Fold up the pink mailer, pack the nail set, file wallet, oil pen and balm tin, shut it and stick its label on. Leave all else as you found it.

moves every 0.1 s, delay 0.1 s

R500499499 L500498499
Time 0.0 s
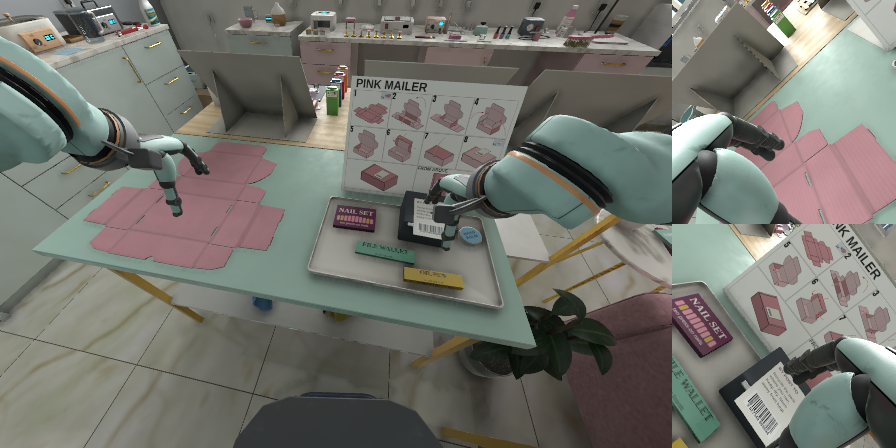C551 R546572313500600500502500600080t513490603i518589604m503590605e619532274 L442561322500600500498500400081t513510603i518411604m503411605e378541266 E501538

R500496498 L500495498e500495499
R500489498501500500500e499487496 L500489498501500500500e500482495
R500481498e499476492 L501482497e500472492
R501475497e498470491 L500475496e501467491
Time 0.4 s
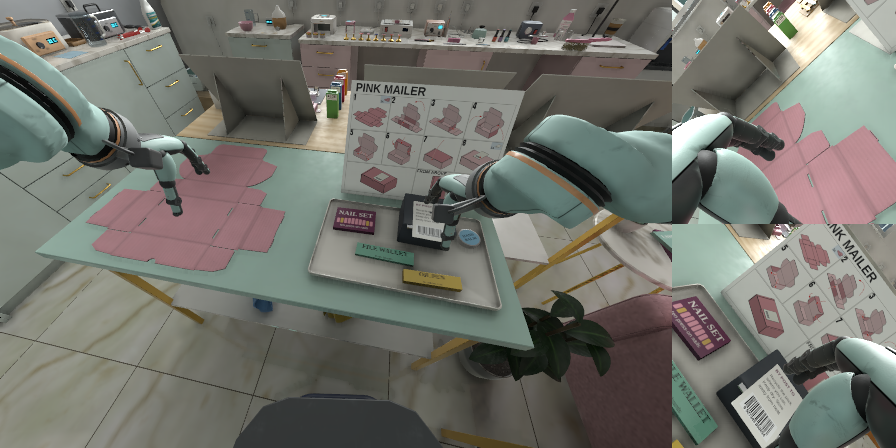C550 R546572314500600501502499600080t513490603i518589604m503590605e619532274 L442561323500600500498501400081t513510603i518411604m503411605e378539265 E501538

R501472497e498469491 L500471497e502467493
R500472498e498470492 L500471499e503470496
R500474500e497472493 L501474500e503473497
R500478501e498476494 L501479500e502477497
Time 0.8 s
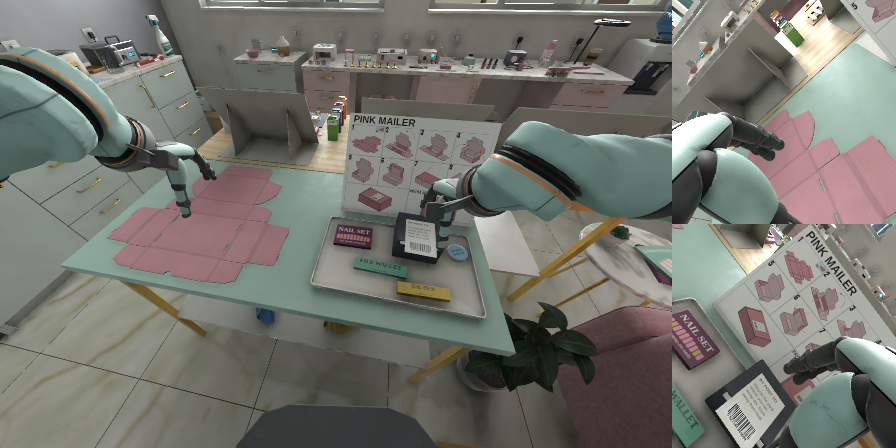C547 R546572321500600501502499600080t513490603i518589604m503590605e618531278 L442562329500600501498501400081t513510603i518411604m503411605e378537269 E501538

R500482500e498480495 L500482500e501481498
R501485499e499484496 L500485500e502485498
R501485499e499484496 L500484499e502485498
R500485499e498484497 L500485498e501485499
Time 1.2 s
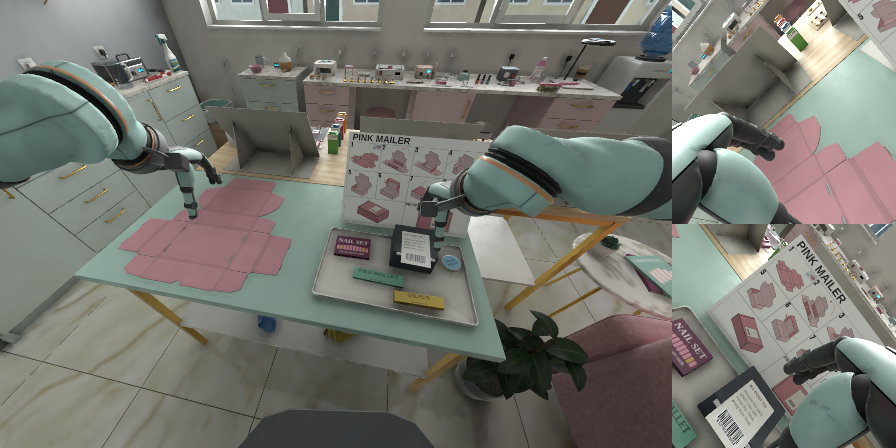C545 R546573325500600501502499600080t513490603i518589604m503590605e617529279 L442563334500600500498500400081t513510603i518411604m503411605e379536271 E501538

R500482499e498481497 L501483499e502482499
R500480499e498477496 L501480500e503478498
R500483500e498478496 L500483500e502477498
R501490500e498484498 L500490499e502484498
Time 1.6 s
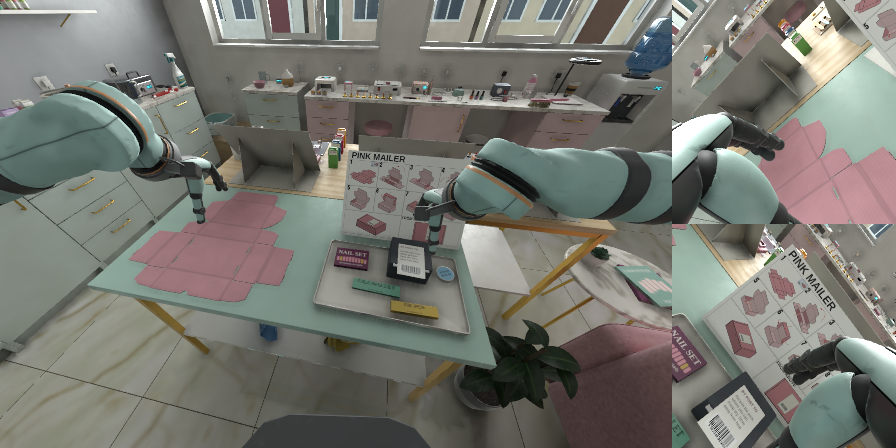C543 R546576330500600501502499600080t513490603i518589604m503590605e617531282 L442565339500600501498501400081t513510603i518411604m503411605e380538275 E501538

R501497500499500500500e499493499 L500496500500500500500e500494501
Le502499502
hold
L500497499500500500500
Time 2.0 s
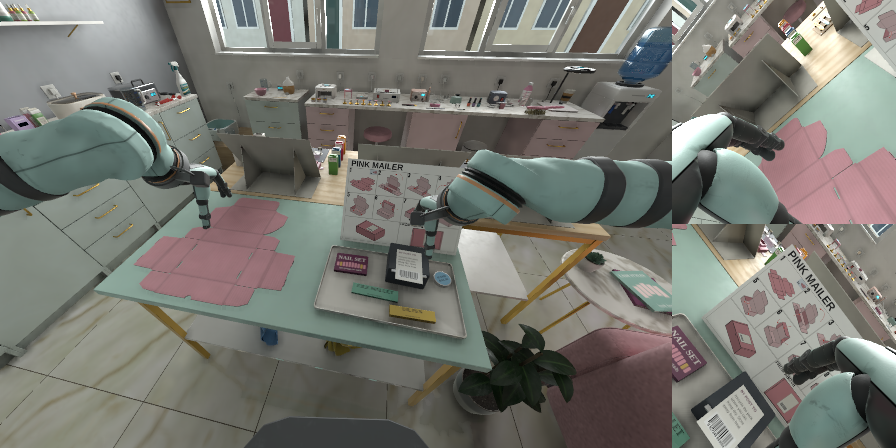C542 R546579332500600500502500600080t513490603i518589604m503590605e616530283 L442568341500600500498500400081t513510603i518411604m503411605e380537276 E501538

hold
hold
L501497498 B500505499
B501512498
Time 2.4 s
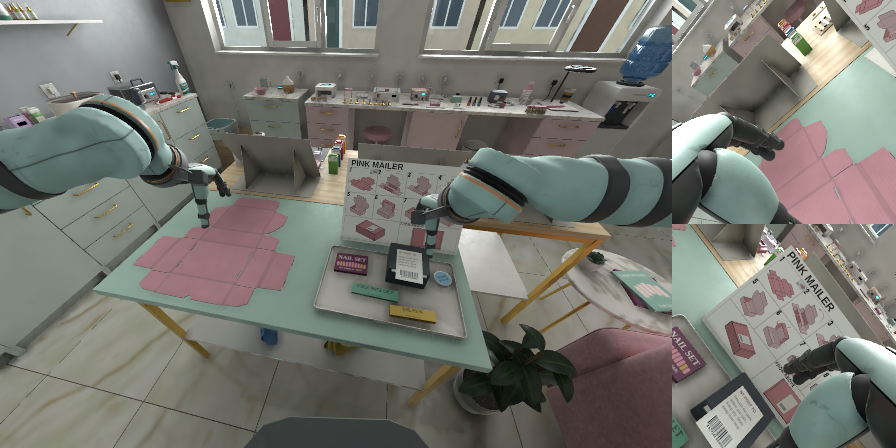C542 R546578331500600500502500600080t513490603i518589604m503590605e616530283 L442568340500600500498500400081t513510603i518411604m503411605e380537275 E501538

B501520497
B501527495
B502535494
B502542493
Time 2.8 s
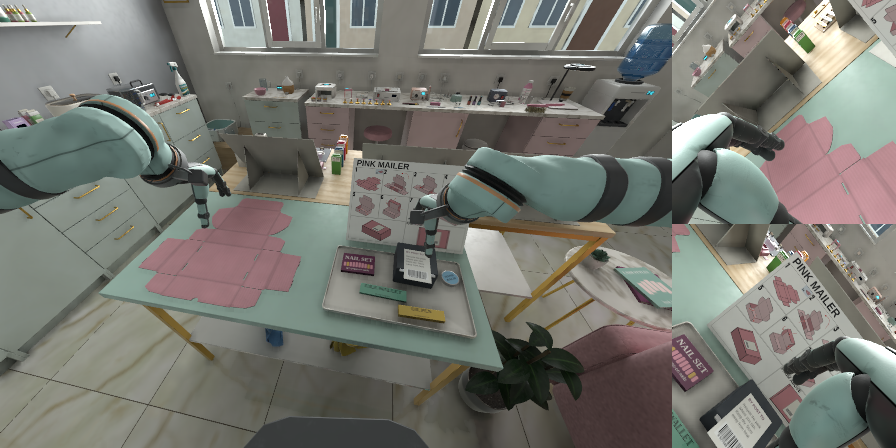C542 R545579332500600500502500600080t513490603i518589604m503590605e617530283 L442568340500600500498500400081t513510603i518411604m503411605e381537275 E501538

B502548491
B503553490
B503558490
B503562489
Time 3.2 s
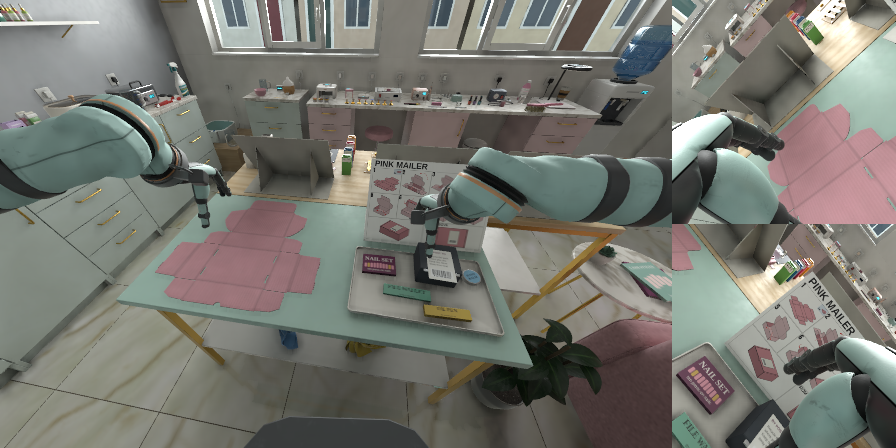C542 R546578332500600500502500600080t513490603i518589604m503590605e619530283 L442568340500600500498500400081t513510603i518411604m503411605e383537275 E501538

B504566489
B504568488
B504570488
B504570488
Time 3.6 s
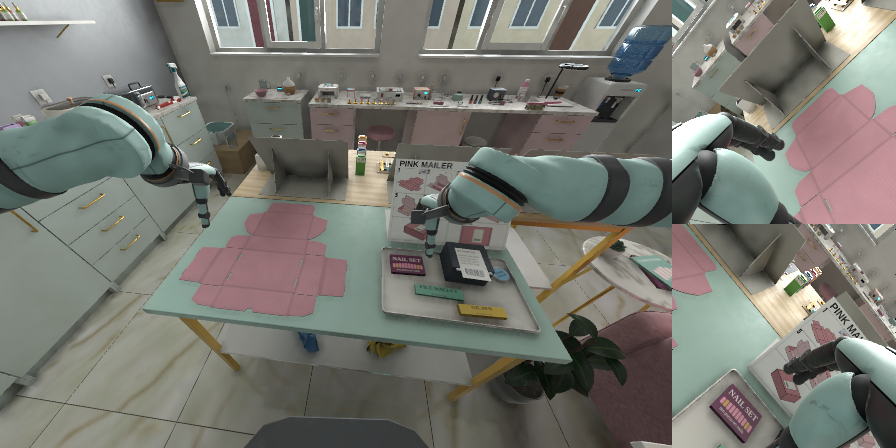C542 R546578332500600500502500600080t513490603i518589604m503590605e620530283 L442568340500600500498500400081t513510603i518411604m503411605e384537275 E501538

B504569488
B504568488
B504566488
B503563489
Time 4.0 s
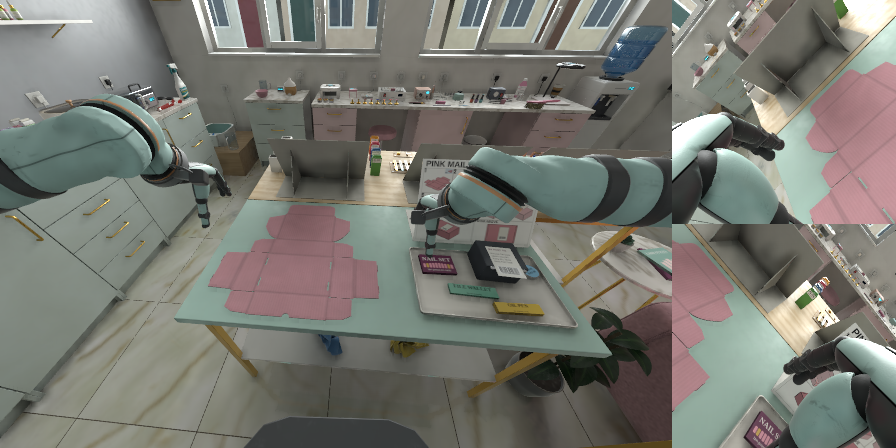C542 R546578332500600500502500600080t513490603i518589604m503590605e620530283 L442568340500600500498500400081t513510603i518411604m503411605e384537275 E501538

B503559490
B503554490
B503548491
B502542493
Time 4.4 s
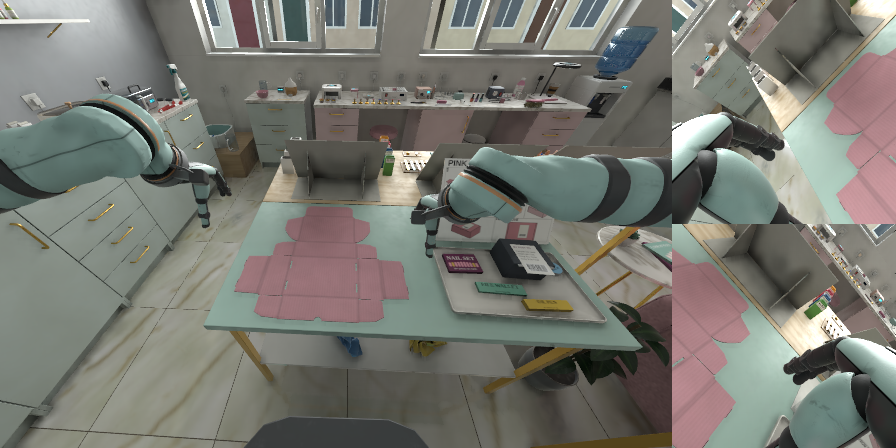C542 R546578332500600500502500600080t513490603i518589604m503590605e620530283 L443568340500600500498500400081t513510603i518411604m503411605e384537275 E501538

B502535494
B501528495
B501521496
B501513498
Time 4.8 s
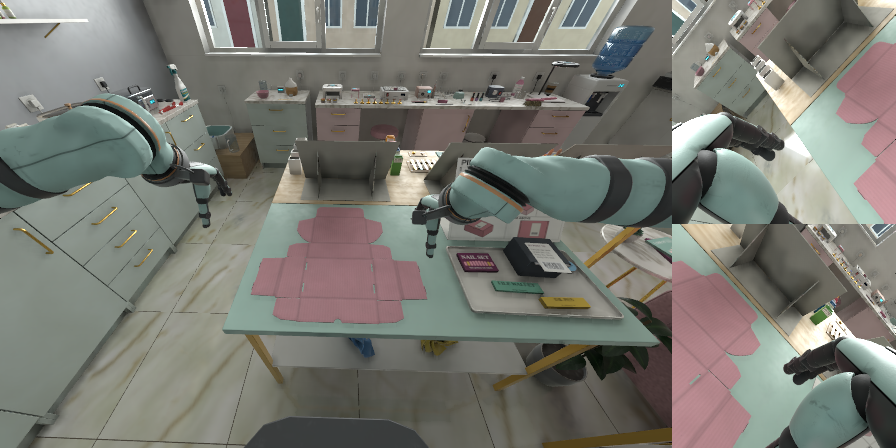C542 R547578331500600500502500600080t513490603i518589604m503590605e619530282 L443568340500600500498500400081t513510603i518411604m503411605e383537275 E501538

hold
hold
hold
hold
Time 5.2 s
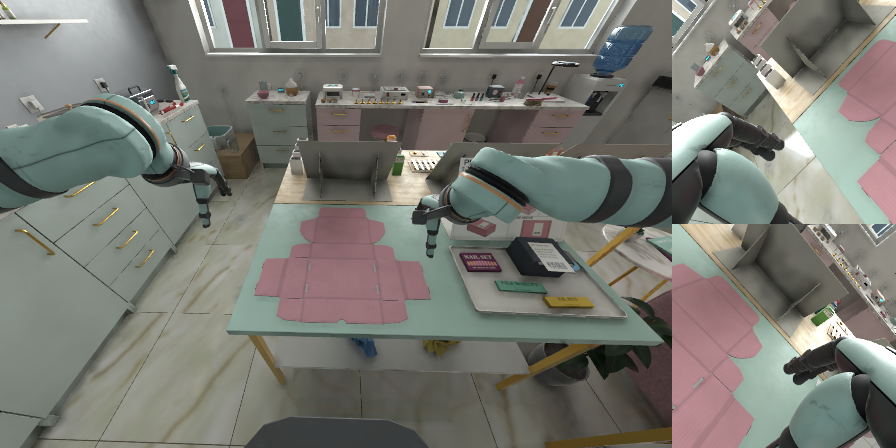C542 R546578331500600500502500600080t513490603i518589604m503590605e617530282 L443568340500600500498500400081t513510603i518411604m503411605e381537276 E501538

hold
hold
E499507
E497524
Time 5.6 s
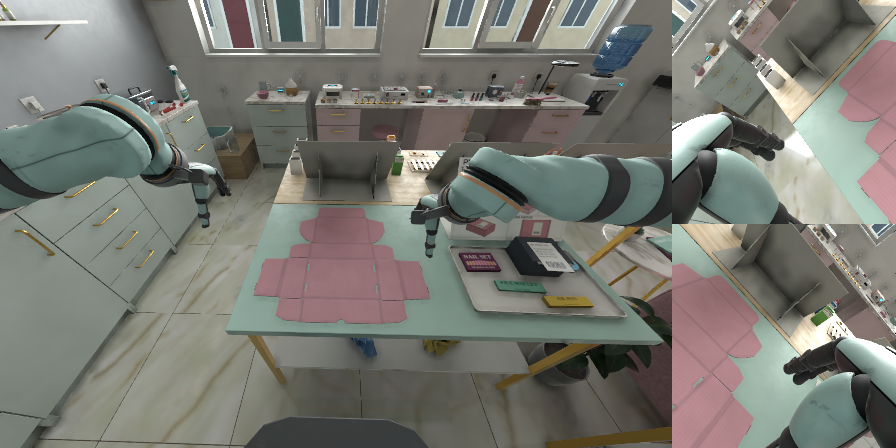C542 R546578332500600500502500600080t513490603i518589604m503590605e616529283 L442568340500600500498500400081t513510603i518411604m503411605e381537275 E501538

E494541
E494543
hold
hold
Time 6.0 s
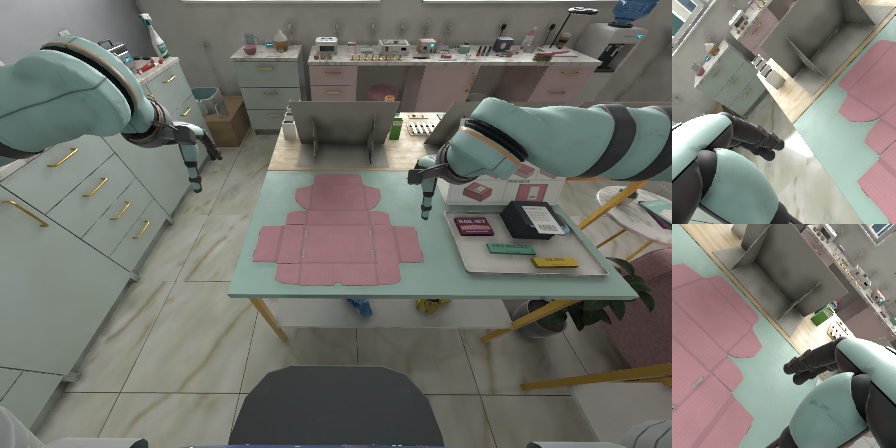C551 R544576334500600500500500600080t513490603i518589604m503590605e615527287 L440565341500600500500500400081t513510603i518411604m503411605e379534275 E500547

hold
hold
hold
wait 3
R499501497498501502500
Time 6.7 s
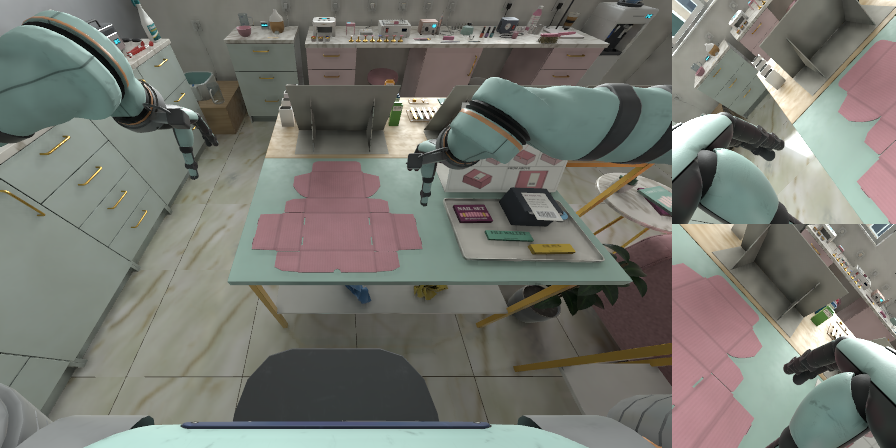C552 R544575335500600500500500600080t513490603i518589604m503590605e615526288 L440564341500600500500500400081t513510603i518411604m503411605e379534275 E500549

R495505494495503505500
R491509490490505509500
R486512486486507513500e499509504
R481515483482509517500e499512505
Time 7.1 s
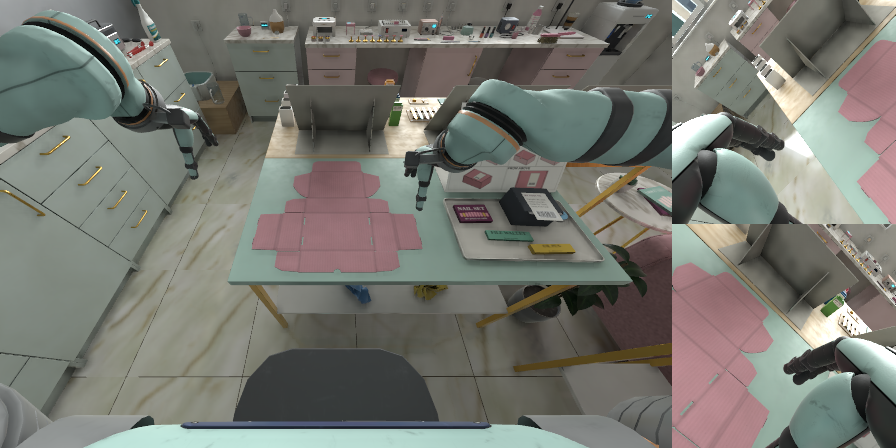C552 R541578333492599492504509600080t513490603i518589604m503590605e615528289 L440564341500600500500500400081t513510603i518411604m503411605e379534275 E500549

R477514480477513520500e499517506
R472511478472516523500e497518507
R466505479468519527500e498519506
R462495484465523530500e497522506
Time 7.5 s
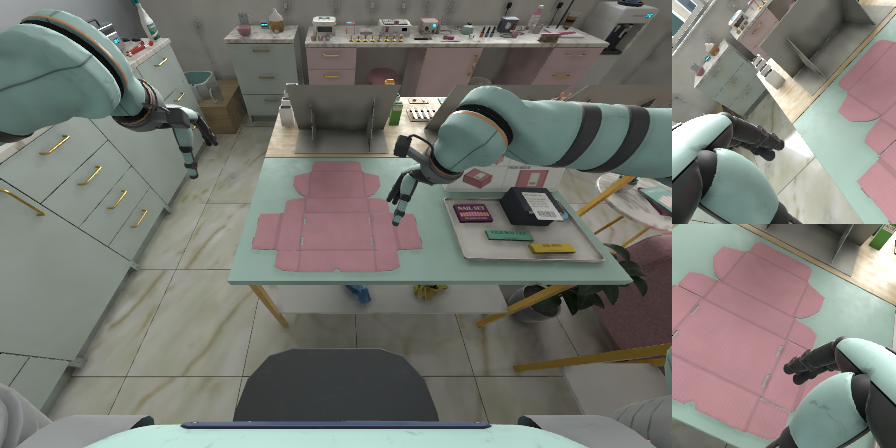C552 R530584323460584464514544588080t513490603i518589604m503590605e614534291 L440564341500600500500500400081t513510603i518411604m503411605e379534275 E500549

R460486491462527531500e495525507
R460476503459531533500e495526506
R463466518455534535500e495526505
R471460534451537537500e494526504
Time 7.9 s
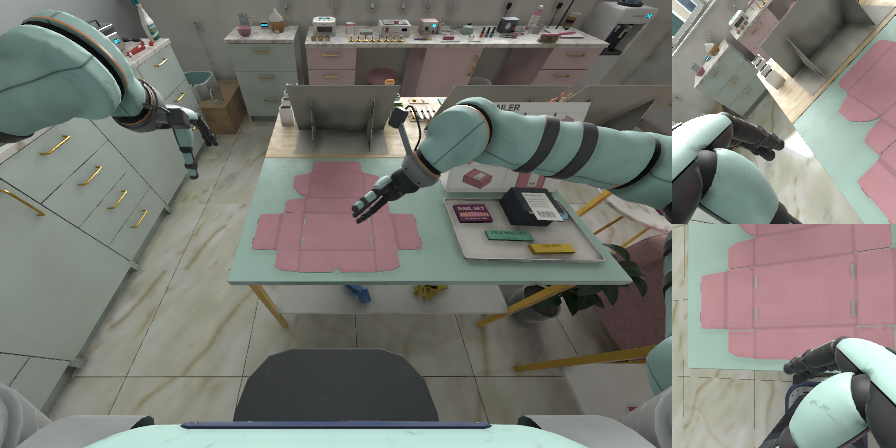C552 R511577320415529456509590543080t513490603i518589604m503590605e612544294 L440564341500600500500500400081t513510603i518411604m503411605e379534275 E500549

R481459550447540537500e494527503
R495464564443540537500e492529503
R510474574440539538500e493529501
R524489578438538538500e493528500
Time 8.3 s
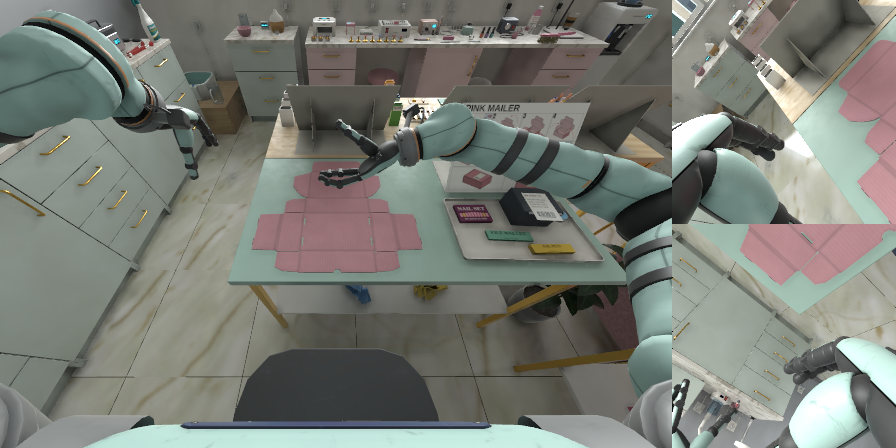C552 R501558343408465517461588473080t513490603i518589604m503590605e609555296 L440564341500600500500500400081t513510603i518411604m503411605e379534275 E500549

R536507578437537538500e492529499
R545524572438535538500e492529497
R549539563439533538500e491528497
R549552549442530537500
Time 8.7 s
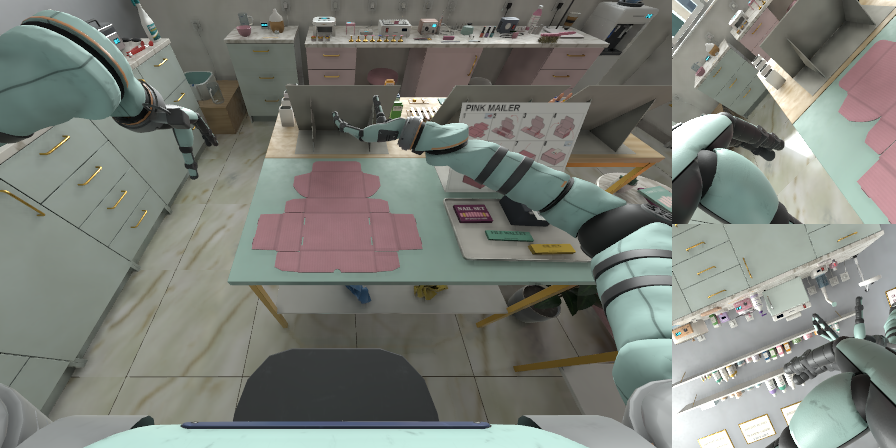C552 R517561379459480589409509460080t513490603i518589604m503590605e606566295 L440564341500600500500500400081t513510603i518411604m503411605e379534275 E500549

R546561535446528536500
R541563523450526534500
R534562511454523531500e492520495
R526557502460521527500e492520495
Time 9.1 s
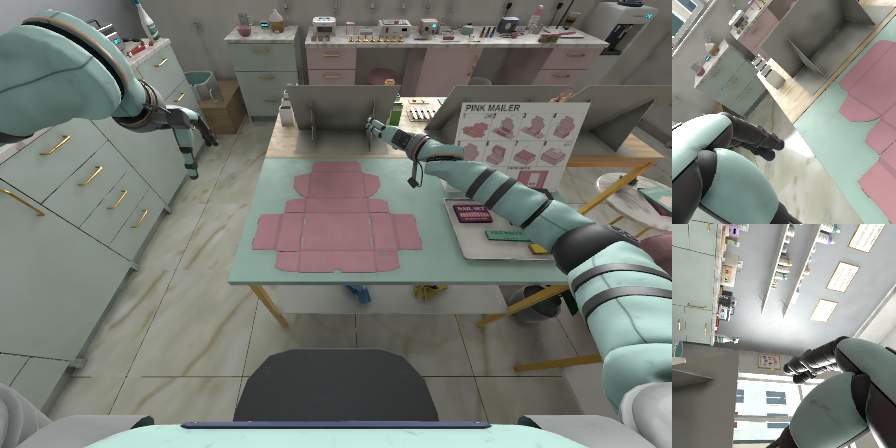C552 R538589397491547588417447519080t513490603i518589604m503590605e603575294 L440564341500600500500500400081t513510603i518411604m503411605e379534275 E500549

R520550495466518523500e493516496
R515541493471515520500e494512497
R510531492478512516500
R506522492484508511500
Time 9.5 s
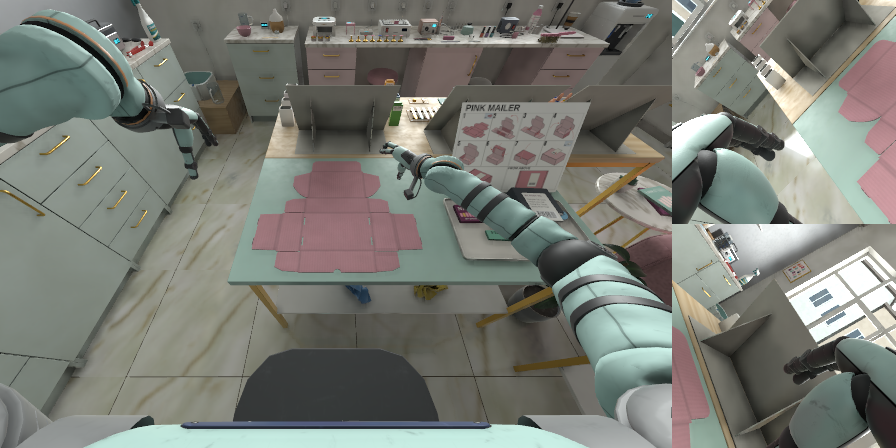C552 R547613395485582555451446568080t513490603i518589604m503590605e600583291 L440564341500600500500500400081t513510603i518411604m503411605e379534275 E500549

R504512495491505506500
R501503497497502502500
R500499498499500500500
hold
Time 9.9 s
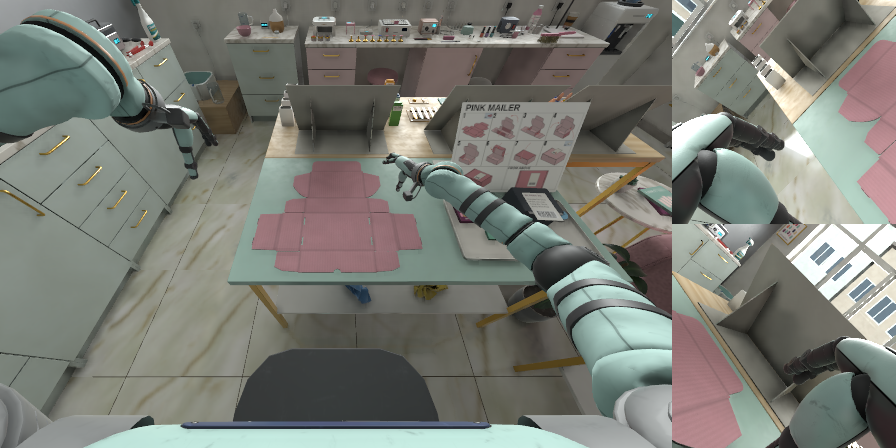C552 R548620393480588543463453580080t513490603i518589604m503590605e600585291 L440564341500600500500500400081t513510603i518411604m503411605e379534275 E500549

hold
hold
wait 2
R500496498
hold
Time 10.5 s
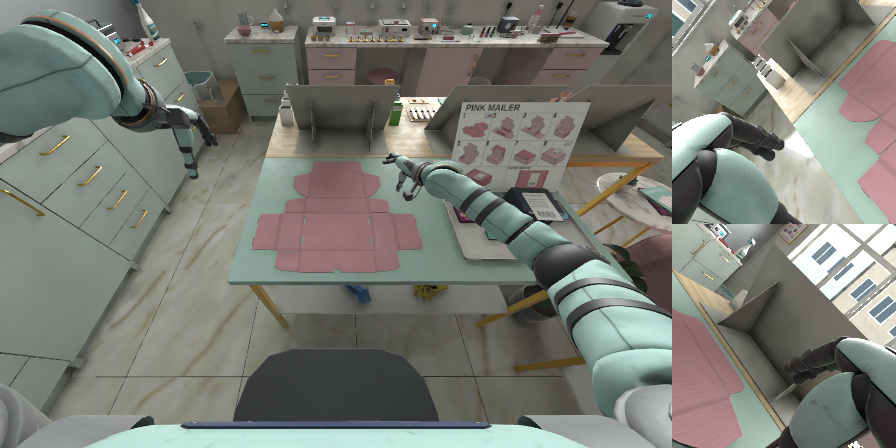C552 R548620393480588542462453580080t513490603i518589604m503590605e600584291 L440564341500600500500500400081t513510603i518411604m503411605e379534275 E500549

hold
hold
L502500501500501499500
L506503511501503497500
L513510527503507494500
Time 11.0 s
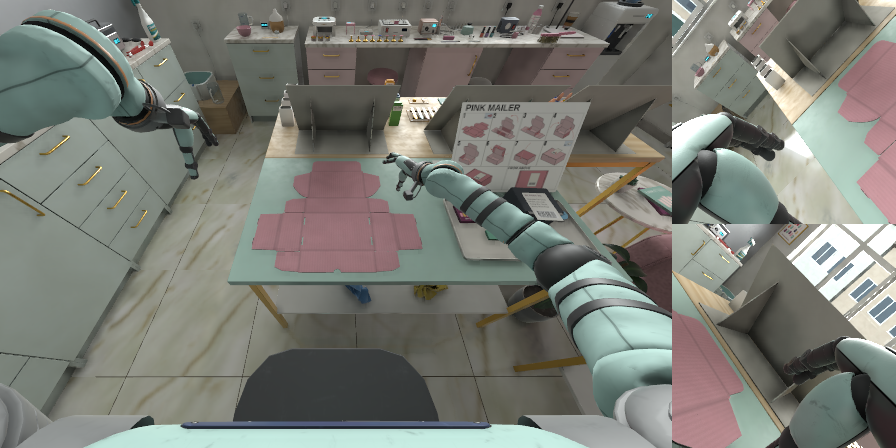C552 R548620392480588542462453580080t513490603i518589604m503590605e600584291 L440565342501600500499500400081t513510603i518411604m503411605e379534275 E500549

L520519544506511491500
L524529558510513489500e517539526
L523541565514514489500e522547526
L519554565518514491500e526558521
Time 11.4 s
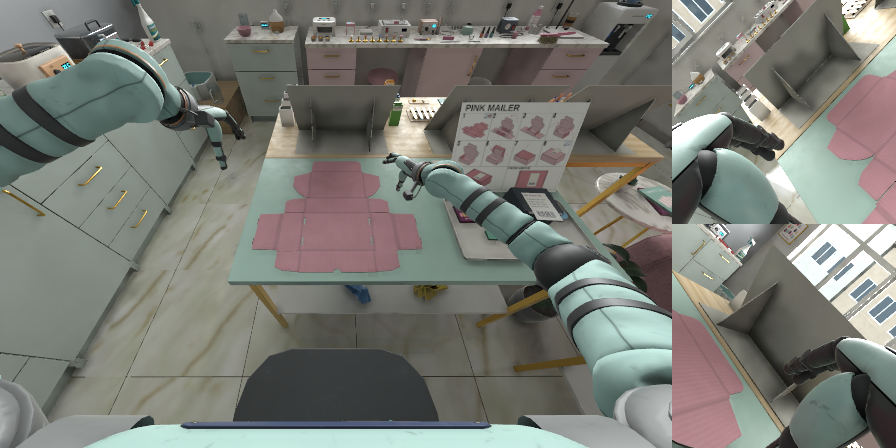C552 R548620393480588542462453580080t513490603i518589604m503590605e600584291 L448573360514599506485508401081t513510603i518411604m503410605e385546285 E500549

L514565558521511495500e529565514
L509570545522508500500e531562507
L506570530520506504500e530556501
L504561517516504505500e526545497
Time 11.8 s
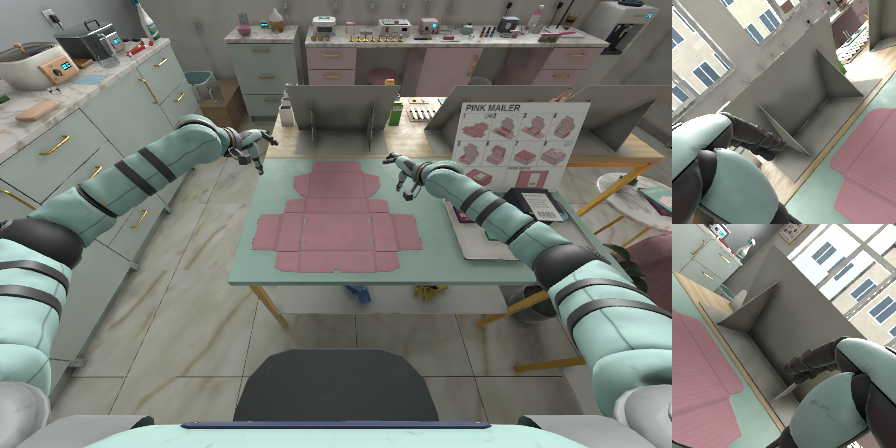C553 R548620392480588542462453580080t513490603i518589604m503590605e600584290 L455600386524593528469534411081t513511603i518411604m503410605e397570291 E500549

L502545507511502504500e520533496
L501524501506501503500
L501507499503500501500
L500500499
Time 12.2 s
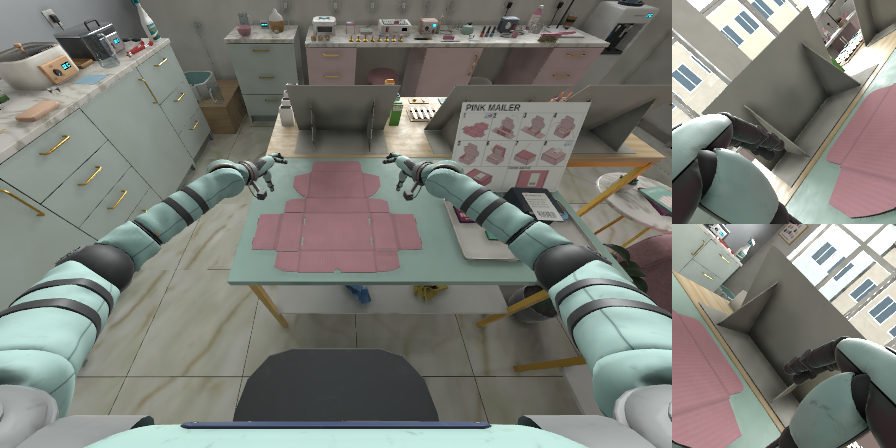C553 R548620392480588542462453580080t513490603i518589604m503590605e600584290 L456620392520589542463546419081t513510603i518411604m503410605e405584290 E500549

hold
hold
hold
hold
L501497497
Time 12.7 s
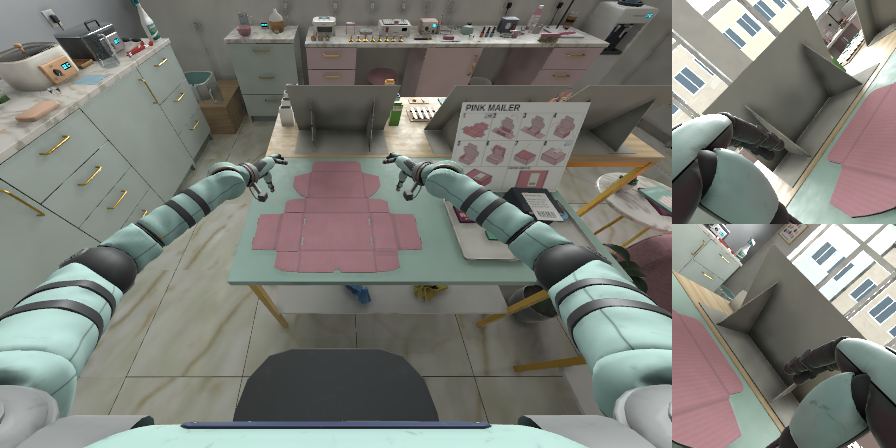C552 R548620392480588542462453580080t513490603i518589604m503590605e600584290 L456620392520588543463547420081t513510603i518411604m503410605e405585290 E500549

hold
L500497498
hold
hold
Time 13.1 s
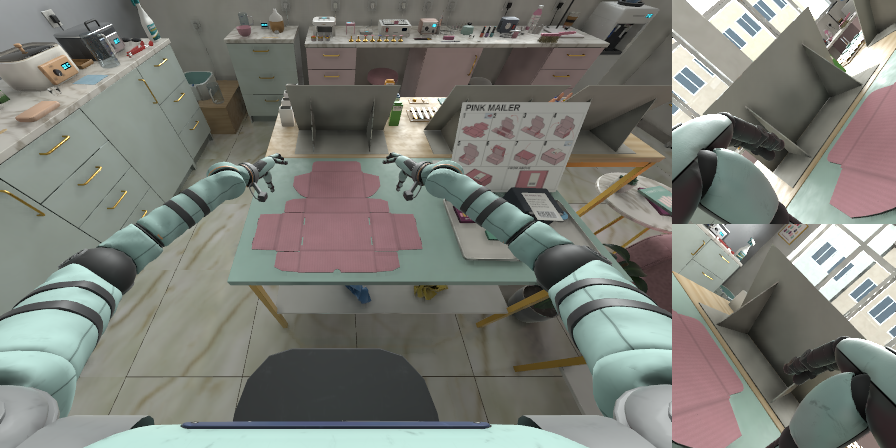C552 R548620392480588542462453580080t513490603i518589604m503590605e600584291 L456620392520588543463547420081t513510603i518411604m503410605e405585290 E500549

R500514497 L502514498
R501530496 L503530498500501500500
R501536496500501500500 L504536498
R501535496 L504534498
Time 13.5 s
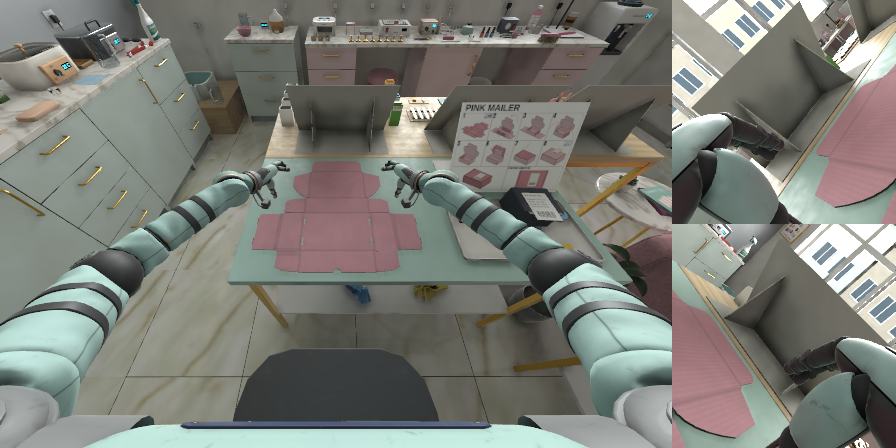C552 R549629392480588542462453580080t513490603i518589604m503590605e599587290 L457629392520588542463547420081t513510603i518411604m503410605e407587290 E500549

R501529497501501500500 L503529497
R500523497 L502523497
R500516497 L501515498
R499510497 L501509498
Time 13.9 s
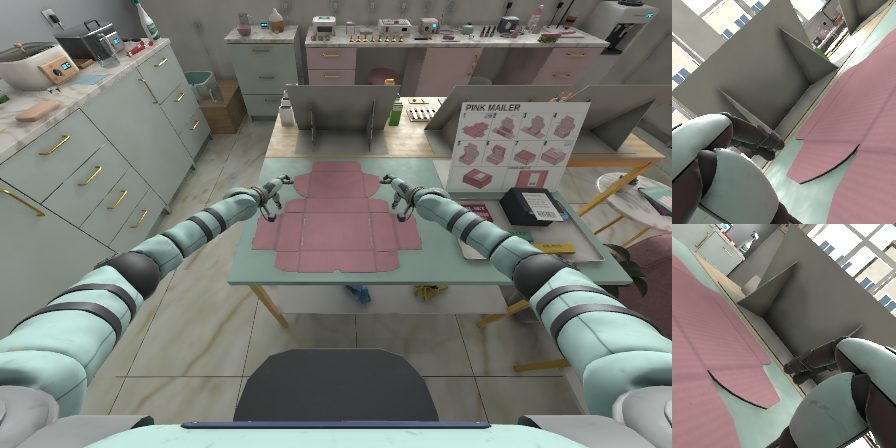C552 R549641391480588543463453580080t513490603i518589604m503590605e594591289 L458642391520588542463547420081t513510603i518411604m503410605e412590290 E500549

R497504496 L503504496
R496500494 L504500493
R496499490 L504499490
R498499487 L502499487500501500500
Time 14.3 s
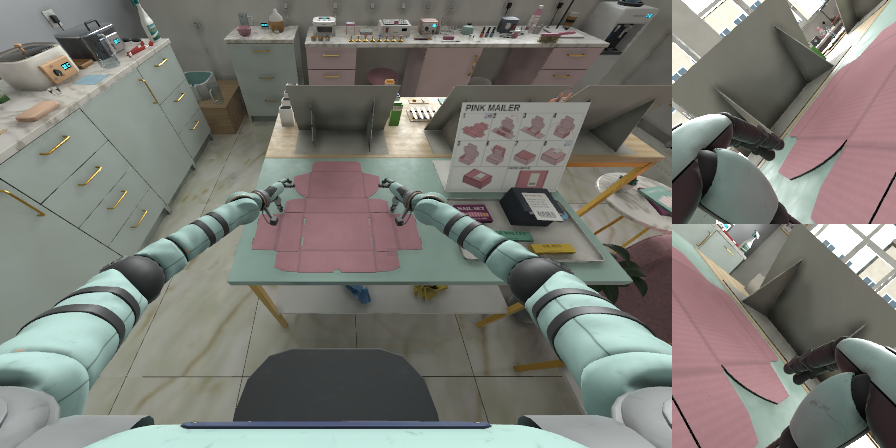C552 R548643389480588543463453580080t512490603i518589604m503590605e593593289 L459643390520588542462547420081t512510603i518411604m503410605e413592290 E500549

R499499480 L501499480t501501500
R500499471 L501499473
R500499463 L501499466t502502500
R500499459t502498499 L501499461
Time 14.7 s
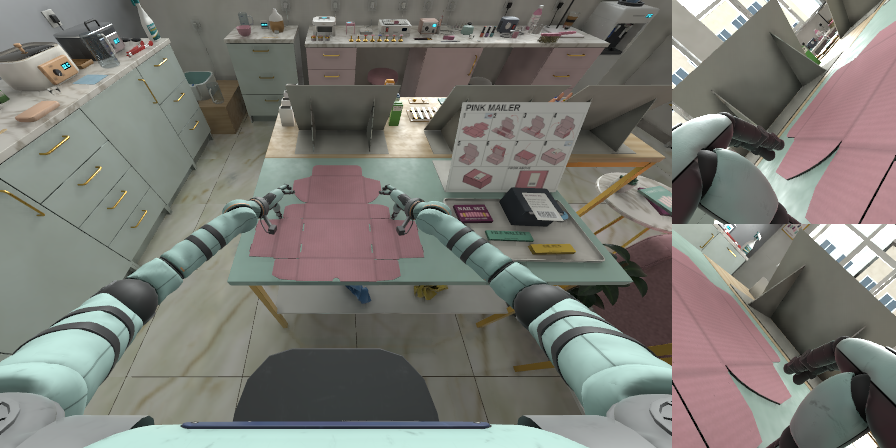C552 R548643379481588543463453580080t512491604i518589604m503590605e596600279 L459643380520589542462546420081t512509604i518411604m503410605e410598281 E500549

R500499458 L501499460
R500499459t502498499 L500499461t502501500
R500499463 L500499465
R500499468t502498500 L501499470
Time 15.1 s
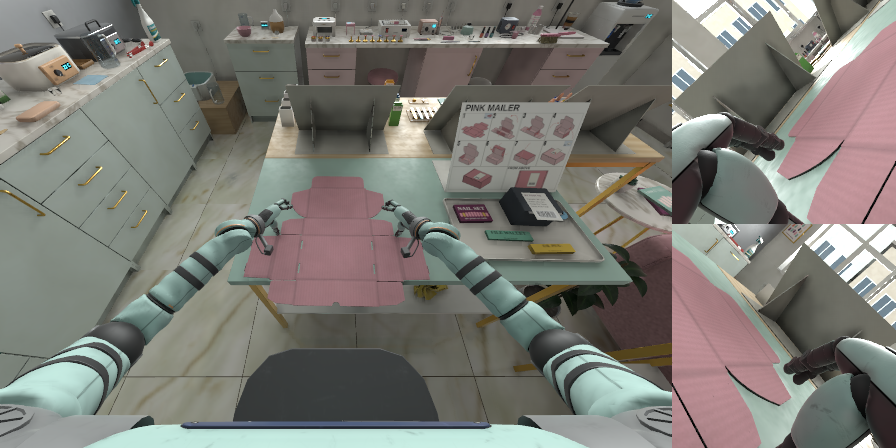C552 R548643362481588543463453580080t513489603i518589604m503590605e600609263 L459643364520588542462547420081t513511603i518411604m503410605e406607266 E500549

R500499477t503498500 L501499478
R500498486500501500500t502499500 L500498486
R502494495 L499494495
R502488500 L497487500
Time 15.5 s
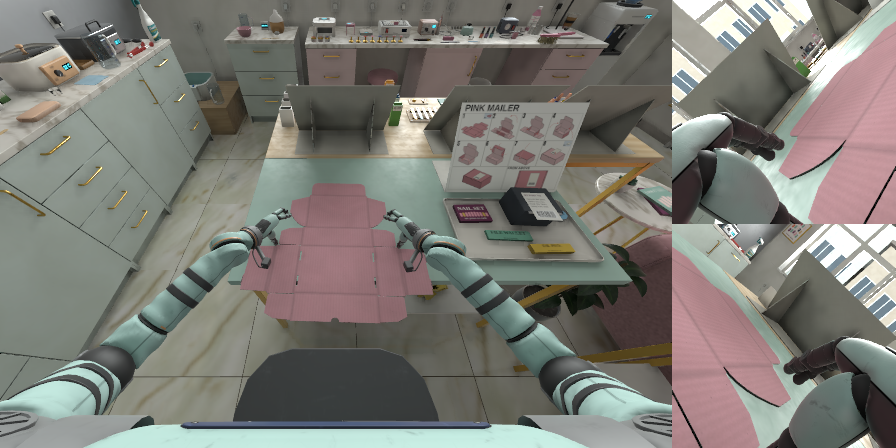C552 R548643354481588543464453580080t514488603i518589604m503590605e601612253 L460643356520588542462547420081t513511603i518411604m503410605e404610257 E500549

R502476501t499501500 L498475502t499500500
R502467501t498501500 L499468501
R501477500 L500477499
R500491499 L499491499
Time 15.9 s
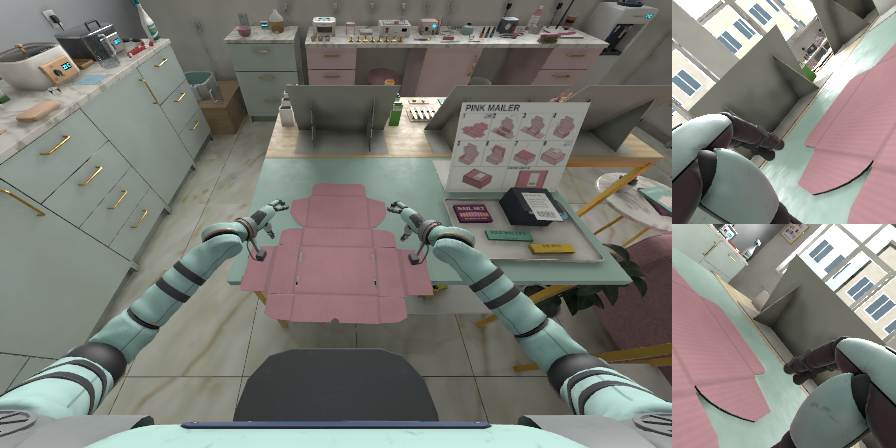C552 R549633355481588543464453580080t514489603i518589604m503590605e604610254 L459633357520588542462547420081t513511603i518411604m503410605e402608258 E500549

hold
R500499499
hold
hold
hold
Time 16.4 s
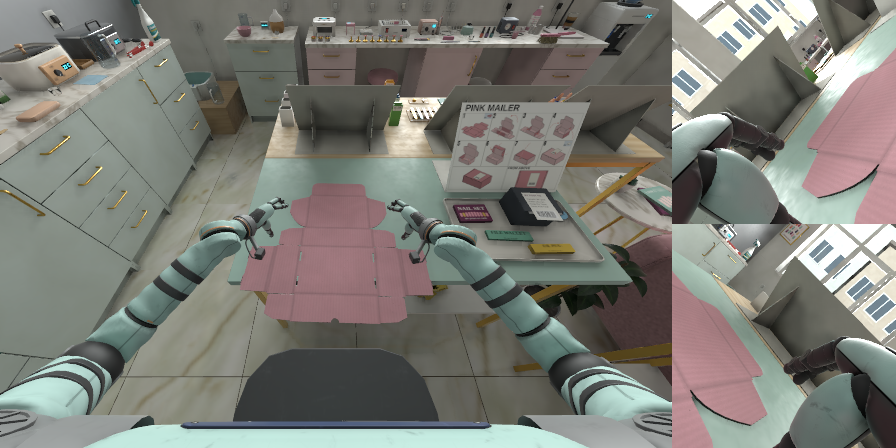C552 R549632354481588543464453580080t513489603i518589604m503590605e604609254 L459632357520588542462547420081t513511603i518411604m503410605e401607258 E500549

R500499499
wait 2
B499500500
B491500500
B478499499
B469498499
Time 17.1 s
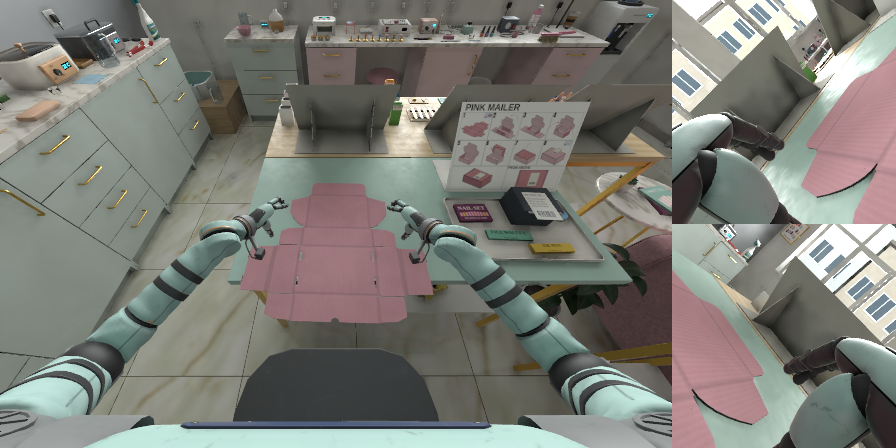C553 R549633354481588543464453581080t513489603i518589604m503590605e604609253 L459633356520589542462546420081t513511603i518411604m503410605e401607257 E500549

R500495493 L501494493 B471499499
B483499499
hold
hold
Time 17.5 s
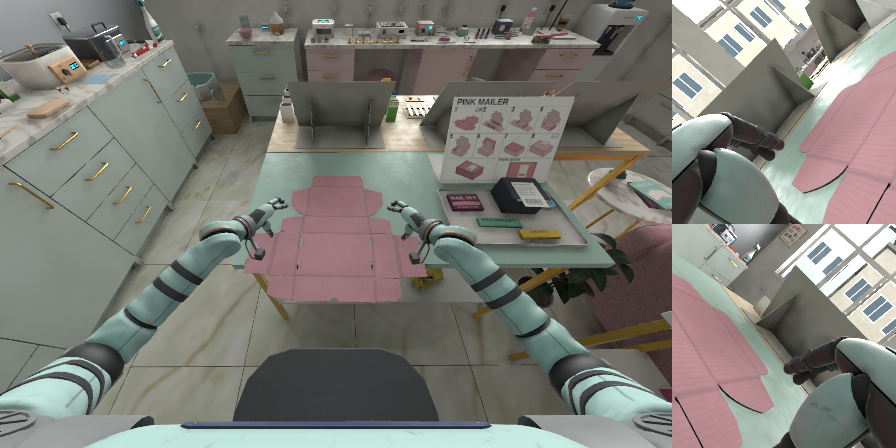C552 R549631356481588544464452580080t513489603i518589604m503590605e604610259 L459631358520588543462548421081t513511603i518411604m503410605e401608262 E500549

hold
hold
hold
hold
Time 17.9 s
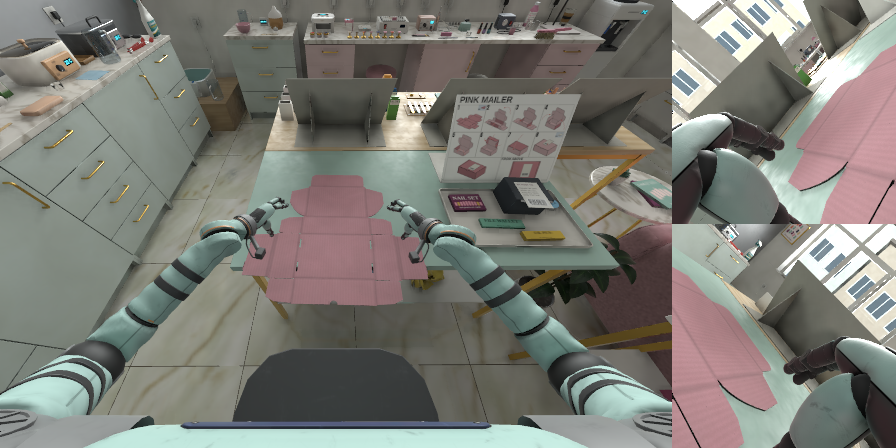C553 R549633354481588543464453581080t513489603i518589604m503590605e604609252 L459633356520589542462546420081t513511603i518411604m503410605e401607257 E500549

hold
hold
R492501486500494495500 L512503499497506503500
R485501468500488491500 L523505495494512507500
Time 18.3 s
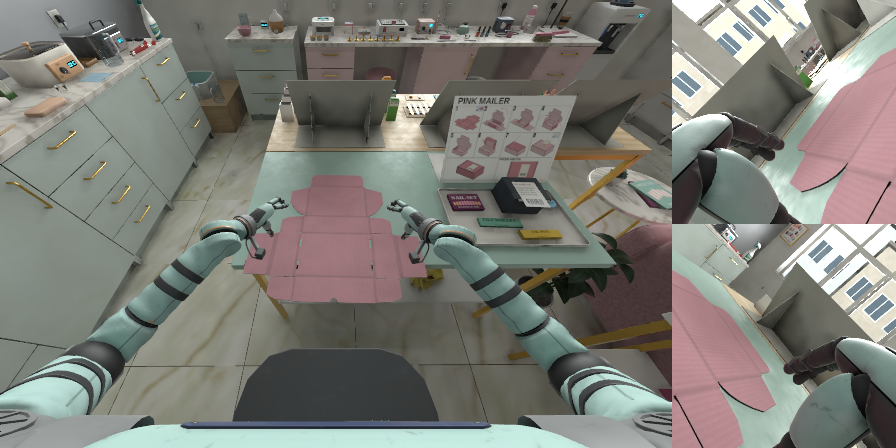C552 R549633355481588543464453580080t513489603i518589604m503590605e604609255 L459632357520588542462547420081t513511603i518411604m503410605e401607259 E500549

R483501460500486490500 L526504492493514508500
R483502460499486489500 L526504491493514508500
R482502461499485489500 L526505492492514508500
R482502462499485490500 L526506494492514508500
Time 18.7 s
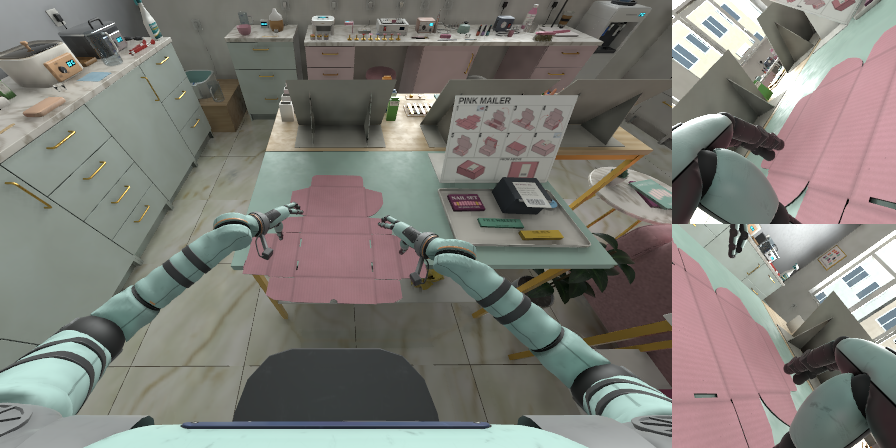C552 R542634339487591540443460572080t513489603i518589604m503590605e609606250 L469635354517594530442534426081t513511603i518411604m503410605e400602269 E500549

R482502462499486490500 L526506494492514508500
R482502462499485489500 L527505493493514508500
R482502461499485489500 L527505493493514508500
R482502461499486490500 L527505493492514508500
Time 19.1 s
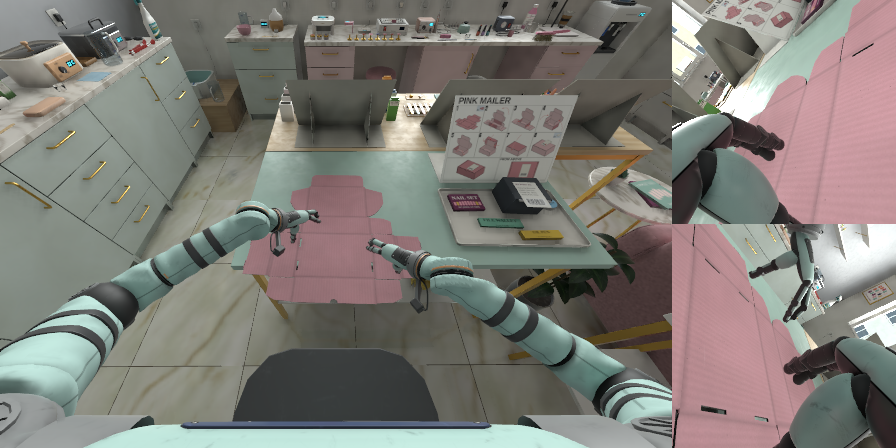C552 R534635323494593537423472557080t513489603i518589604m503590605e613604248 L481639351509598516424518437081t513511603i518411604m503410605e405596281 E500549

R482502461499485490500 L526505493492514508500
R481502461499485489500 L524505494493513507500
R481502461500485489500 L515502496496508504500
R482503462500486490500 L505499498499503501500
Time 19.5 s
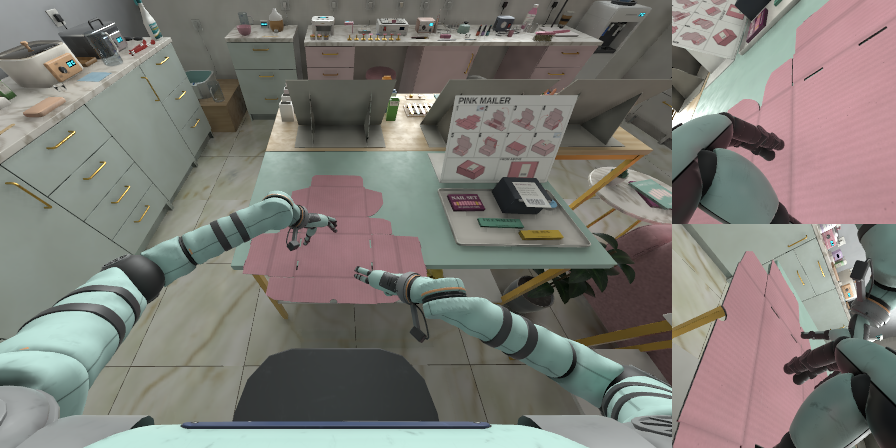C552 R527637306501593536409486539080t513489603i518589604m503590605e612604249 L492642348499600504412501453081t513511603i518411604m503410605e414591291 E500549

R484511467499488491500
R487517474499491493500
R493512485499494496500
hold
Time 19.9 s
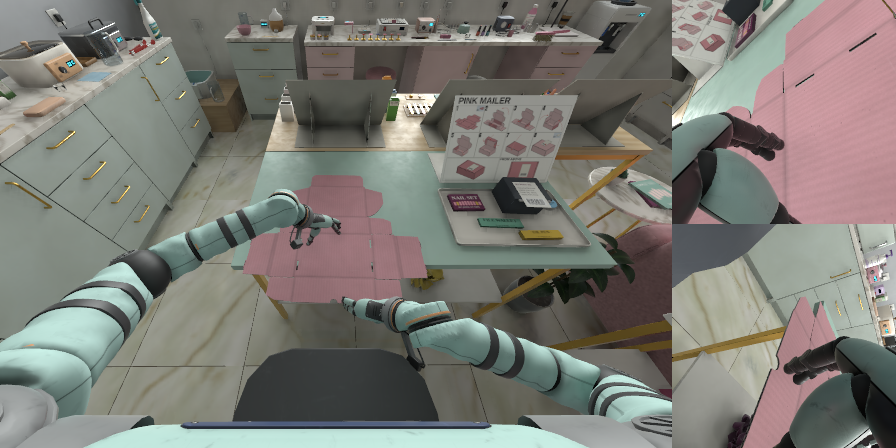C552 R520642292507593537402499522080t513489603i518589604m503590605e609608248 L493643348498600503410500456081t513511603i518411604m503410605e416591292 E500549

R500500499
R500499499
R500500499 L500500498
R500505498502500499500 L499509496
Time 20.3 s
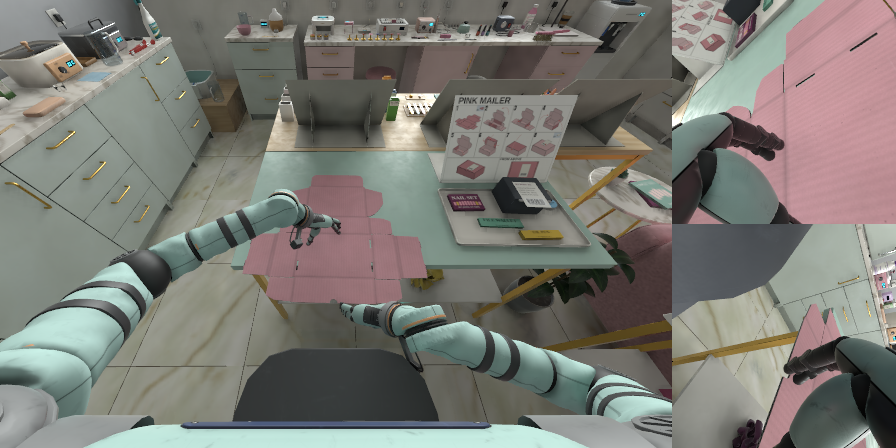C552 R520643291507593537402500520080t513489603i518589604m503590605e608608248 L493643348499600503410500456081t513511603i518411604m503410605e416591292 E500549

R500511498504500499500 L499517495
R500513499504500499500 L499517496
R500514500504500499500 L500511498
R500519505505500499500 L499507499
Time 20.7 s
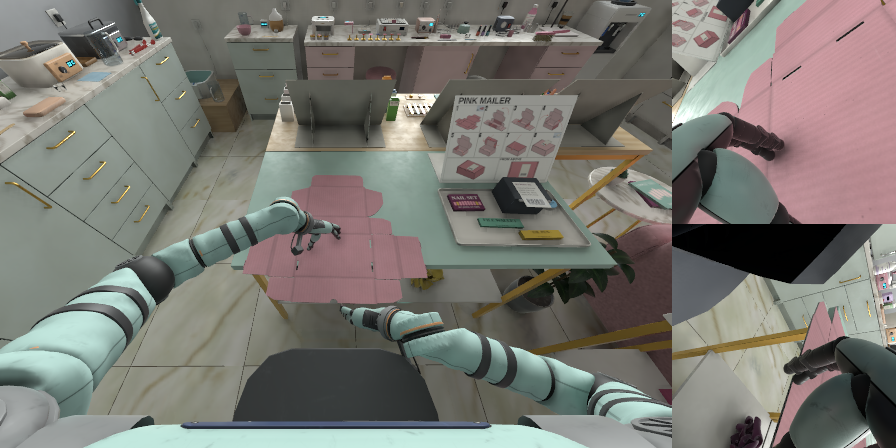C552 R520648291508591540402500520080t513489603i518589604m503590605e608609246 L493648347499600503410500456081t513511603i518411604m503411605e417594291 E500549

R500523510505500500500
R500513509
R501497506500500500500 Lt500499500
R501485503498500500500 Lm501500502
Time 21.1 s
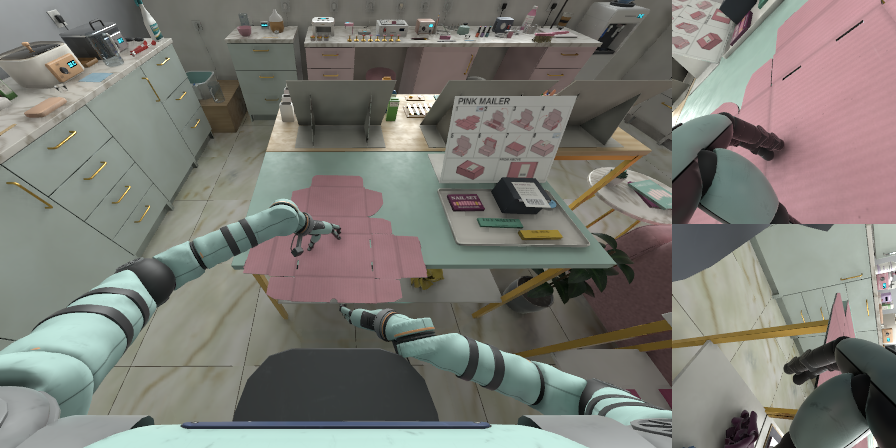C552 R520656295509588546402500520080t513489603i518589604m503590605e606610245 L494649347500600504410502456081t513511603i518411604m503410604e417594291 E500549

R500478502496500500500
R500474506494500501500
R501471512492500502500
R501471518490500503500 Lt501498501
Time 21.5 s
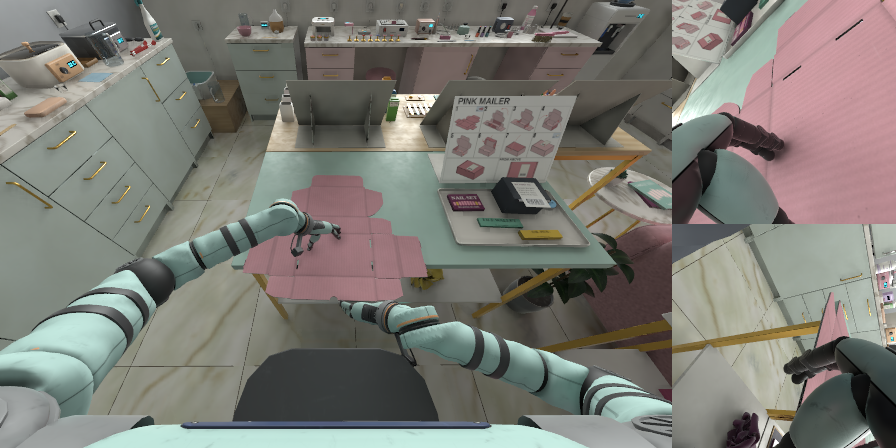C552 R520648296508591541402501519080t513489603i518589604m506589605e608608251 L494648348500600504410502455081t512512603i518411604m503411605e417594291 E500549

R500474522489501503500 Lm501499501
R500478526489501502500m496503499 Lt501498501
R501482529489501502500
R501487531489501502500m495504499 Lt501498500m502500501
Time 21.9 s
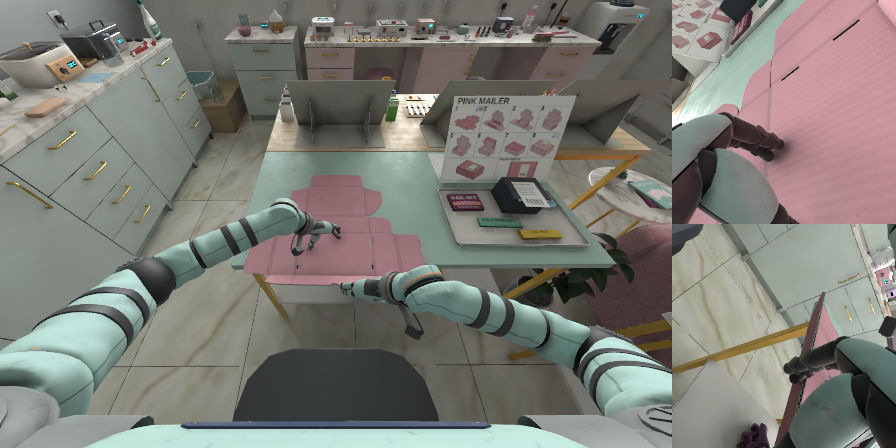C552 R520638304505596526402500518080t513489603i518589604m507587606e609601265 L493648348500600504411502455081t512511603i518411604m502410605e417594291 E500549

R501492531490501502500m495504499 Lm503500501
R501499530491501502500m494504500 Lt501499500
R501504529491501502500
R502507526493501502500m495503500 Lm503501501
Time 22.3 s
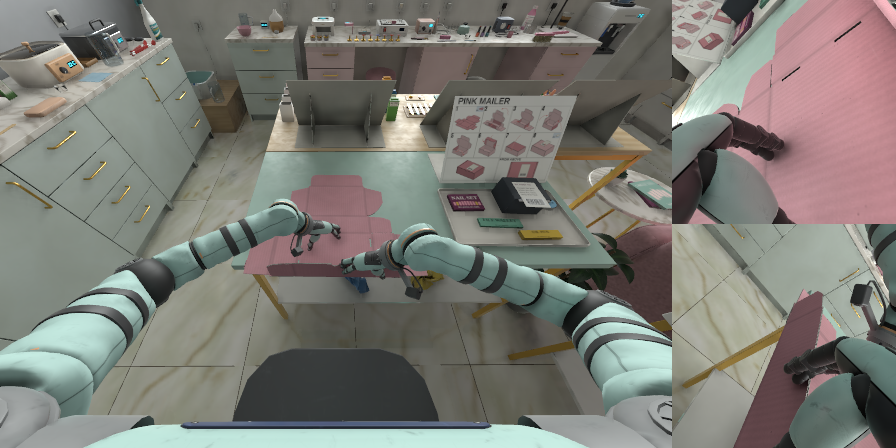C552 R521635316502599511402500518080t513489603i518589604m504589605e608594277 L493649348501600505411503455081t513510603i518411604m503409605e417595291 E500549

R501509521495501501500
R501508514496501501500 Lt500499500
R501505508 Lt500498500
R501503504
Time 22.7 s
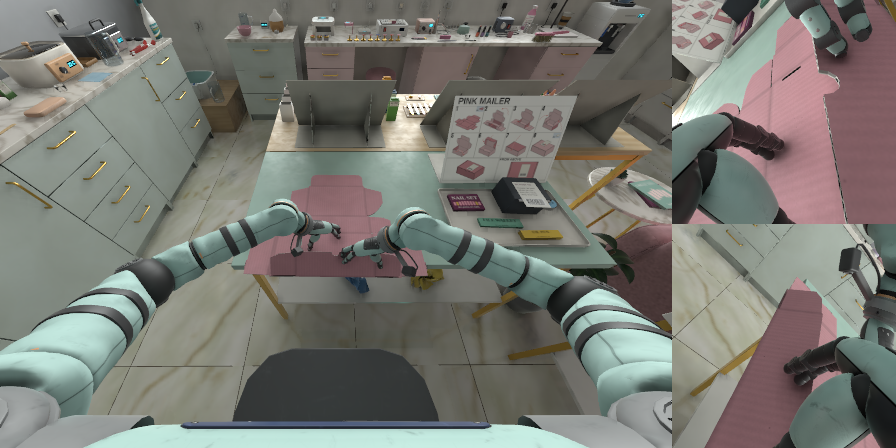C552 R521638324500600502402500518080t513489603i518589604m503590605e605593281 L493649347501600505411503455081t513510603i518411604m503410605e417595290 E500549

R501500501500502499500m497502500 Lt500497500m502502501
R502488490502504498500 Lt500496501
R505475479505506498500e515496489 L501506499498501502500t501496501m503503501
R513472472505508498500e522494482
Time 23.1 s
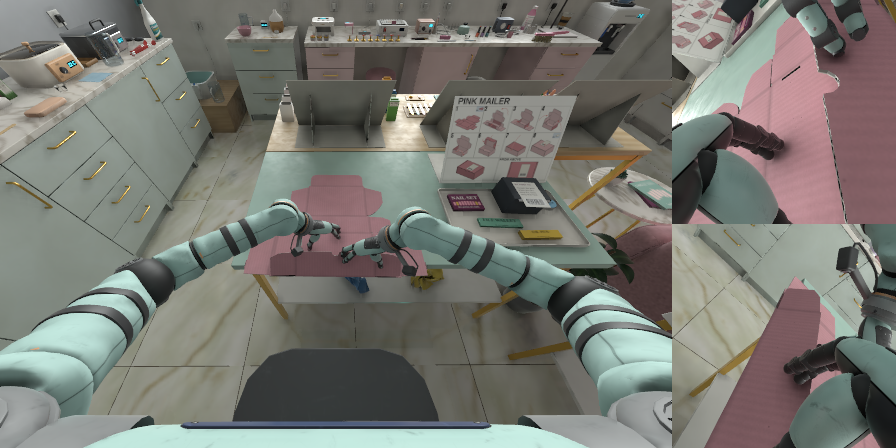C552 R521637323500600503402500520080t513489603i518589604m502591605e606592281 L493649348501600504411502455081t513510603i518411604m503409605e417594291 E500549

R521475469504509498500m499500500e526491478 Lt500495501
R532484470502508499500m501499500 Lm502502502
R541493473501508500500m502498500
R545498474500508500500m503498500 Lt499496501
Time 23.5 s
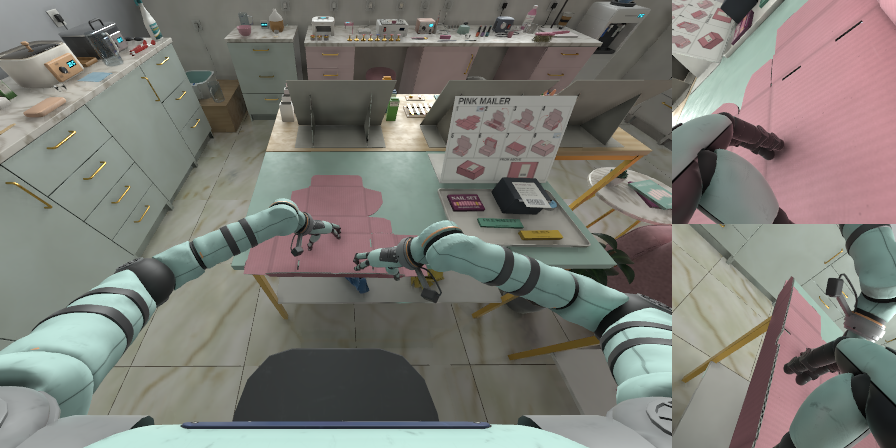C552 R530627310503599510405500532080t513489603i518589604m501592605e617588270 L494649347500600504411502455081t514509603i518411604m504410605e417594291 E500549

R544501475499508500500 Lm502503502
R537512480499506499500
R527523486500504499500
R514531492 Lm503502501
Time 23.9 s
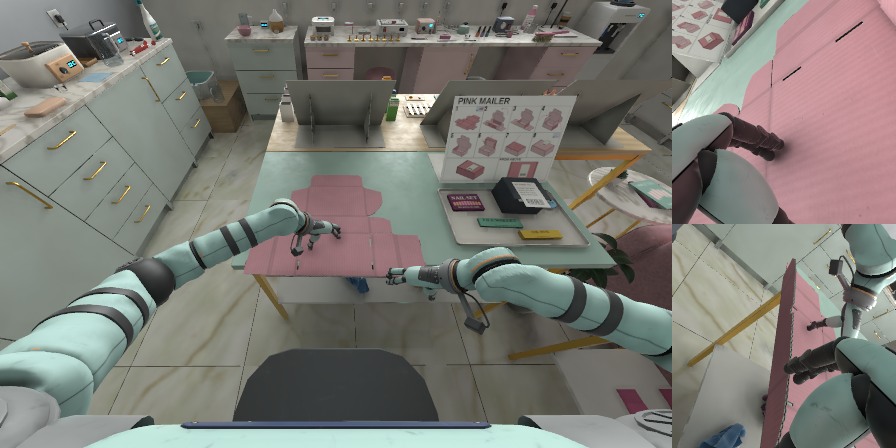C552 R548629300504599509409500542080t513489603i518589604m504590605e630578252 L493649348501600504411503455081t513508603i518411604m503410605e417594291 E500549

R506533499499501500500
R507521512
R511507524498500501500
R507501532496500502500e496498522
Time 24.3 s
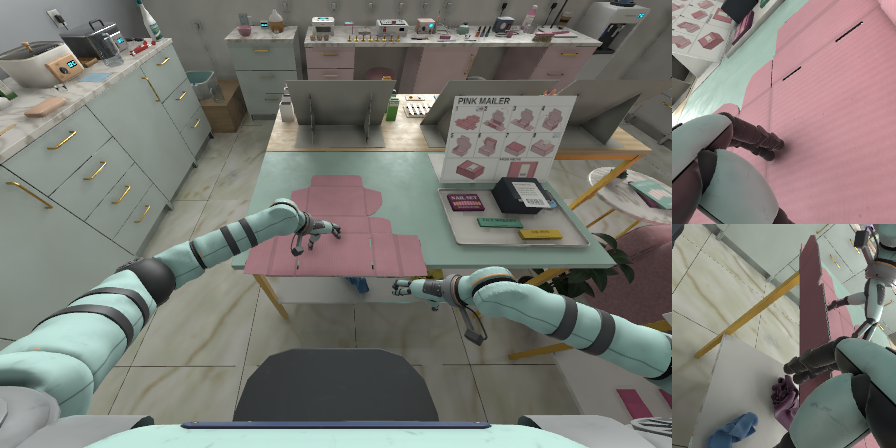C552 R553641301504600509410500544080t513489603i518589604m504590605e630581247 L494649348501600504411502455081t513508603i518411604m503410605e417594291 E500549

R500501536494500502500e491505528
R490501537493500503500
R481501535493501504500m499500500
R476501528493501504500
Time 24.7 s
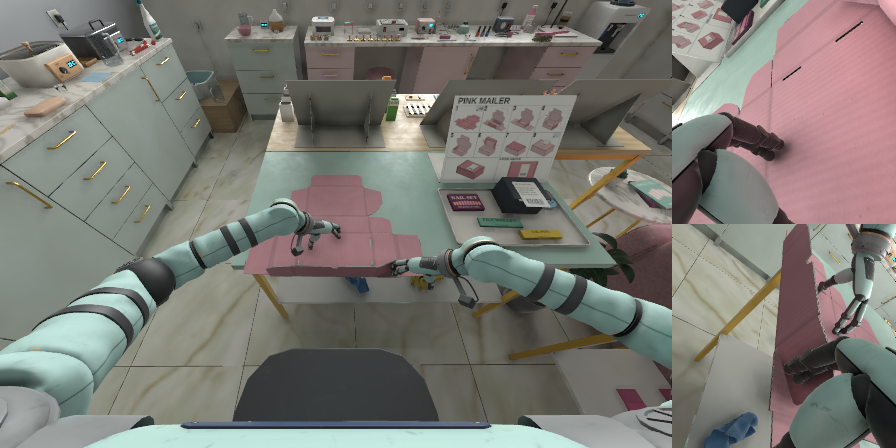C552 R553642315500600500410500544080t513489603i518589604m504589605e626582259 L493648348501600504411502455081t513509603i518411604m503411605e417594291 E500549

R473501519493500503500
R472502510493500503500
R472503504493500504500 Lm503501501
R473504497494500504500
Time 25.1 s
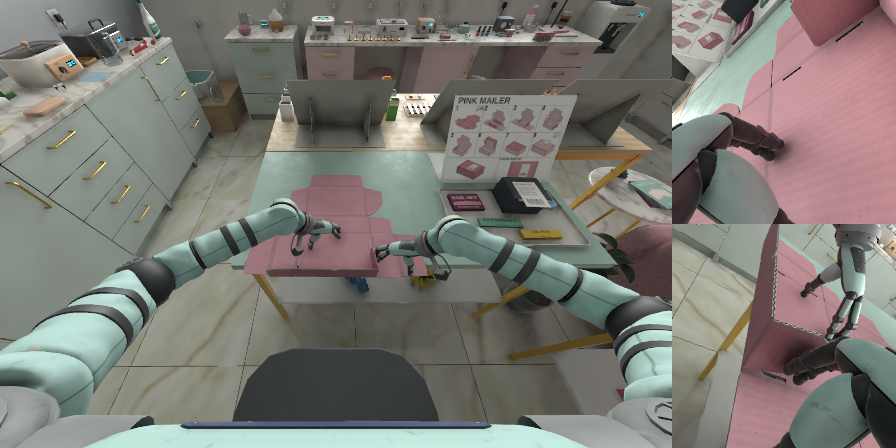C552 R542644324495599488410501544080t513489603i518588605m503589605e617587271 L494648347501600504411502455081t513509603i518411604m503411605e417594290 E500549

R476505490494500503500i500502499
R481505485494500503500
R486503484494500503500i501502499
R492502485496500502500
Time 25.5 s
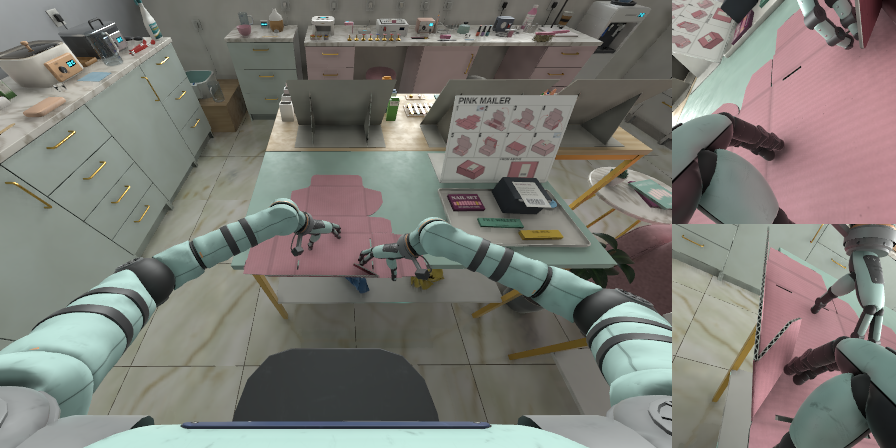C552 R531646320490597479410500544080t513489603i517589604m503589605e612591274 L494648347500600504411502455081t513508603i518411604m504410605e417594290 E500549

R496501489
R498500494
R499499497
hold
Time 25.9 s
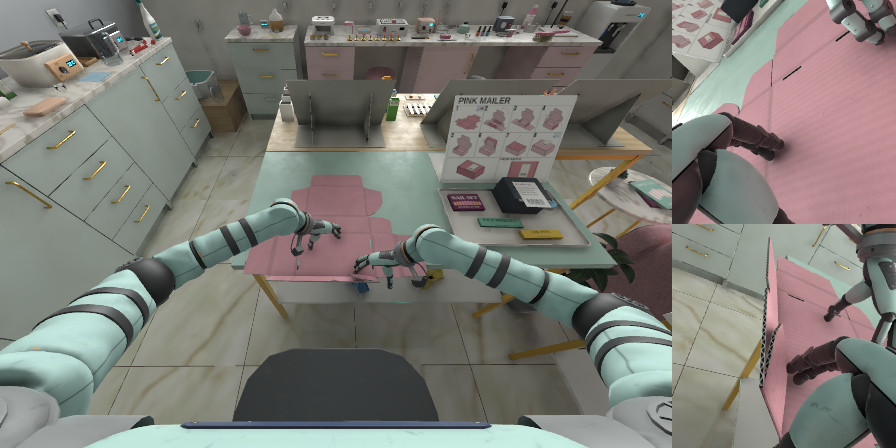C552 R528647316488596475410500544080t513489603i517590603m503589605e611593273 L494648347500600504411502455081t513508603i518411604m504410605e417594290 E500549

Ri502499500
Ri503499500
hold
Ri503497501 Lm503501502
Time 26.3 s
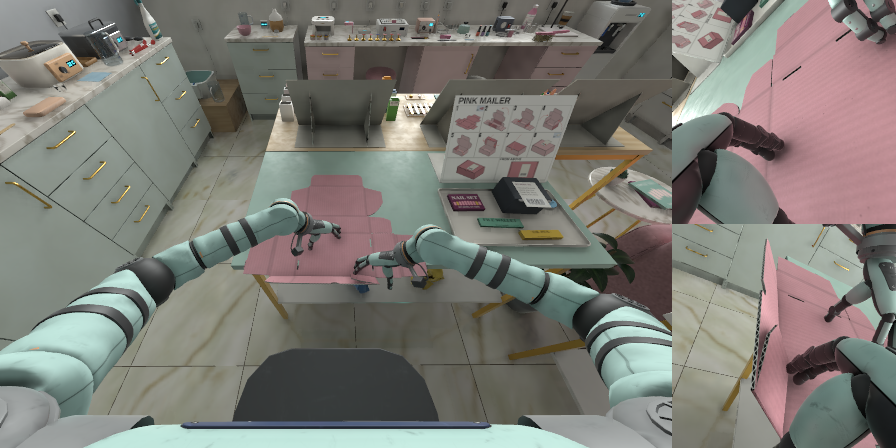C552 R528647315488596475410500544080t513489603i517590603m503589605e612593273 L494648347500600504411502455081t513508603i518411604m504410605e417594290 E500549

Ri503494502
R500498500t500506502i502492504m500498500
R503485504501500499500t500513502i501485503m500493500
R507469510502500499500t500517502i500483502m500488500
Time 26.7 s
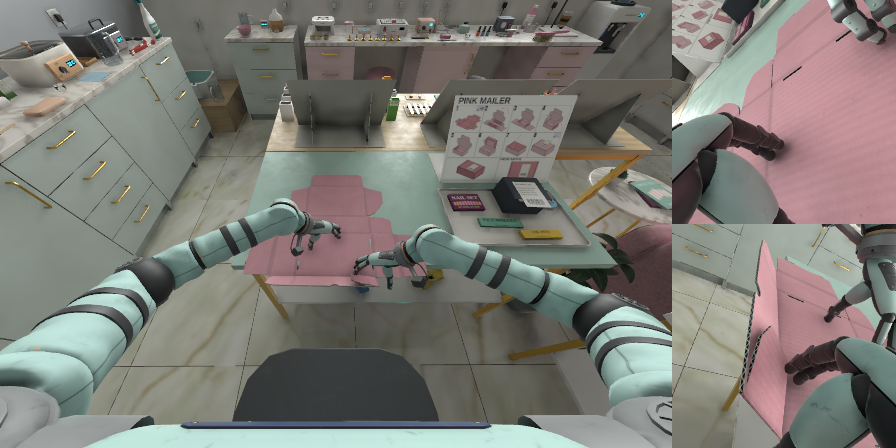C552 R528646315488596475410500545080t513490603i518588604m503589605e612592273 L494648347501600504411503455081t513508603i518411604m504410606e417594290 E500549

R510460515504499499500t500513500i499489500m500488500
R511459517505499499500t500510500i499493499m500488500 L500506497m502501501
R513468524508497501500t500509499i500493499m500488500 L499499493498498502500
R516480532512494504500t500506500i500497500m500490500 L499491486498495502500
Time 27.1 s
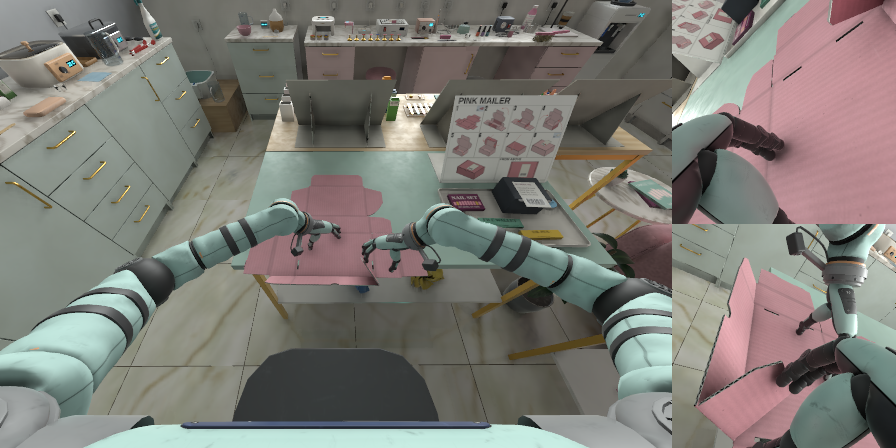C552 R532631321489598481410499544055t513506605i518572606m503576605e616583277 L494648347501600504411503455081t513508603i518411604m503410606e417594290 E500549

R517488536515492506500t500504500i500496500m500495500 L500490477498490502500t500501500m502503500
R517493536516492507500t500502500m500500499 L499494470497485502500t500504500m499500499
R517499535516492507500t500510499i500492499m500498499 L498499469498485501500m498499499
R517504536515493508500t500501500i500499500m500499500 L499502473499487500500t500503500
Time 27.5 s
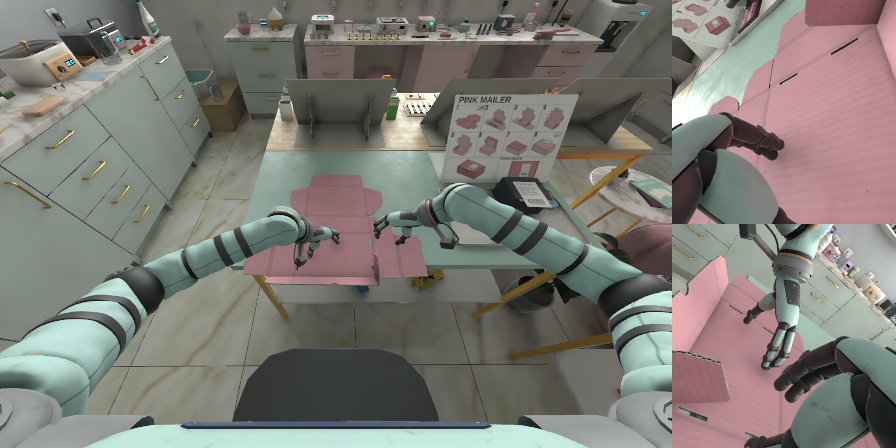C553 R539625337482598500407483532042t513512605i518567605m503567605e616582276 L493646337498600501419499442081t512507604i518411604m506412606e412597285 E500549

R515514536513494510500t500508499i500494499m500495500 L500506483499491500500
R514524535511495511500t500496500i500503500m500499500 L500510494
R513529533509496511500 L499508499
R512531529508496511500m500501500
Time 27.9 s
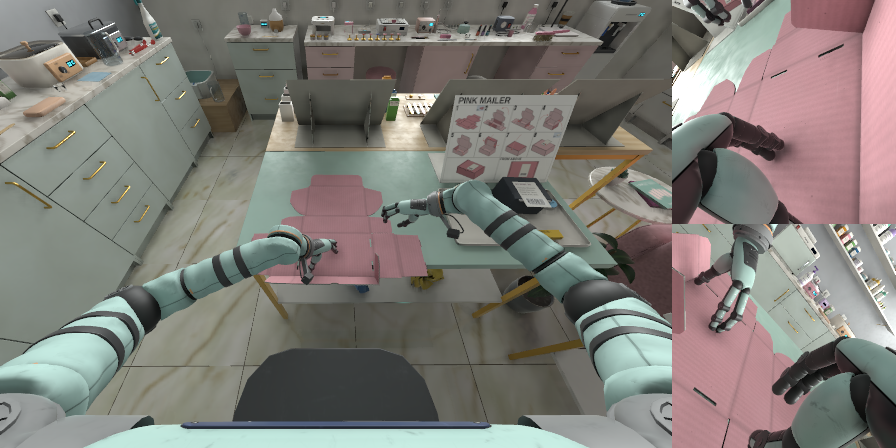C552 R546631354467593516408464518032t513518604i518562605m503564605e608591278 L493648331498600500427499431081t512510603i518411604m504411605e412602280 E500549

R506522518505498507500
R501509506502500502500 L499505500
hold
Lm499499501
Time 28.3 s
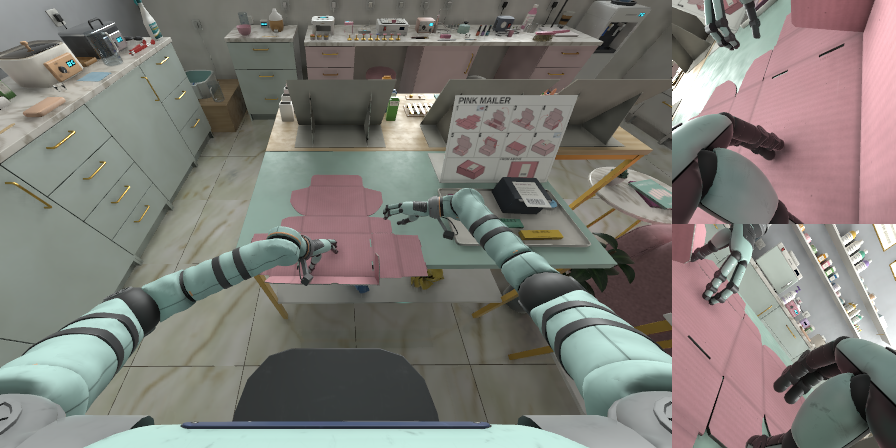C552 R549640363455587521413453511039t513513604i518566605m503565605e597596284 L493648331499600501427500432081t512510603i518411604m504411605e412602279 E500549

R500500500
R499506502500500501500 L500504500504500502500
R497514504500499503500 L501503500511499502500
R494512503501499503500 L501502499513499501500m499499501
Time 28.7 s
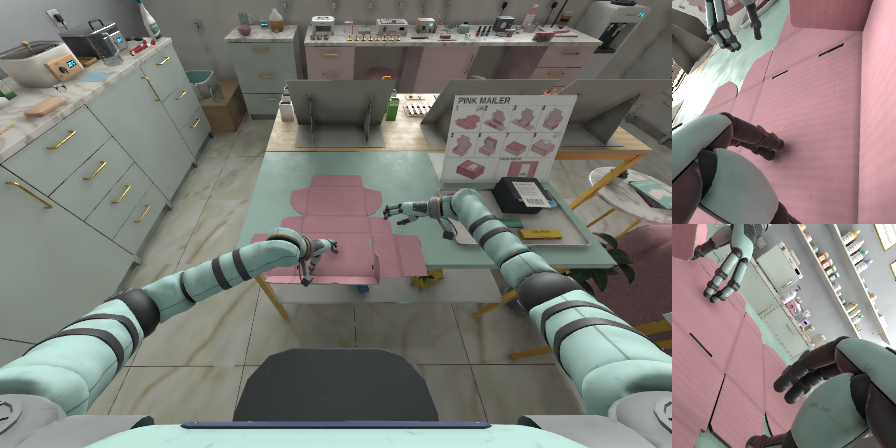C552 R549641363455587521413452511039t513513604i518566605m503565605e596596284 L493648331499600505427503431081t512510603i518411604m504411605e411603278 E500549

R491505500 L500501497512500500500
R491501499 L499501497508500500500t501497501
R491498499 L499502499504500500500t501496501
R492494499499500497500 L499502500500501500500
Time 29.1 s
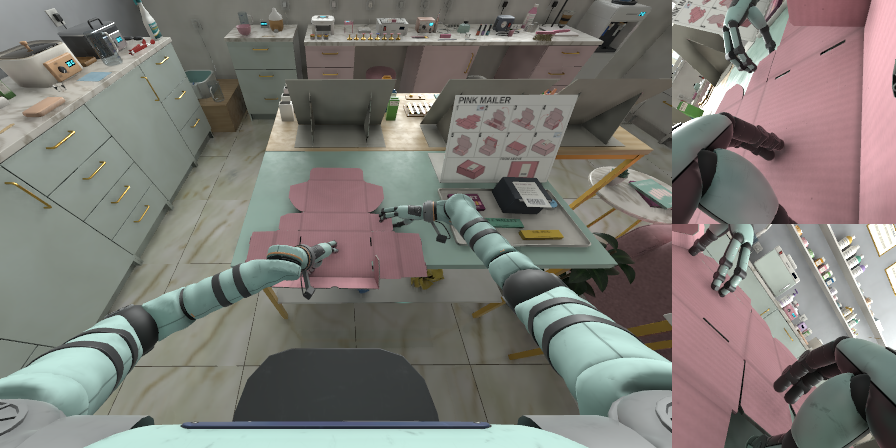C552 R546645364453585521414450510039t513513604i518566605m503565605e591597286 L493648330498598521428513432081t512513602i518411604m503409606e411607272 E500549

R492489500499500494500 L499502501498501500500t502496502m500501500
R489485500499500492500 L499502502494500500500t502495502m500502500
R486482500499500490500 L499503502489500500500
R482482499499500489500 L499503502487500500500t502494502
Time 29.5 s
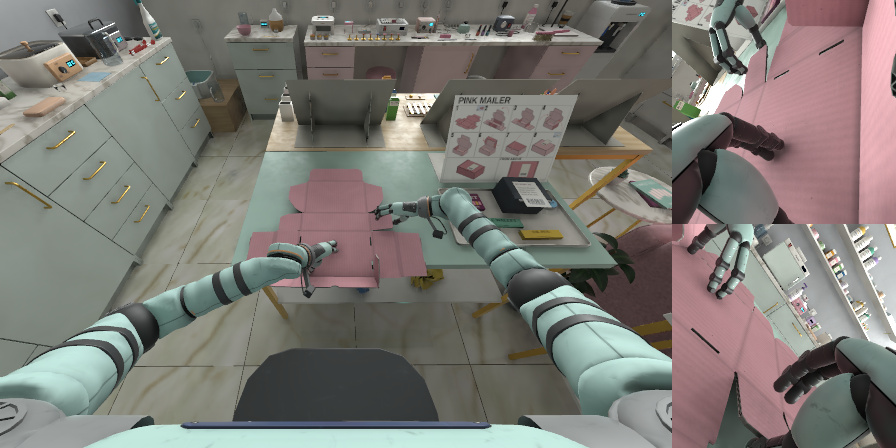C552 R542641364460589520410457511041t513512604i518566605m503565605e593596286 L493648331498599517428510431081t512513602i518411604m503409605e412606274 E500549

R480484499499500489500 L499503502488500499500m501502500
R477487500499500491500t500502500 L499503501492501499500t502494502
R475489500499500493500 Lm501503501
R474492500499500496500 L499504499498500501500
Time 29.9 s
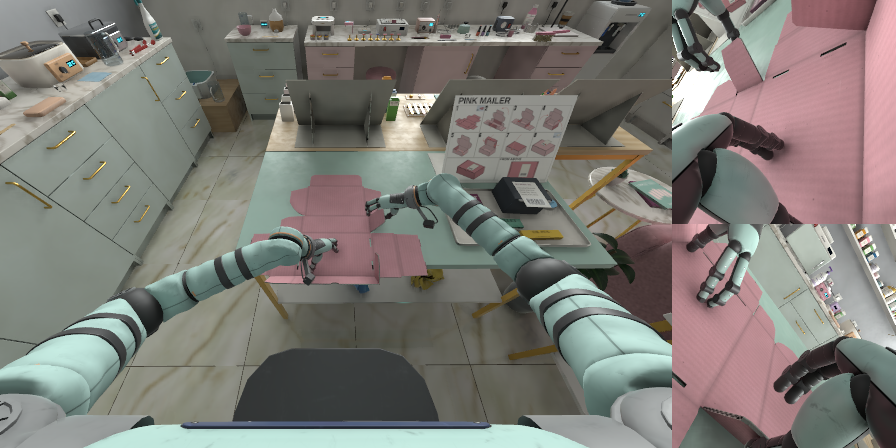C552 R534635364474595519405472512041t513512604i518566605m503565605e595591289 L494648332499600501428500431081t514508604i518411604m503409604e412602280 E500549

R473495500t500503500 Lt499500500m501503502
R473501500 Lm501504502
R473506500t500503501 Lt499501499
R476510500500500500500 Lt499501499m502504502
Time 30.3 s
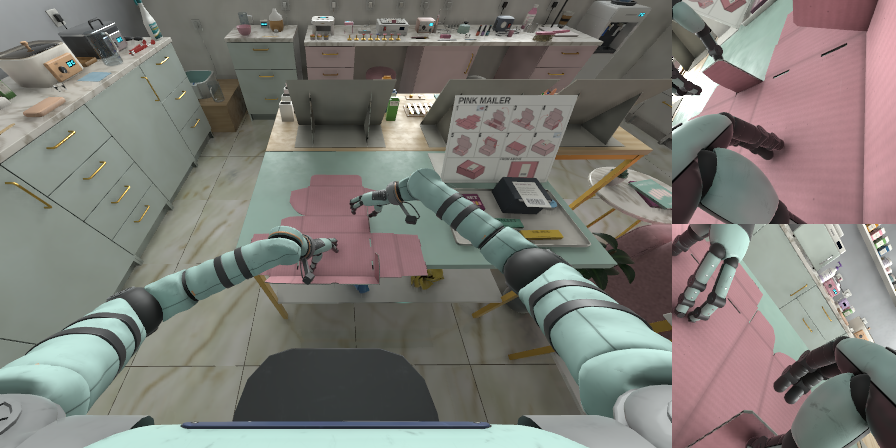C552 R522634364478596518404476512040t513513604i518566605m503565605e590590293 L493648331499600501428500431081t514508604i518411604m503409604e412602279 E500549

R480513500 Lt499502499
R485514500
R490513499 Lt500502500m502505503
R494510499t500501499
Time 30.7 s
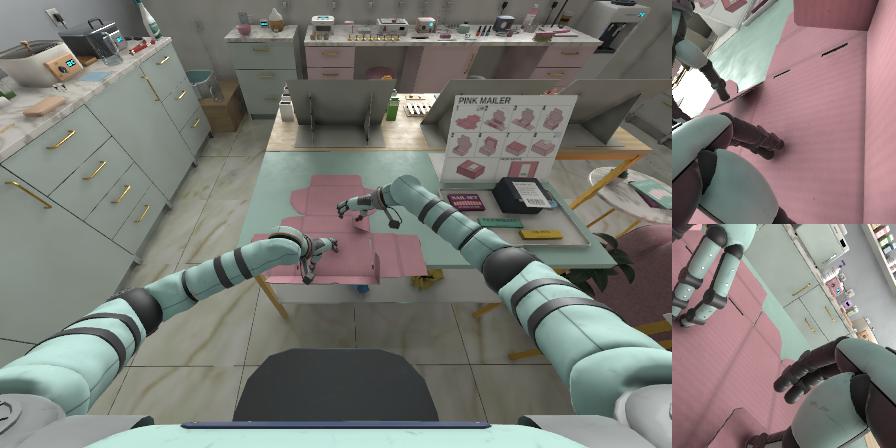C552 R514640364478596518404476512039t513514605i518566605m503565605e582593294 L494648331499600501428501431081t513509603i518411604m503409604e413602279 E500549

R497507499t500500499 Lt500501500
R499503500 Lm501505502
R500501500
Rt500499500 Lm501506502
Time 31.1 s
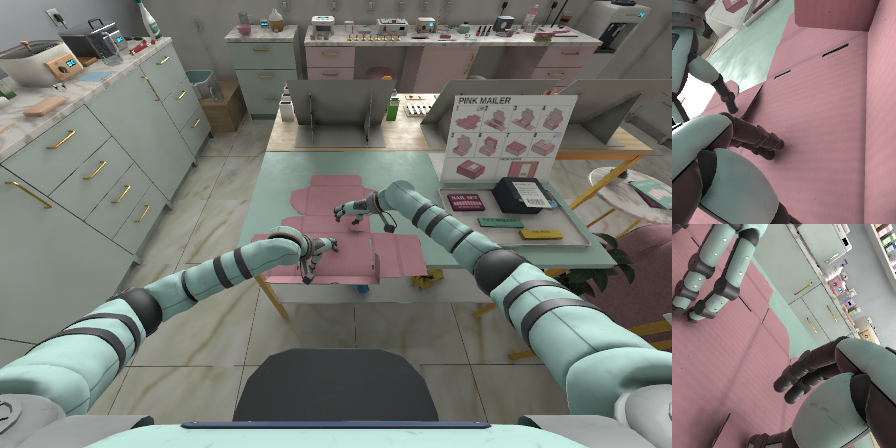C552 R512644364478596518404476512038t512515604i518566605m503565605e579594294 L494648332500600502428501430081t513511603i518411604m504409606e412602279 E500549

hold
R501497499t500497500i500501500m500502500 L500503499m501506501
R506485499t500490500i500507501m500507501 L500486499
R513471499t501483499i500512500m500513500 L499464499
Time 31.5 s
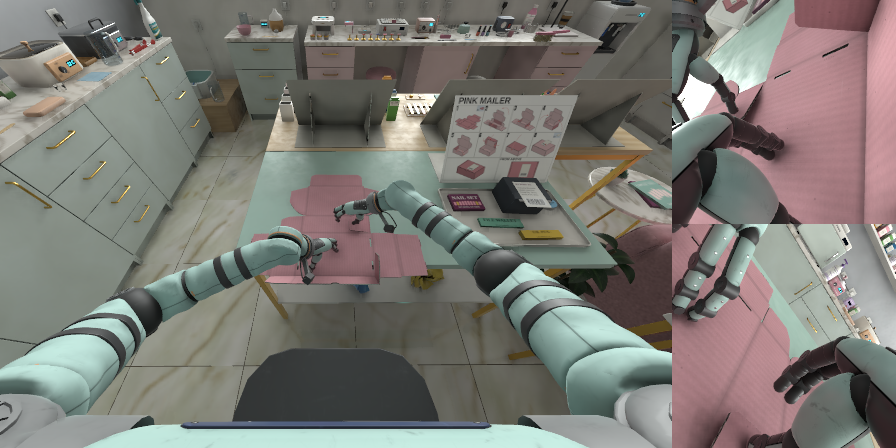C552 R512643364478596518404476512039t512514604i518566605m503566605e579594294 L494648332500600502428501430081t513511603i518411604m503410606e412602279 E500549

R515466494498503498500t501477498i500516500m500517500 L496449496499502501500m500499500
R512469487496506496500t501480498i500516499m500518500 L491449491499503501500m499496499
R506478480494509494500t500489499i500512499e523482501 L477464482500505501500
R500488477492512492500i500507499 L464483473502508501500
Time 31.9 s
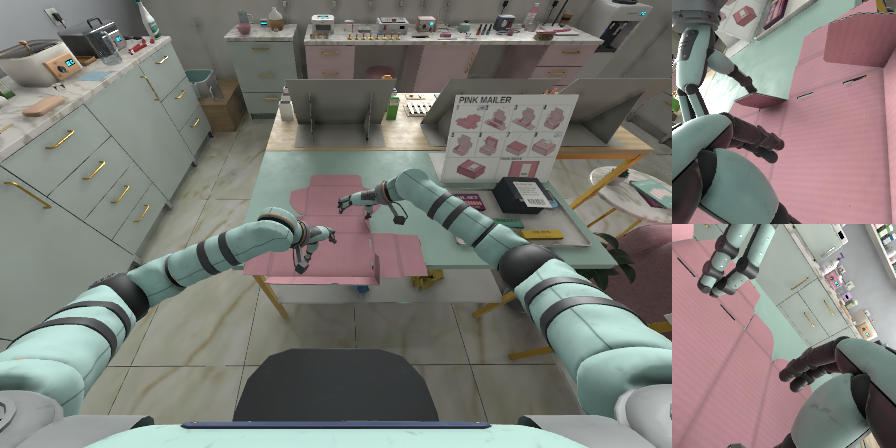C553 R517631361482597517404479517077t513493603i518582605m503583605e590589293 L491630329498600500427499432081t513511603i518411604m504413606e408595284 E500549

R497493475492513492500 L457495468502510501500
R496496474492513493500 L455499467502511501500
R496501474493514494500t500501500 L455499466502511502500
R495506474494516495500 L456499466501511502500
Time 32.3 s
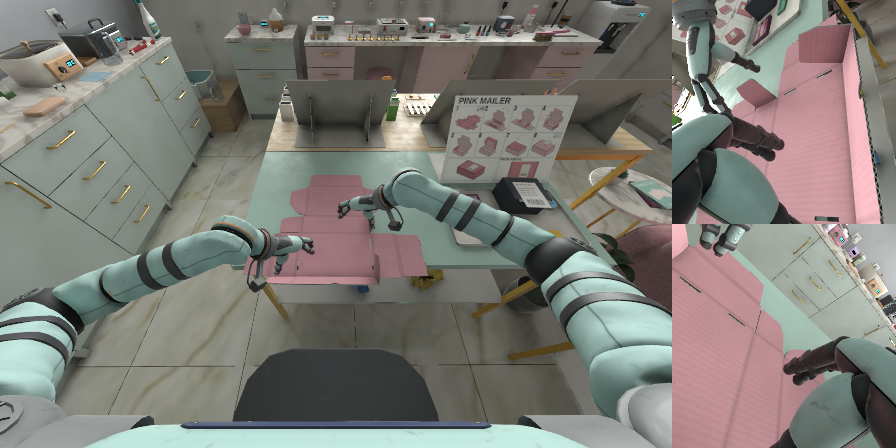C552 R517628351496600508407493537080t513489603i518589604m503589605e597583294 L474626317497600505418500442081t513511603i518411604m503411606e390588272 E500549

R493514472496517497500 L457501467501511501500
R490521470497517498500 L459503468502510501500
R489524470498517499500 L469516476501507501500
R489524472499517500500 L482530486500505501500
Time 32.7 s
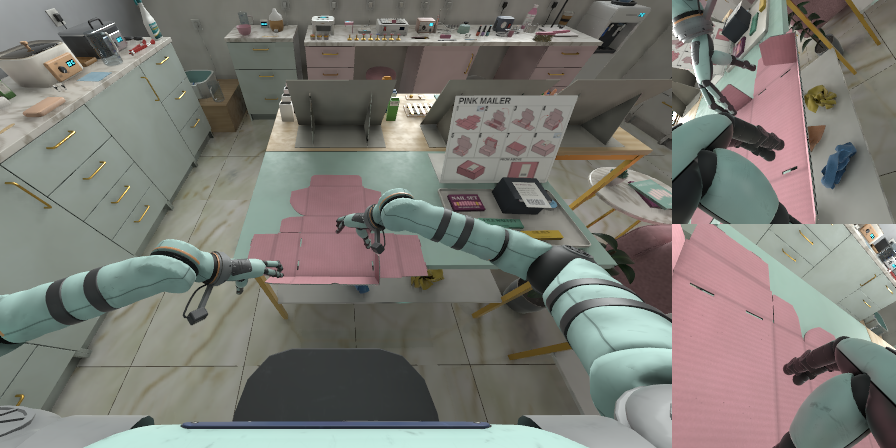C552 R514634339503600501419502559080t513490603i518588604m503589605e597587291 L455627303496600508410500456081t513511603i518411604m503411606e373572254 E500549

R493515482499511501500 L493525494
R498505493 L499509498
R501500498500501500500 L500500499
hold
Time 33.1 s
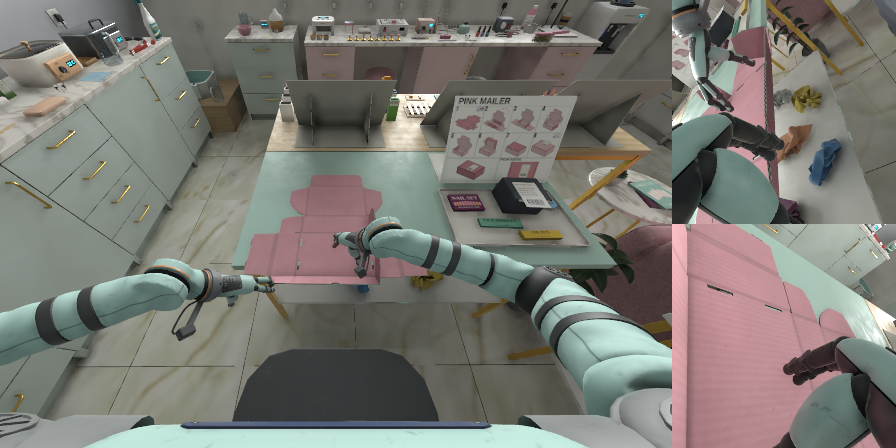C552 R511641331502600499430502572080t513490603i518588604m503589605e595595286 L451636300496600509408500460081t513511603i518411604m503411606e373573249 E500549

hold
L501498499501500500500
L501499499
hold
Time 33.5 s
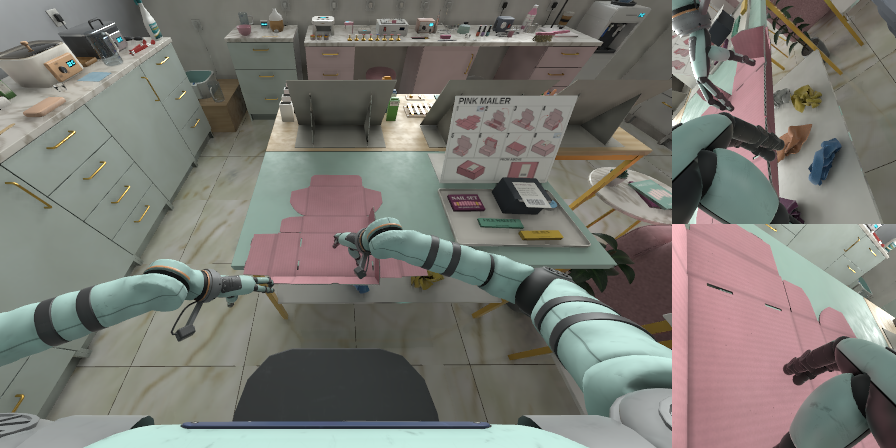C552 R511641331503600500431502572080t513490603i518588604m503589605e595595286 L450636300496600509408500460081t513511603i518411604m503411606e372573248 E500549

hold
hold
hold
hold
R501499499
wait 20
R501510499500499500500 L502503499500499500500
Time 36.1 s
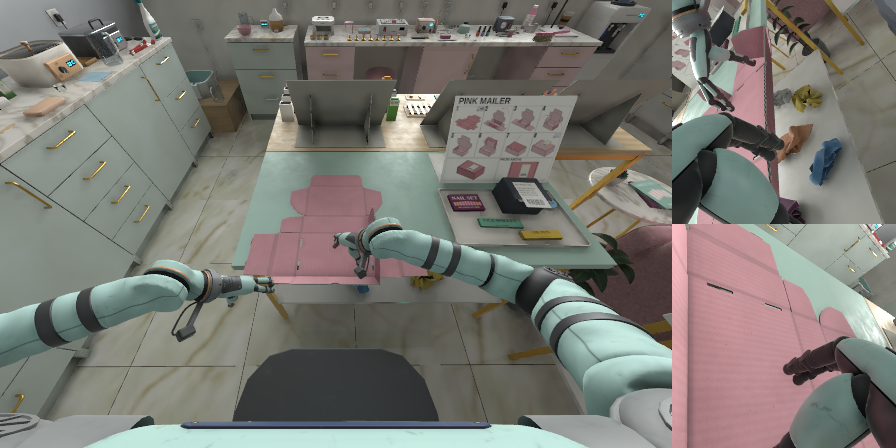C552 R511641331503600500431502572080t513490603i518588604m503589605e595595286 L450637300496599509408500460081t513511603i518411604m503411606e372573248 E500549

R502521499 L504508498
R502519500 L503510498500499500500
R501512500 L500509501
R501507498 L495505511499500500500e502503505
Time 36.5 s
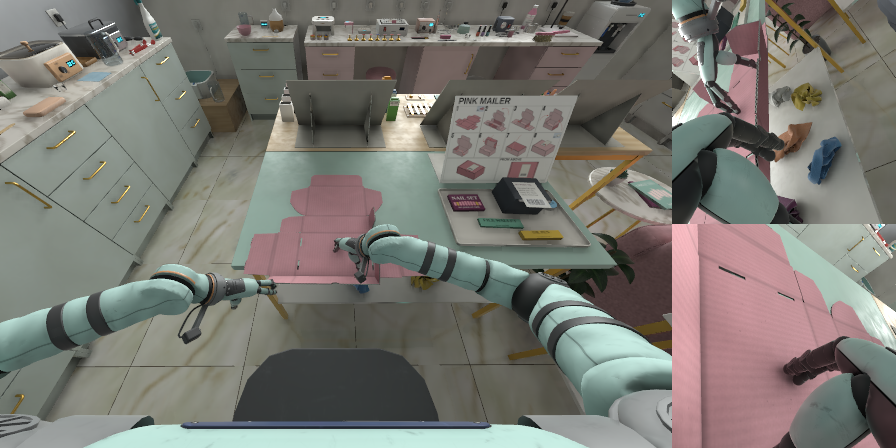C552 R511648332502600500430502571080t513490603i518588604m504589605e594598284 L451640300496600509409500459081t513511603i518411604m503411606e373576248 E500549

L490502523498500499500
Rm501500501 L493501532496500498500
L501501536494500498500m500499500
Rm501499502 L512501536493500497500
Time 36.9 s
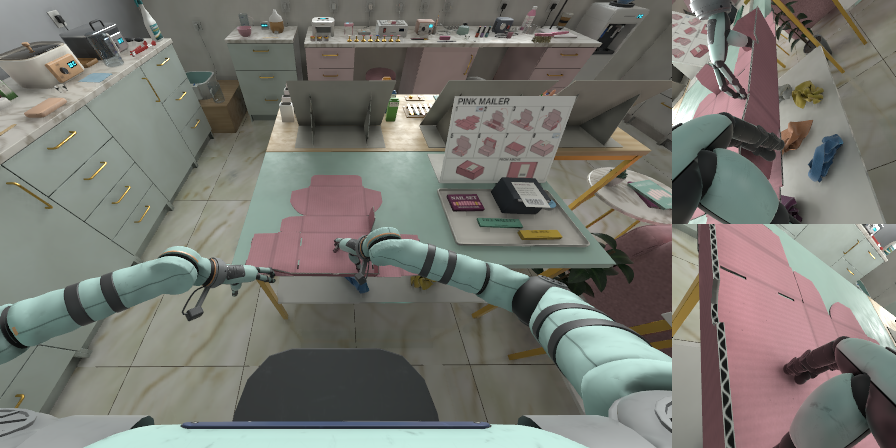C552 R511649332501600502430500571080t513490603i518588604m503590604e594599284 L448642311498600504409500459081t513511603i518411604m504411606e375576254 E500549

L520501535492499497500
Rm501500502 L525501528492499497500
L528501519493500497500m499499499
L529502511494500497500
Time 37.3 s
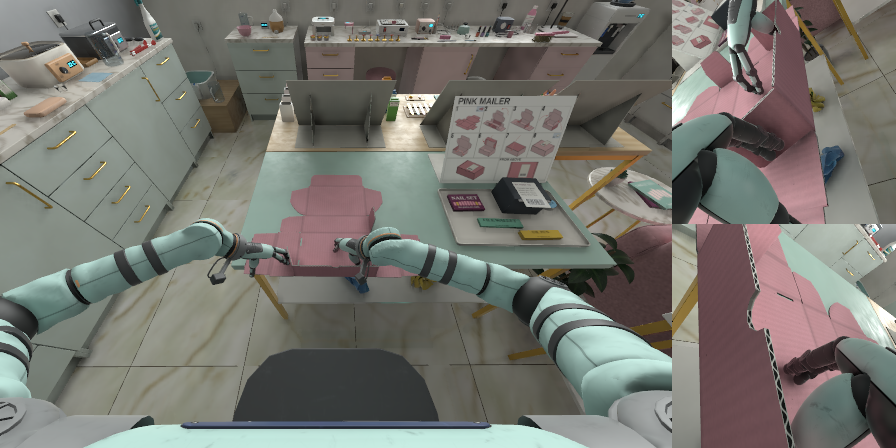C552 R511649332501600502430499571080t513490603i518588604m503589605e594599283 L458643324503600492409500459081t513511603i518411604m504411606e383581269 E500549

L529503504493500497500
Rm501501502 L527504497493500497500
L523504491494500496500
L518504486494500497500i501498499
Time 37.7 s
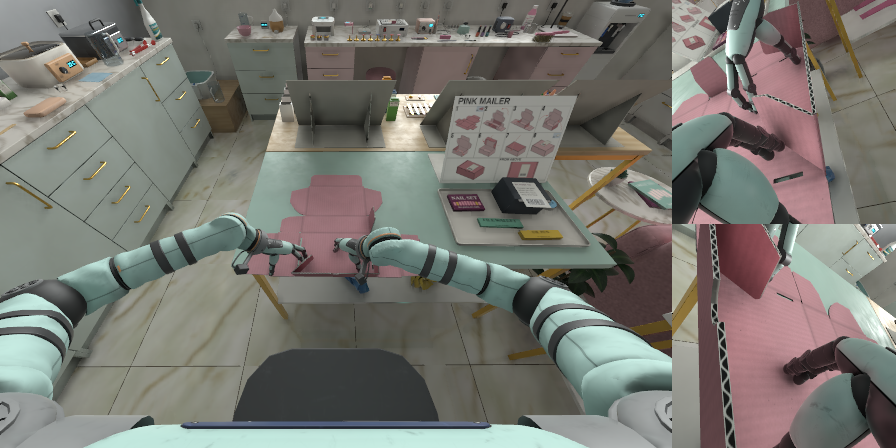C552 R511648332501600502430499571080t513490603i518588604m504589605e594599283 L470645324508598481409499459081t513511603i517412605m503410605e391586277 E500549

L513504484494500497500m500501500
L508502486i501498499
L505500489498500499500
Rm500501501
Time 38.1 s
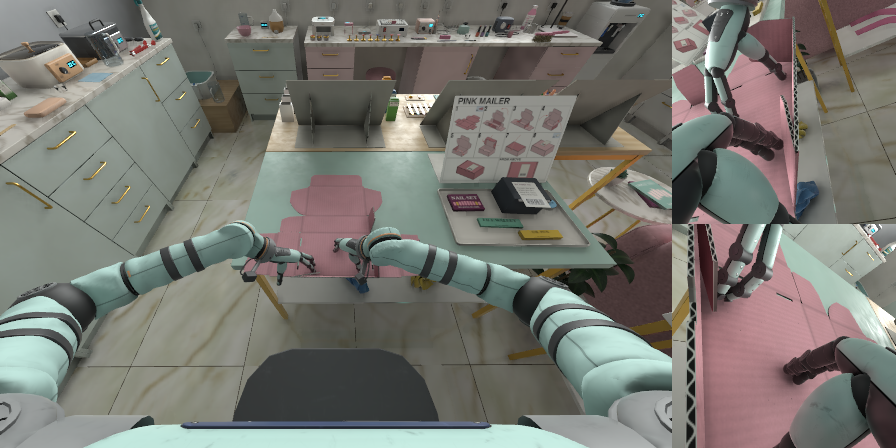C552 R511648332501600502430499572080t513490603i518588604m504590605e594599283 L475647318511596475409500459081t513511603i518410604m503410605e393589277 E500549

hold
L500500499500500500500
Li502500500
hold
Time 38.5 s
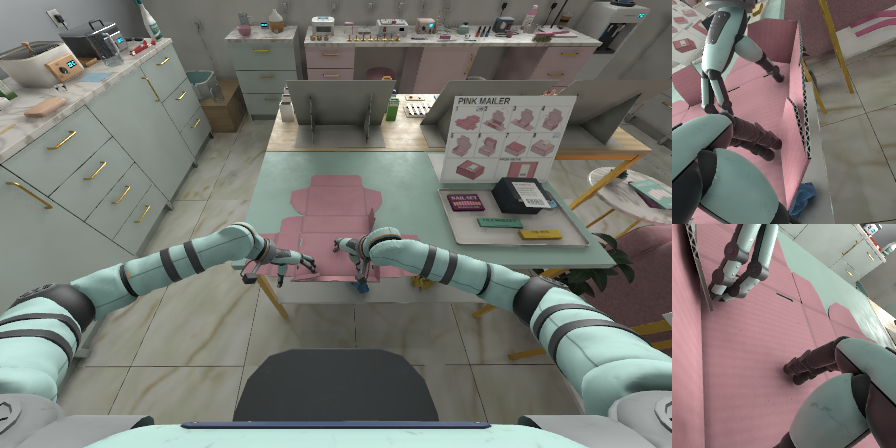C552 R511648332501600502430499571080t513490603i518588604m503589605e594599283 L475647317512596475409500458081t513511603i517410603m503411605e393589276 E500549

Li502501500
hold
Li502502501
Li502505502
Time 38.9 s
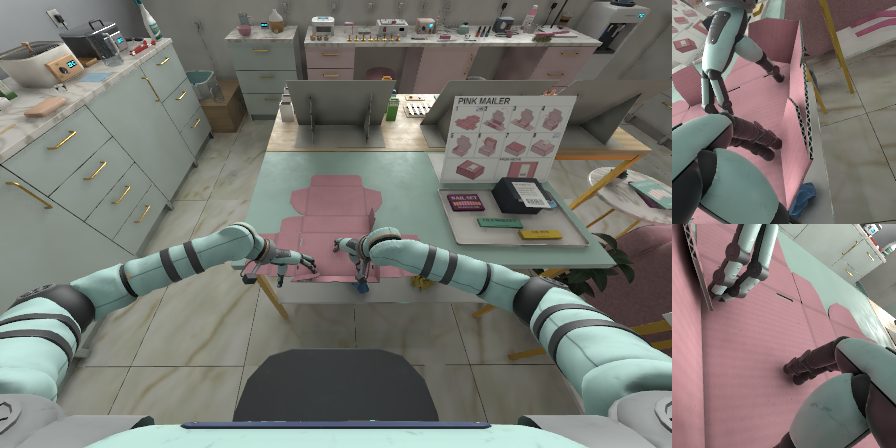C552 R511648332501600502430499571080t513490603i518588604m503589605e594599283 L475647317512596475409500458081t513511603i517410603m503411605e393589276 E500549

Lt500499500i502506502m500502500
L498488503501501501500t500494501i501513502m500507500
L494471509502501502500t500489501i500517501m500513500
L491460514504500502500t500485501i500514501m500513501
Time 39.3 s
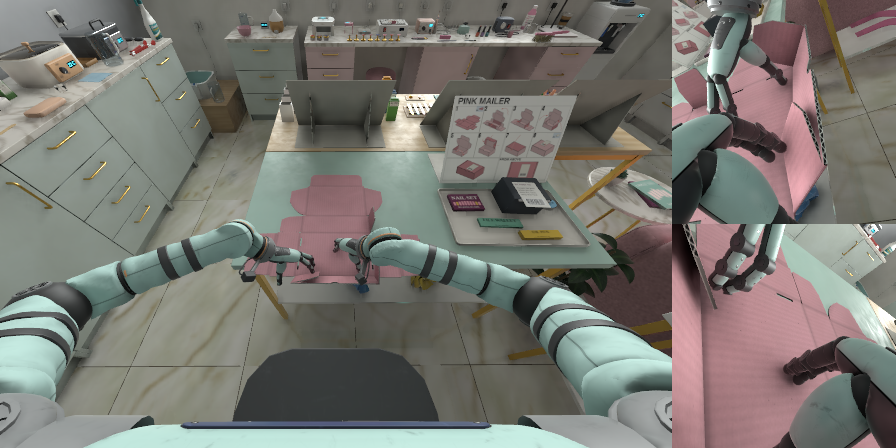C552 R511648332501600502430499571080t513490603i518588604m503590605e594599283 L475643318511596476409500459079t513507604i518418605m503415605e392588277 E500549

L490458516505500501500t500487500i500512500m500513500
L488466522507503499500t500488500i500505500m500512500
L486478532511506496500t500494500i500504500m500505500
Rm501501500 L484488538514507493500t500494500i500503500m500505500
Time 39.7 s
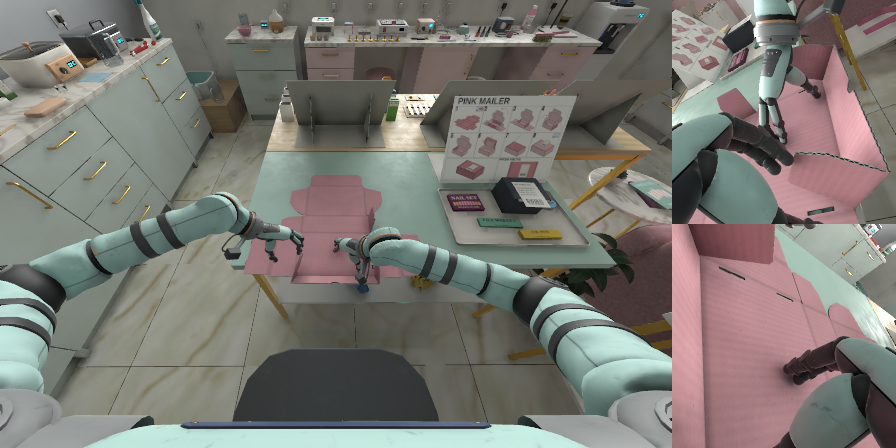C552 R511648332501600502430499571080t513490603i518588604m503590605e594599283 L470628327510598485408504462049t513492604i518432605m503430605e388578280 E500549

L484493539515508493500m500501500
L484498540515508493500t500487499i500509499m500504500
L484503540515507491500t500499500i500502500m500501500
L484512538514506490500t500489498i500507499m500505499
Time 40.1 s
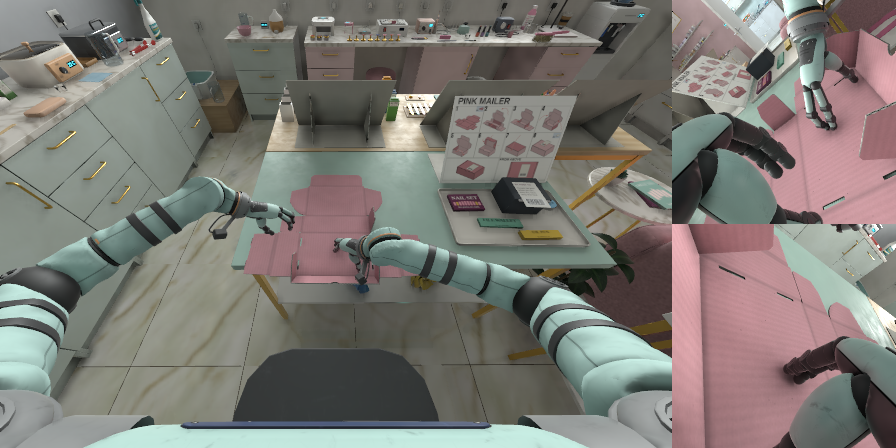C552 R511649332501600502430499571080t513490603i518588604m504590604e594599283 L463625345522598505406522476036t513484604i518437605m503433605e391581280 E500549

L486522536511505489500t500504500i500496500m500501500
Rm500501502 L487529533509505488500
L488532531508504488500
L493524521505502492500m500499500
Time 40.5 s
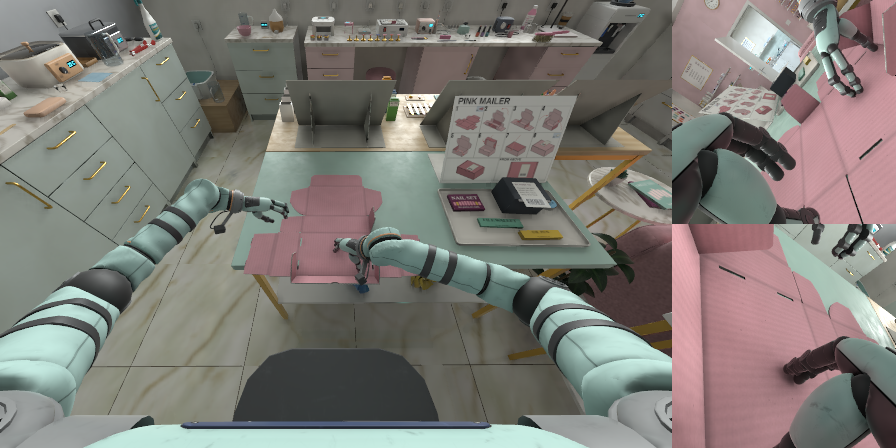C552 R511649332501600502430499572080t513490603i518588604m503590605e594599283 L457635362540590517410542489037t513485604i518436605m503435605e402591284 E500549

L499511508
L500502501501500500500
hold
Rm501502501
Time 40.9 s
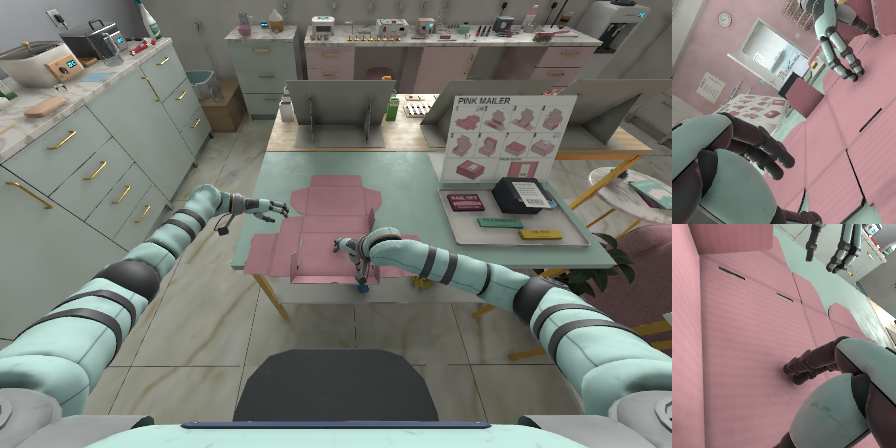C552 R511648332501600502430499571080t513490603i518588604m503590605e594599283 L456640365545587520412548492040t513487604i518434605m503434605e411593289 E500549

hold
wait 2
L500500501
hold
hold
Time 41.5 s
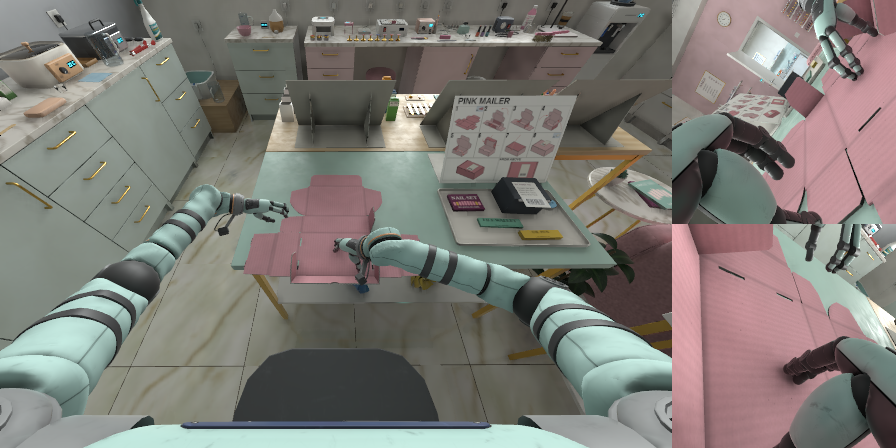C552 R511648332501600502430499572080t513490603i518588604m504590605e594599283 L456640366545587520412547492040t513487604i518434605m503434605e411593289 E500549

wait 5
Rm500502500
hold
hold
hold
Rm500501501
R500505500498500498500 L500500500
R500504499504500498500 L501507500500500499500
R500504498511500498500 L503514501501500497500
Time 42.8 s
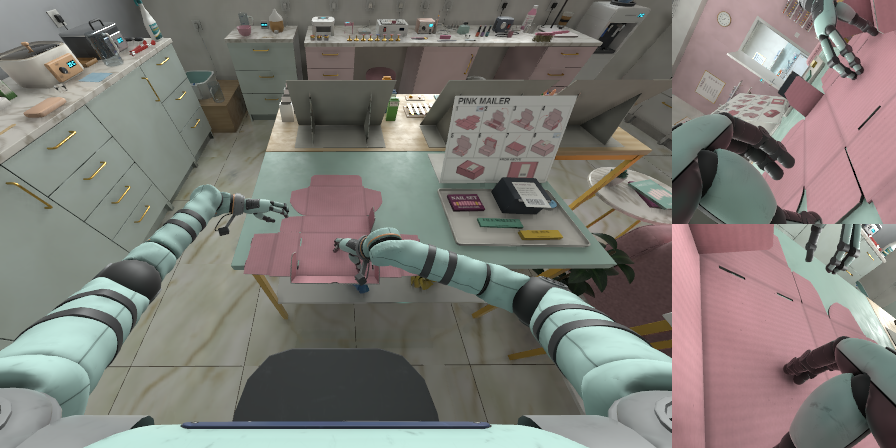C552 R511649332501600503430498571080t513490603i518588604m504589605e594599283 L456641366545587520412547492040t513487604i518434605m503434605e412593289 E500549

R500502498513500499500 L506511500
R501502497512500499500 L509505499
R501502497508500500500 L510501499500500500500
Rt500502501 L509498499
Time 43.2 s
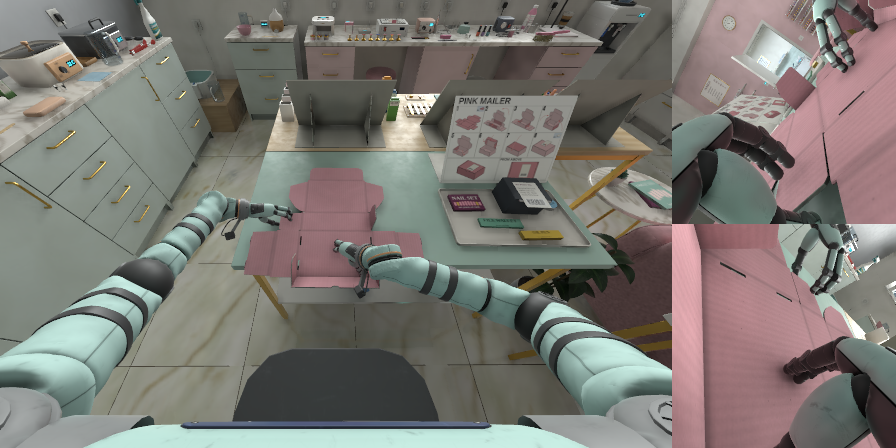C552 R511648331503598521430487570080t513488603i518588604m503591606e595603277 L460645366548586520414550492040t513487604i518434605m503434605e417594290 E500549

R501503500499500500500t500502501 L508493499499500503500
R501503500497500500500t500503501m501499501 L508489500499500506500
R501503501494500500500 L510485500500500508500
R502504502489500501500m501498500 L514482499499500510500
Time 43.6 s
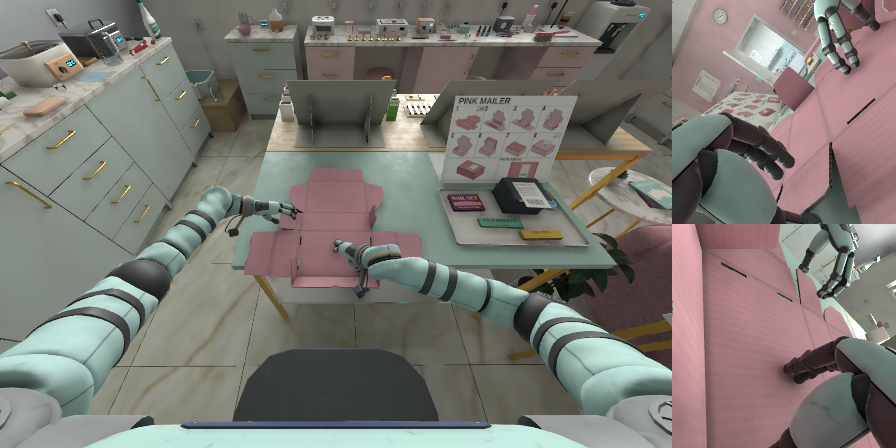C552 R511648331503598518430489571080t512488603i518588604m503591606e594603277 L463642366542589519411544492041t513488604i518434605m503434605e415594289 E500549

R502504502487500501500 L518482499499500511500
R502504502488500500500t501504501m501497500 L521484499499500511500
R502503501492499500500t501504501 L524487499499500509500t500498500
Rt501501500 L525489500499500507500
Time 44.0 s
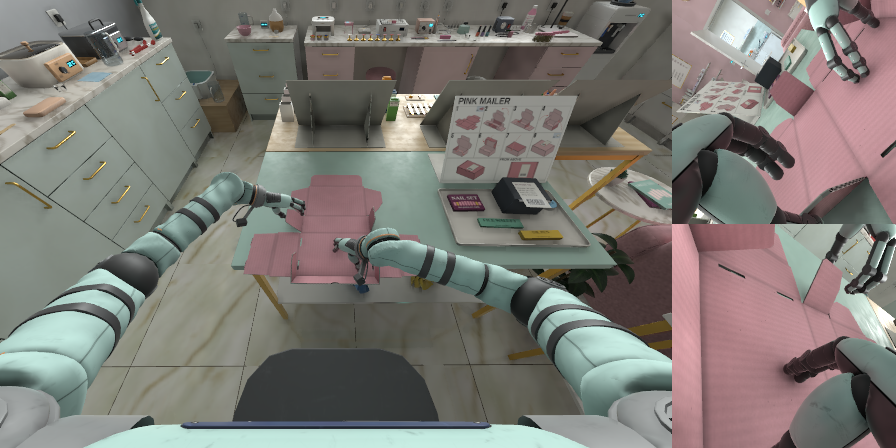C552 R511649332502600502430500572080t512491603i518588604m504592604e593599283 L470636366527594518405529491041t513488604i518434605m503434605e411590291 E500549

Rt500498500m500496502 L527493500500500504500
Rm500495502 L528497499t500497500
L528501499
L525506499
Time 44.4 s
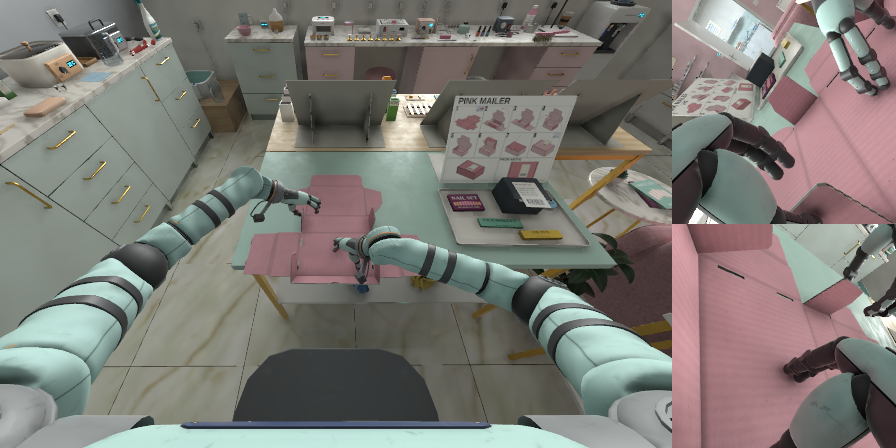C552 R511649332501600501430500571080t513490603i518588604m504592604e594599283 L482634366522596518403524491041t513488604i518434605m503434605e415588294 E500549

Rm500494502 L523510499500500500500t500498500
L520513499t500498500
L515514499t500498501
R500503499m499493503 L510513499
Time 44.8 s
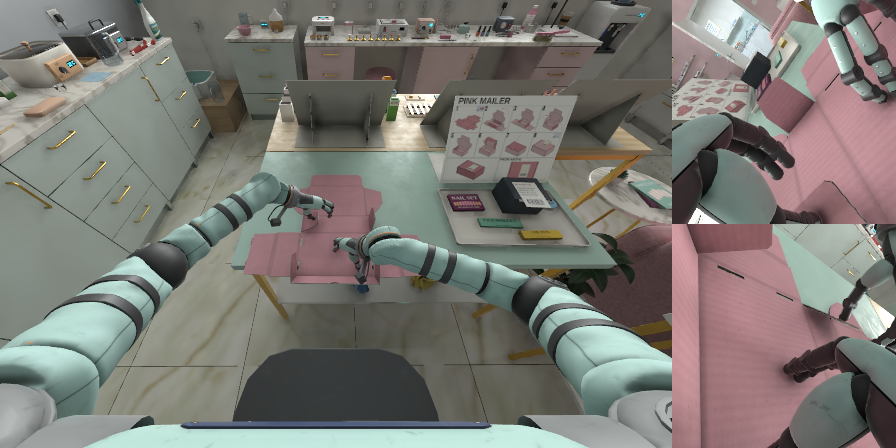C552 R511649332501600502430500571080t513489603i518588604m504591604e594599283 L491639365522596518403524491040t513486604i518434605m503434605e423590296 E500549

R498496501499497498500 L506510499
R495488505500494498500 L503507500500500500500t500499500
R491488511502489498500m500496501 L501503500
R488494515503485497500m500503499
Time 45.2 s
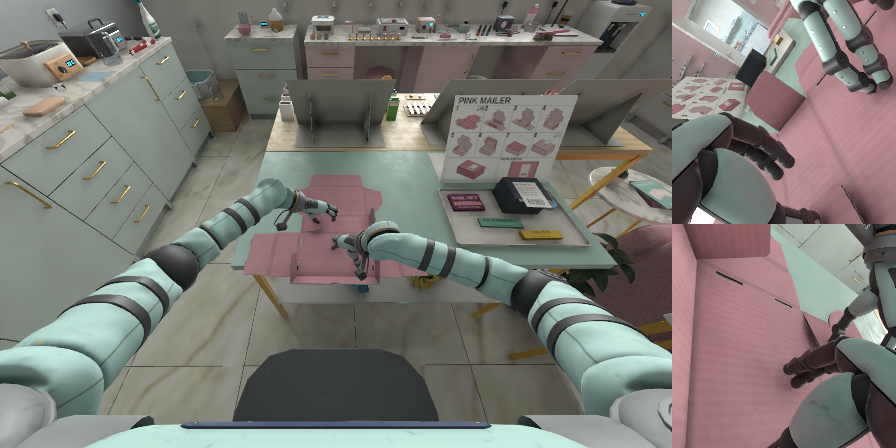C552 R510646334502600503425500566080t513489603i518588604m503585607e593597285 L494644365522596517403524491038t513485605i518434605m503434605e427592295 E500549

R486498516504483497500m500504498 Lt500501499
R486498516505482498500m500504498
R487499516505482499500
R487499516505483499500 Lt500502500
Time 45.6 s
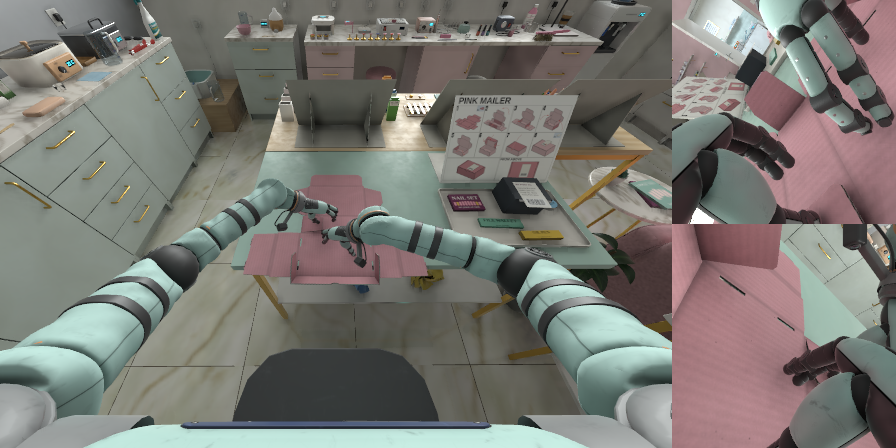C552 R504646341505599510410500544080t513489603i518588604m503589605e588591293 L494644365522596518403524491039t512486604i518434605m503434605e427592295 E500549

R487499516505483498500
R487500515505484498500
R491507510503489499500
R497514504501495500500 Lt501501500
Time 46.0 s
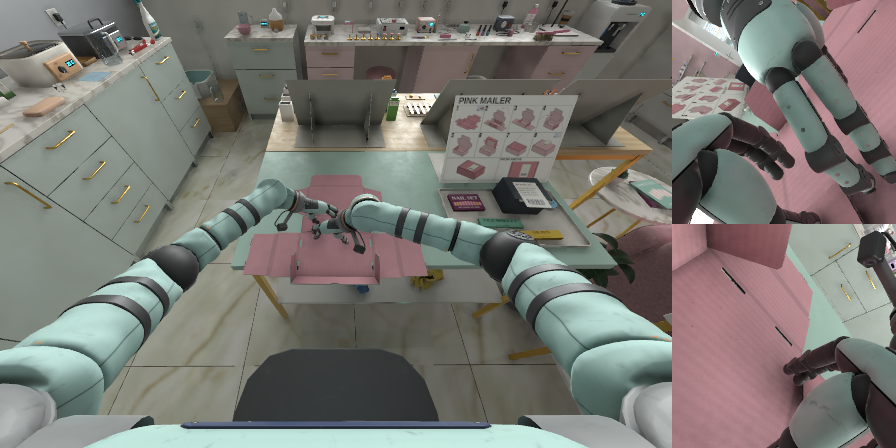C552 R498647349504598518402500521080t513489603i518588604m503589605e580586299 L494644365522596518403524491040t512487604i518434605m503434605e427592295 E500549

R500510500501498500500
Rm500501501 Lt501501500
R501505499
hold
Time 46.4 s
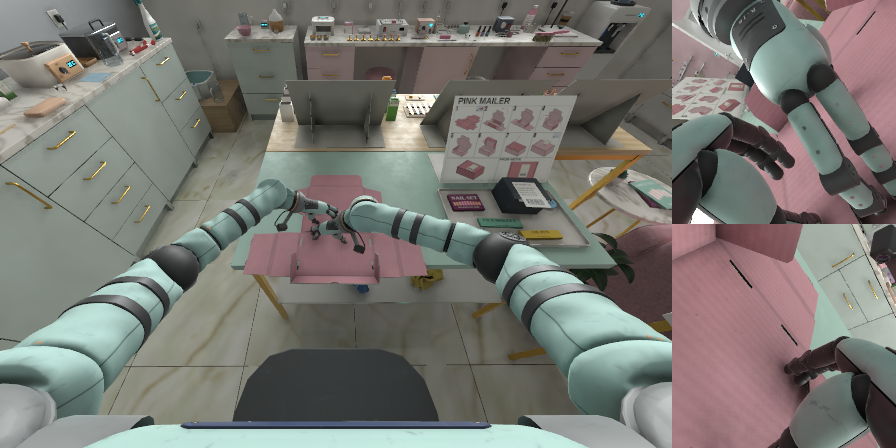C552 R497649350502598519402499518080t512489603i517589604m502589605e577588299 L494644365522596518403524491040t513487604i518434605m503434605e427592296 E500549

Rt501500500m501501501 Lt500498500i500502500m500502500
Rm502501501 L496496500500500501500t500492500i500508500m500507500
L491492501500500502500t500488500i500512500m500512500e492492504
L487489503499500504500t500489500i500511500m500511500
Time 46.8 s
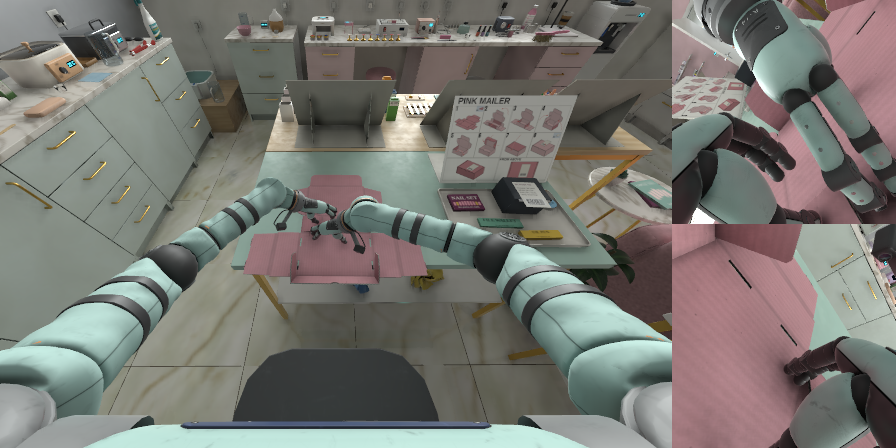C552 R497649350502598519402498518080t513489603i517589604m503589605e577588299 L492643366521596518403523491033t513484604i518438605m503438605e427592296 E500549

Ri501501500 L484488505499500506500t500495499i500503499m500501499
L481490506499500507500t501485496i499509498m500504499
Rt501501501 L480491505499500508500t502476491i499515495m501507497
L480494504499500508500t503475489i499517494m501510497
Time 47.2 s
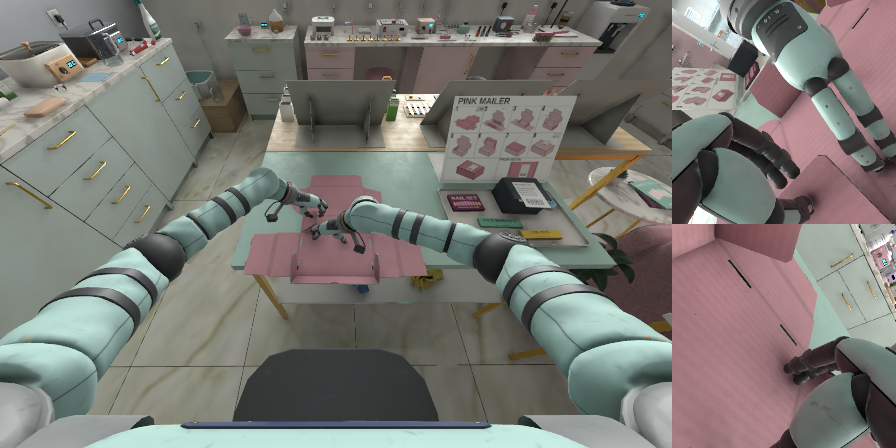C552 R497649350502598519402498518080t513489603i518589604m503589605e577588299 L485639368512598517401514490012t513471603i518448604m503445604e422587298 E500549

Rm502502501 L481496503500501507500t502482492m500509497
Ri500501500 L484499501502503506500t501488495m500507498
L487502500505505505500t500494498i500510496
L488504499506506504500t499498500i500507498m500505499
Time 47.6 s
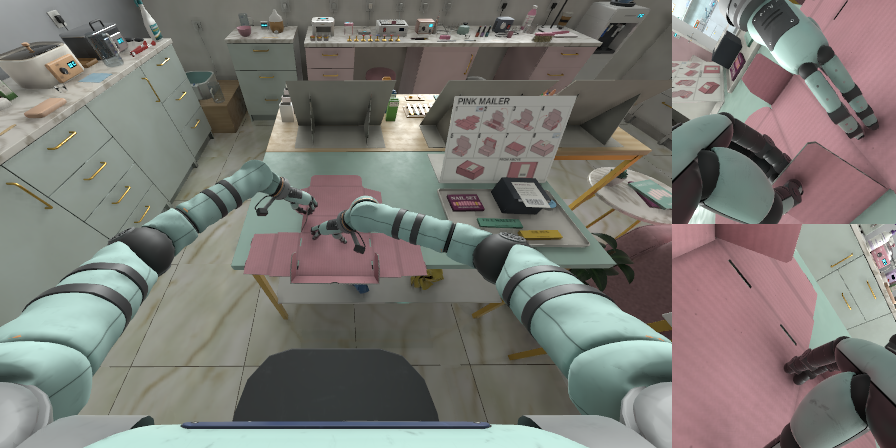C552 R497649351502598520402498518080t513490603i518590604m503590605e577588300 L477637369503598519400504494000t514461600i517452603m503450604e419583300 E500549

L488505499506506504500t499502502i500504499m500502500
L491506499504504503500t499505503i500502500m500501500
Rt502500500 Lt500505502i500499500m500498501
Rt502500500 Lt500502501i500500501m500500501
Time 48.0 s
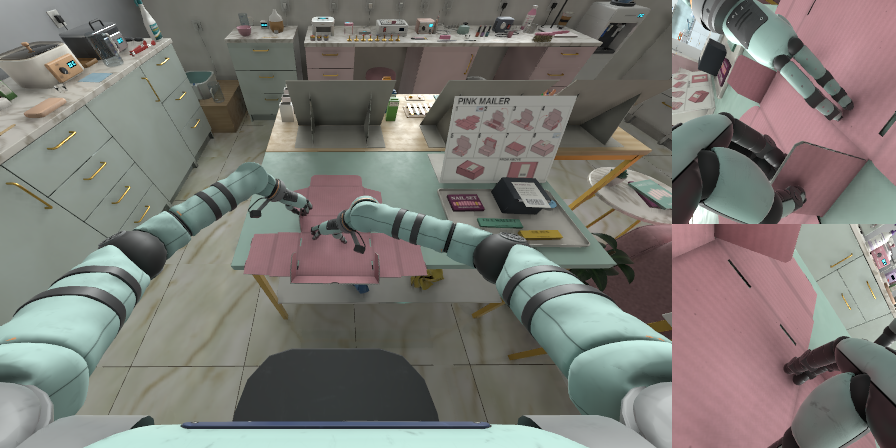C552 R498649350502598520402498518080t513490603i518589604m503589605e578588299 L474638369500597526400500501002t513466602i518453604m504452604e416583298 E500549

Rt503500500 Lt500502501i500499501m500500501
Rt502500500
Lt501494498i500504499m500502499
Rt501501500 Lt500499501i500502501m500503501
Rm502502500 Lt500498501i500502501m500504501
Lt500505502i500497501
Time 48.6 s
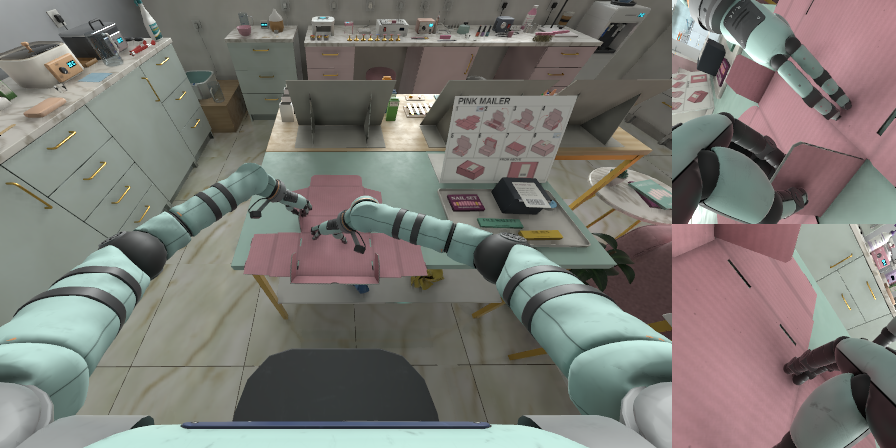C552 R497649350501598520402498518080t513489603i518589604m504589606e578588299 L474638368500597526400500501001t513467603i518453605m504452604e416584298 E500549

Lm500505500
Lt501493497i500505498m500502498
Lt501484494i499511496m500504497
Rt501502500 Lt502479492i499515495m500505497
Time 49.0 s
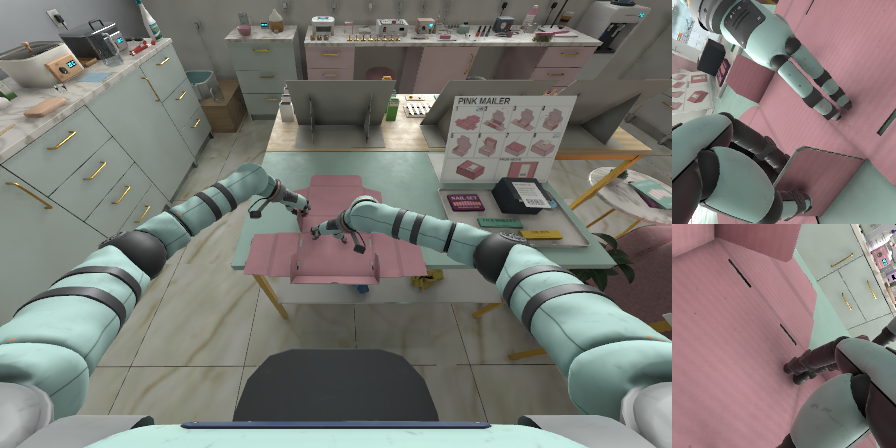C552 R498649350502598519402498518080t513489603i518589604m504590605e577588299 L474638368500597526400500501003t513470605i518452605m503456606e416584298 E500549

Rt501503500 Lt502483493m501507496
Rt501504501
Rt502505501m501502500 L500497497
Rt502506502 L499495494
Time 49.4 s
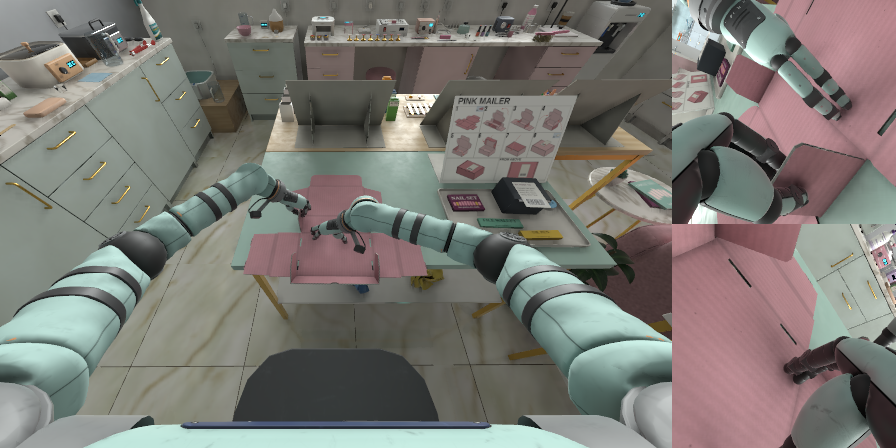C552 R498649350502598519402498518080t513489602i518589604m504590605e577588299 L474638368500597526400500501000t513466604i519456605m504456605e416584298 E500549

Rt501508502 L499493491
Rt501508502 L499492487
Rt501510502 L500492484
Ri499500500m500500501 L500492482
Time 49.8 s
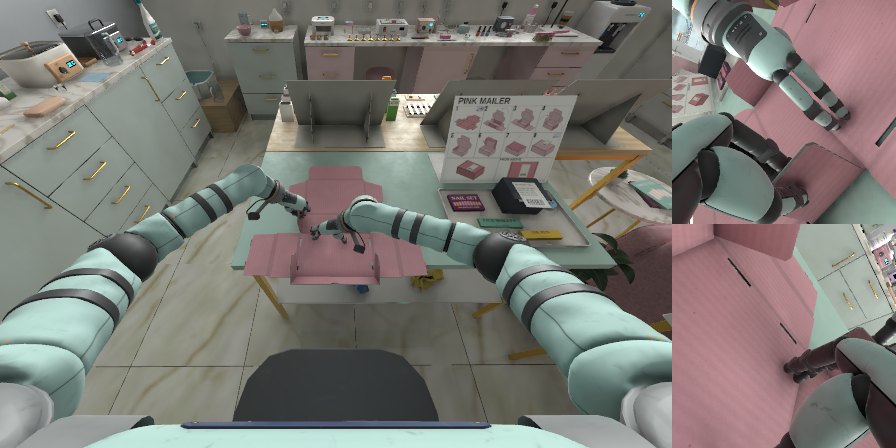C552 R497649350502598519402499518080t514490603i518589604m504591605e577587299 L474636365500597526400499501000t513467604i519456605m505456604e412583296 E500549

Rt500508502 L500494480i498511495m499505498
Rt500507501m499498502 L501497478
Rt500506501m499496502 L501500478
Rt499505501m498495502 L501503478
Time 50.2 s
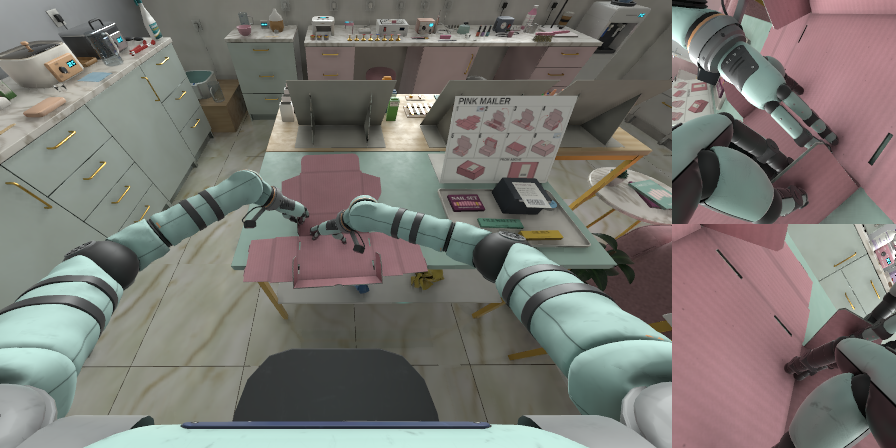C552 R497649350503598519402500518080t514491603i518590604m505594605e577587299 L474635357500596526400499501000t512467604i519456605m504457604e406583292 E500549

Rt499504500 L500507480
Rt499503500m497494501 L500510483
Rm497493501 L500513486t505483493i498512494m501504498
Ri501499500m497492501 L500515489
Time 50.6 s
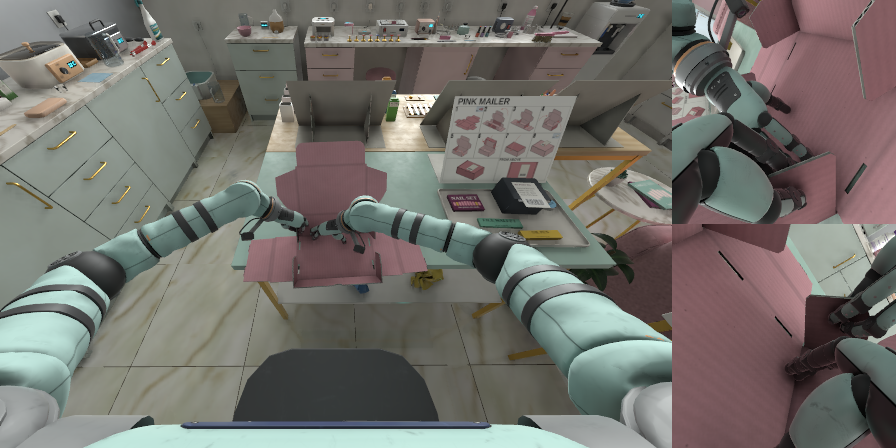C552 R497649350502598519402499517080t513491603i517590604m505593605e577588300 L474636349500596527400500501000t511467604i519456605m503457604e401585288 E500549

L500516495496500500500
Rm496491502 L500518500493500500500
L499520503491501500500
Rm496491502 L499520505491500501500m500503499
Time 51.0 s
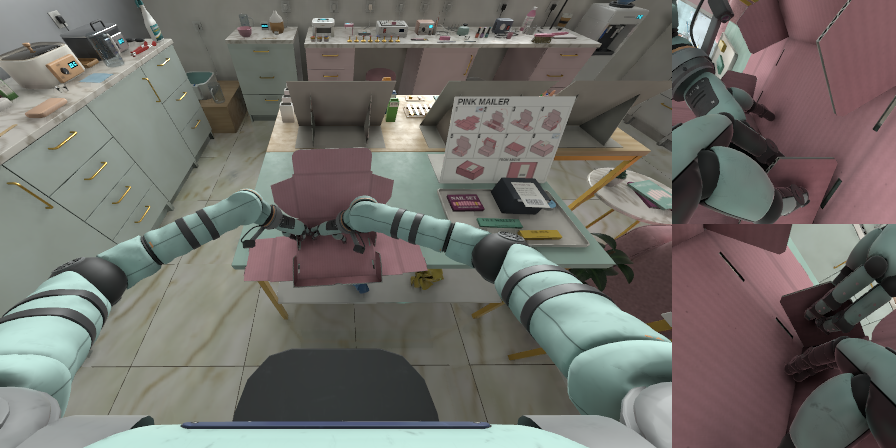C552 R497649351503598519402499517080t512491602i517589604m504592605e577588301 L474641347500598522400500501000t514467604i518457605m504457604e402587288 E500549

Rt502503501 L500519505491500501500
Rt503503501m499491502 L500519504492500500500
L499514502495500500500
Rm500491502 Lt499483493
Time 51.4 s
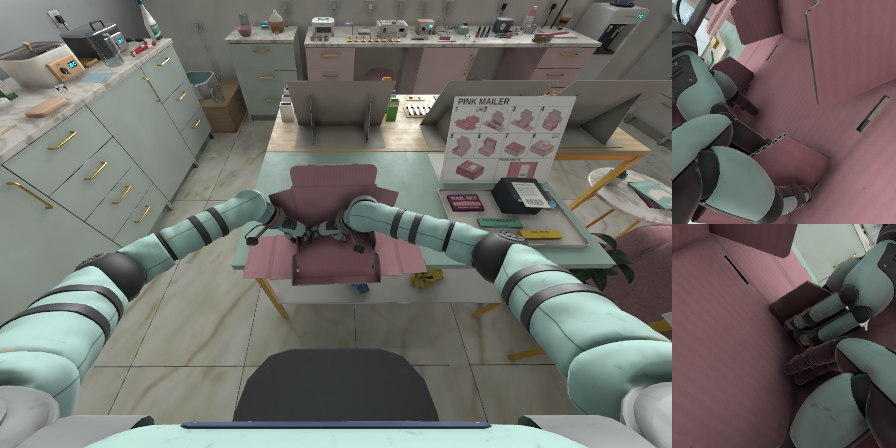C552 R497649350502598519402499517080t511491602i517589604m502591605e577588300 L474648347501600509400501501000t515467604i518457605m504457604e408589291 E500549

Rt504503500i501499500 L499507500499500501500i499510496m500504498
Rm500490501
Rm500490502
Rt504503501i501496502
Ri500494502m500490502
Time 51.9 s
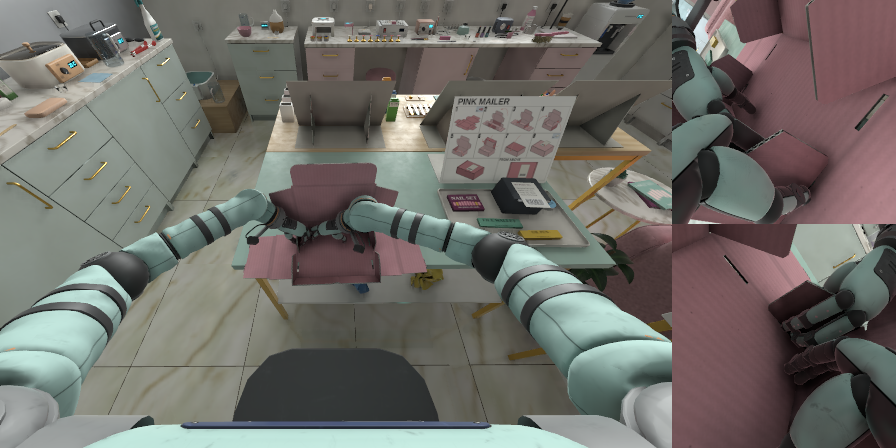C552 R497649351502598519402499517080t512492602i518589604m503591605e577588300 L474648347501600507400500501000t515467604i518457605m504457604e408589291 E500549

Rt504503501
Ri500494501m500490501
Ri500494501
Rt505503501i500493502
Ri500492502
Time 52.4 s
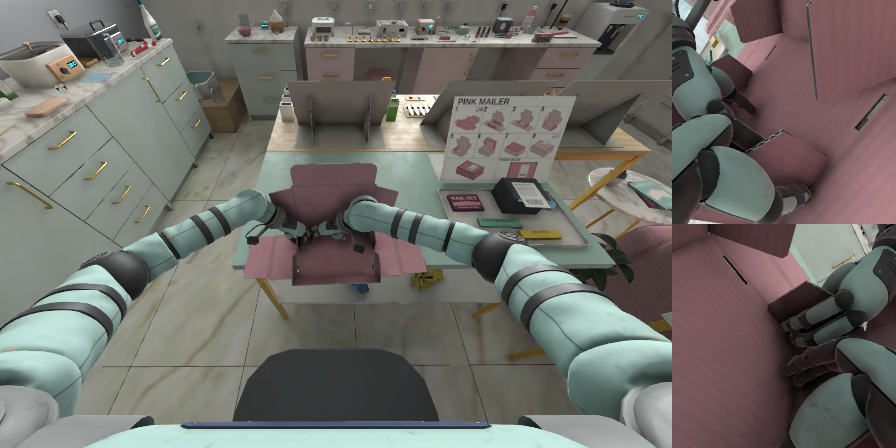C552 R497649351502598519402499517080t512491602i518587604m503587605e577588300 L474648347501600507400500501000t515467604i518457605m504457604e408589291 E500549

Ri500490502m501493501
Ri500489502m501495501
Ri500488502
Rt504503500i499487503m501497501
Ri499487503m501498501
Rm501499501
Ri500489502
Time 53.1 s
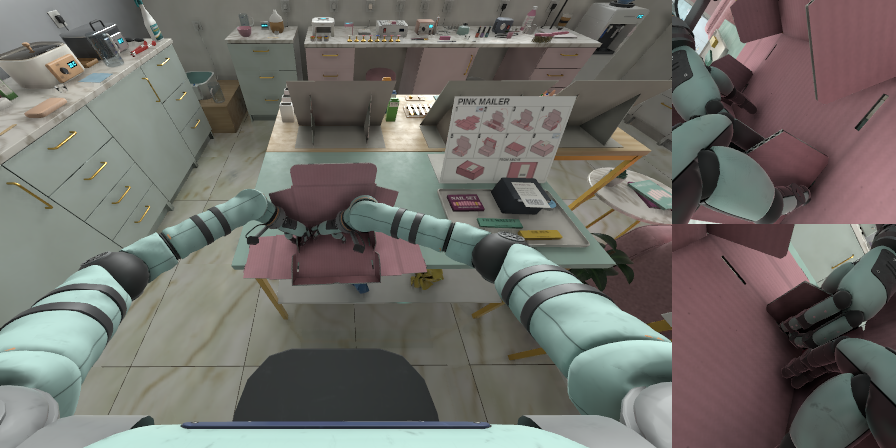C552 R497649351502598519402498518080t514492603i517584605m503586606e577588300 L474648347501600507400500501000t515467604i518457605m504457604e408589291 E500549

Rm501500500
Rm501501500
hold
Rm501502500
Rm501503500
Rm501503499
Rm500504499
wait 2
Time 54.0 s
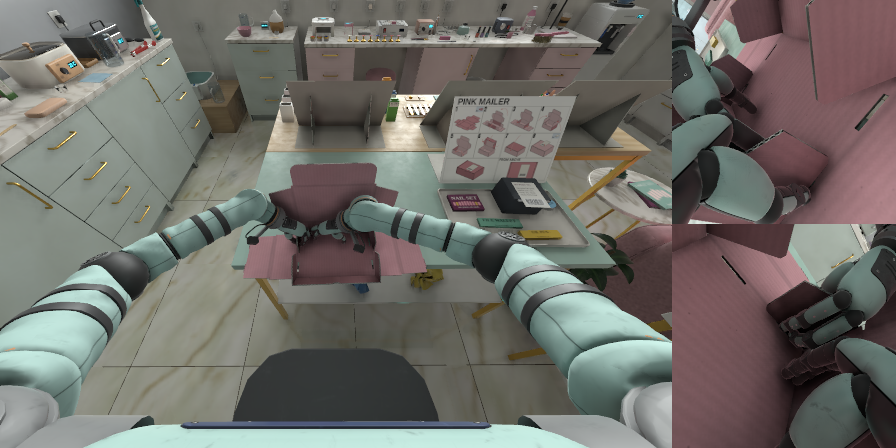C552 R497649351502598519402498518080t514493602i517584606m504590605e577588300 L474648347501600507400500501000t515467604i518457605m504457604e408589291 E500549

hold
hold
Ri501490502m499500500
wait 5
Rm500499500
hold
hold
R509493494
R516479487499499498500
R517469479500499499500t498498501i501502500
R515466470t497497501i500511498
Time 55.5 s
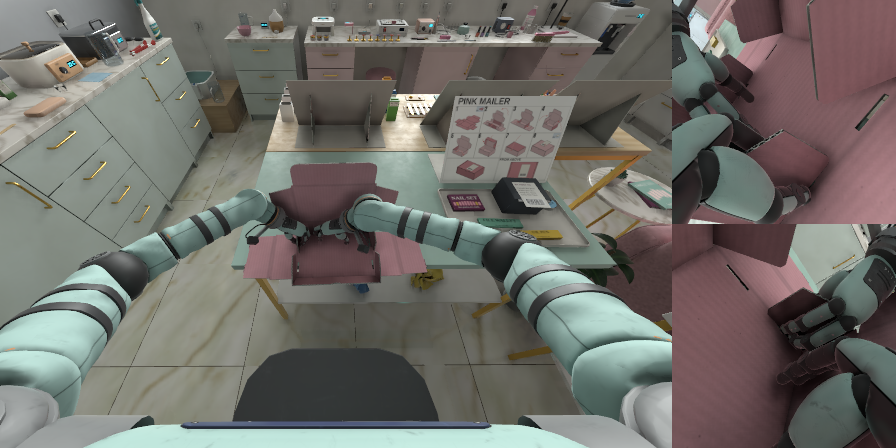C552 R501645348503598519401500517075t517494603i518575607m503589605e583585300 L474648347501600507400500501000t515467604i518457605m504457604e408588290 E500549

R510465465500501500500t496497501i500513497
R505466463500502500500t498498500
R500473459501502499500t499498500
R496481455501502499500m500501500
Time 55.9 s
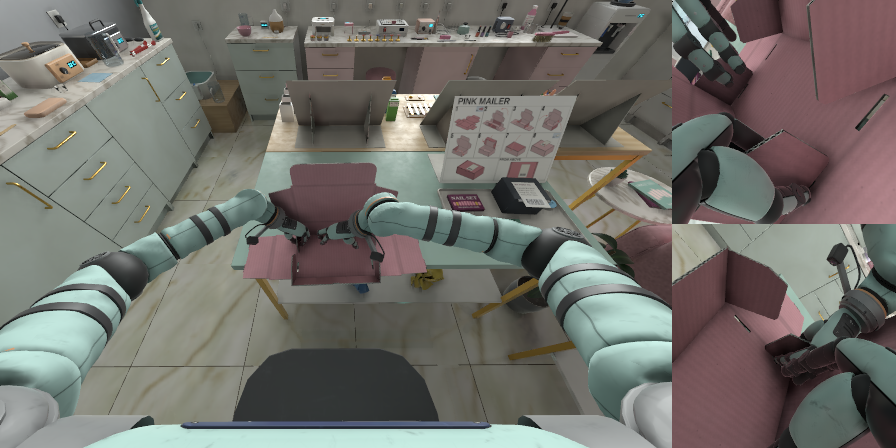C552 R505630333503598520402499518080t513490604i518587605m503589605e595580297 L474648347500600507400500501000t515467604i518457605m504457604e408588291 E500549

R493490452501502499500
R491498450502502499500
R490502450502502499500
R490506454502501500500 L499507500500500499500
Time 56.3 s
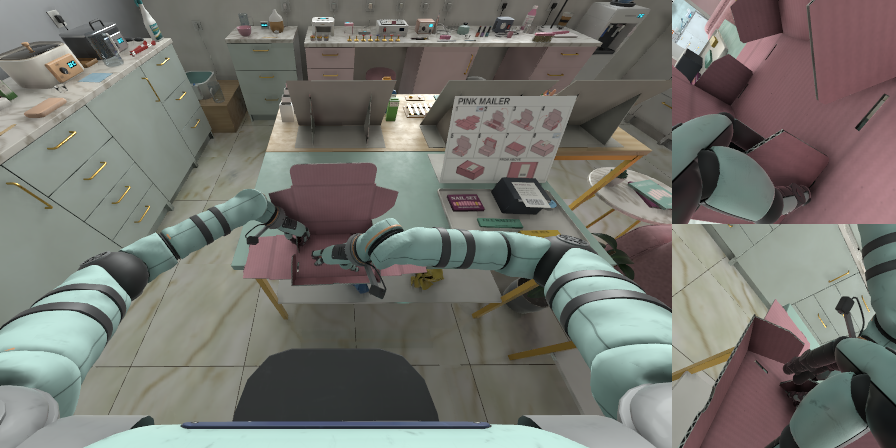C552 R502625313505597523402500521080t513489603i518589604m503590605e596584294 L474648347500600507400500501000t515467604i518457605m504457604e408588291 E500549

R488518471502499500500 L496508498502499494500
R486530488502497499500 L494508496504497488500
R486537499502496499500 L493508496506497485500
R487533506502496500500 L495508497508498485500
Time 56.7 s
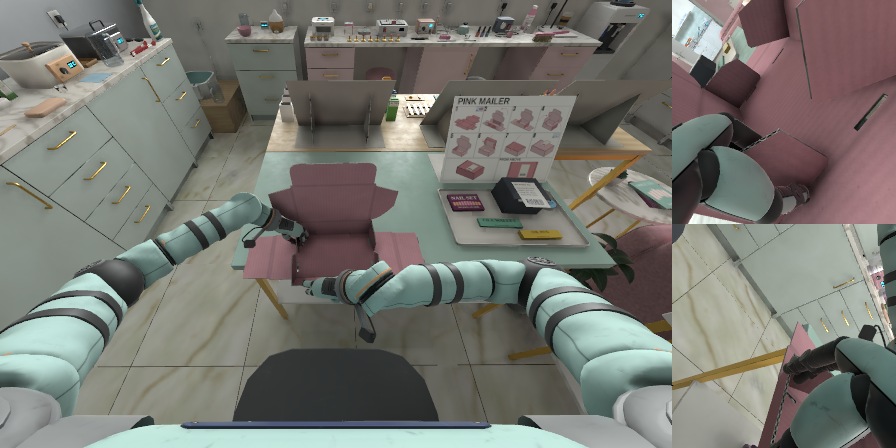C552 R497634300506596527402500520080t513489603i518589604m503590605e590594290 L473648347510599510401510499000t514466603i518456605m504456605e405591286 E500549

R492510514500497501500 L497508496511498491500
R498487522497499501500 L499508496513497497500
R501482525493500501500 L500507497513497500500
R501487523492500501500 L500507497513497501500e495509484
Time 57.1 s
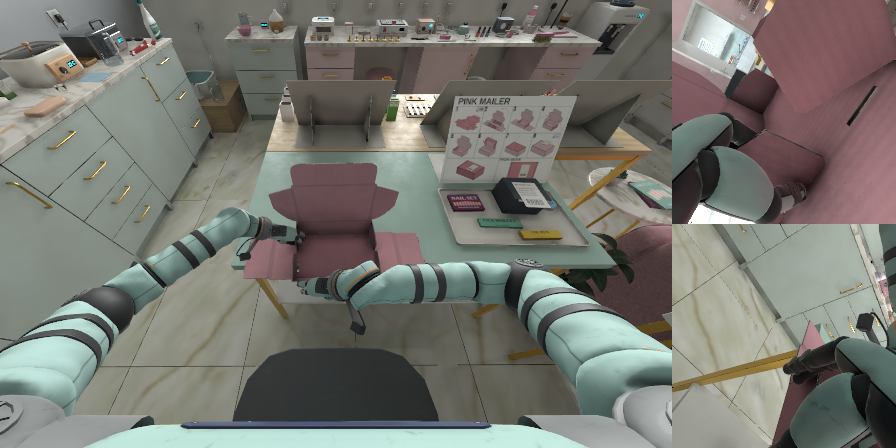C552 R493639305504596526401500516080t513489603i518589604m504590605e588594291 L473648346523594526403524498000t513464603i519454606m503453606e402597277 E500549

R500492516494500501500m499500500 L500506497513497501500e495509484
R500496508497500501500 L500506497514497501500e498510483
R500498503m499500500 L500505497513497501500
R502496500m499500500 L499505498511497501500
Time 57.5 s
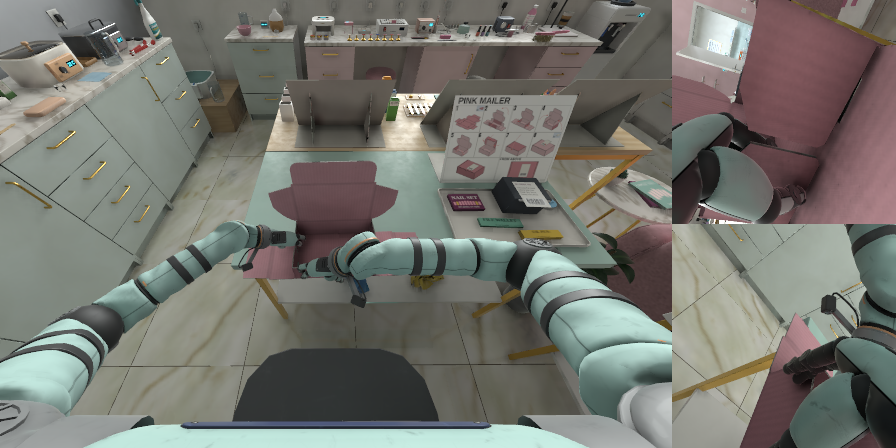C552 R493635312503598518401500516080t513489603i518589604m504590605e588587296 L473648345521587545403524499000t512465603i519455605m503454606e399600270 E500549

R509487494498501500500 L499505498508498500500
R519477491496501501500 L500505499505499501500
R532476498494502501500
R543481508493502501500 L500505500501499501500
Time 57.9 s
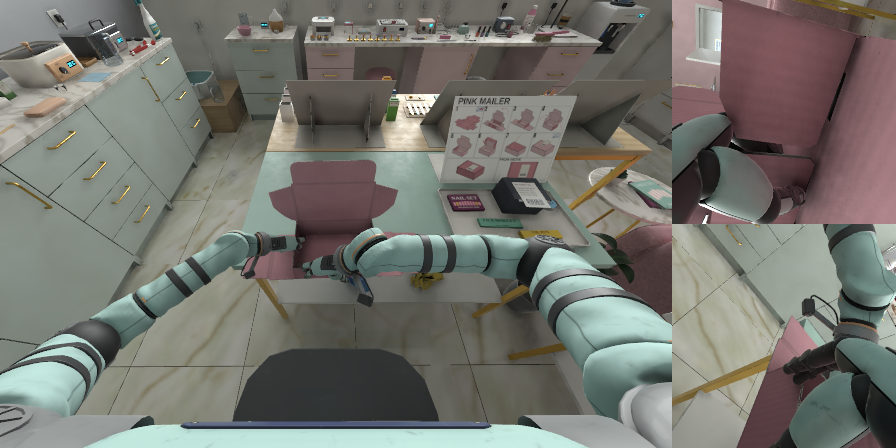C552 R498630310502599515401500517080t513489603i518589604m503590605e593584296 L473648345520581556403525499000t511465603i518456605m503453606e399603265 E500549

R548488512494501501500
R551493512 L499505500501500501500
R551497511498499500500
R551500510499498500500
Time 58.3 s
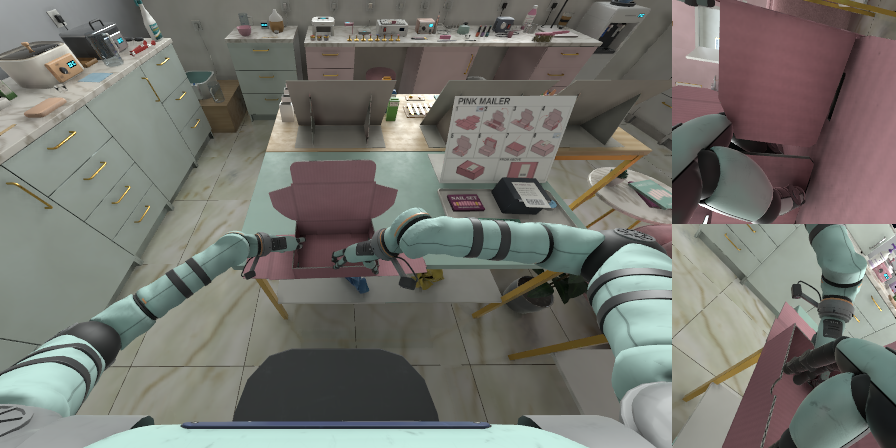C552 R518625314501600508402500518080t513489603i518589604m503590605e610572290 L472648345520580556403525499000t511465603i518456605m503453606e399603265 E500549

R551500510499497500500
R551500510500497500500
R551501509501498501500
R551502508503498503500
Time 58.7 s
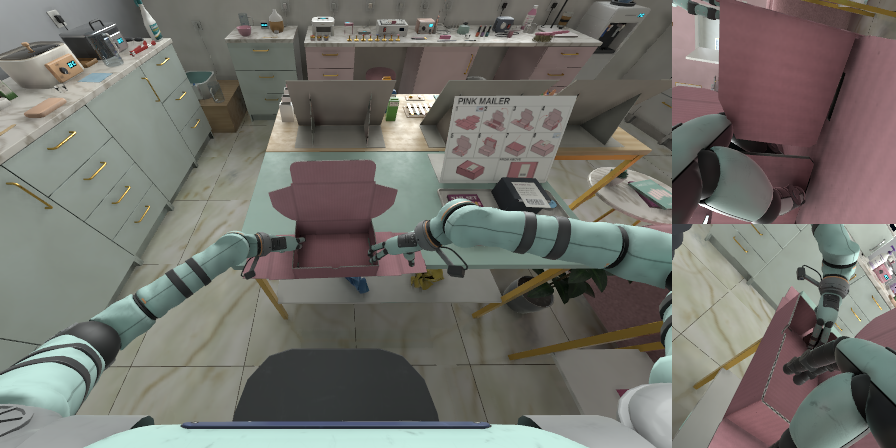C552 R540625319500600507401499514080t513489603i518589604m503590605e624562279 L472648345520580556403525499000t511465603i518456605m503453606e399603265 E500549

R551504506506497506500
R550507504509496509500
R547509502511496511500
R543510501512496512500
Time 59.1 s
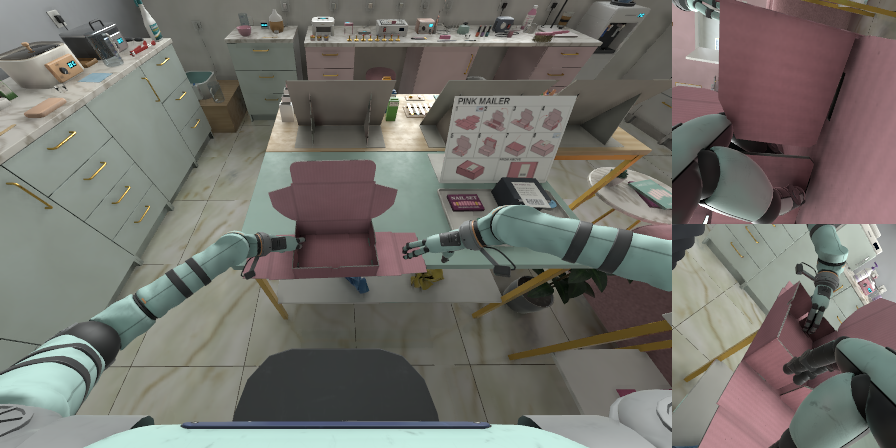C552 R562627322490598515401489510080t513489603i518589604m503590605e632559263 L472648345520580556403525499000t511465603i518456605m503453606e399603265 E500549

R541513501512496513500e504527466 Lt504484494
R537518500511497512500e497542469
R525529499508498508500e489550477
R511536499504499504500e483550488
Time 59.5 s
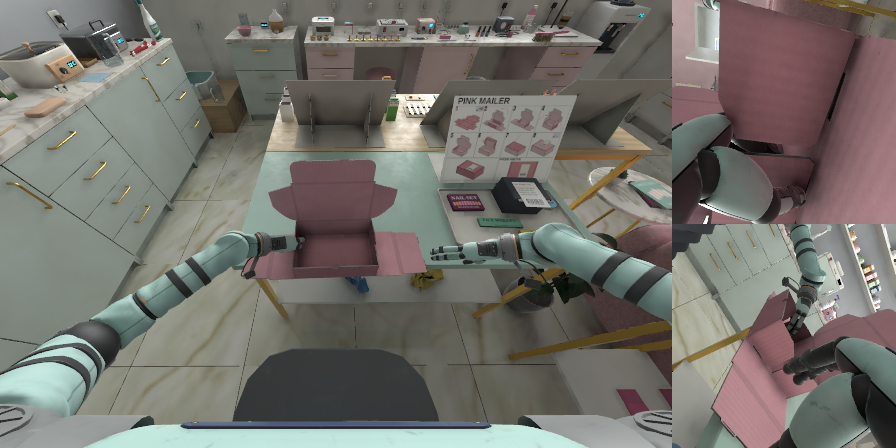C552 R580632323471591531405469501080t513489603i518589604m503590605e634570249 L472648345520580556403525499000t511465604i518456605m503453606e398603265 E500549

R502525499e488530495
Re496510498
hold
hold
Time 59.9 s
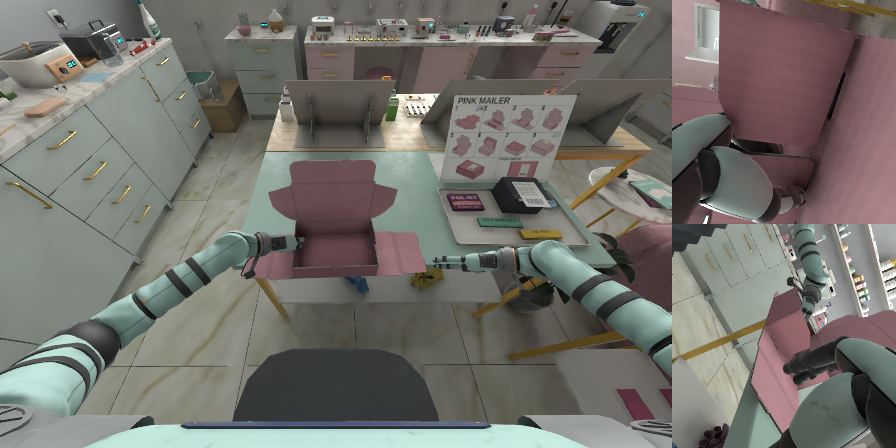C552 R584643323467588534406465499080t513489603i518589604m503590605e629583245 L472648345520580556403525498000t511465604i518456605m503453606e398603265 E500549

R499499500
hold
R498499501
hold
hold
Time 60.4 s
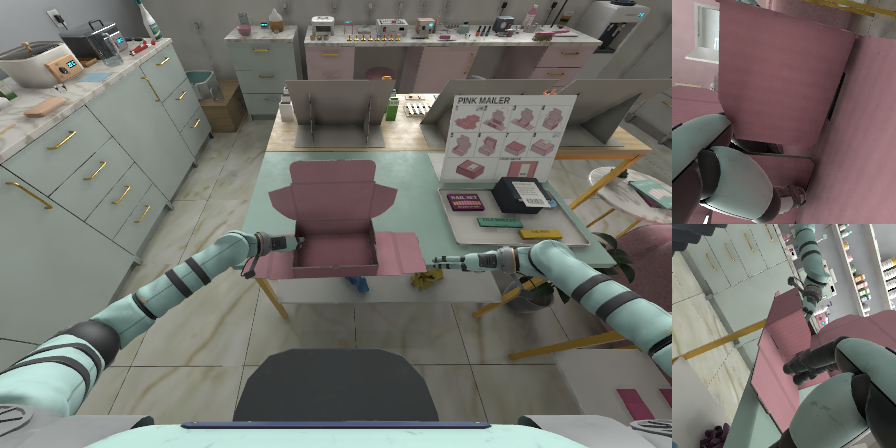C552 R583643323467588533406466499080t513489603i518589604m503590605e629583246 L472648345519580556403525498000t511465604i518456605m504453606e398603265 E500549

hold
R497518502500499505500t500510501i500495501m500494500e485525502 Lt505484493
R495536503500498509500i500489501m500489500e470546505
R490539501500498509500i500488501m500488500e467543507 L499506500
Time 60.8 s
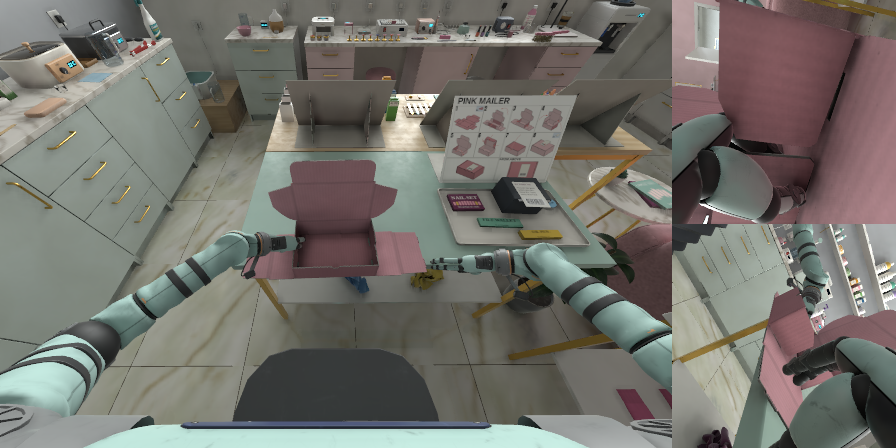C552 R583648324462586533408461498080t513493604i518586605m503587605e626588246 L472648345519580556403525498000t512465604i518456605m504453606e399603266 E500549

R486533499500499507500t500506500i500496500m500495500e471533505
R487518499t500505500i500497500m500495500e482519502 Lt503484493i498511495
R489505498499500500500t500510501i500497500m501499500
R489496499t500518500i499489500m502495500
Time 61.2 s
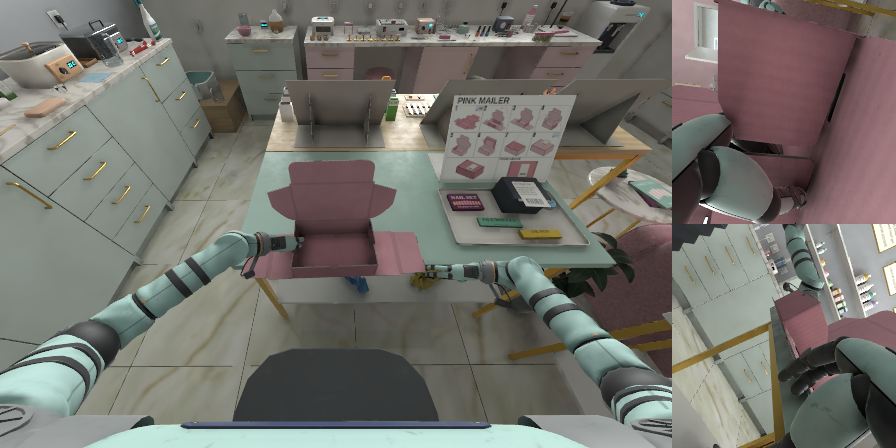C552 R579658324453582533413451496062t513502604i518577606m501576605e615602249 L472648346519580556403524498000t511466604i517456605m504454606e398603266 E500549

R491486501t499500500i500499499m502501500
R491475501t500495500i500502500m501505501
R489469501m500510501 L499504500
R484465504m500511501 L500502499
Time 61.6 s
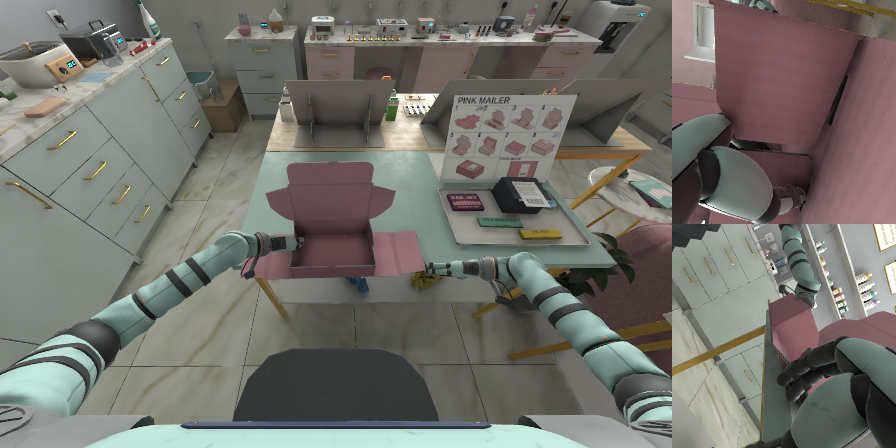C552 R576651323454583532412453497053t513506605i518574605m504568605e617600246 L472648345519581556403524498000t511465604i516456605m504454606e398603265 E500549

R480462508m500512501 L500500499
R475463514m500511500
R470465518
R467468521e500492524 Li500512495m500504498
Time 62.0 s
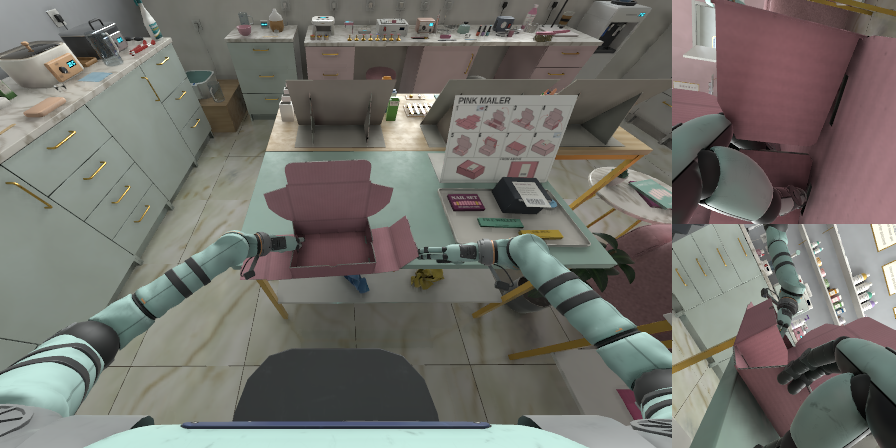C552 R567636328455583532412453497061t513503605i518576606m504578606e621595247 L472648345518581556403524498000t511466604i516456605m504456605e398603265 E500549

R465473522e496494528
R465478523m499502500
R467481522m499500500 L501503499
R469486518m499496500 L500504499
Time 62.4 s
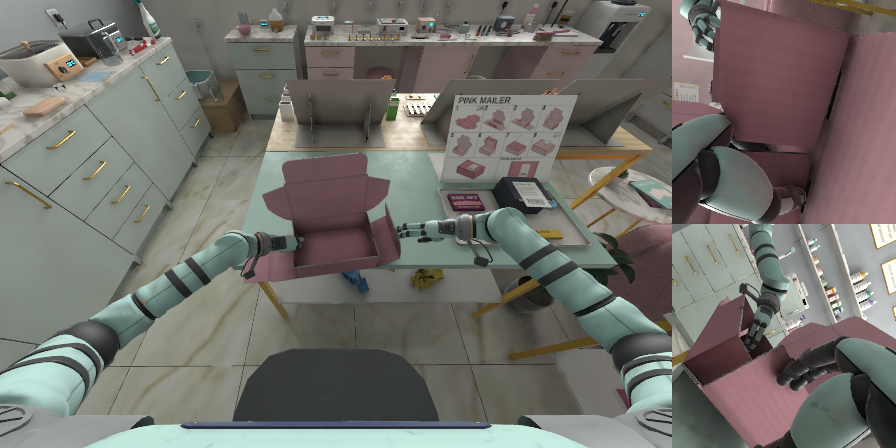C552 R552625338455583532412453497062t513503605i518574606m504581605e619593258 L472648345519581556403524498000t511466604i515455605m503455605e398603265 E500549

R471491515i500502499m500495500 L500505499t503484493i501513494
R473494511501501499500
R475496506501500498500i500503499m500497500 L500505500
R476501502500500496500
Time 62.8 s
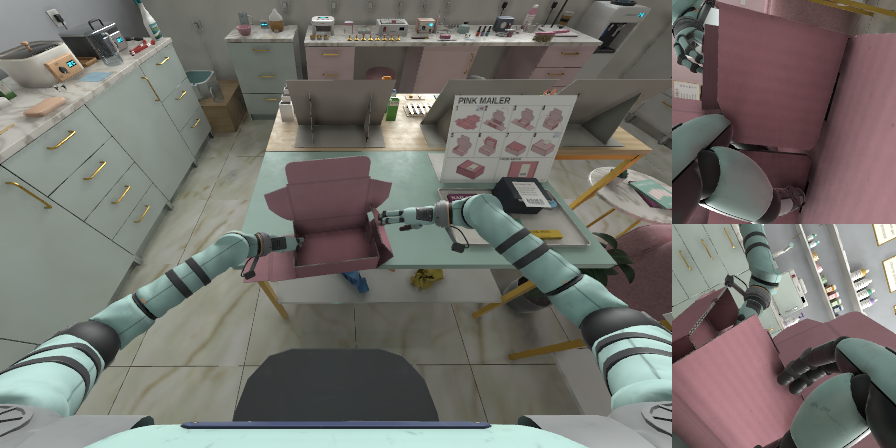C552 R540622344456584533411454497060t513503605i518574605m503577605e614594268 L472648345519581556403524498000t510466603i514456605m503455605e399603265 E500549

R477507500500500494500m500499500
R480512498501500492500
R483516496501500491500
R487517495500500490500
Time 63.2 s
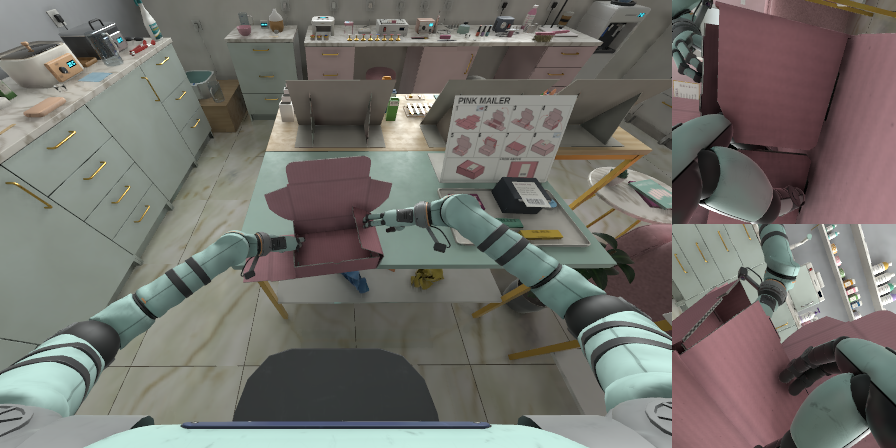C552 R531626344464587533407463496061t513503605i518578605m503576605e610594274 L472648345519581556403524498000t510465603i514455605m503455605e399603265 E500549

R492518495500500489500i500498501 Lt503485494i503514494
R497518495500500488500
R500516495500500489500
R501509497501500493500i501497501
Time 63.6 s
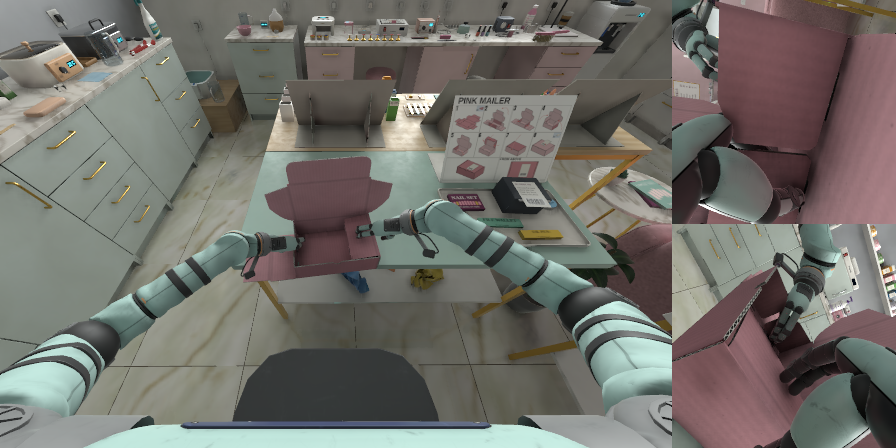C552 R529635342479592533402478497061t513503605i517578605m503576605e608593277 L472648345519581555403524498000t510465603i514455605m503455605e399603265 E500549

hold
Ri501497500
Ri501497500
R500500502500499499500t500501500i501501500m500497500
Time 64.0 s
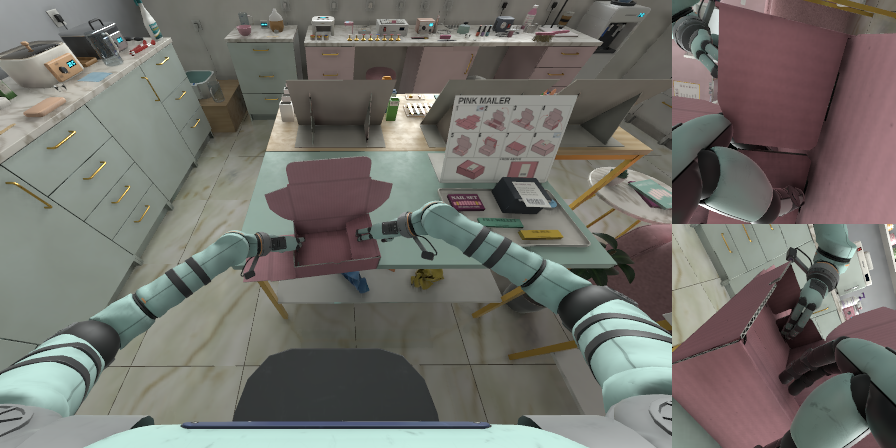C552 R529636342482592534402482497061t513503605i517577605m503576605e608593277 L472648345519581555403524498000t510465603i514455605m503455605e399603265 E500549

R496503510501495497500t500503500i501502500m500495500
R492507518502491494500m500495500
R494507514503493493500t500503500m501500500
R499506506503498493500t500503500m500501500
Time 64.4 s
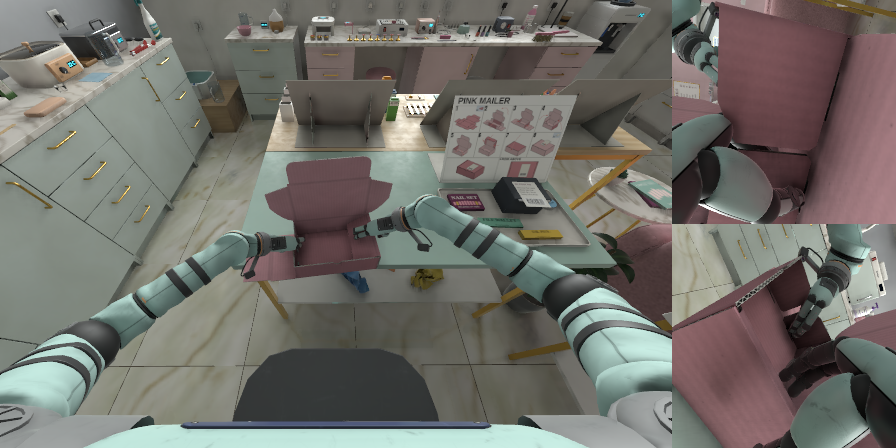C552 R527638347484593534402488487058t513505605i518579605m503573605e604592282 L472648345519581555403524498000t510465603i514455605m503455605e399603266 E500549

R502505502503501494500t500503500
R502504501503501495500t500503500
R502504501503500497500t499503500
R501504501503500498500t499503500
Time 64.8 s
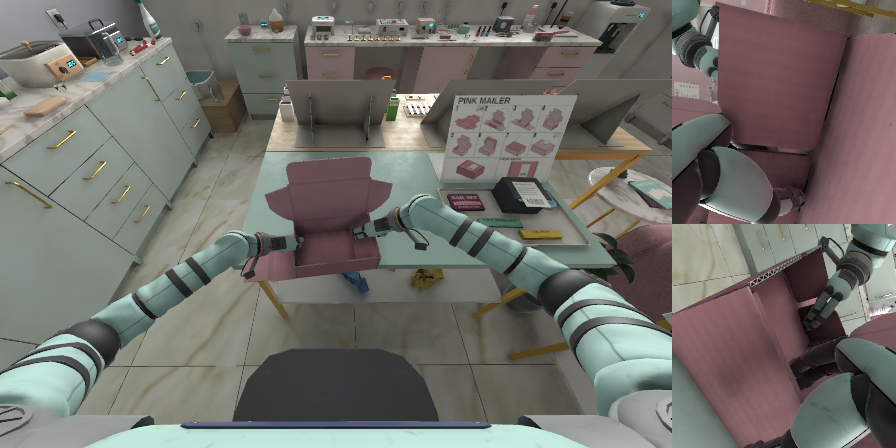C552 R528640348492592538401496487057t513508605i518580605m503575605e603592284 L472648345519581555403524498000t510465603i514456605m503455605e399603266 E500549

R501503501502500497500t500503500
R502503501502500497500
R502503501503500499500t500503500
R501502501t500503500 Lt502485494i502514493m500504498
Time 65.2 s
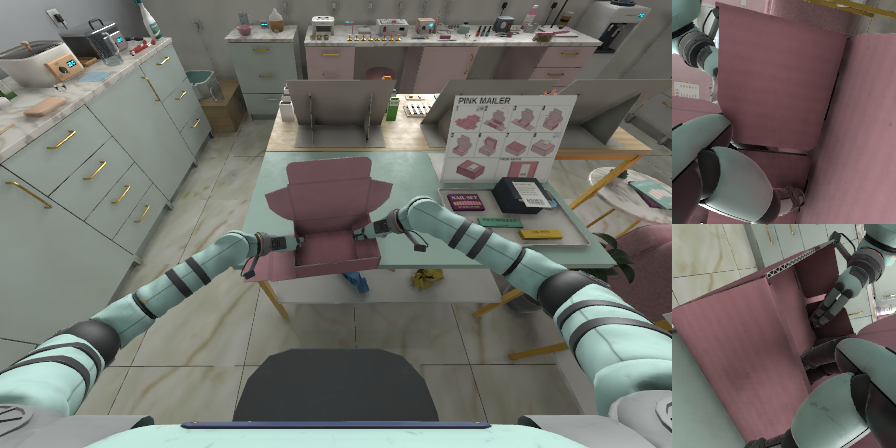C552 R529642348494591542401500487054t513511605i518580605m503575605e603592283 L472648345519581555403524498000t510465603i514456605m503455605e399603265 E500549

R501502501502500500500
R501502501503500500500t500503500 Lt504484494i501511495m501506497
R501502501
R501501501502501500500t500503500
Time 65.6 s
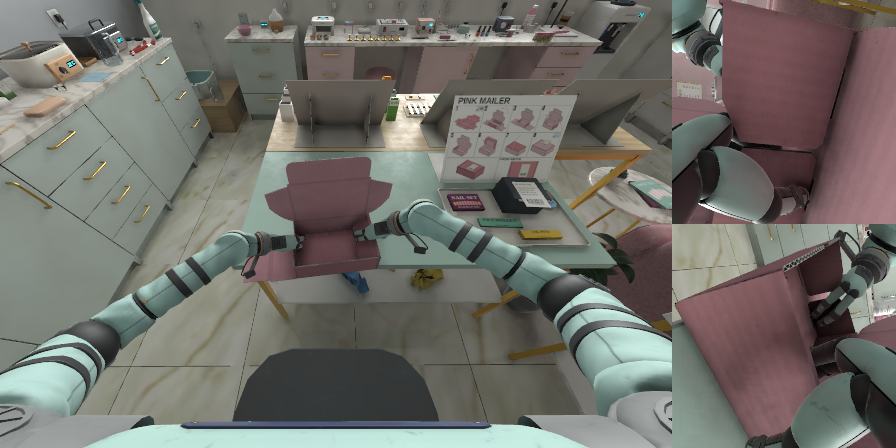C552 R529643349494589545401500487051t513514605i518580605m503575605e603593282 L472648345519580557403525498000t513467604i520457604m503456605e399603265 E500549

R501501501503501500500t500503499
R501501502503500500500
Rt500503500
R501500502501500500500
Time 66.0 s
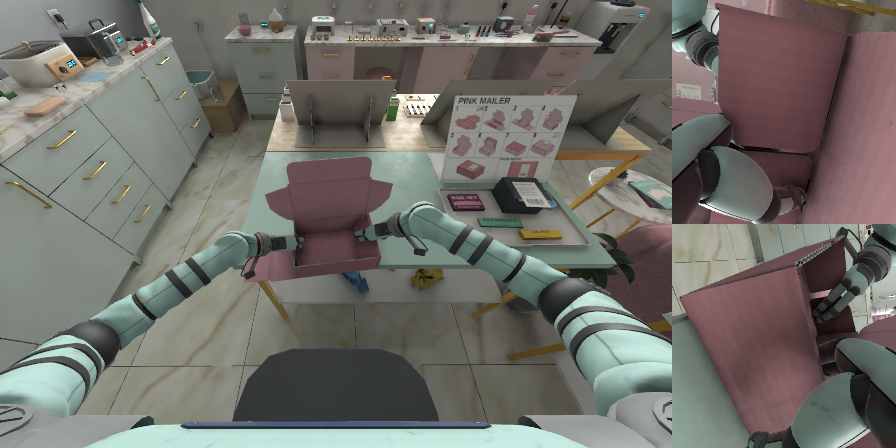C552 R529644349494587548401500487048t513517604i518580605m503575605e603594281 L472648345519580557403525498000t511466604i517456605m504455605e399603265 E500549

R501500502502500500500
R501501502t500502500
R501501502501500500500t500503500m500499500
R500500502501500500500
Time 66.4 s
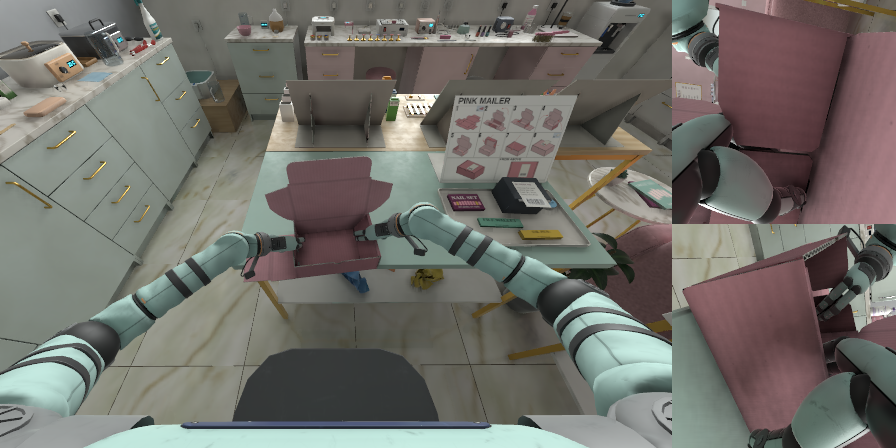C552 R529644350493586550401500487046t513519605i518580605m503575605e603595281 L472648345519580556403525498000t511466604i517456605m504455605e399603265 E500549

Rt499503500
R501499501t499503500
hold
R501498500t500503500m500499500
R501498500t500503500m500499500
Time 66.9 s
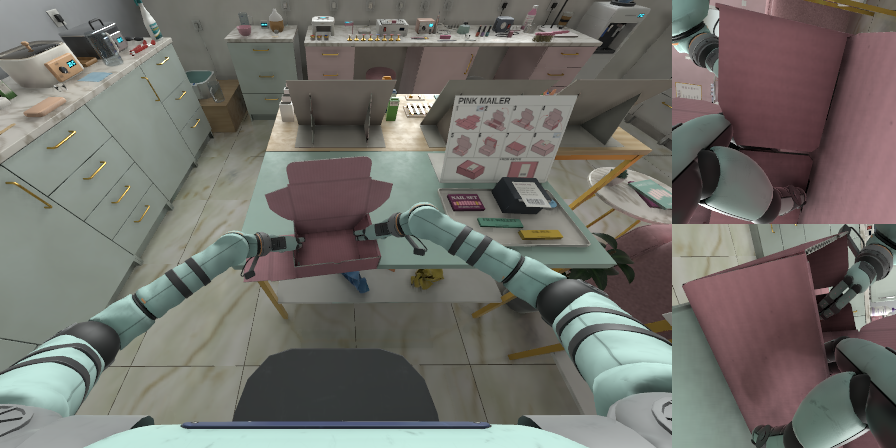C552 R529644351493586550401500487043t512522605i518580605m503576605e603595281 L472648345519580556403525498000t511466604i517456605m504455605e399603265 E500549

R501498500t500503500
Rm500499500
R501498500t500502500
Rt500502500
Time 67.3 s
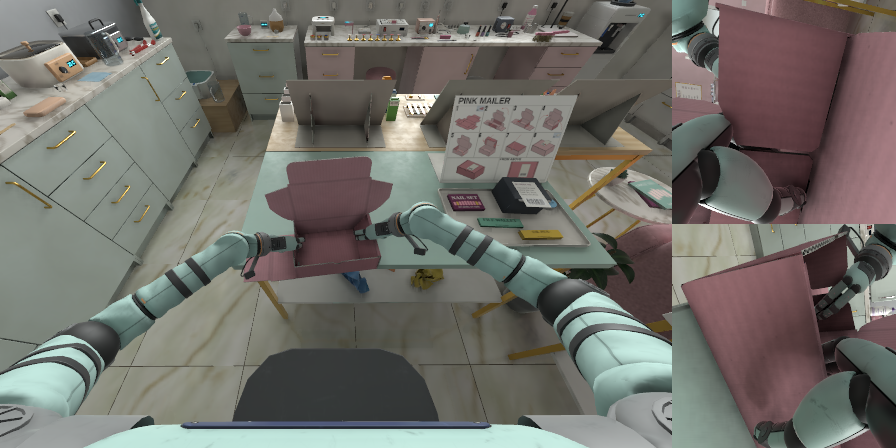C552 R529644351494586550401500487040t513525605i518580605m503576605e603595281 L472648345519580556403525498000t511466604i517456605m504455605e399603265 E500549

R501499500t500503500m500499500
Rt500503500
Rt500503500
Rt500503500m500499500
Rt500503500
Rt500503500
R501499500500500502500t500503500
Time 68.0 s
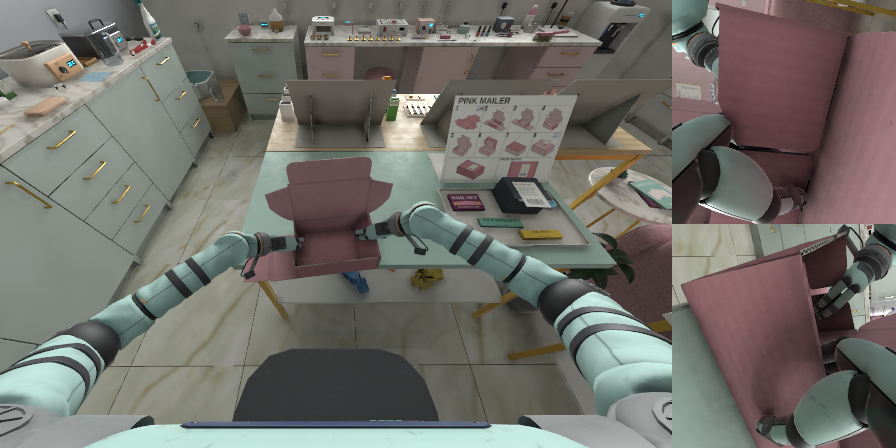C552 R530643351493586550401500487035t513530605i518580605m503576605e603594281 L472648345519580556403525498000t511466604i517456605m504455605e399603265 E500549

R501499500500500507500t500505498i499494501m500497500
R502500500499500511500t502516493i499487501m500493500
R504500500498500514500t503525487i499479500m500489499
R505499501498500513500t503525486i500481499
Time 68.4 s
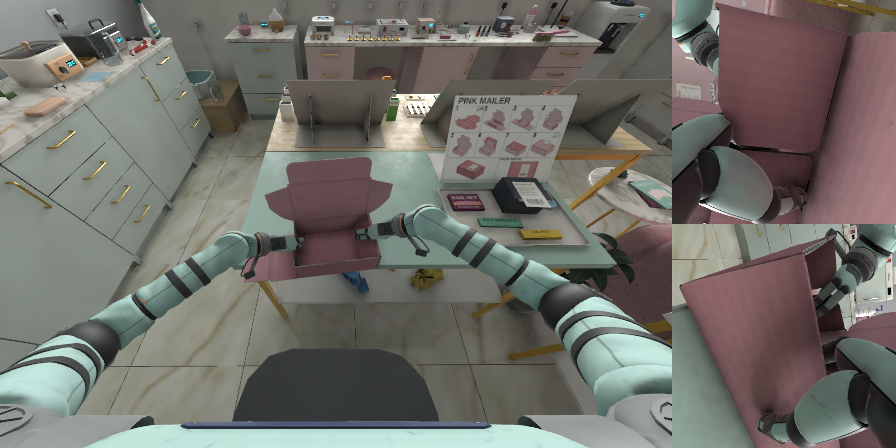C552 R530643351486586550401491487031t513533604i518578606m503575605e604596278 L472648345519580556403525498000t511466604i517456605m504455605e399603265 E500549

R502498501500500502500t503523488i500485499m500491499e502498500
R499499499502500491500i500487498m500492498e504489509
R497499499502500486500t503516493i499489499m500493499
R496498499501500486500t502514494i500491499m500495499
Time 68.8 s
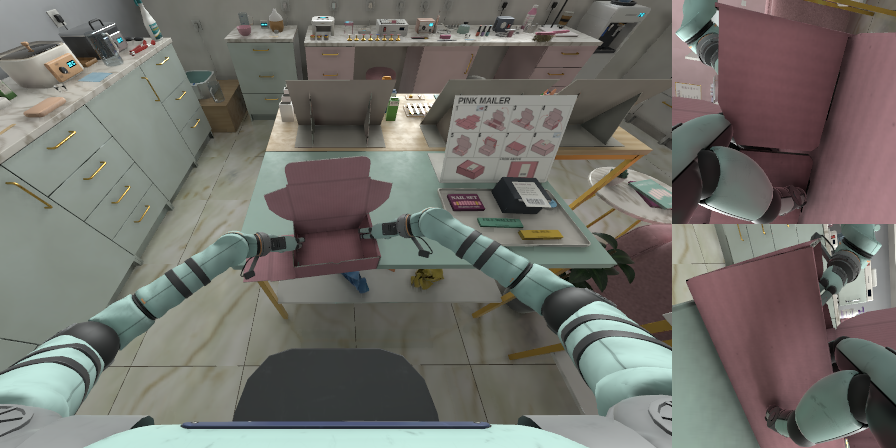C552 R531644351482585550402487487018t513539602i518570606m503569605e604595278 L472648345519580556403524498000t511466604i517456605m504455605e398603265 E500549

R497498500501500492500t502518491i500490499
Rt502522489i500488499m501496500
R499499500500500499500t502523487m501495499
Rt502525487i500485498m501493499
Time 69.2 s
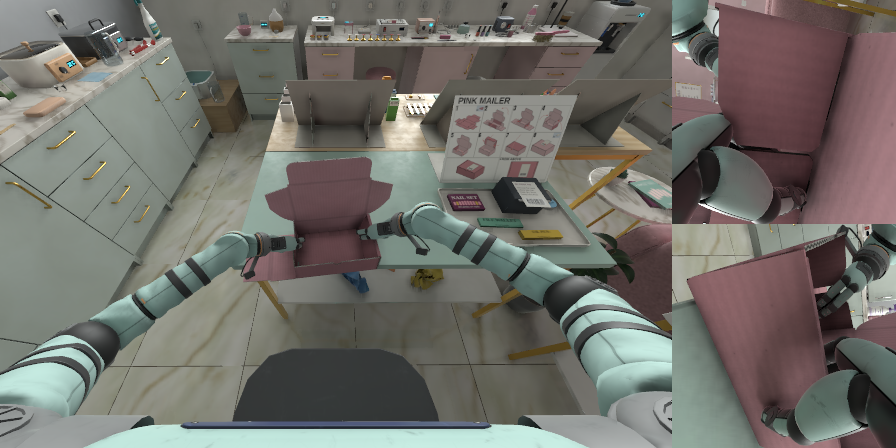C552 R531643351493586551401499487018t514537603i517569606m503567604e604593281 L472648345519580556403524498000t511466604i517456605m504455605e399603265 E500549

hold
R499500499500500501500t501525487
R498500499499500506500
R498500499498500511500
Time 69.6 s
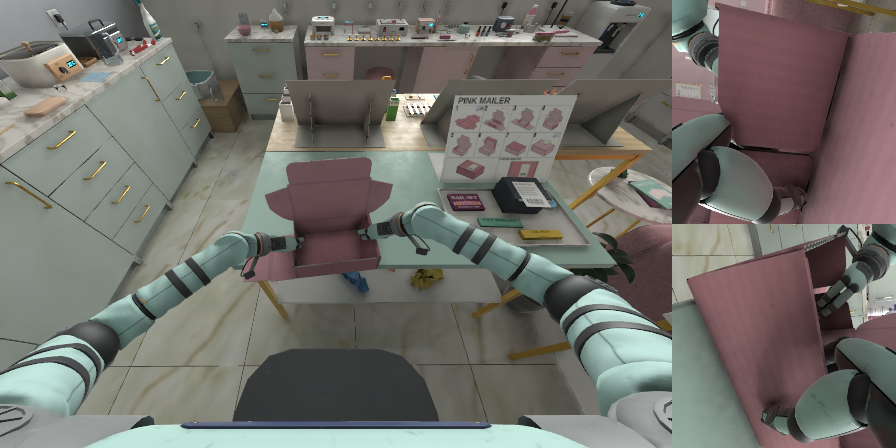C552 R531643351492586551401499487018t514538604i517569605m504567605e604593281 L472648345519580556403524498000t511466604i517456605m504455605e399603265 E500549

R500499500498500514500
R501499500498500513500
R500499500500500502500
R498499500501500491500m500491498
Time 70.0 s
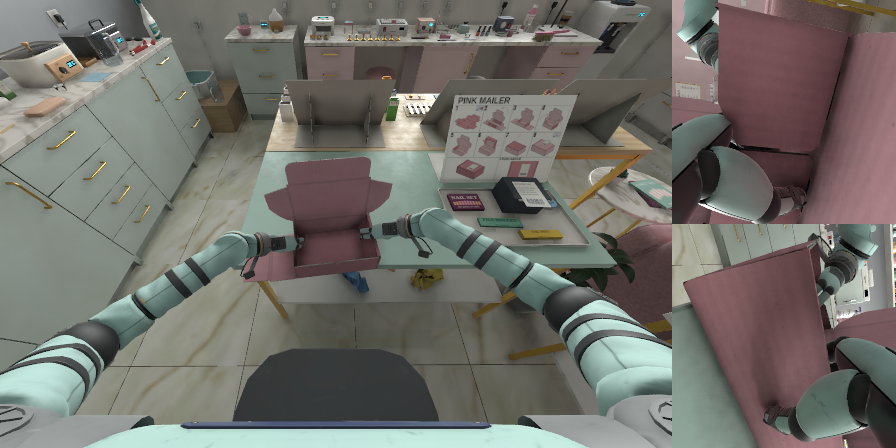C552 R531644351477584548403481487017t512539603i518568606m504568605e604596277 L472648345519580556403524498000t511466604i517456605m504455605e398603265 E500549

R497498500502500486500
R496498499502500487500
R497499499501500492500
hold
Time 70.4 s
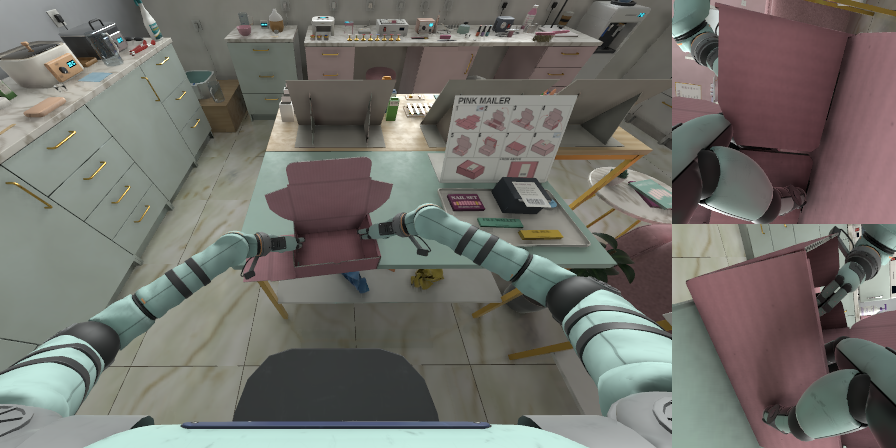C552 R531643351491586551401497487017t513538604i517568605m503567605e605592281 L472648345519580556403524498000t511466604i517456605m504455605e399603265 E500549

hold
R498500500499500505500
R498500500498500511500m500494498
R500500500498500514500
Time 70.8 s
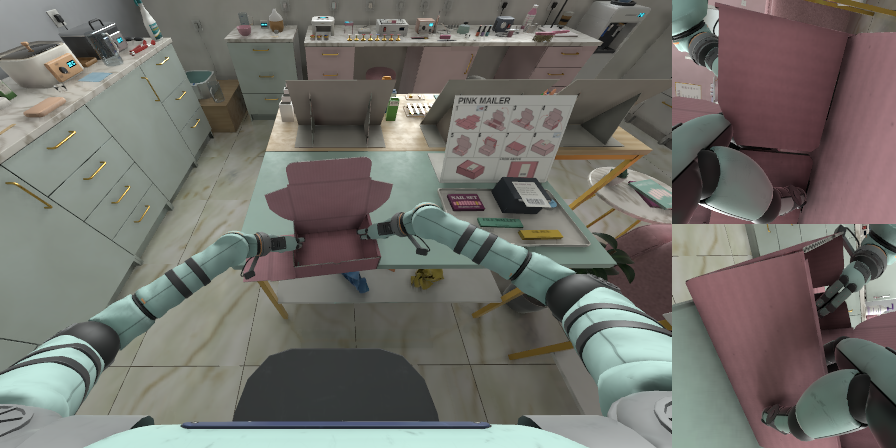C552 R530643351490586550401496487017t513538604i517568605m503566605e605592281 L472648345519580556403524498000t511466604i517456605m504455605e398603265 E500549

R501499500499500513500
R500499500500500504500
R498499500501500493500t503523487i500487498m500492498
R496498499502500486500e502483515
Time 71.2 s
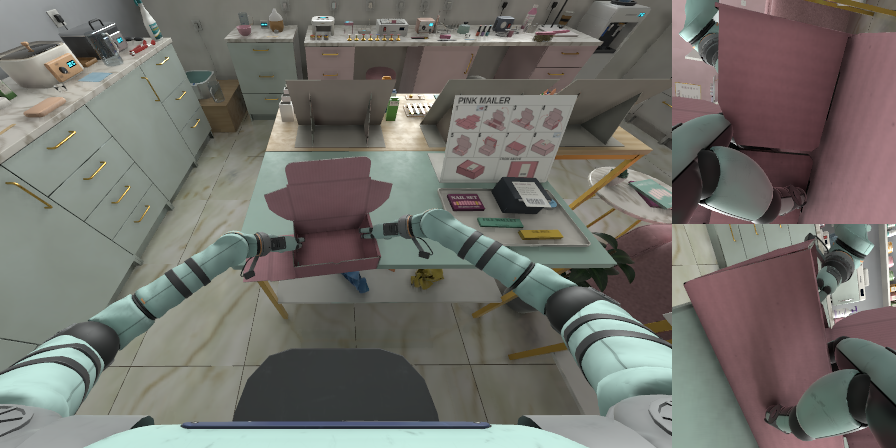C552 R531644351478584549402482487015t512539603i518568605m503567605e605595278 L472648345519580556403524498000t511466604i517456605m504455605e398603265 E500549

R495498499502500486500
R496499499501499491500
hold
Rm500495499
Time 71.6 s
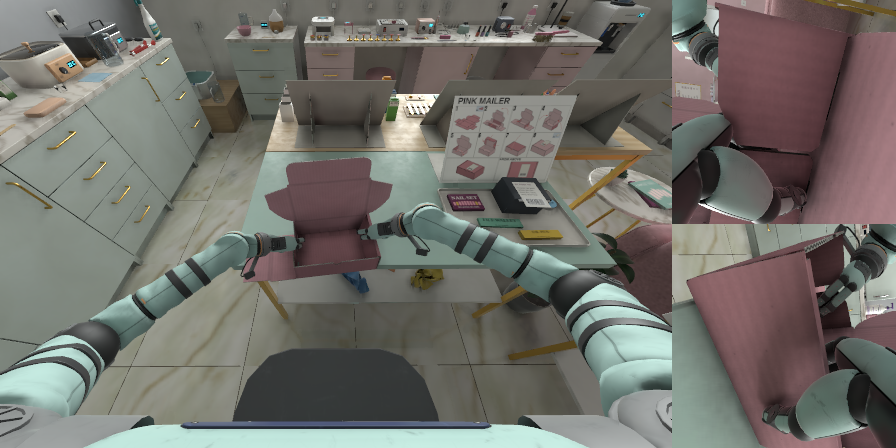C552 R531643351493586551401499487015t513538604i518567605m503566604e605590283 L472648345519580557403524498000t511466604i517456605m504455605e399603265 E500549

hold
Rt501518491i500491499m500496500
Rt500506498i500497500m500499500
Rt500499500i500501500m500501500
Rt500499500
R499500500t500499499i500502500m500502500
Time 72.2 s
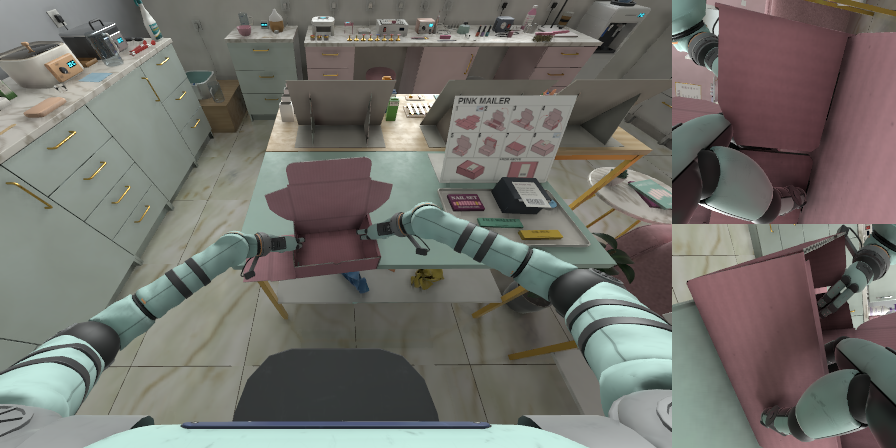C552 R530643351493586551401500487019t513536604i517568605m503566604e605590283 L472648345519580556403524498000t511466604i517456605m504455605e399603265 E500549

Rt500499499i500503500m500503500
Rt500494499i500506500m500506500
Rt500481500i501510500m501511501
Rt500475500i501509500m501512501
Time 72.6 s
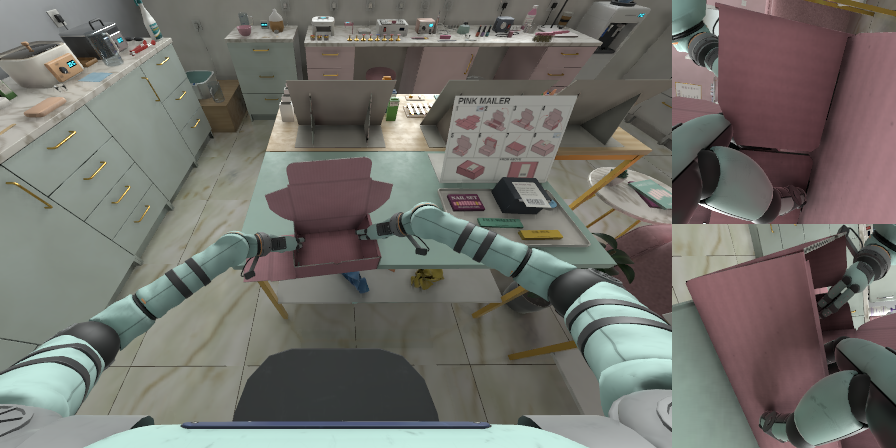C552 R530644351493586551401500487027t513532604i517574605m502571604e605590283 L472648345519580556403525498000t511466604i517456605m504455605e399603265 E500549

Rt500482501i501507500m501506501
Rt499491500m501500500
Ri501500500m500496500
Ri500498500m500496500
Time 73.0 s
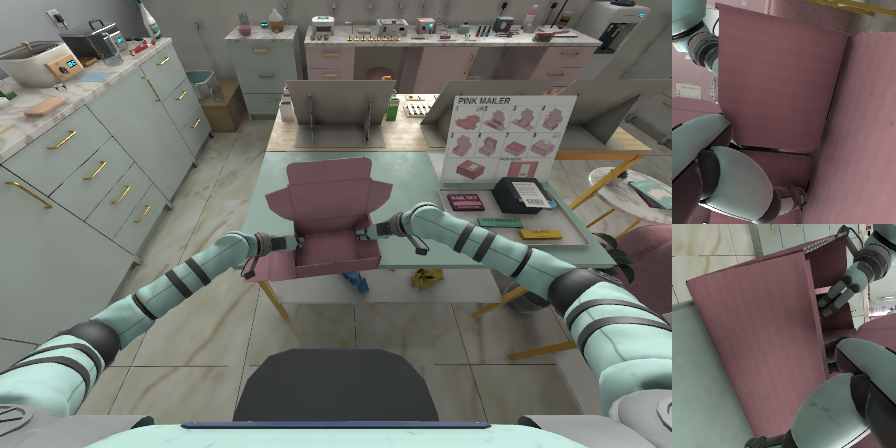C552 R530644351493586551401500487056t513512604i518583605m504579605e605590283 L472648345519580556403525498000t511466604i517456605m504455605e399603265 E500549

Ri500497500m500495500
R500499500i500497500
R498499500i500496500m500496500
R497500499m500496500
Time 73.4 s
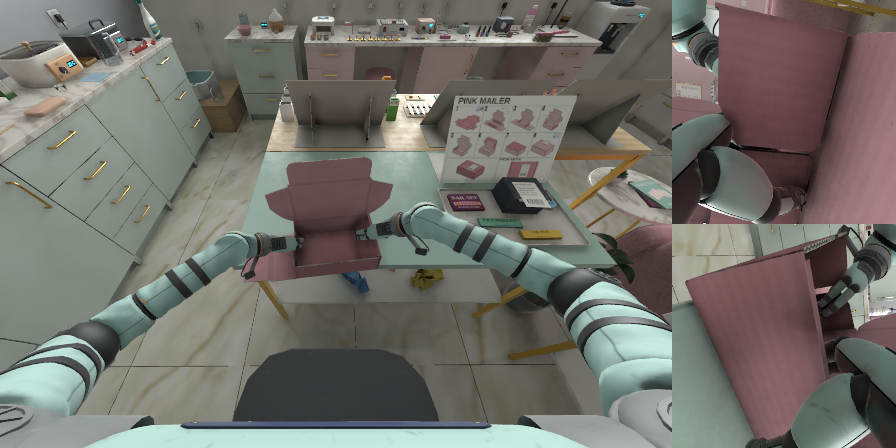C552 R530644351493586551401500487054t512512604i518580605m504576605e605590283 L472648345519580556403525498000t511466604i517456605m504455605e399603265 E500549

R498500499i500497500
hold
Ri500499500
Ri500500501m500499500
hold
Rm499500500
Rm500500499
R501500500m500501500
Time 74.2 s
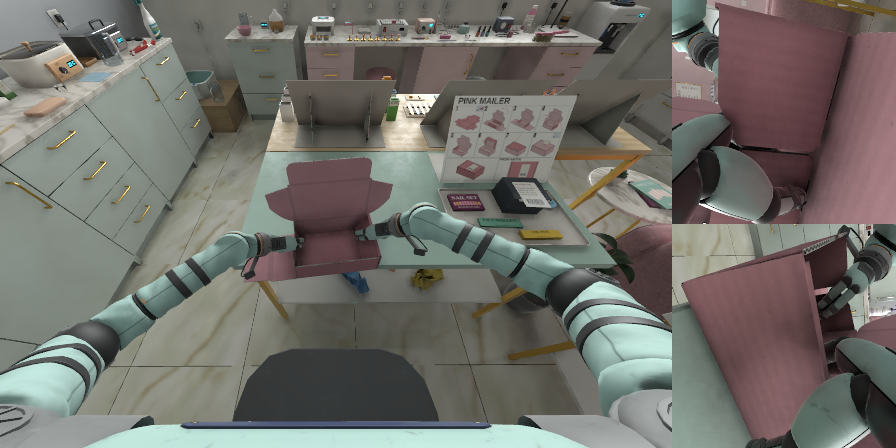C552 R529644350493586551401500487052t512512604i518578606m503574605e605590283 L472648345519580556403525498000t511466604i517456605m504455605e399603265 E500549

hold
Ri500499499
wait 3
Ri499499500
hold
Rt500501500i500497501m500498500
Rt500504500m501500500
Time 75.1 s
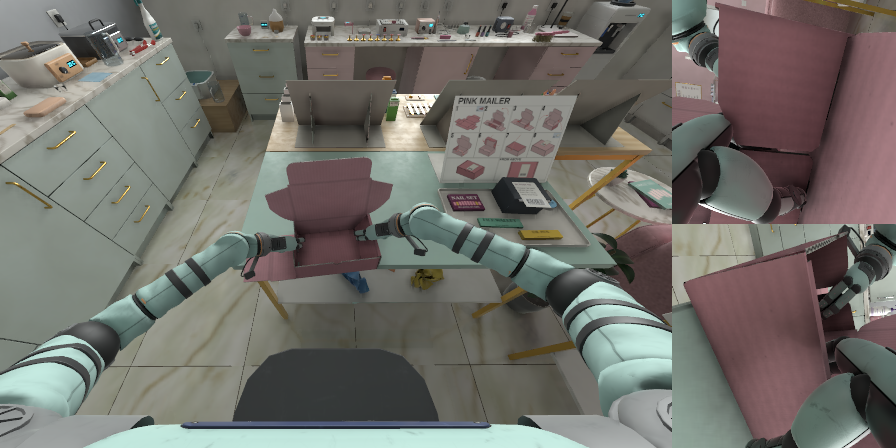C552 R530644351493586551401500487052t512512604i517578605m503575605e605590283 L472648345519580556403525498000t511466604i517456605m504455605e399603265 E500549

hold
Ri500499500
Rt500503500
Rt500503500m499500500
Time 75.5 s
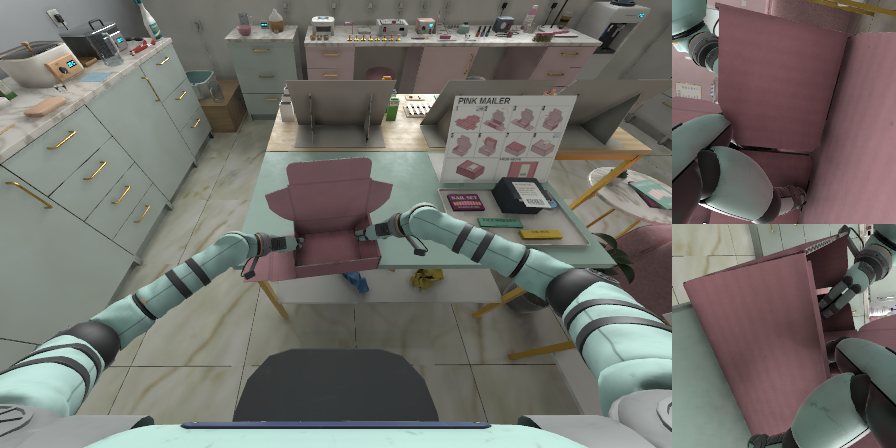C552 R530644351493586551401500487048t512516604i518578605m504575605e605590283 L472648345519580556403525498000t511466604i517456605m504455605e399603265 E500549

hold
Rt500502500
Rt500502500
Rt500502500i500499500
Rt500502500
Rt500502500
Rt500502500
Rt500502500
Rt500500499i500496501m500499500
Rt501508498i500490501m500496500
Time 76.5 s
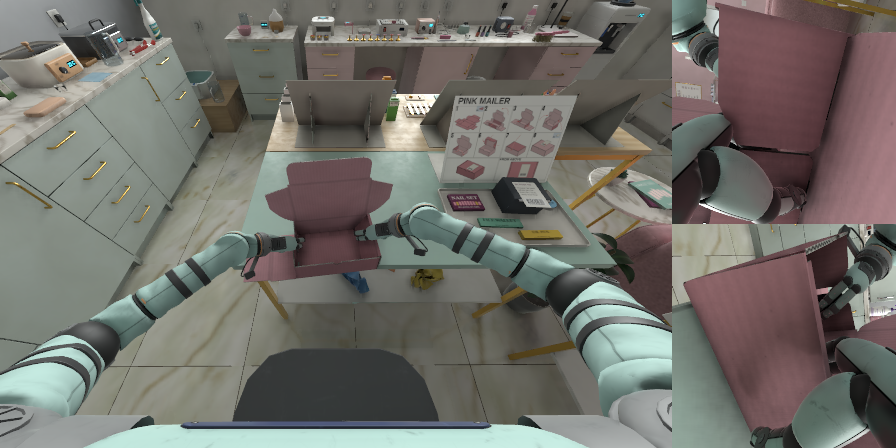C552 R530644351493586551401500487043t513521604i518578605m503575605e605590283 L472648345519580556403525498000t511466604i517456605m504455605e399603265 E500549

Rt502518494i500483500m501492499
Rt502525491i500479498m501490498
Rt502519492
Rt502518493i499484497m500490499
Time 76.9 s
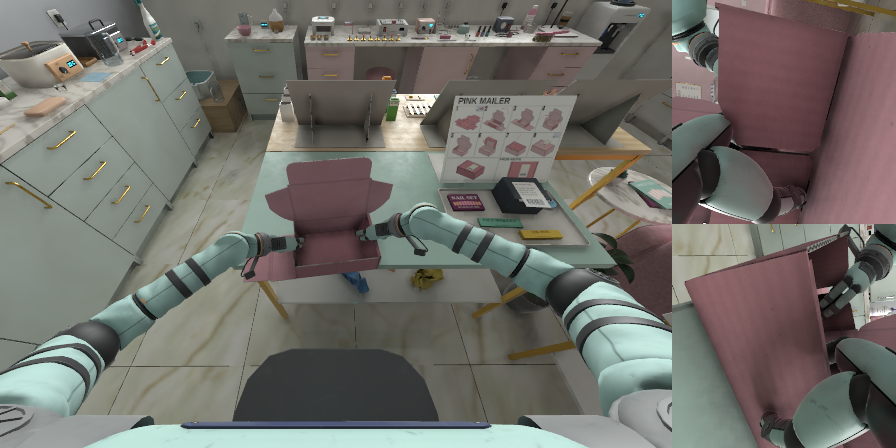C552 R530644351493586551401500487020t514533601i518566605m504566604e605590283 L472648345519580556403525498000t511466604i517456605m504455605e399603265 E500549

Rt502518493
Ri499483496
Rt502520491i500483496m500493499
Rt502521491m500493499
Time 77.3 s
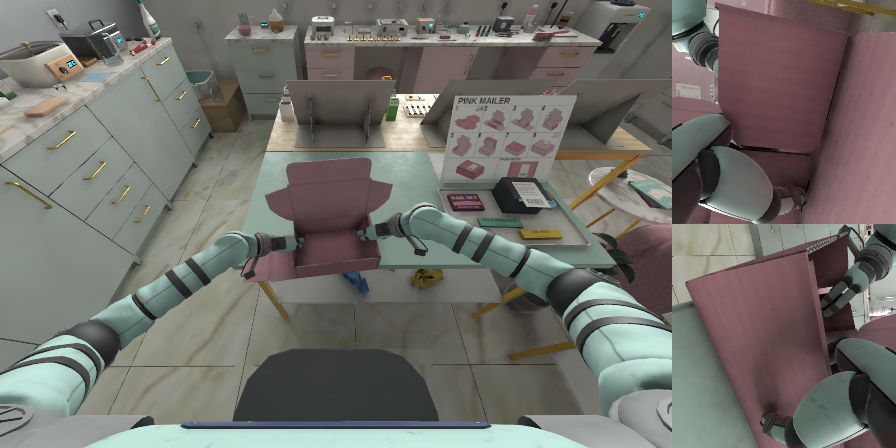C552 R530644351493586551401500487016t514534602i517563605m504562604e605590283 L472648345519580556403524498000t511466604i517456605m504455605e399603265 E500549

Rt502521490
Rt502521490
hold
hold
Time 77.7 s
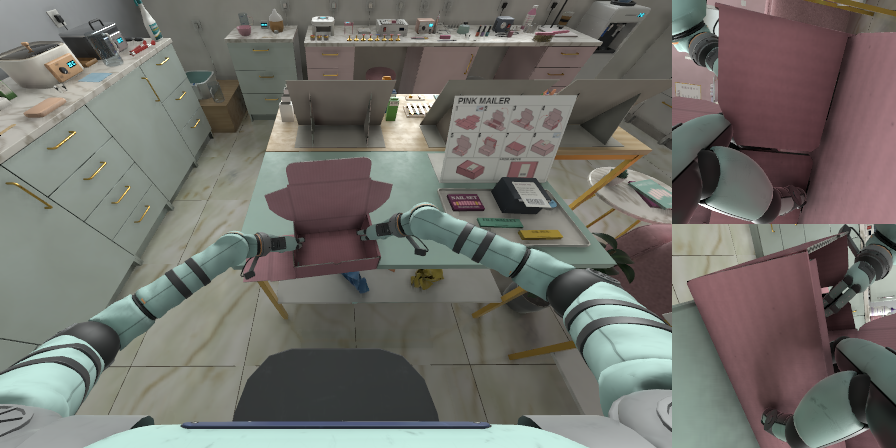C552 R530644351493586551401500487012t514535602i518560605m504559604e605590283 L472648345519580556403524498000t511466604i517456605m504455605e398603265 E500549

R498499499
hold
hold
R499498499499500506500
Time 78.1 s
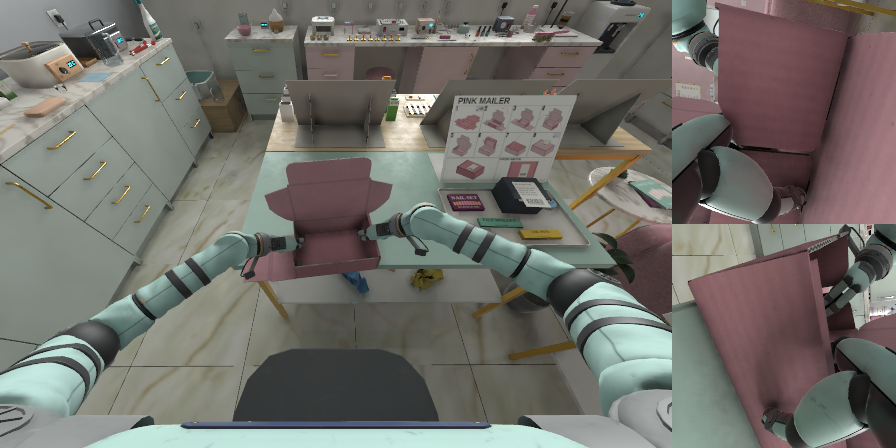C552 R530644351493586551401500487011t514536602i518559605m504559604e605590283 L472648345519580556403524498000t511466604i517456605m504455605e398603265 E500549

R501498500498500512500
R503499500498500514500t502522489i500487496m500493498
R503499500499500513500
R501498500500500504500t503519490i499487496m500491497
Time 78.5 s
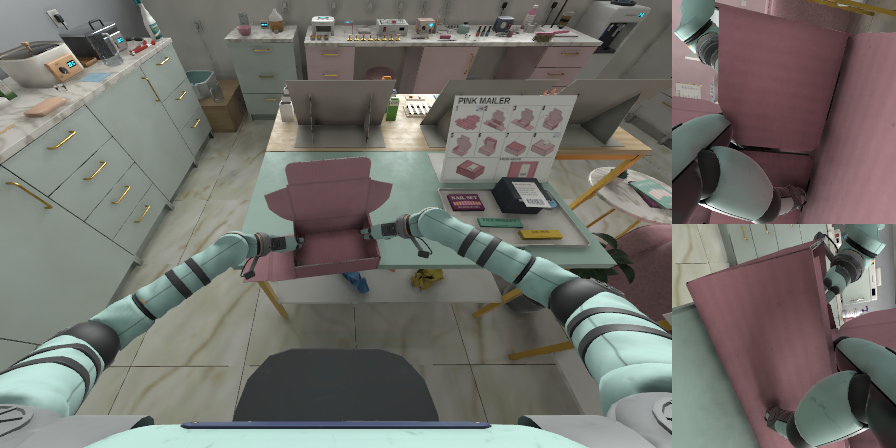C552 R531644350479585549402484487007t513539601i518558604m504559604e606592280 L472648345519580556403524498000t511466604i517456605m504455605e398603265 E500549

R500498500501500493500t503519490
R498498499502500487500i499489497
R496498499502500486500
R497498500501500491500
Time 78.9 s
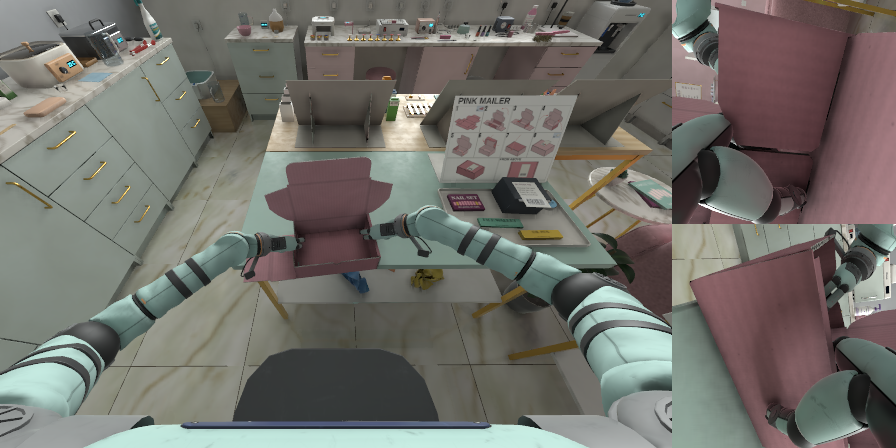C552 R531644351489586550401495487004t513540601i517556604m503557604e606590281 L472648345519580557403524498000t511466604i517456605m504455605e399603265 E500549

Rt503520489i500489497m500493497
hold
hold
R497503499t502515493i500492498m501494498
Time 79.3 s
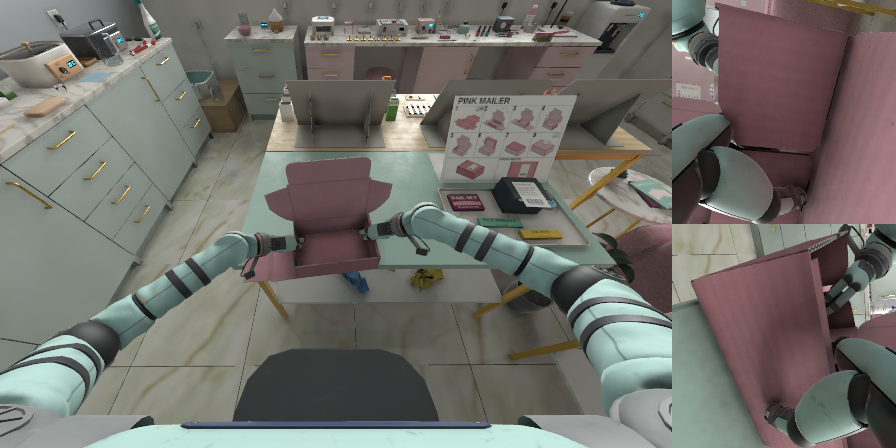C552 R531644351494586551401500487004t514540601i517556604m503556604e606588284 L472648345519580557403524498000t511466604i517456605m504455605e399603265 E500549

R495507499t501511495i500495499m501496499
R495509499t501509497i500498500m500497500
R496512499t502508497i500500501m500499500
R497512500t503508497i500502501
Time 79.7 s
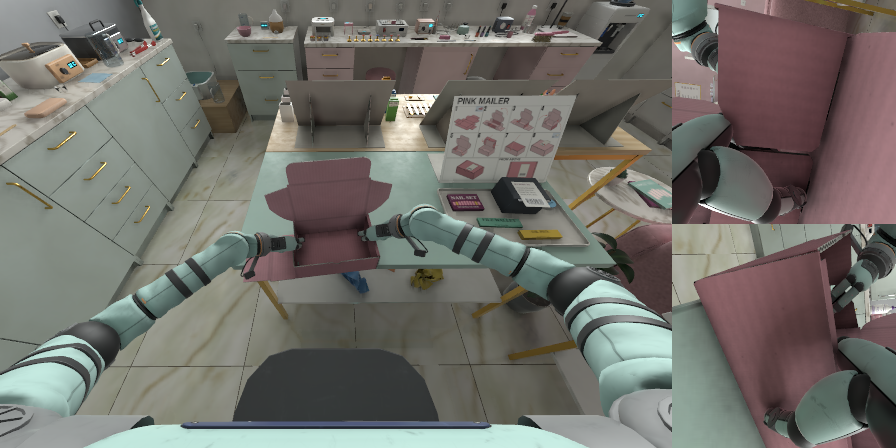C552 R530646351494586551401500488005t512536603i517555604m504555604e605589284 L472648346519580557403524498000t511466604i517456605m504455605e398603266 E500549

R498512500t502507497i500499499m500501500 L501506500
R498514500i500499499
R499515500501499500500t502507498m500502501
R500515500i500501501
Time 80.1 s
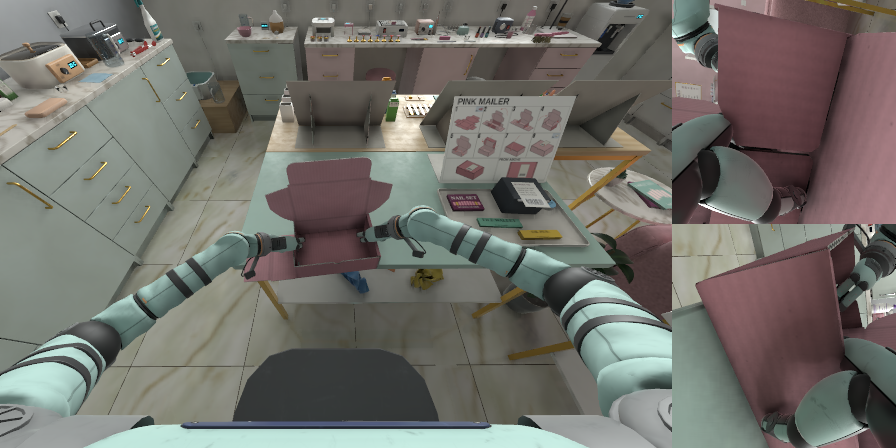C552 R530647351494587550401500488009t511533604i517554604m504555604e604590285 L472648346519580557403524498000t511466604i517456605m504455605e399603266 E500549

R501516501
Rt503509497i500501500
R501500502500500500500 L501500502500500500500
hold
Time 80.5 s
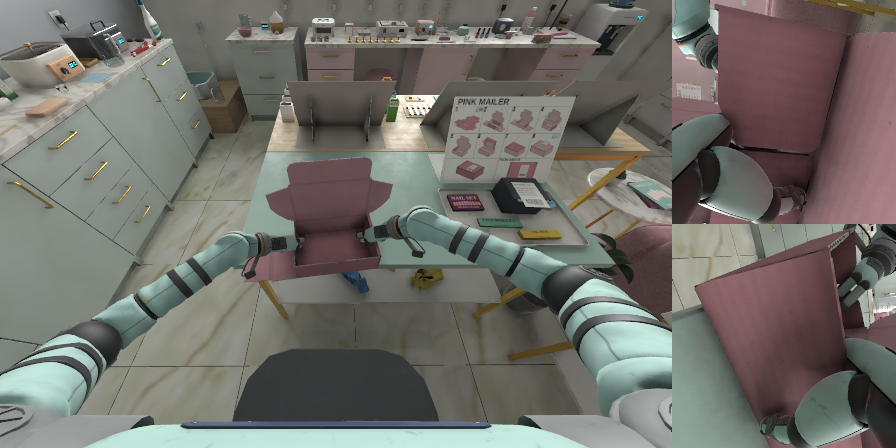C552 R530647351495588548401501488011t510532604i517555604m504556604e604590285 L472648346519580557403525498000t511466604i517455605m504455605e400603267 E500549

Rt503510497m500499500
hold
hold
hold
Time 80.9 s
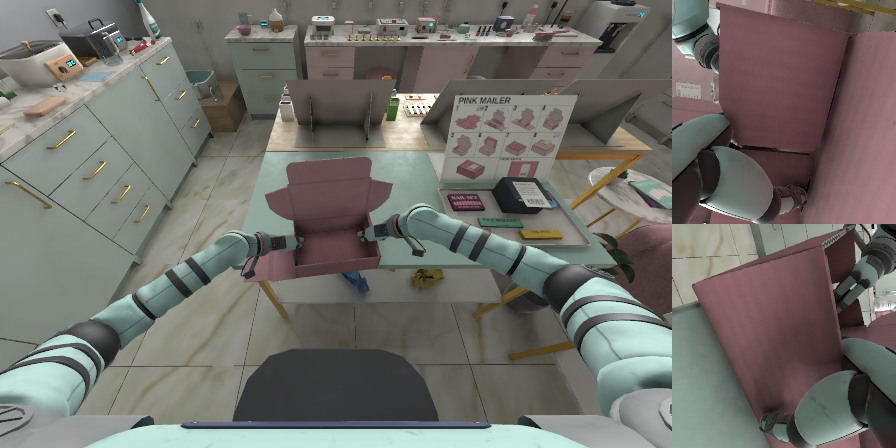C552 R530647351495588548401501489010t512532604i517555604m504556604e604589284 L472648345519580556403525498000t512466604i518455605m504455605e399603265 E500549

hold
hold
Rt501509497
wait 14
Rt501505498i500502500m500502500 Lt501492497i500506498m500503499
Rt501492501i500509501m500509501 Lt499500500i500501500m500501500
Rt501476501i500517501m500516501 Lt500501500i500499500m500499500
Rt501474501i500518501m500516501 Lt500501500i500498500m500498500
Rt500476499m500513500 Lt500502500i500497500m500497500
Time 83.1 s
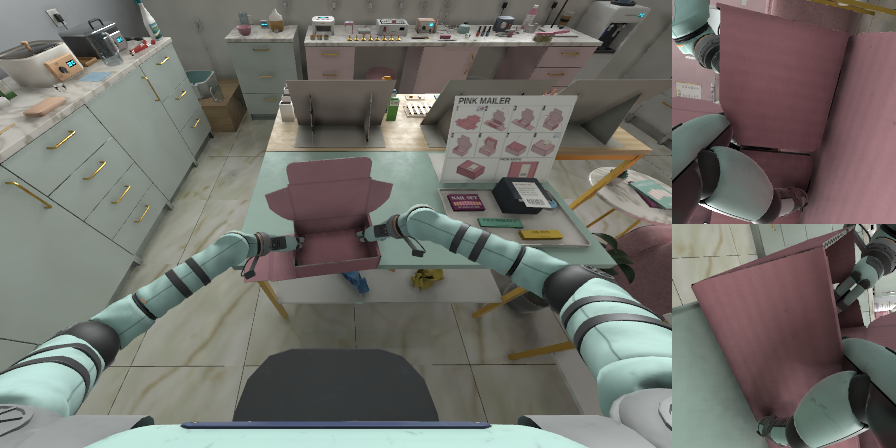C552 R529647350495587548401501488024t513526605i518563605m504563605e604590284 L472648345519580557403525498000t511467604i518455605m504454606e399603265 E500549

R501501499t500487499 Lt500503500i500497500m500497500
Lt501510500i500491499m500491499
Lt502519500i500486500m500489499
Lt502527500i500482500m500484500
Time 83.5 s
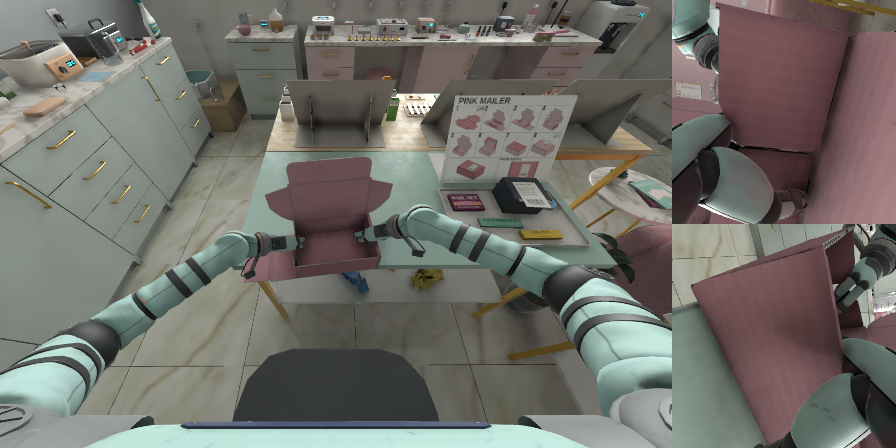C552 R529647350494587548401500488059t513503605i518575605m504575605e604590284 L472648345519580556403525498005t511468603i518451605m504450606e399603265 E500549

Lt503534499i500481501m500482501
Lt505537497i500484500m500484500
Lt505534496i500490500m500488500
Lt508527496
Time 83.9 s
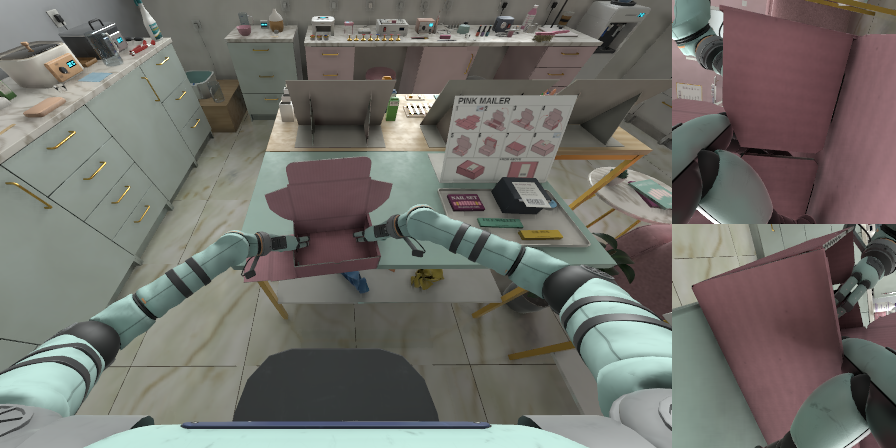C552 R529647350494587548401500488060t513502605i518575605m504576605e604590284 L473647345520580557403525499047t508490603i518429606m504431606e399603265 E500549

Lt509520496
R501498499 Lt512516496
R501493499 Lt513512497
R501480499497501500500 L499493498496499501500t514508498
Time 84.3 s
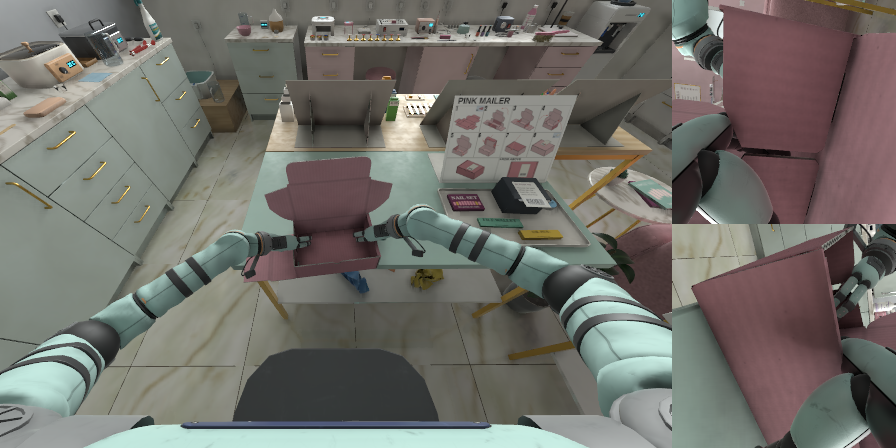C552 R529647350495587548401500488060t513502605i518575605m504576605e604590284 L472647346519580557403524499071t505508601i518425605m504424606e399603265 E500549

R500463496491502500500 L500473495490497503500t515504499
R497457495488504500500 L501456494486496505500t509493502
R494462495487507501500 L500451493485496506500t500485505
R489473495487510501500 L491460488488496504500t496484505
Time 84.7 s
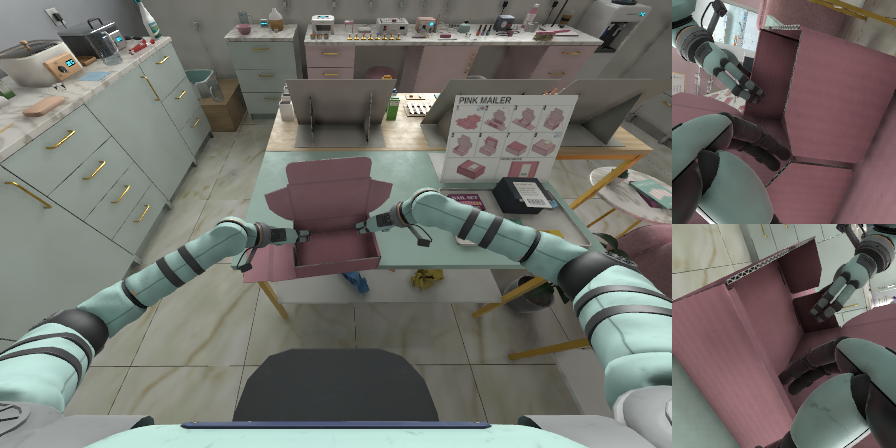C552 R529634348496592539400500492060t513502605i518575605m504576605e607581287 L473637343512587547402518493078t519515600i518425605m504424606e395596269 E500549

R484485497489513501500 L474478481492498500500t495487503
R480493498491515502500 L461492477496499496500e471485470
R478497498491516502500 L454500475499500494500t498496500e471488459
R479498498492516502500 L453504474500500494500t497499500e475488457
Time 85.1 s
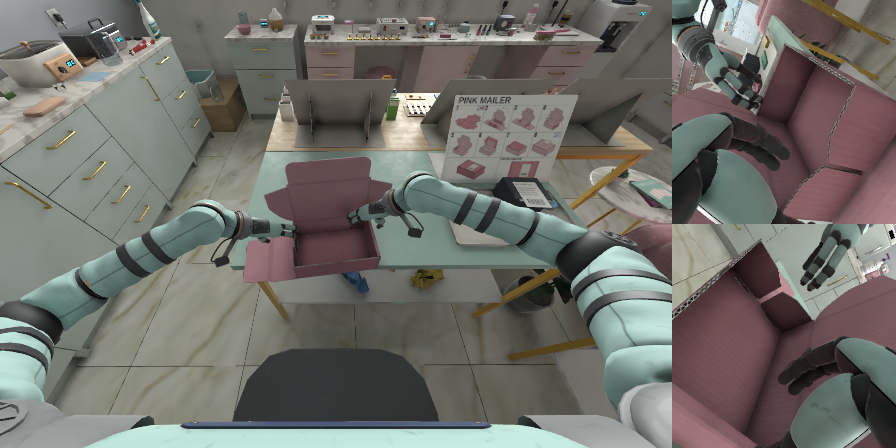C552 R523627347500597523401497511060t513502605i518575605m504576605e603577292 L462627336510593536402515487061t515498604i518425605m504424606e385586266 E500549

R480499498492515502500 L454506475501500494500
R480502498492515502500 L455506476501500493500
R481508499492515502500 L454506475501500493500
R486520499494512502500 L455507476501500494500
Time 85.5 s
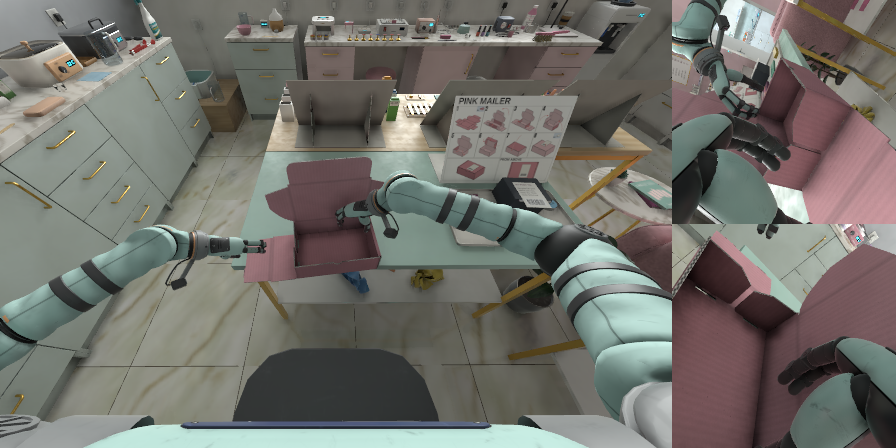C552 R514627347501600510406498535060t513502605i518575605m504576605e597578297 L443629325519591537404525487060t513497604i518425605m504424606e376581247 E500549

R493534499498506501500 L457511477501500495500
R498532499500502500500 L467520482500500496500
R501516498 L482532489500500497500
R502503499 L493530495
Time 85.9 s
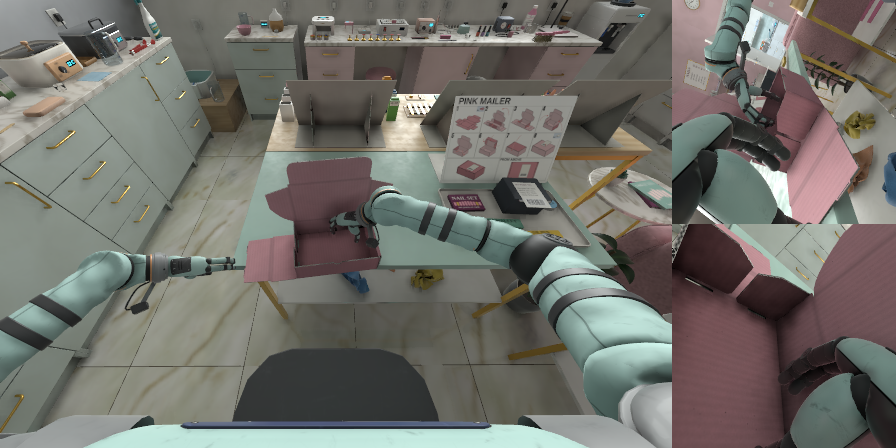C552 R510639347501600503411499546060t513502605i518575605m504576605e591585296 L426635316527589538407533488060t512497604i518425605m504424606e375583231 E500549

L499514498
hold
hold
hold
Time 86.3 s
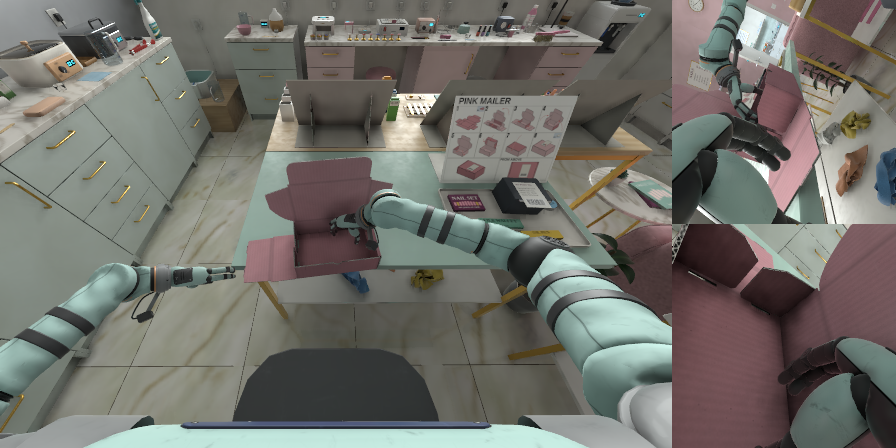C552 R510641346501600504411499546060t513502605i518575605m504576605e591585295 L424643315528588538407535488060t512497604i518425605m504424606e378588230 E500549

hold
hold
R501498499 L500498500
hold
L501498499
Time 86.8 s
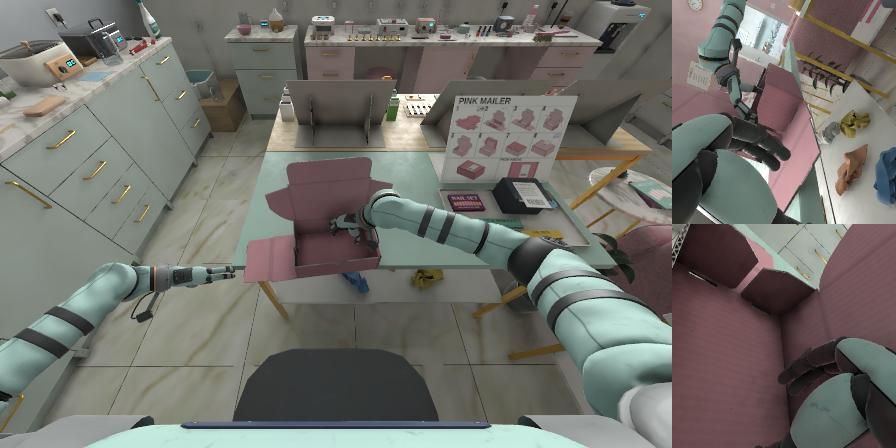C552 R510640346501600504411499546060t513502605i518575605m504576605e591585296 L424643315528588538407534488060t512497604i518425605m504424606e378588230 E500549

hold
hold
R500512499 L501517500501500496500
R499524500500501500500 L503535501501500491500
R499522500 L509538501501500491500
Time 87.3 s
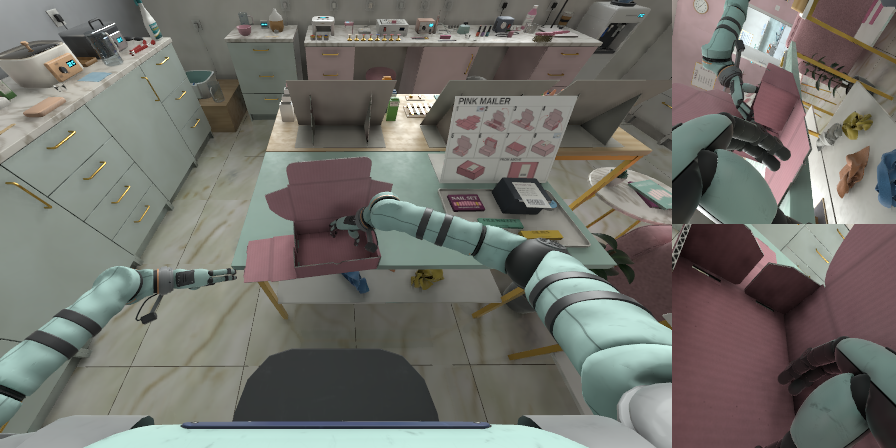C552 R510645346501600504411499546060t513502605i518575605m504576605e590586295 L424649315532587538409539488060t512497604i518425605m504424606e380591231 E500549

R500513499 L513531501501500494500
R501506498 L513517501501500497500
Rt501502500 L511505500m500499500
R501505499499500500500t502503500i501501500 L509492502
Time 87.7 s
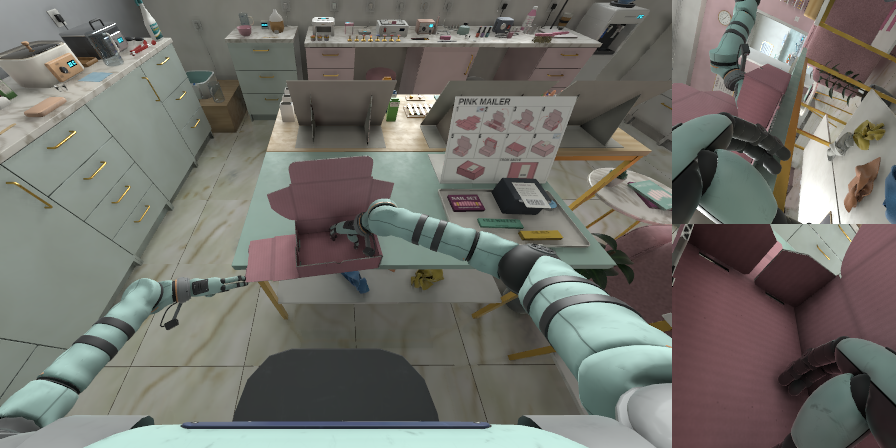C552 R510649347501600504411499546062t511501604i517575605m503575605e589589295 L429660316540582540413548489059t512497604i518425605m504427605e389603234 E500549

Rt503503500 L506481502m500495500
Rt503504500i502501500 L507473502m499493500e487486497
Rt504505501 L509469502m499492500e485483498
L514465505
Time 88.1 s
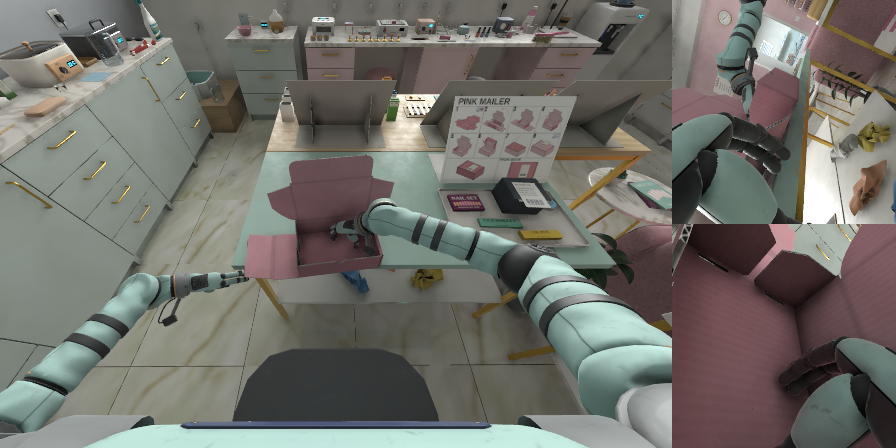C552 R509648347501600504411499547062t511501604i517575605m504575605e588589295 L431651317539583540412547489060t512497604i518425605m503426605e387600233 E500549

R501505498t504505501m500501501 L517462510m500495499
Rt504506501 L521463516m500497499
Ri501501501 L525465521
Rt505506501 L528469524m499500500
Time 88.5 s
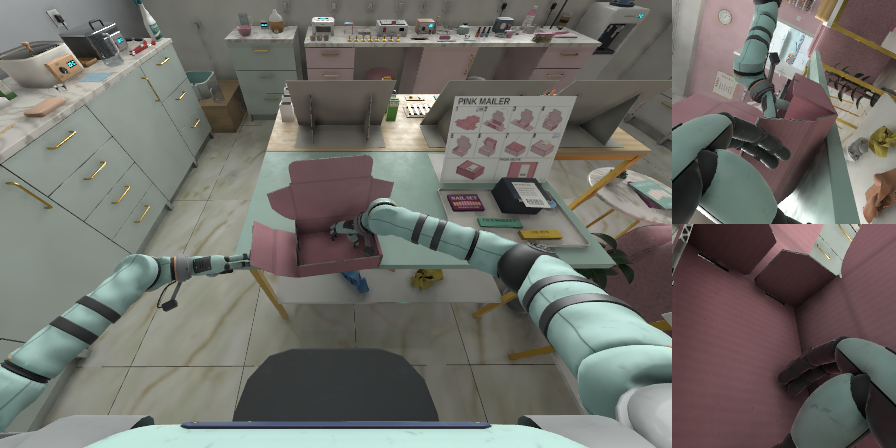C552 R509648347501600504411499546062t511501604i518576605m504576605e588589295 L438636322539583540412546489062t512497604i518425605m503421605e381593236 E500549

Rt505507501 L530473526m500501500
L530477526
Rt502506500i500499500m500499500 L529481525m500501500e505496534
Rt502511500i499495500m500496500 L528486522m500501501e507497531
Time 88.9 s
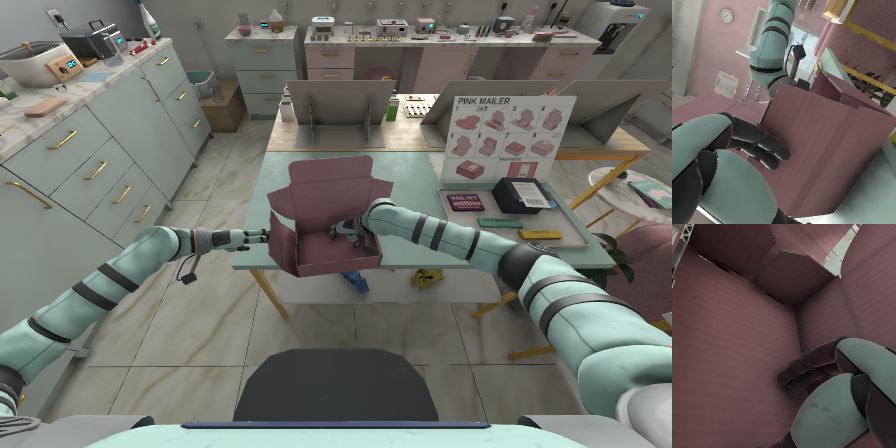C552 R509648347501600504411499546061t512502605i518576606m504576605e588589295 L451626333539583539412546489061t512497604i518425605m503423605e382591250 E500549

Rt502518500i499490500m500494500 L526490519
Rt502519500i500489500 L525493514500500501500
Rt502515500i500492500m500496500 L524496509500500502500
Rt502509500i500495500m500500499 L523502506500500504500
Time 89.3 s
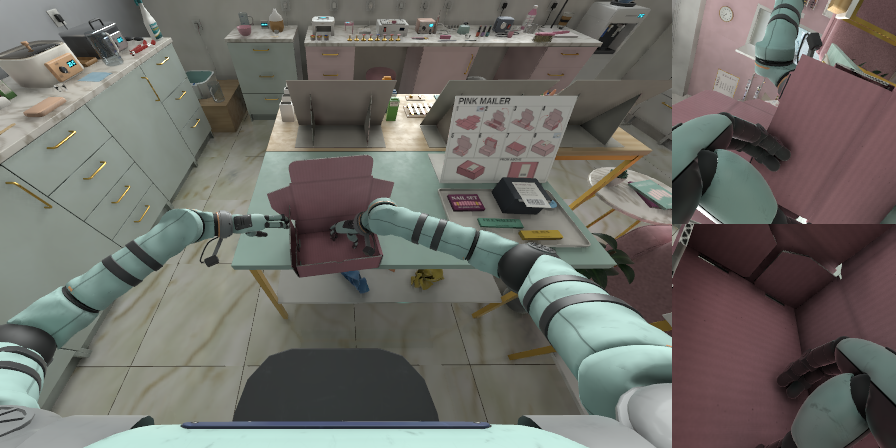C552 R509648347501600503411499546053t511506605i517573606m504571605e588589295 L463622341538584539412545489061t512497604i518425605m503424606e386590262 E500549

Rt502504500i500498500m500502500 L522507504499500506500
Rt502501500i500499500m500503500 L520512501499500508500m500501500
Rt501500500i500501500m500503500 L518515499499500509500i500498500
Rt501499500 L514518498499500510500
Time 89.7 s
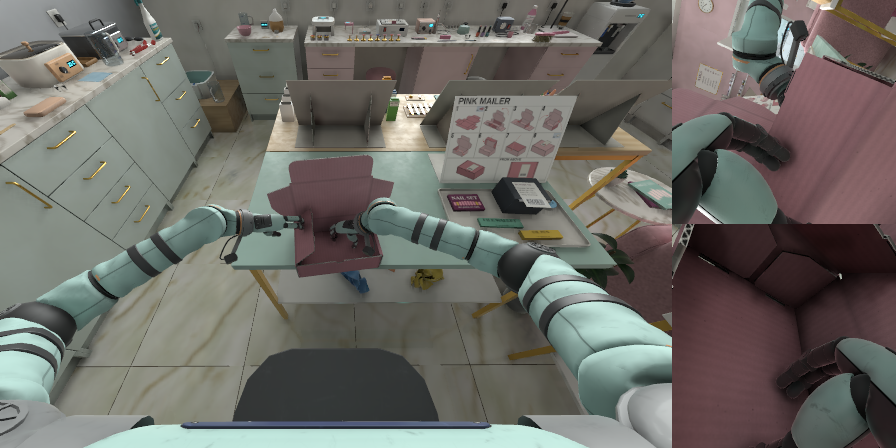C552 R509648347501600503411499546053t511507605i517572606m504573605e588589295 L471626342530587538408537489060t512497604i517425605m503424606e389590270 E500549

Ri500502500 L510519496498500511500
Rt501498500i500503500m500501500 L505518495498500512500i501499500
L501515496499500511500i502500500
L500509498499500507500
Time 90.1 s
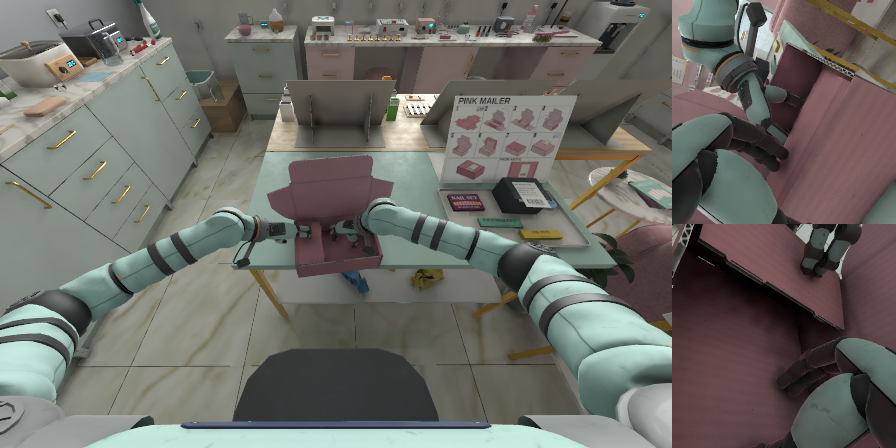C552 R509648347501600503411499546054t511507604i517572605m504574605e588589295 L474635341515592536403521488061t512497604i517423605m503425606e392590274 E500549

Li502502500
L500500499500500501500
Rt501497500
Li501503500
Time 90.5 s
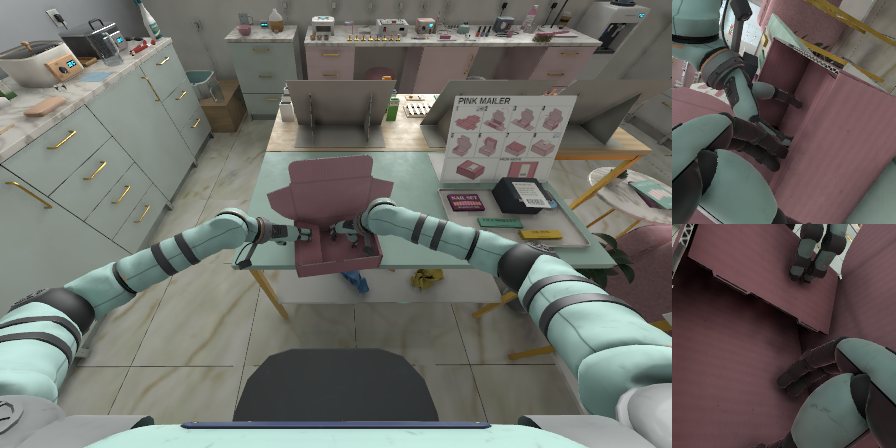C552 R509648347501600503411499546054t511507604i517572605m504575605e588589295 L474636340512592536402517487062t512497604i518422605m503425606e393590275 E500549

Rm500501500 L501501500t500497500m500503499
L506504500500500503500t500495500i500502500m500505499
L510507501501499506500m500505500
L507507502501499508500t500495500i500501501m500499500
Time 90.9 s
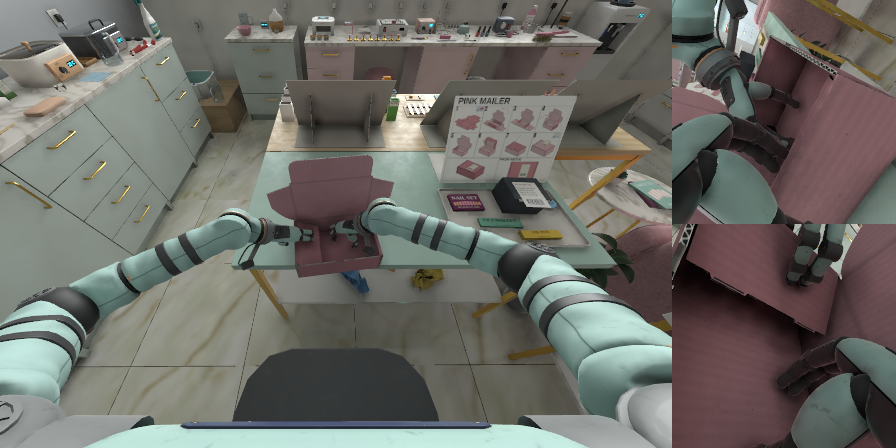C552 R509648347501600503411499546054t511507604i517572605m504575605e588589295 L475637340509593536402515487057t512495604i518424605m503427605e394590276 E500549

L502506501501499508500t500495500
L498506500502500507500
L498505501502500505500t500496500i500501500
L499504501502500504500t500496500i500501500
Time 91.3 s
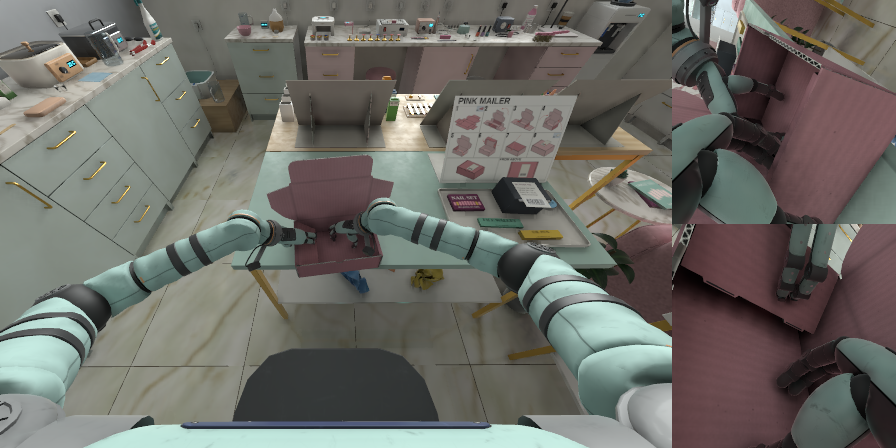C552 R509648347501600503411499546054t511507604i517572605m504575605e588589295 L476640341499592539401505486053t513490604i517423605m503426605e397592277 E500549

L499504501502500504500t500496500
L498503500501500503500i500501500
L498503500502500503500t500497500
L498503501t500497500
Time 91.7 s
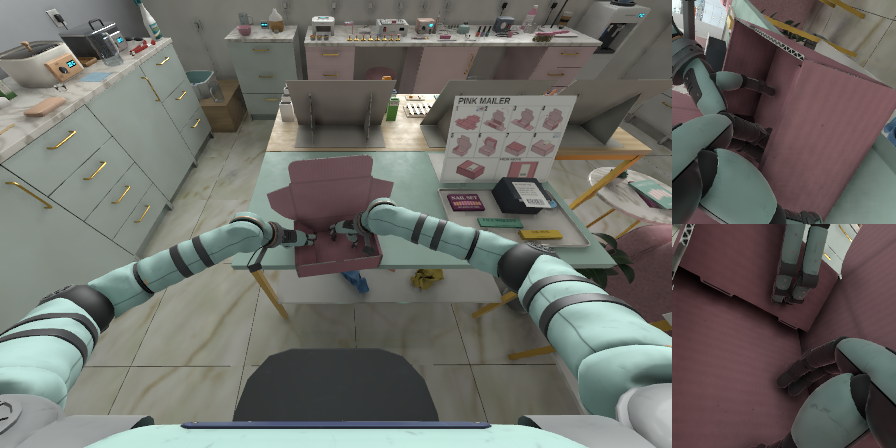C552 R509648347501600503411499546054t511507604i517572605m504575605e588589295 L475642341495591541401501486050t513486604i517422605m503426605e398593277 E500549

L499502501502500501500t500497500
L499502501502500501500t500497500
L499501501502500500500
L499501501503500500500t500497500
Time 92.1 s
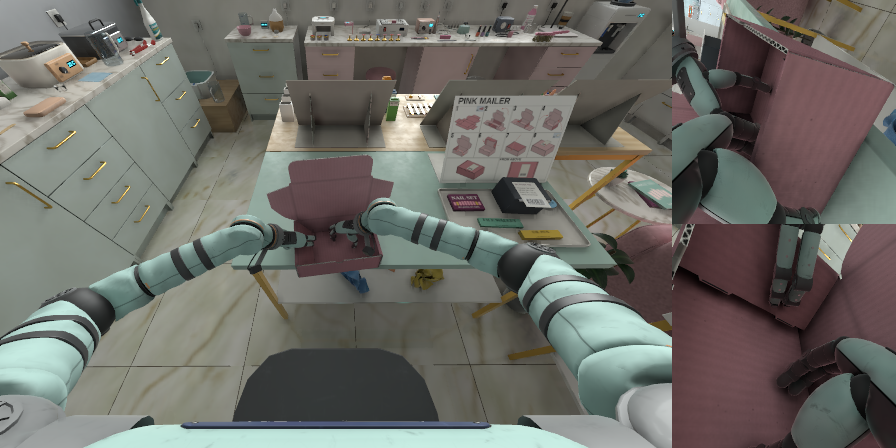C552 R509648347501600503411499546054t511507604i517572605m504575605e588589295 L474643342494590544401500487047t513483605i517422605m503425605e398594276 E500549

L498501501
L498501501502500501500t500497500
L499501501502499501500
L500501501502499500500t500498500
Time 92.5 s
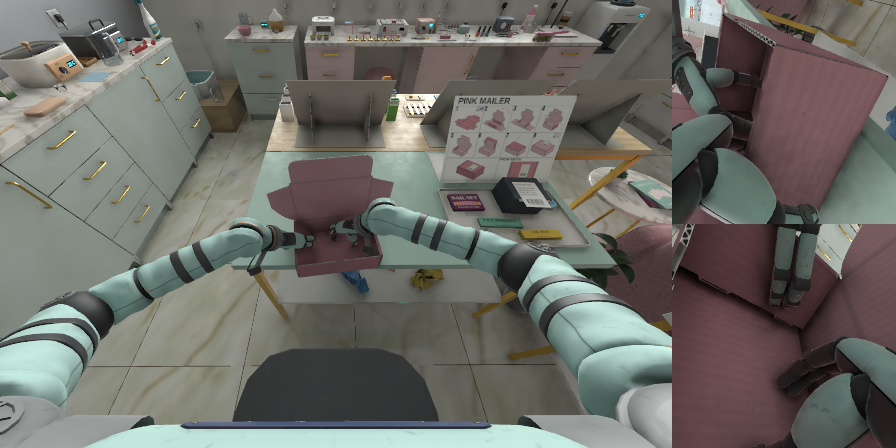C552 R509648347501600503411499546054t511507604i517572605m504575605e588589295 L474643342493588547401500487044t513480605i517422605m503425605e397595275 E500549

L500501502502500500500t500498500
L499500502502500501500t500498500
L499500502t500498500
L500501501501500500500t500497500
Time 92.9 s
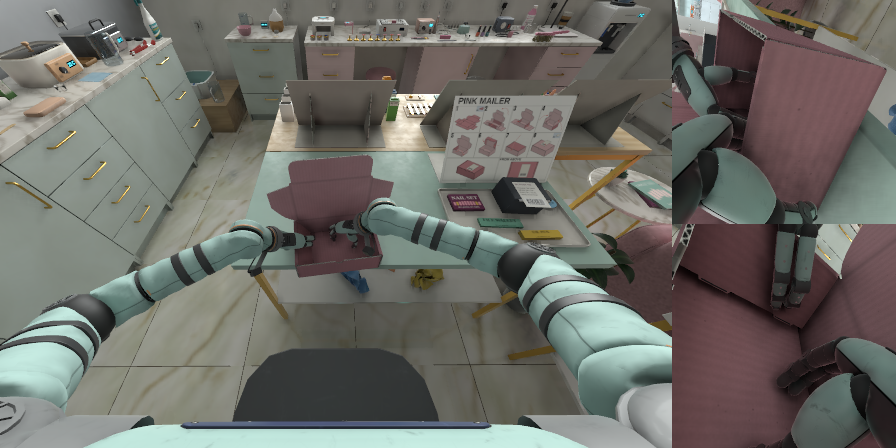C552 R509648347501600503411499546054t511507604i517572605m504575605e588589295 L473644343493587550401500486042t513478605i517422605m503425605e398596274 E500549

L500500501502500500500
L499500501t500497500
L499499501
hold
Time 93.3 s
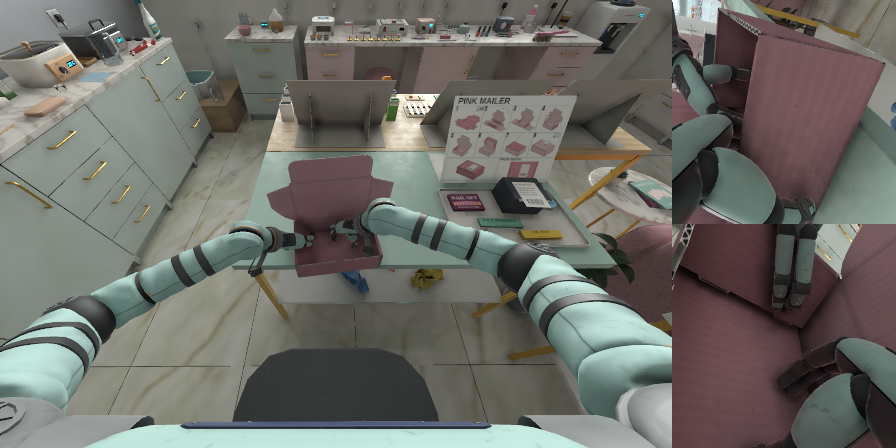C552 R509648347501600503411499546054t511507604i517572605m504575605e588589295 L473644343493586551401500486039t513475605i517422605m503425605e398596274 E500549

Lt499498500
L499498500
hold
Lt500497500
hold
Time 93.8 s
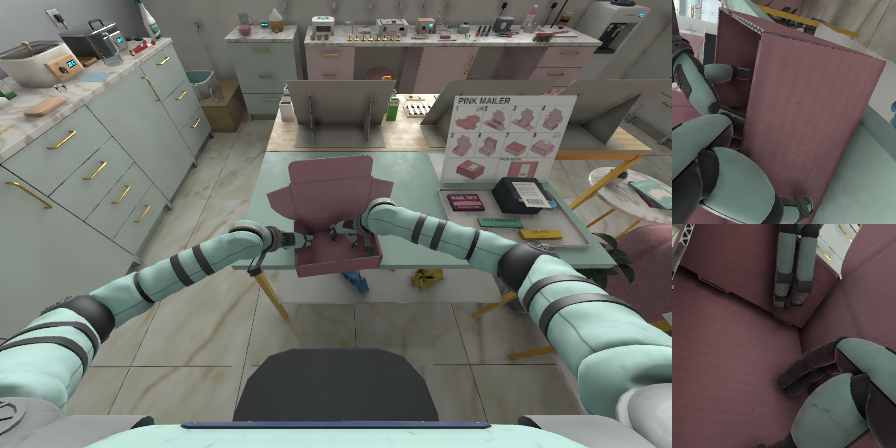C552 R509648347501600503411499546054t511507604i517572605m504575605e588589295 L473644343493586551401500486038t513473605i517421605m503425605e398596274 E500549

L500498499t500497500
Lt500497500
Lt500497500
Lt500497500
L500499500500500499500t500501499i500503500
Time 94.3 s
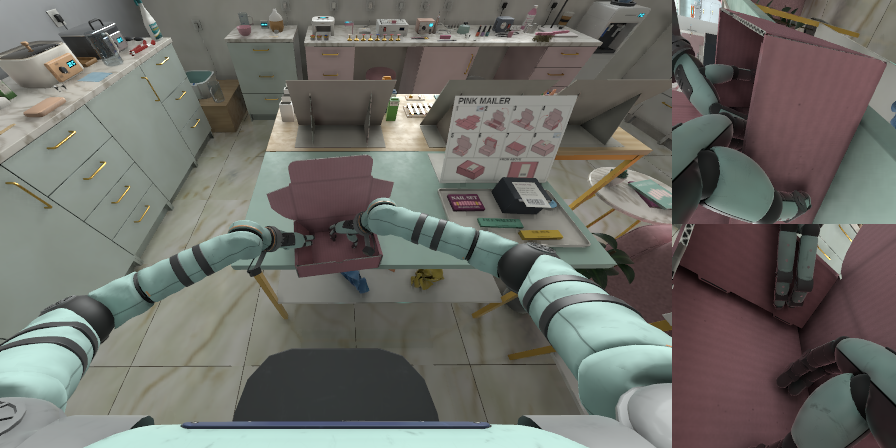C552 R509648347501600503411499546054t511507604i517572605m504575605e588589295 L473643343493586551401500486034t513470605i517421605m503425605e397596274 E500549

L499500500500500495500t501490496i500510501m500504500
L498500499501500489500t502480490i500518500m500508499
L496499499502500486500t503473487i500522499m500511499
L496499499502500487500
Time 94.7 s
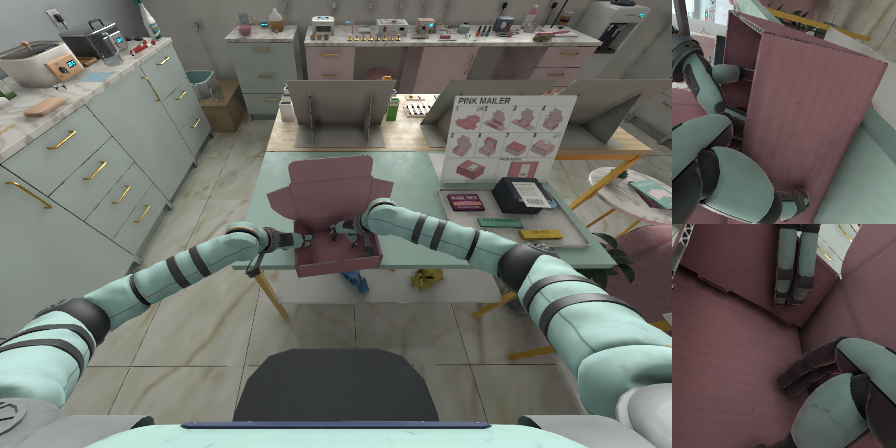C552 R509648347501600503411499546054t511507604i517572605m504575605e588589295 L473644343500586552401508486028t512467603i517426605m503428605e396596272 E500549

L499498499501500496500t504477488i500514498m500507499
L502497499499500507500t503481491i499513498m500506499
L504497500498500514500t503487495i499509499m500504500
L504498500498500515500t503485494i499510499
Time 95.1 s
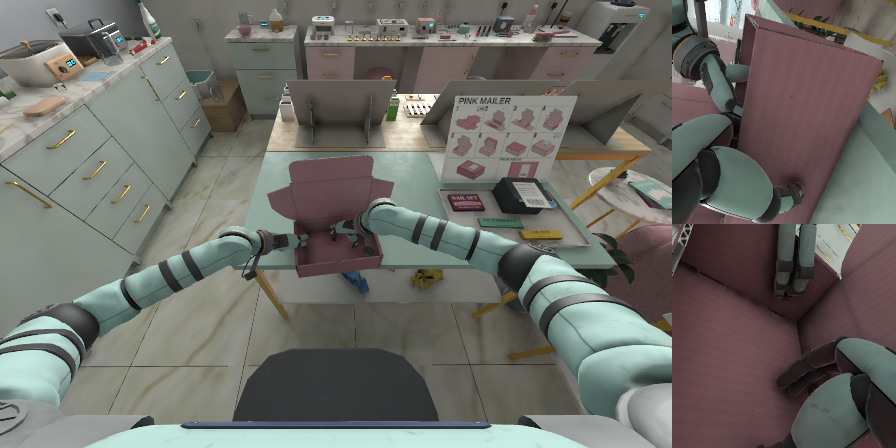C552 R509648347501600503411499546055t511506604i517571605m504575605e588589295 L472644343505585552402514486018t513462602i518431605m503432605e394595270 E500549

L503498500499500510500t503481491i500512499m501504500
Lt503478488i500514498m501504499
L501500500t502476487m501505499
Lt502474486i500517497m500507498
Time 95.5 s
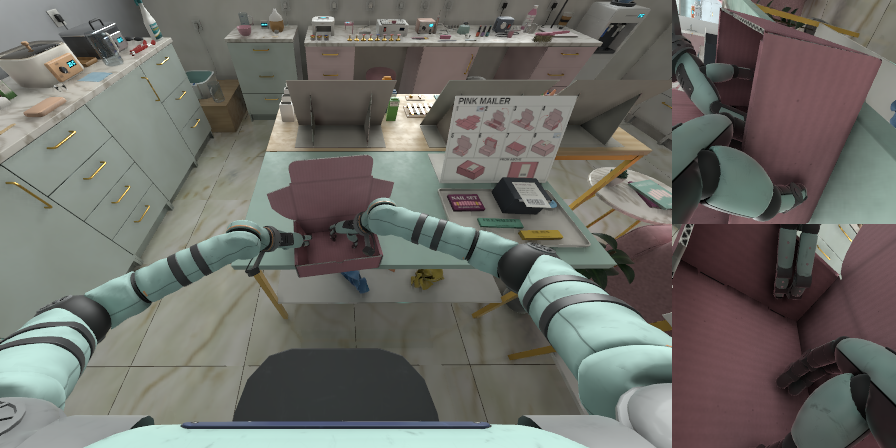C552 R509648347501600503411499546054t511506604i517572605m504575605e588589295 L472643343493586551401500486018t514464603i517432605m503433605e397595274 E500549

Lt502480490i500512498m500505499
Lt500493498i500504500m500502500
Lt500501500i500499500m500499500
Lt500501500i500498500m500498500
Lt500501499i500498500m500497500
Lt500502499i500497500m500497500
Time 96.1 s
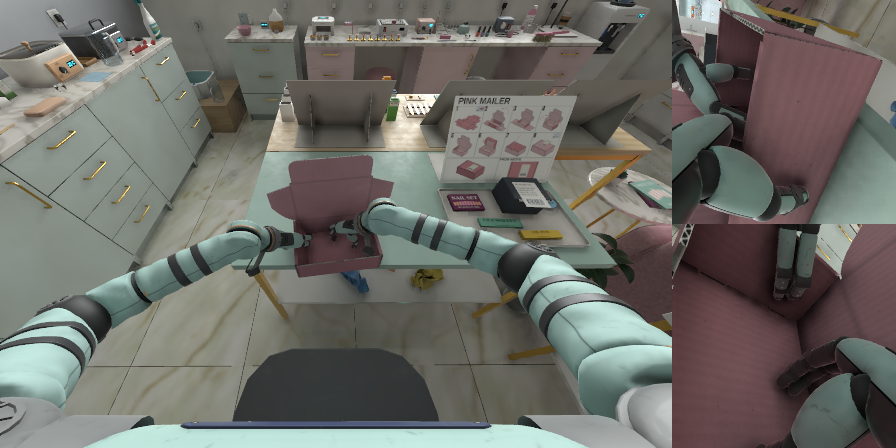C552 R509648347501600503411499546054t511506604i517572605m504575605e588589295 L472643343493586551401500486022t513466604i517431605m503433604e397595274 E500549

Lt500508499i500495500m500494500
Lt500519500i501493500m500491500
Lt500520501i501493500m500491501
Lt499515501m500496501
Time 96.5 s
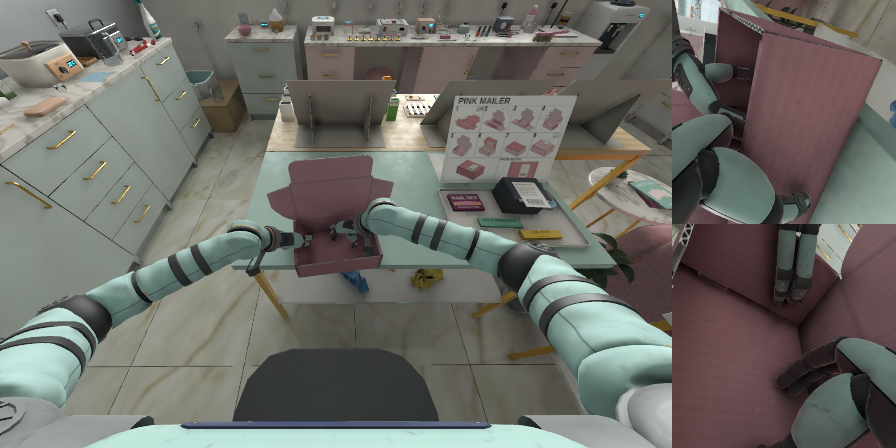C552 R509648347501600503411499546054t511507604i517572605m504575605e588589295 L472643343493586551401500486035t513473603i517424605m503427604e397595274 E500549

Li501498500m500501500
Li501500500m500504500
Li501502501m500505500
Lm500505500
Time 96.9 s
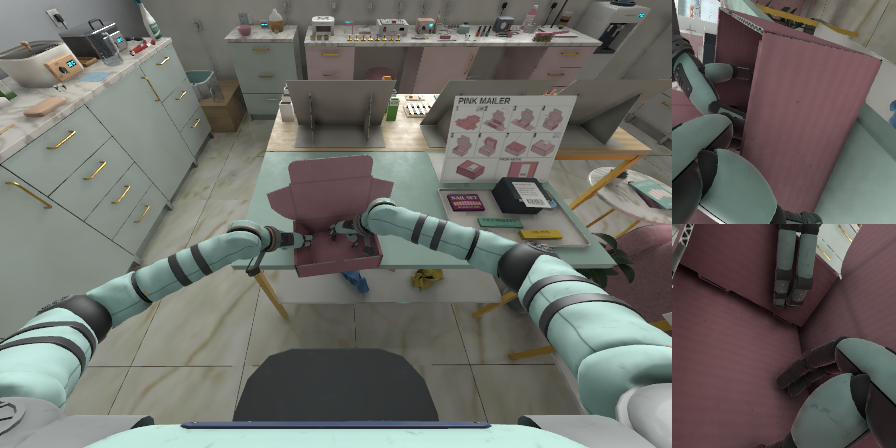C552 R509648347501600503411499546054t511507604i517572605m504575605e588589295 L472643343492586551401500486054t513487604i518419605m503423605e397595274 E500549

Li500503501
L502500500i500503500m500505500
L504500500i500503500
Li500503500m501504500
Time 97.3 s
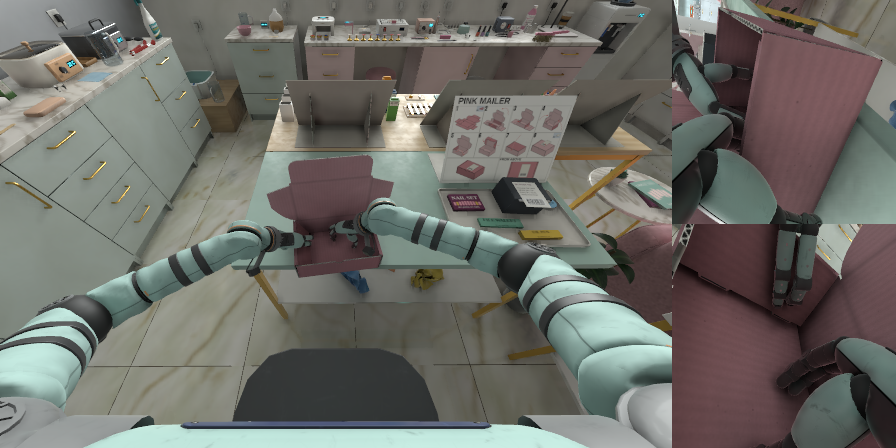C552 R509648347501600503411499546054t511507604i517572605m504575605e588589295 L473644343492586551401500486052t512488604i518421606m503426605e397595274 E500549

Li500501500
L501499500
hold
Lm500501500
Li500499500
L500500500
Lm500501500
Li500501500m501500500
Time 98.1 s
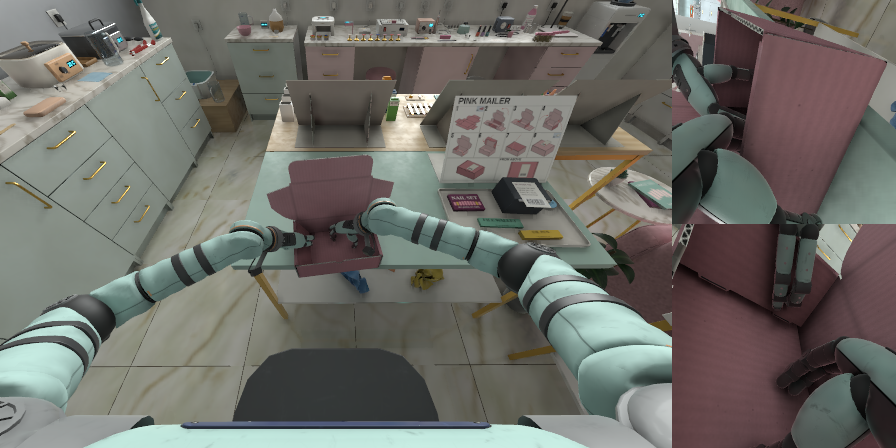C552 R509648347501600503411499546054t511507604i517572605m504575605e588589295 L473644343492586551401500486050t512488604i518423606m504428605e398596274 E500549

Li500503500m500499500
Li500504500
Li500504500
Li500504500
Li499504500
Li499504500
Li499505500m500501500
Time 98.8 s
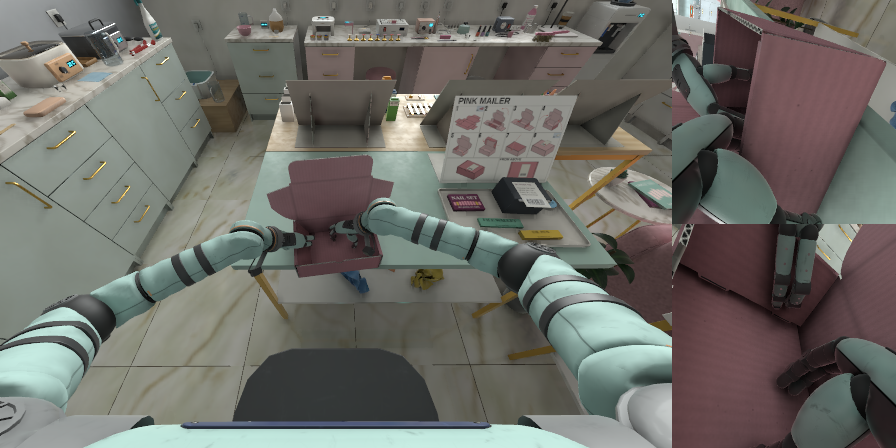C552 R509648347501600503411499546054t511507604i517572605m504575605e588589295 L473644343492586551401500486049t512488604i518425605m504427605e398596274 E500549

Lt500497500i500501500m500504500
Lt500496500i500499500m500505500
Lm500505500
Lt500497500m500499500
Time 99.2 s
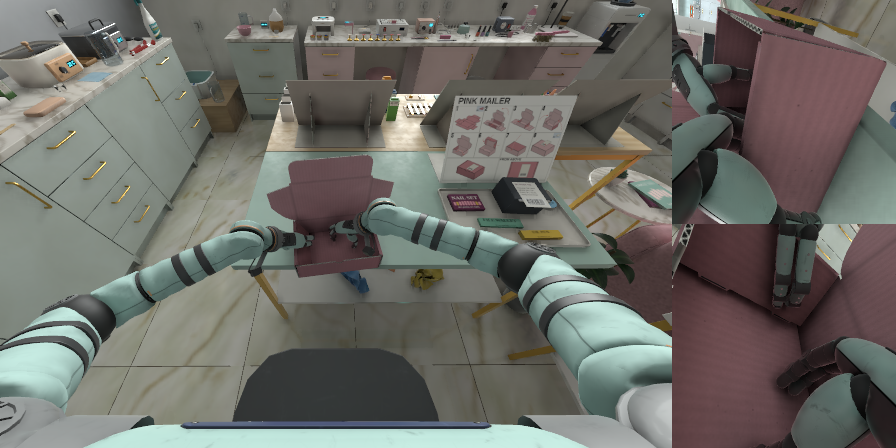C552 R509648347501600503411499546054t511507604i517572605m504575605e588589295 L473644343492586551401500486046t513486604i517425605m504429605e398596274 E500549

Lt500497500m500499500
Lt500497500
Lt500497500
Lt500497500
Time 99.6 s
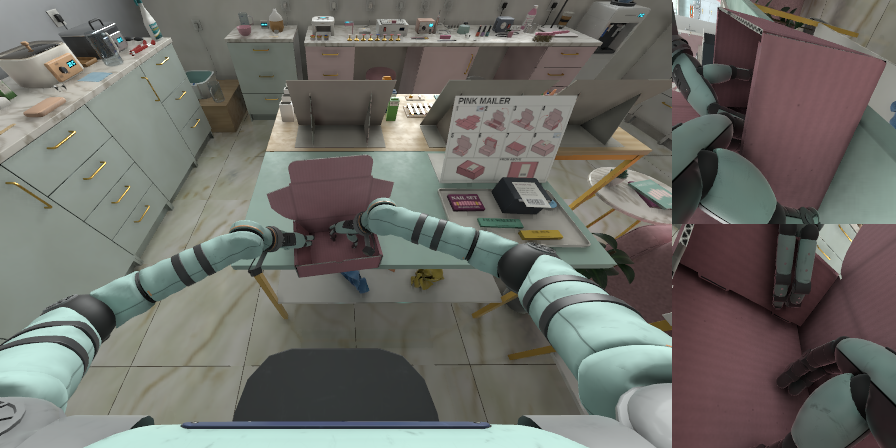C552 R509648347501600503411499546054t511507604i517572605m504575605e588589295 L473644343492586551401500486043t513482604i517424605m503428605e398596274 E500549

Lt500497500
Lt500497500
hold
Lt500497500
Lt500497500
hold
Lt500497500
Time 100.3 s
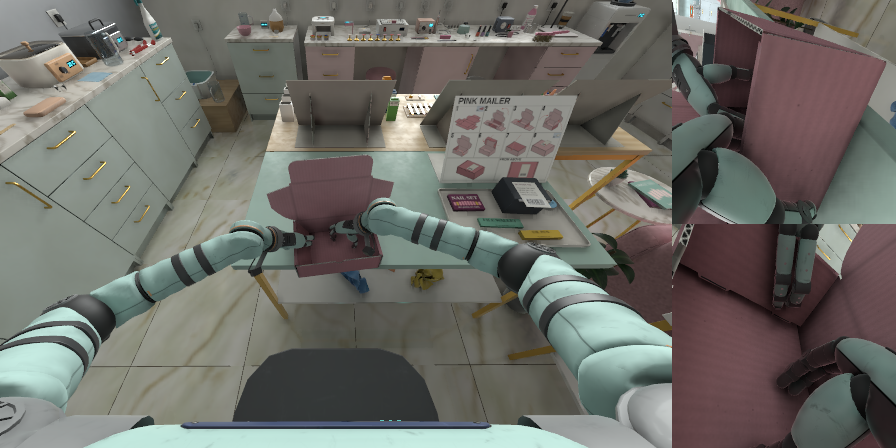C552 R509648347501600503411499546054t511507604i517572605m504575605e588589295 L473644343492586551401500486038t513477604i517424605m503428605e398596274 E500549

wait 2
Lt500498500
hold
Lt500498500
Lt500498500
Lt499498500
Lt499497500
hold
Lt500497500
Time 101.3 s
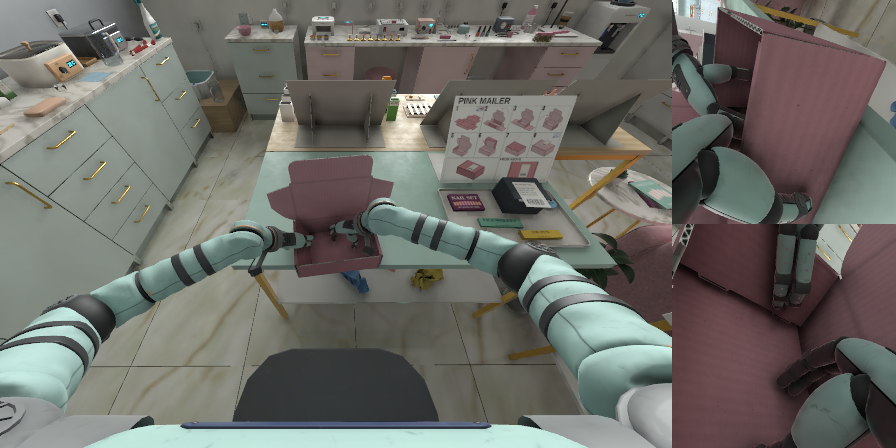C552 R509648347501600503411499546054t511507604i517572605m504575605e588589295 L473644343492586551401500486032t513471605i517424605m503428605e398596274 E500549

Lt501494497i500506500m500503499
Lt502483493i500514500m500508499
Lt503474487i500521498m500511498
hold
Lt503475488i500514498m500508499
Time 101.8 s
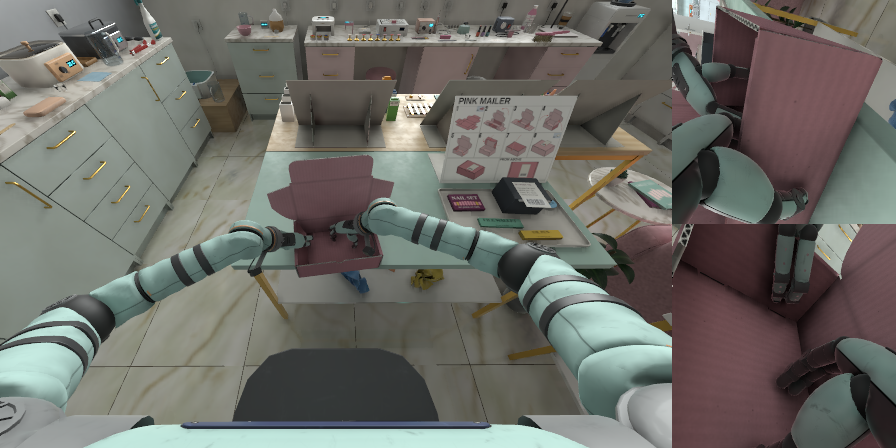C552 R509648347501600503411499546054t511506604i517571605m504575605e588589295 L473644344492586551401499486020t513466603i517433605m503435604e398596274 E500549

Li500514498
hold
Lt503475487
hold
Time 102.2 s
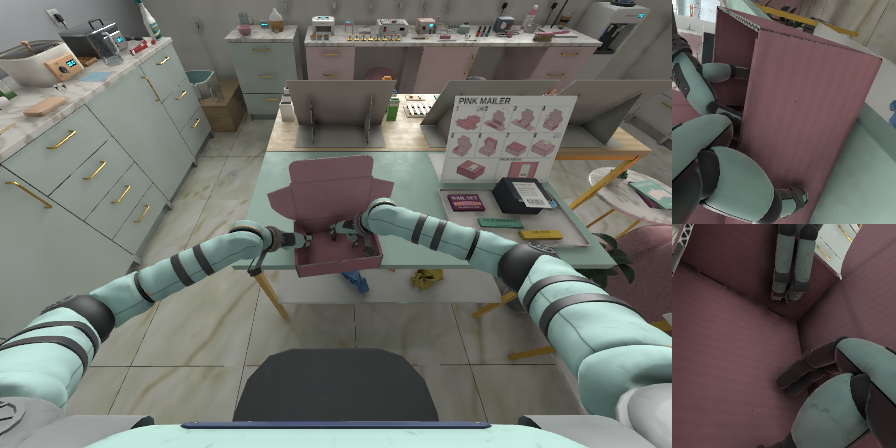C552 R509648347501600503411499546055t511506604i517571605m504575605e588589295 L473644344492586551401499486019t513466603i518433605m503436605e398596274 E500549

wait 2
L501498499501500494500
L499498499501500488500
L498498499502500485500
L497498499502500487500
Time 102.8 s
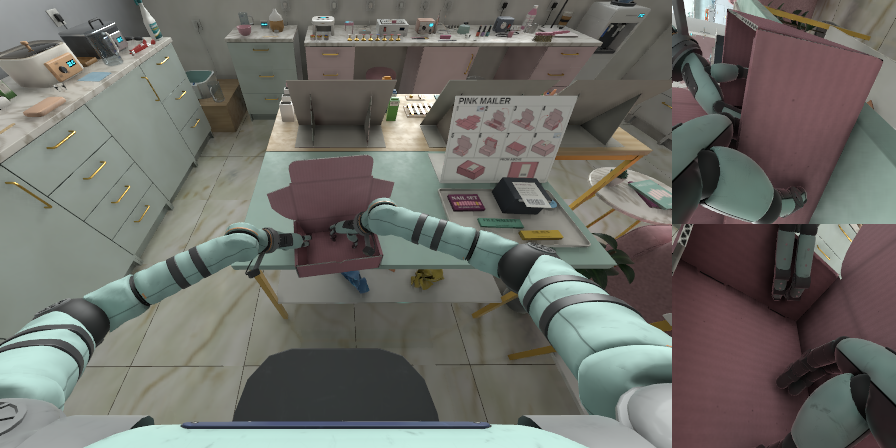C552 R509648347501600503411499546055t511506604i517571605m504575605e588589295 L473644343500586552401508486018t513465603i518434605m503435605e396595272 E500549

L499497499501500497500t503478488m500508497
L501497499499500508500t504478489i499515497m500511497
L503497500498500513500
L504497500498500514500
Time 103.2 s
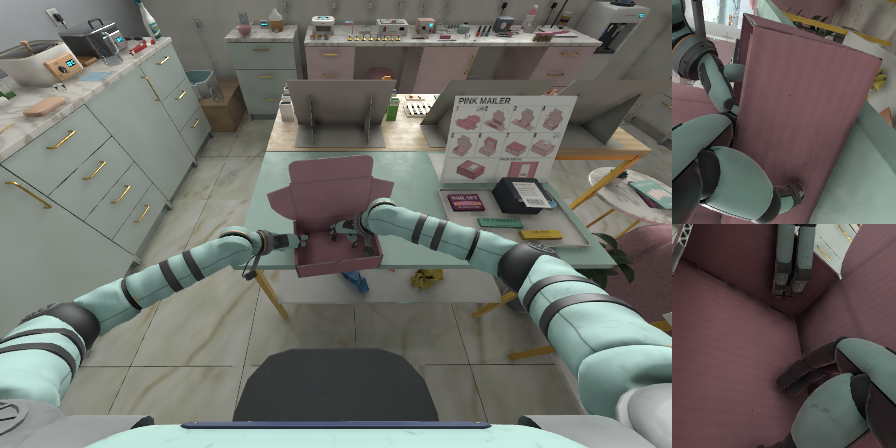C552 R509648347501600503411499546055t511506604i517571605m504575605e588589295 L472644343504585553402513486015t513462602i518435605m503435605e395595271 E500549

L503498500499500509500
hold
Lt502476487m501507498
hold
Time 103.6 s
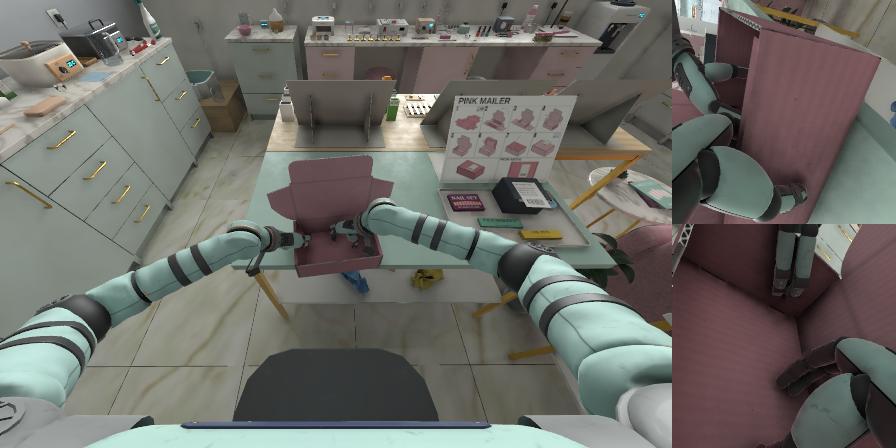C552 R509648347501600503411499546054t511506604i517572605m504575605e588589295 L472644343493586551401500486015t514464603i517436605m503437605e397595274 E500549

Li500506500m500507501
Li501507501m499507502
hold
Lt502477488m500509500
hold
Lm501509498
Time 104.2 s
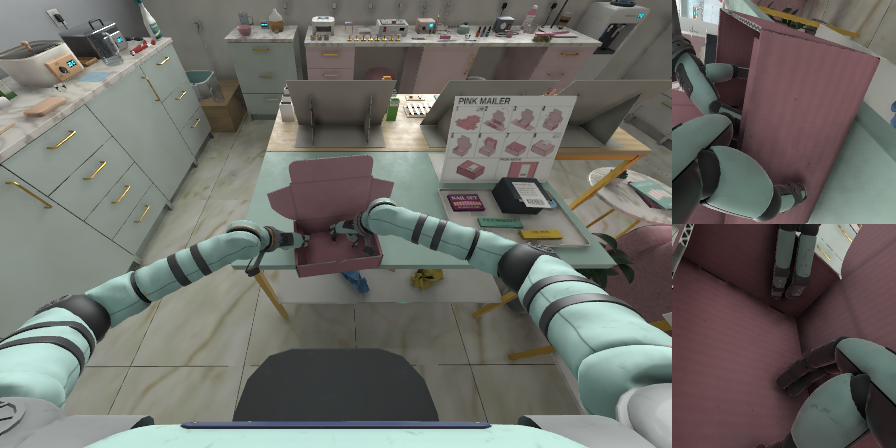C552 R509648347501600503411499546054t511506604i517572605m504575605e588589295 L472644343494586551401501487015t514464603i518435607m503437608e397595274 E500549

Li500508500
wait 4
Lt501488495i500504500m500504499
Lt500499500i500501500m500501500
Lt500501500i500499500m500499500
Lt500501500i500498500m500498500
Lt500501500i500497500m500497500
Lt500502499i500497499m500497499
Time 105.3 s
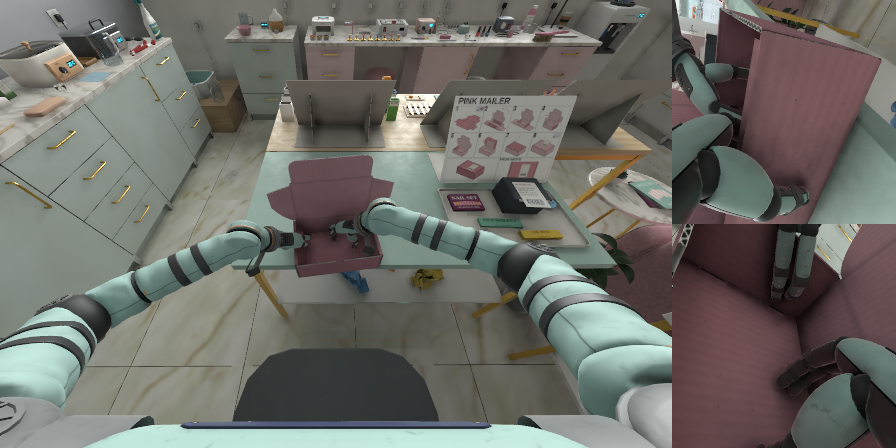C552 R509648347501600503411499546054t511506604i517572605m504575605e588589295 L472644343493586551401500486019t514466604i518434607m503435608e397595274 E500549

L500499500500500501500t500515499i500497498m500494498
Lt499519500i499501498m501495498
L501499500t499514500i499504498m501497498
L502500500i499507498m501502499
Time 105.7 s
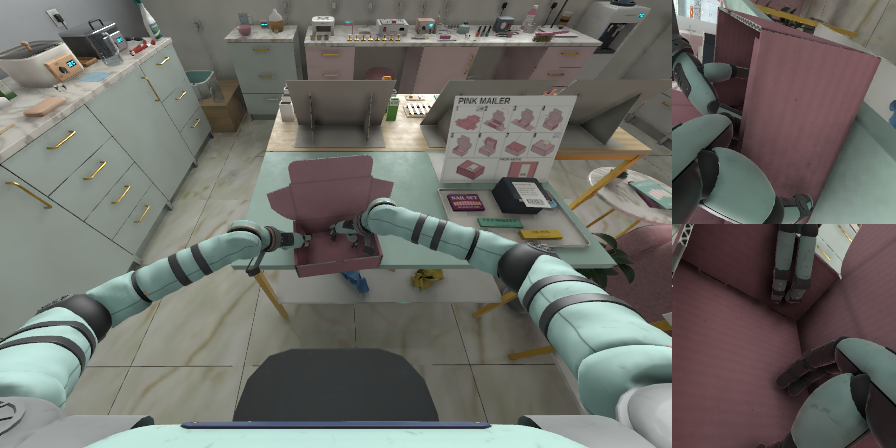C552 R509648347501600503411499546054t511506604i517572605m504575605e588589295 L472644343493586551401500486034t513476604i518429606m503430606e397595274 E500549

L502500500i500508499m500505500
Lt500500501i500507499m500506501
Li500507499m500506500
Lm500505500
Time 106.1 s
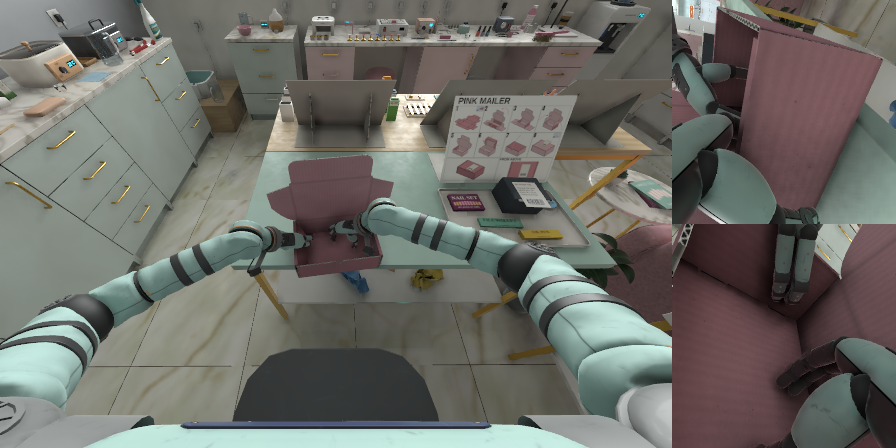C552 R509648347501600503411499546054t511506604i517572605m504575605e588589295 L473644343492586551401499486037t513483604i518434605m504433605e397595274 E500549

Li500505500
Li500505500
Lt500495500i500500501m500501500
Lt500494500i500499501
Li500498501
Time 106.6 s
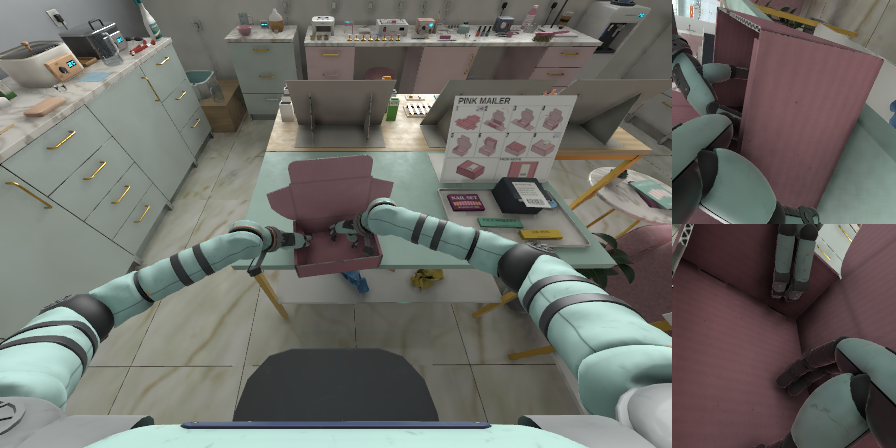C552 R509648347501600503411499546054t511507604i517572605m504575605e588589295 L473644343492586551401500486033t513482605i518436605m504437606e397595274 E500549

Lt500494500i500499500
Lt500495500
Lt500495500
Lt500495500
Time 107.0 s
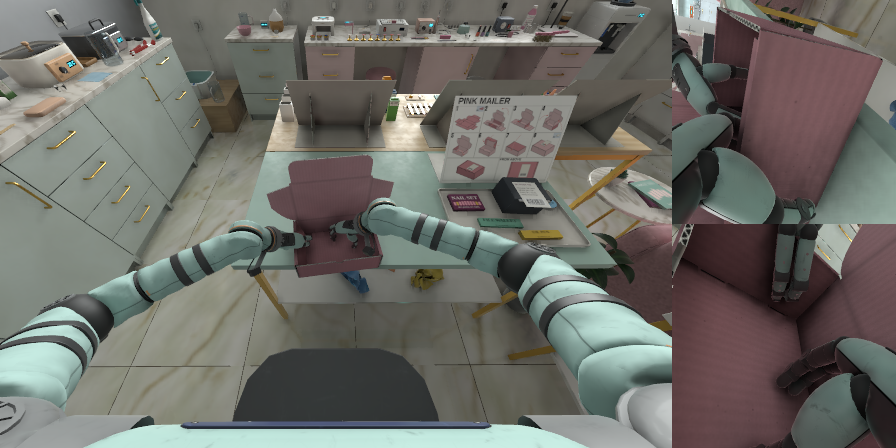C552 R509648347501600503411499546054t511507604i517572605m504575605e588589295 L473644343492586551401499486027t513475605i518434605m504437606e397595274 E500549

Lt500495500
Lt500495500
Lt500495500m500501500
Lt500495499
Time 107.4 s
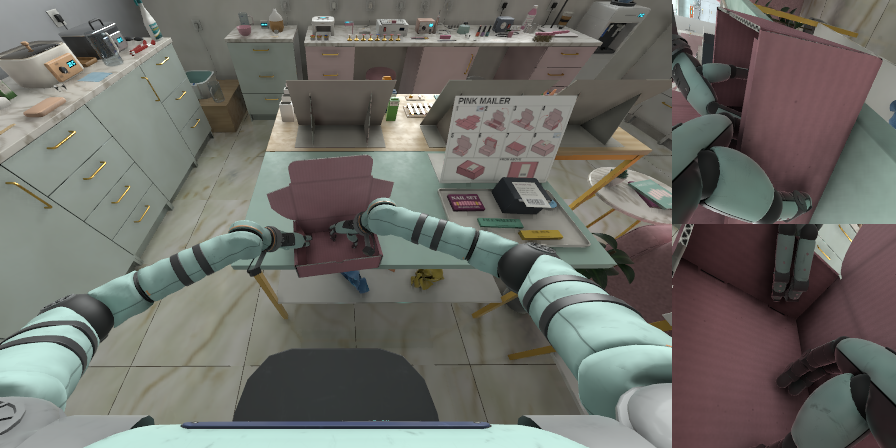C552 R509648347501600503411499546054t511507604i517572605m504575605e588589295 L473644344492586551401499486022t513470605i518434605m504437606e397595274 E500549

Lt500498499i500501500
Lt501488495i500508499m500505498
Lt502479490i500515497m500509497
Lt503472485i500520495m500512496
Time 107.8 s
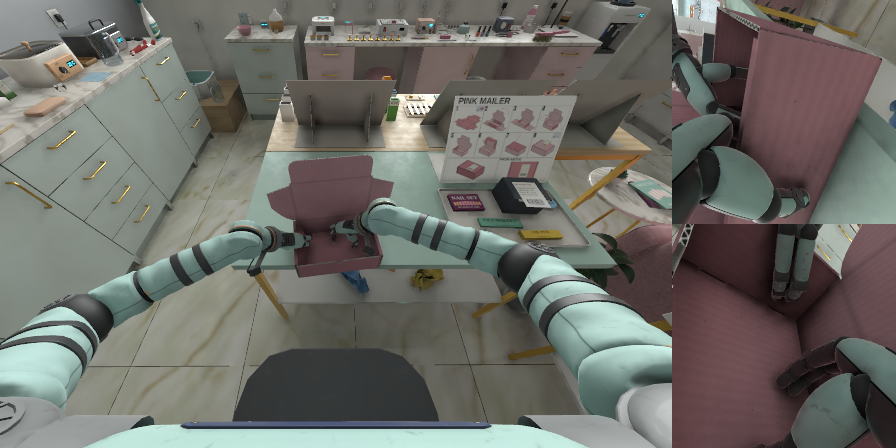C552 R509648347501600503411499546054t511507604i517572605m504575605e588589295 L473644344492586551401499486018t513467604i518435605m503437605e397595274 E500549

hold
Lt503474486i499517496
L502498499i499514497
Li499512497
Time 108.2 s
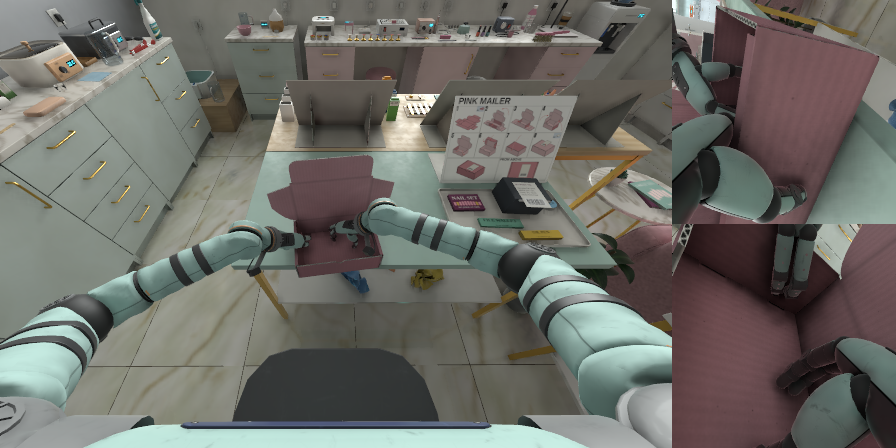C552 R509648347501600503411499546055t511506604i517571605m504575605e588589295 L472644344492586551401499486010t513464603i518442604m503442604e398595274 E500549

Lm500505498
Li500509497
hold
hold
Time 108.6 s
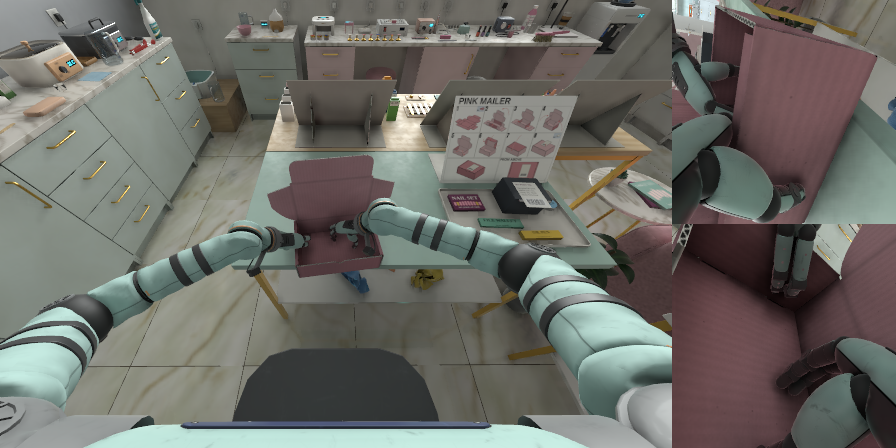C552 R509648347501600503411499546055t511505604i517571605m504575605e589589295 L472644343492586551401499486006t513462603i518444604m503443604e398595274 E500549

Lt503476488i499510498m501506499
hold
Li499510497
Lt503475487i500511497m500507498
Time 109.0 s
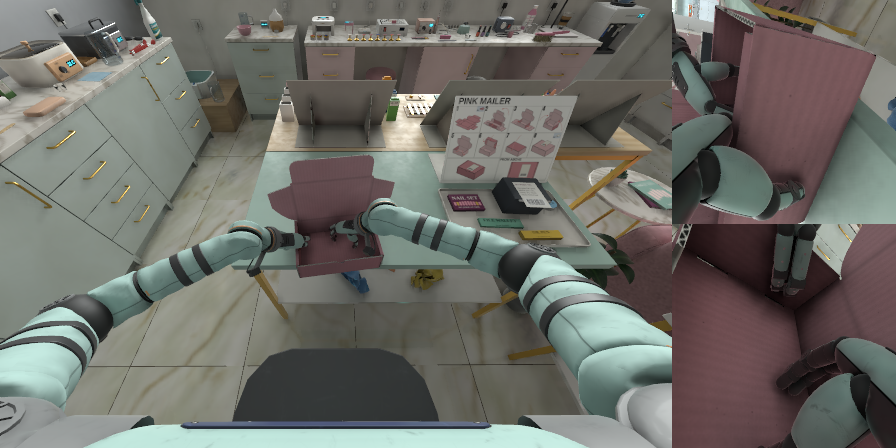C552 R509648347501600503411499546055t511505604i517571605m504575605e589589295 L472644343492586551401499486004t513461603i517445604m504444604e398595274 E500549

Li500511496
L504500500t502481491i500507498m500505499
L505504500t502484493i500504499m500503499
L505507500t502487494i500501499m500501499
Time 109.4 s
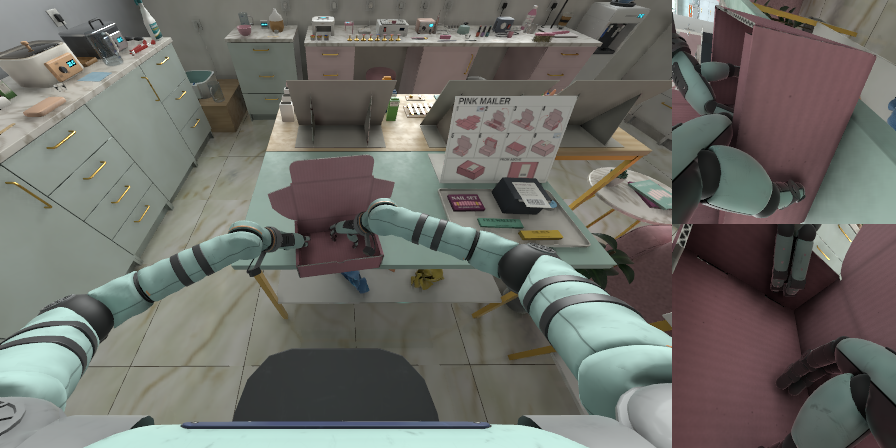C552 R509648347501600504411499546055t511505604i517571605m504575605e589589295 L473644344492586551401499486004t513462604i517445604m504445604e398595274 E500549

L504510500t502489496i501500500m500501500
L503511500t503489496i500499500m500499500
L502512500t503489496
L502513501t503489496
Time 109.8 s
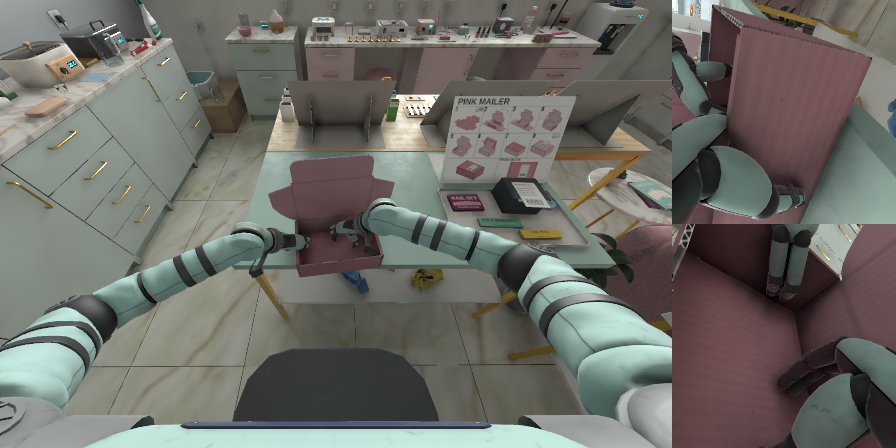C552 R509648348501600504411499546055t510505604i516571605m504575605e588589296 L473646344492586551401500486007t510465604i518445604m504445604e398596275 E500549

L501514501t503489496
L501516501t504489496i500499500
L500517501
L499517501t504488496
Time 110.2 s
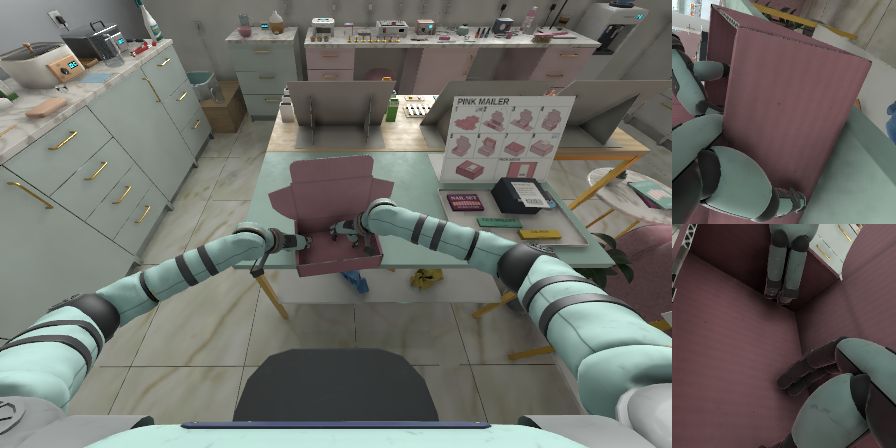C552 R509648348501600504411499546055t510506604i516572605m504575605e588589296 L474647344493587549401500485011t509468605i517444604m504444604e399596276 E500549

hold
hold
hold
hold
Li500499500
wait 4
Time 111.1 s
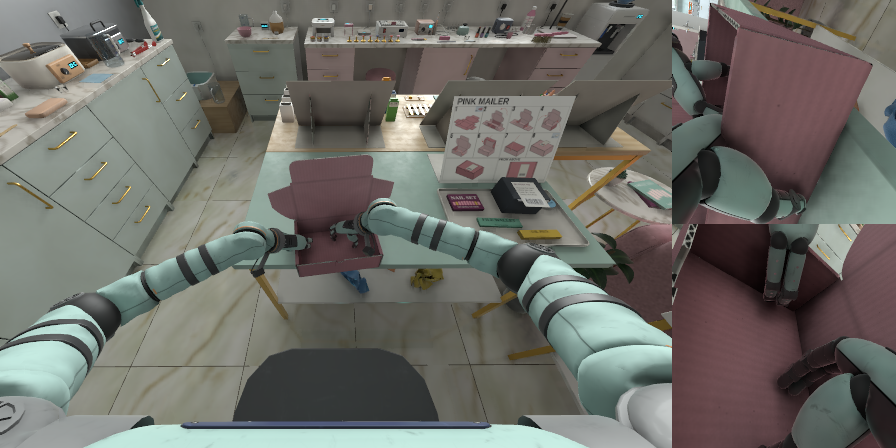C552 R509648348501600504411499546055t510506604i516572605m504575605e588589296 L474647344492587548401499485012t509468605i517443604m504444604e399596276 E500549

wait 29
L498507502t505490497i500499500m500499500
R500507501 L498499502t504502500i500493501m500492501
L499494502t504520501i500486502m500484502
L499487500502501499500t502528500i500483501m500483501
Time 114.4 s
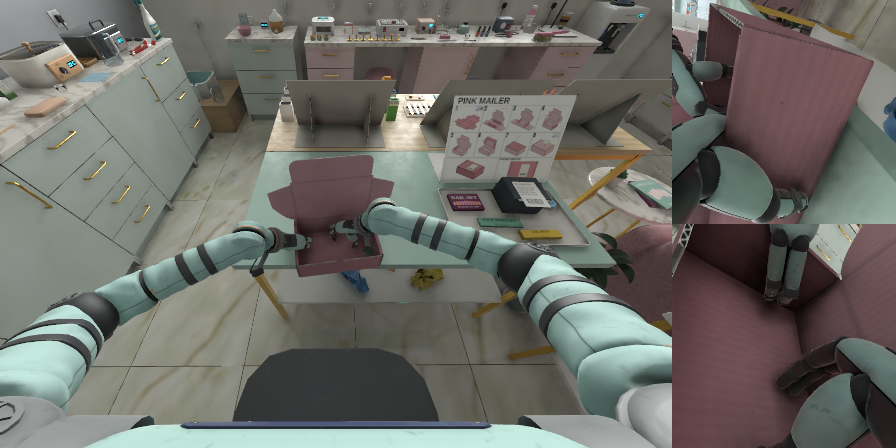C552 R509648347501600503411499546055t511505604i517571605m504575605e588589295 L473646344492587549401499486016t511469605i517439605m504441605e398596275 E500549

L500471493496499495500t501527499m500487500e491491499
L500459487491496492500t500516498e486484500
L493458487489495490500t500507499e481477500
L483464490488494488500e476475494
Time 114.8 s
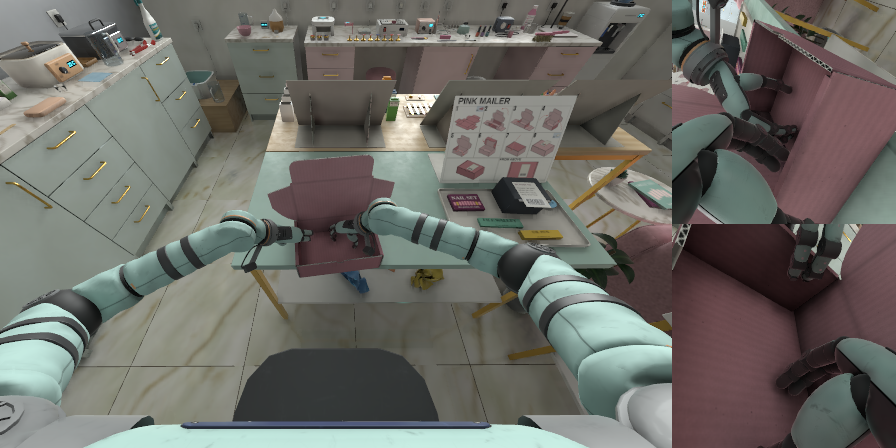C552 R509648347500600503411499546056t511505604i517570605m504575605e588589295 L473633340497591542402505482058t513496604i517425605m504425605e395592275 E500549

L469477495489494486500e473477484
L457488500491493484500e472479475
L452492504492492484500e476483472
L453493508492493484500e484491477
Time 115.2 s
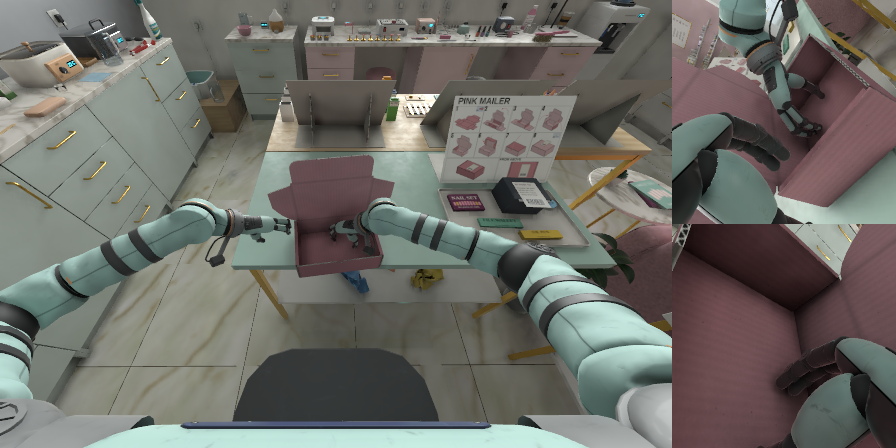C552 R509648347500600503411499546056t511504604i517570605m504575605e588589295 L459624338514595528407523470060t513497605i517425605m504425605e383582269 E500549

L466494522492494485500
L481496538491495486500
L494497549491496487500
L506498548493497490500
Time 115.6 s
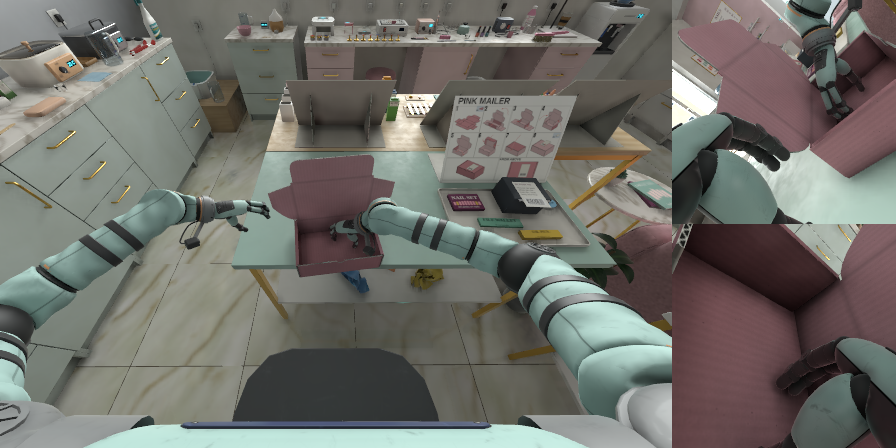C552 R509648347500600503411499546056t511504604i517570605m504575605e588589295 L447622350534592518417538459060t513497605i517425605m504425605e382582267 E500549

L522500528496498494500
L532502505
L520501489
L503499481
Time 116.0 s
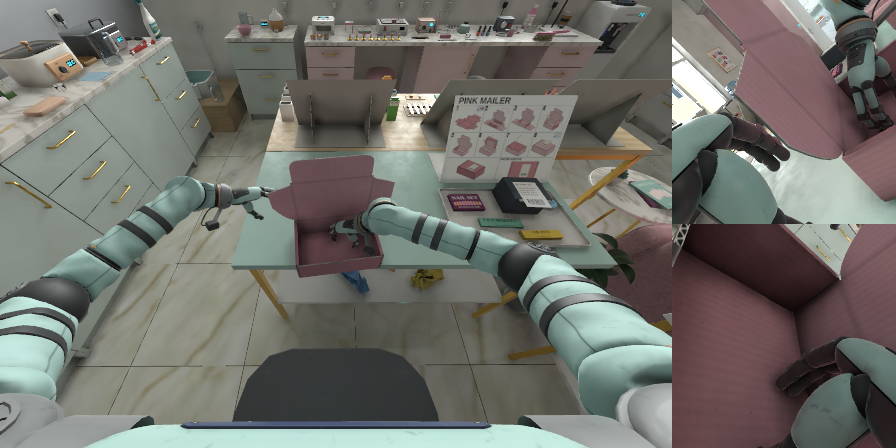C552 R509648347500600503411499546056t511504604i517570605m504575605e588589295 L456622358541590514421542455060t513497605i517425605m504425605e392586277 E500549

L498500474502500503500
L501499471504500505500
L507499472505501506500i501500500
L512499474506501506500e488488490
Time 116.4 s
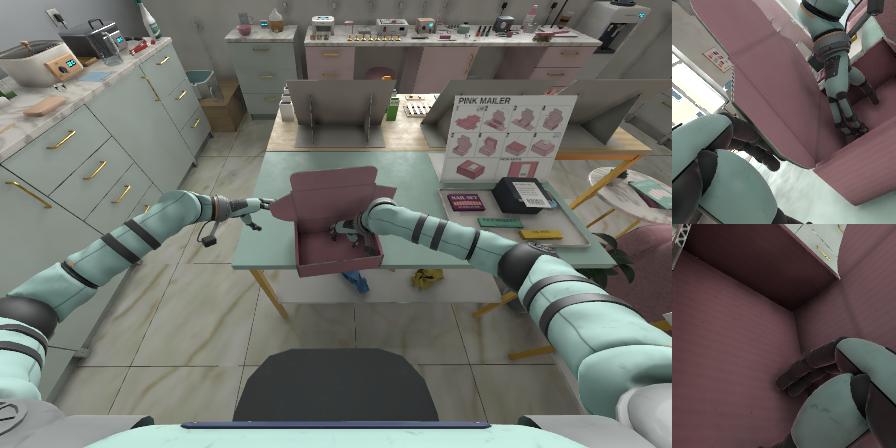C552 R509648347500600503411499546056t511504604i517570605m504575605e588589295 L456622347535592518419540456060t513497605i516424605m504425605e386584270 E500549

L517499479506501507500e492489496
L521498484506501507500e498494502
L524498491507502506500i502499500
L525499497508502506500i503498500
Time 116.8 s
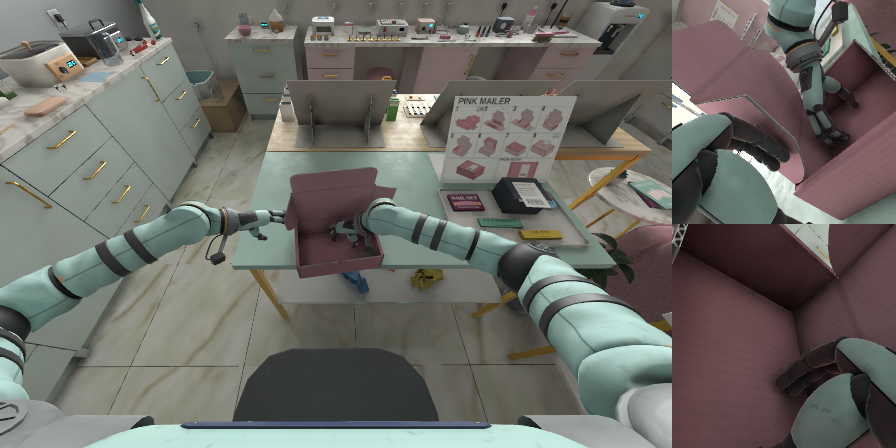C552 R509648347500600503411499546056t511504604i518570605m504575605e588589295 L463622340526593527415535460060t513497605i517426605m504425605e382580267 E500549

L525499503508501505500
L525499509509501504500i500499500m500498500
L523500515510501504500i499500500m500497500
L520500519510500504500m500496500
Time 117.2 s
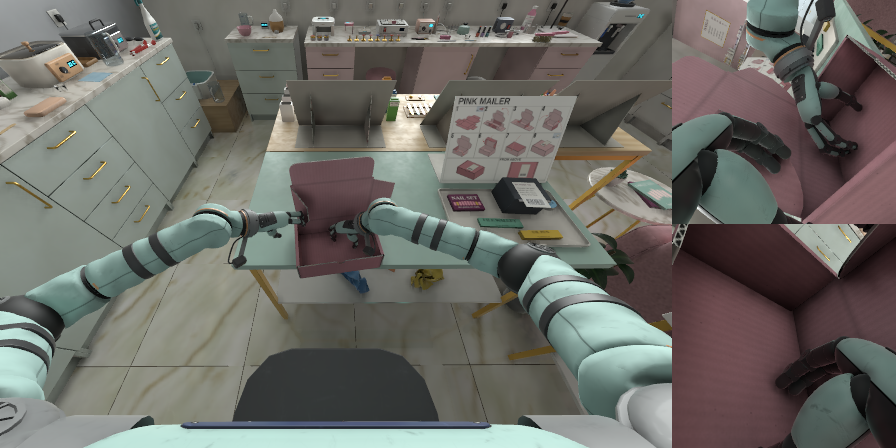C552 R509648347500600503411499546056t511504604i518570605m504575605e588589295 L473622342521590539412534467060t513497605i519424605m503427605e387586271 E500549

L515500519509500504500
L510500518507500503500m500496500
L507499516505500502500
L504499512m500496500
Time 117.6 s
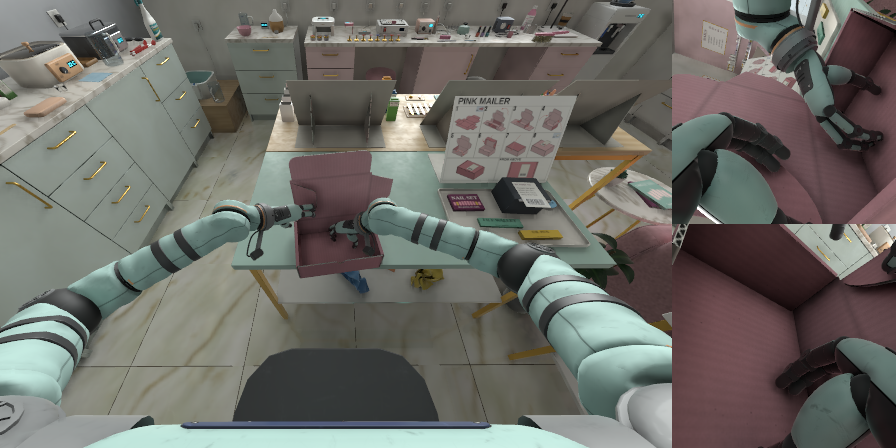C552 R509648347500600503411499546056t511504604i518570605m504575605e588589295 L478622350516586549411534471060t513497605i518424605m504425605e395591276 E500549

L501499507
L500499504
hold
hold
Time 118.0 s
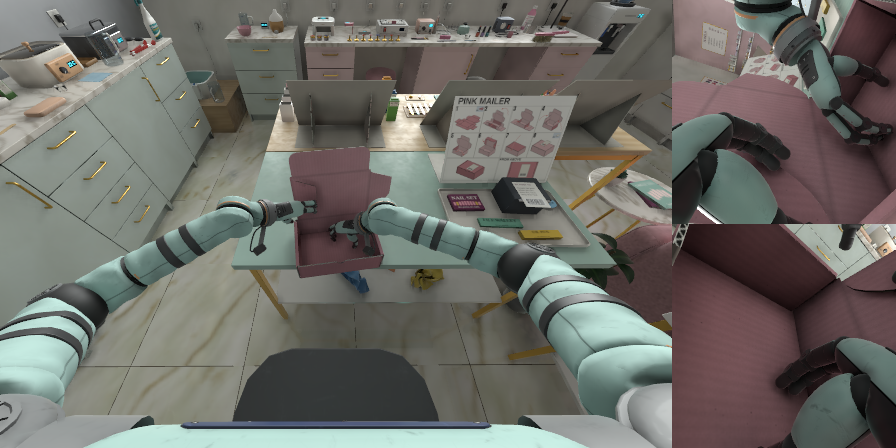C552 R509648347500600503411499546056t511504604i518570605m504575605e588589295 L479622353516585550410534471061t513497605i518424605m504424605e396591278 E500549

Lm499497501
hold
hold
Lm498497500
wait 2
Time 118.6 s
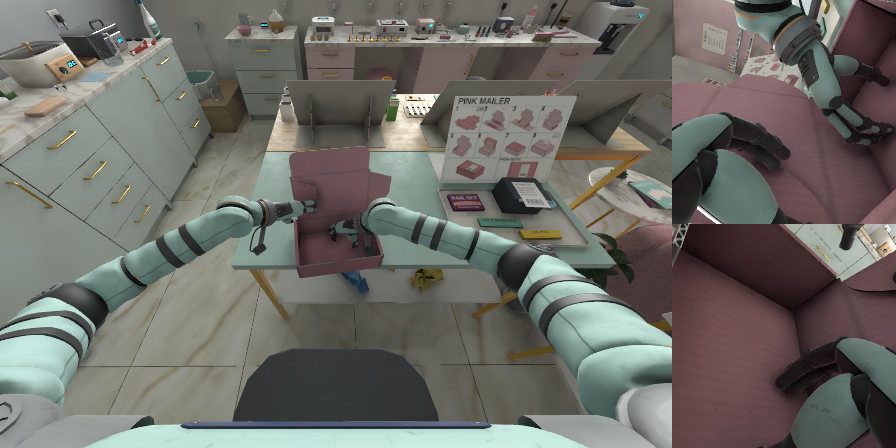C552 R509648347500600503411499546056t511504604i518570605m504575605e588589295 L479622353516585550410534471061t513497605i518424605m504424605e396591278 E500549

hold
L501499498499499500500
L500497488496497500500
L499494477493496500500
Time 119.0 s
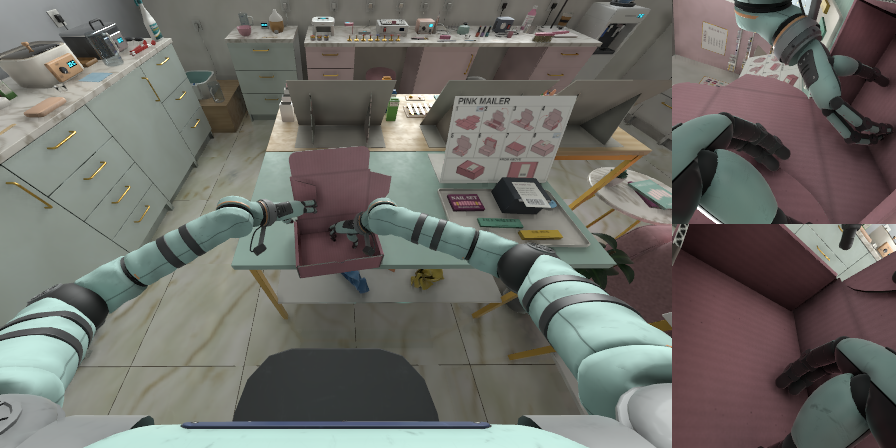C552 R509648347500600503411499546056t511504604i518570605m504575605e588589295 L479622353516585550410534471061t513497605i518424605m503423605e396591278 E500549

L499493472492495500500
L499493471492495501500
L499493470491495501500m501500500
L500494473492495501500m501501500
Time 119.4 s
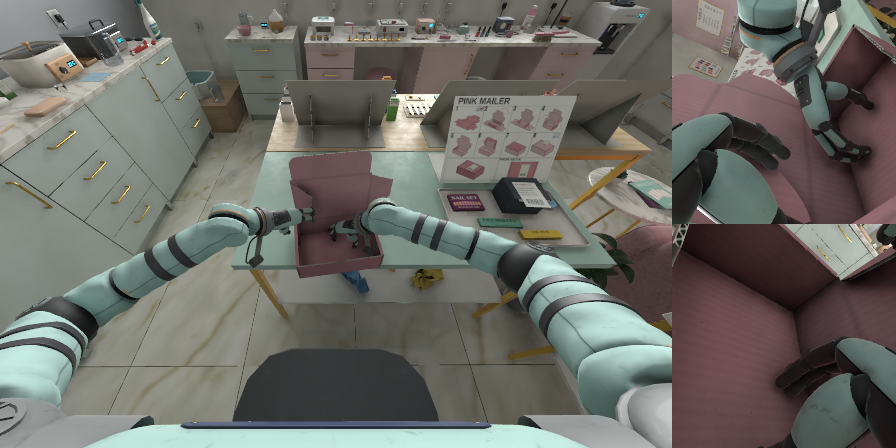C552 R509648347500600503411499546056t511504604i518570605m504575605e588589295 L478620341512590541413530461062t513497605i518424605m502422605e394593272 E500549

L500496483495497501500m501502500
L500498494498499500500
hold
Lm500501500
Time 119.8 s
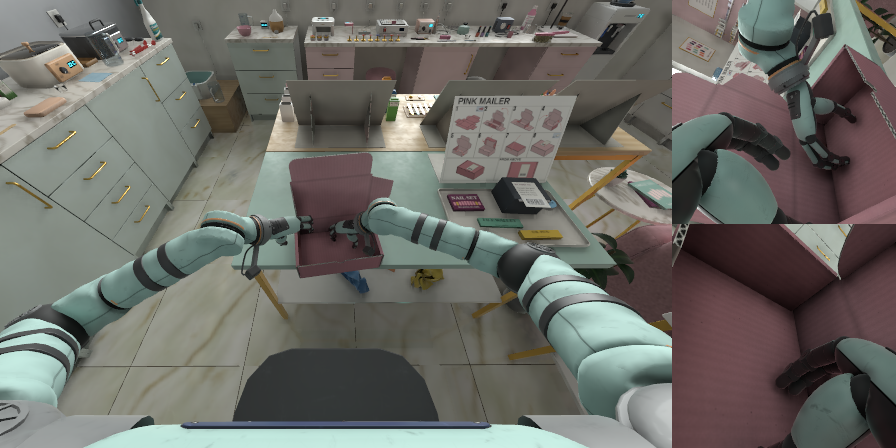C552 R509648347500600503411499546056t511504604i518571605m504575605e588589295 L478618333510593535415526455061t513497605i518424605m503423605e392593270 E500549

hold
hold
hold
R503485499
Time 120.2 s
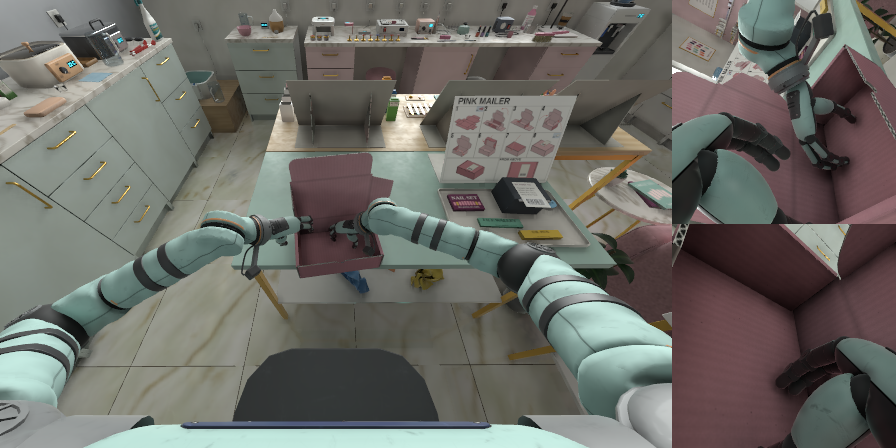C552 R509648347500600503411499546056t511504604i518570605m504575605e588589295 L478618333510593535415526455061t513497605i518424605m503424605e392593270 E500549

R506463499500499500500 L503499501499499500500
R508449500501498501500t501499500i500502500 L514500505495494501500
R513450500501497501500 L526502509490488502500
R528464502502495504500 L532503512489486502500
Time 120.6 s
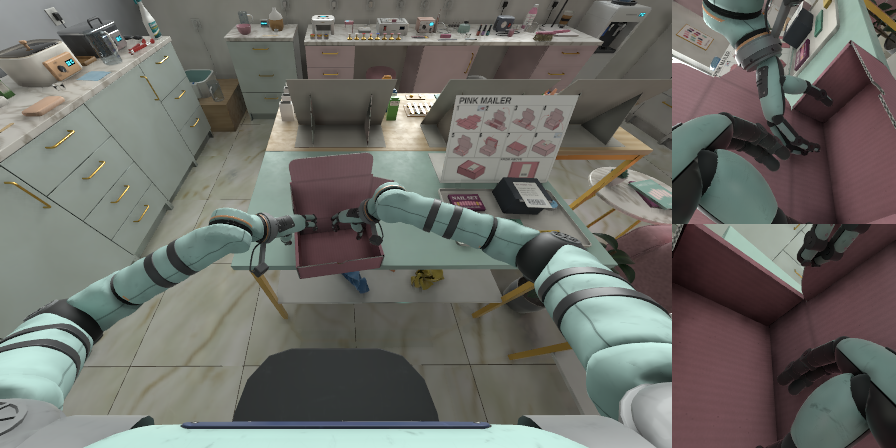C552 R512633347500600504410498544059t512504604i517575606m504576605e594583296 L482619334507595530418522448061t513497605i518424605m503424605e396595271 E500549

R544480504503492508500 L533503514489486502500
R552489506504490510500 L532503514488485502500
R553493506505490510500 L531506513488485502500
R552495506505491509500 L527516511490487502500
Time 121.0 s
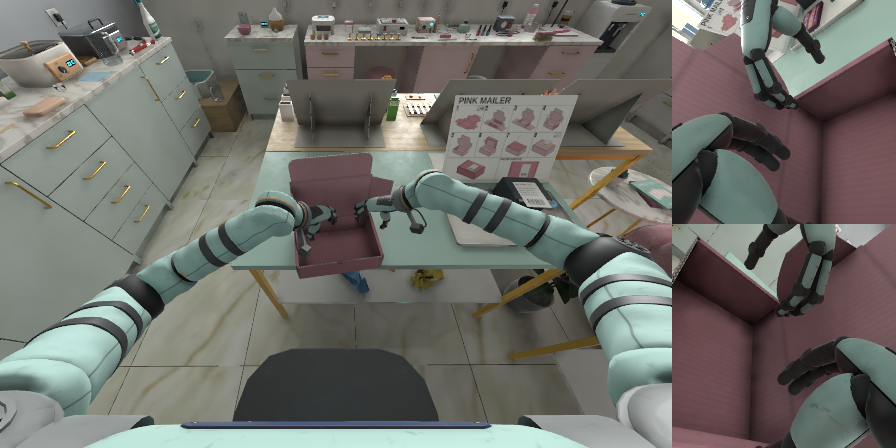C552 R530625349488599509407485533059t513503604i517575606m504576605e607577290 L495622340499599512431508428061t513497605i518424605m503424605e413598284 E500549

R552496507505491509500 L521527509492490501500
R551496508505491510500 L511536505496494500500
R547496512504491510500 L503541501
R527496527499494510500 L499541499
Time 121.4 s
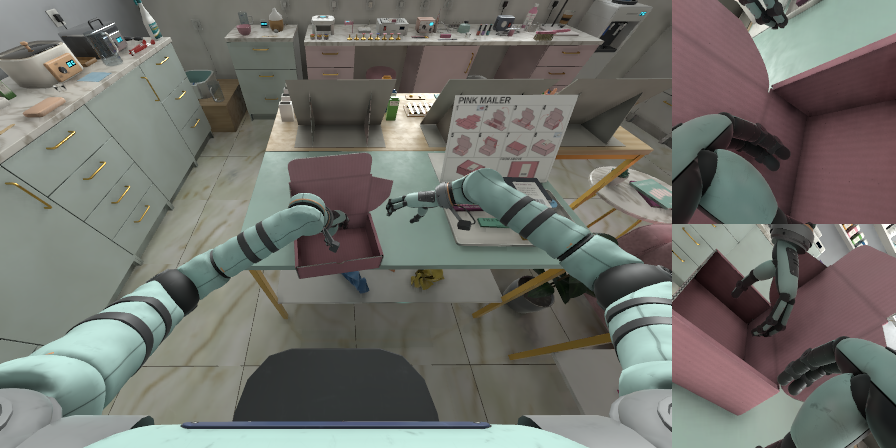C552 R552623353472595514406470518059t513503604i517575606m504576605e615580280 L503635344497600501441499419061t513497605i518424605m503424605e426601288 E500549

R505496541494498509500 L498536499
R489495544492500507500 L497526499
R481496540492502506500e438490546 L498516499
R473498521494502504500e453498527 L498508498
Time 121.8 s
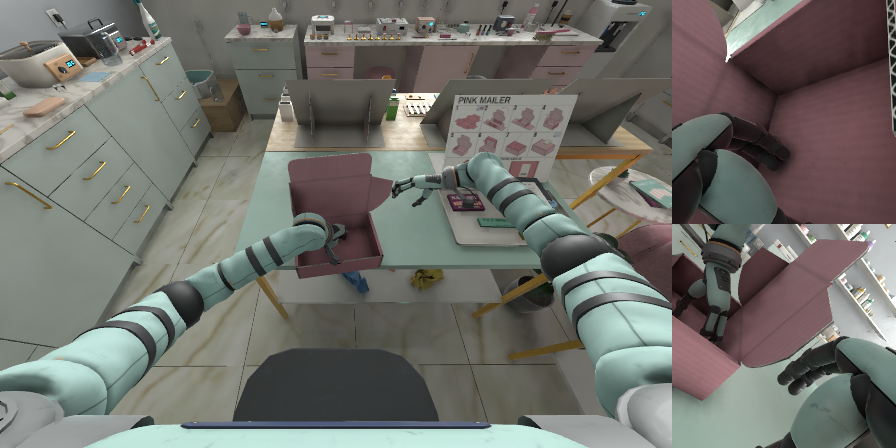C552 R554622370458591505411458518059t513503604i517575606m504576605e600580293 L503648344497600502441500419060t513498604i518425605m503425605e428605283 E500549

R466502497 L498508498t500499500
R479502486
R500500482
R509499478502500499500
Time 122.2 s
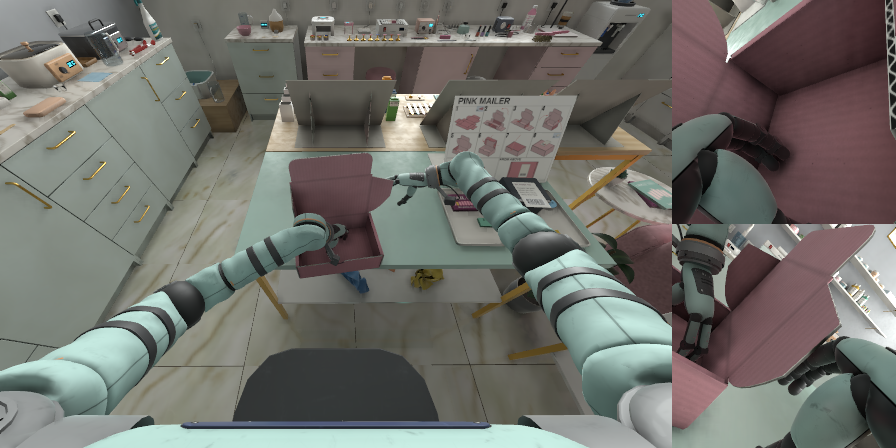C552 R545623370456590502412457521059t513503604i517575606m504576605e592583297 L503648344498600503441501419060t512497604i518424605m503424605e429605284 E500549

R508499473504500497500 L498508498
R503499471506499496500 Li500500501m501499501
R497498471507499496500
R491497473508499496500 Lt501499501
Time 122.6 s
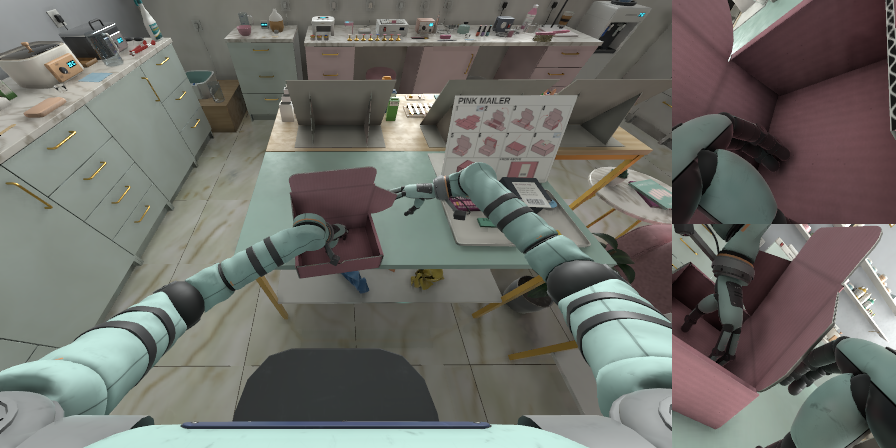C552 R547623358461592509410460518059t513503604i516575605m504576605e604587285 L503648344498600503441501419060t512498604i518424605m503425605e428605284 E500549

R486498477508499496500i502501499
R482498483508499496500
R478498489508499497500i503502499 Li500498499
R476499495509499498500i503502500 Lt501496500i500501500m500501500
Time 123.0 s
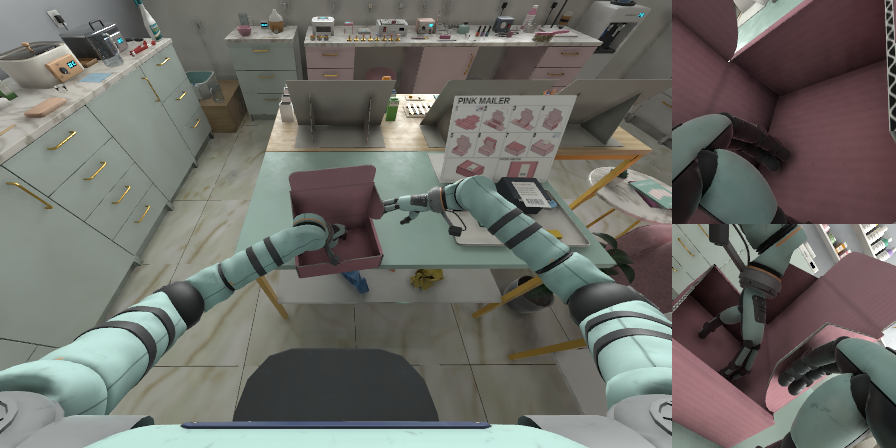C552 R541622350467592521407464513059t513503604i517574605m504576605e610590277 L503648345498600503441501419060t512497605i518425606m503425605e428605284 E500549

R475499500510499498500 Lt501489500i500505500m500504500
R474499505511499499500i499500500 Lt501483499i500509500m500506499
R475499510511499499500i498499500m500503500 Lt501485500i500508501m500505500
R478499513509499499500 Lt501487500i500507500m500503500
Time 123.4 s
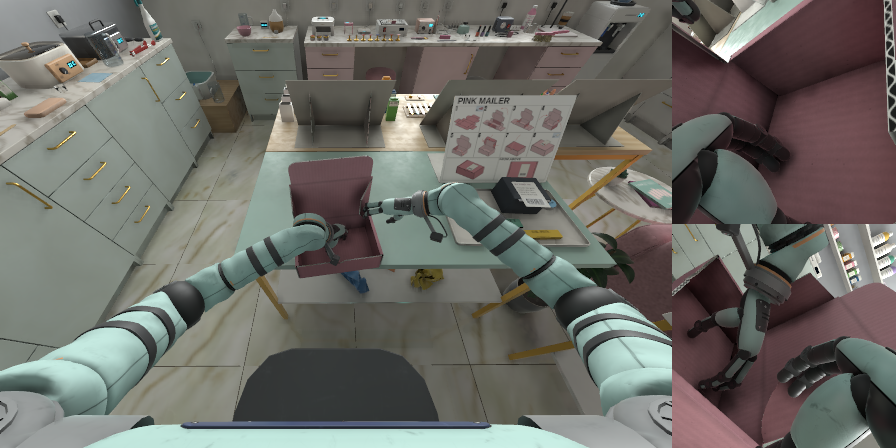C552 R531622351469589534407465506059t513503604i519576605m503574605e607593277 L503648345497600502441500419058t512496605i517424605m503428605e428605284 E500549

R483500514508500500500 Lt501492500i500506500m500499500
R488500513506500500500i500500501m500504501 Lt501495500i500504500m500497500
R492499511 Lt501497500i500503500
R495499507 Lt501498500i500502500m500497500
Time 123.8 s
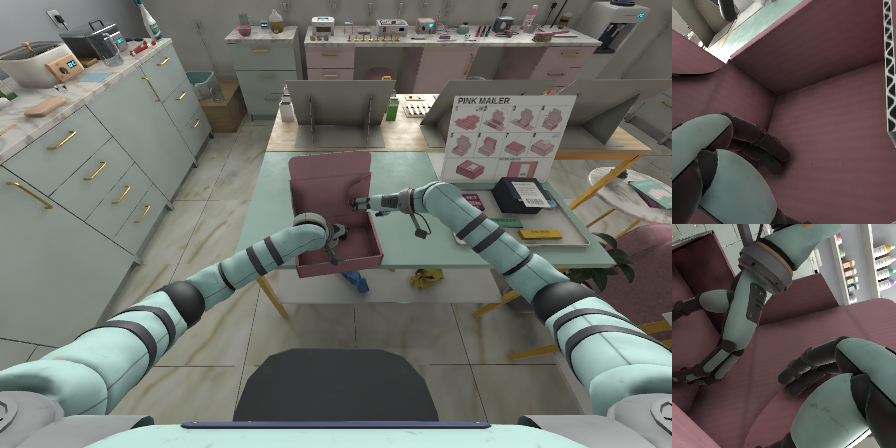C552 R524622357469585543407465502059t513503604i518576605m504575605e601596281 L503648345497600502441500419057t511496604i517425605m503428605e428605285 E500549

R498499504m500503500
R499499502 Lt501499500
Li500501500
Lm500498501
hold
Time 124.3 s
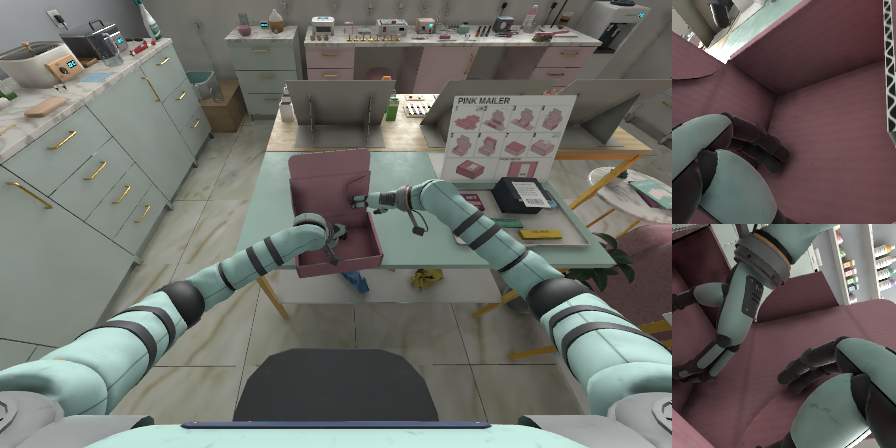C552 R524622359469585543406465502060t513503604i518576606m504576605e599596282 L503648344497600502441500420058t512496604i517425605m503427605e428605284 E500549

Rm499503500 Lt501500501
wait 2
Rm499502500 Lt501500500
Li501500501
R499499500m498502500
R497496488497502498500m498501500
R494493471493505497500
R493492461490506496500
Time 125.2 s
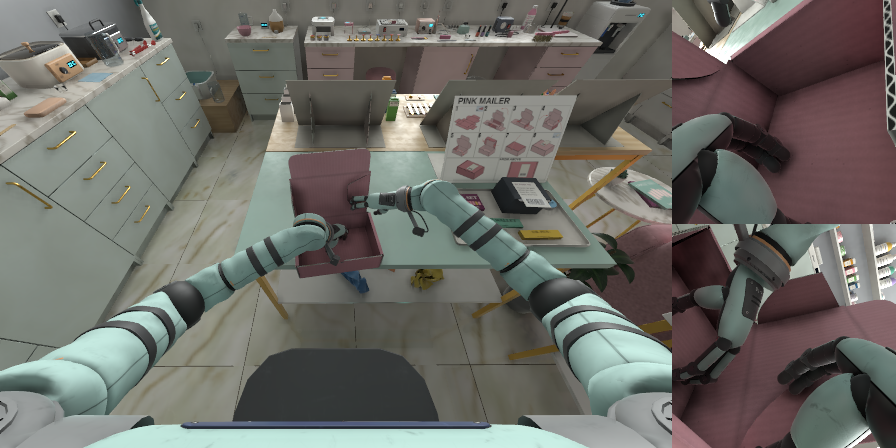C552 R524622357471586542406466504060t513503604i518576606m503577605e601595281 L503648344498600503441501420058t512496604i518425605m504426605e428605284 E500549

R494492459489506495500
R501496468492500492500m501499500
R510503481495492490500
R516508490497487489500
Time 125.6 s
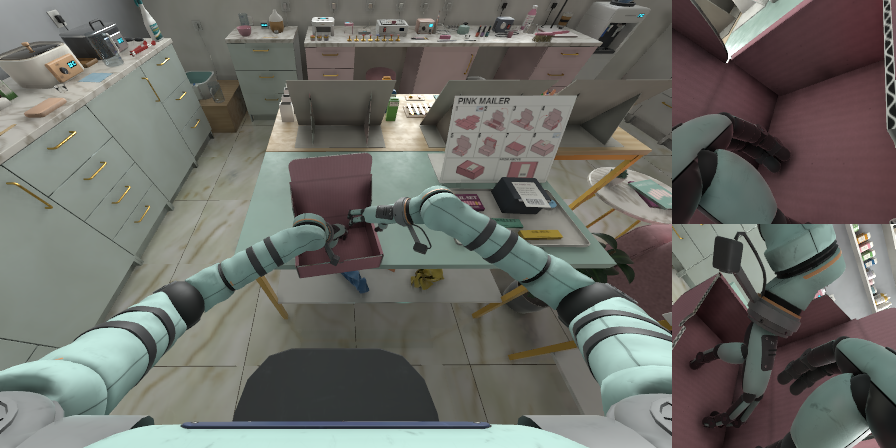C552 R522619340481593532404475514060t513503604i518576606m502577605e608591279 L503648345498600503441501420058t512496604i518425606m504426605e428605284 E500549

R517509495499486488500m501499500
R517509498499485488500
R517509498499485489500
R512505498499490493500
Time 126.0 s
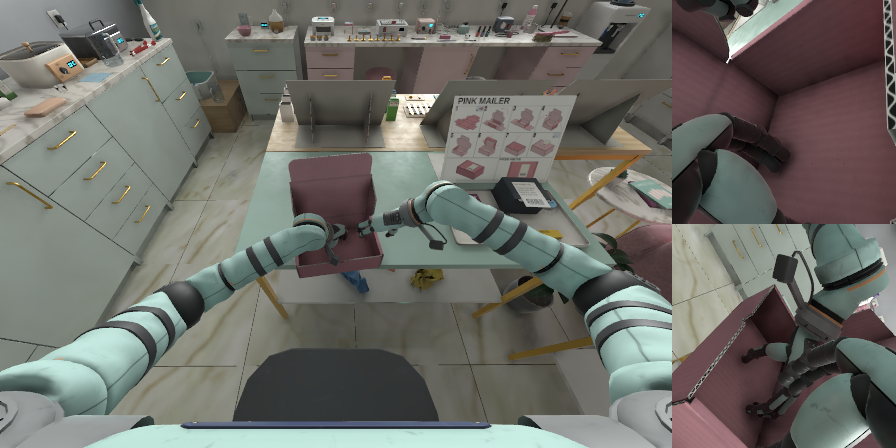C552 R530624337491596527400492494060t513503604i518576606m503576605e611585281 L503648345498600503441501420058t512496604i518425606m504426605e428605284 E500549

hold
R500499500
R499499500500500499500
hold
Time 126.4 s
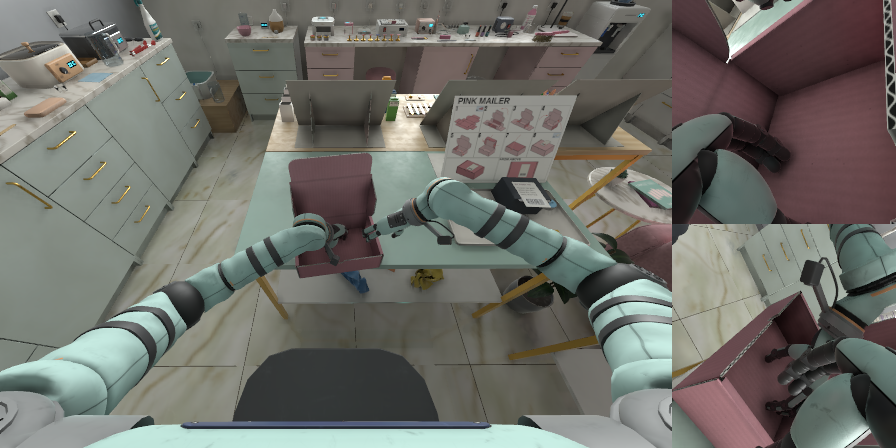C552 R533625337495596526401498485060t513503604i518576606m504576605e611583282 L503648345498600503441501419058t512496604i518425606m504426605e428605284 E500549

Rt500502500m500499500
R499507502t500506500i500497500m500495500
R498517505
R497522507t500505500i500497500m500495500 L498494494499502502500
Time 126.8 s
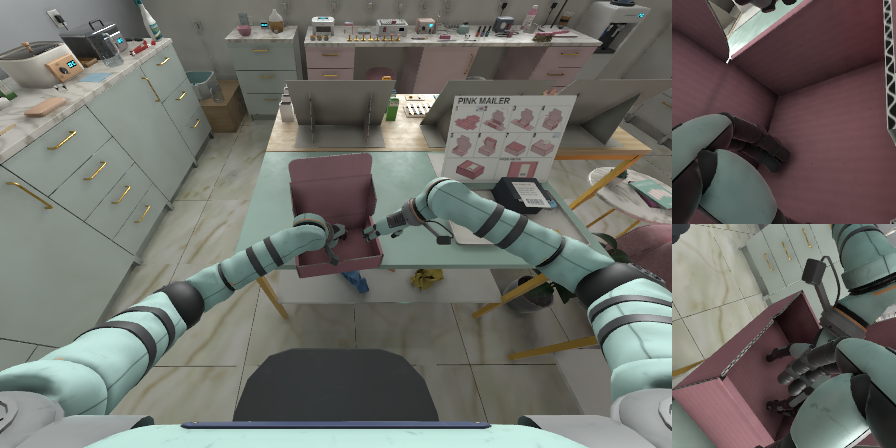C552 R533627337495597526401499485057t513505604i518575606m504575605e611584283 L503648345498600503441501419058t512496604i518425606m504426605e428605284 E500549

R497523507t500505500i500497500m500495500 L498475486500504502500
R496522505500499499500t500505500i500497500m500495500 L499457482501506501500t500501500
R496522504i500497500m500495500 L498451480501506502500
R498515502t500504500i500496500m500495500 L490457478501508501500
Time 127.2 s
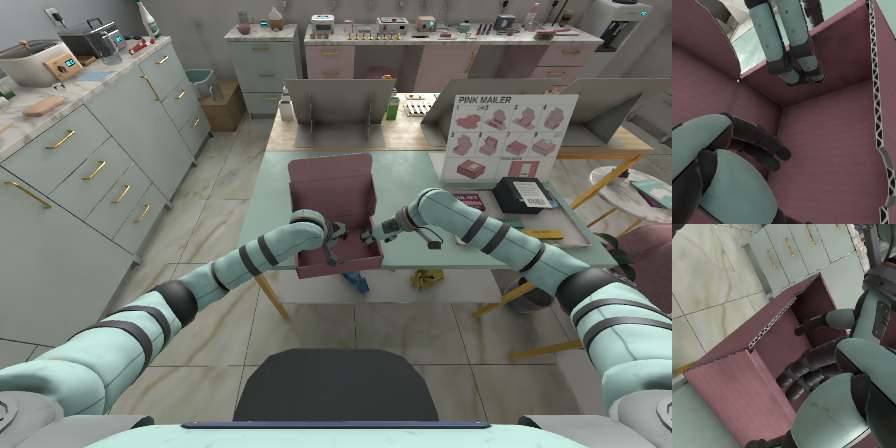C553 R532637339495597525401499484046t513511604i518571606m504568605e606589281 L503639339496600503437500423059t512496604i518425606m503425606e425604283 E500549

R499505500t500504500i500496500m500495500 L480467476500511499500
Ri500496500m500495500 L469480475499514498500
Rt500504500i500495500m500495500 L460491475498516497500
Ri500495500m500495500 L456497478498516496500
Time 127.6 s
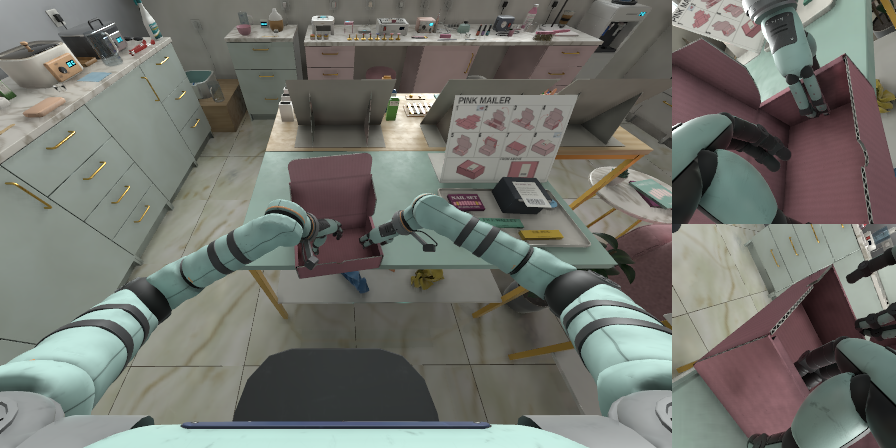C552 R532641340496597525401500484037t513515604i518567606m504562605e604591282 L495625329497600505425501434060t512497604i518425606m503425606e413600282 E500549

Rt500504500i500494500m500495500 L456499482497516495500
Rt500504500i500494500m500495500 L459499490496517496500
Rt500504500i500494500m500495500 L462498498496517496500e472481486
Rt500504500i500493500m500495500 L464498505495516496500e481483492
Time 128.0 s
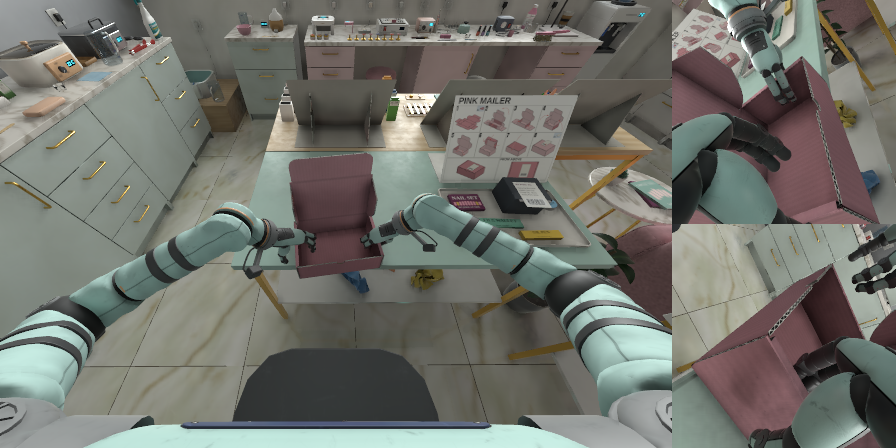C552 R532641340496597525401500484027t513519604i518561606m504557605e605591282 L477625322505600501411505454060t512497604i518425606m503425606e394593272 E500549

Rt500504500i500493500m500495500 L465498509495516496500e487484498
Rt500504500i500493500m500495500 L466497511495516495500e492487503
Rt500504500i500493500m500495500 L467498512495515495500e497490506
Rt500504500i500493500m500495500 L467498512495515496500e501491510
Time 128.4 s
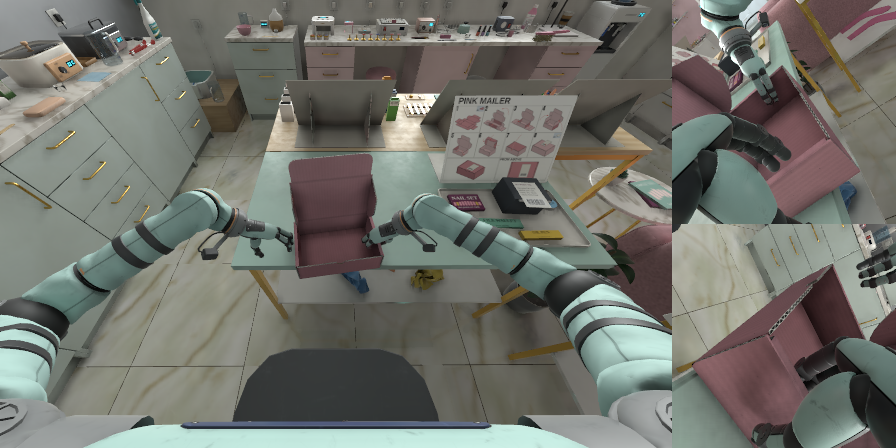C552 R532641340496597525401500484016t513523605i518553606m504551605e605591282 L462624326511599492403509476060t512497604i518425606m503425606e387586270 E500549

Rt500505500i500493500m500495500 L468497511495516497500
Rt499505500i500493499m500494500 L478498507497511498500
Rt500502499i500496499m500499499 L491499503499504499500
R501499496500502500500t500509497i500493497m500497498
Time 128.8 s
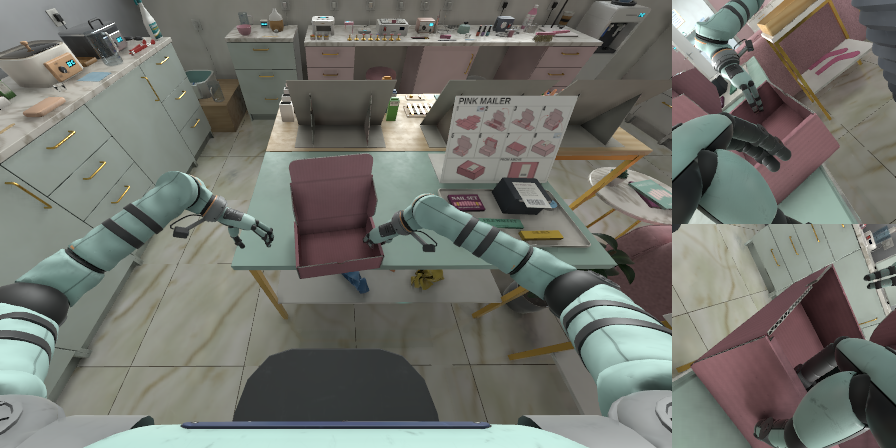C552 R532641340496597525401500484007t513526605i518546606m504546606e605591282 L449624330514598484401514496060t512497604i518425606m503425606e388583274 E500549

R501499493500504500500t502516494i499490495m500496497
R500498489500507500500t502520493i499488495m500494497 L501498498
R500499486500509500500i499488495
R500499485500509500500t502519493m500493497
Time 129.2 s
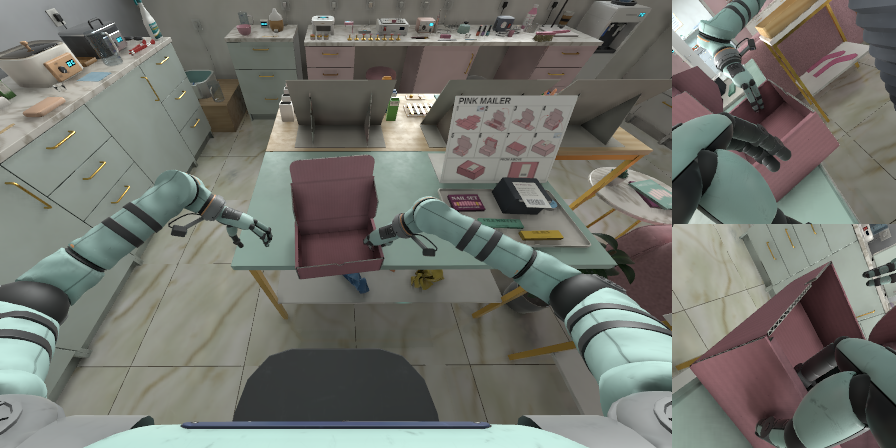C552 R532641338498597525400500490005t513528604i518545605m504545605e606591280 L448624330514598483401514497060t512497604i518425606m503425606e388583274 E500549

R499499486500508500500i498487494
R499499489500507500500
R499499491500505500500
R499498495500503501500
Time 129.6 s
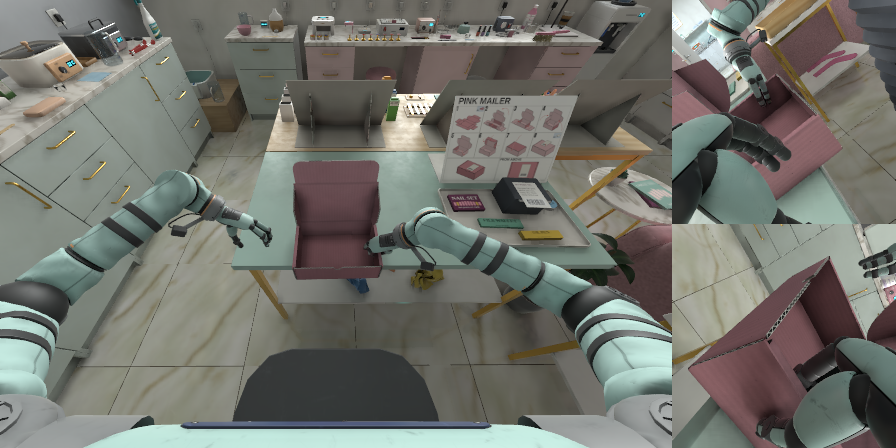C552 R532642332501597526400500503004t512528604i517544605m503545605e609592276 L448624330514598483401514497060t512497604i518425606m503425606e388583274 E500549

R500498498
R500498499500500500500
R500499499
hold
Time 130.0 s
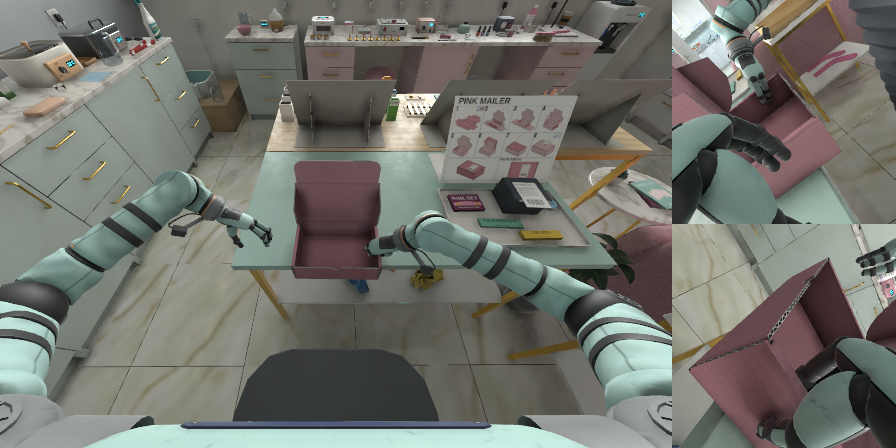C552 R531641331501597526400500505004t512528604i516544605m503545605e610593275 L448624330514598483401514497060t512497604i518425606m503425606e388583274 E500549

hold
hold
L501498498
hold
hold
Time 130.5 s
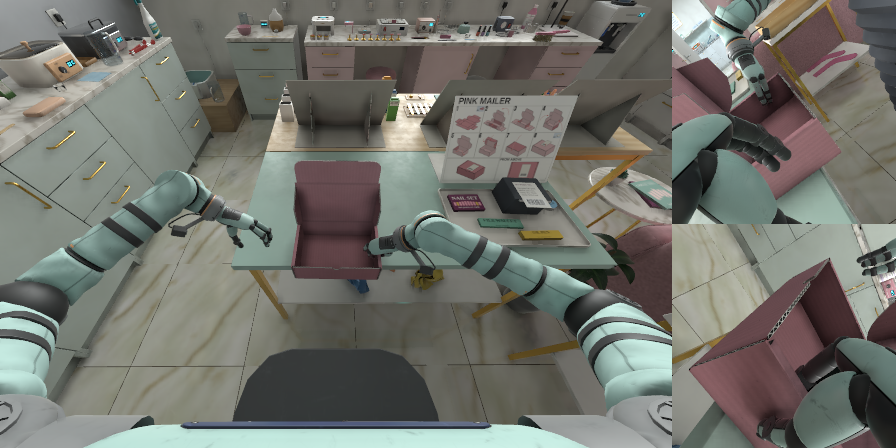C552 R531642331501597526400500505004t512528604i516544605m503545605e610593275 L449624330514598483401514497060t512497604i518425606m503425606e388583274 E500549

hold
B502496500
B508488500
B515477500
B521466500
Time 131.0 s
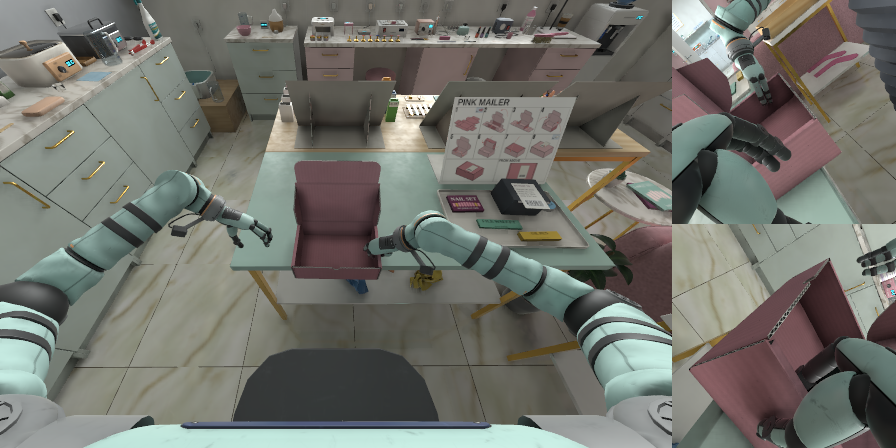C552 R532641332502597526400500505004t512528604i516544605m503545605e611593276 L449624331515598484401514497060t512497604i518425606m503425606e390583276 E500549

B526458500
B529452500
B531448500
B532447500
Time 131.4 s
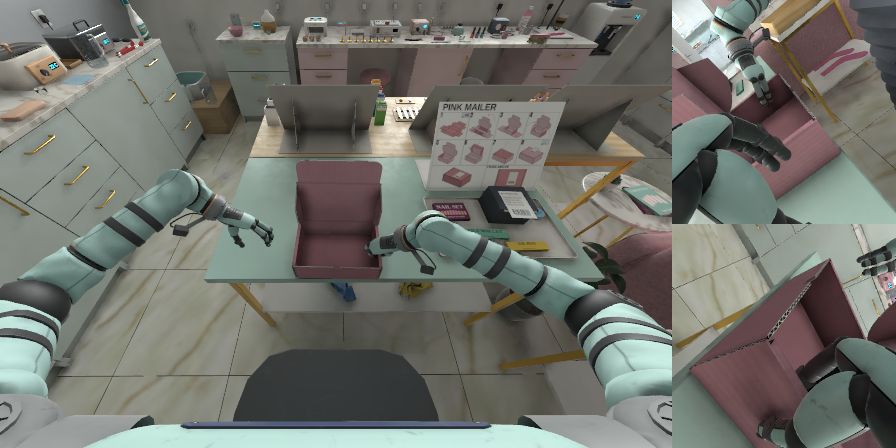C552 R532642332501597525400500505004t512528604i516544605m503545605e610593275 L449624331514598483401514497060t512497604i518425606m503425606e388583275 E500549

B532449500
Ri501488495 B529453500
B525459500
B520468500
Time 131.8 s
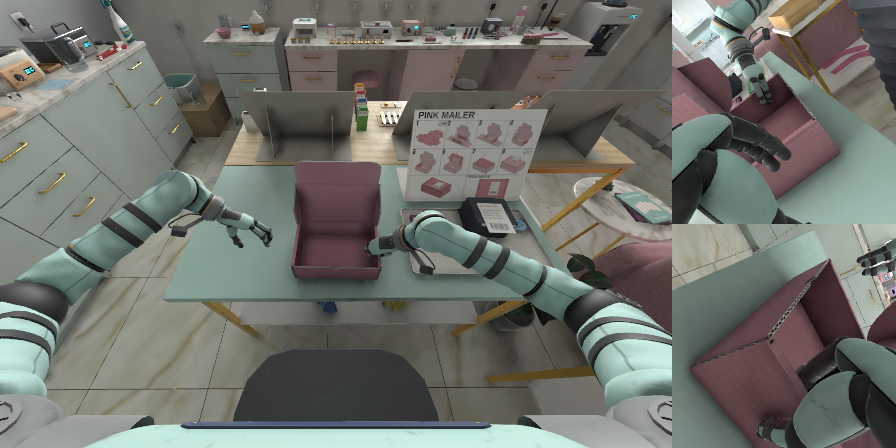C553 R531642331501597525400499505004t512528604i516544605m503545605e609593274 L448624330514598483401513496060t512497604i518425606m503425606e387583274 E500549

B513478500
B506489500
hold
hold
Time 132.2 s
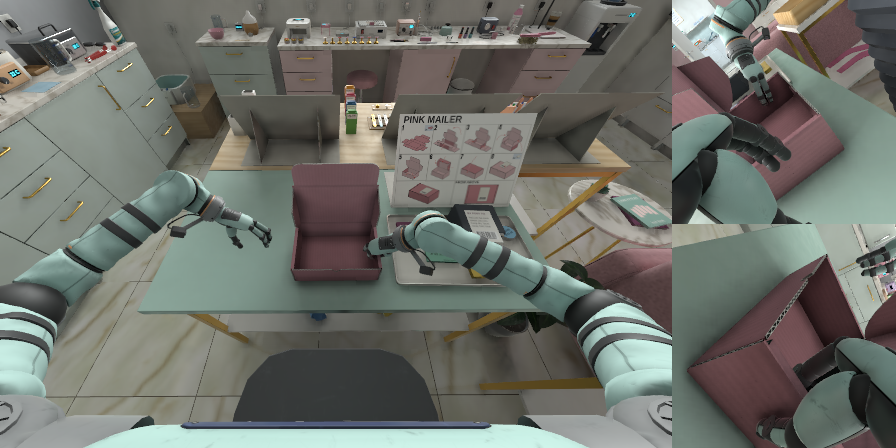C553 R530642330501597525400499505004t512528604i518544605m503545605e608593274 L448624329513598483401513496060t512497604i518425606m503425606e386583273 E500549

hold
hold
hold
hold
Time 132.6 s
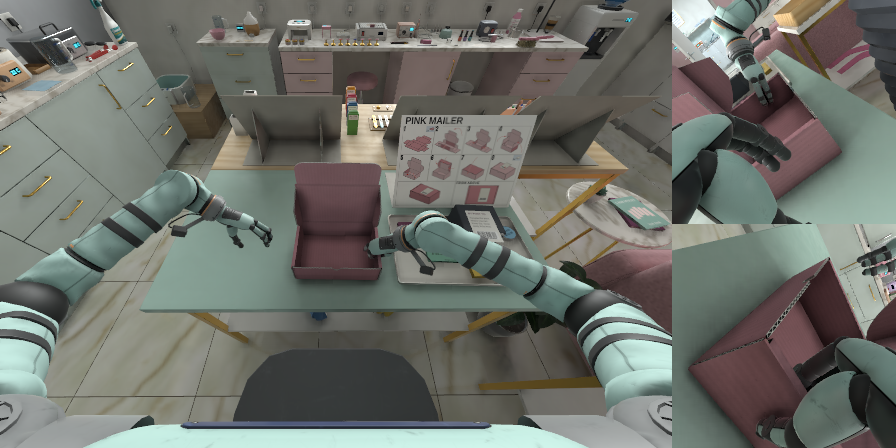C552 R532642331501597526400500505004t513528604i518544605m503545605e610593275 L449624330514598483401514497060t512497604i518425606m503425606e388583275 E500549

hold
hold
Rt502513496i499492497m501495498
Rt500503499i500498499m500499499
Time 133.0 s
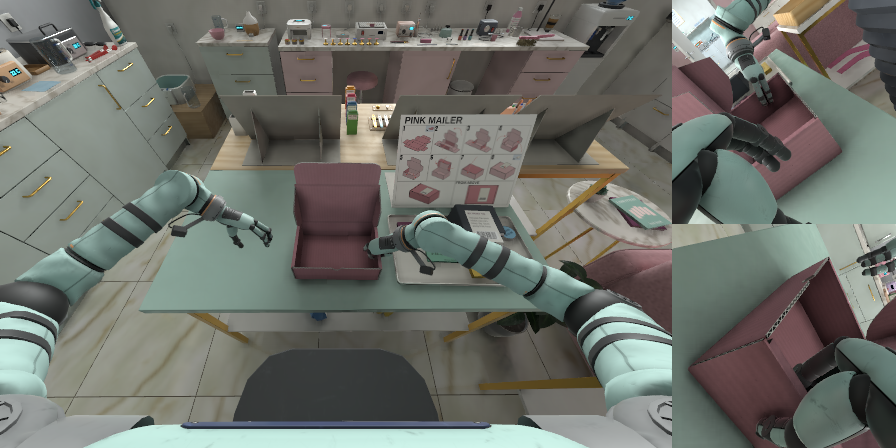C552 R531642331501597526400500505004t513528604i518544605m503545605e610593275 L449624330514598483401514497060t512497604i518425606m503425606e388583274 E500549

Rt500499500i500501500m500501500
Rt500499500i500501500m500502500
Rt500498500i500502500m500502500
Rt500498500i500502500m500503500
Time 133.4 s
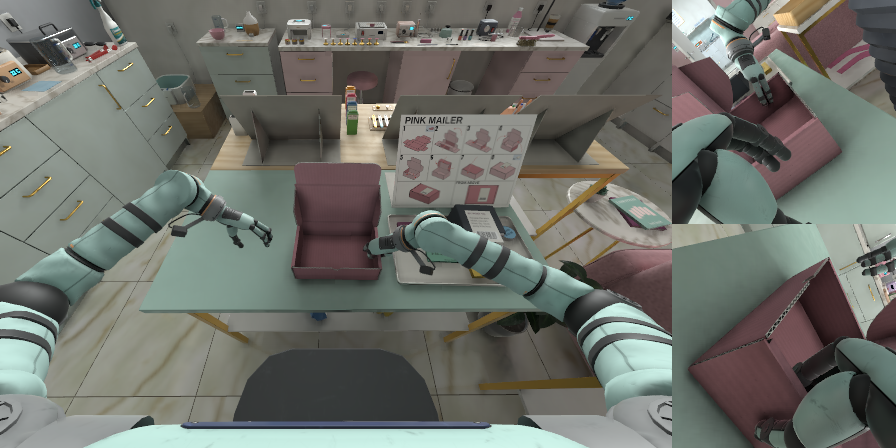C552 R531642331501597526400500505008t513526605i518546606m503547606e610593275 L449624330514598483401514497060t512497604i518425606m503425606e388583274 E500549

Rt500494500i500511500m500508500
Rt500489500i500515500m500512500
Rt500485500i499517500m500513500
Rt500483500i499518500m500515500
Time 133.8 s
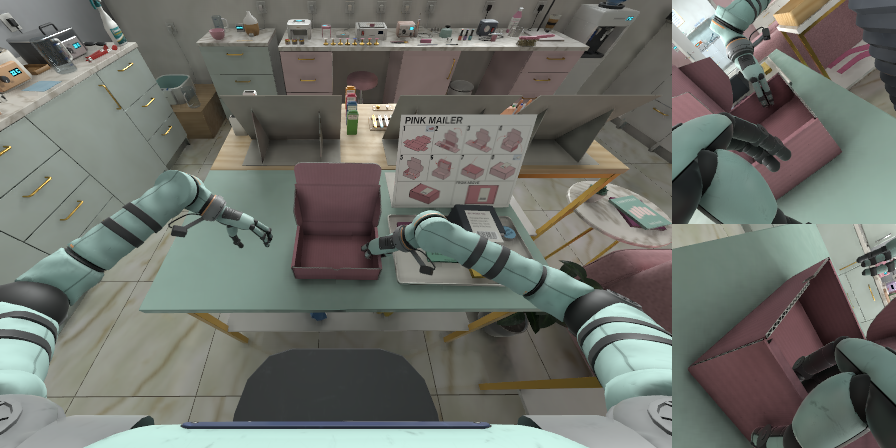C552 R531642331501597526400500505025t512519605i518557606m503556606e610593275 L449624330514598483401514497060t512497604i518425606m503425606e388583274 E500549

Rt500482500i500518500m500516500
Rt500482499i500519499m501518500
Rt500483498i500515499m501521499
Ri500510499m500517499
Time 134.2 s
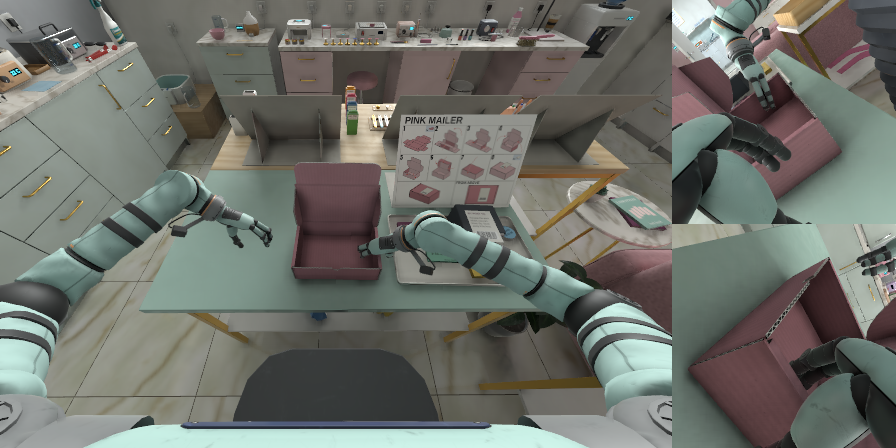C552 R531642331501597526400500505066t512498605i518579606m503575606e610593275 L449624330514598483401514497060t512497604i518425606m503425606e388583274 E500549

Ri500506499
Ri500504499m500505500
hold
hold
hold
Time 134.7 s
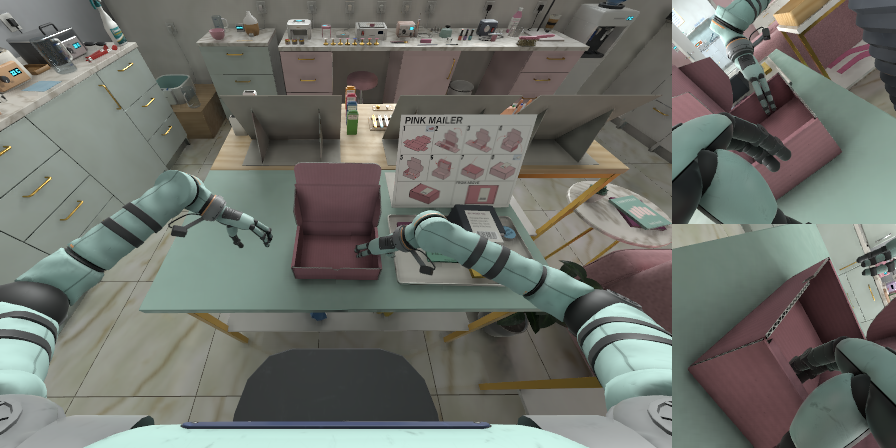C552 R531642331501597526400500505080t512489603i518589604m503590605e610593275 L449624330514598483401514497060t512497604i518425606m503425606e388583274 E500549

hold
R501493498499500500500
R502476493497499500500
R505462489495500500500
R510460488493503501500
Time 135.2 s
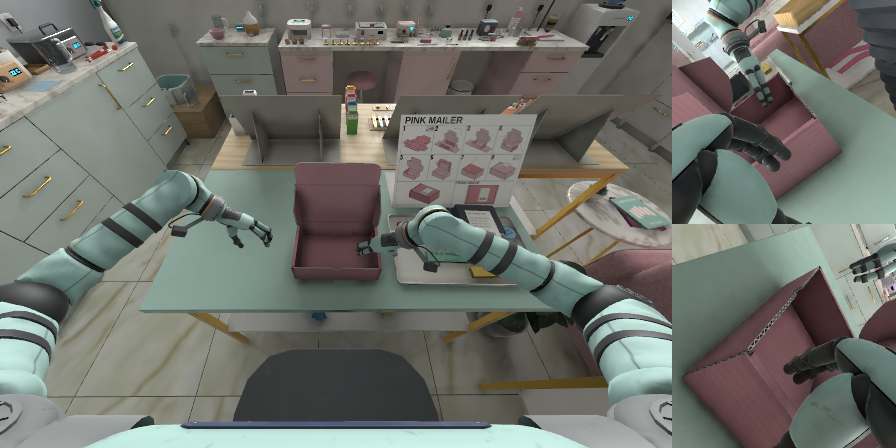C552 R532635329501597523400500505080t512489603i518589604m504590605e611590276 L449624330514598483401514497060t512497604i518425606m503425606e388583274 E500549

R517467489493508501500
R525481492494513501500
R529491494494516502500
R530496495494518502500
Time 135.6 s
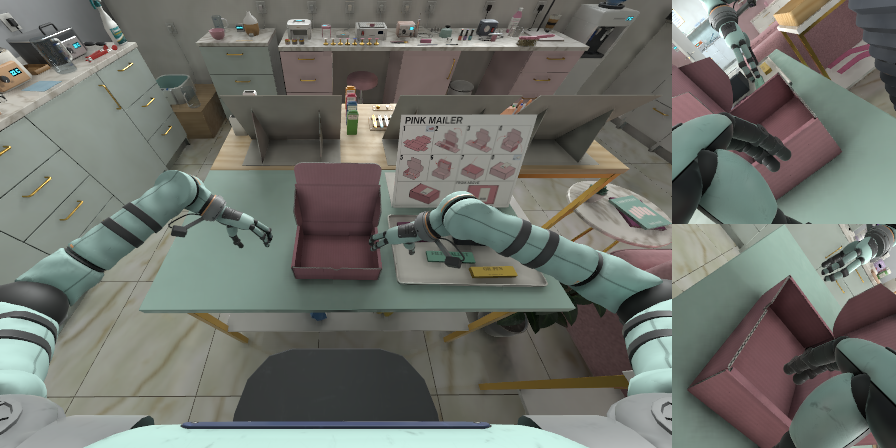C552 R541624325502599513402499520080t512489603i518589604m504590605e620580274 L449624330514598483401514497060t512497604i518425606m503425606e388583274 E500549

R530497497495518501500
R526497501496518501500
R521498505497518501500
R516499510498519501500
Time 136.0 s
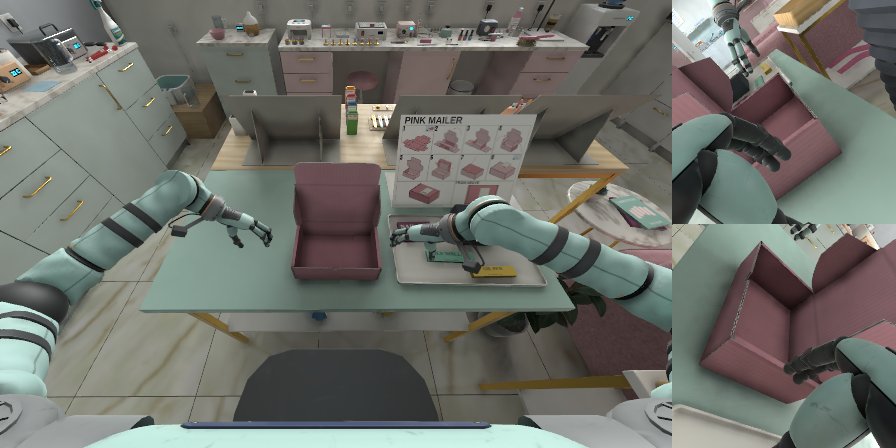C552 R552623325502600506411499546080t512489603i518589604m504590605e627575266 L449624330514598483401514497060t512497604i518425606m503425606e388583274 E500549

R513499515499519501500e499504498
R510499518499518500500e496507502
R509499519500519500500
R508499520500519500500
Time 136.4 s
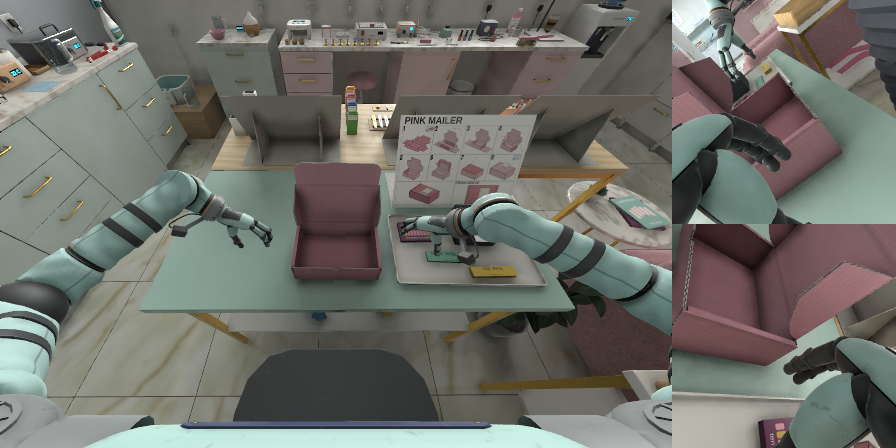C552 R558623332502600502428500569080t512489603i518589604m504590605e627576264 L449624330514598483401514497060t512497604i518425606m503425606e388583274 E500549

R508499520500518501500
R507499520500518501500
R507499520500519500500
R507499520500519500500
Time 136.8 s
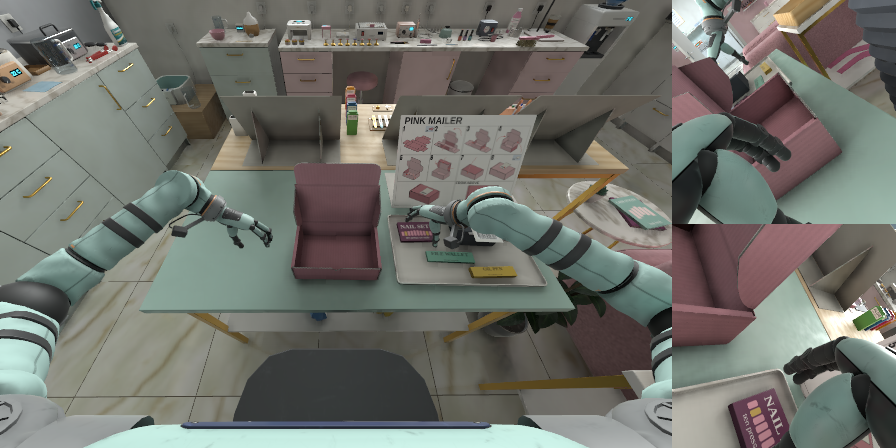C552 R561624341501600501451500587080t512489603i518589604m504590605e624578267 L449624330514598483401514497060t512497604i518425606m503425606e388583274 E500549

R508499520500519500500
R508499520500518500500
R508499520500518500500
R508499520500519500500
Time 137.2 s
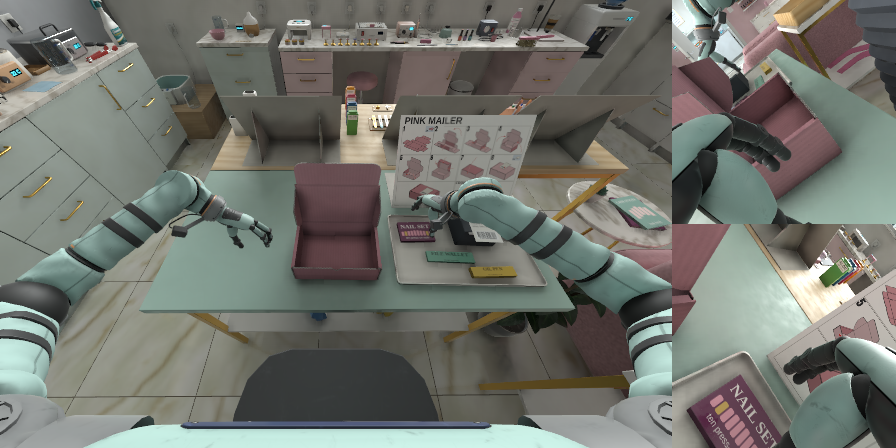C552 R565624351500600500477500597080t512489603i518589604m504590605e620581272 L449624330514598483401514497060t512497604i518425606m503425606e388583274 E500549

R506499517501516500500
R503499509501509500500
hold
hold
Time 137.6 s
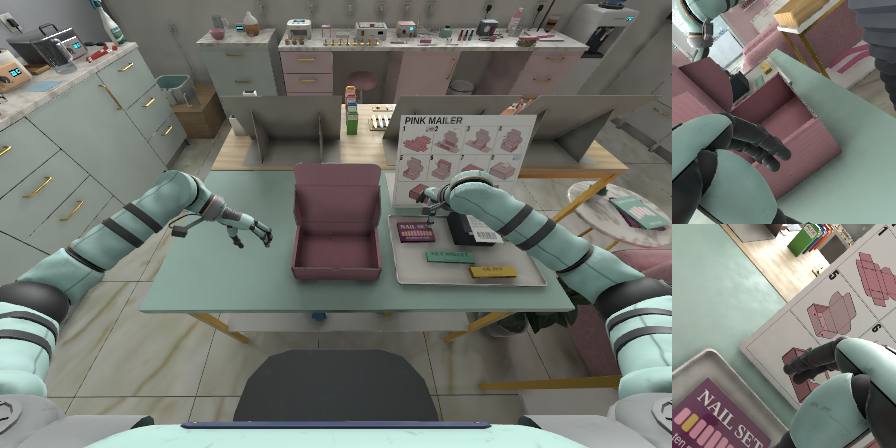C552 R567624357500600500496500600080t512489603i518589604m504590605e616583276 L449624330514598483401514497060t512497604i518425606m503425606e388583274 E500549

hold
hold
hold
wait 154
R501518499500501500500
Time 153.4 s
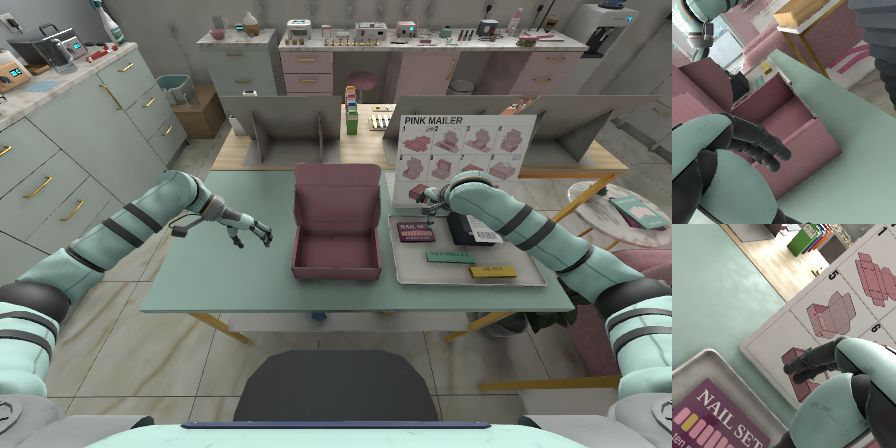C552 R567624357500600500496500600080t512489603i518589604m504590605e616583276 L449624330514598483401514497060t512497604i518425606m503425606e388583274 E500549

R502538500
R502544500500501500500
R501542499
R500532498
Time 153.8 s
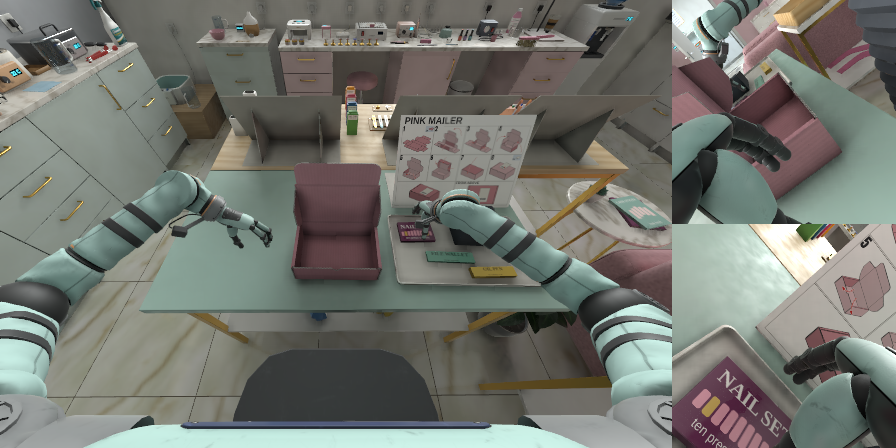C552 R568640357500600499498501600080t512489603i518589604m504590605e613589274 L449624330514598483401514497060t512497604i518425606m503425606e388583274 E500549

R500520498
R500508499
R500501499
R500499499
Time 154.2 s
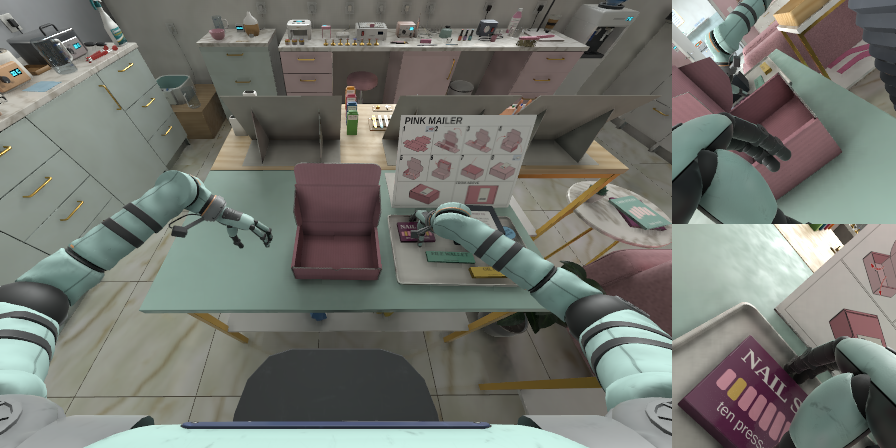C552 R568648357500600500498500600080t512489603i518589604m504590605e611593273 L449624330514598483401514497060t512497604i518425606m503425606e388583274 E500549

hold
hold
hold
hold
hold
hold
Rm500499500
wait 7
Rt500509502i500493501m500497500
Rt500510502i500491501m500495500
Rm500495500
Rt500506500i500494500m500495500
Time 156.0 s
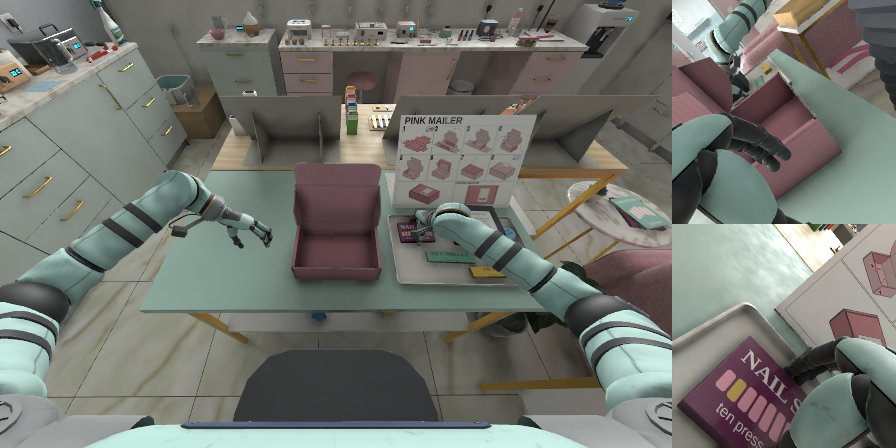C552 R568648357500600500498500600075t512496604i518582605m504587605e610594273 L449624330514598483401514497060t512497604i518425606m503425606e388583274 E500549

Rt500499500i500500501m500495500
Rm500495500
Rm500495500
Ri500501500m500495500
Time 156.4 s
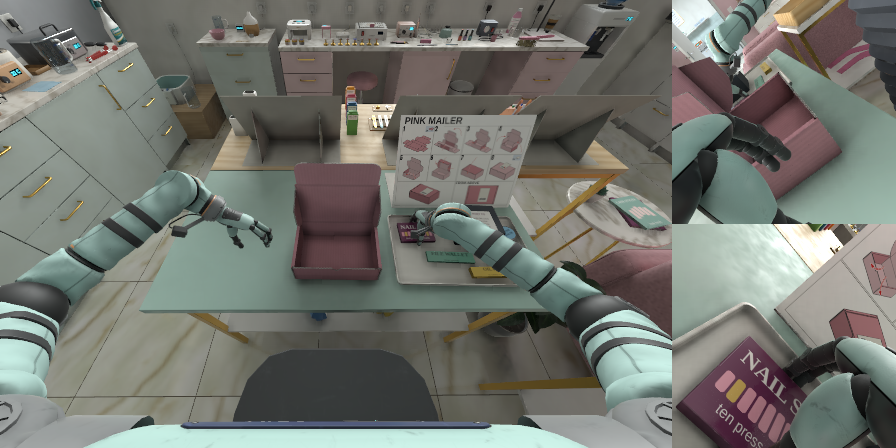C552 R568648357500600500498500600074t512495604i518583606m504582605e610594273 L449624330514598483401514497060t512497604i518425606m503425606e388583274 E500549

Rt500503501m500499501
Rt500508501i500497500m500499500
Rt500513502i500493501m500497500
Rt500514501i500492501m500496500
Rm500494500
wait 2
R500482499
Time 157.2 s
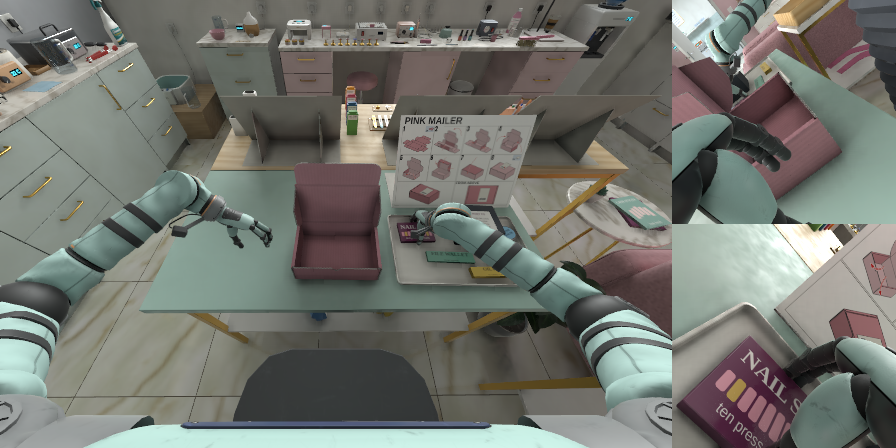C552 R568648357500600500498500600071t512498605i518581606m504581605e610594273 L449624330514598483401514497060t512497604i518425606m503425606e388583274 E500549

R500465499
R500453499
R498448496
R492454484
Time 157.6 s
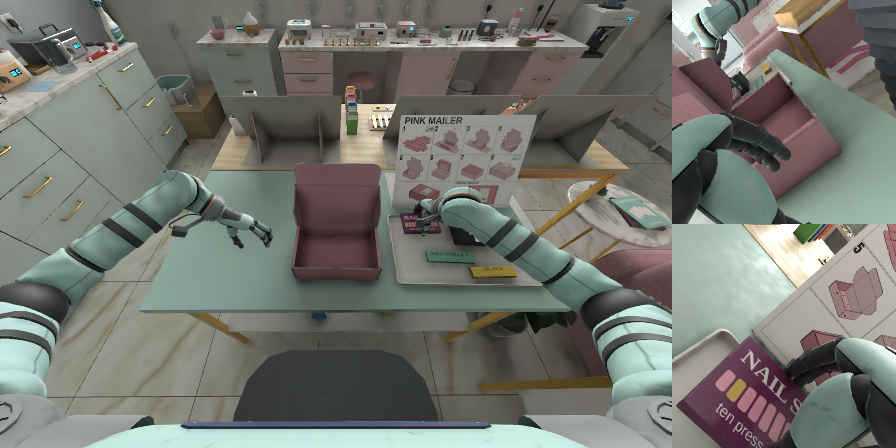C552 R568633357500600500498500600070t512498605i518581606m504581605e614589274 L449624330514598483401514497060t512497604i518425606m503425606e388583274 E500549

R484465471
R477481461500499500500
R474494454
R473500451499499500500
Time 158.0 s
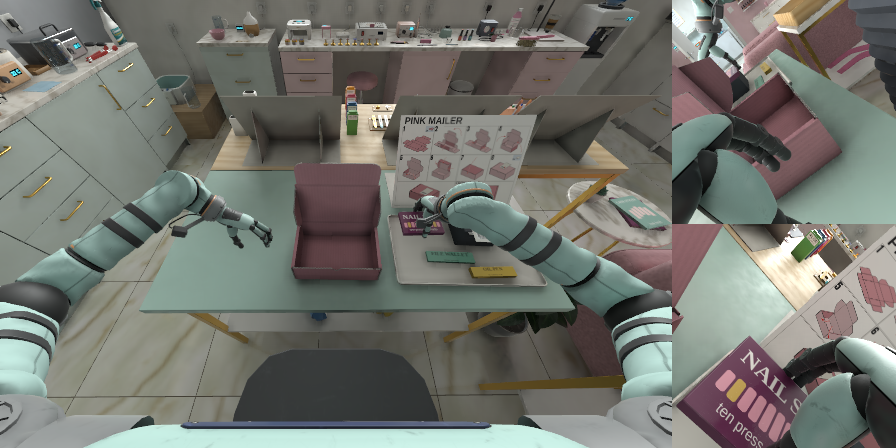C552 R560621343500600501497499600070t512498605i518581606m504581605e618585272 L449624330514598483401514497060t512497604i518425606m503425606e388583274 E500549

R471501452499498500500
R468501455
R464501459499499500500
R456500473
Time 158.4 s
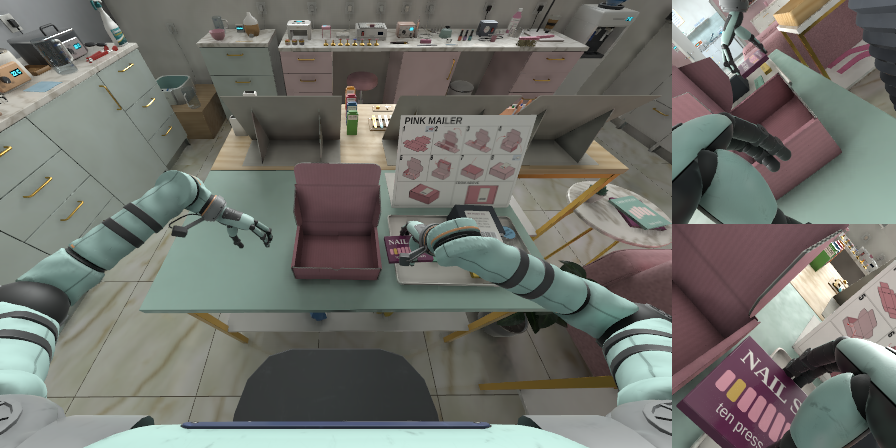C552 R547622324500600501495499600070t512498605i518581606m504581605e616590269 L449624330514598483401514497060t512497604i518425606m503425606e388583274 E500549

R448499489
R445499501e448519530
R446500509e447512529
R450500518500502501500e449506526
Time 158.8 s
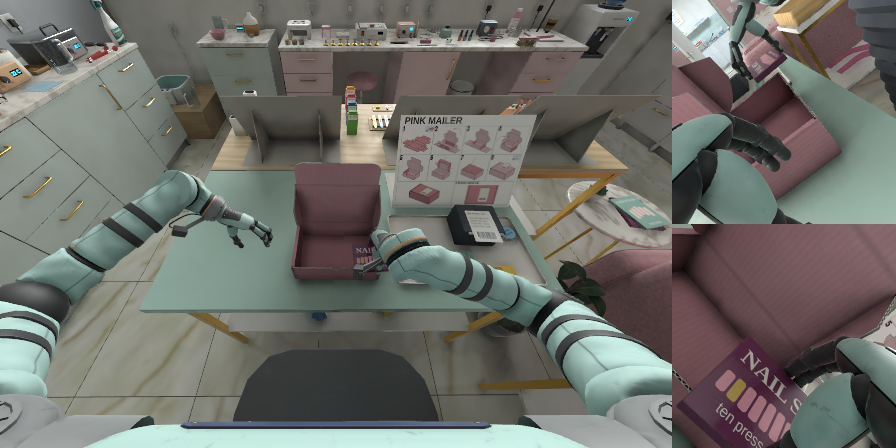C552 R525622320501600500495500600070t512498605i518581606m504581605e598600278 L449624330514598483401514497060t512497604i518425606m503425606e388583274 E500549

R454500526500503501500e453499525
R457501530500503501500e455492524
R460504530501503501500e460489521
R471519522501502501500e474493512
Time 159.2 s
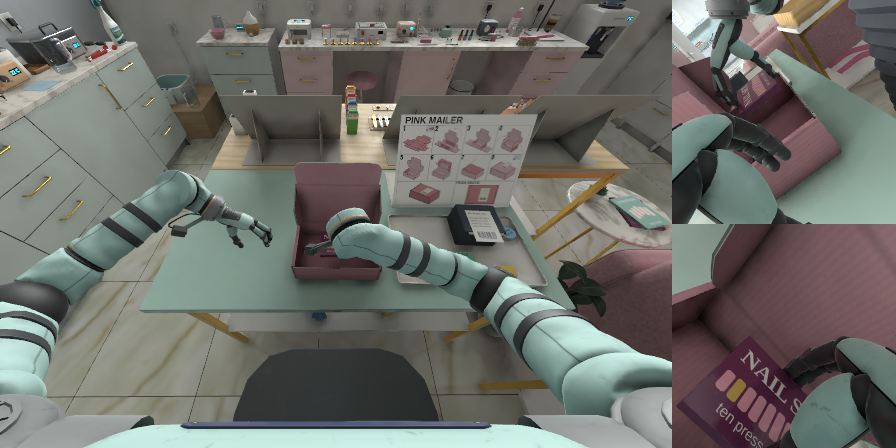C552 R504623332500600499499501600070t512498605i518581606m504581605e576601289 L449624330514598483401514497060t512497604i518425606m503425606e388583274 E500549

R485535512501501501500e489499502
R495544504501501501500e499504496
R501545500e502506494
R503535499
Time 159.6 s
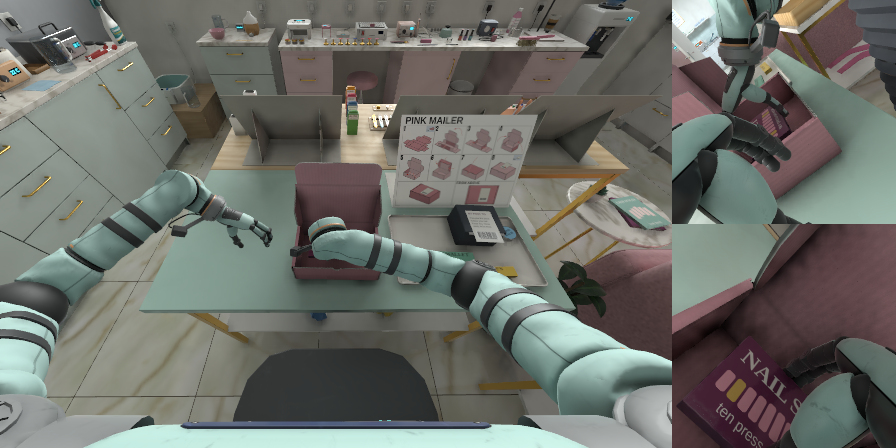C552 R497639337501600499502501600070t512498605i518581606m504581605e568599291 L449624330514598483401514497060t512497604i518425606m503425606e388583274 E500549

R503522500
R502510500
hold
hold
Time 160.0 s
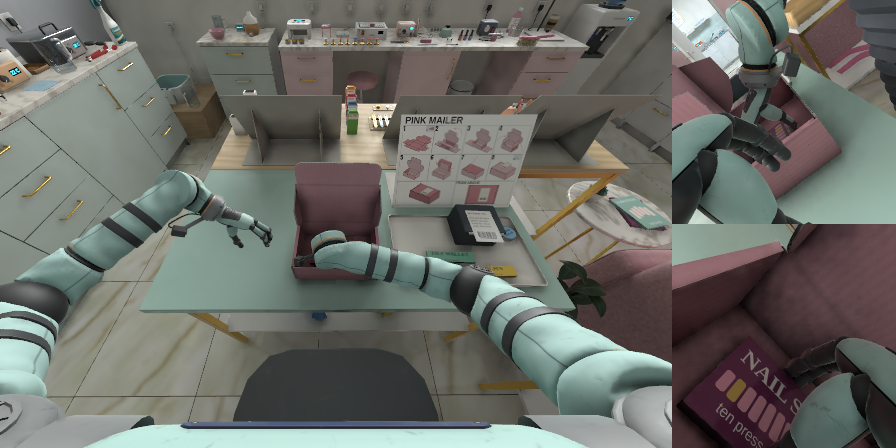C552 R497648337500600500501500600070t512498605i518581606m504581605e568601289 L449624330514598483401514497060t512497604i518425606m503425606e388583274 E500549

R501499499
Rt500509501i499495501m500496500
Rt500503500i500498500m500499500
Rt500499500i500501500m500501500
Rt500499500i500501500m500501500
Rt500498500i500502500m500502500
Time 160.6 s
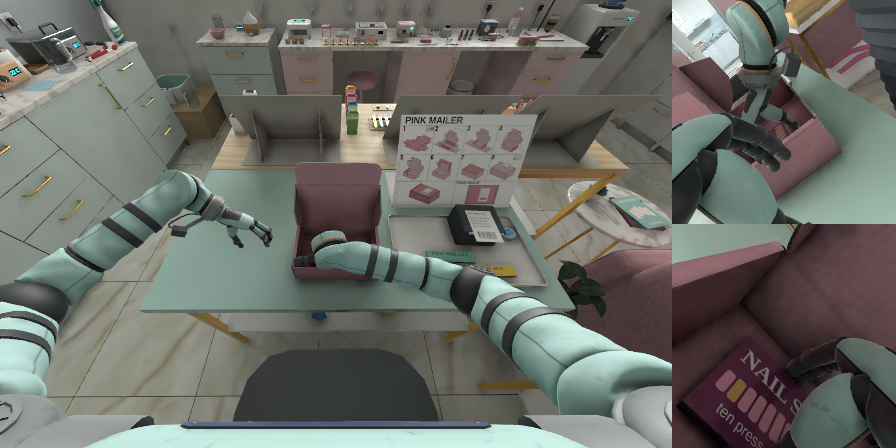C552 R497648337500600500501500600072t512497604i518582606m504582605e568601289 L449624330514598483401514497060t512497604i518425606m503425606e388583274 E500549

Rt500498500i500502500m500503500
Rt500496499i500504499m500505500
hold
hold
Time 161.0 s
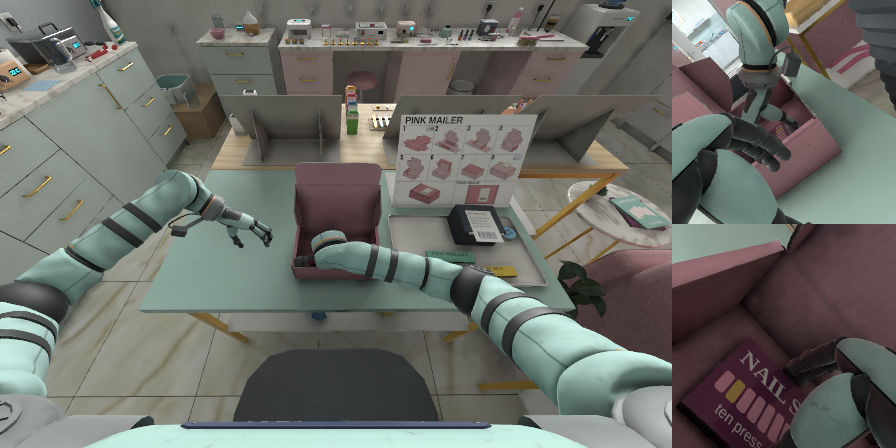C552 R497648337500600500501500600078t512494604i518585605m504585605e569601289 L449624330514598483401514497060t512497604i518425606m503425606e388583274 E500549

hold
Ri500501500
hold
Rt500499500
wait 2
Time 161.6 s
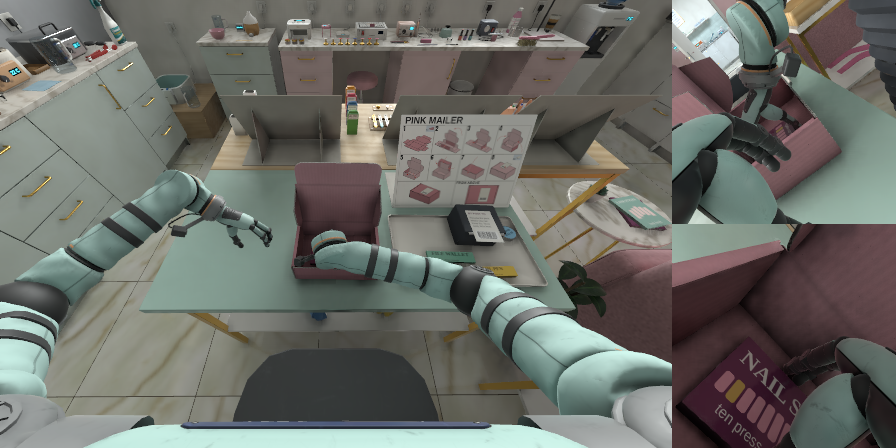C552 R497648337500600500501500600080t512491603i518588605m504588605e569601289 L449624330514598483401514497060t512497604i518425606m503425606e388583274 E500549

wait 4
R501498499
R501497499
R501495499
R501489499
R501471499
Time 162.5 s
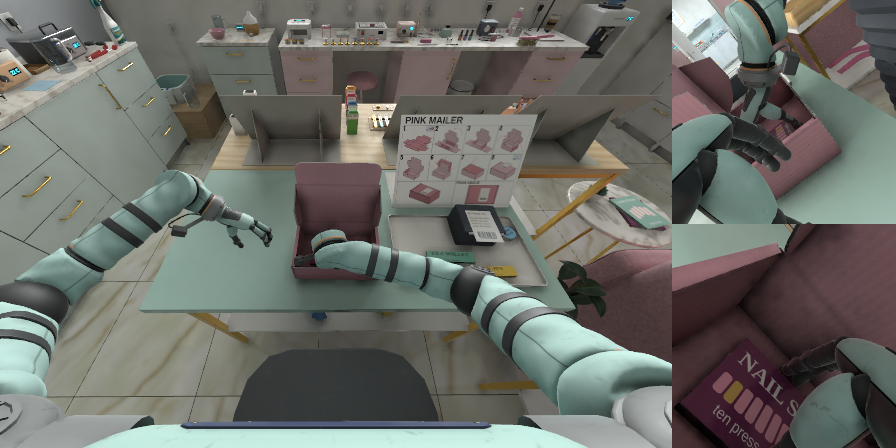C552 R497647337500600500501500600080t512491603i518588605m504588605e569601289 L449624330514598483401514497060t512497604i518425606m503425606e388583274 E500549

R502456498e502492507
R510454492500499500500
R519460486500498500500
R530475477500498500500
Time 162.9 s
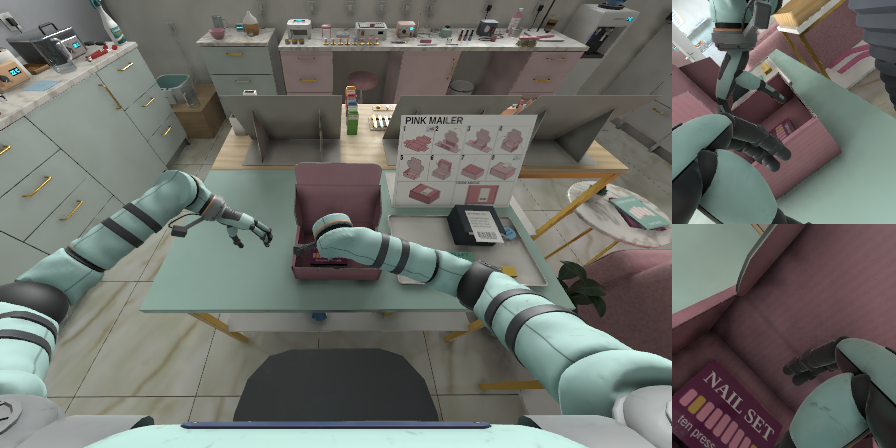C552 R500630335499600500500500600080t512491603i518588605m504588605e571600291 L449624330514598483401514497060t512497604i518425606m503425606e388583274 E500549

R539490470500497499500
R543496469500497499500e543504480
R545497471499497499500e546498479
R548498479499498499500e549492478
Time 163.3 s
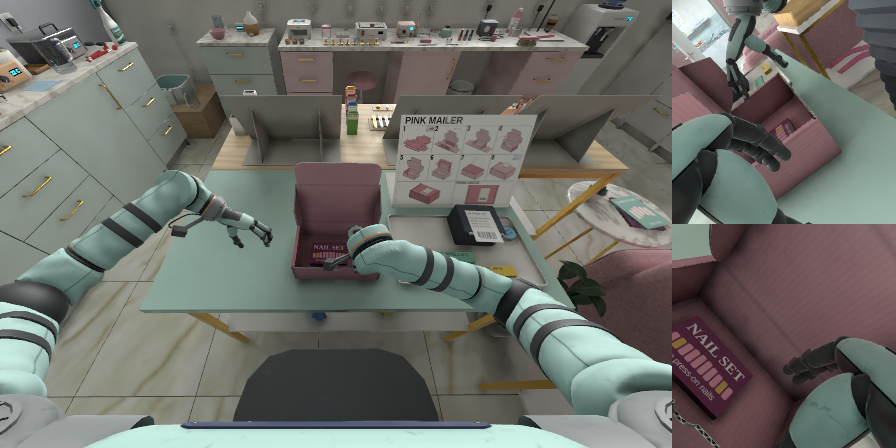C552 R517625323499600501496499600080t512491603i518588605m504588605e586602284 L449624330514598483401514497060t512497604i518425606m503425606e388583274 E500549

R551499487e551485477
R553500494
R553499499
R553498505500501500500
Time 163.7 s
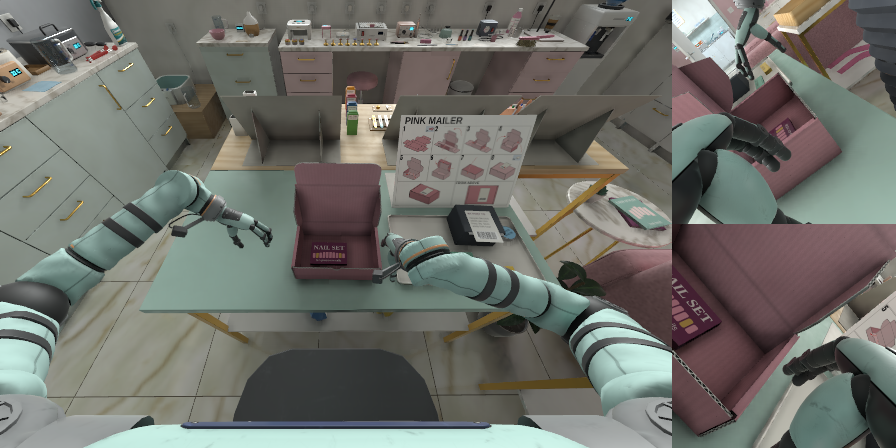C552 R539625319500600500495500600080t512491603i518588605m504588605e608596273 L449624330514598483401514497060t512497604i518425606m503425606e388583274 E500549

R551498510
R550498513500502500500
R550497515500503500500
R550497516500503500500
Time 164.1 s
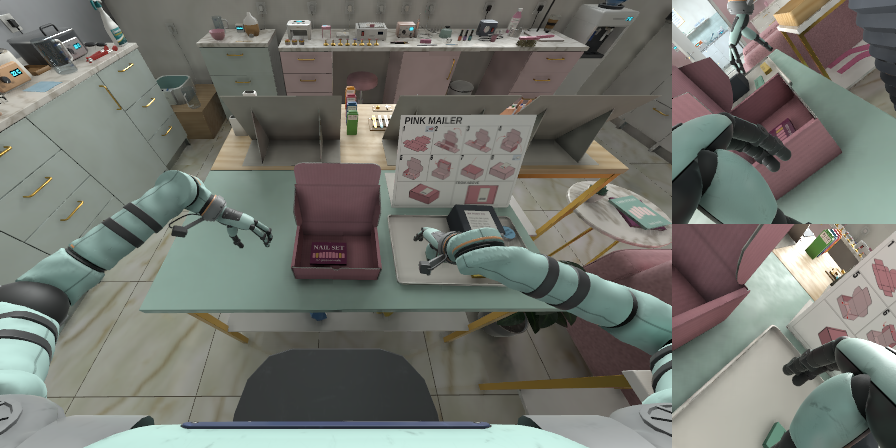C552 R561625324499600500497500600080t512491603i518588605m504588605e625583262 L449624330514598483401514497060t512497604i518425606m503425606e388583274 E500549

R550497516500503500500
R550497516500503499500
R546497514
R528498508501502500500
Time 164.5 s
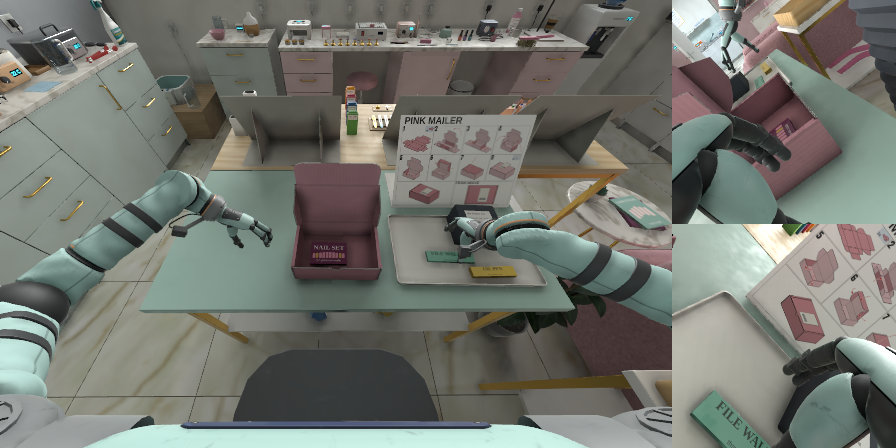C552 R583624331500600499501501600080t512491603i518588605m504588605e633570254 L449624330514598483401514497060t512497604i518425606m503425606e388583274 E500549

R510498502
hold
hold
hold
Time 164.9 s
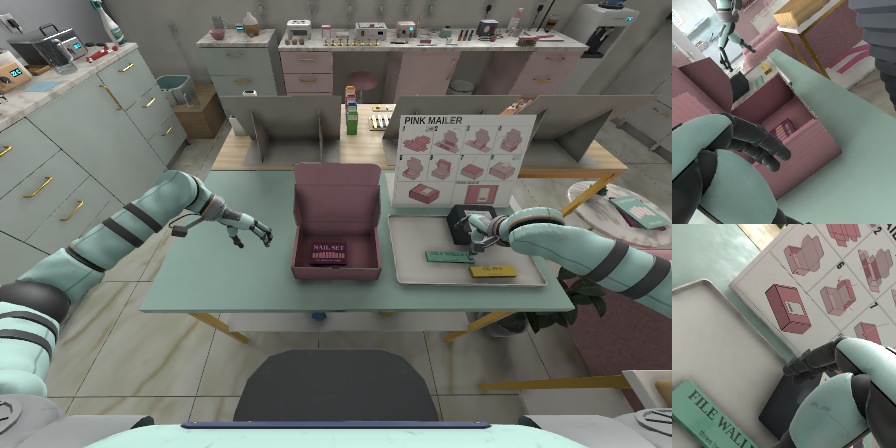C552 R588624333500600500502500600080t512491603i518588605m504588605e634566252 L449624330514598483401514497060t512497604i518425606m503425606e388583274 E500549

hold
R499499499
R498499499
hold
hold
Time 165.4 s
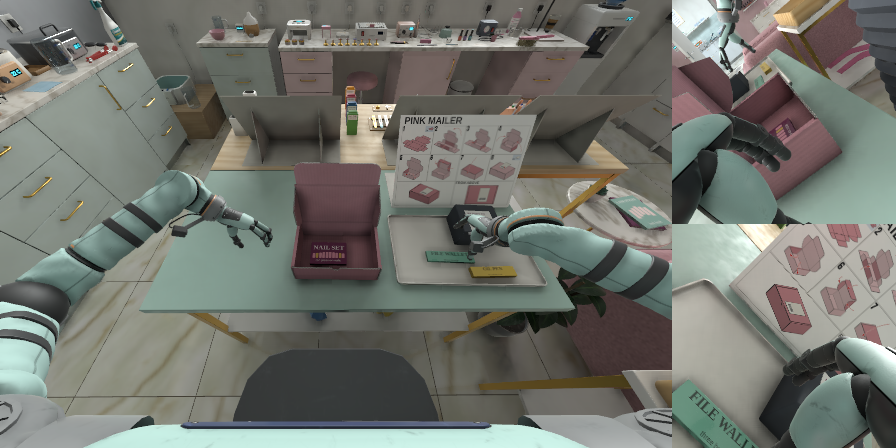C552 R588624333500600500502500600080t512491603i518588605m504588605e634566252 L449624330514598483401514497060t512497604i518425606m503425606e388583274 E500549

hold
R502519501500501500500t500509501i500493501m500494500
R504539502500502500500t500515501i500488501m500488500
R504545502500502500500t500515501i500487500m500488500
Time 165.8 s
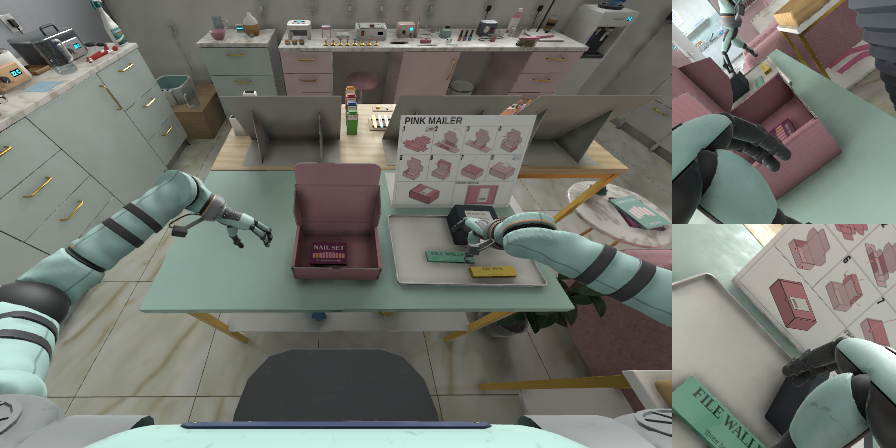C552 R588630333500600500503500600077t512495604i518584606m504585605e633569252 L449624330514598483401514497060t512497604i518425606m503425606e388583275 E500549

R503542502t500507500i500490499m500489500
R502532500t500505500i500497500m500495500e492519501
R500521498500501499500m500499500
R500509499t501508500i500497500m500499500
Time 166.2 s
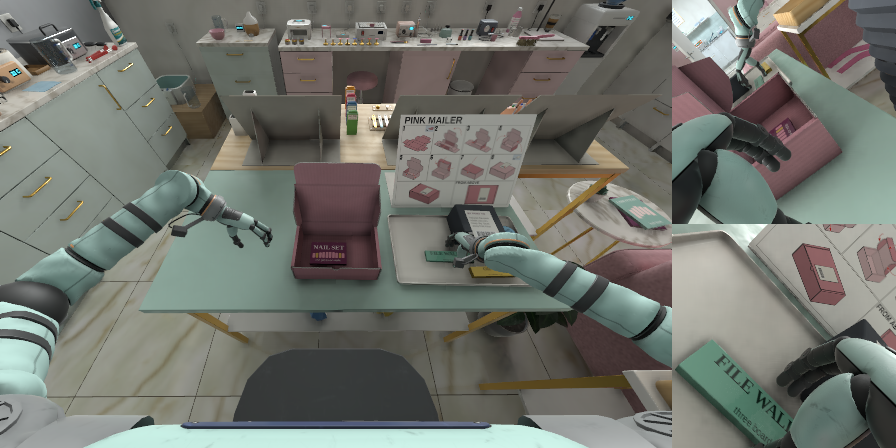C552 R589646334500600500505500600054t512506605i518573605m504573605e629580252 L449624330514598483401513497060t512497604i518425606m503425606e388583274 E500549

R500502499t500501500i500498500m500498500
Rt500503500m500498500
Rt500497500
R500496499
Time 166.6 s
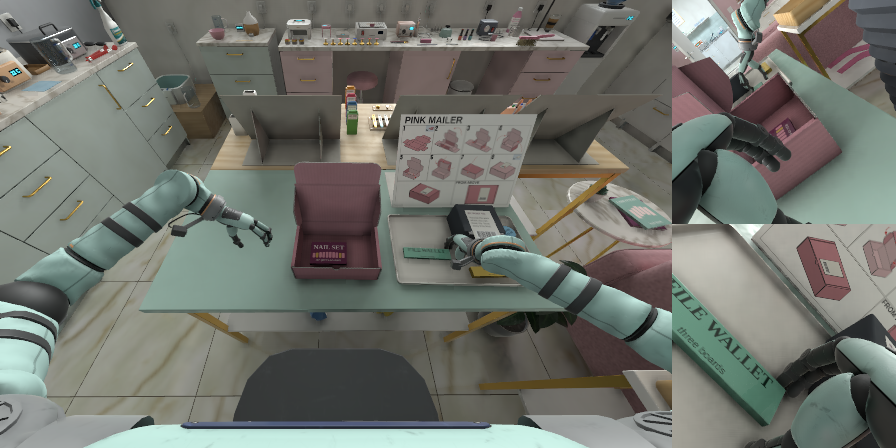C552 R589648334500600500505500600049t513510605i518571605m504572605e629582252 L449624330514598483401514497060t512497604i518425606m503425606e388583274 E500549

R500483499m500499500
R500469499
R499463499
R499462499
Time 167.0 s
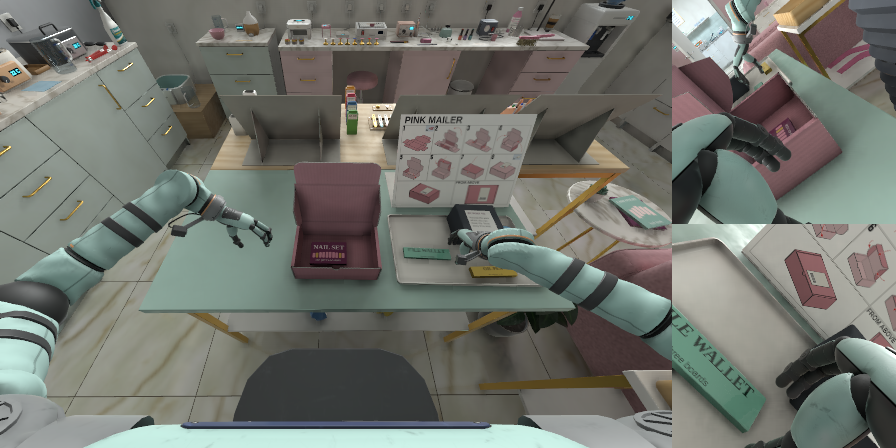C552 R589639334500600500505500600051t513508605i518572606m504571605e630578252 L449624330514598483401514497060t512497604i518425606m503425606e388583274 E500549

R500461500
R500465500
R500478499
R500492499
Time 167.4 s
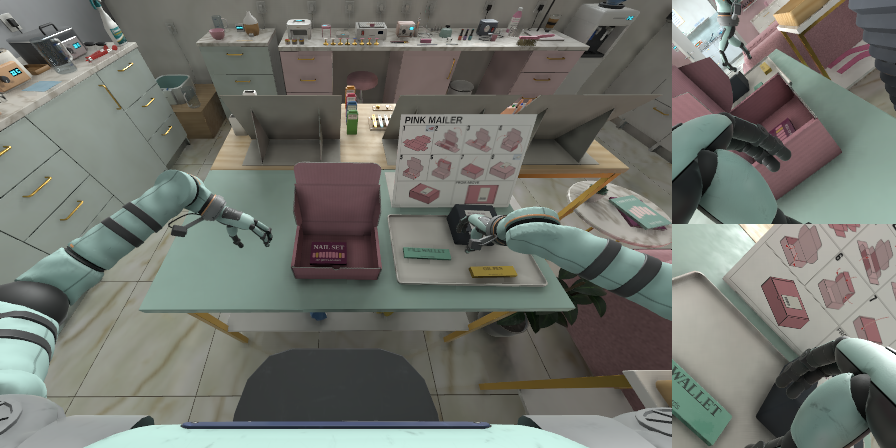C552 R589624334500600500505500600051t513508605i518572606m504571605e634568253 L449624330514598483401514497060t512497604i518425606m503425606e388583274 E500549

R500498499
hold
R497500499
R483508502
R467516505
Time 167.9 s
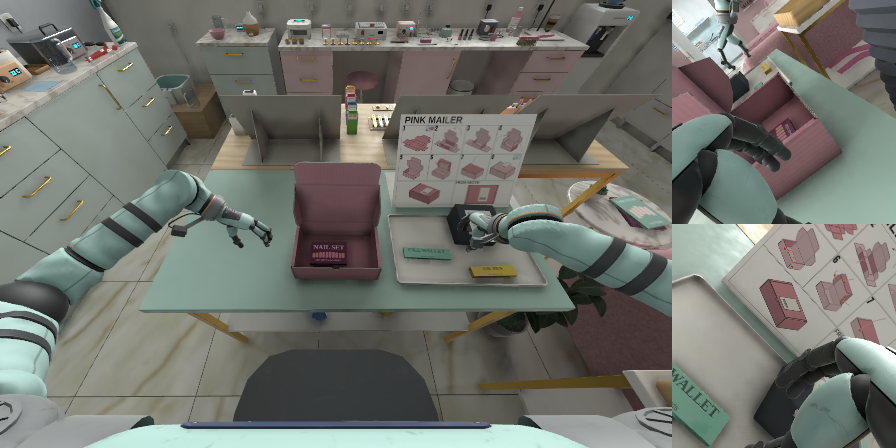C552 R589624334500600500505500600051t513508605i518572606m504571605e634567253 L449624330514598483401514497060t512497604i518425606m503425606e388583274 E500549

R462521506
R466526505
R478532502
R491537500
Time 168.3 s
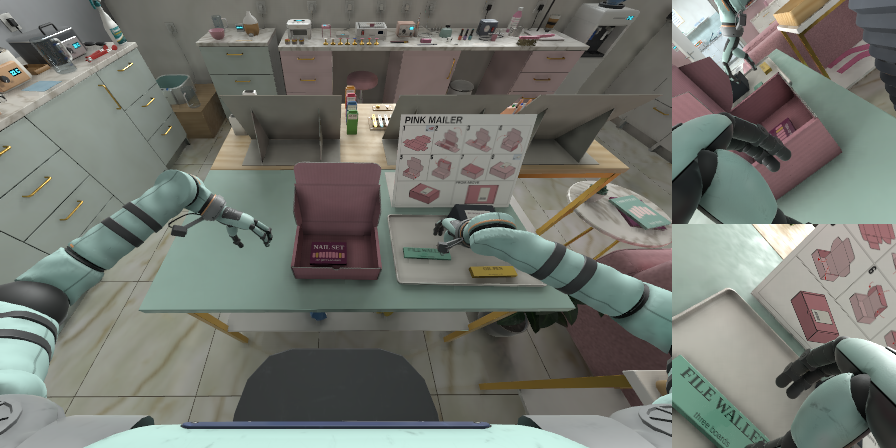C552 R575634336500600499505501600051t513508605i518572606m504571605e626582260 L449624330514598483401514497060t512497604i518425606m503425606e388583274 E500549

R498530498
R500519498
R501509499
hold
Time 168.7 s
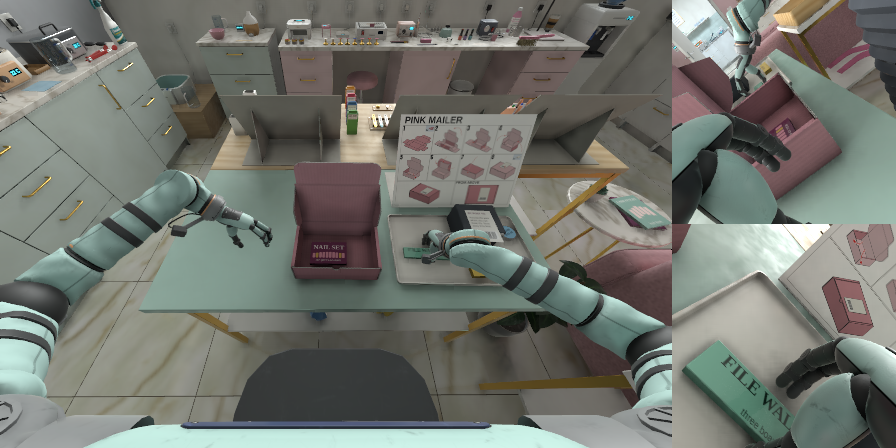C552 R572647337500600499505501600051t513508605i518571606m504571605e621590260 L449624330514598483401514497060t512497604i518425606m503425606e388583274 E500549

R500499499
hold
Rt500502500i500498500m500497500
Rt500505500i500496500m500495500
hold
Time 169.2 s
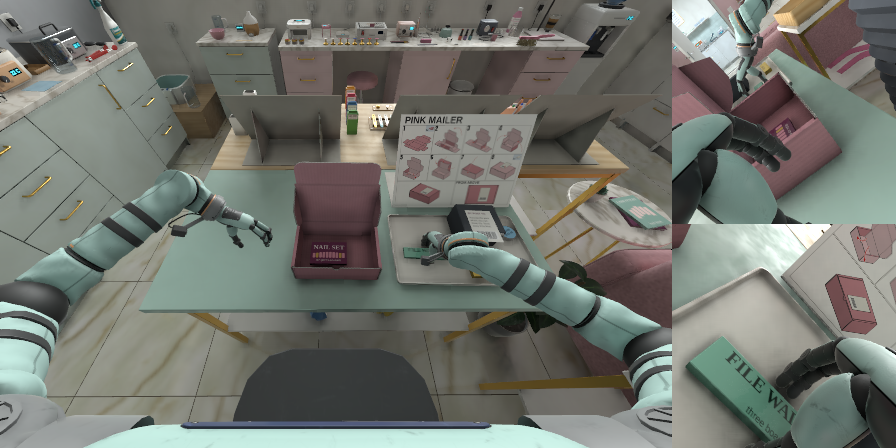C552 R572648337500600500505500600051t513508605i518571606m504571605e621590259 L449624330514598483401514497060t512497604i518425606m503425606e388583274 E500549

Rt500504500i500495500m500495500
Rt500504500i500495500m500495500
Rt500504500i500495500m500495500
Rt500504500i500495500m500495500
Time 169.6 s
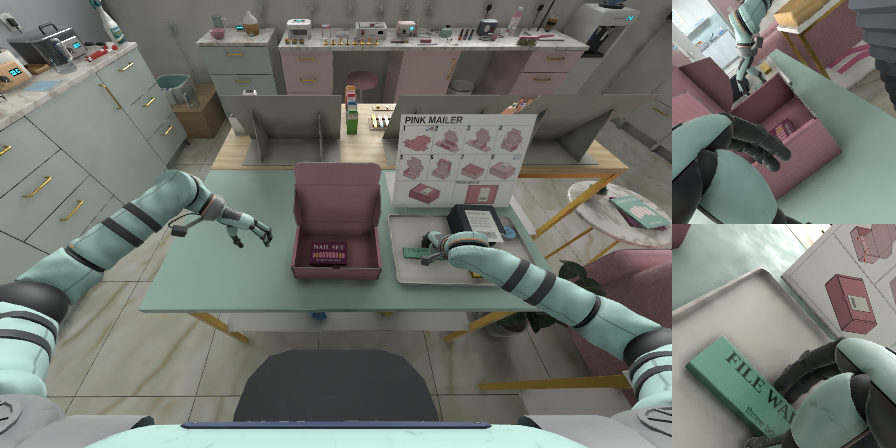C552 R572648337500600500505500600040t513513605i518567606m504565605e621590259 L449624330514598483401514497060t512497604i518425606m503425606e388583274 E500549

Rt500504500i500494500m500495500
Rt500504500i500494500m500495500
Rt500499500i500494500m499500500
Ri500494500m500501500
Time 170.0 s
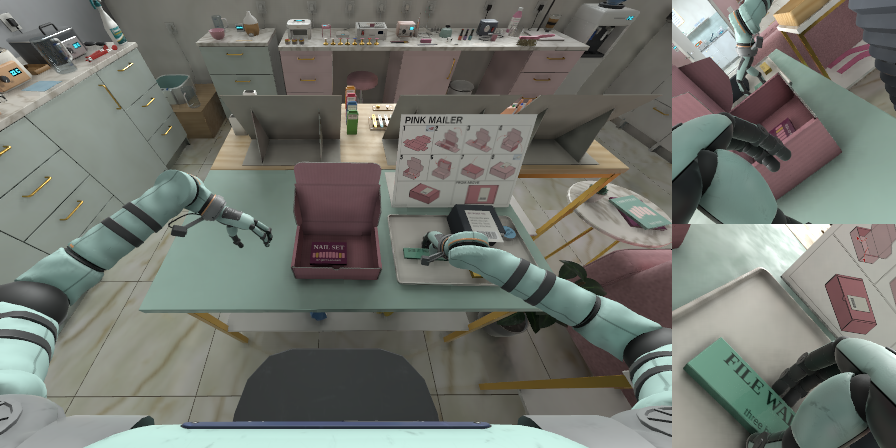C552 R572648337500600500505500600033t513516605i518561606m504560606e621590259 L449624330514598483401514497060t512497604i518425606m503425606e388583274 E500549

Rt500504499i500497499m500498499
Rt500511498i500495498m500496499
Rt501516497i500493498m500495499
Ri500492498
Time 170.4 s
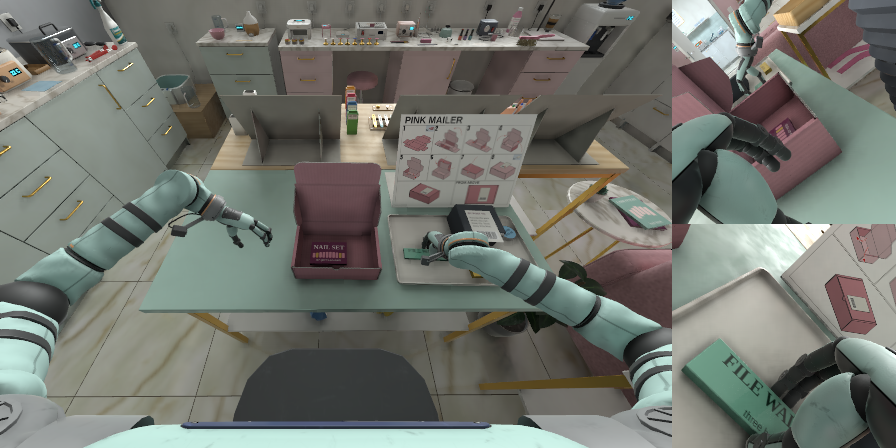C552 R572648337500600500505500600032t513515605i518560605m503560605e621590259 L449624330514598483401514497060t512497604i518425606m503425606e388583274 E500549

Rm500495499
hold
hold
R500482499e505490504
R500465499e509482506
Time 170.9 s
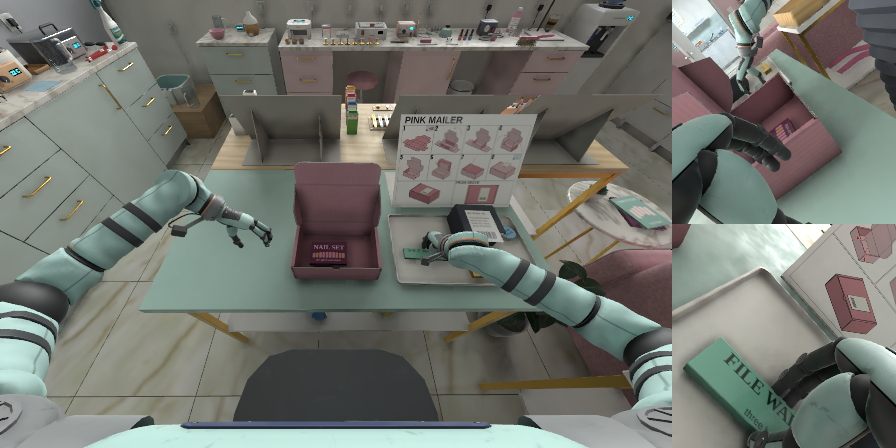C552 R572648337500600500505500600030t513517604i518560605m503560605e621590259 L449624330514598483401514497060t512497604i518425606m503425606e388583274 E500549

R500453499e510477507
R497449498e511475508
R486455490500499501500
R473466481500497500500
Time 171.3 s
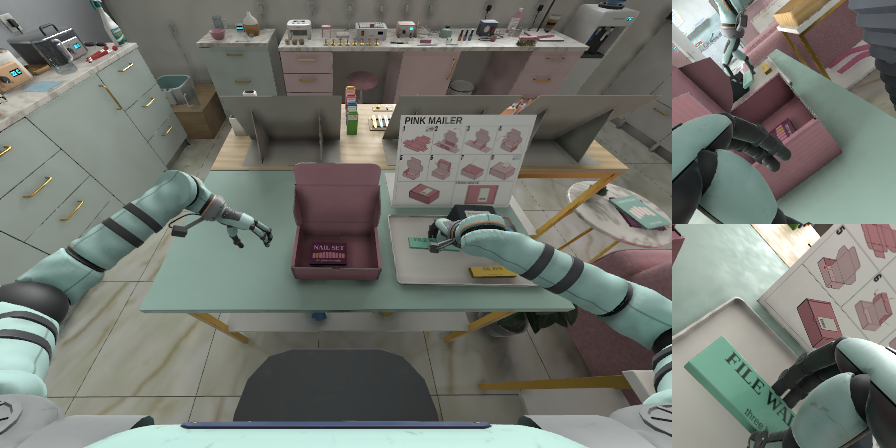C552 R572630336500600500505500600030t513517604i518560605m503560605e625581262 L449624330514598483401514497060t512497604i518425606m503425606e388583274 E500549

R463481474500495500500
R456494470500494500500
R453500470500495500500
R452501474499496500500
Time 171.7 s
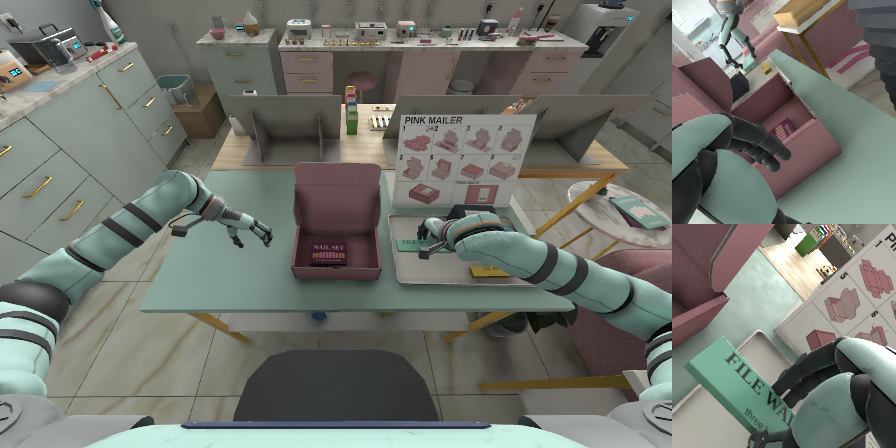C552 R557621326500600501499499600030t513517604i518560605m503560605e623582266 L449624330514598483401514497060t512497604i518425606m503425606e388583274 E500549

R449500483499497500500
R446499492
R446499501
R448499508
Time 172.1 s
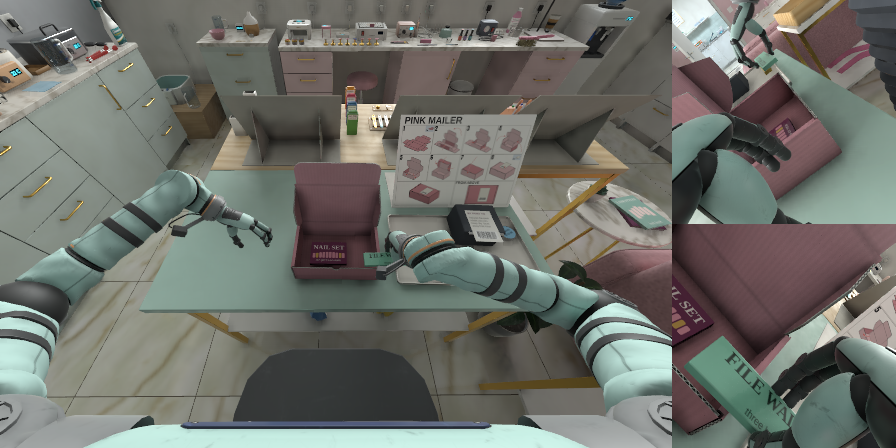C552 R534622319500600500495500600030t513517604i518560605m503560605e606595276 L449624330514598483401513497060t512497604i518425606m503425606e388583274 E500549

R452499519500501501500
R457500529500503501500e456497527
R460500535501503501500
R463502536501503501500
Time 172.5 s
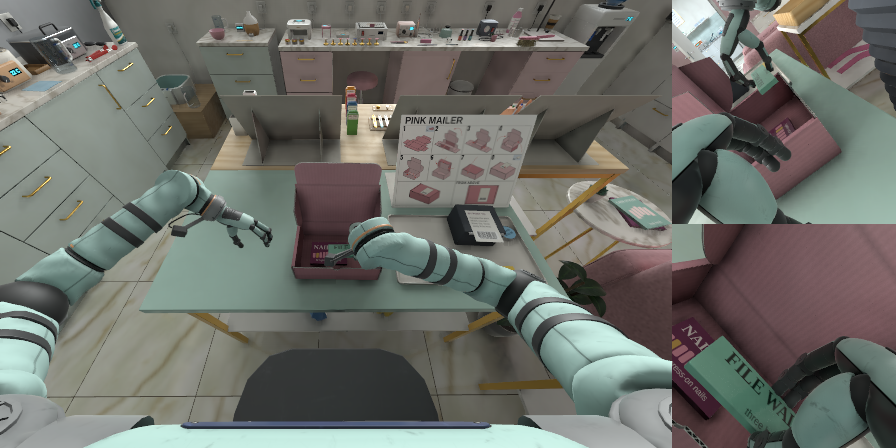C552 R513622327500600499497501600030t513517604i518560605m503560605e584599288 L449624330514598483401514497060t512497604i518425606m503425606e388583274 E500549

R471513530501503501500
R480526522501502501500
R491537511
R499542503e499505495
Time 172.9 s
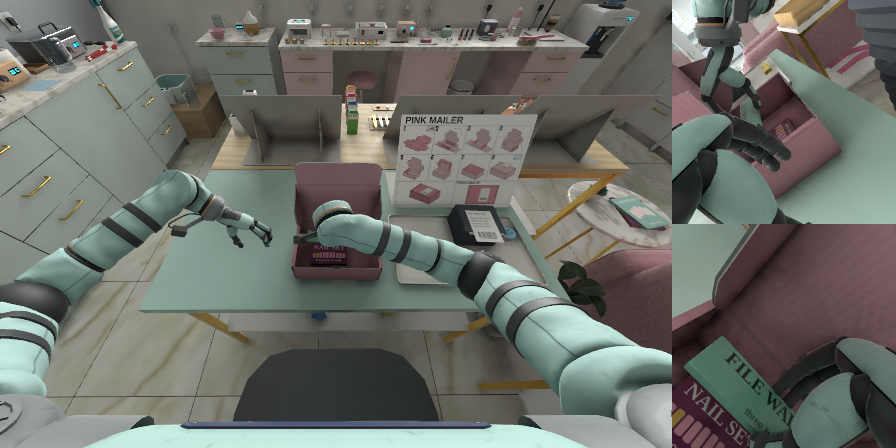C552 R499629340501600499501501600030t513517604i518560605m503560605e570596294 L449624330514598483401514497060t512497604i518425606m503425606e388583274 E500549

R503534500e502504496
R503522500
R503511499
R502502499
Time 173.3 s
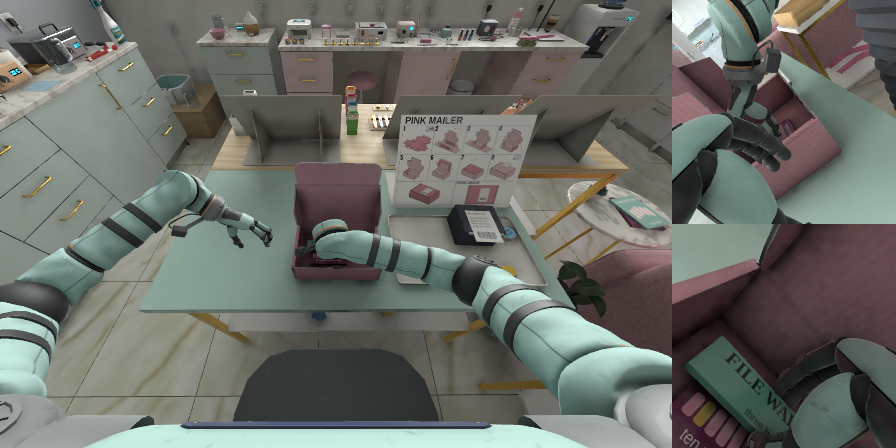C552 R498644341500600500501500600030t513517604i518560605m503560605e569598292 L449624330514598483401514497060t512497604i518425606m503425606e388583274 E500549

hold
hold
hold
hold
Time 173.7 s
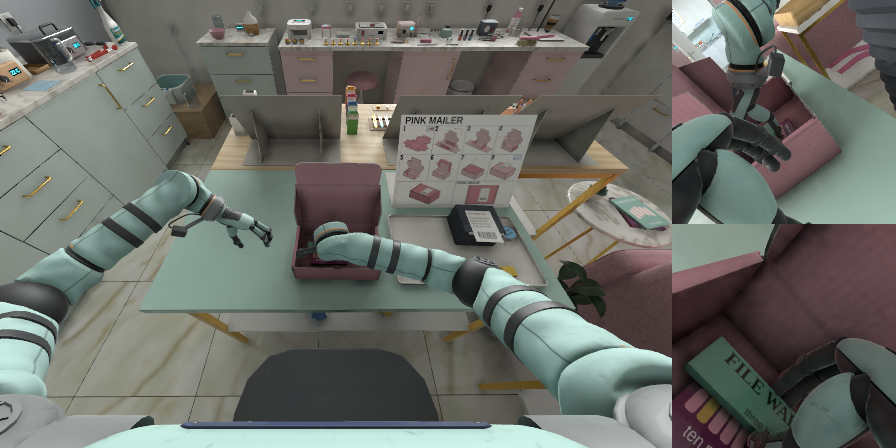C552 R498645341500600500501500600030t513517604i518560605m503560605e569598292 L449624330514598483401514497060t512497604i518425606m503425606e388583274 E500549

R502499500t501513498m501494498
hold
R502498499
hold
hold
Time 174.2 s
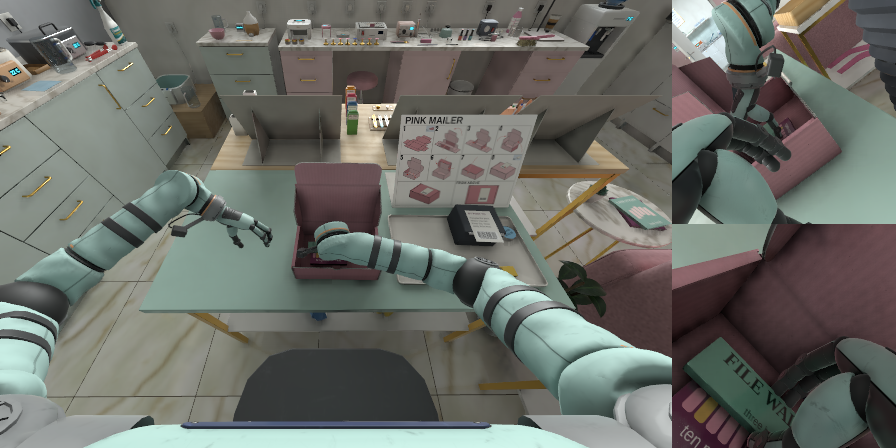C552 R499645341500600500501500600030t513517605i518559605m504560605e570598292 L449624330514598483401514497060t512497604i518425606m503425606e388583274 E500549

hold
Rt501507499i499496499m500497499
Rt500500499i500499500m500499500
Rt500499500i500501500m500501500
Rt500499500i500502500m500502500
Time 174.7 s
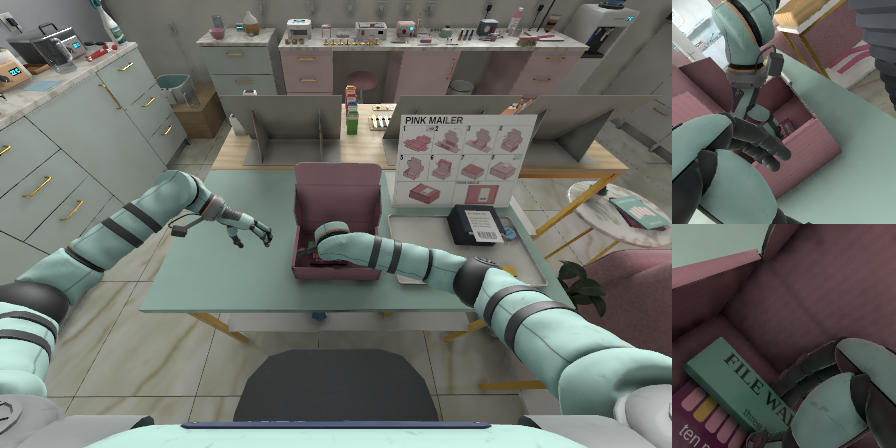C552 R499645341500600500501500600032t513515605i518560605m504560605e570598292 L449624330514598483401514497060t512497604i518425606m503425606e388583274 E500549

Rt500499500i500503500m500503500
Rt500498500i500503500m500503500
Rt500494500i500507500m500507500
Rt500496500
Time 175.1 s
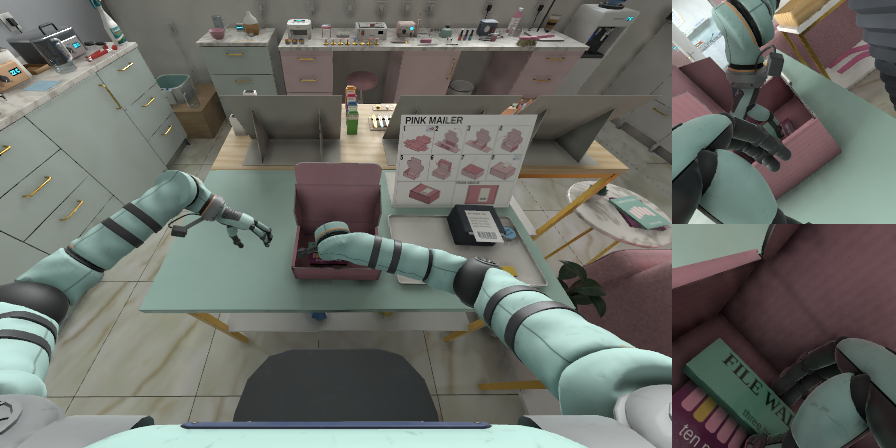C552 R499645341500600500501500600037t513513605i518563605m504563605e570598292 L449624330514598483401514497060t512497604i518425606m503425606e388583274 E500549

hold
hold
hold
R501498499
R501496499m499500500
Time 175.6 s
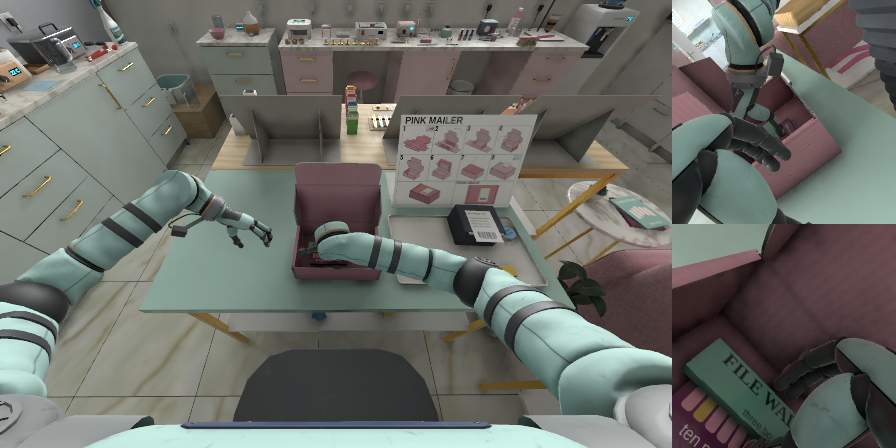C552 R499645341500600500501500600046t513510605i518568605m504568605e570598292 L449624330514598483401514497060t512497604i518425606m503425606e388583274 E500549

R501493499
R501480499
R501461499
R508456493e507492506
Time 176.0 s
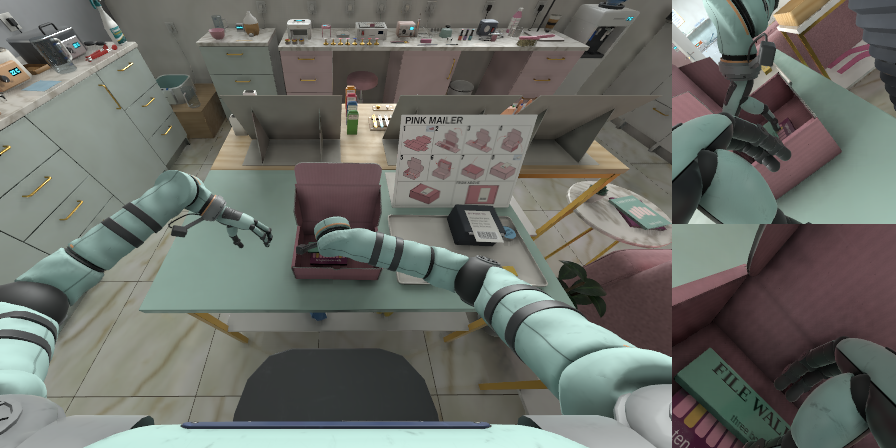C552 R499638341500600500501500600046t513510605i518568605m503568605e570598292 L449624330514598483401514497060t512497604i518425606m503425606e388583274 E500549

R519465481500499500500
R529478471500497500500
R536489464499497499500
R540496463499497499500
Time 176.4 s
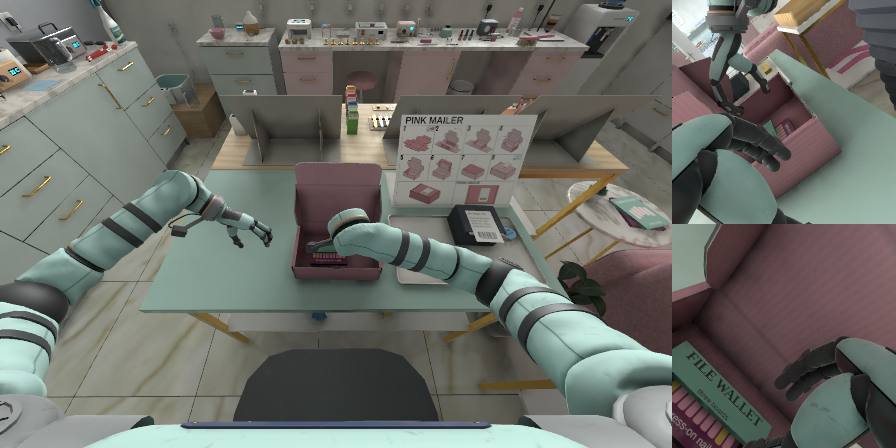C552 R508626332499600501498499600046t513510605i518568605m503568605e578597291 L449624330514598483401514497060t512497604i518425606m503425606e388583274 E500549

R542498465500497499500e543501477
R545499472499498499500
R550499483
R553499492
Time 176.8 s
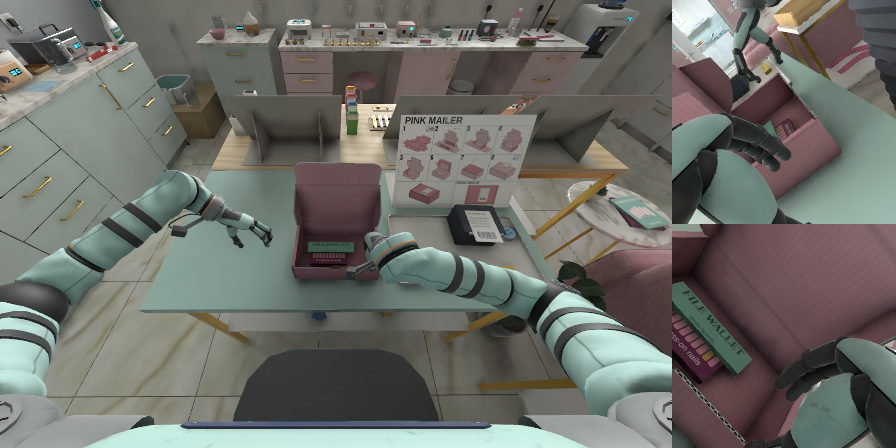C552 R527625320499600501495499600046t513510605i518568605m503568605e597598281 L449624330514598483401514497060t512497604i518425606m503425606e388583274 E500549

R554500497
R554499499e547466472
R554498500e543462470
R553498501500501500500e537461468
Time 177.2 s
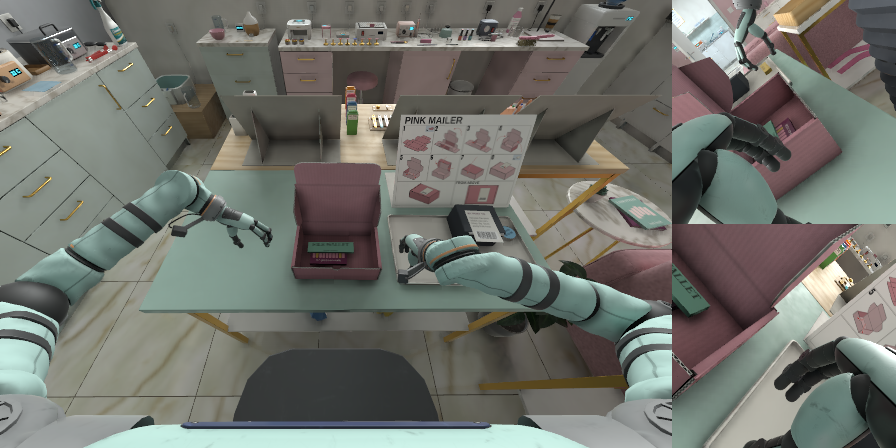C552 R550625319500600500495500600046t513510605i518568605m503568605e619587268 L449624330514598483401514497060t512497604i518425606m503425606e388583274 E500549

R553498501e531459468
R553498501500501500500e526456469
R553498502500502500500
R553498502
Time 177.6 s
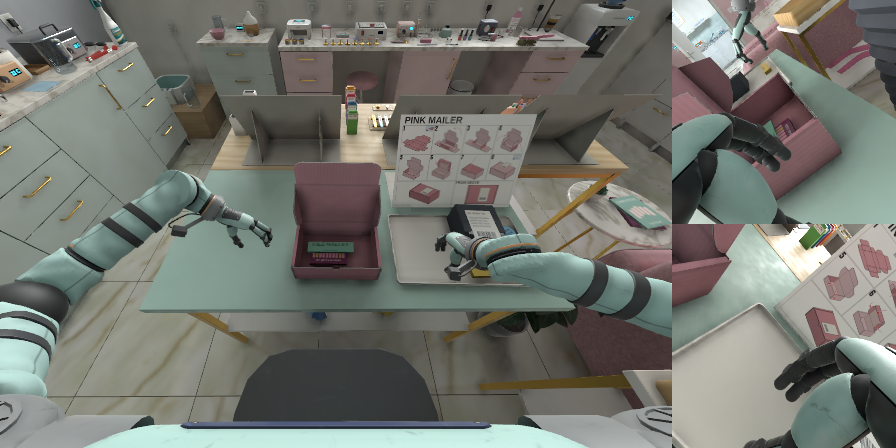C552 R574624320500600500496500600046t513510605i518568605m503568605e633568254 L449624330514598483401514497060t512497604i518425606m503425606e388583274 E500549

R553498501
R552497501500501500500
R552498501500502500500
R552498502
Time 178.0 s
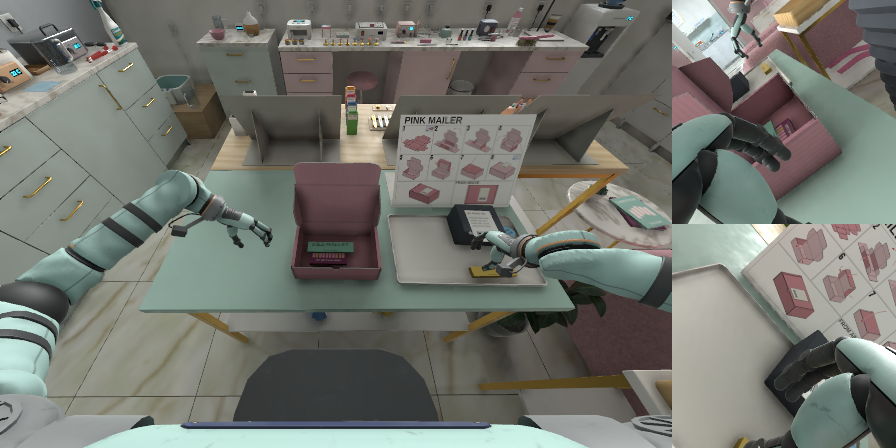C552 R597624321500600500497500600046t513510605i518568605m503568605e637549244 L449624330514598483401514497060t512497604i518425606m503425606e388583275 E500549

R553497502500502500500
R541497501
R519498500
R503498499501500499500
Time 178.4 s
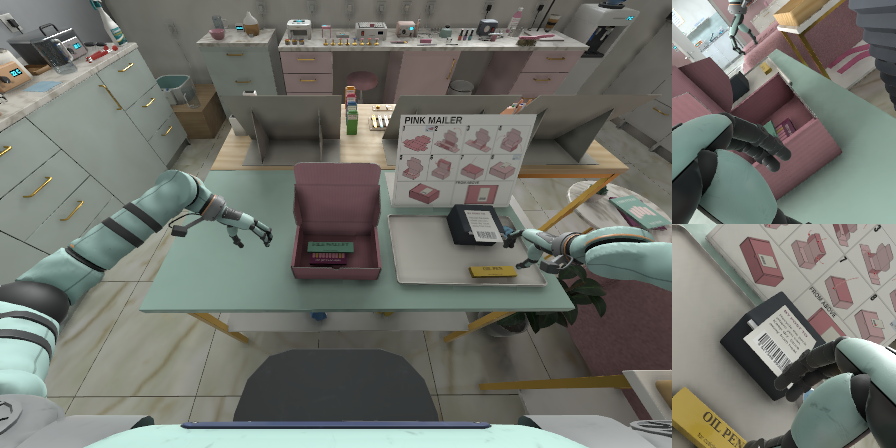C552 R617624322499600500499500600046t513510605i518568605m503568605e637537241 L449624330514598483401514497060t512497604i518425606m503425606e388583275 E500549

R499498499
hold
R498510499
R498529499
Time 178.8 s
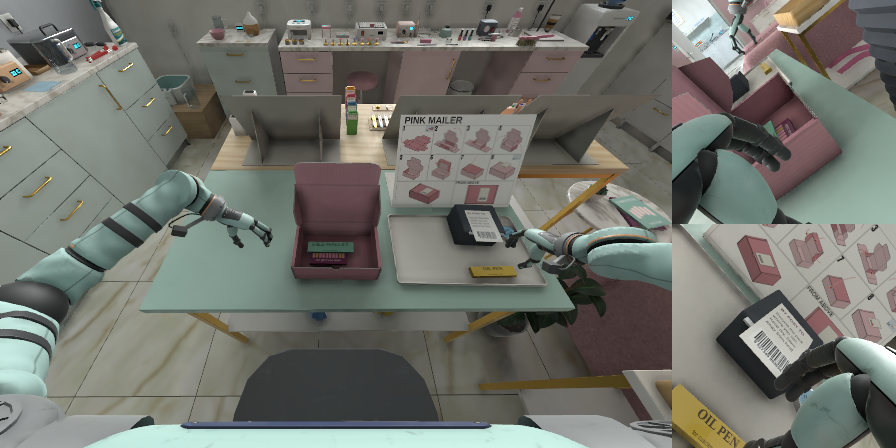C552 R617624322500600500499500600046t513510605i518568605m503568605e637537241 L449624330514598483401514497060t512497604i518425606m503425606e388583275 E500549

R499541499500499500500
R499544498
R499538498
R499526499
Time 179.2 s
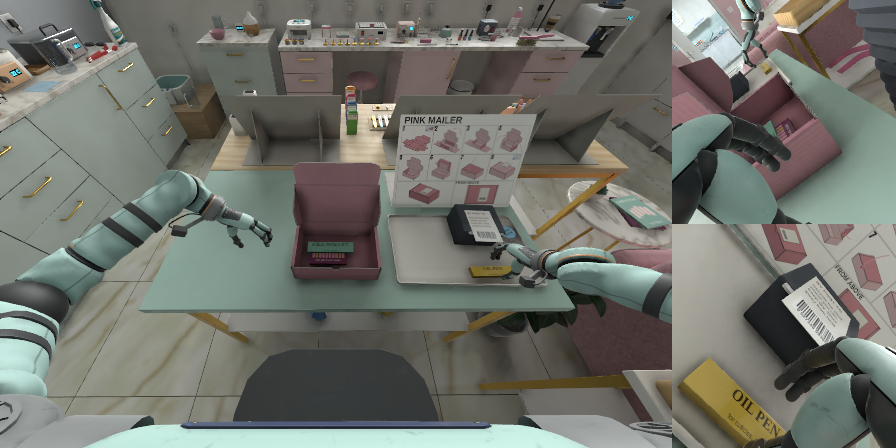C552 R616642321500600500498500600046t513510605i518568605m503568605e637553241 L448624330514598483401513497060t512497604i518425606m503425606e387583274 E500549

R499514499
hold
hold
Rt499498500
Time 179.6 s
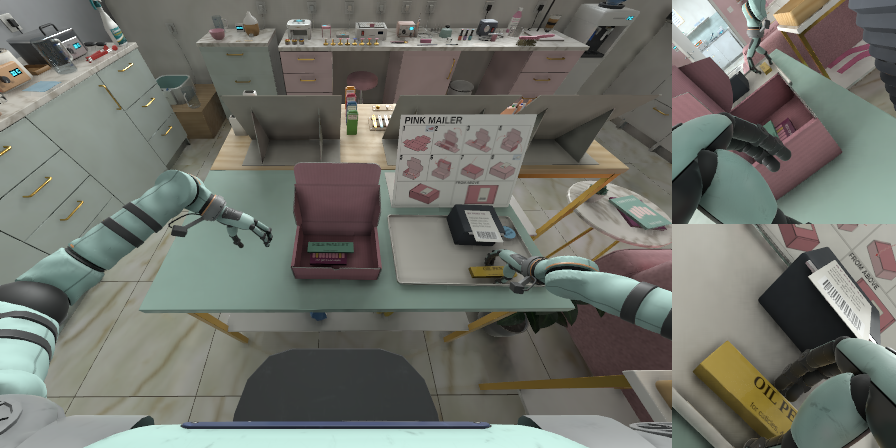C552 R616648321500600500498500600044t513511605i518568605m503568605e637561241 L449624330514598483401514497060t512497604i518425606m503425606e388583274 E500549

hold
Rt500505500i500495500m500495500
hold
Ri500495500m500495500
Rt500504500i500495500m500495500
Rt500504500i500495500m500495500
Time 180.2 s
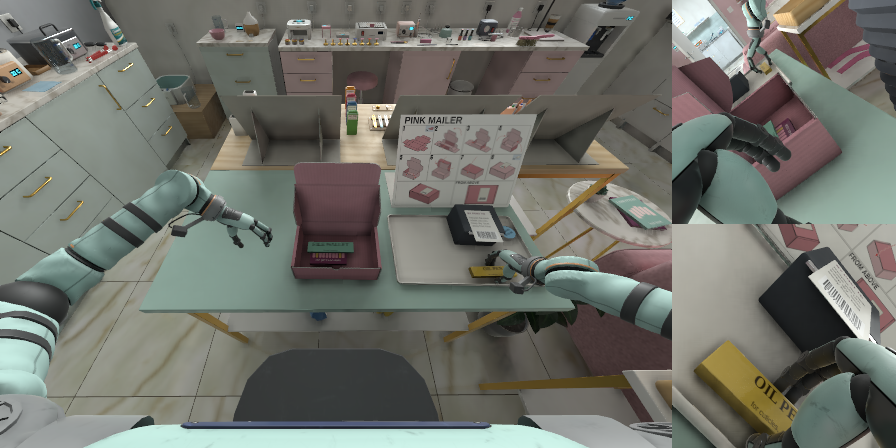C552 R616648321500600500498500600036t513515605i518564605m503564605e637561241 L449624330514598483401514497060t512497604i518425606m503425606e388583275 E500549

Ri500495500m500495500
Rt500504500i500495500m500495500
Rt500504500i500495500m500495500
Rt500501500i500499500m500499500
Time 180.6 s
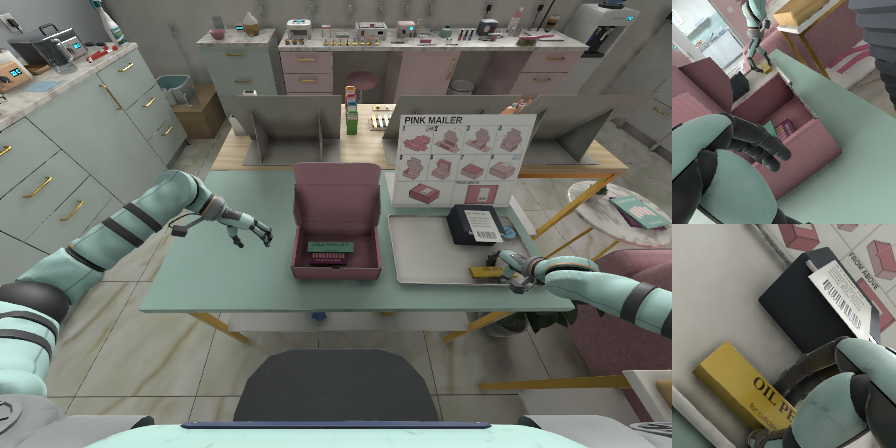C552 R616648321500600500498500600028t513518605i518558606m503558606e637561241 L449624330514598483401514497060t512497604i518425606m503425606e388583275 E500549

Rt500506499i500497499m500498499
Rt500511497i499494498m501497498
Rt501513497i499493498
Rm500496499
Rt501513497i500492498m500495499
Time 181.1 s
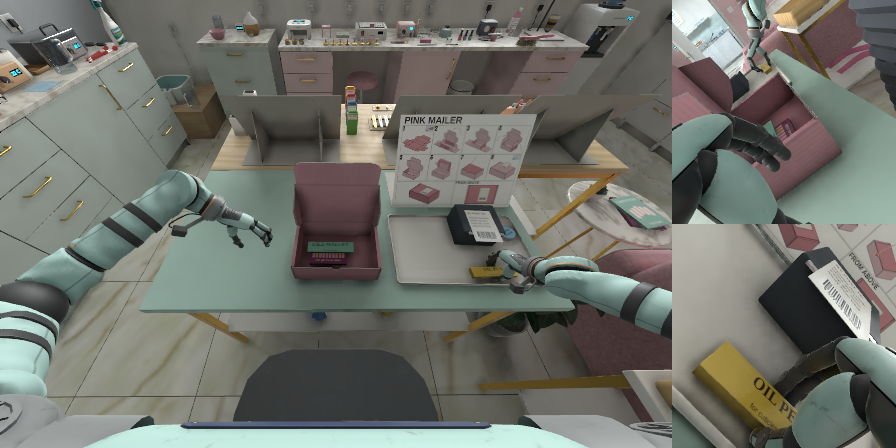C552 R616648321500600500498500600025t513520604i518557605m504558605e637561241 L449624330514598483401514497060t512497604i518425606m503425606e388583275 E500549

hold
hold
hold
hold
R498498499
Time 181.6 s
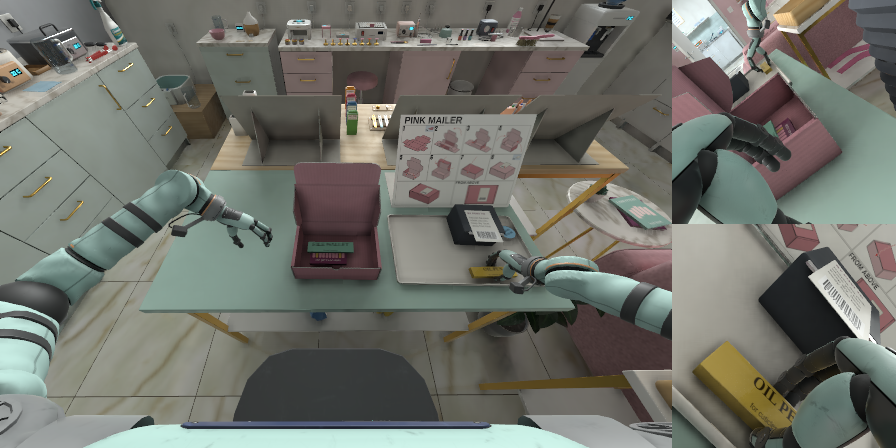C552 R616648321500600500498500600025t513520604i518557605m503558605e637561241 L449624330514598483401514497060t512497604i518425606m503425606e388583275 E500549

hold
hold
hold
R499482499
R499465499
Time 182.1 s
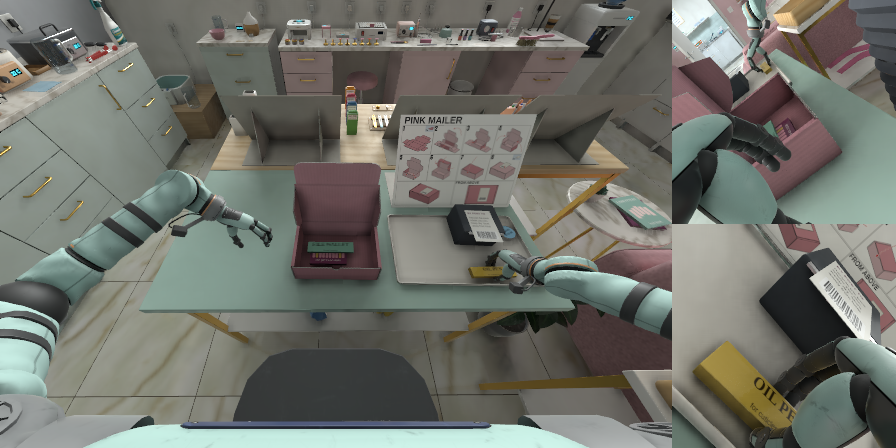C552 R616648321500600500498500600025t513520604i518557605m503558605e637561241 L449624330514598483401514497060t512497604i518425606m503425606e388583275 E500549

R499453499
R496448498
R483454498
R467466498500499500500
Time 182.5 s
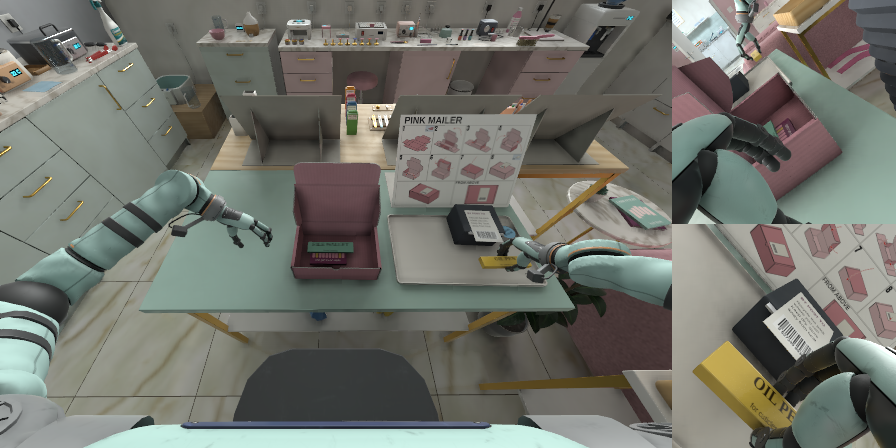C552 R615630321500600501498499600025t513520604i518557605m503558605e637544241 L449624330514598483401514497060t512497604i518425606m503425606e388583275 E500549

R455481498
R449494497499499501500
R446498497e500536515
R445499496500499500500
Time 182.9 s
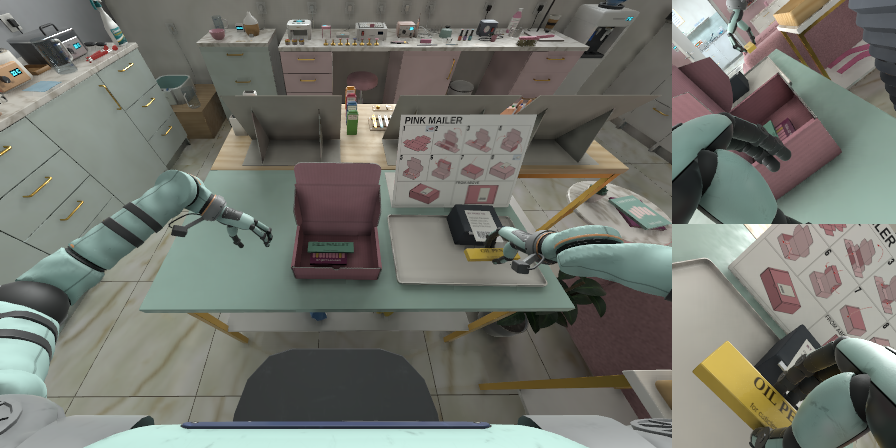C552 R597621321500600500497500600025t513520604i518557605m503558605e638545243 L449624330514598483401514497060t512497604i518425606m503425606e388583275 E500549

R444500496500498500500
R444500497
R445499497
R446499497500499500500
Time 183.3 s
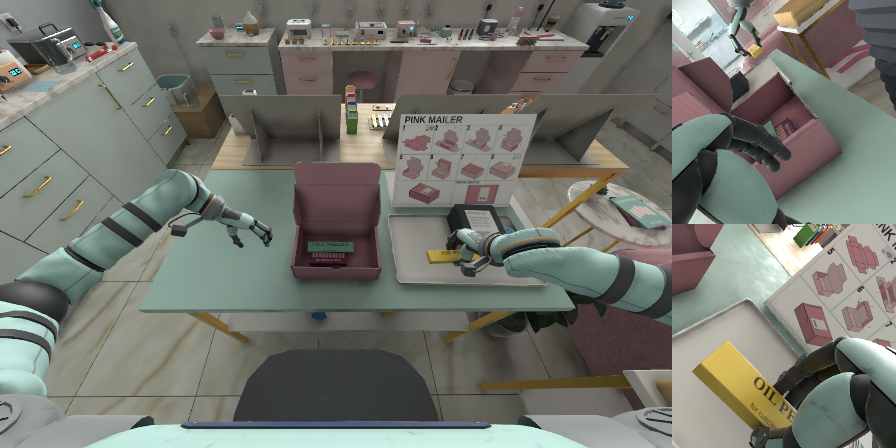C552 R573621319500600500496500600025t513520604i518557605m503558605e634565253 L449624330514598483401513497060t512497604i518425606m503425606e388583274 E500549

R445499497
R445499497
R445499498
R445499499500499500500
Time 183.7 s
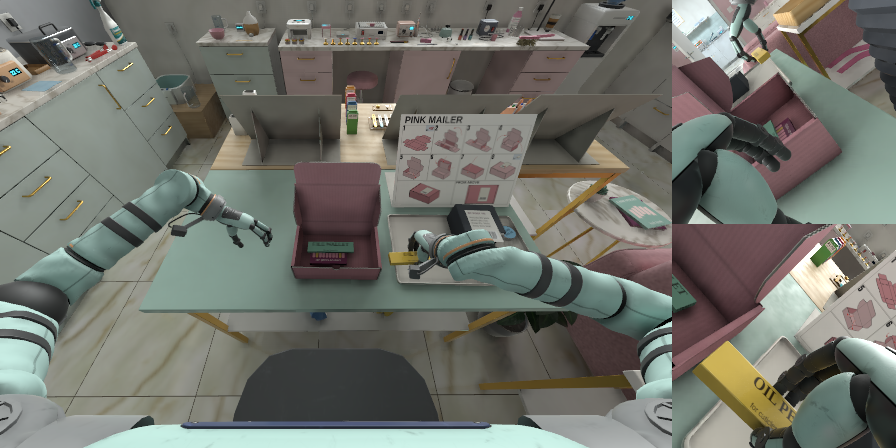C552 R549621319500600500495500600025t513520604i518557605m503558605e620584269 L449624330514598483401513497060t512497604i518425606m503425606e388583274 E500549

R446499501
R448499505
R451499515501502501500
R455500526501503501500e453501525
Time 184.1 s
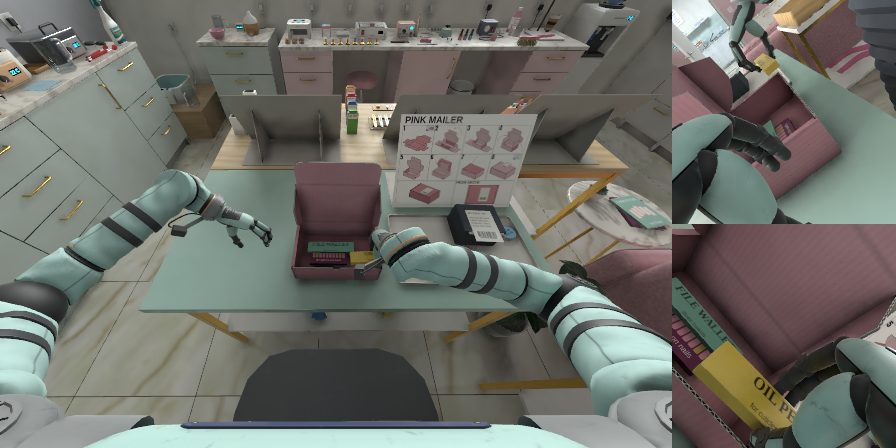C552 R525621320500600499494501600025t513520604i518557605m503558605e598595283 L449624330514598483401514497060t512497604i518425606m503425606e388583274 E500549

R460501533500503500500
R463502536500503500500
R468509533501503501500
R474519528
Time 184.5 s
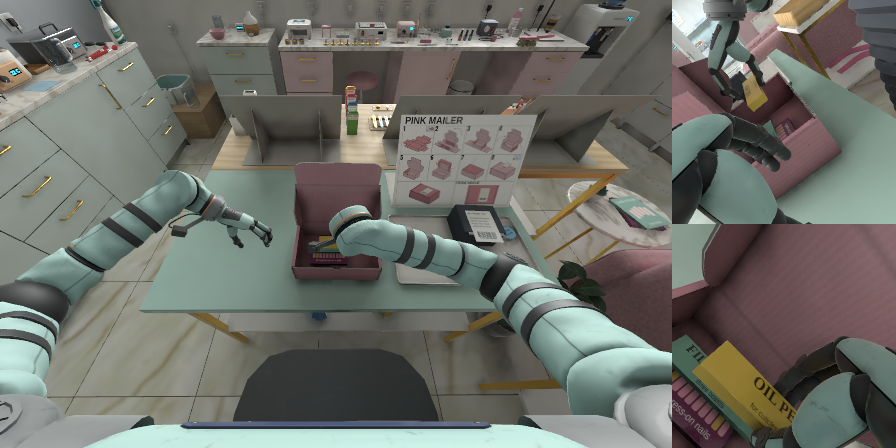C552 R506623334501600499499501600025t513520604i518557605m503558605e577595294 L449624330514598483401514497060t512497604i518425606m503425606e388583274 E500549

R486532516
R498540505e497506496
R503533500e502506495
R504522500501501501500e501504496
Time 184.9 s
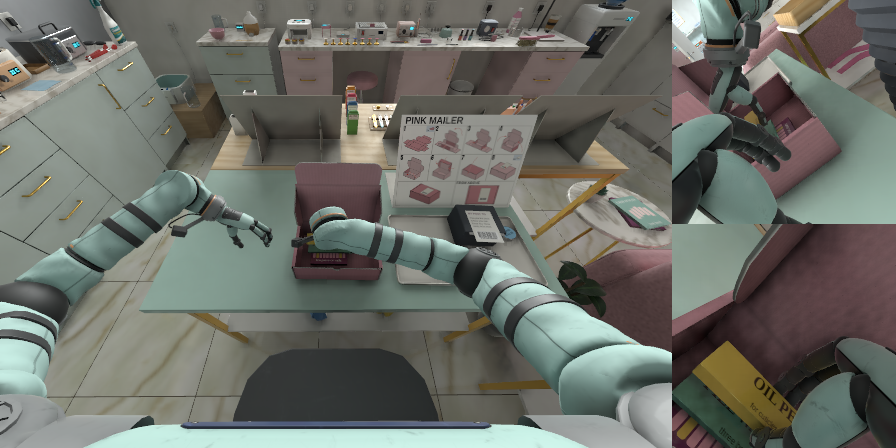C552 R498636341501600499501501600025t513520604i518557605m503558605e569595295 L449624330514598483401514497060t512497604i518425606m503425606e388583274 E500549

R503511500
hold
hold
hold
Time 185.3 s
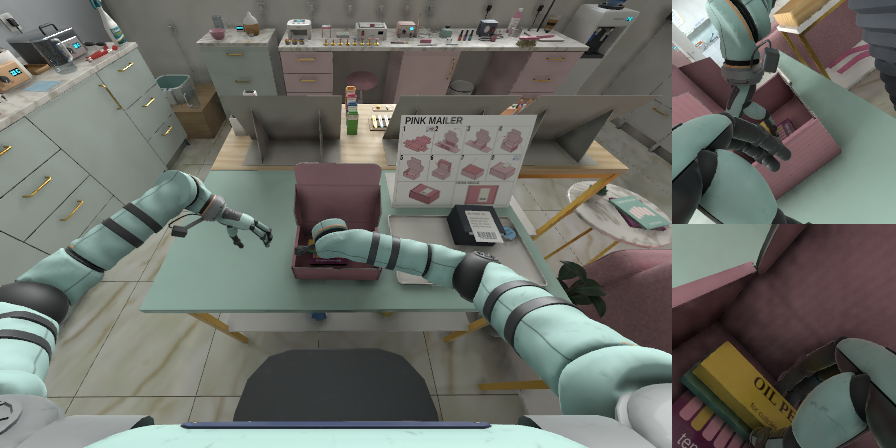C552 R498643341500600500501500600025t513520604i518557605m503558605e569596294 L449624330514598483401514497060t512497604i518425606m503425606e388583274 E500549

hold
hold
R502498499
R503498499
hold
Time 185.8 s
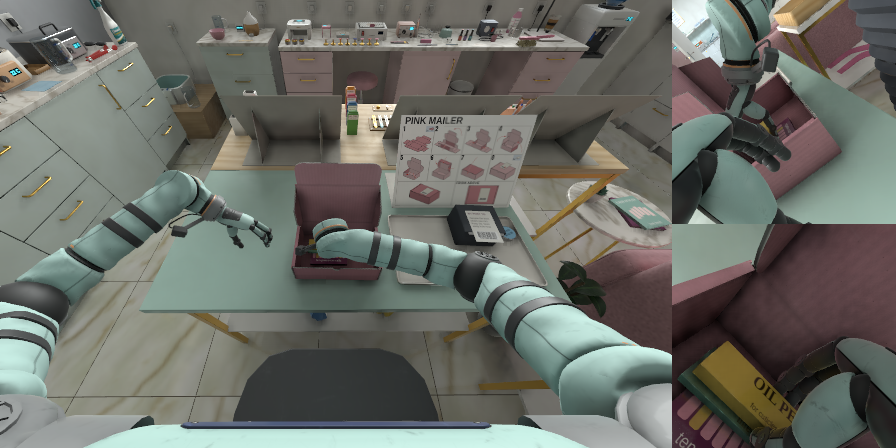C552 R498643341500600500502500600025t513520604i518557605m503558605e570596294 L449624330514598483401514497060t512497604i518425606m503425606e388583274 E500549

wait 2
Rt501506499i500496499m500497499
Rt500501500i500499500m500499500
Rt500499500i500501500m500501500
Rt500499500i500502500m500502500
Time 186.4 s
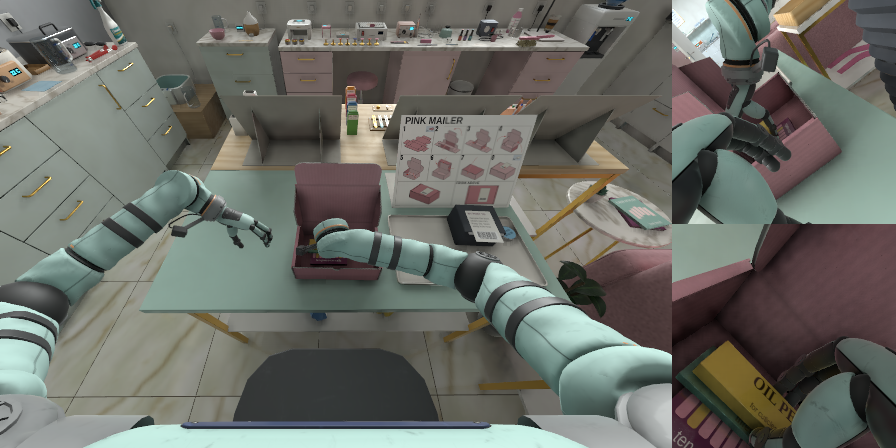C552 R499643341500600500502500600026t513519605i518558605m503558605e570596294 L449624330514598483401514497060t512497604i518425606m503425606e388583274 E500549

Rt500498500i500503500m500503500
Rt500498500i500503500m500503500
Rt500492500i500508500m500509500
Rt500487500i500513500m500513500
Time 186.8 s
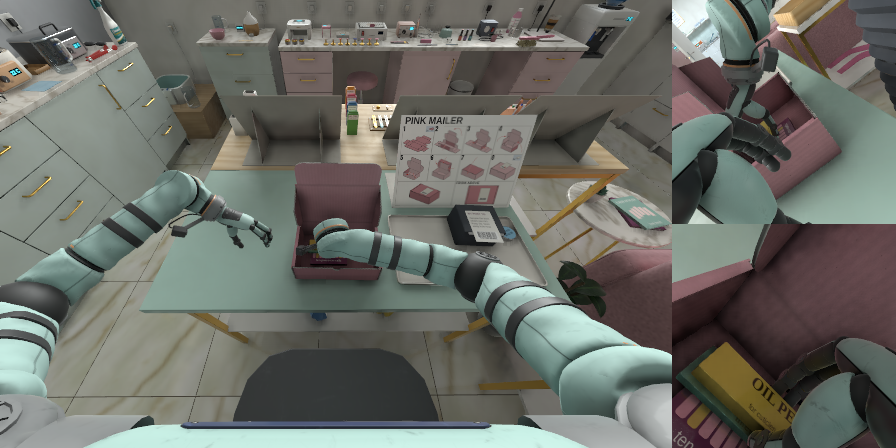C552 R499643341500600500502500600031t513517605i518561605m503561606e570596294 L449624330514598483401514497060t512497604i518425606m503425606e388583274 E500549

Rt500483500i500517500m500517500
Ri500514500m500514500
hold
Rm500505499
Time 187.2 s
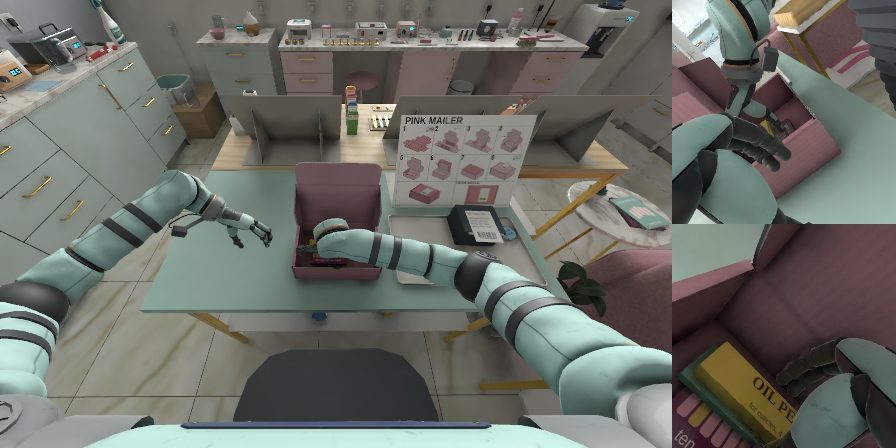C552 R499643341500600500502500600062t513502605i518577606m503577606e570596294 L449624330514598483401514497060t512497604i518425606m503425606e388583274 E500549

Rm500503499
Rt500499500
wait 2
R501496499
R501493499
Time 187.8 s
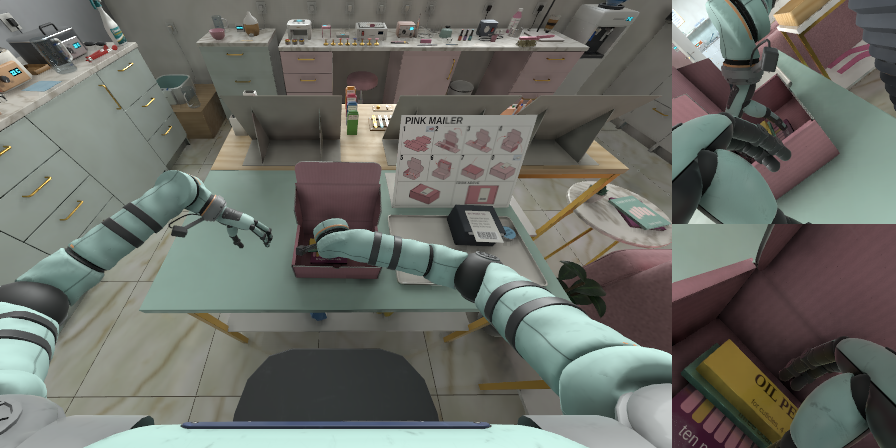C552 R499643341500600500502500600070t513498605i518580606m503582605e570596294 L449624330514598483401514497060t512497604i518425606m503425606e388583274 E500549

R501480498
R502461497m500499500
R511458489500499500500e511493504
R525471476500498500500
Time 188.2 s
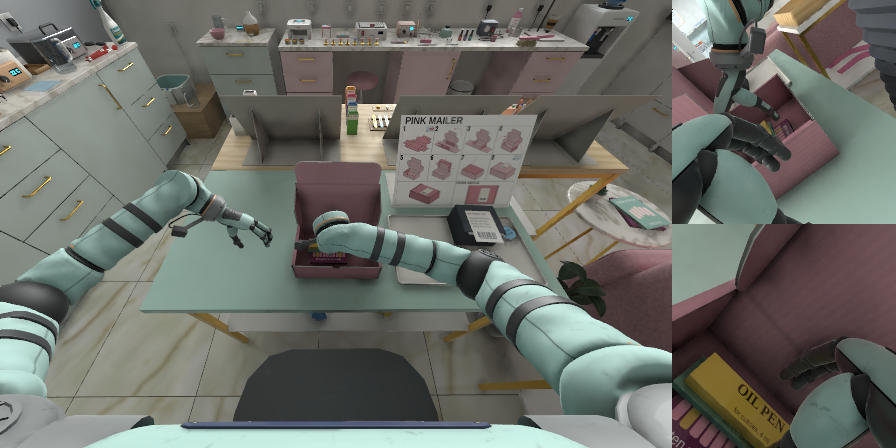C552 R499633341500600500502500600070t513498605i518580606m503582605e571595295 L449624330514598483401514497060t512497604i518425606m503425606e388583274 E500549

R536485466500497500500
R540493461500497499500
R542496463499497499500
R545498468499497499500e547496478
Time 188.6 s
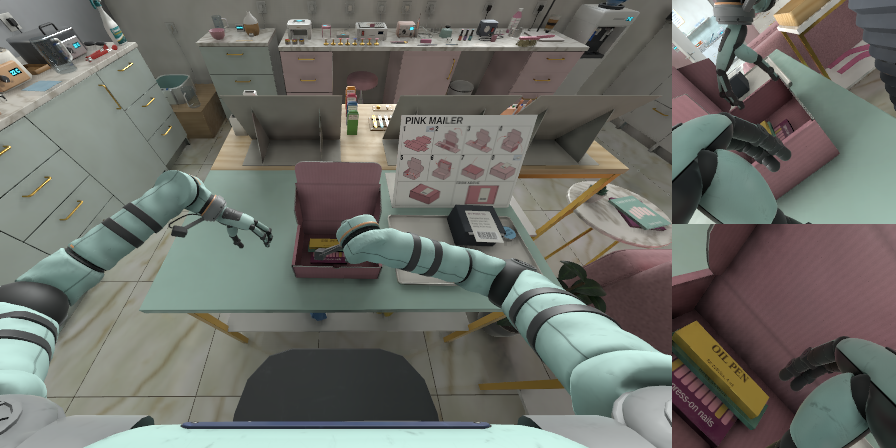C552 R512625328499600501497499600070t513498605i518580606m503581605e585597289 L449624330514598483401514497060t512497604i518425606m503425606e388583274 E500549

R549499478
R554500489
R556500498
R555499503
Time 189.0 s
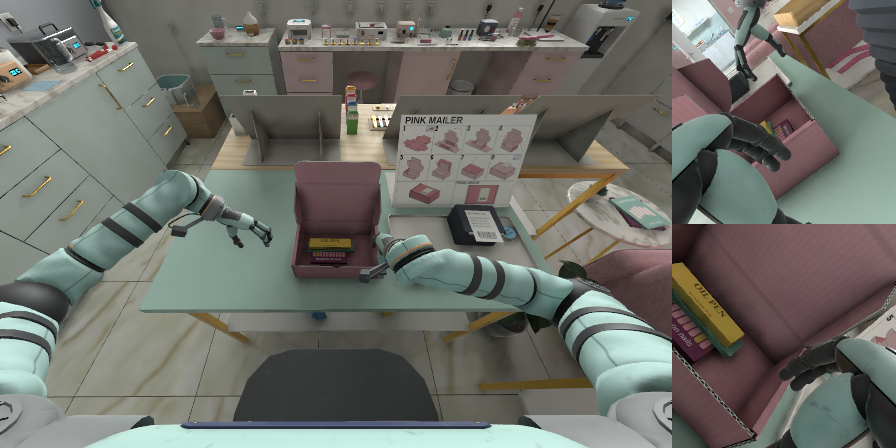C552 R533625319500600501495499600070t513498605i518580606m503581605e607593278 L449624330514598483401514497060t512497604i518425606m503425606e388583274 E500549

R554499509
R552499516499499500500
R551498520e528462479
R551497520e522464481
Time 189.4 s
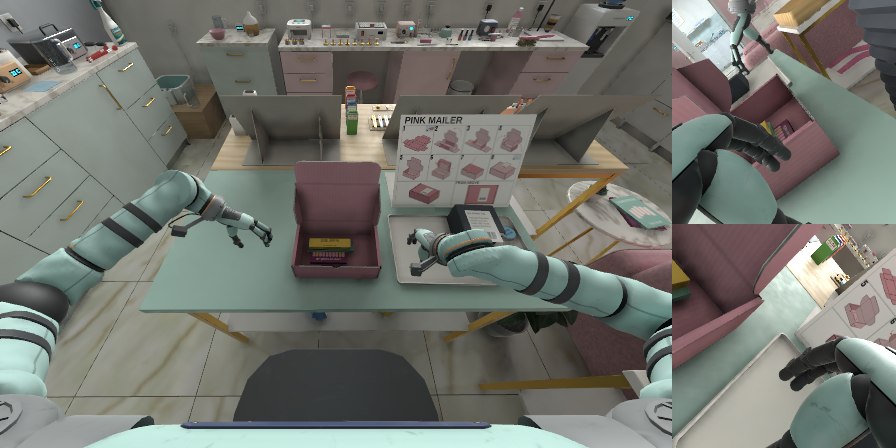C552 R557625323500600500494500600070t513498605i518580606m503581605e625578266 L449624330514598483401514497060t512497604i518425606m503425606e388583274 E500549

R551498520e517469483
R550498520501500500500
R551498520
R551498520
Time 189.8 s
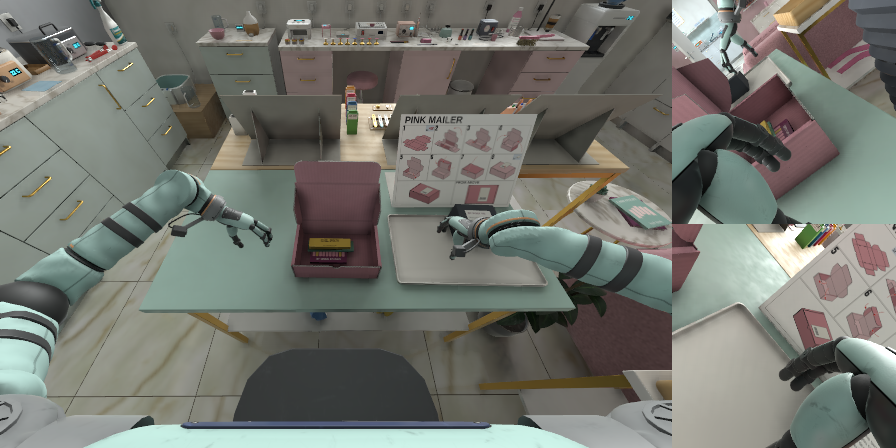C552 R579624332500600500493500600070t513498605i518580606m503581605e633564258 L449624330514598483401514497060t512497604i518425606m503425606e388583274 E500549

R550498520
R550497520
R550497520
R550498520
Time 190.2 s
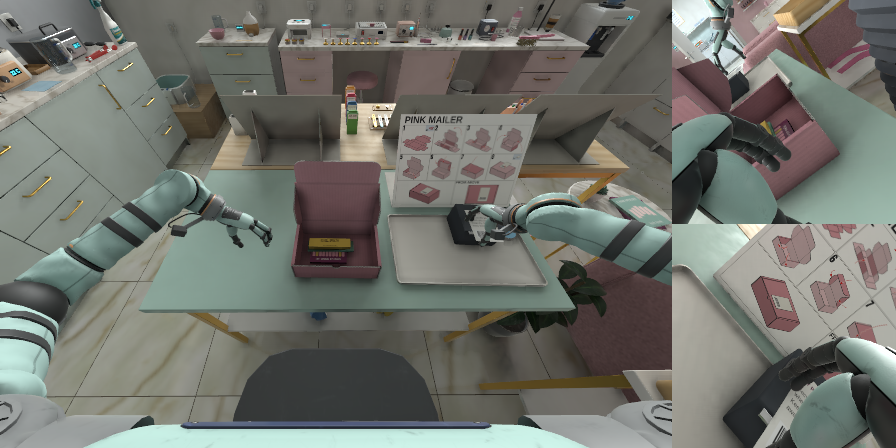C552 R602624342499600500493500600070t513498605i518580606m503581605e635556256 L449624330514598483401514497060t512497604i518425606m503425606e388583274 E500549

R550498520501499499500
R550498520
R550498520
R550498520
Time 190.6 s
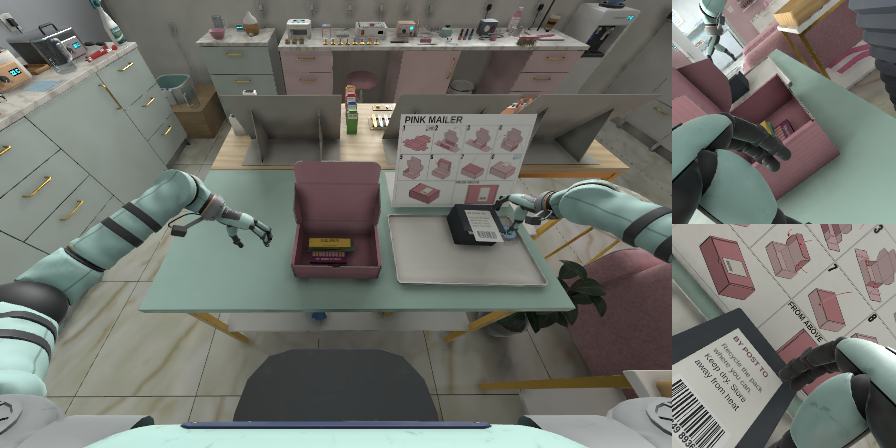C552 R624624351499600500493500600070t513498605i518580606m503581605e634557259 L449624330514598483401514497060t512497604i518425606m503425606e387583274 E500549

R538498515
R516499506
hold
hold
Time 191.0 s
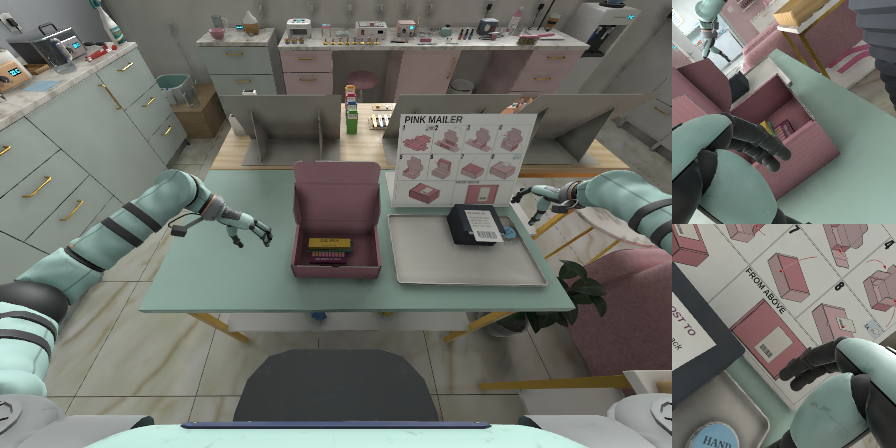C552 R640624358499600500493500600070t513498605i518580606m503581605e631562264 L448624330514598483401513497060t512497604i518425606m503425606e387583274 E500549

hold
R499498499
R498498499
R497498499
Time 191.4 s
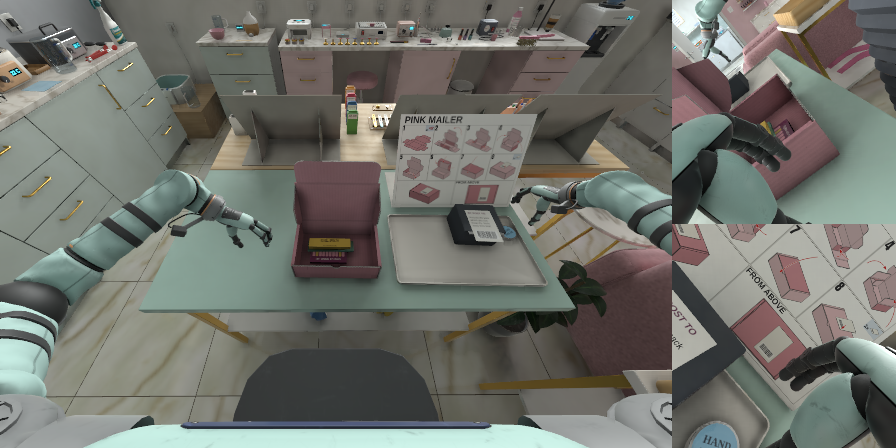C552 R640623358500600500493500600070t513498605i518580606m503581605e631562265 L449624330514598483401514497060t512497604i518425606m503425606e387583274 E500549

hold
hold
R502518496
R504537493
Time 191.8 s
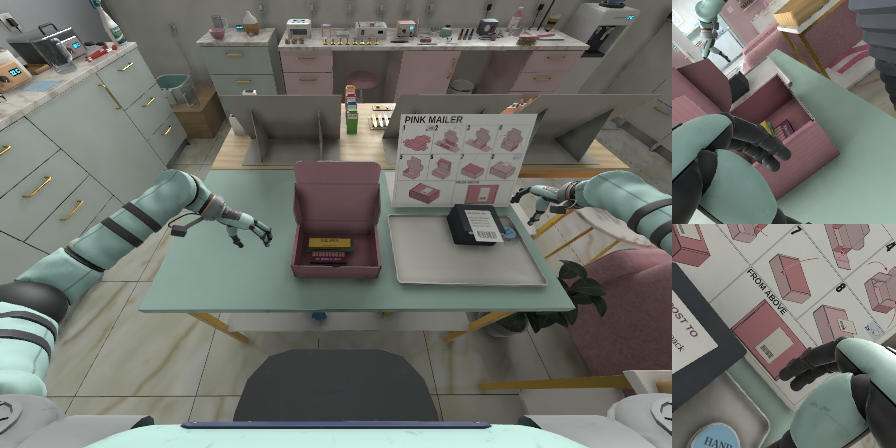C552 R639623358500600500493500600070t513498605i518580606m503581605e631562264 L449624330514598483401514497060t512497604i518425606m503425606e387583274 E500549

R504544493
R503543494
R501532496
R500519498
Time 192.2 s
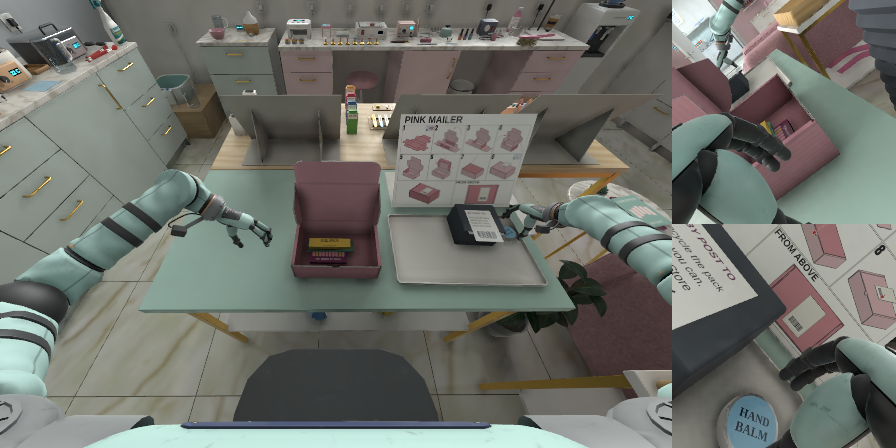C552 R641642355500600500492500600070t513498605i518580606m503581605e627573266 L448624330514598483401513497060t512497604i518425606m503425606e387583274 E500549

R499509499
R499501499
R499498499
hold
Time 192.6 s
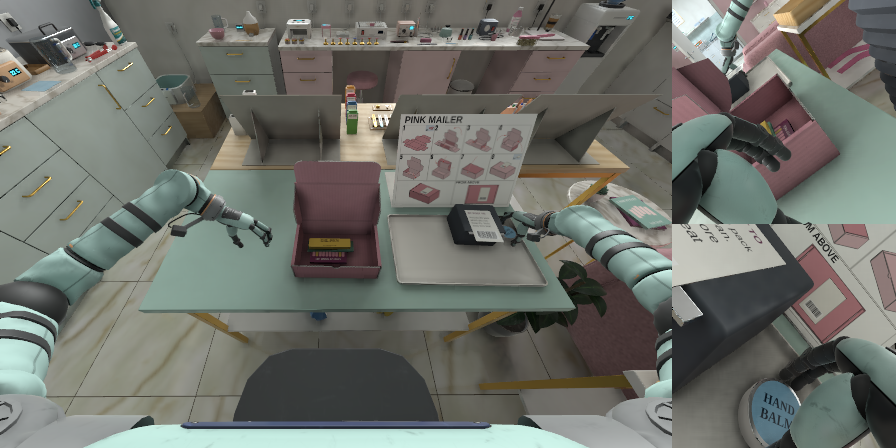C552 R641648355500600500493500600070t513498605i518580606m503581605e625577267 L449624330514598483401514497060t512497604i518425606m503425606e387583274 E500549

Rt500502500i500498500m500497500
Rt500504500i500496500m500495500
Rt500504500m500495500
Rt500504500i500496500m500495500
Rt500504500i500496500m500495500
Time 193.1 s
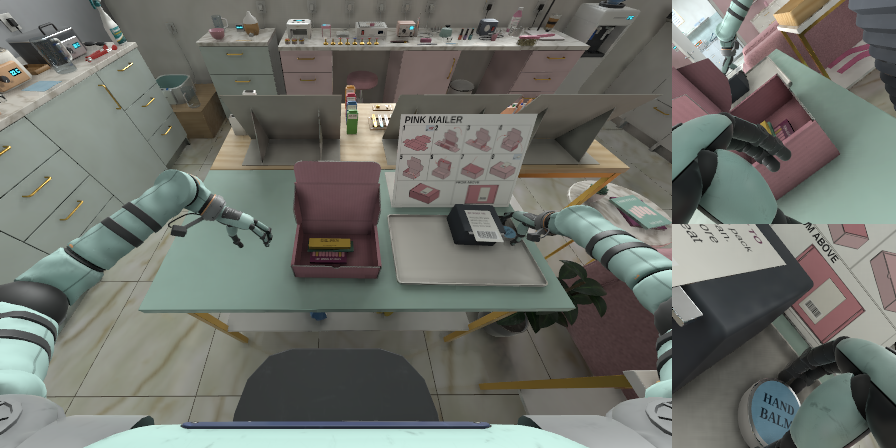C552 R641648355500600500493500600062t513502605i518577605m503577605e625577267 L449624330514598483401514497060t512497604i518425606m503425606e387583274 E500549

Rt500504500i500496500m500495500
Rt500504500i500496500m500495500
Rt500504500i500496500m500495500
Rt500504500i500495500m500495500
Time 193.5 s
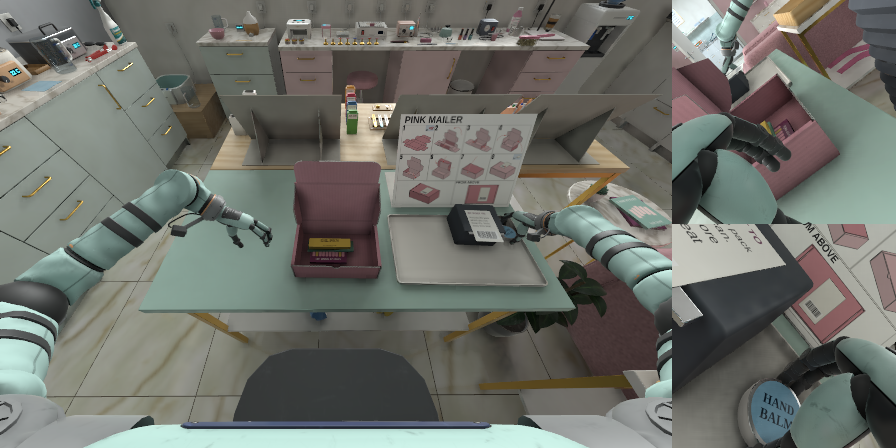C552 R641648355500600500493500600053t513506605i518572605m503571605e625577267 L449624330514598483401514497060t512497604i518425606m503425606e387583274 E500549

Ri500495500m500495500
Rt499499500i500495500m500501500
Rt500503500i500499500m500499500
Rt500509500i499497500m500498500
Rt501515499i499494499m500496499
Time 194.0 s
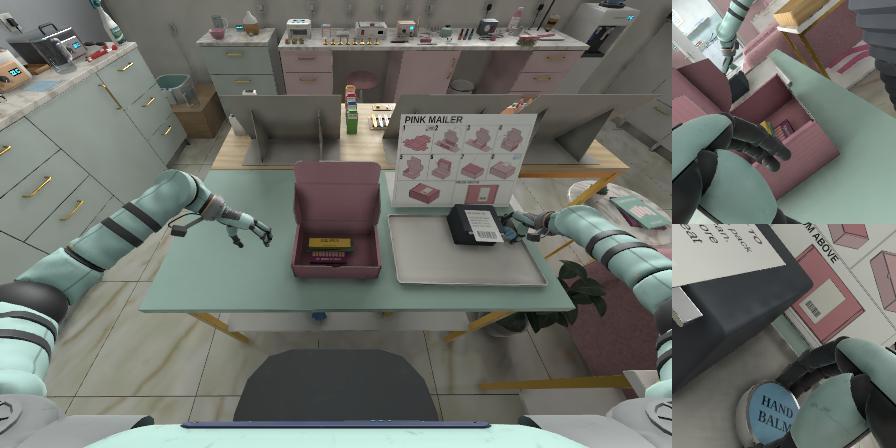C552 R641648355500600500493500600051t513505605i518568606m503569605e625577267 L449624330514598483401514497060t512497604i518425606m503425606e387583274 E500549

hold
Ri500492499m500495499
Rm500494499
Rt500512499
hold
R499495499
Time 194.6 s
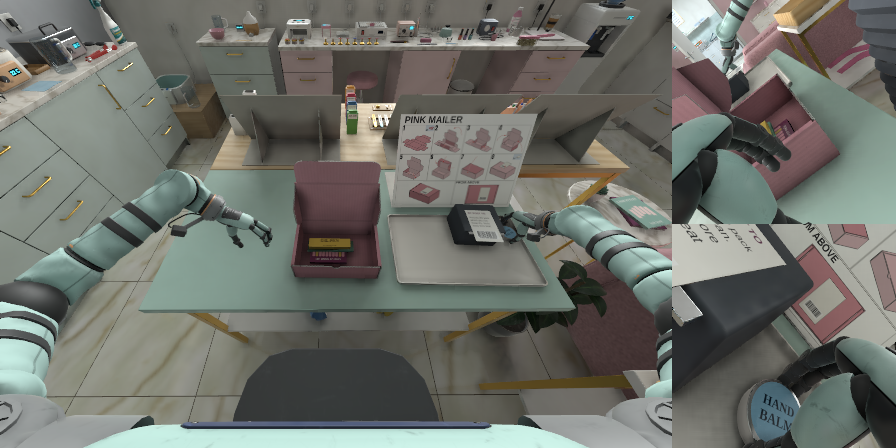C552 R641648355500600500493500600048t513508605i518569605m503569605e625577267 L449624330514598483401514497060t512497604i518425606m503425606e387583274 E500549

R499483499
R500468499
R500455498
R497450497e513468493
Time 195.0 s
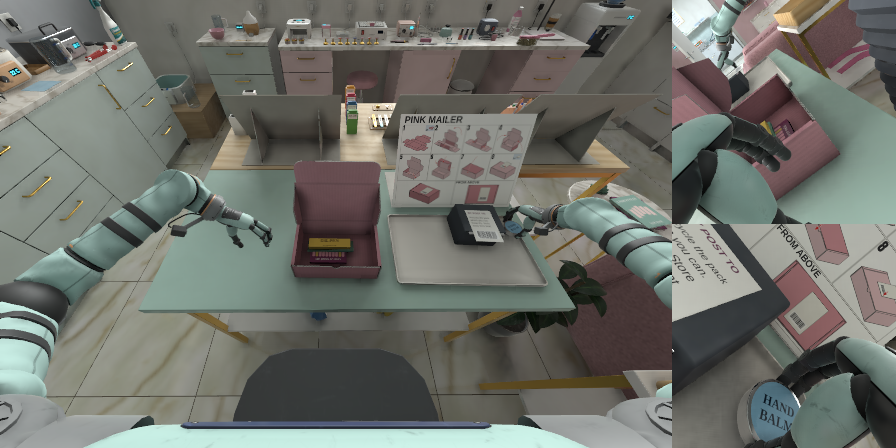C552 R641638355500600500493500600048t513508605i518569605m503569605e628572265 L449624330514598483401514497060t512497604i518425606m503425606e387583274 E500549

R486453494e512466490
R474461490e511468487
R462477485
R453492482
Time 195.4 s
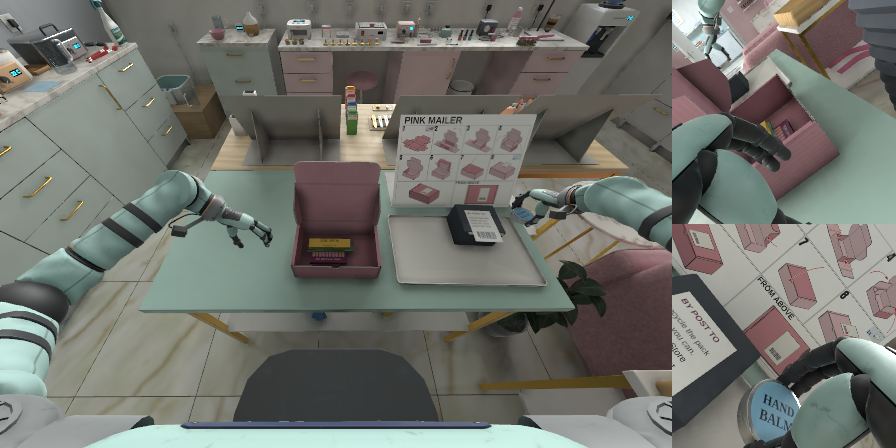C552 R634621352501600501493499600048t513508605i518568605m503569605e633557259 L449624330514598483401514497060t512497604i518425606m503425606e387583274 E500549

R450497481
R449499481
R449499480499500501500
R449499480
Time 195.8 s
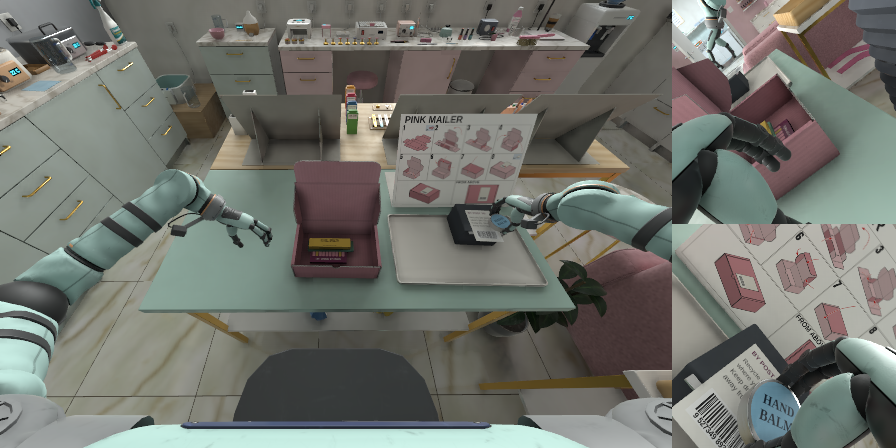C552 R612620344501600501493499600048t513508605i518568605m503569605e635551255 L449623330514598483401514497060t512497604i518425606m503425606e387583274 E500549

R450499481
R450500481
R450500481
R450499481500501501500
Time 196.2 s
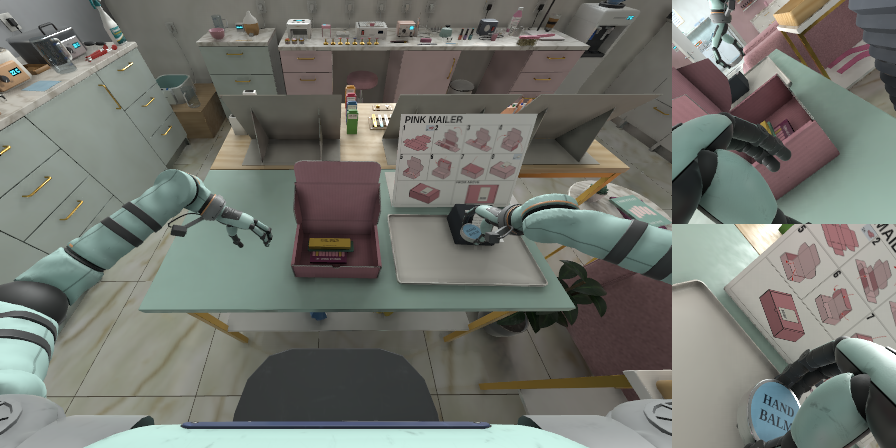C552 R590621336500600500493500600048t513508605i518568605m503569605e635554255 L449624330514598483401514497060t512497604i518425606m503425606e388583274 E500549

R450499481
R450500480
R450499481
R451499481
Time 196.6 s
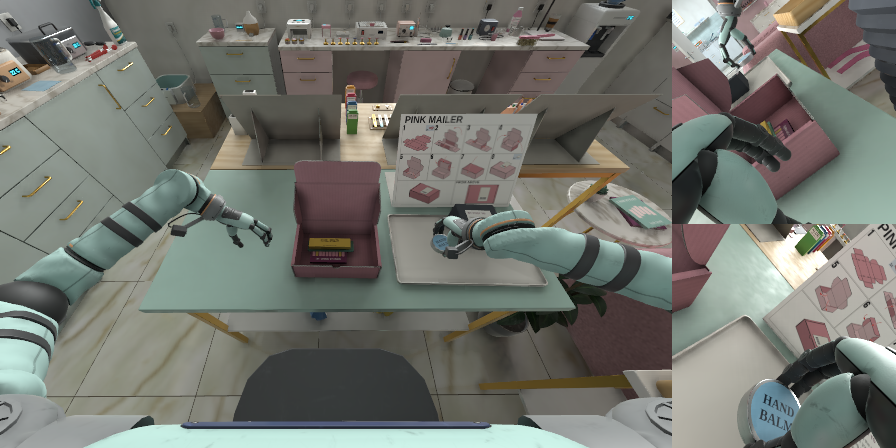C552 R568621328500600501494499600048t513508605i518568605m503569605e632564261 L449624330514598483401513497060t512497604i518425606m503425606e388583274 E500549

R451499481
R450499483
R449499488
R449499493
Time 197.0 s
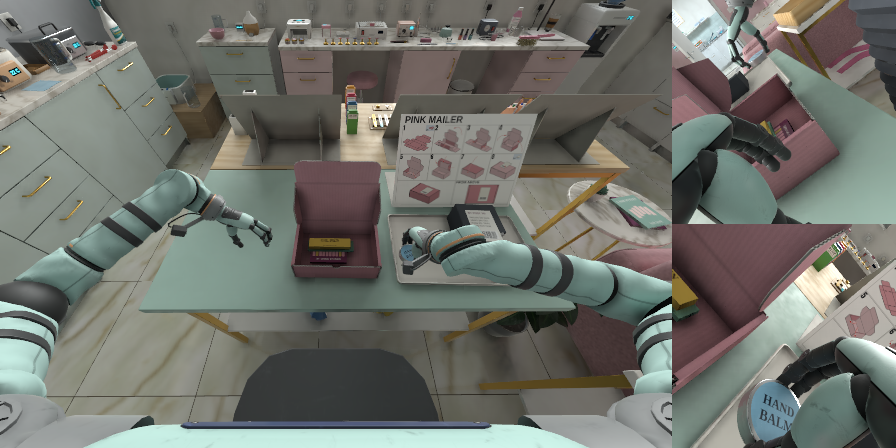C552 R546621321499600501494499600048t513508605i518568605m503569605e621579272 L449624330514598483401513497060t512497604i518425606m503425606e388583274 E500549

R448499498
R450500505500501500500
R464503521500504500500e459507524
R480508533500506500500
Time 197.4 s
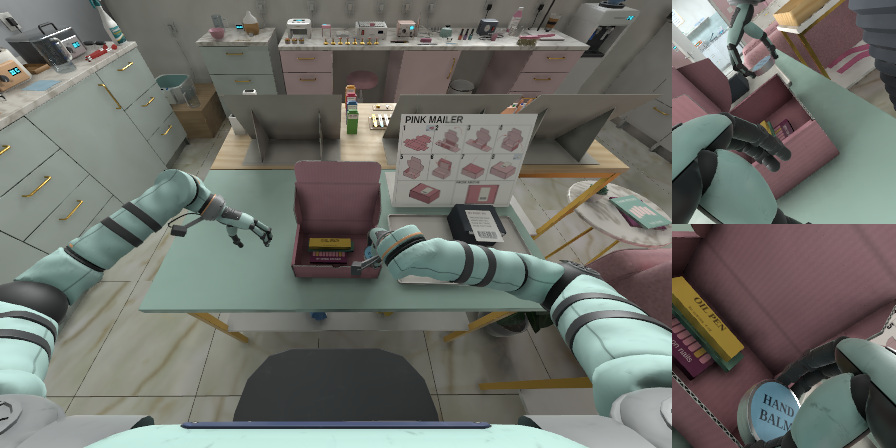C552 R524622322500600500496500600048t513508605i518568605m503569605e601591286 L449624330514598483401514497060t512497604i518425606m503425606e388583274 E500549

R492522527500504500500
R499538514
R503544505501501501500
R503543500e500511491
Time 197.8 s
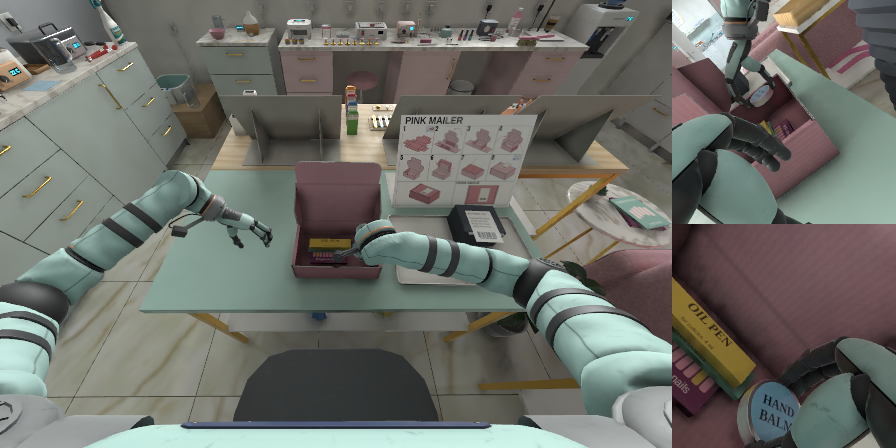C552 R520635332501600499501501600048t513508605i518568605m503568605e592593289 L449624330514598483401514497060t512497604i518425606m503425606e388583274 E500549

R503533499e500506494
R503521499e500504496
R502509499
hold
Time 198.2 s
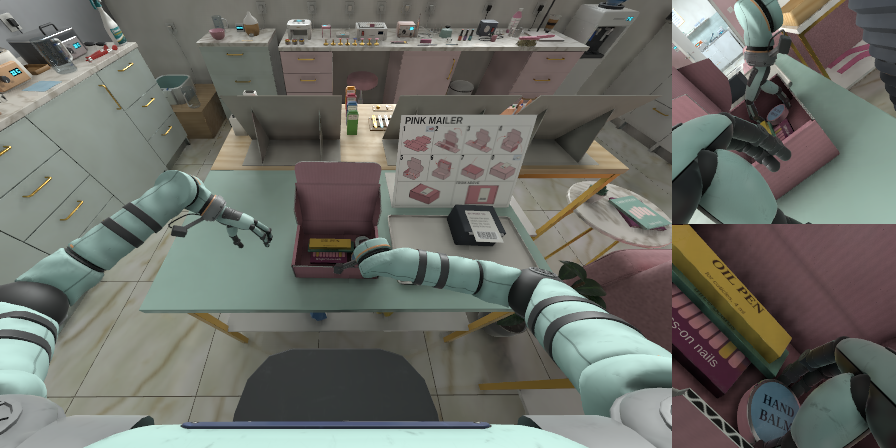C552 R520648332500600500501500600048t513508605i518568605m503568605e592597286 L449624330514598483401514497060t512497604i518425606m503425606e388583274 E500549

hold
hold
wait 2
R502499499
hold
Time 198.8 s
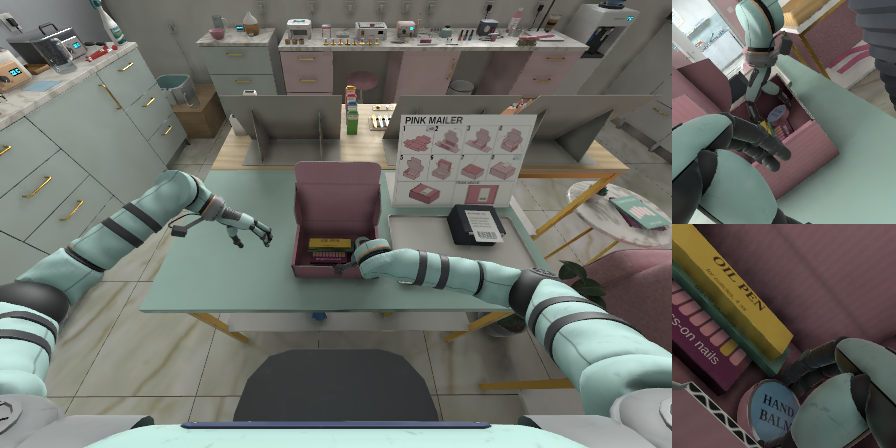C552 R521648332500600500501500600048t513508605i518568605m503568605e592597286 L449624330514598483401514497060t512497604i518425606m503425606e388583274 E500549

R502499499
hold
hold
hold
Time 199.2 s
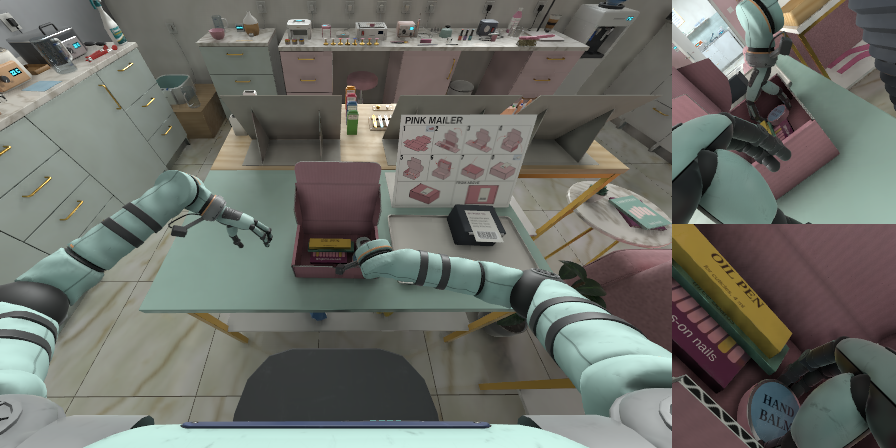C552 R521648332500600500501500600048t513508605i518568605m503568605e592597285 L449624330514598483401514497060t512497604i518425606m503425606e388583274 E500549

Rt499506500i500496500m500497500 L507501521502498499500t500506500i500494500m500494500
Rt500499500i500499500m500499500 L512505543503496498500t501511500i500488500m500488500
R501498500i500501500m500501500 L515506550504495497500t501513499m500486500
Rt500499500i500502500m500502500 L516506550505495498500i499493499
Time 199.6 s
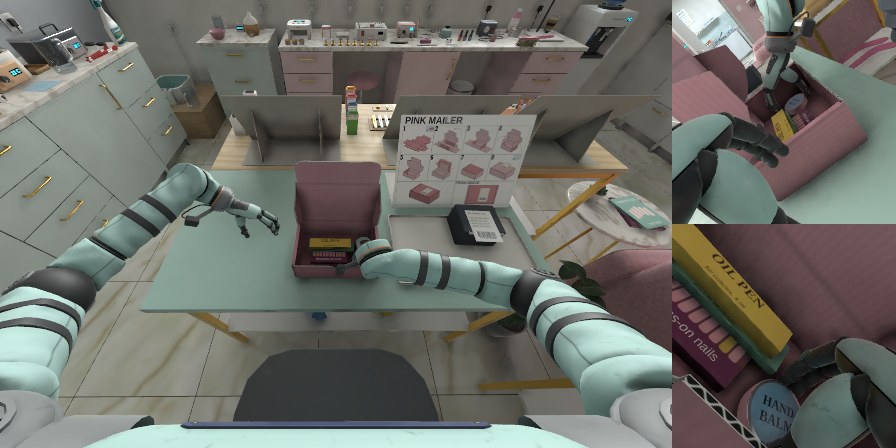C552 R521648332500600500501500600050t513506605i518569605m503569605e593597286 L452626343517598486402516493075t513505605i518417606m503417606e394584281 E500549

R500495499t500499500i500503500m500503500 L519506548505496498500t500504499i500496499
R500488499t500498500i500503500m500503500 L524507542504497499500
R501470499t500492500i500509500m500509500 L535509526502499501500
R500453498501500500500t500487500i500514500m500514500 L546512509500502502500i500499500
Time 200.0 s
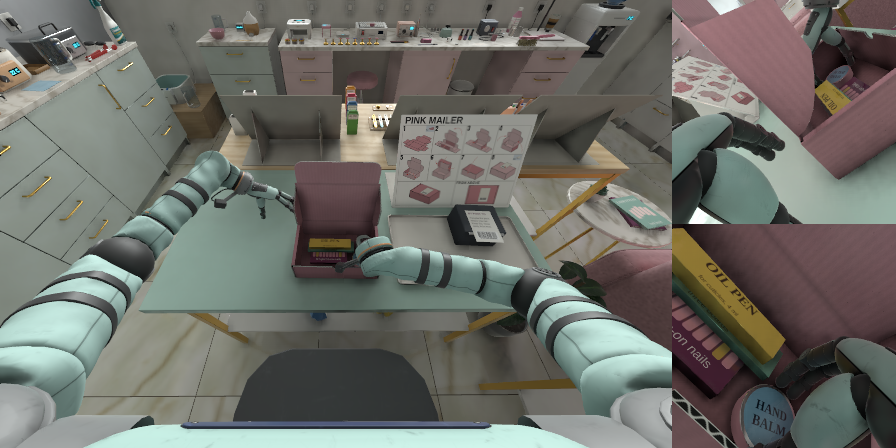C552 R521644332500600500501500600054t513505605i518572605m503572605e593596286 L461630362521597491403520489081t513510603i518412604m503410606e412584294 E500549

R497446497504499500500t500486499i500516499m500517500e501486512 L552513499499504503500
R494447496508497500500 L553513496499504503500
R490453495513496500500m501506500 L553513495498504503500
R488460494516495500500 L548511494498504503500
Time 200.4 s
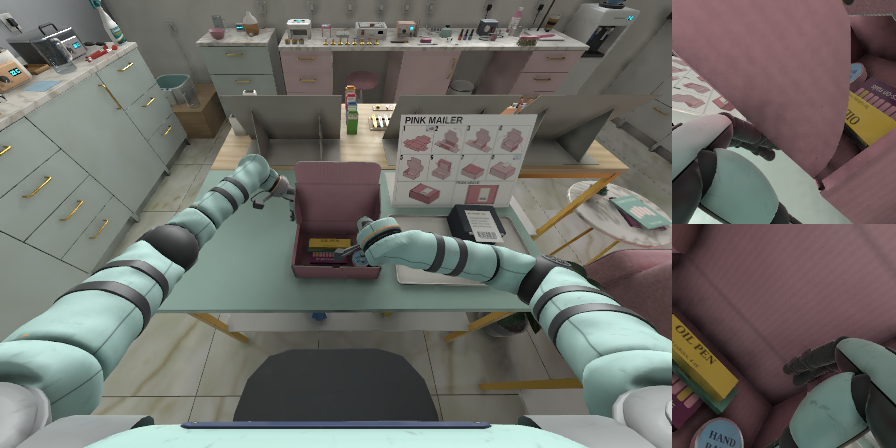C552 R519622331499600509498491600080t513491604i518589604m503589606e593592290 L483636362517598487401516495081t513510603i518411604m503410606e429584301 E500549

R487462495518494501500 L529506495499503502500
R486464496518494501500e495493508 L510500497
R485464500518495501500e493490511
R484463506518496501500e492487513
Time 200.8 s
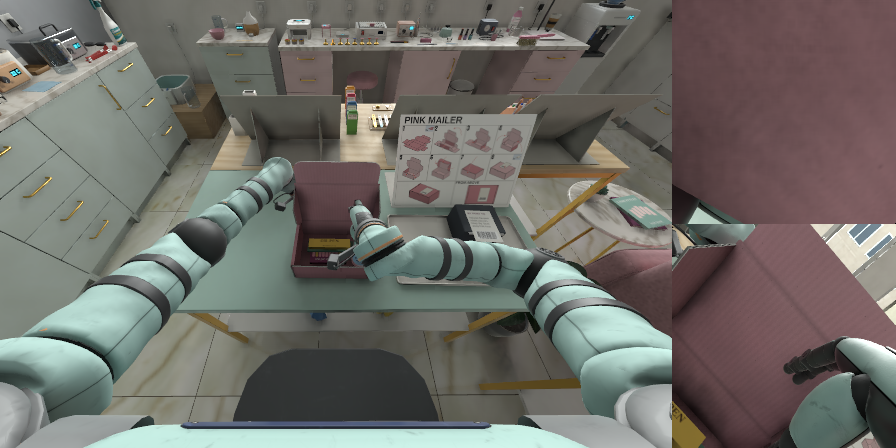C552 R513606331496594535491465593080t513490603i518589604m504590606e590590292 L494639361514598484401514498081t513510603i518411604m503410606e441583304 E500549

R484462513519497502500e492483515
R485462519519497503500e492479516
R485462522518498503500e493477516
R486464522517498502500e493477514
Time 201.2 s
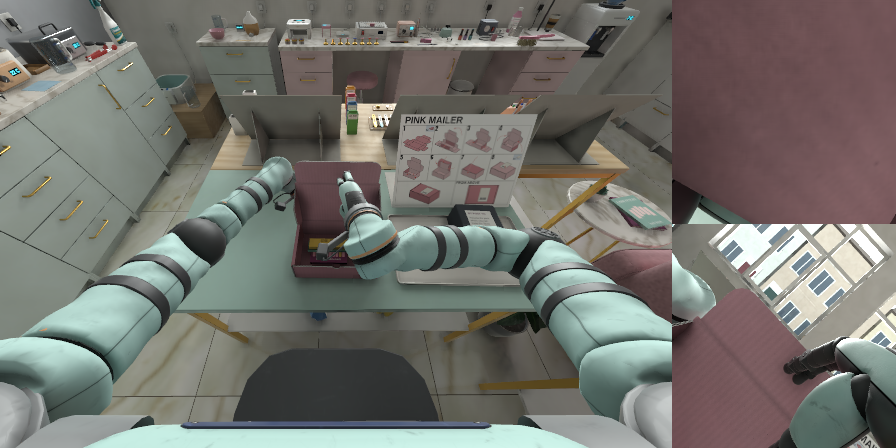C552 R507589339491580559488441580080t513490603i518589604m504590606e587583298 L494639361514598485401514498081t513511603i518411604m503410606e441583303 E500549

R491477513511499502500e496485508
hold
L500498498
hold
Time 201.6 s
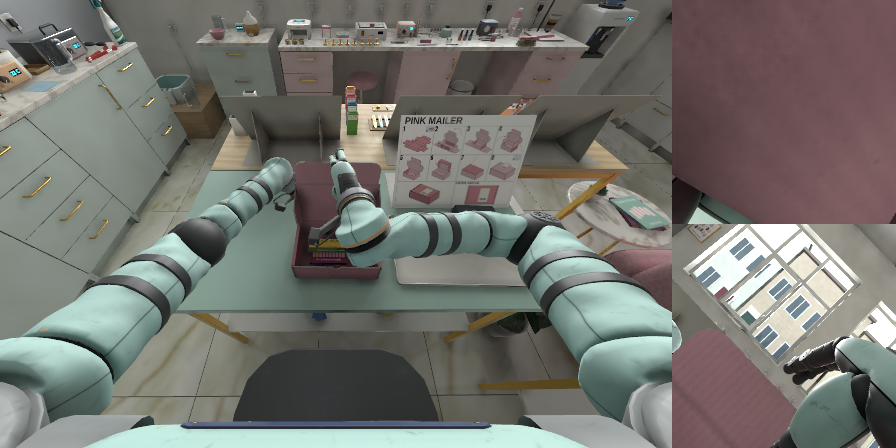C552 R503582344489572568489431571080t513490603i518589604m504590606e585577302 L494639361514598484401514498081t513511603i518411604m503410606e442583303 E500549

hold
hold
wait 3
R499501516 L500498497
R499505533 L500498495
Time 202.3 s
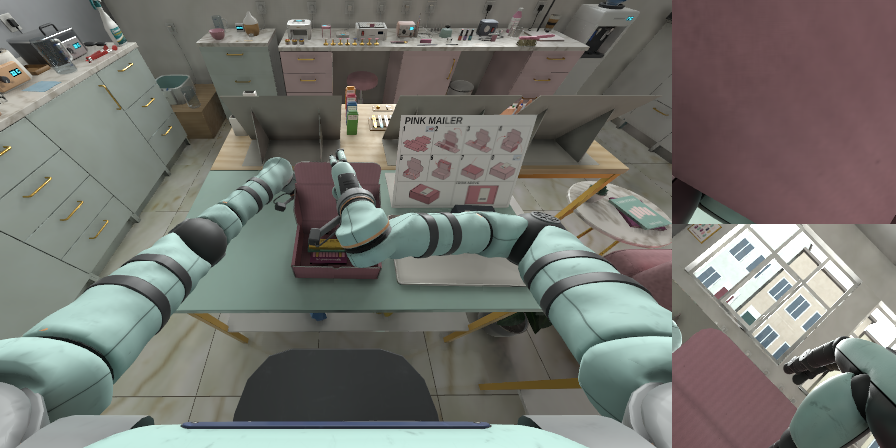C552 R503582344489572568489431571080t513490603i518589604m504590606e585577302 L494639361514598485401514498081t513511603i518411604m503410606e442583304 E500549

R500512537e503484506 L500498495
R501518532e501488505 L500499495
R501517523
R501513514502499500500
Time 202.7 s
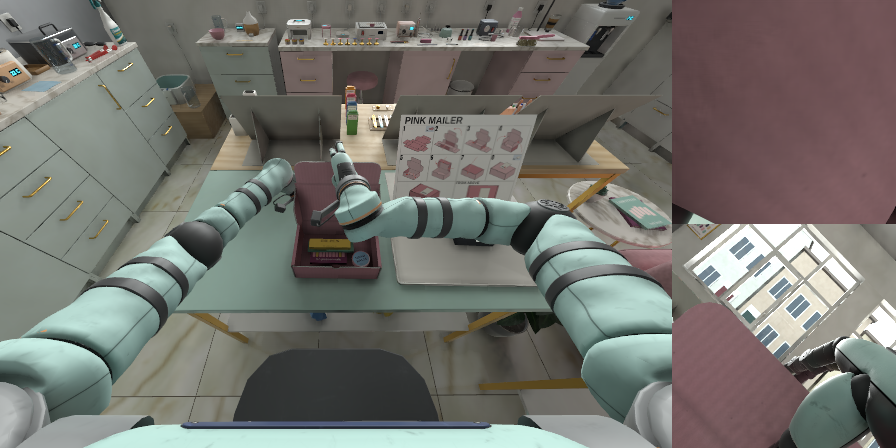C552 R503587359489572568489431571080t513490603i518589604m504590606e585572304 L494639360514598485401514498081t513511603i518411604m503410606e439584302 E500549

R500506502509499501500
R499502493515500502500
R499500490518500503500e497515494
R498500490519500504500e497514495
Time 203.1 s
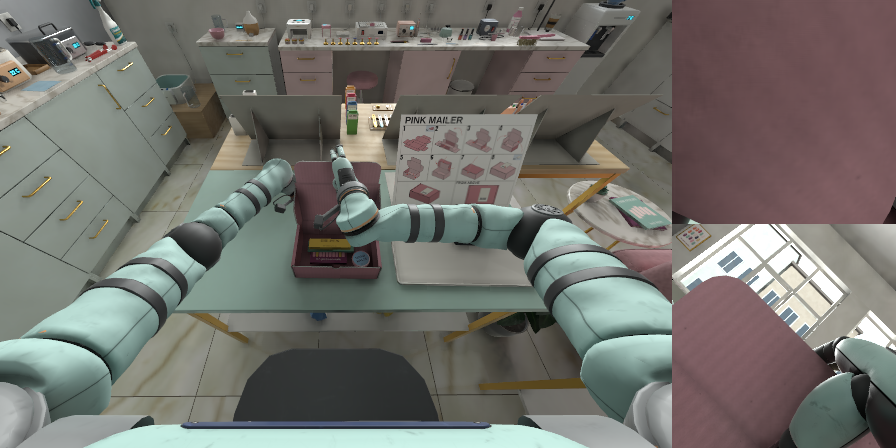C552 R503591361488563577490422562080t513490603i518589604m504590606e585575303 L494639359514598485401514498081t513511603i518411604m503410606e439584302 E500549

R498503490519500503500e495515494 L500498498
R499507489517500503500e495516493
R499511489515500502500
R499516490513500502500i499497501
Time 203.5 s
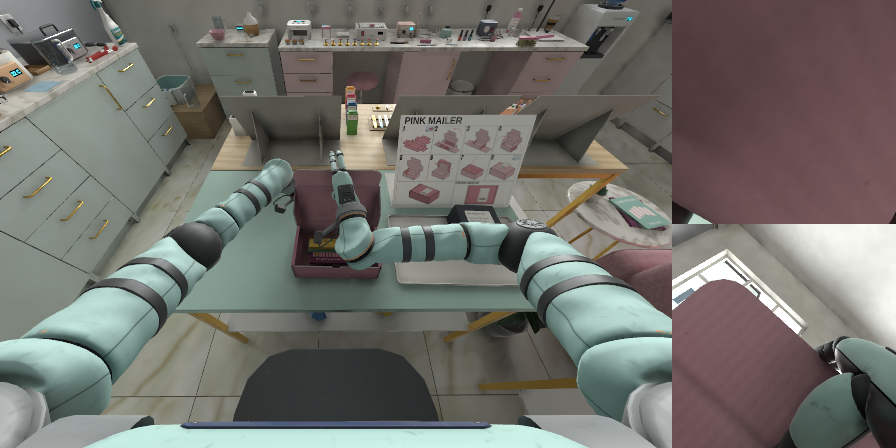C552 R502591358485540590494408540080t512488603i518592603m504590606e584582301 L494639360514598485401514498081t513510603i518411604m503410606e439584303 E500549

R499521492511500502500t501502501i499494503
R500523495510500501500i499493503
R500522496510500501500t500499500i500494502
R500519497510500501500t500499500i500495502
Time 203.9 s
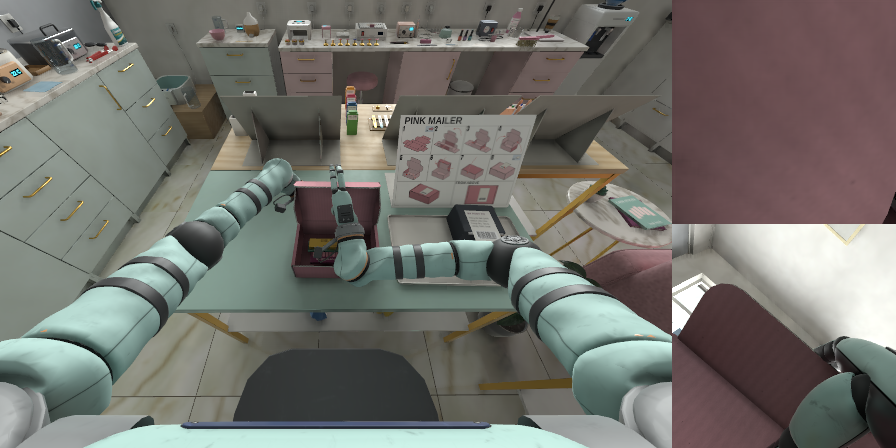C552 R502597354484525596496403524080t513490603i518590604m504590606e581589297 L494639360514598484401514498081t512510603i518411604m503410606e440584303 E500549

R500517500510500501500 Lt501500500
R500515503509500501500e486509497
R499511503506500501500i500499500e488506499
R500505501
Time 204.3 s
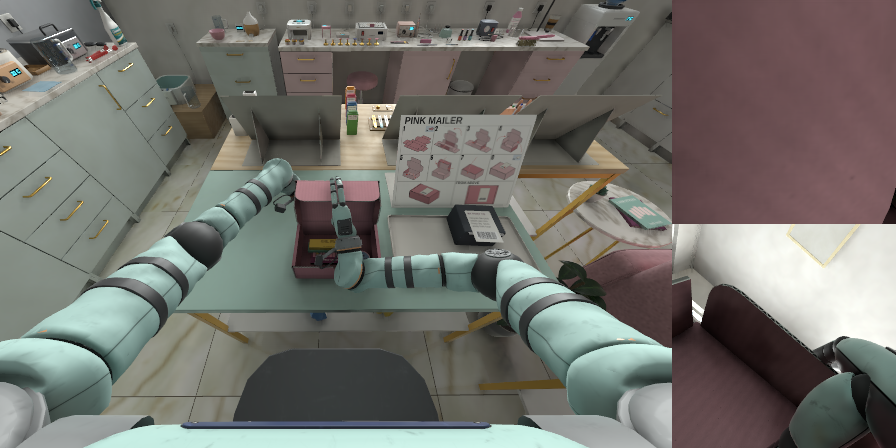C552 R502605354484510598498401510080t513489603i518587605m504590606e577594294 L494639360514598484401514498081t513510603i518411604m503410606e440584303 E500549

R504494487494501499500i500501500
R507483473486503498500i500502500
R505477475483503498500e520492500
R502475484482502497500i500501500e512490504
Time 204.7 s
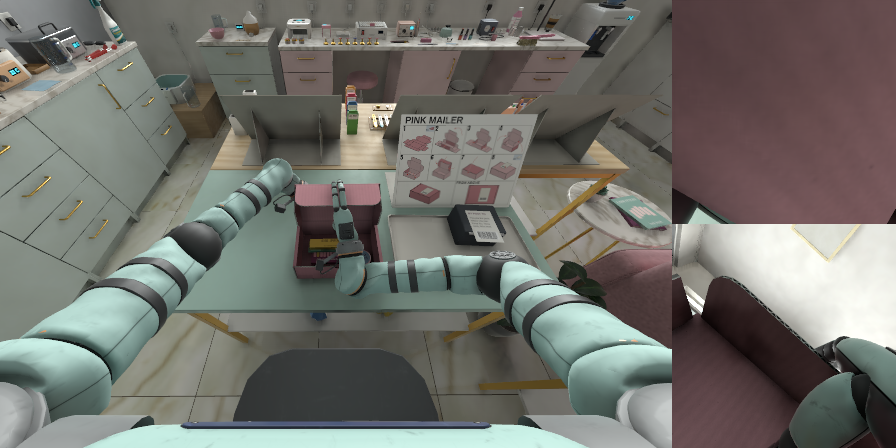C552 R503603348486519597497402519080t513489603i518588605m504590606e581594292 L494639359514598484401514498081t513510603i518411604m503410606e439584302 E500549

R499473490482502497500e506491504
R498471492482502498500i500502499e501494504
R499467494481503498500e496495505
R499464495481503498500e490497506
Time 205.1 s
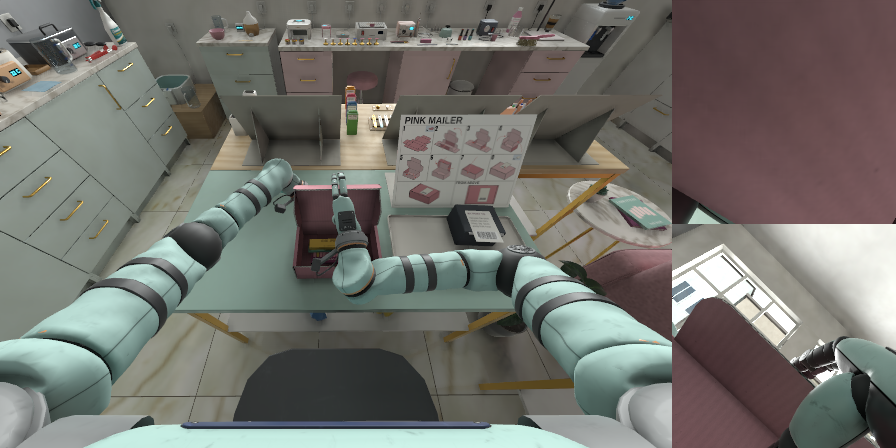C552 R504593343490546588495411545080t513489603i518588605m504590606e584591294 L494639360514598485401514498081t513510603i518411604m503410606e439584302 E500549

R499462499482502498500e485497507
R499463504482502499500e479497508
R500466513482503499500e475493511
R500470520483502499500
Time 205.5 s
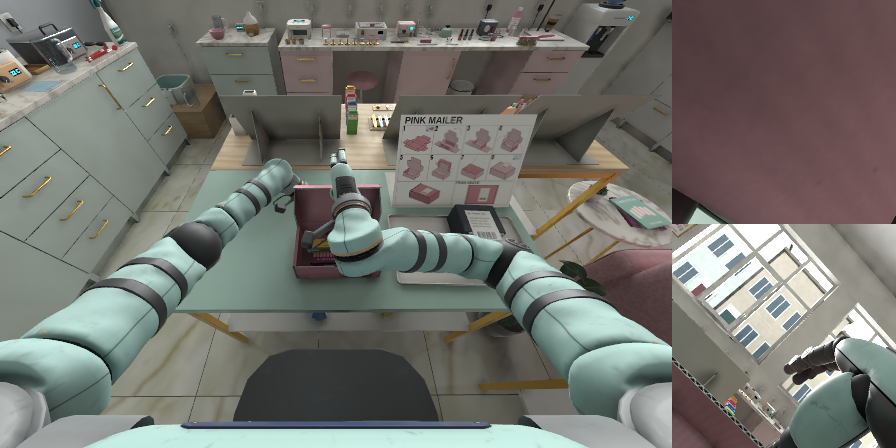C552 R504578343494569572495428569080t513489603i518589604m504590606e578590297 L494639360514598485401514498081t513510603i518411604m503410606e439584302 E500549

R500482514489501499500
hold
R500498499
hold
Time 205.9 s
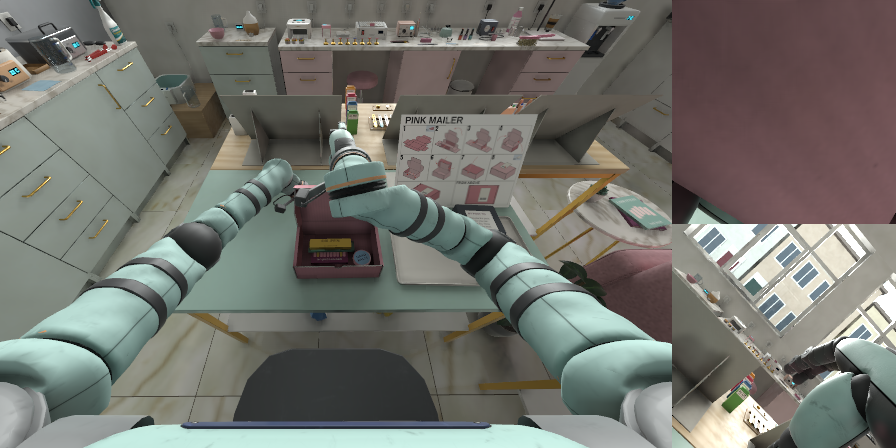C552 R504571348497581559495441581080t513489603i518589604m504590606e571587300 L494639359514598484401514498081t513510603i518411604m503410606e439584302 E500549

hold
hold
hold
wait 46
R500511518493499500500t500505501i500497501m500499500 L499498498499499500500
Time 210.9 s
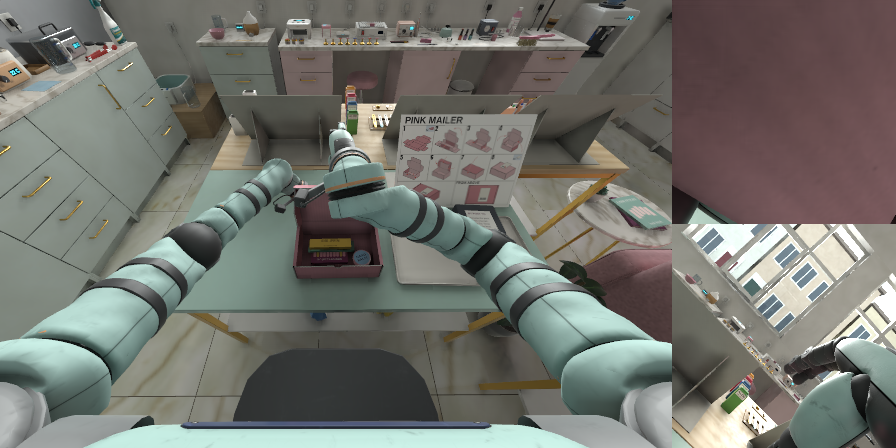C552 R504571348497581559495441580080t513489603i518589604m504590606e571587300 L494639359514598485401514498081t513510603i518411604m503410606e439584302 E500549

R500524535485499499500t500511501i500489501m500493499 L499498498499497500500
R501526529482500499500t500515501i500485501m500488499e499490506 L499499499499498500500
R501523512482502499500m500489500e494497503 L499499499
R501521495482502500500t499505500i500495500m500494500e489505498
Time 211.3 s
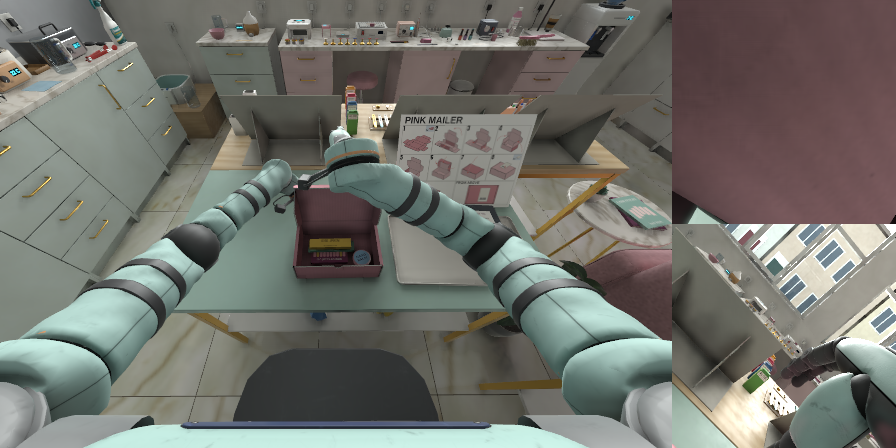C552 R504580358498590544494456590070t513498604i518579605m504584605e571584302 L494639359515598484401514495081t513510603i518411604m503410606e438585302 E500549

R501519482482502500500t499503500i500498500m500495500e487512494
R501519473482502499500m500496500e486517490
R501521469483502499500e486519488
R501523467486501499500e497515490
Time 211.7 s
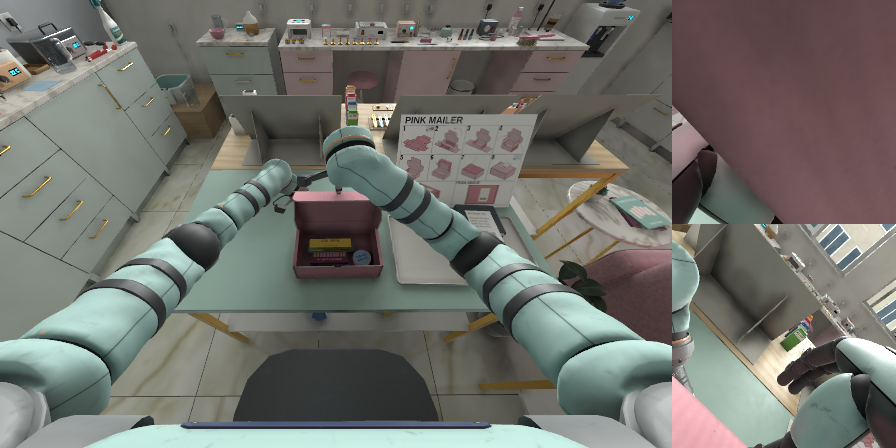C552 R504590352499598517497483598056t512506604i518574605m504576605e565589300 L494639359515598483401514495081t513510603i518411604m503410606e438585302 E500549

R501526465488501499500e502515489
R501528465492501500500t501498500
R501529467495500500500
R501525475493500499500e506512489
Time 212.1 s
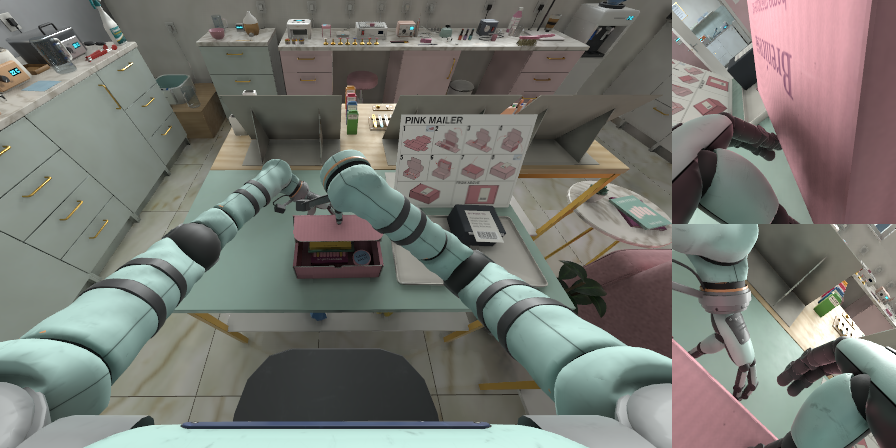C552 R504601337500600500499500600055t512506604i517574605m504574605e565597293 L494639359515597483401514495081t513510603i518411604m503410606e439585302 E500549

R500520485492500499500e505504496
R500516491500500500500
R501513493509500500500
R501511495512500500500
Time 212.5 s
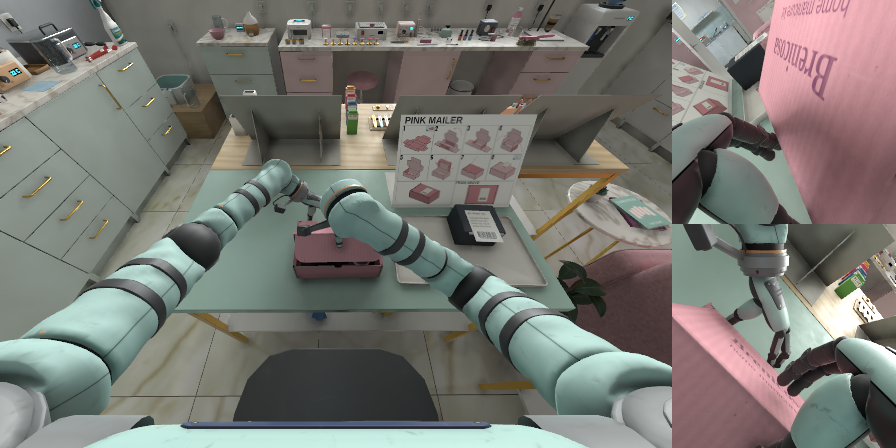C552 R504611329500600494499506600058t512503604i517574605m504574605e568601289 L494639359515598483401514495081t513510603i518411604m503410606e439585302 E500549

R500510499511500501500
R500508503508500501500t501503500
R501507506506500500500t501505501
R500506507t501506501
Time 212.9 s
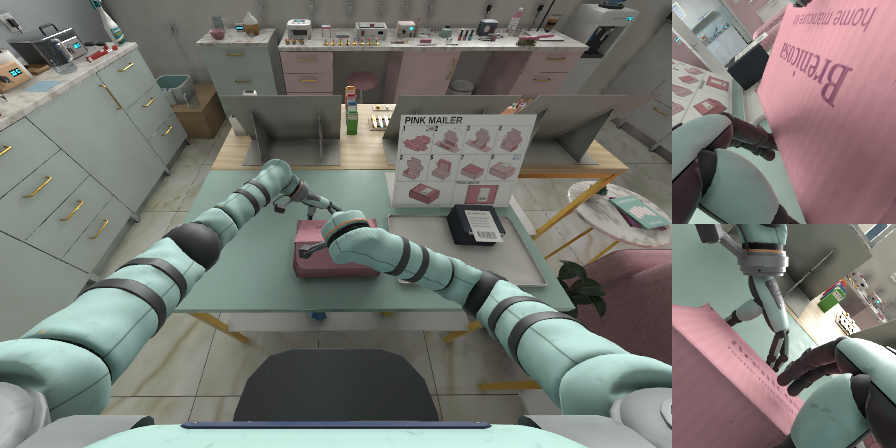C552 R504616329500600509499491600060t513501604i517574605m504574605e573602288 L494639360515598483401514495081t513510603i517411604m503410606e439585303 E500549

R500506507502500500500t500507501
R501506505502500500500t500510501
R501506503503500500500t501512501
R500503502503500500500t501514501 Li502500500
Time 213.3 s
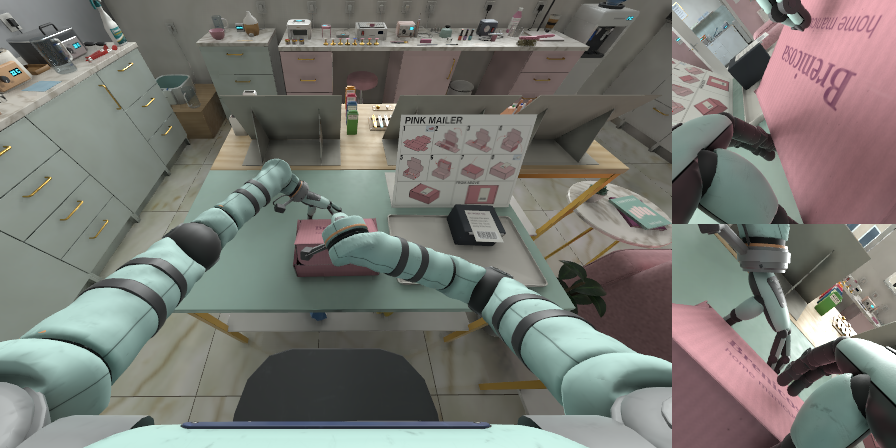C552 R504619332500599512498488599063t512498604i517574605m504574605e575601289 L494639360515598483401514495081t512510603i516411604m503410606e439585303 E500549

Rt501515501 Li503500500
Rt501516500
Rt502517500 Li504499500
Rt502517500 Lt502500500
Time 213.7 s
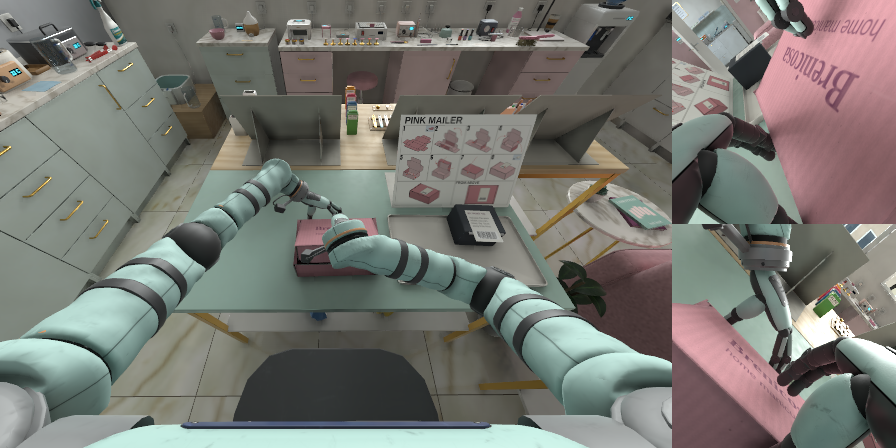C552 R504620332500599514498486599061t512500604i517574605m504574605e575601289 L494639360515598483401514495081t512511603i516411604m503410606e439584303 E500549

Li505499500
Rt502514500
Rt502514500
Lt502500500
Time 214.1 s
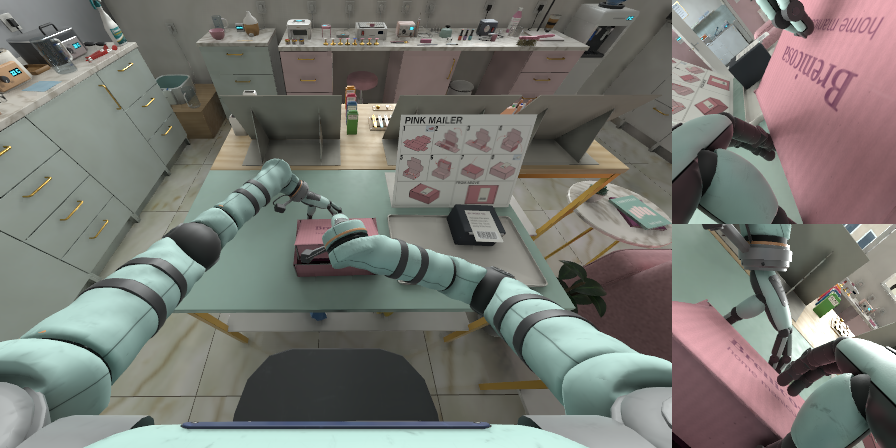C552 R504620332500599514498486599056t512505604i517574605m504574605e575601289 L494639360515598483401514495081t512511603i517411604m503410606e439584303 E500549

Li505500500
hold
Rt502508499
Rt502506499
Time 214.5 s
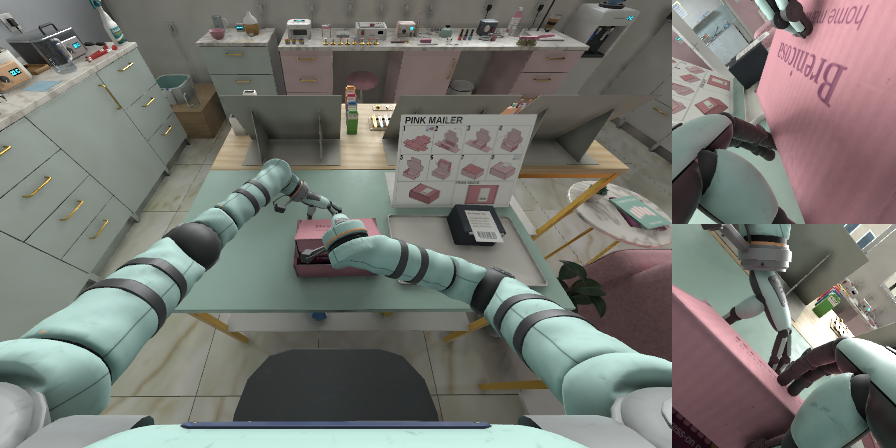C552 R504620332500599514498486599051t513510605i518574605m504574605e575601288 L494639360515598483401514494081t513511603i518411604m503410606e439585302 E500549

Rt502504500 Lt502499500
Rt501503500m499499500
Rt501502500 Lt502498500
Rt501502500 Lt501498500
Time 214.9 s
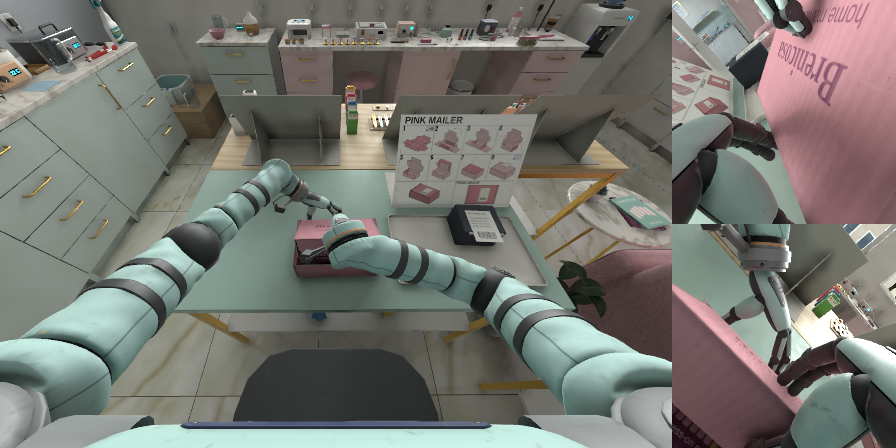C552 R504620332500599514498486599051t513510604i518574605m504574605e575601288 L494639360515598483401514494081t514510603i519411604m503410606e439585302 E500549

Rt501502500
Rt501501501 Lt501497501i502500500
Lt501497501
Rt500502501i501500501
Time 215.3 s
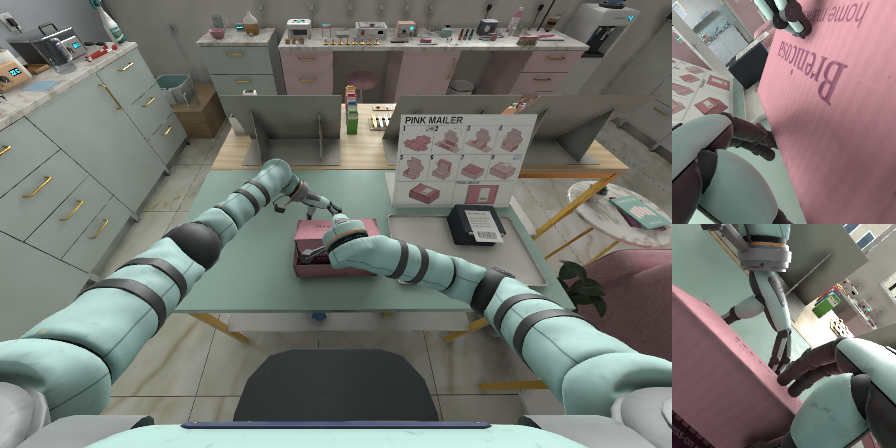C552 R504620332500599514498486599054t513507604i518574605m503574605e575601288 L494639360515598483401514495081t514508603i519411604m503410606e439585302 E500549

Rt500503500 Lt501498500
Rt500501500i500499500 Li502501500
Rt500505500i499495500m501498500 Li502502500
Rt500513499i499491499m501495499 Li501503501
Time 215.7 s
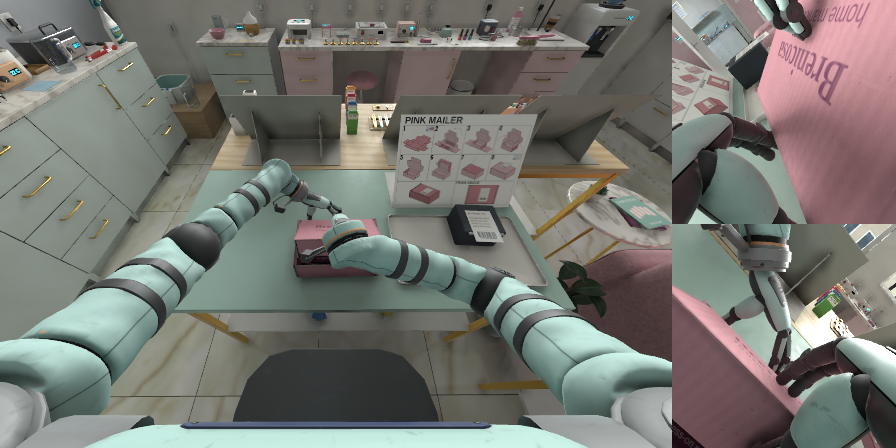C552 R504620332500599514498486599057t513504605i518574606m503574605e575601288 L494639360515598483401514495081t514506603i519411604m503410606e439585302 E500549

Rt501522498i499487499m501493499 Li501504501
Rt501518499i500491500m500495500 Li501505501
Rt500512499i500492499m500494500 Lt499502500i501505501
Rt500501500i500496500m500497501 Lt499504500i500505501
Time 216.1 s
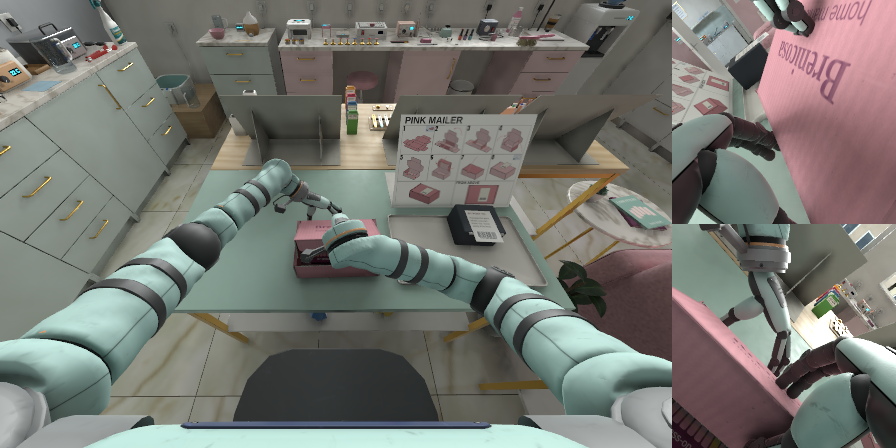C552 R504620332500599515498485599044t513513605i517569605m504571604e575601289 L494639359515598483401514495081t514506603i519414605m503410606e439585302 E500549

Rt500499500 Li500505501
Rt500498500i500498500 Li499505501
Ri500499500m499499500 Lt499502500i499504501
Rt500501500i501500500 Li499504501
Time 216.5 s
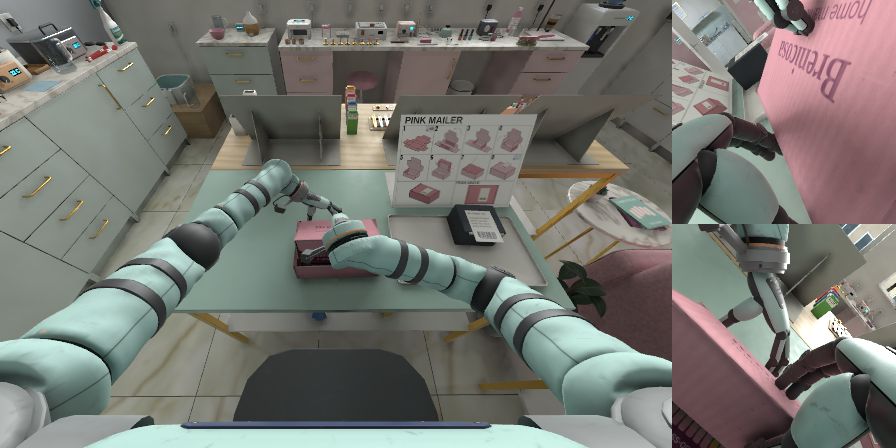C552 R504620332500599515498485599048t513508605i518569605m504570605e575601289 L494639359515598483401514495081t513509603i518419606m503410606e439585302 E500549

Rt500502500
Rt500502500m500499500 Li500503501
hold
Ri499500500 Li500498500
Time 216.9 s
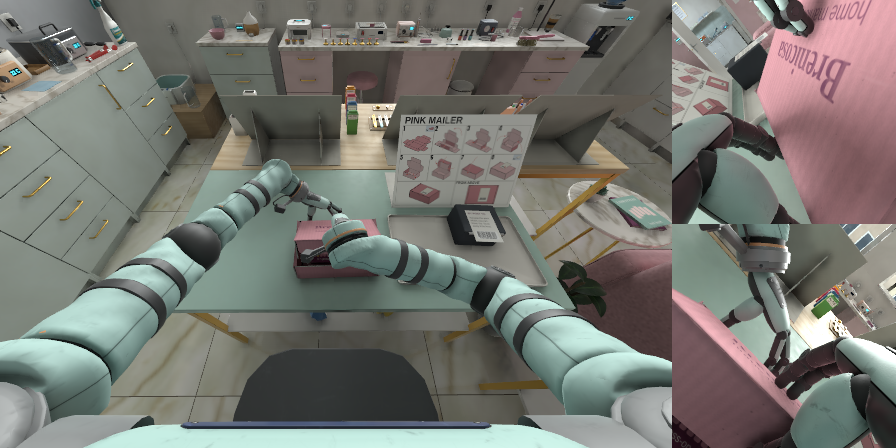C552 R504620332500599515498485599052t513505605i518570605m503571605e576601289 L494639360515598483401514495081t513511603i517422607m503410606e439585302 E500549

Rt500503500
R501501499501500500500 Li500497499
R502505497504499500500t500503500
R502508496507499500500
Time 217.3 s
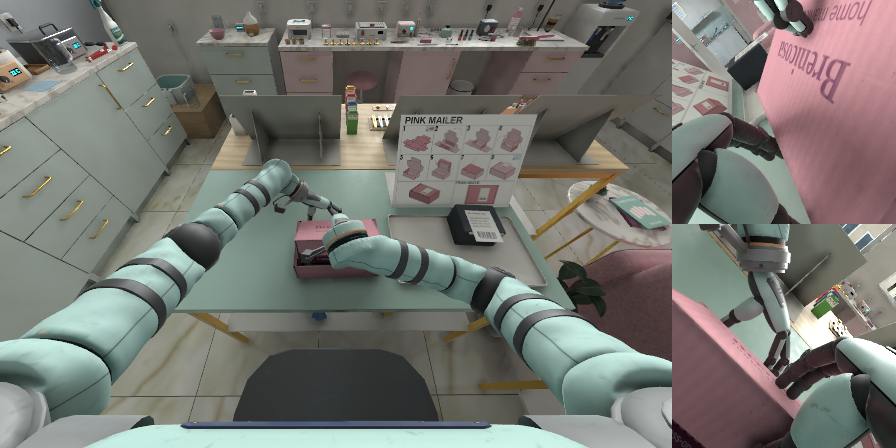C552 R504620332500599515498485599054t513504605i518570605m503571605e576601289 L494639360515598483401514495081t513511603i517421607m503410606e439585302 E500549

R502509494508500500500 Li500497499
R501508493507500501500
R501507492505500501500 Li501498500
R501506492503500500500 Li501500500
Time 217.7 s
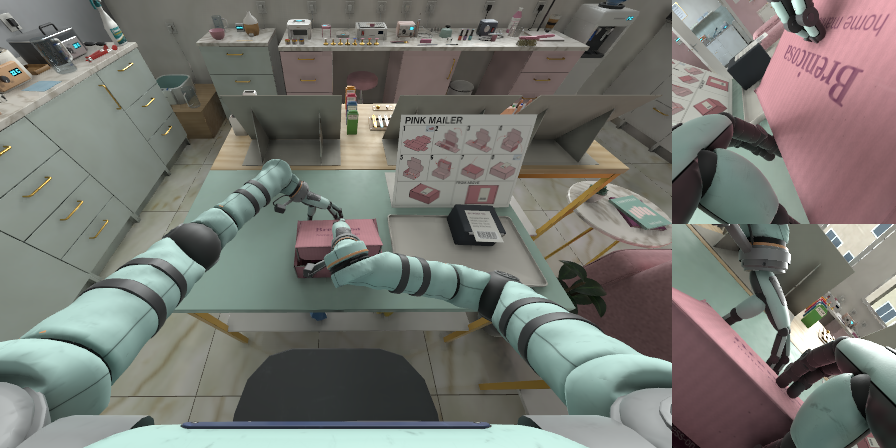C552 R505623330499596526498474596056t513503604i518571605m503572605e579602287 L494639360515598483401514495081t513511603i517419606m503410606e439585302 E500549

R501505492 Li501496500
R500504493497500500500t500505500 Li500494499
R499502495490500500500t500506500i500496500e497499502 Li500493498
R498500496485500500500
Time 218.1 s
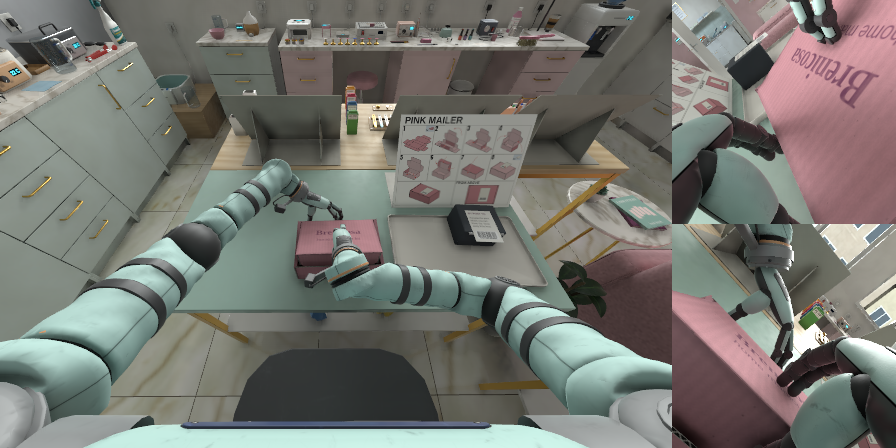C552 R505626327499596528497472596057t513503604i517572605m503574606e579604284 L494639359515598483401514495081t513511603i518414605m503410606e439585302 E500549

R499500495484500499500i500496500
R499501493484500499500t500504500i500498500
R500502493485500500500 Li500497499
R500502493486500500500t499499500i500502500m500499500
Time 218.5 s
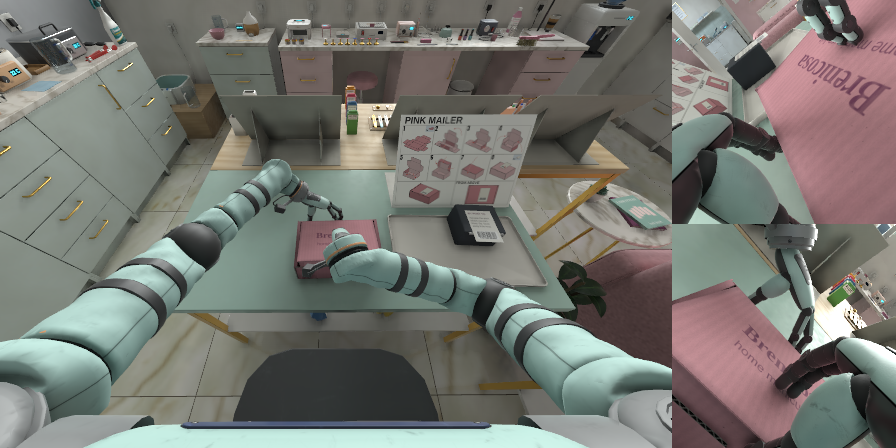C552 R505627325500600505497495600049t513508604i517569605m503572605e576605284 L494639359515598483401514495081t513511603i518414605m503410606e439585302 E500549

R501503494488500500500t499497500i500505500m500503500e495500501
R500505495491500500500
R500505496m500504500
R500505496
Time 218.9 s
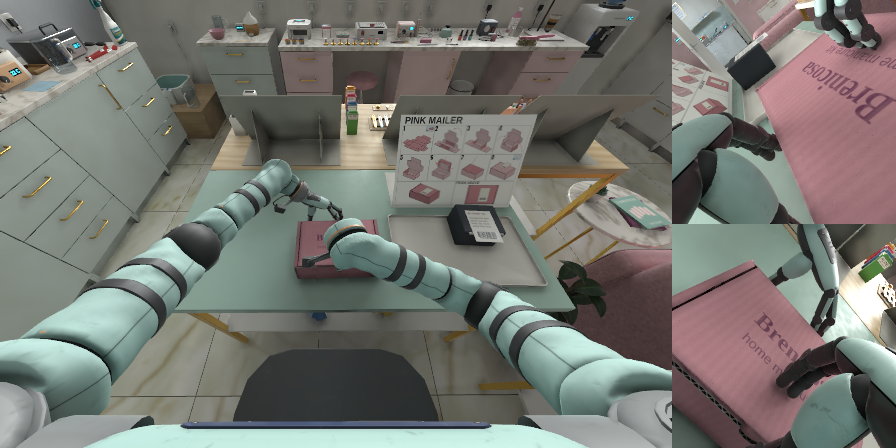C552 R505629322500599487497513599053t513507604i517572605m503573605e573606284 L494639360515598483401514495081t513511603i518412605m503410606e439585302 E500549

Rt500499500
Ri501500500
R501501499
Rm501499501
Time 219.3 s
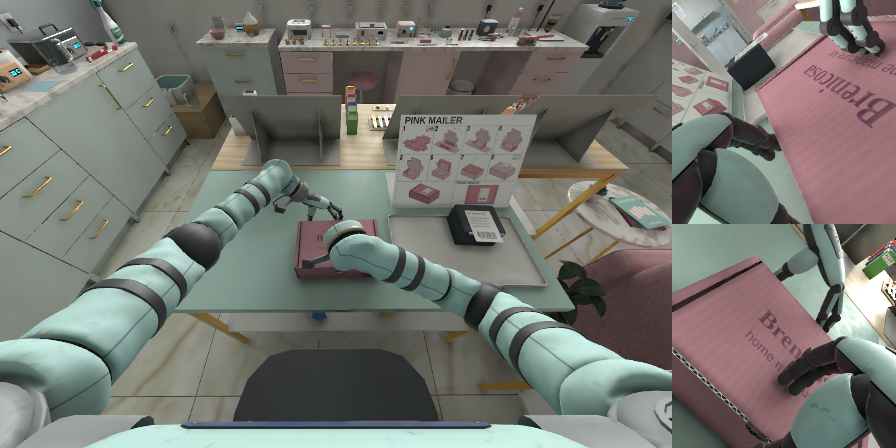C552 R505630322500599487497513599057t512505604i518575605m503575605e573606283 L494639360515598483401514495081t513511603i518412605m503410606e439585303 E500549

R502495499499498499500t500504500i500496500m500496501 L500493500t500496502i500504501m500504500
R506476500499495499500t500510500i500490500m500491500 L501479503499500500500t500490502i500510501m500510500
R514463502498489499500t500512500i500487500m500488500 L500467502t500488501i500512500m500512499
R525471503497479498500t500502500i500496500m500494500 L496465492502502502500t500489501m500511500
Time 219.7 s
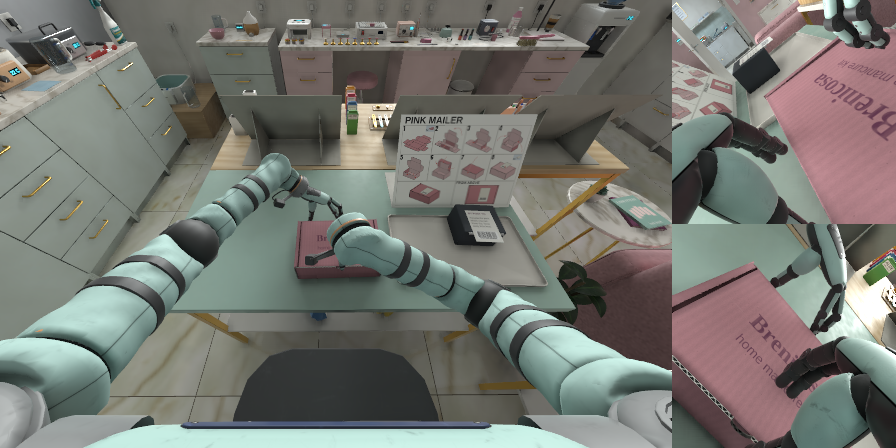C552 R507623322502599486492514599046t513510605i518569605m504570605e574605284 L494633361515597483401514495076t513506604i518419607m503416606e438583303 E500549

R534483504497471497500t500504500i500497500m500499500 L491472480505505504500t500491500i500507499m500511500e465498495
R538490505497468496500t500501500i500497500m500498500 L486485470507508505500i500510500m500512500
R539493505497468496500t500504500m500495500 L484496465509510506500t500497498i500513500m500512500
R538494505496468496500t500501500i500499500m500499500e531490491 L483500463509510506500t500494499i500511500m500511500
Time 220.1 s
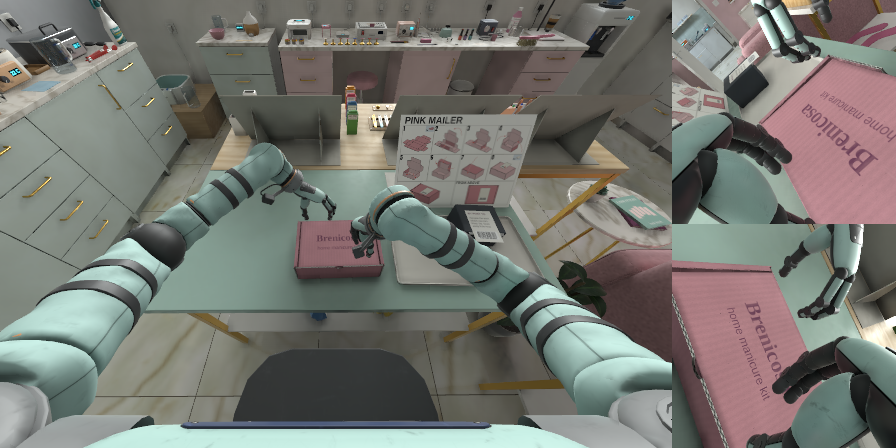C552 R522617324513598485452520585036t513515605i518563605m504565605e588599285 L489624352507599491400507505052t513495605i518431605m503430605e424582301 E500549

R538494505496468496500t501507499i500496499m500497499e526491491 L484501467508509505500t500490500i500505500m500505500
R538494505496468497500t500502500i500499500m500498500e523490493 L491500481t500489500i500503500m500504500
R538495505497468496500t500505499i500496499m500497499e521489495 L498500494500502501500t500498500i500503500
R539496505498468496500t500499500i500501500m500499500e518488496 L500500499t500501500i500501500m500501500
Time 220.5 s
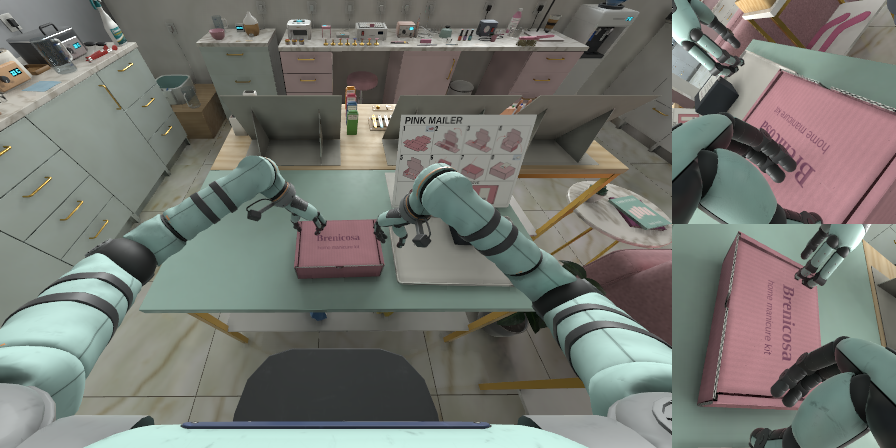C552 R539615327525596489419527552029t513519604i518560605m504561605e601594282 L484625342500600501401500514035t513486605i518439605m503438605e412585295 E500549

R539496504497467496500e515488496 Lt500497500m500501500
R538496504498467496500i500502501e513488497 Lt500494499i500503499m500502499
R538497503499468496500e512489498 Lt500499500i500499500m500501500
R538498503499468496500e511490498 Lt500499500i500501500
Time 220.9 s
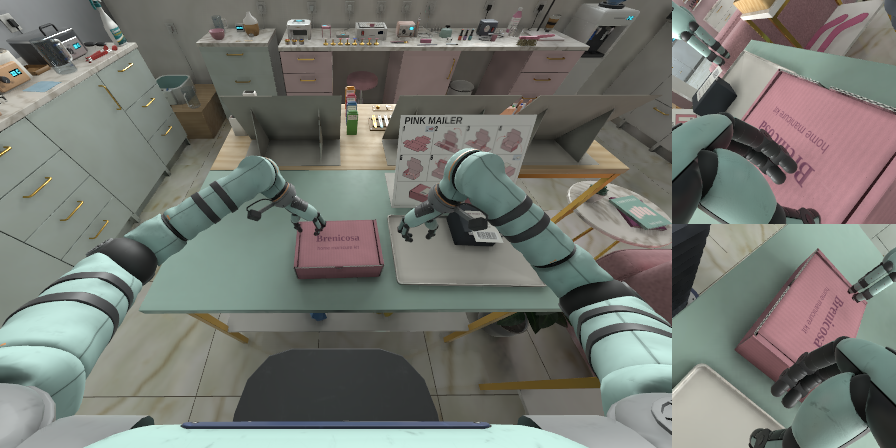C552 R556614329532595501406532506029t513518604i518561605m504560605e608589279 L484625342500600500401500515030t513483604i518441605m503440605e412585294 E500549

R538498504500468497500e510490498 Lt500499500i500498500
R539498504501467497500e509491497 Li500499500
R539500503501467497500e508492497
R539500503501468497500e509491496
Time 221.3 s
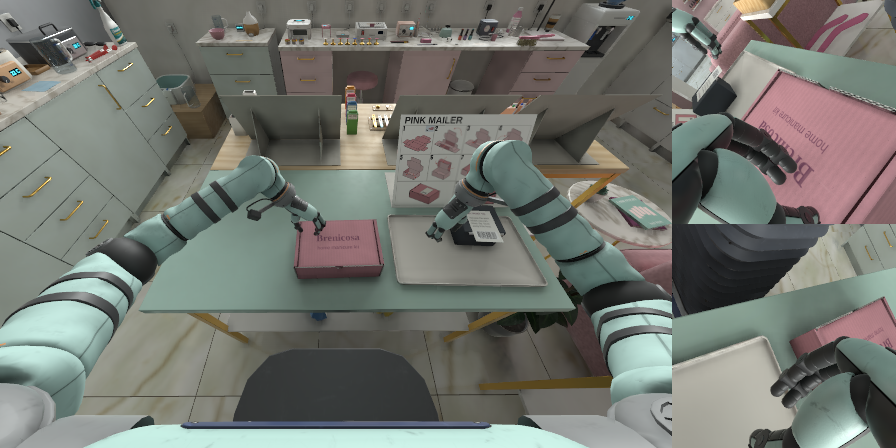C552 R574613331531593518415536460030t513518604i518561606m504561605e614585277 L484625342500600500401500515030t513483604i518440605m503440605e412585295 E500549

R540501503501468497500e513485496
R540501504502467497500e514482496
R539501504502467497500e513482495
R539500504502468497500e512483495
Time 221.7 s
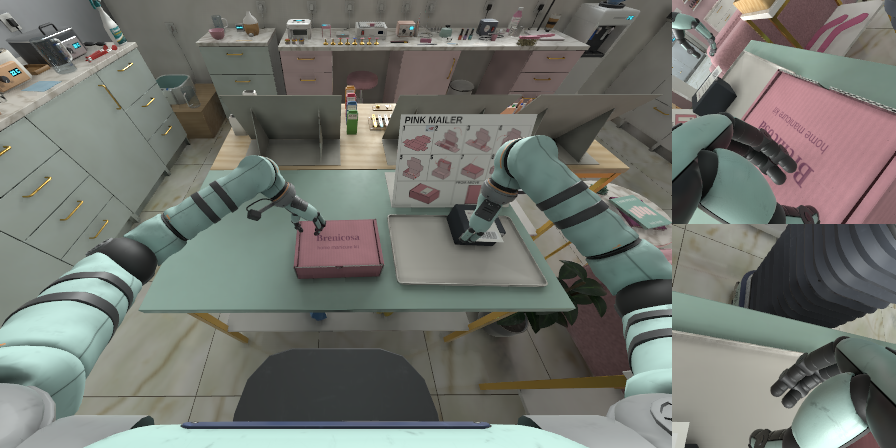C552 R591614334521592533445539426030t513518604i518561606m504561605e619579274 L484625341500600500401500515030t513482604i518439605m503440605e412585295 E500549

R540500504502468498500e510487494
R540500504502468498500e507491494
R535500503501472498500e505494495
R519499501501484498500e502498498
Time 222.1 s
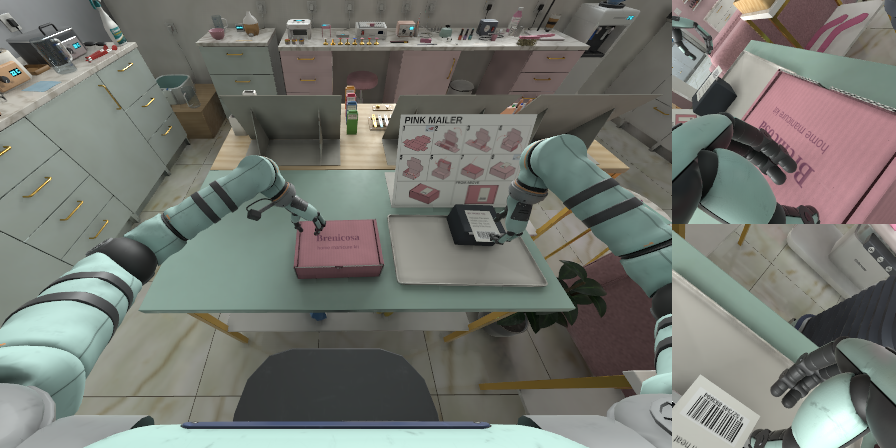C552 R608615336505591541487542410030t513518604i518561606m504561605e624573271 L484625342500600500401500515030t513482604i518439605m503440605e412585295 E500549

hold
hold
hold
hold
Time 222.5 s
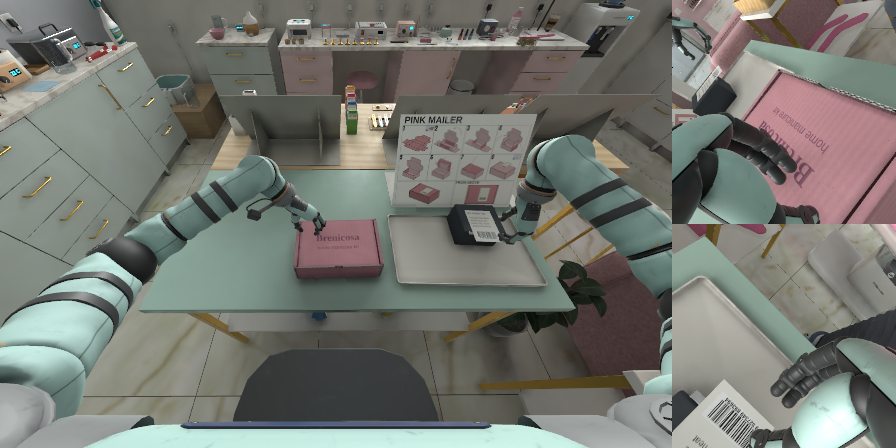C552 R611615337502591542495542410030t513518604i518561606m504561605e625573270 L484625342500600500401500515030t513482604i518439605m503440605e412585295 E500549

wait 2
R498498499
hold
R499498499500499500500
hold
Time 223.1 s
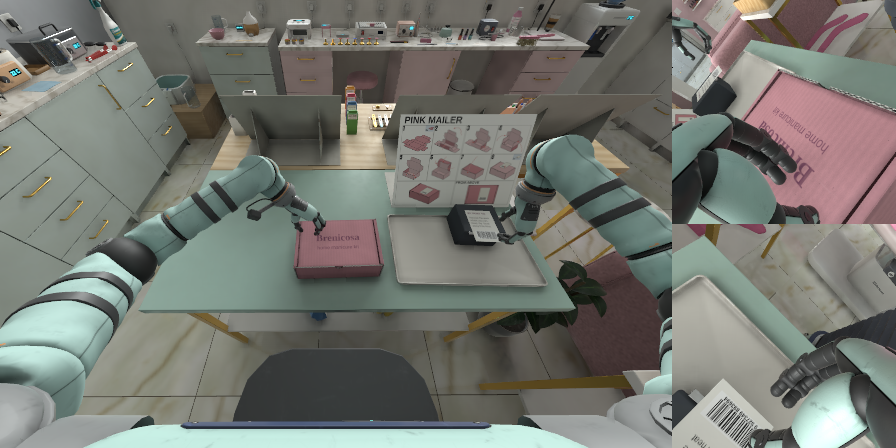C552 R611615337502591542495542410030t513518604i518561606m504561605e625573270 L484625341500600500401500515030t513482604i518439605m503440605e412585295 E500549

hold
R499509499
R499524499
R499530500
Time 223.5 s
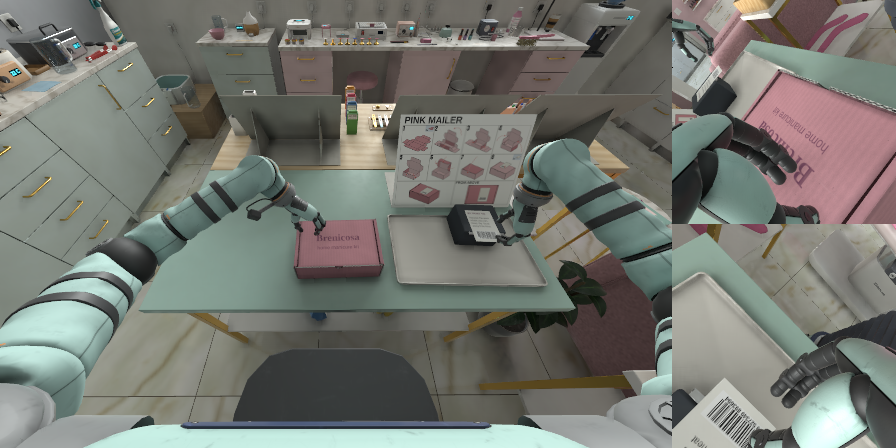C552 R611619337502591542496542409030t513518604i518561606m504561605e624574270 L484625342500600500401500515030t513482604i518439605m503440605e412585295 E500549

R499530500
R499521502
R499511505
R499503504
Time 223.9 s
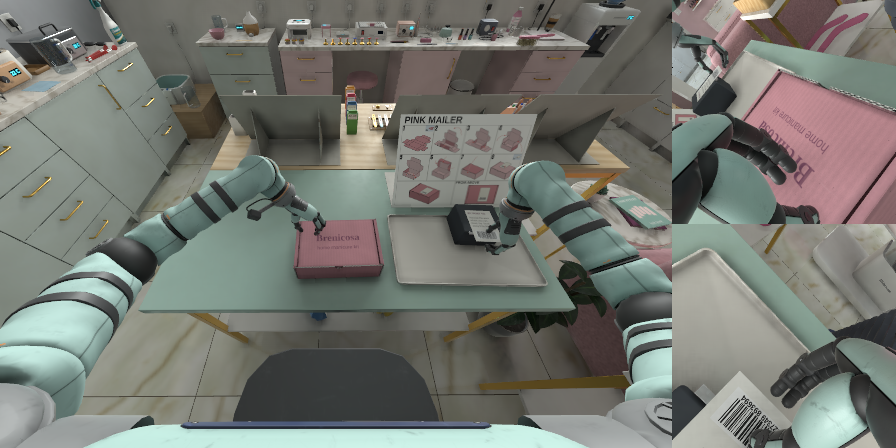C552 R611630338502591542496542409030t513518604i518561606m504561605e620583270 L484625341500600500401500515030t513482604i518439605m503440605e412585295 E500549

hold
hold
hold
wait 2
R500498500
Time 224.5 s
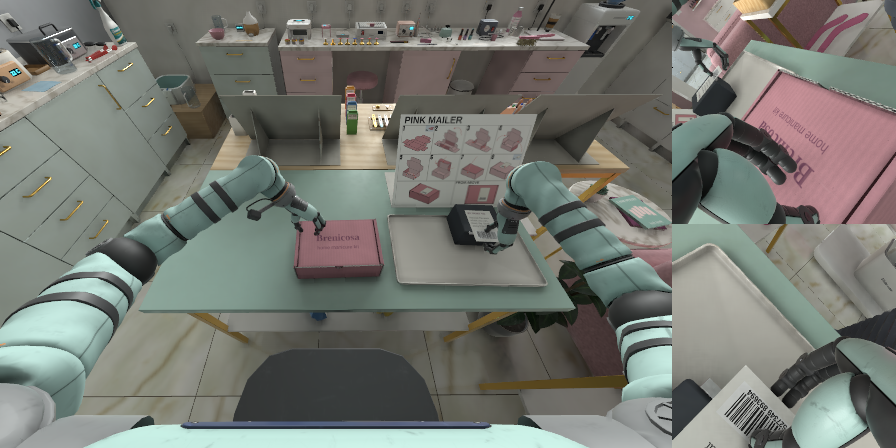C552 R611631339502591542496542409030t513518604i518561606m504561605e619584271 L484625342500600500401500515030t513482604i518439605m503440605e412585295 E500549

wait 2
Rt500501500i500498500
Rt500504500i500494500m500496500
R499497499
Rt500504500i500494499m500496500
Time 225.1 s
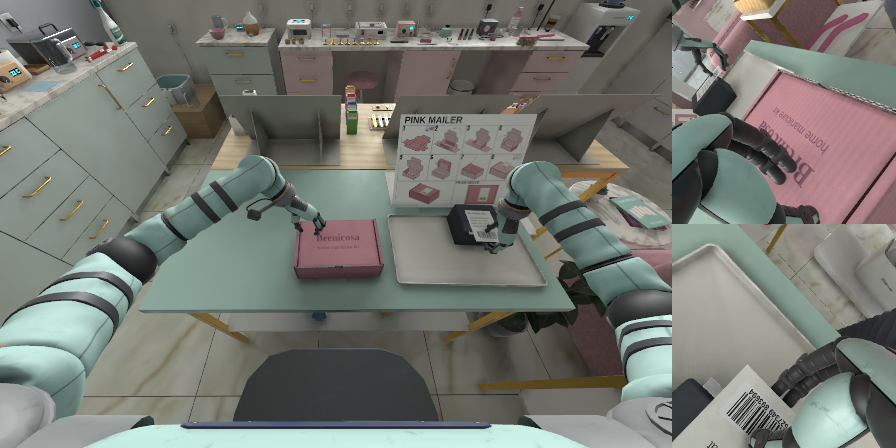C552 R611631339502591542496542409028t513519604i518559606m504560605e619584271 L484625341500600500401500515030t513482604i518439605m503440605e412585295 E500549

Rt500504500i500494499m500496500
Ri500495500m500496500
Rt500503500m500496500
Rt500503500i500496500m500496500
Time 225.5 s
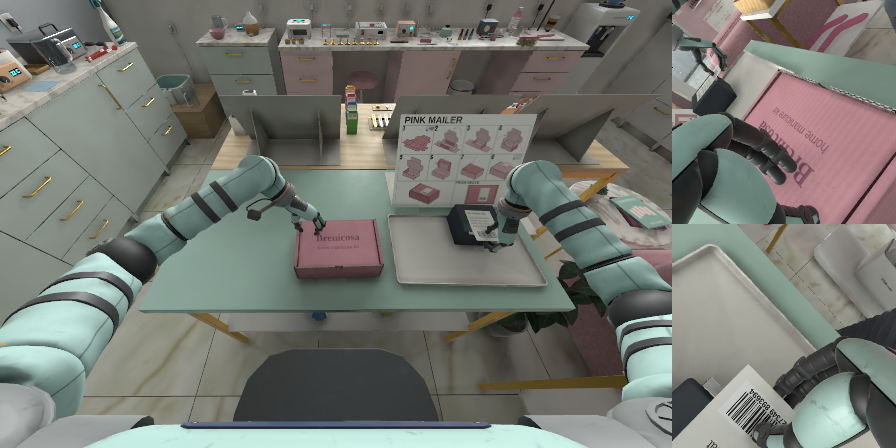C552 R611631339502591542496542409017t513524604i518552605m504555605e619584271 L484625341500600500401500515030t513482604i518439605m503440605e412585295 E500549

Rt500504500i500495500m500496500
Rt500499500i500495500m500496500
Ri500494500m500496500
Ri500499499m500496500
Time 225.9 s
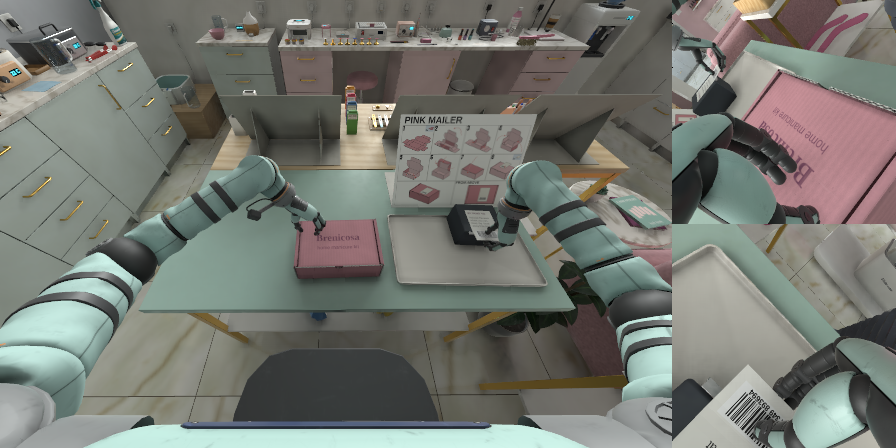C552 R611631339502591542496542409012t513525605i518550606m504550605e619584271 L484625342500600500401500515030t513482604i518439605m503440605e412585295 E500549

R500499500m500496500
Rm500495500
Rm500495500
Rt500504499i499497499m500500499
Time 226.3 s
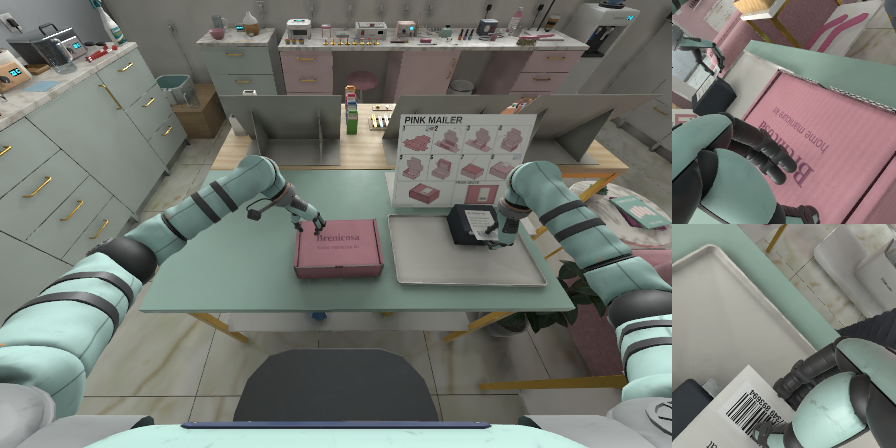C552 R611631339502591542496542409010t513524604i518548605m504545605e619584271 L484625342500600500401500515030t513482604i518439605m503440605e412585295 E500549

Rt500510498i499493498m500499499
Rt501516495i499490496m500498497
Rm500497498
R499499499t501509498i500495499m500499500
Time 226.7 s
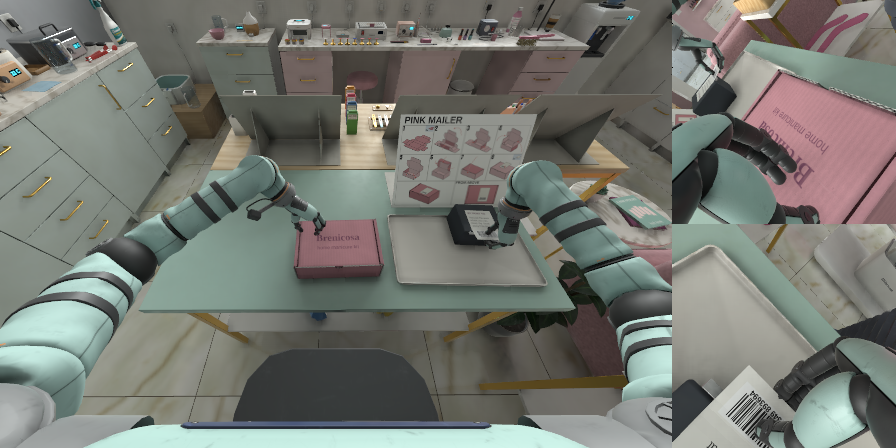C552 R611630339502591542496542410005t513527604i517546604m504544604e619584271 L484625342500600500401500515030t513482604i518439605m503440605e412585295 E500549

Rt500505499i500499500m500501501
R499499499
Rt500506499i500497499m500499500
Rt501508498i500495498m500498499
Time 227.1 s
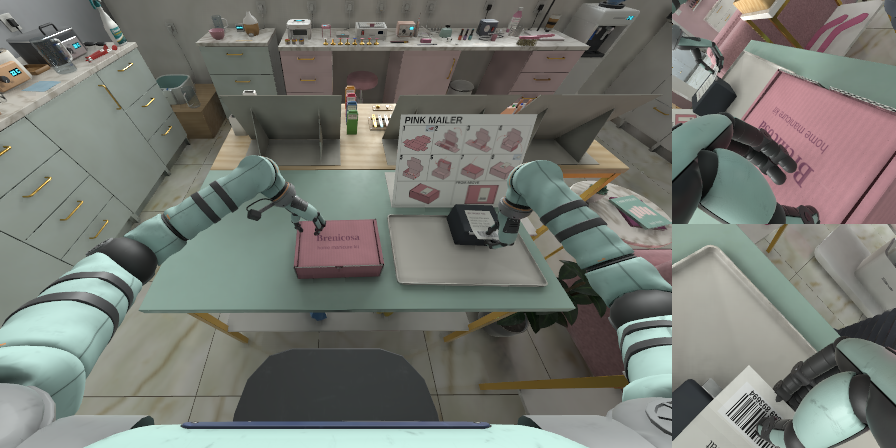C552 R611630339502590543496543410004t513528604i518545604m504544604e619584271 L484625342500600500401500515030t513482604i518439605m503440605e412585295 E500549

Rt501509497i499494498
R499498499t501510497i499493498m500497499
Rt501511497i499493498
R499498499t501512497m500497499
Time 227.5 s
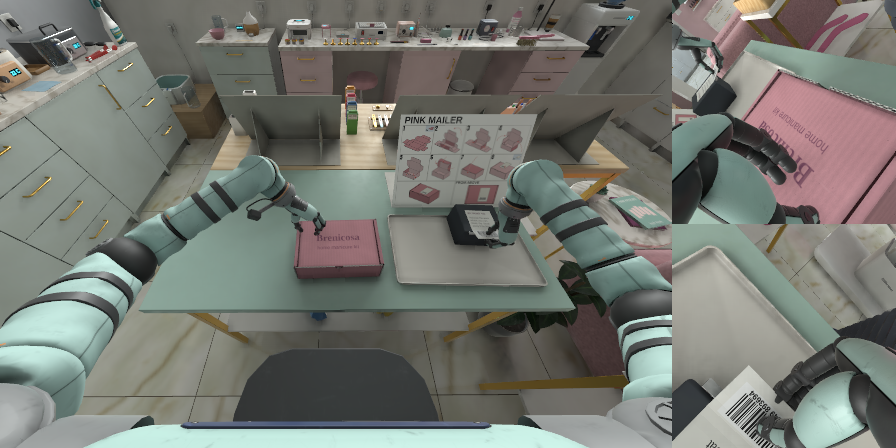C552 R611630339502590543496543410002t513529604i517544604m504543604e619583271 L484625342500600500401500515030t513482604i518439605m503440605e412585295 E500549

Rt501513496i500492497m500497499
R499496500t501515495i500492497m500496498
R499493500
R500488502m500496498
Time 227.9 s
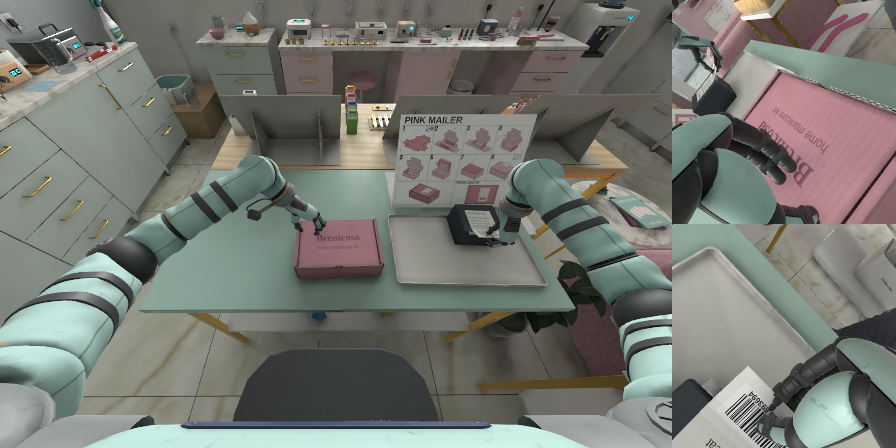C552 R611629339502590543496543410000t513530604i518542604m504542604e619583271 L484625342500600500401500515030t513482604i518439605m503440605e412585295 E500549

R500483504t501514495m500495498
R500477506
R500473509i499493498
R500470512
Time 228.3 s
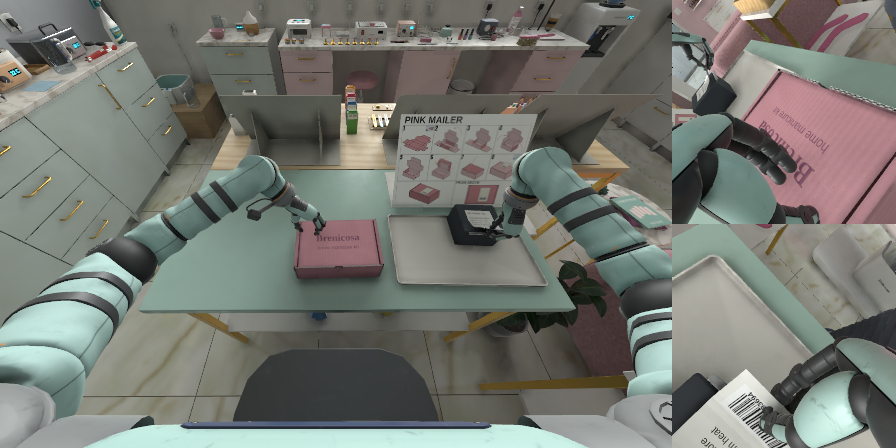C552 R611623341502591542496542410000t513532603i518541604m503541604e620578274 L484625341500600500401500515030t513482604i518439605m503440605e412585294 E500549

R500468516
R500467519t501513495i498492496m501494497e494473522
R500466521e493469522
R500464519e491471522
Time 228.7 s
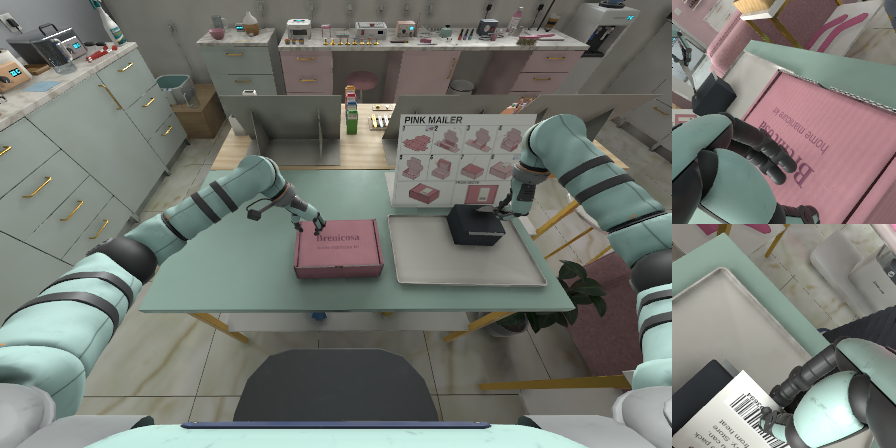C552 R611610349502591542496542409000t513532603i518541605m503540604e619568281 L484625342500600500401500515030t513482604i518439605m503440605e412585295 E500549

R500464517e490471520
R499474511e493477512
R499488503e496491505
hold
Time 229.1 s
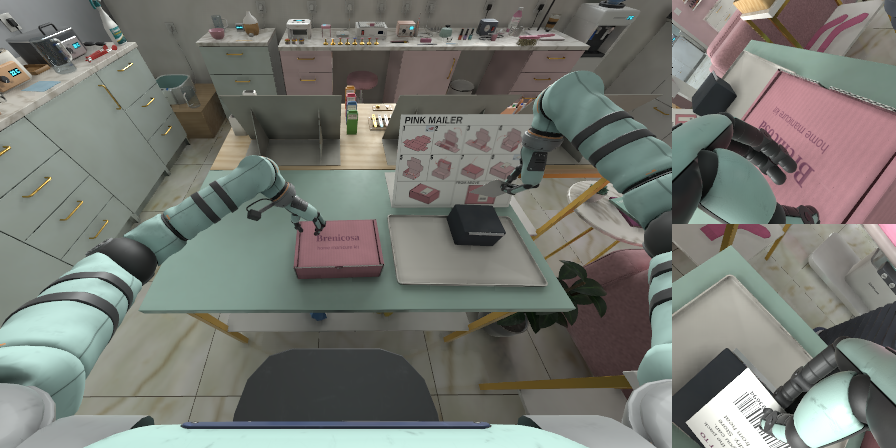C552 R612597356502591542496542409000t513532603i516541604m502539604e616555288 L484625341500600500401500515030t513482604i518439605m503440605e412585294 E500549

hold
hold
hold
hold
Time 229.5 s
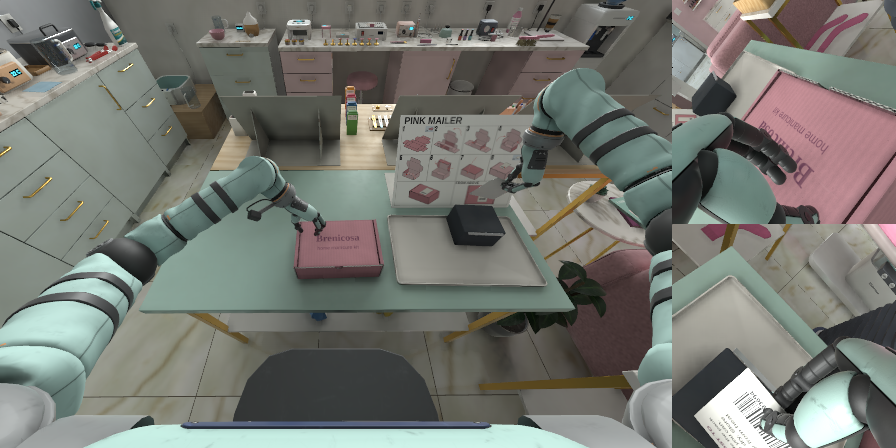C552 R612596357502591542496542409000t513532603i516541604m502539604e616555289 L484625342500600500401500515030t513482604i518439605m503440605e412585294 E500549

R498499498
hold
Rt500513496i501491497
hold
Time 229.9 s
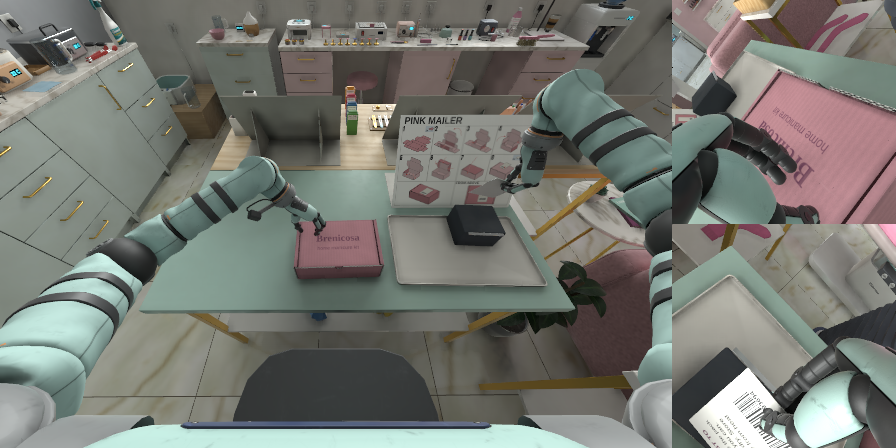C552 R612597356502591542496542409000t513532603i516541604m502539604e616555288 L484625341500600500401500515030t513482604i518439605m503440605e412585294 E500549

hold
R477499493499500500500
R455499488498499500500t500515494i498494497
R447499486497499500500
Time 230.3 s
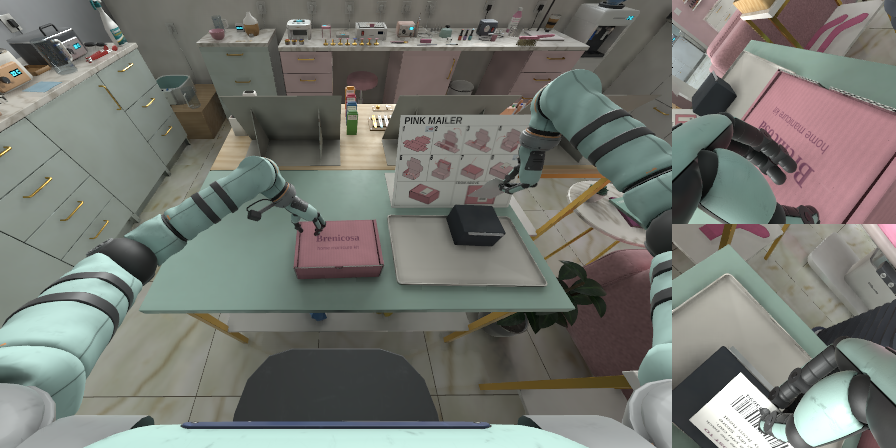C552 R608597355502591542496542409000t513531604i519540605m502539604e616555288 L484625341500600500401500515030t513482604i518439605m503440605e412585294 E500549

R446499485497499500500
R446499485497499501500
R447500485497499501500t500514494i499492496
R447500485499498501500
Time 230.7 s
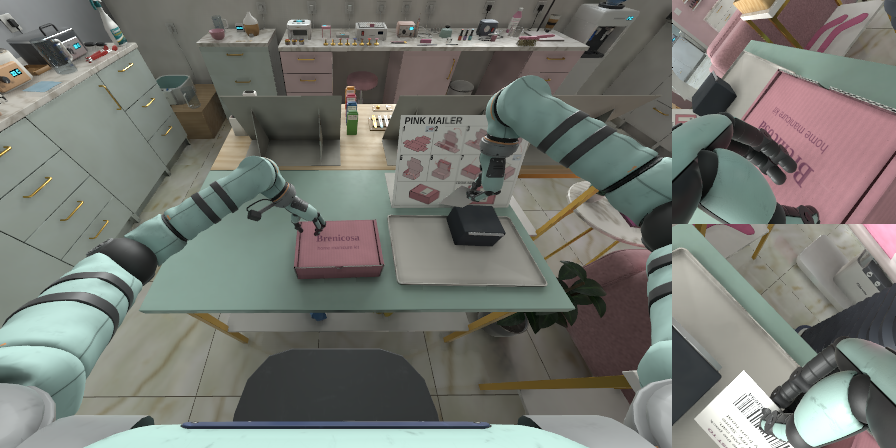C552 R585597350502592538498538408000t512532604i517541605m502539604e614554291 L484625342500600500401500515030t513482604i518439605m503440605e412585294 E500549

R447501486
R447502485501499501500
R448503485503499501500e480512514
R448505484506499501500
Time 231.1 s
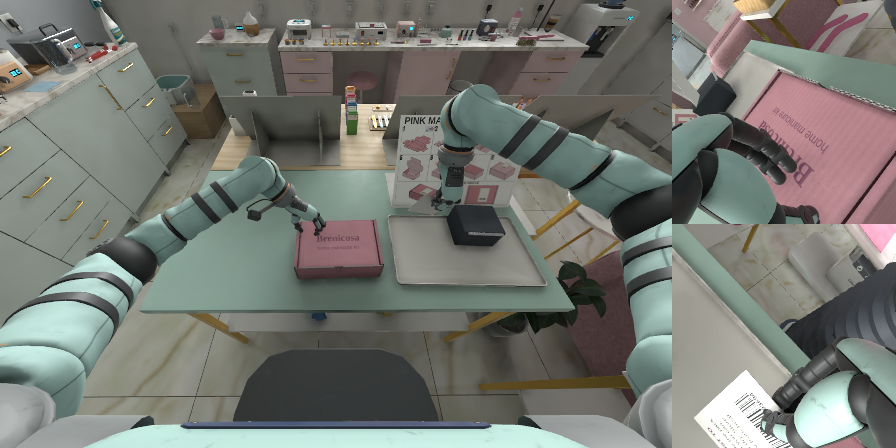C552 R562598344501592538499538408000t512532604i516541604m502539604e608554296 L484625341500600500401500515030t513482604i518439605m503440605e412585294 E500549

R448507484508498501500
R449508485509498501500
R449509484510499501500
R449509484511499501500e468517511
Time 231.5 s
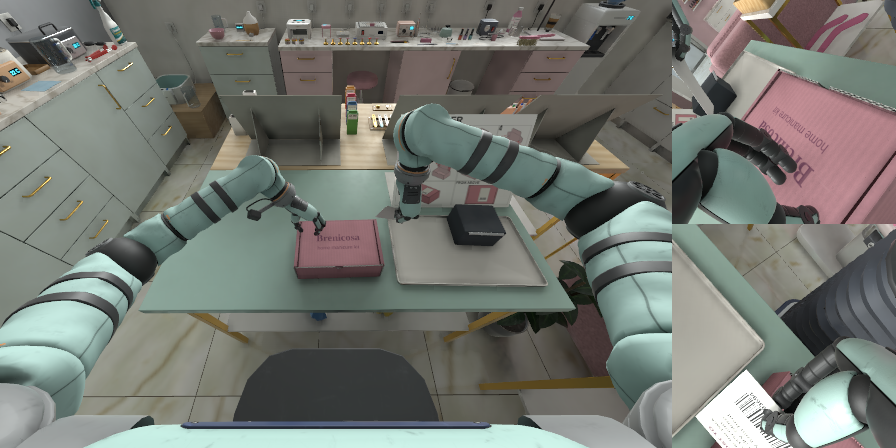C552 R539602338499587549501549413000t512532604i516541604m502539604e598560302 L484625341500600500401500515030t513482604i518439605m503440605e412585294 E500549

R449508484511498501500e465517511
R449509484511498501500e462515510
R453508485511499501500e462513508
R471504490
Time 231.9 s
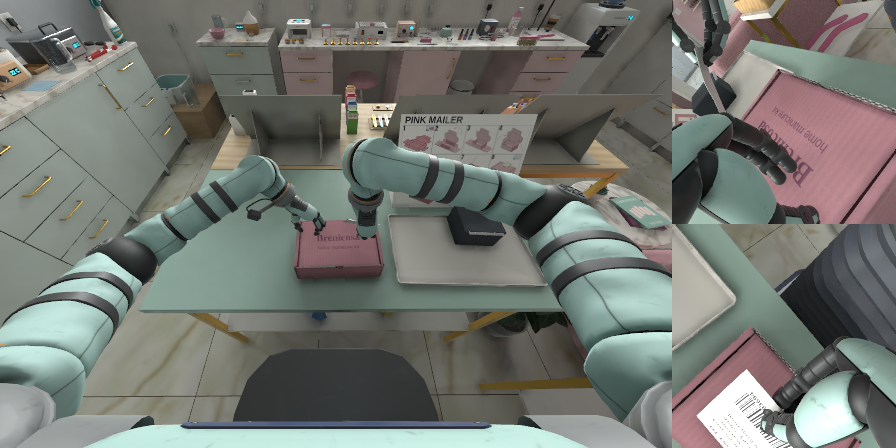C552 R517606332498578562503562422000t512532604i516541604m502539604e583566307 L484625341500600500401500515030t513482604i518439605m503440605e412585294 E500549

R491500496502499500500
hold
hold
R502499499500500501500
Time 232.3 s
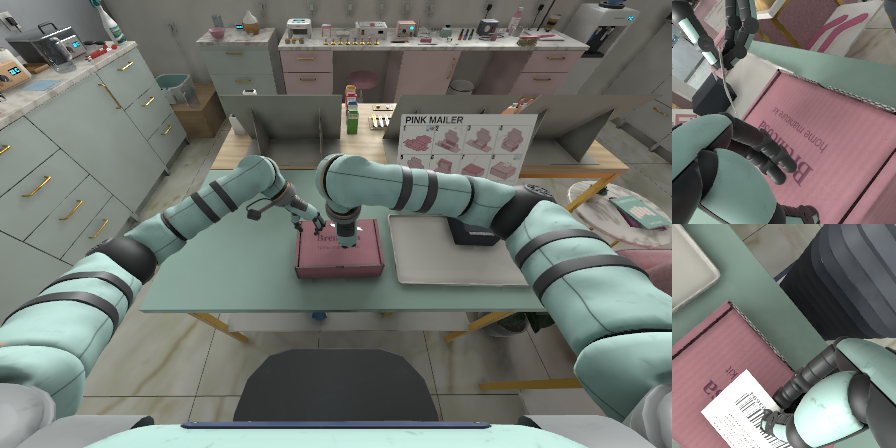C552 R509607329498574567503567426000t512532604i516541604m502539604e577568308 L484625341500600500401500515030t513482604i518439605m503440605e412584294 E500549

Rt500513495i501491496
R500504498502499497500
R500514497504498491500
R500522495506498489500
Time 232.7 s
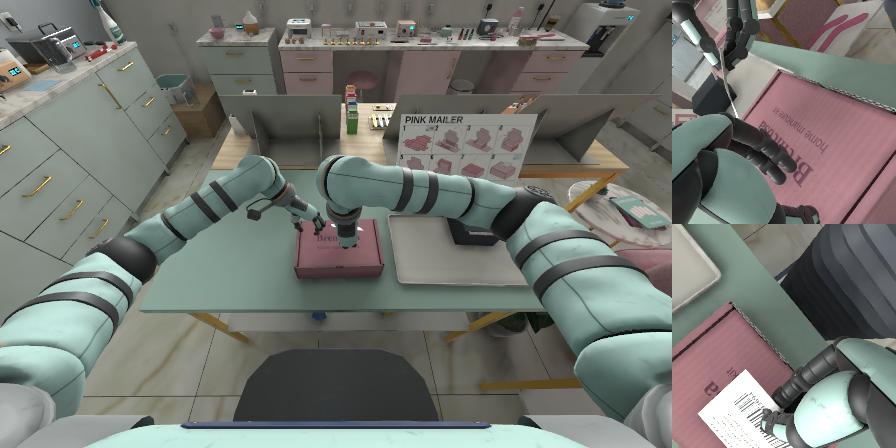C552 R509608329498574568505568426000t512532604i517541605m502539604e577568308 L484625341500600500401500515030t513482604i518439605m503440605e412585294 E500549

R500525493508498490500t499513495i500492497
R500524492509499494500
R501522491509500498500e497521492
R501520492508500500500 L510498497501500502500
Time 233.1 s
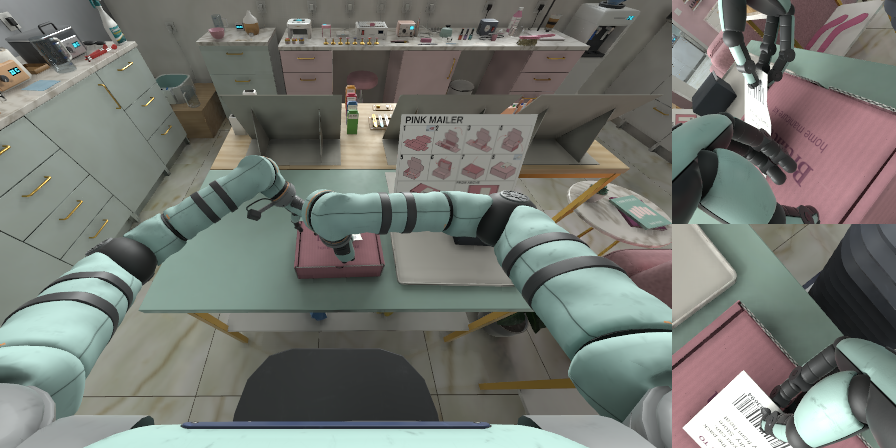C552 R509619327506565575516574435000t512532604i518540605m502539604e572572307 L484625341500600500401500515030t513482604i518439605m503440605e412585294 E500549

R501519493506500500500i498494497 L525498495501500505500
R501513495504500500500 L536498493501500507500
R501505497 L539497493501500507500
L534500494501499506500
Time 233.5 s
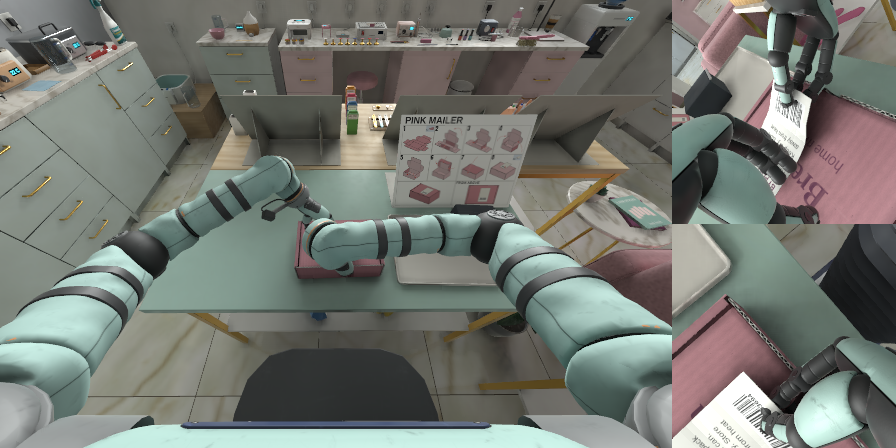C552 R510627325507558581517580442000t512532604i517541605m502539604e571580304 L493625340494600501401494515030t513482604i518439605m503440605e419583298 E500549

L524505495501499505500
L514509496
L506512497
L501510498501500500500
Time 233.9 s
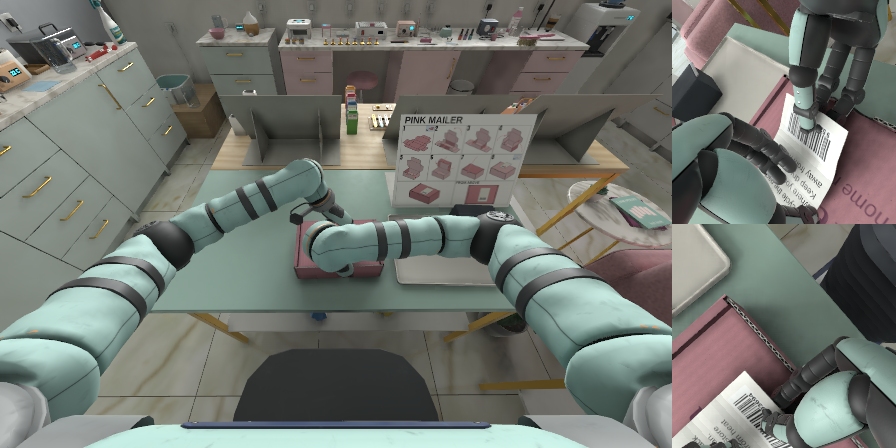C552 R509627325506558581516580442000t511532604i517541605m502539604e571580304 L503627338486599501402486514030t513482604i518439605m503440605e428583302 E500549

Ri500491496
Li500498501
hold
Li500497501m500499500
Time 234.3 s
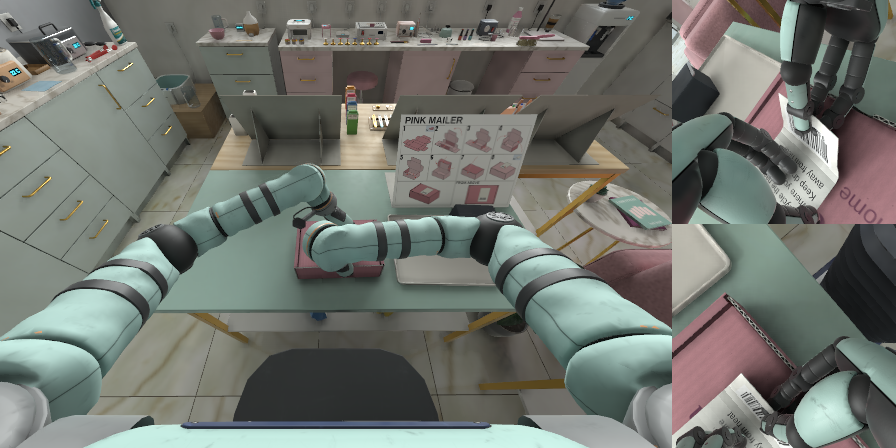C552 R509628325506558581517580442000t512532604i517541605m502540604e571580304 L504629338487599502402487514029t513482604i518441605m503440605e429584301 E500549

Rt500507497i499496498m501497498 L498503500
R500496499t500501500i499500500m500499500 L498505500i500496501
R500495499t500499500i500501500m500501500
R500495499t500498500i500501500m500501500
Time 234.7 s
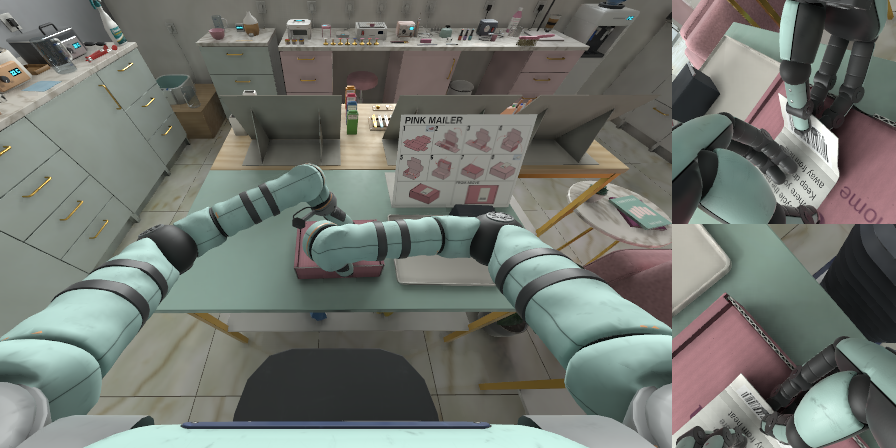C552 R509628326506558581516580442000t512532604i517542605m502541605e571580304 L504630338487599502402487514029t513482604i518441605m503440605e428584301 E500549

R501495498t500497500i500501499m500501499 Li499495501
R501494496499500500500t500497500i500501499m500501499 Li499495502
R501494495498500500500t501491500i500509499m499509499
R501494493498500500500t501487500i500518499m500515499 Li499494501
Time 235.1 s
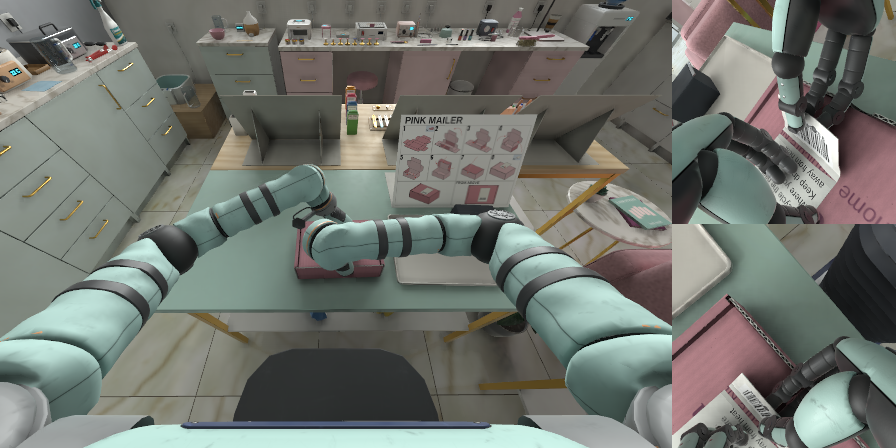C552 R510626325506558581517579441004t511529604i517547606m501545606e571579305 L504630338487599502402487514029t513482604i518441605m503439605e429584301 E500549

R501494492497500500500t501485500i500520497m502519498 Lm500500501
R501493490496500500500t501491500i501516497m503517497
R500492488494500500500i501510497m505513496
R500490485492500500500i500504499m504508496
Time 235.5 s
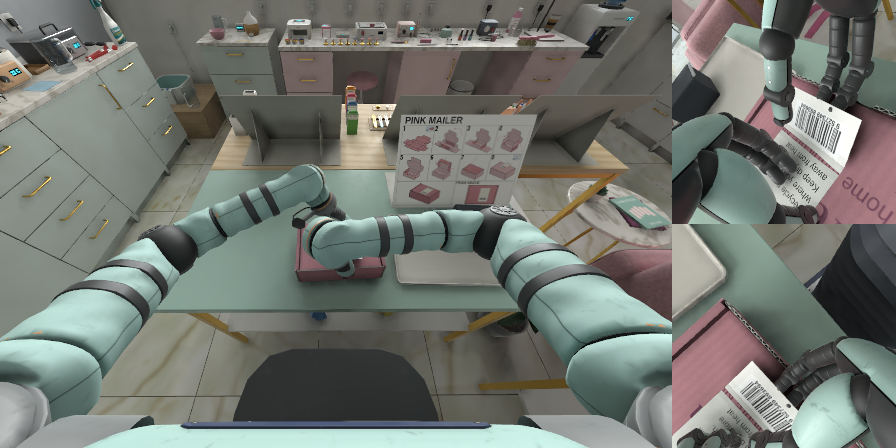C552 R510625323506561579517577439038t512515604i517568604m502565606e572577306 L504630338487599502402487514030t513482604i518439605m504440605e429584301 E500549

R500488484489500500500i500496501m503504497 Li499495501m500498501
R500486485485500500500i500493503m502500498 L498505500
R507485490486503501500i500493503m499495501e508490502 Li499496501m500497501
R520486500489509504500m498493503e523494498
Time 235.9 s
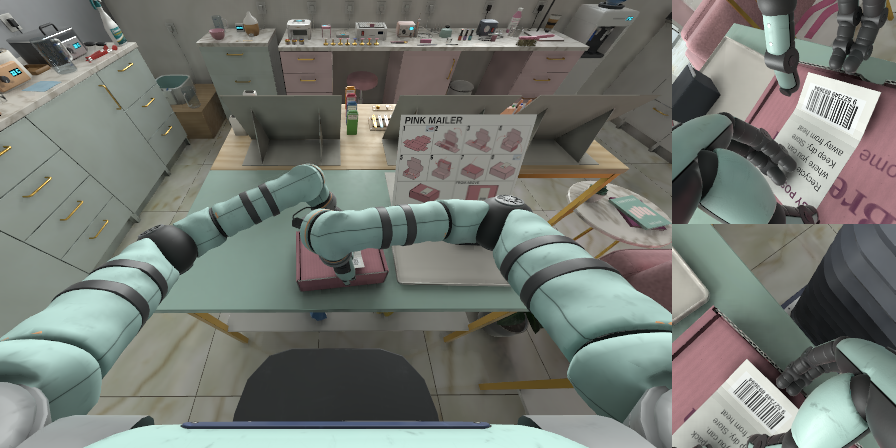C552 R510621317506573568517567428043t513514604i518568604m506572602e571572308 L504630338487599502402487514030t513482604i518438605m503440605e428584301 E500549

R529487505492513505500m497493502e534494495 Li500497501
R532487505494514506500m498495501
R531486505494514506500
R530486506494514505500 Li500497501
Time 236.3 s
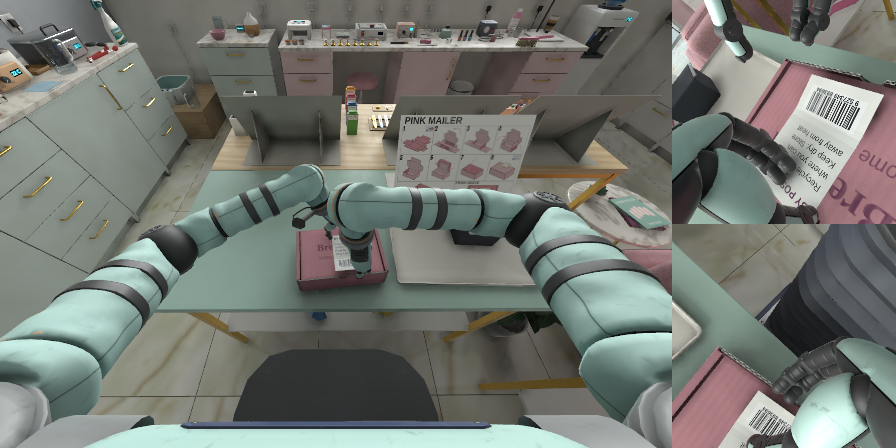C552 R521615318511581557499557418037t513514604i518564606m503565605e584569306 L504630338488599502402487514030t513482604i518439605m504440605e428584302 E500549

R530487505494514505500
R530487505494514505500 Lm500497500
R523490504496510504500 Li500497501
R511495502498505502500
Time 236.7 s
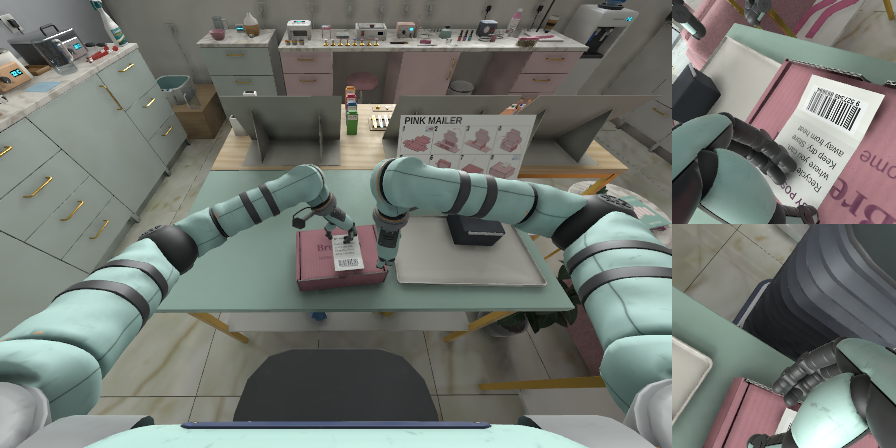C552 R534610320514587547476549416037t513514604i518564606m503563605e599565301 L504630338488599502402487514030t513482604i518439606m504440605e428584302 E500549

Lm500498501
hold
R499499500
hold
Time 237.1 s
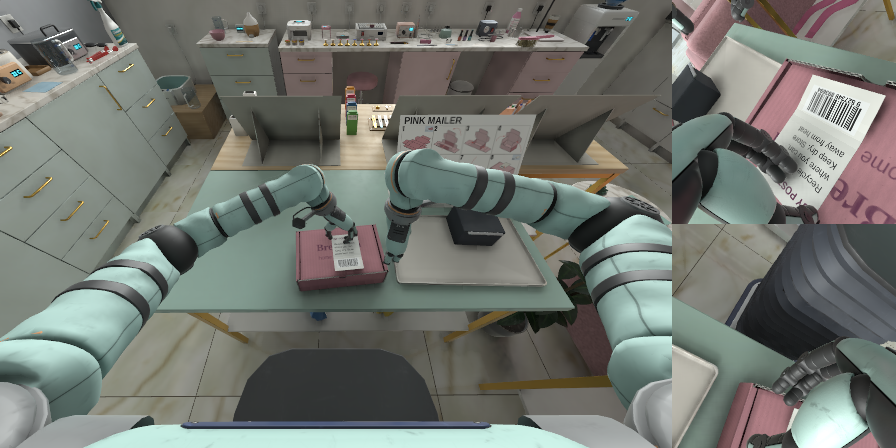C552 R537609320515588545472547416037t513514604i518564606m503563605e602564299 L504630338488599502402487514031t513482604i518440606m504438605e428584302 E500549

hold
R501499501 Li500496500
Lm500499500
hold
Lm499500501
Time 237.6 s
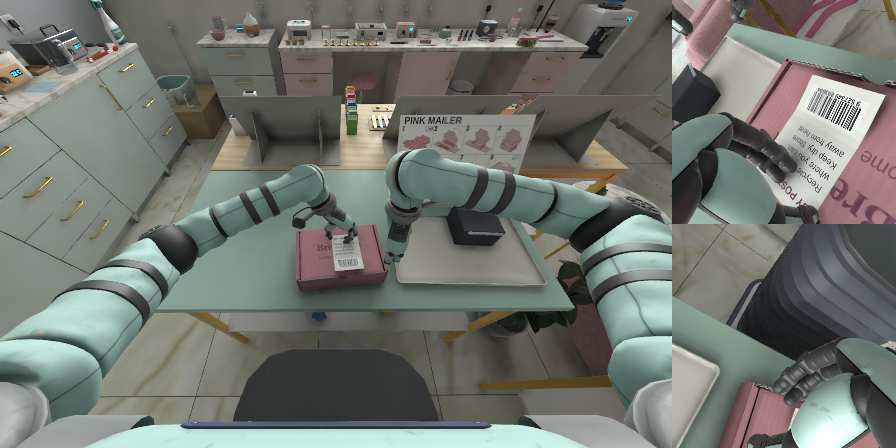C552 R537609321515588545472547416037t513514604i518564606m503563605e602564299 L504630338487599502402487514031t513482604i518439605m504438605e428585302 E500549

hold
L497504500
L497499501
L498494501500499501500m500501501
L502494502500494497500
L505496504500489493500i500502500
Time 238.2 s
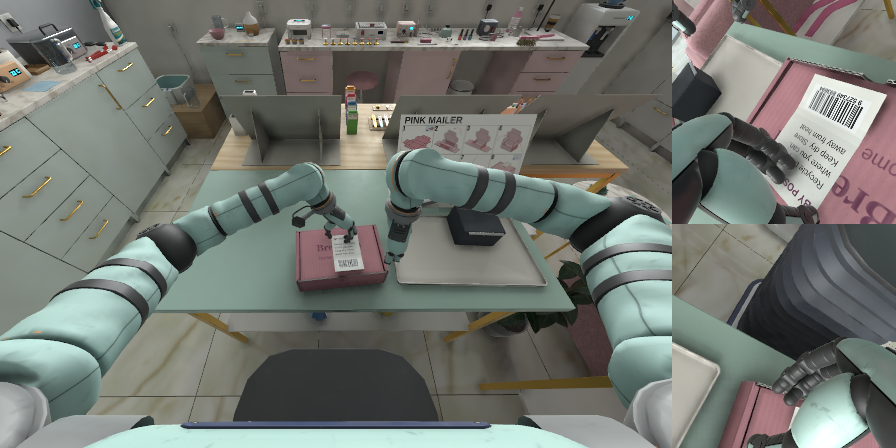C552 R537609320515588544472547416037t513514604i518564606m503563605e602564298 L504628338487599502402487512032t513482604i518436606m503439606e428584301 E500549

L505499504500486491500i500503499
L505501504500486491500m500500499
L503504502500491495500
L501507500i500501500
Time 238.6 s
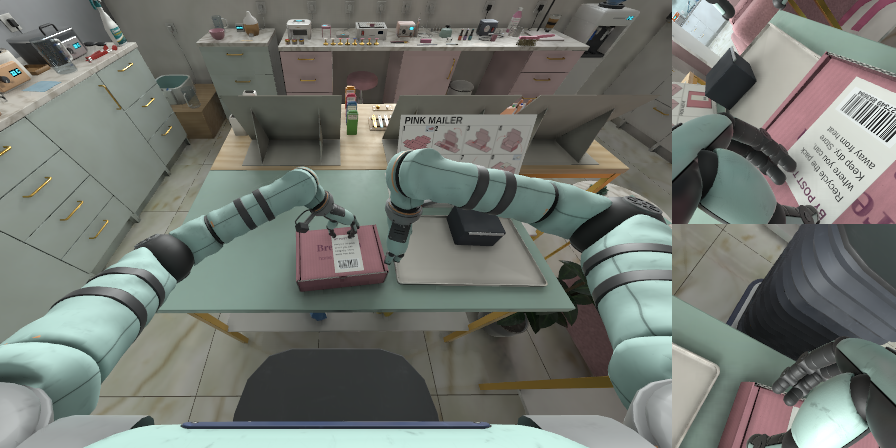C552 R537609320515588545472547416037t513514604i518564606m503563605e602564299 L507629341499600500400499493030t513482604i518439605m503439605e426588298 E500549

L500505499
L499501499i500499500
L499498499t500494499i500502500m500501500
L500494497t500490498i500505499m501503500
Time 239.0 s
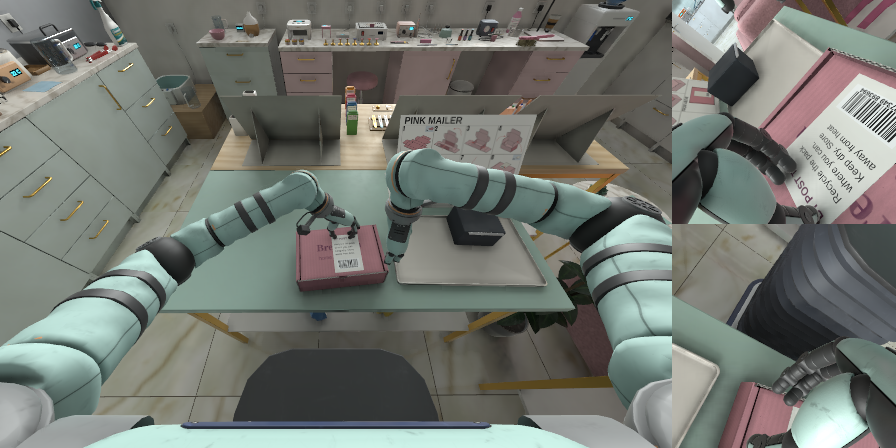C552 R537609320515588545472547416037t513514604i518564606m503563605e602564299 L507630341500600500400500492030t513482604i518439605m503440605e426589298 E500549

L503494488t501488498i500507499
L507497478t500504501i500499501m500499501
L508499473
L508499474
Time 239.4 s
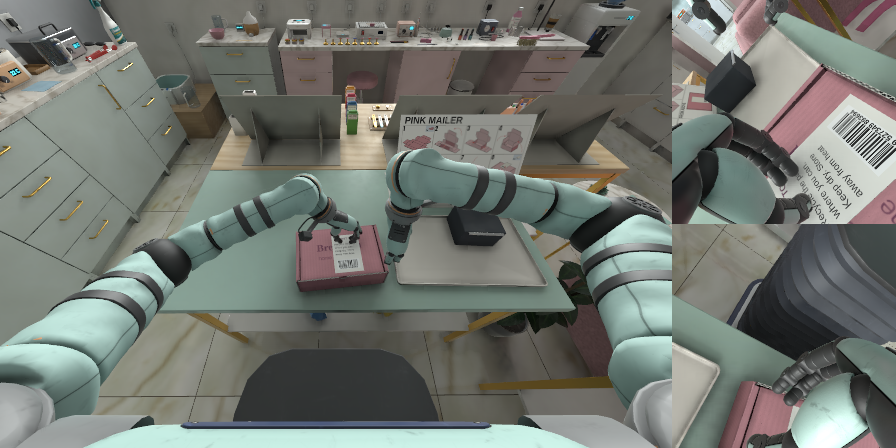C552 R537609320515588544472547416037t513514604i518564606m503563605e602564298 L509629334500600500400500492021t513475603i518443605m504441605e425589297 E500549

L505503485i500498500
L502507495
L500505499
L499501499
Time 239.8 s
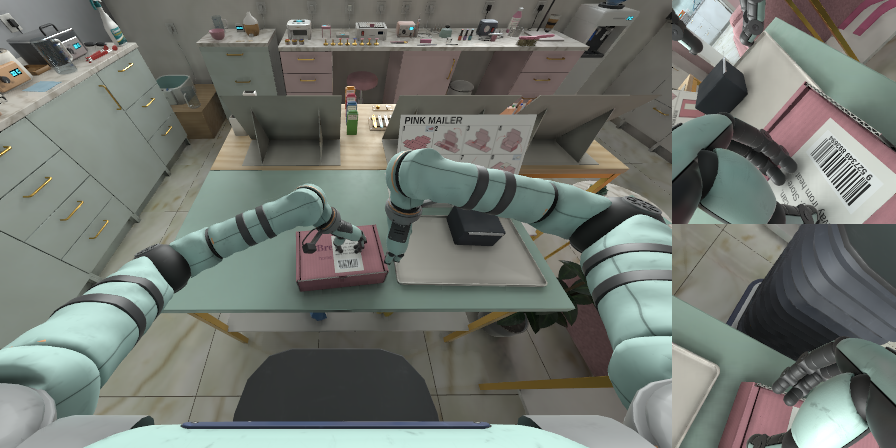C552 R537609320515588545472547416037t513514604i518564606m503563605e602564299 L511631330500600500400500492029t513482604i518440605m503440605e424591295 E500549

L499498499m500498500
L498494497
L496494488
L493497480
L494503485
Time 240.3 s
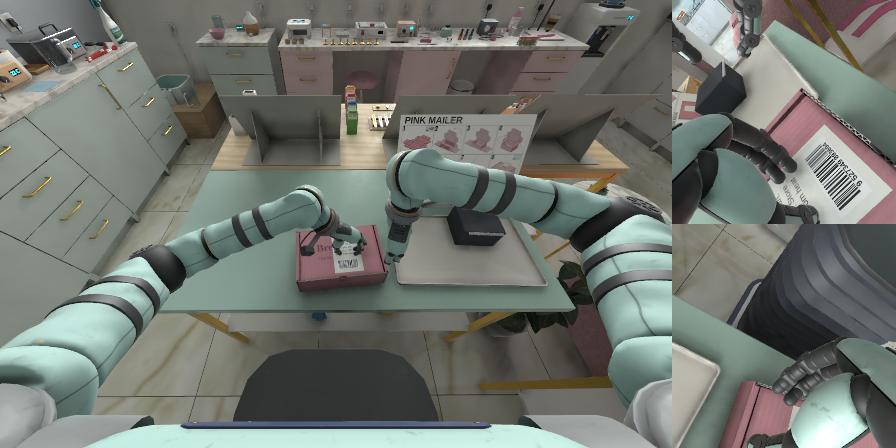C552 R537609320515588544472547416037t513514604i518564606m503563605e602564298 L510629326500600500400500492030t513482605i518440605m503439605e422591295 E500549

L498506494m500501500
L500504499
hold
L500498499
L501494498e501502499
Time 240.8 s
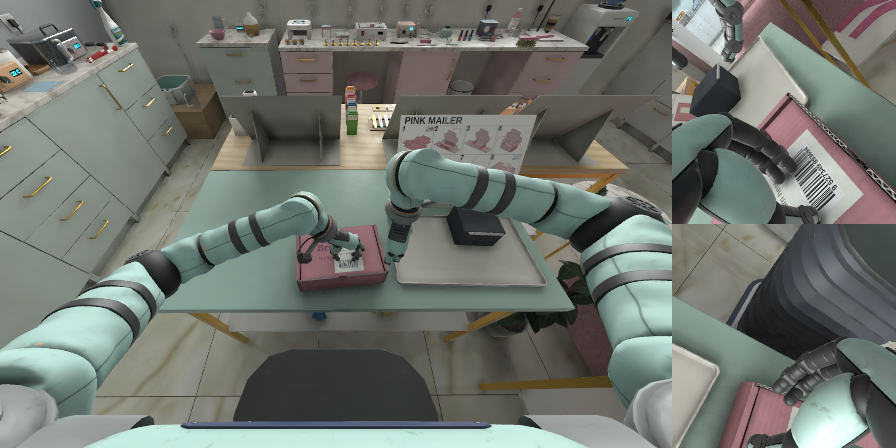C552 R537609320515588545472547416037t513514604i518564606m503563605e602564299 L509631324500600500400500492030t513482605i518440605m503439605e421592293 E500549

L504494490e502504498
L507497482
L506502486
L502506494
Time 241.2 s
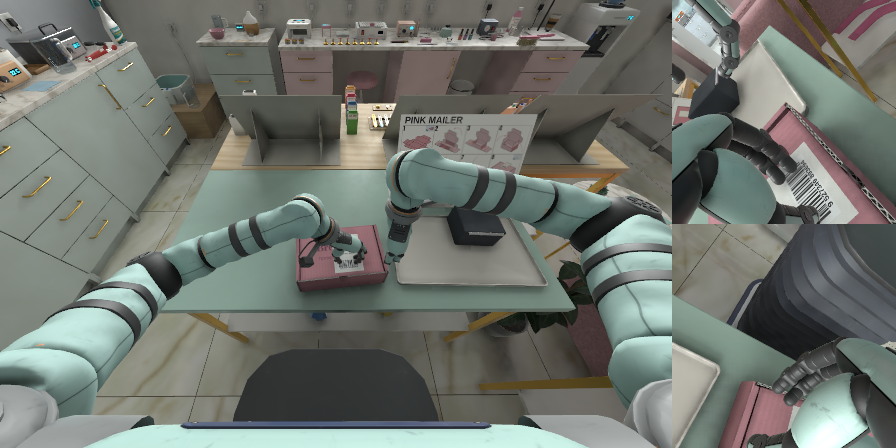C552 R537609320515588544472547416037t513514604i518564606m503563605e602564298 L511629320500600500400500492030t513482605i518440605m503440605e421593292 E500549

L500505499
hold
hold
L492485500500499500500t500503500i500496500m500496501
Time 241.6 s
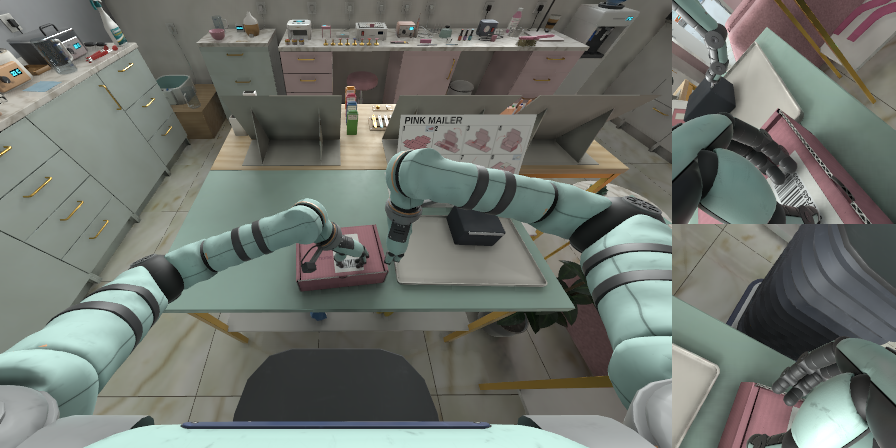C552 R537609320515588545472547416037t513514604i518564606m503563605e602564299 L512631319500600500400500492030t513482605i518440605m503440605e422595292 E500549

L483470500500498500500t499509500i500489500m501489501
L469470499500497499500t500514500i500486500m500485500
L456477499500495499500t500513500i500488500
L449482499500494500500t500508500
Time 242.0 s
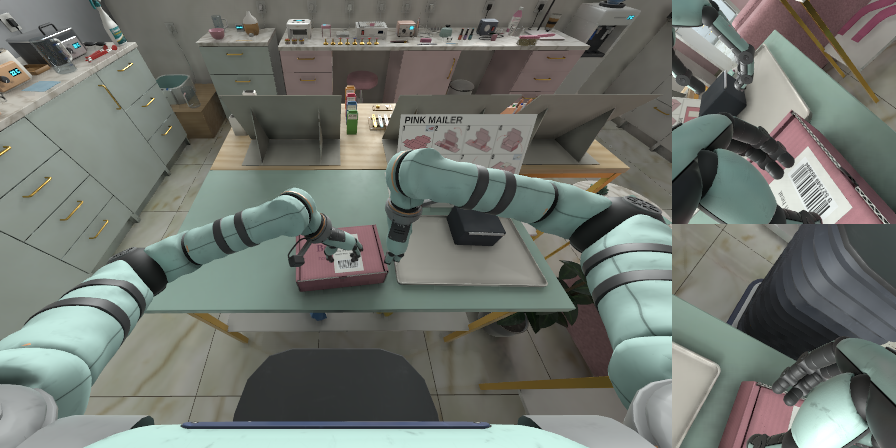C552 R537609320515588544472547416037t513514604i518564606m503563605e602564298 L504622318500600500401500489046t512489605i518431605m504431606e413589292 E500549

L448483498500494500500e458484479
L449483499500494501500e460483477
L450483500499494501500e462479476
L449483500499493500500e464476473
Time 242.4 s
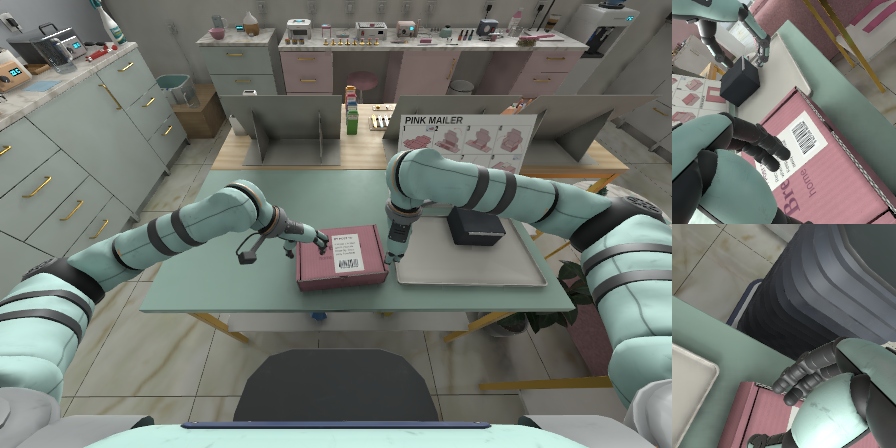C552 R537609320515588545472547416037t513514604i518564606m503563605e603564299 L482615319500600501402501480060t512497605i518424605m503424605e395582283 E500549

L452484499500494500500e468477471
L471489499500497501500
L490495499
hold
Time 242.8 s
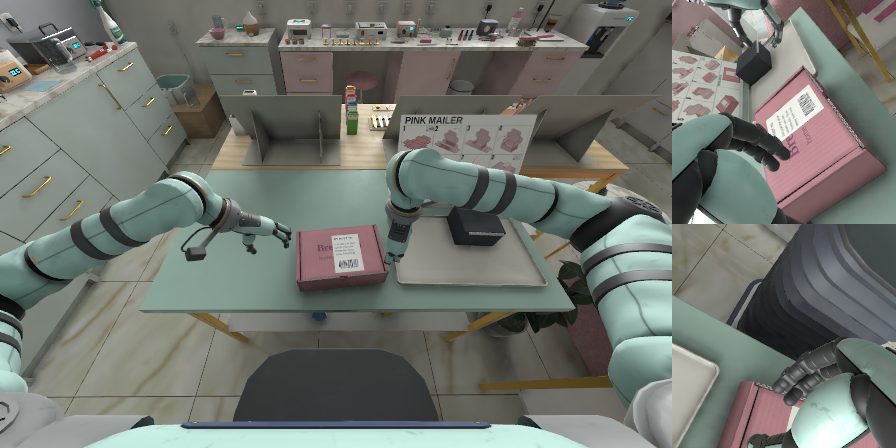C552 R537609320515588545472547416037t513514604i518564606m503563605e603564299 L464609319500600501404501472060t512497605i518424605m503424605e382574273 E500549

hold
hold
hold
hold
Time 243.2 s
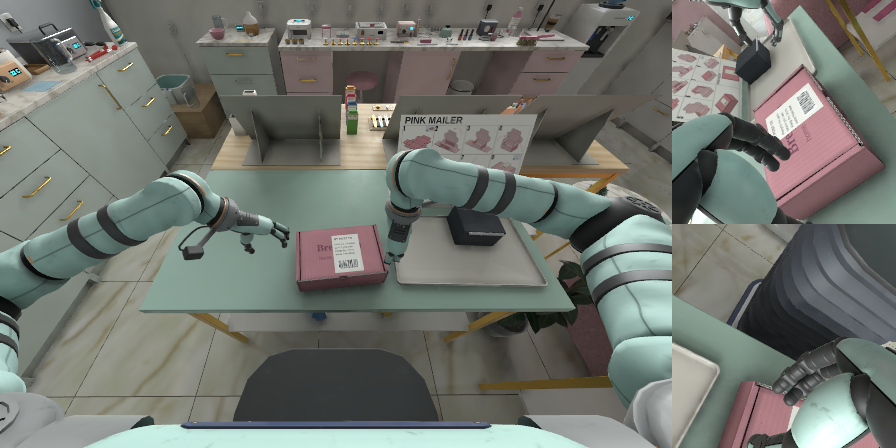C552 R537609320515588544472547416037t513514604i518564606m503563605e602564298 L464609319500600500404500472060t512497605i518424605m503424605e382573272 E500549

hold
hold
hold
hold
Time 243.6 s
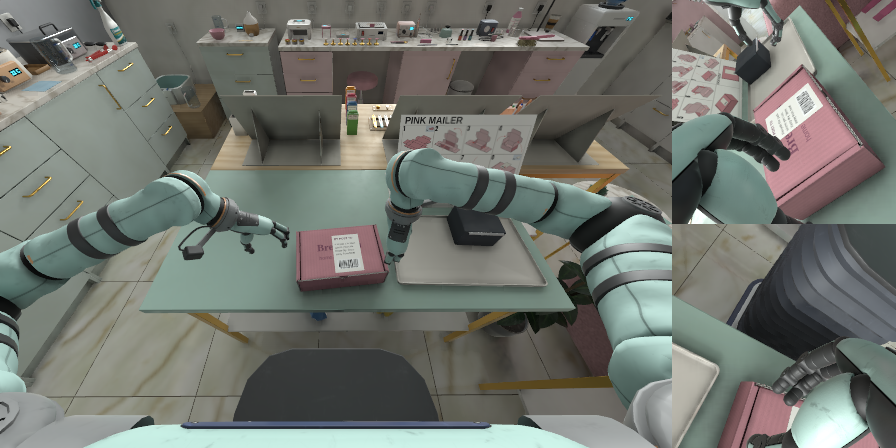C552 R537609320515588545472547416037t513514604i518564606m503563605e603564299 L464609319500600500404500472060t512497605i518424605m503424605e382573272 E500549

hold
hold
hold
hold
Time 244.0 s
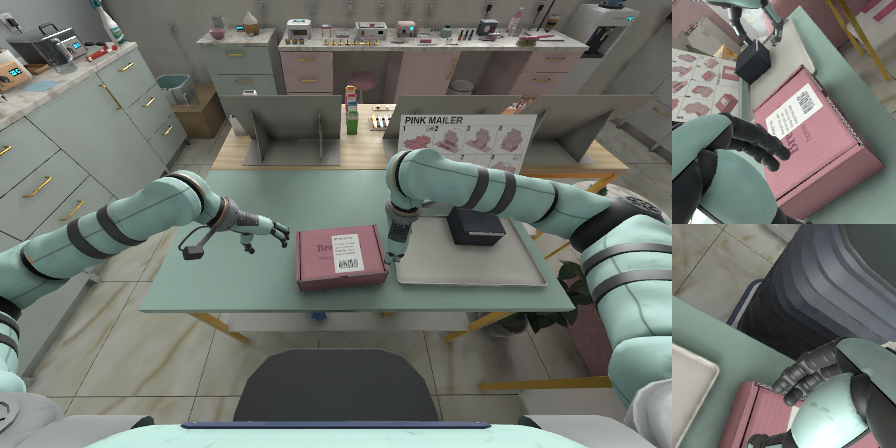C552 R537609320515588545472547416037t513514604i518564606m503563605e603564299 L464609319500600500404500472060t512497605i518424605m503424605e382573272 E500549

done
